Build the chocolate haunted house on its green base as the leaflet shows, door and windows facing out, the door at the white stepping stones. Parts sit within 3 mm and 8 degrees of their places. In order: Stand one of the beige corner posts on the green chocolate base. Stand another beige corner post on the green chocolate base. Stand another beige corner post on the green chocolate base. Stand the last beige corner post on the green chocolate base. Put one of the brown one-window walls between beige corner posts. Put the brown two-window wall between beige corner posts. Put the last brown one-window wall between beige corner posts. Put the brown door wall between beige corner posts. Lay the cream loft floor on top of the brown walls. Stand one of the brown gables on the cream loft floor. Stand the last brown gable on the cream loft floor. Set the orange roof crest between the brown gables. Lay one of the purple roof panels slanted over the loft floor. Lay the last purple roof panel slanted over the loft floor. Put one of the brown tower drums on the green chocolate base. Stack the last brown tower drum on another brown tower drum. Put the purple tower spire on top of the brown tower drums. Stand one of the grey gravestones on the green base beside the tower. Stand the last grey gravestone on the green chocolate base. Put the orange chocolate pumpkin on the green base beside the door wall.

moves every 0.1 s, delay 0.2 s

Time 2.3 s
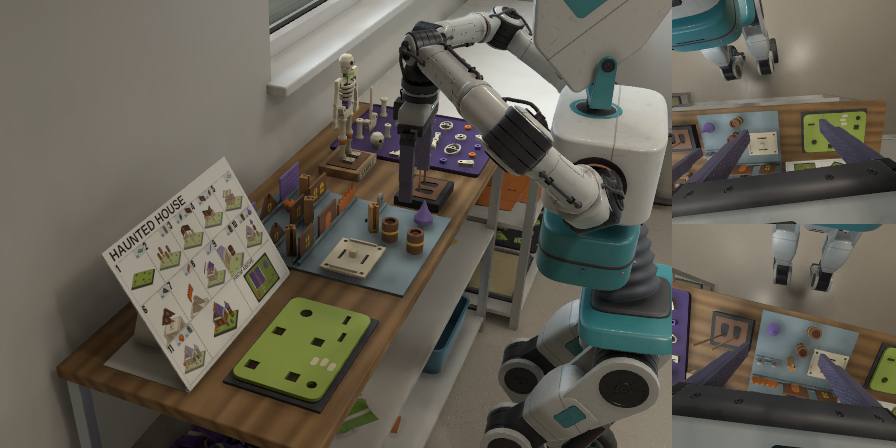C531 R555700670500600500467500406128e606644725 L544680594500600500467500405128e573626526

hold
B501500496
B503500485
B506500471
B509500457
R500500501 L500500502 B511499446
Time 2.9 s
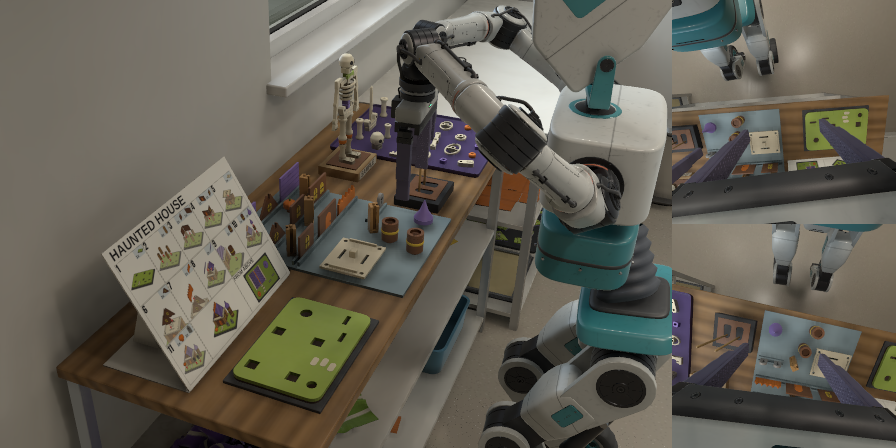C531 R556700673500600500464500407128e608644726 L543680597500600500464500407128e571626527

R501500501 B513499437
B514499431
R500500501 B514499429
B514499430
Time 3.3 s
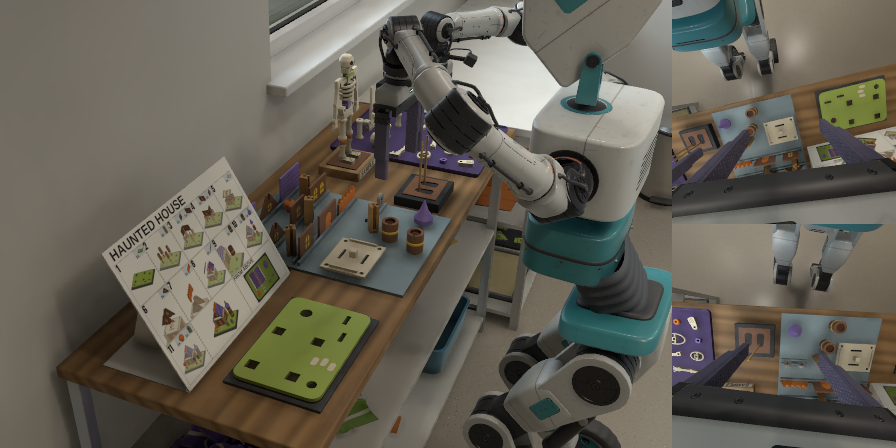C531 R563700691500600500449500414128e621644733 L536680619500600500449500414128e554626543

L500500500 B513499434
B512499441
B510500451
R500500499 B507500463
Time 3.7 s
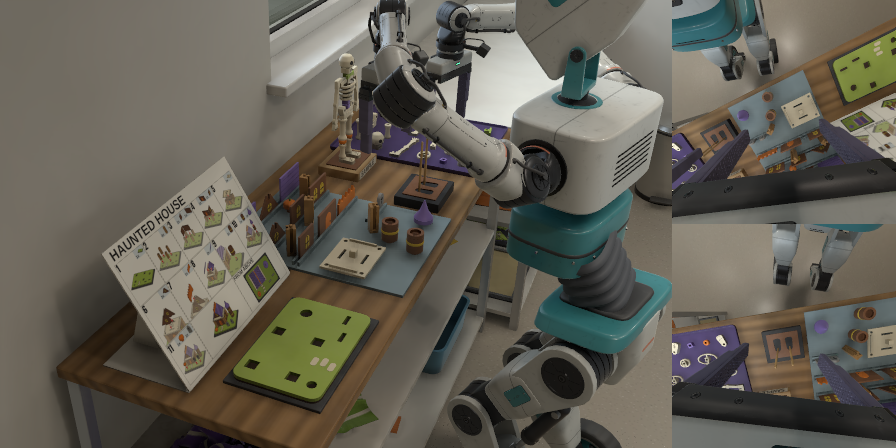C531 R575700711500600500432500427128e641644740 L534681646500600500432500427128e535626569

B504500477
L500500499 B502500490
R499500499 L500500498 B501500493
B500500489
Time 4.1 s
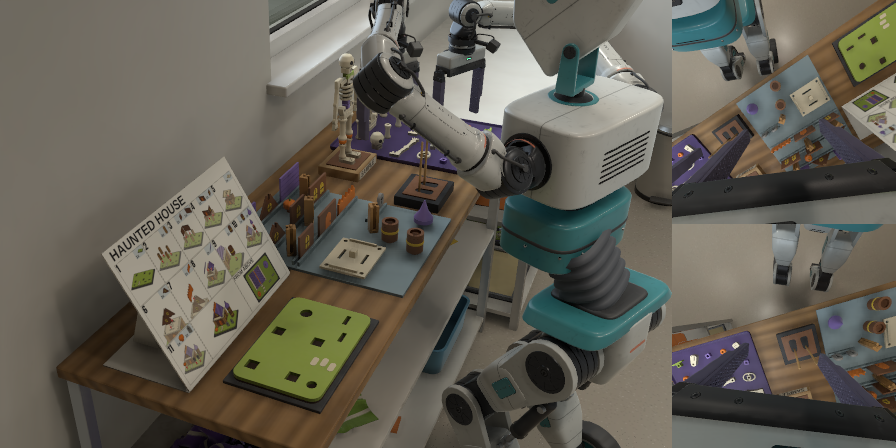C531 R582700719500600500425500434128e653644742 L535680658500600500425500434128e527626584

B500500489
hold
hold
L499500500
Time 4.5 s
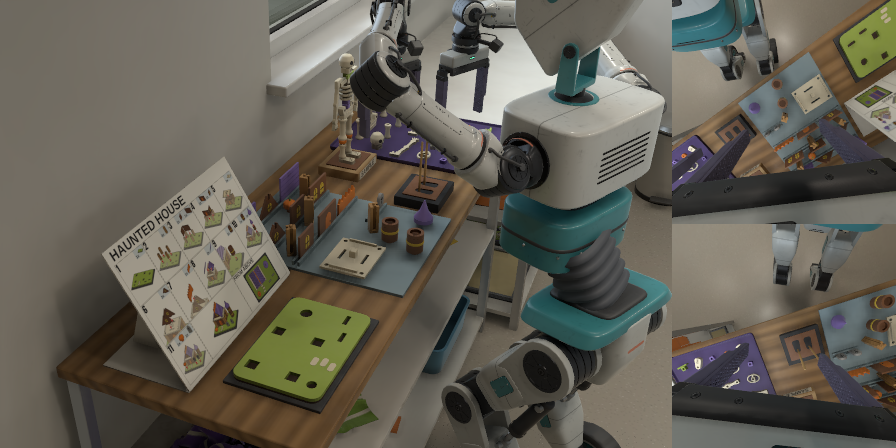C531 R585700721500600500423500436128e656644741 L535680661500600500423500436128e525626587

hold
hold
hold
L499510502500501500460
L497521504500503500460
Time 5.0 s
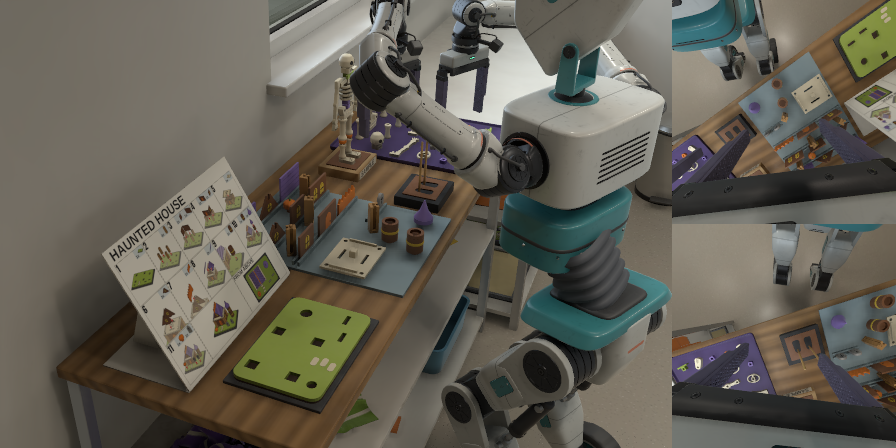C531 R584700721500600500423500436128e656644741 L535680661500600500423500436128e525626587

L495533506500508500460
L495542507500512500500e489514504
L495546507501514500500e489515505
L495546507501516500460e489516506
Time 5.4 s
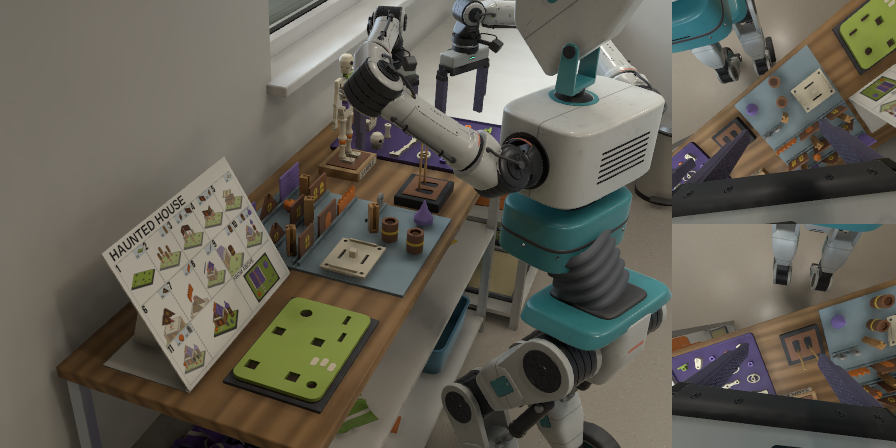C531 R584700721500600500423500436128e656644741 L534692663500600500418500443118e523629589

L495546508500516500460e489517509
L494545509500515500463e490516511
L494542508500514500500e491515510
L495537507500512501500
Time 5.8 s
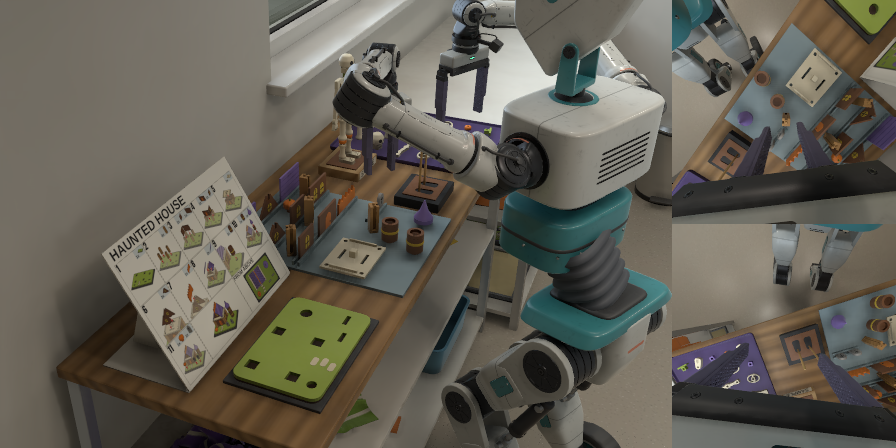C531 R584700721500600500423500436128e656644741 L531712666500600500407500464037e518636592

L497529505501507501500
L498521503501503500500e493516503
L499511501e494513500
hold
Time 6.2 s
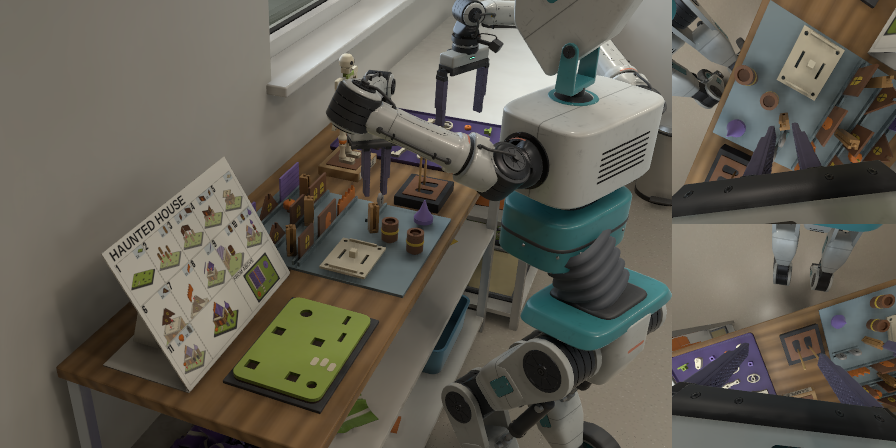C531 R584700721500600500423500436128e656644741 L530727669500600500402500478030e514642597

hold
hold
hold
hold
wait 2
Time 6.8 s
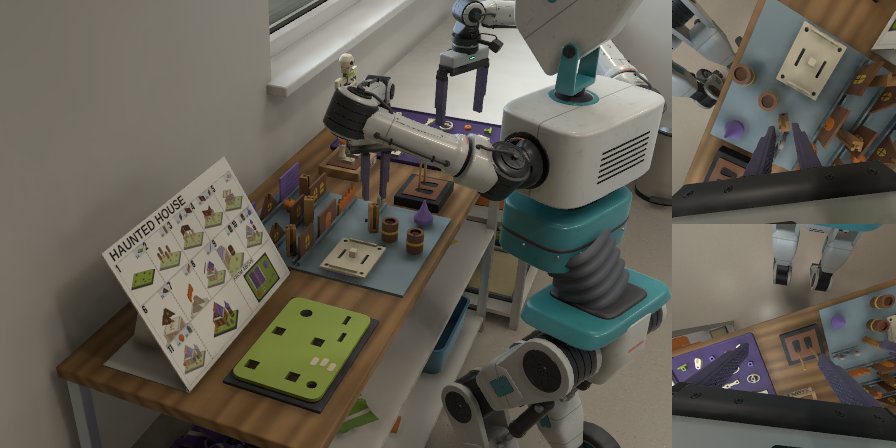C531 R584700721500600500423500436128e656644741 L530729669500600500402500478030e513645597

L500513500
L500526499
L500528499
L500523500
L500513500
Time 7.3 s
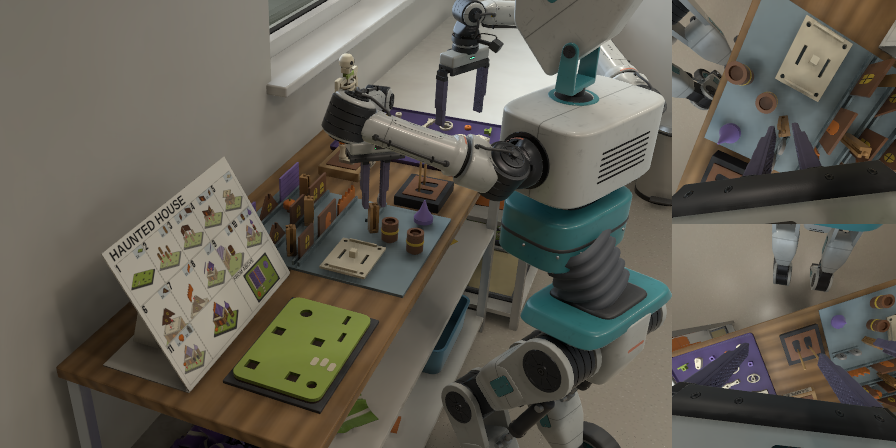C531 R584700721500600500423500436128e656644741 L529736669500600500402500478030e512648598

L500504500
hold
L500500500500500500487
hold
hold
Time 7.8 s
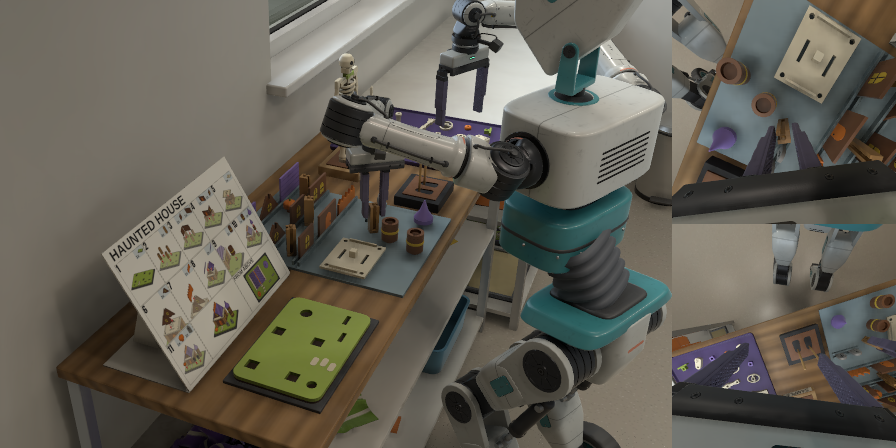C531 R584700721500600500423500436128e656644741 L529741669500600500402500478030e511650599

hold
hold
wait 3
L500491498
L498482495
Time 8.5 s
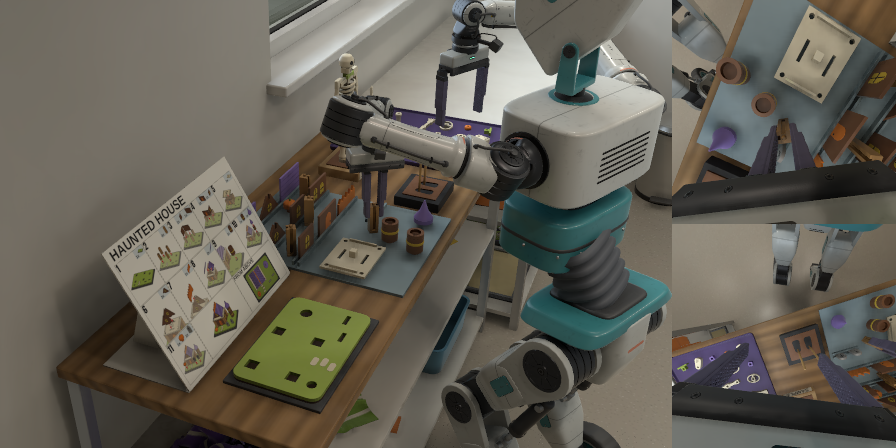C531 R584700721500600500423500436128e656644741 L529741669500600500402500478021e511650600

L492480484
L485482472500501500500
L480485462500503500500e501514454
L477487457499505500500
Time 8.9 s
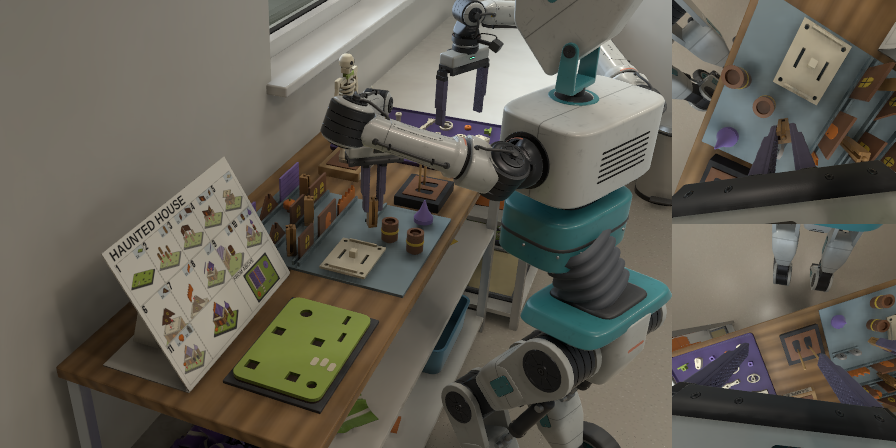C531 R584700721500600500423500436128e656644741 L528735666500600500402500478021e511649594

L476489455499506500500
L476492455499507500500
L475495456499508501500
L473498456499509501500
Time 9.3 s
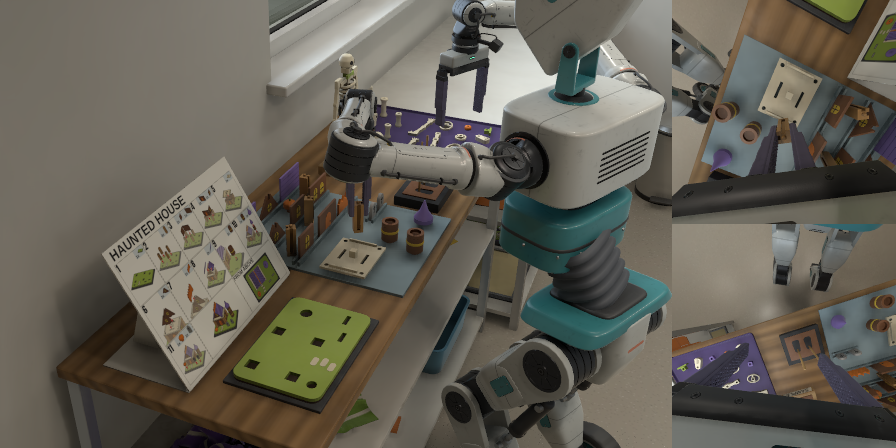C531 R584700721500600500423500436128e656644741 L518729648500600501401501485021e513657572

L474502455499509500500
L475505454499509500500
L476504453499510501500
L477503453499510501500
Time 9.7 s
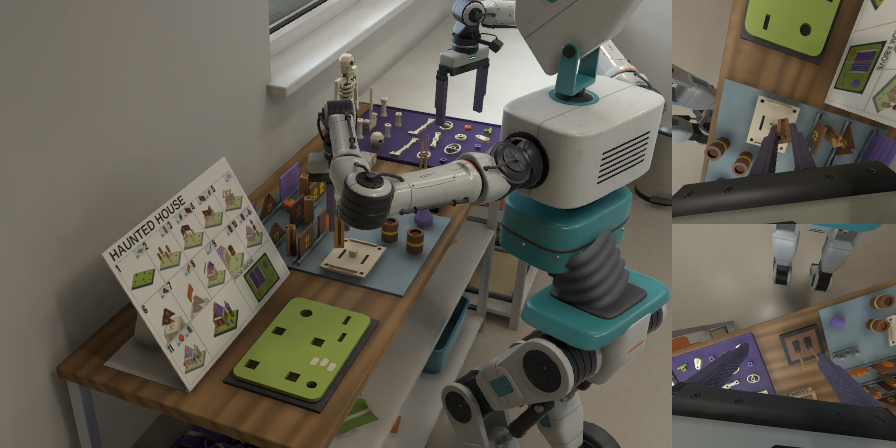C531 R584700721500600500423500436128e656644741 L507728628501600501400501498021e520670554

L477503453499510501500
L477503453499511501500
L477502453499512500500e518511485
L478502452498512500500e518501484
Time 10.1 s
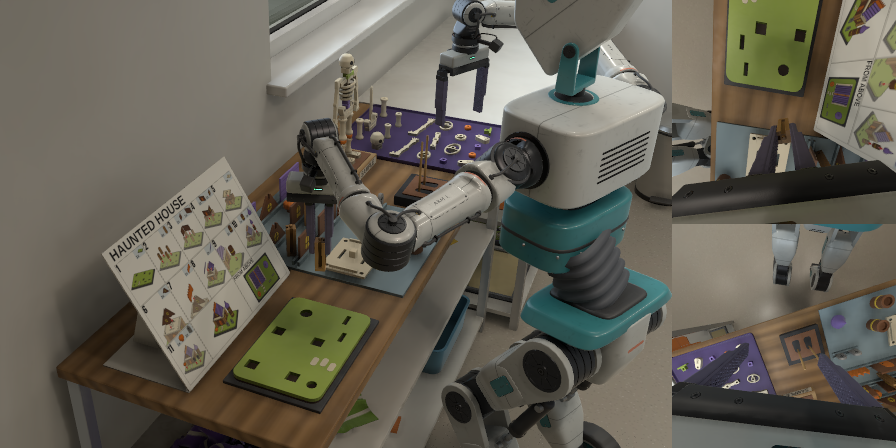C531 R584700721500600500423500436128e656644741 L497729608500600501401500513021e530682542

L478503452498512501500e517495485
L477504453499512501500e515491487
L478504456499509501500e512491490
L481506460499506501500
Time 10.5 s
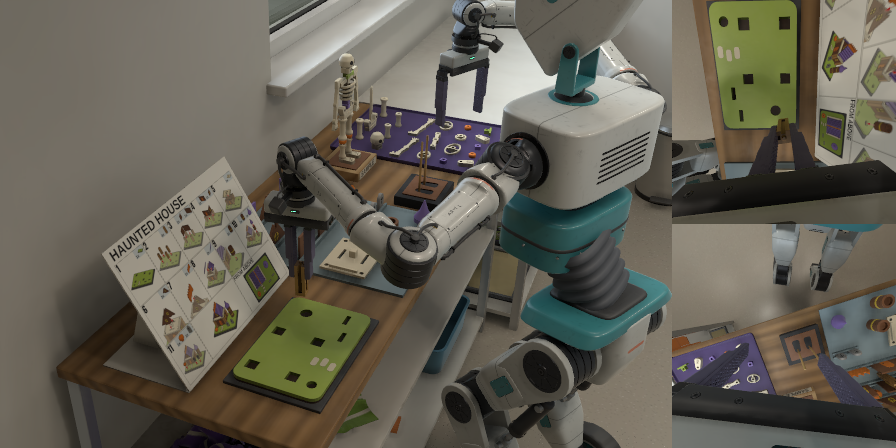C531 R584700721500600500423500436128e656644741 L488731587501600501405501531021e538685535

L486508470
L490509480500501501500
L495506490
hold
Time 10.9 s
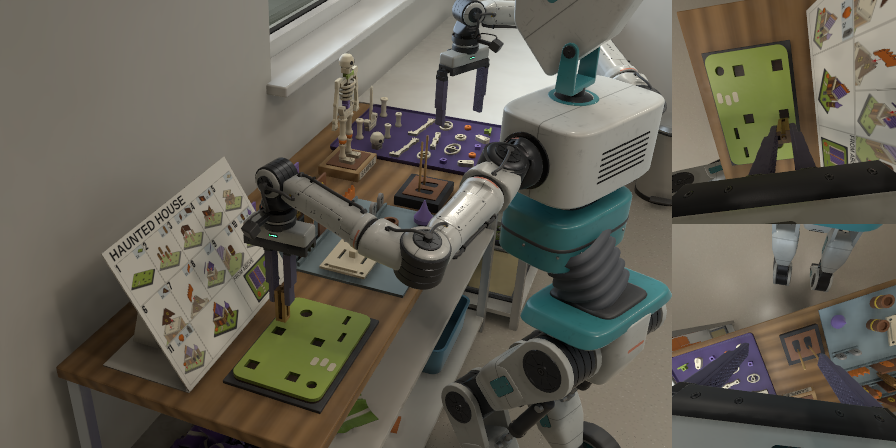C531 R584700721500600500423500436128e656644741 L480733570500600500408500540021e542682532

L500500500499500500500
hold
hold
hold
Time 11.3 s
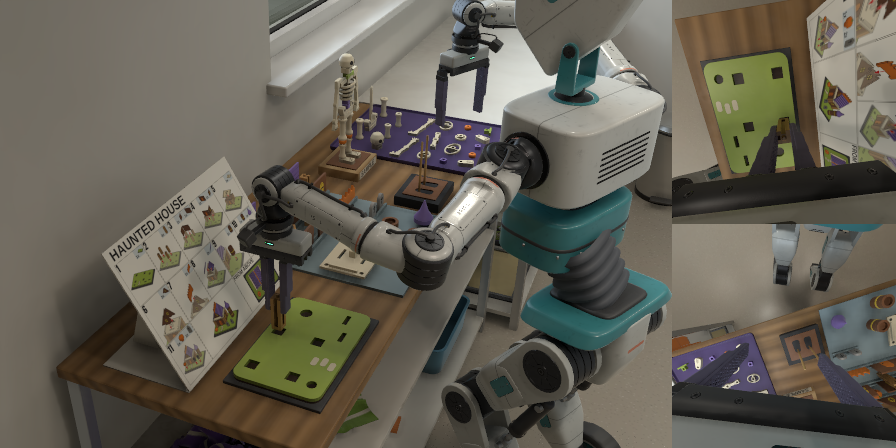C531 R584700721500600500423500436128e656644741 L478735567500600500408500540021e543682532

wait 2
L500503501
L499507502501501500500
L499507502
L500505501
L500504500
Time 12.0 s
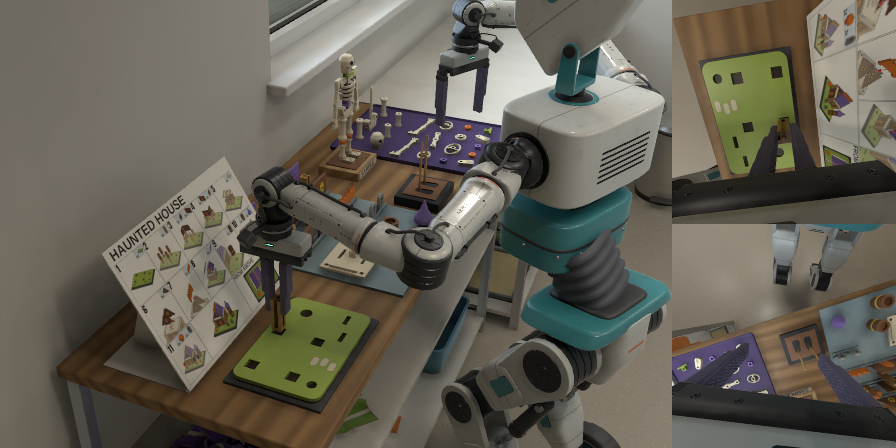C531 R584700721500600500423500436128e656644741 L478736568500600500409500541021e543682532

L500503500
L500502500
hold
hold
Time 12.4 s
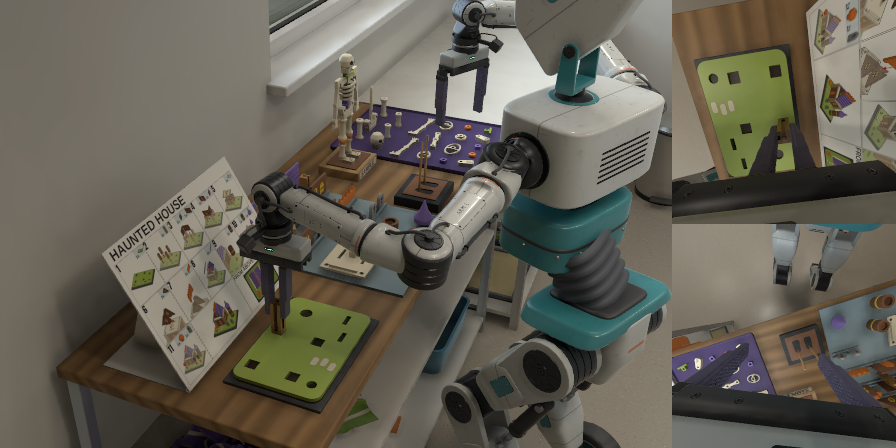C531 R584700721500600500423500436128e656644741 L478738568500600500409500541021e543682531

hold
L500502500
L500504500500500500510
L500503500500500500509
L500501500
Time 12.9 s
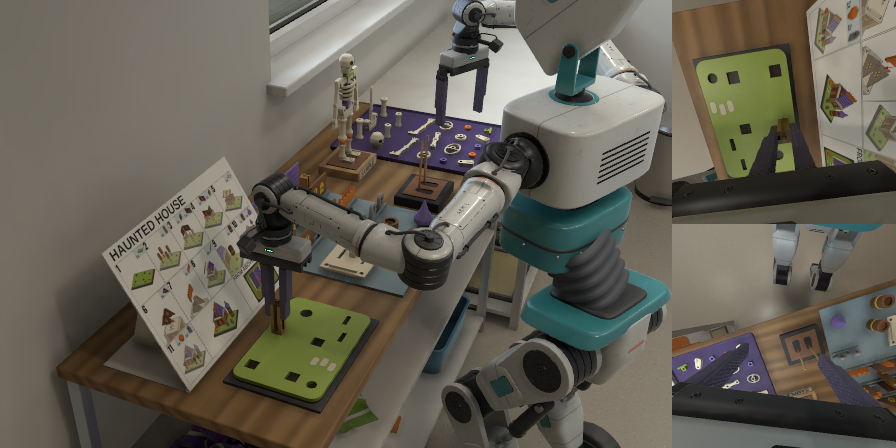C531 R584700721500600500423500436128e656644741 L478739568500600500409500541021e543682531

hold
hold
hold
hold
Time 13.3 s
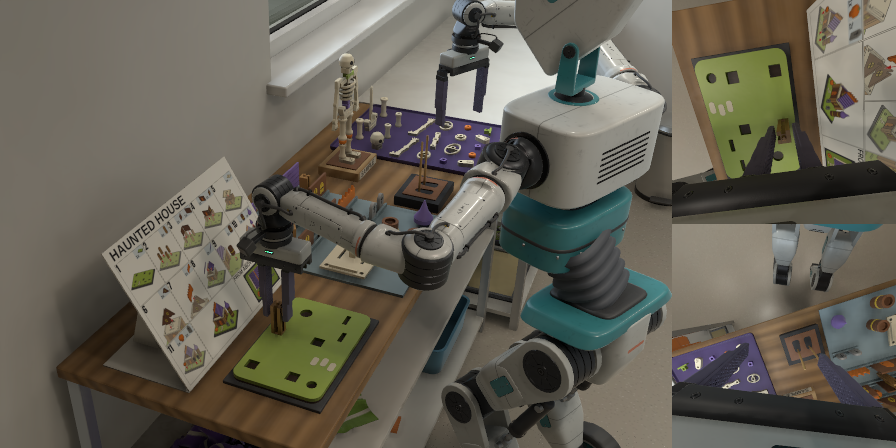C531 R584700721500600500423500436128e656644741 L478740568500600500409500541030e543682531

hold
L500489500
L500478500
L500474503
L500474508500499500500
L500478522500497500500
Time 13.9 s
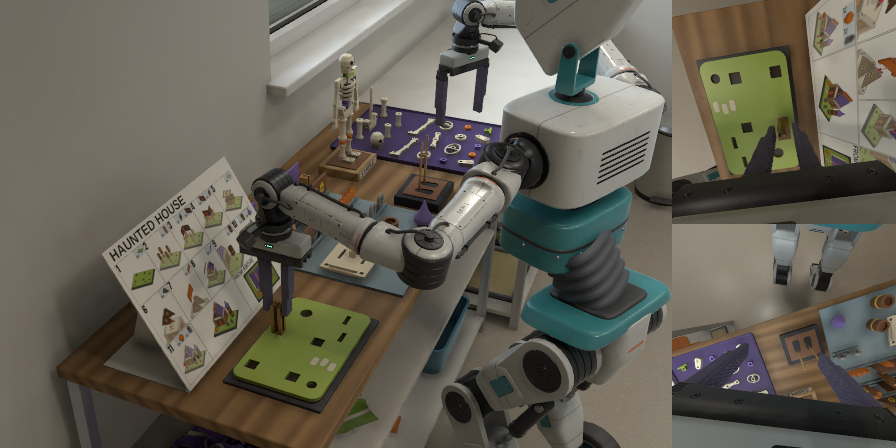C531 R584700721500600500423500436128e656644741 L478735568500600501409500541030e543682532

L500484537500495499500
L500488547499492499500
L500489551500488500500
L501490551500484500500
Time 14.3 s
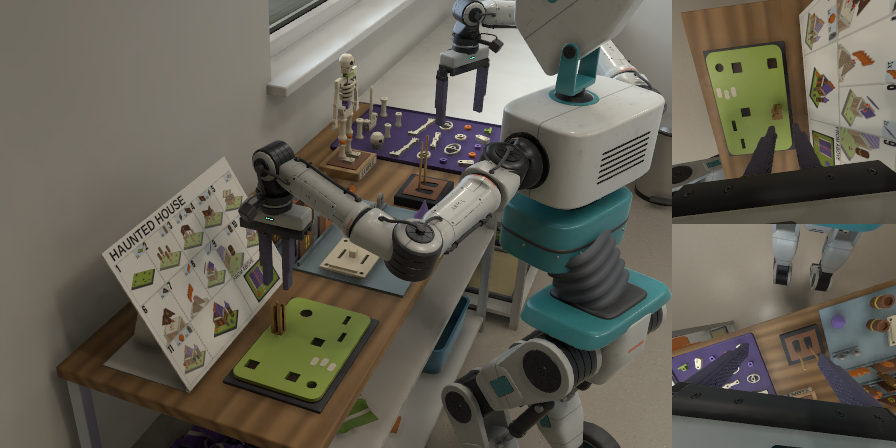C531 R584700721500600500423500436128e656644741 L478725577500600501407500537030e537679535

L501492549500482500500
L500493548500481500500
L500493548501481500500
L500493548501482500500
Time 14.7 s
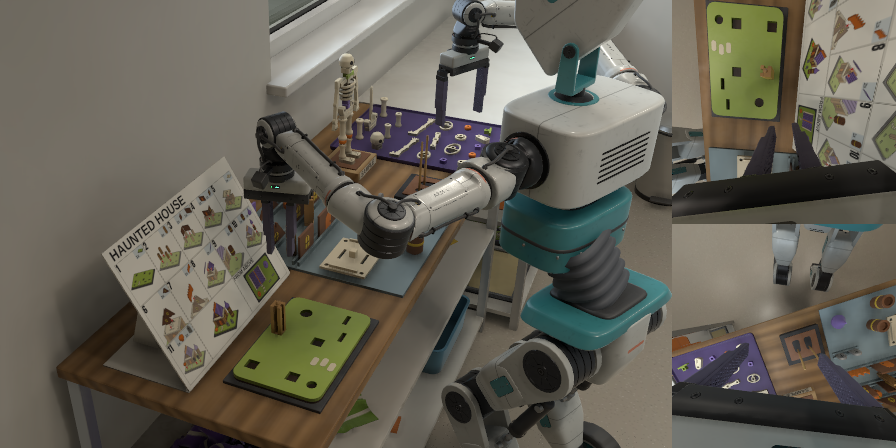C531 R584700721500600500423500436128e656644741 L478721600500600499401500515030e526675546

L501493547501482500500
L501494547500481500500
L501494548500481500500e484487537
L501494548501482500500
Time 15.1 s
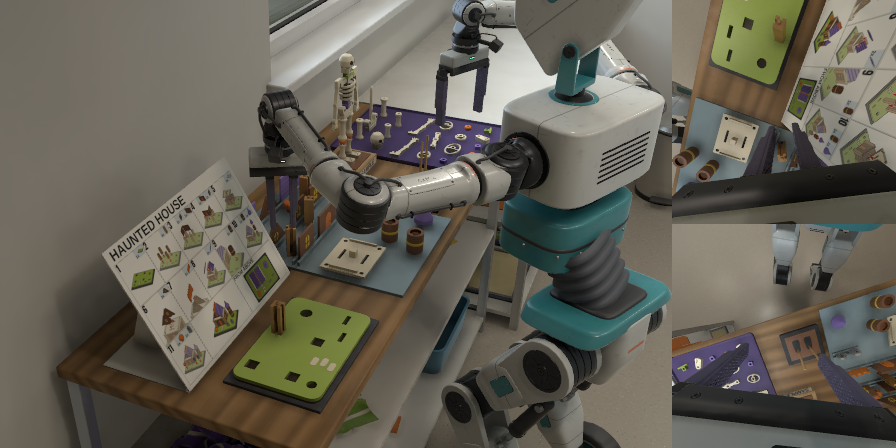C531 R584700721500600500423500436128e656644741 L479718621500600500401500487030e517671559

L501494548501482500500
L501495548500481500500
L501495548500481500500
L502495548501482501500
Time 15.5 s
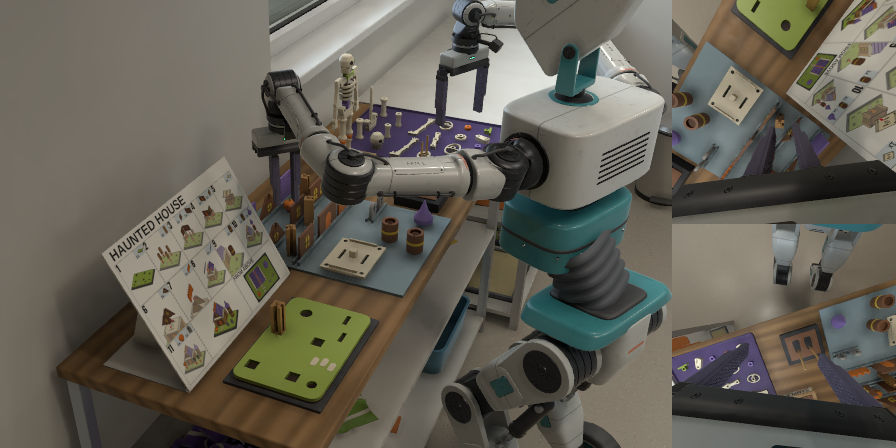C531 R584700721500600500423500436128e656644741 L479715642501600500408501460030e510666576

L503495549501482501500
L503496549500482500500
L504497549500482500500
L506498548501481501500
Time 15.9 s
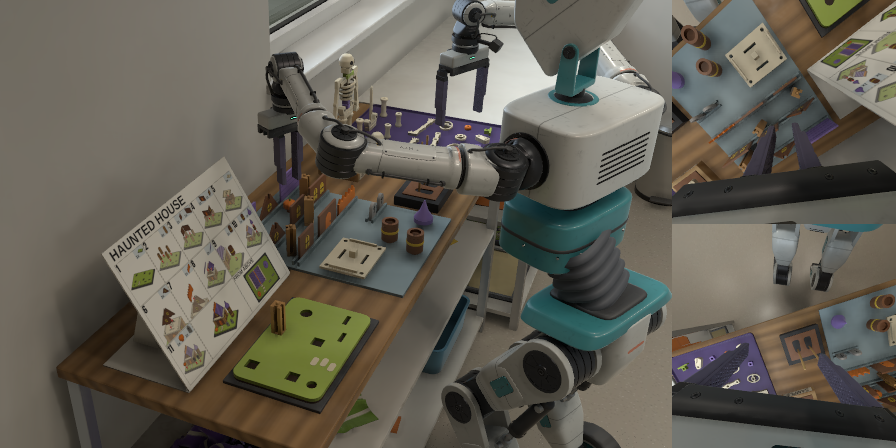C531 R584700721500600500423500436128e656644741 L480713664500600500424500435030e508662596

L508500548501482501500e511493545
L509508548500483501500
L510516547500484501500
L508525542501488501500
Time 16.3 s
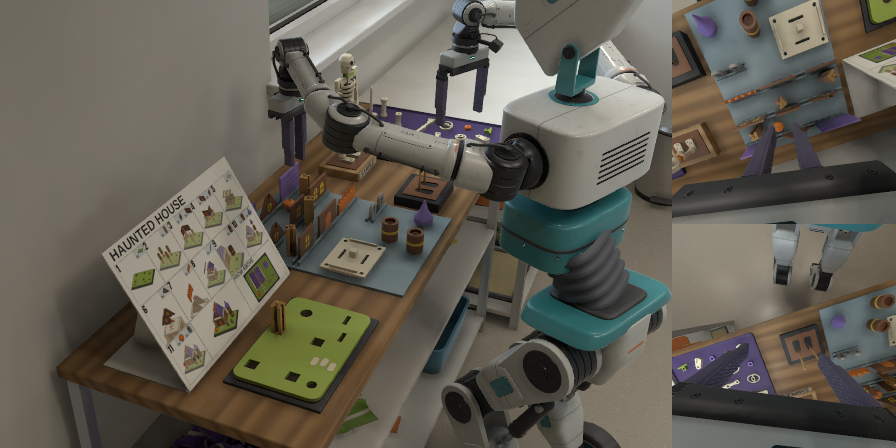C531 R584700721500600500423500436128e656644741 L483712685501600500445500417030e512660618

L506530534501492500500
L503529521501496500500
L501523510
L499512503500499501500
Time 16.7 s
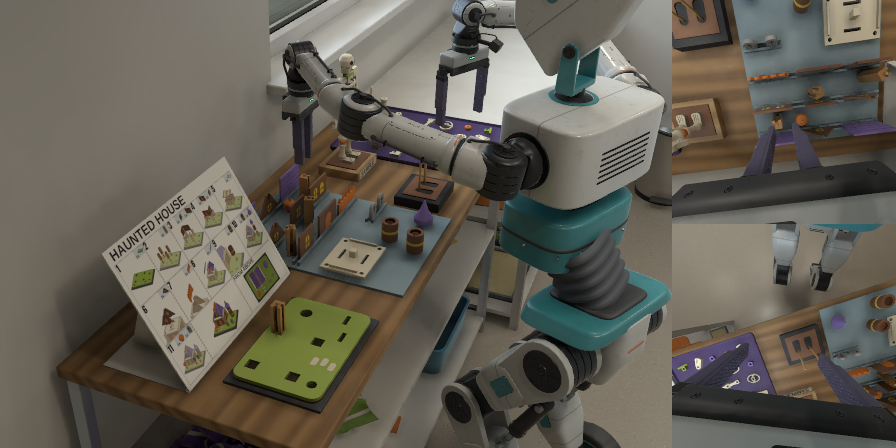C531 R584700721500600500423500436128e656644741 L487722703501600500462500408030e520664637

L500503501
hold
hold
hold
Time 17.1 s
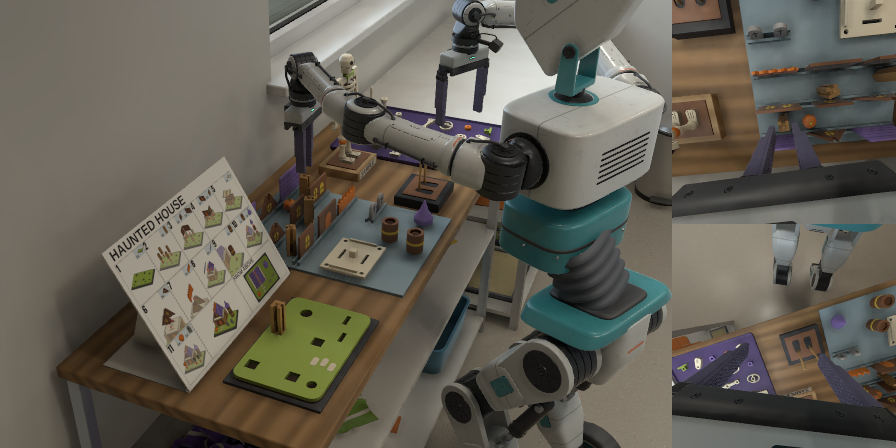C531 R584700721500600500423500436128e656644741 L487729706500600500464500407030e521667639

hold
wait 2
L500508500
L500516500500501500500
L500521500
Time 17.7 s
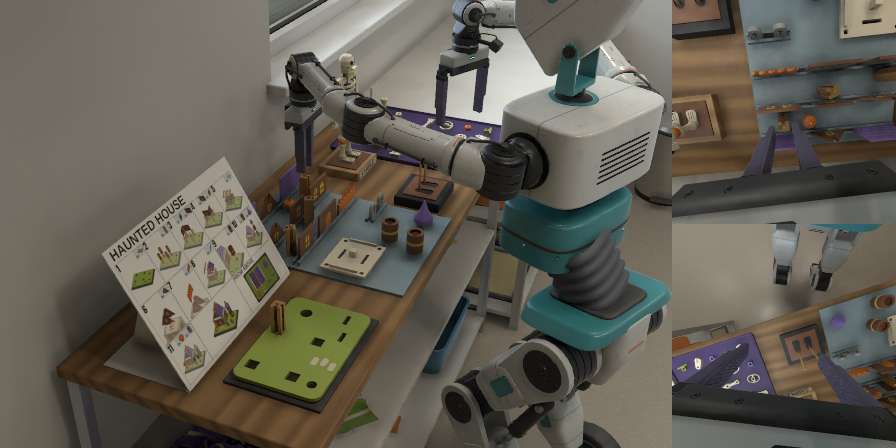C531 R584700721500600500423500436128e656644741 L487729706500600500463500407030e521667639

L500522500
L500519500
L499514500
L500507500
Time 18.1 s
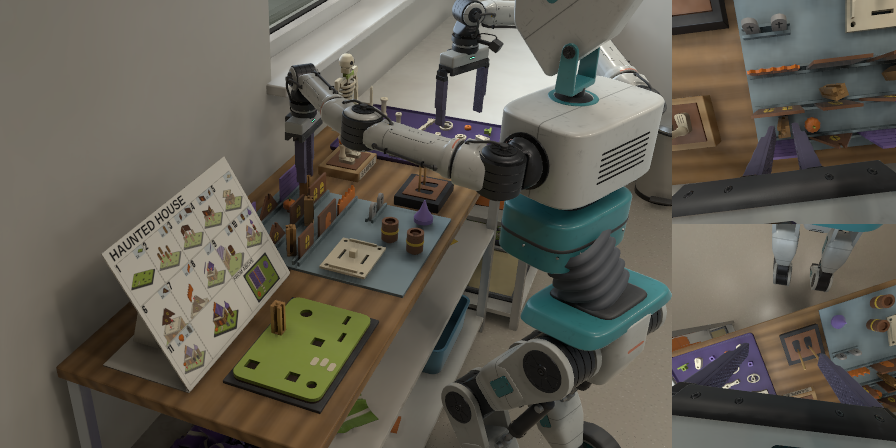C531 R584700721500600500423500436128e656644741 L487737706500600500463500407030e520671638

L500502500
hold
L500500500500500500487
hold
hold
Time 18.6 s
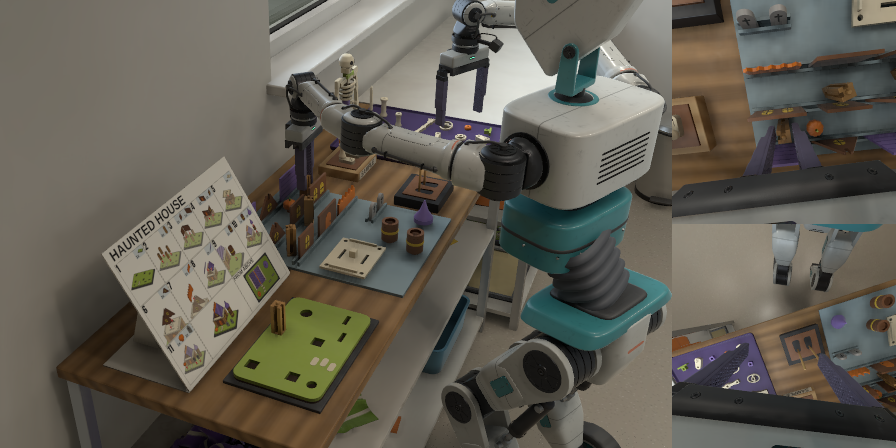C531 R584700721500600500423500436128e656644741 L487741706500600500463500407030e520673638

hold
hold
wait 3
L499488499e500492498
L498476497e499486496
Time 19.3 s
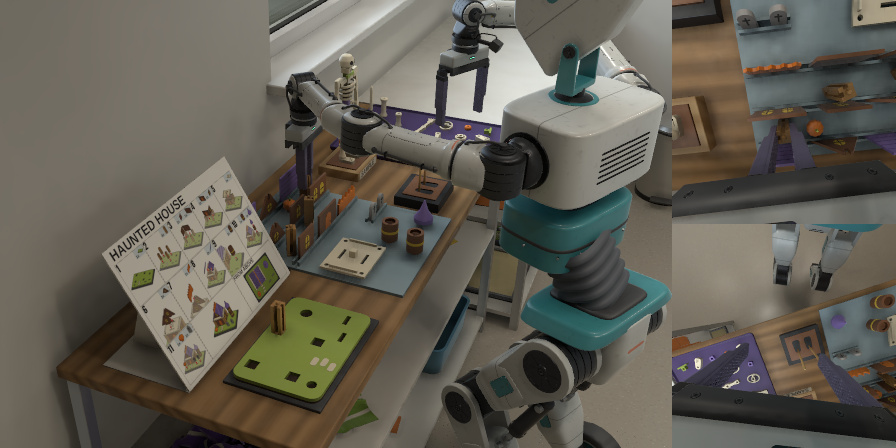C531 R584700721500600500423500436128e656644741 L487741706500600500463500407021e520673638

L494466487e494482487
L490462477e490481478
L487463467e487482469
L486467462
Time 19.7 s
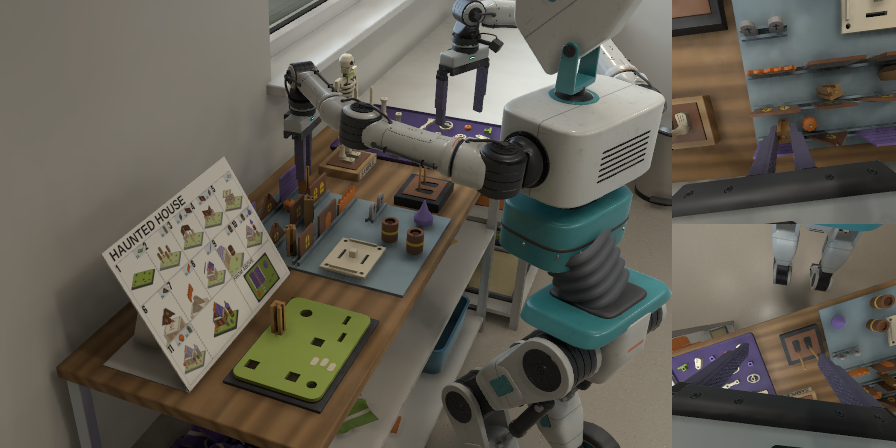C531 R584700721500600500423500436128e656643741 L486732704499600500463500407021e518668636

L487473457500500499500
L488477454
L490482452500500500500
L492486451
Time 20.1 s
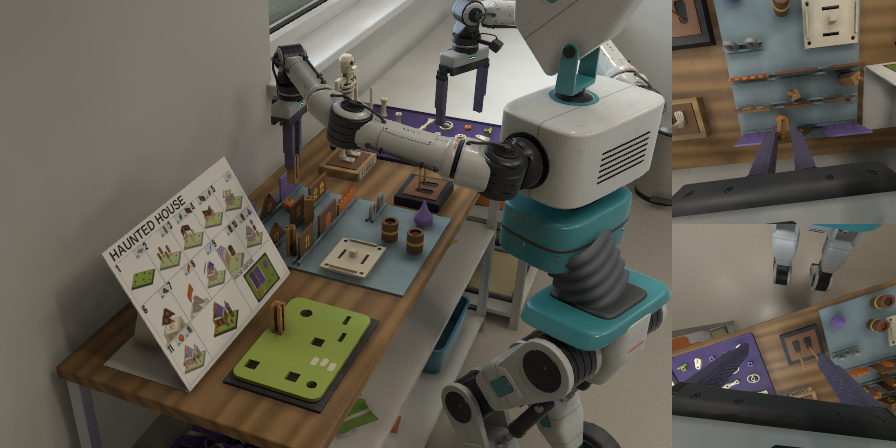C531 R584700721500600500423500436128e656644741 L481718690500600500463500407021e512662620

L493490449500500500500e496498452
L493493448
L494497448500501499500
L495499448
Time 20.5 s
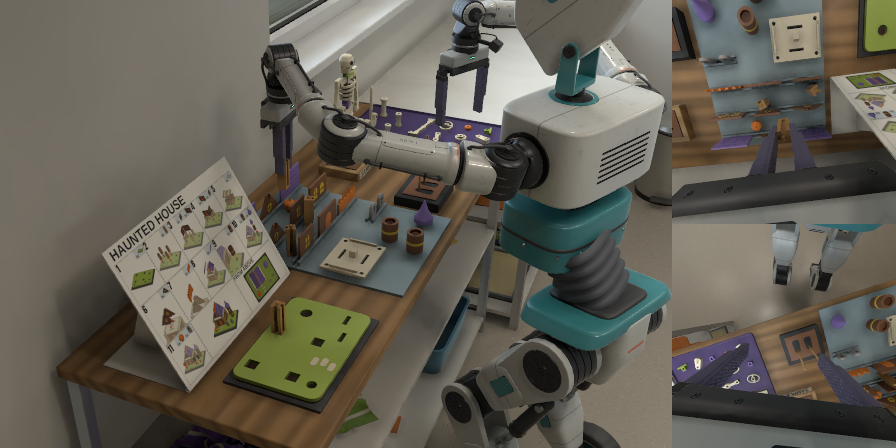C531 R584700721500600500423500436128e656644741 L476710665499600501463501407021e509660599

L496501448
L496502448500500500500
L496504448
L496505448
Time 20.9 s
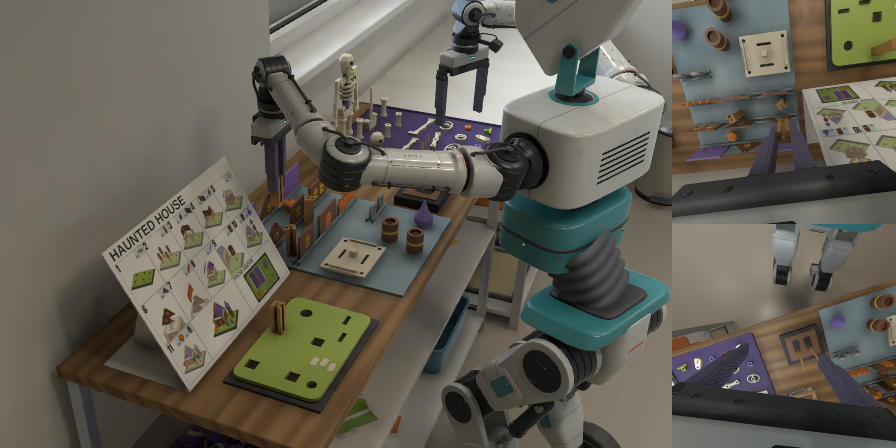C531 R584700721500600500423500436128e656644741 L474710642500600502462501408021e510664579

L496506448
L497507448
L497508448499501500500
L497508448
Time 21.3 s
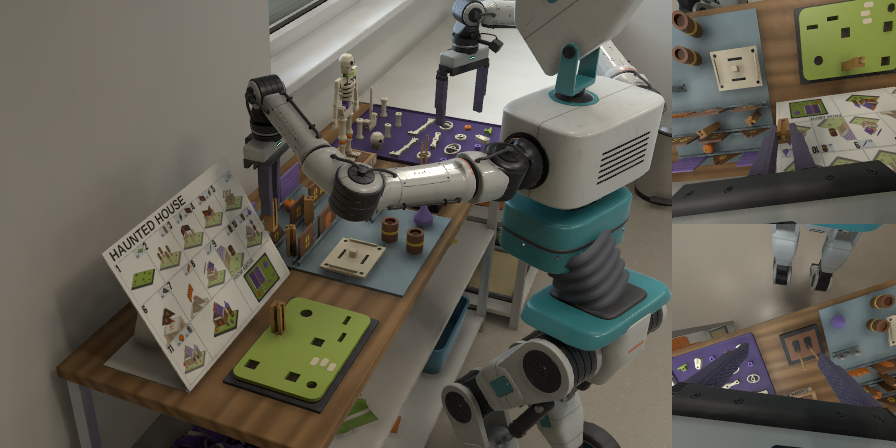C531 R584700721500600500423500436128e656644741 L472712619500600502462502408021e516669561

L497509448
L497509448
L497510448499500500500
L497511449e517511483
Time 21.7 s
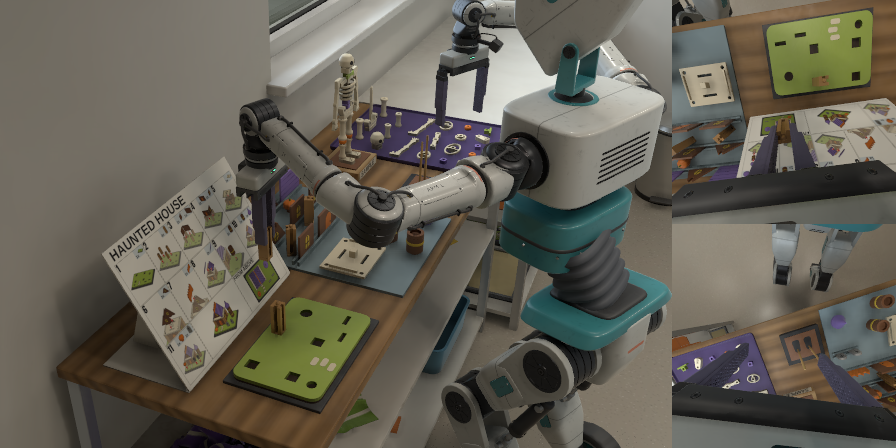C531 R584700721500600500423500436128e656644741 L470716596500600502461502408021e524674548

L497512449499501500500e516512485
L497513449499501500500
L497515449
L497517451499500500500
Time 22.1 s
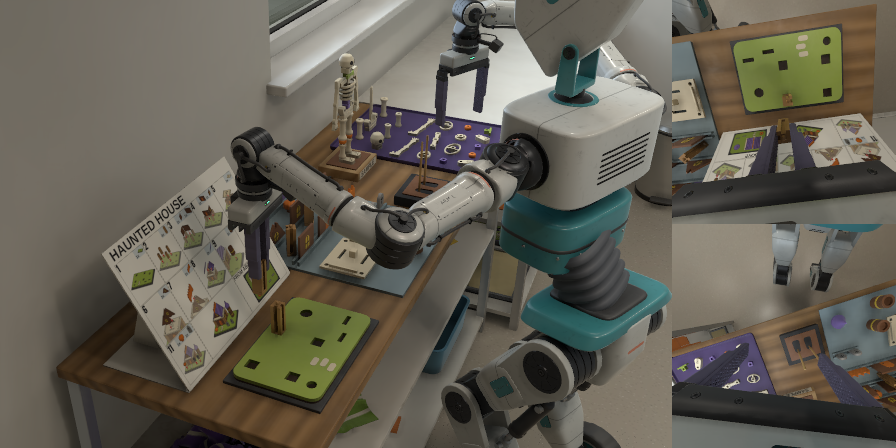C531 R584700721500600500423500436128e656644741 L469721573500600501460501408021e532679540

L497518454
L497519460
L498519471
L499517483499500500500
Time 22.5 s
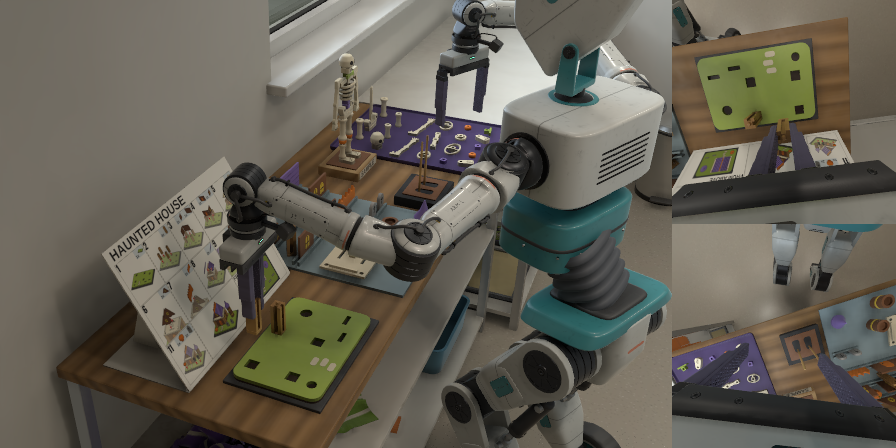C531 R584700721500600500423500436128e656644741 L468728551500600501460501409021e538681535

L500510493
hold
hold
hold
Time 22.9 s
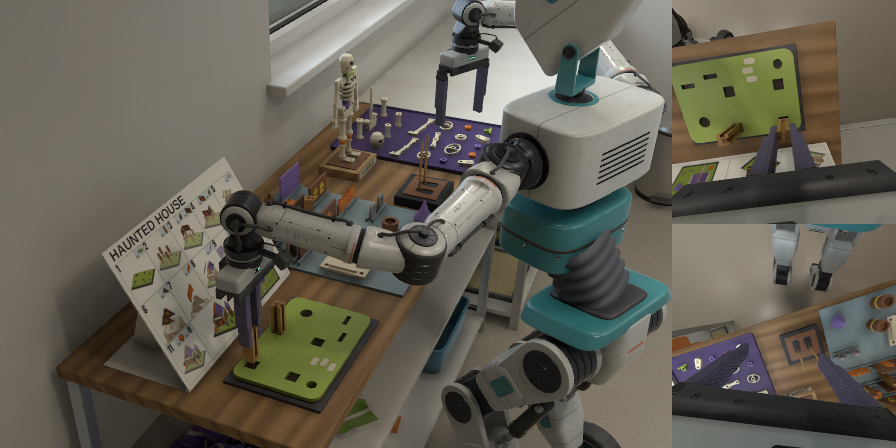C531 R584700721500600500423500436128e656644741 L467735543500600500459500409021e540681533

hold
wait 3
L500504500e501503500
L500508501e501504500
L500507501e501504500
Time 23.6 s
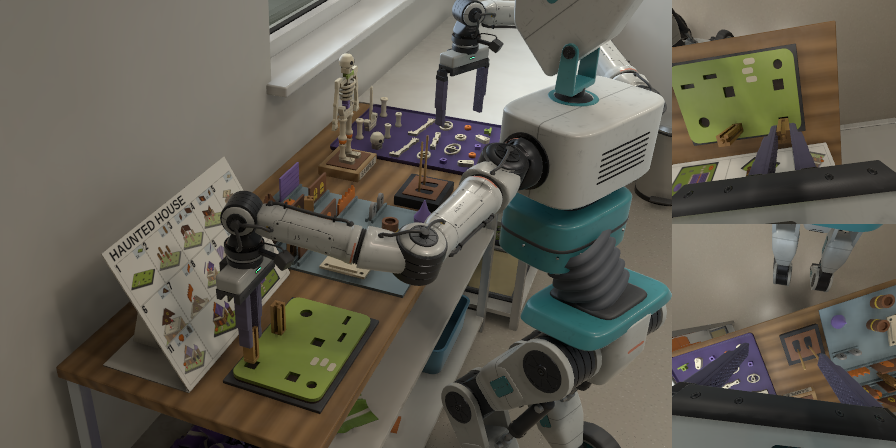C531 R584700721500600500423500436128e656644741 L467735543500600500460500409021e540681533

L500505500e500502500
L500504500
L500503500
L500502500
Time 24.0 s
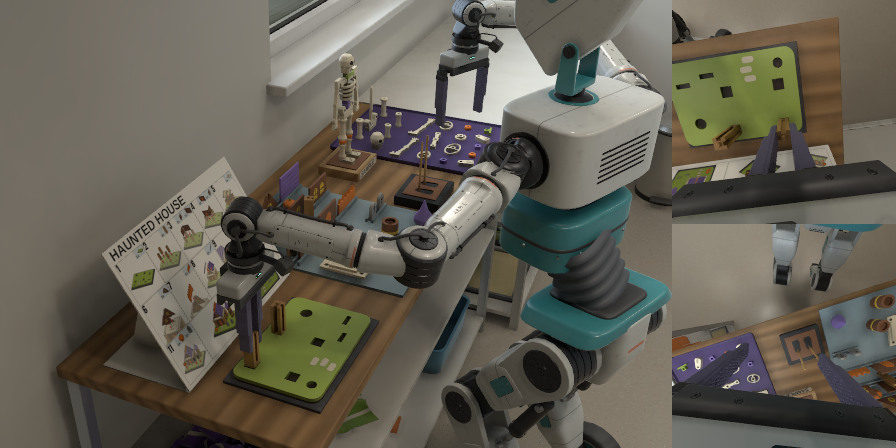C531 R584700721500600500423500436128e656644741 L467738543500600500460500409021e540683533

hold
hold
hold
L500502500
L500504500500500500510
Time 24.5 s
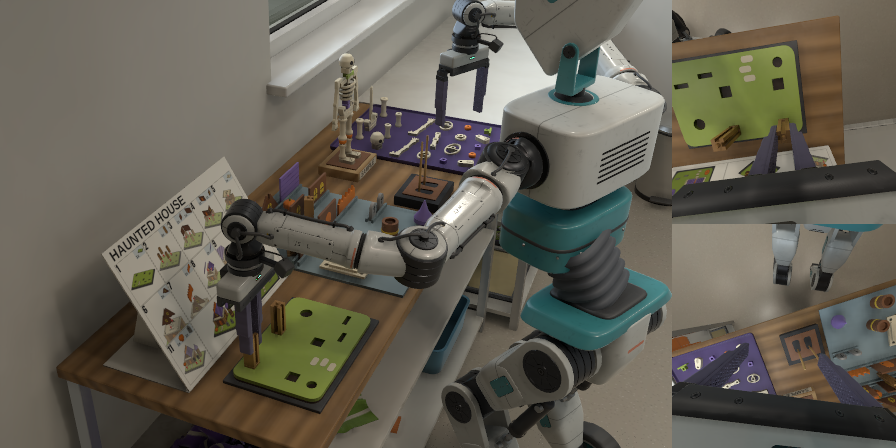C531 R584700721500600500423500436128e656644741 L467739543500600500460500409021e541683533

L500503500500500500509
L500501500
hold
hold
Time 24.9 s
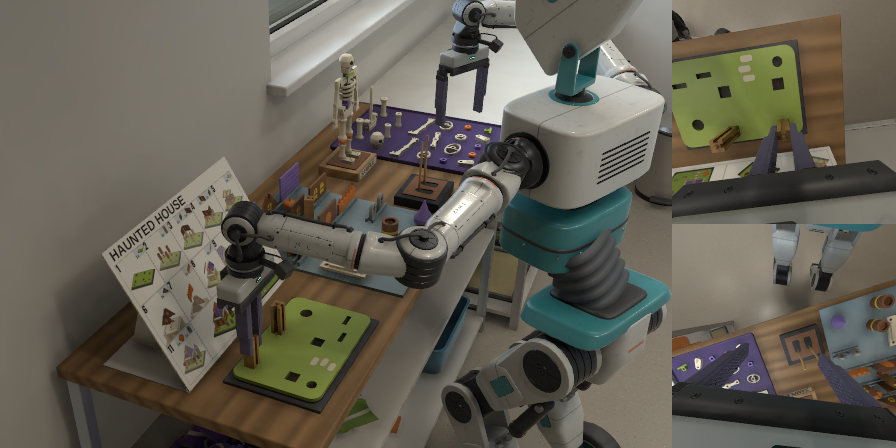C531 R584700721500600500423500436128e656644741 L467740543500600500460500409021e541683533

hold
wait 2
L500490500
L500480500
L500475501
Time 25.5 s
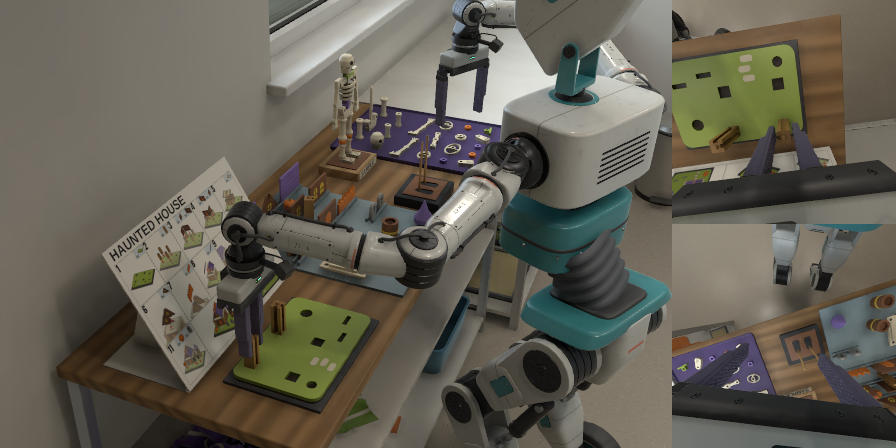C531 R584700721500600500423500436128e656644741 L467740543500600500460500409030e541683533

L501476505
L502482518500499500500
L504488532499498500500
L505492543499495500500
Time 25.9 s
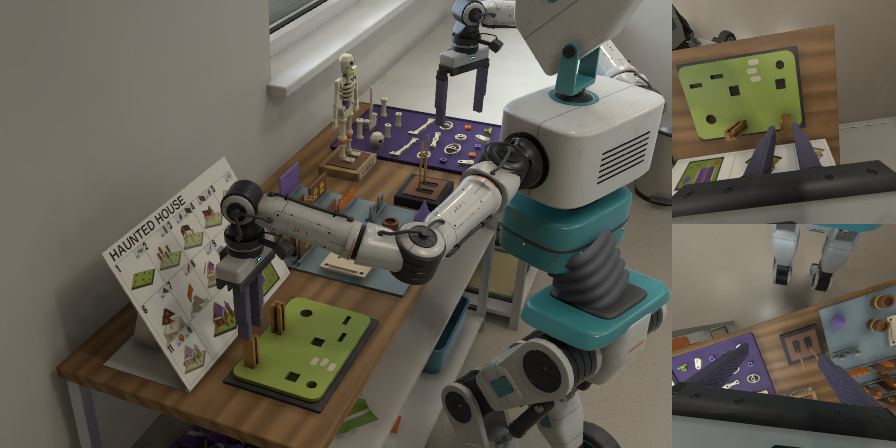C531 R584700721500600500423500436128e656644741 L467730544500600500460500409030e539681534

L507494548500493500500
L507496550500492499500
L507497551500491499500
L507498551500490499500
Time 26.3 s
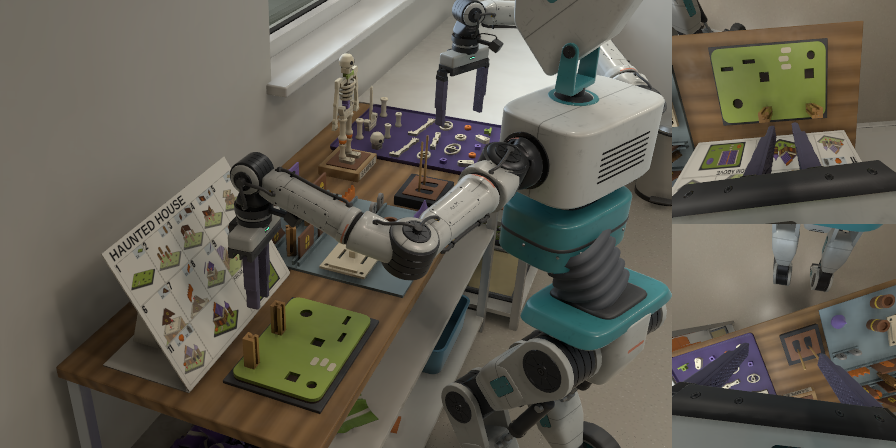C531 R584700721500600500423500436128e656644741 L470726564500600499467499405030e537680535

L507498550501489500500
L506497550501490500500
L506496551501490500500
L506495551501490500500
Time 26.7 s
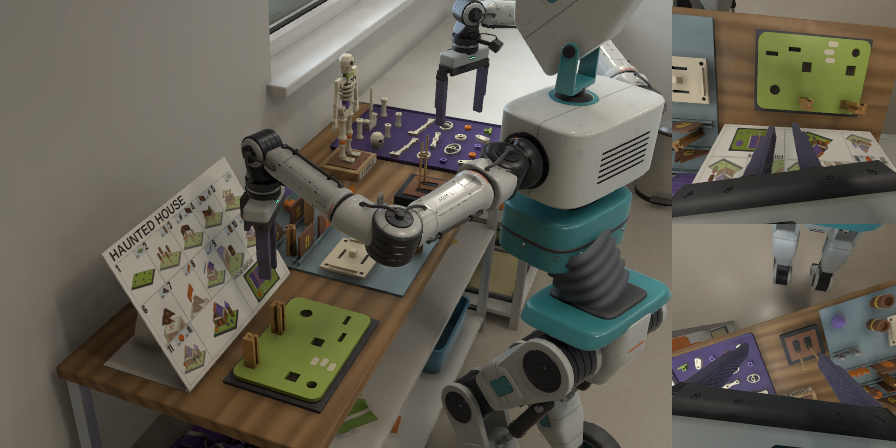C531 R584700721500600500423500436128e656644741 L473725586500600498482498402030e530677541

L506494550501490500500
L506495550501490500500
L506498551501490500500
L507502550501490500500
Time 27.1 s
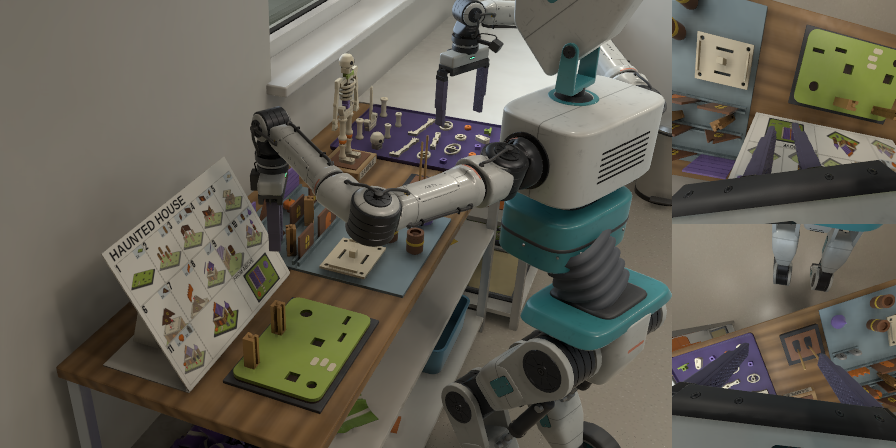C531 R584700721500600500423500436128e656644741 L476722609500600499497499400030e522673551

L508505549501491500500
L508508547501493501500e487492530
L507510542501495500500e490491527
L505511531501497500500e493497520
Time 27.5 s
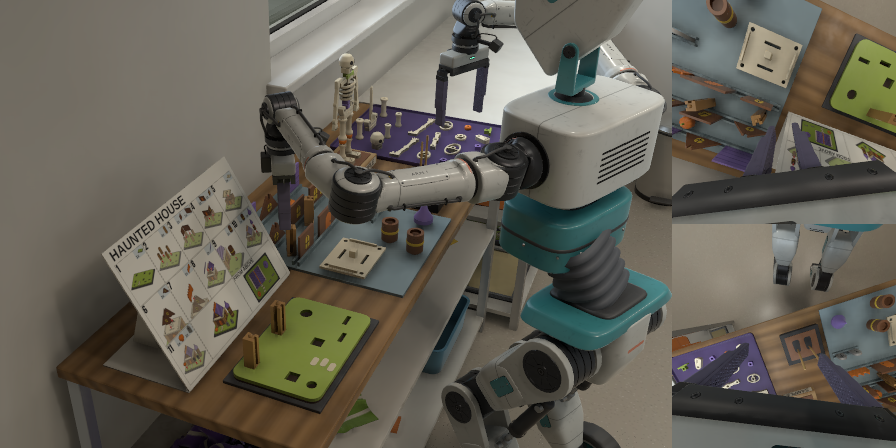C531 R584700721500600500423500436128e656644741 L479724631500600499512499401030e514670564

L503511519
L501508508
L500502502
L500500500
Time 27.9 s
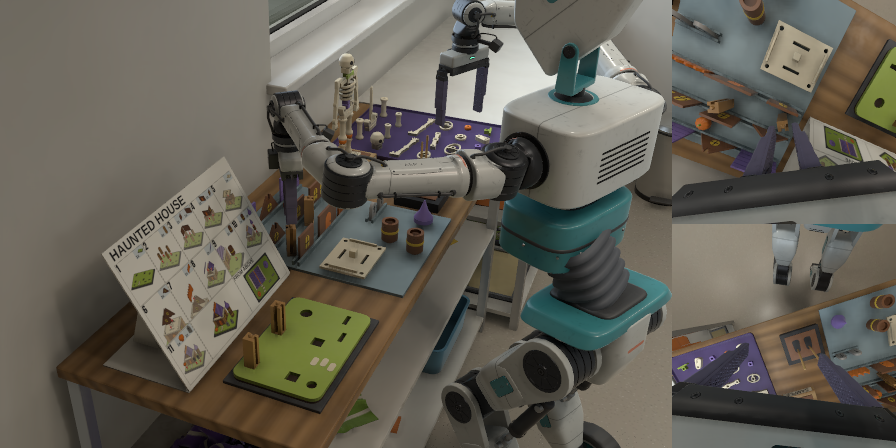C531 R584700721500600500423500436128e656644741 L481728643500600500515500401030e511668574

hold
hold
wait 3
L500507500
L500515500500501500500
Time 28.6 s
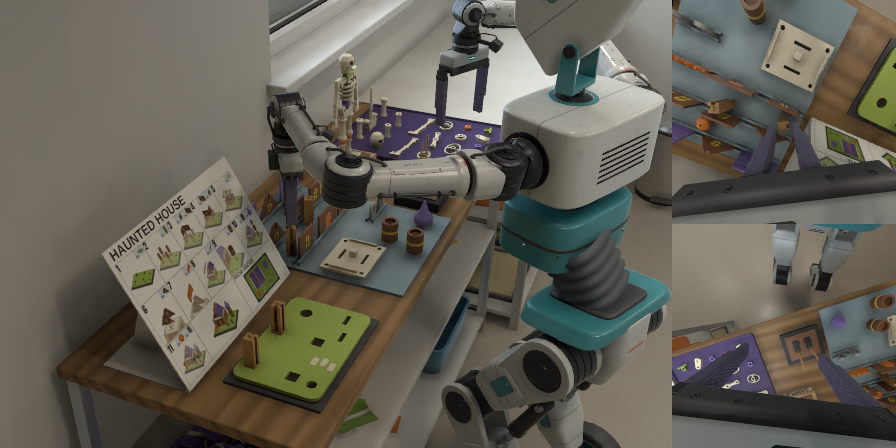C531 R584700721500600500423500436128e656644741 L481729643500600500515500401030e511669574

L500521500
L500523500
L500520500
L500514500
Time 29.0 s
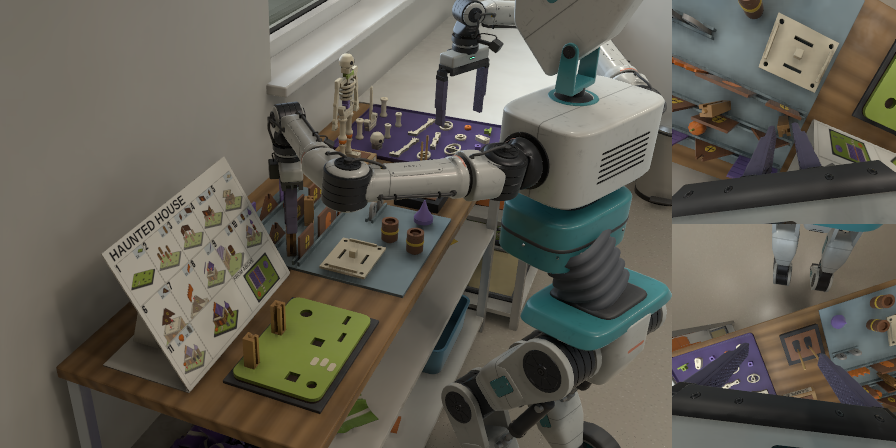C531 R584700721500600500423500436128e656644741 L481736643500600500514500401030e511670574

L500507500
hold
hold
L500500500500500500487
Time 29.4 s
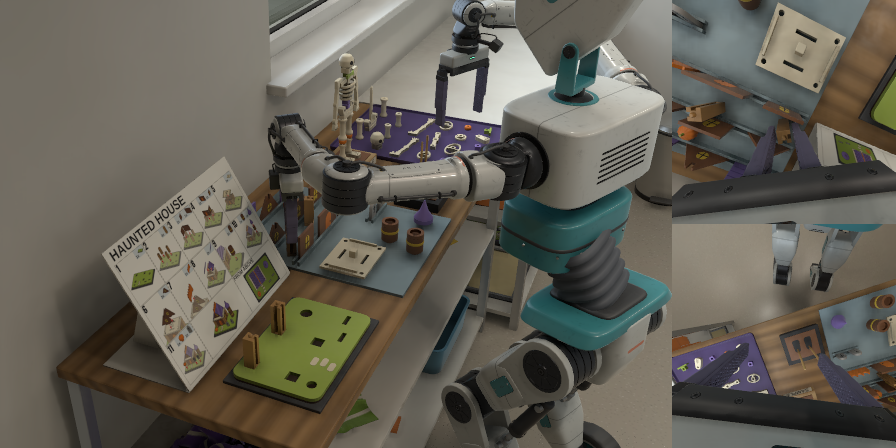C531 R584700721500600500423500436128e656644741 L481741643500600500514500401030e511672574

hold
hold
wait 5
L500488500
L499475498
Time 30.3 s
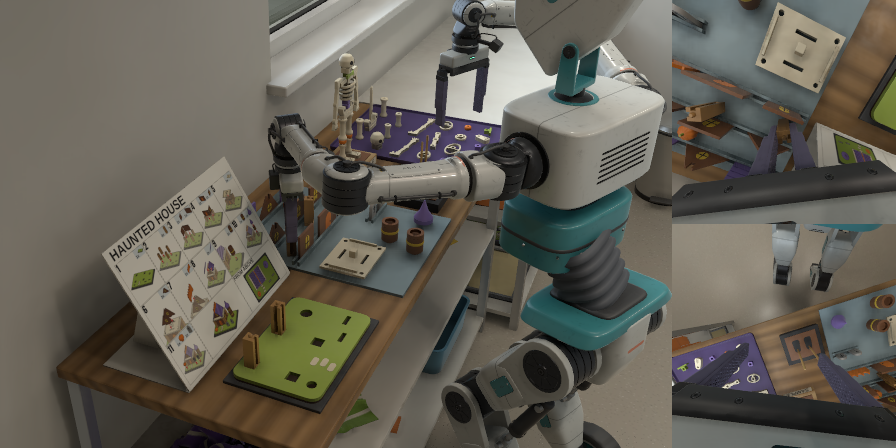C531 R584700721500600500423500436128e656644741 L481741643500600500514500401021e511672574

L497465491500502500500
L495461483500504500500
L497468470500507500500
L501479459500509500500
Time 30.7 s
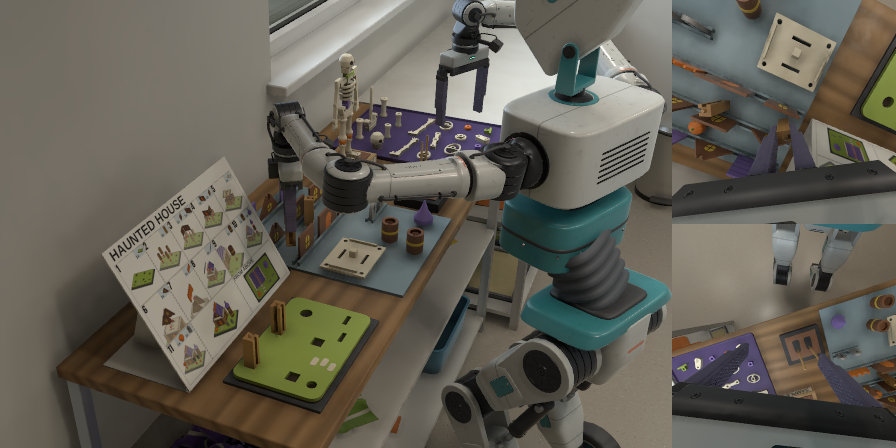C531 R584700721500600500423500436128e656644741 L481731641500600500513500401021e511670573

L507491453501510500500
L512501451500510500500
L514506450500511500500
L515508450500511500500
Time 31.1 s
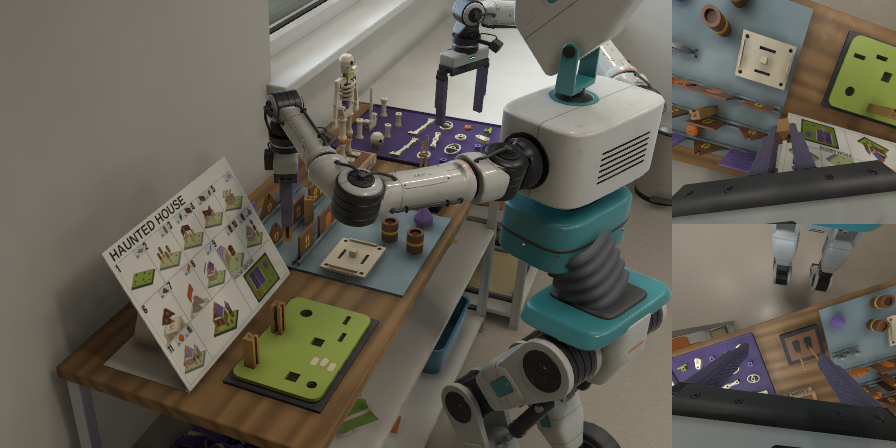C531 R584700721500600500423500436128e656644741 L481721625499600502500502400021e517671559

L514508450499510500500e531515466
L513508450499510500500e531518471
L513509450499510499500e533515472
L513510450499510499500e536506473
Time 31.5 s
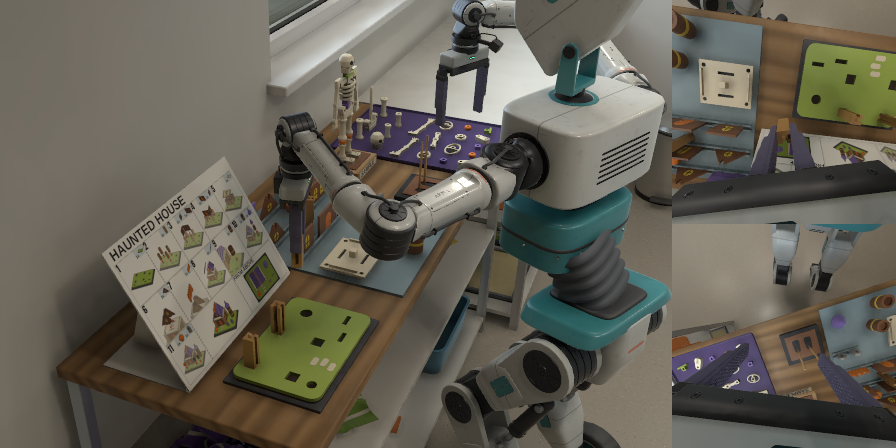C531 R584700721500600500423500436128e656644741 L487725602499600502484502401021e530677542

L513510449498511499500e538494474
L512509451499510500500e539486477
L511509453499508500500
L510510457499506500500
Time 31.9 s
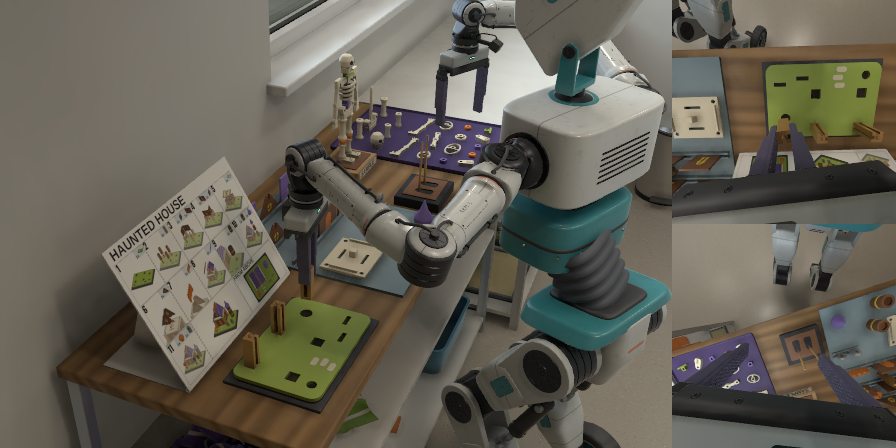C531 R584700721500600500423500436128e656644741 L493729580500600501468501405021e546680529

L507512467
L505511479499501500500
L502507490
hold
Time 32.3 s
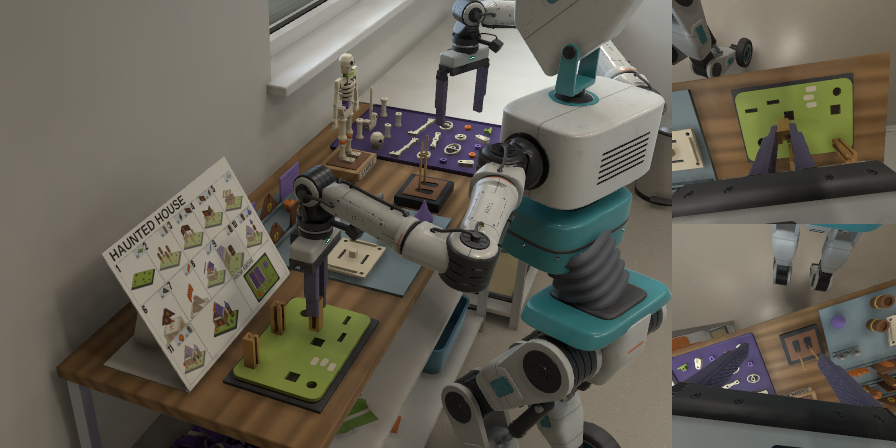C531 R584700721500600500423500436128e656644741 L497733562500600501460500408021e561678523

hold
hold
hold
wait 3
L500503500
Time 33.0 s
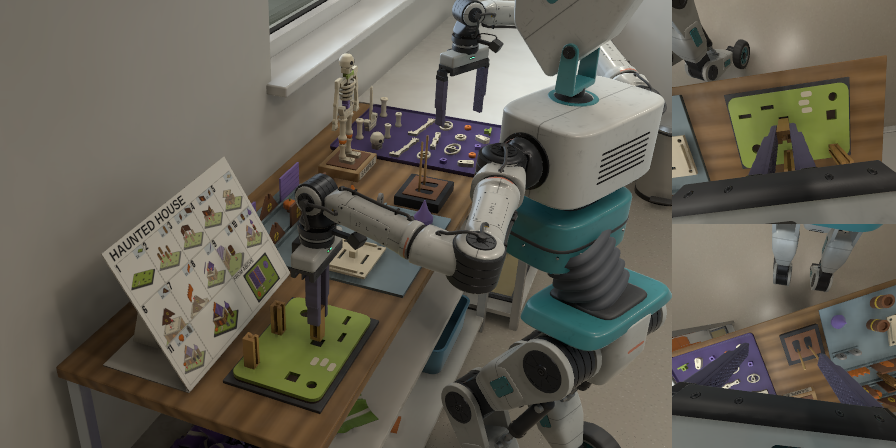C531 R584700721500600500423500436128e656644741 L498735559500600500460500408021e562678522

L500507499500501500500
L500507499
L500505500
L500504500
L500503500
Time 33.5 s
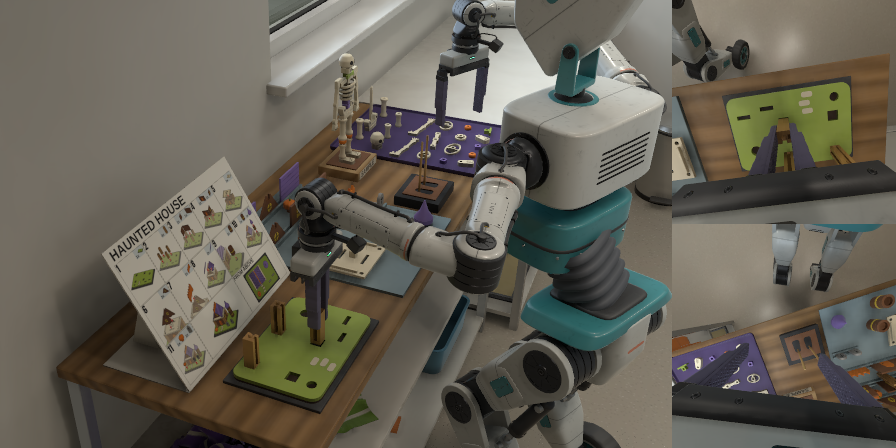C531 R584700721500600500423500436128e656644741 L498737559500600500459500409021e563678522

hold
hold
L500500500
hold
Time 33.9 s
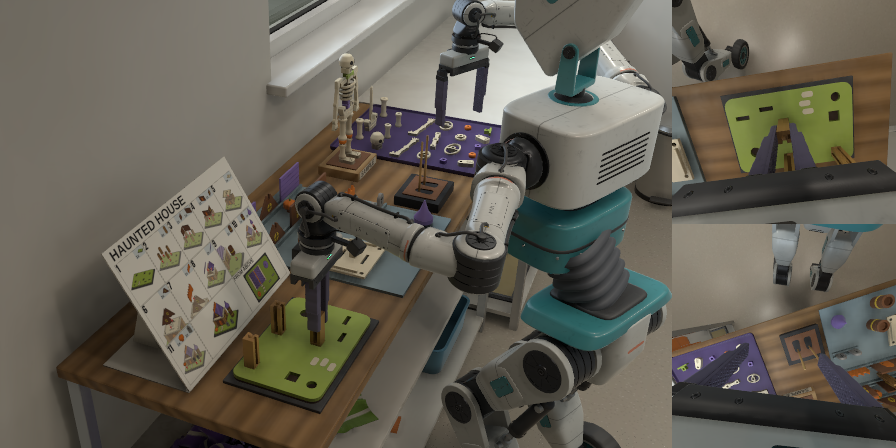C531 R584700721500600500423500436128e656644741 L498739559500600500459500409021e563678522

hold
L500502500
L500505500500500500510
L500504500500500500509
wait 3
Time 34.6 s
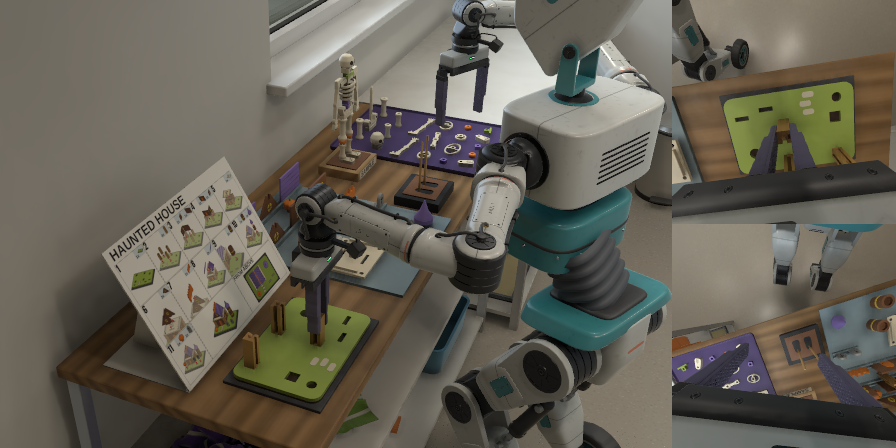C531 R584700721500600500423500436128e656644741 L498740559500600500459500409021e563678522

hold
hold
hold
L500489500e500504500
L501478500e498502501
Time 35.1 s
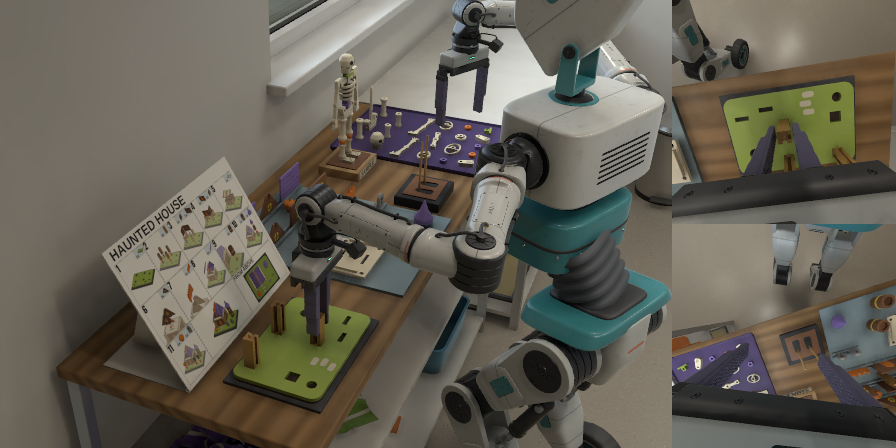C531 R584700721500600500423500436128e656644741 L498740559500600500459500409030e563678522

L500474502e497490500
L500476507e494484500
L499481521500499499500e486495504
L498487536500498500500e477501508
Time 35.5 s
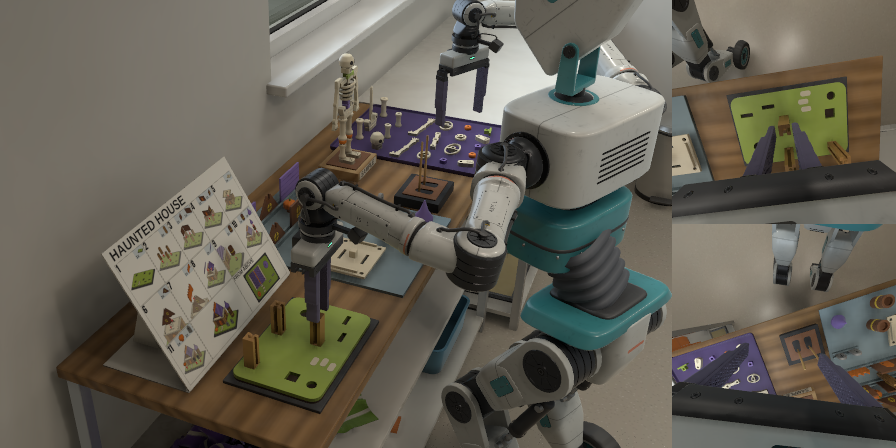C531 R584700721500600500423500436128e656644741 L498731560500600500459500409030e562677522

L497492546500497500500e470499511
L498494551500496500500e466498516
L498496553500495500500
L498496553501494500500
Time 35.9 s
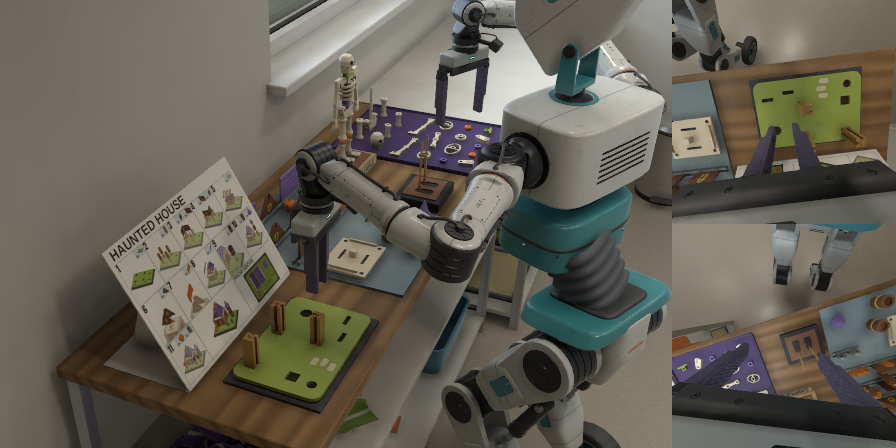C531 R584700721500600500423500436128e656644741 L497726576500600500462499407030e553675526

L498497553501493500500
L498498553501494500500
L497498553501494500500
L497498553501494500500
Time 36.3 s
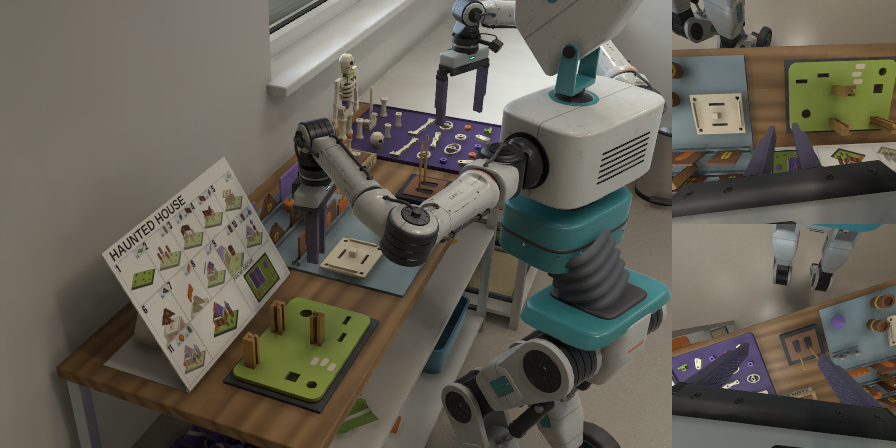C531 R584700721500600500423500436128e656644741 L496724600500600499471499404030e536674536

L498498553500494500500
L498498552500494500500
L497498552501495500500
Re500500500 L496499552501495501500e479497544
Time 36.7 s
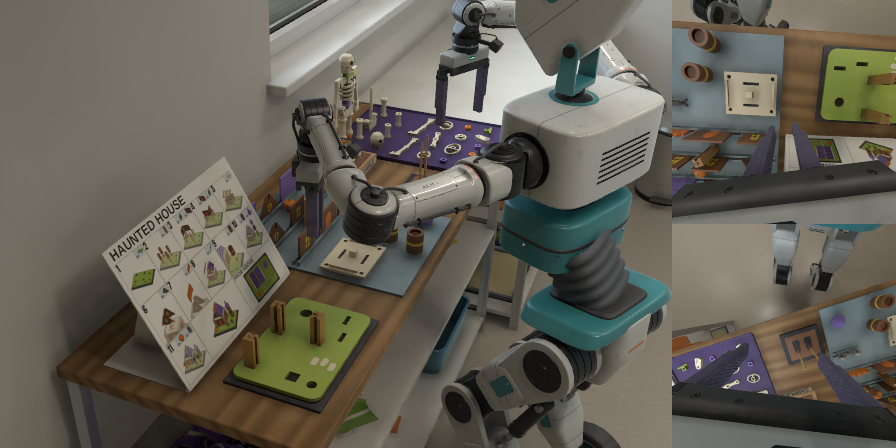C531 R584700721500600500423500436128e656644741 L495723624500600499480499402030e521673552

L495500553501495501500
L494501553501495500500
L494503552500495500500
L494504552501495500500
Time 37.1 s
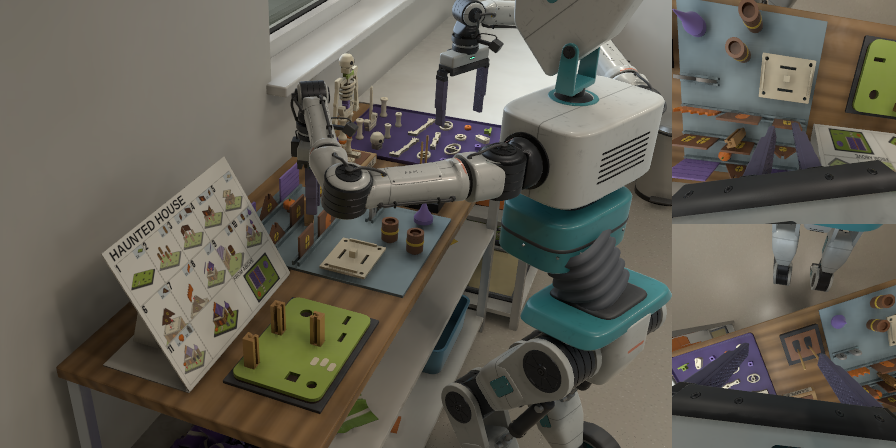C531 R584700721500600500423500436128e656644741 L494723647500600500488500401030e511673573

L495506549501497501500
L495508544501498501500
L496510533
L497511521
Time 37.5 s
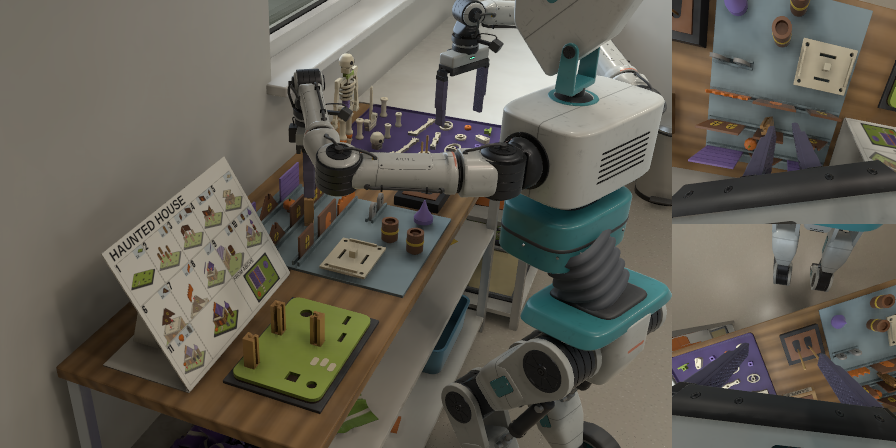C531 R584700721500600500423500436128e656644741 L492725669500600499494499400030e507673595

L499507510
hold
hold
hold
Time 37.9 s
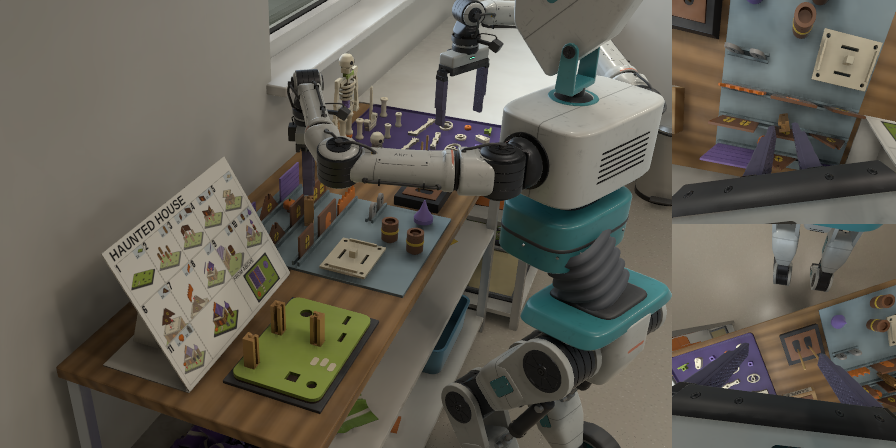C531 R584700721500600500423500436128e656644741 L491729677500600500495500400030e508674605

hold
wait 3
L499508500e499500499
L499516499e499502500
L500521499
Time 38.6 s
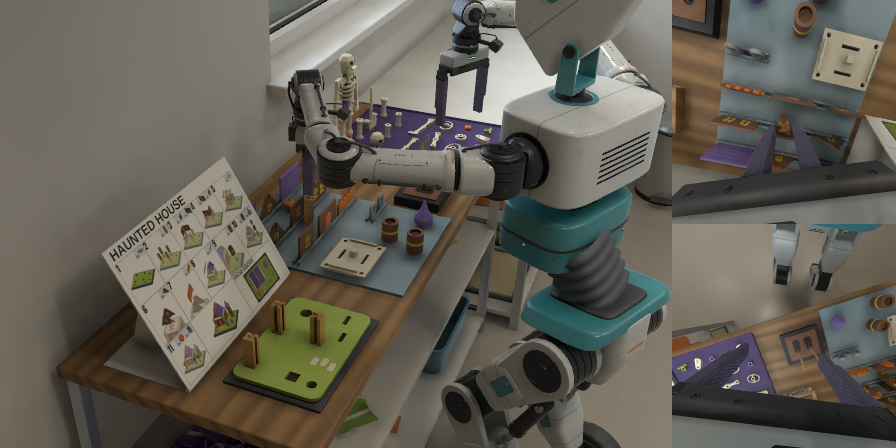C531 R584700721500600500423500436128e656644741 L491728677500600500495500400030e508674605

L500523500500501500500
L500520500
L500514500
L500507500
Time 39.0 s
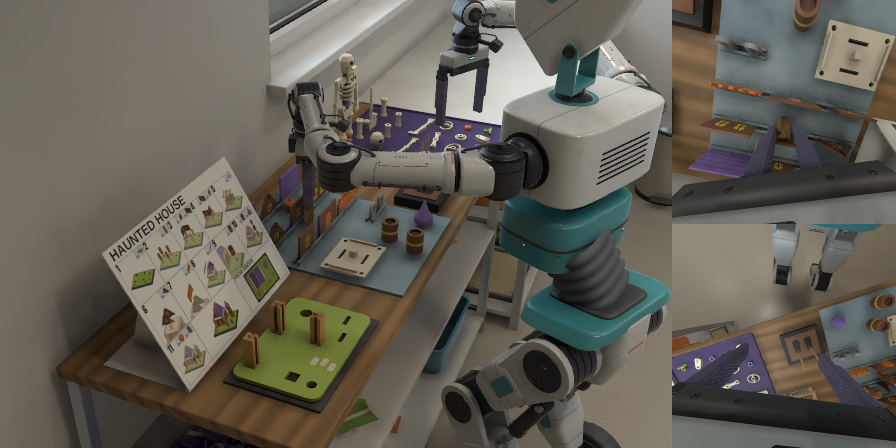C531 R584700721500600500423500436128e656644741 L491737677500600500494500400030e508677604

hold
hold
L500500500500500500487
hold
hold
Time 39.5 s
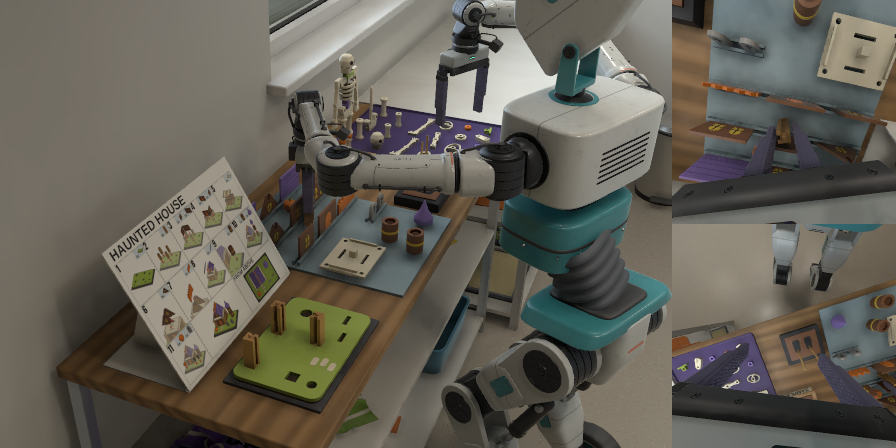C531 R584700721500600500423500436128e656644741 L491741677500600500494500400030e508678604

hold
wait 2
L500490500
L500479498
L498471489500499500500
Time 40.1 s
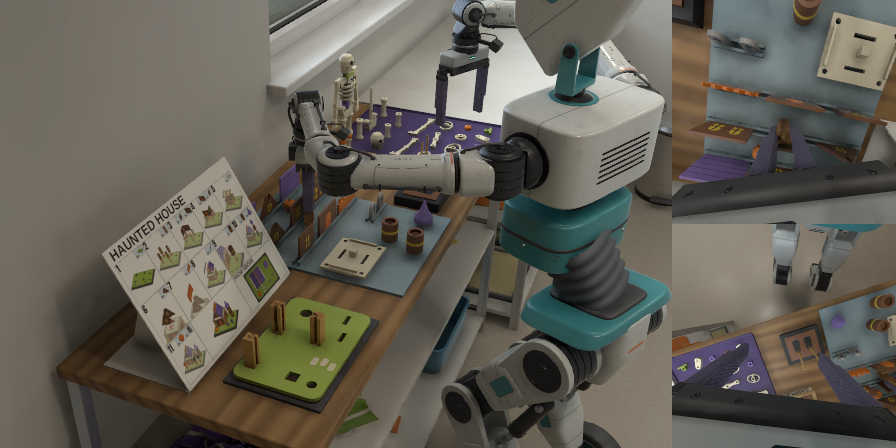C531 R584700721500600500423500436128e656644741 L491741677500600500494500400021e508678604

L495469478500498500500
L494472466500497499500
L494477457499495499500
L496481452499492499500e503493460
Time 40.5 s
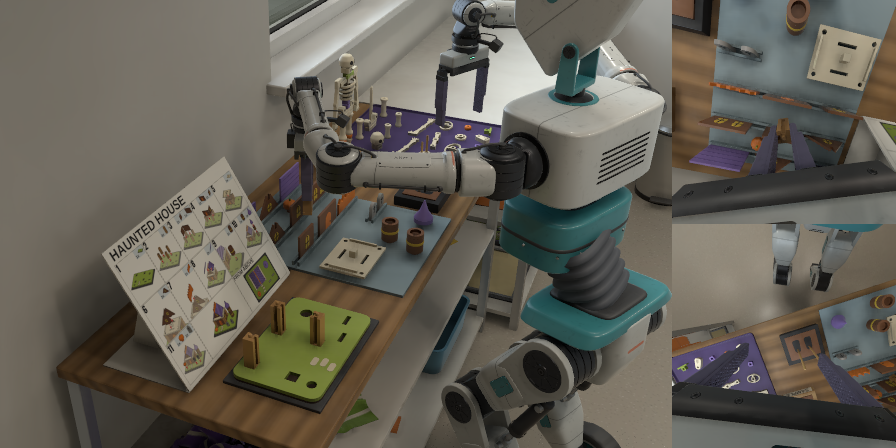C531 R584700721500600500423500436128e656644741 L489729672500600501495501400021e507675600

L499485450499490500500e506495456
L502490448499489499500e509499455
L502493448499489499500e512500456
L502496448499488499500
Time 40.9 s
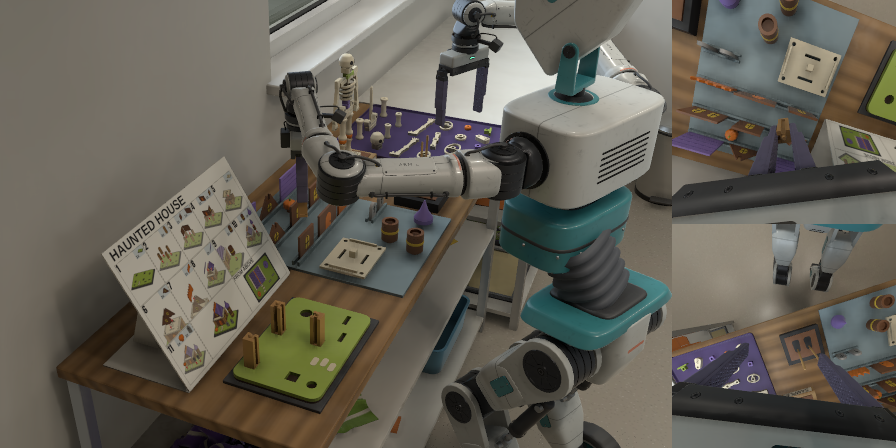C531 R584700721500600500423500436128e656644741 L488721652500600500506500400021e509672582

L502498447499487499500
L501500447500487499500
L500500448500487500500
L500501448499486500500
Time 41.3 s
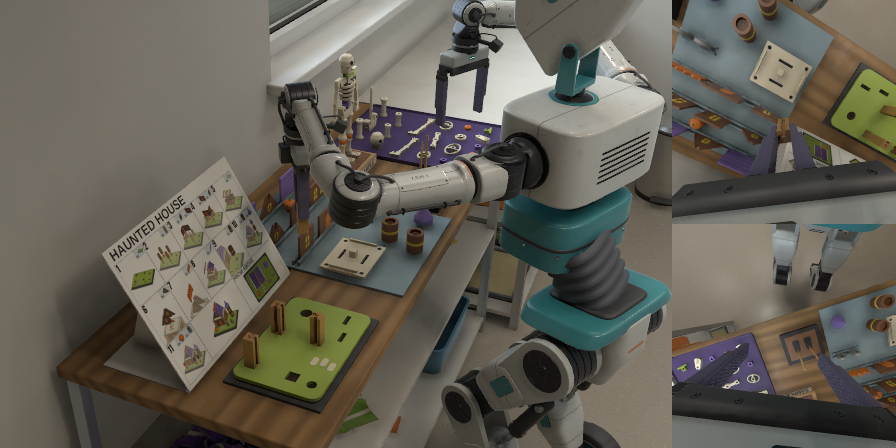C531 R584700721500600500423500436128e656644741 L489719628501600500525500403021e515673562

L500501447499486499500
L499502447499486499500
L499502448499485500500
L499503448499484501500e529504474
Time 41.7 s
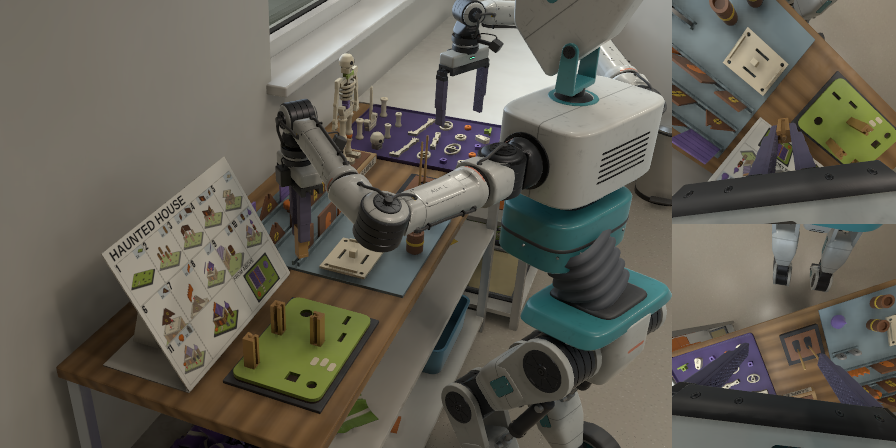C531 R584700721500600500423500436128e656644741 L488719605501600500545500410021e527673545

L499504448499484501500e530503476
L499504447500484500500e532492479
L499504448500483500500e532486481
L499506448499483500500
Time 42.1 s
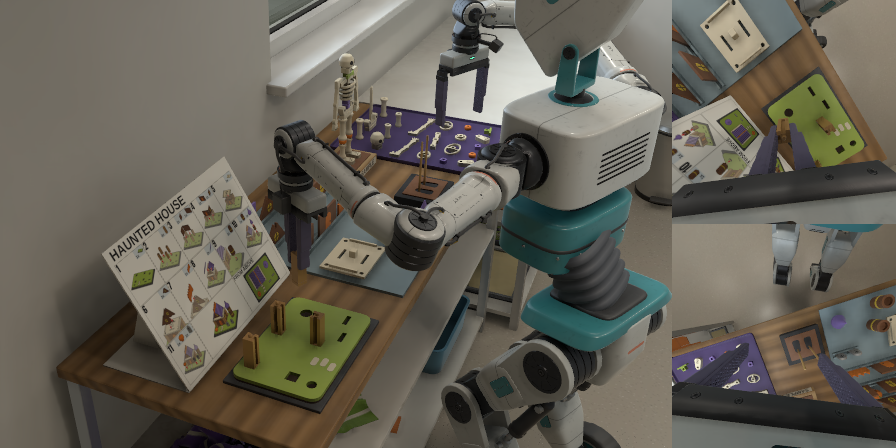C531 R584700721500600500423500436128e656644741 L488721582501600500565500424021e540674533

L498507448499483501500
L498509448499484501500
L499512449499486500500
L499516454500489500500
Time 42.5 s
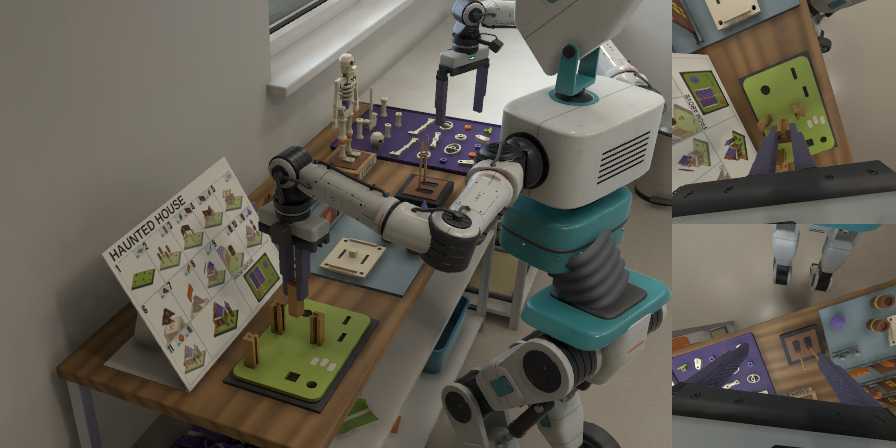C531 R584700721500600500423500436128e656644741 L487723559501600500582500443021e553670526

L499519460500492501500
L499520472
L499518485499499500500
L500511494
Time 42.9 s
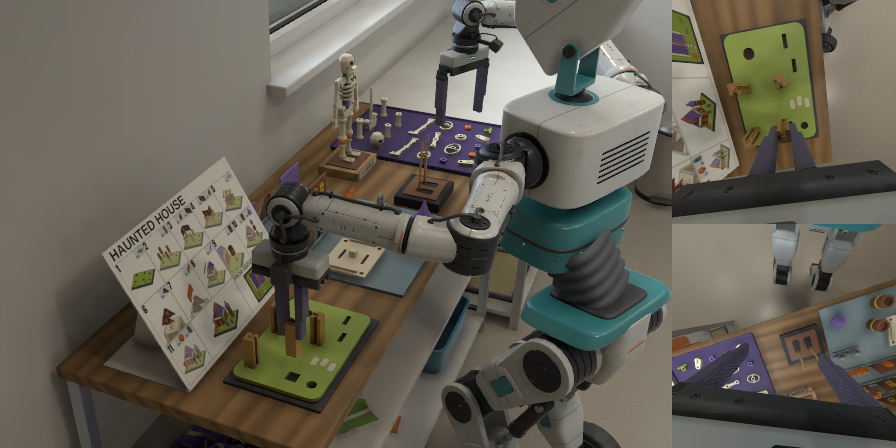C531 R584700721500600500423500436128e656644741 L487730538500600501591500458021e560670523

L500503499
hold
hold
hold
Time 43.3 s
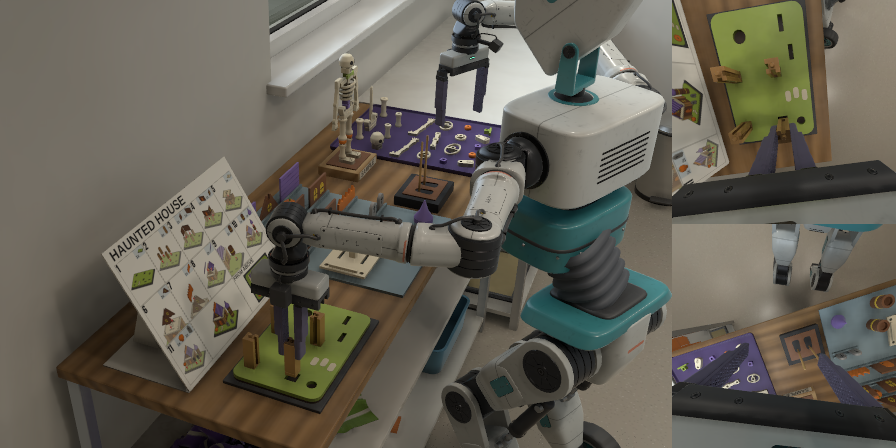C531 R584700721500600500423500436128e656644741 L487735534500600500591500459021e561671523

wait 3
L500504501
L499507501e500504500
L499507501e499506500
L500505500e500502500
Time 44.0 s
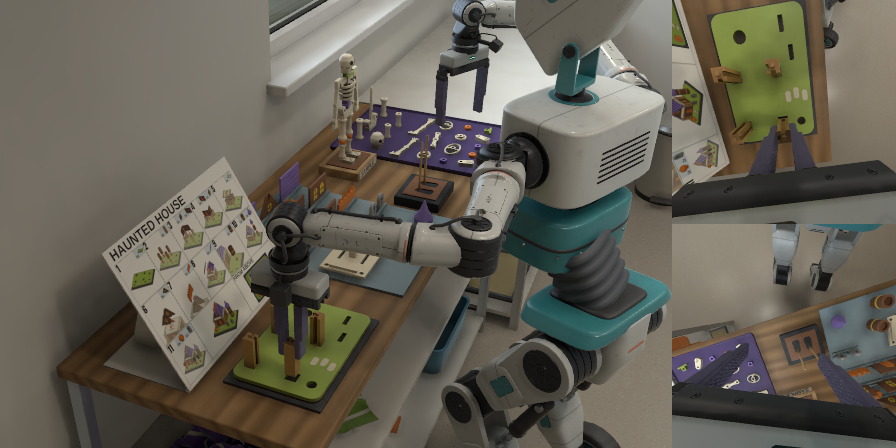C531 R584700721500600500423500436128e656644741 L487735534500600500591500459021e561671523

L500504500e500499500
L500503500e500500500
L500502500e500500500
Le500500500
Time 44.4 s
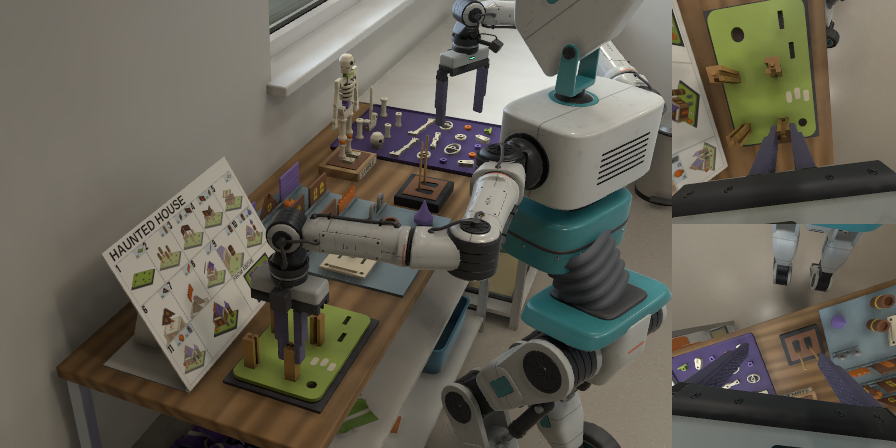C531 R584700721500600500423500436128e656644741 L486738534500600500591500459021e561672523

hold
hold
L500502500
L500504500500500501510
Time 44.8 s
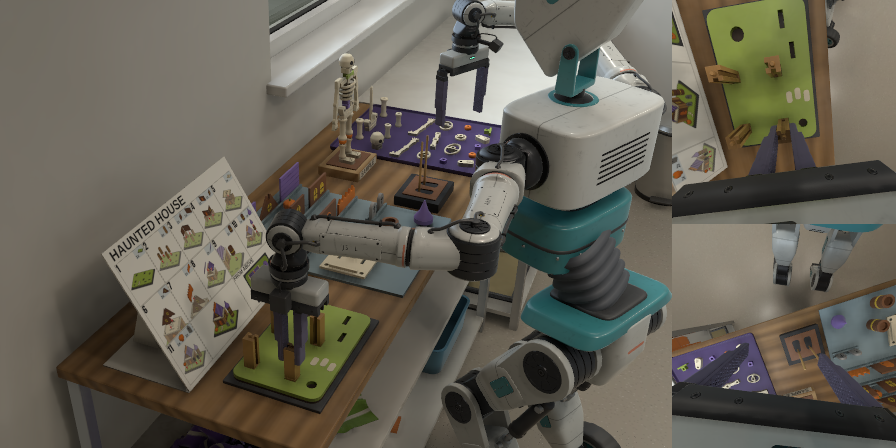C531 R584700721500600500423500436128e656644741 L486739534500600500591500459021e561672523

L500503500500500501509
L500501500
hold
hold
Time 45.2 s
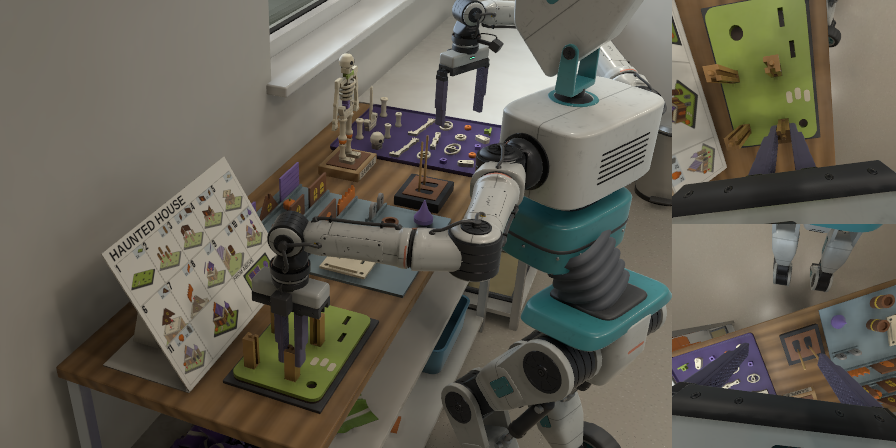C531 R584700721500600500423500436128e656644741 L487740534499600500591500459021e561672522

hold
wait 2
L500489500
L500478500
L500473501
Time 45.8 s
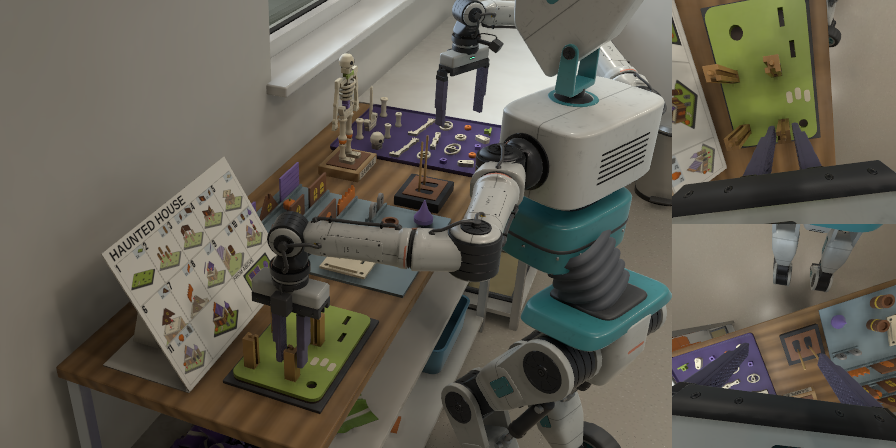C531 R584700721500600500423500436128e656644741 L486740534499600500591500459030e561672522

L500473505
L500479519e494498502
L500486534500500499484e488500504
L499491545e486502505
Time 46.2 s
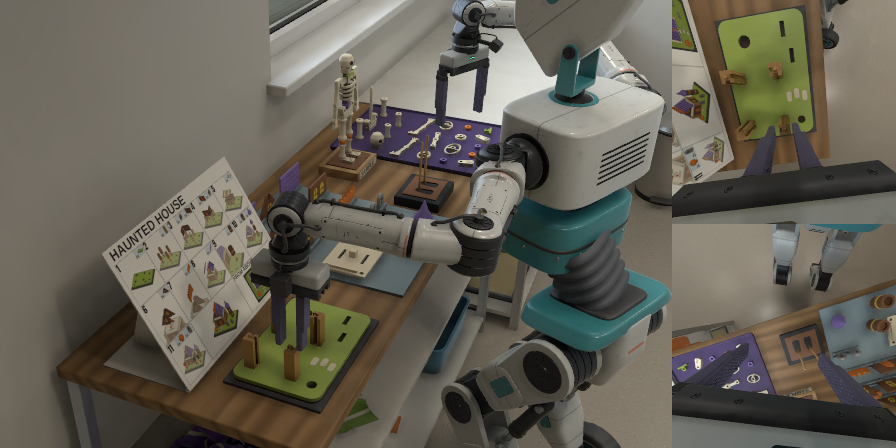C531 R584700721500600500423500436128e656644741 L486729535499600500591501459030e561670523

L499495552
L500497554
L500498554
L500499554
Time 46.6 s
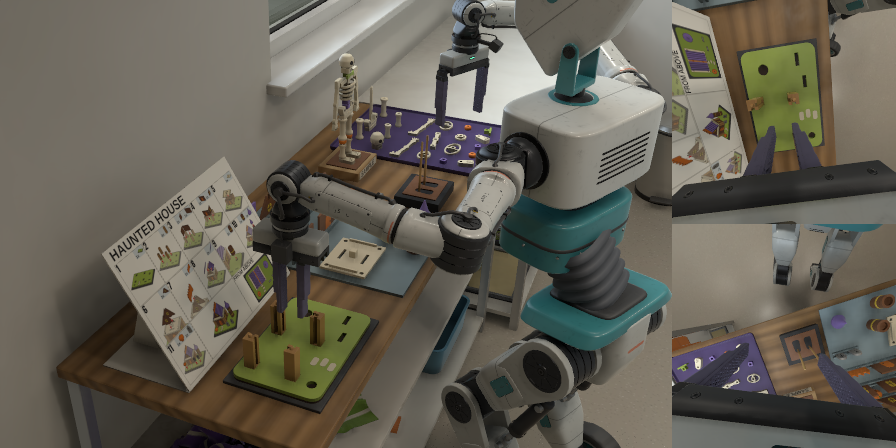C531 R584700721500600500423500436128e656644741 L486724554500600499591500459030e554670525

L500500555
L500500555
L500500554
L500500554
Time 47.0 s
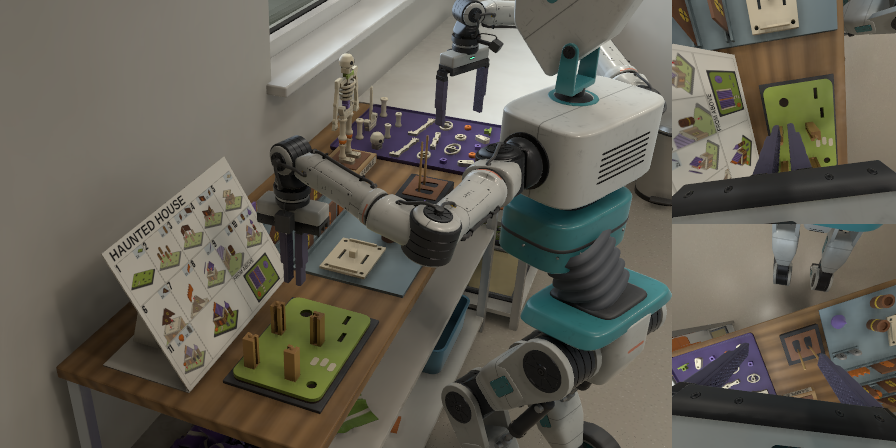C531 R584700721500600500423500436128e656644741 L486724578500600499591500459014e543670531

L501500554
L502499554
L503498554
L501499554
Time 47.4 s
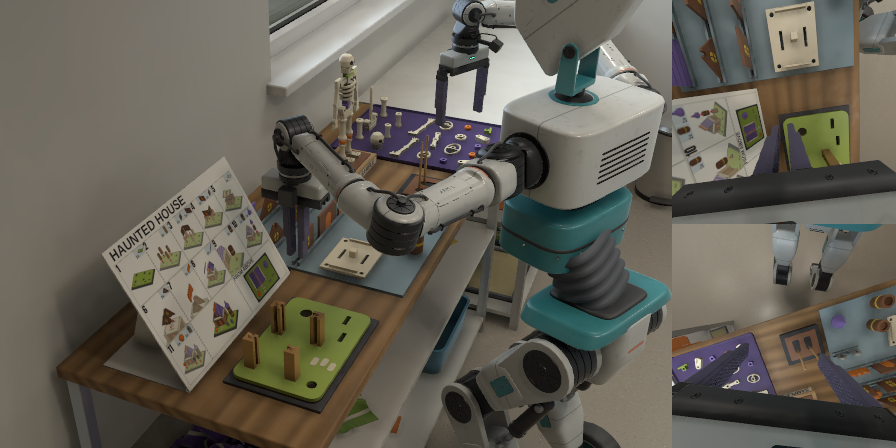C531 R584700721500600500423500436128e656644741 L487724602500600499591499459014e529672542

L498501553
Re499500500 L496503554e477503543
L496503554
L496503554
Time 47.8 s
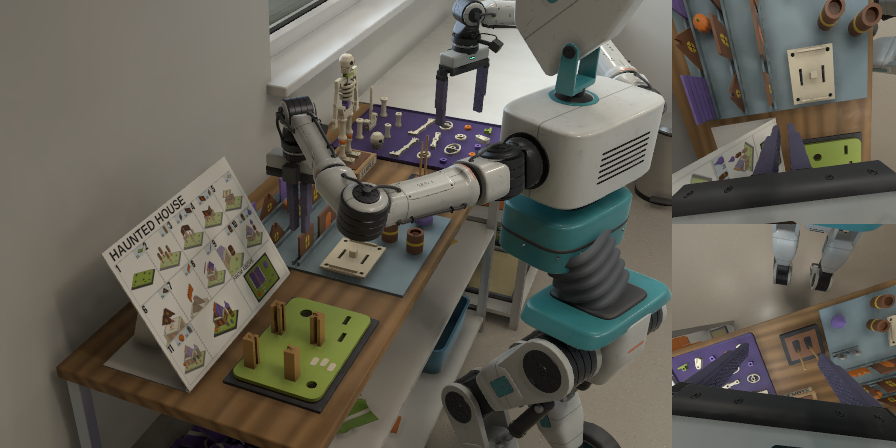C531 R584700721500600500423500436128e656644741 L487724626500600499591499459014e516675560

L496504553
L495505553
L496506553
L496508551
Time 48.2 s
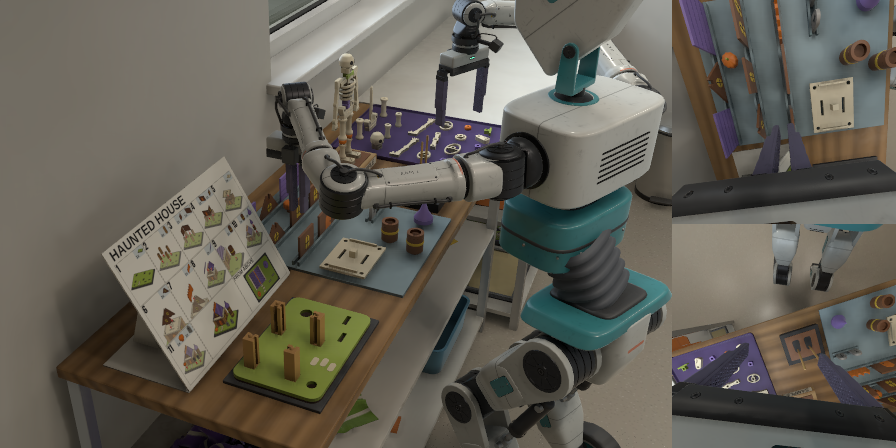C531 R584700721500600500423500436128e656644741 L486725650501600499591499459014e509676581

L496510546e501499542
L497512534
L497512521
L498508509
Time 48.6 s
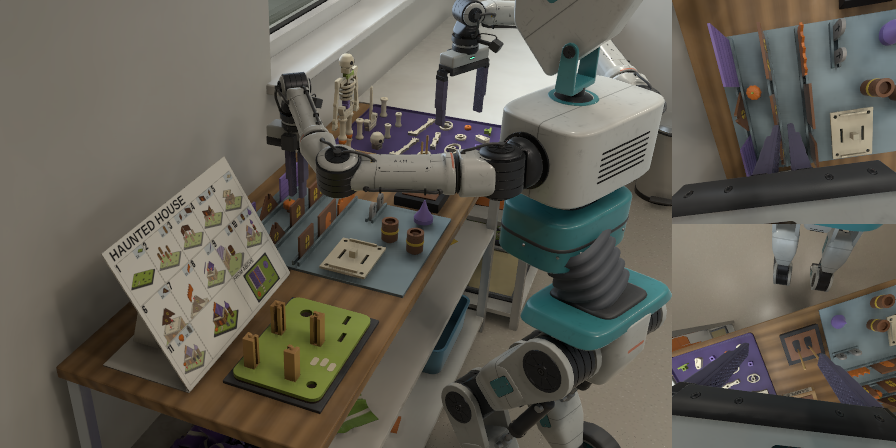C531 R584700721500600500423500436128e656644741 L484728670501600499591499459014e508677603

L499503502
hold
L500500500
hold
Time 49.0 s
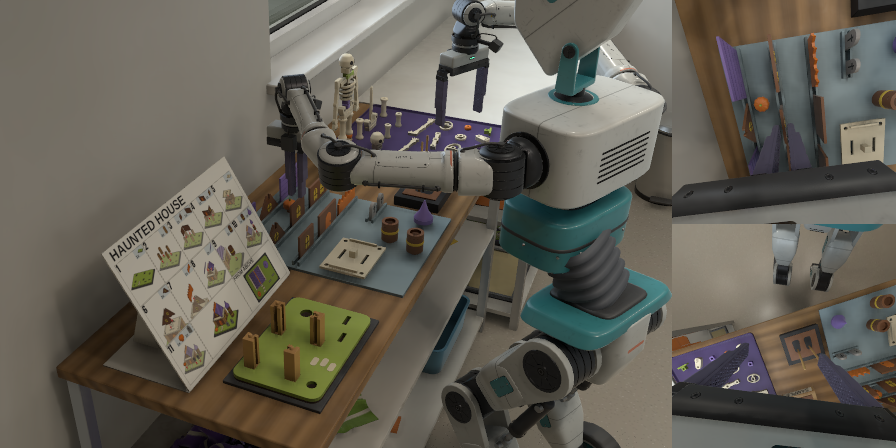C531 R584700721500600500423500436128e656644741 L483732678500600500591499459014e508678609

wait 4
L500500500500499500500
hold
hold
L500511500
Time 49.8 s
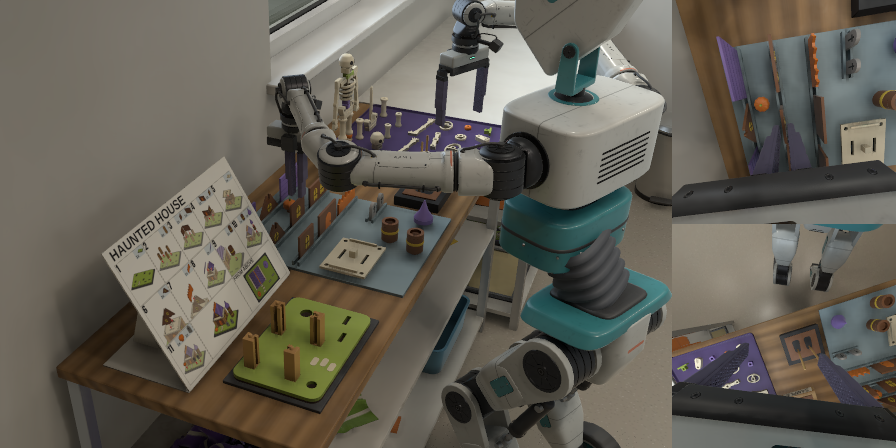C531 R584700721500600500423500436128e656644741 L483732678500600500592500460014e508678608

L499522500
L499525500
L500520500
L500511500
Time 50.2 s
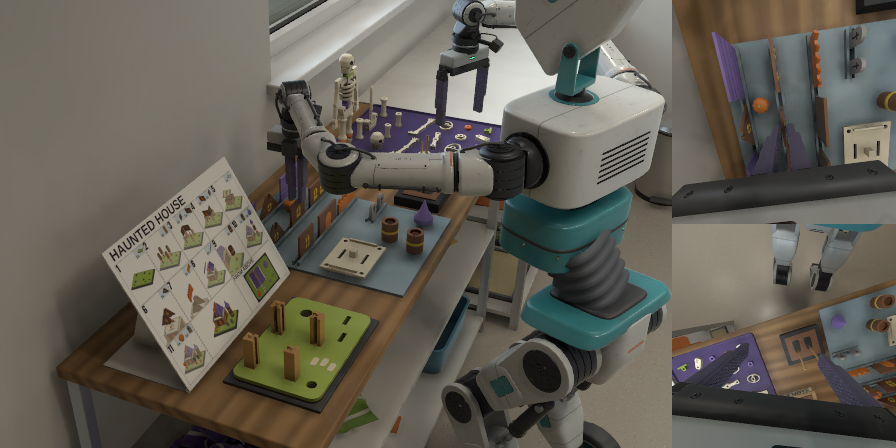C531 R584700721500600500423500436128e656644741 L484735678500600500592500460014e508680608

hold
hold
L501500500500500500496
hold
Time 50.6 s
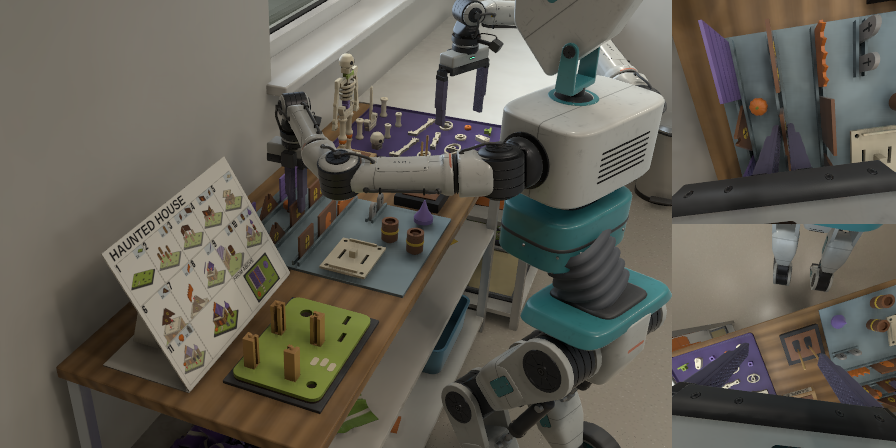C531 R584700721500600500423500436128e656644741 L483742678500600500592500460014e509682608

L500500500
hold
L500500500500500500497
hold
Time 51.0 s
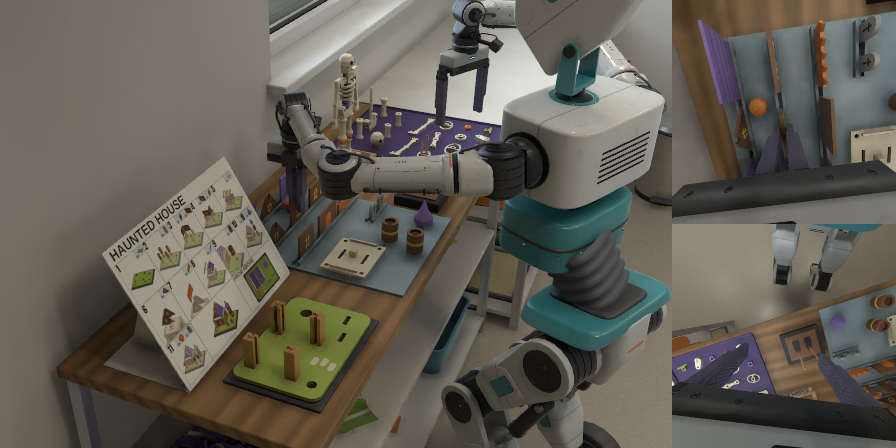C531 R584700721500600500423500436128e656644741 L483742678500600500592500460010e509682608

L500500500500500500497
hold
hold
L500500500500500500506
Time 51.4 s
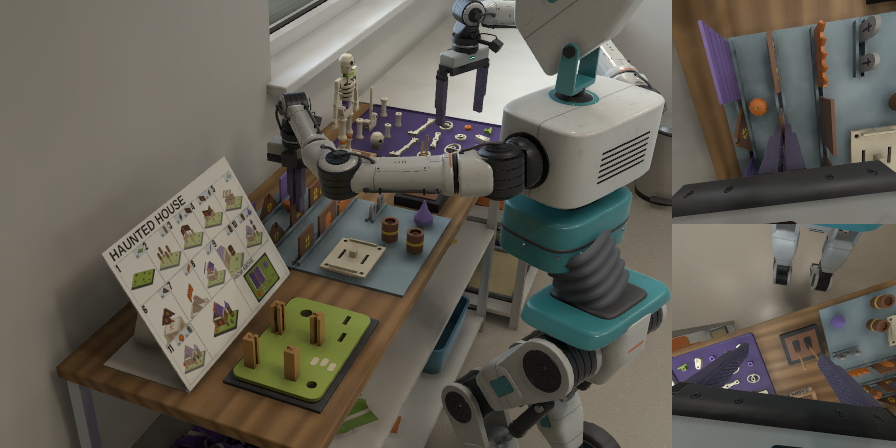C531 R584700721500600500423500436128e656644741 L483742678500600500592500460005e509682608

hold
hold
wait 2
L500489500
L500478498
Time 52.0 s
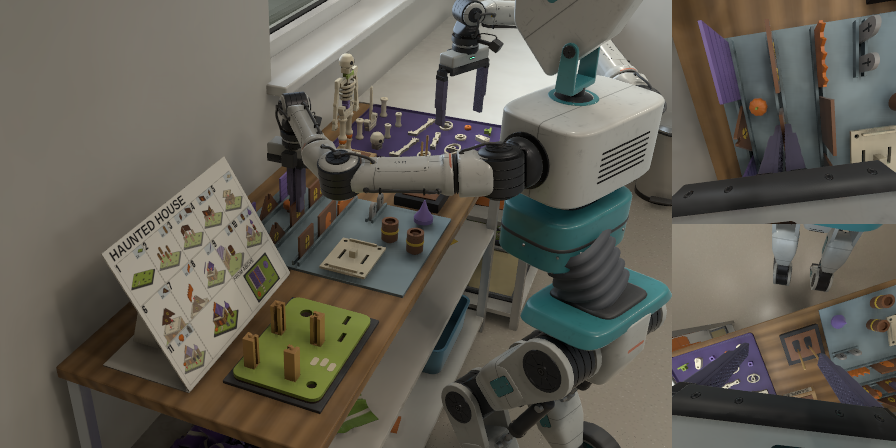C531 R584700721500600500423500436128e656644741 L483742678500600500592500460005e509682608

L501469490500502500500
L502466478500504500500
L503470465500507500500e497488467
L504477455500511500500e499490456
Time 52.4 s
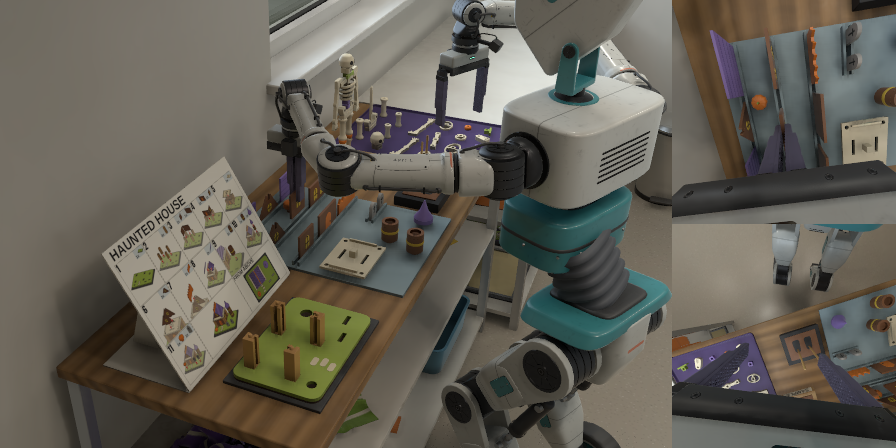C531 R584700721500600500423500436128e656644741 L484732675500600500591500458005e508679606

L505484451500515499500
L505488451500517499500
L505492451499518499500
L504494451499519500500
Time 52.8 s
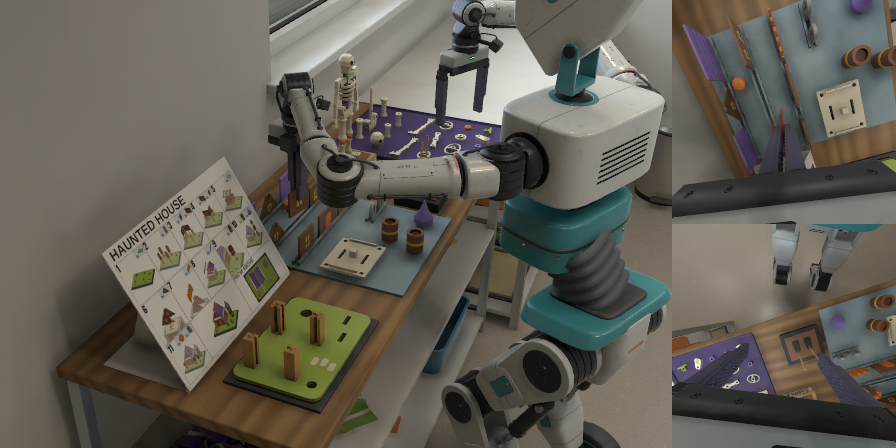C531 R584700721500600500423500436128e656644741 L485722655499600501581501442005e508675588

L501495451500519500500
L499496452500518499500
L498498452499518499500
L497498452499518500500
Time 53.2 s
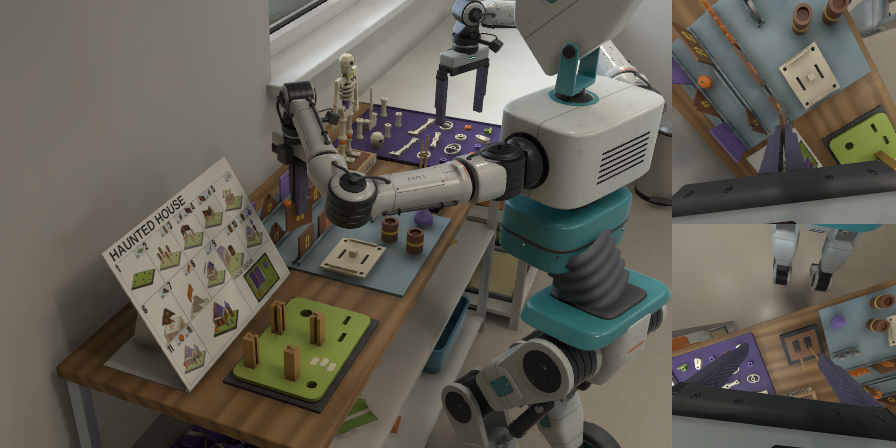C531 R584700721500600500423500436128e656644741 L486720634499600502562502421005e513675568

L496497451500518500500
L495497451500518500500
L495498452499519500500
L495498452499519500500
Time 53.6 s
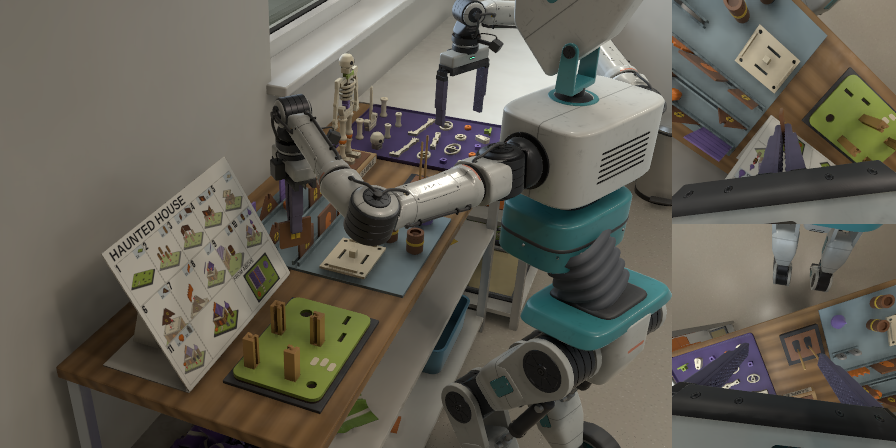C531 R584700721500600500423500436128e656644741 L485719612500600502538502407005e521673552

L495497451499518500500
L495497451499518501500e522500479
L495498452499519501500e521502482
L495499452499519500500
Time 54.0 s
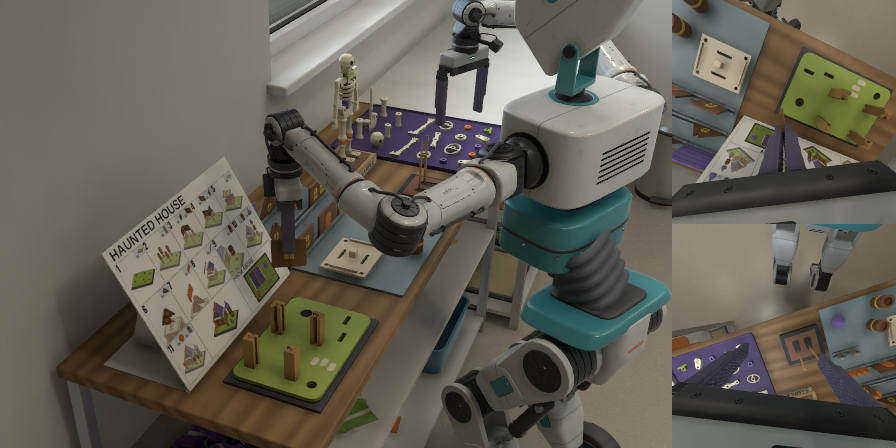C531 R584700721500600500423500436128e656644741 L482718591500600501511501401005e532671540

L495499452499518500500e520493486
L495499452499518500500e521485487
L495499450499518500500e520485489
L494500449499516501500e515492492
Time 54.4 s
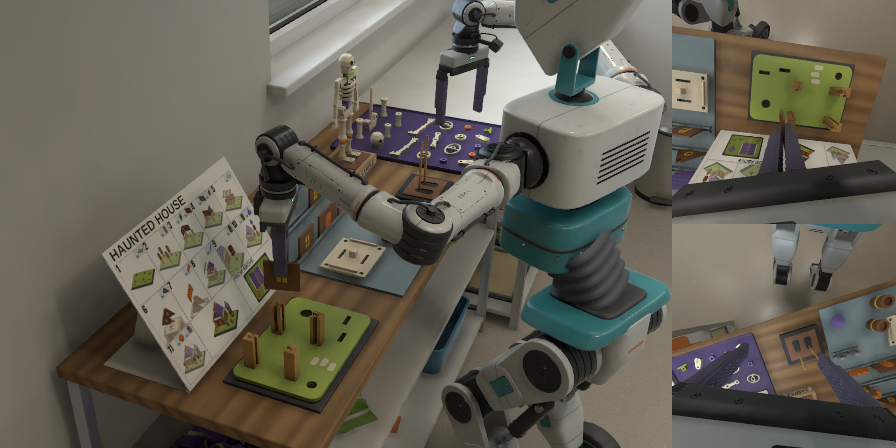C531 R584700721500600500423500436128e656644741 L480717569500600501483501402005e541671532

L494502450499512501500e511497494
L494504454499509500500e508500496
L496507465499505500500
L497509477
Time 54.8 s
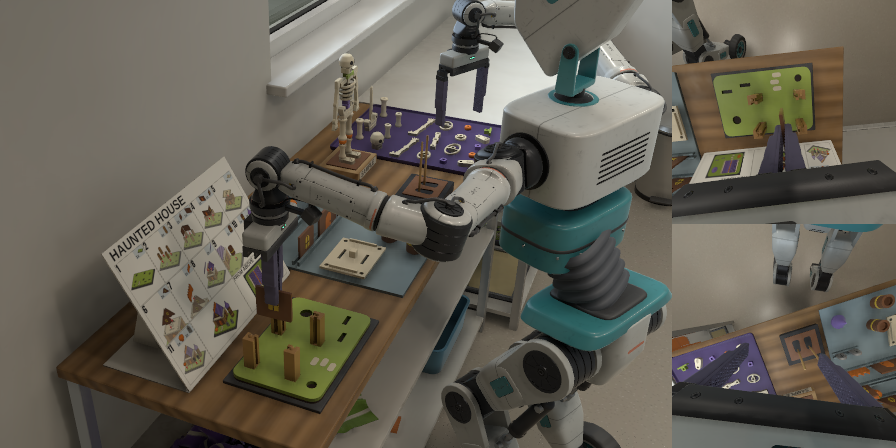C531 R584700721500600500423500436128e656644741 L478718547500600501462501407005e548667528

L499506489
L500502497500501500500
hold
L500500501500500500500
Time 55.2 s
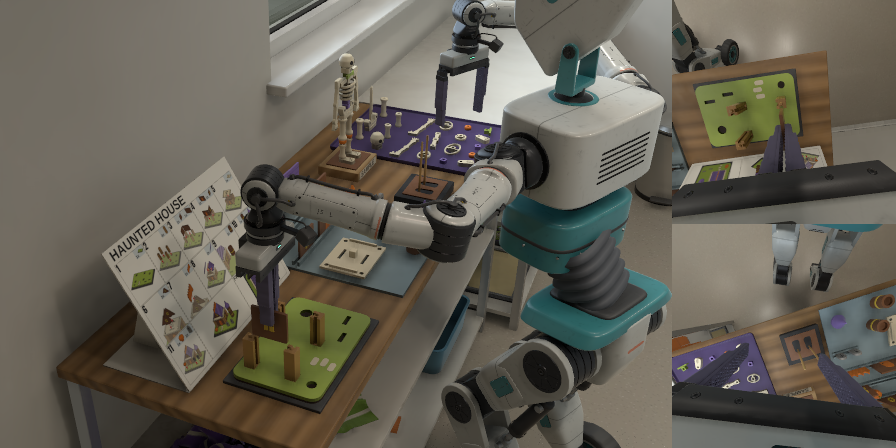C531 R584700721500600500423500436128e656644741 L477720538500600500460500409005e550667528

hold
hold
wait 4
L500503500
L500507500500500501500
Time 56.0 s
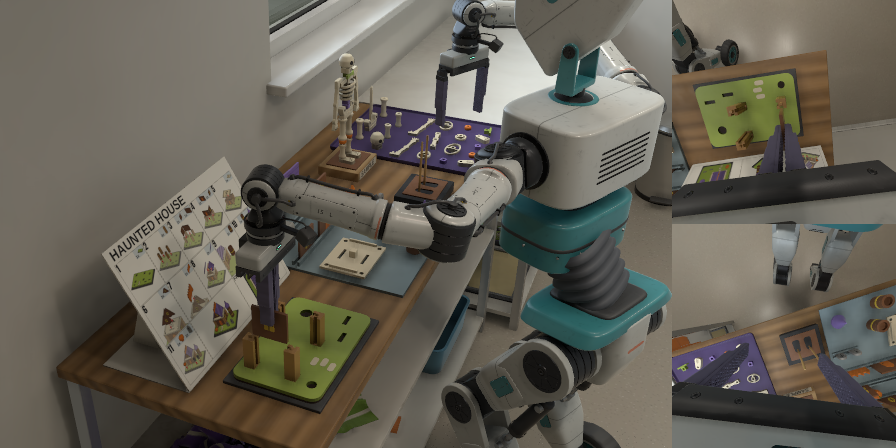C531 R584700721500600500423500436128e656644741 L477721539500600500459500409005e550667528

L500507500
L500505500
L500505500
L500506500
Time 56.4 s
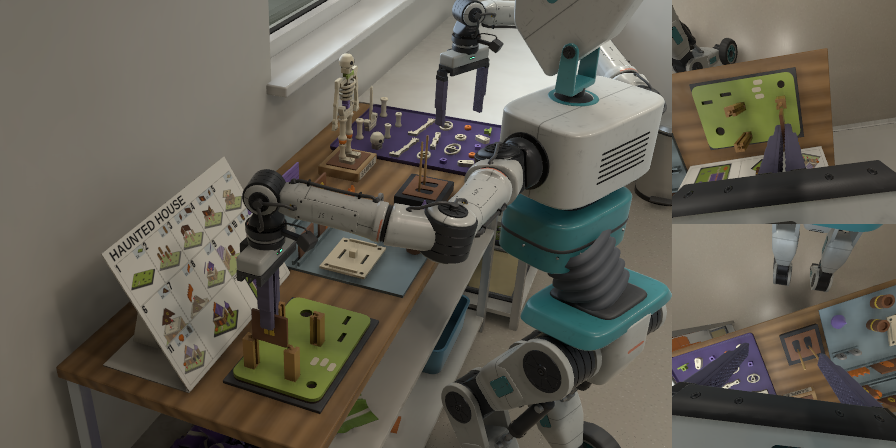C531 R584700721500600500423500436128e656644741 L477723539499600500459500409005e551667527

hold
hold
hold
L500507499
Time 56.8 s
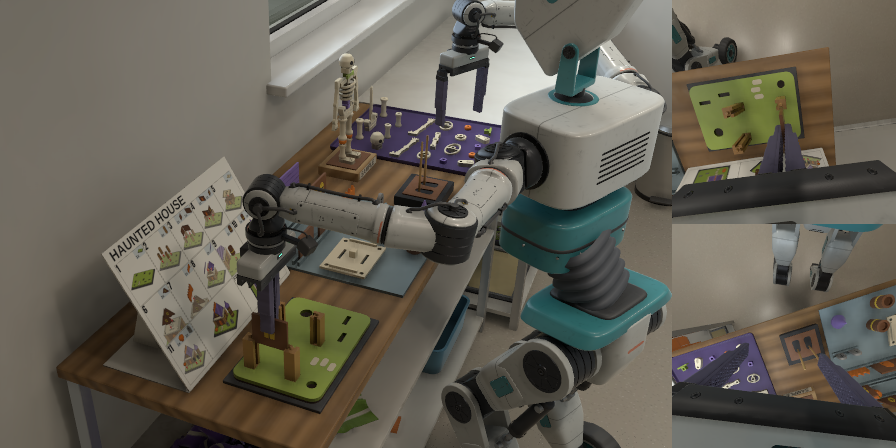C531 R584700721500600500423500436128e656644741 L477725539499600500459500409005e551667527

L500515499
L501521500
L501524500
L500521500
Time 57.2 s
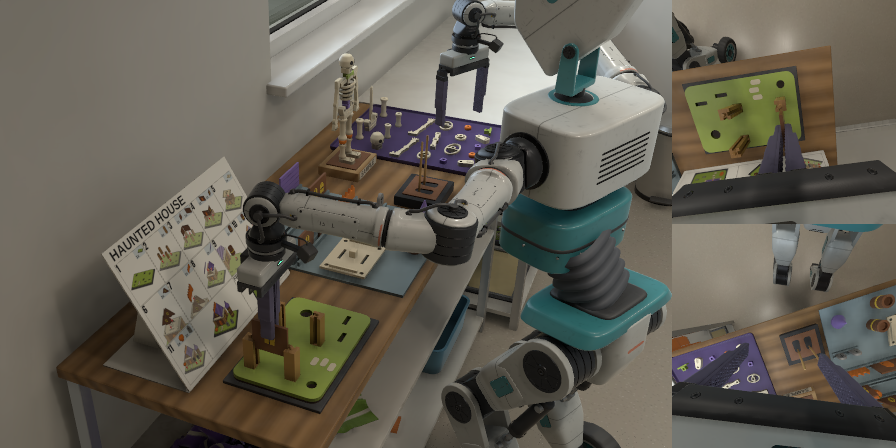C531 R584700721500600500423500436128e656644741 L477729538499600500459500409005e551668527

L499517500
L499512500
L500508500
hold
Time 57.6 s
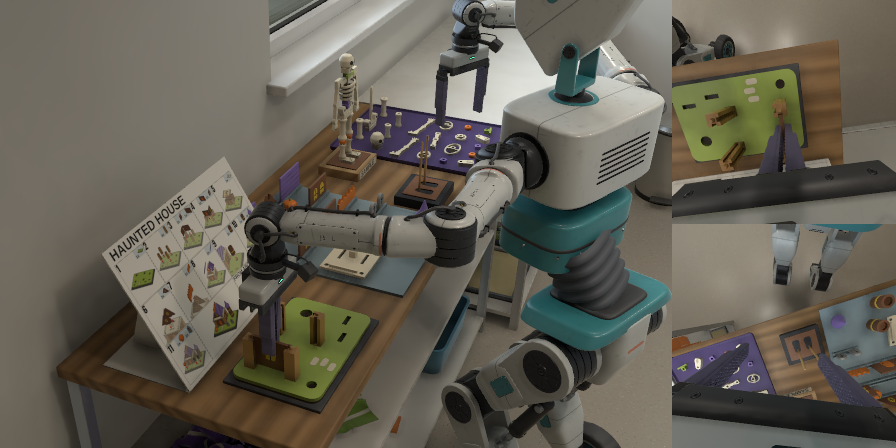C531 R584700721500600500423500436128e656644741 L477738538499600500459500409005e551669526

hold
hold
L500501500500500500510
L500501500500500500509
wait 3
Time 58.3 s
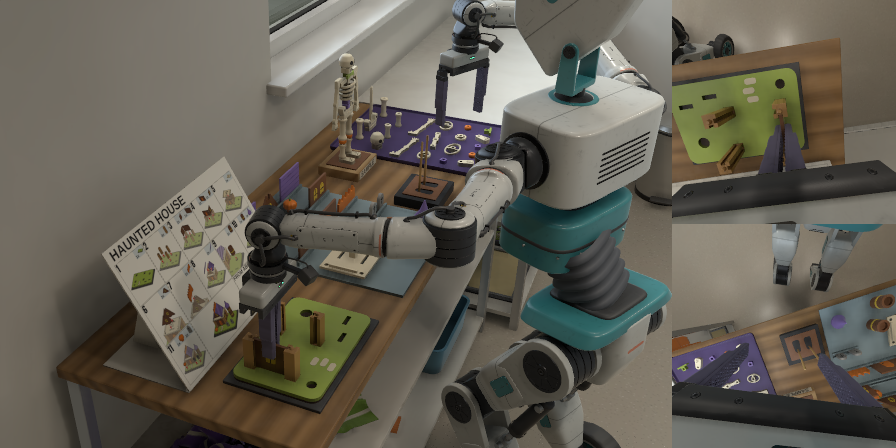C531 R584700721500600500423500436128e656644741 L477739538499600500459500409005e551669526

hold
hold
hold
hold
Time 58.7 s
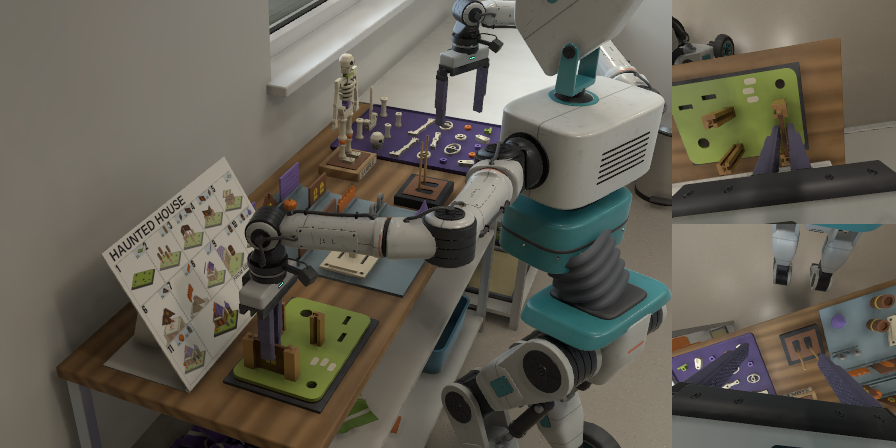C531 R584700721500600500423500436128e656644741 L477740538499600500459500409014e551669526

hold
L500489500
L500479501
L501476504
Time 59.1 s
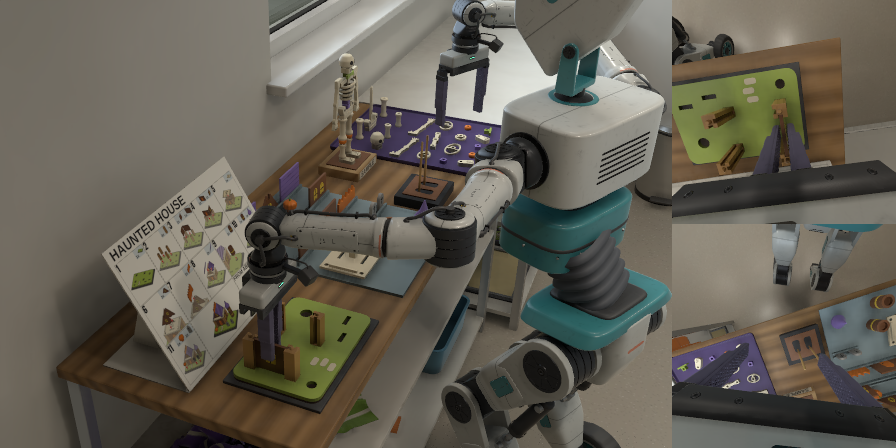C531 R584700721500600500423500436128e656644741 L477740538499600500459500409014e551669526

L501478511
L502482526500498500500
L503487540500495500500e491502504
L504491548500492500500
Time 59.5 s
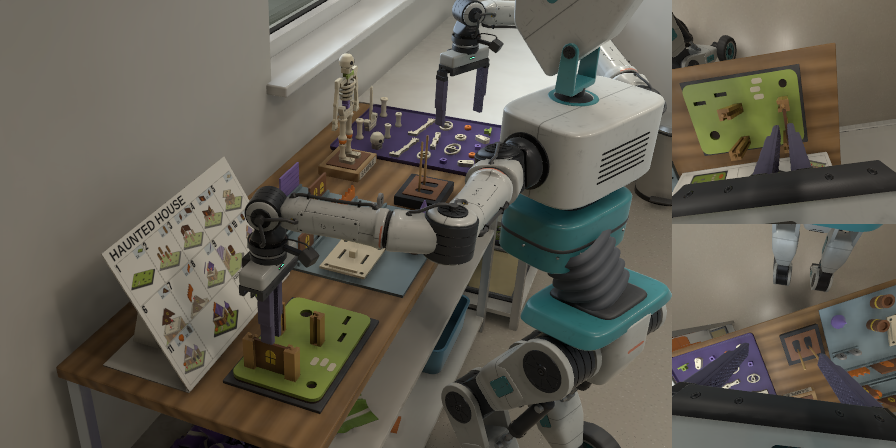C531 R584700721500600500423500436128e656644741 L477731540499600500459500409014e551667527

L505493552501490500500
L506496553501487499500
L505497553501484499500
L504498553501483499500
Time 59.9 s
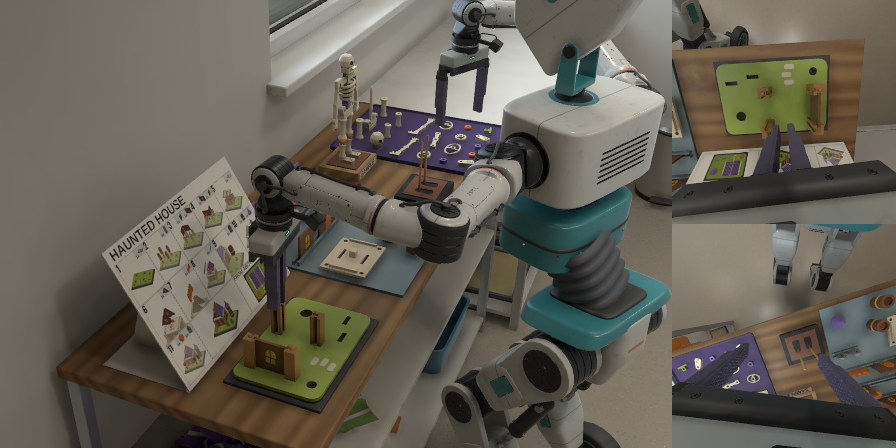C531 R584700721500600500423500436128e656644741 L479725561498600500469499405014e547668529

L505498553501482500500
L505499552500482500500
L506499552500482500500
L507500553501483500500
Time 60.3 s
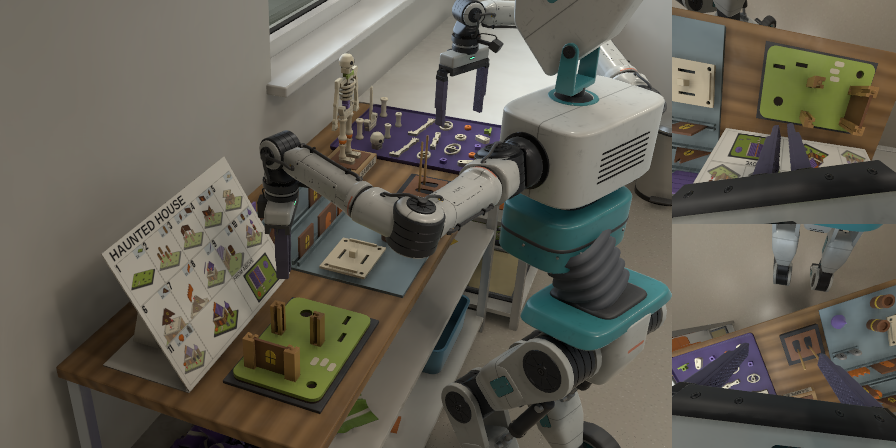C531 R584700721500600500423500436128e656644741 L481724584499600500494500400014e537669535

L508500552501483500500
L508501552501482499500
L507501552501482499500
L506502552501483500500
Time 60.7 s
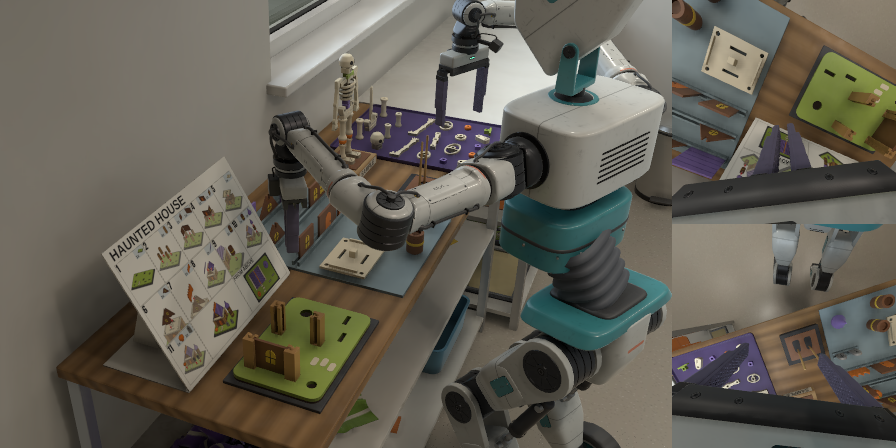C531 R584700721500600500423500436128e656644741 L484724607499600500521500402014e525672546

L506501552500483500500
L505501553500482500500e480505542
L505501553501482500500
L505501552501483501500
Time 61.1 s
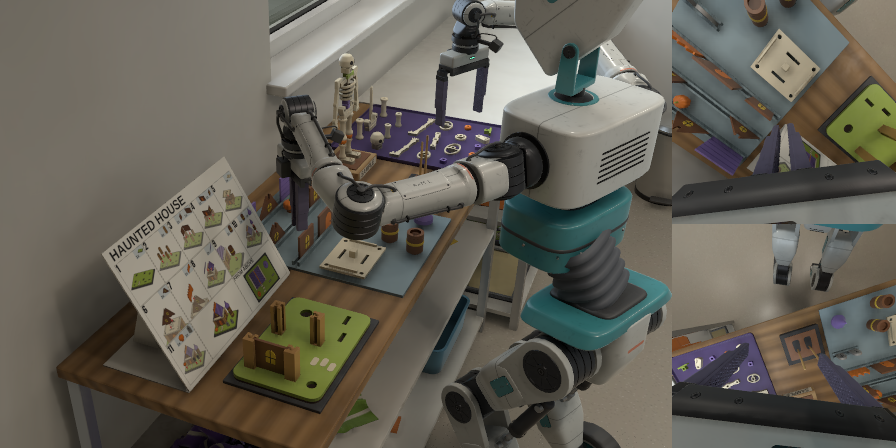C531 R584700721500600500423500436128e656644741 L487724630500600500546500411014e515677564

L506502552500483500500
L506502553501483500500
L505503553501483500500
L505503552500483501500
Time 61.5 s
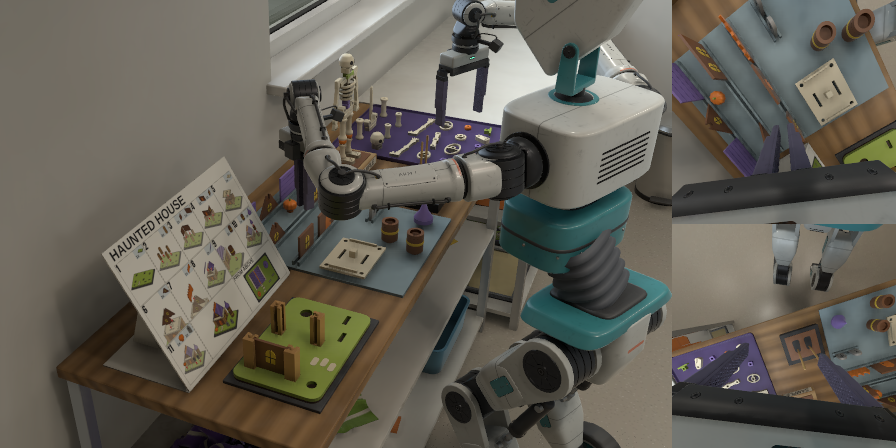C531 R584700721500600500423500436128e656644741 L490725654500600499568499426014e508678585

L505503552500484501500
L505504552501486501500e506495548
L505505552501488500500
L504506550501491500500
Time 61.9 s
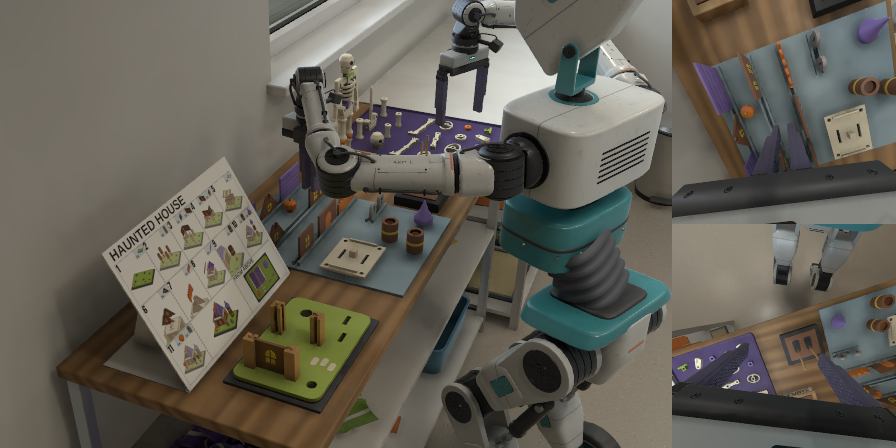C531 R584700721500600500423500436128e656644741 L492726674500600499583499444014e508679607

L504508545501494501500
L503510533501497501500
L501510521
L499507510
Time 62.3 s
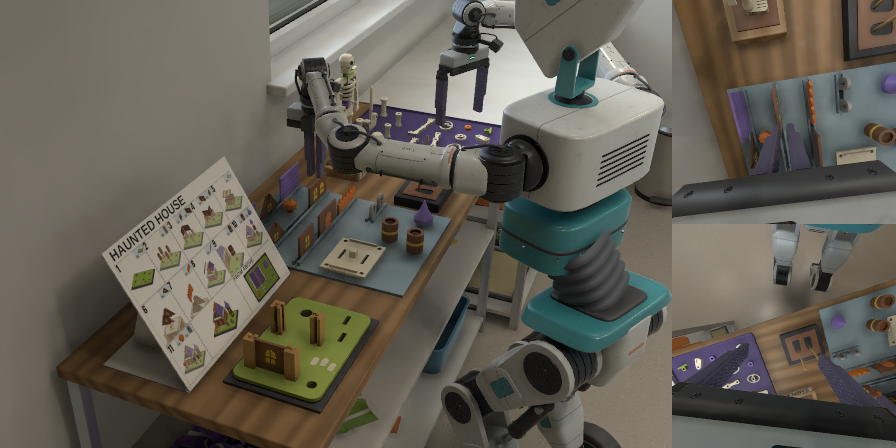C531 R584700721500600500423500436128e656644741 L495729699501600499591499459014e514677629

hold
L500500500
hold
hold
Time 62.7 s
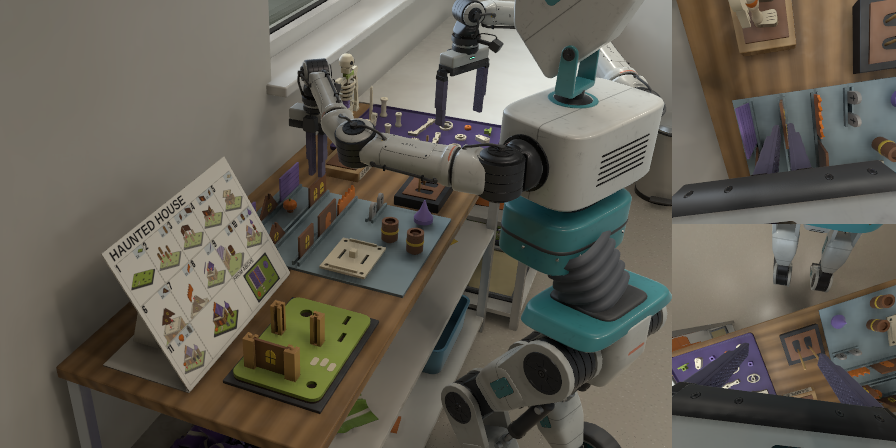C531 R584700721500600500423500436128e656644741 L495732705500600500592500460014e517678634

hold
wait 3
L500511500
L500522500
L500525500
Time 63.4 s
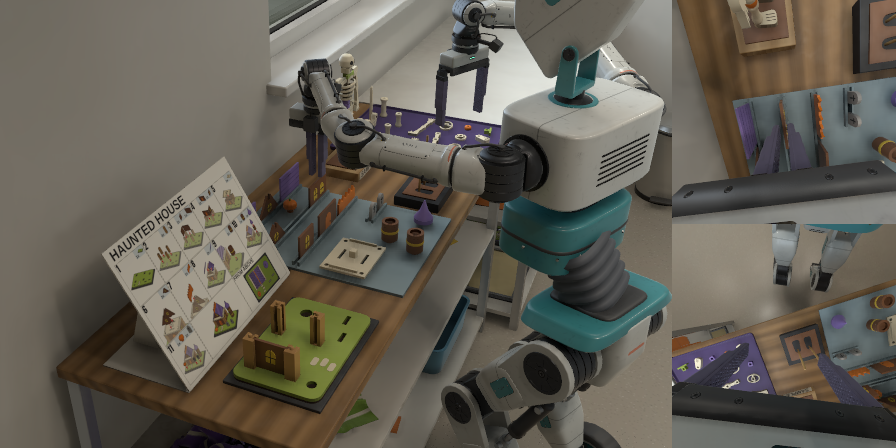C531 R584700721500600500423500436128e656644741 L495732705500600500591500460014e517678634

L500520500
L500511500
hold
L500500500
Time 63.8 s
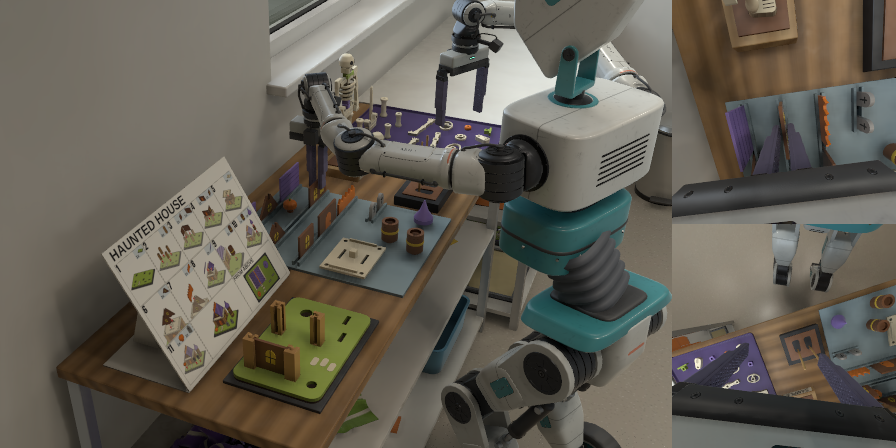C531 R584700721500600500423500436128e656644741 L495741705500600500591500460014e517683633

L500500500500500500496
hold
hold
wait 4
L500500500500500500497
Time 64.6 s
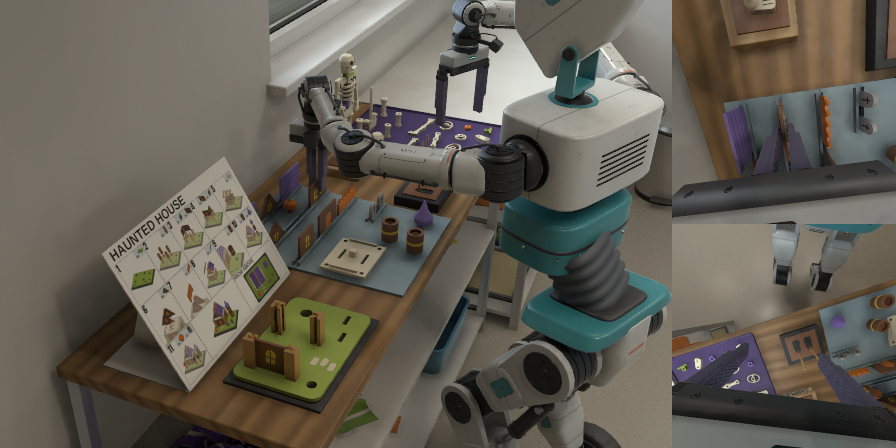C531 R584700721500600500423500436128e656644741 L495742705500600500591500460014e517683633

hold
L500500500500500500497
hold
hold
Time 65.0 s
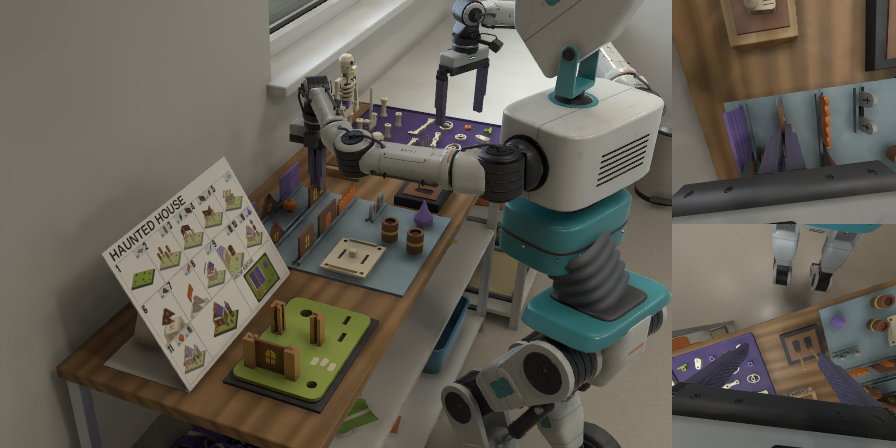C531 R584700721500600500423500436128e656644741 L495742705500600500591500460005e517683633

L500500500500500500506
hold
hold
hold
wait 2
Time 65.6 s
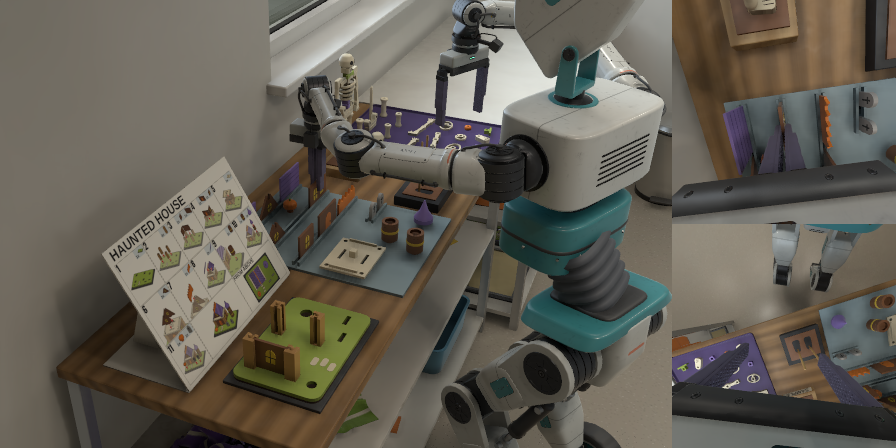C531 R584700721500600500423500436128e656644741 L495742705500600500591500460005e517683633

L500489500
L500477498500501500500
L498468488500504500500
L495465477500507500500
L493469469500513500500
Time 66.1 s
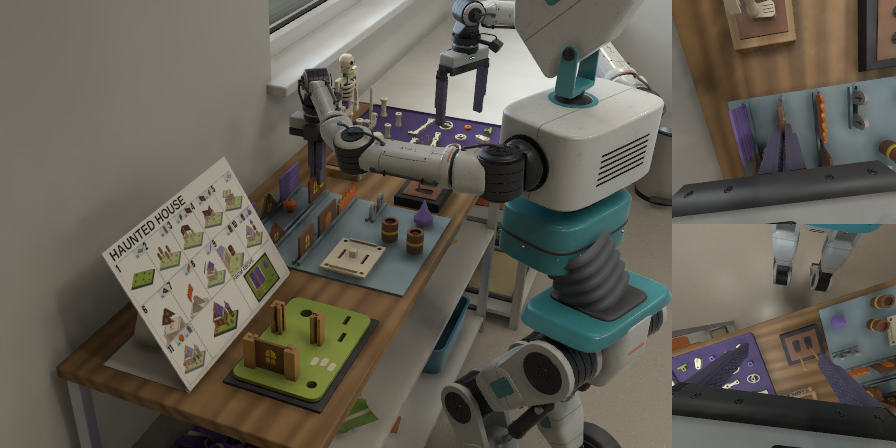C531 R584700721500600500423500436128e656644741 L495736704500600500591500458005e517681633

Re500500500 L492476465500518500500e487489468
L493484466499520500500
L495490469499520499500
L496495473499520499500
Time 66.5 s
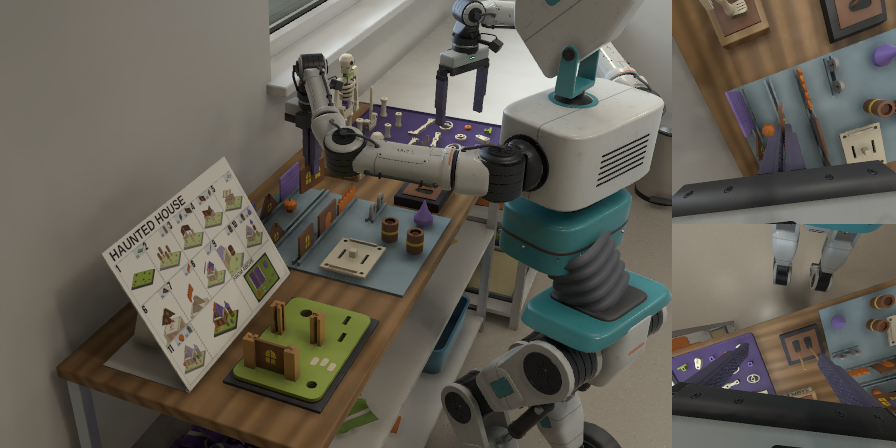C531 R584700721500600500423500436128e656644741 L492723690499600501580501440005e511676621

L495499474499520500500
L496500474499520500500
L496500474500520499500
L496500474500521499500
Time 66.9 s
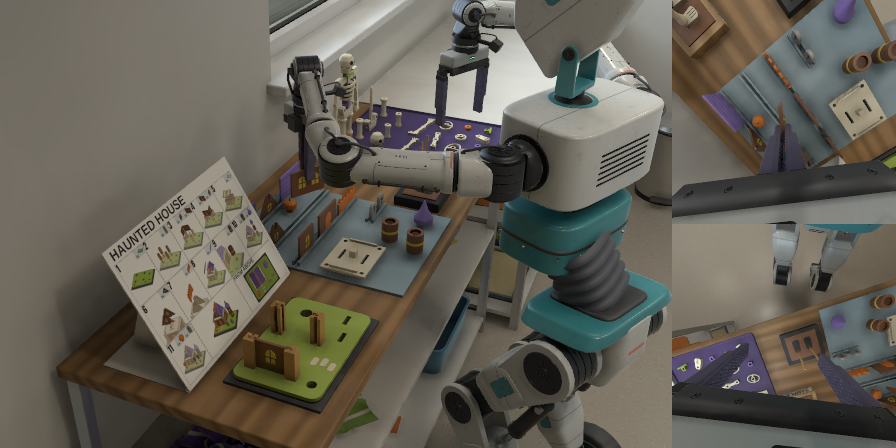C531 R584700721500600500423500436128e656644741 L490721678499600500557500418005e508676610

L496500473500521500500
L497499473500520500500
L497499473499520500500
L496499473499520500500
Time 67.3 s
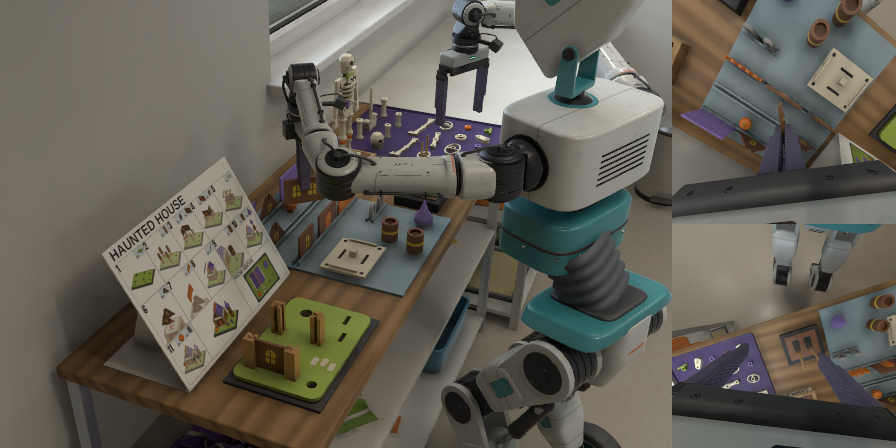C531 R584700721500600500423500436128e656644741 L488721666500600501528501404005e507677598

L496499473500520500500
L497499473500520500500
L497499472499520500500
L496499472499520500500
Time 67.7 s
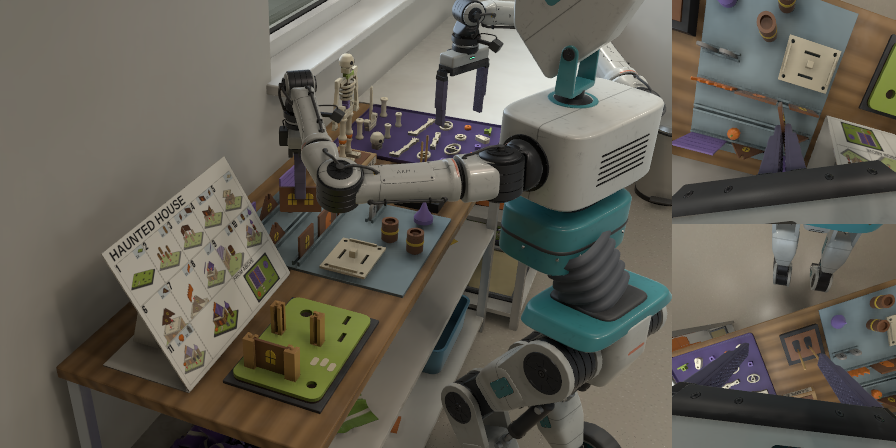C531 R584700721500600500423500436128e656644741 L487721655499600500502501400005e508677587

L496498472500520500500
L496498472500520500500
L496498472499520500500
L496498471499521500500
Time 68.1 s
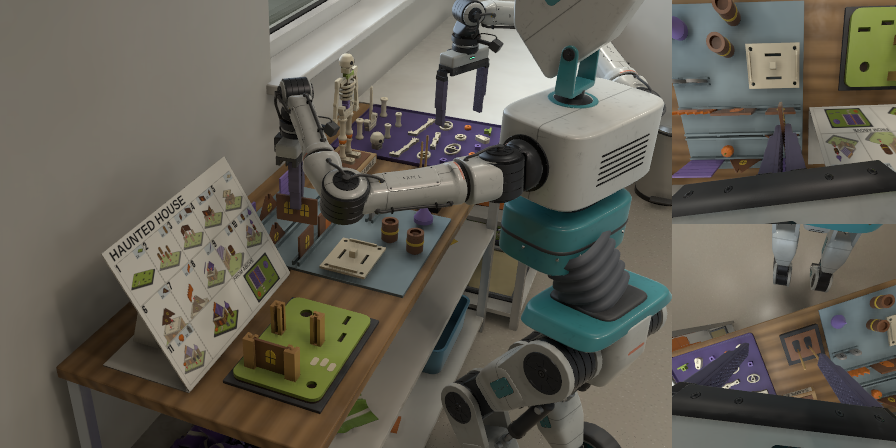C531 R584700721500600500423500436128e656644741 L485720643499600501471500404005e510677576

L496498471499521499500
L496498471499520499500
L496498471500520500500
L496498470500520500500
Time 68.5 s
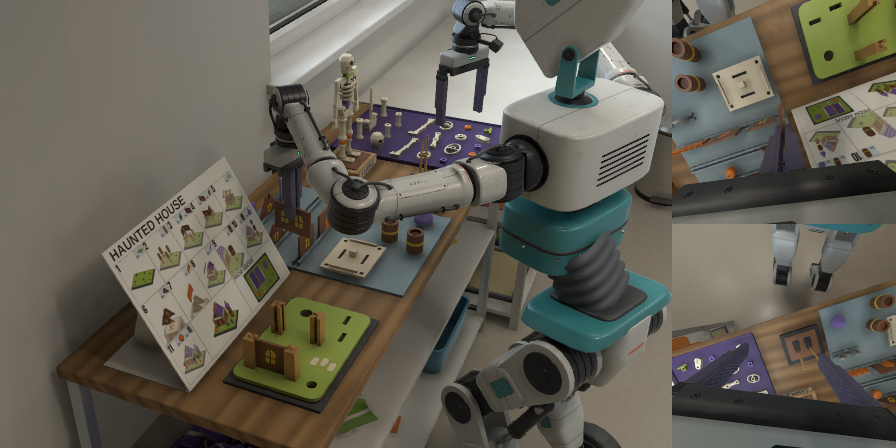C531 R584700721500600500423500436128e656644741 L483720629500600500439500420005e514677566

L496498469500520500500
L496498470499520500500
L496498470499521500500
L496498469500521500500
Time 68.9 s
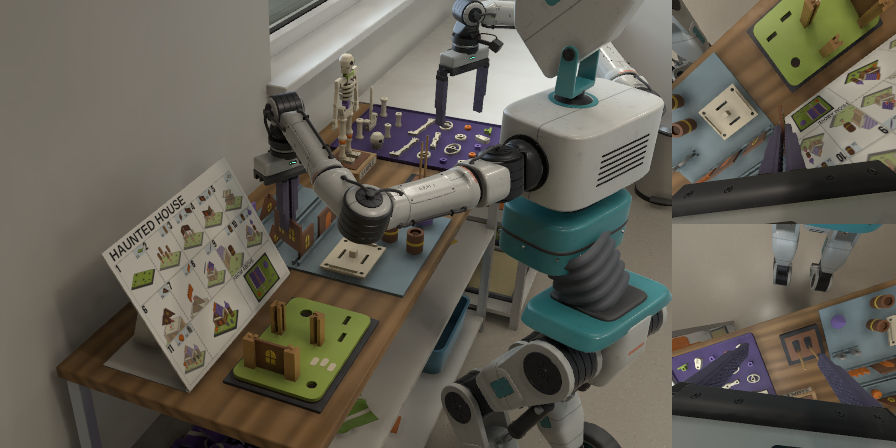C531 R584700721500600500423500436128e656644741 L481719615500600500418500443005e519675556

L496498469500520500500
L496498469500520500500
L495499469500520500500
L495499468499520500500e512500485
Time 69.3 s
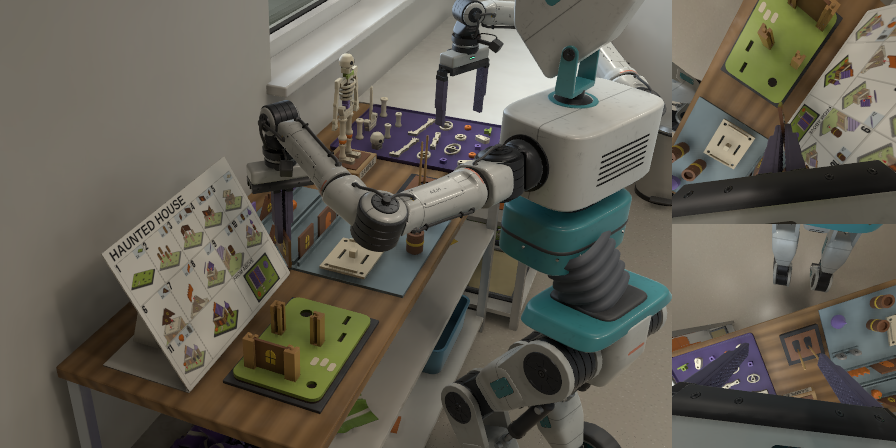C531 R584700721500600500423500436128e656644741 L479718602500600500404500471005e524674548

L496498467499521500500e513501487
L496498467500521500500e513500487
L495499466500520500500
L494499462500520500500
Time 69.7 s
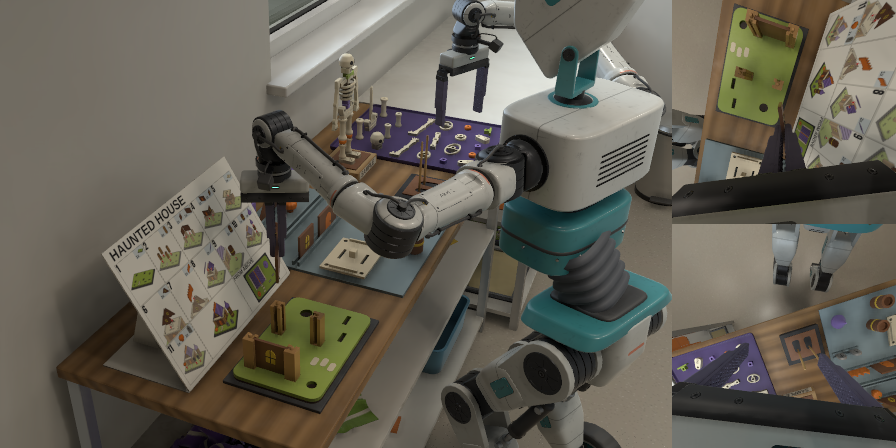C531 R584700721500600500423500436128e656645741 L477717587500600500400500502005e530673541

L494500457499520500500
L494502454499517501500
L494504454500512501500
L495506463500507500500e512494492
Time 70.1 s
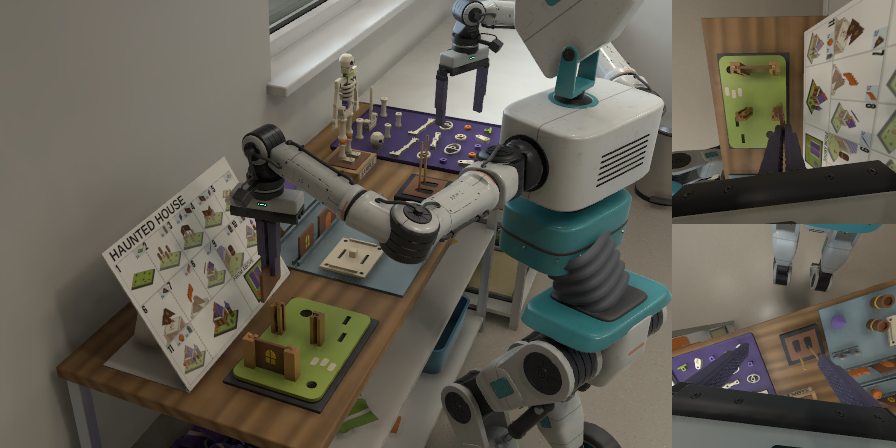C531 R584700721500600500423500436128e656644741 L475717570500600500405500531005e536672536

L497507476
L498505489499501500500
hold
hold
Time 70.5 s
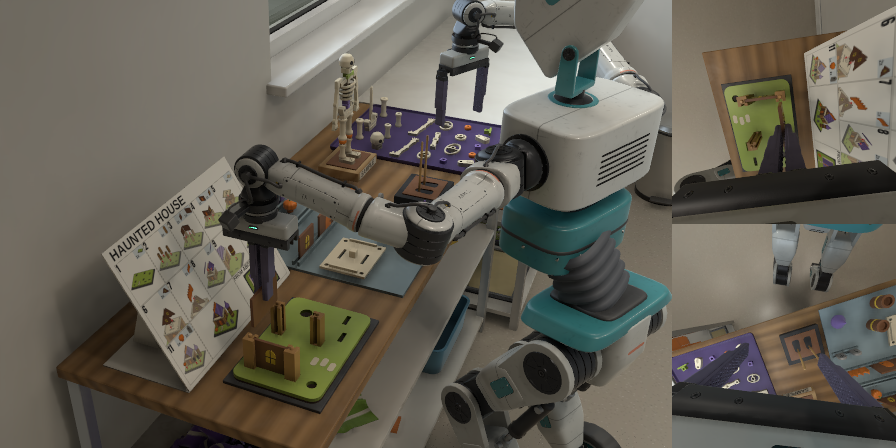C531 R584700721500600500423500436128e656644741 L473720556500600500408500540005e542670532

hold
hold
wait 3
L501504500
L501507500
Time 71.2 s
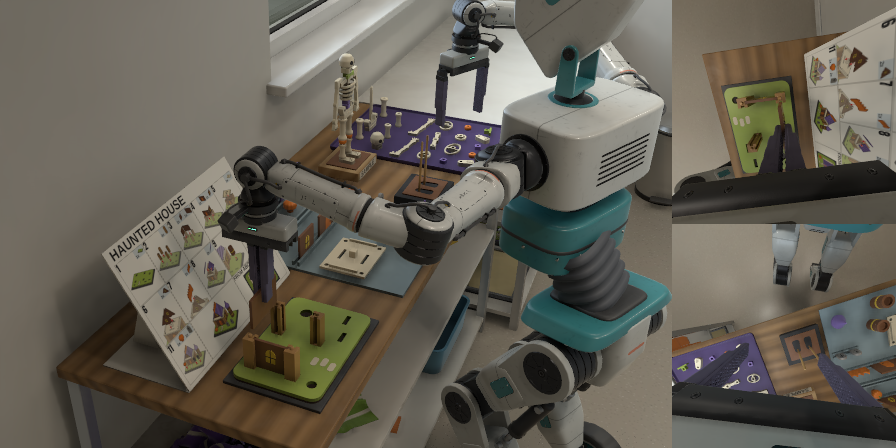C531 R584700721500600500423500436128e656644741 L473720555500600500408500540005e542670532

L500507500501500500500
L500505500
L500505499
L500505500
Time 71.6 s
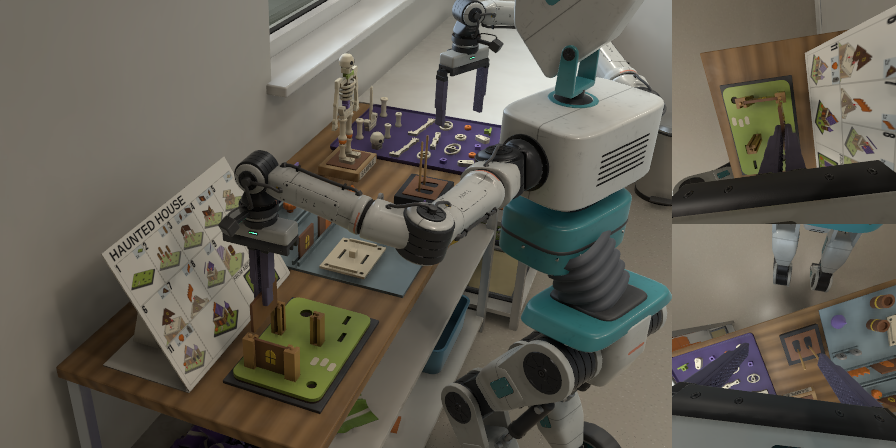C531 R584700721500600500423500436128e656644741 L473723556500600500408500540005e542670532

L500504500
hold
hold
hold
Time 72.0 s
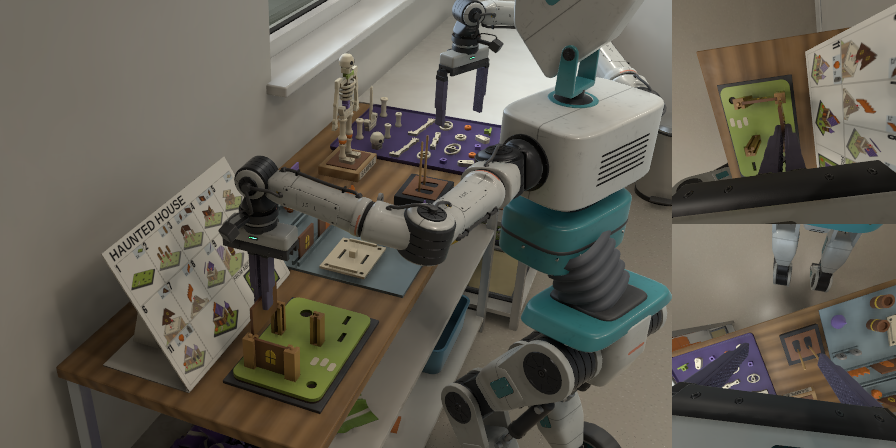C531 R584700721500600500423500436128e656644741 L473725555500600501408500540005e543670531

L500507500
L500515500
L500521500
L500523500
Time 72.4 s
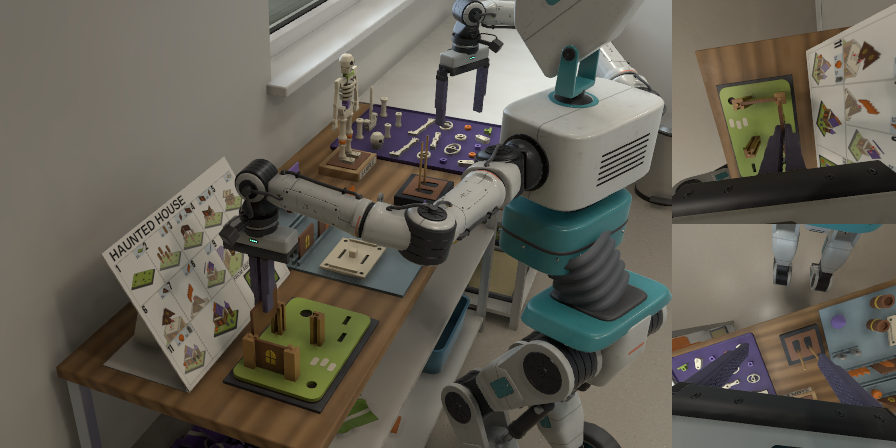C531 R584700721500600500423500436128e656644741 L473727555500600501408500540005e543670531

L500521500
L500517500
L500512500
L500507500
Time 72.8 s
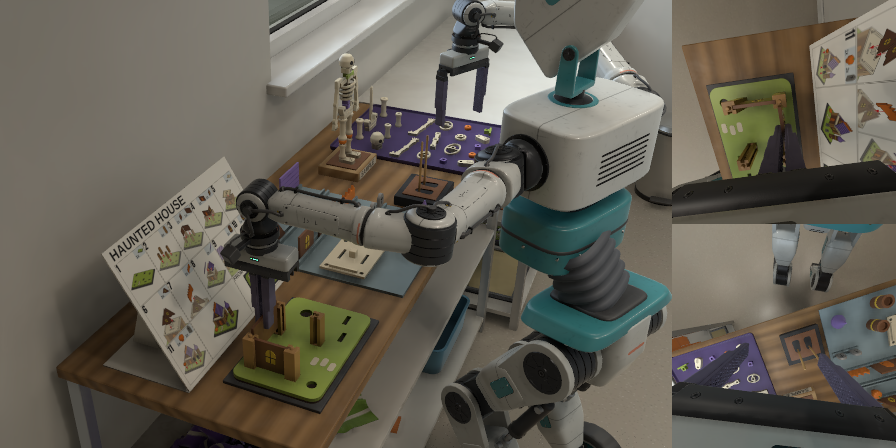C531 R584700721500600500423500436128e656644741 L473736555500600501408500540005e544671531

L500503500
L500501500
hold
hold
L500501500500500500510
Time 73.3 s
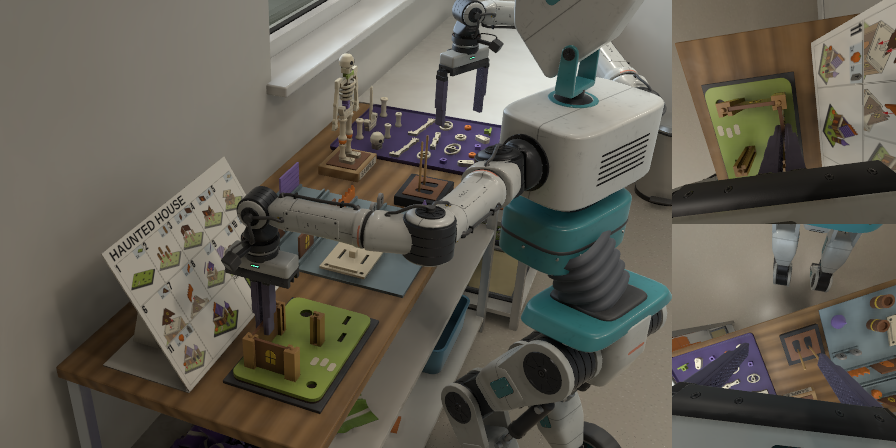C531 R584700721500600500423500436128e656644741 L473739555500600501408500540005e544671531

L500501500500500500509
hold
hold
L500500500
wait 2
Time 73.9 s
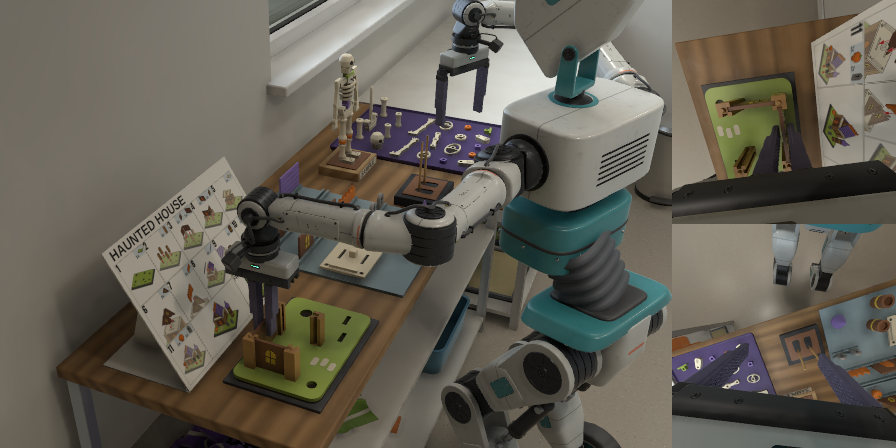C531 R584700721500600500423500436128e656644741 L473740555500600500408500540014e544671531

hold
L500489500
L500478501
L501476505
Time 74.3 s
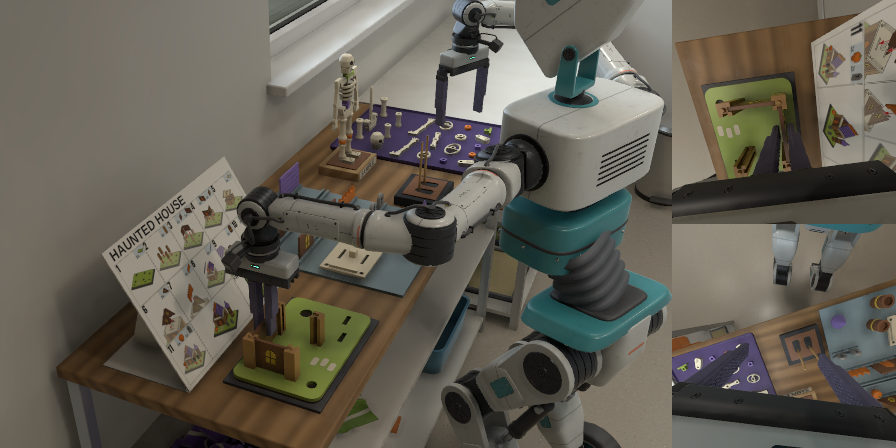C531 R584700721500600500423500436128e656644741 L473739555500600501408500540014e544671531

L503479513
L506485529
L508490544
L510494551
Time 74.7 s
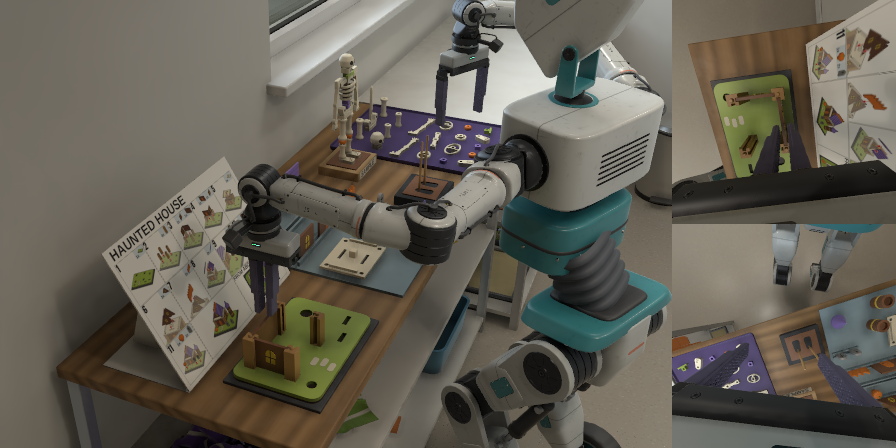C531 R584700721500600500423500436128e656644741 L474729560500600501408500540014e543670531

L510497553
L510498553
L510499553
L509500554
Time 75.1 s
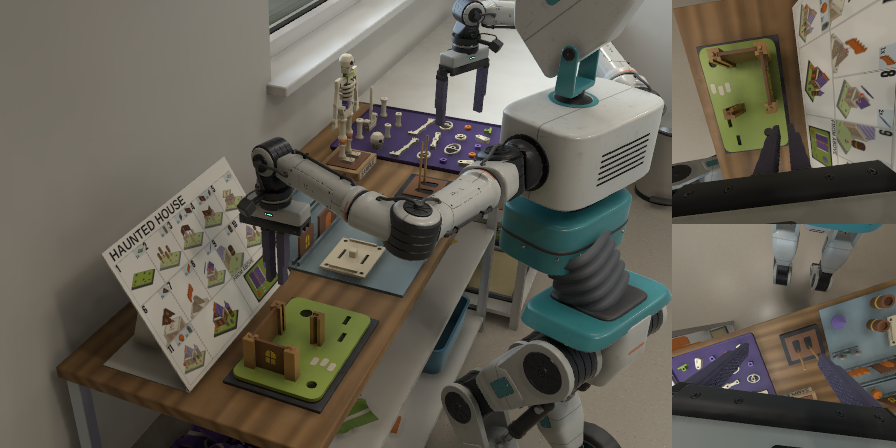C531 R584700721500600500423500436128e656644741 L478726582500600500408500540014e537671535

L508502554
L509503553
L510503553500501500500
L510502553
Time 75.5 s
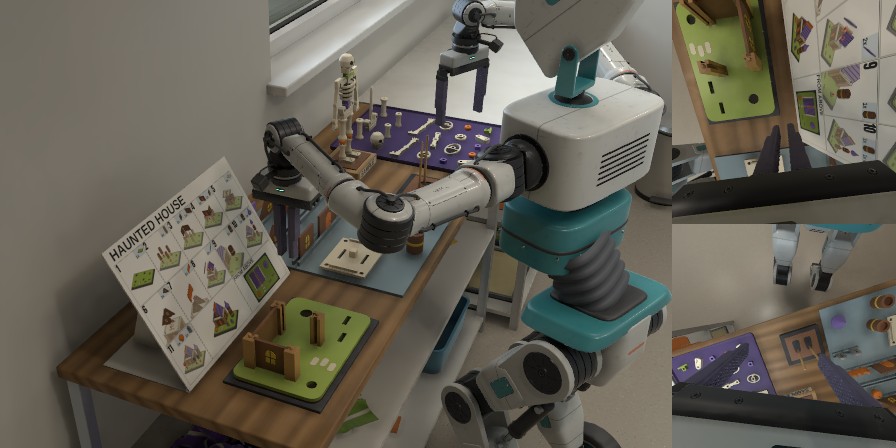C531 R584700721500600500423500436128e656644741 L482727603500600500408500540014e527673545

L510503553
L510505550e480505535
L510507546
L507508535
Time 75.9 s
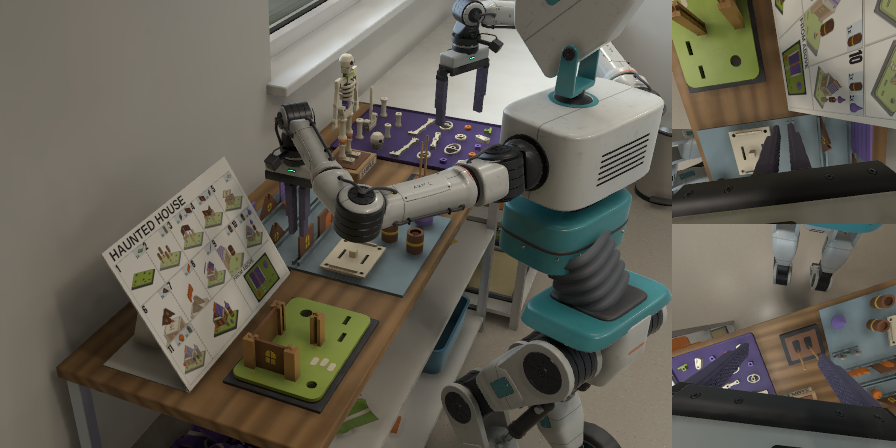C531 R584700721500600500423500436128e656644741 L487728629500600500409500541014e516677560

L505509523
L502506511
hold
hold
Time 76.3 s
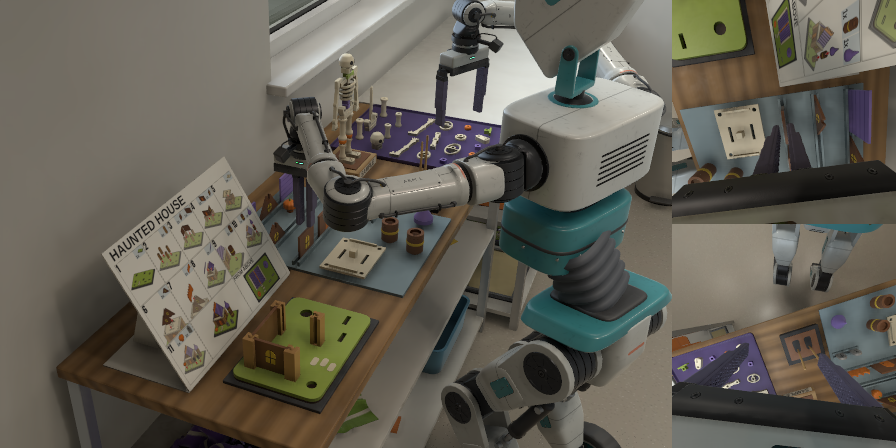C531 R584700721500600500423500436128e656644741 L490732643500600500409500541014e511679572

hold
L500500500
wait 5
L500511500
L500522500
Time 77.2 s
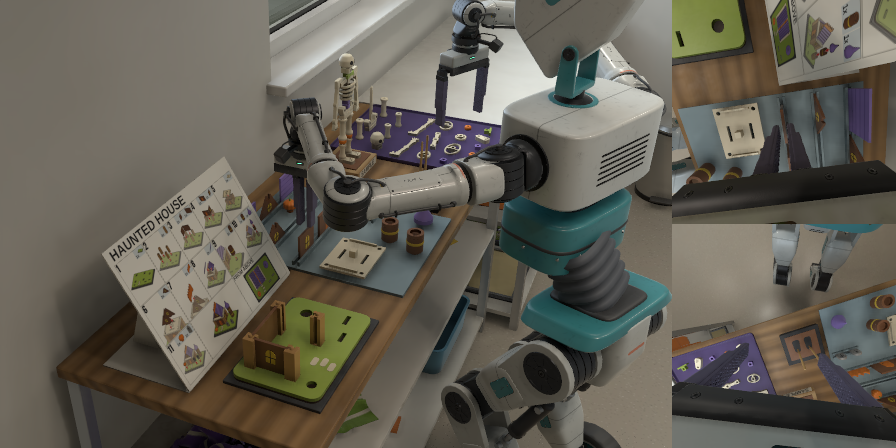C531 R584700721500600500423500436128e656644741 L490732643500600500409500541014e511679572

L500525500
L499520500
L500511500
hold
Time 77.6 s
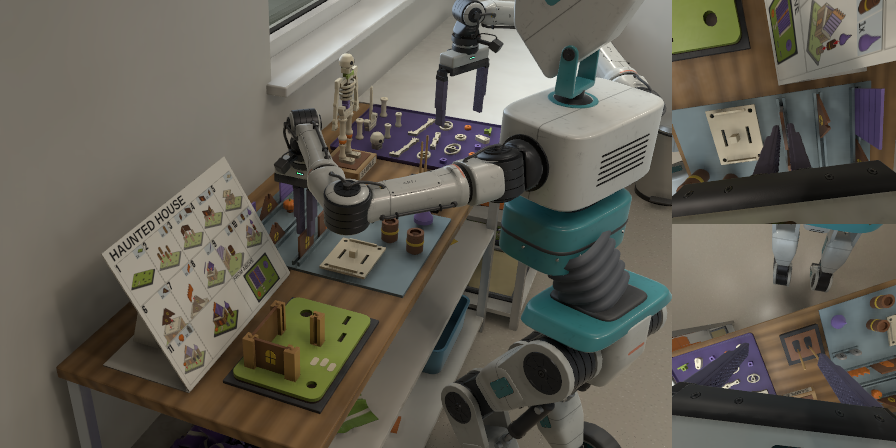C531 R584700721500600500423500436128e656644741 L490739643500600500409500541014e511681572

L500500500
L500500500500500500496
hold
hold
hold
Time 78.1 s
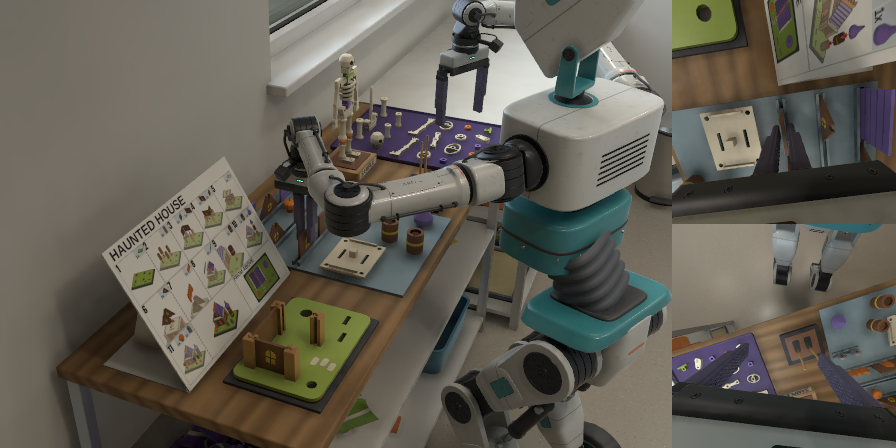C531 R584700721500600500423500436128e656644741 L490742643500600500409500541014e512681571

L500500500500500500497
hold
L500500500500500500497
hold
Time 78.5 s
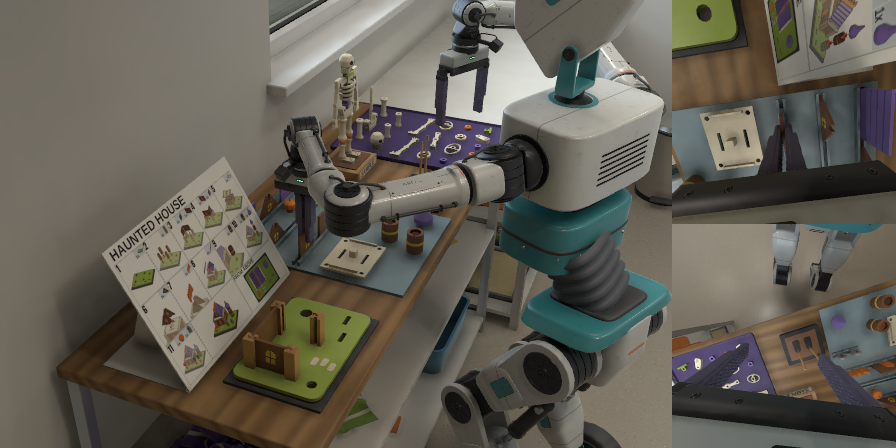C531 R584700721500600500423500436128e656644741 L490742643500600500409500541006e512681571

hold
hold
L500489500
L500478499500500500506
L500469493500497500500
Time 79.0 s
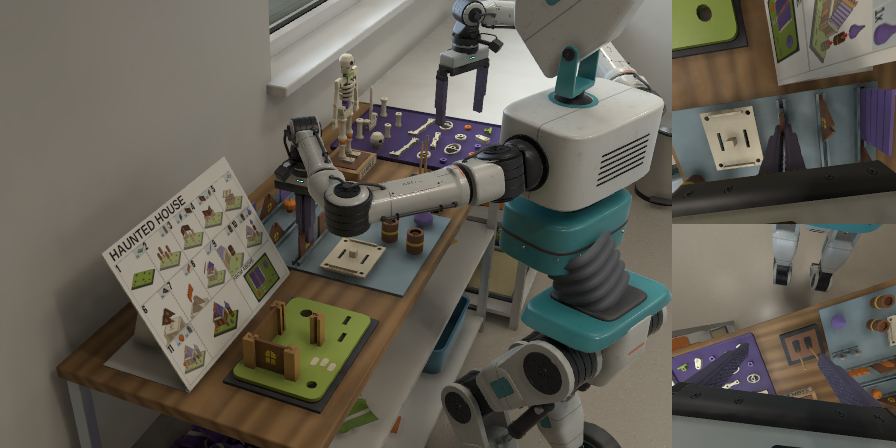C531 R584700721500600500423500436128e656644741 L490742643500600500409500541005e512681571

L500466484500492500500
L500471476500487500500
L499480471500484500500
L500487470499483499500
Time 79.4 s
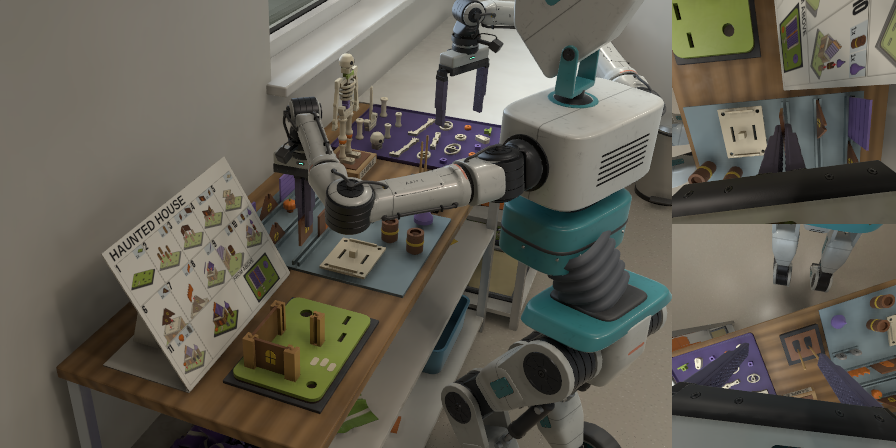C531 R584700721500600500423500436128e656644741 L490728638500600501406499533005e512679569

L500491471499482499500
L501494471500482500500
L501496471500482500500
L500497471500482499500
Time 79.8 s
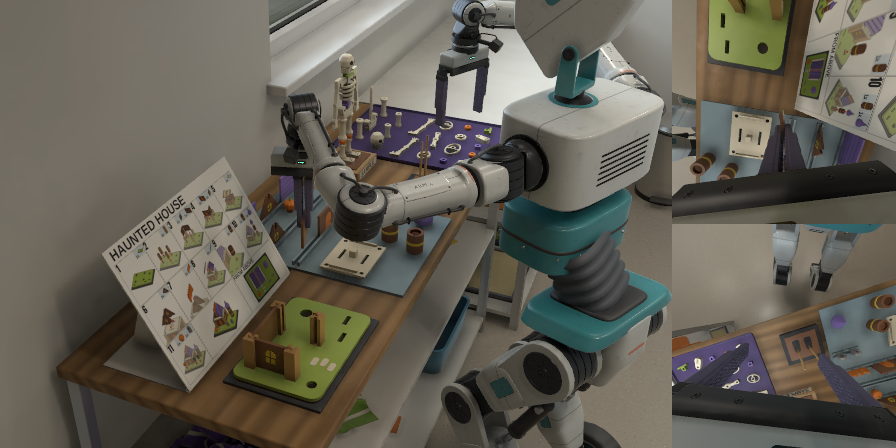C531 R584700721500600500423500436128e656644741 L490723625500600500400500507005e516676560

L500497472499483499500
L500497472499483500500
L500498471500482500500
L499498471500482500500
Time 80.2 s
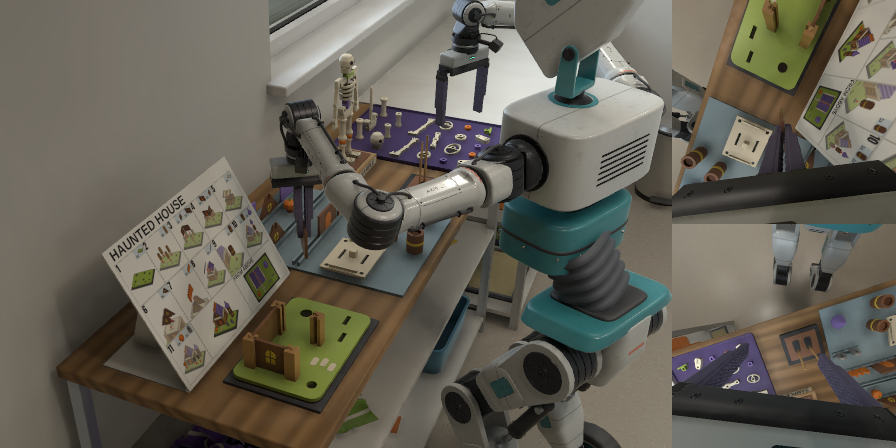C531 R584700721500600500423500436128e656644741 L490721613500600500402500480005e523674550

L499498472499483500500e515499483
L499497473499483500500e515500485
L499497473500482500500e515500486
L499498473500482500500
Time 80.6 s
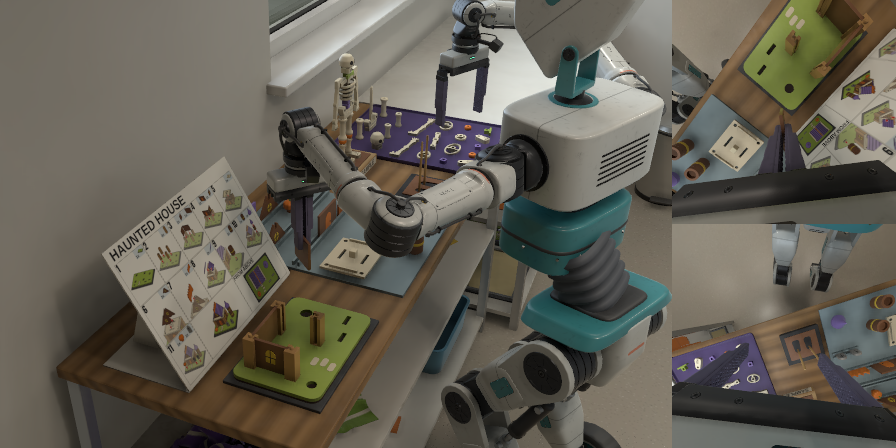C531 R584700721500600500423500436128e656644741 L489720600500600500411500454005e530673541

L499498473500482500500
L499498473499482500500
L499498473499483500500
L499499472500483500500
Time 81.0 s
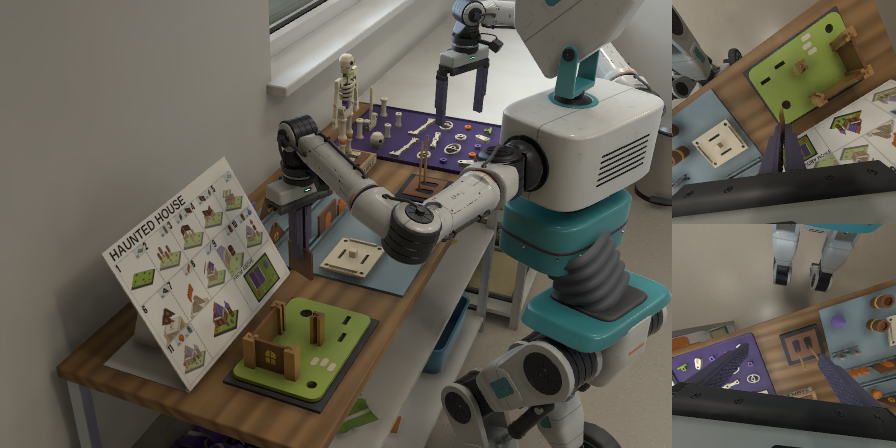C531 R584700721500600500423500436128e656645741 L489719588500600500428500431005e537672535

L499499472500482500500e518491489
L499499469500483500500
L499500466500486500500e520489490
L499503470500491500500e518488492
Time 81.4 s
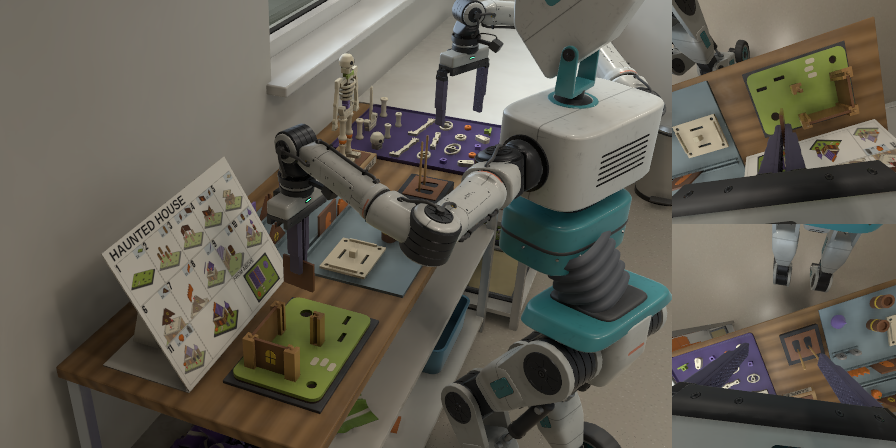C531 R584700721500600500423500436128e656644741 L488719575500600500449500414005e544670530

L499504478499496500500e512492495
L499503489e507497497
L500501497
L500500500500500500500
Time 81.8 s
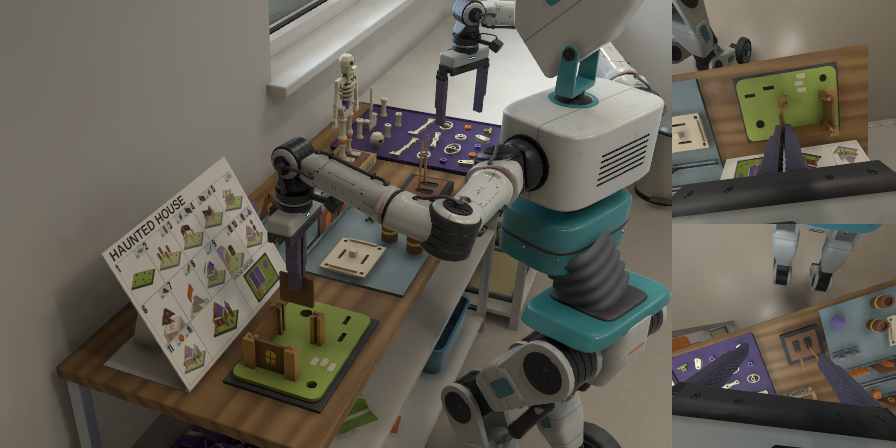C531 R584700721500600500423500436128e656644741 L488720564500600500459500409005e552666527

hold
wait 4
L501504500500500501500
L501508500
L500507500
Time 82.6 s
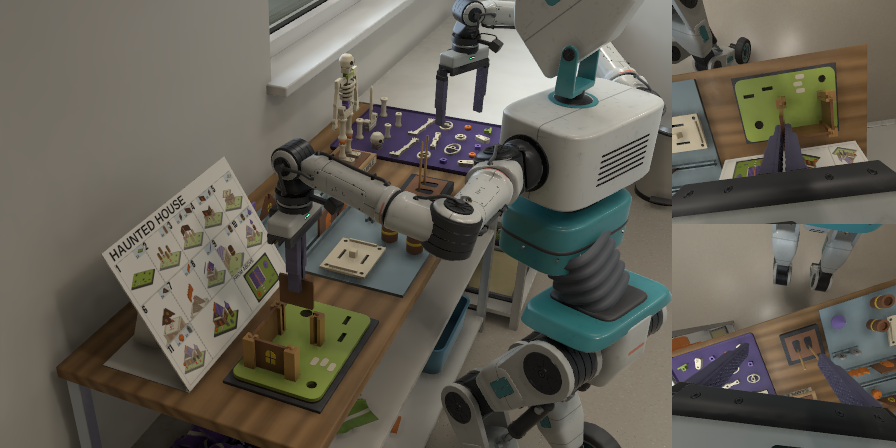C531 R584700721500600500423500436128e656644741 L488720563500600500459500409005e552665527

L500505500501500500500
L500506500
L500506500
hold
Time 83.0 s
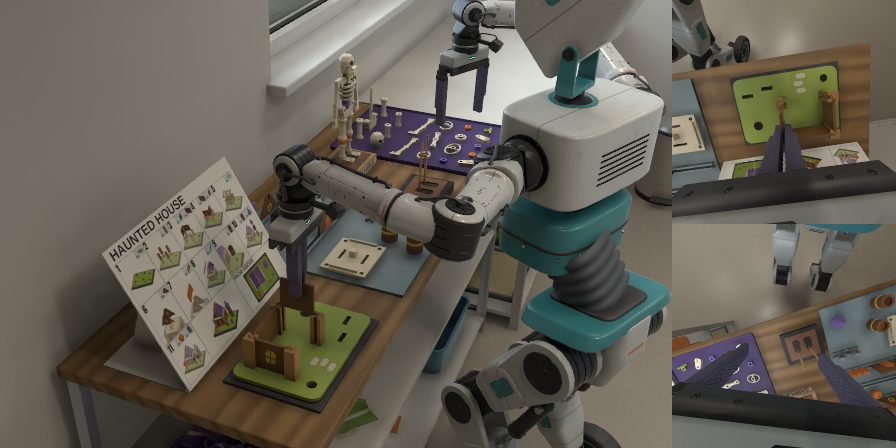C531 R584700721500600500423500436128e656644741 L488723564499600500459500409005e553666526

hold
hold
L500507500
L500515500
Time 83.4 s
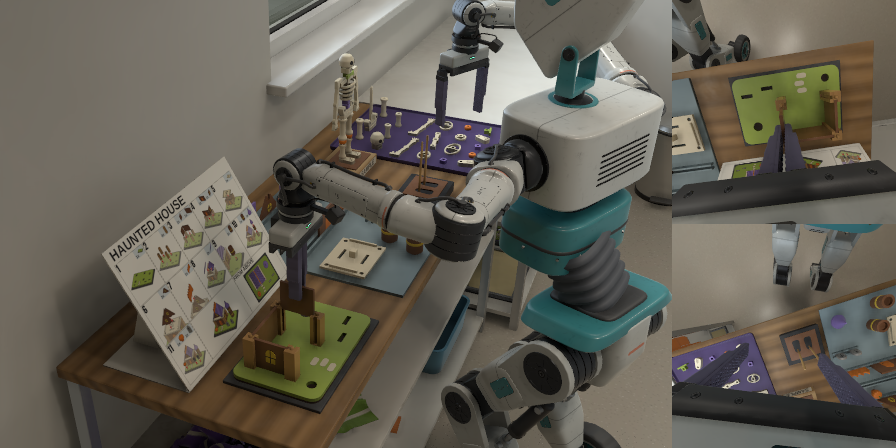C531 R584700721500600500423500436128e656644741 L488725564499600501459500409005e553666526

L500521500
L500524500
L500522500
L500517500
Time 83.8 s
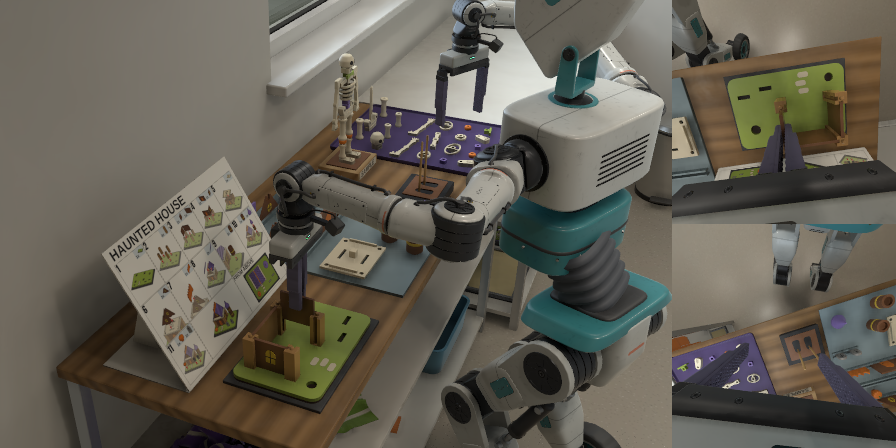C531 R584700721500600500423500436128e656644741 L488731564500600501459500409005e554666526

L500512500
L500507500
L500503500
L500501500
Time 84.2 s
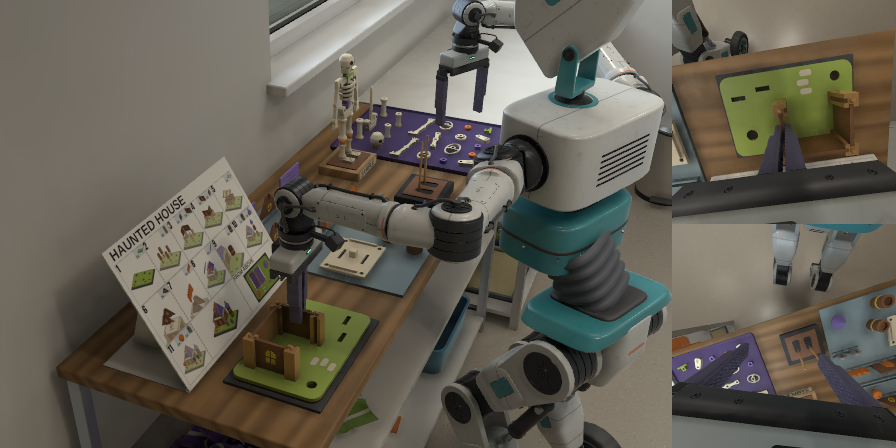C531 R584700721500600500423500436128e656644741 L488739564499600501459500409005e554666526

hold
hold
L500501500500500500510
L500501500500500500509
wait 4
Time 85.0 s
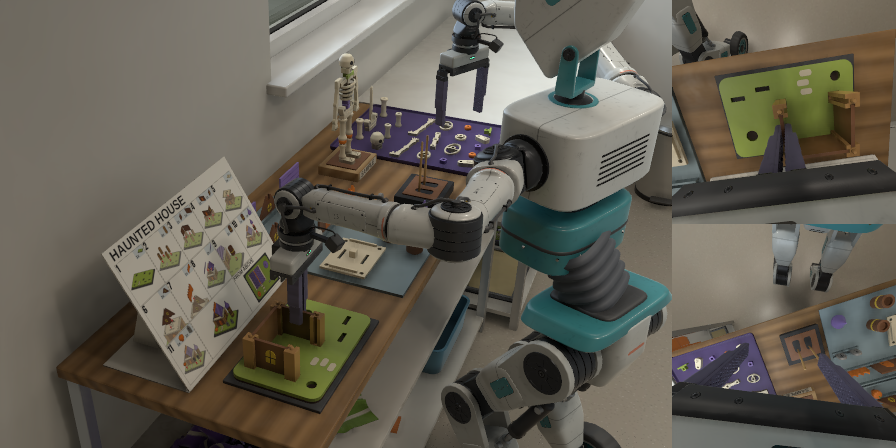C531 R584700721500600500423500436128e656644741 L488739564500600500459500409014e553666526

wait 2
L500490500
L500479501
L501476504e499502500
L502478511500501500500
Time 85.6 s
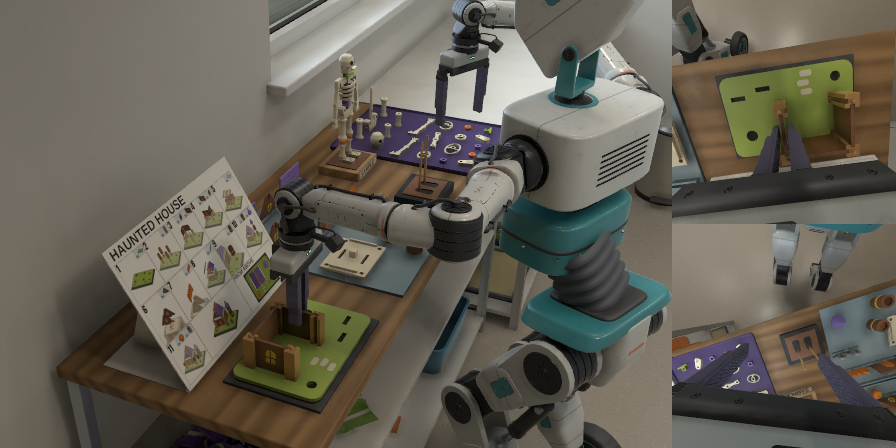C531 R584700721500600500423500436128e656644741 L488738564499600501459500409014e554666526

L505482526500506500500
L507487538500510500500
L507491540499514500500
L507494537500517500500
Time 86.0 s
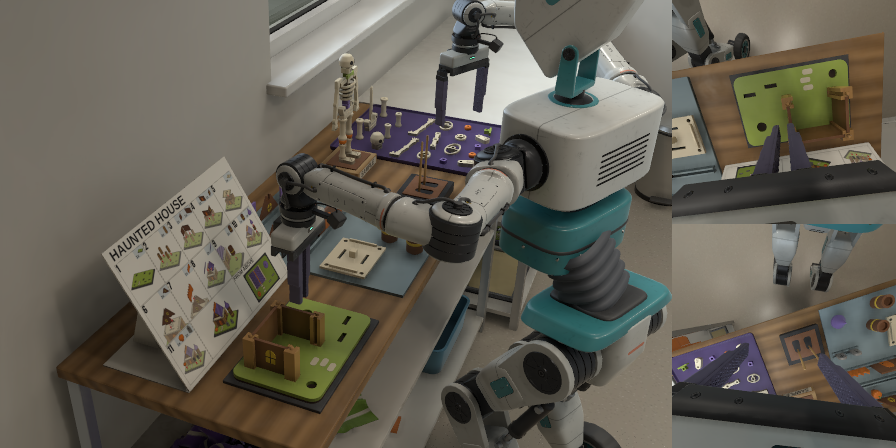C531 R584700721500600500423500436128e656644741 L489729567499600501458500409014e552666527

L507495534500518500500
L506495533500518500500
L505496533500518499500
L505497533500518499500
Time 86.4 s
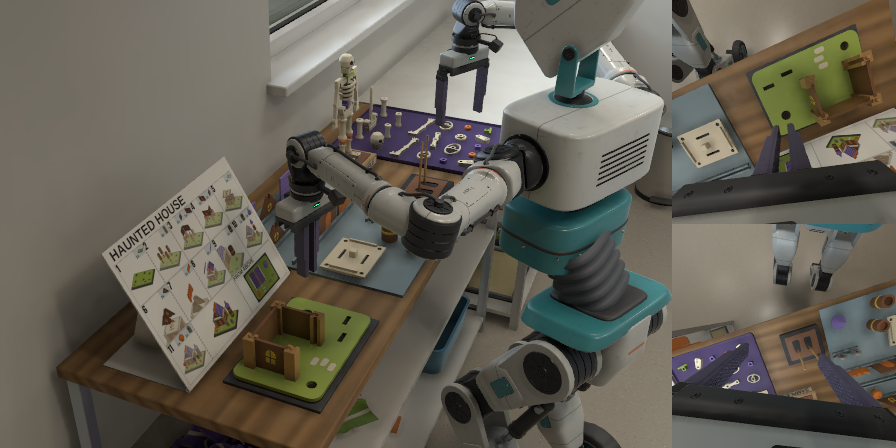C531 R584700721500600500423500436128e656644741 L492725586499600500435499424014e544667531

L506497533500518500500
L505498534501518500500
L503500534501517500500
L502503534500517500500
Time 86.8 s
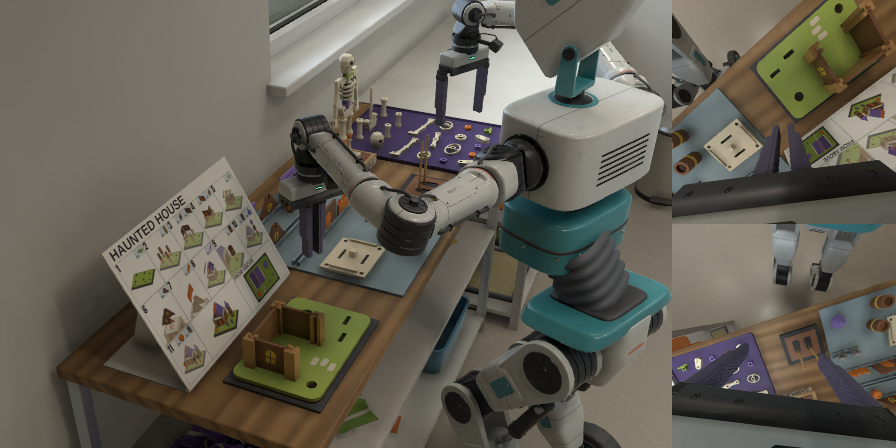C531 R584700721500600500423500436128e656644741 L495723601499600500417499445014e534670538

L502504535500518500500
L502504536500518500500
L503504536500518500500
L503503536500518500500
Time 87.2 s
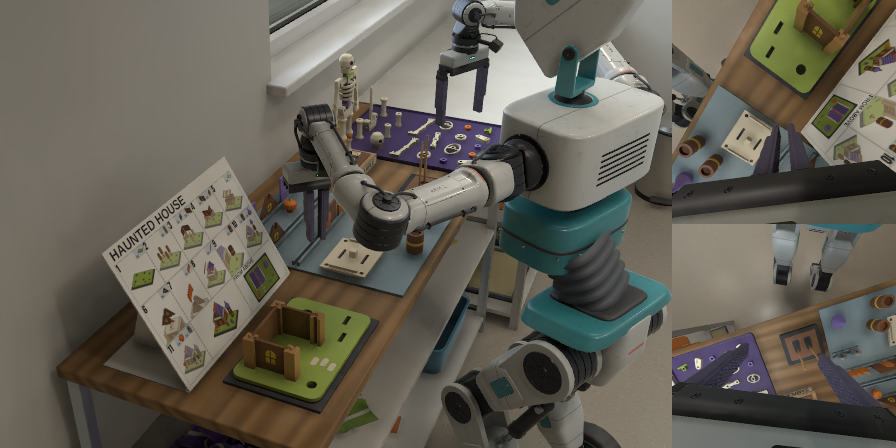C531 R584700721500600500423500436128e656644741 L496724616499600500405499469014e524674548

L503502537500517500500
L504503538500517500500
L504503538500518500500
L504503539501518500500e488504534
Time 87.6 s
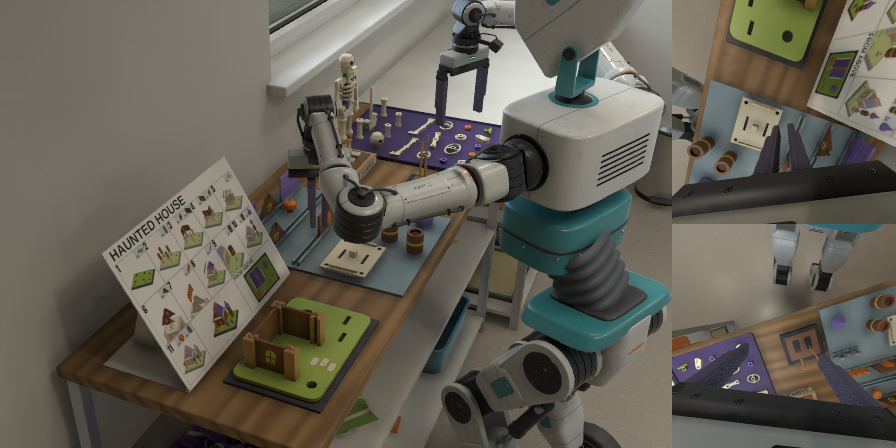C531 R584700721500600500423500436128e656644741 L498725632500600500400500496014e515678562

L504504540501518500500e490503535
L504505542500517500500e491504540
L504507543500514500500
L505508542500511501500
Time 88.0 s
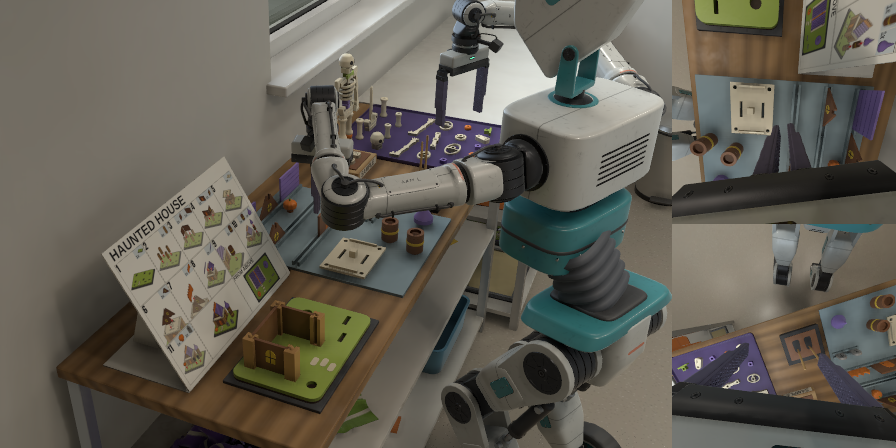C531 R584700721500600500423500436128e656644741 L499727650500600500403500524014e510681578

L504509533501507501500
L502510522
L501507510
hold
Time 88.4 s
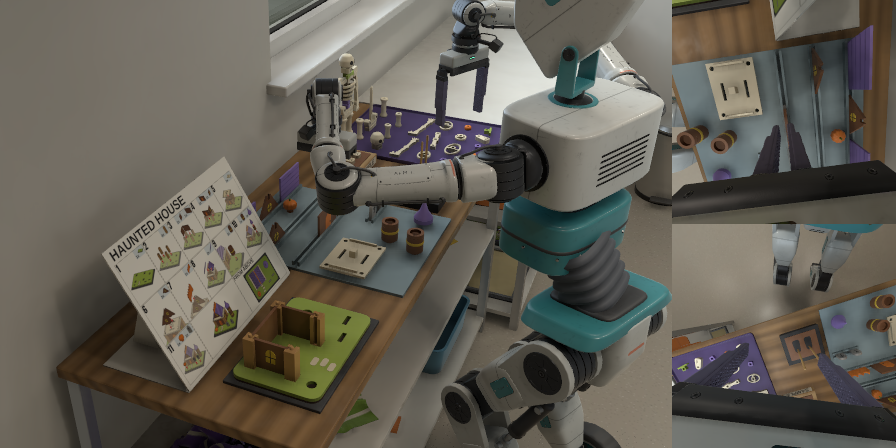C531 R584700721500600500423500436128e656644741 L502730667500600499409500540014e508683595

L500500500
L500500500500500500500
hold
hold
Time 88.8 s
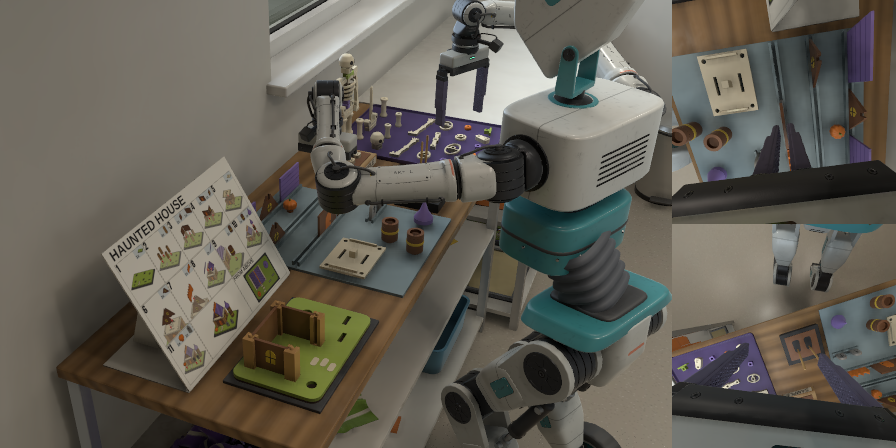C531 R584700721500600500423500436128e656644741 L502732670500600500409500540014e508684597

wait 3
L499511500
L499522500
L500524500
L500519500
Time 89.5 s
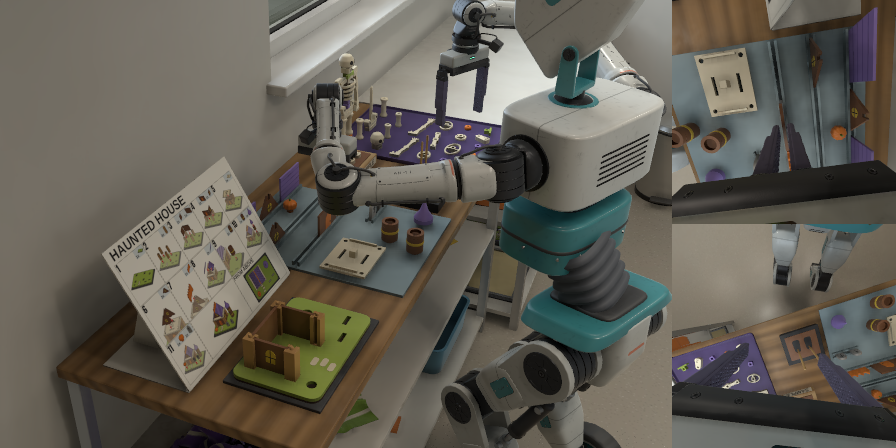C531 R584700721500600500423500436128e656644741 L502735670500600500409500541014e508685597

L500511500
hold
hold
L500500500500500500496
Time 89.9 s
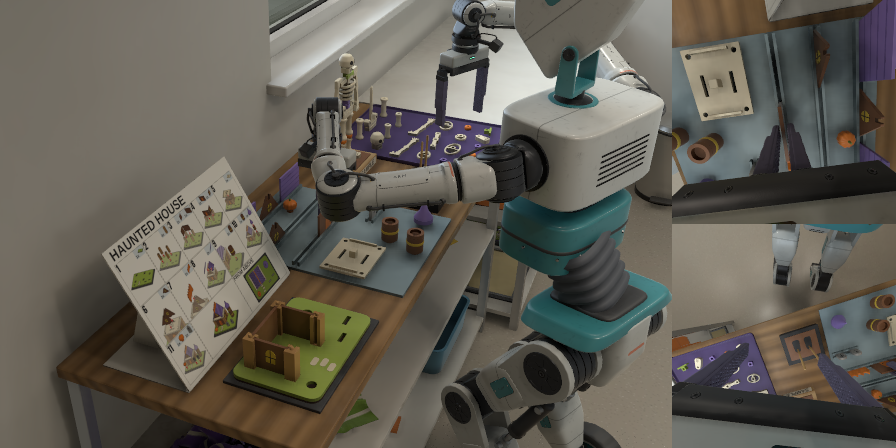C531 R584700721500600500423500436128e656644741 L502742670500600500409500541014e508688596

hold
hold
L500500500500500500497
hold
L500500500500500500497
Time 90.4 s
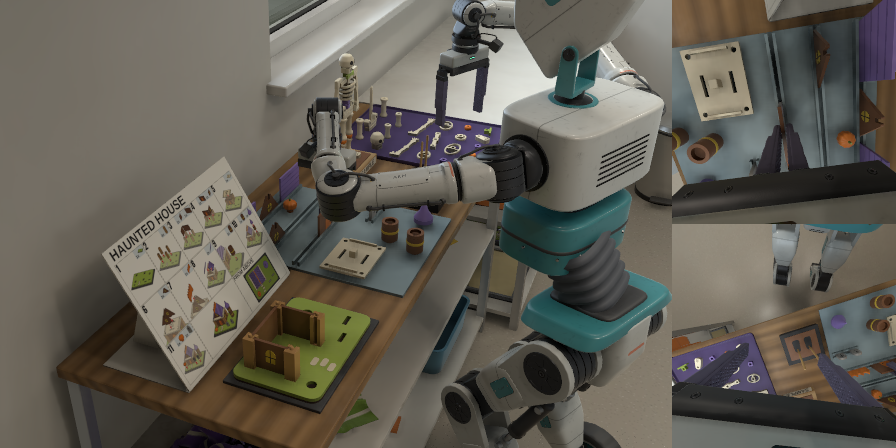C531 R584700721500600500423500436128e656644741 L502742670500600500409500541010e508688596

hold
hold
L500500500500500500506
hold
hold
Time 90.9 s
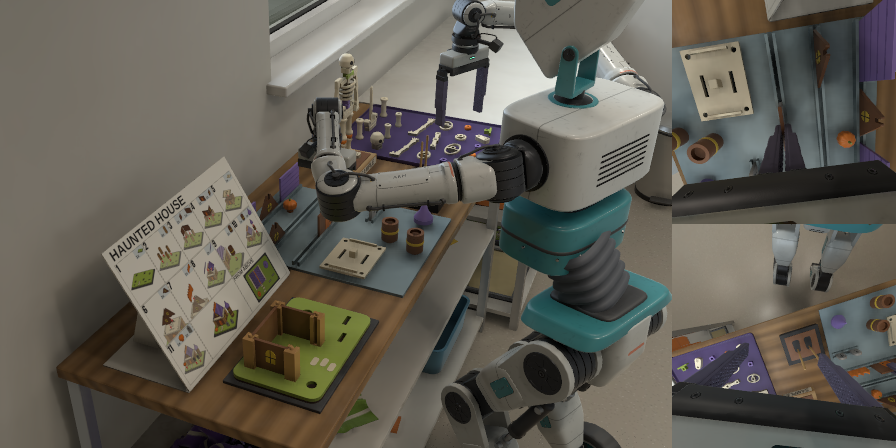C531 R584700721500600500423500436128e656644741 L502742670500600500409500541005e508688596

hold
hold
L500490500
L500481498
L500479488
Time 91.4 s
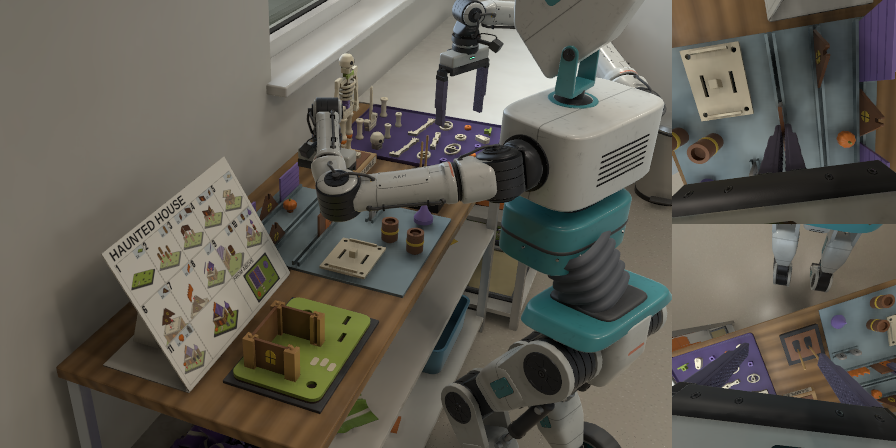C531 R584700721500600500423500436128e656644741 L502742670500600500409500541005e508688596

L498482476
L497484463
L497487454
L497489450500500499500
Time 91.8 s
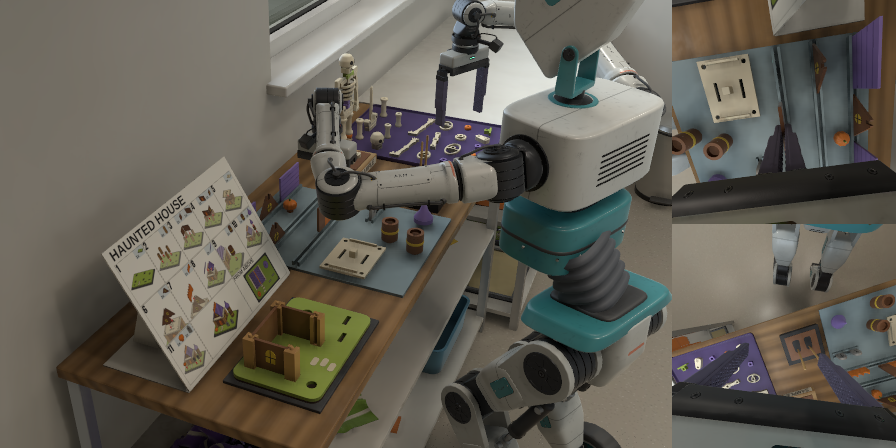C531 R584700721500600500423500436128e656644741 L501734664499600500409499541005e508685592

L497490449
L496491449
L496492448
L497492448
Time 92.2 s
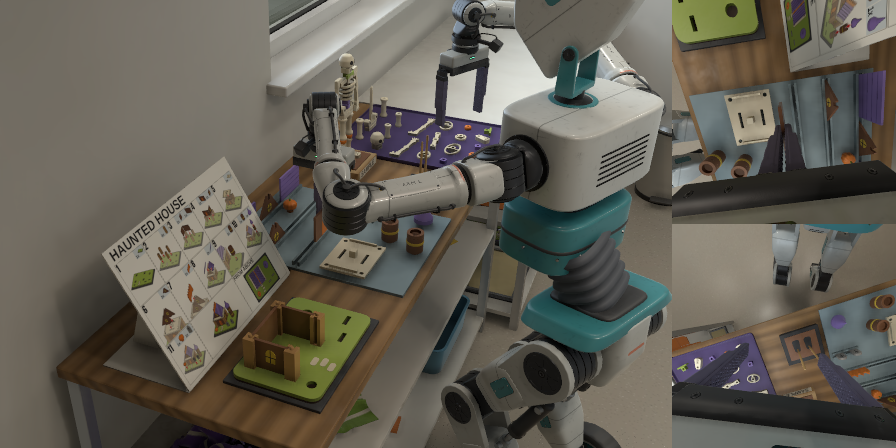C531 R584700721500600500423500436128e656645741 L500729643500600501409499541005e512681571

L497492449
L496491449
L495491449
L495491449500500500500e533489467
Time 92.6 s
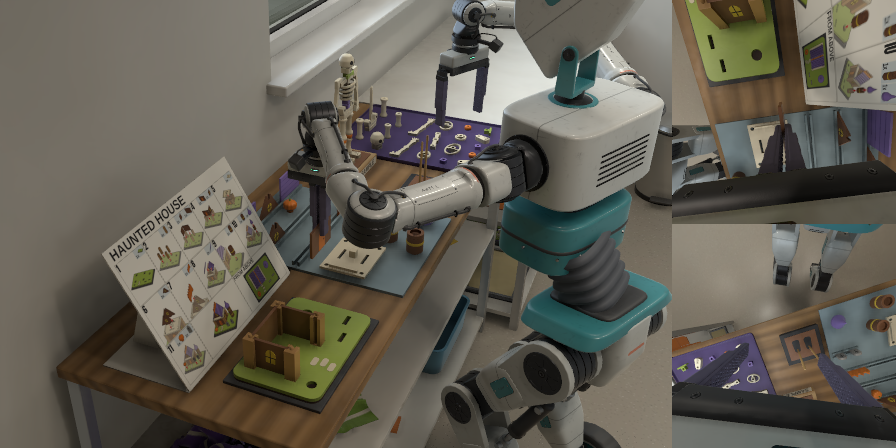C531 R584700721500600500423500436128e656645741 L498725620500600501409500541005e522675551

L496492449e533491472
L496493448e533493475
L496494448
L496494448
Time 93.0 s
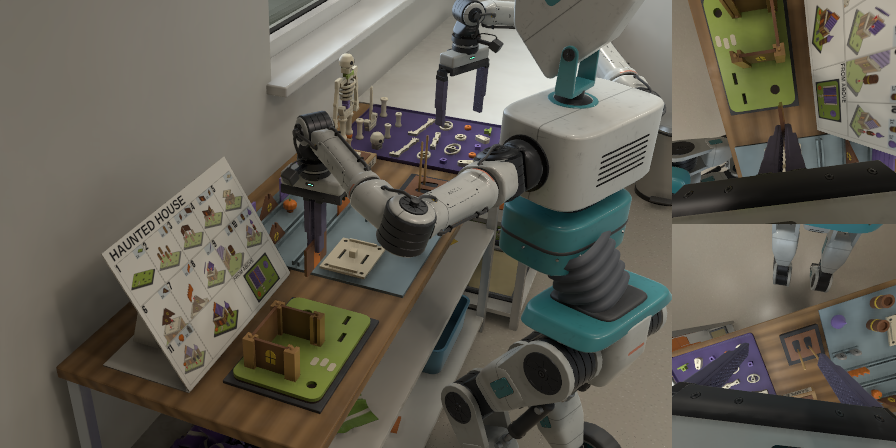C531 R584700721500600500423500436128e656645741 L496721598500600501409499541005e537669536

L496495448
L496496448
L497497448498500500500e525489491
L497498451e523488493
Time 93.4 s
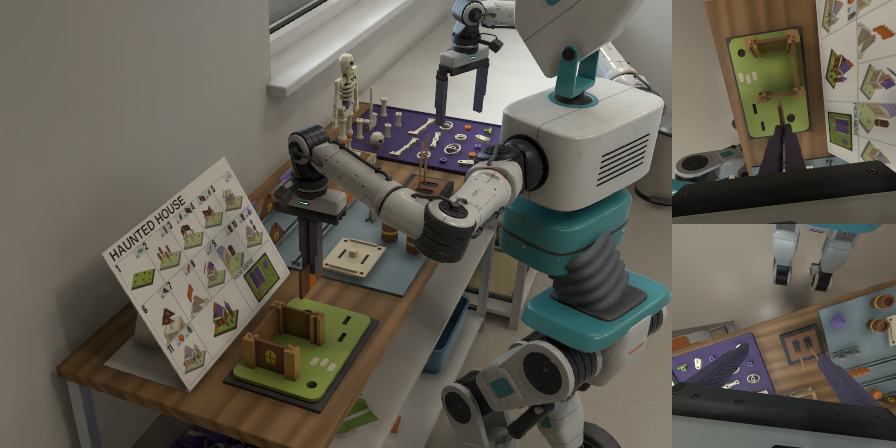C531 R584700721500600500423500436128e656644741 L494719574500600501409499541005e551667527

L497500456
L497504466
L498507478
L499505489
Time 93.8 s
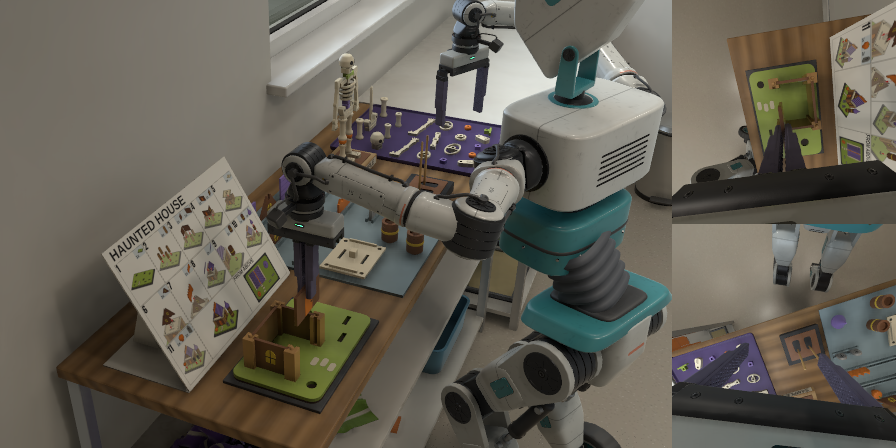C531 R584700721500600500423500436128e656645741 L493718553500600500409500541005e561663524

hold
hold
hold
hold
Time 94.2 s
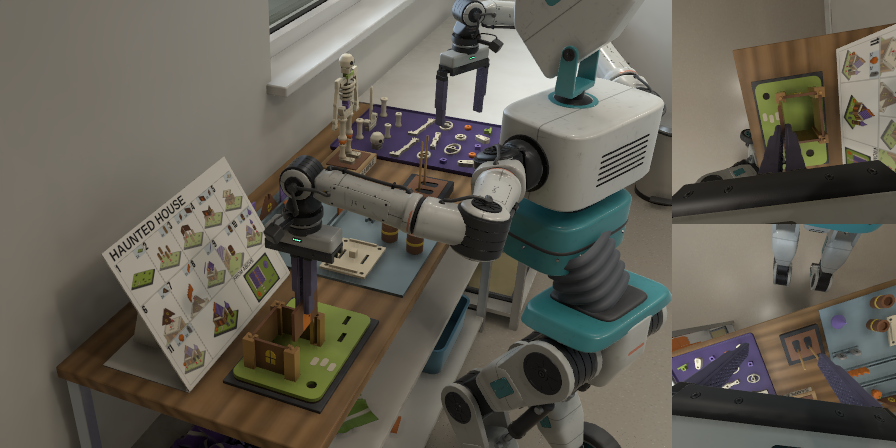C531 R584700721500600500423500436128e656644741 L492720547500600500409500541005e563663523

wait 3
L500504500
L500507500
L500507500501500500500
L500506500
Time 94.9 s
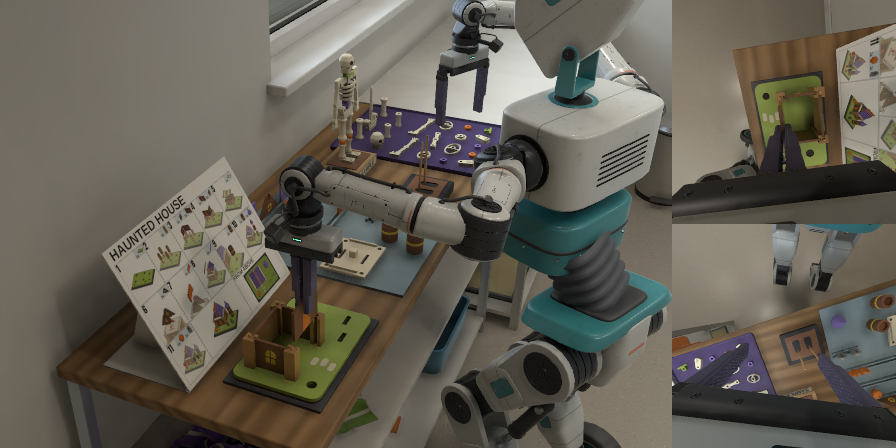C531 R584700721500600500423500436128e656644741 L492721547500600500409500541005e563663523

L500505500
L500505500
L500504500
hold
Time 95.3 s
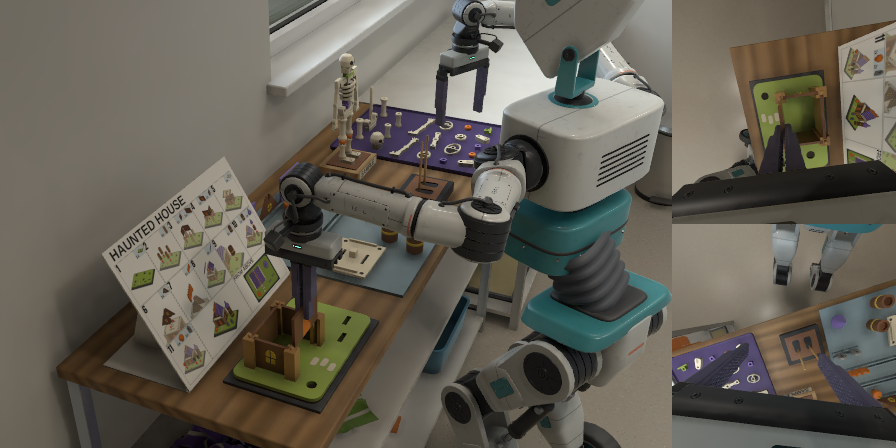C531 R584700721500600500423500436128e656644741 L492724547500600501409500541005e563664523

hold
hold
L500507500
L500515500
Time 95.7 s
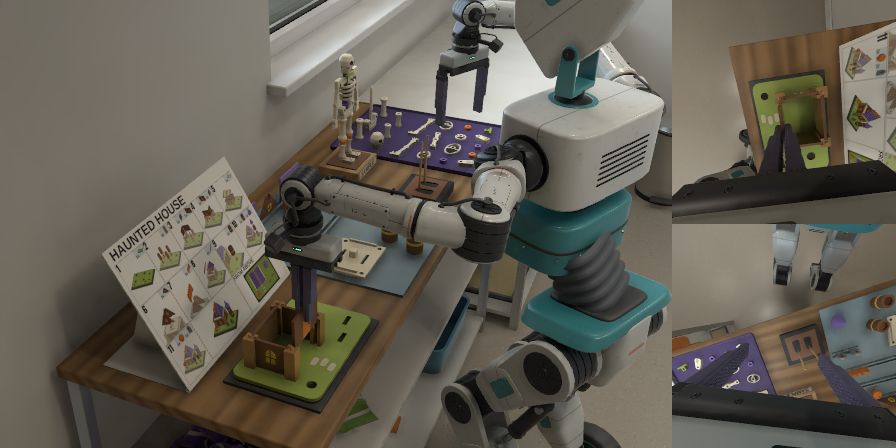C531 R584700721500600500423500436128e656644741 L492725547500600501409500541005e563664523

L500521500
L500523500
L500521500
L500517500
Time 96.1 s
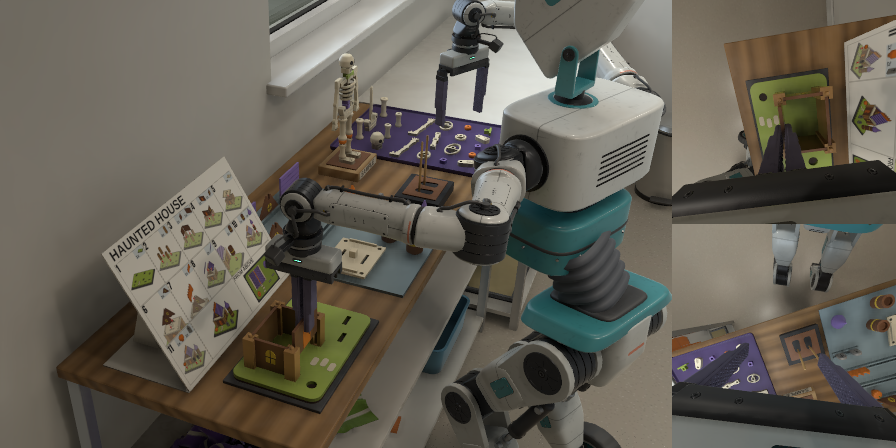C531 R584700721500600500423500436128e656644741 L492732547500600501409500541005e563665523

L500512500
L500507501
L500504501
L500501500
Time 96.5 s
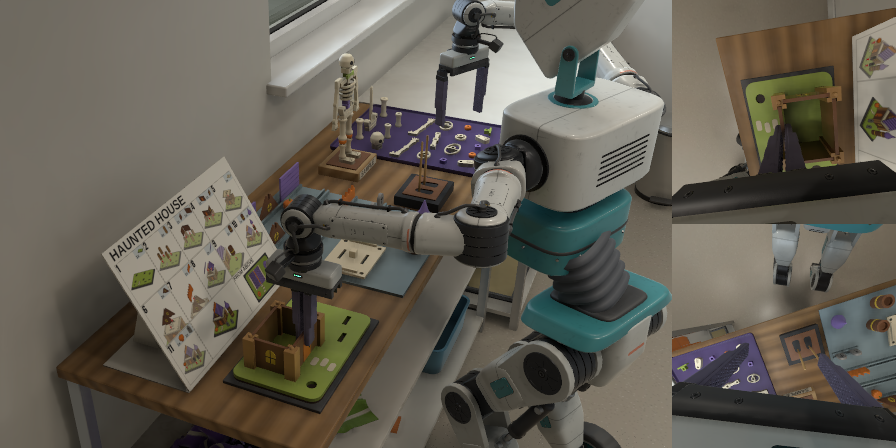C531 R584700721500600500423500436128e656644741 L492739547500600501409500541005e563666522

hold
hold
L500501500500500500510
L500501500500500500509
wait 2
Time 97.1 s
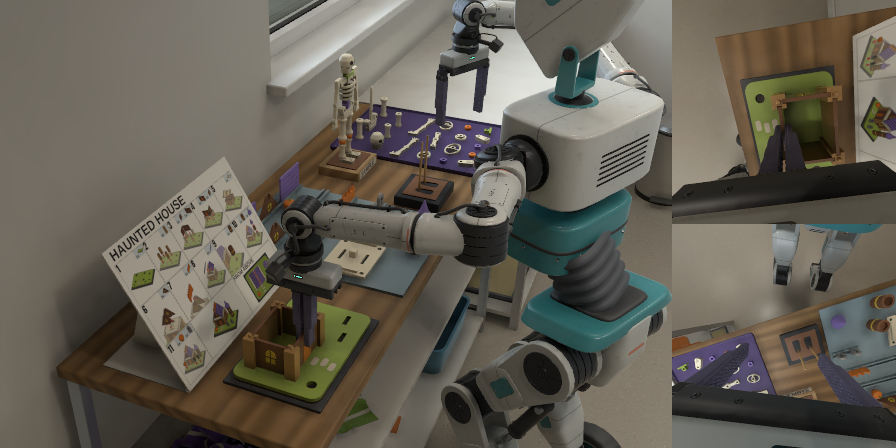C531 R584700721500600500423500436128e656644741 L492739547500600500409500541005e563666522

hold
hold
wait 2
L500490500
L500480500
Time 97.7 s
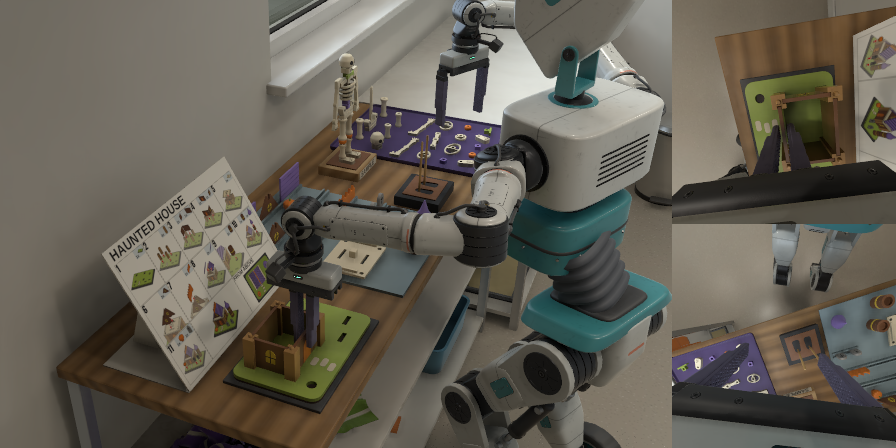C531 R584700721500600500423500436128e656644741 L492739547500600500409500541014e563666522

L501478503e500500500
L503480510
L506484524
L510488537500500500510
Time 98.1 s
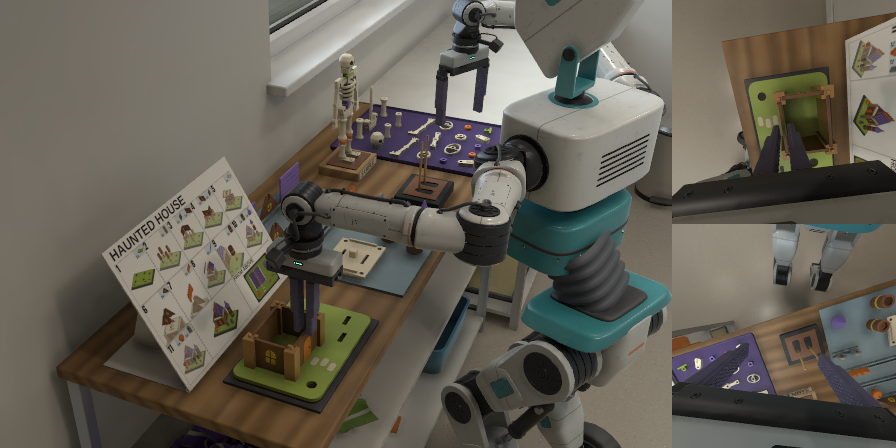C531 R584700721500600500423500436128e656644741 L492732548500600500409500541014e563665522

L511492545
L512494548
L513495549
L512496550
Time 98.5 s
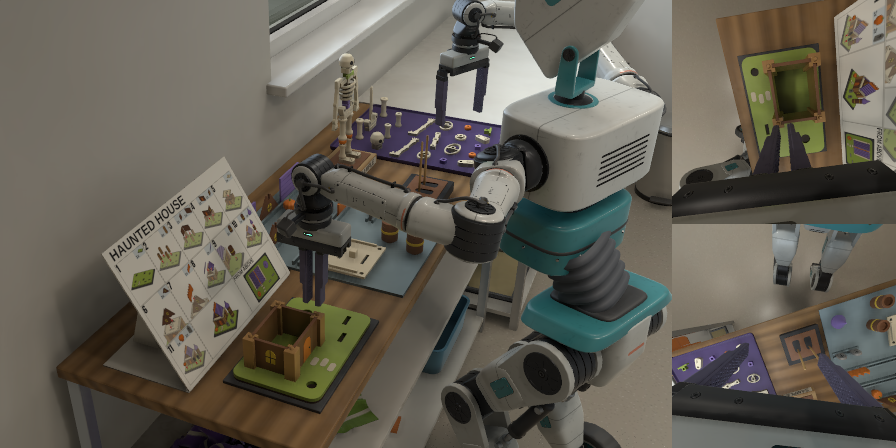C531 R584700721500600500423500436128e656644741 L497726565499600500409499541014e561664523

L512498550e473506511
L512500549e470508514
L513504549
L514508548
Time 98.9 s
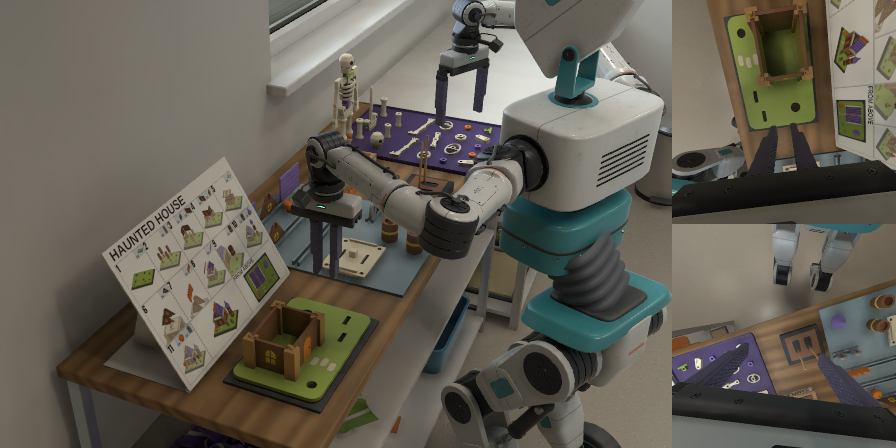C531 R584700721500600500423500436128e656644741 L502725587499600500409500541024e551665527

L514510548
L514510548
L514510548
L514510547
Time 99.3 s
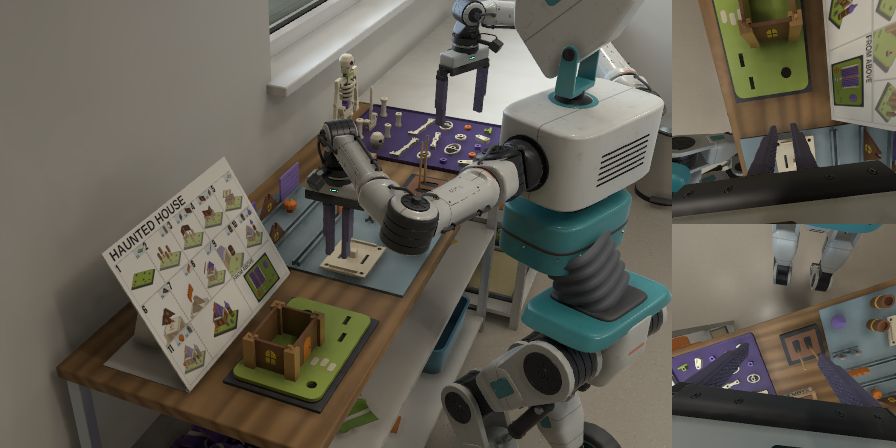C531 R584700721500600500423500436128e656644741 L509729608499600500409500541024e536669536

L514511544
L512511540
L509512530
L506511519
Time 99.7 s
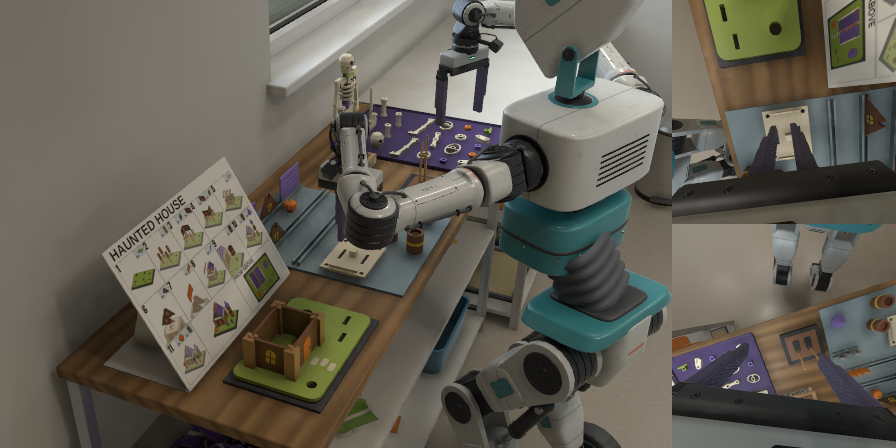C531 R584700721500600500423500436128e656644741 L515733628500600500409500541024e521676552

L503507509
hold
L499500500
hold
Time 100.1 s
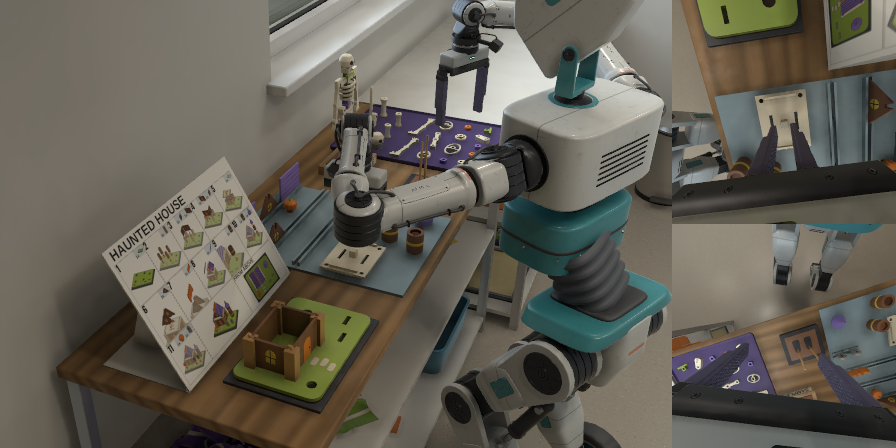C531 R584700721500600500423500436128e656644741 L517737635500600500409500541024e516680561

hold
hold
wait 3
L500512500
L500524500
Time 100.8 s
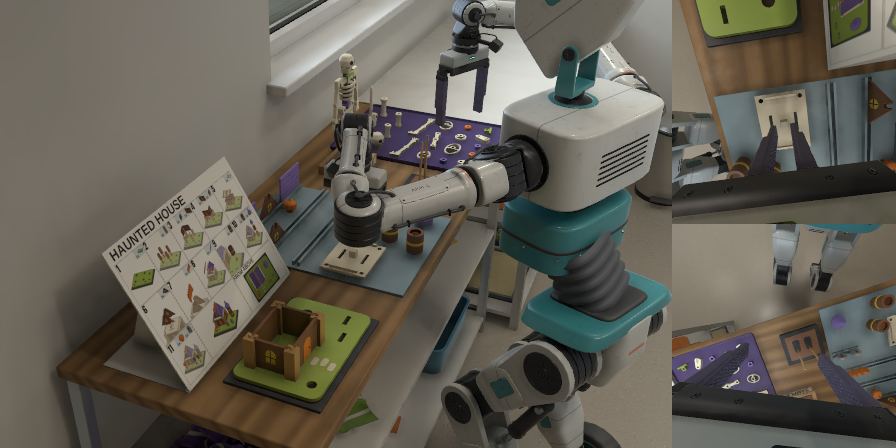C531 R584700721500600500423500436128e656645741 L517737635500600500409500541024e516680561

L500526500
L500521500
L500513500
hold
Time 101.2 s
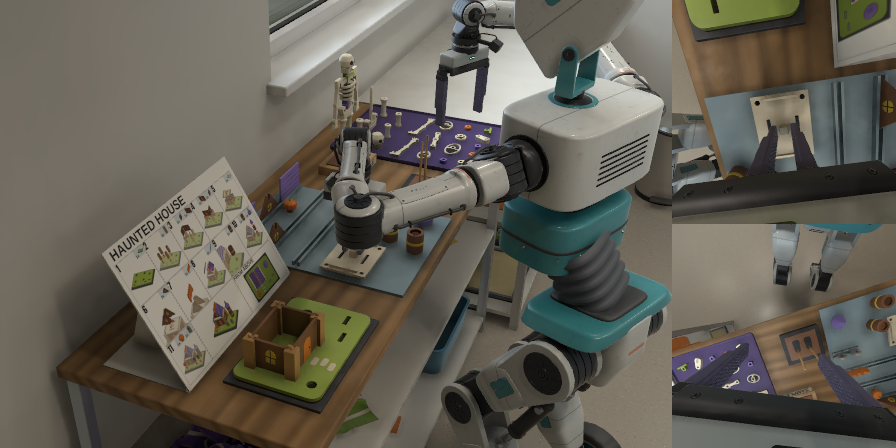C531 R584700721500600500423500436128e656645741 L517746635500600500409500541024e516681560

hold
L500499500500500500487
hold
hold
hold
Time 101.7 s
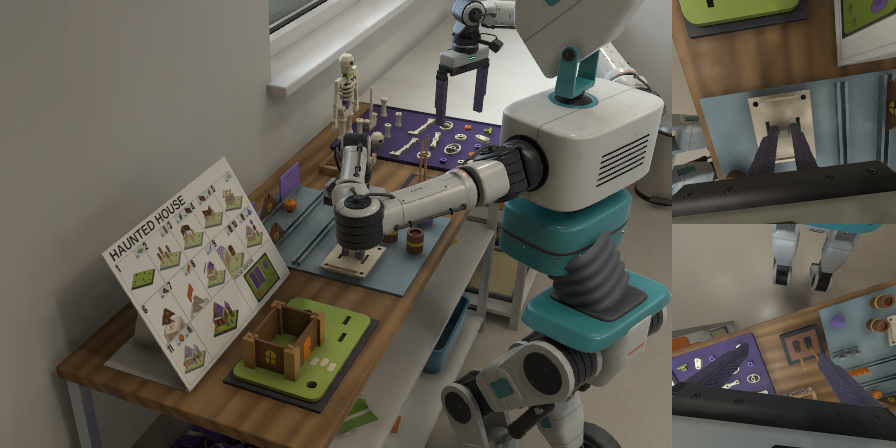C531 R584700721500600500423500436128e656644741 L517748635500600500409500541024e517682560

hold
hold
L499491498
L498482494
L493479483
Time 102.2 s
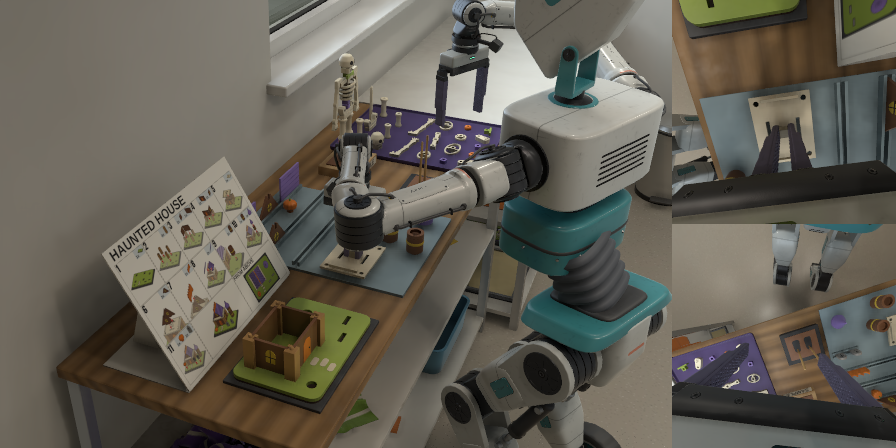C531 R584700721500600500423500436128e656644741 L517748635500600500409500541015e517682560

L487480469
L483480460
L481481456
L481482455e529484469
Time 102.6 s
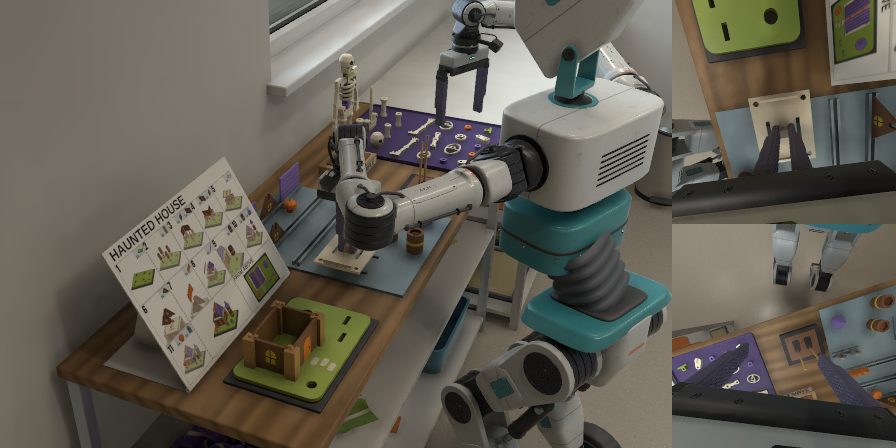C531 R584700721500600500423500436128e656645741 L512739625500600501409500541015e521677553

L481483455e528489474
L481483454
L482483454
L482486453
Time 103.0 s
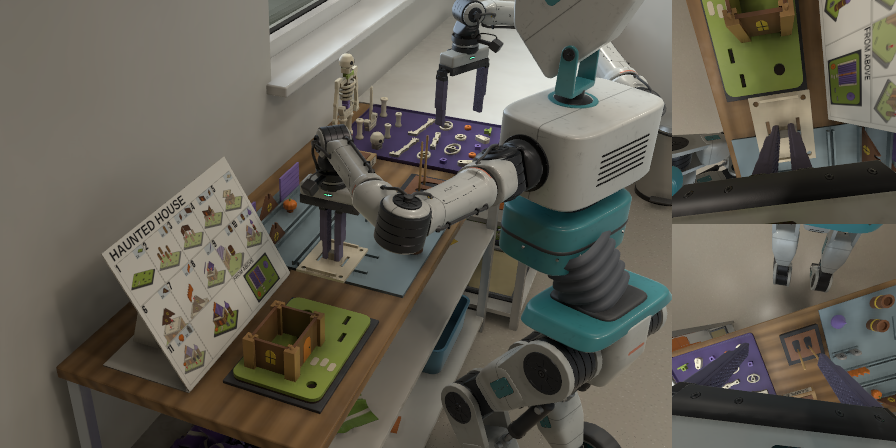C531 R584700721500600500423500436128e656644741 L504731606500600501409500541015e534669538

L482489453
L482493452
L482495452
L481497451e514500493
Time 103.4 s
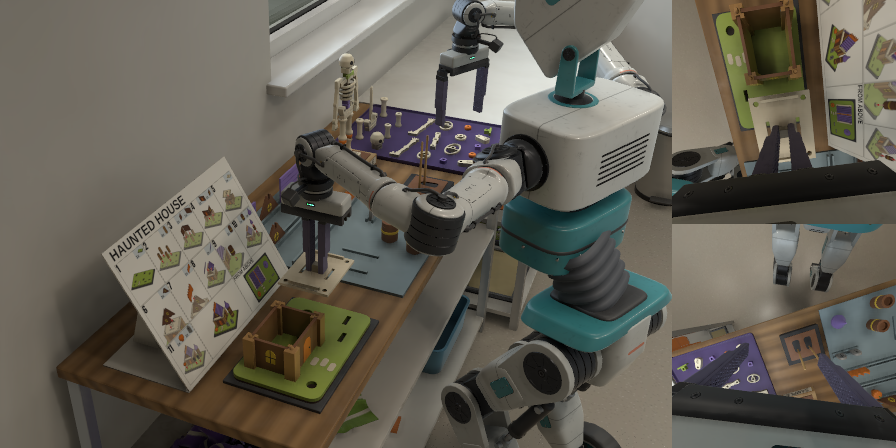C531 R584700721500600500423500436128e656644741 L496725585500600501409500541015e546665530

L480498452
L481499454
L483501458
L487505468
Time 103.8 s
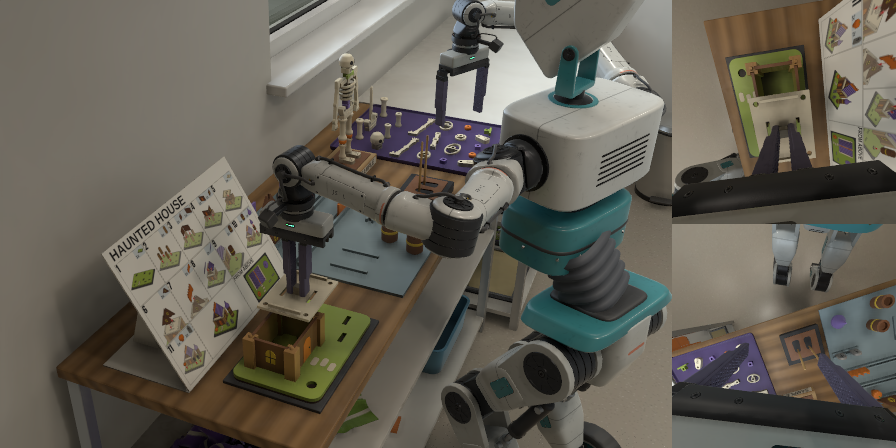C531 R584700721500600500423500436128e656644741 L487724563500600501409500541015e552664527

L492507479
L496504490
hold
hold
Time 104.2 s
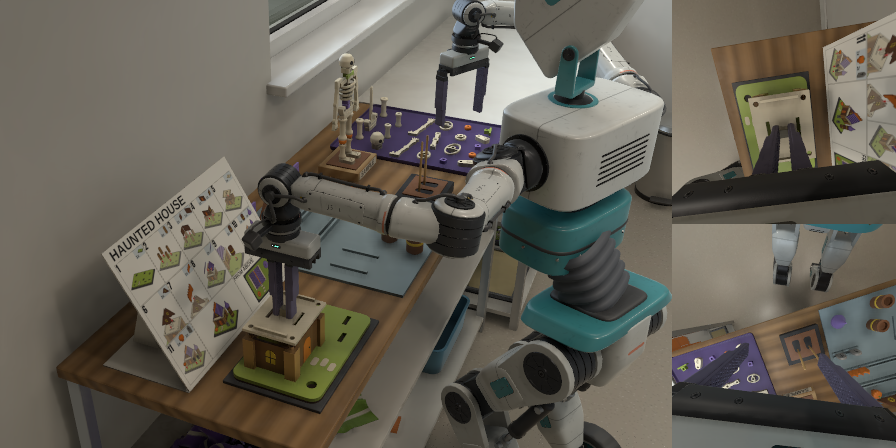C531 R584700721500600500423500436128e656644741 L483726551500600501409500541015e553664526

L500500501
hold
hold
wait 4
L500504500
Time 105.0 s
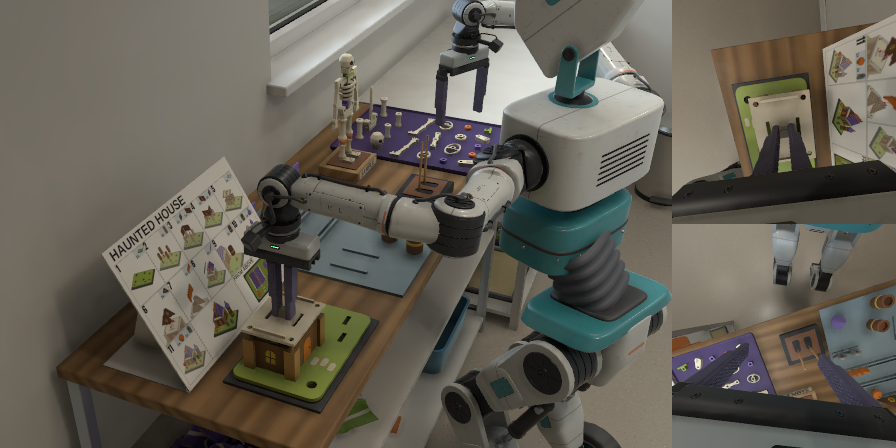C531 R584700721500600500423500436128e656644741 L482726551500600500409500541015e553664526

L500507500
L500507500
L500504501
L500503500
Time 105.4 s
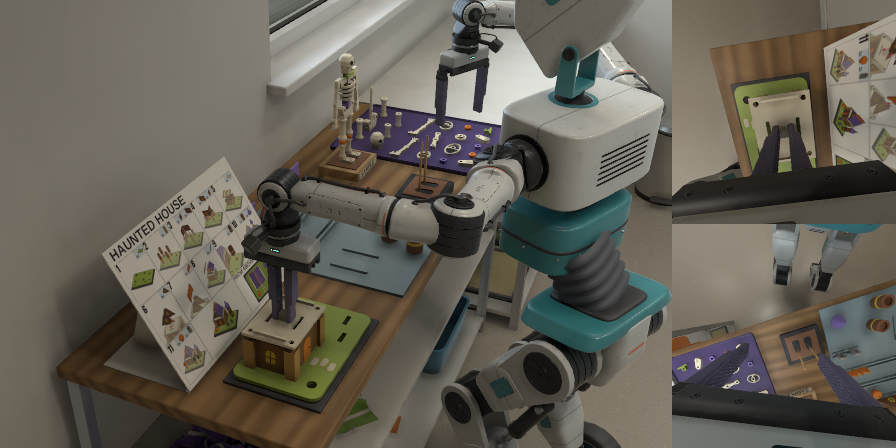C531 R584700721500600500423500436128e656644741 L482729551500600500409500541015e553664526

L500503500
hold
hold
hold
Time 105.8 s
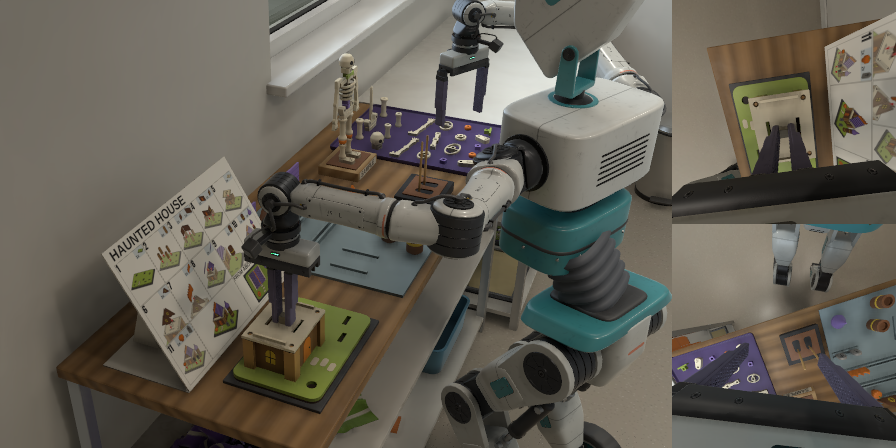C531 R584700721500600500423500436128e656644741 L482730551500600500409500541015e554664526

L500501500
L500503500500500500510
L500502500500500500509
hold
hold
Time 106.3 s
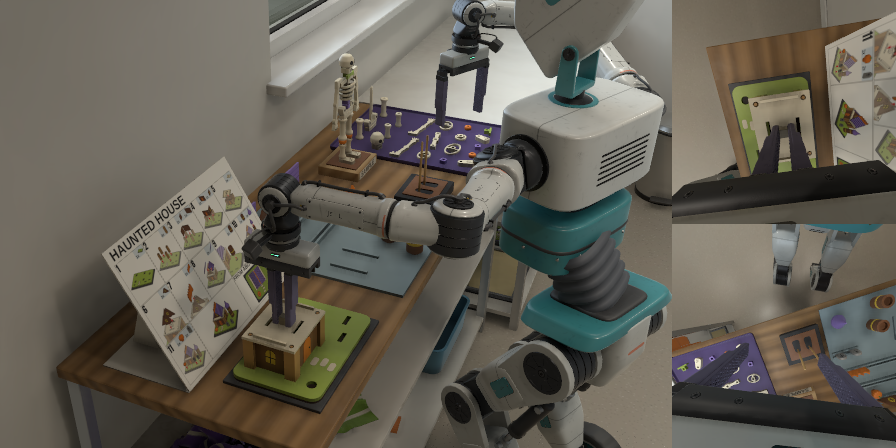C531 R584700721500600500423500436128e656644741 L482731551500600500409500541015e553664526

hold
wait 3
L500490500
L500480502
L500481510
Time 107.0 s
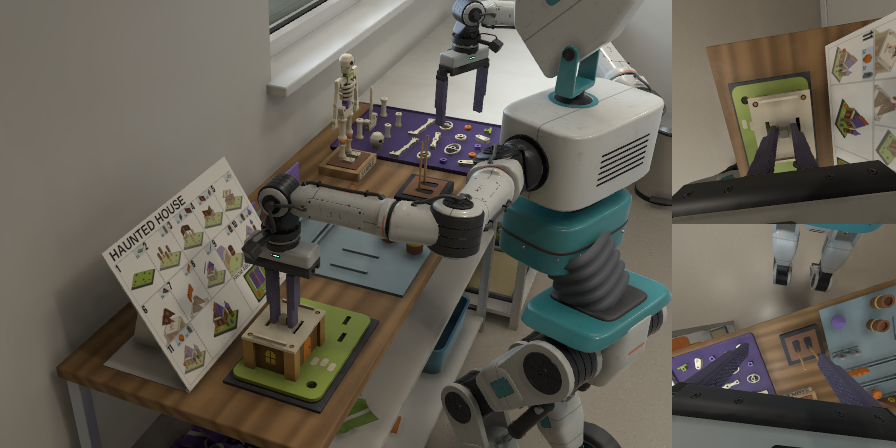C531 R584700721500600500423500436128e656644741 L482731551500600500409500541024e553664526

L500487521
L499492536
L499496547500500500490
L499500553
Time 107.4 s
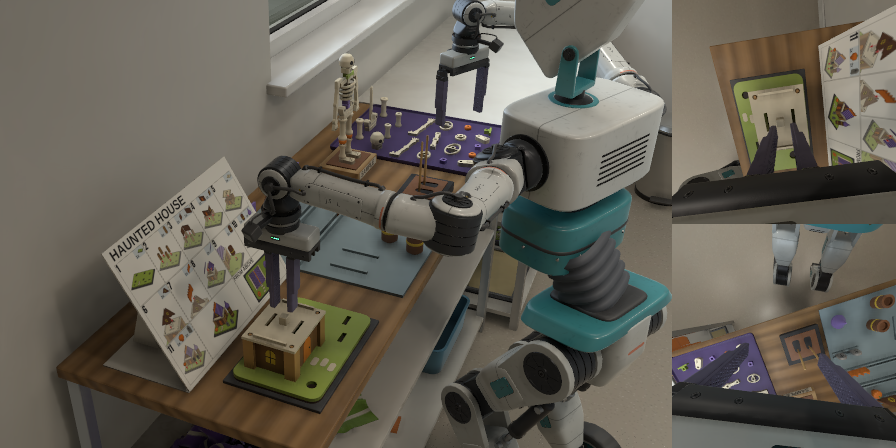C531 R584700721500600500423500436128e656644741 L482724554500600500409499541024e552664527

L499502553501500499500
L499503553
L499504554
L499504554
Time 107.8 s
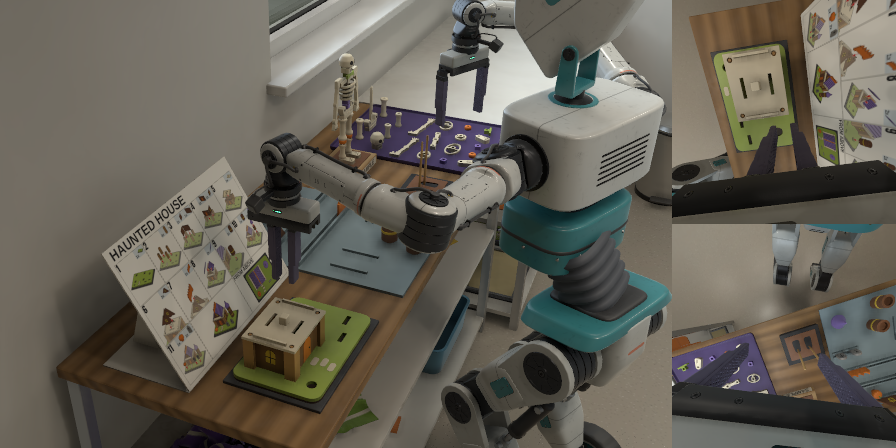C531 R584700721500600500423500436128e656644741 L482723578500600500409500541016e541665533

L499504553
L500504553
L500503553
L497503553
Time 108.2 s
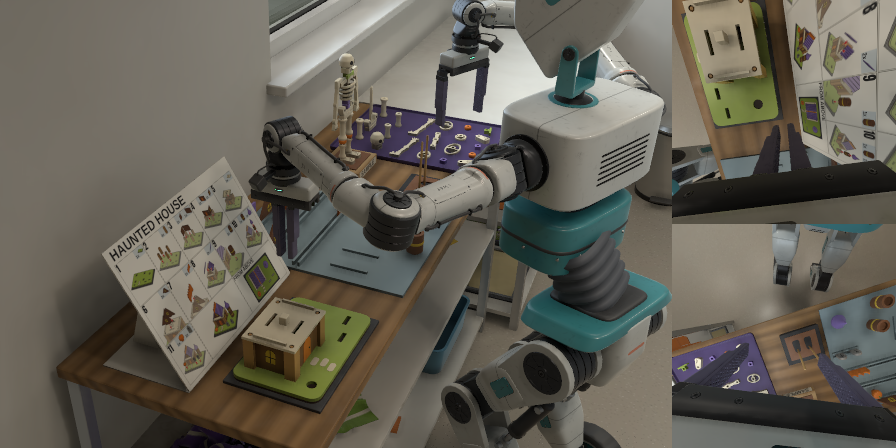C531 R584700721500600500423500436128e656644741 L481724602500600501409500541014e528671544

L493504552
L488505552500500501500e477511547
L484505550
L483506547
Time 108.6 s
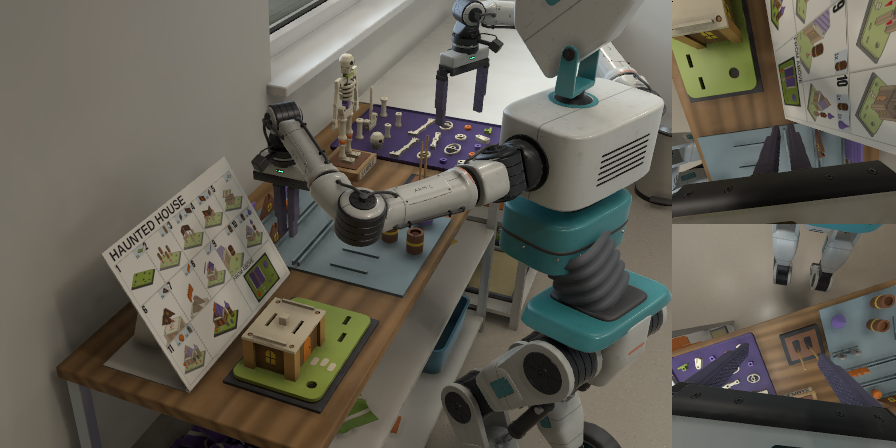C531 R584700721500600500423500436128e656644741 L480726625501600501409500541014e515680562

L485510542
L488512531
L492513519500500501500
L496508508
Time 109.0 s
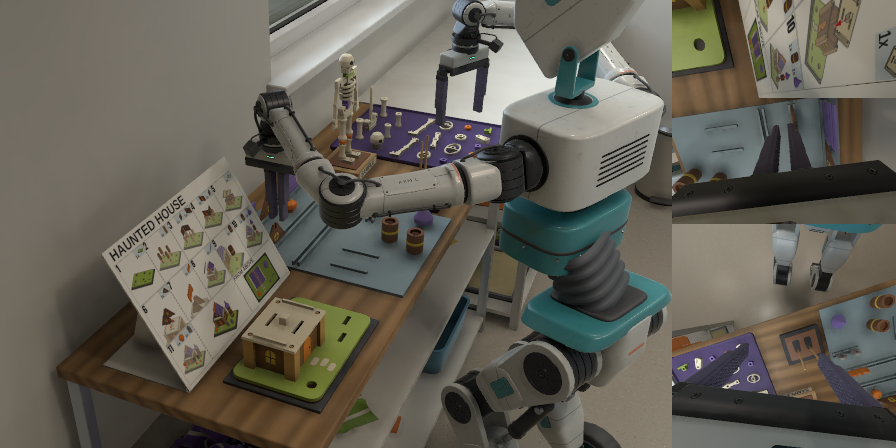C531 R584700721500600500423500436128e656644741 L474729646500600500409500541014e509683583

L498503502
hold
hold
hold
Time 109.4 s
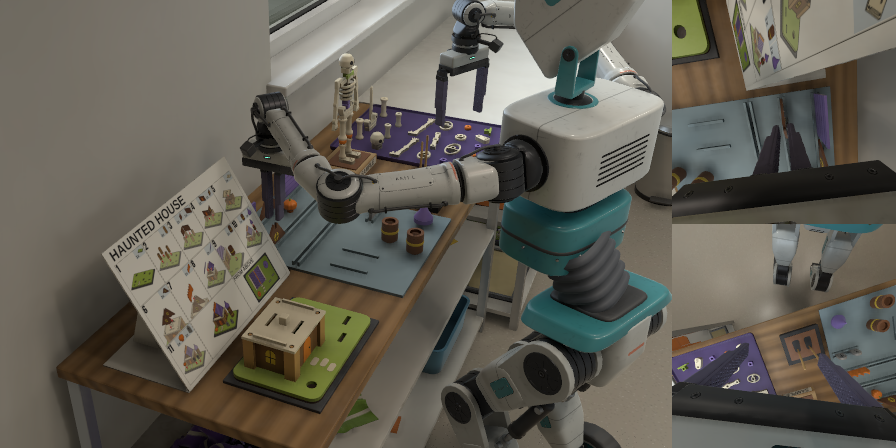C531 R584700721500600500423500436128e656645741 L472732651500600500409500541014e508684588

hold
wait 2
L500513501
L501525501
L500528501
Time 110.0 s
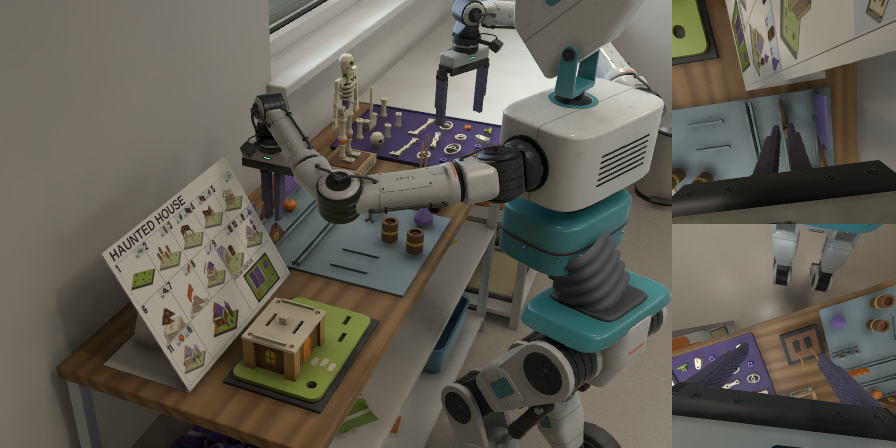C531 R584700721500600500423500436128e656645741 L471732651500600500409500541014e508684588

L500522500
L500513500
L500504500
hold
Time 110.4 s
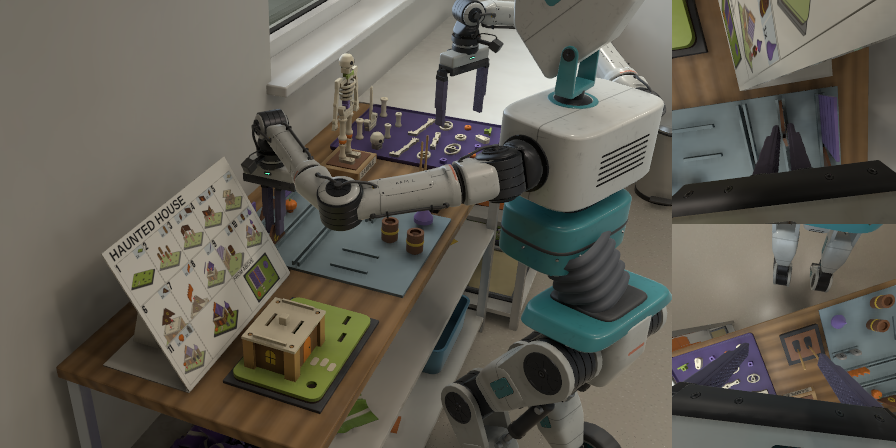C531 R584700721500600500423500436128e656645741 L471742651500600500409500541014e509688587

L500500500500500500496
L500500500
hold
hold
L500500500500500500497
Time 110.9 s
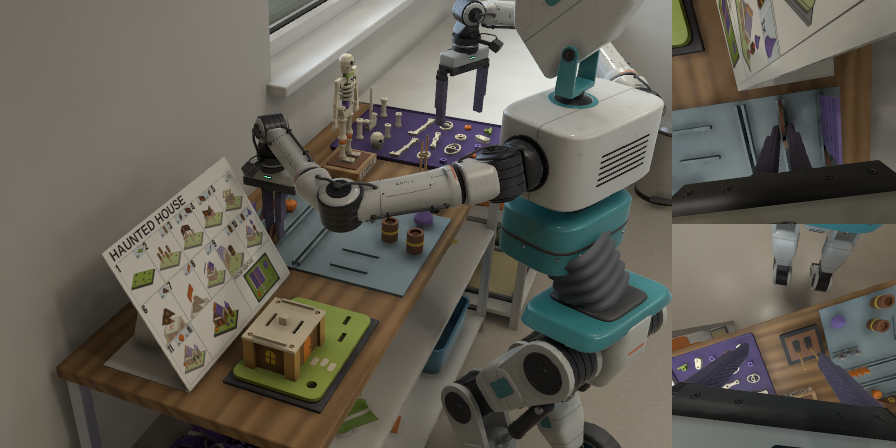C531 R584700721500600500423500436128e656645741 L471744651500600500409500541014e509688587

hold
L500500500500500500497
hold
hold
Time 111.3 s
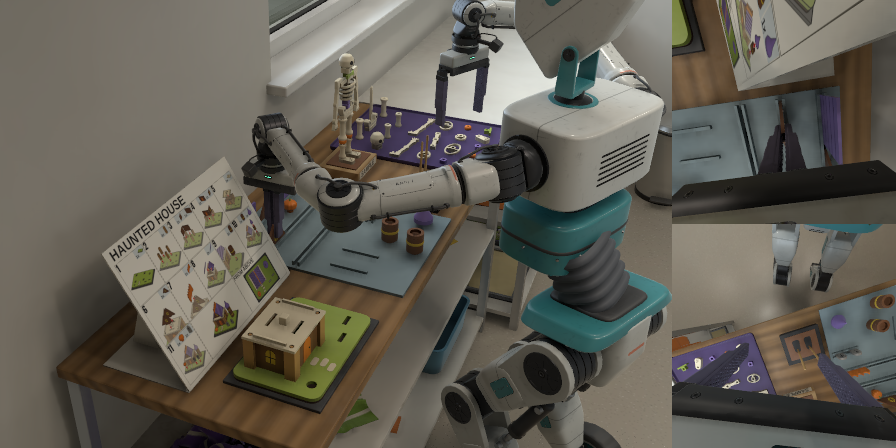C531 R584700721500600500423500436128e656645741 L471744651500600500409500541006e509688587

L500500500500500500506
hold
hold
hold
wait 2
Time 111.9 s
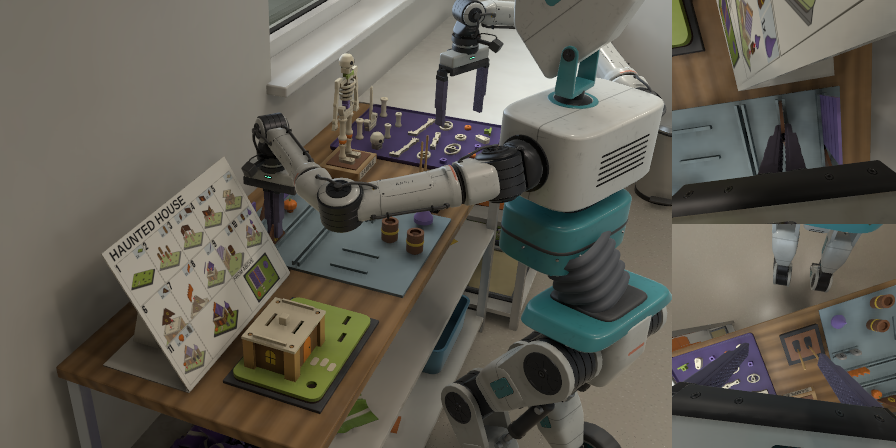C531 R584700721500600500423500436128e656645741 L471744651500600500409500541005e509688587

L500490500
L502479499
L510473494
L519471487
L526473477
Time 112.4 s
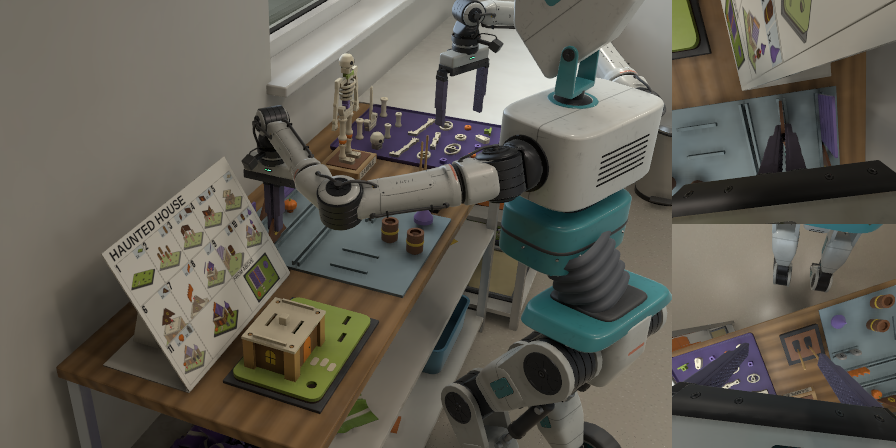C531 R584700721500600500423500436128e656645741 L472738651499600500409499541005e509687587

L531476469501500499500
L528480461
L522482455500500498500
L514485452
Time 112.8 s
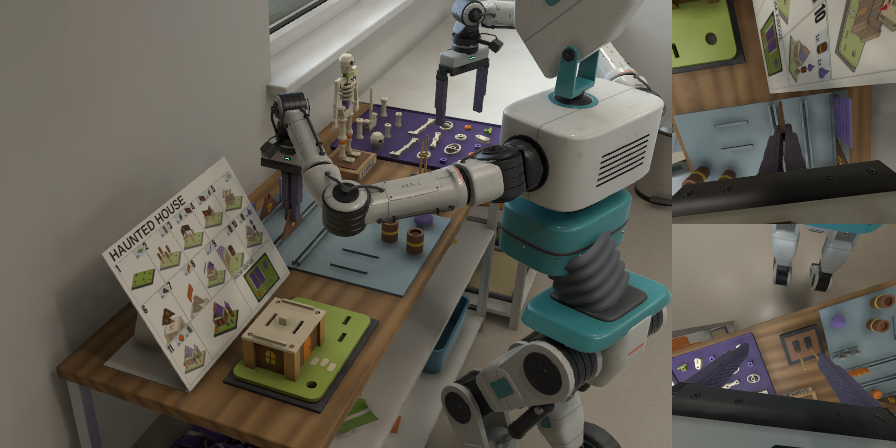C531 R584700721500600500423500436128e656645741 L484727640498600501409498541005e511683575

L508488449500500498500
L504490447
L501490447
L500491448500500500500
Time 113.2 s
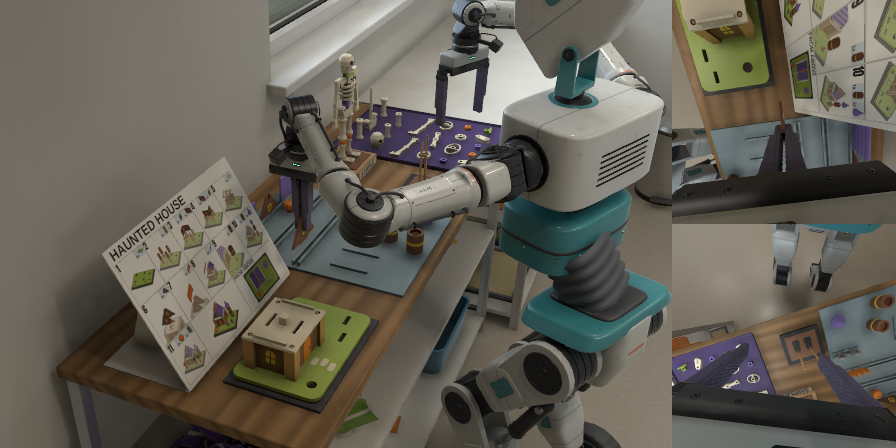C531 R584700721500600500423500436128e656645741 L489721618500600502409500541005e519677555

L499492447e533485468
L499493447e532489473
L499494447e531491477
L499494447499500500500e530493480
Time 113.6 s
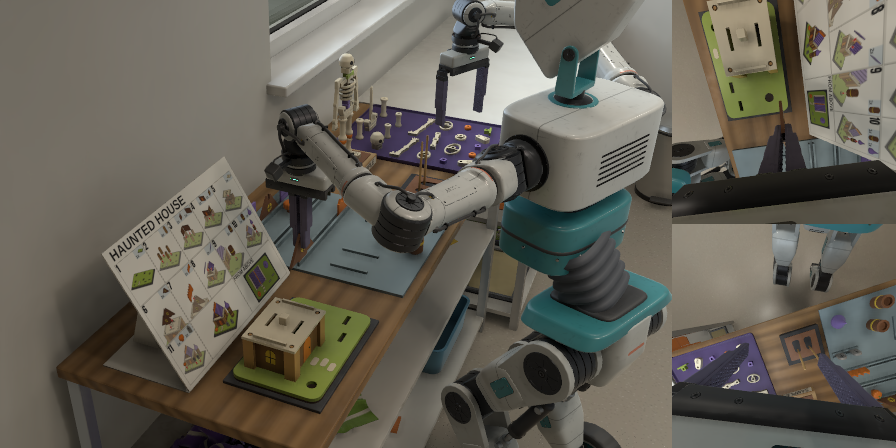C531 R584700721500600500423500436128e656644741 L489717595500600502409499541005e533669539

L500495447498500500500e530489483
L500497447e530484486
L500499447
L499503450499500501500
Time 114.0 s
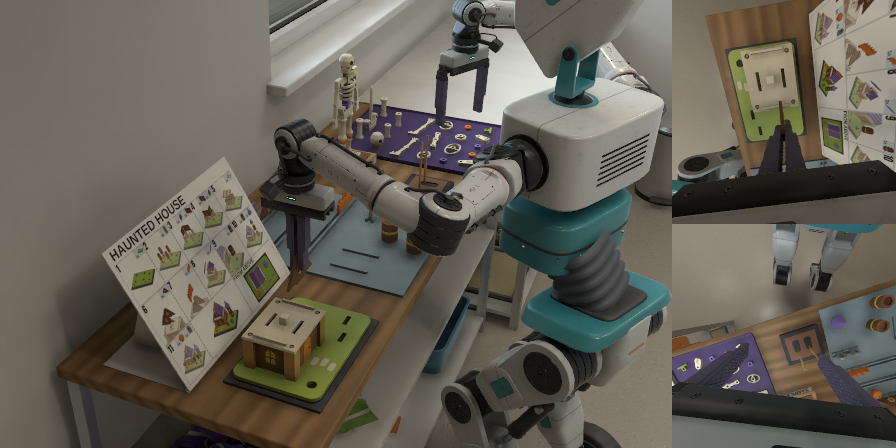C531 R584700721500600500423500436128e656644741 L489715571500600501409500541005e547665529

L499508456
L500513469
L500515483
L500510493
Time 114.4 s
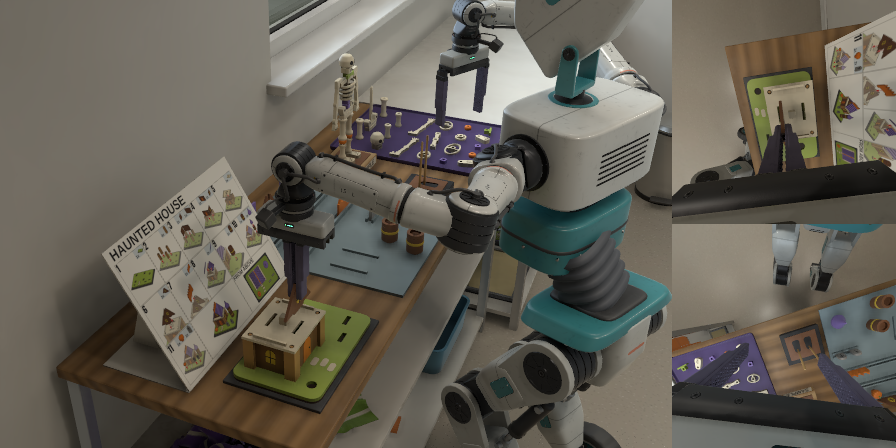C531 R584700721500600500423500436128e656644741 L489717551500600501409499541005e558661525

hold
hold
hold
hold
hold
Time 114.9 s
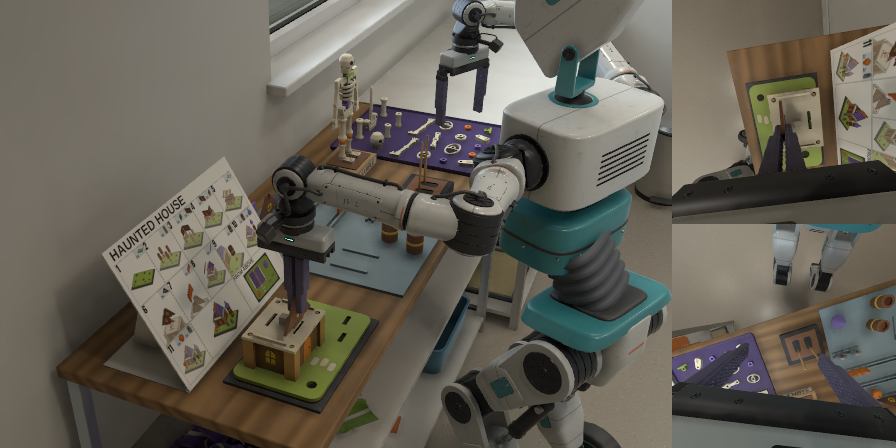C531 R584700721500600500423500436128e656644741 L489721548500600500409500541005e560662524

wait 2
L500504501
L501508502499500500500
L500507502
L500505500
L500504499
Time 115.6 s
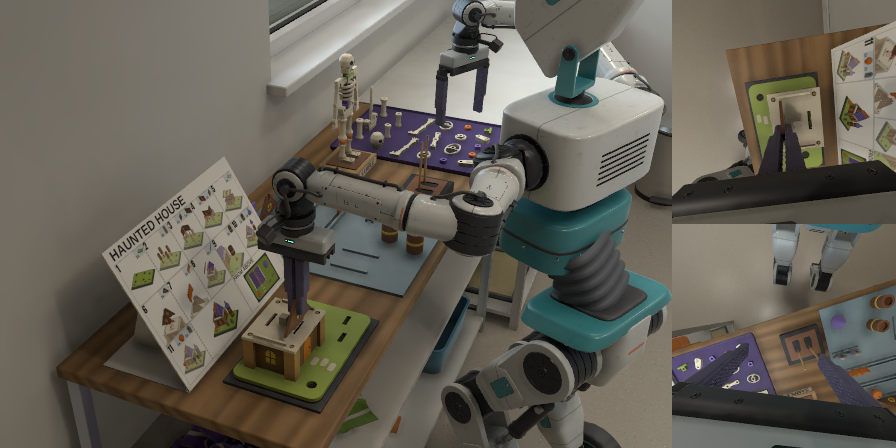C531 R584700721500600500423500436128e656644741 L489722548500600500409500541005e560662524

L500503500
hold
L500500500
hold
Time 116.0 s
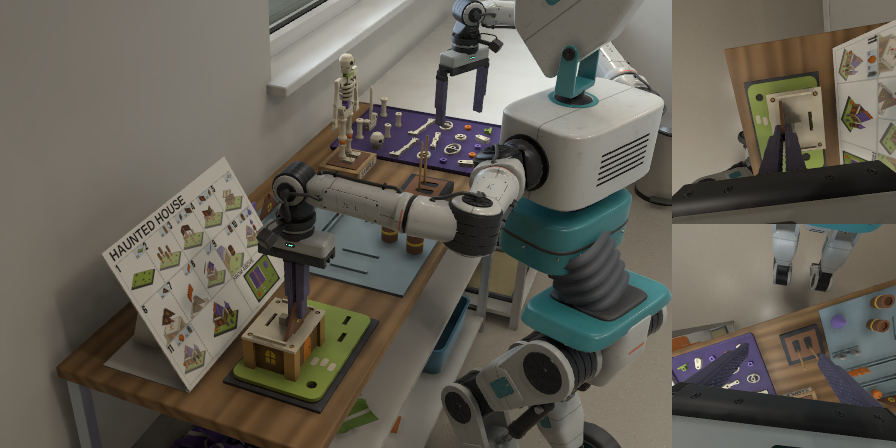C531 R584700721500600500423500436128e656644741 L489724548500600499409500541005e560662524

hold
L500502500
L500503500500500500510
L500502500500500500508
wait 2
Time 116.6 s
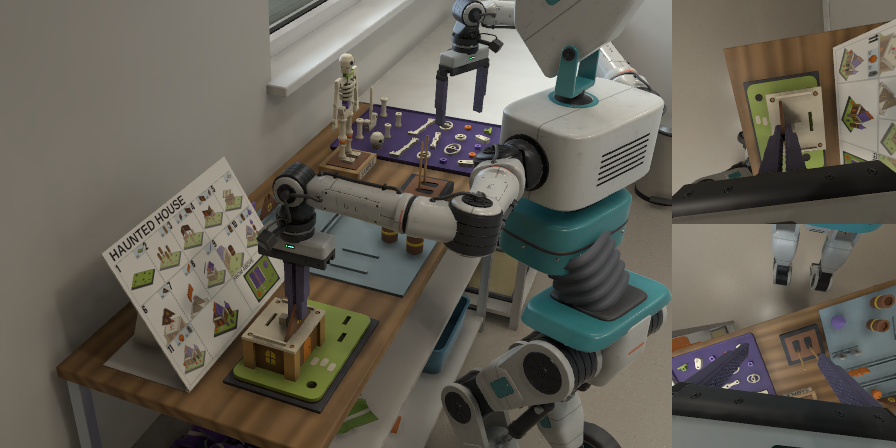C531 R584700721500600500423500436128e656644741 L489725548500600499409500541006e560662524

hold
hold
hold
hold
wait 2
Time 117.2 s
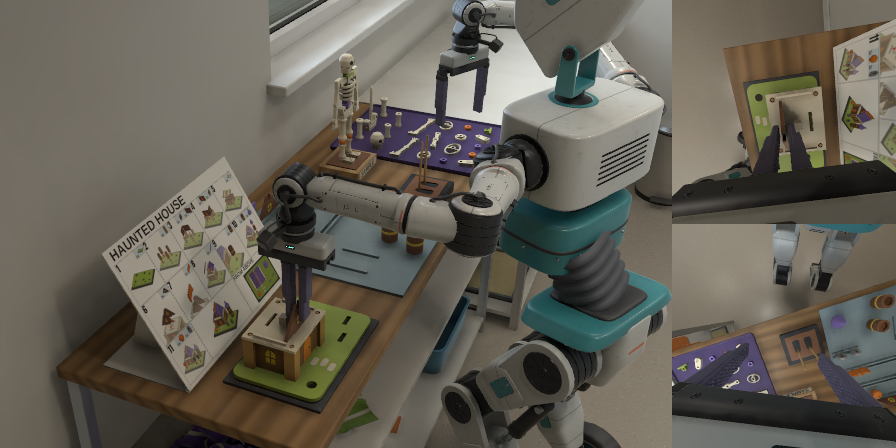C531 R584700721500600500423500436128e656644741 L489725548500600499409500541015e560662524

hold
L500490500
L500480500
L500476503
L499477509
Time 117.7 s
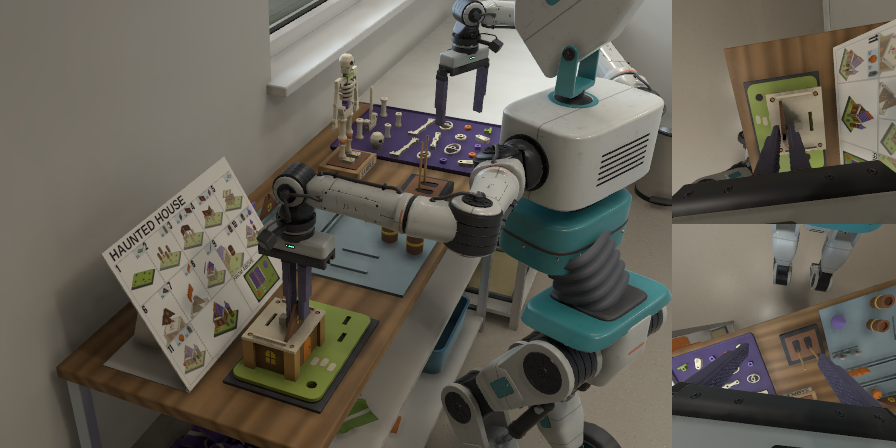C531 R584700721500600500423500436128e656644741 L489723548500600499409500541013e560662524

L498484523
L497493537501500499500
L496499547502500499500
L495502551503500499500
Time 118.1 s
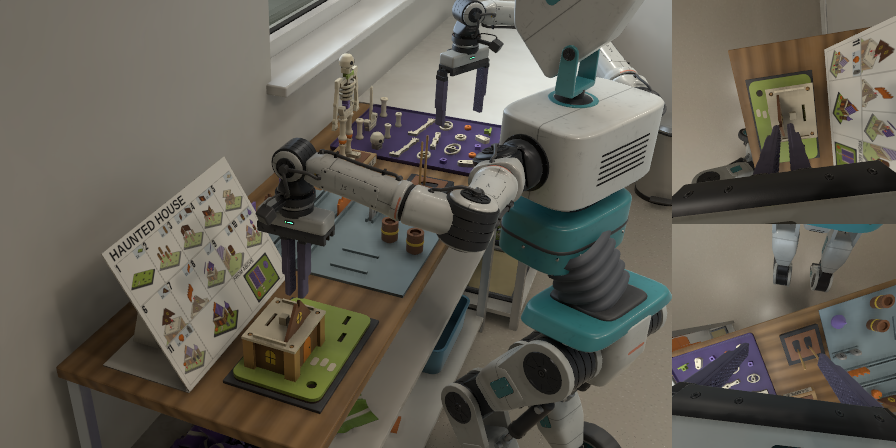C531 R584700721500600500423500436128e656644741 L488714553499600499409500541013e557660525

L495504553504500499500
L496505554504500499500
L496505553504500499500
L496505552504500499500
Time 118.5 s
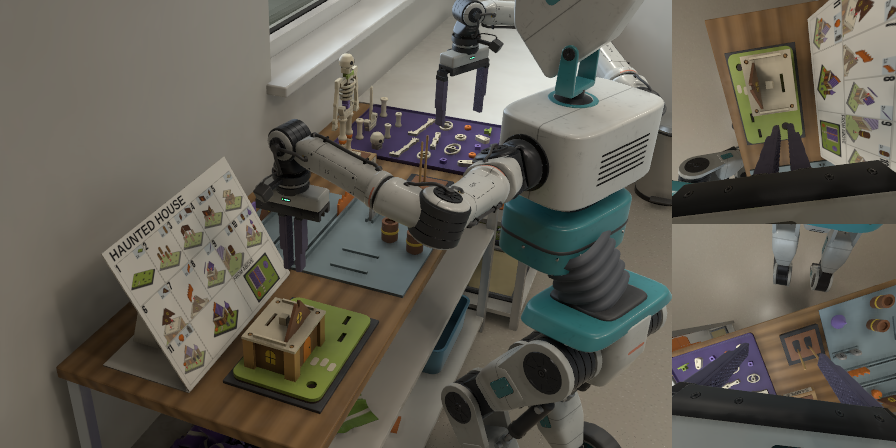C531 R584700721500600500423500436128e656644741 L487715575501600503409500541013e546662531

L495506553504500499500
L495506553504500499500
L495506553504500499500
L495506553504500499500
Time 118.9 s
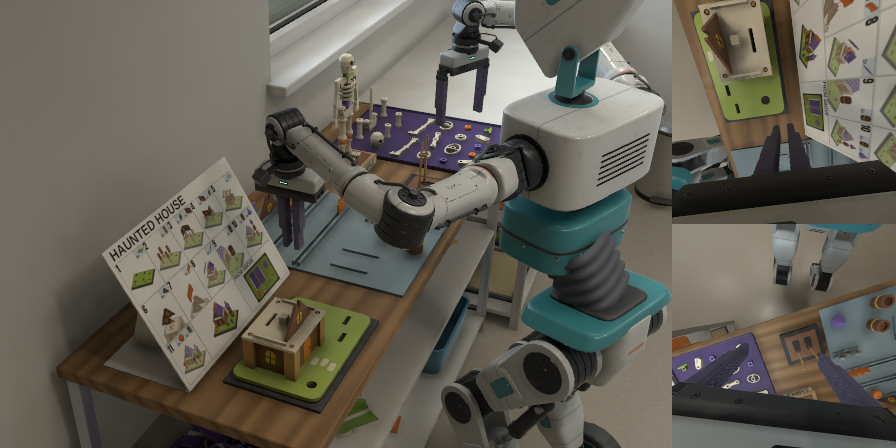C531 R584700721500600500423500436128e656644741 L485717599503600508409499541013e532668540

L495505552503500499500
L494504552503500499500
L492503552503500499500
L490503552503500499500e481511543
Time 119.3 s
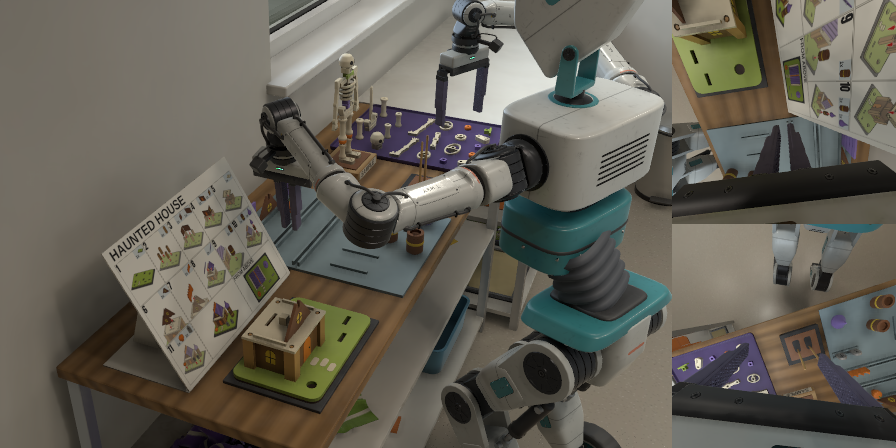C531 R584700721500600500423500436128e656644741 L483719619505599513409499541013e520676554

L487503551503500499500
L485504550503500499500
L485506550503500499500
L484507550
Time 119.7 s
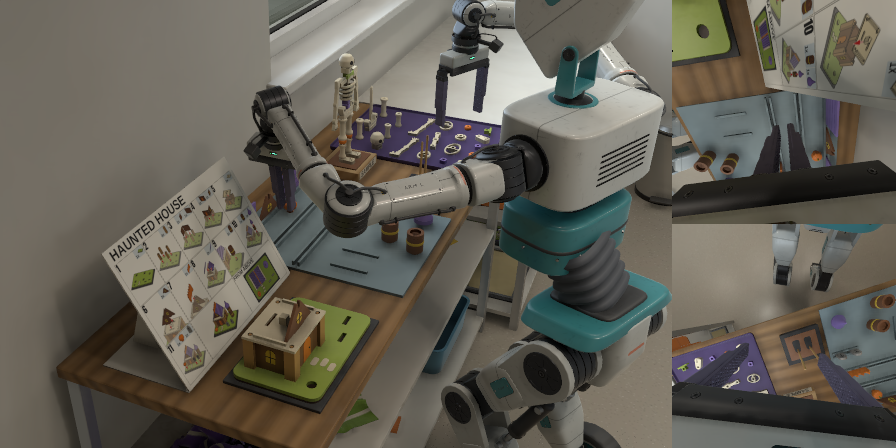C531 R584700721500600500423500436128e656644741 L478721645508598517409500541013e511682575

L483508549502500500500
L484510548502500500500
L484513546
L486514541502500501500
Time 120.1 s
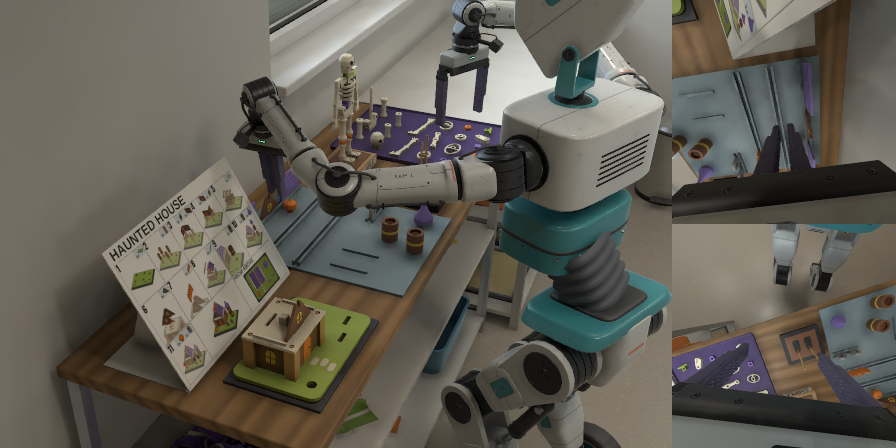C531 R584700721500600500423500436128e656644741 L472724667510597520409501541013e508683598

L489515529
L492515517
L495510508
hold
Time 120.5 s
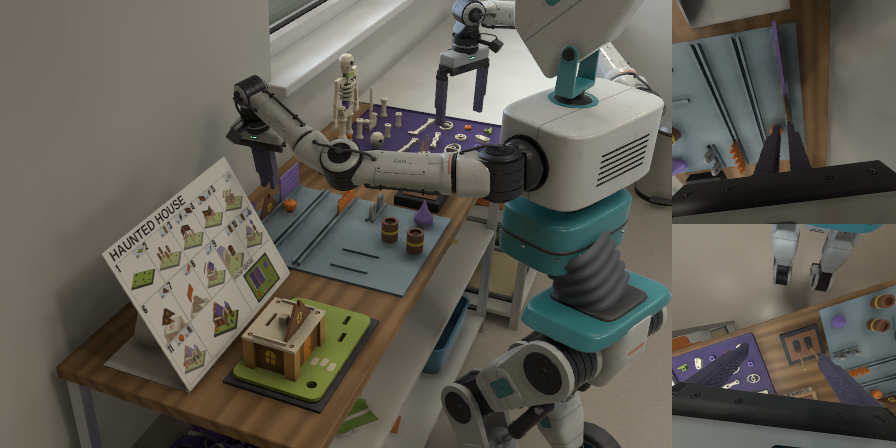C531 R584700721500600500423500436128e656644741 L467729685511597522409501541013e510681618

hold
hold
hold
hold
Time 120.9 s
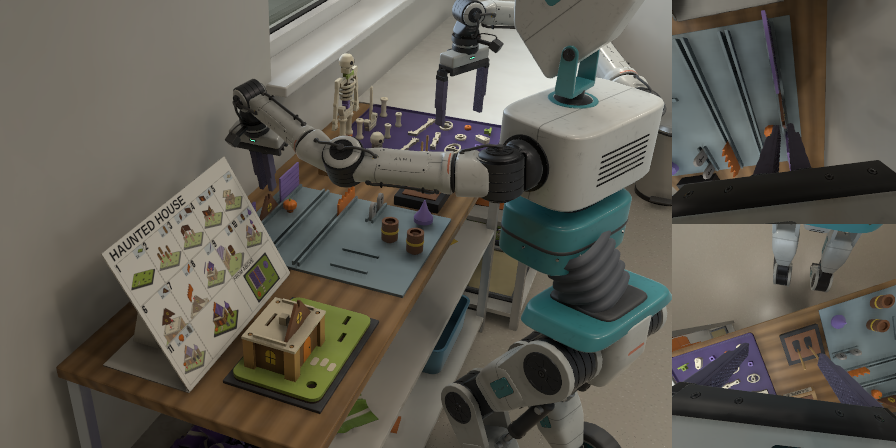C531 R584700721500600500423500436128e656644741 L465732687510597522409500541013e511681620

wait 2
L500507500
L500516500
L500522500
L500523500
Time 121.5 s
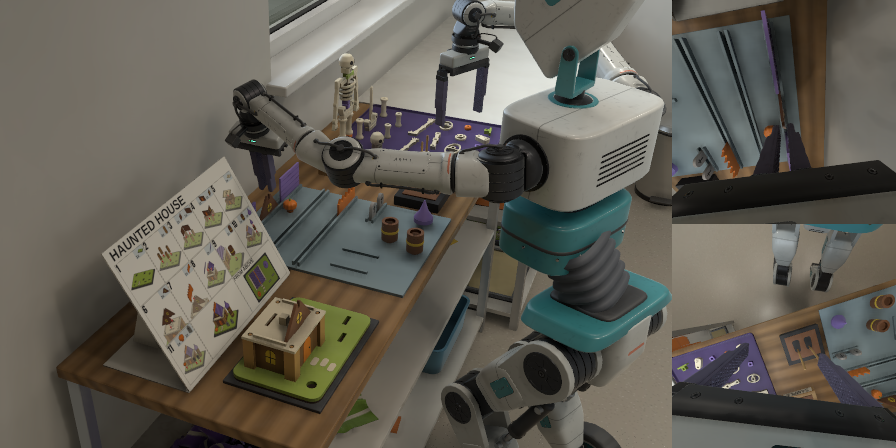C531 R584700721500600500423500436128e656644741 L465733687510597522409500541013e511682620

L500519500
L500514500
L500507500
hold
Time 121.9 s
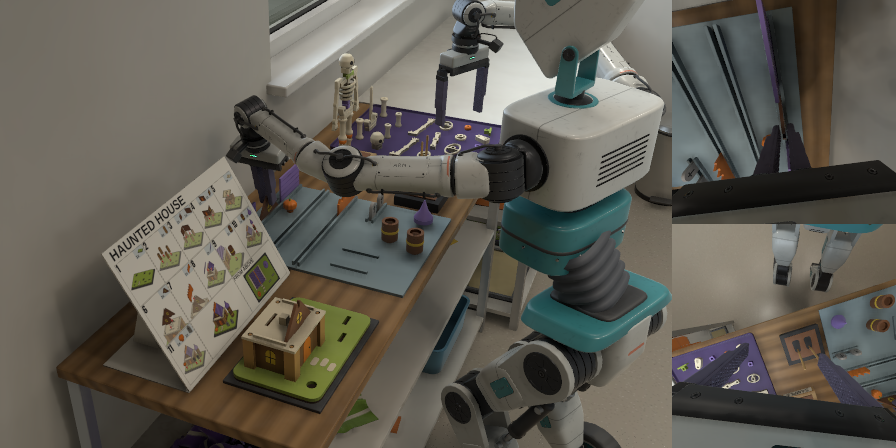C531 R584700721500600500423500436128e656644741 L465742687510597522409500541013e512687619

hold
L500500500500500500496
hold
hold
L500499500500500500497
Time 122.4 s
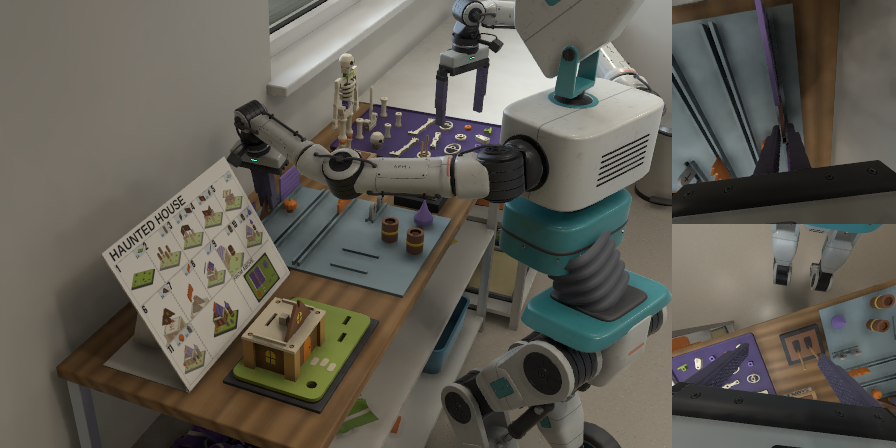C531 R584700721500600500423500436128e656644741 L465744687510597522409500541013e512688619

hold
L500500500500500500497
hold
hold
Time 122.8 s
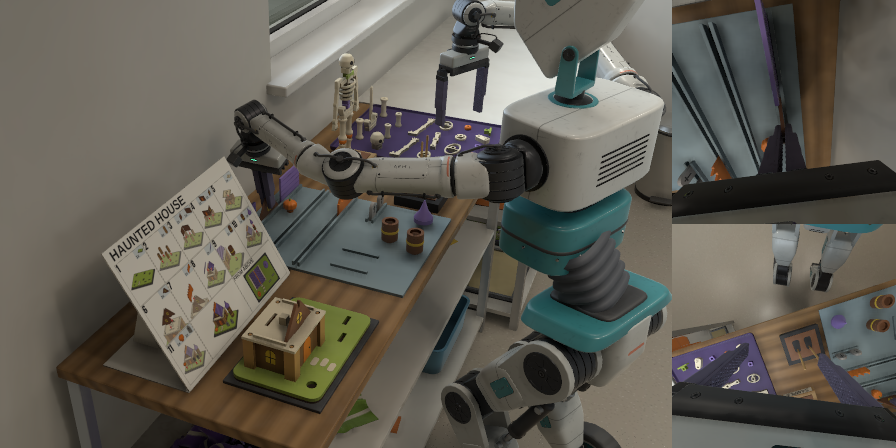C531 R584700721500600500423500436128e656644741 L465744687510597522409500541006e512688619

L500500500500500500506
hold
hold
hold
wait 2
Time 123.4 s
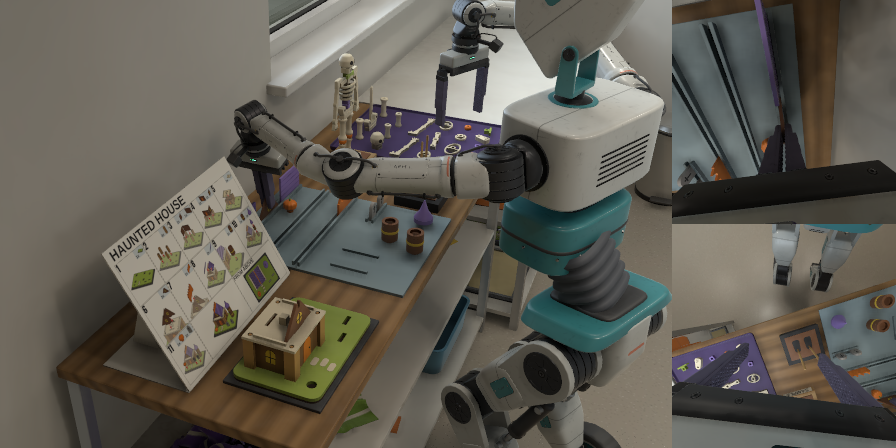C531 R584700721500600500423500436128e656644741 L465744687510597522409500541005e512688619

hold
L500489500
L502477499
L508469492e494489484
L515466483
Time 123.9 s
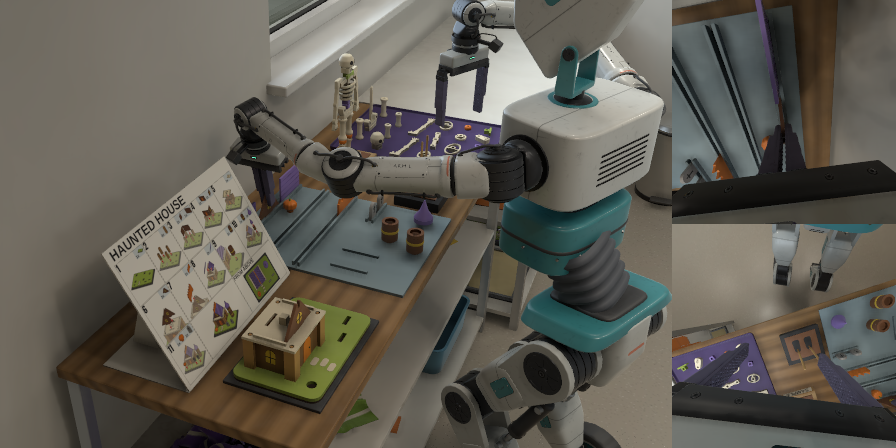C531 R584700721500600500423500436128e656644741 L465741687510597522409500541005e511687619

L521468472
L525474464
L523480457
L518484452
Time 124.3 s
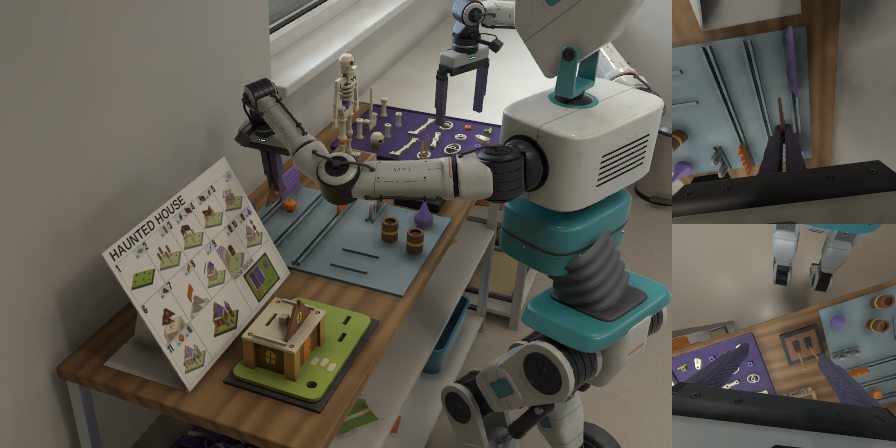C531 R584700721500600500423500436128e656645741 L472727678508597523409498541005e508684607

L512488449499500498500
L506492447
L501494446
L498496445
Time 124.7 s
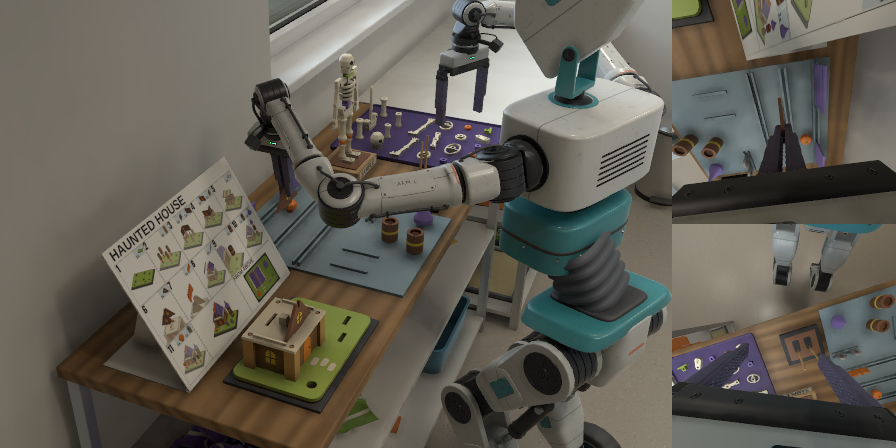C531 R584700721500600500423500436128e656645741 L479720657509597522409499540005e509685585

L497497446
L496497447
L496498447
L496498446
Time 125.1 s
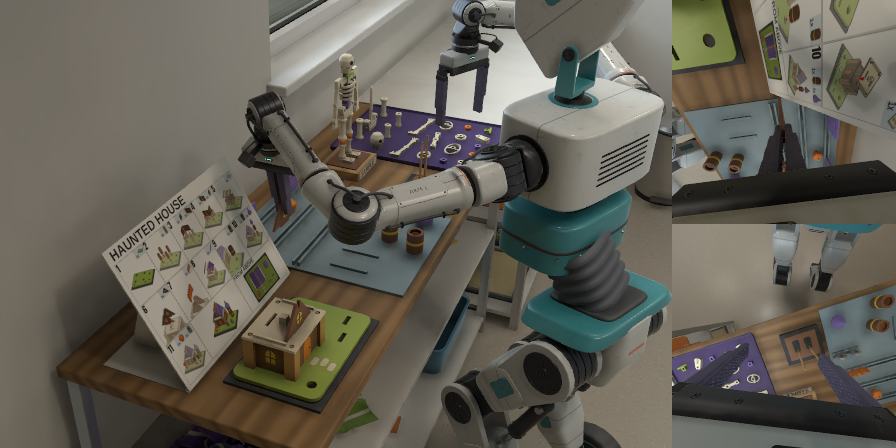C531 R584700721500600500423500436128e656645741 L478719633510597522409500540005e514681565

L497498446
L498498447
L498498447
L499498447e523486478
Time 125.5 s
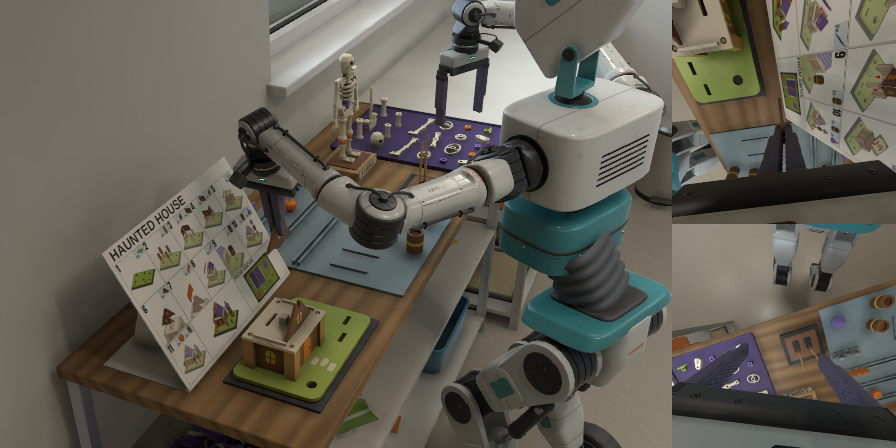C531 R584700721500600500423500436128e656645741 L477718609510597522409500541005e524673549

L499498446
L500498447
L500500447
L500501447
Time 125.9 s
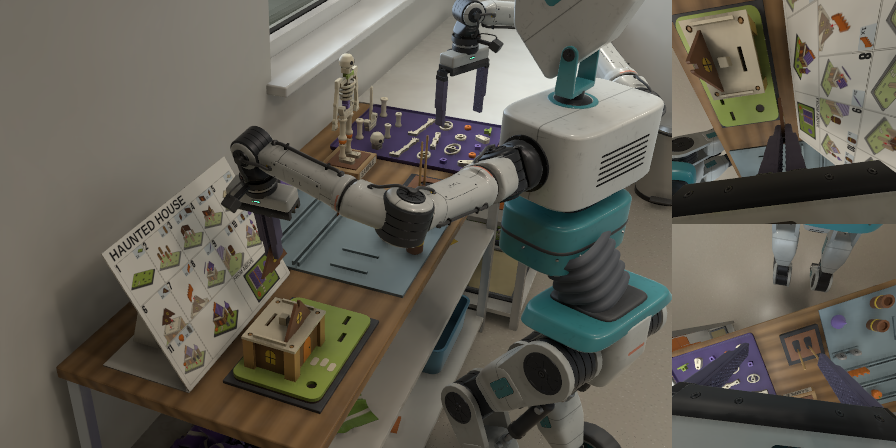C531 R584700721500600500423500436128e656645741 L476717585510597522409500540005e534666538

L500502449
L500504454
L500508466
L501510478
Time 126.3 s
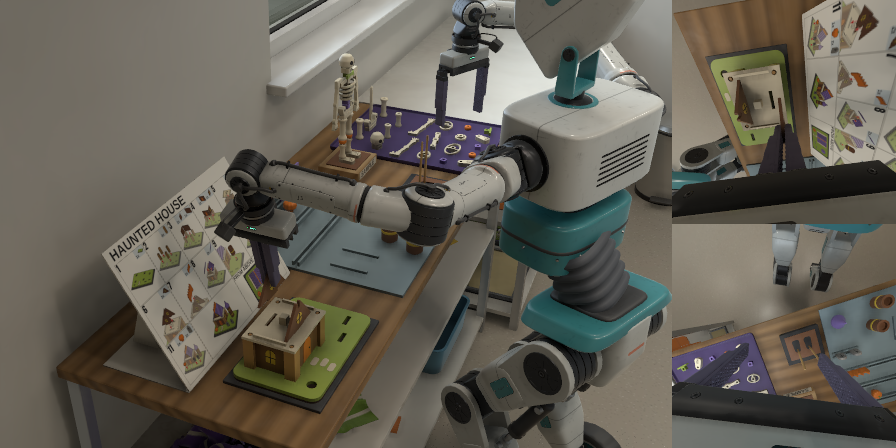C531 R584700721500600500423500436128e656645741 L476718562510597523409500540005e542663533

L500507489
L500502497
hold
hold
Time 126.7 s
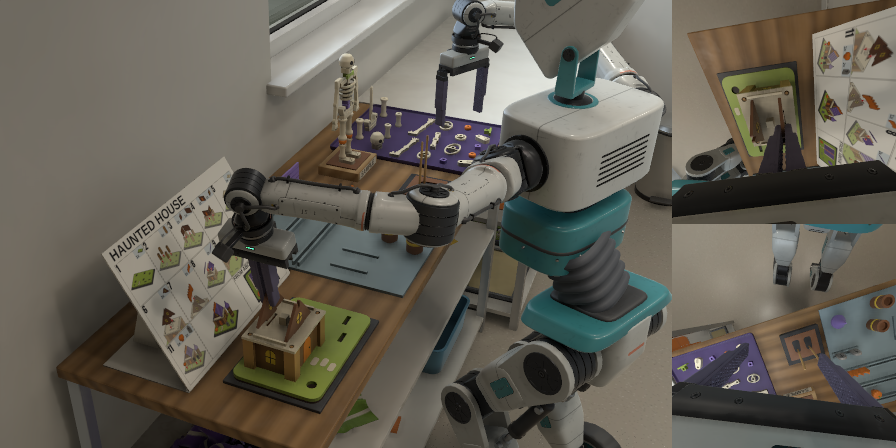C531 R584700721500600500423500436128e656645741 L476721554510597522409500541005e544662532

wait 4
L500503501
L500507501
L500507501
L500504500
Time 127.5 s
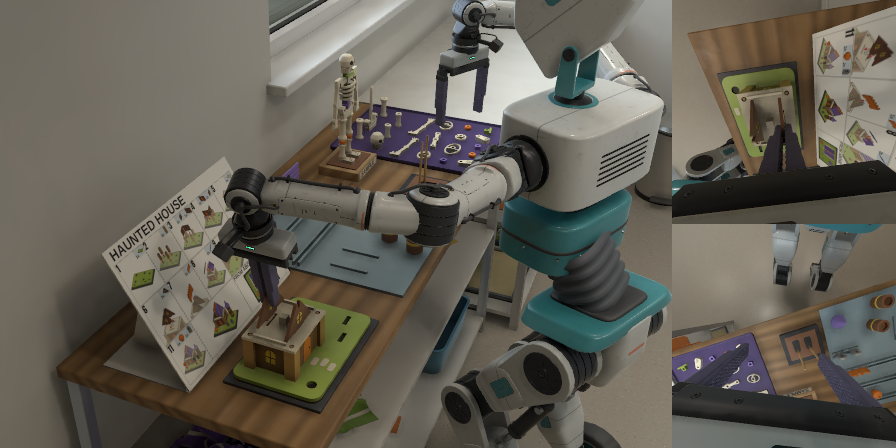C531 R584700721500600500423500436128e656645741 L476721554510597522409500540005e544662532

L500503500
L500503500
hold
hold
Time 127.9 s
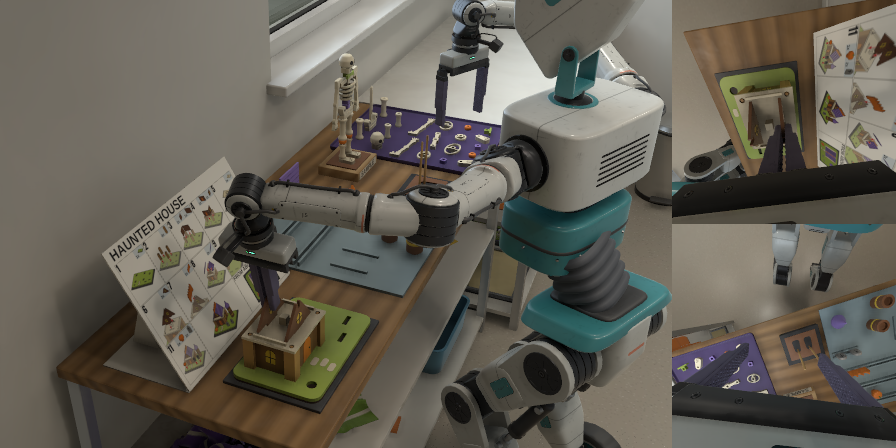C531 R584700721500600500423500436128e656645741 L476724554510597522409500541005e544663532

L500500500
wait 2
L500501500
L500503500500500500510
L500502500500500500508
hold
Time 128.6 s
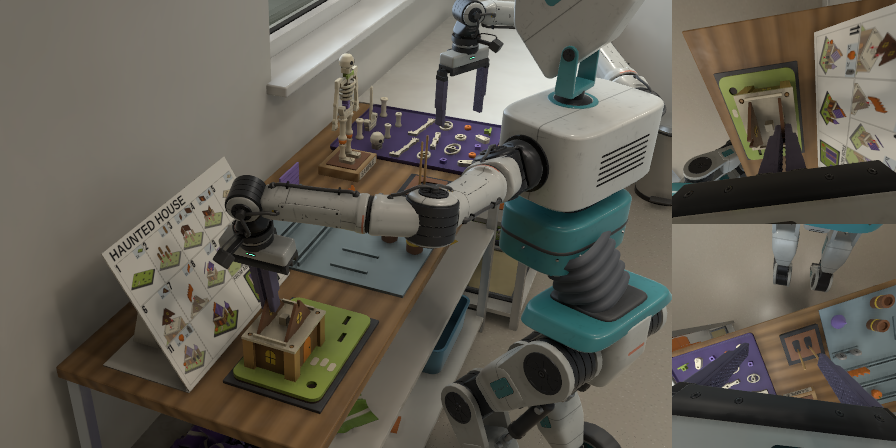C531 R584700721500600500423500436128e656645741 L476725554510597522409500541005e544663532

hold
hold
hold
L500489500
L500478501
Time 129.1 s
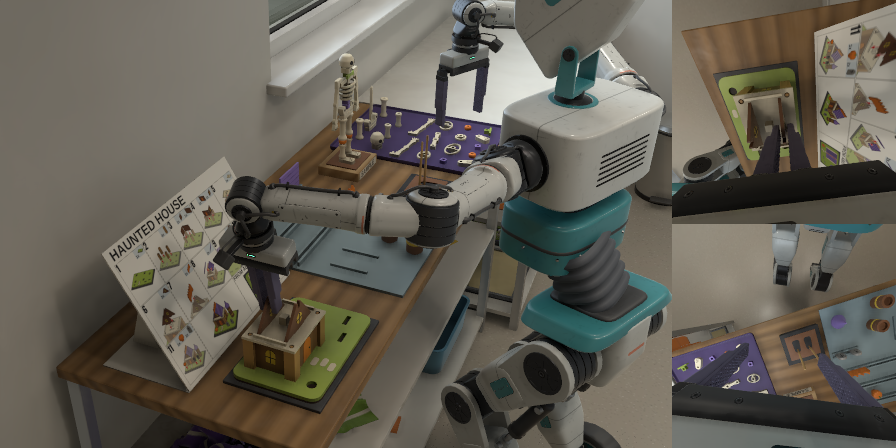C531 R584700721500600500423500436128e656645741 L476725554510597522409500541013e544663532

L502475504
L503478511
L506486526
L510494540
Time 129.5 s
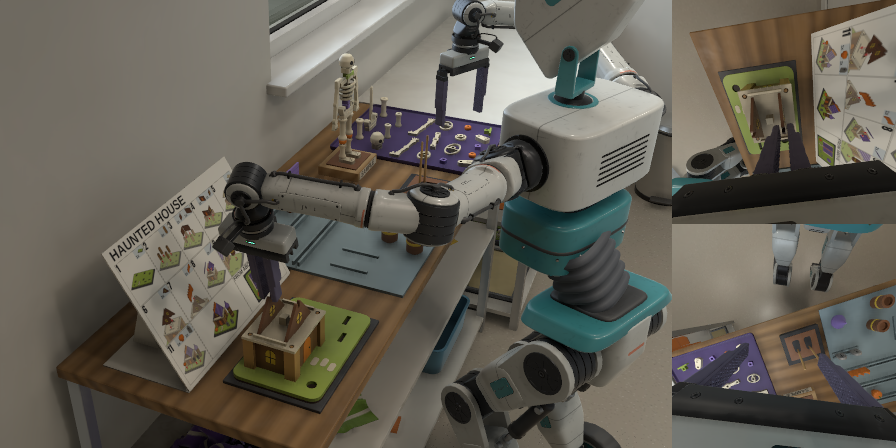C531 R584700721500600500423500436128e656645741 L476717555510597522409500540013e544662532

L512500549499500501500
L513503552
L513505553498500501500
L513506553498500501500
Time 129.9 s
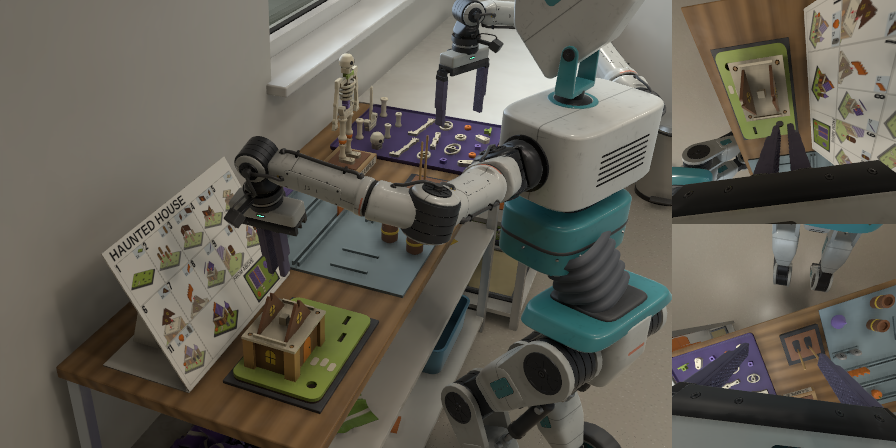C531 R584700721500600500423500436128e656645741 L480714571509597521409500540013e544661532

L513507553498500501500
L513508552498500501500
L512508552498500501500
L512508552498500501500
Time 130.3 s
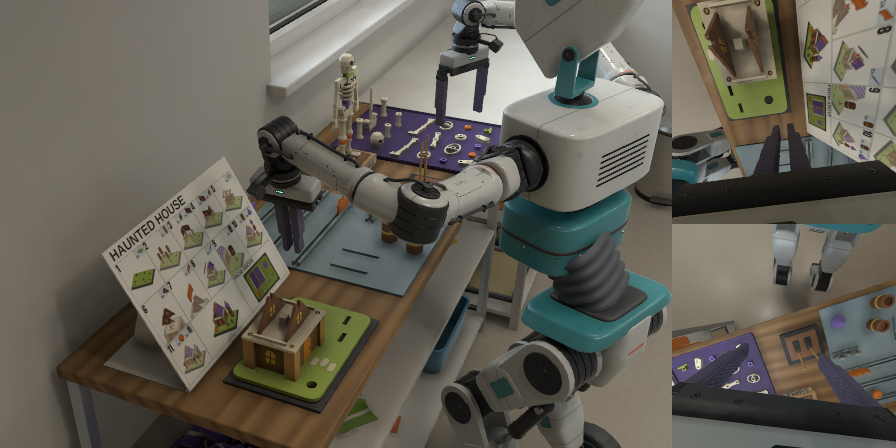C531 R584700721500600500423500436128e656645741 L486716594507598517409500540013e538663536

L513509552498500501500
L513509552498500501500
L514508552498500501500
L514506552498500502500e473525545
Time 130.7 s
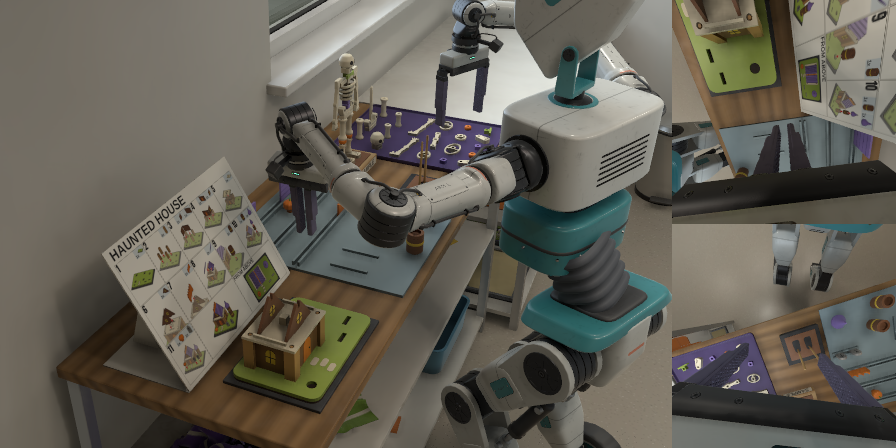C531 R584700721500600500423500436128e656645741 L492720618505599513409500541013e526671546

L514506552498500502500e476520551
L514506552497500501500e480517553
L514507552497500501500e484509554
L514507552498500501500e488497551
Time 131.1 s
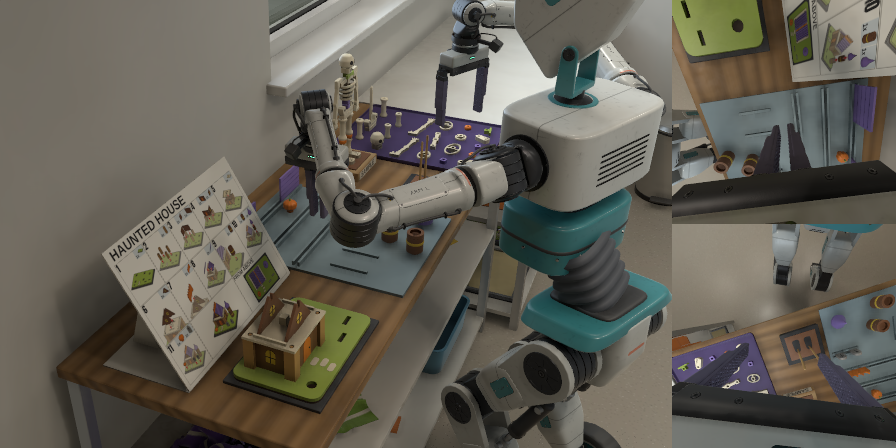C531 R584700721500600500423500436128e656644741 L498723641503600509409499541013e514683567

L514508552498500501500e492492547
L514508552498500501500e495489549
L514509551498500501500e499490549
L513510551498500501500
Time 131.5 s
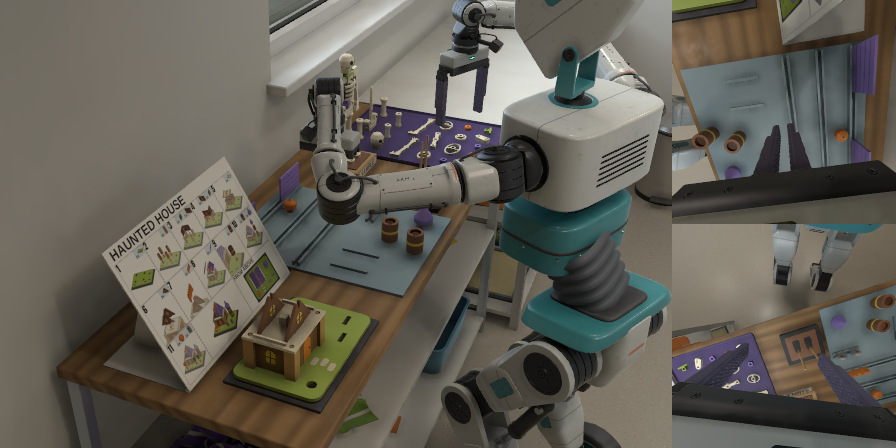C531 R584700721500600500423500436128e656644741 L505726664502600504409500541013e508683590

L513512549499500501500
L512514545
L509515533
L506514521
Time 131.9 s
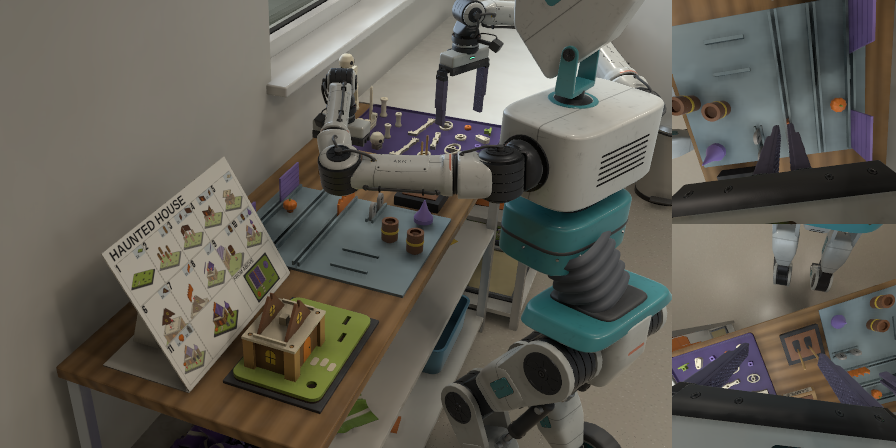C531 R584700721500600500423500436128e656644741 L511731686500600500409500540013e509681613

L502509510
hold
L500500499500500500500
hold
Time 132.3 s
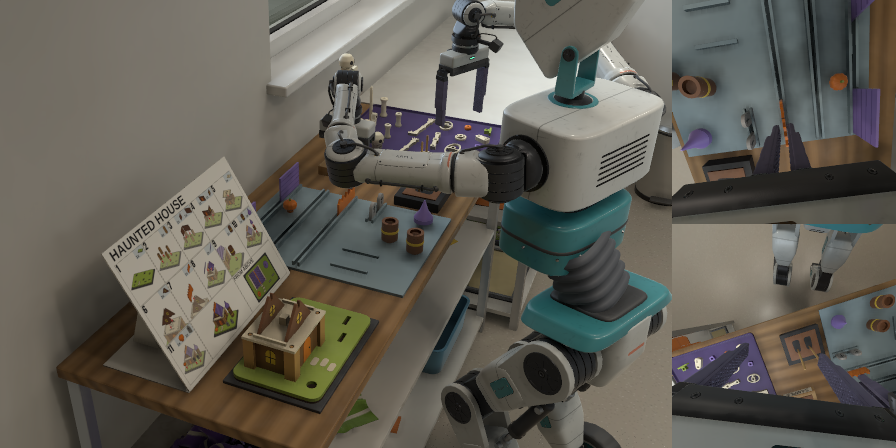C531 R584700721500600500423500436128e656644741 L514736697500600500409500540013e512683623

hold
hold
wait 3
L500512500
L499524500
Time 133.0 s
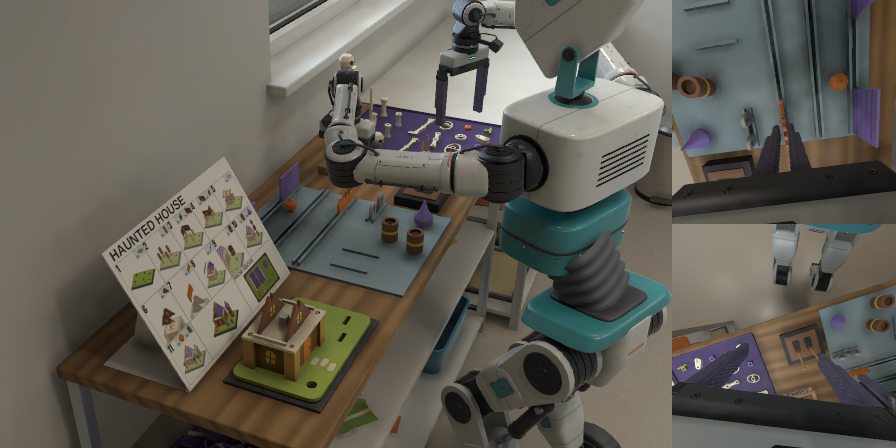C531 R584700721500600500423500436128e656645741 L514736696500600500409500540013e512683623

L499527500
L499522500
L500512500
L500503500
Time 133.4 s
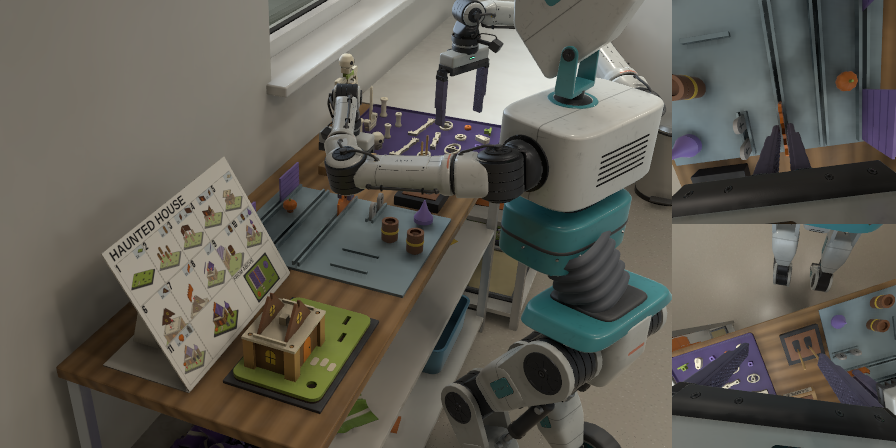C531 R584700721500600500423500436128e656645741 L513745696500600500409500541013e513687622

hold
L500500500500500500496
hold
hold
L500500500500500500497
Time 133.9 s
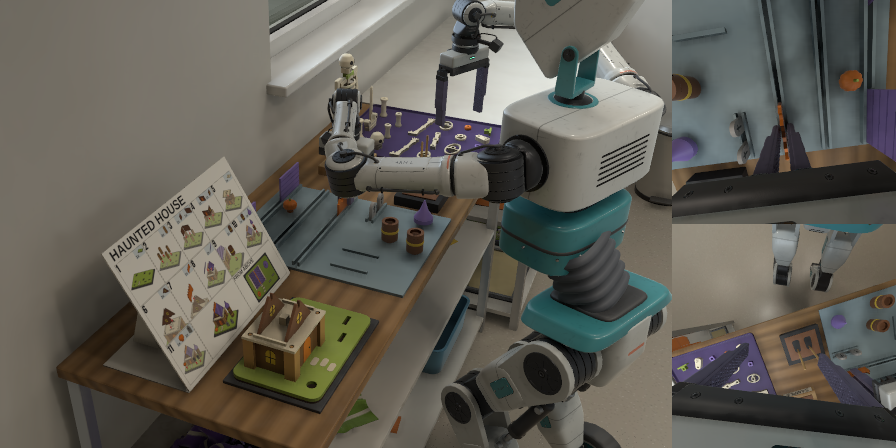C531 R584700721500600500423500436128e656645741 L513747696500600500409500540013e513689622

hold
hold
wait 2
L500490500
L500480498
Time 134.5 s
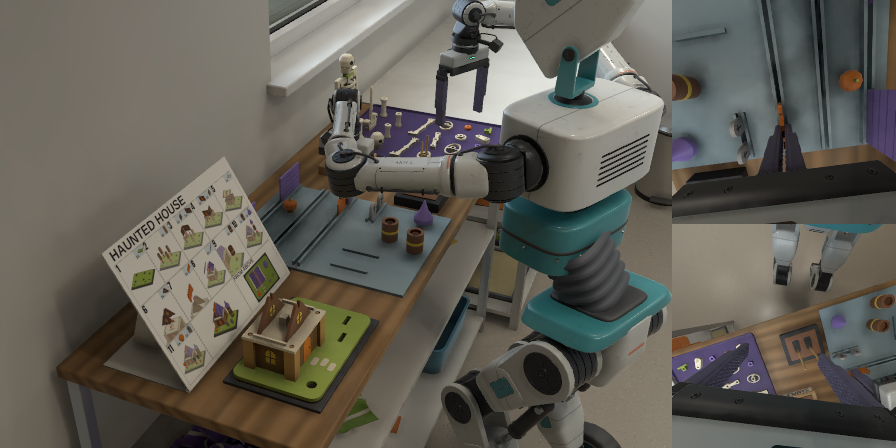C531 R584700721500600500423500436128e656645741 L513747696500600500409500540005e513689622

L498476487500499500500
L495478473500498500500e491488475
L492481460500494500500
L490484452500490500500
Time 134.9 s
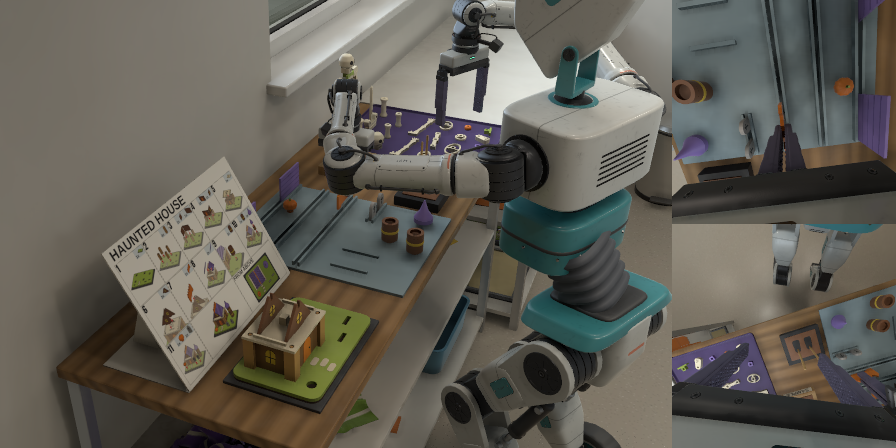C531 R584700721500600500423500436128e656645741 L513739692500600500408500540005e512686620

L490487448499486499500
L490488448499483499500
L490488449499482499500
L490489449499481499500
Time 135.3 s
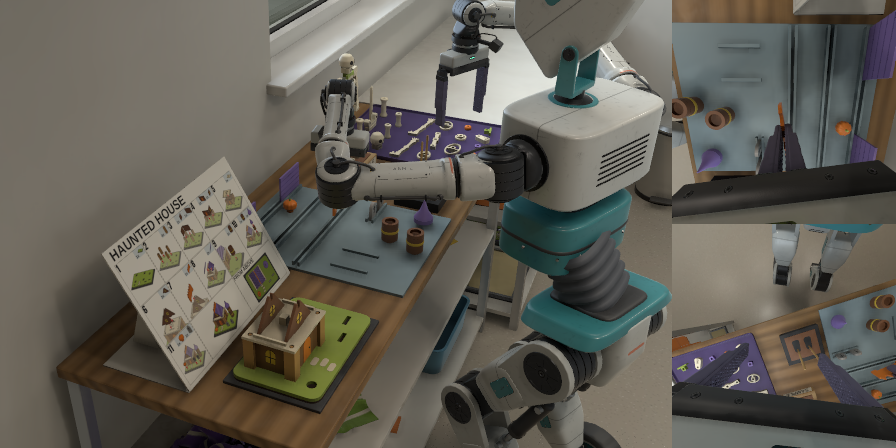C531 R584700721500600500423500436128e656644741 L509733674499600501404499526005e508683601

L490491450499481499500
L490492450499481500500
L489492449500481500500
L489491449500482500500
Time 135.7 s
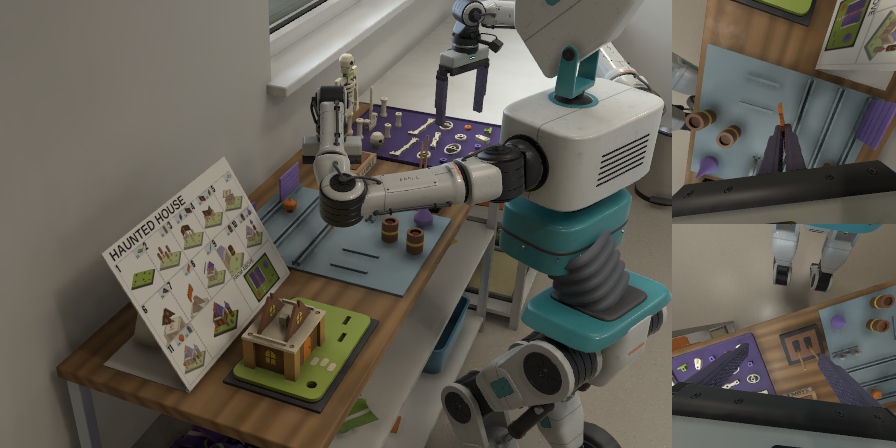C531 R584700721500600500423500436128e656644741 L504728649500600501400500495005e509681579

L489490451499482499500
L489488452499482499500
L489487452500482500500
L489487451500481500500
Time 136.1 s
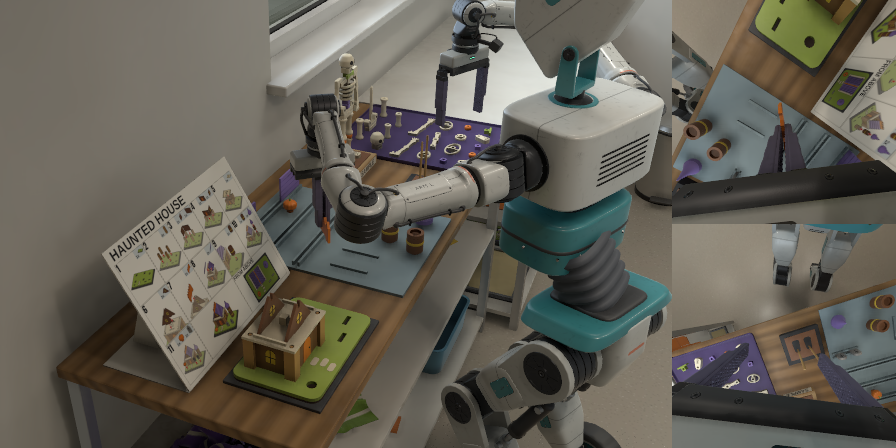C531 R584700721500600500423500436128e656644741 L499723627500600501406500467005e517677559

L489487450499481500500
L490487450499481500500e524495474
L489487449499481500500
L489488449499482500500
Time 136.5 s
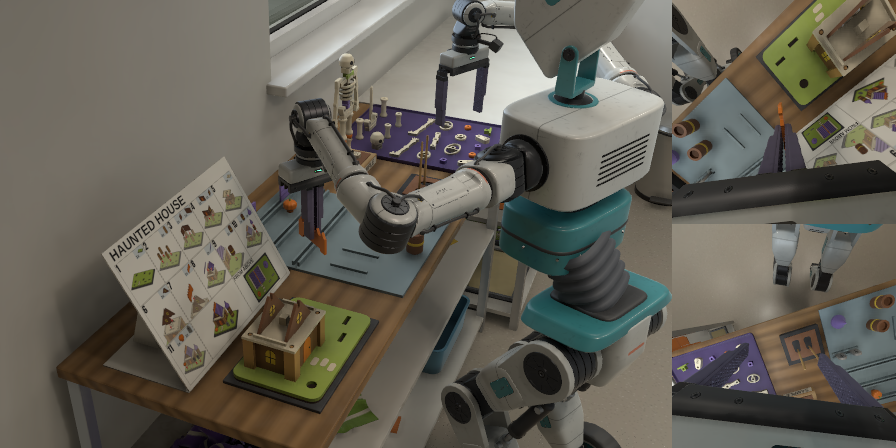C531 R584700721500600500423500436128e656644741 L494718605500600501419500441005e528672544

L490489449499482500500e525491481
L489489449500481500500e527480483
L489489449500482500500e527474486
L489490448499485500500e526471490
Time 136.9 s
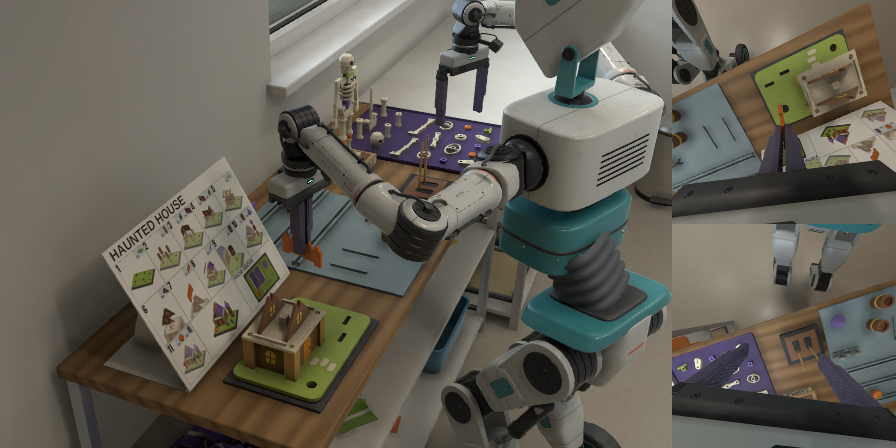C531 R584700721500600500423500436128e656644741 L489712582500600501439501421005e539670534

L489492450499489501500e523471494
L490494453499492501500e516480497
L492500464
L495505476500498500500
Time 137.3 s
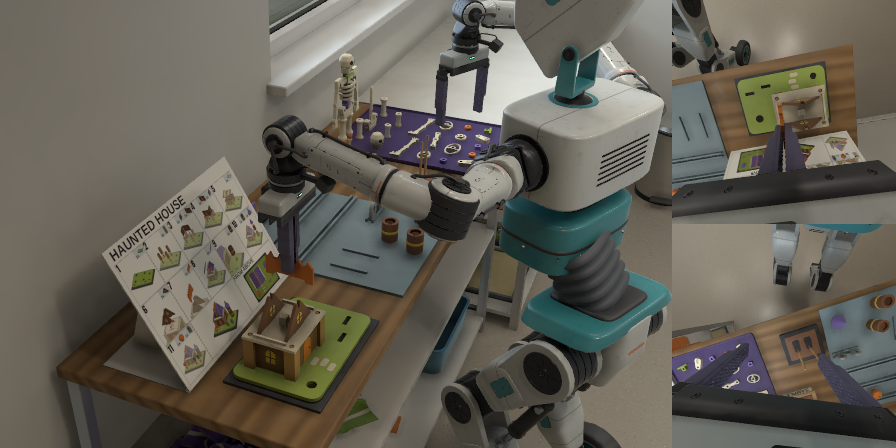C531 R584700721500600500423500436128e656644741 L484708560500600500457500410005e550658529

L497505488
hold
hold
hold
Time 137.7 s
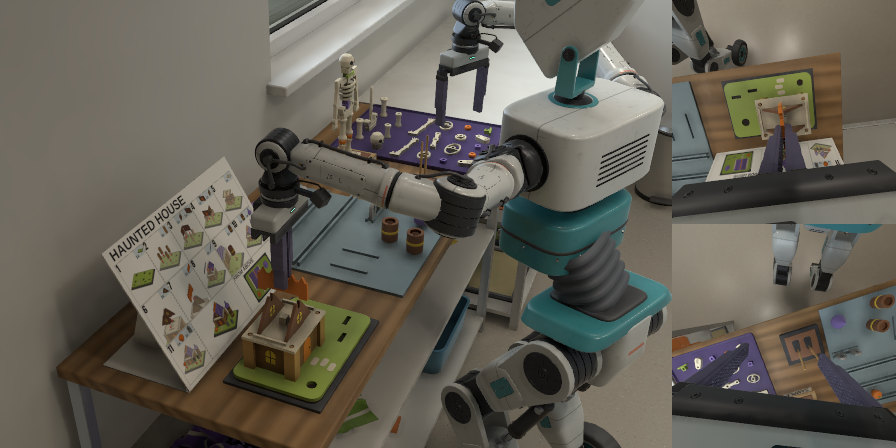C531 R584700721500600500423500436128e656644741 L482710551500600501460501408005e553656528

hold
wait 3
L501503500
L501507500
L500507500500499501500
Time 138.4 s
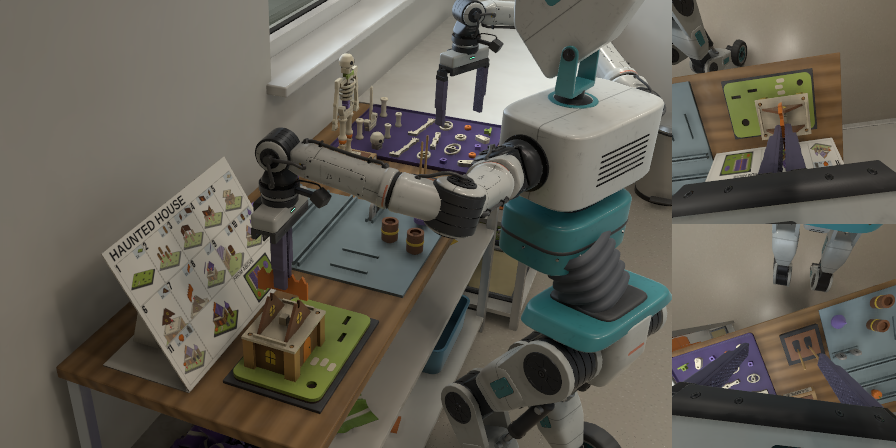C531 R584700721500600500423500436128e656644741 L482710551500600500460500408005e553656528

L500505500
L500505500
L500505501
hold
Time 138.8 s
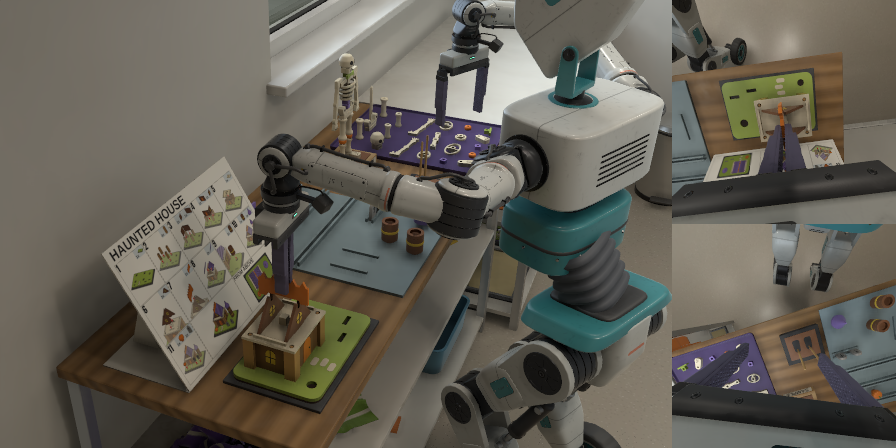C531 R584700721500600500423500436128e656644741 L483713551499600500461500408005e554656528

L500501500
hold
hold
L500504500
L500507500
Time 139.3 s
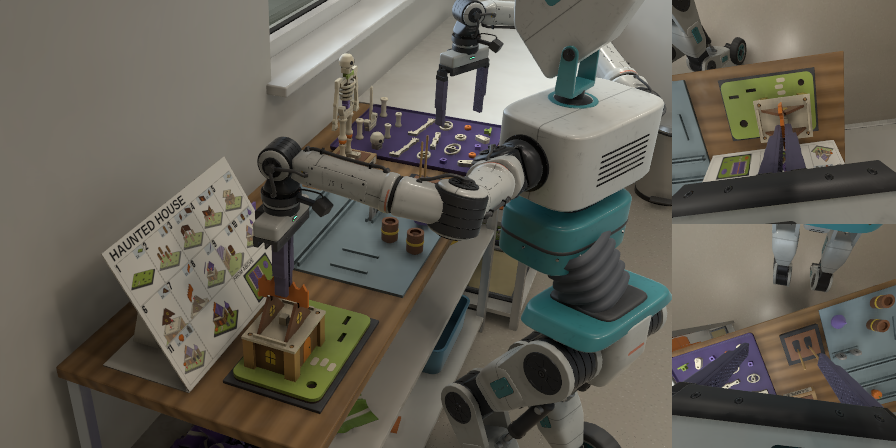C531 R584700721500600500423500436128e656644741 L483714551499600500461500408005e554657528

L500507500
L500506500
hold
hold
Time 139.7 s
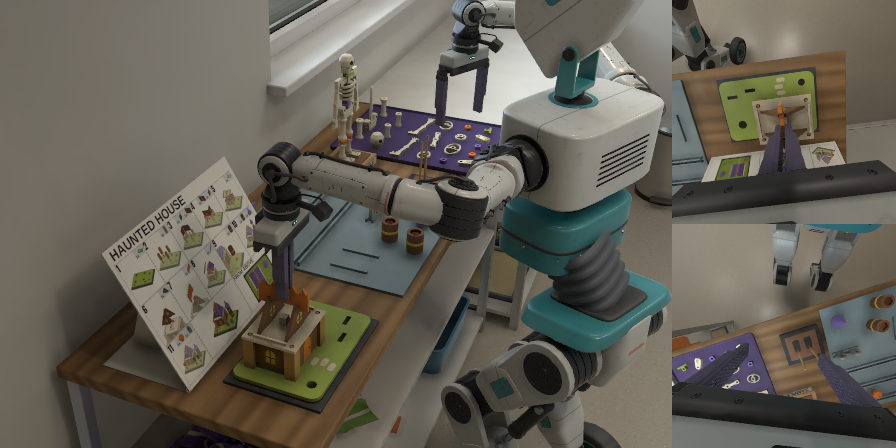C531 R584700721500600500423500436128e656644741 L483717551499600500461500408005e554657528

hold
L500501500500500500510
L500501500500500500509
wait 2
L500500500
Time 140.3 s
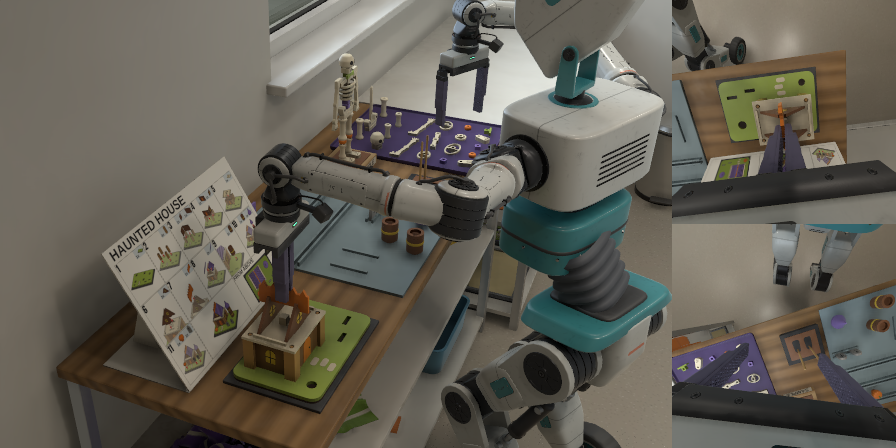C531 R584700721500600500423500436128e656644741 L483717551499600500461500408005e554657528

hold
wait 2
L500489500
L500478501
L500475505
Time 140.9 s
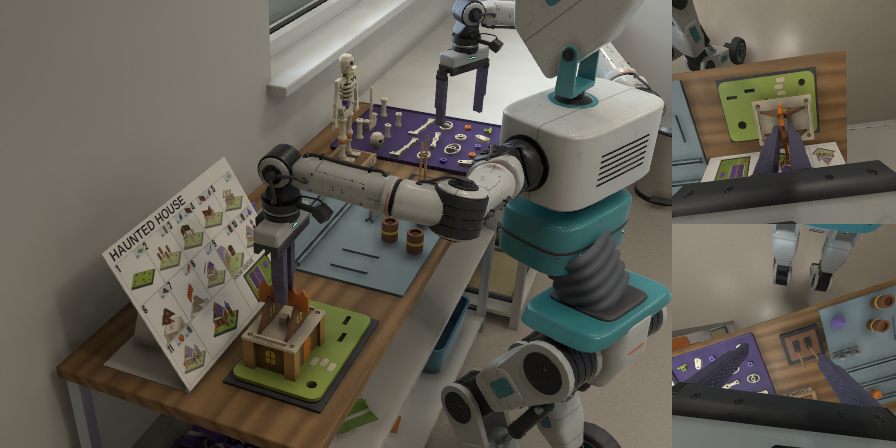C531 R584700721500600500423500436128e656644741 L483717551499600500461500408014e554657528

L499478511
L498486526
L498493542501500501500
L497499552502501503500
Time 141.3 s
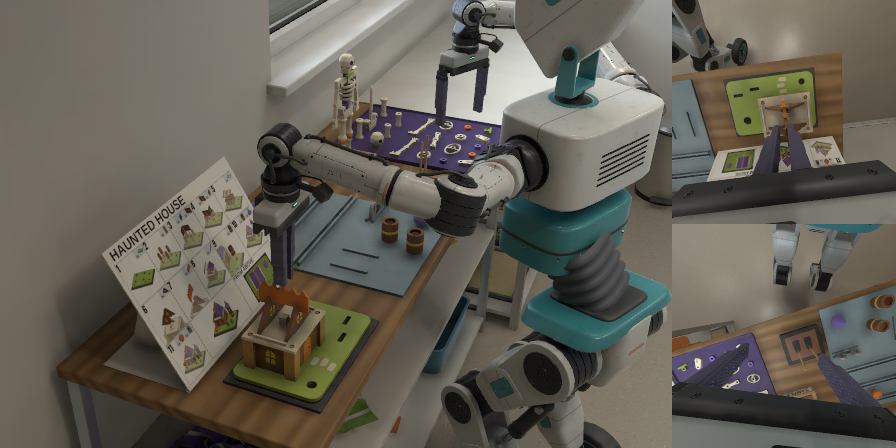C531 R584700721500600500423500436128e656644741 L483708553499600500461500408014e552656529

L497502555503500505540
L497503556504500506540
L496504556504500506540
L495505556504500506540
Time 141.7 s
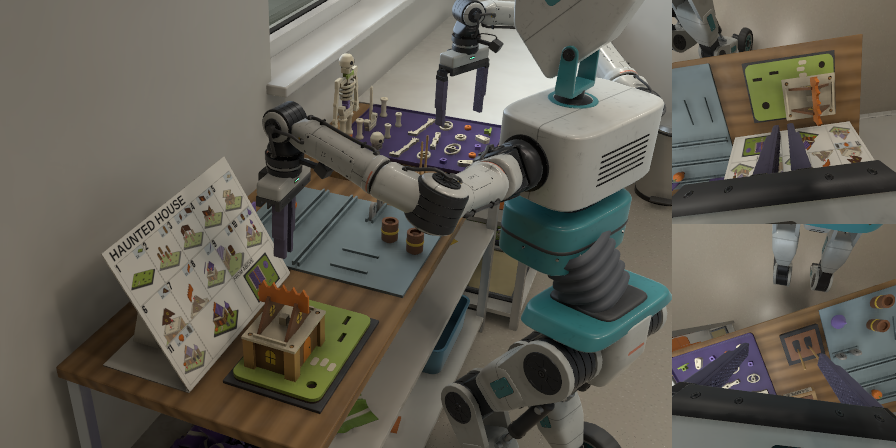C531 R584700721500600500423500436128e656644741 L481706575495600502461500408014e545657532

L496506556504501506540
L496506556505501507540
L496507556505500507540
L496507555504500506540
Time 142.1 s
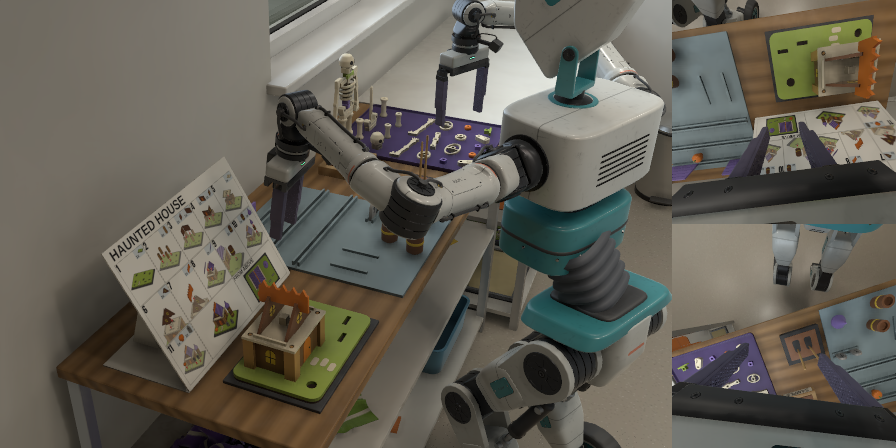C531 R584700721500600500423500436128e656644741 L480708599486599507460501408054e535662538

L496507555503500505540
L496508555503500505540e469534543
L496509556503501506522e476530543
L497510555503501506500
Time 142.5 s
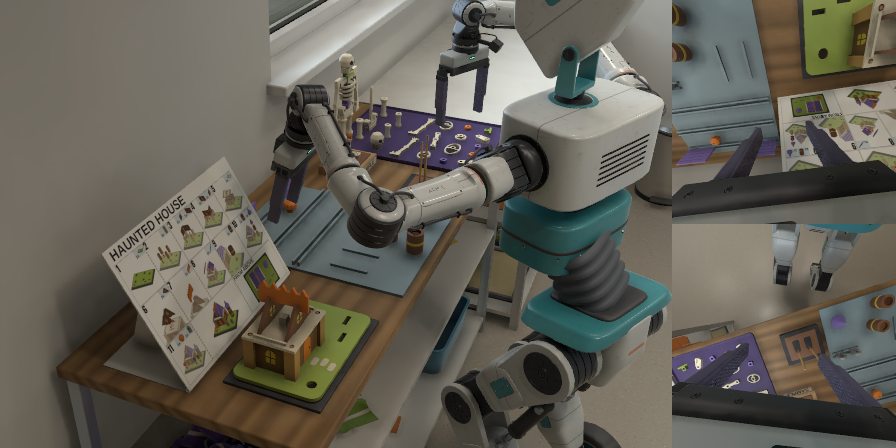C531 R584700721500600500423500436128e656644741 L478711624477596513460502408090e521676552

L498512554502500505500
L497510555502500505500
L498507555502500505500
L498505555501500505500
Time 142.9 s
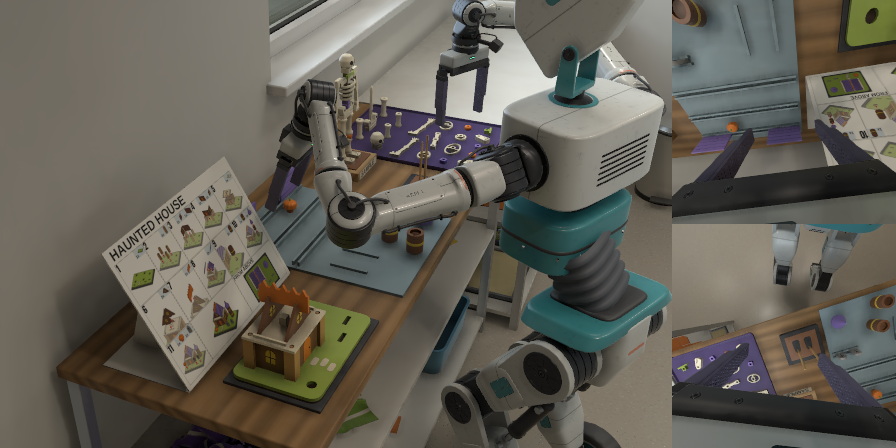C531 R584700721500600500423500436128e656644741 L477715648469594516459503409112e512688573

L498505555501500504500
L499506555502500504500
L498506554502500505500
L498507554501500504500
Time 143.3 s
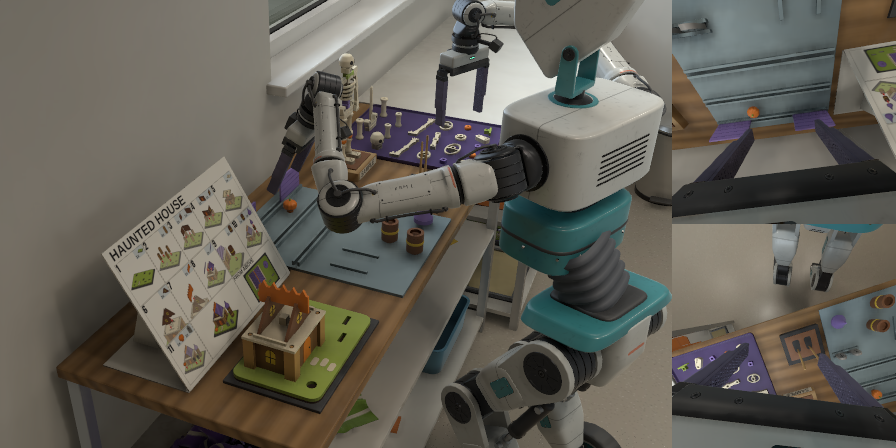C531 R584700721500600500423500436128e656644741 L476718673463591517460501409112e509693596

L498508554501501503500
L498510552e510494541
L498513547501500502500
L499514534
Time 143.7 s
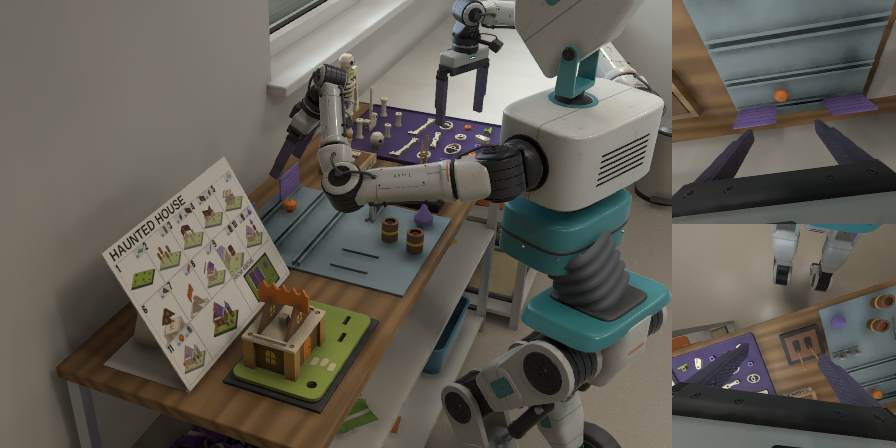C531 R584700721500600500423500436128e656644741 L476721697459589518460500409112e512693617

L499514521
L498509509
hold
hold
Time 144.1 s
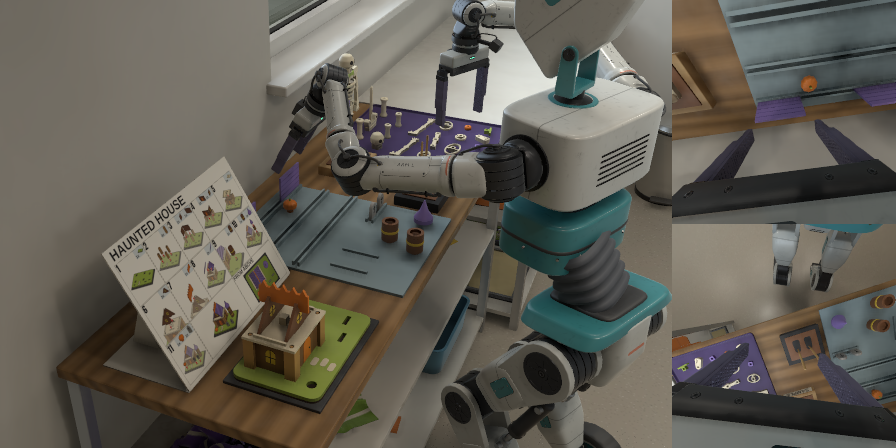C531 R584700721500600500423500436128e656644741 L475727713457588518460500408112e517692630

L500500500
hold
hold
hold
hold
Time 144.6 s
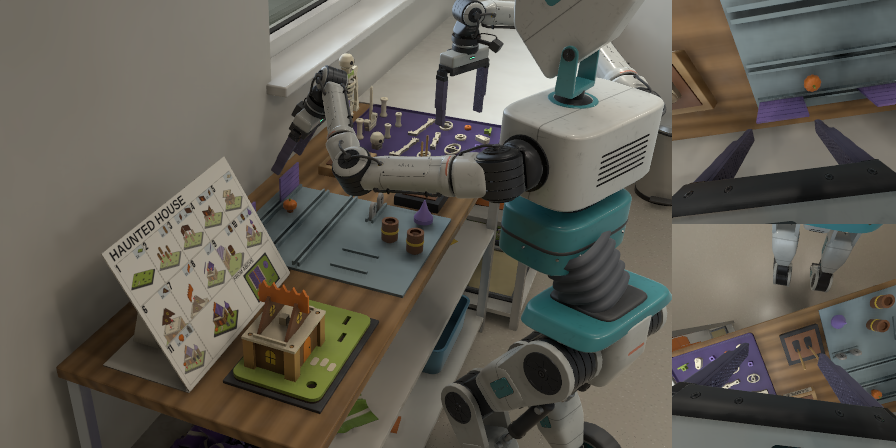C531 R584700721500600500423500436128e656644741 L475728714457588519460500409112e517692631

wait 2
L500510500
L500521499
L500530499
L500532500
L500528501
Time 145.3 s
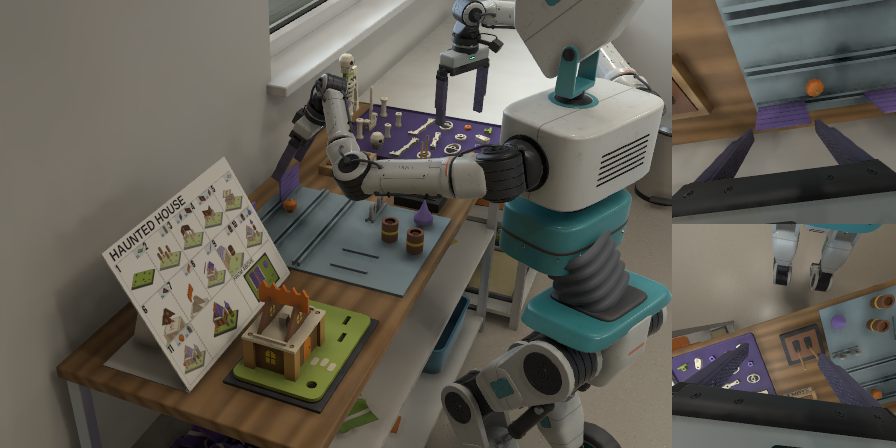C531 R584700721500600500423500436128e656644741 L475734713457588519460500409112e517694630

L500519500
L500509500
L500503500
hold
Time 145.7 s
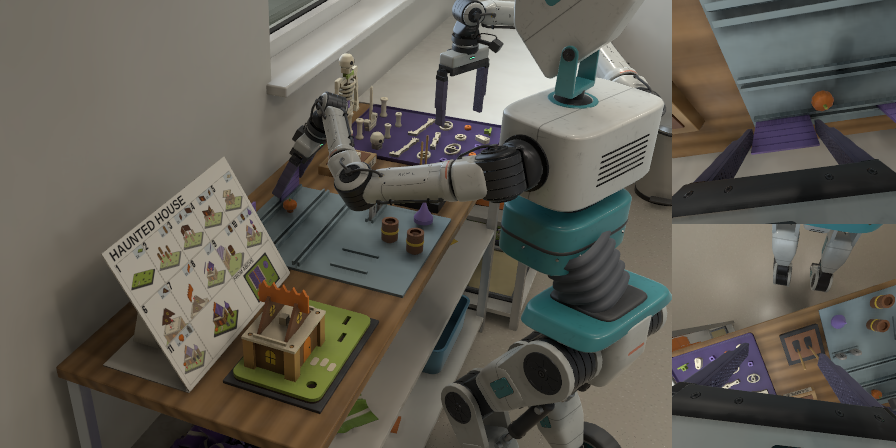C531 R584700721500600500423500436128e656644741 L475745713457588519460500408112e518700628

L500500500500501500487
hold
hold
hold
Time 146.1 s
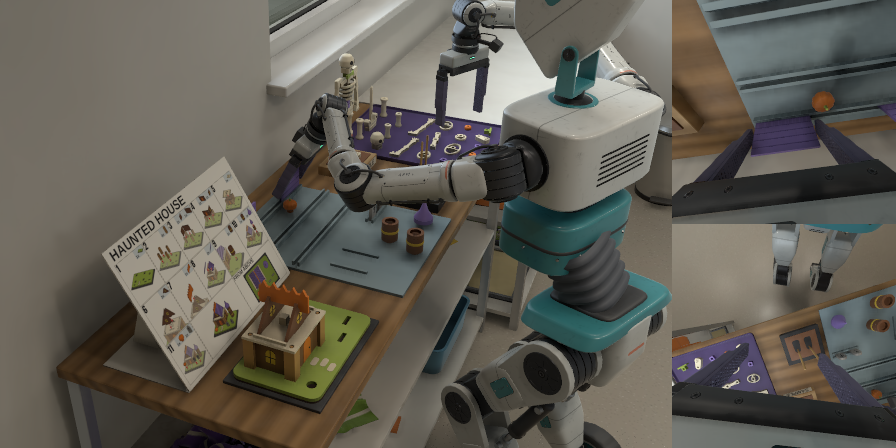C531 R584700721500600500423500436128e656644741 L475745713457588519459500409109e518700628

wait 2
L500489500
L500477498
L499469488500499499500
L498469476501497499500e489489483
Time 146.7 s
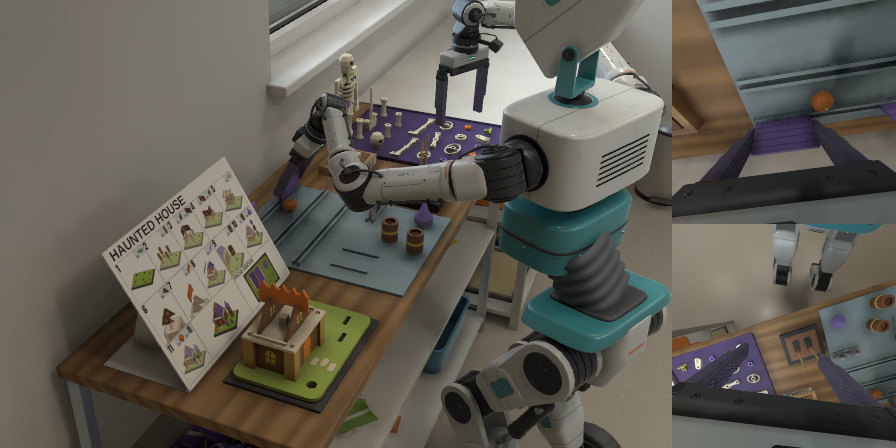C531 R584700721500600500423500436128e656644741 L475743713457588519459500409103e518700628

L496473463502495497500e486492469
L496479453503492495500
L496485448504489493500
L496488447505487492500
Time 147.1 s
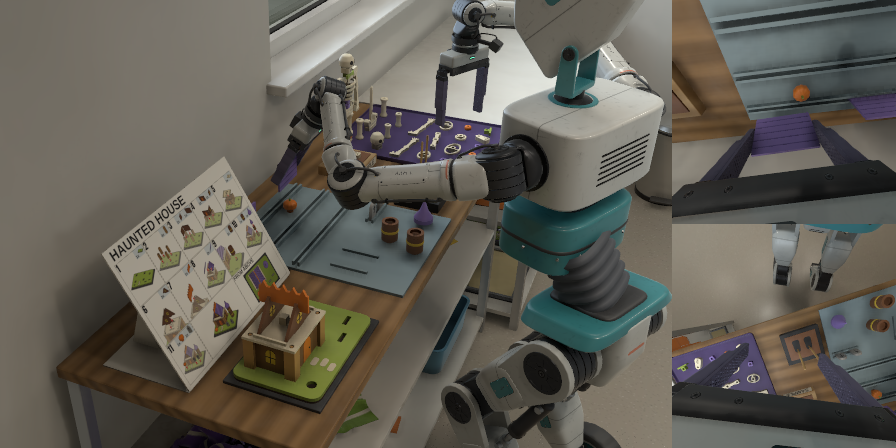C531 R584700721500600500423500436128e656644741 L474730704458589519463503407103e514695621

L497491446505485491500
L498491446505484491500
L499491447505484490500
L499491447505484490500e501492456
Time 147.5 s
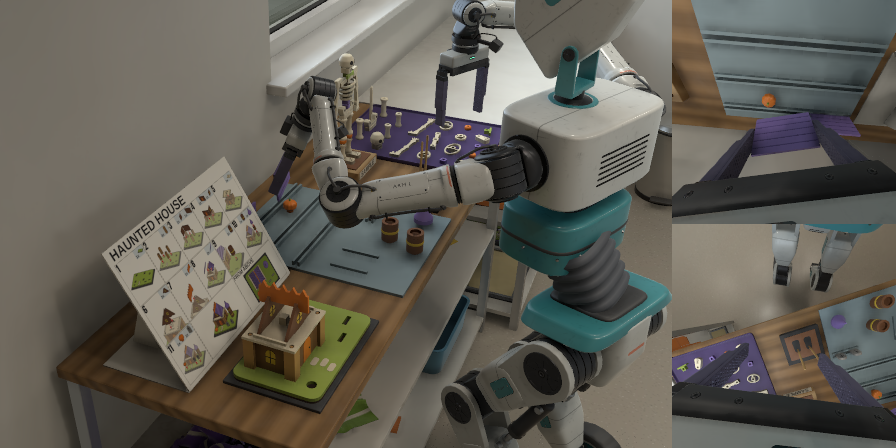C531 R584700721500600500423500436128e656645741 L473724680464591519482513403103e510696602

L499491447504484491500e503483451
L500490447503484491500e506482452
L502490447503484490500e509483456
L502489448503484490500
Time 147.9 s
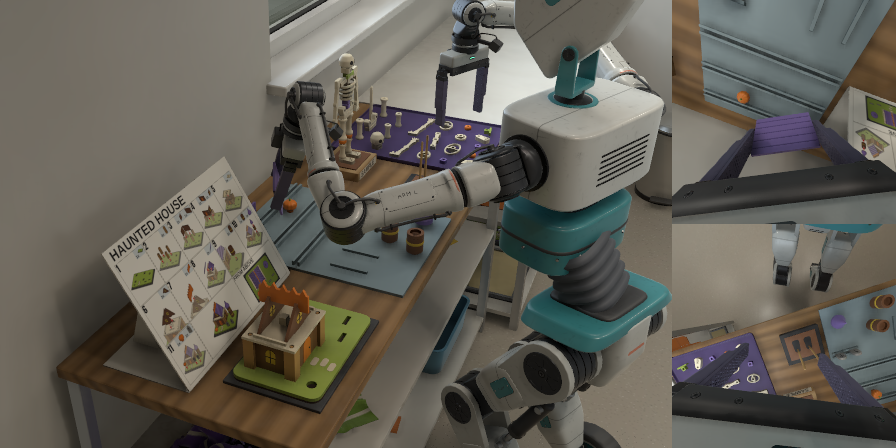C531 R584700721500600500423500436128e656644741 L472720657472594519508522403103e511692581

L503490448503483491500
L504491448502483491500
L505490448502484491500
L505490448502484491500
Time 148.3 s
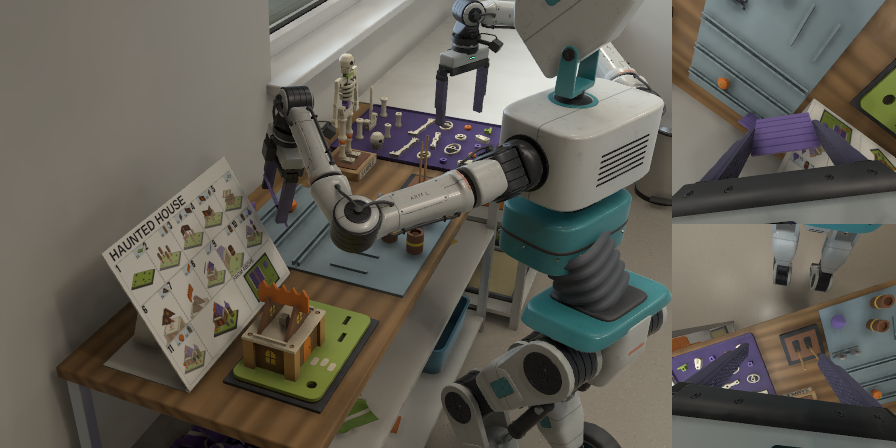C531 R584700721500600500423500436128e656644741 L473716637480596518532524408103e516684562

L506491448501484491500
L508493448501484491500
L509494448501484491500
L510494448500483492500
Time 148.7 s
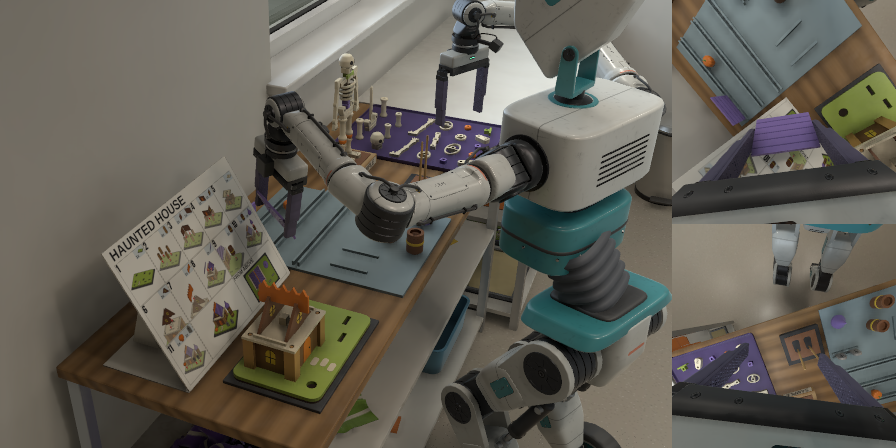C531 R584700721500600500423500436128e656644741 L475712614489598517557521420103e528666544

L511497448499483491500
L512499448499484491500
L512503448499486492500
L512509449499488493500
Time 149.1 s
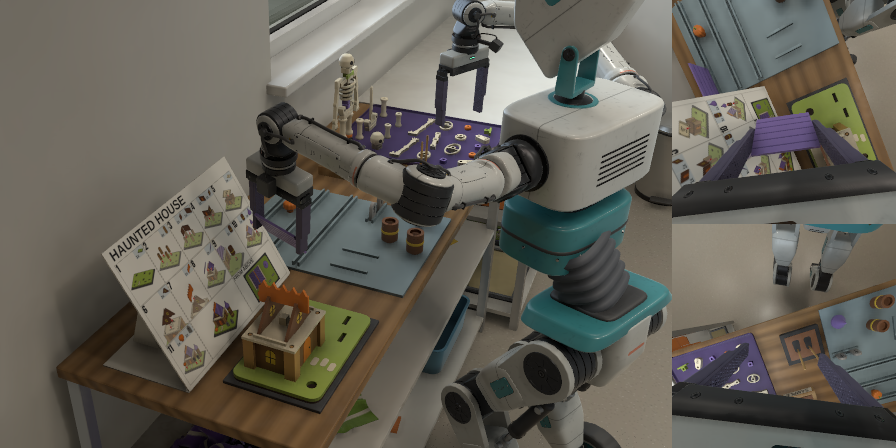C531 R584700721500600500423500436128e656644741 L479709588499599517579511440103e542654535

L512518455498490495500
L510525463498493497500
L506526477499497498500
L502522489
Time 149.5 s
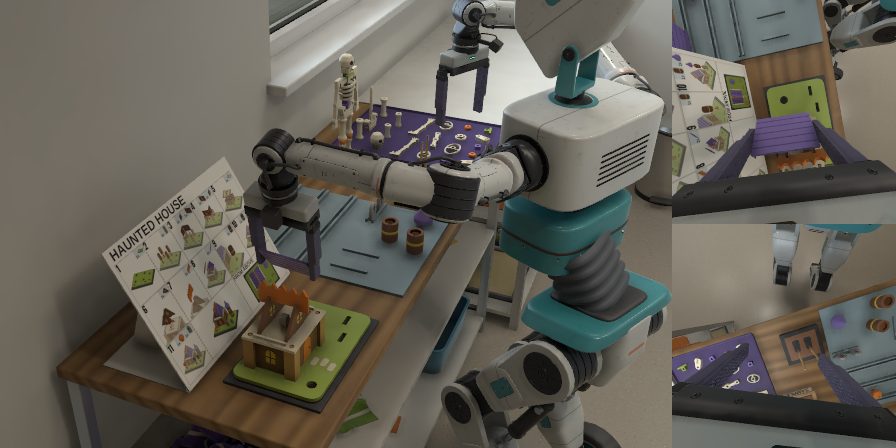C531 R584700721500600500423500436128e656644741 L485713566506598516590502457103e552651531

L501513497
L501504500
hold
hold
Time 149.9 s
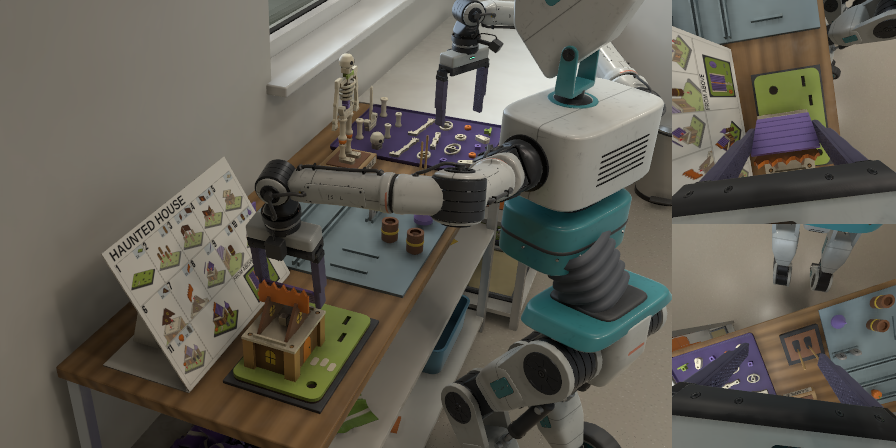C531 R584700721500600500423500436128e656644741 L486723559507598516591500459103e554652529

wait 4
L498503498
L496505495
L497505496
L499504499
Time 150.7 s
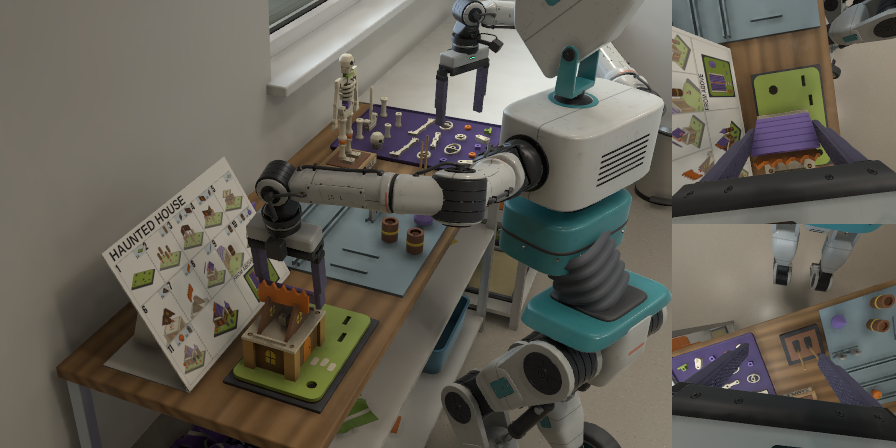C531 R584700721500600500423500436128e656644741 L486723559507599516591500459103e554652529

L500503500
L501503500
hold
hold
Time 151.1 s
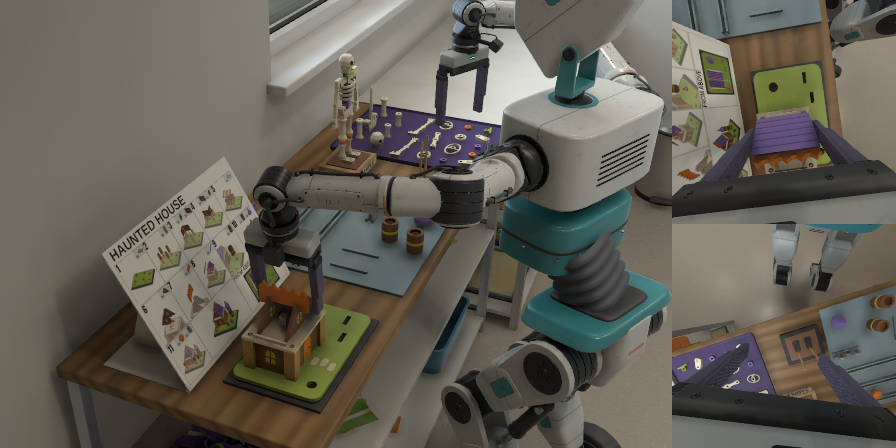C531 R584700721500600500423500436128e656644741 L485725558507599516591500459103e553653529

hold
L500501500
L500502500500500500510
L500502500500500500509
hold
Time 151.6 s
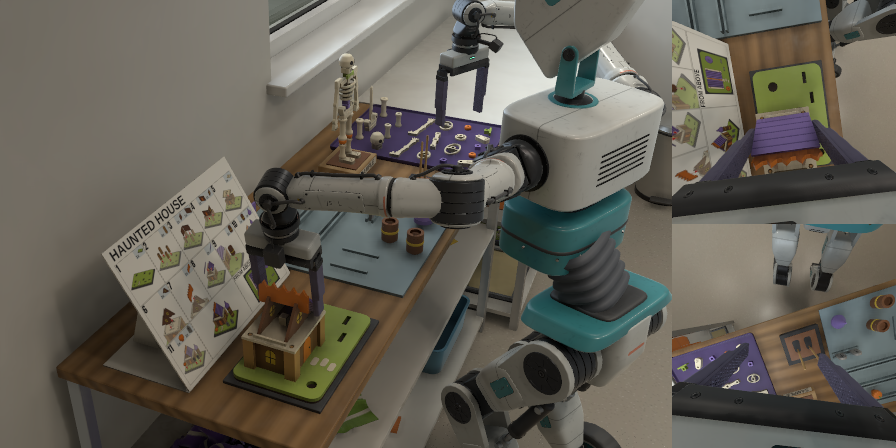C531 R584700721500600500423500436128e656644741 L485726558507599516591500459103e553653529

hold
hold
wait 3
L500489500
L500479500
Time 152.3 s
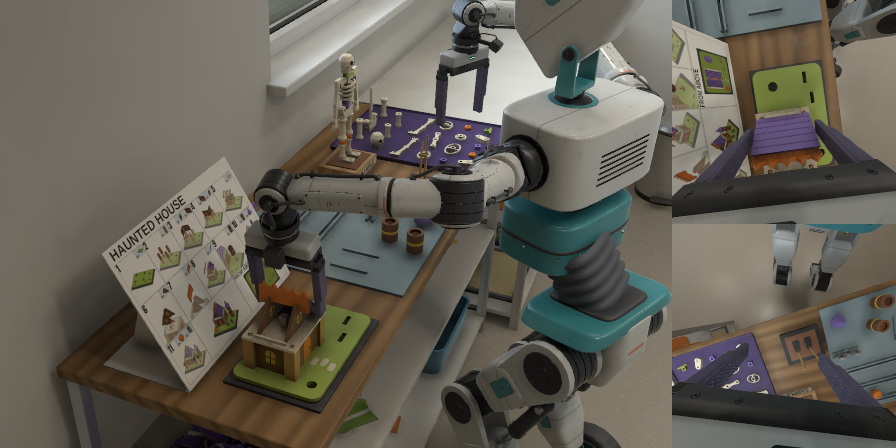C531 R584700721500600500423500436128e656644741 L485726558507599516591500459112e553653529

L500474502
L500475507500501500500
L501482522500503501500
L502490538500505503500
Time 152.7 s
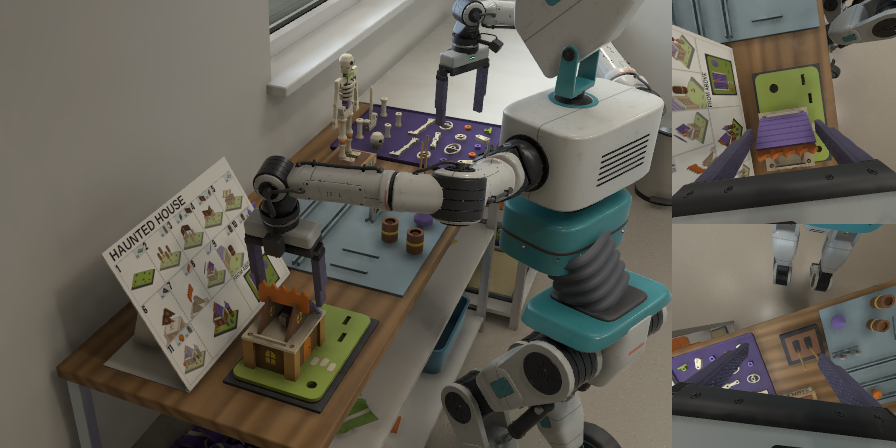C531 R584700721500600500423500436128e656644741 L485719558507599516591500459112e554651530

L502495545501510505500
L501497546501514507500
L501498544501516508500
L500499541501516508500
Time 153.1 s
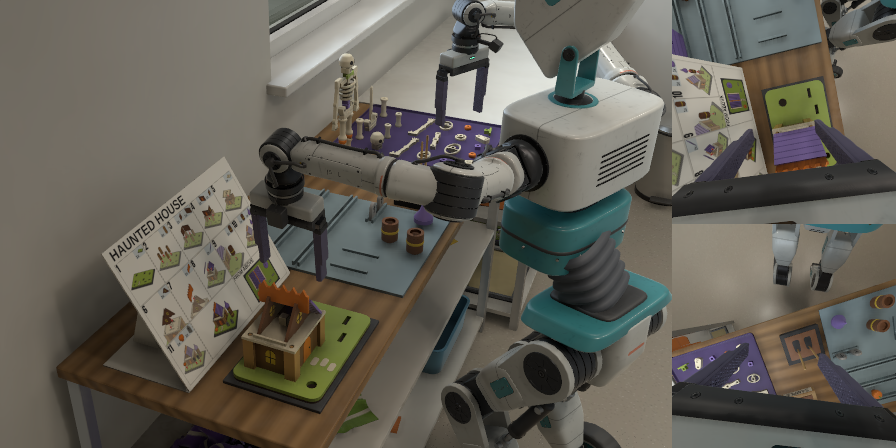C531 R584700721500600500423500436128e656644741 L486713573504599515587504451112e552650531

L499499538500516508500
L499500538500517508500
L499500539500517508500
L498500539500516508500
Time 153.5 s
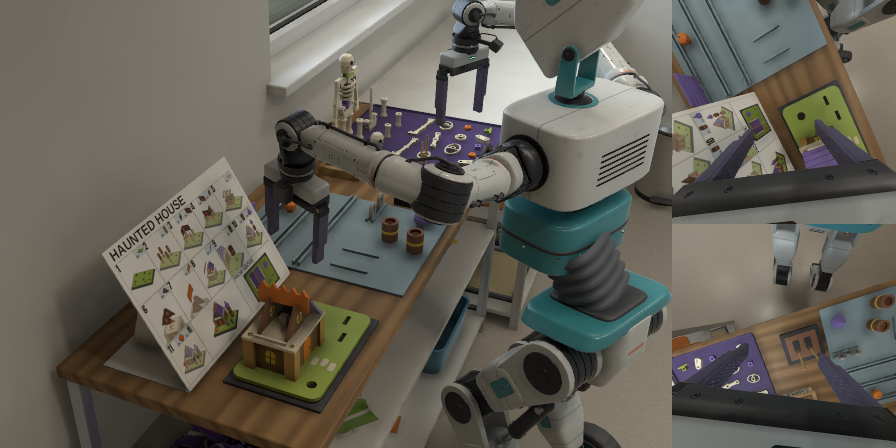C531 R584700721500600500423500436128e656644741 L486712591495599515572514432112e547653533

L498500539499516508500
L497500539498516508500
L496500539498516509500e471525519
L495500539498516509500
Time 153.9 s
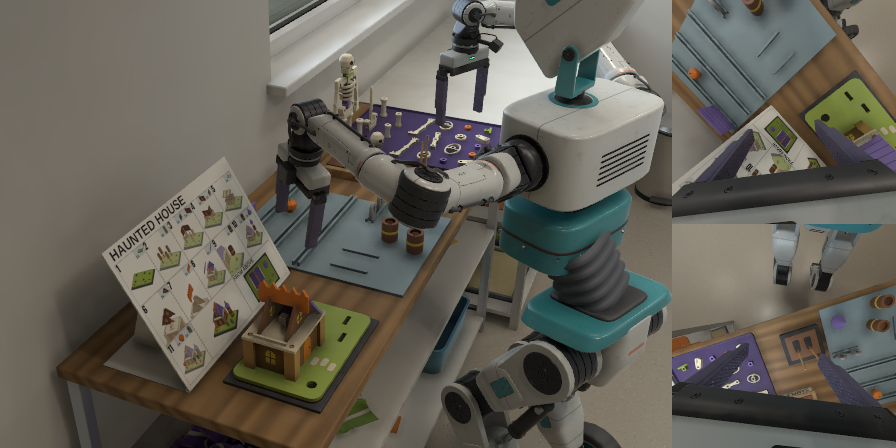C531 R584700721500600500423500436128e656644741 L486712608487598516550521416112e538657537

L493499539498516508500
L492500538497516508500
L490500538497516509500
L487499538497515509500
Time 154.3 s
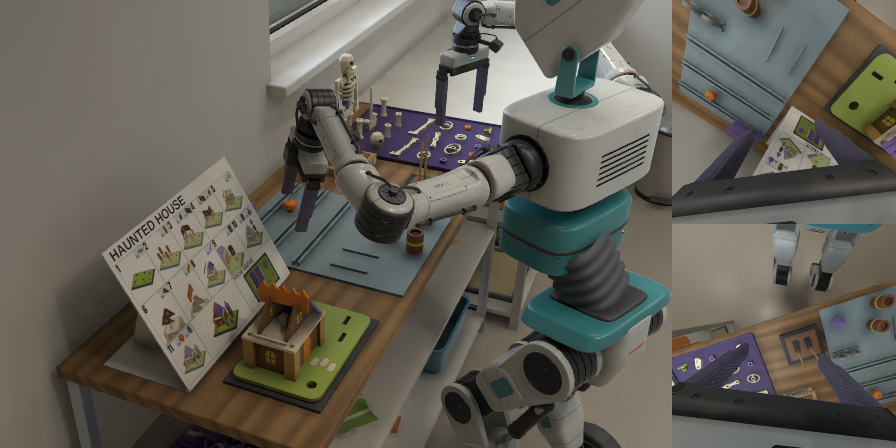C531 R584700721500600500423500436128e656644741 L484712625479596517524522406112e524671548

L485499538496515509500
L482500537495515509500
L478502534495515509500
L474504531495516509500
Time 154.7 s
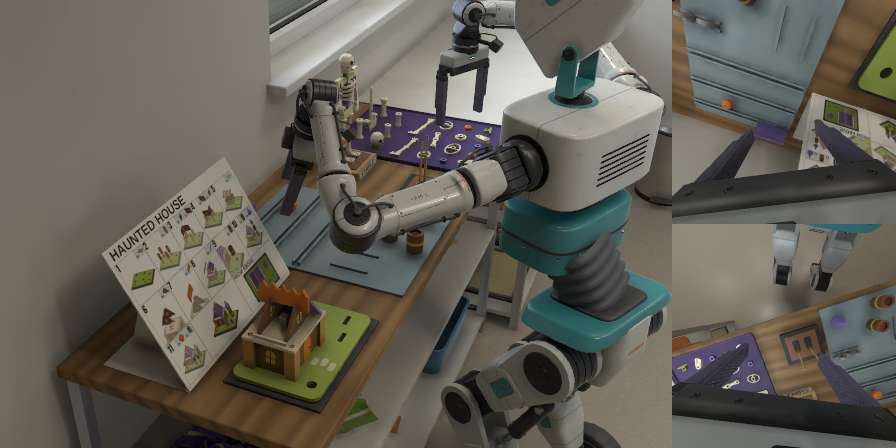C531 R584700721500600500423500436128e656644741 L478712642470594518498518402112e514687568

L468509526495516509500
L464514521495514509500
L463522515496512508500
L465528509497509506500
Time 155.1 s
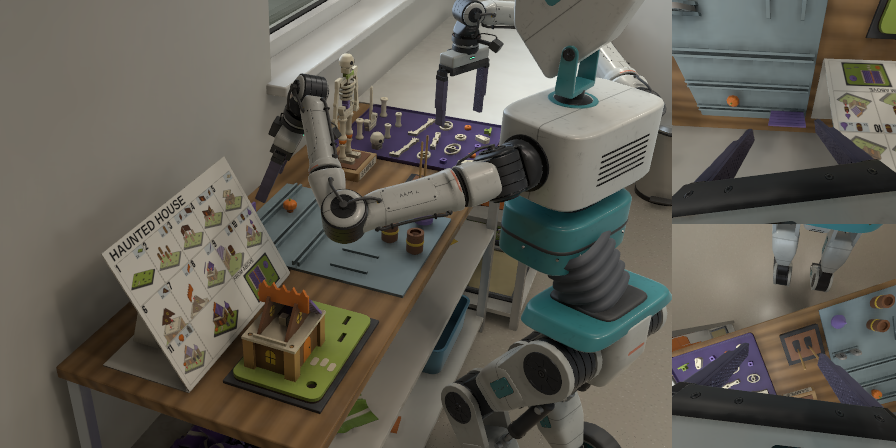C531 R584700721500600500423500436128e656644741 L467714656463591518473508404112e510691582

L476528503499505504500
L488523500500502502500
L495513498
hold
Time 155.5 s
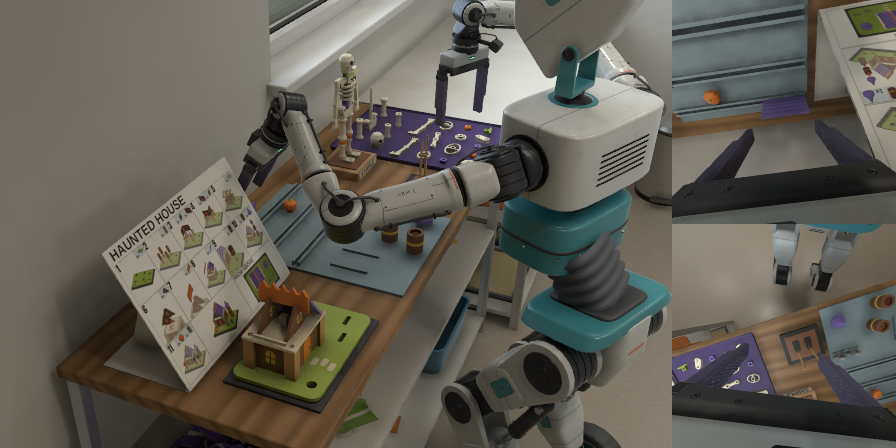C531 R584700721500600500423500436128e656644741 L453725661458589519459500409112e510694585

hold
hold
hold
hold
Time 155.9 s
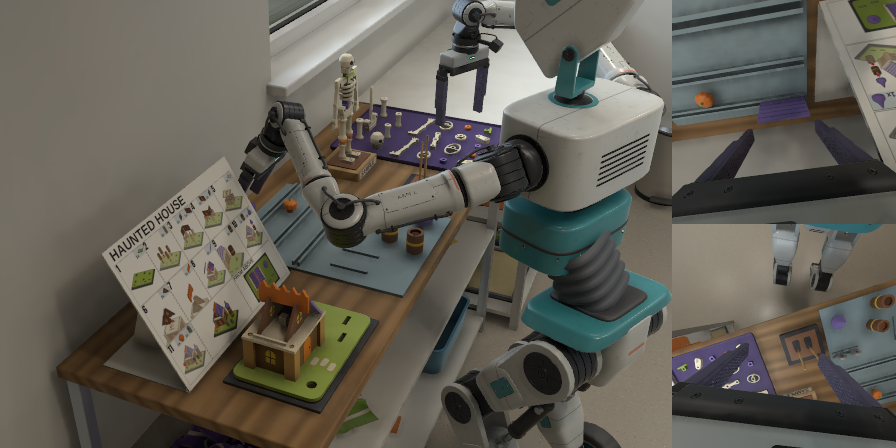C531 R584700721500600500423500436128e656644741 L452728661457588519459500409112e511695584

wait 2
L499511499e501500495
L499522498
L499529499
L500531500
L500527500
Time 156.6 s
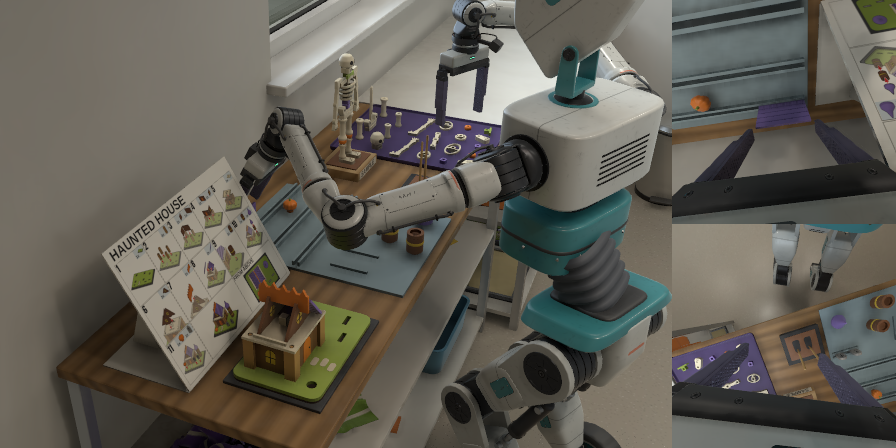C531 R584700721500600500423500436128e656644741 L451731660457588519459500409112e511696582

L500519500
L500510500
L500503500
hold
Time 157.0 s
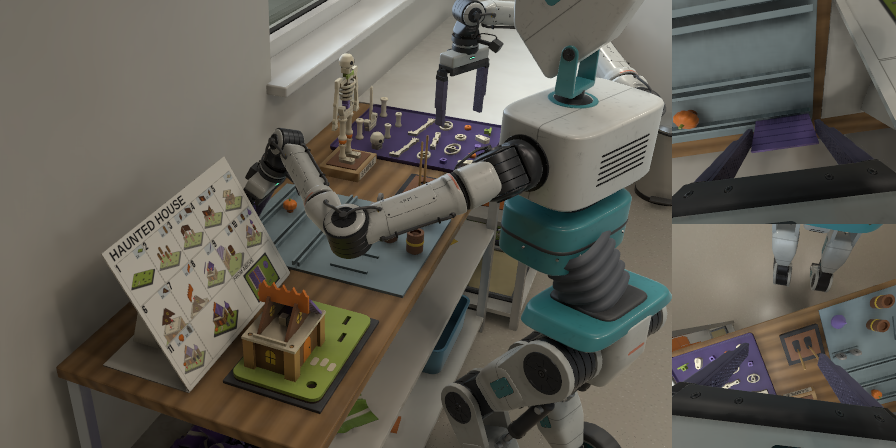C531 R584700721500600500423500436128e656644741 L451744660457588519459500409112e513699581

L500499500500500500488
hold
hold
hold
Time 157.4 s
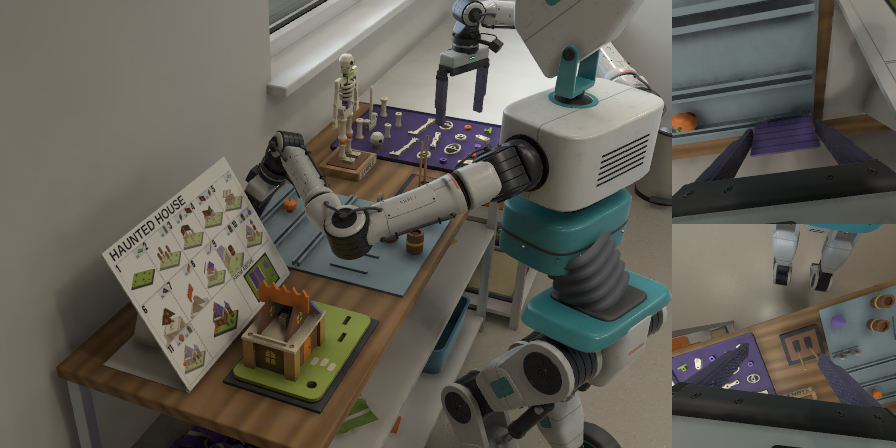C531 R584700721500600500423500436128e656644741 L451745660457588519459500409112e513700581

hold
hold
L500489500
L500477500
L500466500
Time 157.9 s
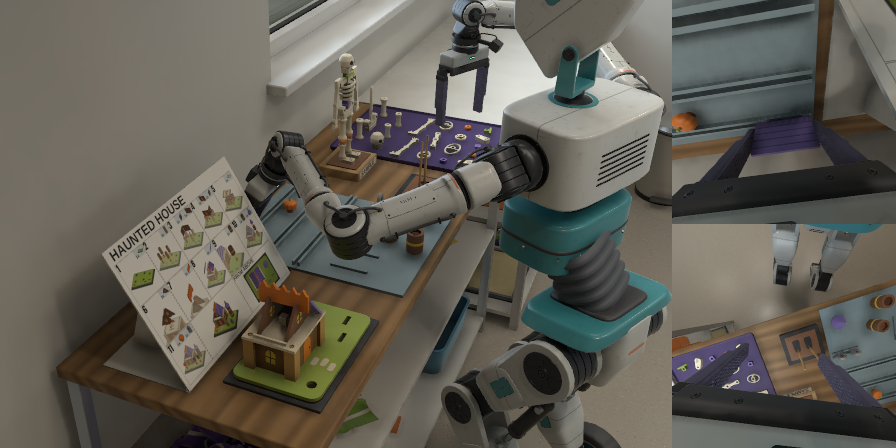C531 R584700721500600500423500436128e656644741 L451744660457588519459500409103e513700581

L502460500
L511461499499501500500
L523465496498502500500
L534471490496505499500
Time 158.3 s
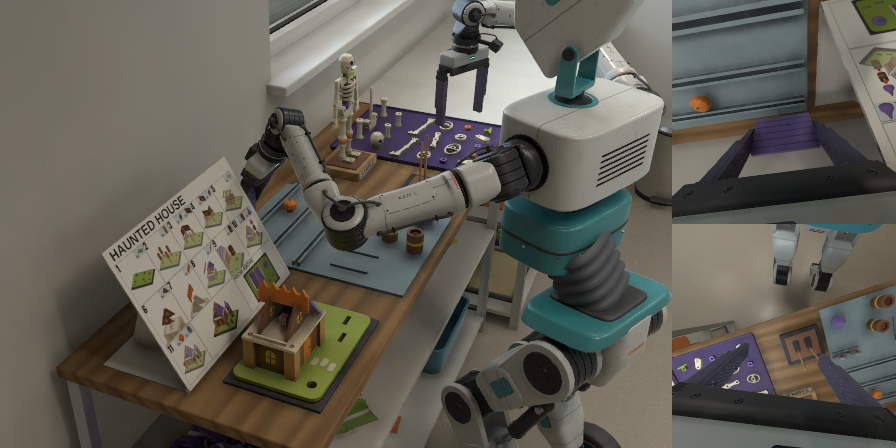C531 R584700721500600500423500436128e656644741 L452729660457588519459500409103e511696583

L541476484494508499500
L541480477492511499500e502484479
L537482469491514498500e504482475
L530484462490516497500
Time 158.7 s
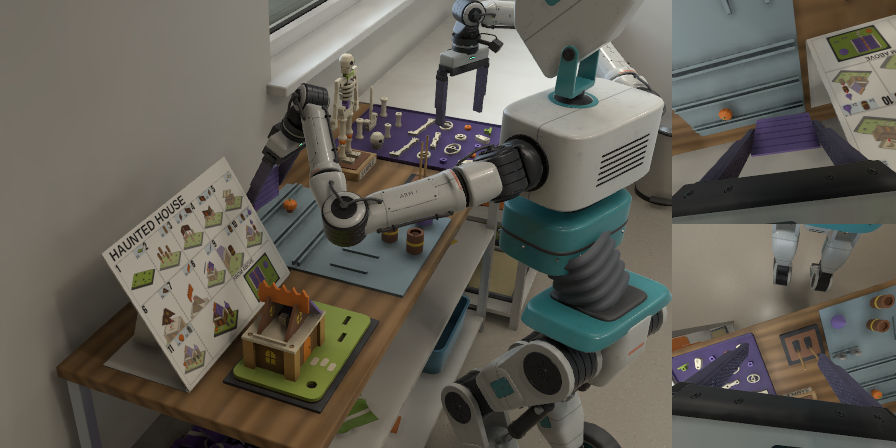C531 R584700721500600500423500436128e656644741 L468716655458589517451494413103e511691579

L522486457490516497500
L514487454490515497500
L509487452490515497500
L505488451491516497500
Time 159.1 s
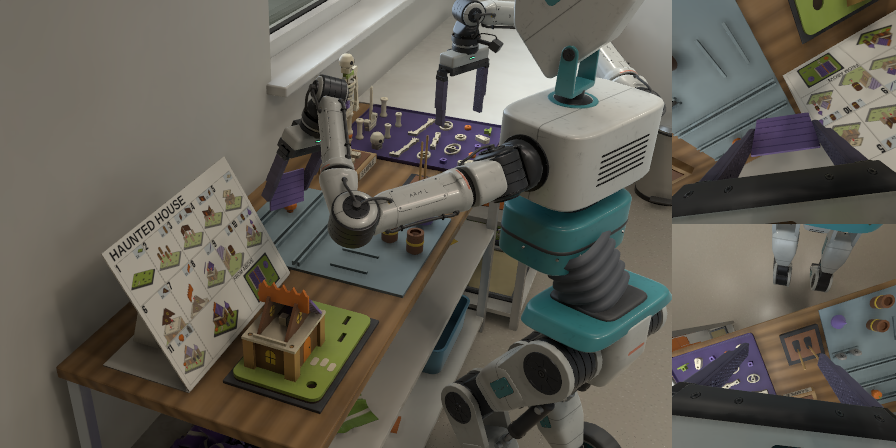C531 R584700721500600500423500436128e656644741 L479709638464592513432484429103e514684566

L502489451491516497500
L500490451491516497500
L498490452491516497500
L497490452491515496500
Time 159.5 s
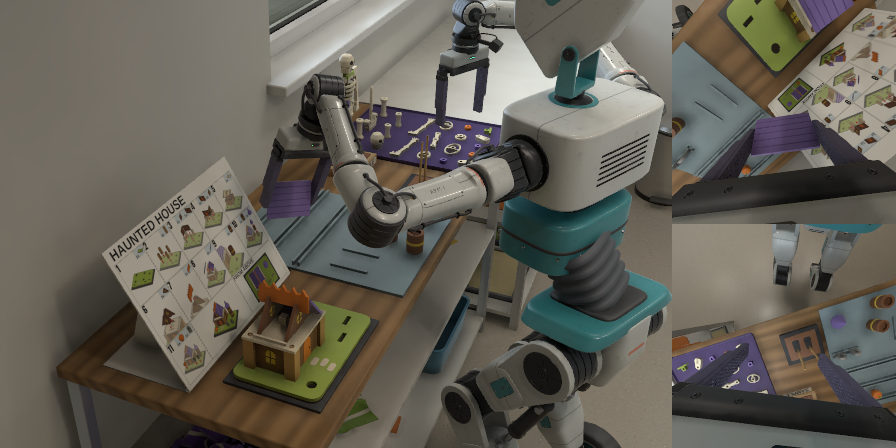C531 R584700721500600500423500436128e656644741 L481704616471595508416478450103e524672549

L497491452492515496500
L497493452492516497500
L496493452492516497500e523481487
L496493453492516496500e523477490
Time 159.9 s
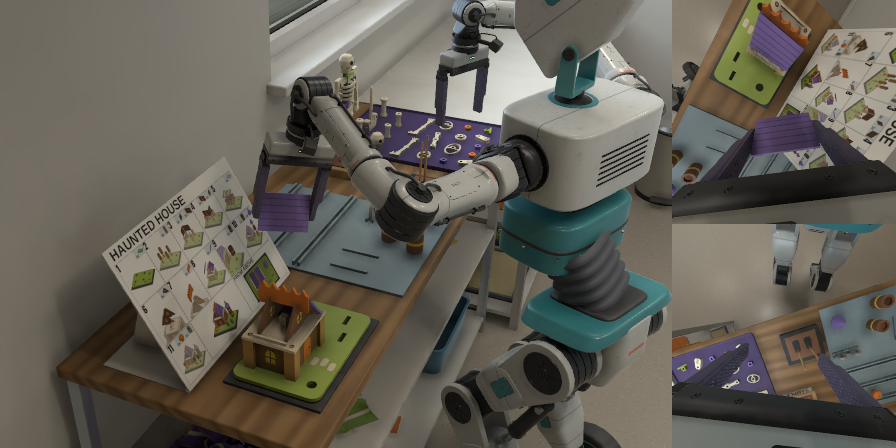C531 R584700721500600500423500436128e656644741 L480700595478597502406479474103e535663538

L497494453492516496500e519481493
L498496452492516496500e519483494
L498499452492516495500e518483496
L499503453492516495500
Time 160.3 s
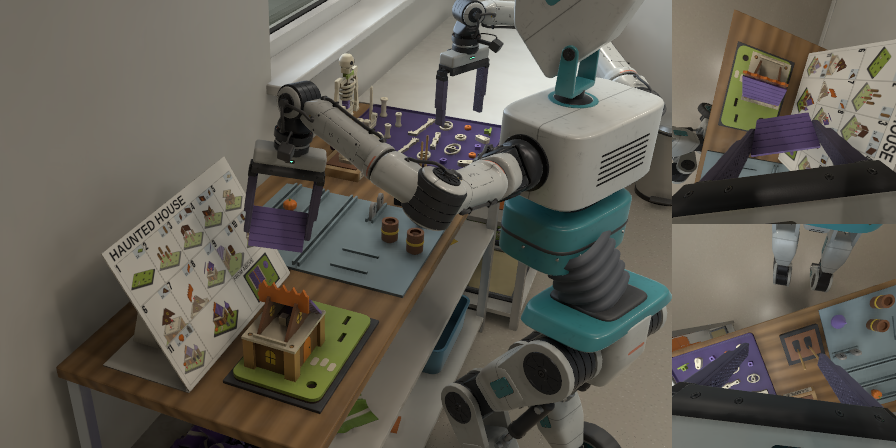C531 R584700721500600500423500436128e656644741 L478698576483598497402483497103e545655533

L500509454493516495500
L501521458494516495500
L502532463494514495500
L501539474495511496500
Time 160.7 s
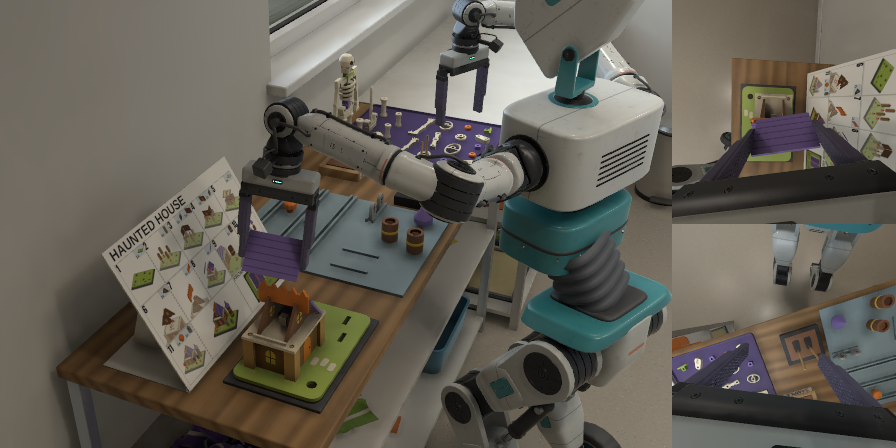C531 R584700721500600500423500436128e656645741 L478701553490599489404493526103e551651531

L501542485497507498500
L501535493498504499500
L501524497
L500513500
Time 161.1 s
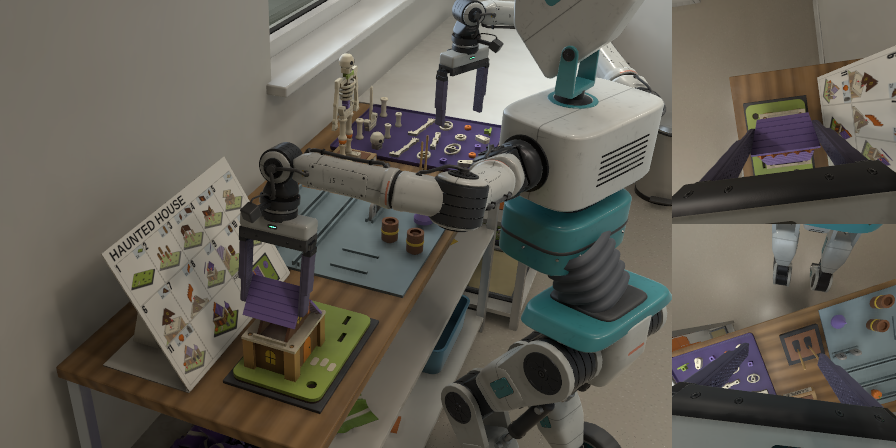C531 R584700721500600500423500436128e656645741 L479718543493599485408500540103e554653529

hold
hold
hold
hold
hold
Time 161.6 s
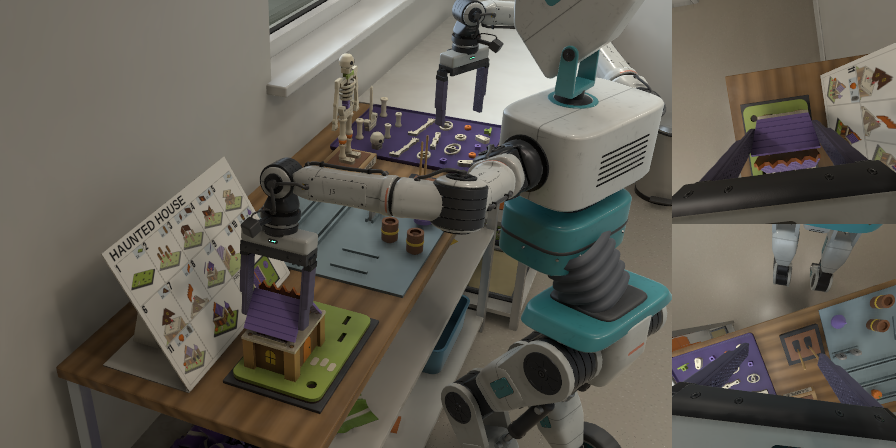C531 R584700721500600500423500436128e656644741 L479723543493598484409500541103e554654528

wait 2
L501502502
L502505505
L502505504
L501504502
L500503500
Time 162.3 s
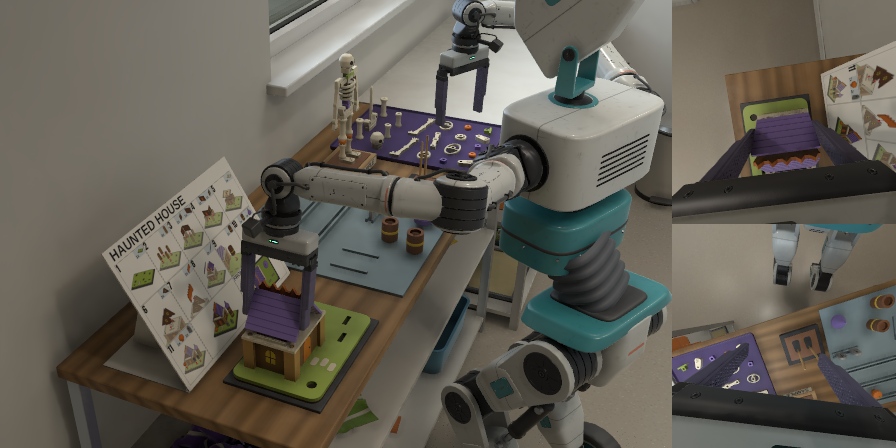C531 R584700721500600500423500436128e656644741 L479724544493598484409500540103e554654528

L500503500
hold
hold
hold
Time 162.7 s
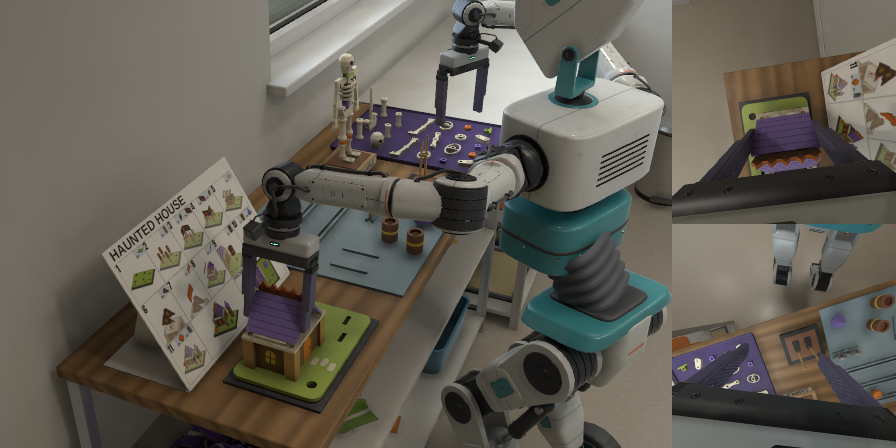C531 R584700721500600500423500436128e656644741 L479725544493598484409500541103e554655528

L500501500
L500503500500500500510
L500502500500500500509
hold
hold
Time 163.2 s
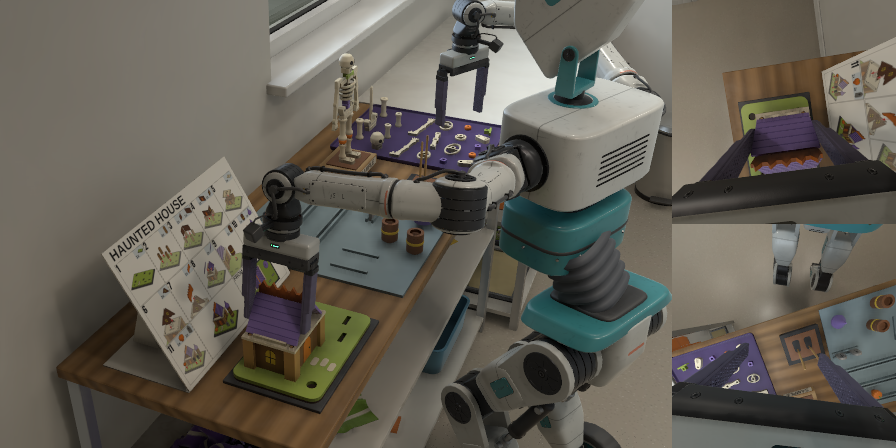C531 R584700721500600500423500436128e656644741 L479726544493598484409500541103e554655528

hold
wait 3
L500489500
L500476500
L501463500
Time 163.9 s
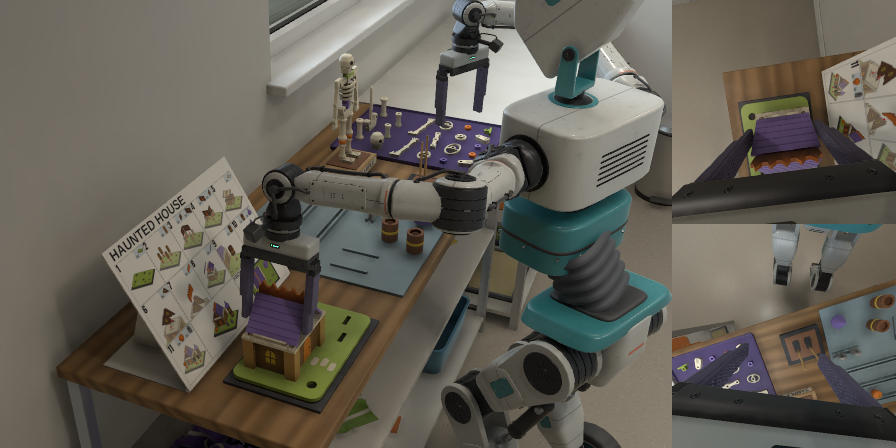C531 R584700721500600500423500436128e656644741 L479726544493598484409500541112e554655528

L502456503500500500460
L506459513500500499460
L511469524501500499460
L517485536501500499460
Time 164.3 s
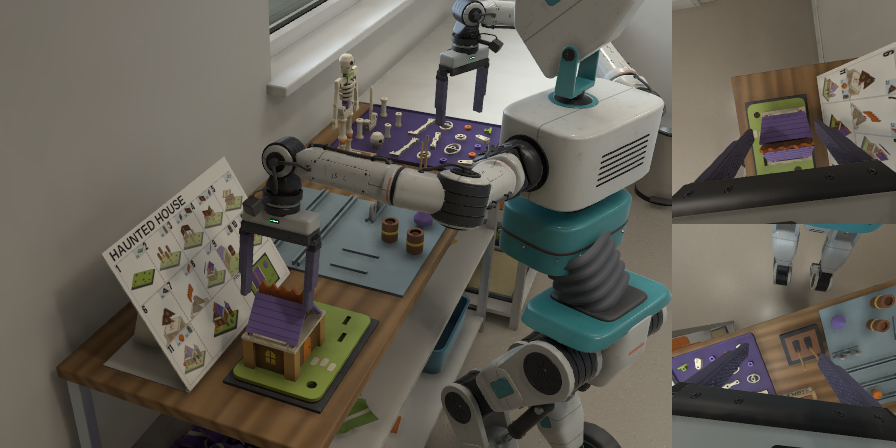C531 R584700721500600500423500436128e656644741 L480711545493598484409500541112e555652529

L522499544502500499467e501491503
L523510547503500499500e501489504
L523518547503500499500e497495504
L522522547503500498500
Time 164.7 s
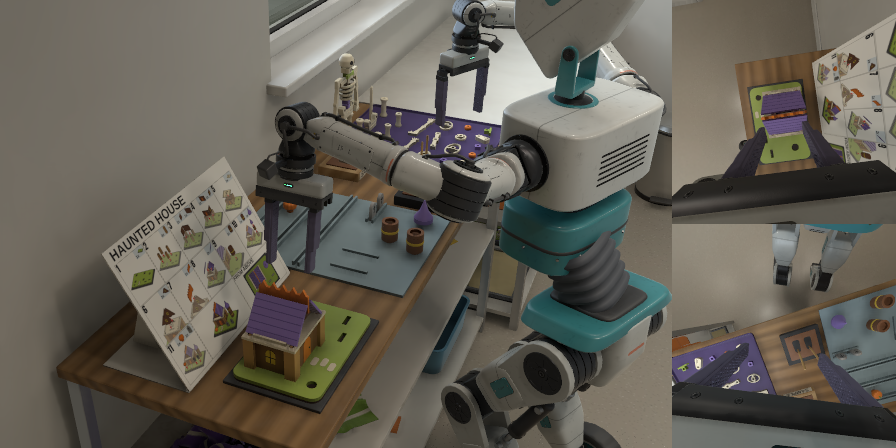C531 R584700721500600500423500436128e656644741 L487703559494599486409500541055e554649530

L522523547503500498500
L523522548504500499500
L523519548504500499500
L524514548503500498500
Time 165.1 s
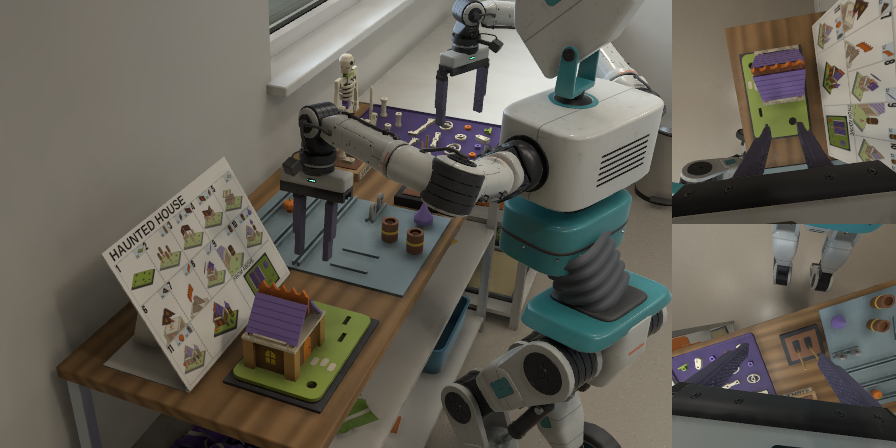C531 R584700721500600500423500436128e656645741 L497712580495599489409500541047e551649532

L525511548503500498500
L526510548
L526509548503499499500
L524509546
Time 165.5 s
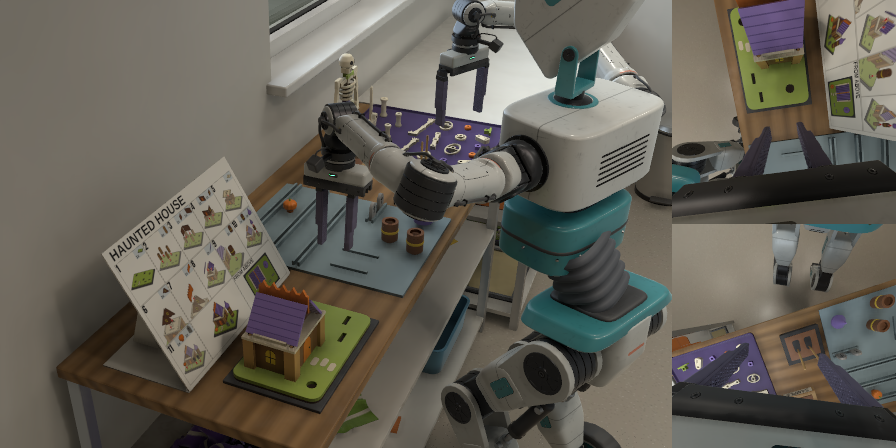C531 R584700721500600500423500436128e656645741 L508719601497600493409500541047e540654537

L523509543502500498500e455569543
L524510544503500498500e463569555
L525510548e471548559
L526510549502500499500e478527558
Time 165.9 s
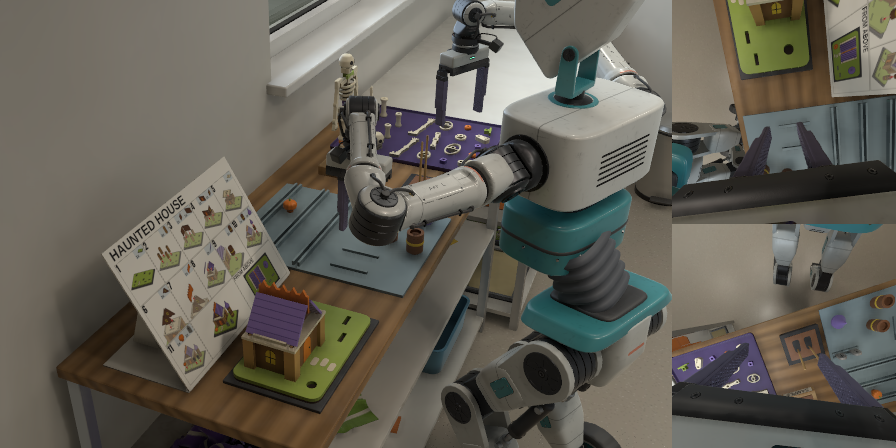C531 R584700721500600500423500436128e656644741 L519723621498600496408500540047e522676551

L527511548502500499500e484513553
L526513546e487504547
L524514543502500499500e492498543
L519515534e495495530
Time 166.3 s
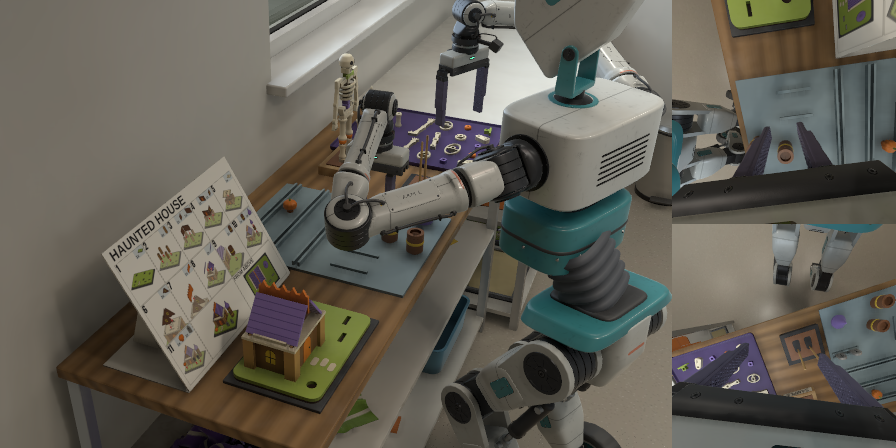C531 R584700721500600500423500436128e656644741 L530727642499600498408500540047e511691577

L513515522e498496518
L507510511e499497507
L502504504
L500501501
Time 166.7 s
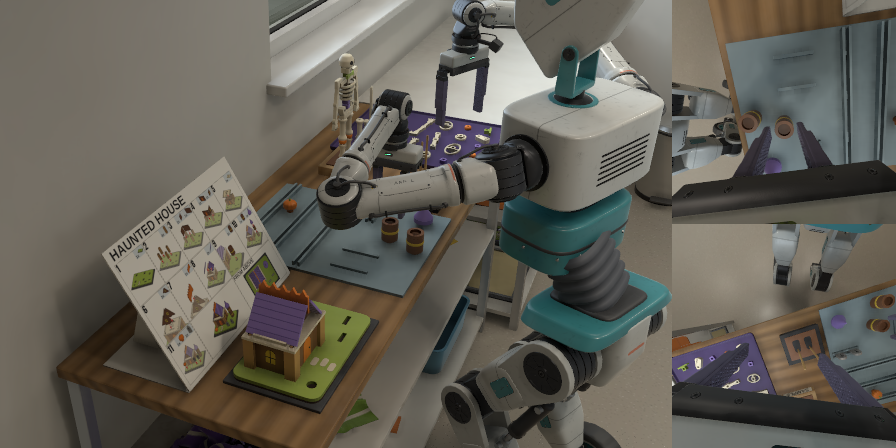C531 R584700721500600500423500436128e656644741 L538733657500600499408500540047e509689592

hold
hold
hold
hold
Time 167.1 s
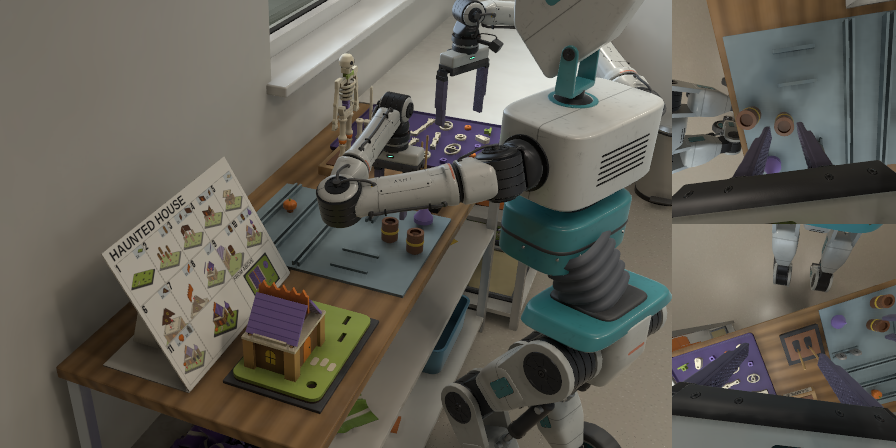C531 R584700721500600500423500436128e656644741 L539735658500600500408500540047e509689593

hold
L499512499e500496495
L499523499e500497491
L500525499
L500521500
L500512500
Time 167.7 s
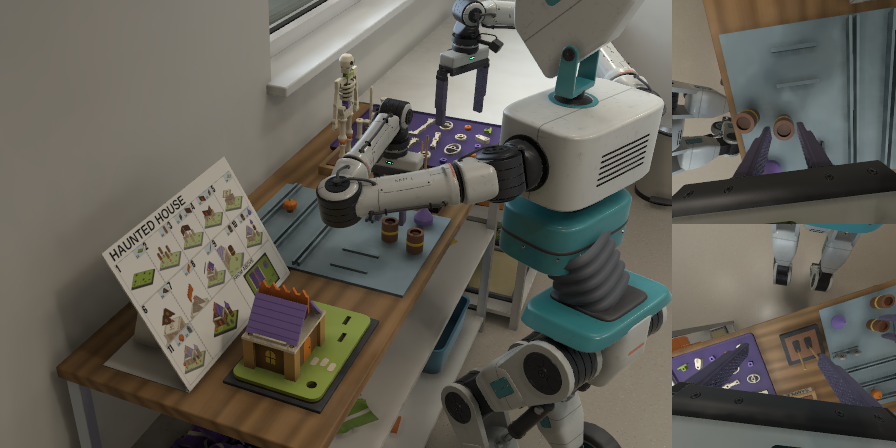C531 R584700721500600500423500436128e656644741 L539740657500600500408500540047e508688591

L500504500
hold
L500500500500500500488
hold
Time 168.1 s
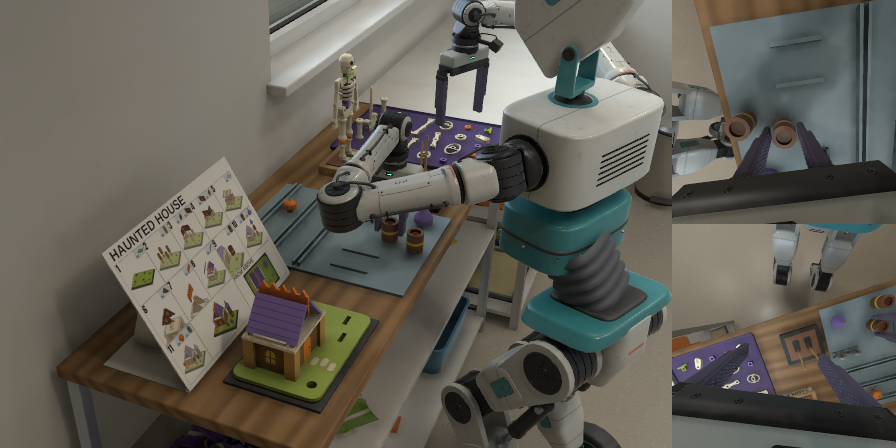C531 R584700721500600500423500436128e656644741 L539746657500600500408500540047e509690589

hold
hold
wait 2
L500491500
L498482498
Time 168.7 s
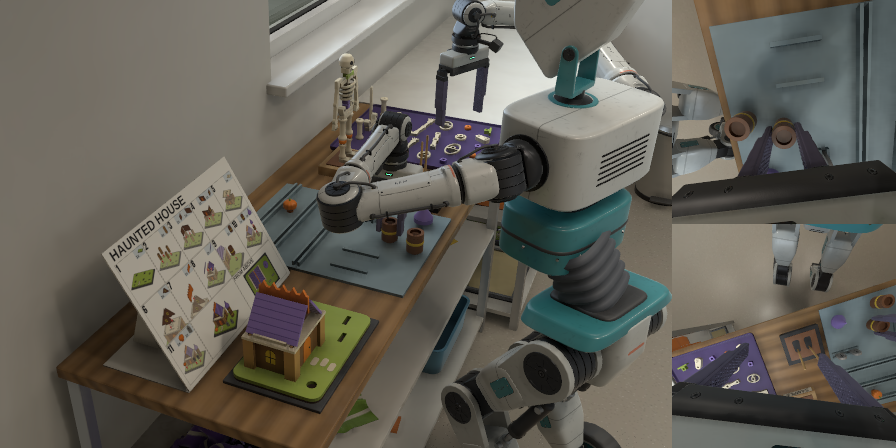C531 R584700721500600500423500436128e656644741 L539746657500600500408500540039e509690589

L492482488
L485487476
L479490465
L476493459
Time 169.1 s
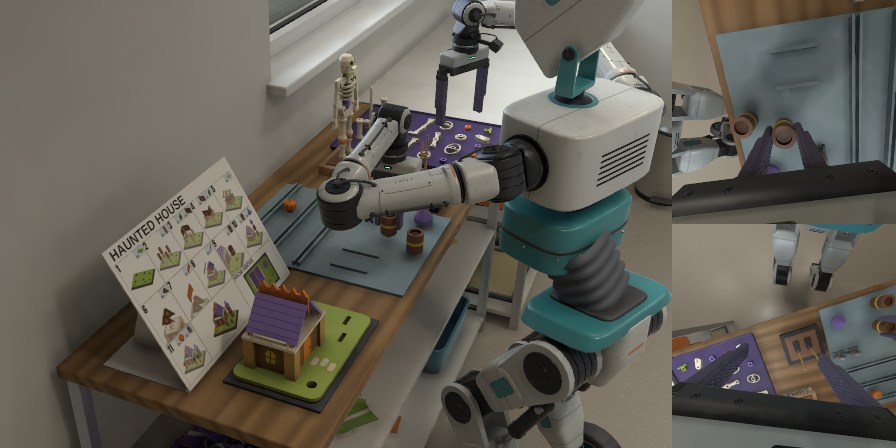C531 R584700721500600500423500436128e656644741 L537740655500600500408500540039e509688587

L474495457
L473496456
L473496457
L474497457
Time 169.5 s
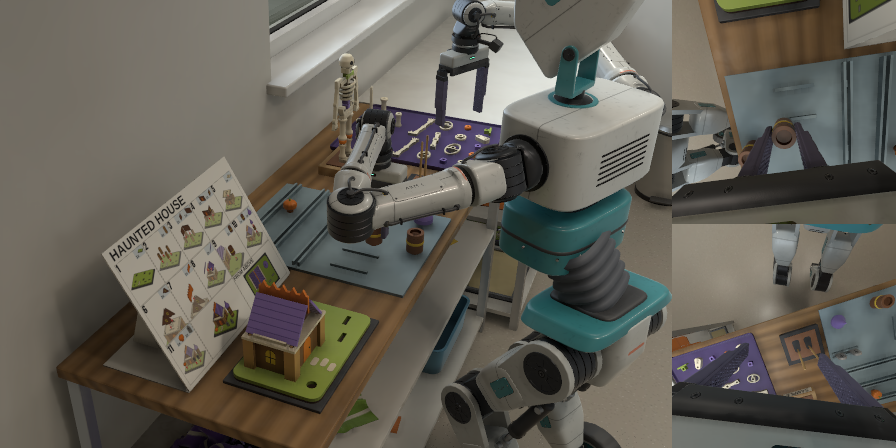C531 R584700721500600500423500436128e656644741 L527737638500600501408500540039e514681565

L474499456
L473500456
L473500457e529487473
L473501457499501501500
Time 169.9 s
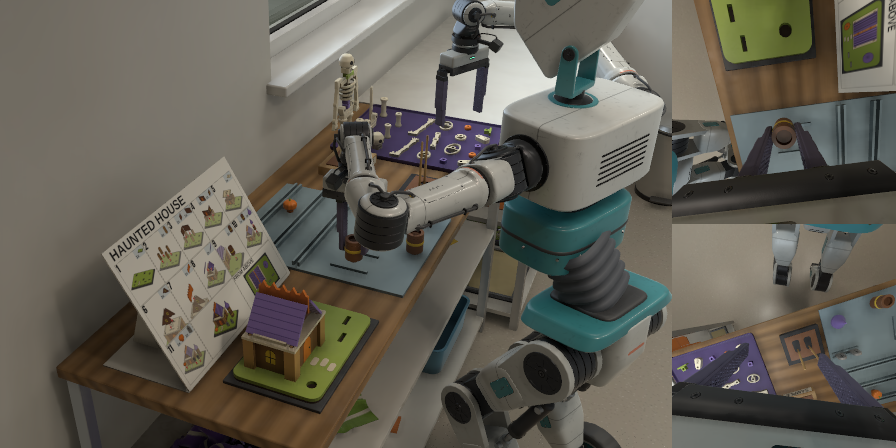C531 R584700721500600500423500436128e656644741 L515736619500600501408500540039e527672545

L472501457
L472502457
L474503460500500500500
L477505464
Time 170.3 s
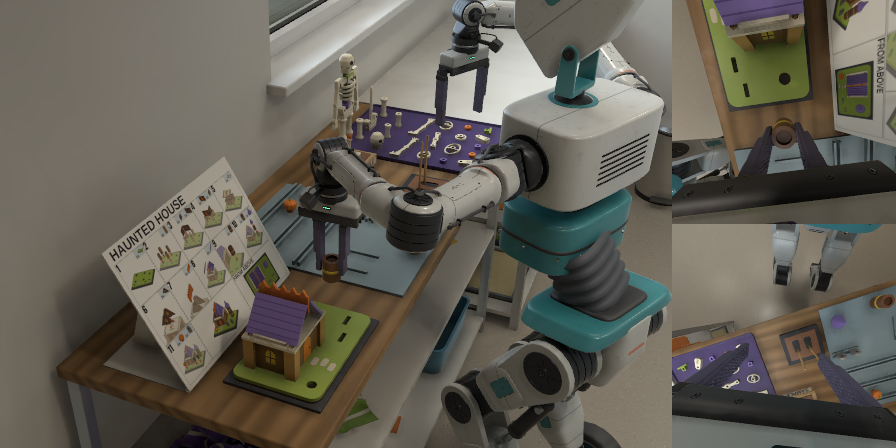C531 R584700721500600500423500436128e656644741 L503736600500600500409500540039e539666534

L483507473
L488508482
L494505491
hold
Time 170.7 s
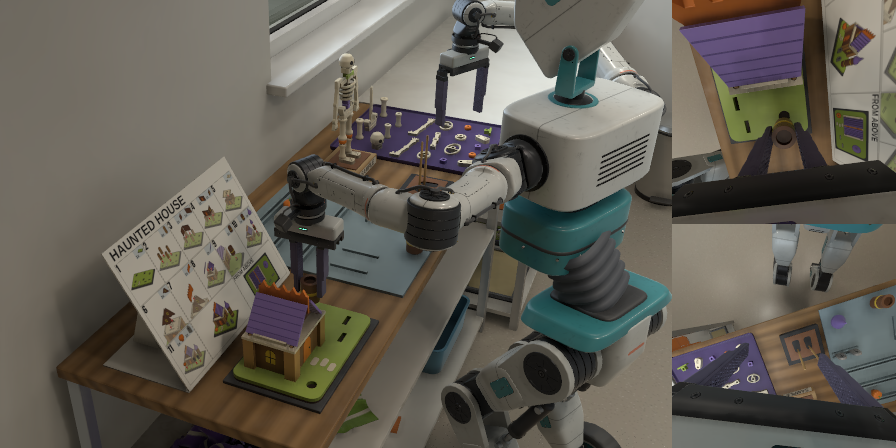C531 R584700721500600500423500436128e656644741 L493738584501600501409500540039e545664531

hold
hold
hold
hold
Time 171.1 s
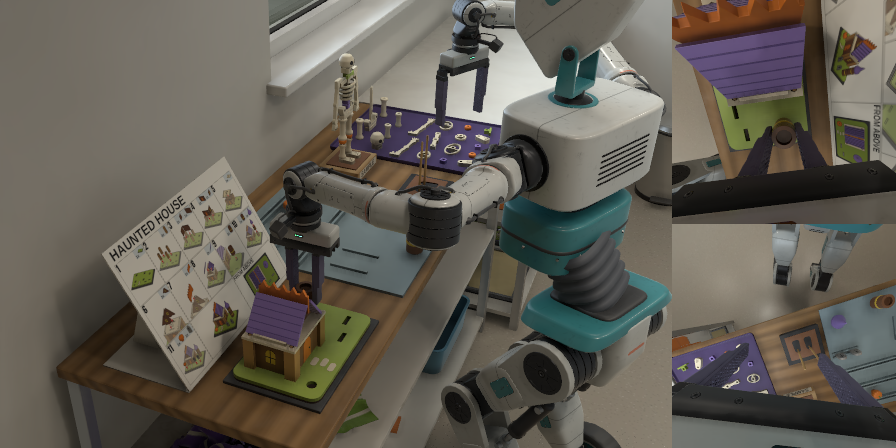C531 R584700721500600500423500436128e656644741 L491740582500600500409500540039e545663531

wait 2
L500503501
L500507501
L500507500
L500505500
L500503500
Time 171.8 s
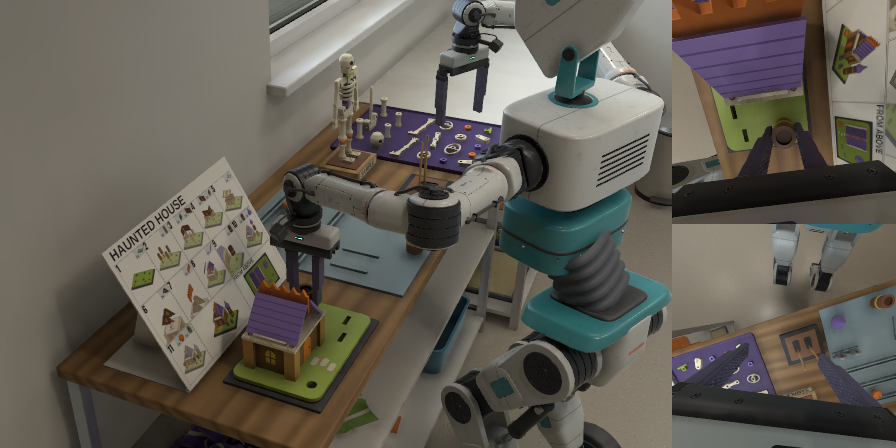C531 R584700721500600500423500436128e656644741 L491742582500600500409500540039e545663531

L500503500
hold
hold
hold
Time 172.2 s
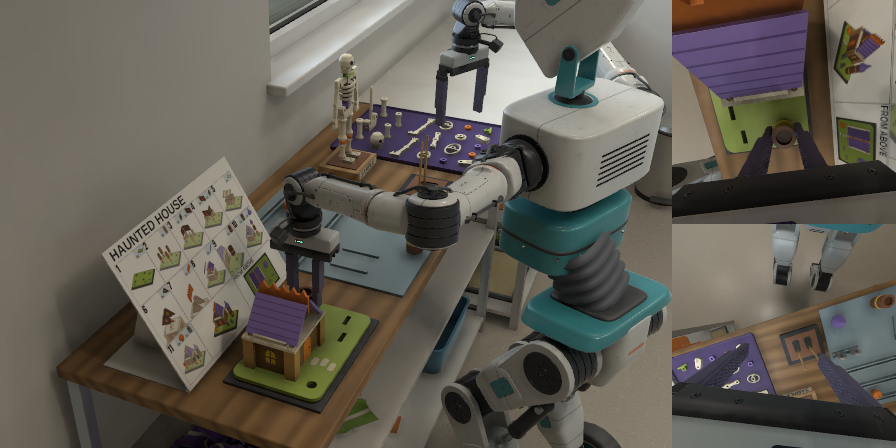C531 R584700721500600500423500436128e656644741 L491743582500600500409500540039e545663531

L500502500
L500505500500500500510
L500504500500500500508
hold
hold
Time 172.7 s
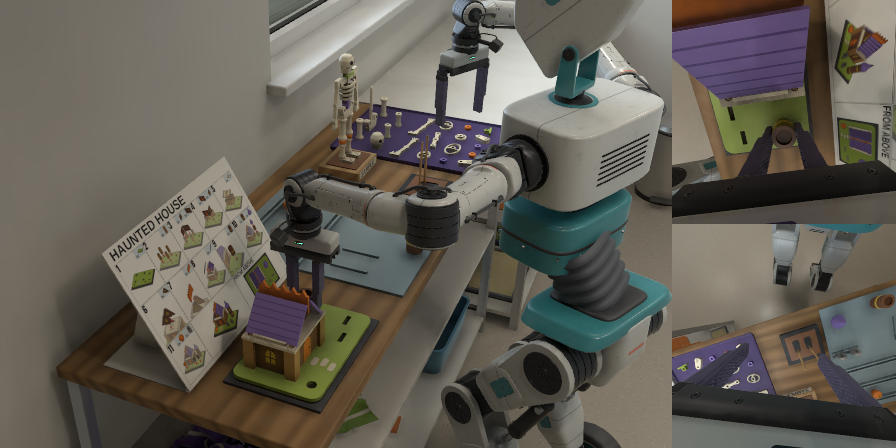C531 R584700721500600500423500436128e656644741 L491744582500600500409500540039e545663531

hold
hold
hold
hold
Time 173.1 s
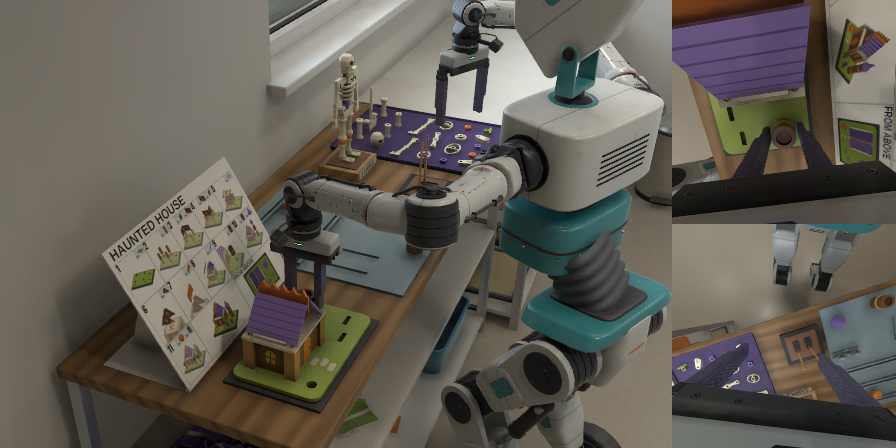C531 R584700721500600500423500436128e656644741 L491745582500600500409500540047e545663531

L500489500
L501478501
L503475503e502504498
L507477508e501503499
L517483519499498499500e496502502
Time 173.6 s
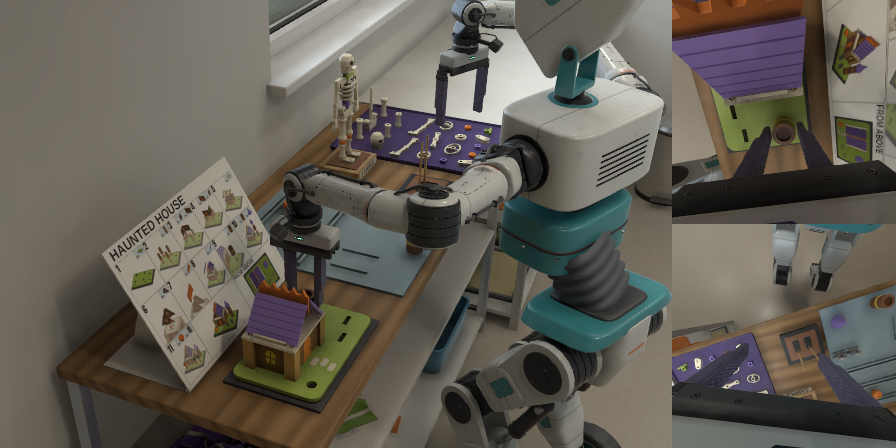C531 R584700721500600500423500436128e656644741 L491740583500600500409500540047e545663531

L528489530498495499500
L534492536497492500500
L536495538495490500500
L536497539495489500500
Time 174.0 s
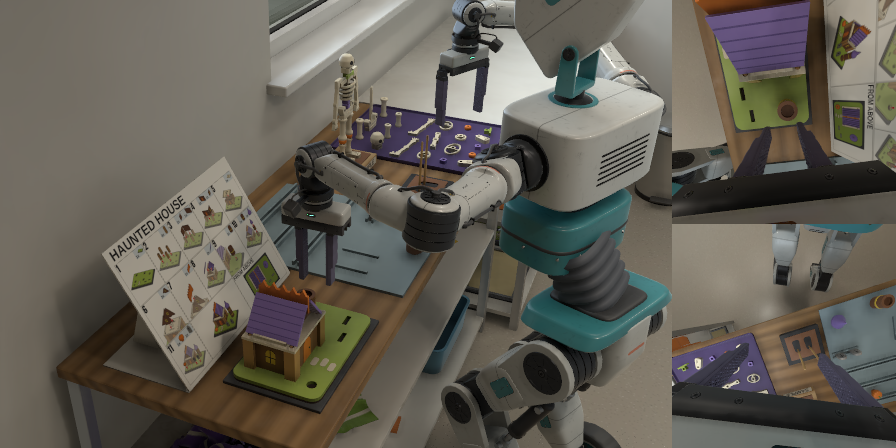C531 R584700721500600500423500436128e656644741 L499732591500600499407501537047e544664531

L536498540495488500500
L536499540495488499500
L536501540495489499500
L537501539495489500500
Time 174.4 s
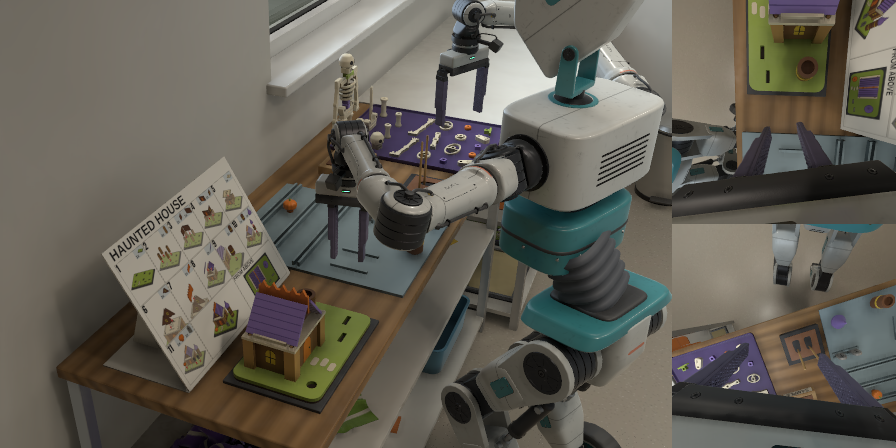C531 R584700721500600500423500436128e656644741 L515730608500600491402502521047e531669541

L539500537495488501500e466525562
L540500537495488501500e472515566
L539501537495489500500e479503567
L538503535496491500500e486494562
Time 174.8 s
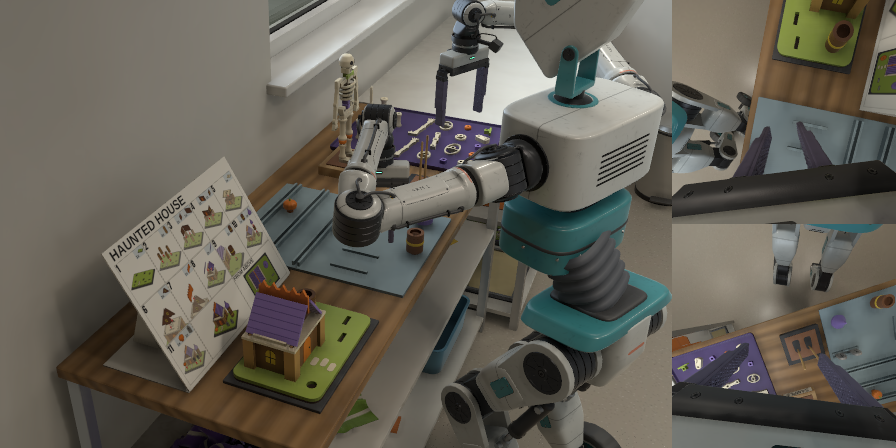C531 R584700721500600500423500436128e656644741 L531730625501599483400502504047e514681565

L535505532497493500500e493486556
L527507524498495500500e497486540
L518508516e500490525
L509506508e500494510
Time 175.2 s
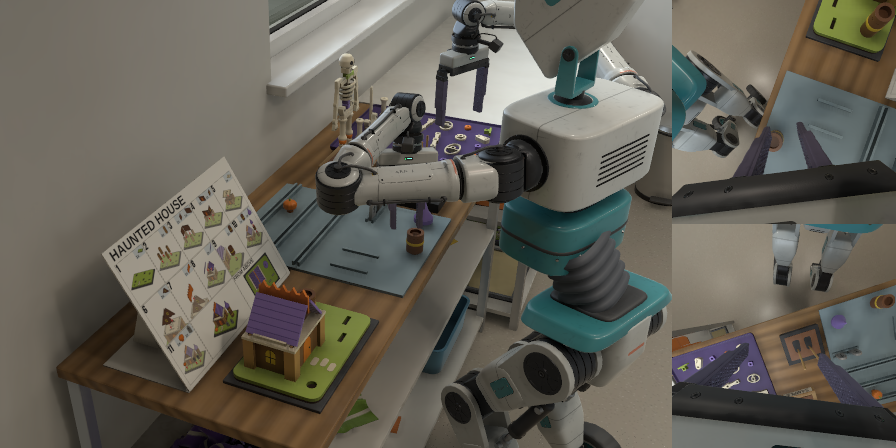C531 R584700721500600500423500436128e656644741 L548731640502597476400500491047e507679593

Le500498500
hold
hold
hold
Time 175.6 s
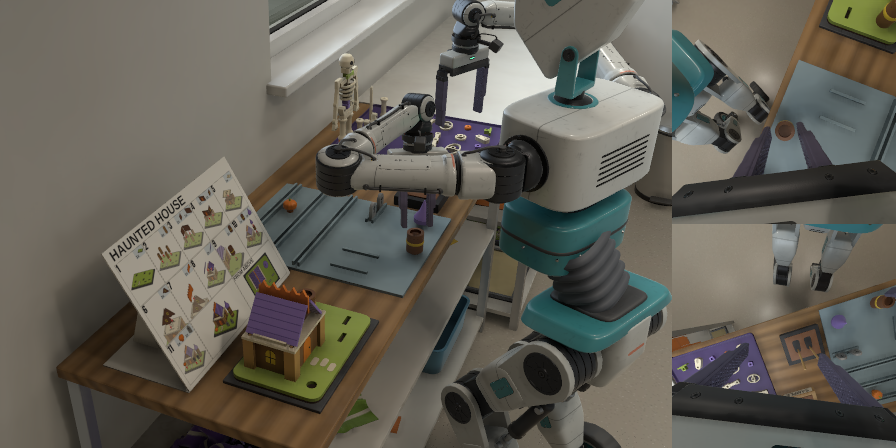C531 R584700721500600500423500436128e656645741 L553734644502597476401500489047e507676600

hold
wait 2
L500513501
L499525501
L499527501e501510499
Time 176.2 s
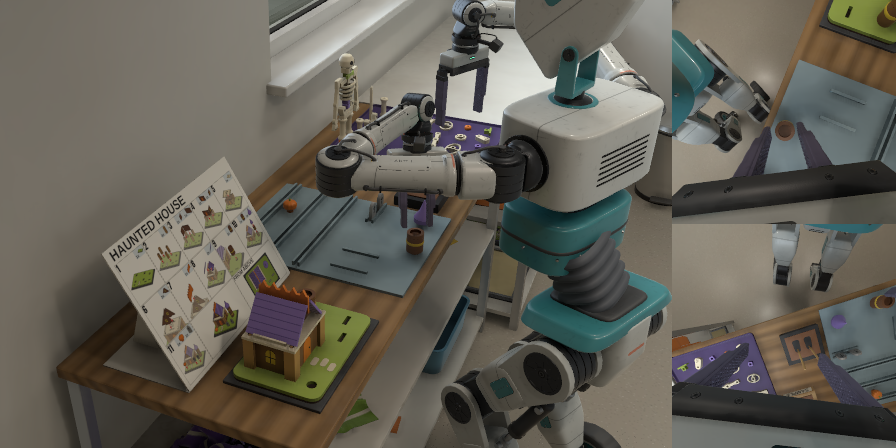C531 R584700721500600500423500436128e656645741 L553734644503597476401500489047e507676599

L500523500e501506499
L501514500
hold
hold
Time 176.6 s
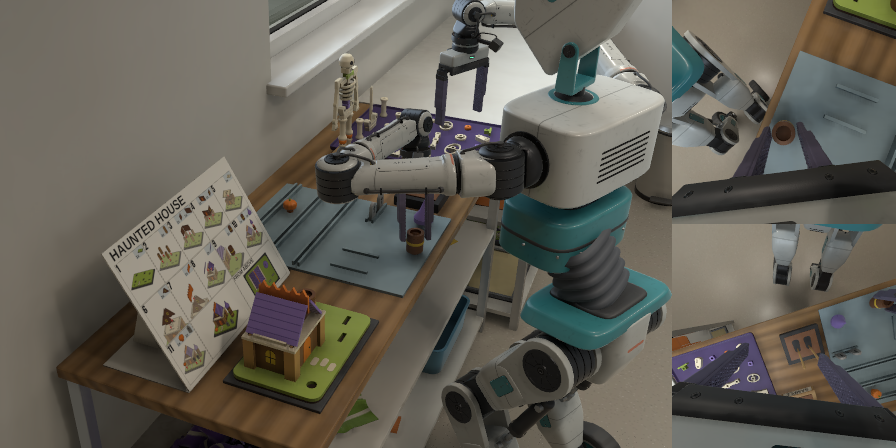C531 R584700721500600500423500436128e656643741 L553744644503597476401500489047e508680599

L500499500500500500488
hold
hold
hold
hold
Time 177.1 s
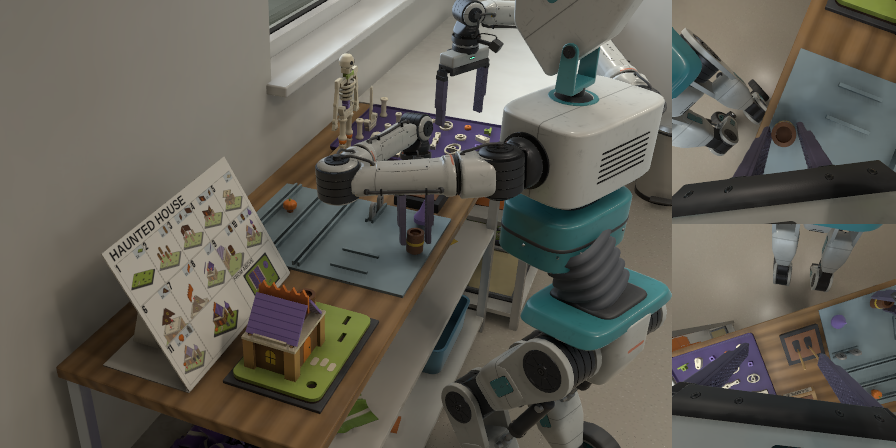C531 R584700721500600500423500436128e656644741 L553745644503597476401500489047e508681599

hold
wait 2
L499491500
L497483498
L490482489500501500500
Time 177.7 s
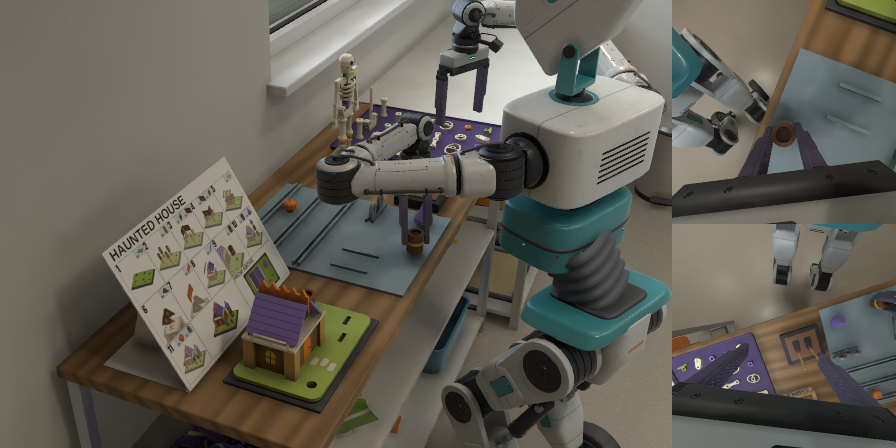C531 R584700721500600500423500436128e656644741 L553745644503597476401500489039e508681599

L480485479500502500500
L471489471500504501500
L466491466500507501500
L465493464500509501500
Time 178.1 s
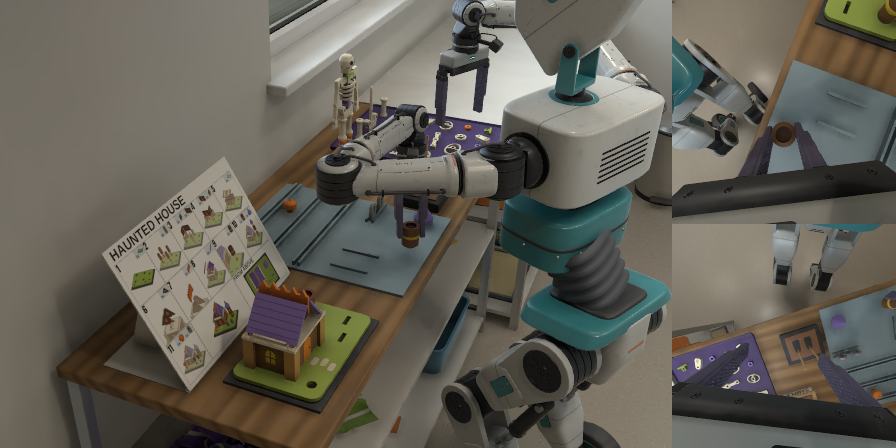C531 R584700721500600500423500436128e656644741 L548738640503597476400500490039e508678591

L464494464500510501500
L466495466500510501500
L468495468500509500500
L467492467500510501500
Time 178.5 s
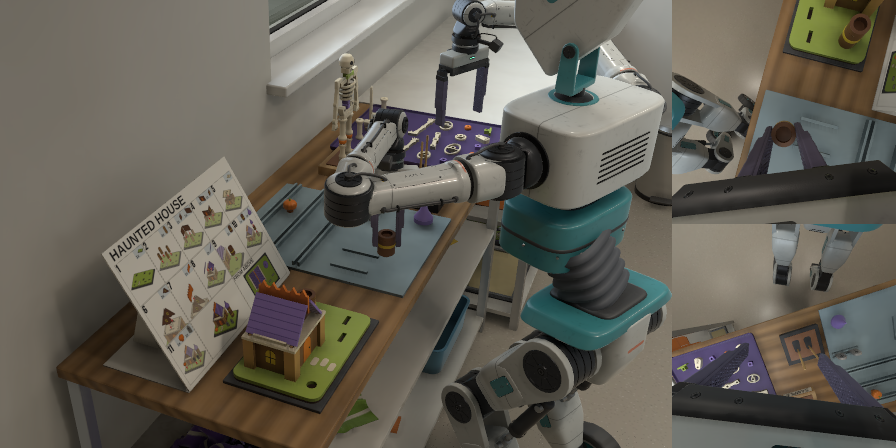C531 R584700721500600500423500436128e656644741 L533735624499597477400500503039e513676568

L466490465499510501500
L466489465499511501500
L465489465499512500500
L465490464499512500500e521501475
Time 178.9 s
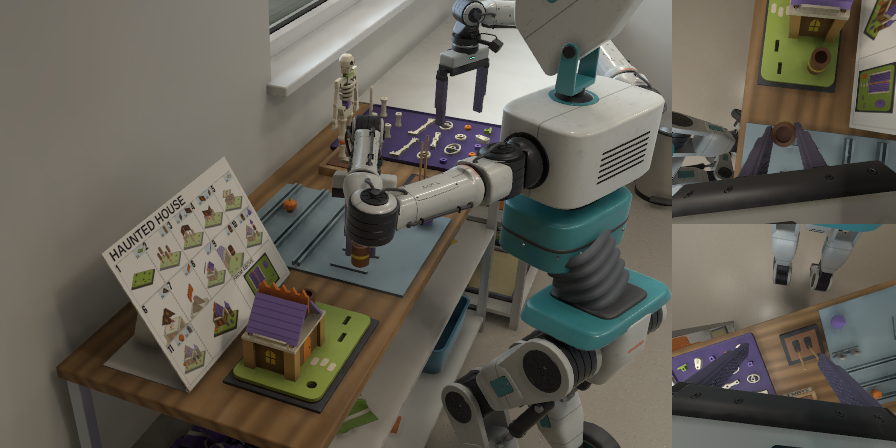C531 R584700721500600500423500436128e656644741 L518732609496597478402499517039e523674550

L465492464499511501500
L467494466499509501500
L470495469498507500500
L476499476499505500500
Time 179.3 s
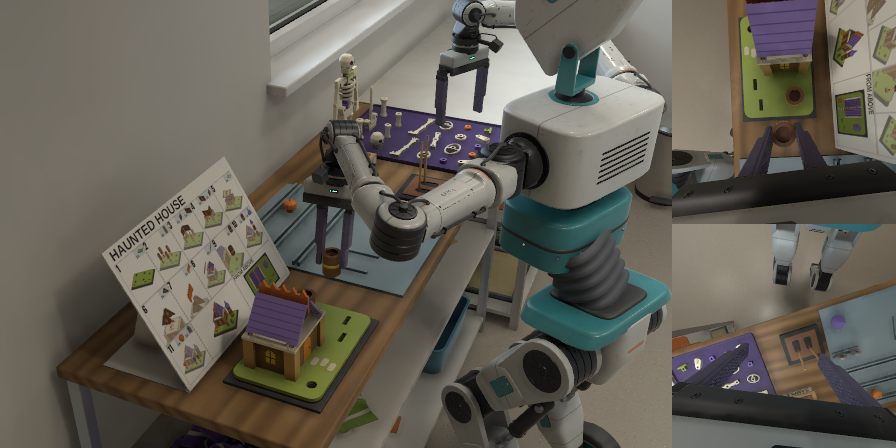C531 R584700721500600500423500436128e656644741 L502728594492597478406500534039e533674538

L484503484
L492503492
hold
hold
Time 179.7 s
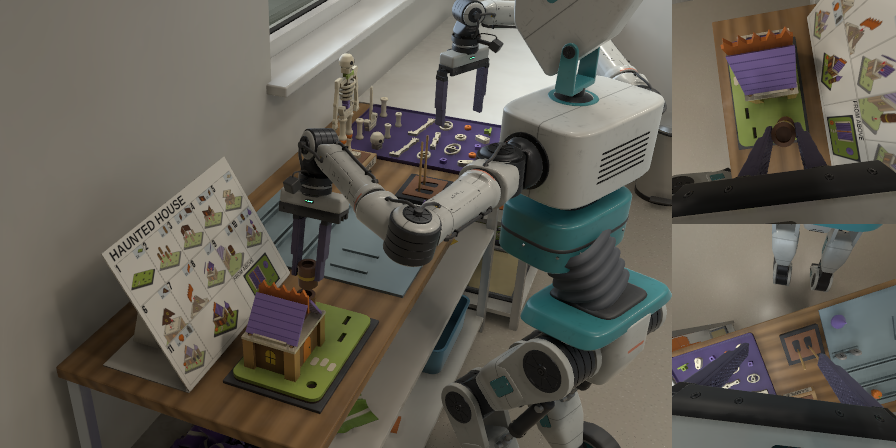C531 R584700721500600500423500436128e656644741 L492727583491597478409500541039e538673535

hold
hold
hold
hold
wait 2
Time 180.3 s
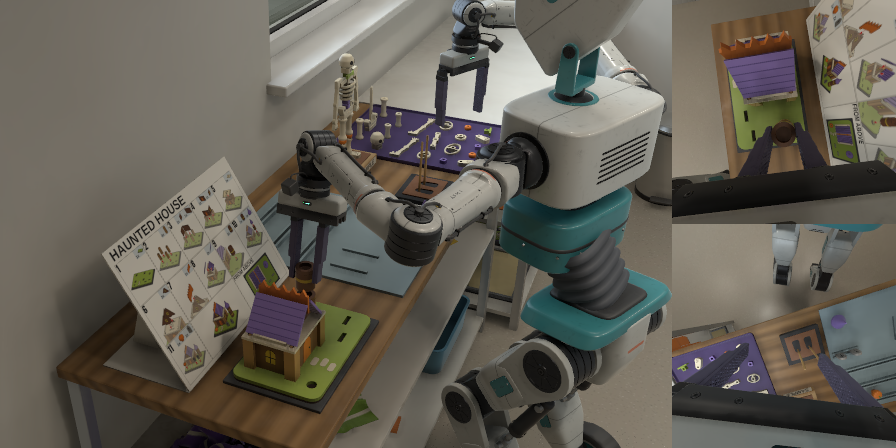C531 R584700721500600500423500436128e656644741 L491728582490597478409500541039e538673534

L500503500
L500507500
L500507499
L501505499
L501504500
L500503500
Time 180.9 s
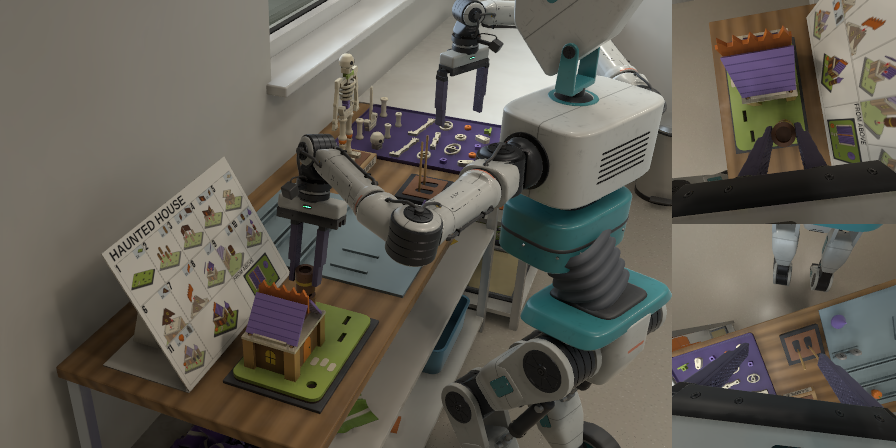C531 R584700721500600500423500436128e656644741 L491730582490597478409500541039e538673534

hold
hold
hold
L500502500
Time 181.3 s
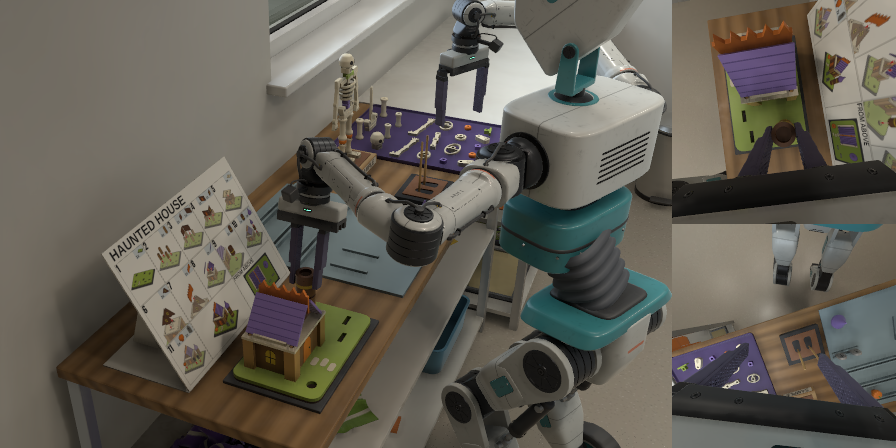C531 R584700721500600500423500436128e656644741 L491731582490597478409500541039e539673534

L500505500500500500510
L500504500500500500509
hold
hold
hold
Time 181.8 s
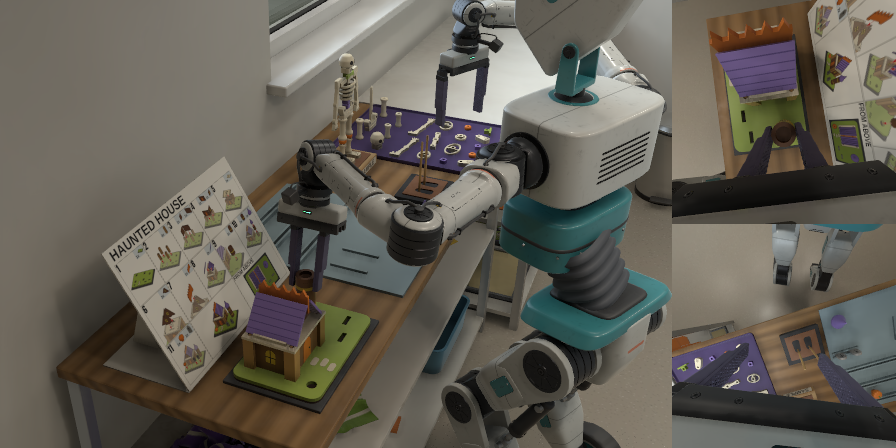C531 R584700721500600500423500436128e656644741 L491732582490597478409500541049e539673534

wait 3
L500490500
L501479501
L502476503
L505479507
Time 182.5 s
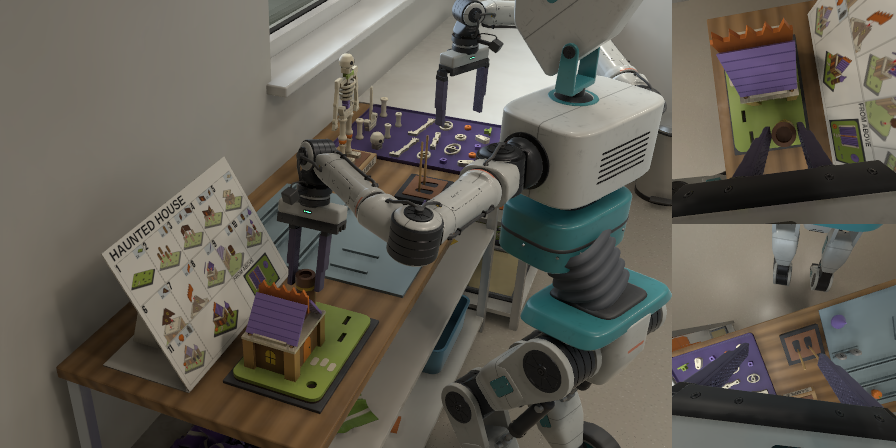C531 R584700721500600500423500436128e656644741 L491731582490597478409500541048e539673534

L513486518
L522494530501500499500
L527500538502500499500
L530503542503500499508
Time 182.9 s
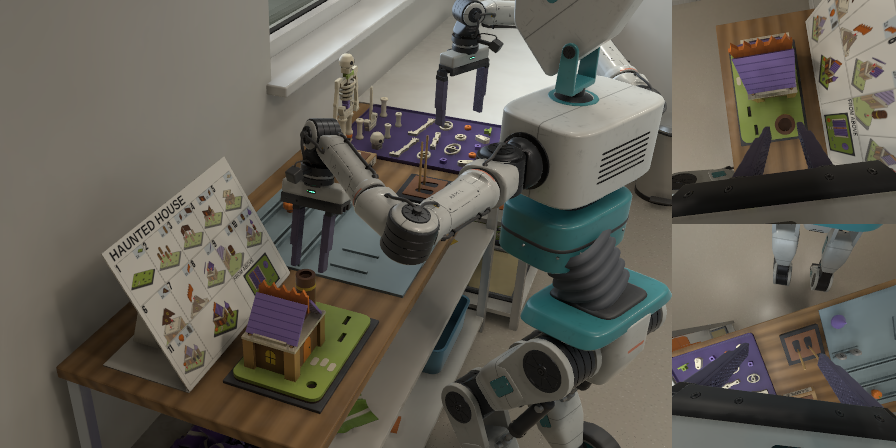C531 R584700721500600500423500436128e656644741 L494722586490597478409500541048e536673536

L531505543503500498500
L531506544504500498500
L531507544504500498500
L532507543504500498500
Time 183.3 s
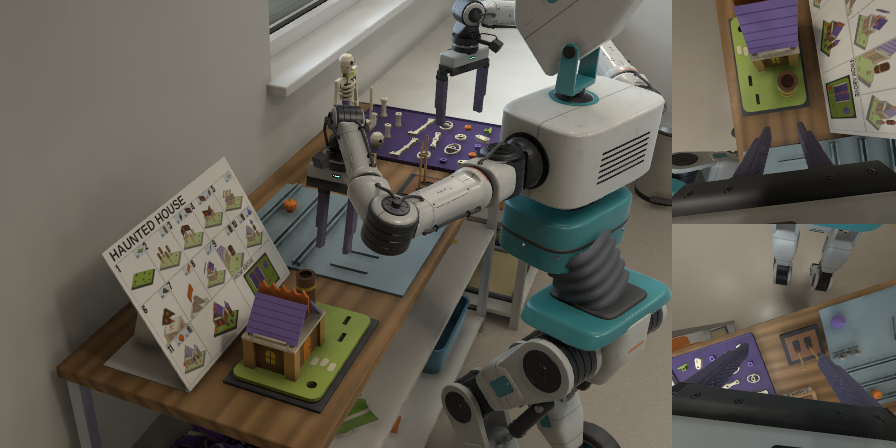C531 R584700721500600500423500436128e656644741 L507723604491598482409500541048e527673544

L532507543504500498500
L532506543504500498500
Re500500500 L532505542504500498500e481501540
L532504541504500498500
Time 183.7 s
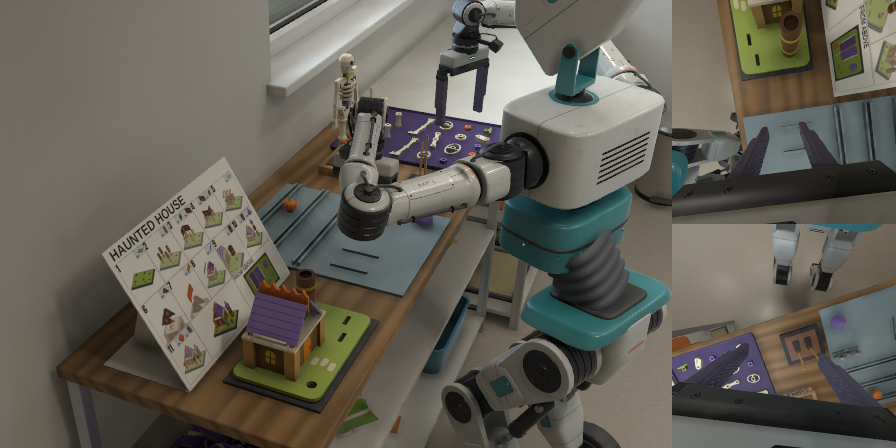C531 R584700721500600500423500436128e656644741 L521726623493599487409499541056e517674559

L533500542504500498500
L533498542504500497500
L531498543504500498500
L530500544504500498500
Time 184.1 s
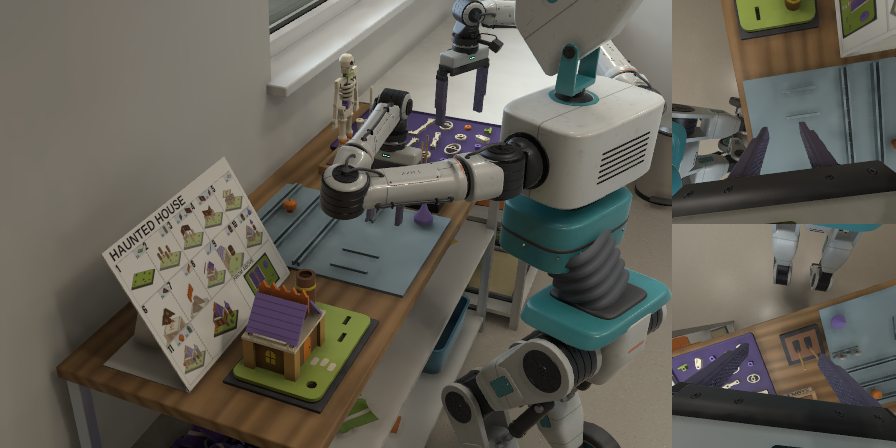C531 R584700721500600500423500436128e656644741 L536727641496600492409499541056e509675579

L529502545504500498500
L529504544503500498500e504499549
L528506541503500498500
L524508537
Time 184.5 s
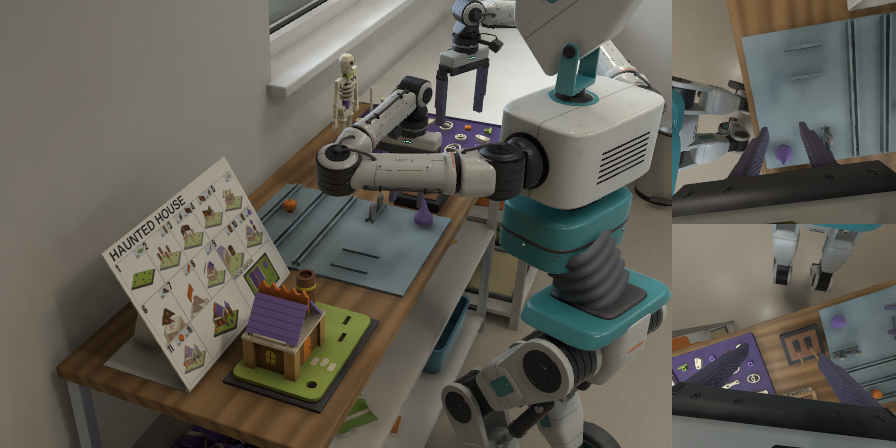C531 R584700721500600500423500436128e656644741 L549727661498600497409500541056e508676603

L517511527
L511511518
L505507508
L501502502
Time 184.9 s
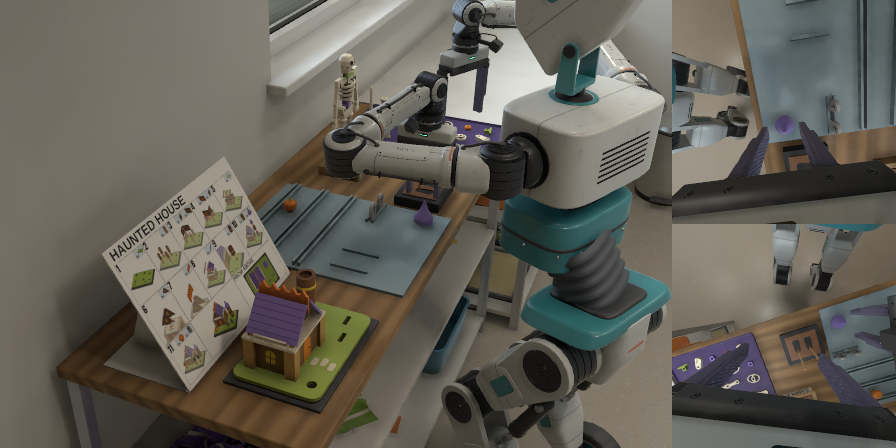C531 R584700721500600500423500436128e656644741 L560731677500600499409500541056e511677621

L500500500501500500500
hold
hold
hold
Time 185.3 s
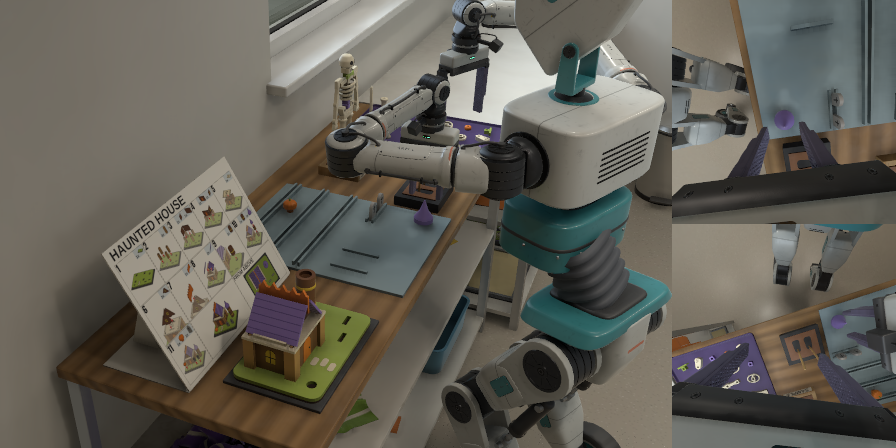C531 R584700721500600500423500436128e656644741 L561732679500600500409500541056e512678623

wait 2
L499511500
L498523499
L499532499
L500536500
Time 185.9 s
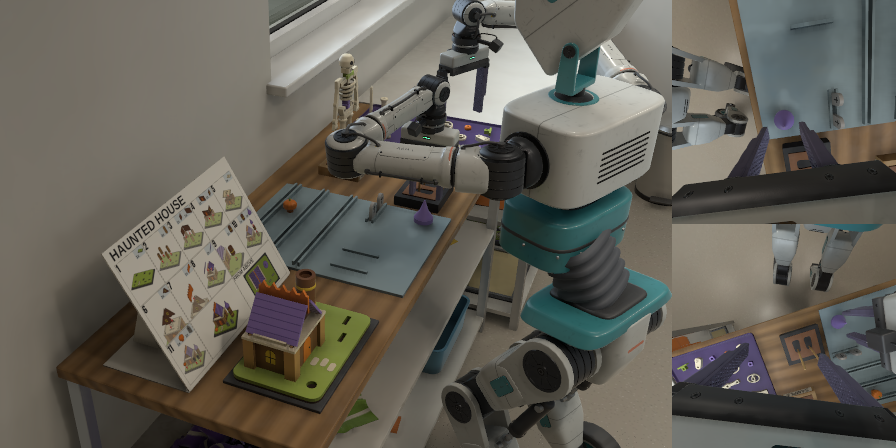C531 R584700721500600500423500436128e656644741 L561734679500600500409500541056e512679623

L500530501
L500521500
L500511500
L500503500
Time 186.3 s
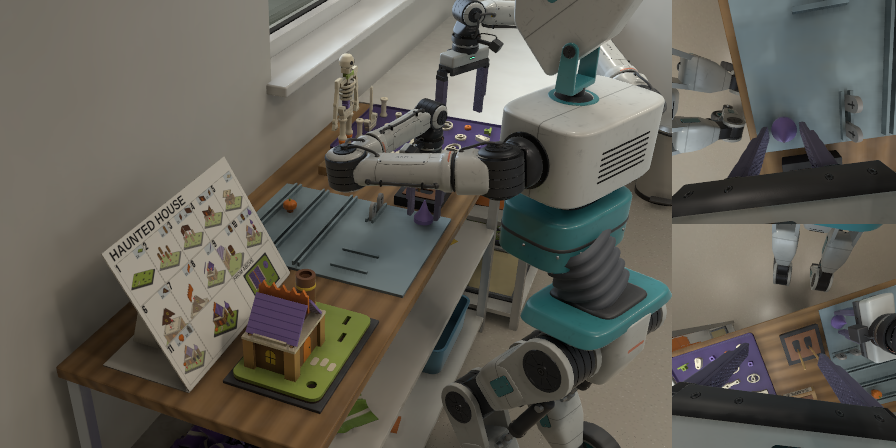C531 R584700721500600500423500436128e656644741 L561747678500600500409500541056e512686621

hold
L500500500500500500487
hold
hold
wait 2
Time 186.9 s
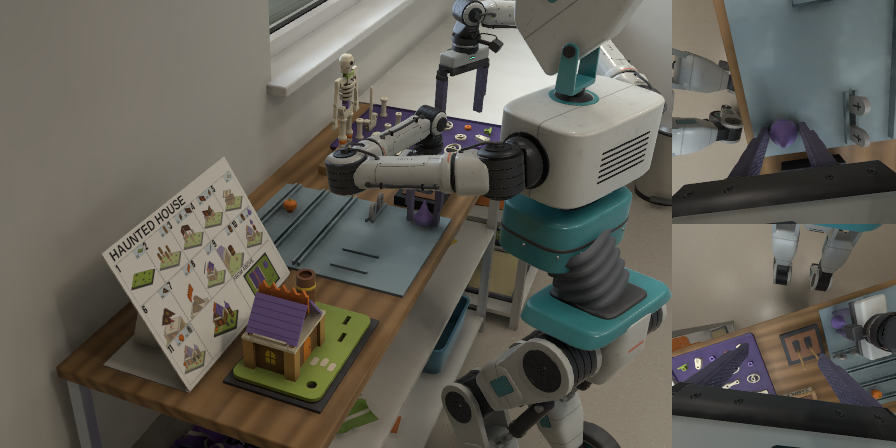C531 R584700721500600500423500436128e656644741 L561751679500600500409500541056e513688621

hold
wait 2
L500490499
L498480497
L490477487
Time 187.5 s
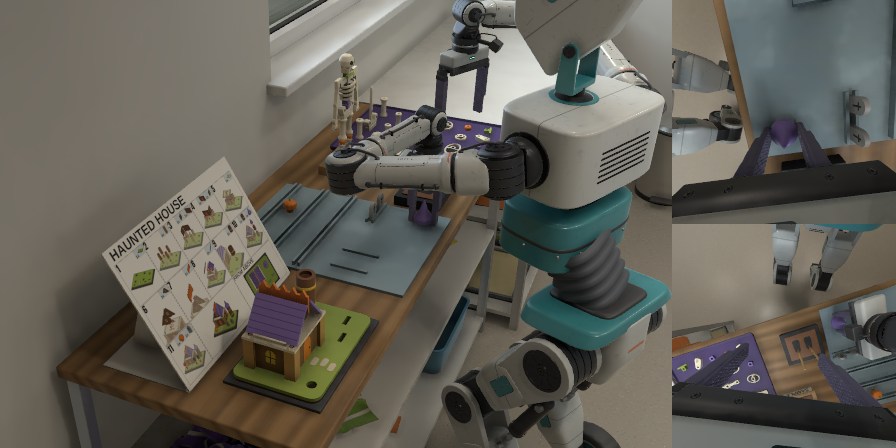C531 R584700721500600500423500436128e656644741 L561751679500600500409500541046e513688621

L481479475
L474480466e489487456
L470482461e491486448
L468484459e495488442
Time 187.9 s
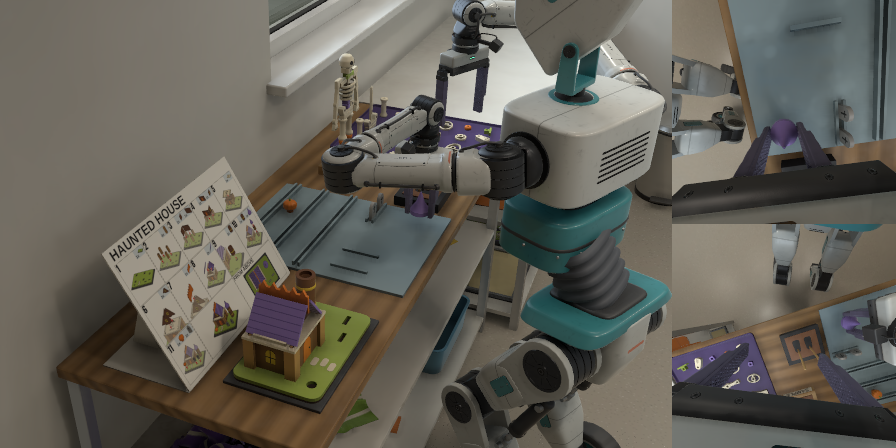C531 R584700721500600500423500436128e656644741 L556742673500600501409500541046e510683614

L468486458
L468487458
L468488458
L467488457
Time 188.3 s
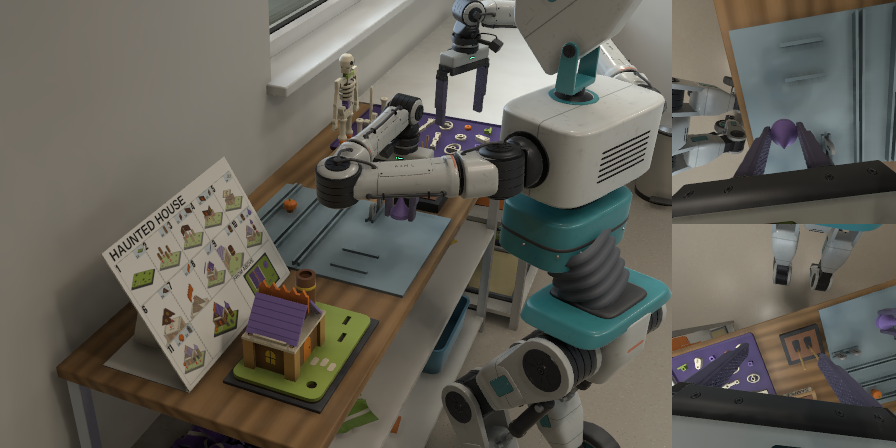C531 R584700721500600500423500436128e656643741 L544735657500600501409500541046e508678589

L468489457
L469489457
L469489456
L469490455
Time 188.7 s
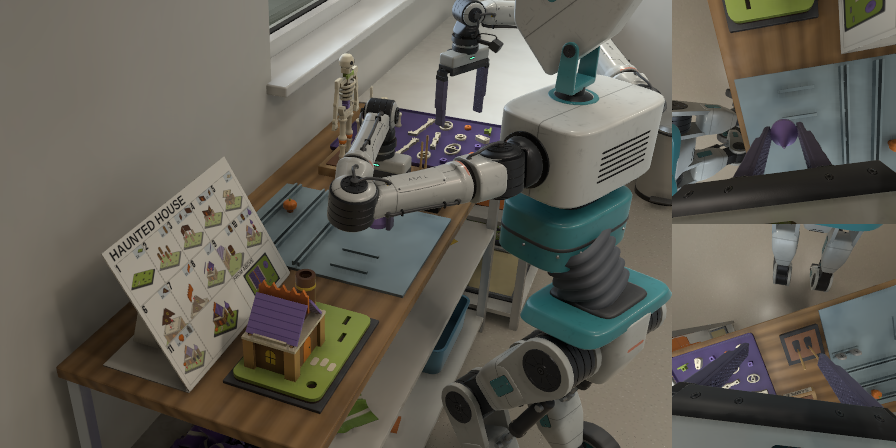C531 R584700721500600500423500436128e656643741 L528729636500600501409500541046e515675563

L470490455e528498464
L470490456e528500469
L470490456e526499475
L469491455e523499480
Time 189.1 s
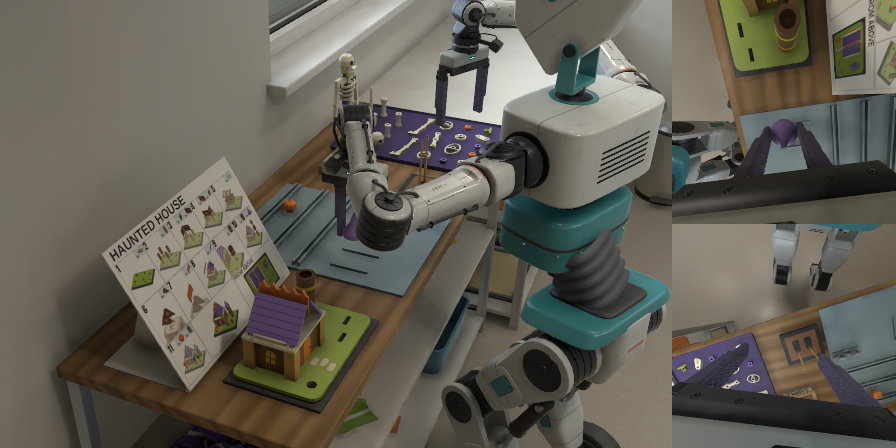C531 R584700721500600500423500436128e656644741 L515725616500600501409500541046e528672544

L469492456e520499484
L471494458e515500489
L474496461
L479501470
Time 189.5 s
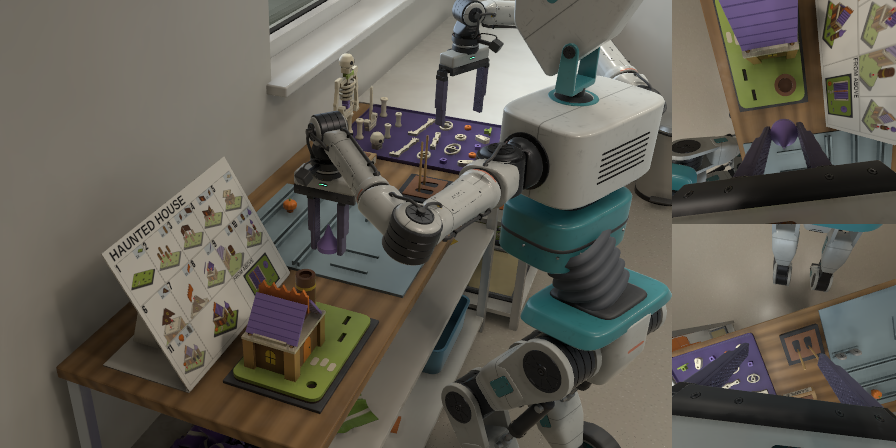C531 R584700721500600500423500436128e656644741 L501721597500600501409500541046e538672534

L486504479
L493504490
hold
L500500500
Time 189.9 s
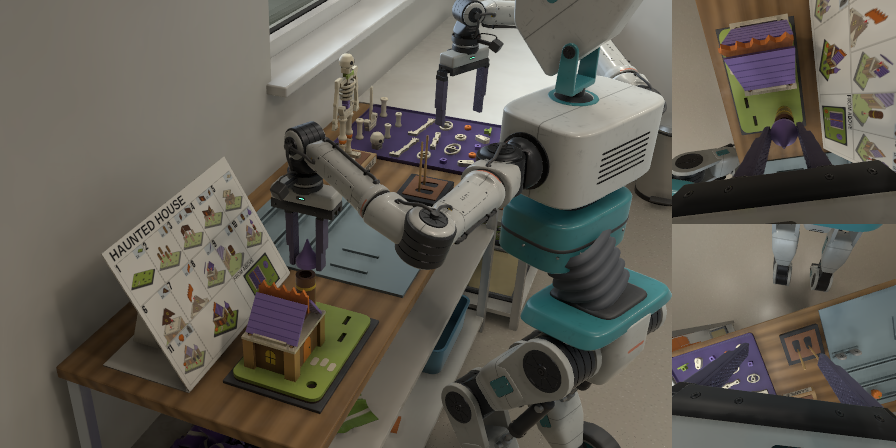C531 R584700721500600500423500436128e656644741 L492721583500600500409500541046e543672531

hold
hold
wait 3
L500504501
L500508501
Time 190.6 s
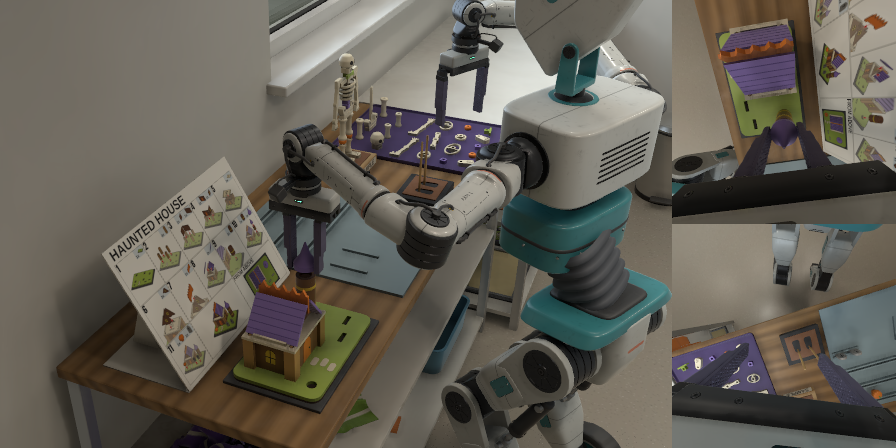C531 R584700721500600500423500436128e656644741 L491721582500600500409500541046e543672531

L500507500
L499505500
L500504500
L500503500
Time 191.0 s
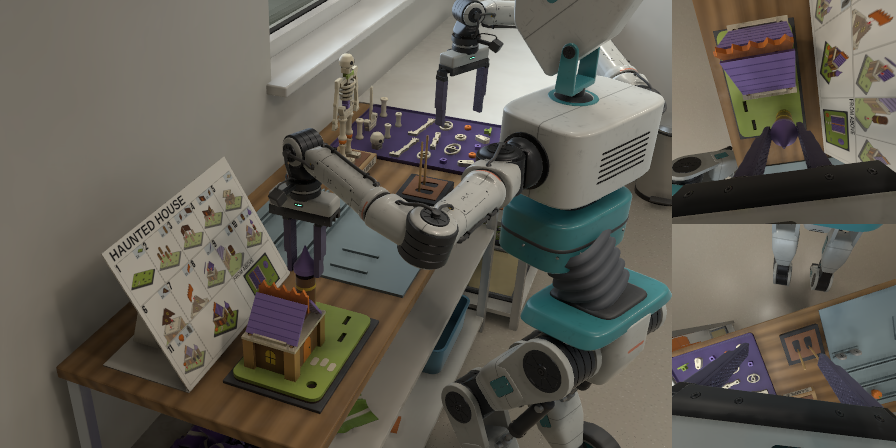C531 R584700721500600500423500436128e656644741 L491724583500600500409500541046e544672531

hold
hold
hold
L500502500
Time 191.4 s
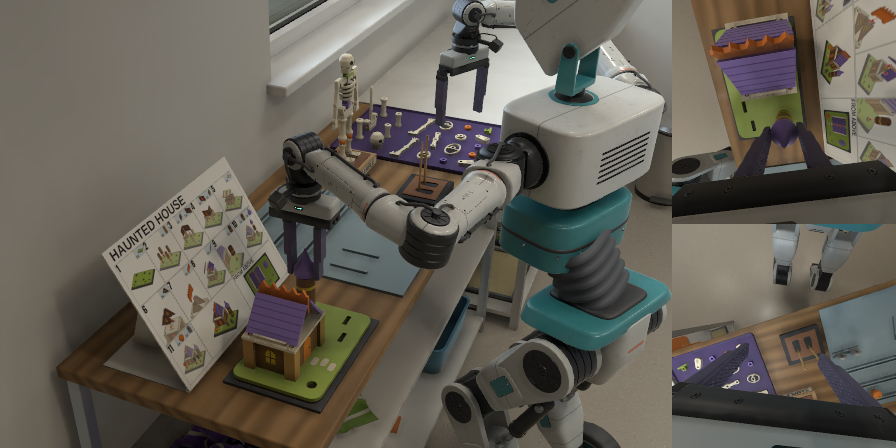C531 R584700721500600500423500436128e656644741 L491725583500600500409500541046e544672530

L500505500500500500510
L500504500500500500509
hold
hold
hold
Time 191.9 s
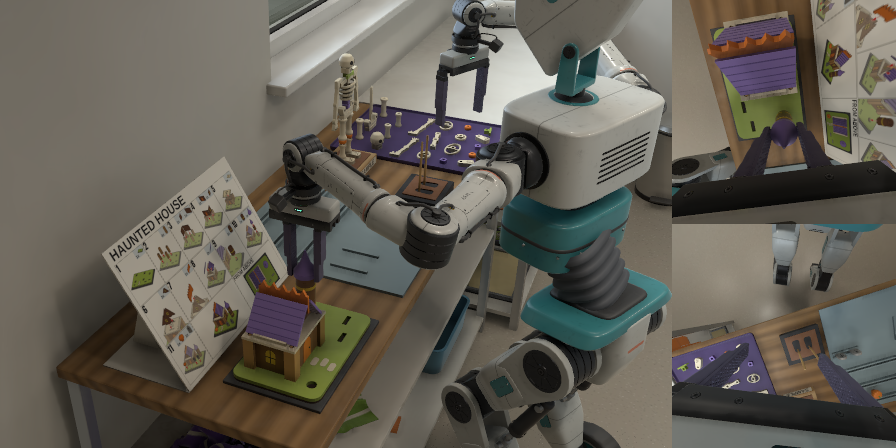C531 R584700721500600500423500436128e656644741 L491726583500600500409500541046e544671530

hold
L500489500
L500478500
L500468500
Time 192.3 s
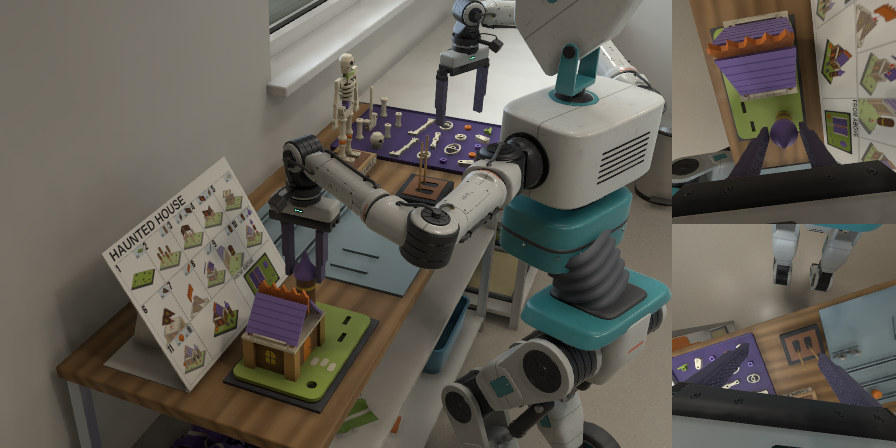C531 R584700721500600500423500436128e656644741 L491726582500600500409500541055e544672530

L500464501e493493505
L502470506e493487506
L505481513e493488506
L510494527e490492508
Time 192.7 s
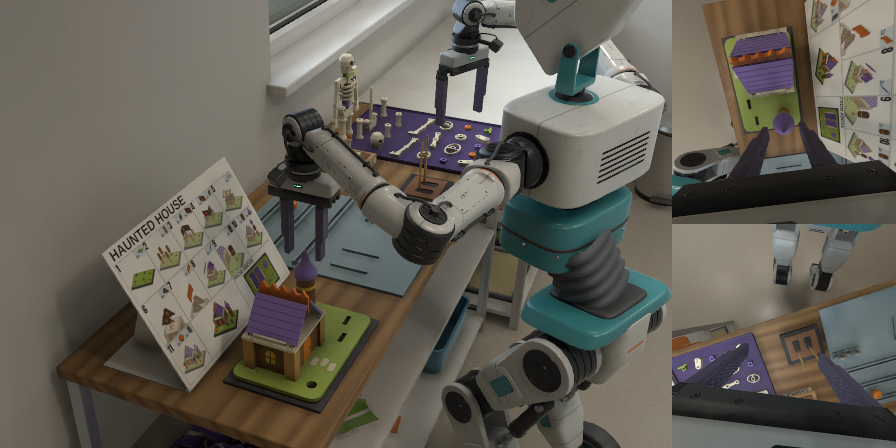C531 R584700721500600500423500436128e656643741 L491712583500600500409499541055e542670532

L515504539e486494511
L518511546501500500500
L518513549502500500461
L518514549
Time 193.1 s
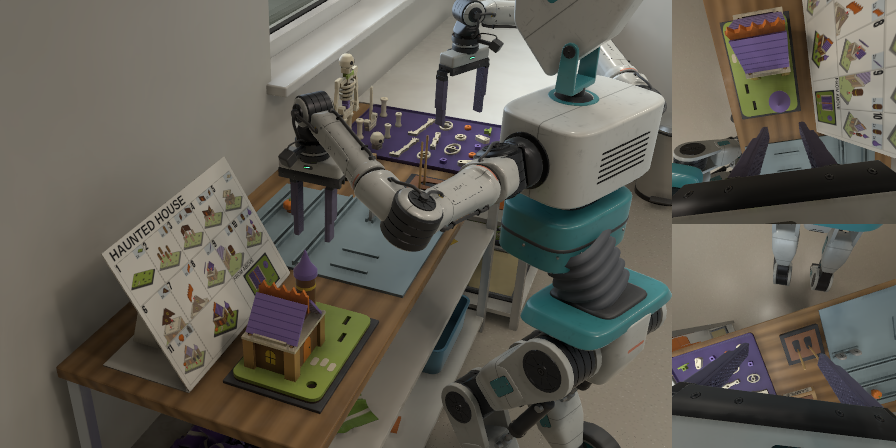C531 R584700721500600500423500436128e656644741 L497710596500600500409500541055e537666536

L518515549
L518515549501500500500
L519515548
L519515547
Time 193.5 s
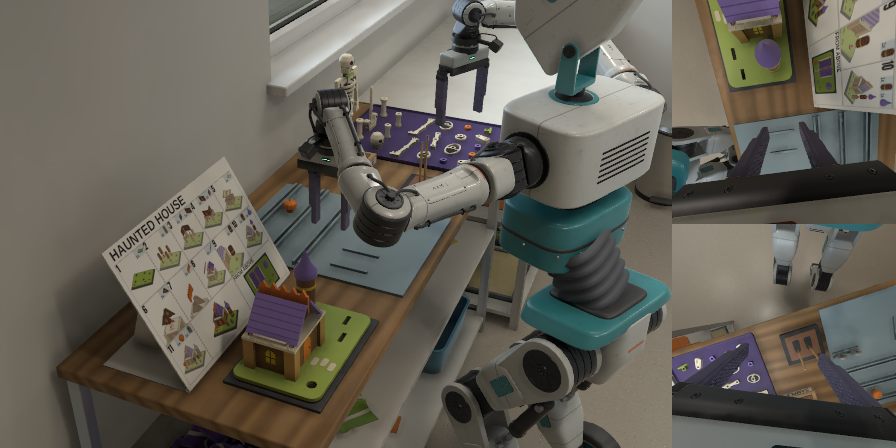C531 R584700721500600500423500436128e656644741 L505717618499600501409499541047e526671546

L519515548501500500500
L520513548
L520510548e484512549
L519509549e487501549
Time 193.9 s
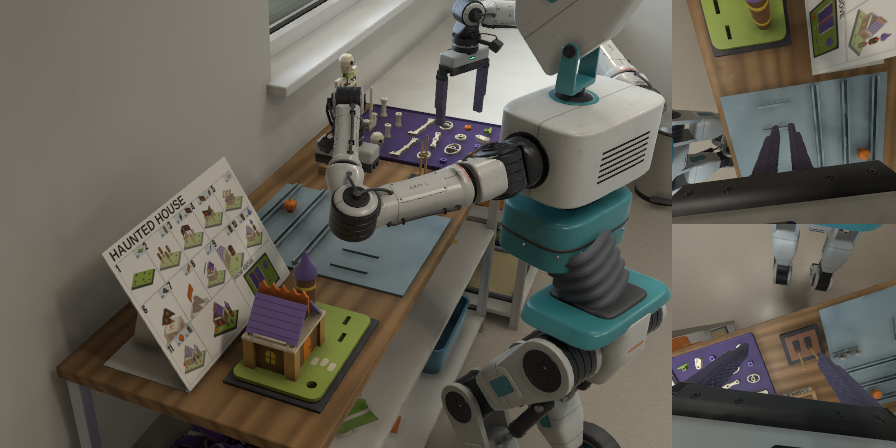C531 R584700721500600500423500436128e656643741 L513723639499600502409499541016e514679565

L518510550500500500500e490497550
L517510549e494494551
L517511548499500499500e498497550
L516513546e501501546
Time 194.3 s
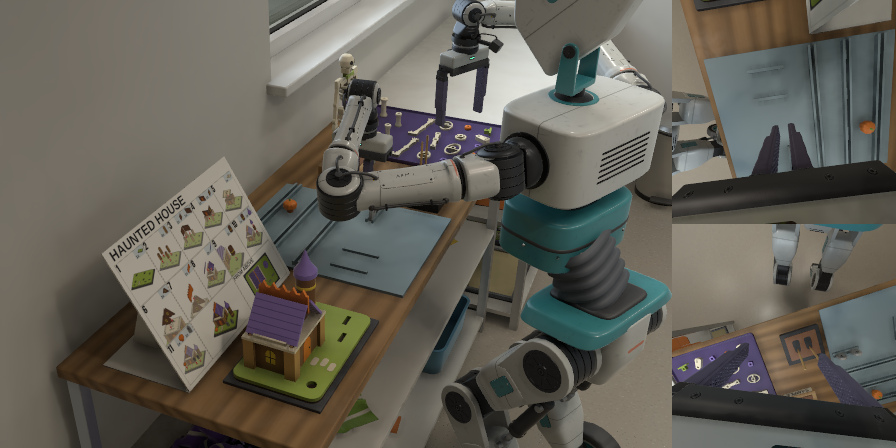C531 R584700721500600500423500436128e656644741 L522728661499600501409499541016e508682587

L514515542e504506540
L510515531
L506514519
L503509508
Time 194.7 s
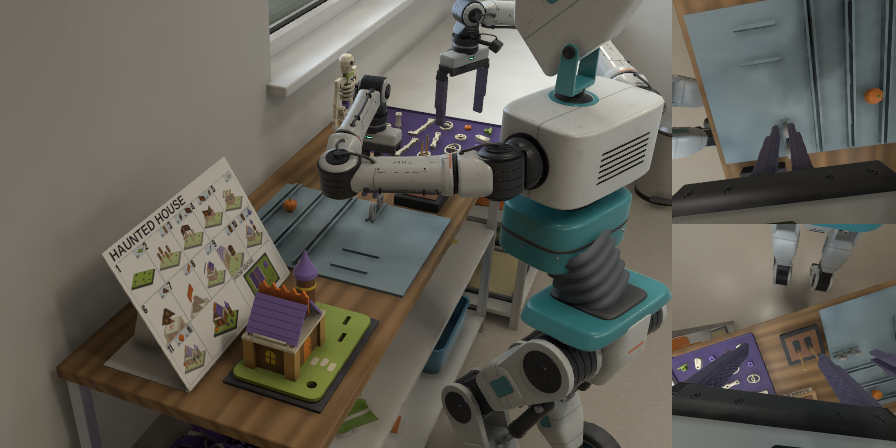C531 R584700721500600500423500436128e656644741 L529733680500600499409501541016e509682608

hold
hold
hold
hold
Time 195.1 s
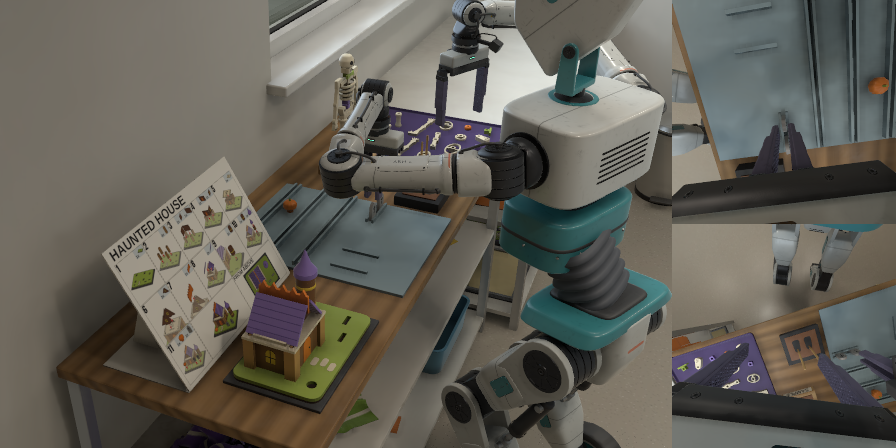C531 R584700721500600500423500436128e656644741 L530737684500600500409500541016e510684613

hold
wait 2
L500512500
L500523501
L500525501
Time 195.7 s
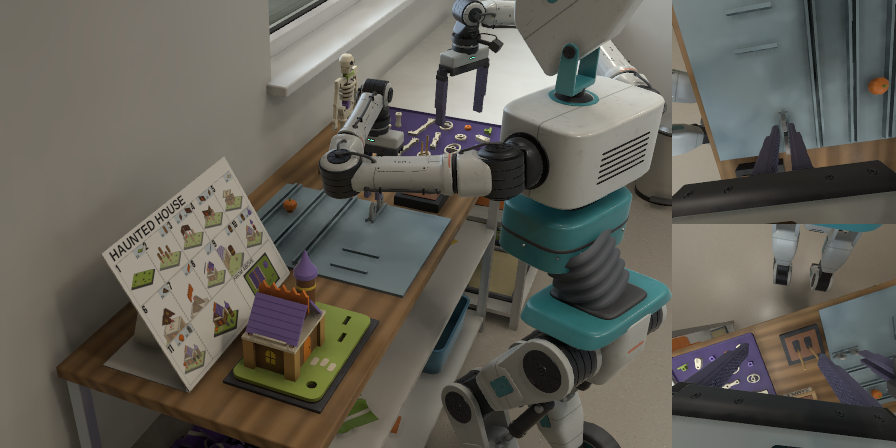C531 R584700721500600500423500436128e656644741 L530737684500600500409500541016e510684613

L500520500
L500511500
L500504500
hold
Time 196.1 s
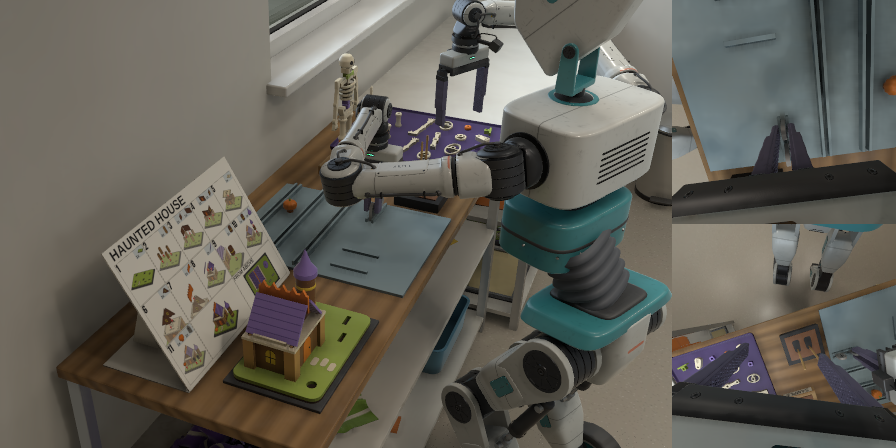C531 R584700721500600500423500436128e656644741 L530747684500600500409500541016e510688612

L500500500500500500496
L500499500
hold
hold
L500500500500500500497
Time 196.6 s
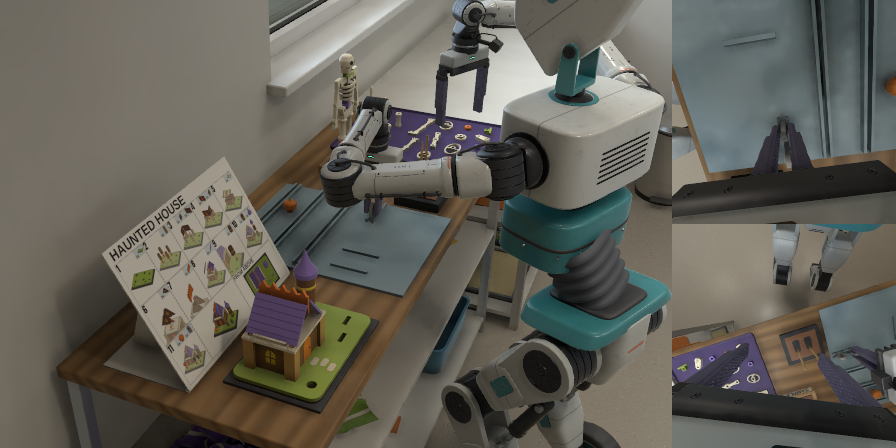C531 R584700721500600500423500436128e656644741 L530747684500600500409500541015e510689612

hold
L500500500500500500497
hold
hold
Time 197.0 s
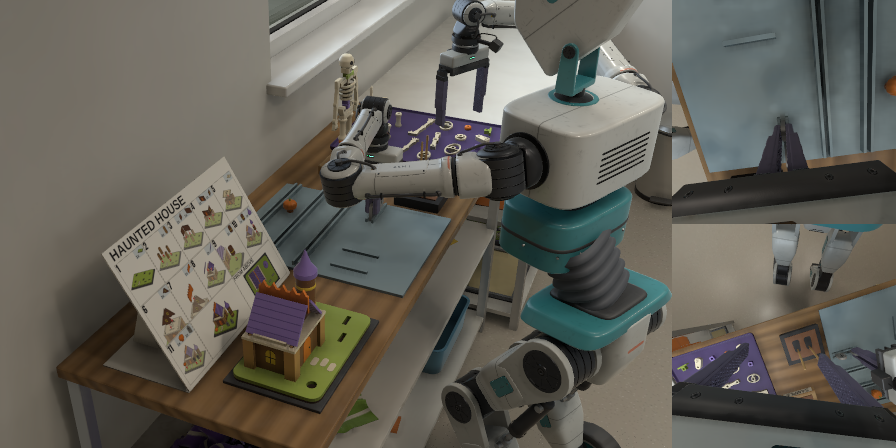C531 R584700721500600500423500436128e656644741 L530747684500600500409500541009e510689612

hold
L500490500
L500480498
L498480486
L496485472
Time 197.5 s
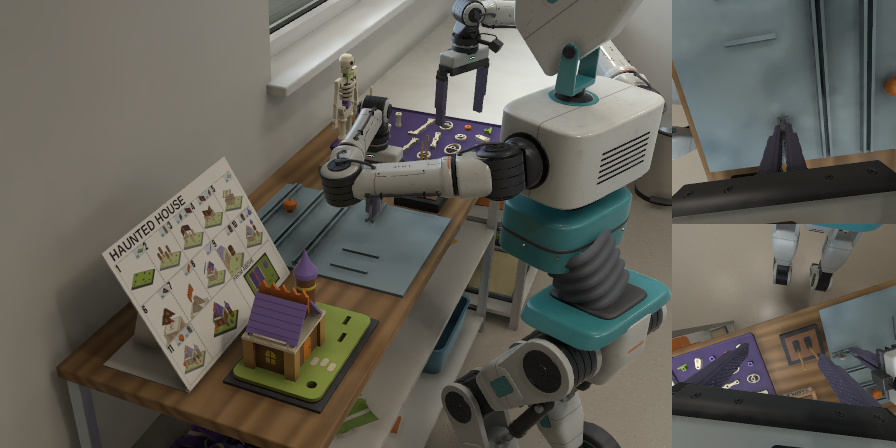C531 R584700721500600500423500436128e656644741 L530747684500600500409500541007e510688612

L494489458
L493492449
L493495445
L493497445
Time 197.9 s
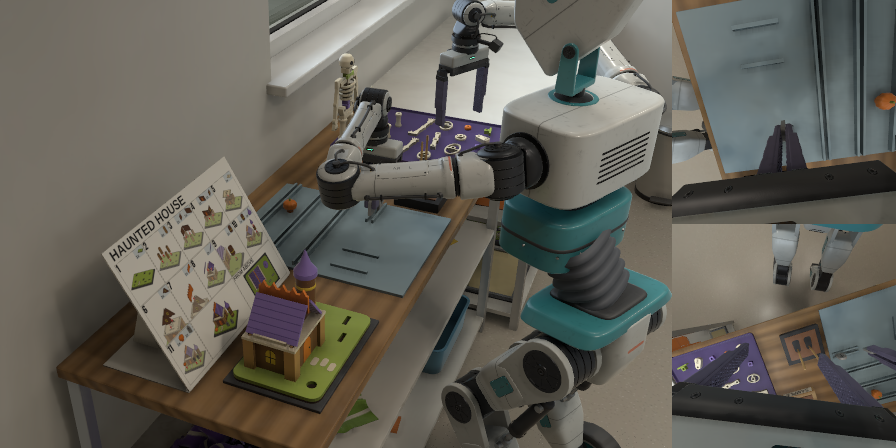C531 R584700721500600500423500436128e656644741 L528738672500600500409500541007e508685601

L493498445
L492499445
L492501445
L492502445
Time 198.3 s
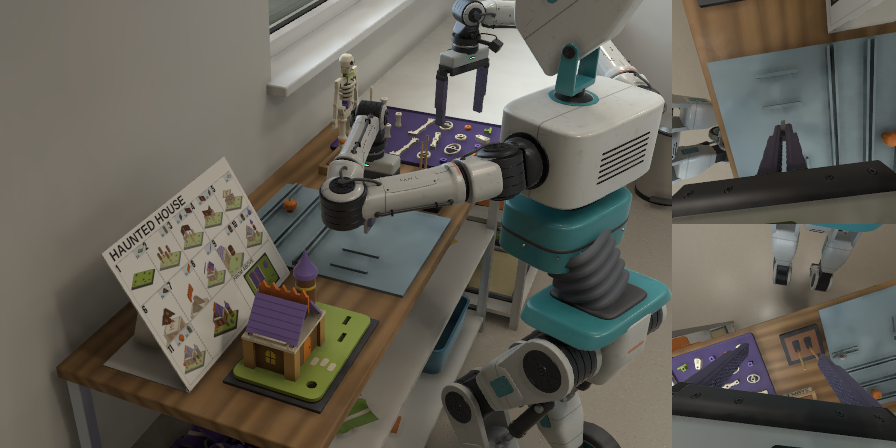C531 R584700721500600500423500436128e656644741 L525736651500600501409500541007e511682575

L491502445
L490501445
L490501445e546480454
L490501446e548484460
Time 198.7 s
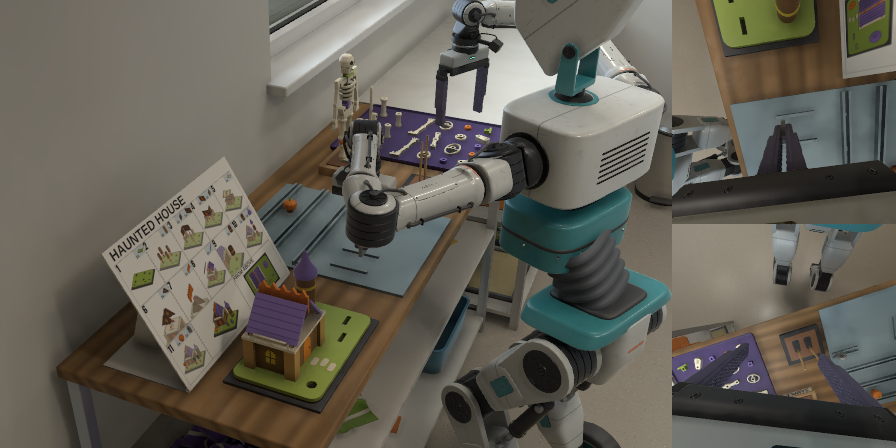C531 R584700721500600500423500436128e656644741 L521737624500600501409500541007e524673548

L490501446e549485467
L490502445e549485473
L490503447e545489479
L491505452e537492486
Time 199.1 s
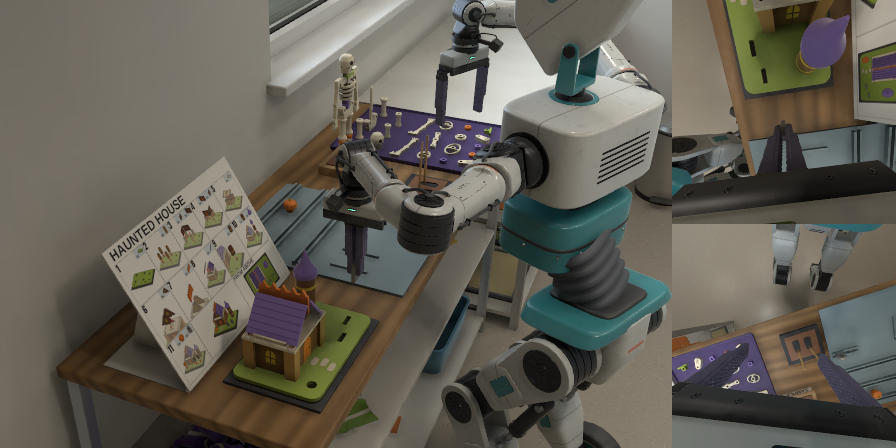C531 R584700721500600500423500436128e656644741 L516737600500600501409500541007e545665530

L493508464e525497491
L496509476e515498495
L497505488
hold
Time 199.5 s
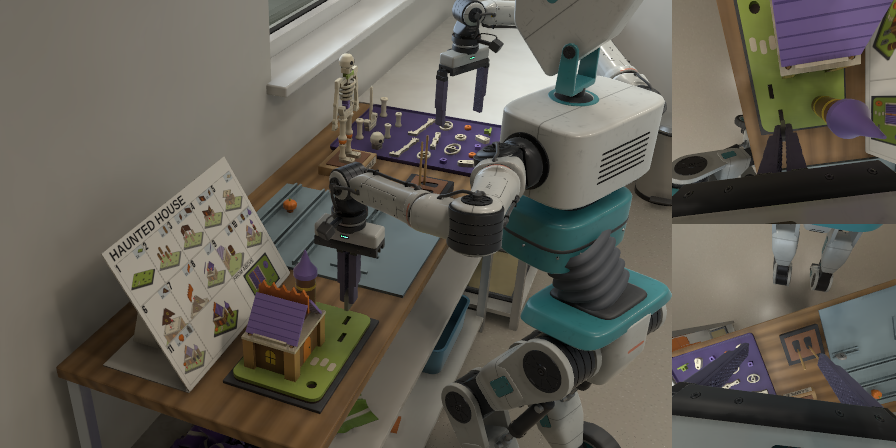C531 R584700721500600500423500436128e656644741 L513740580501600501409500541007e562662523

L500500500
hold
hold
hold
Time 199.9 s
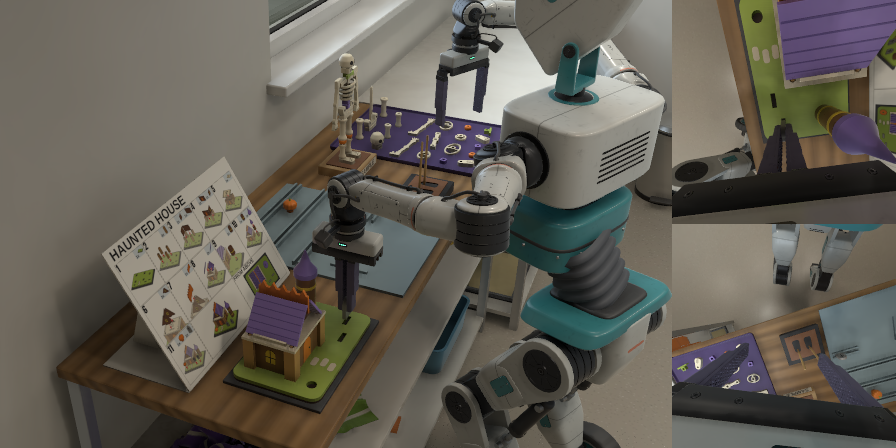C531 R584700721500600500423500436128e656644741 L512741576500600500409500541007e563661523

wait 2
L500504500
L500507500
L500507500
L500505500
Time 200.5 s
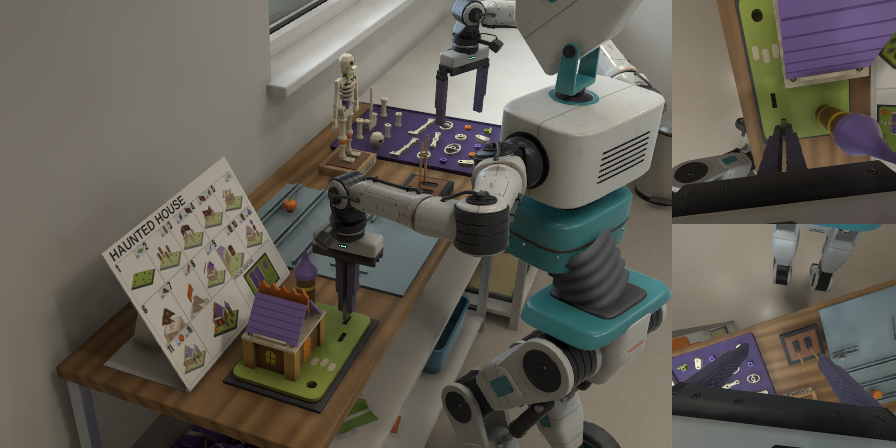C531 R584700721500600500423500436128e656644741 L512742576500600500409500541007e563661523

L500504500
L500503501
hold
hold
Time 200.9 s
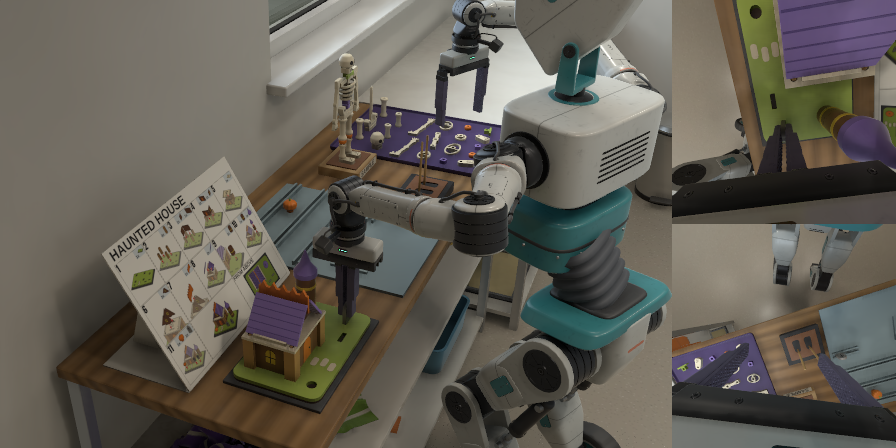C531 R584700721500600500423500436128e656644741 L512745576500600500409500541007e563661523

hold
L500503500
L500505500500500500509
L500504499
hold
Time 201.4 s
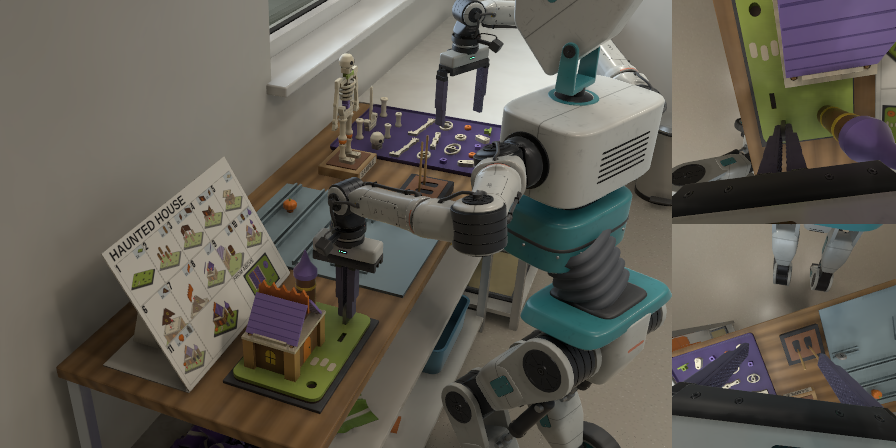C531 R584700721500600500423500436128e656644741 L512746577500600500409500541007e562661523

hold
L499500500
hold
hold
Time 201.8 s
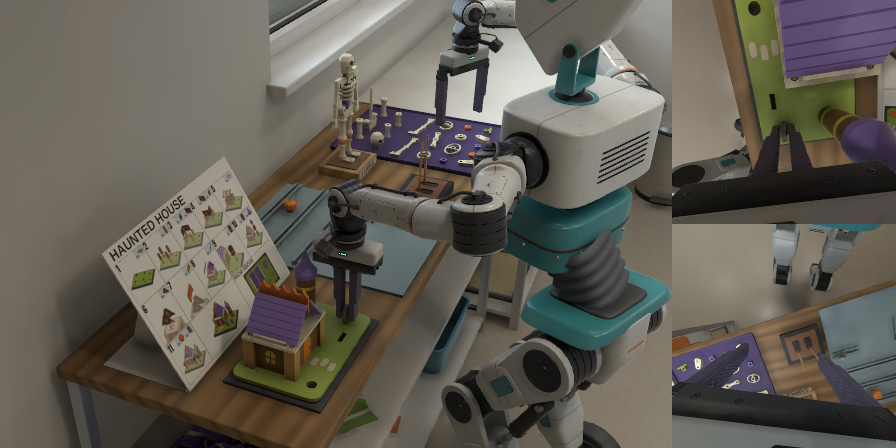C531 R584700721500600500423500436128e656644741 L512746576500600500409500541016e562661523

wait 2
L500489500
L501479501
L502477506
L502480513
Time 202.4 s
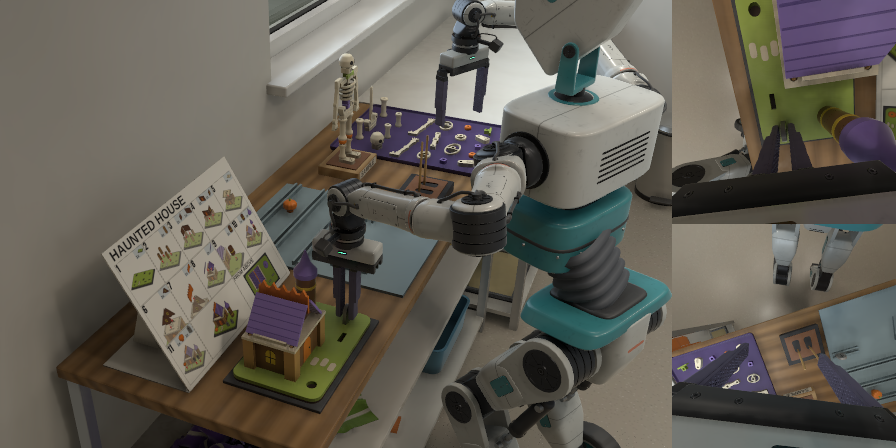C531 R584700721500600500423500436128e656644741 L512744576500600500409500541016e562661523

L504485527e482505505
L507490541e469508510
L508493549e459509516
L509495551e454511522
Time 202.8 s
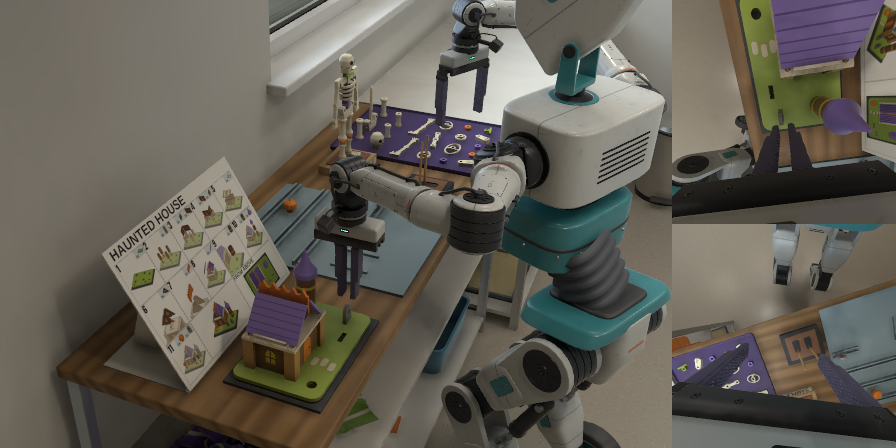C531 R584700721500600500423500436128e656644741 L513736583500600500409500541016e559661524

L509497552
L509498553
L509499553
L509499553
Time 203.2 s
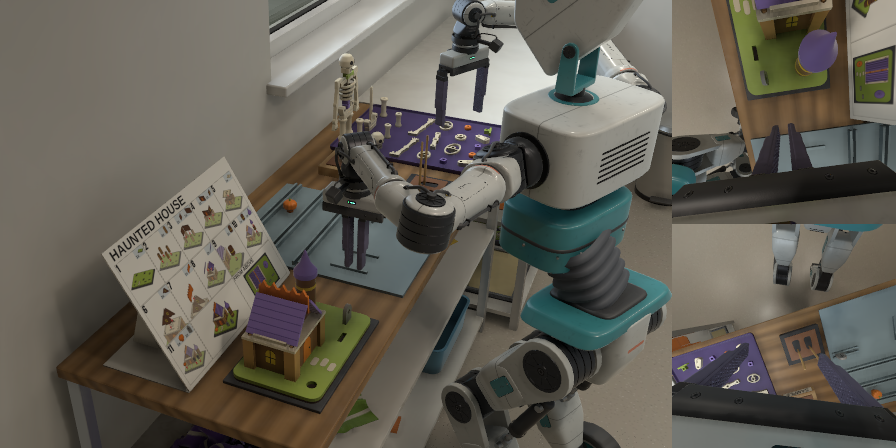C531 R584700721500600500423500436128e656644741 L517733605500600499409500541016e540666534

L509499553
L508500553
L509500551
L510499550
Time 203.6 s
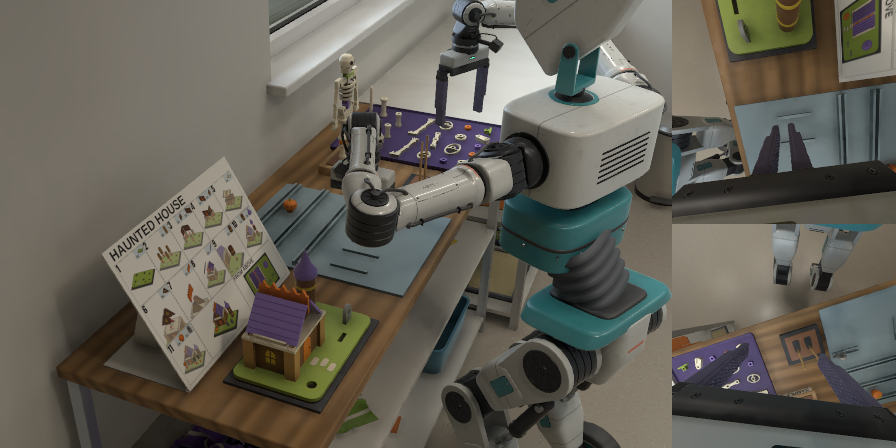C531 R584700721500600500423500436128e656644741 L521732628500600499409500541016e520675554

L510499551e484510557
L511500552e489506557
L511500552e494504557
L512501552e497497552
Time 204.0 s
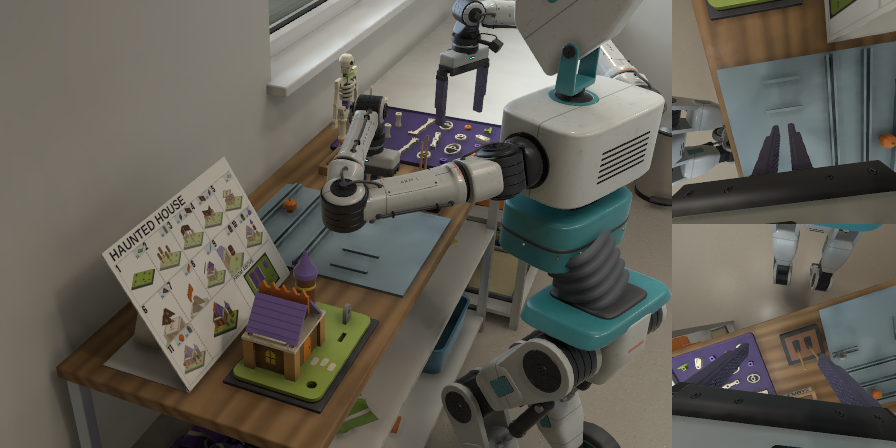C531 R584700721500600500423500436128e656643741 L525732651501600499409501541016e509683580

L511501552e501494551
L511502551501500501500e505496549
L511504549e509501547
L509506545e511501542
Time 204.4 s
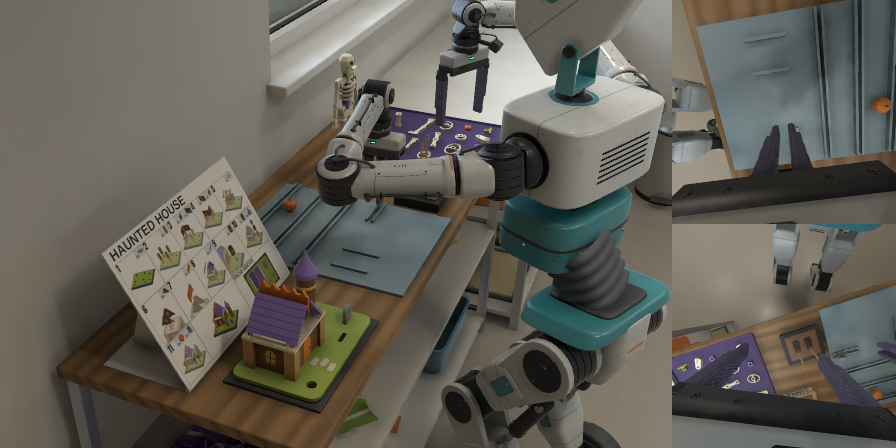C531 R584700721500600500423500436128e656644741 L530733674500600499409501541016e508682605

L507509534e509502528
L504510522e507504518
L502507510
hold
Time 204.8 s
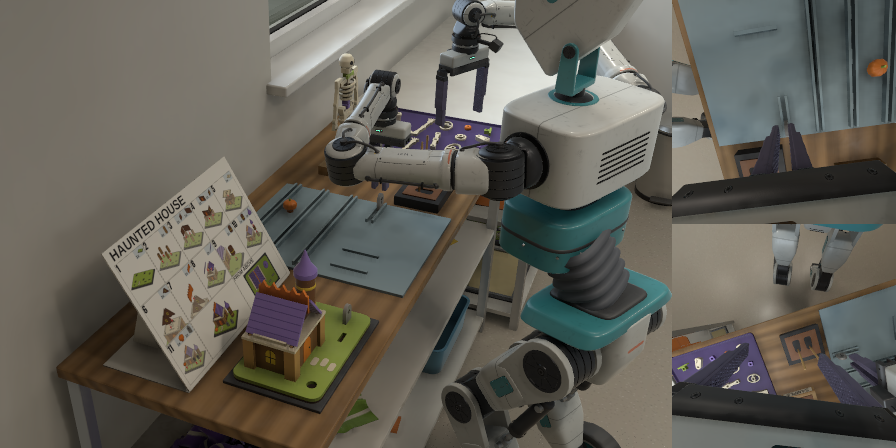C531 R584700721500600500423500436128e656644741 L535735693500600499409500540016e513682623

hold
hold
hold
hold
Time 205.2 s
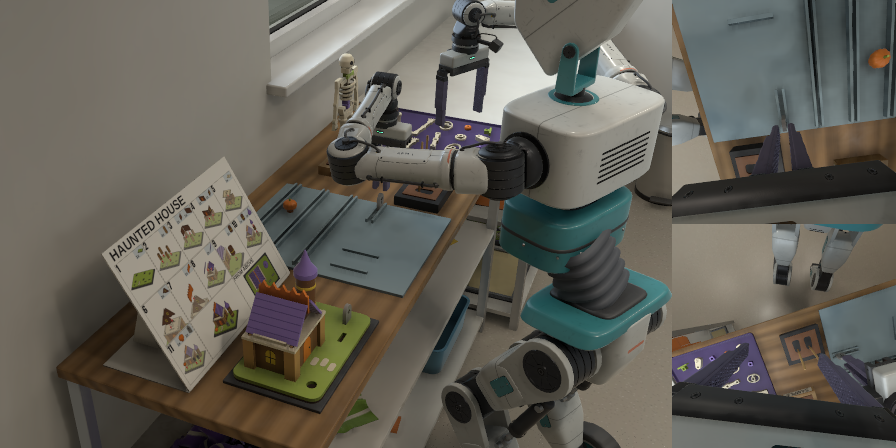C531 R584700721500600500423500436128e656644741 L535737696500600500409500541016e513683625

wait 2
L500511501
L500522502500499500500
L500524501
L500519500
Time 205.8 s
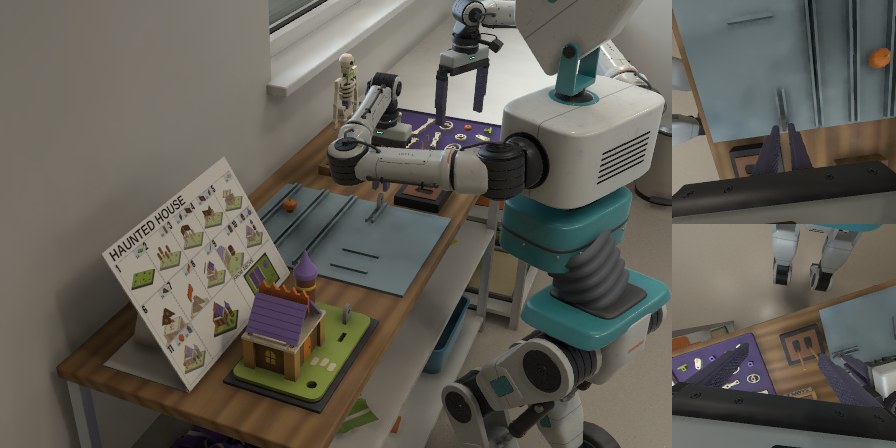C531 R584700721500600500423500436128e656644741 L535739696500600500409500540016e514684625

L500511500
hold
hold
L500500500500500500496
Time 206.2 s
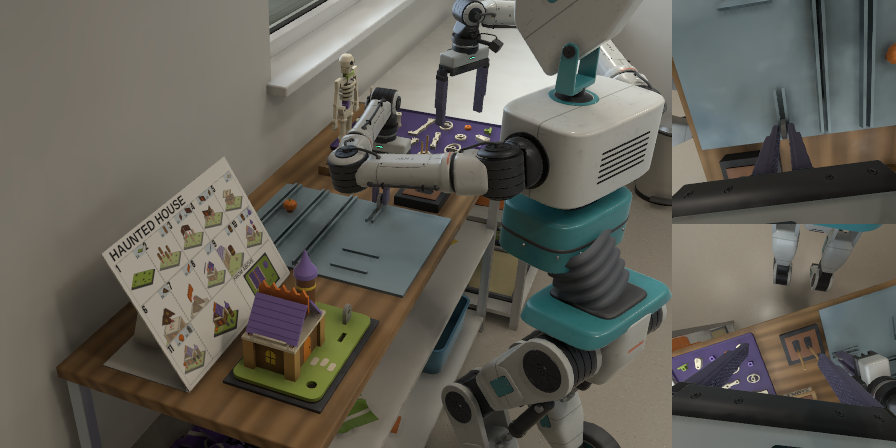C531 R584700721500600500423500436128e656644741 L535747696500600500408500540016e514688625

hold
hold
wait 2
L500500500500500500497
hold
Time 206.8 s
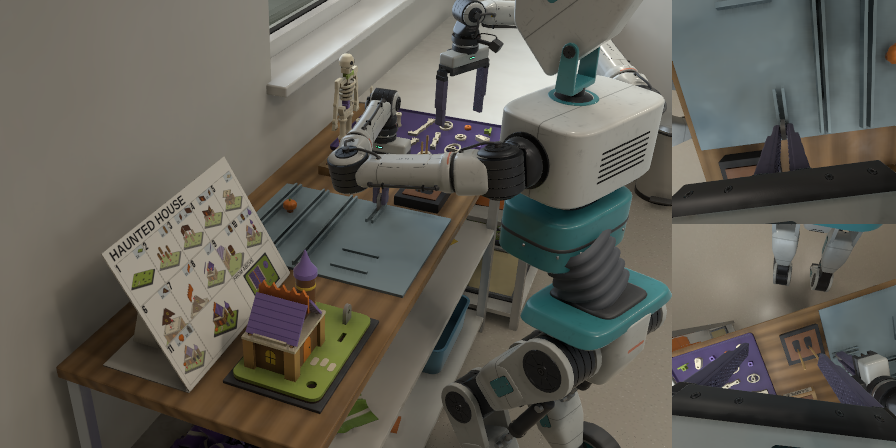C531 R584700721500600500423500436128e656644741 L535747696500600500408500540012e514688625

L500500500500500500497
hold
hold
hold
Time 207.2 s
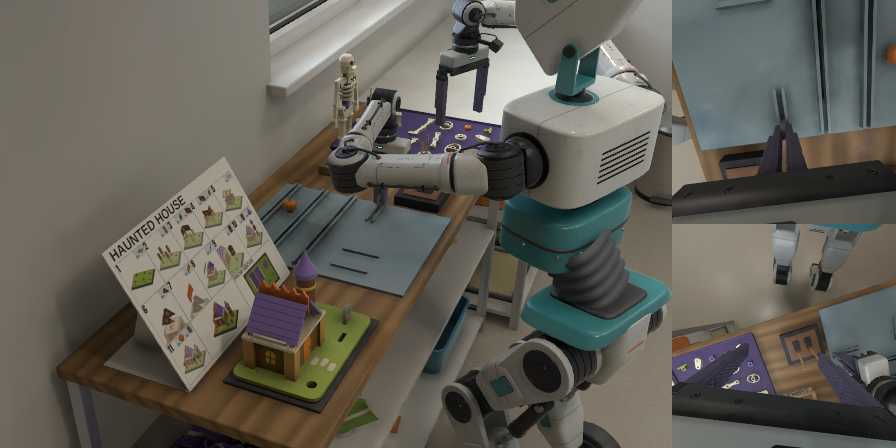C531 R584700721500600500423500436128e656644741 L535747696500600500408500540007e514688625

hold
L500490500
L499480498
L497478487
L494483474
L490487461
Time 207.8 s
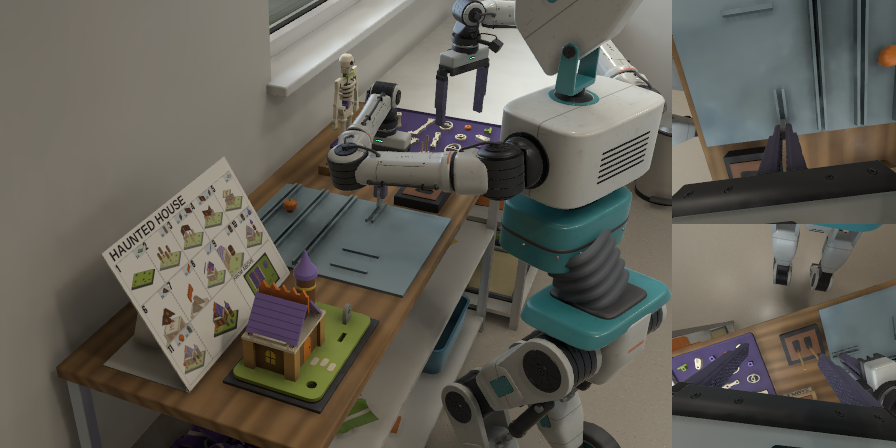C531 R584700721500600500423500436128e656644741 L535741695499600500408500540007e514686625

L489489452
L488492447
L488494446
L488494447e499491445
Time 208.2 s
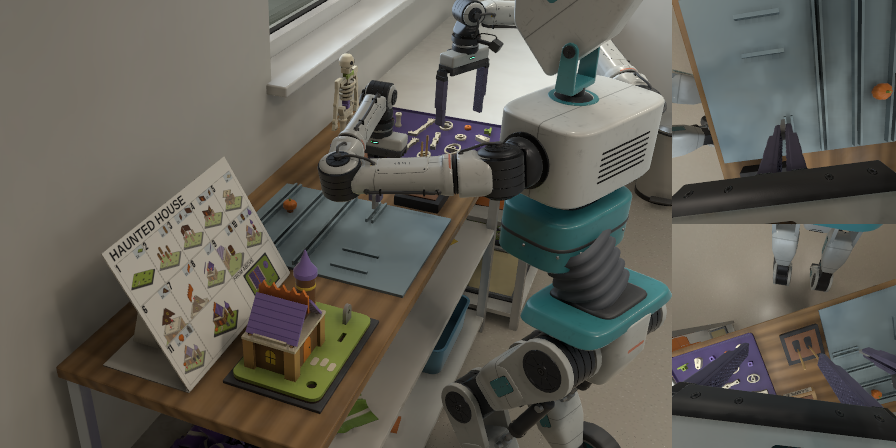C531 R584700721500600500423500436128e656644741 L531736677499600501408499540007e509684610

L488495447
L488495446
L488496446
L488496447
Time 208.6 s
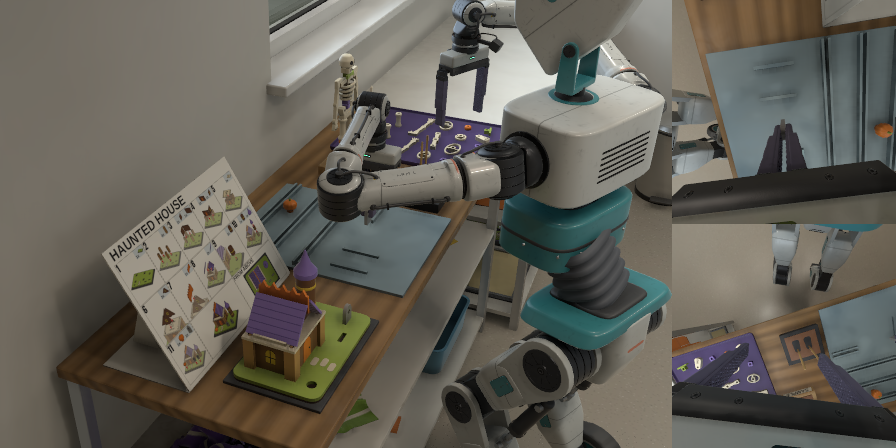C531 R584700721500600500423500436128e656643741 L525733653499600501408499540007e508681585

L488495447
L489495447
L489494447
L489494447e540487453
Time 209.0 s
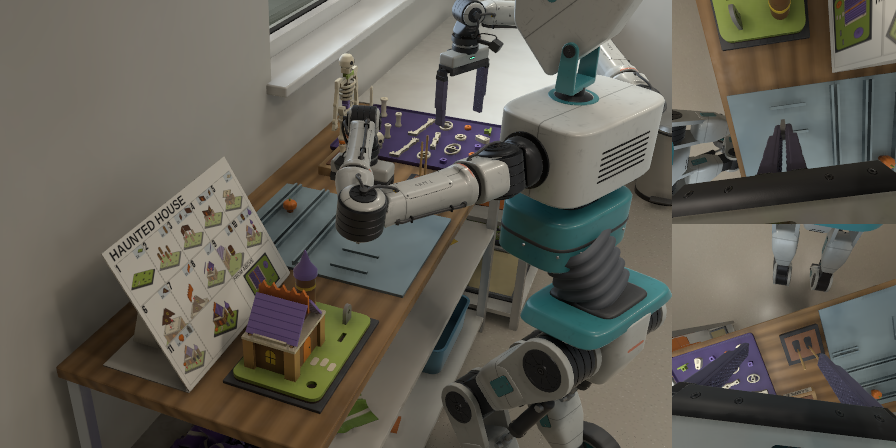C531 R584700721500600500423500436128e656644741 L520731630499600501408499540007e517676558

L490494446
L491493447
L492493447499501500500
L492495446e546495474
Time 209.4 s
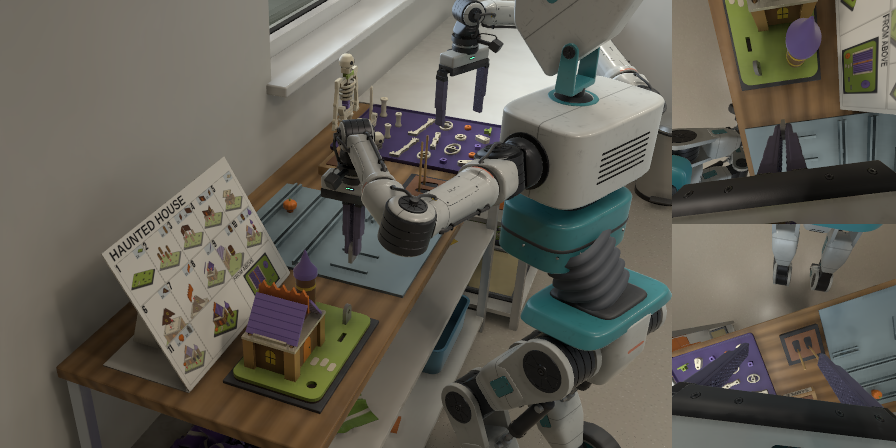C531 R584700721500600500423500436128e656644741 L515729606500600500408499540007e535670537

L493498446e544499479
L494504446
L494511448
L495520455
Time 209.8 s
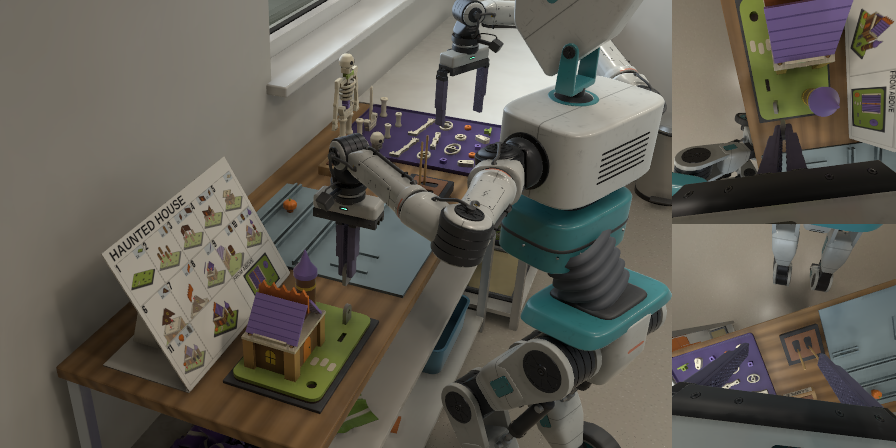C531 R584700721500600500423500436128e656644741 L512727583500600500409500541007e556667525

L496527464
L497527477
L498522490
L500513497
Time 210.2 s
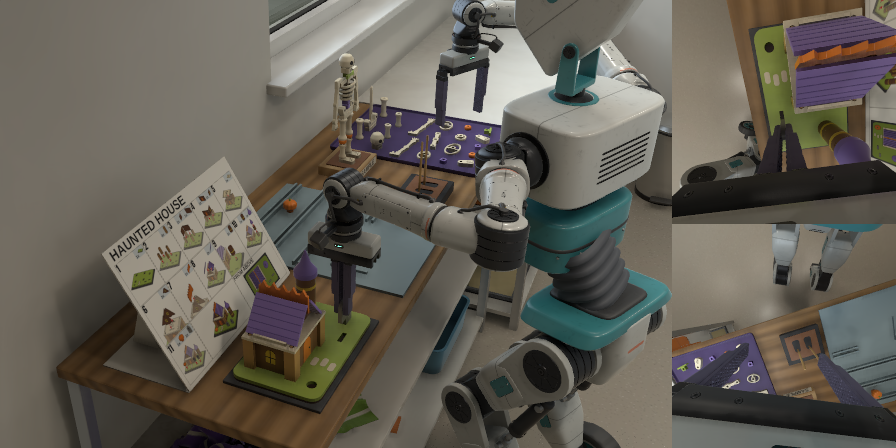C531 R584700721500600500423500436128e656644741 L510735566500600500409500541007e570666520

Le500503500
hold
hold
hold
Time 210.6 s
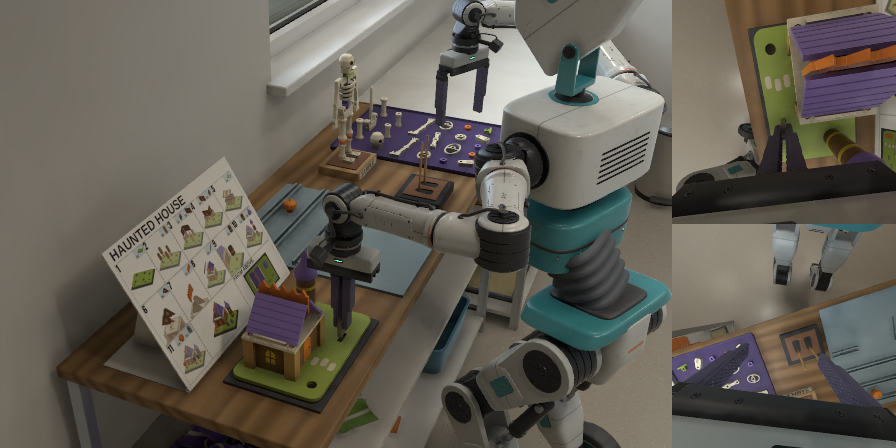C531 R584700721500600500423500436128e656644741 L510741563500600500409500541007e571667520

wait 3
L500504501
L500507502
L500506501
L500505500
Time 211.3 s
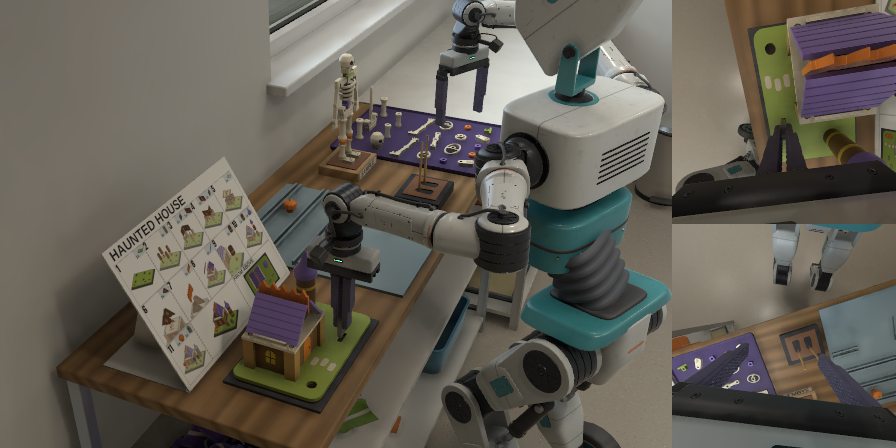C531 R584700721500600500423500436128e656644741 L510742563500600500409500541007e571667520

L500504500
L500503500
hold
hold
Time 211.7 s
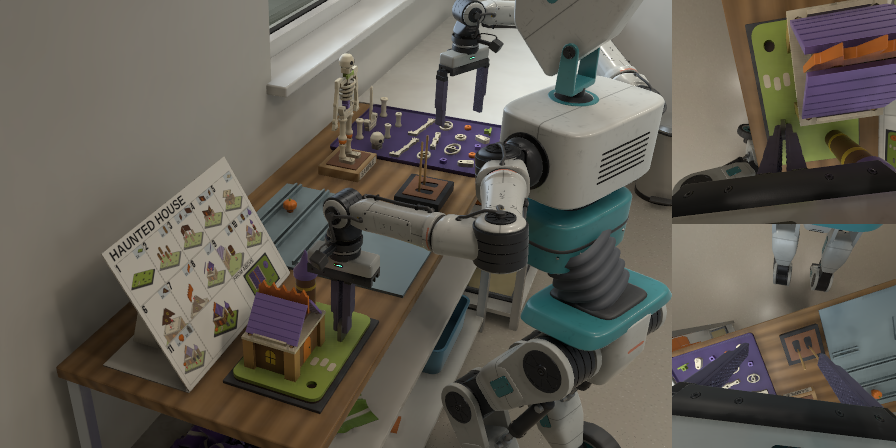C531 R584700721500600500423500436128e656644741 L510744563500600500409500541007e571667520

hold
L500503500
L500505500500500500509
hold
L500501500
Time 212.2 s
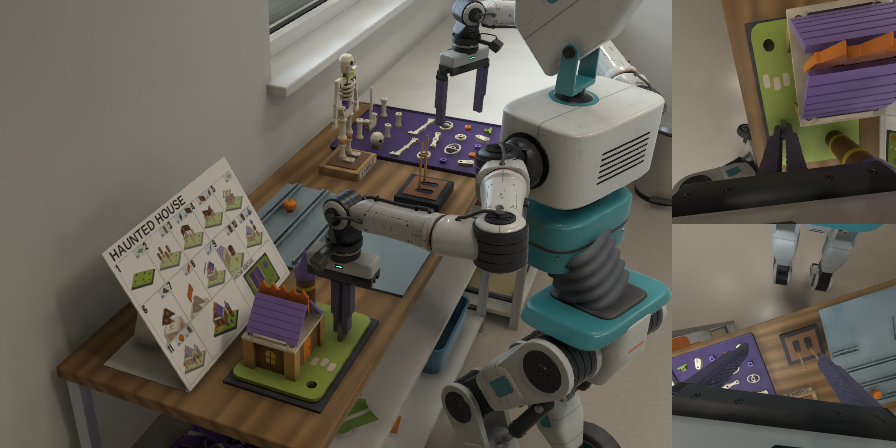C531 R584700721500600500423500436128e656644741 L510745563500600500409500541007e571667520

hold
hold
hold
L500489500
L500477501
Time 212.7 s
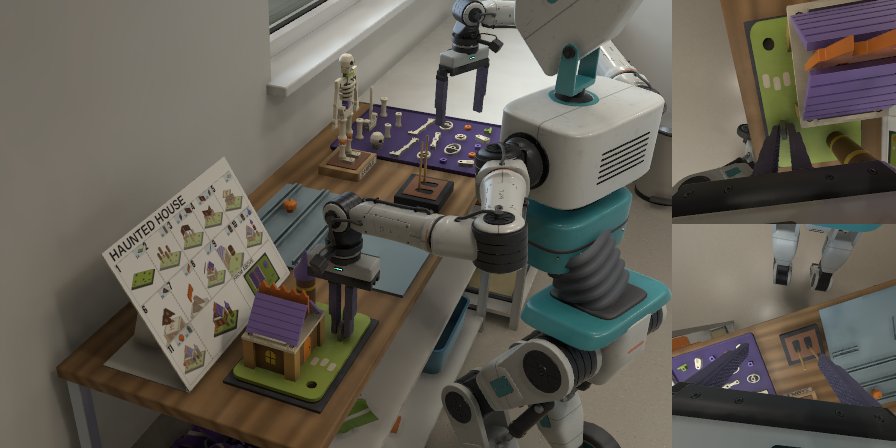C531 R584700721500600500423500436128e656644741 L510746563500600500409500541016e571667520

L501469506500499500500e500498500
L501466514500498500526e492500502
L501469528500494499500
L502473541500490499500
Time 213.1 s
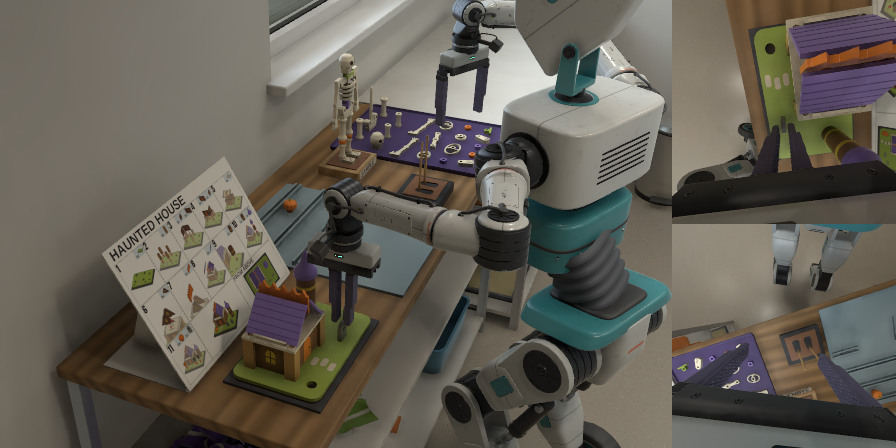C531 R584700721500600500423500436128e656644741 L510737564499600500408500540016e571666520

L501479547500486500500
L499485548500483500500
L497490547501482500500
L493493546501481500500
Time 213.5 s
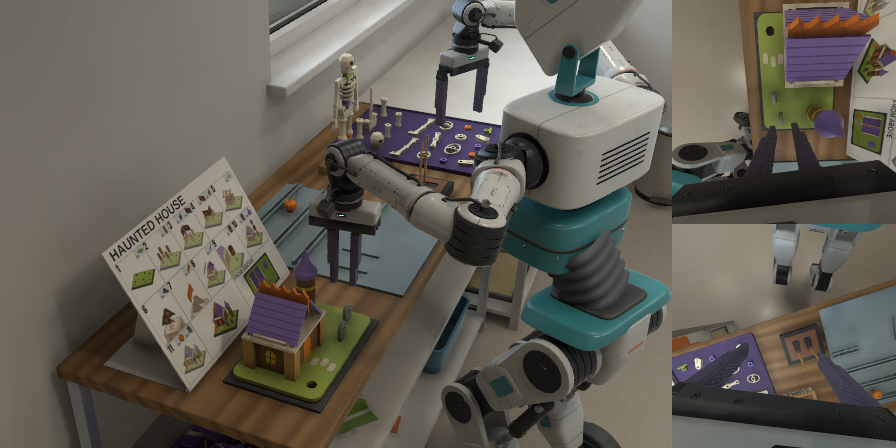C531 R584700721500600500423500436128e656644741 L510725580499600499404500527039e559665524

L490495546501481500500
L486497545501481500500
L483499544501481500500
L482502544500481500500
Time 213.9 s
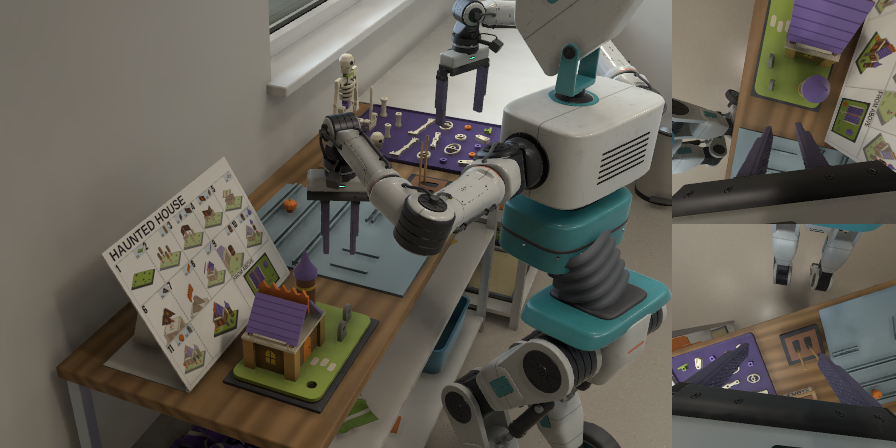C531 R584700721500600500423500436128e656644741 L508722598499600499400499502042e539667534

L481504544500482500500
L481504544501482500500
L481505544501481501500e474511542
L481506544500481501500
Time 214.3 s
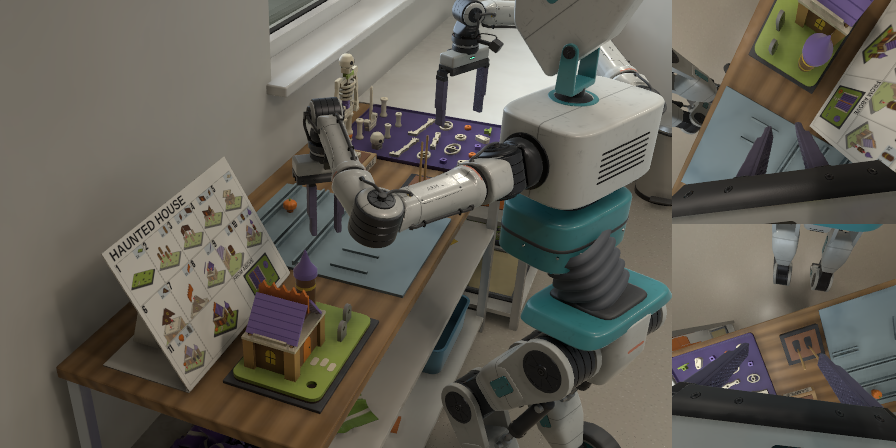C531 R584700721500600500423500436128e656644741 L500722621500600499404500471042e521674552

L482505545500482501500
L484506545501482501500
L485507545501481501500
L486507546500481501500
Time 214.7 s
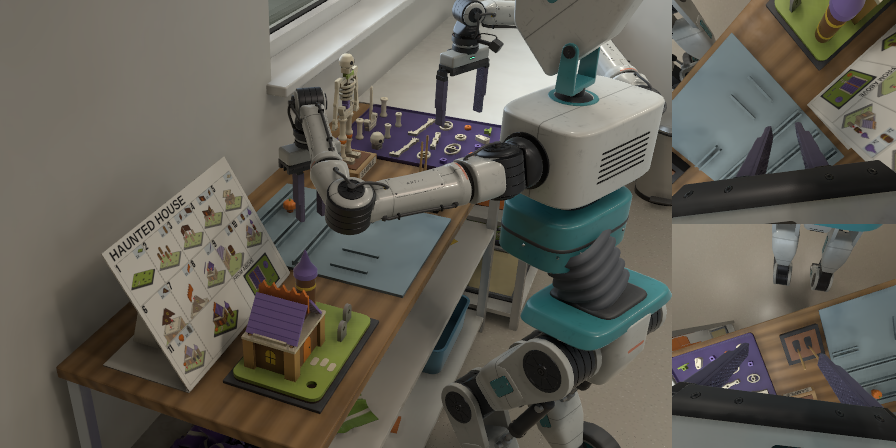C531 R584700721500600500423500436128e656644741 L492724640500600499417500445042e511679572

L486507547500482501500
L486507548501482501500
L487508549501482501500
L487509550501484501500e505495549
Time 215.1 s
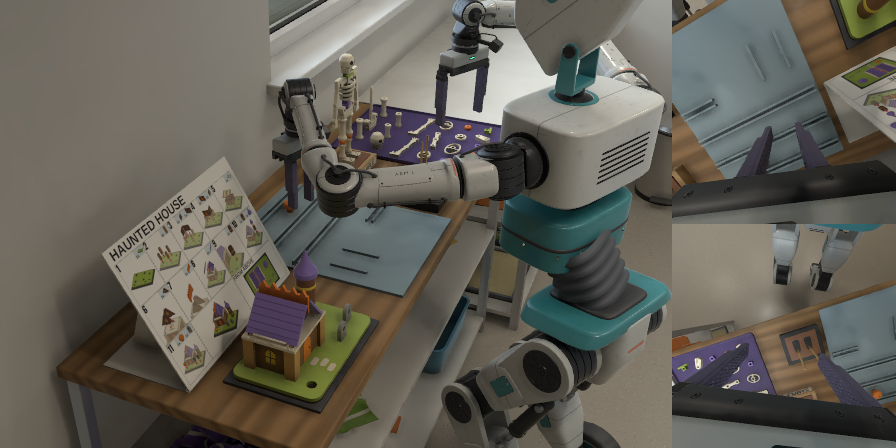C531 R584700721500600500423500436128e656644741 L486727661500600499436499423042e508682593

L487511548501488501500
L488513544501491501500
L491514533501495501500
L494514521
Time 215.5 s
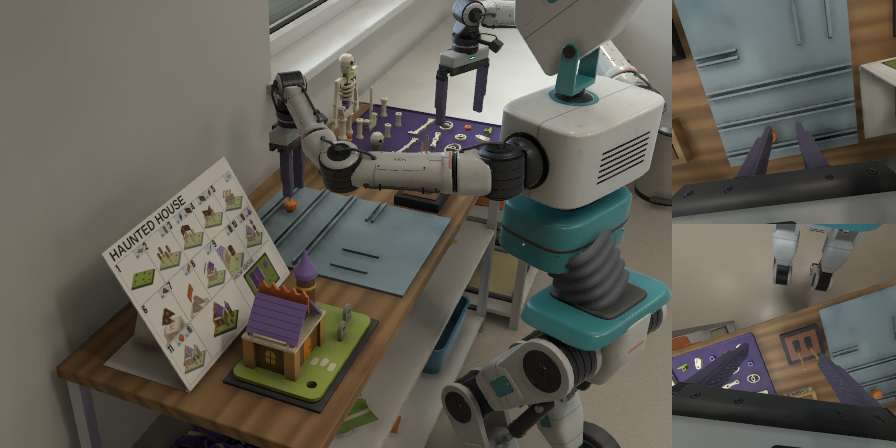C531 R584700721500600500423500436128e656644741 L481732682501600499456499410042e510681616

L496509510
L498503503501500501500
hold
hold
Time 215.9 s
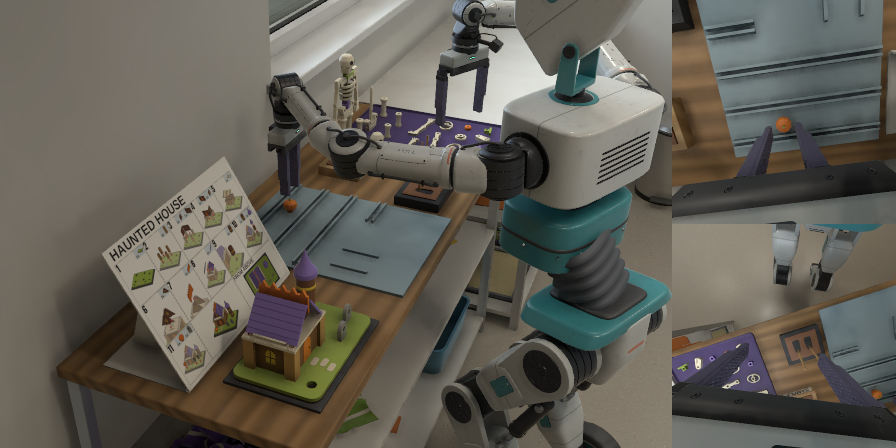C531 R584700721500600500423500436128e656644741 L479737692501600499460500408042e514681628

hold
hold
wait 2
L500508500
L500516500
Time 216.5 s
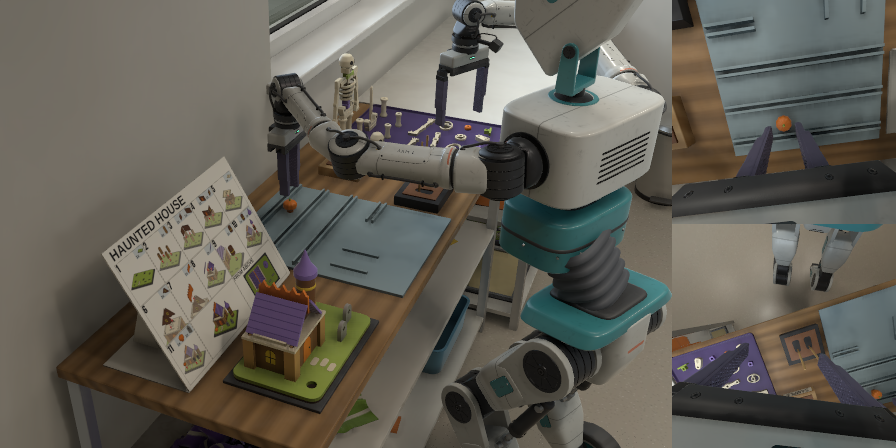C531 R584700721500600500423500436128e656644741 L478737693500600500460500408042e514681628

L500522501
L500523501
L500520500
L500514500
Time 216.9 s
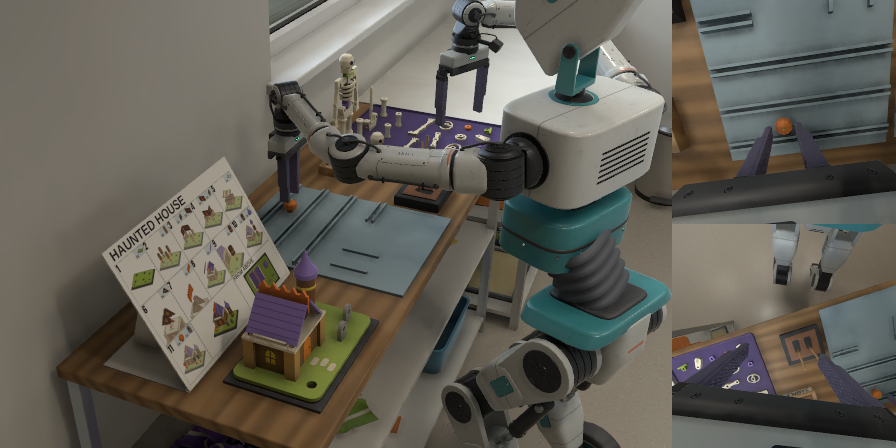C531 R584700721500600500423500436128e656644741 L478743693500600500460500408042e514684628

L500507500
hold
hold
L500500500500500500488
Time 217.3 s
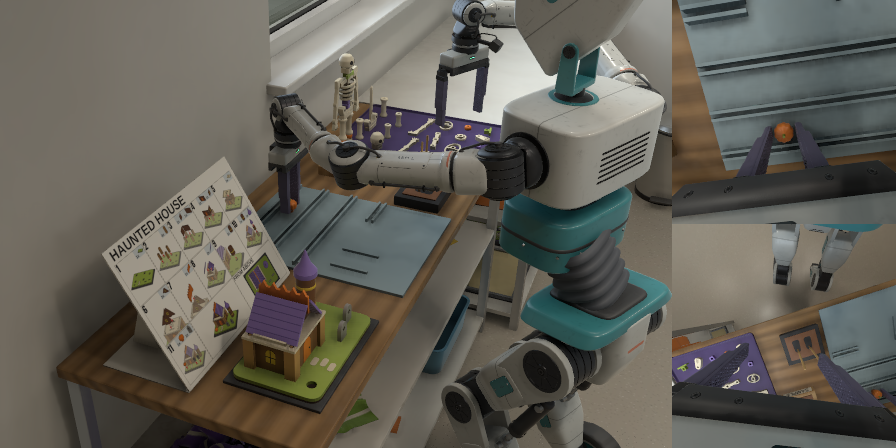C531 R584700721500600500423500436128e656644741 L478749693500600500460500408042e515687627

hold
hold
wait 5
L500491498
L501482494
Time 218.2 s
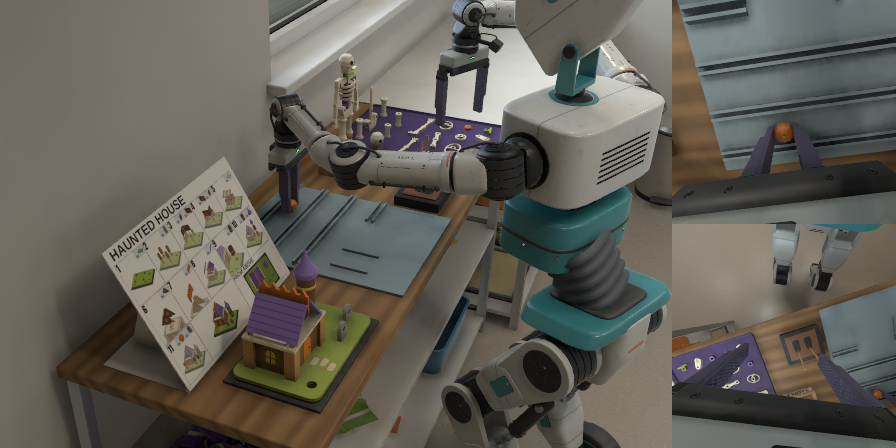C531 R584700721500600500423500436128e656644741 L478749693500600500460500408033e515687627

L505479481
L509482467
L511486456e487500448
L513489451
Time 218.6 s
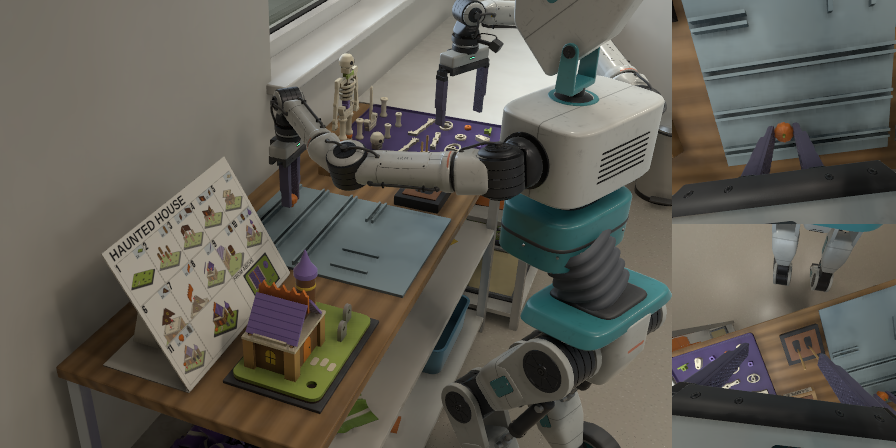C531 R584700721500600500423500436128e656644741 L479743689499600500460500408033e513686622

L514491449
L515491448
L515492448
L515493449
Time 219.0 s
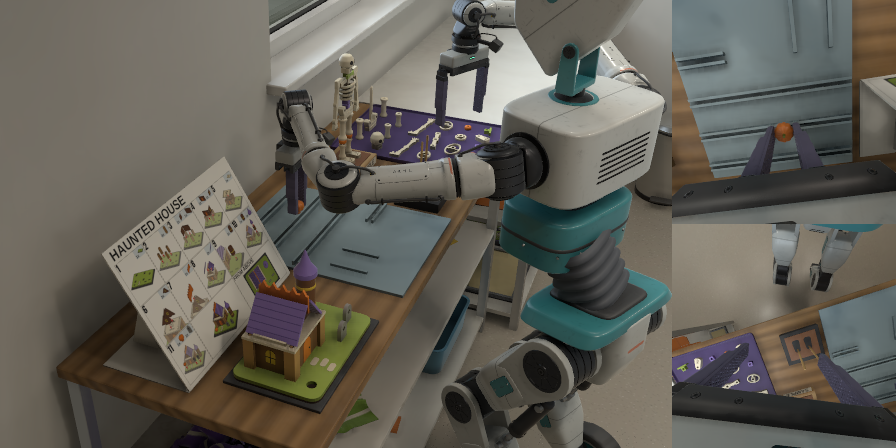C531 R584700721500600500423500436128e656644741 L484738669499600501460500408033e508686599

L515493449
L515493449
L515493449
L516493449
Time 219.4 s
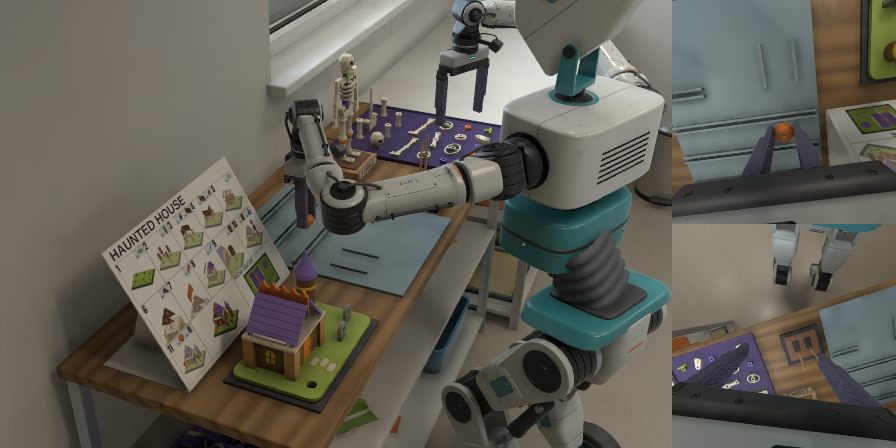C531 R584700721500600500423500436128e656644741 L491734646499600500460500408033e511684575

L516493449
L516493449
L517493450
L517493450500501499500e542478459
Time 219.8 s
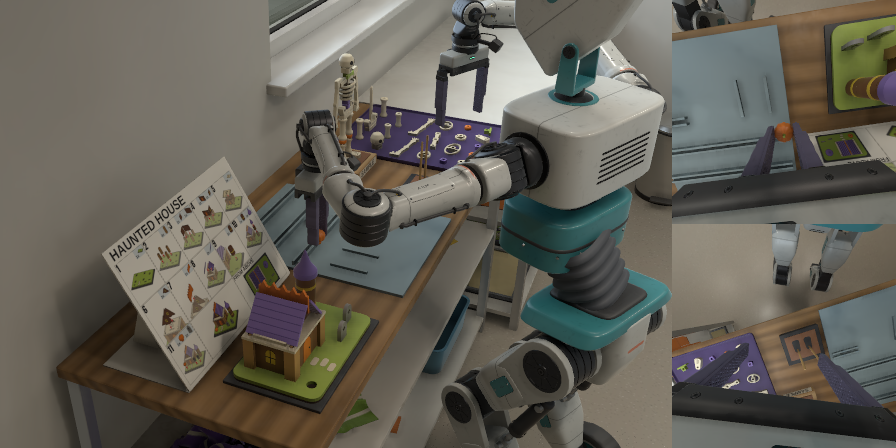C531 R584700721500600500423500436128e656644741 L497731624499600500460500408033e521675553

L516493449
L515494449
L514495449
L512496449
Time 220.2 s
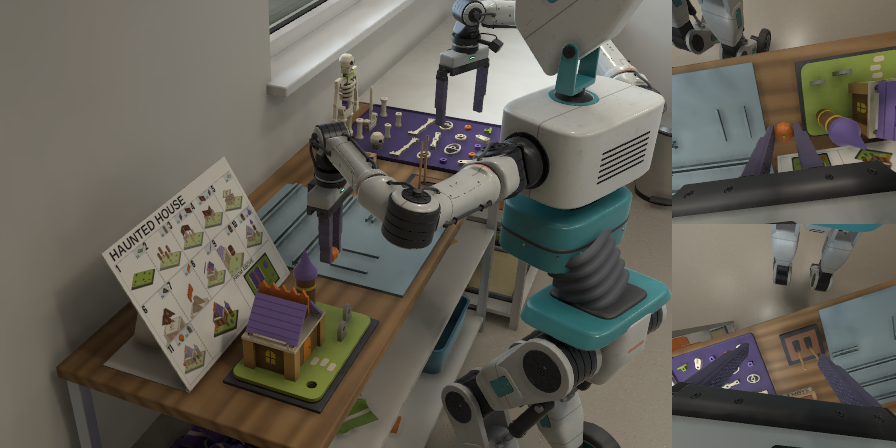C531 R584700721500600500423500436128e656644741 L505728601500600501459501409033e539665534

L508497448e546496483
L505499447
L501503447
L497505448
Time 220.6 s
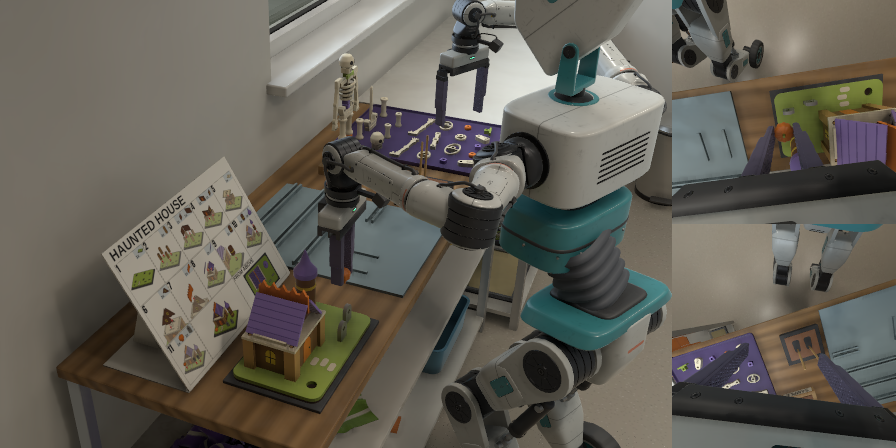C531 R584700721500600500423500436128e656644741 L510726579500600501459501409033e562659524

L491508449
L486511450
L482515452e502507498
L480517455e494509499
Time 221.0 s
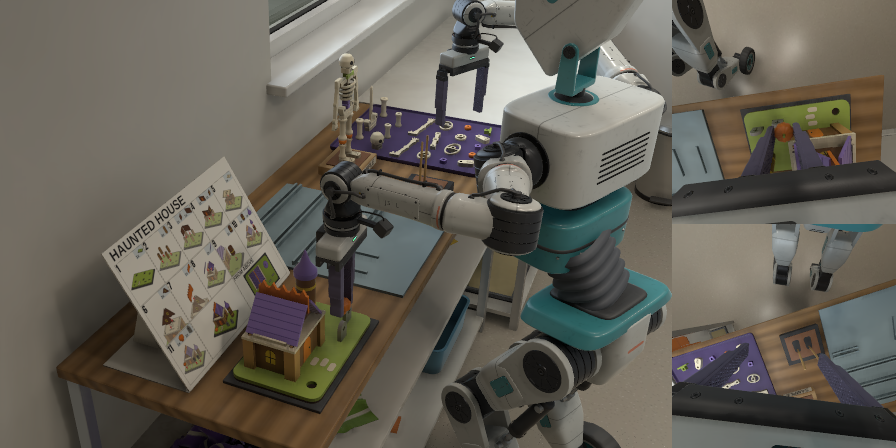C531 R584700721500600500423500436128e656644741 L508729556500600501459501409033e575659521

L478520460e490508500
L479522466e486508501
L484521477
L490518487
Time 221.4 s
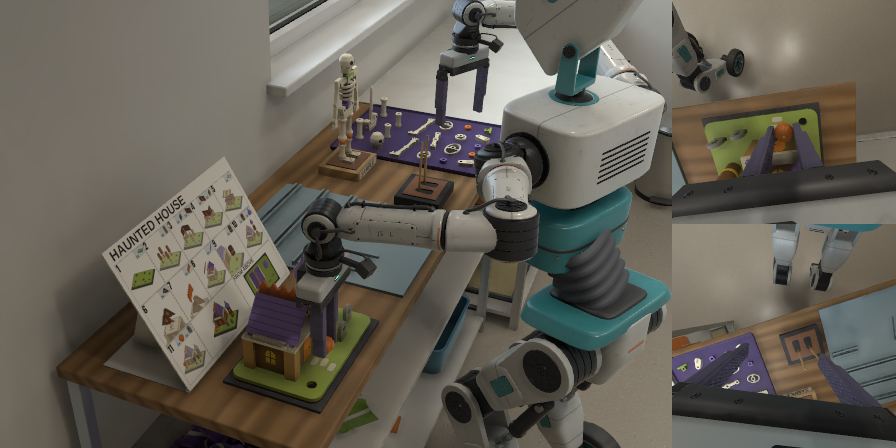C531 R584700721500600500423500436128e656644741 L500736536501600501459501409033e573663520

L495510495
L498503499
hold
hold
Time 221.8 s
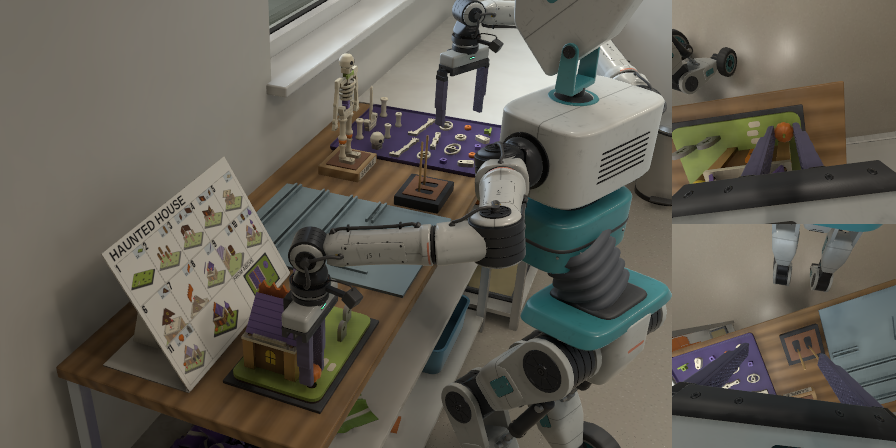C531 R584700721500600500423500436128e656644741 L495744528500600501459501409033e569665521

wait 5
L500503501
L501507501
L500507501
L500504500
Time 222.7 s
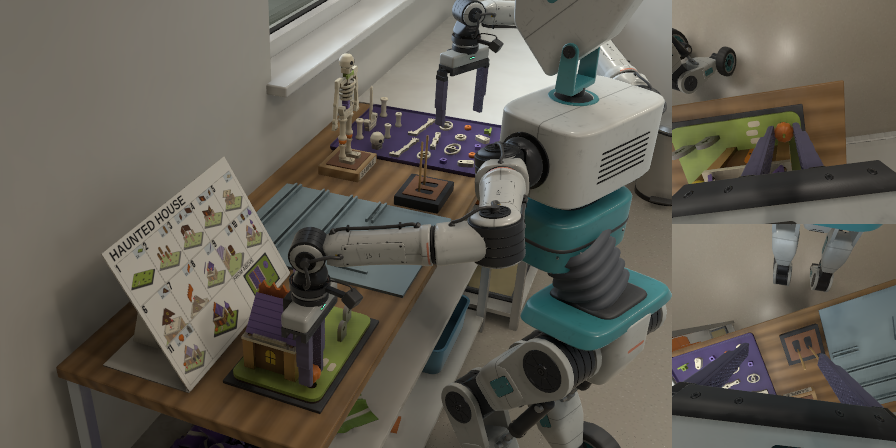C531 R584700721500600500423500436128e656644741 L495744529500600500459500409033e569665521

L500503500499500500500
L500503500
hold
hold
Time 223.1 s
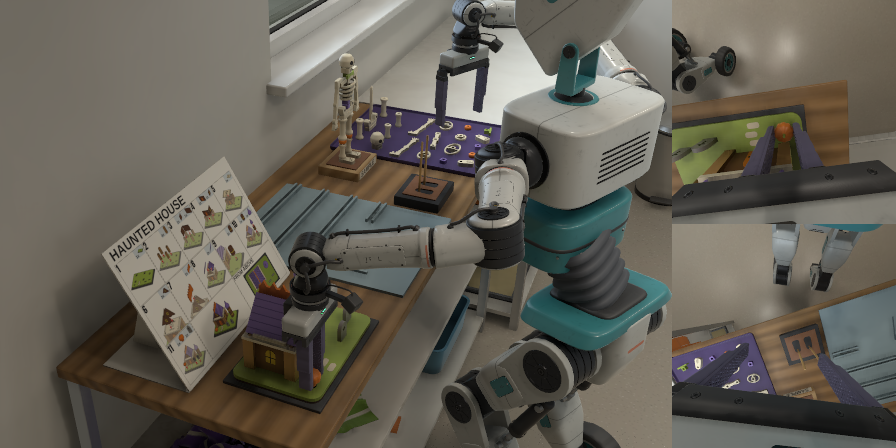C531 R584700721500600500423500436128e656644741 L495747529500600500459500409033e569666521

L500500500
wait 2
L500503500
L500505500500500500510
L500504500500500500509
hold
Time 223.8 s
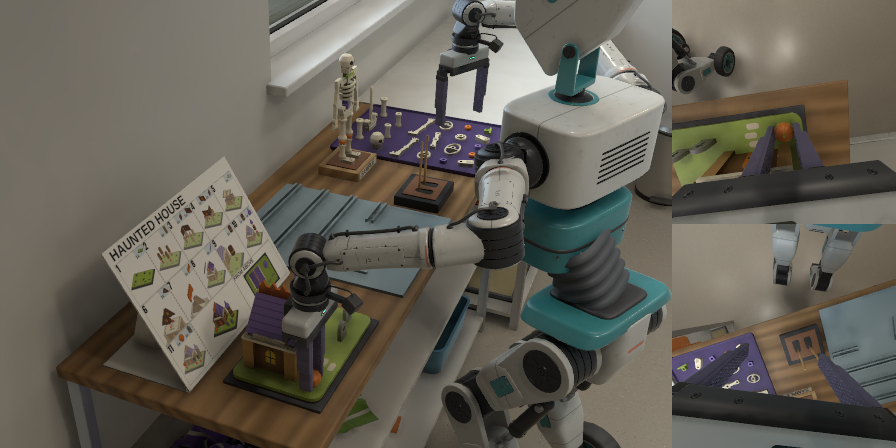C531 R584700721500600500423500436128e656644741 L495748529500600500459500409033e569666521

hold
hold
hold
hold
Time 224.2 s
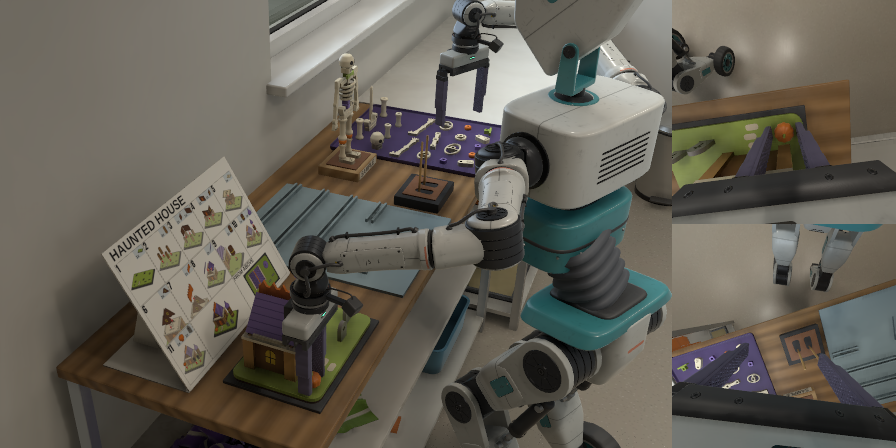C531 R584700721500600500423500436128e656644741 L495749529500600500459500409042e569666521

hold
L500490500
L500479499
L500473497
L500471495500500500528
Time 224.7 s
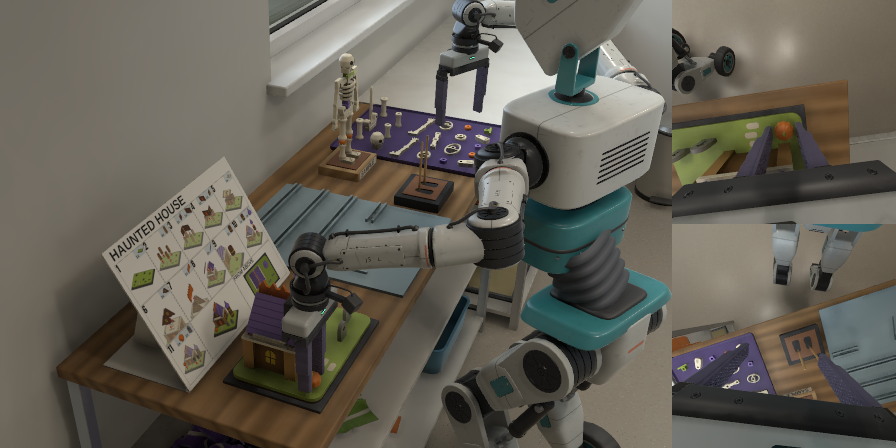C531 R584700721500600500423500436128e656644741 L495746529500600500459500409042e569666521

L500467489
L501463482
L503461477
L505460474
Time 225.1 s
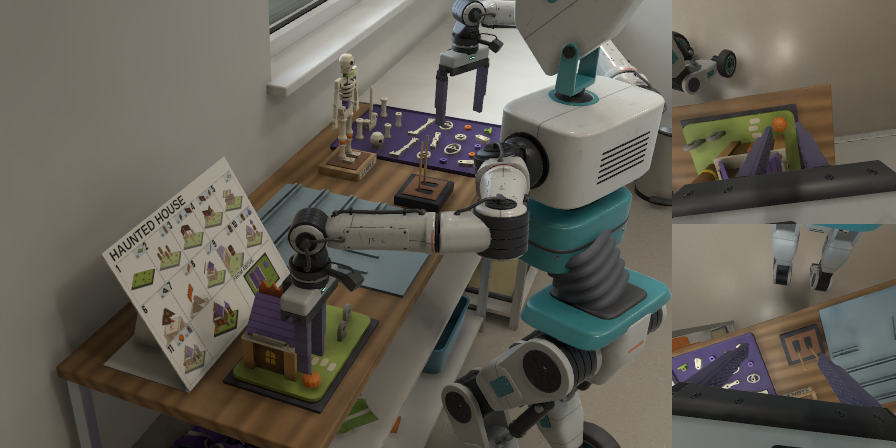C531 R584700721500600500423500436128e656644741 L495732525500600499459499409048e570662521

L505461474
L504464476
L503473481
L502483486
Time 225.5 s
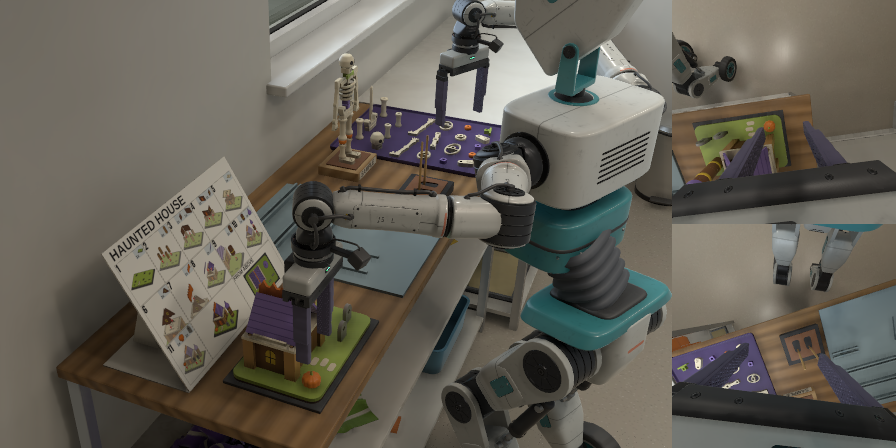C531 R584700721500600500423500436128e656644741 L497714514500600500459500409070e572657522

L501492492500500500500
hold
hold
hold
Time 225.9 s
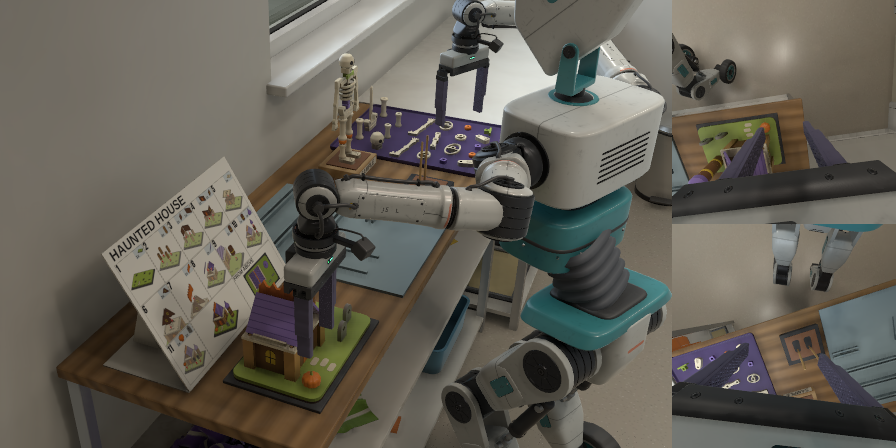C531 R584700721500600500423500436128e656644741 L498707509500600500459500409070e571654523

hold
hold
hold
hold
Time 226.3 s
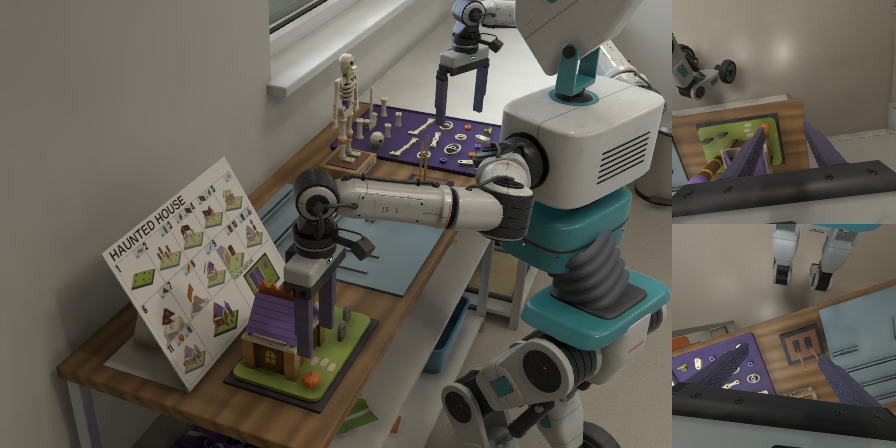C531 R584700721500600500423500436128e656644741 L498708509500600500459500409070e571654523

hold
hold
hold
hold
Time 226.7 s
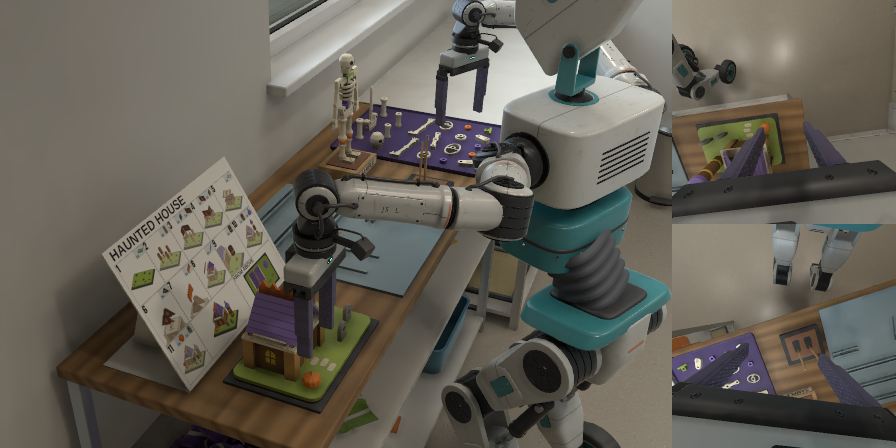C531 R584700721500600500423500436128e656644741 L498708509500600500459500409070e571654523

done
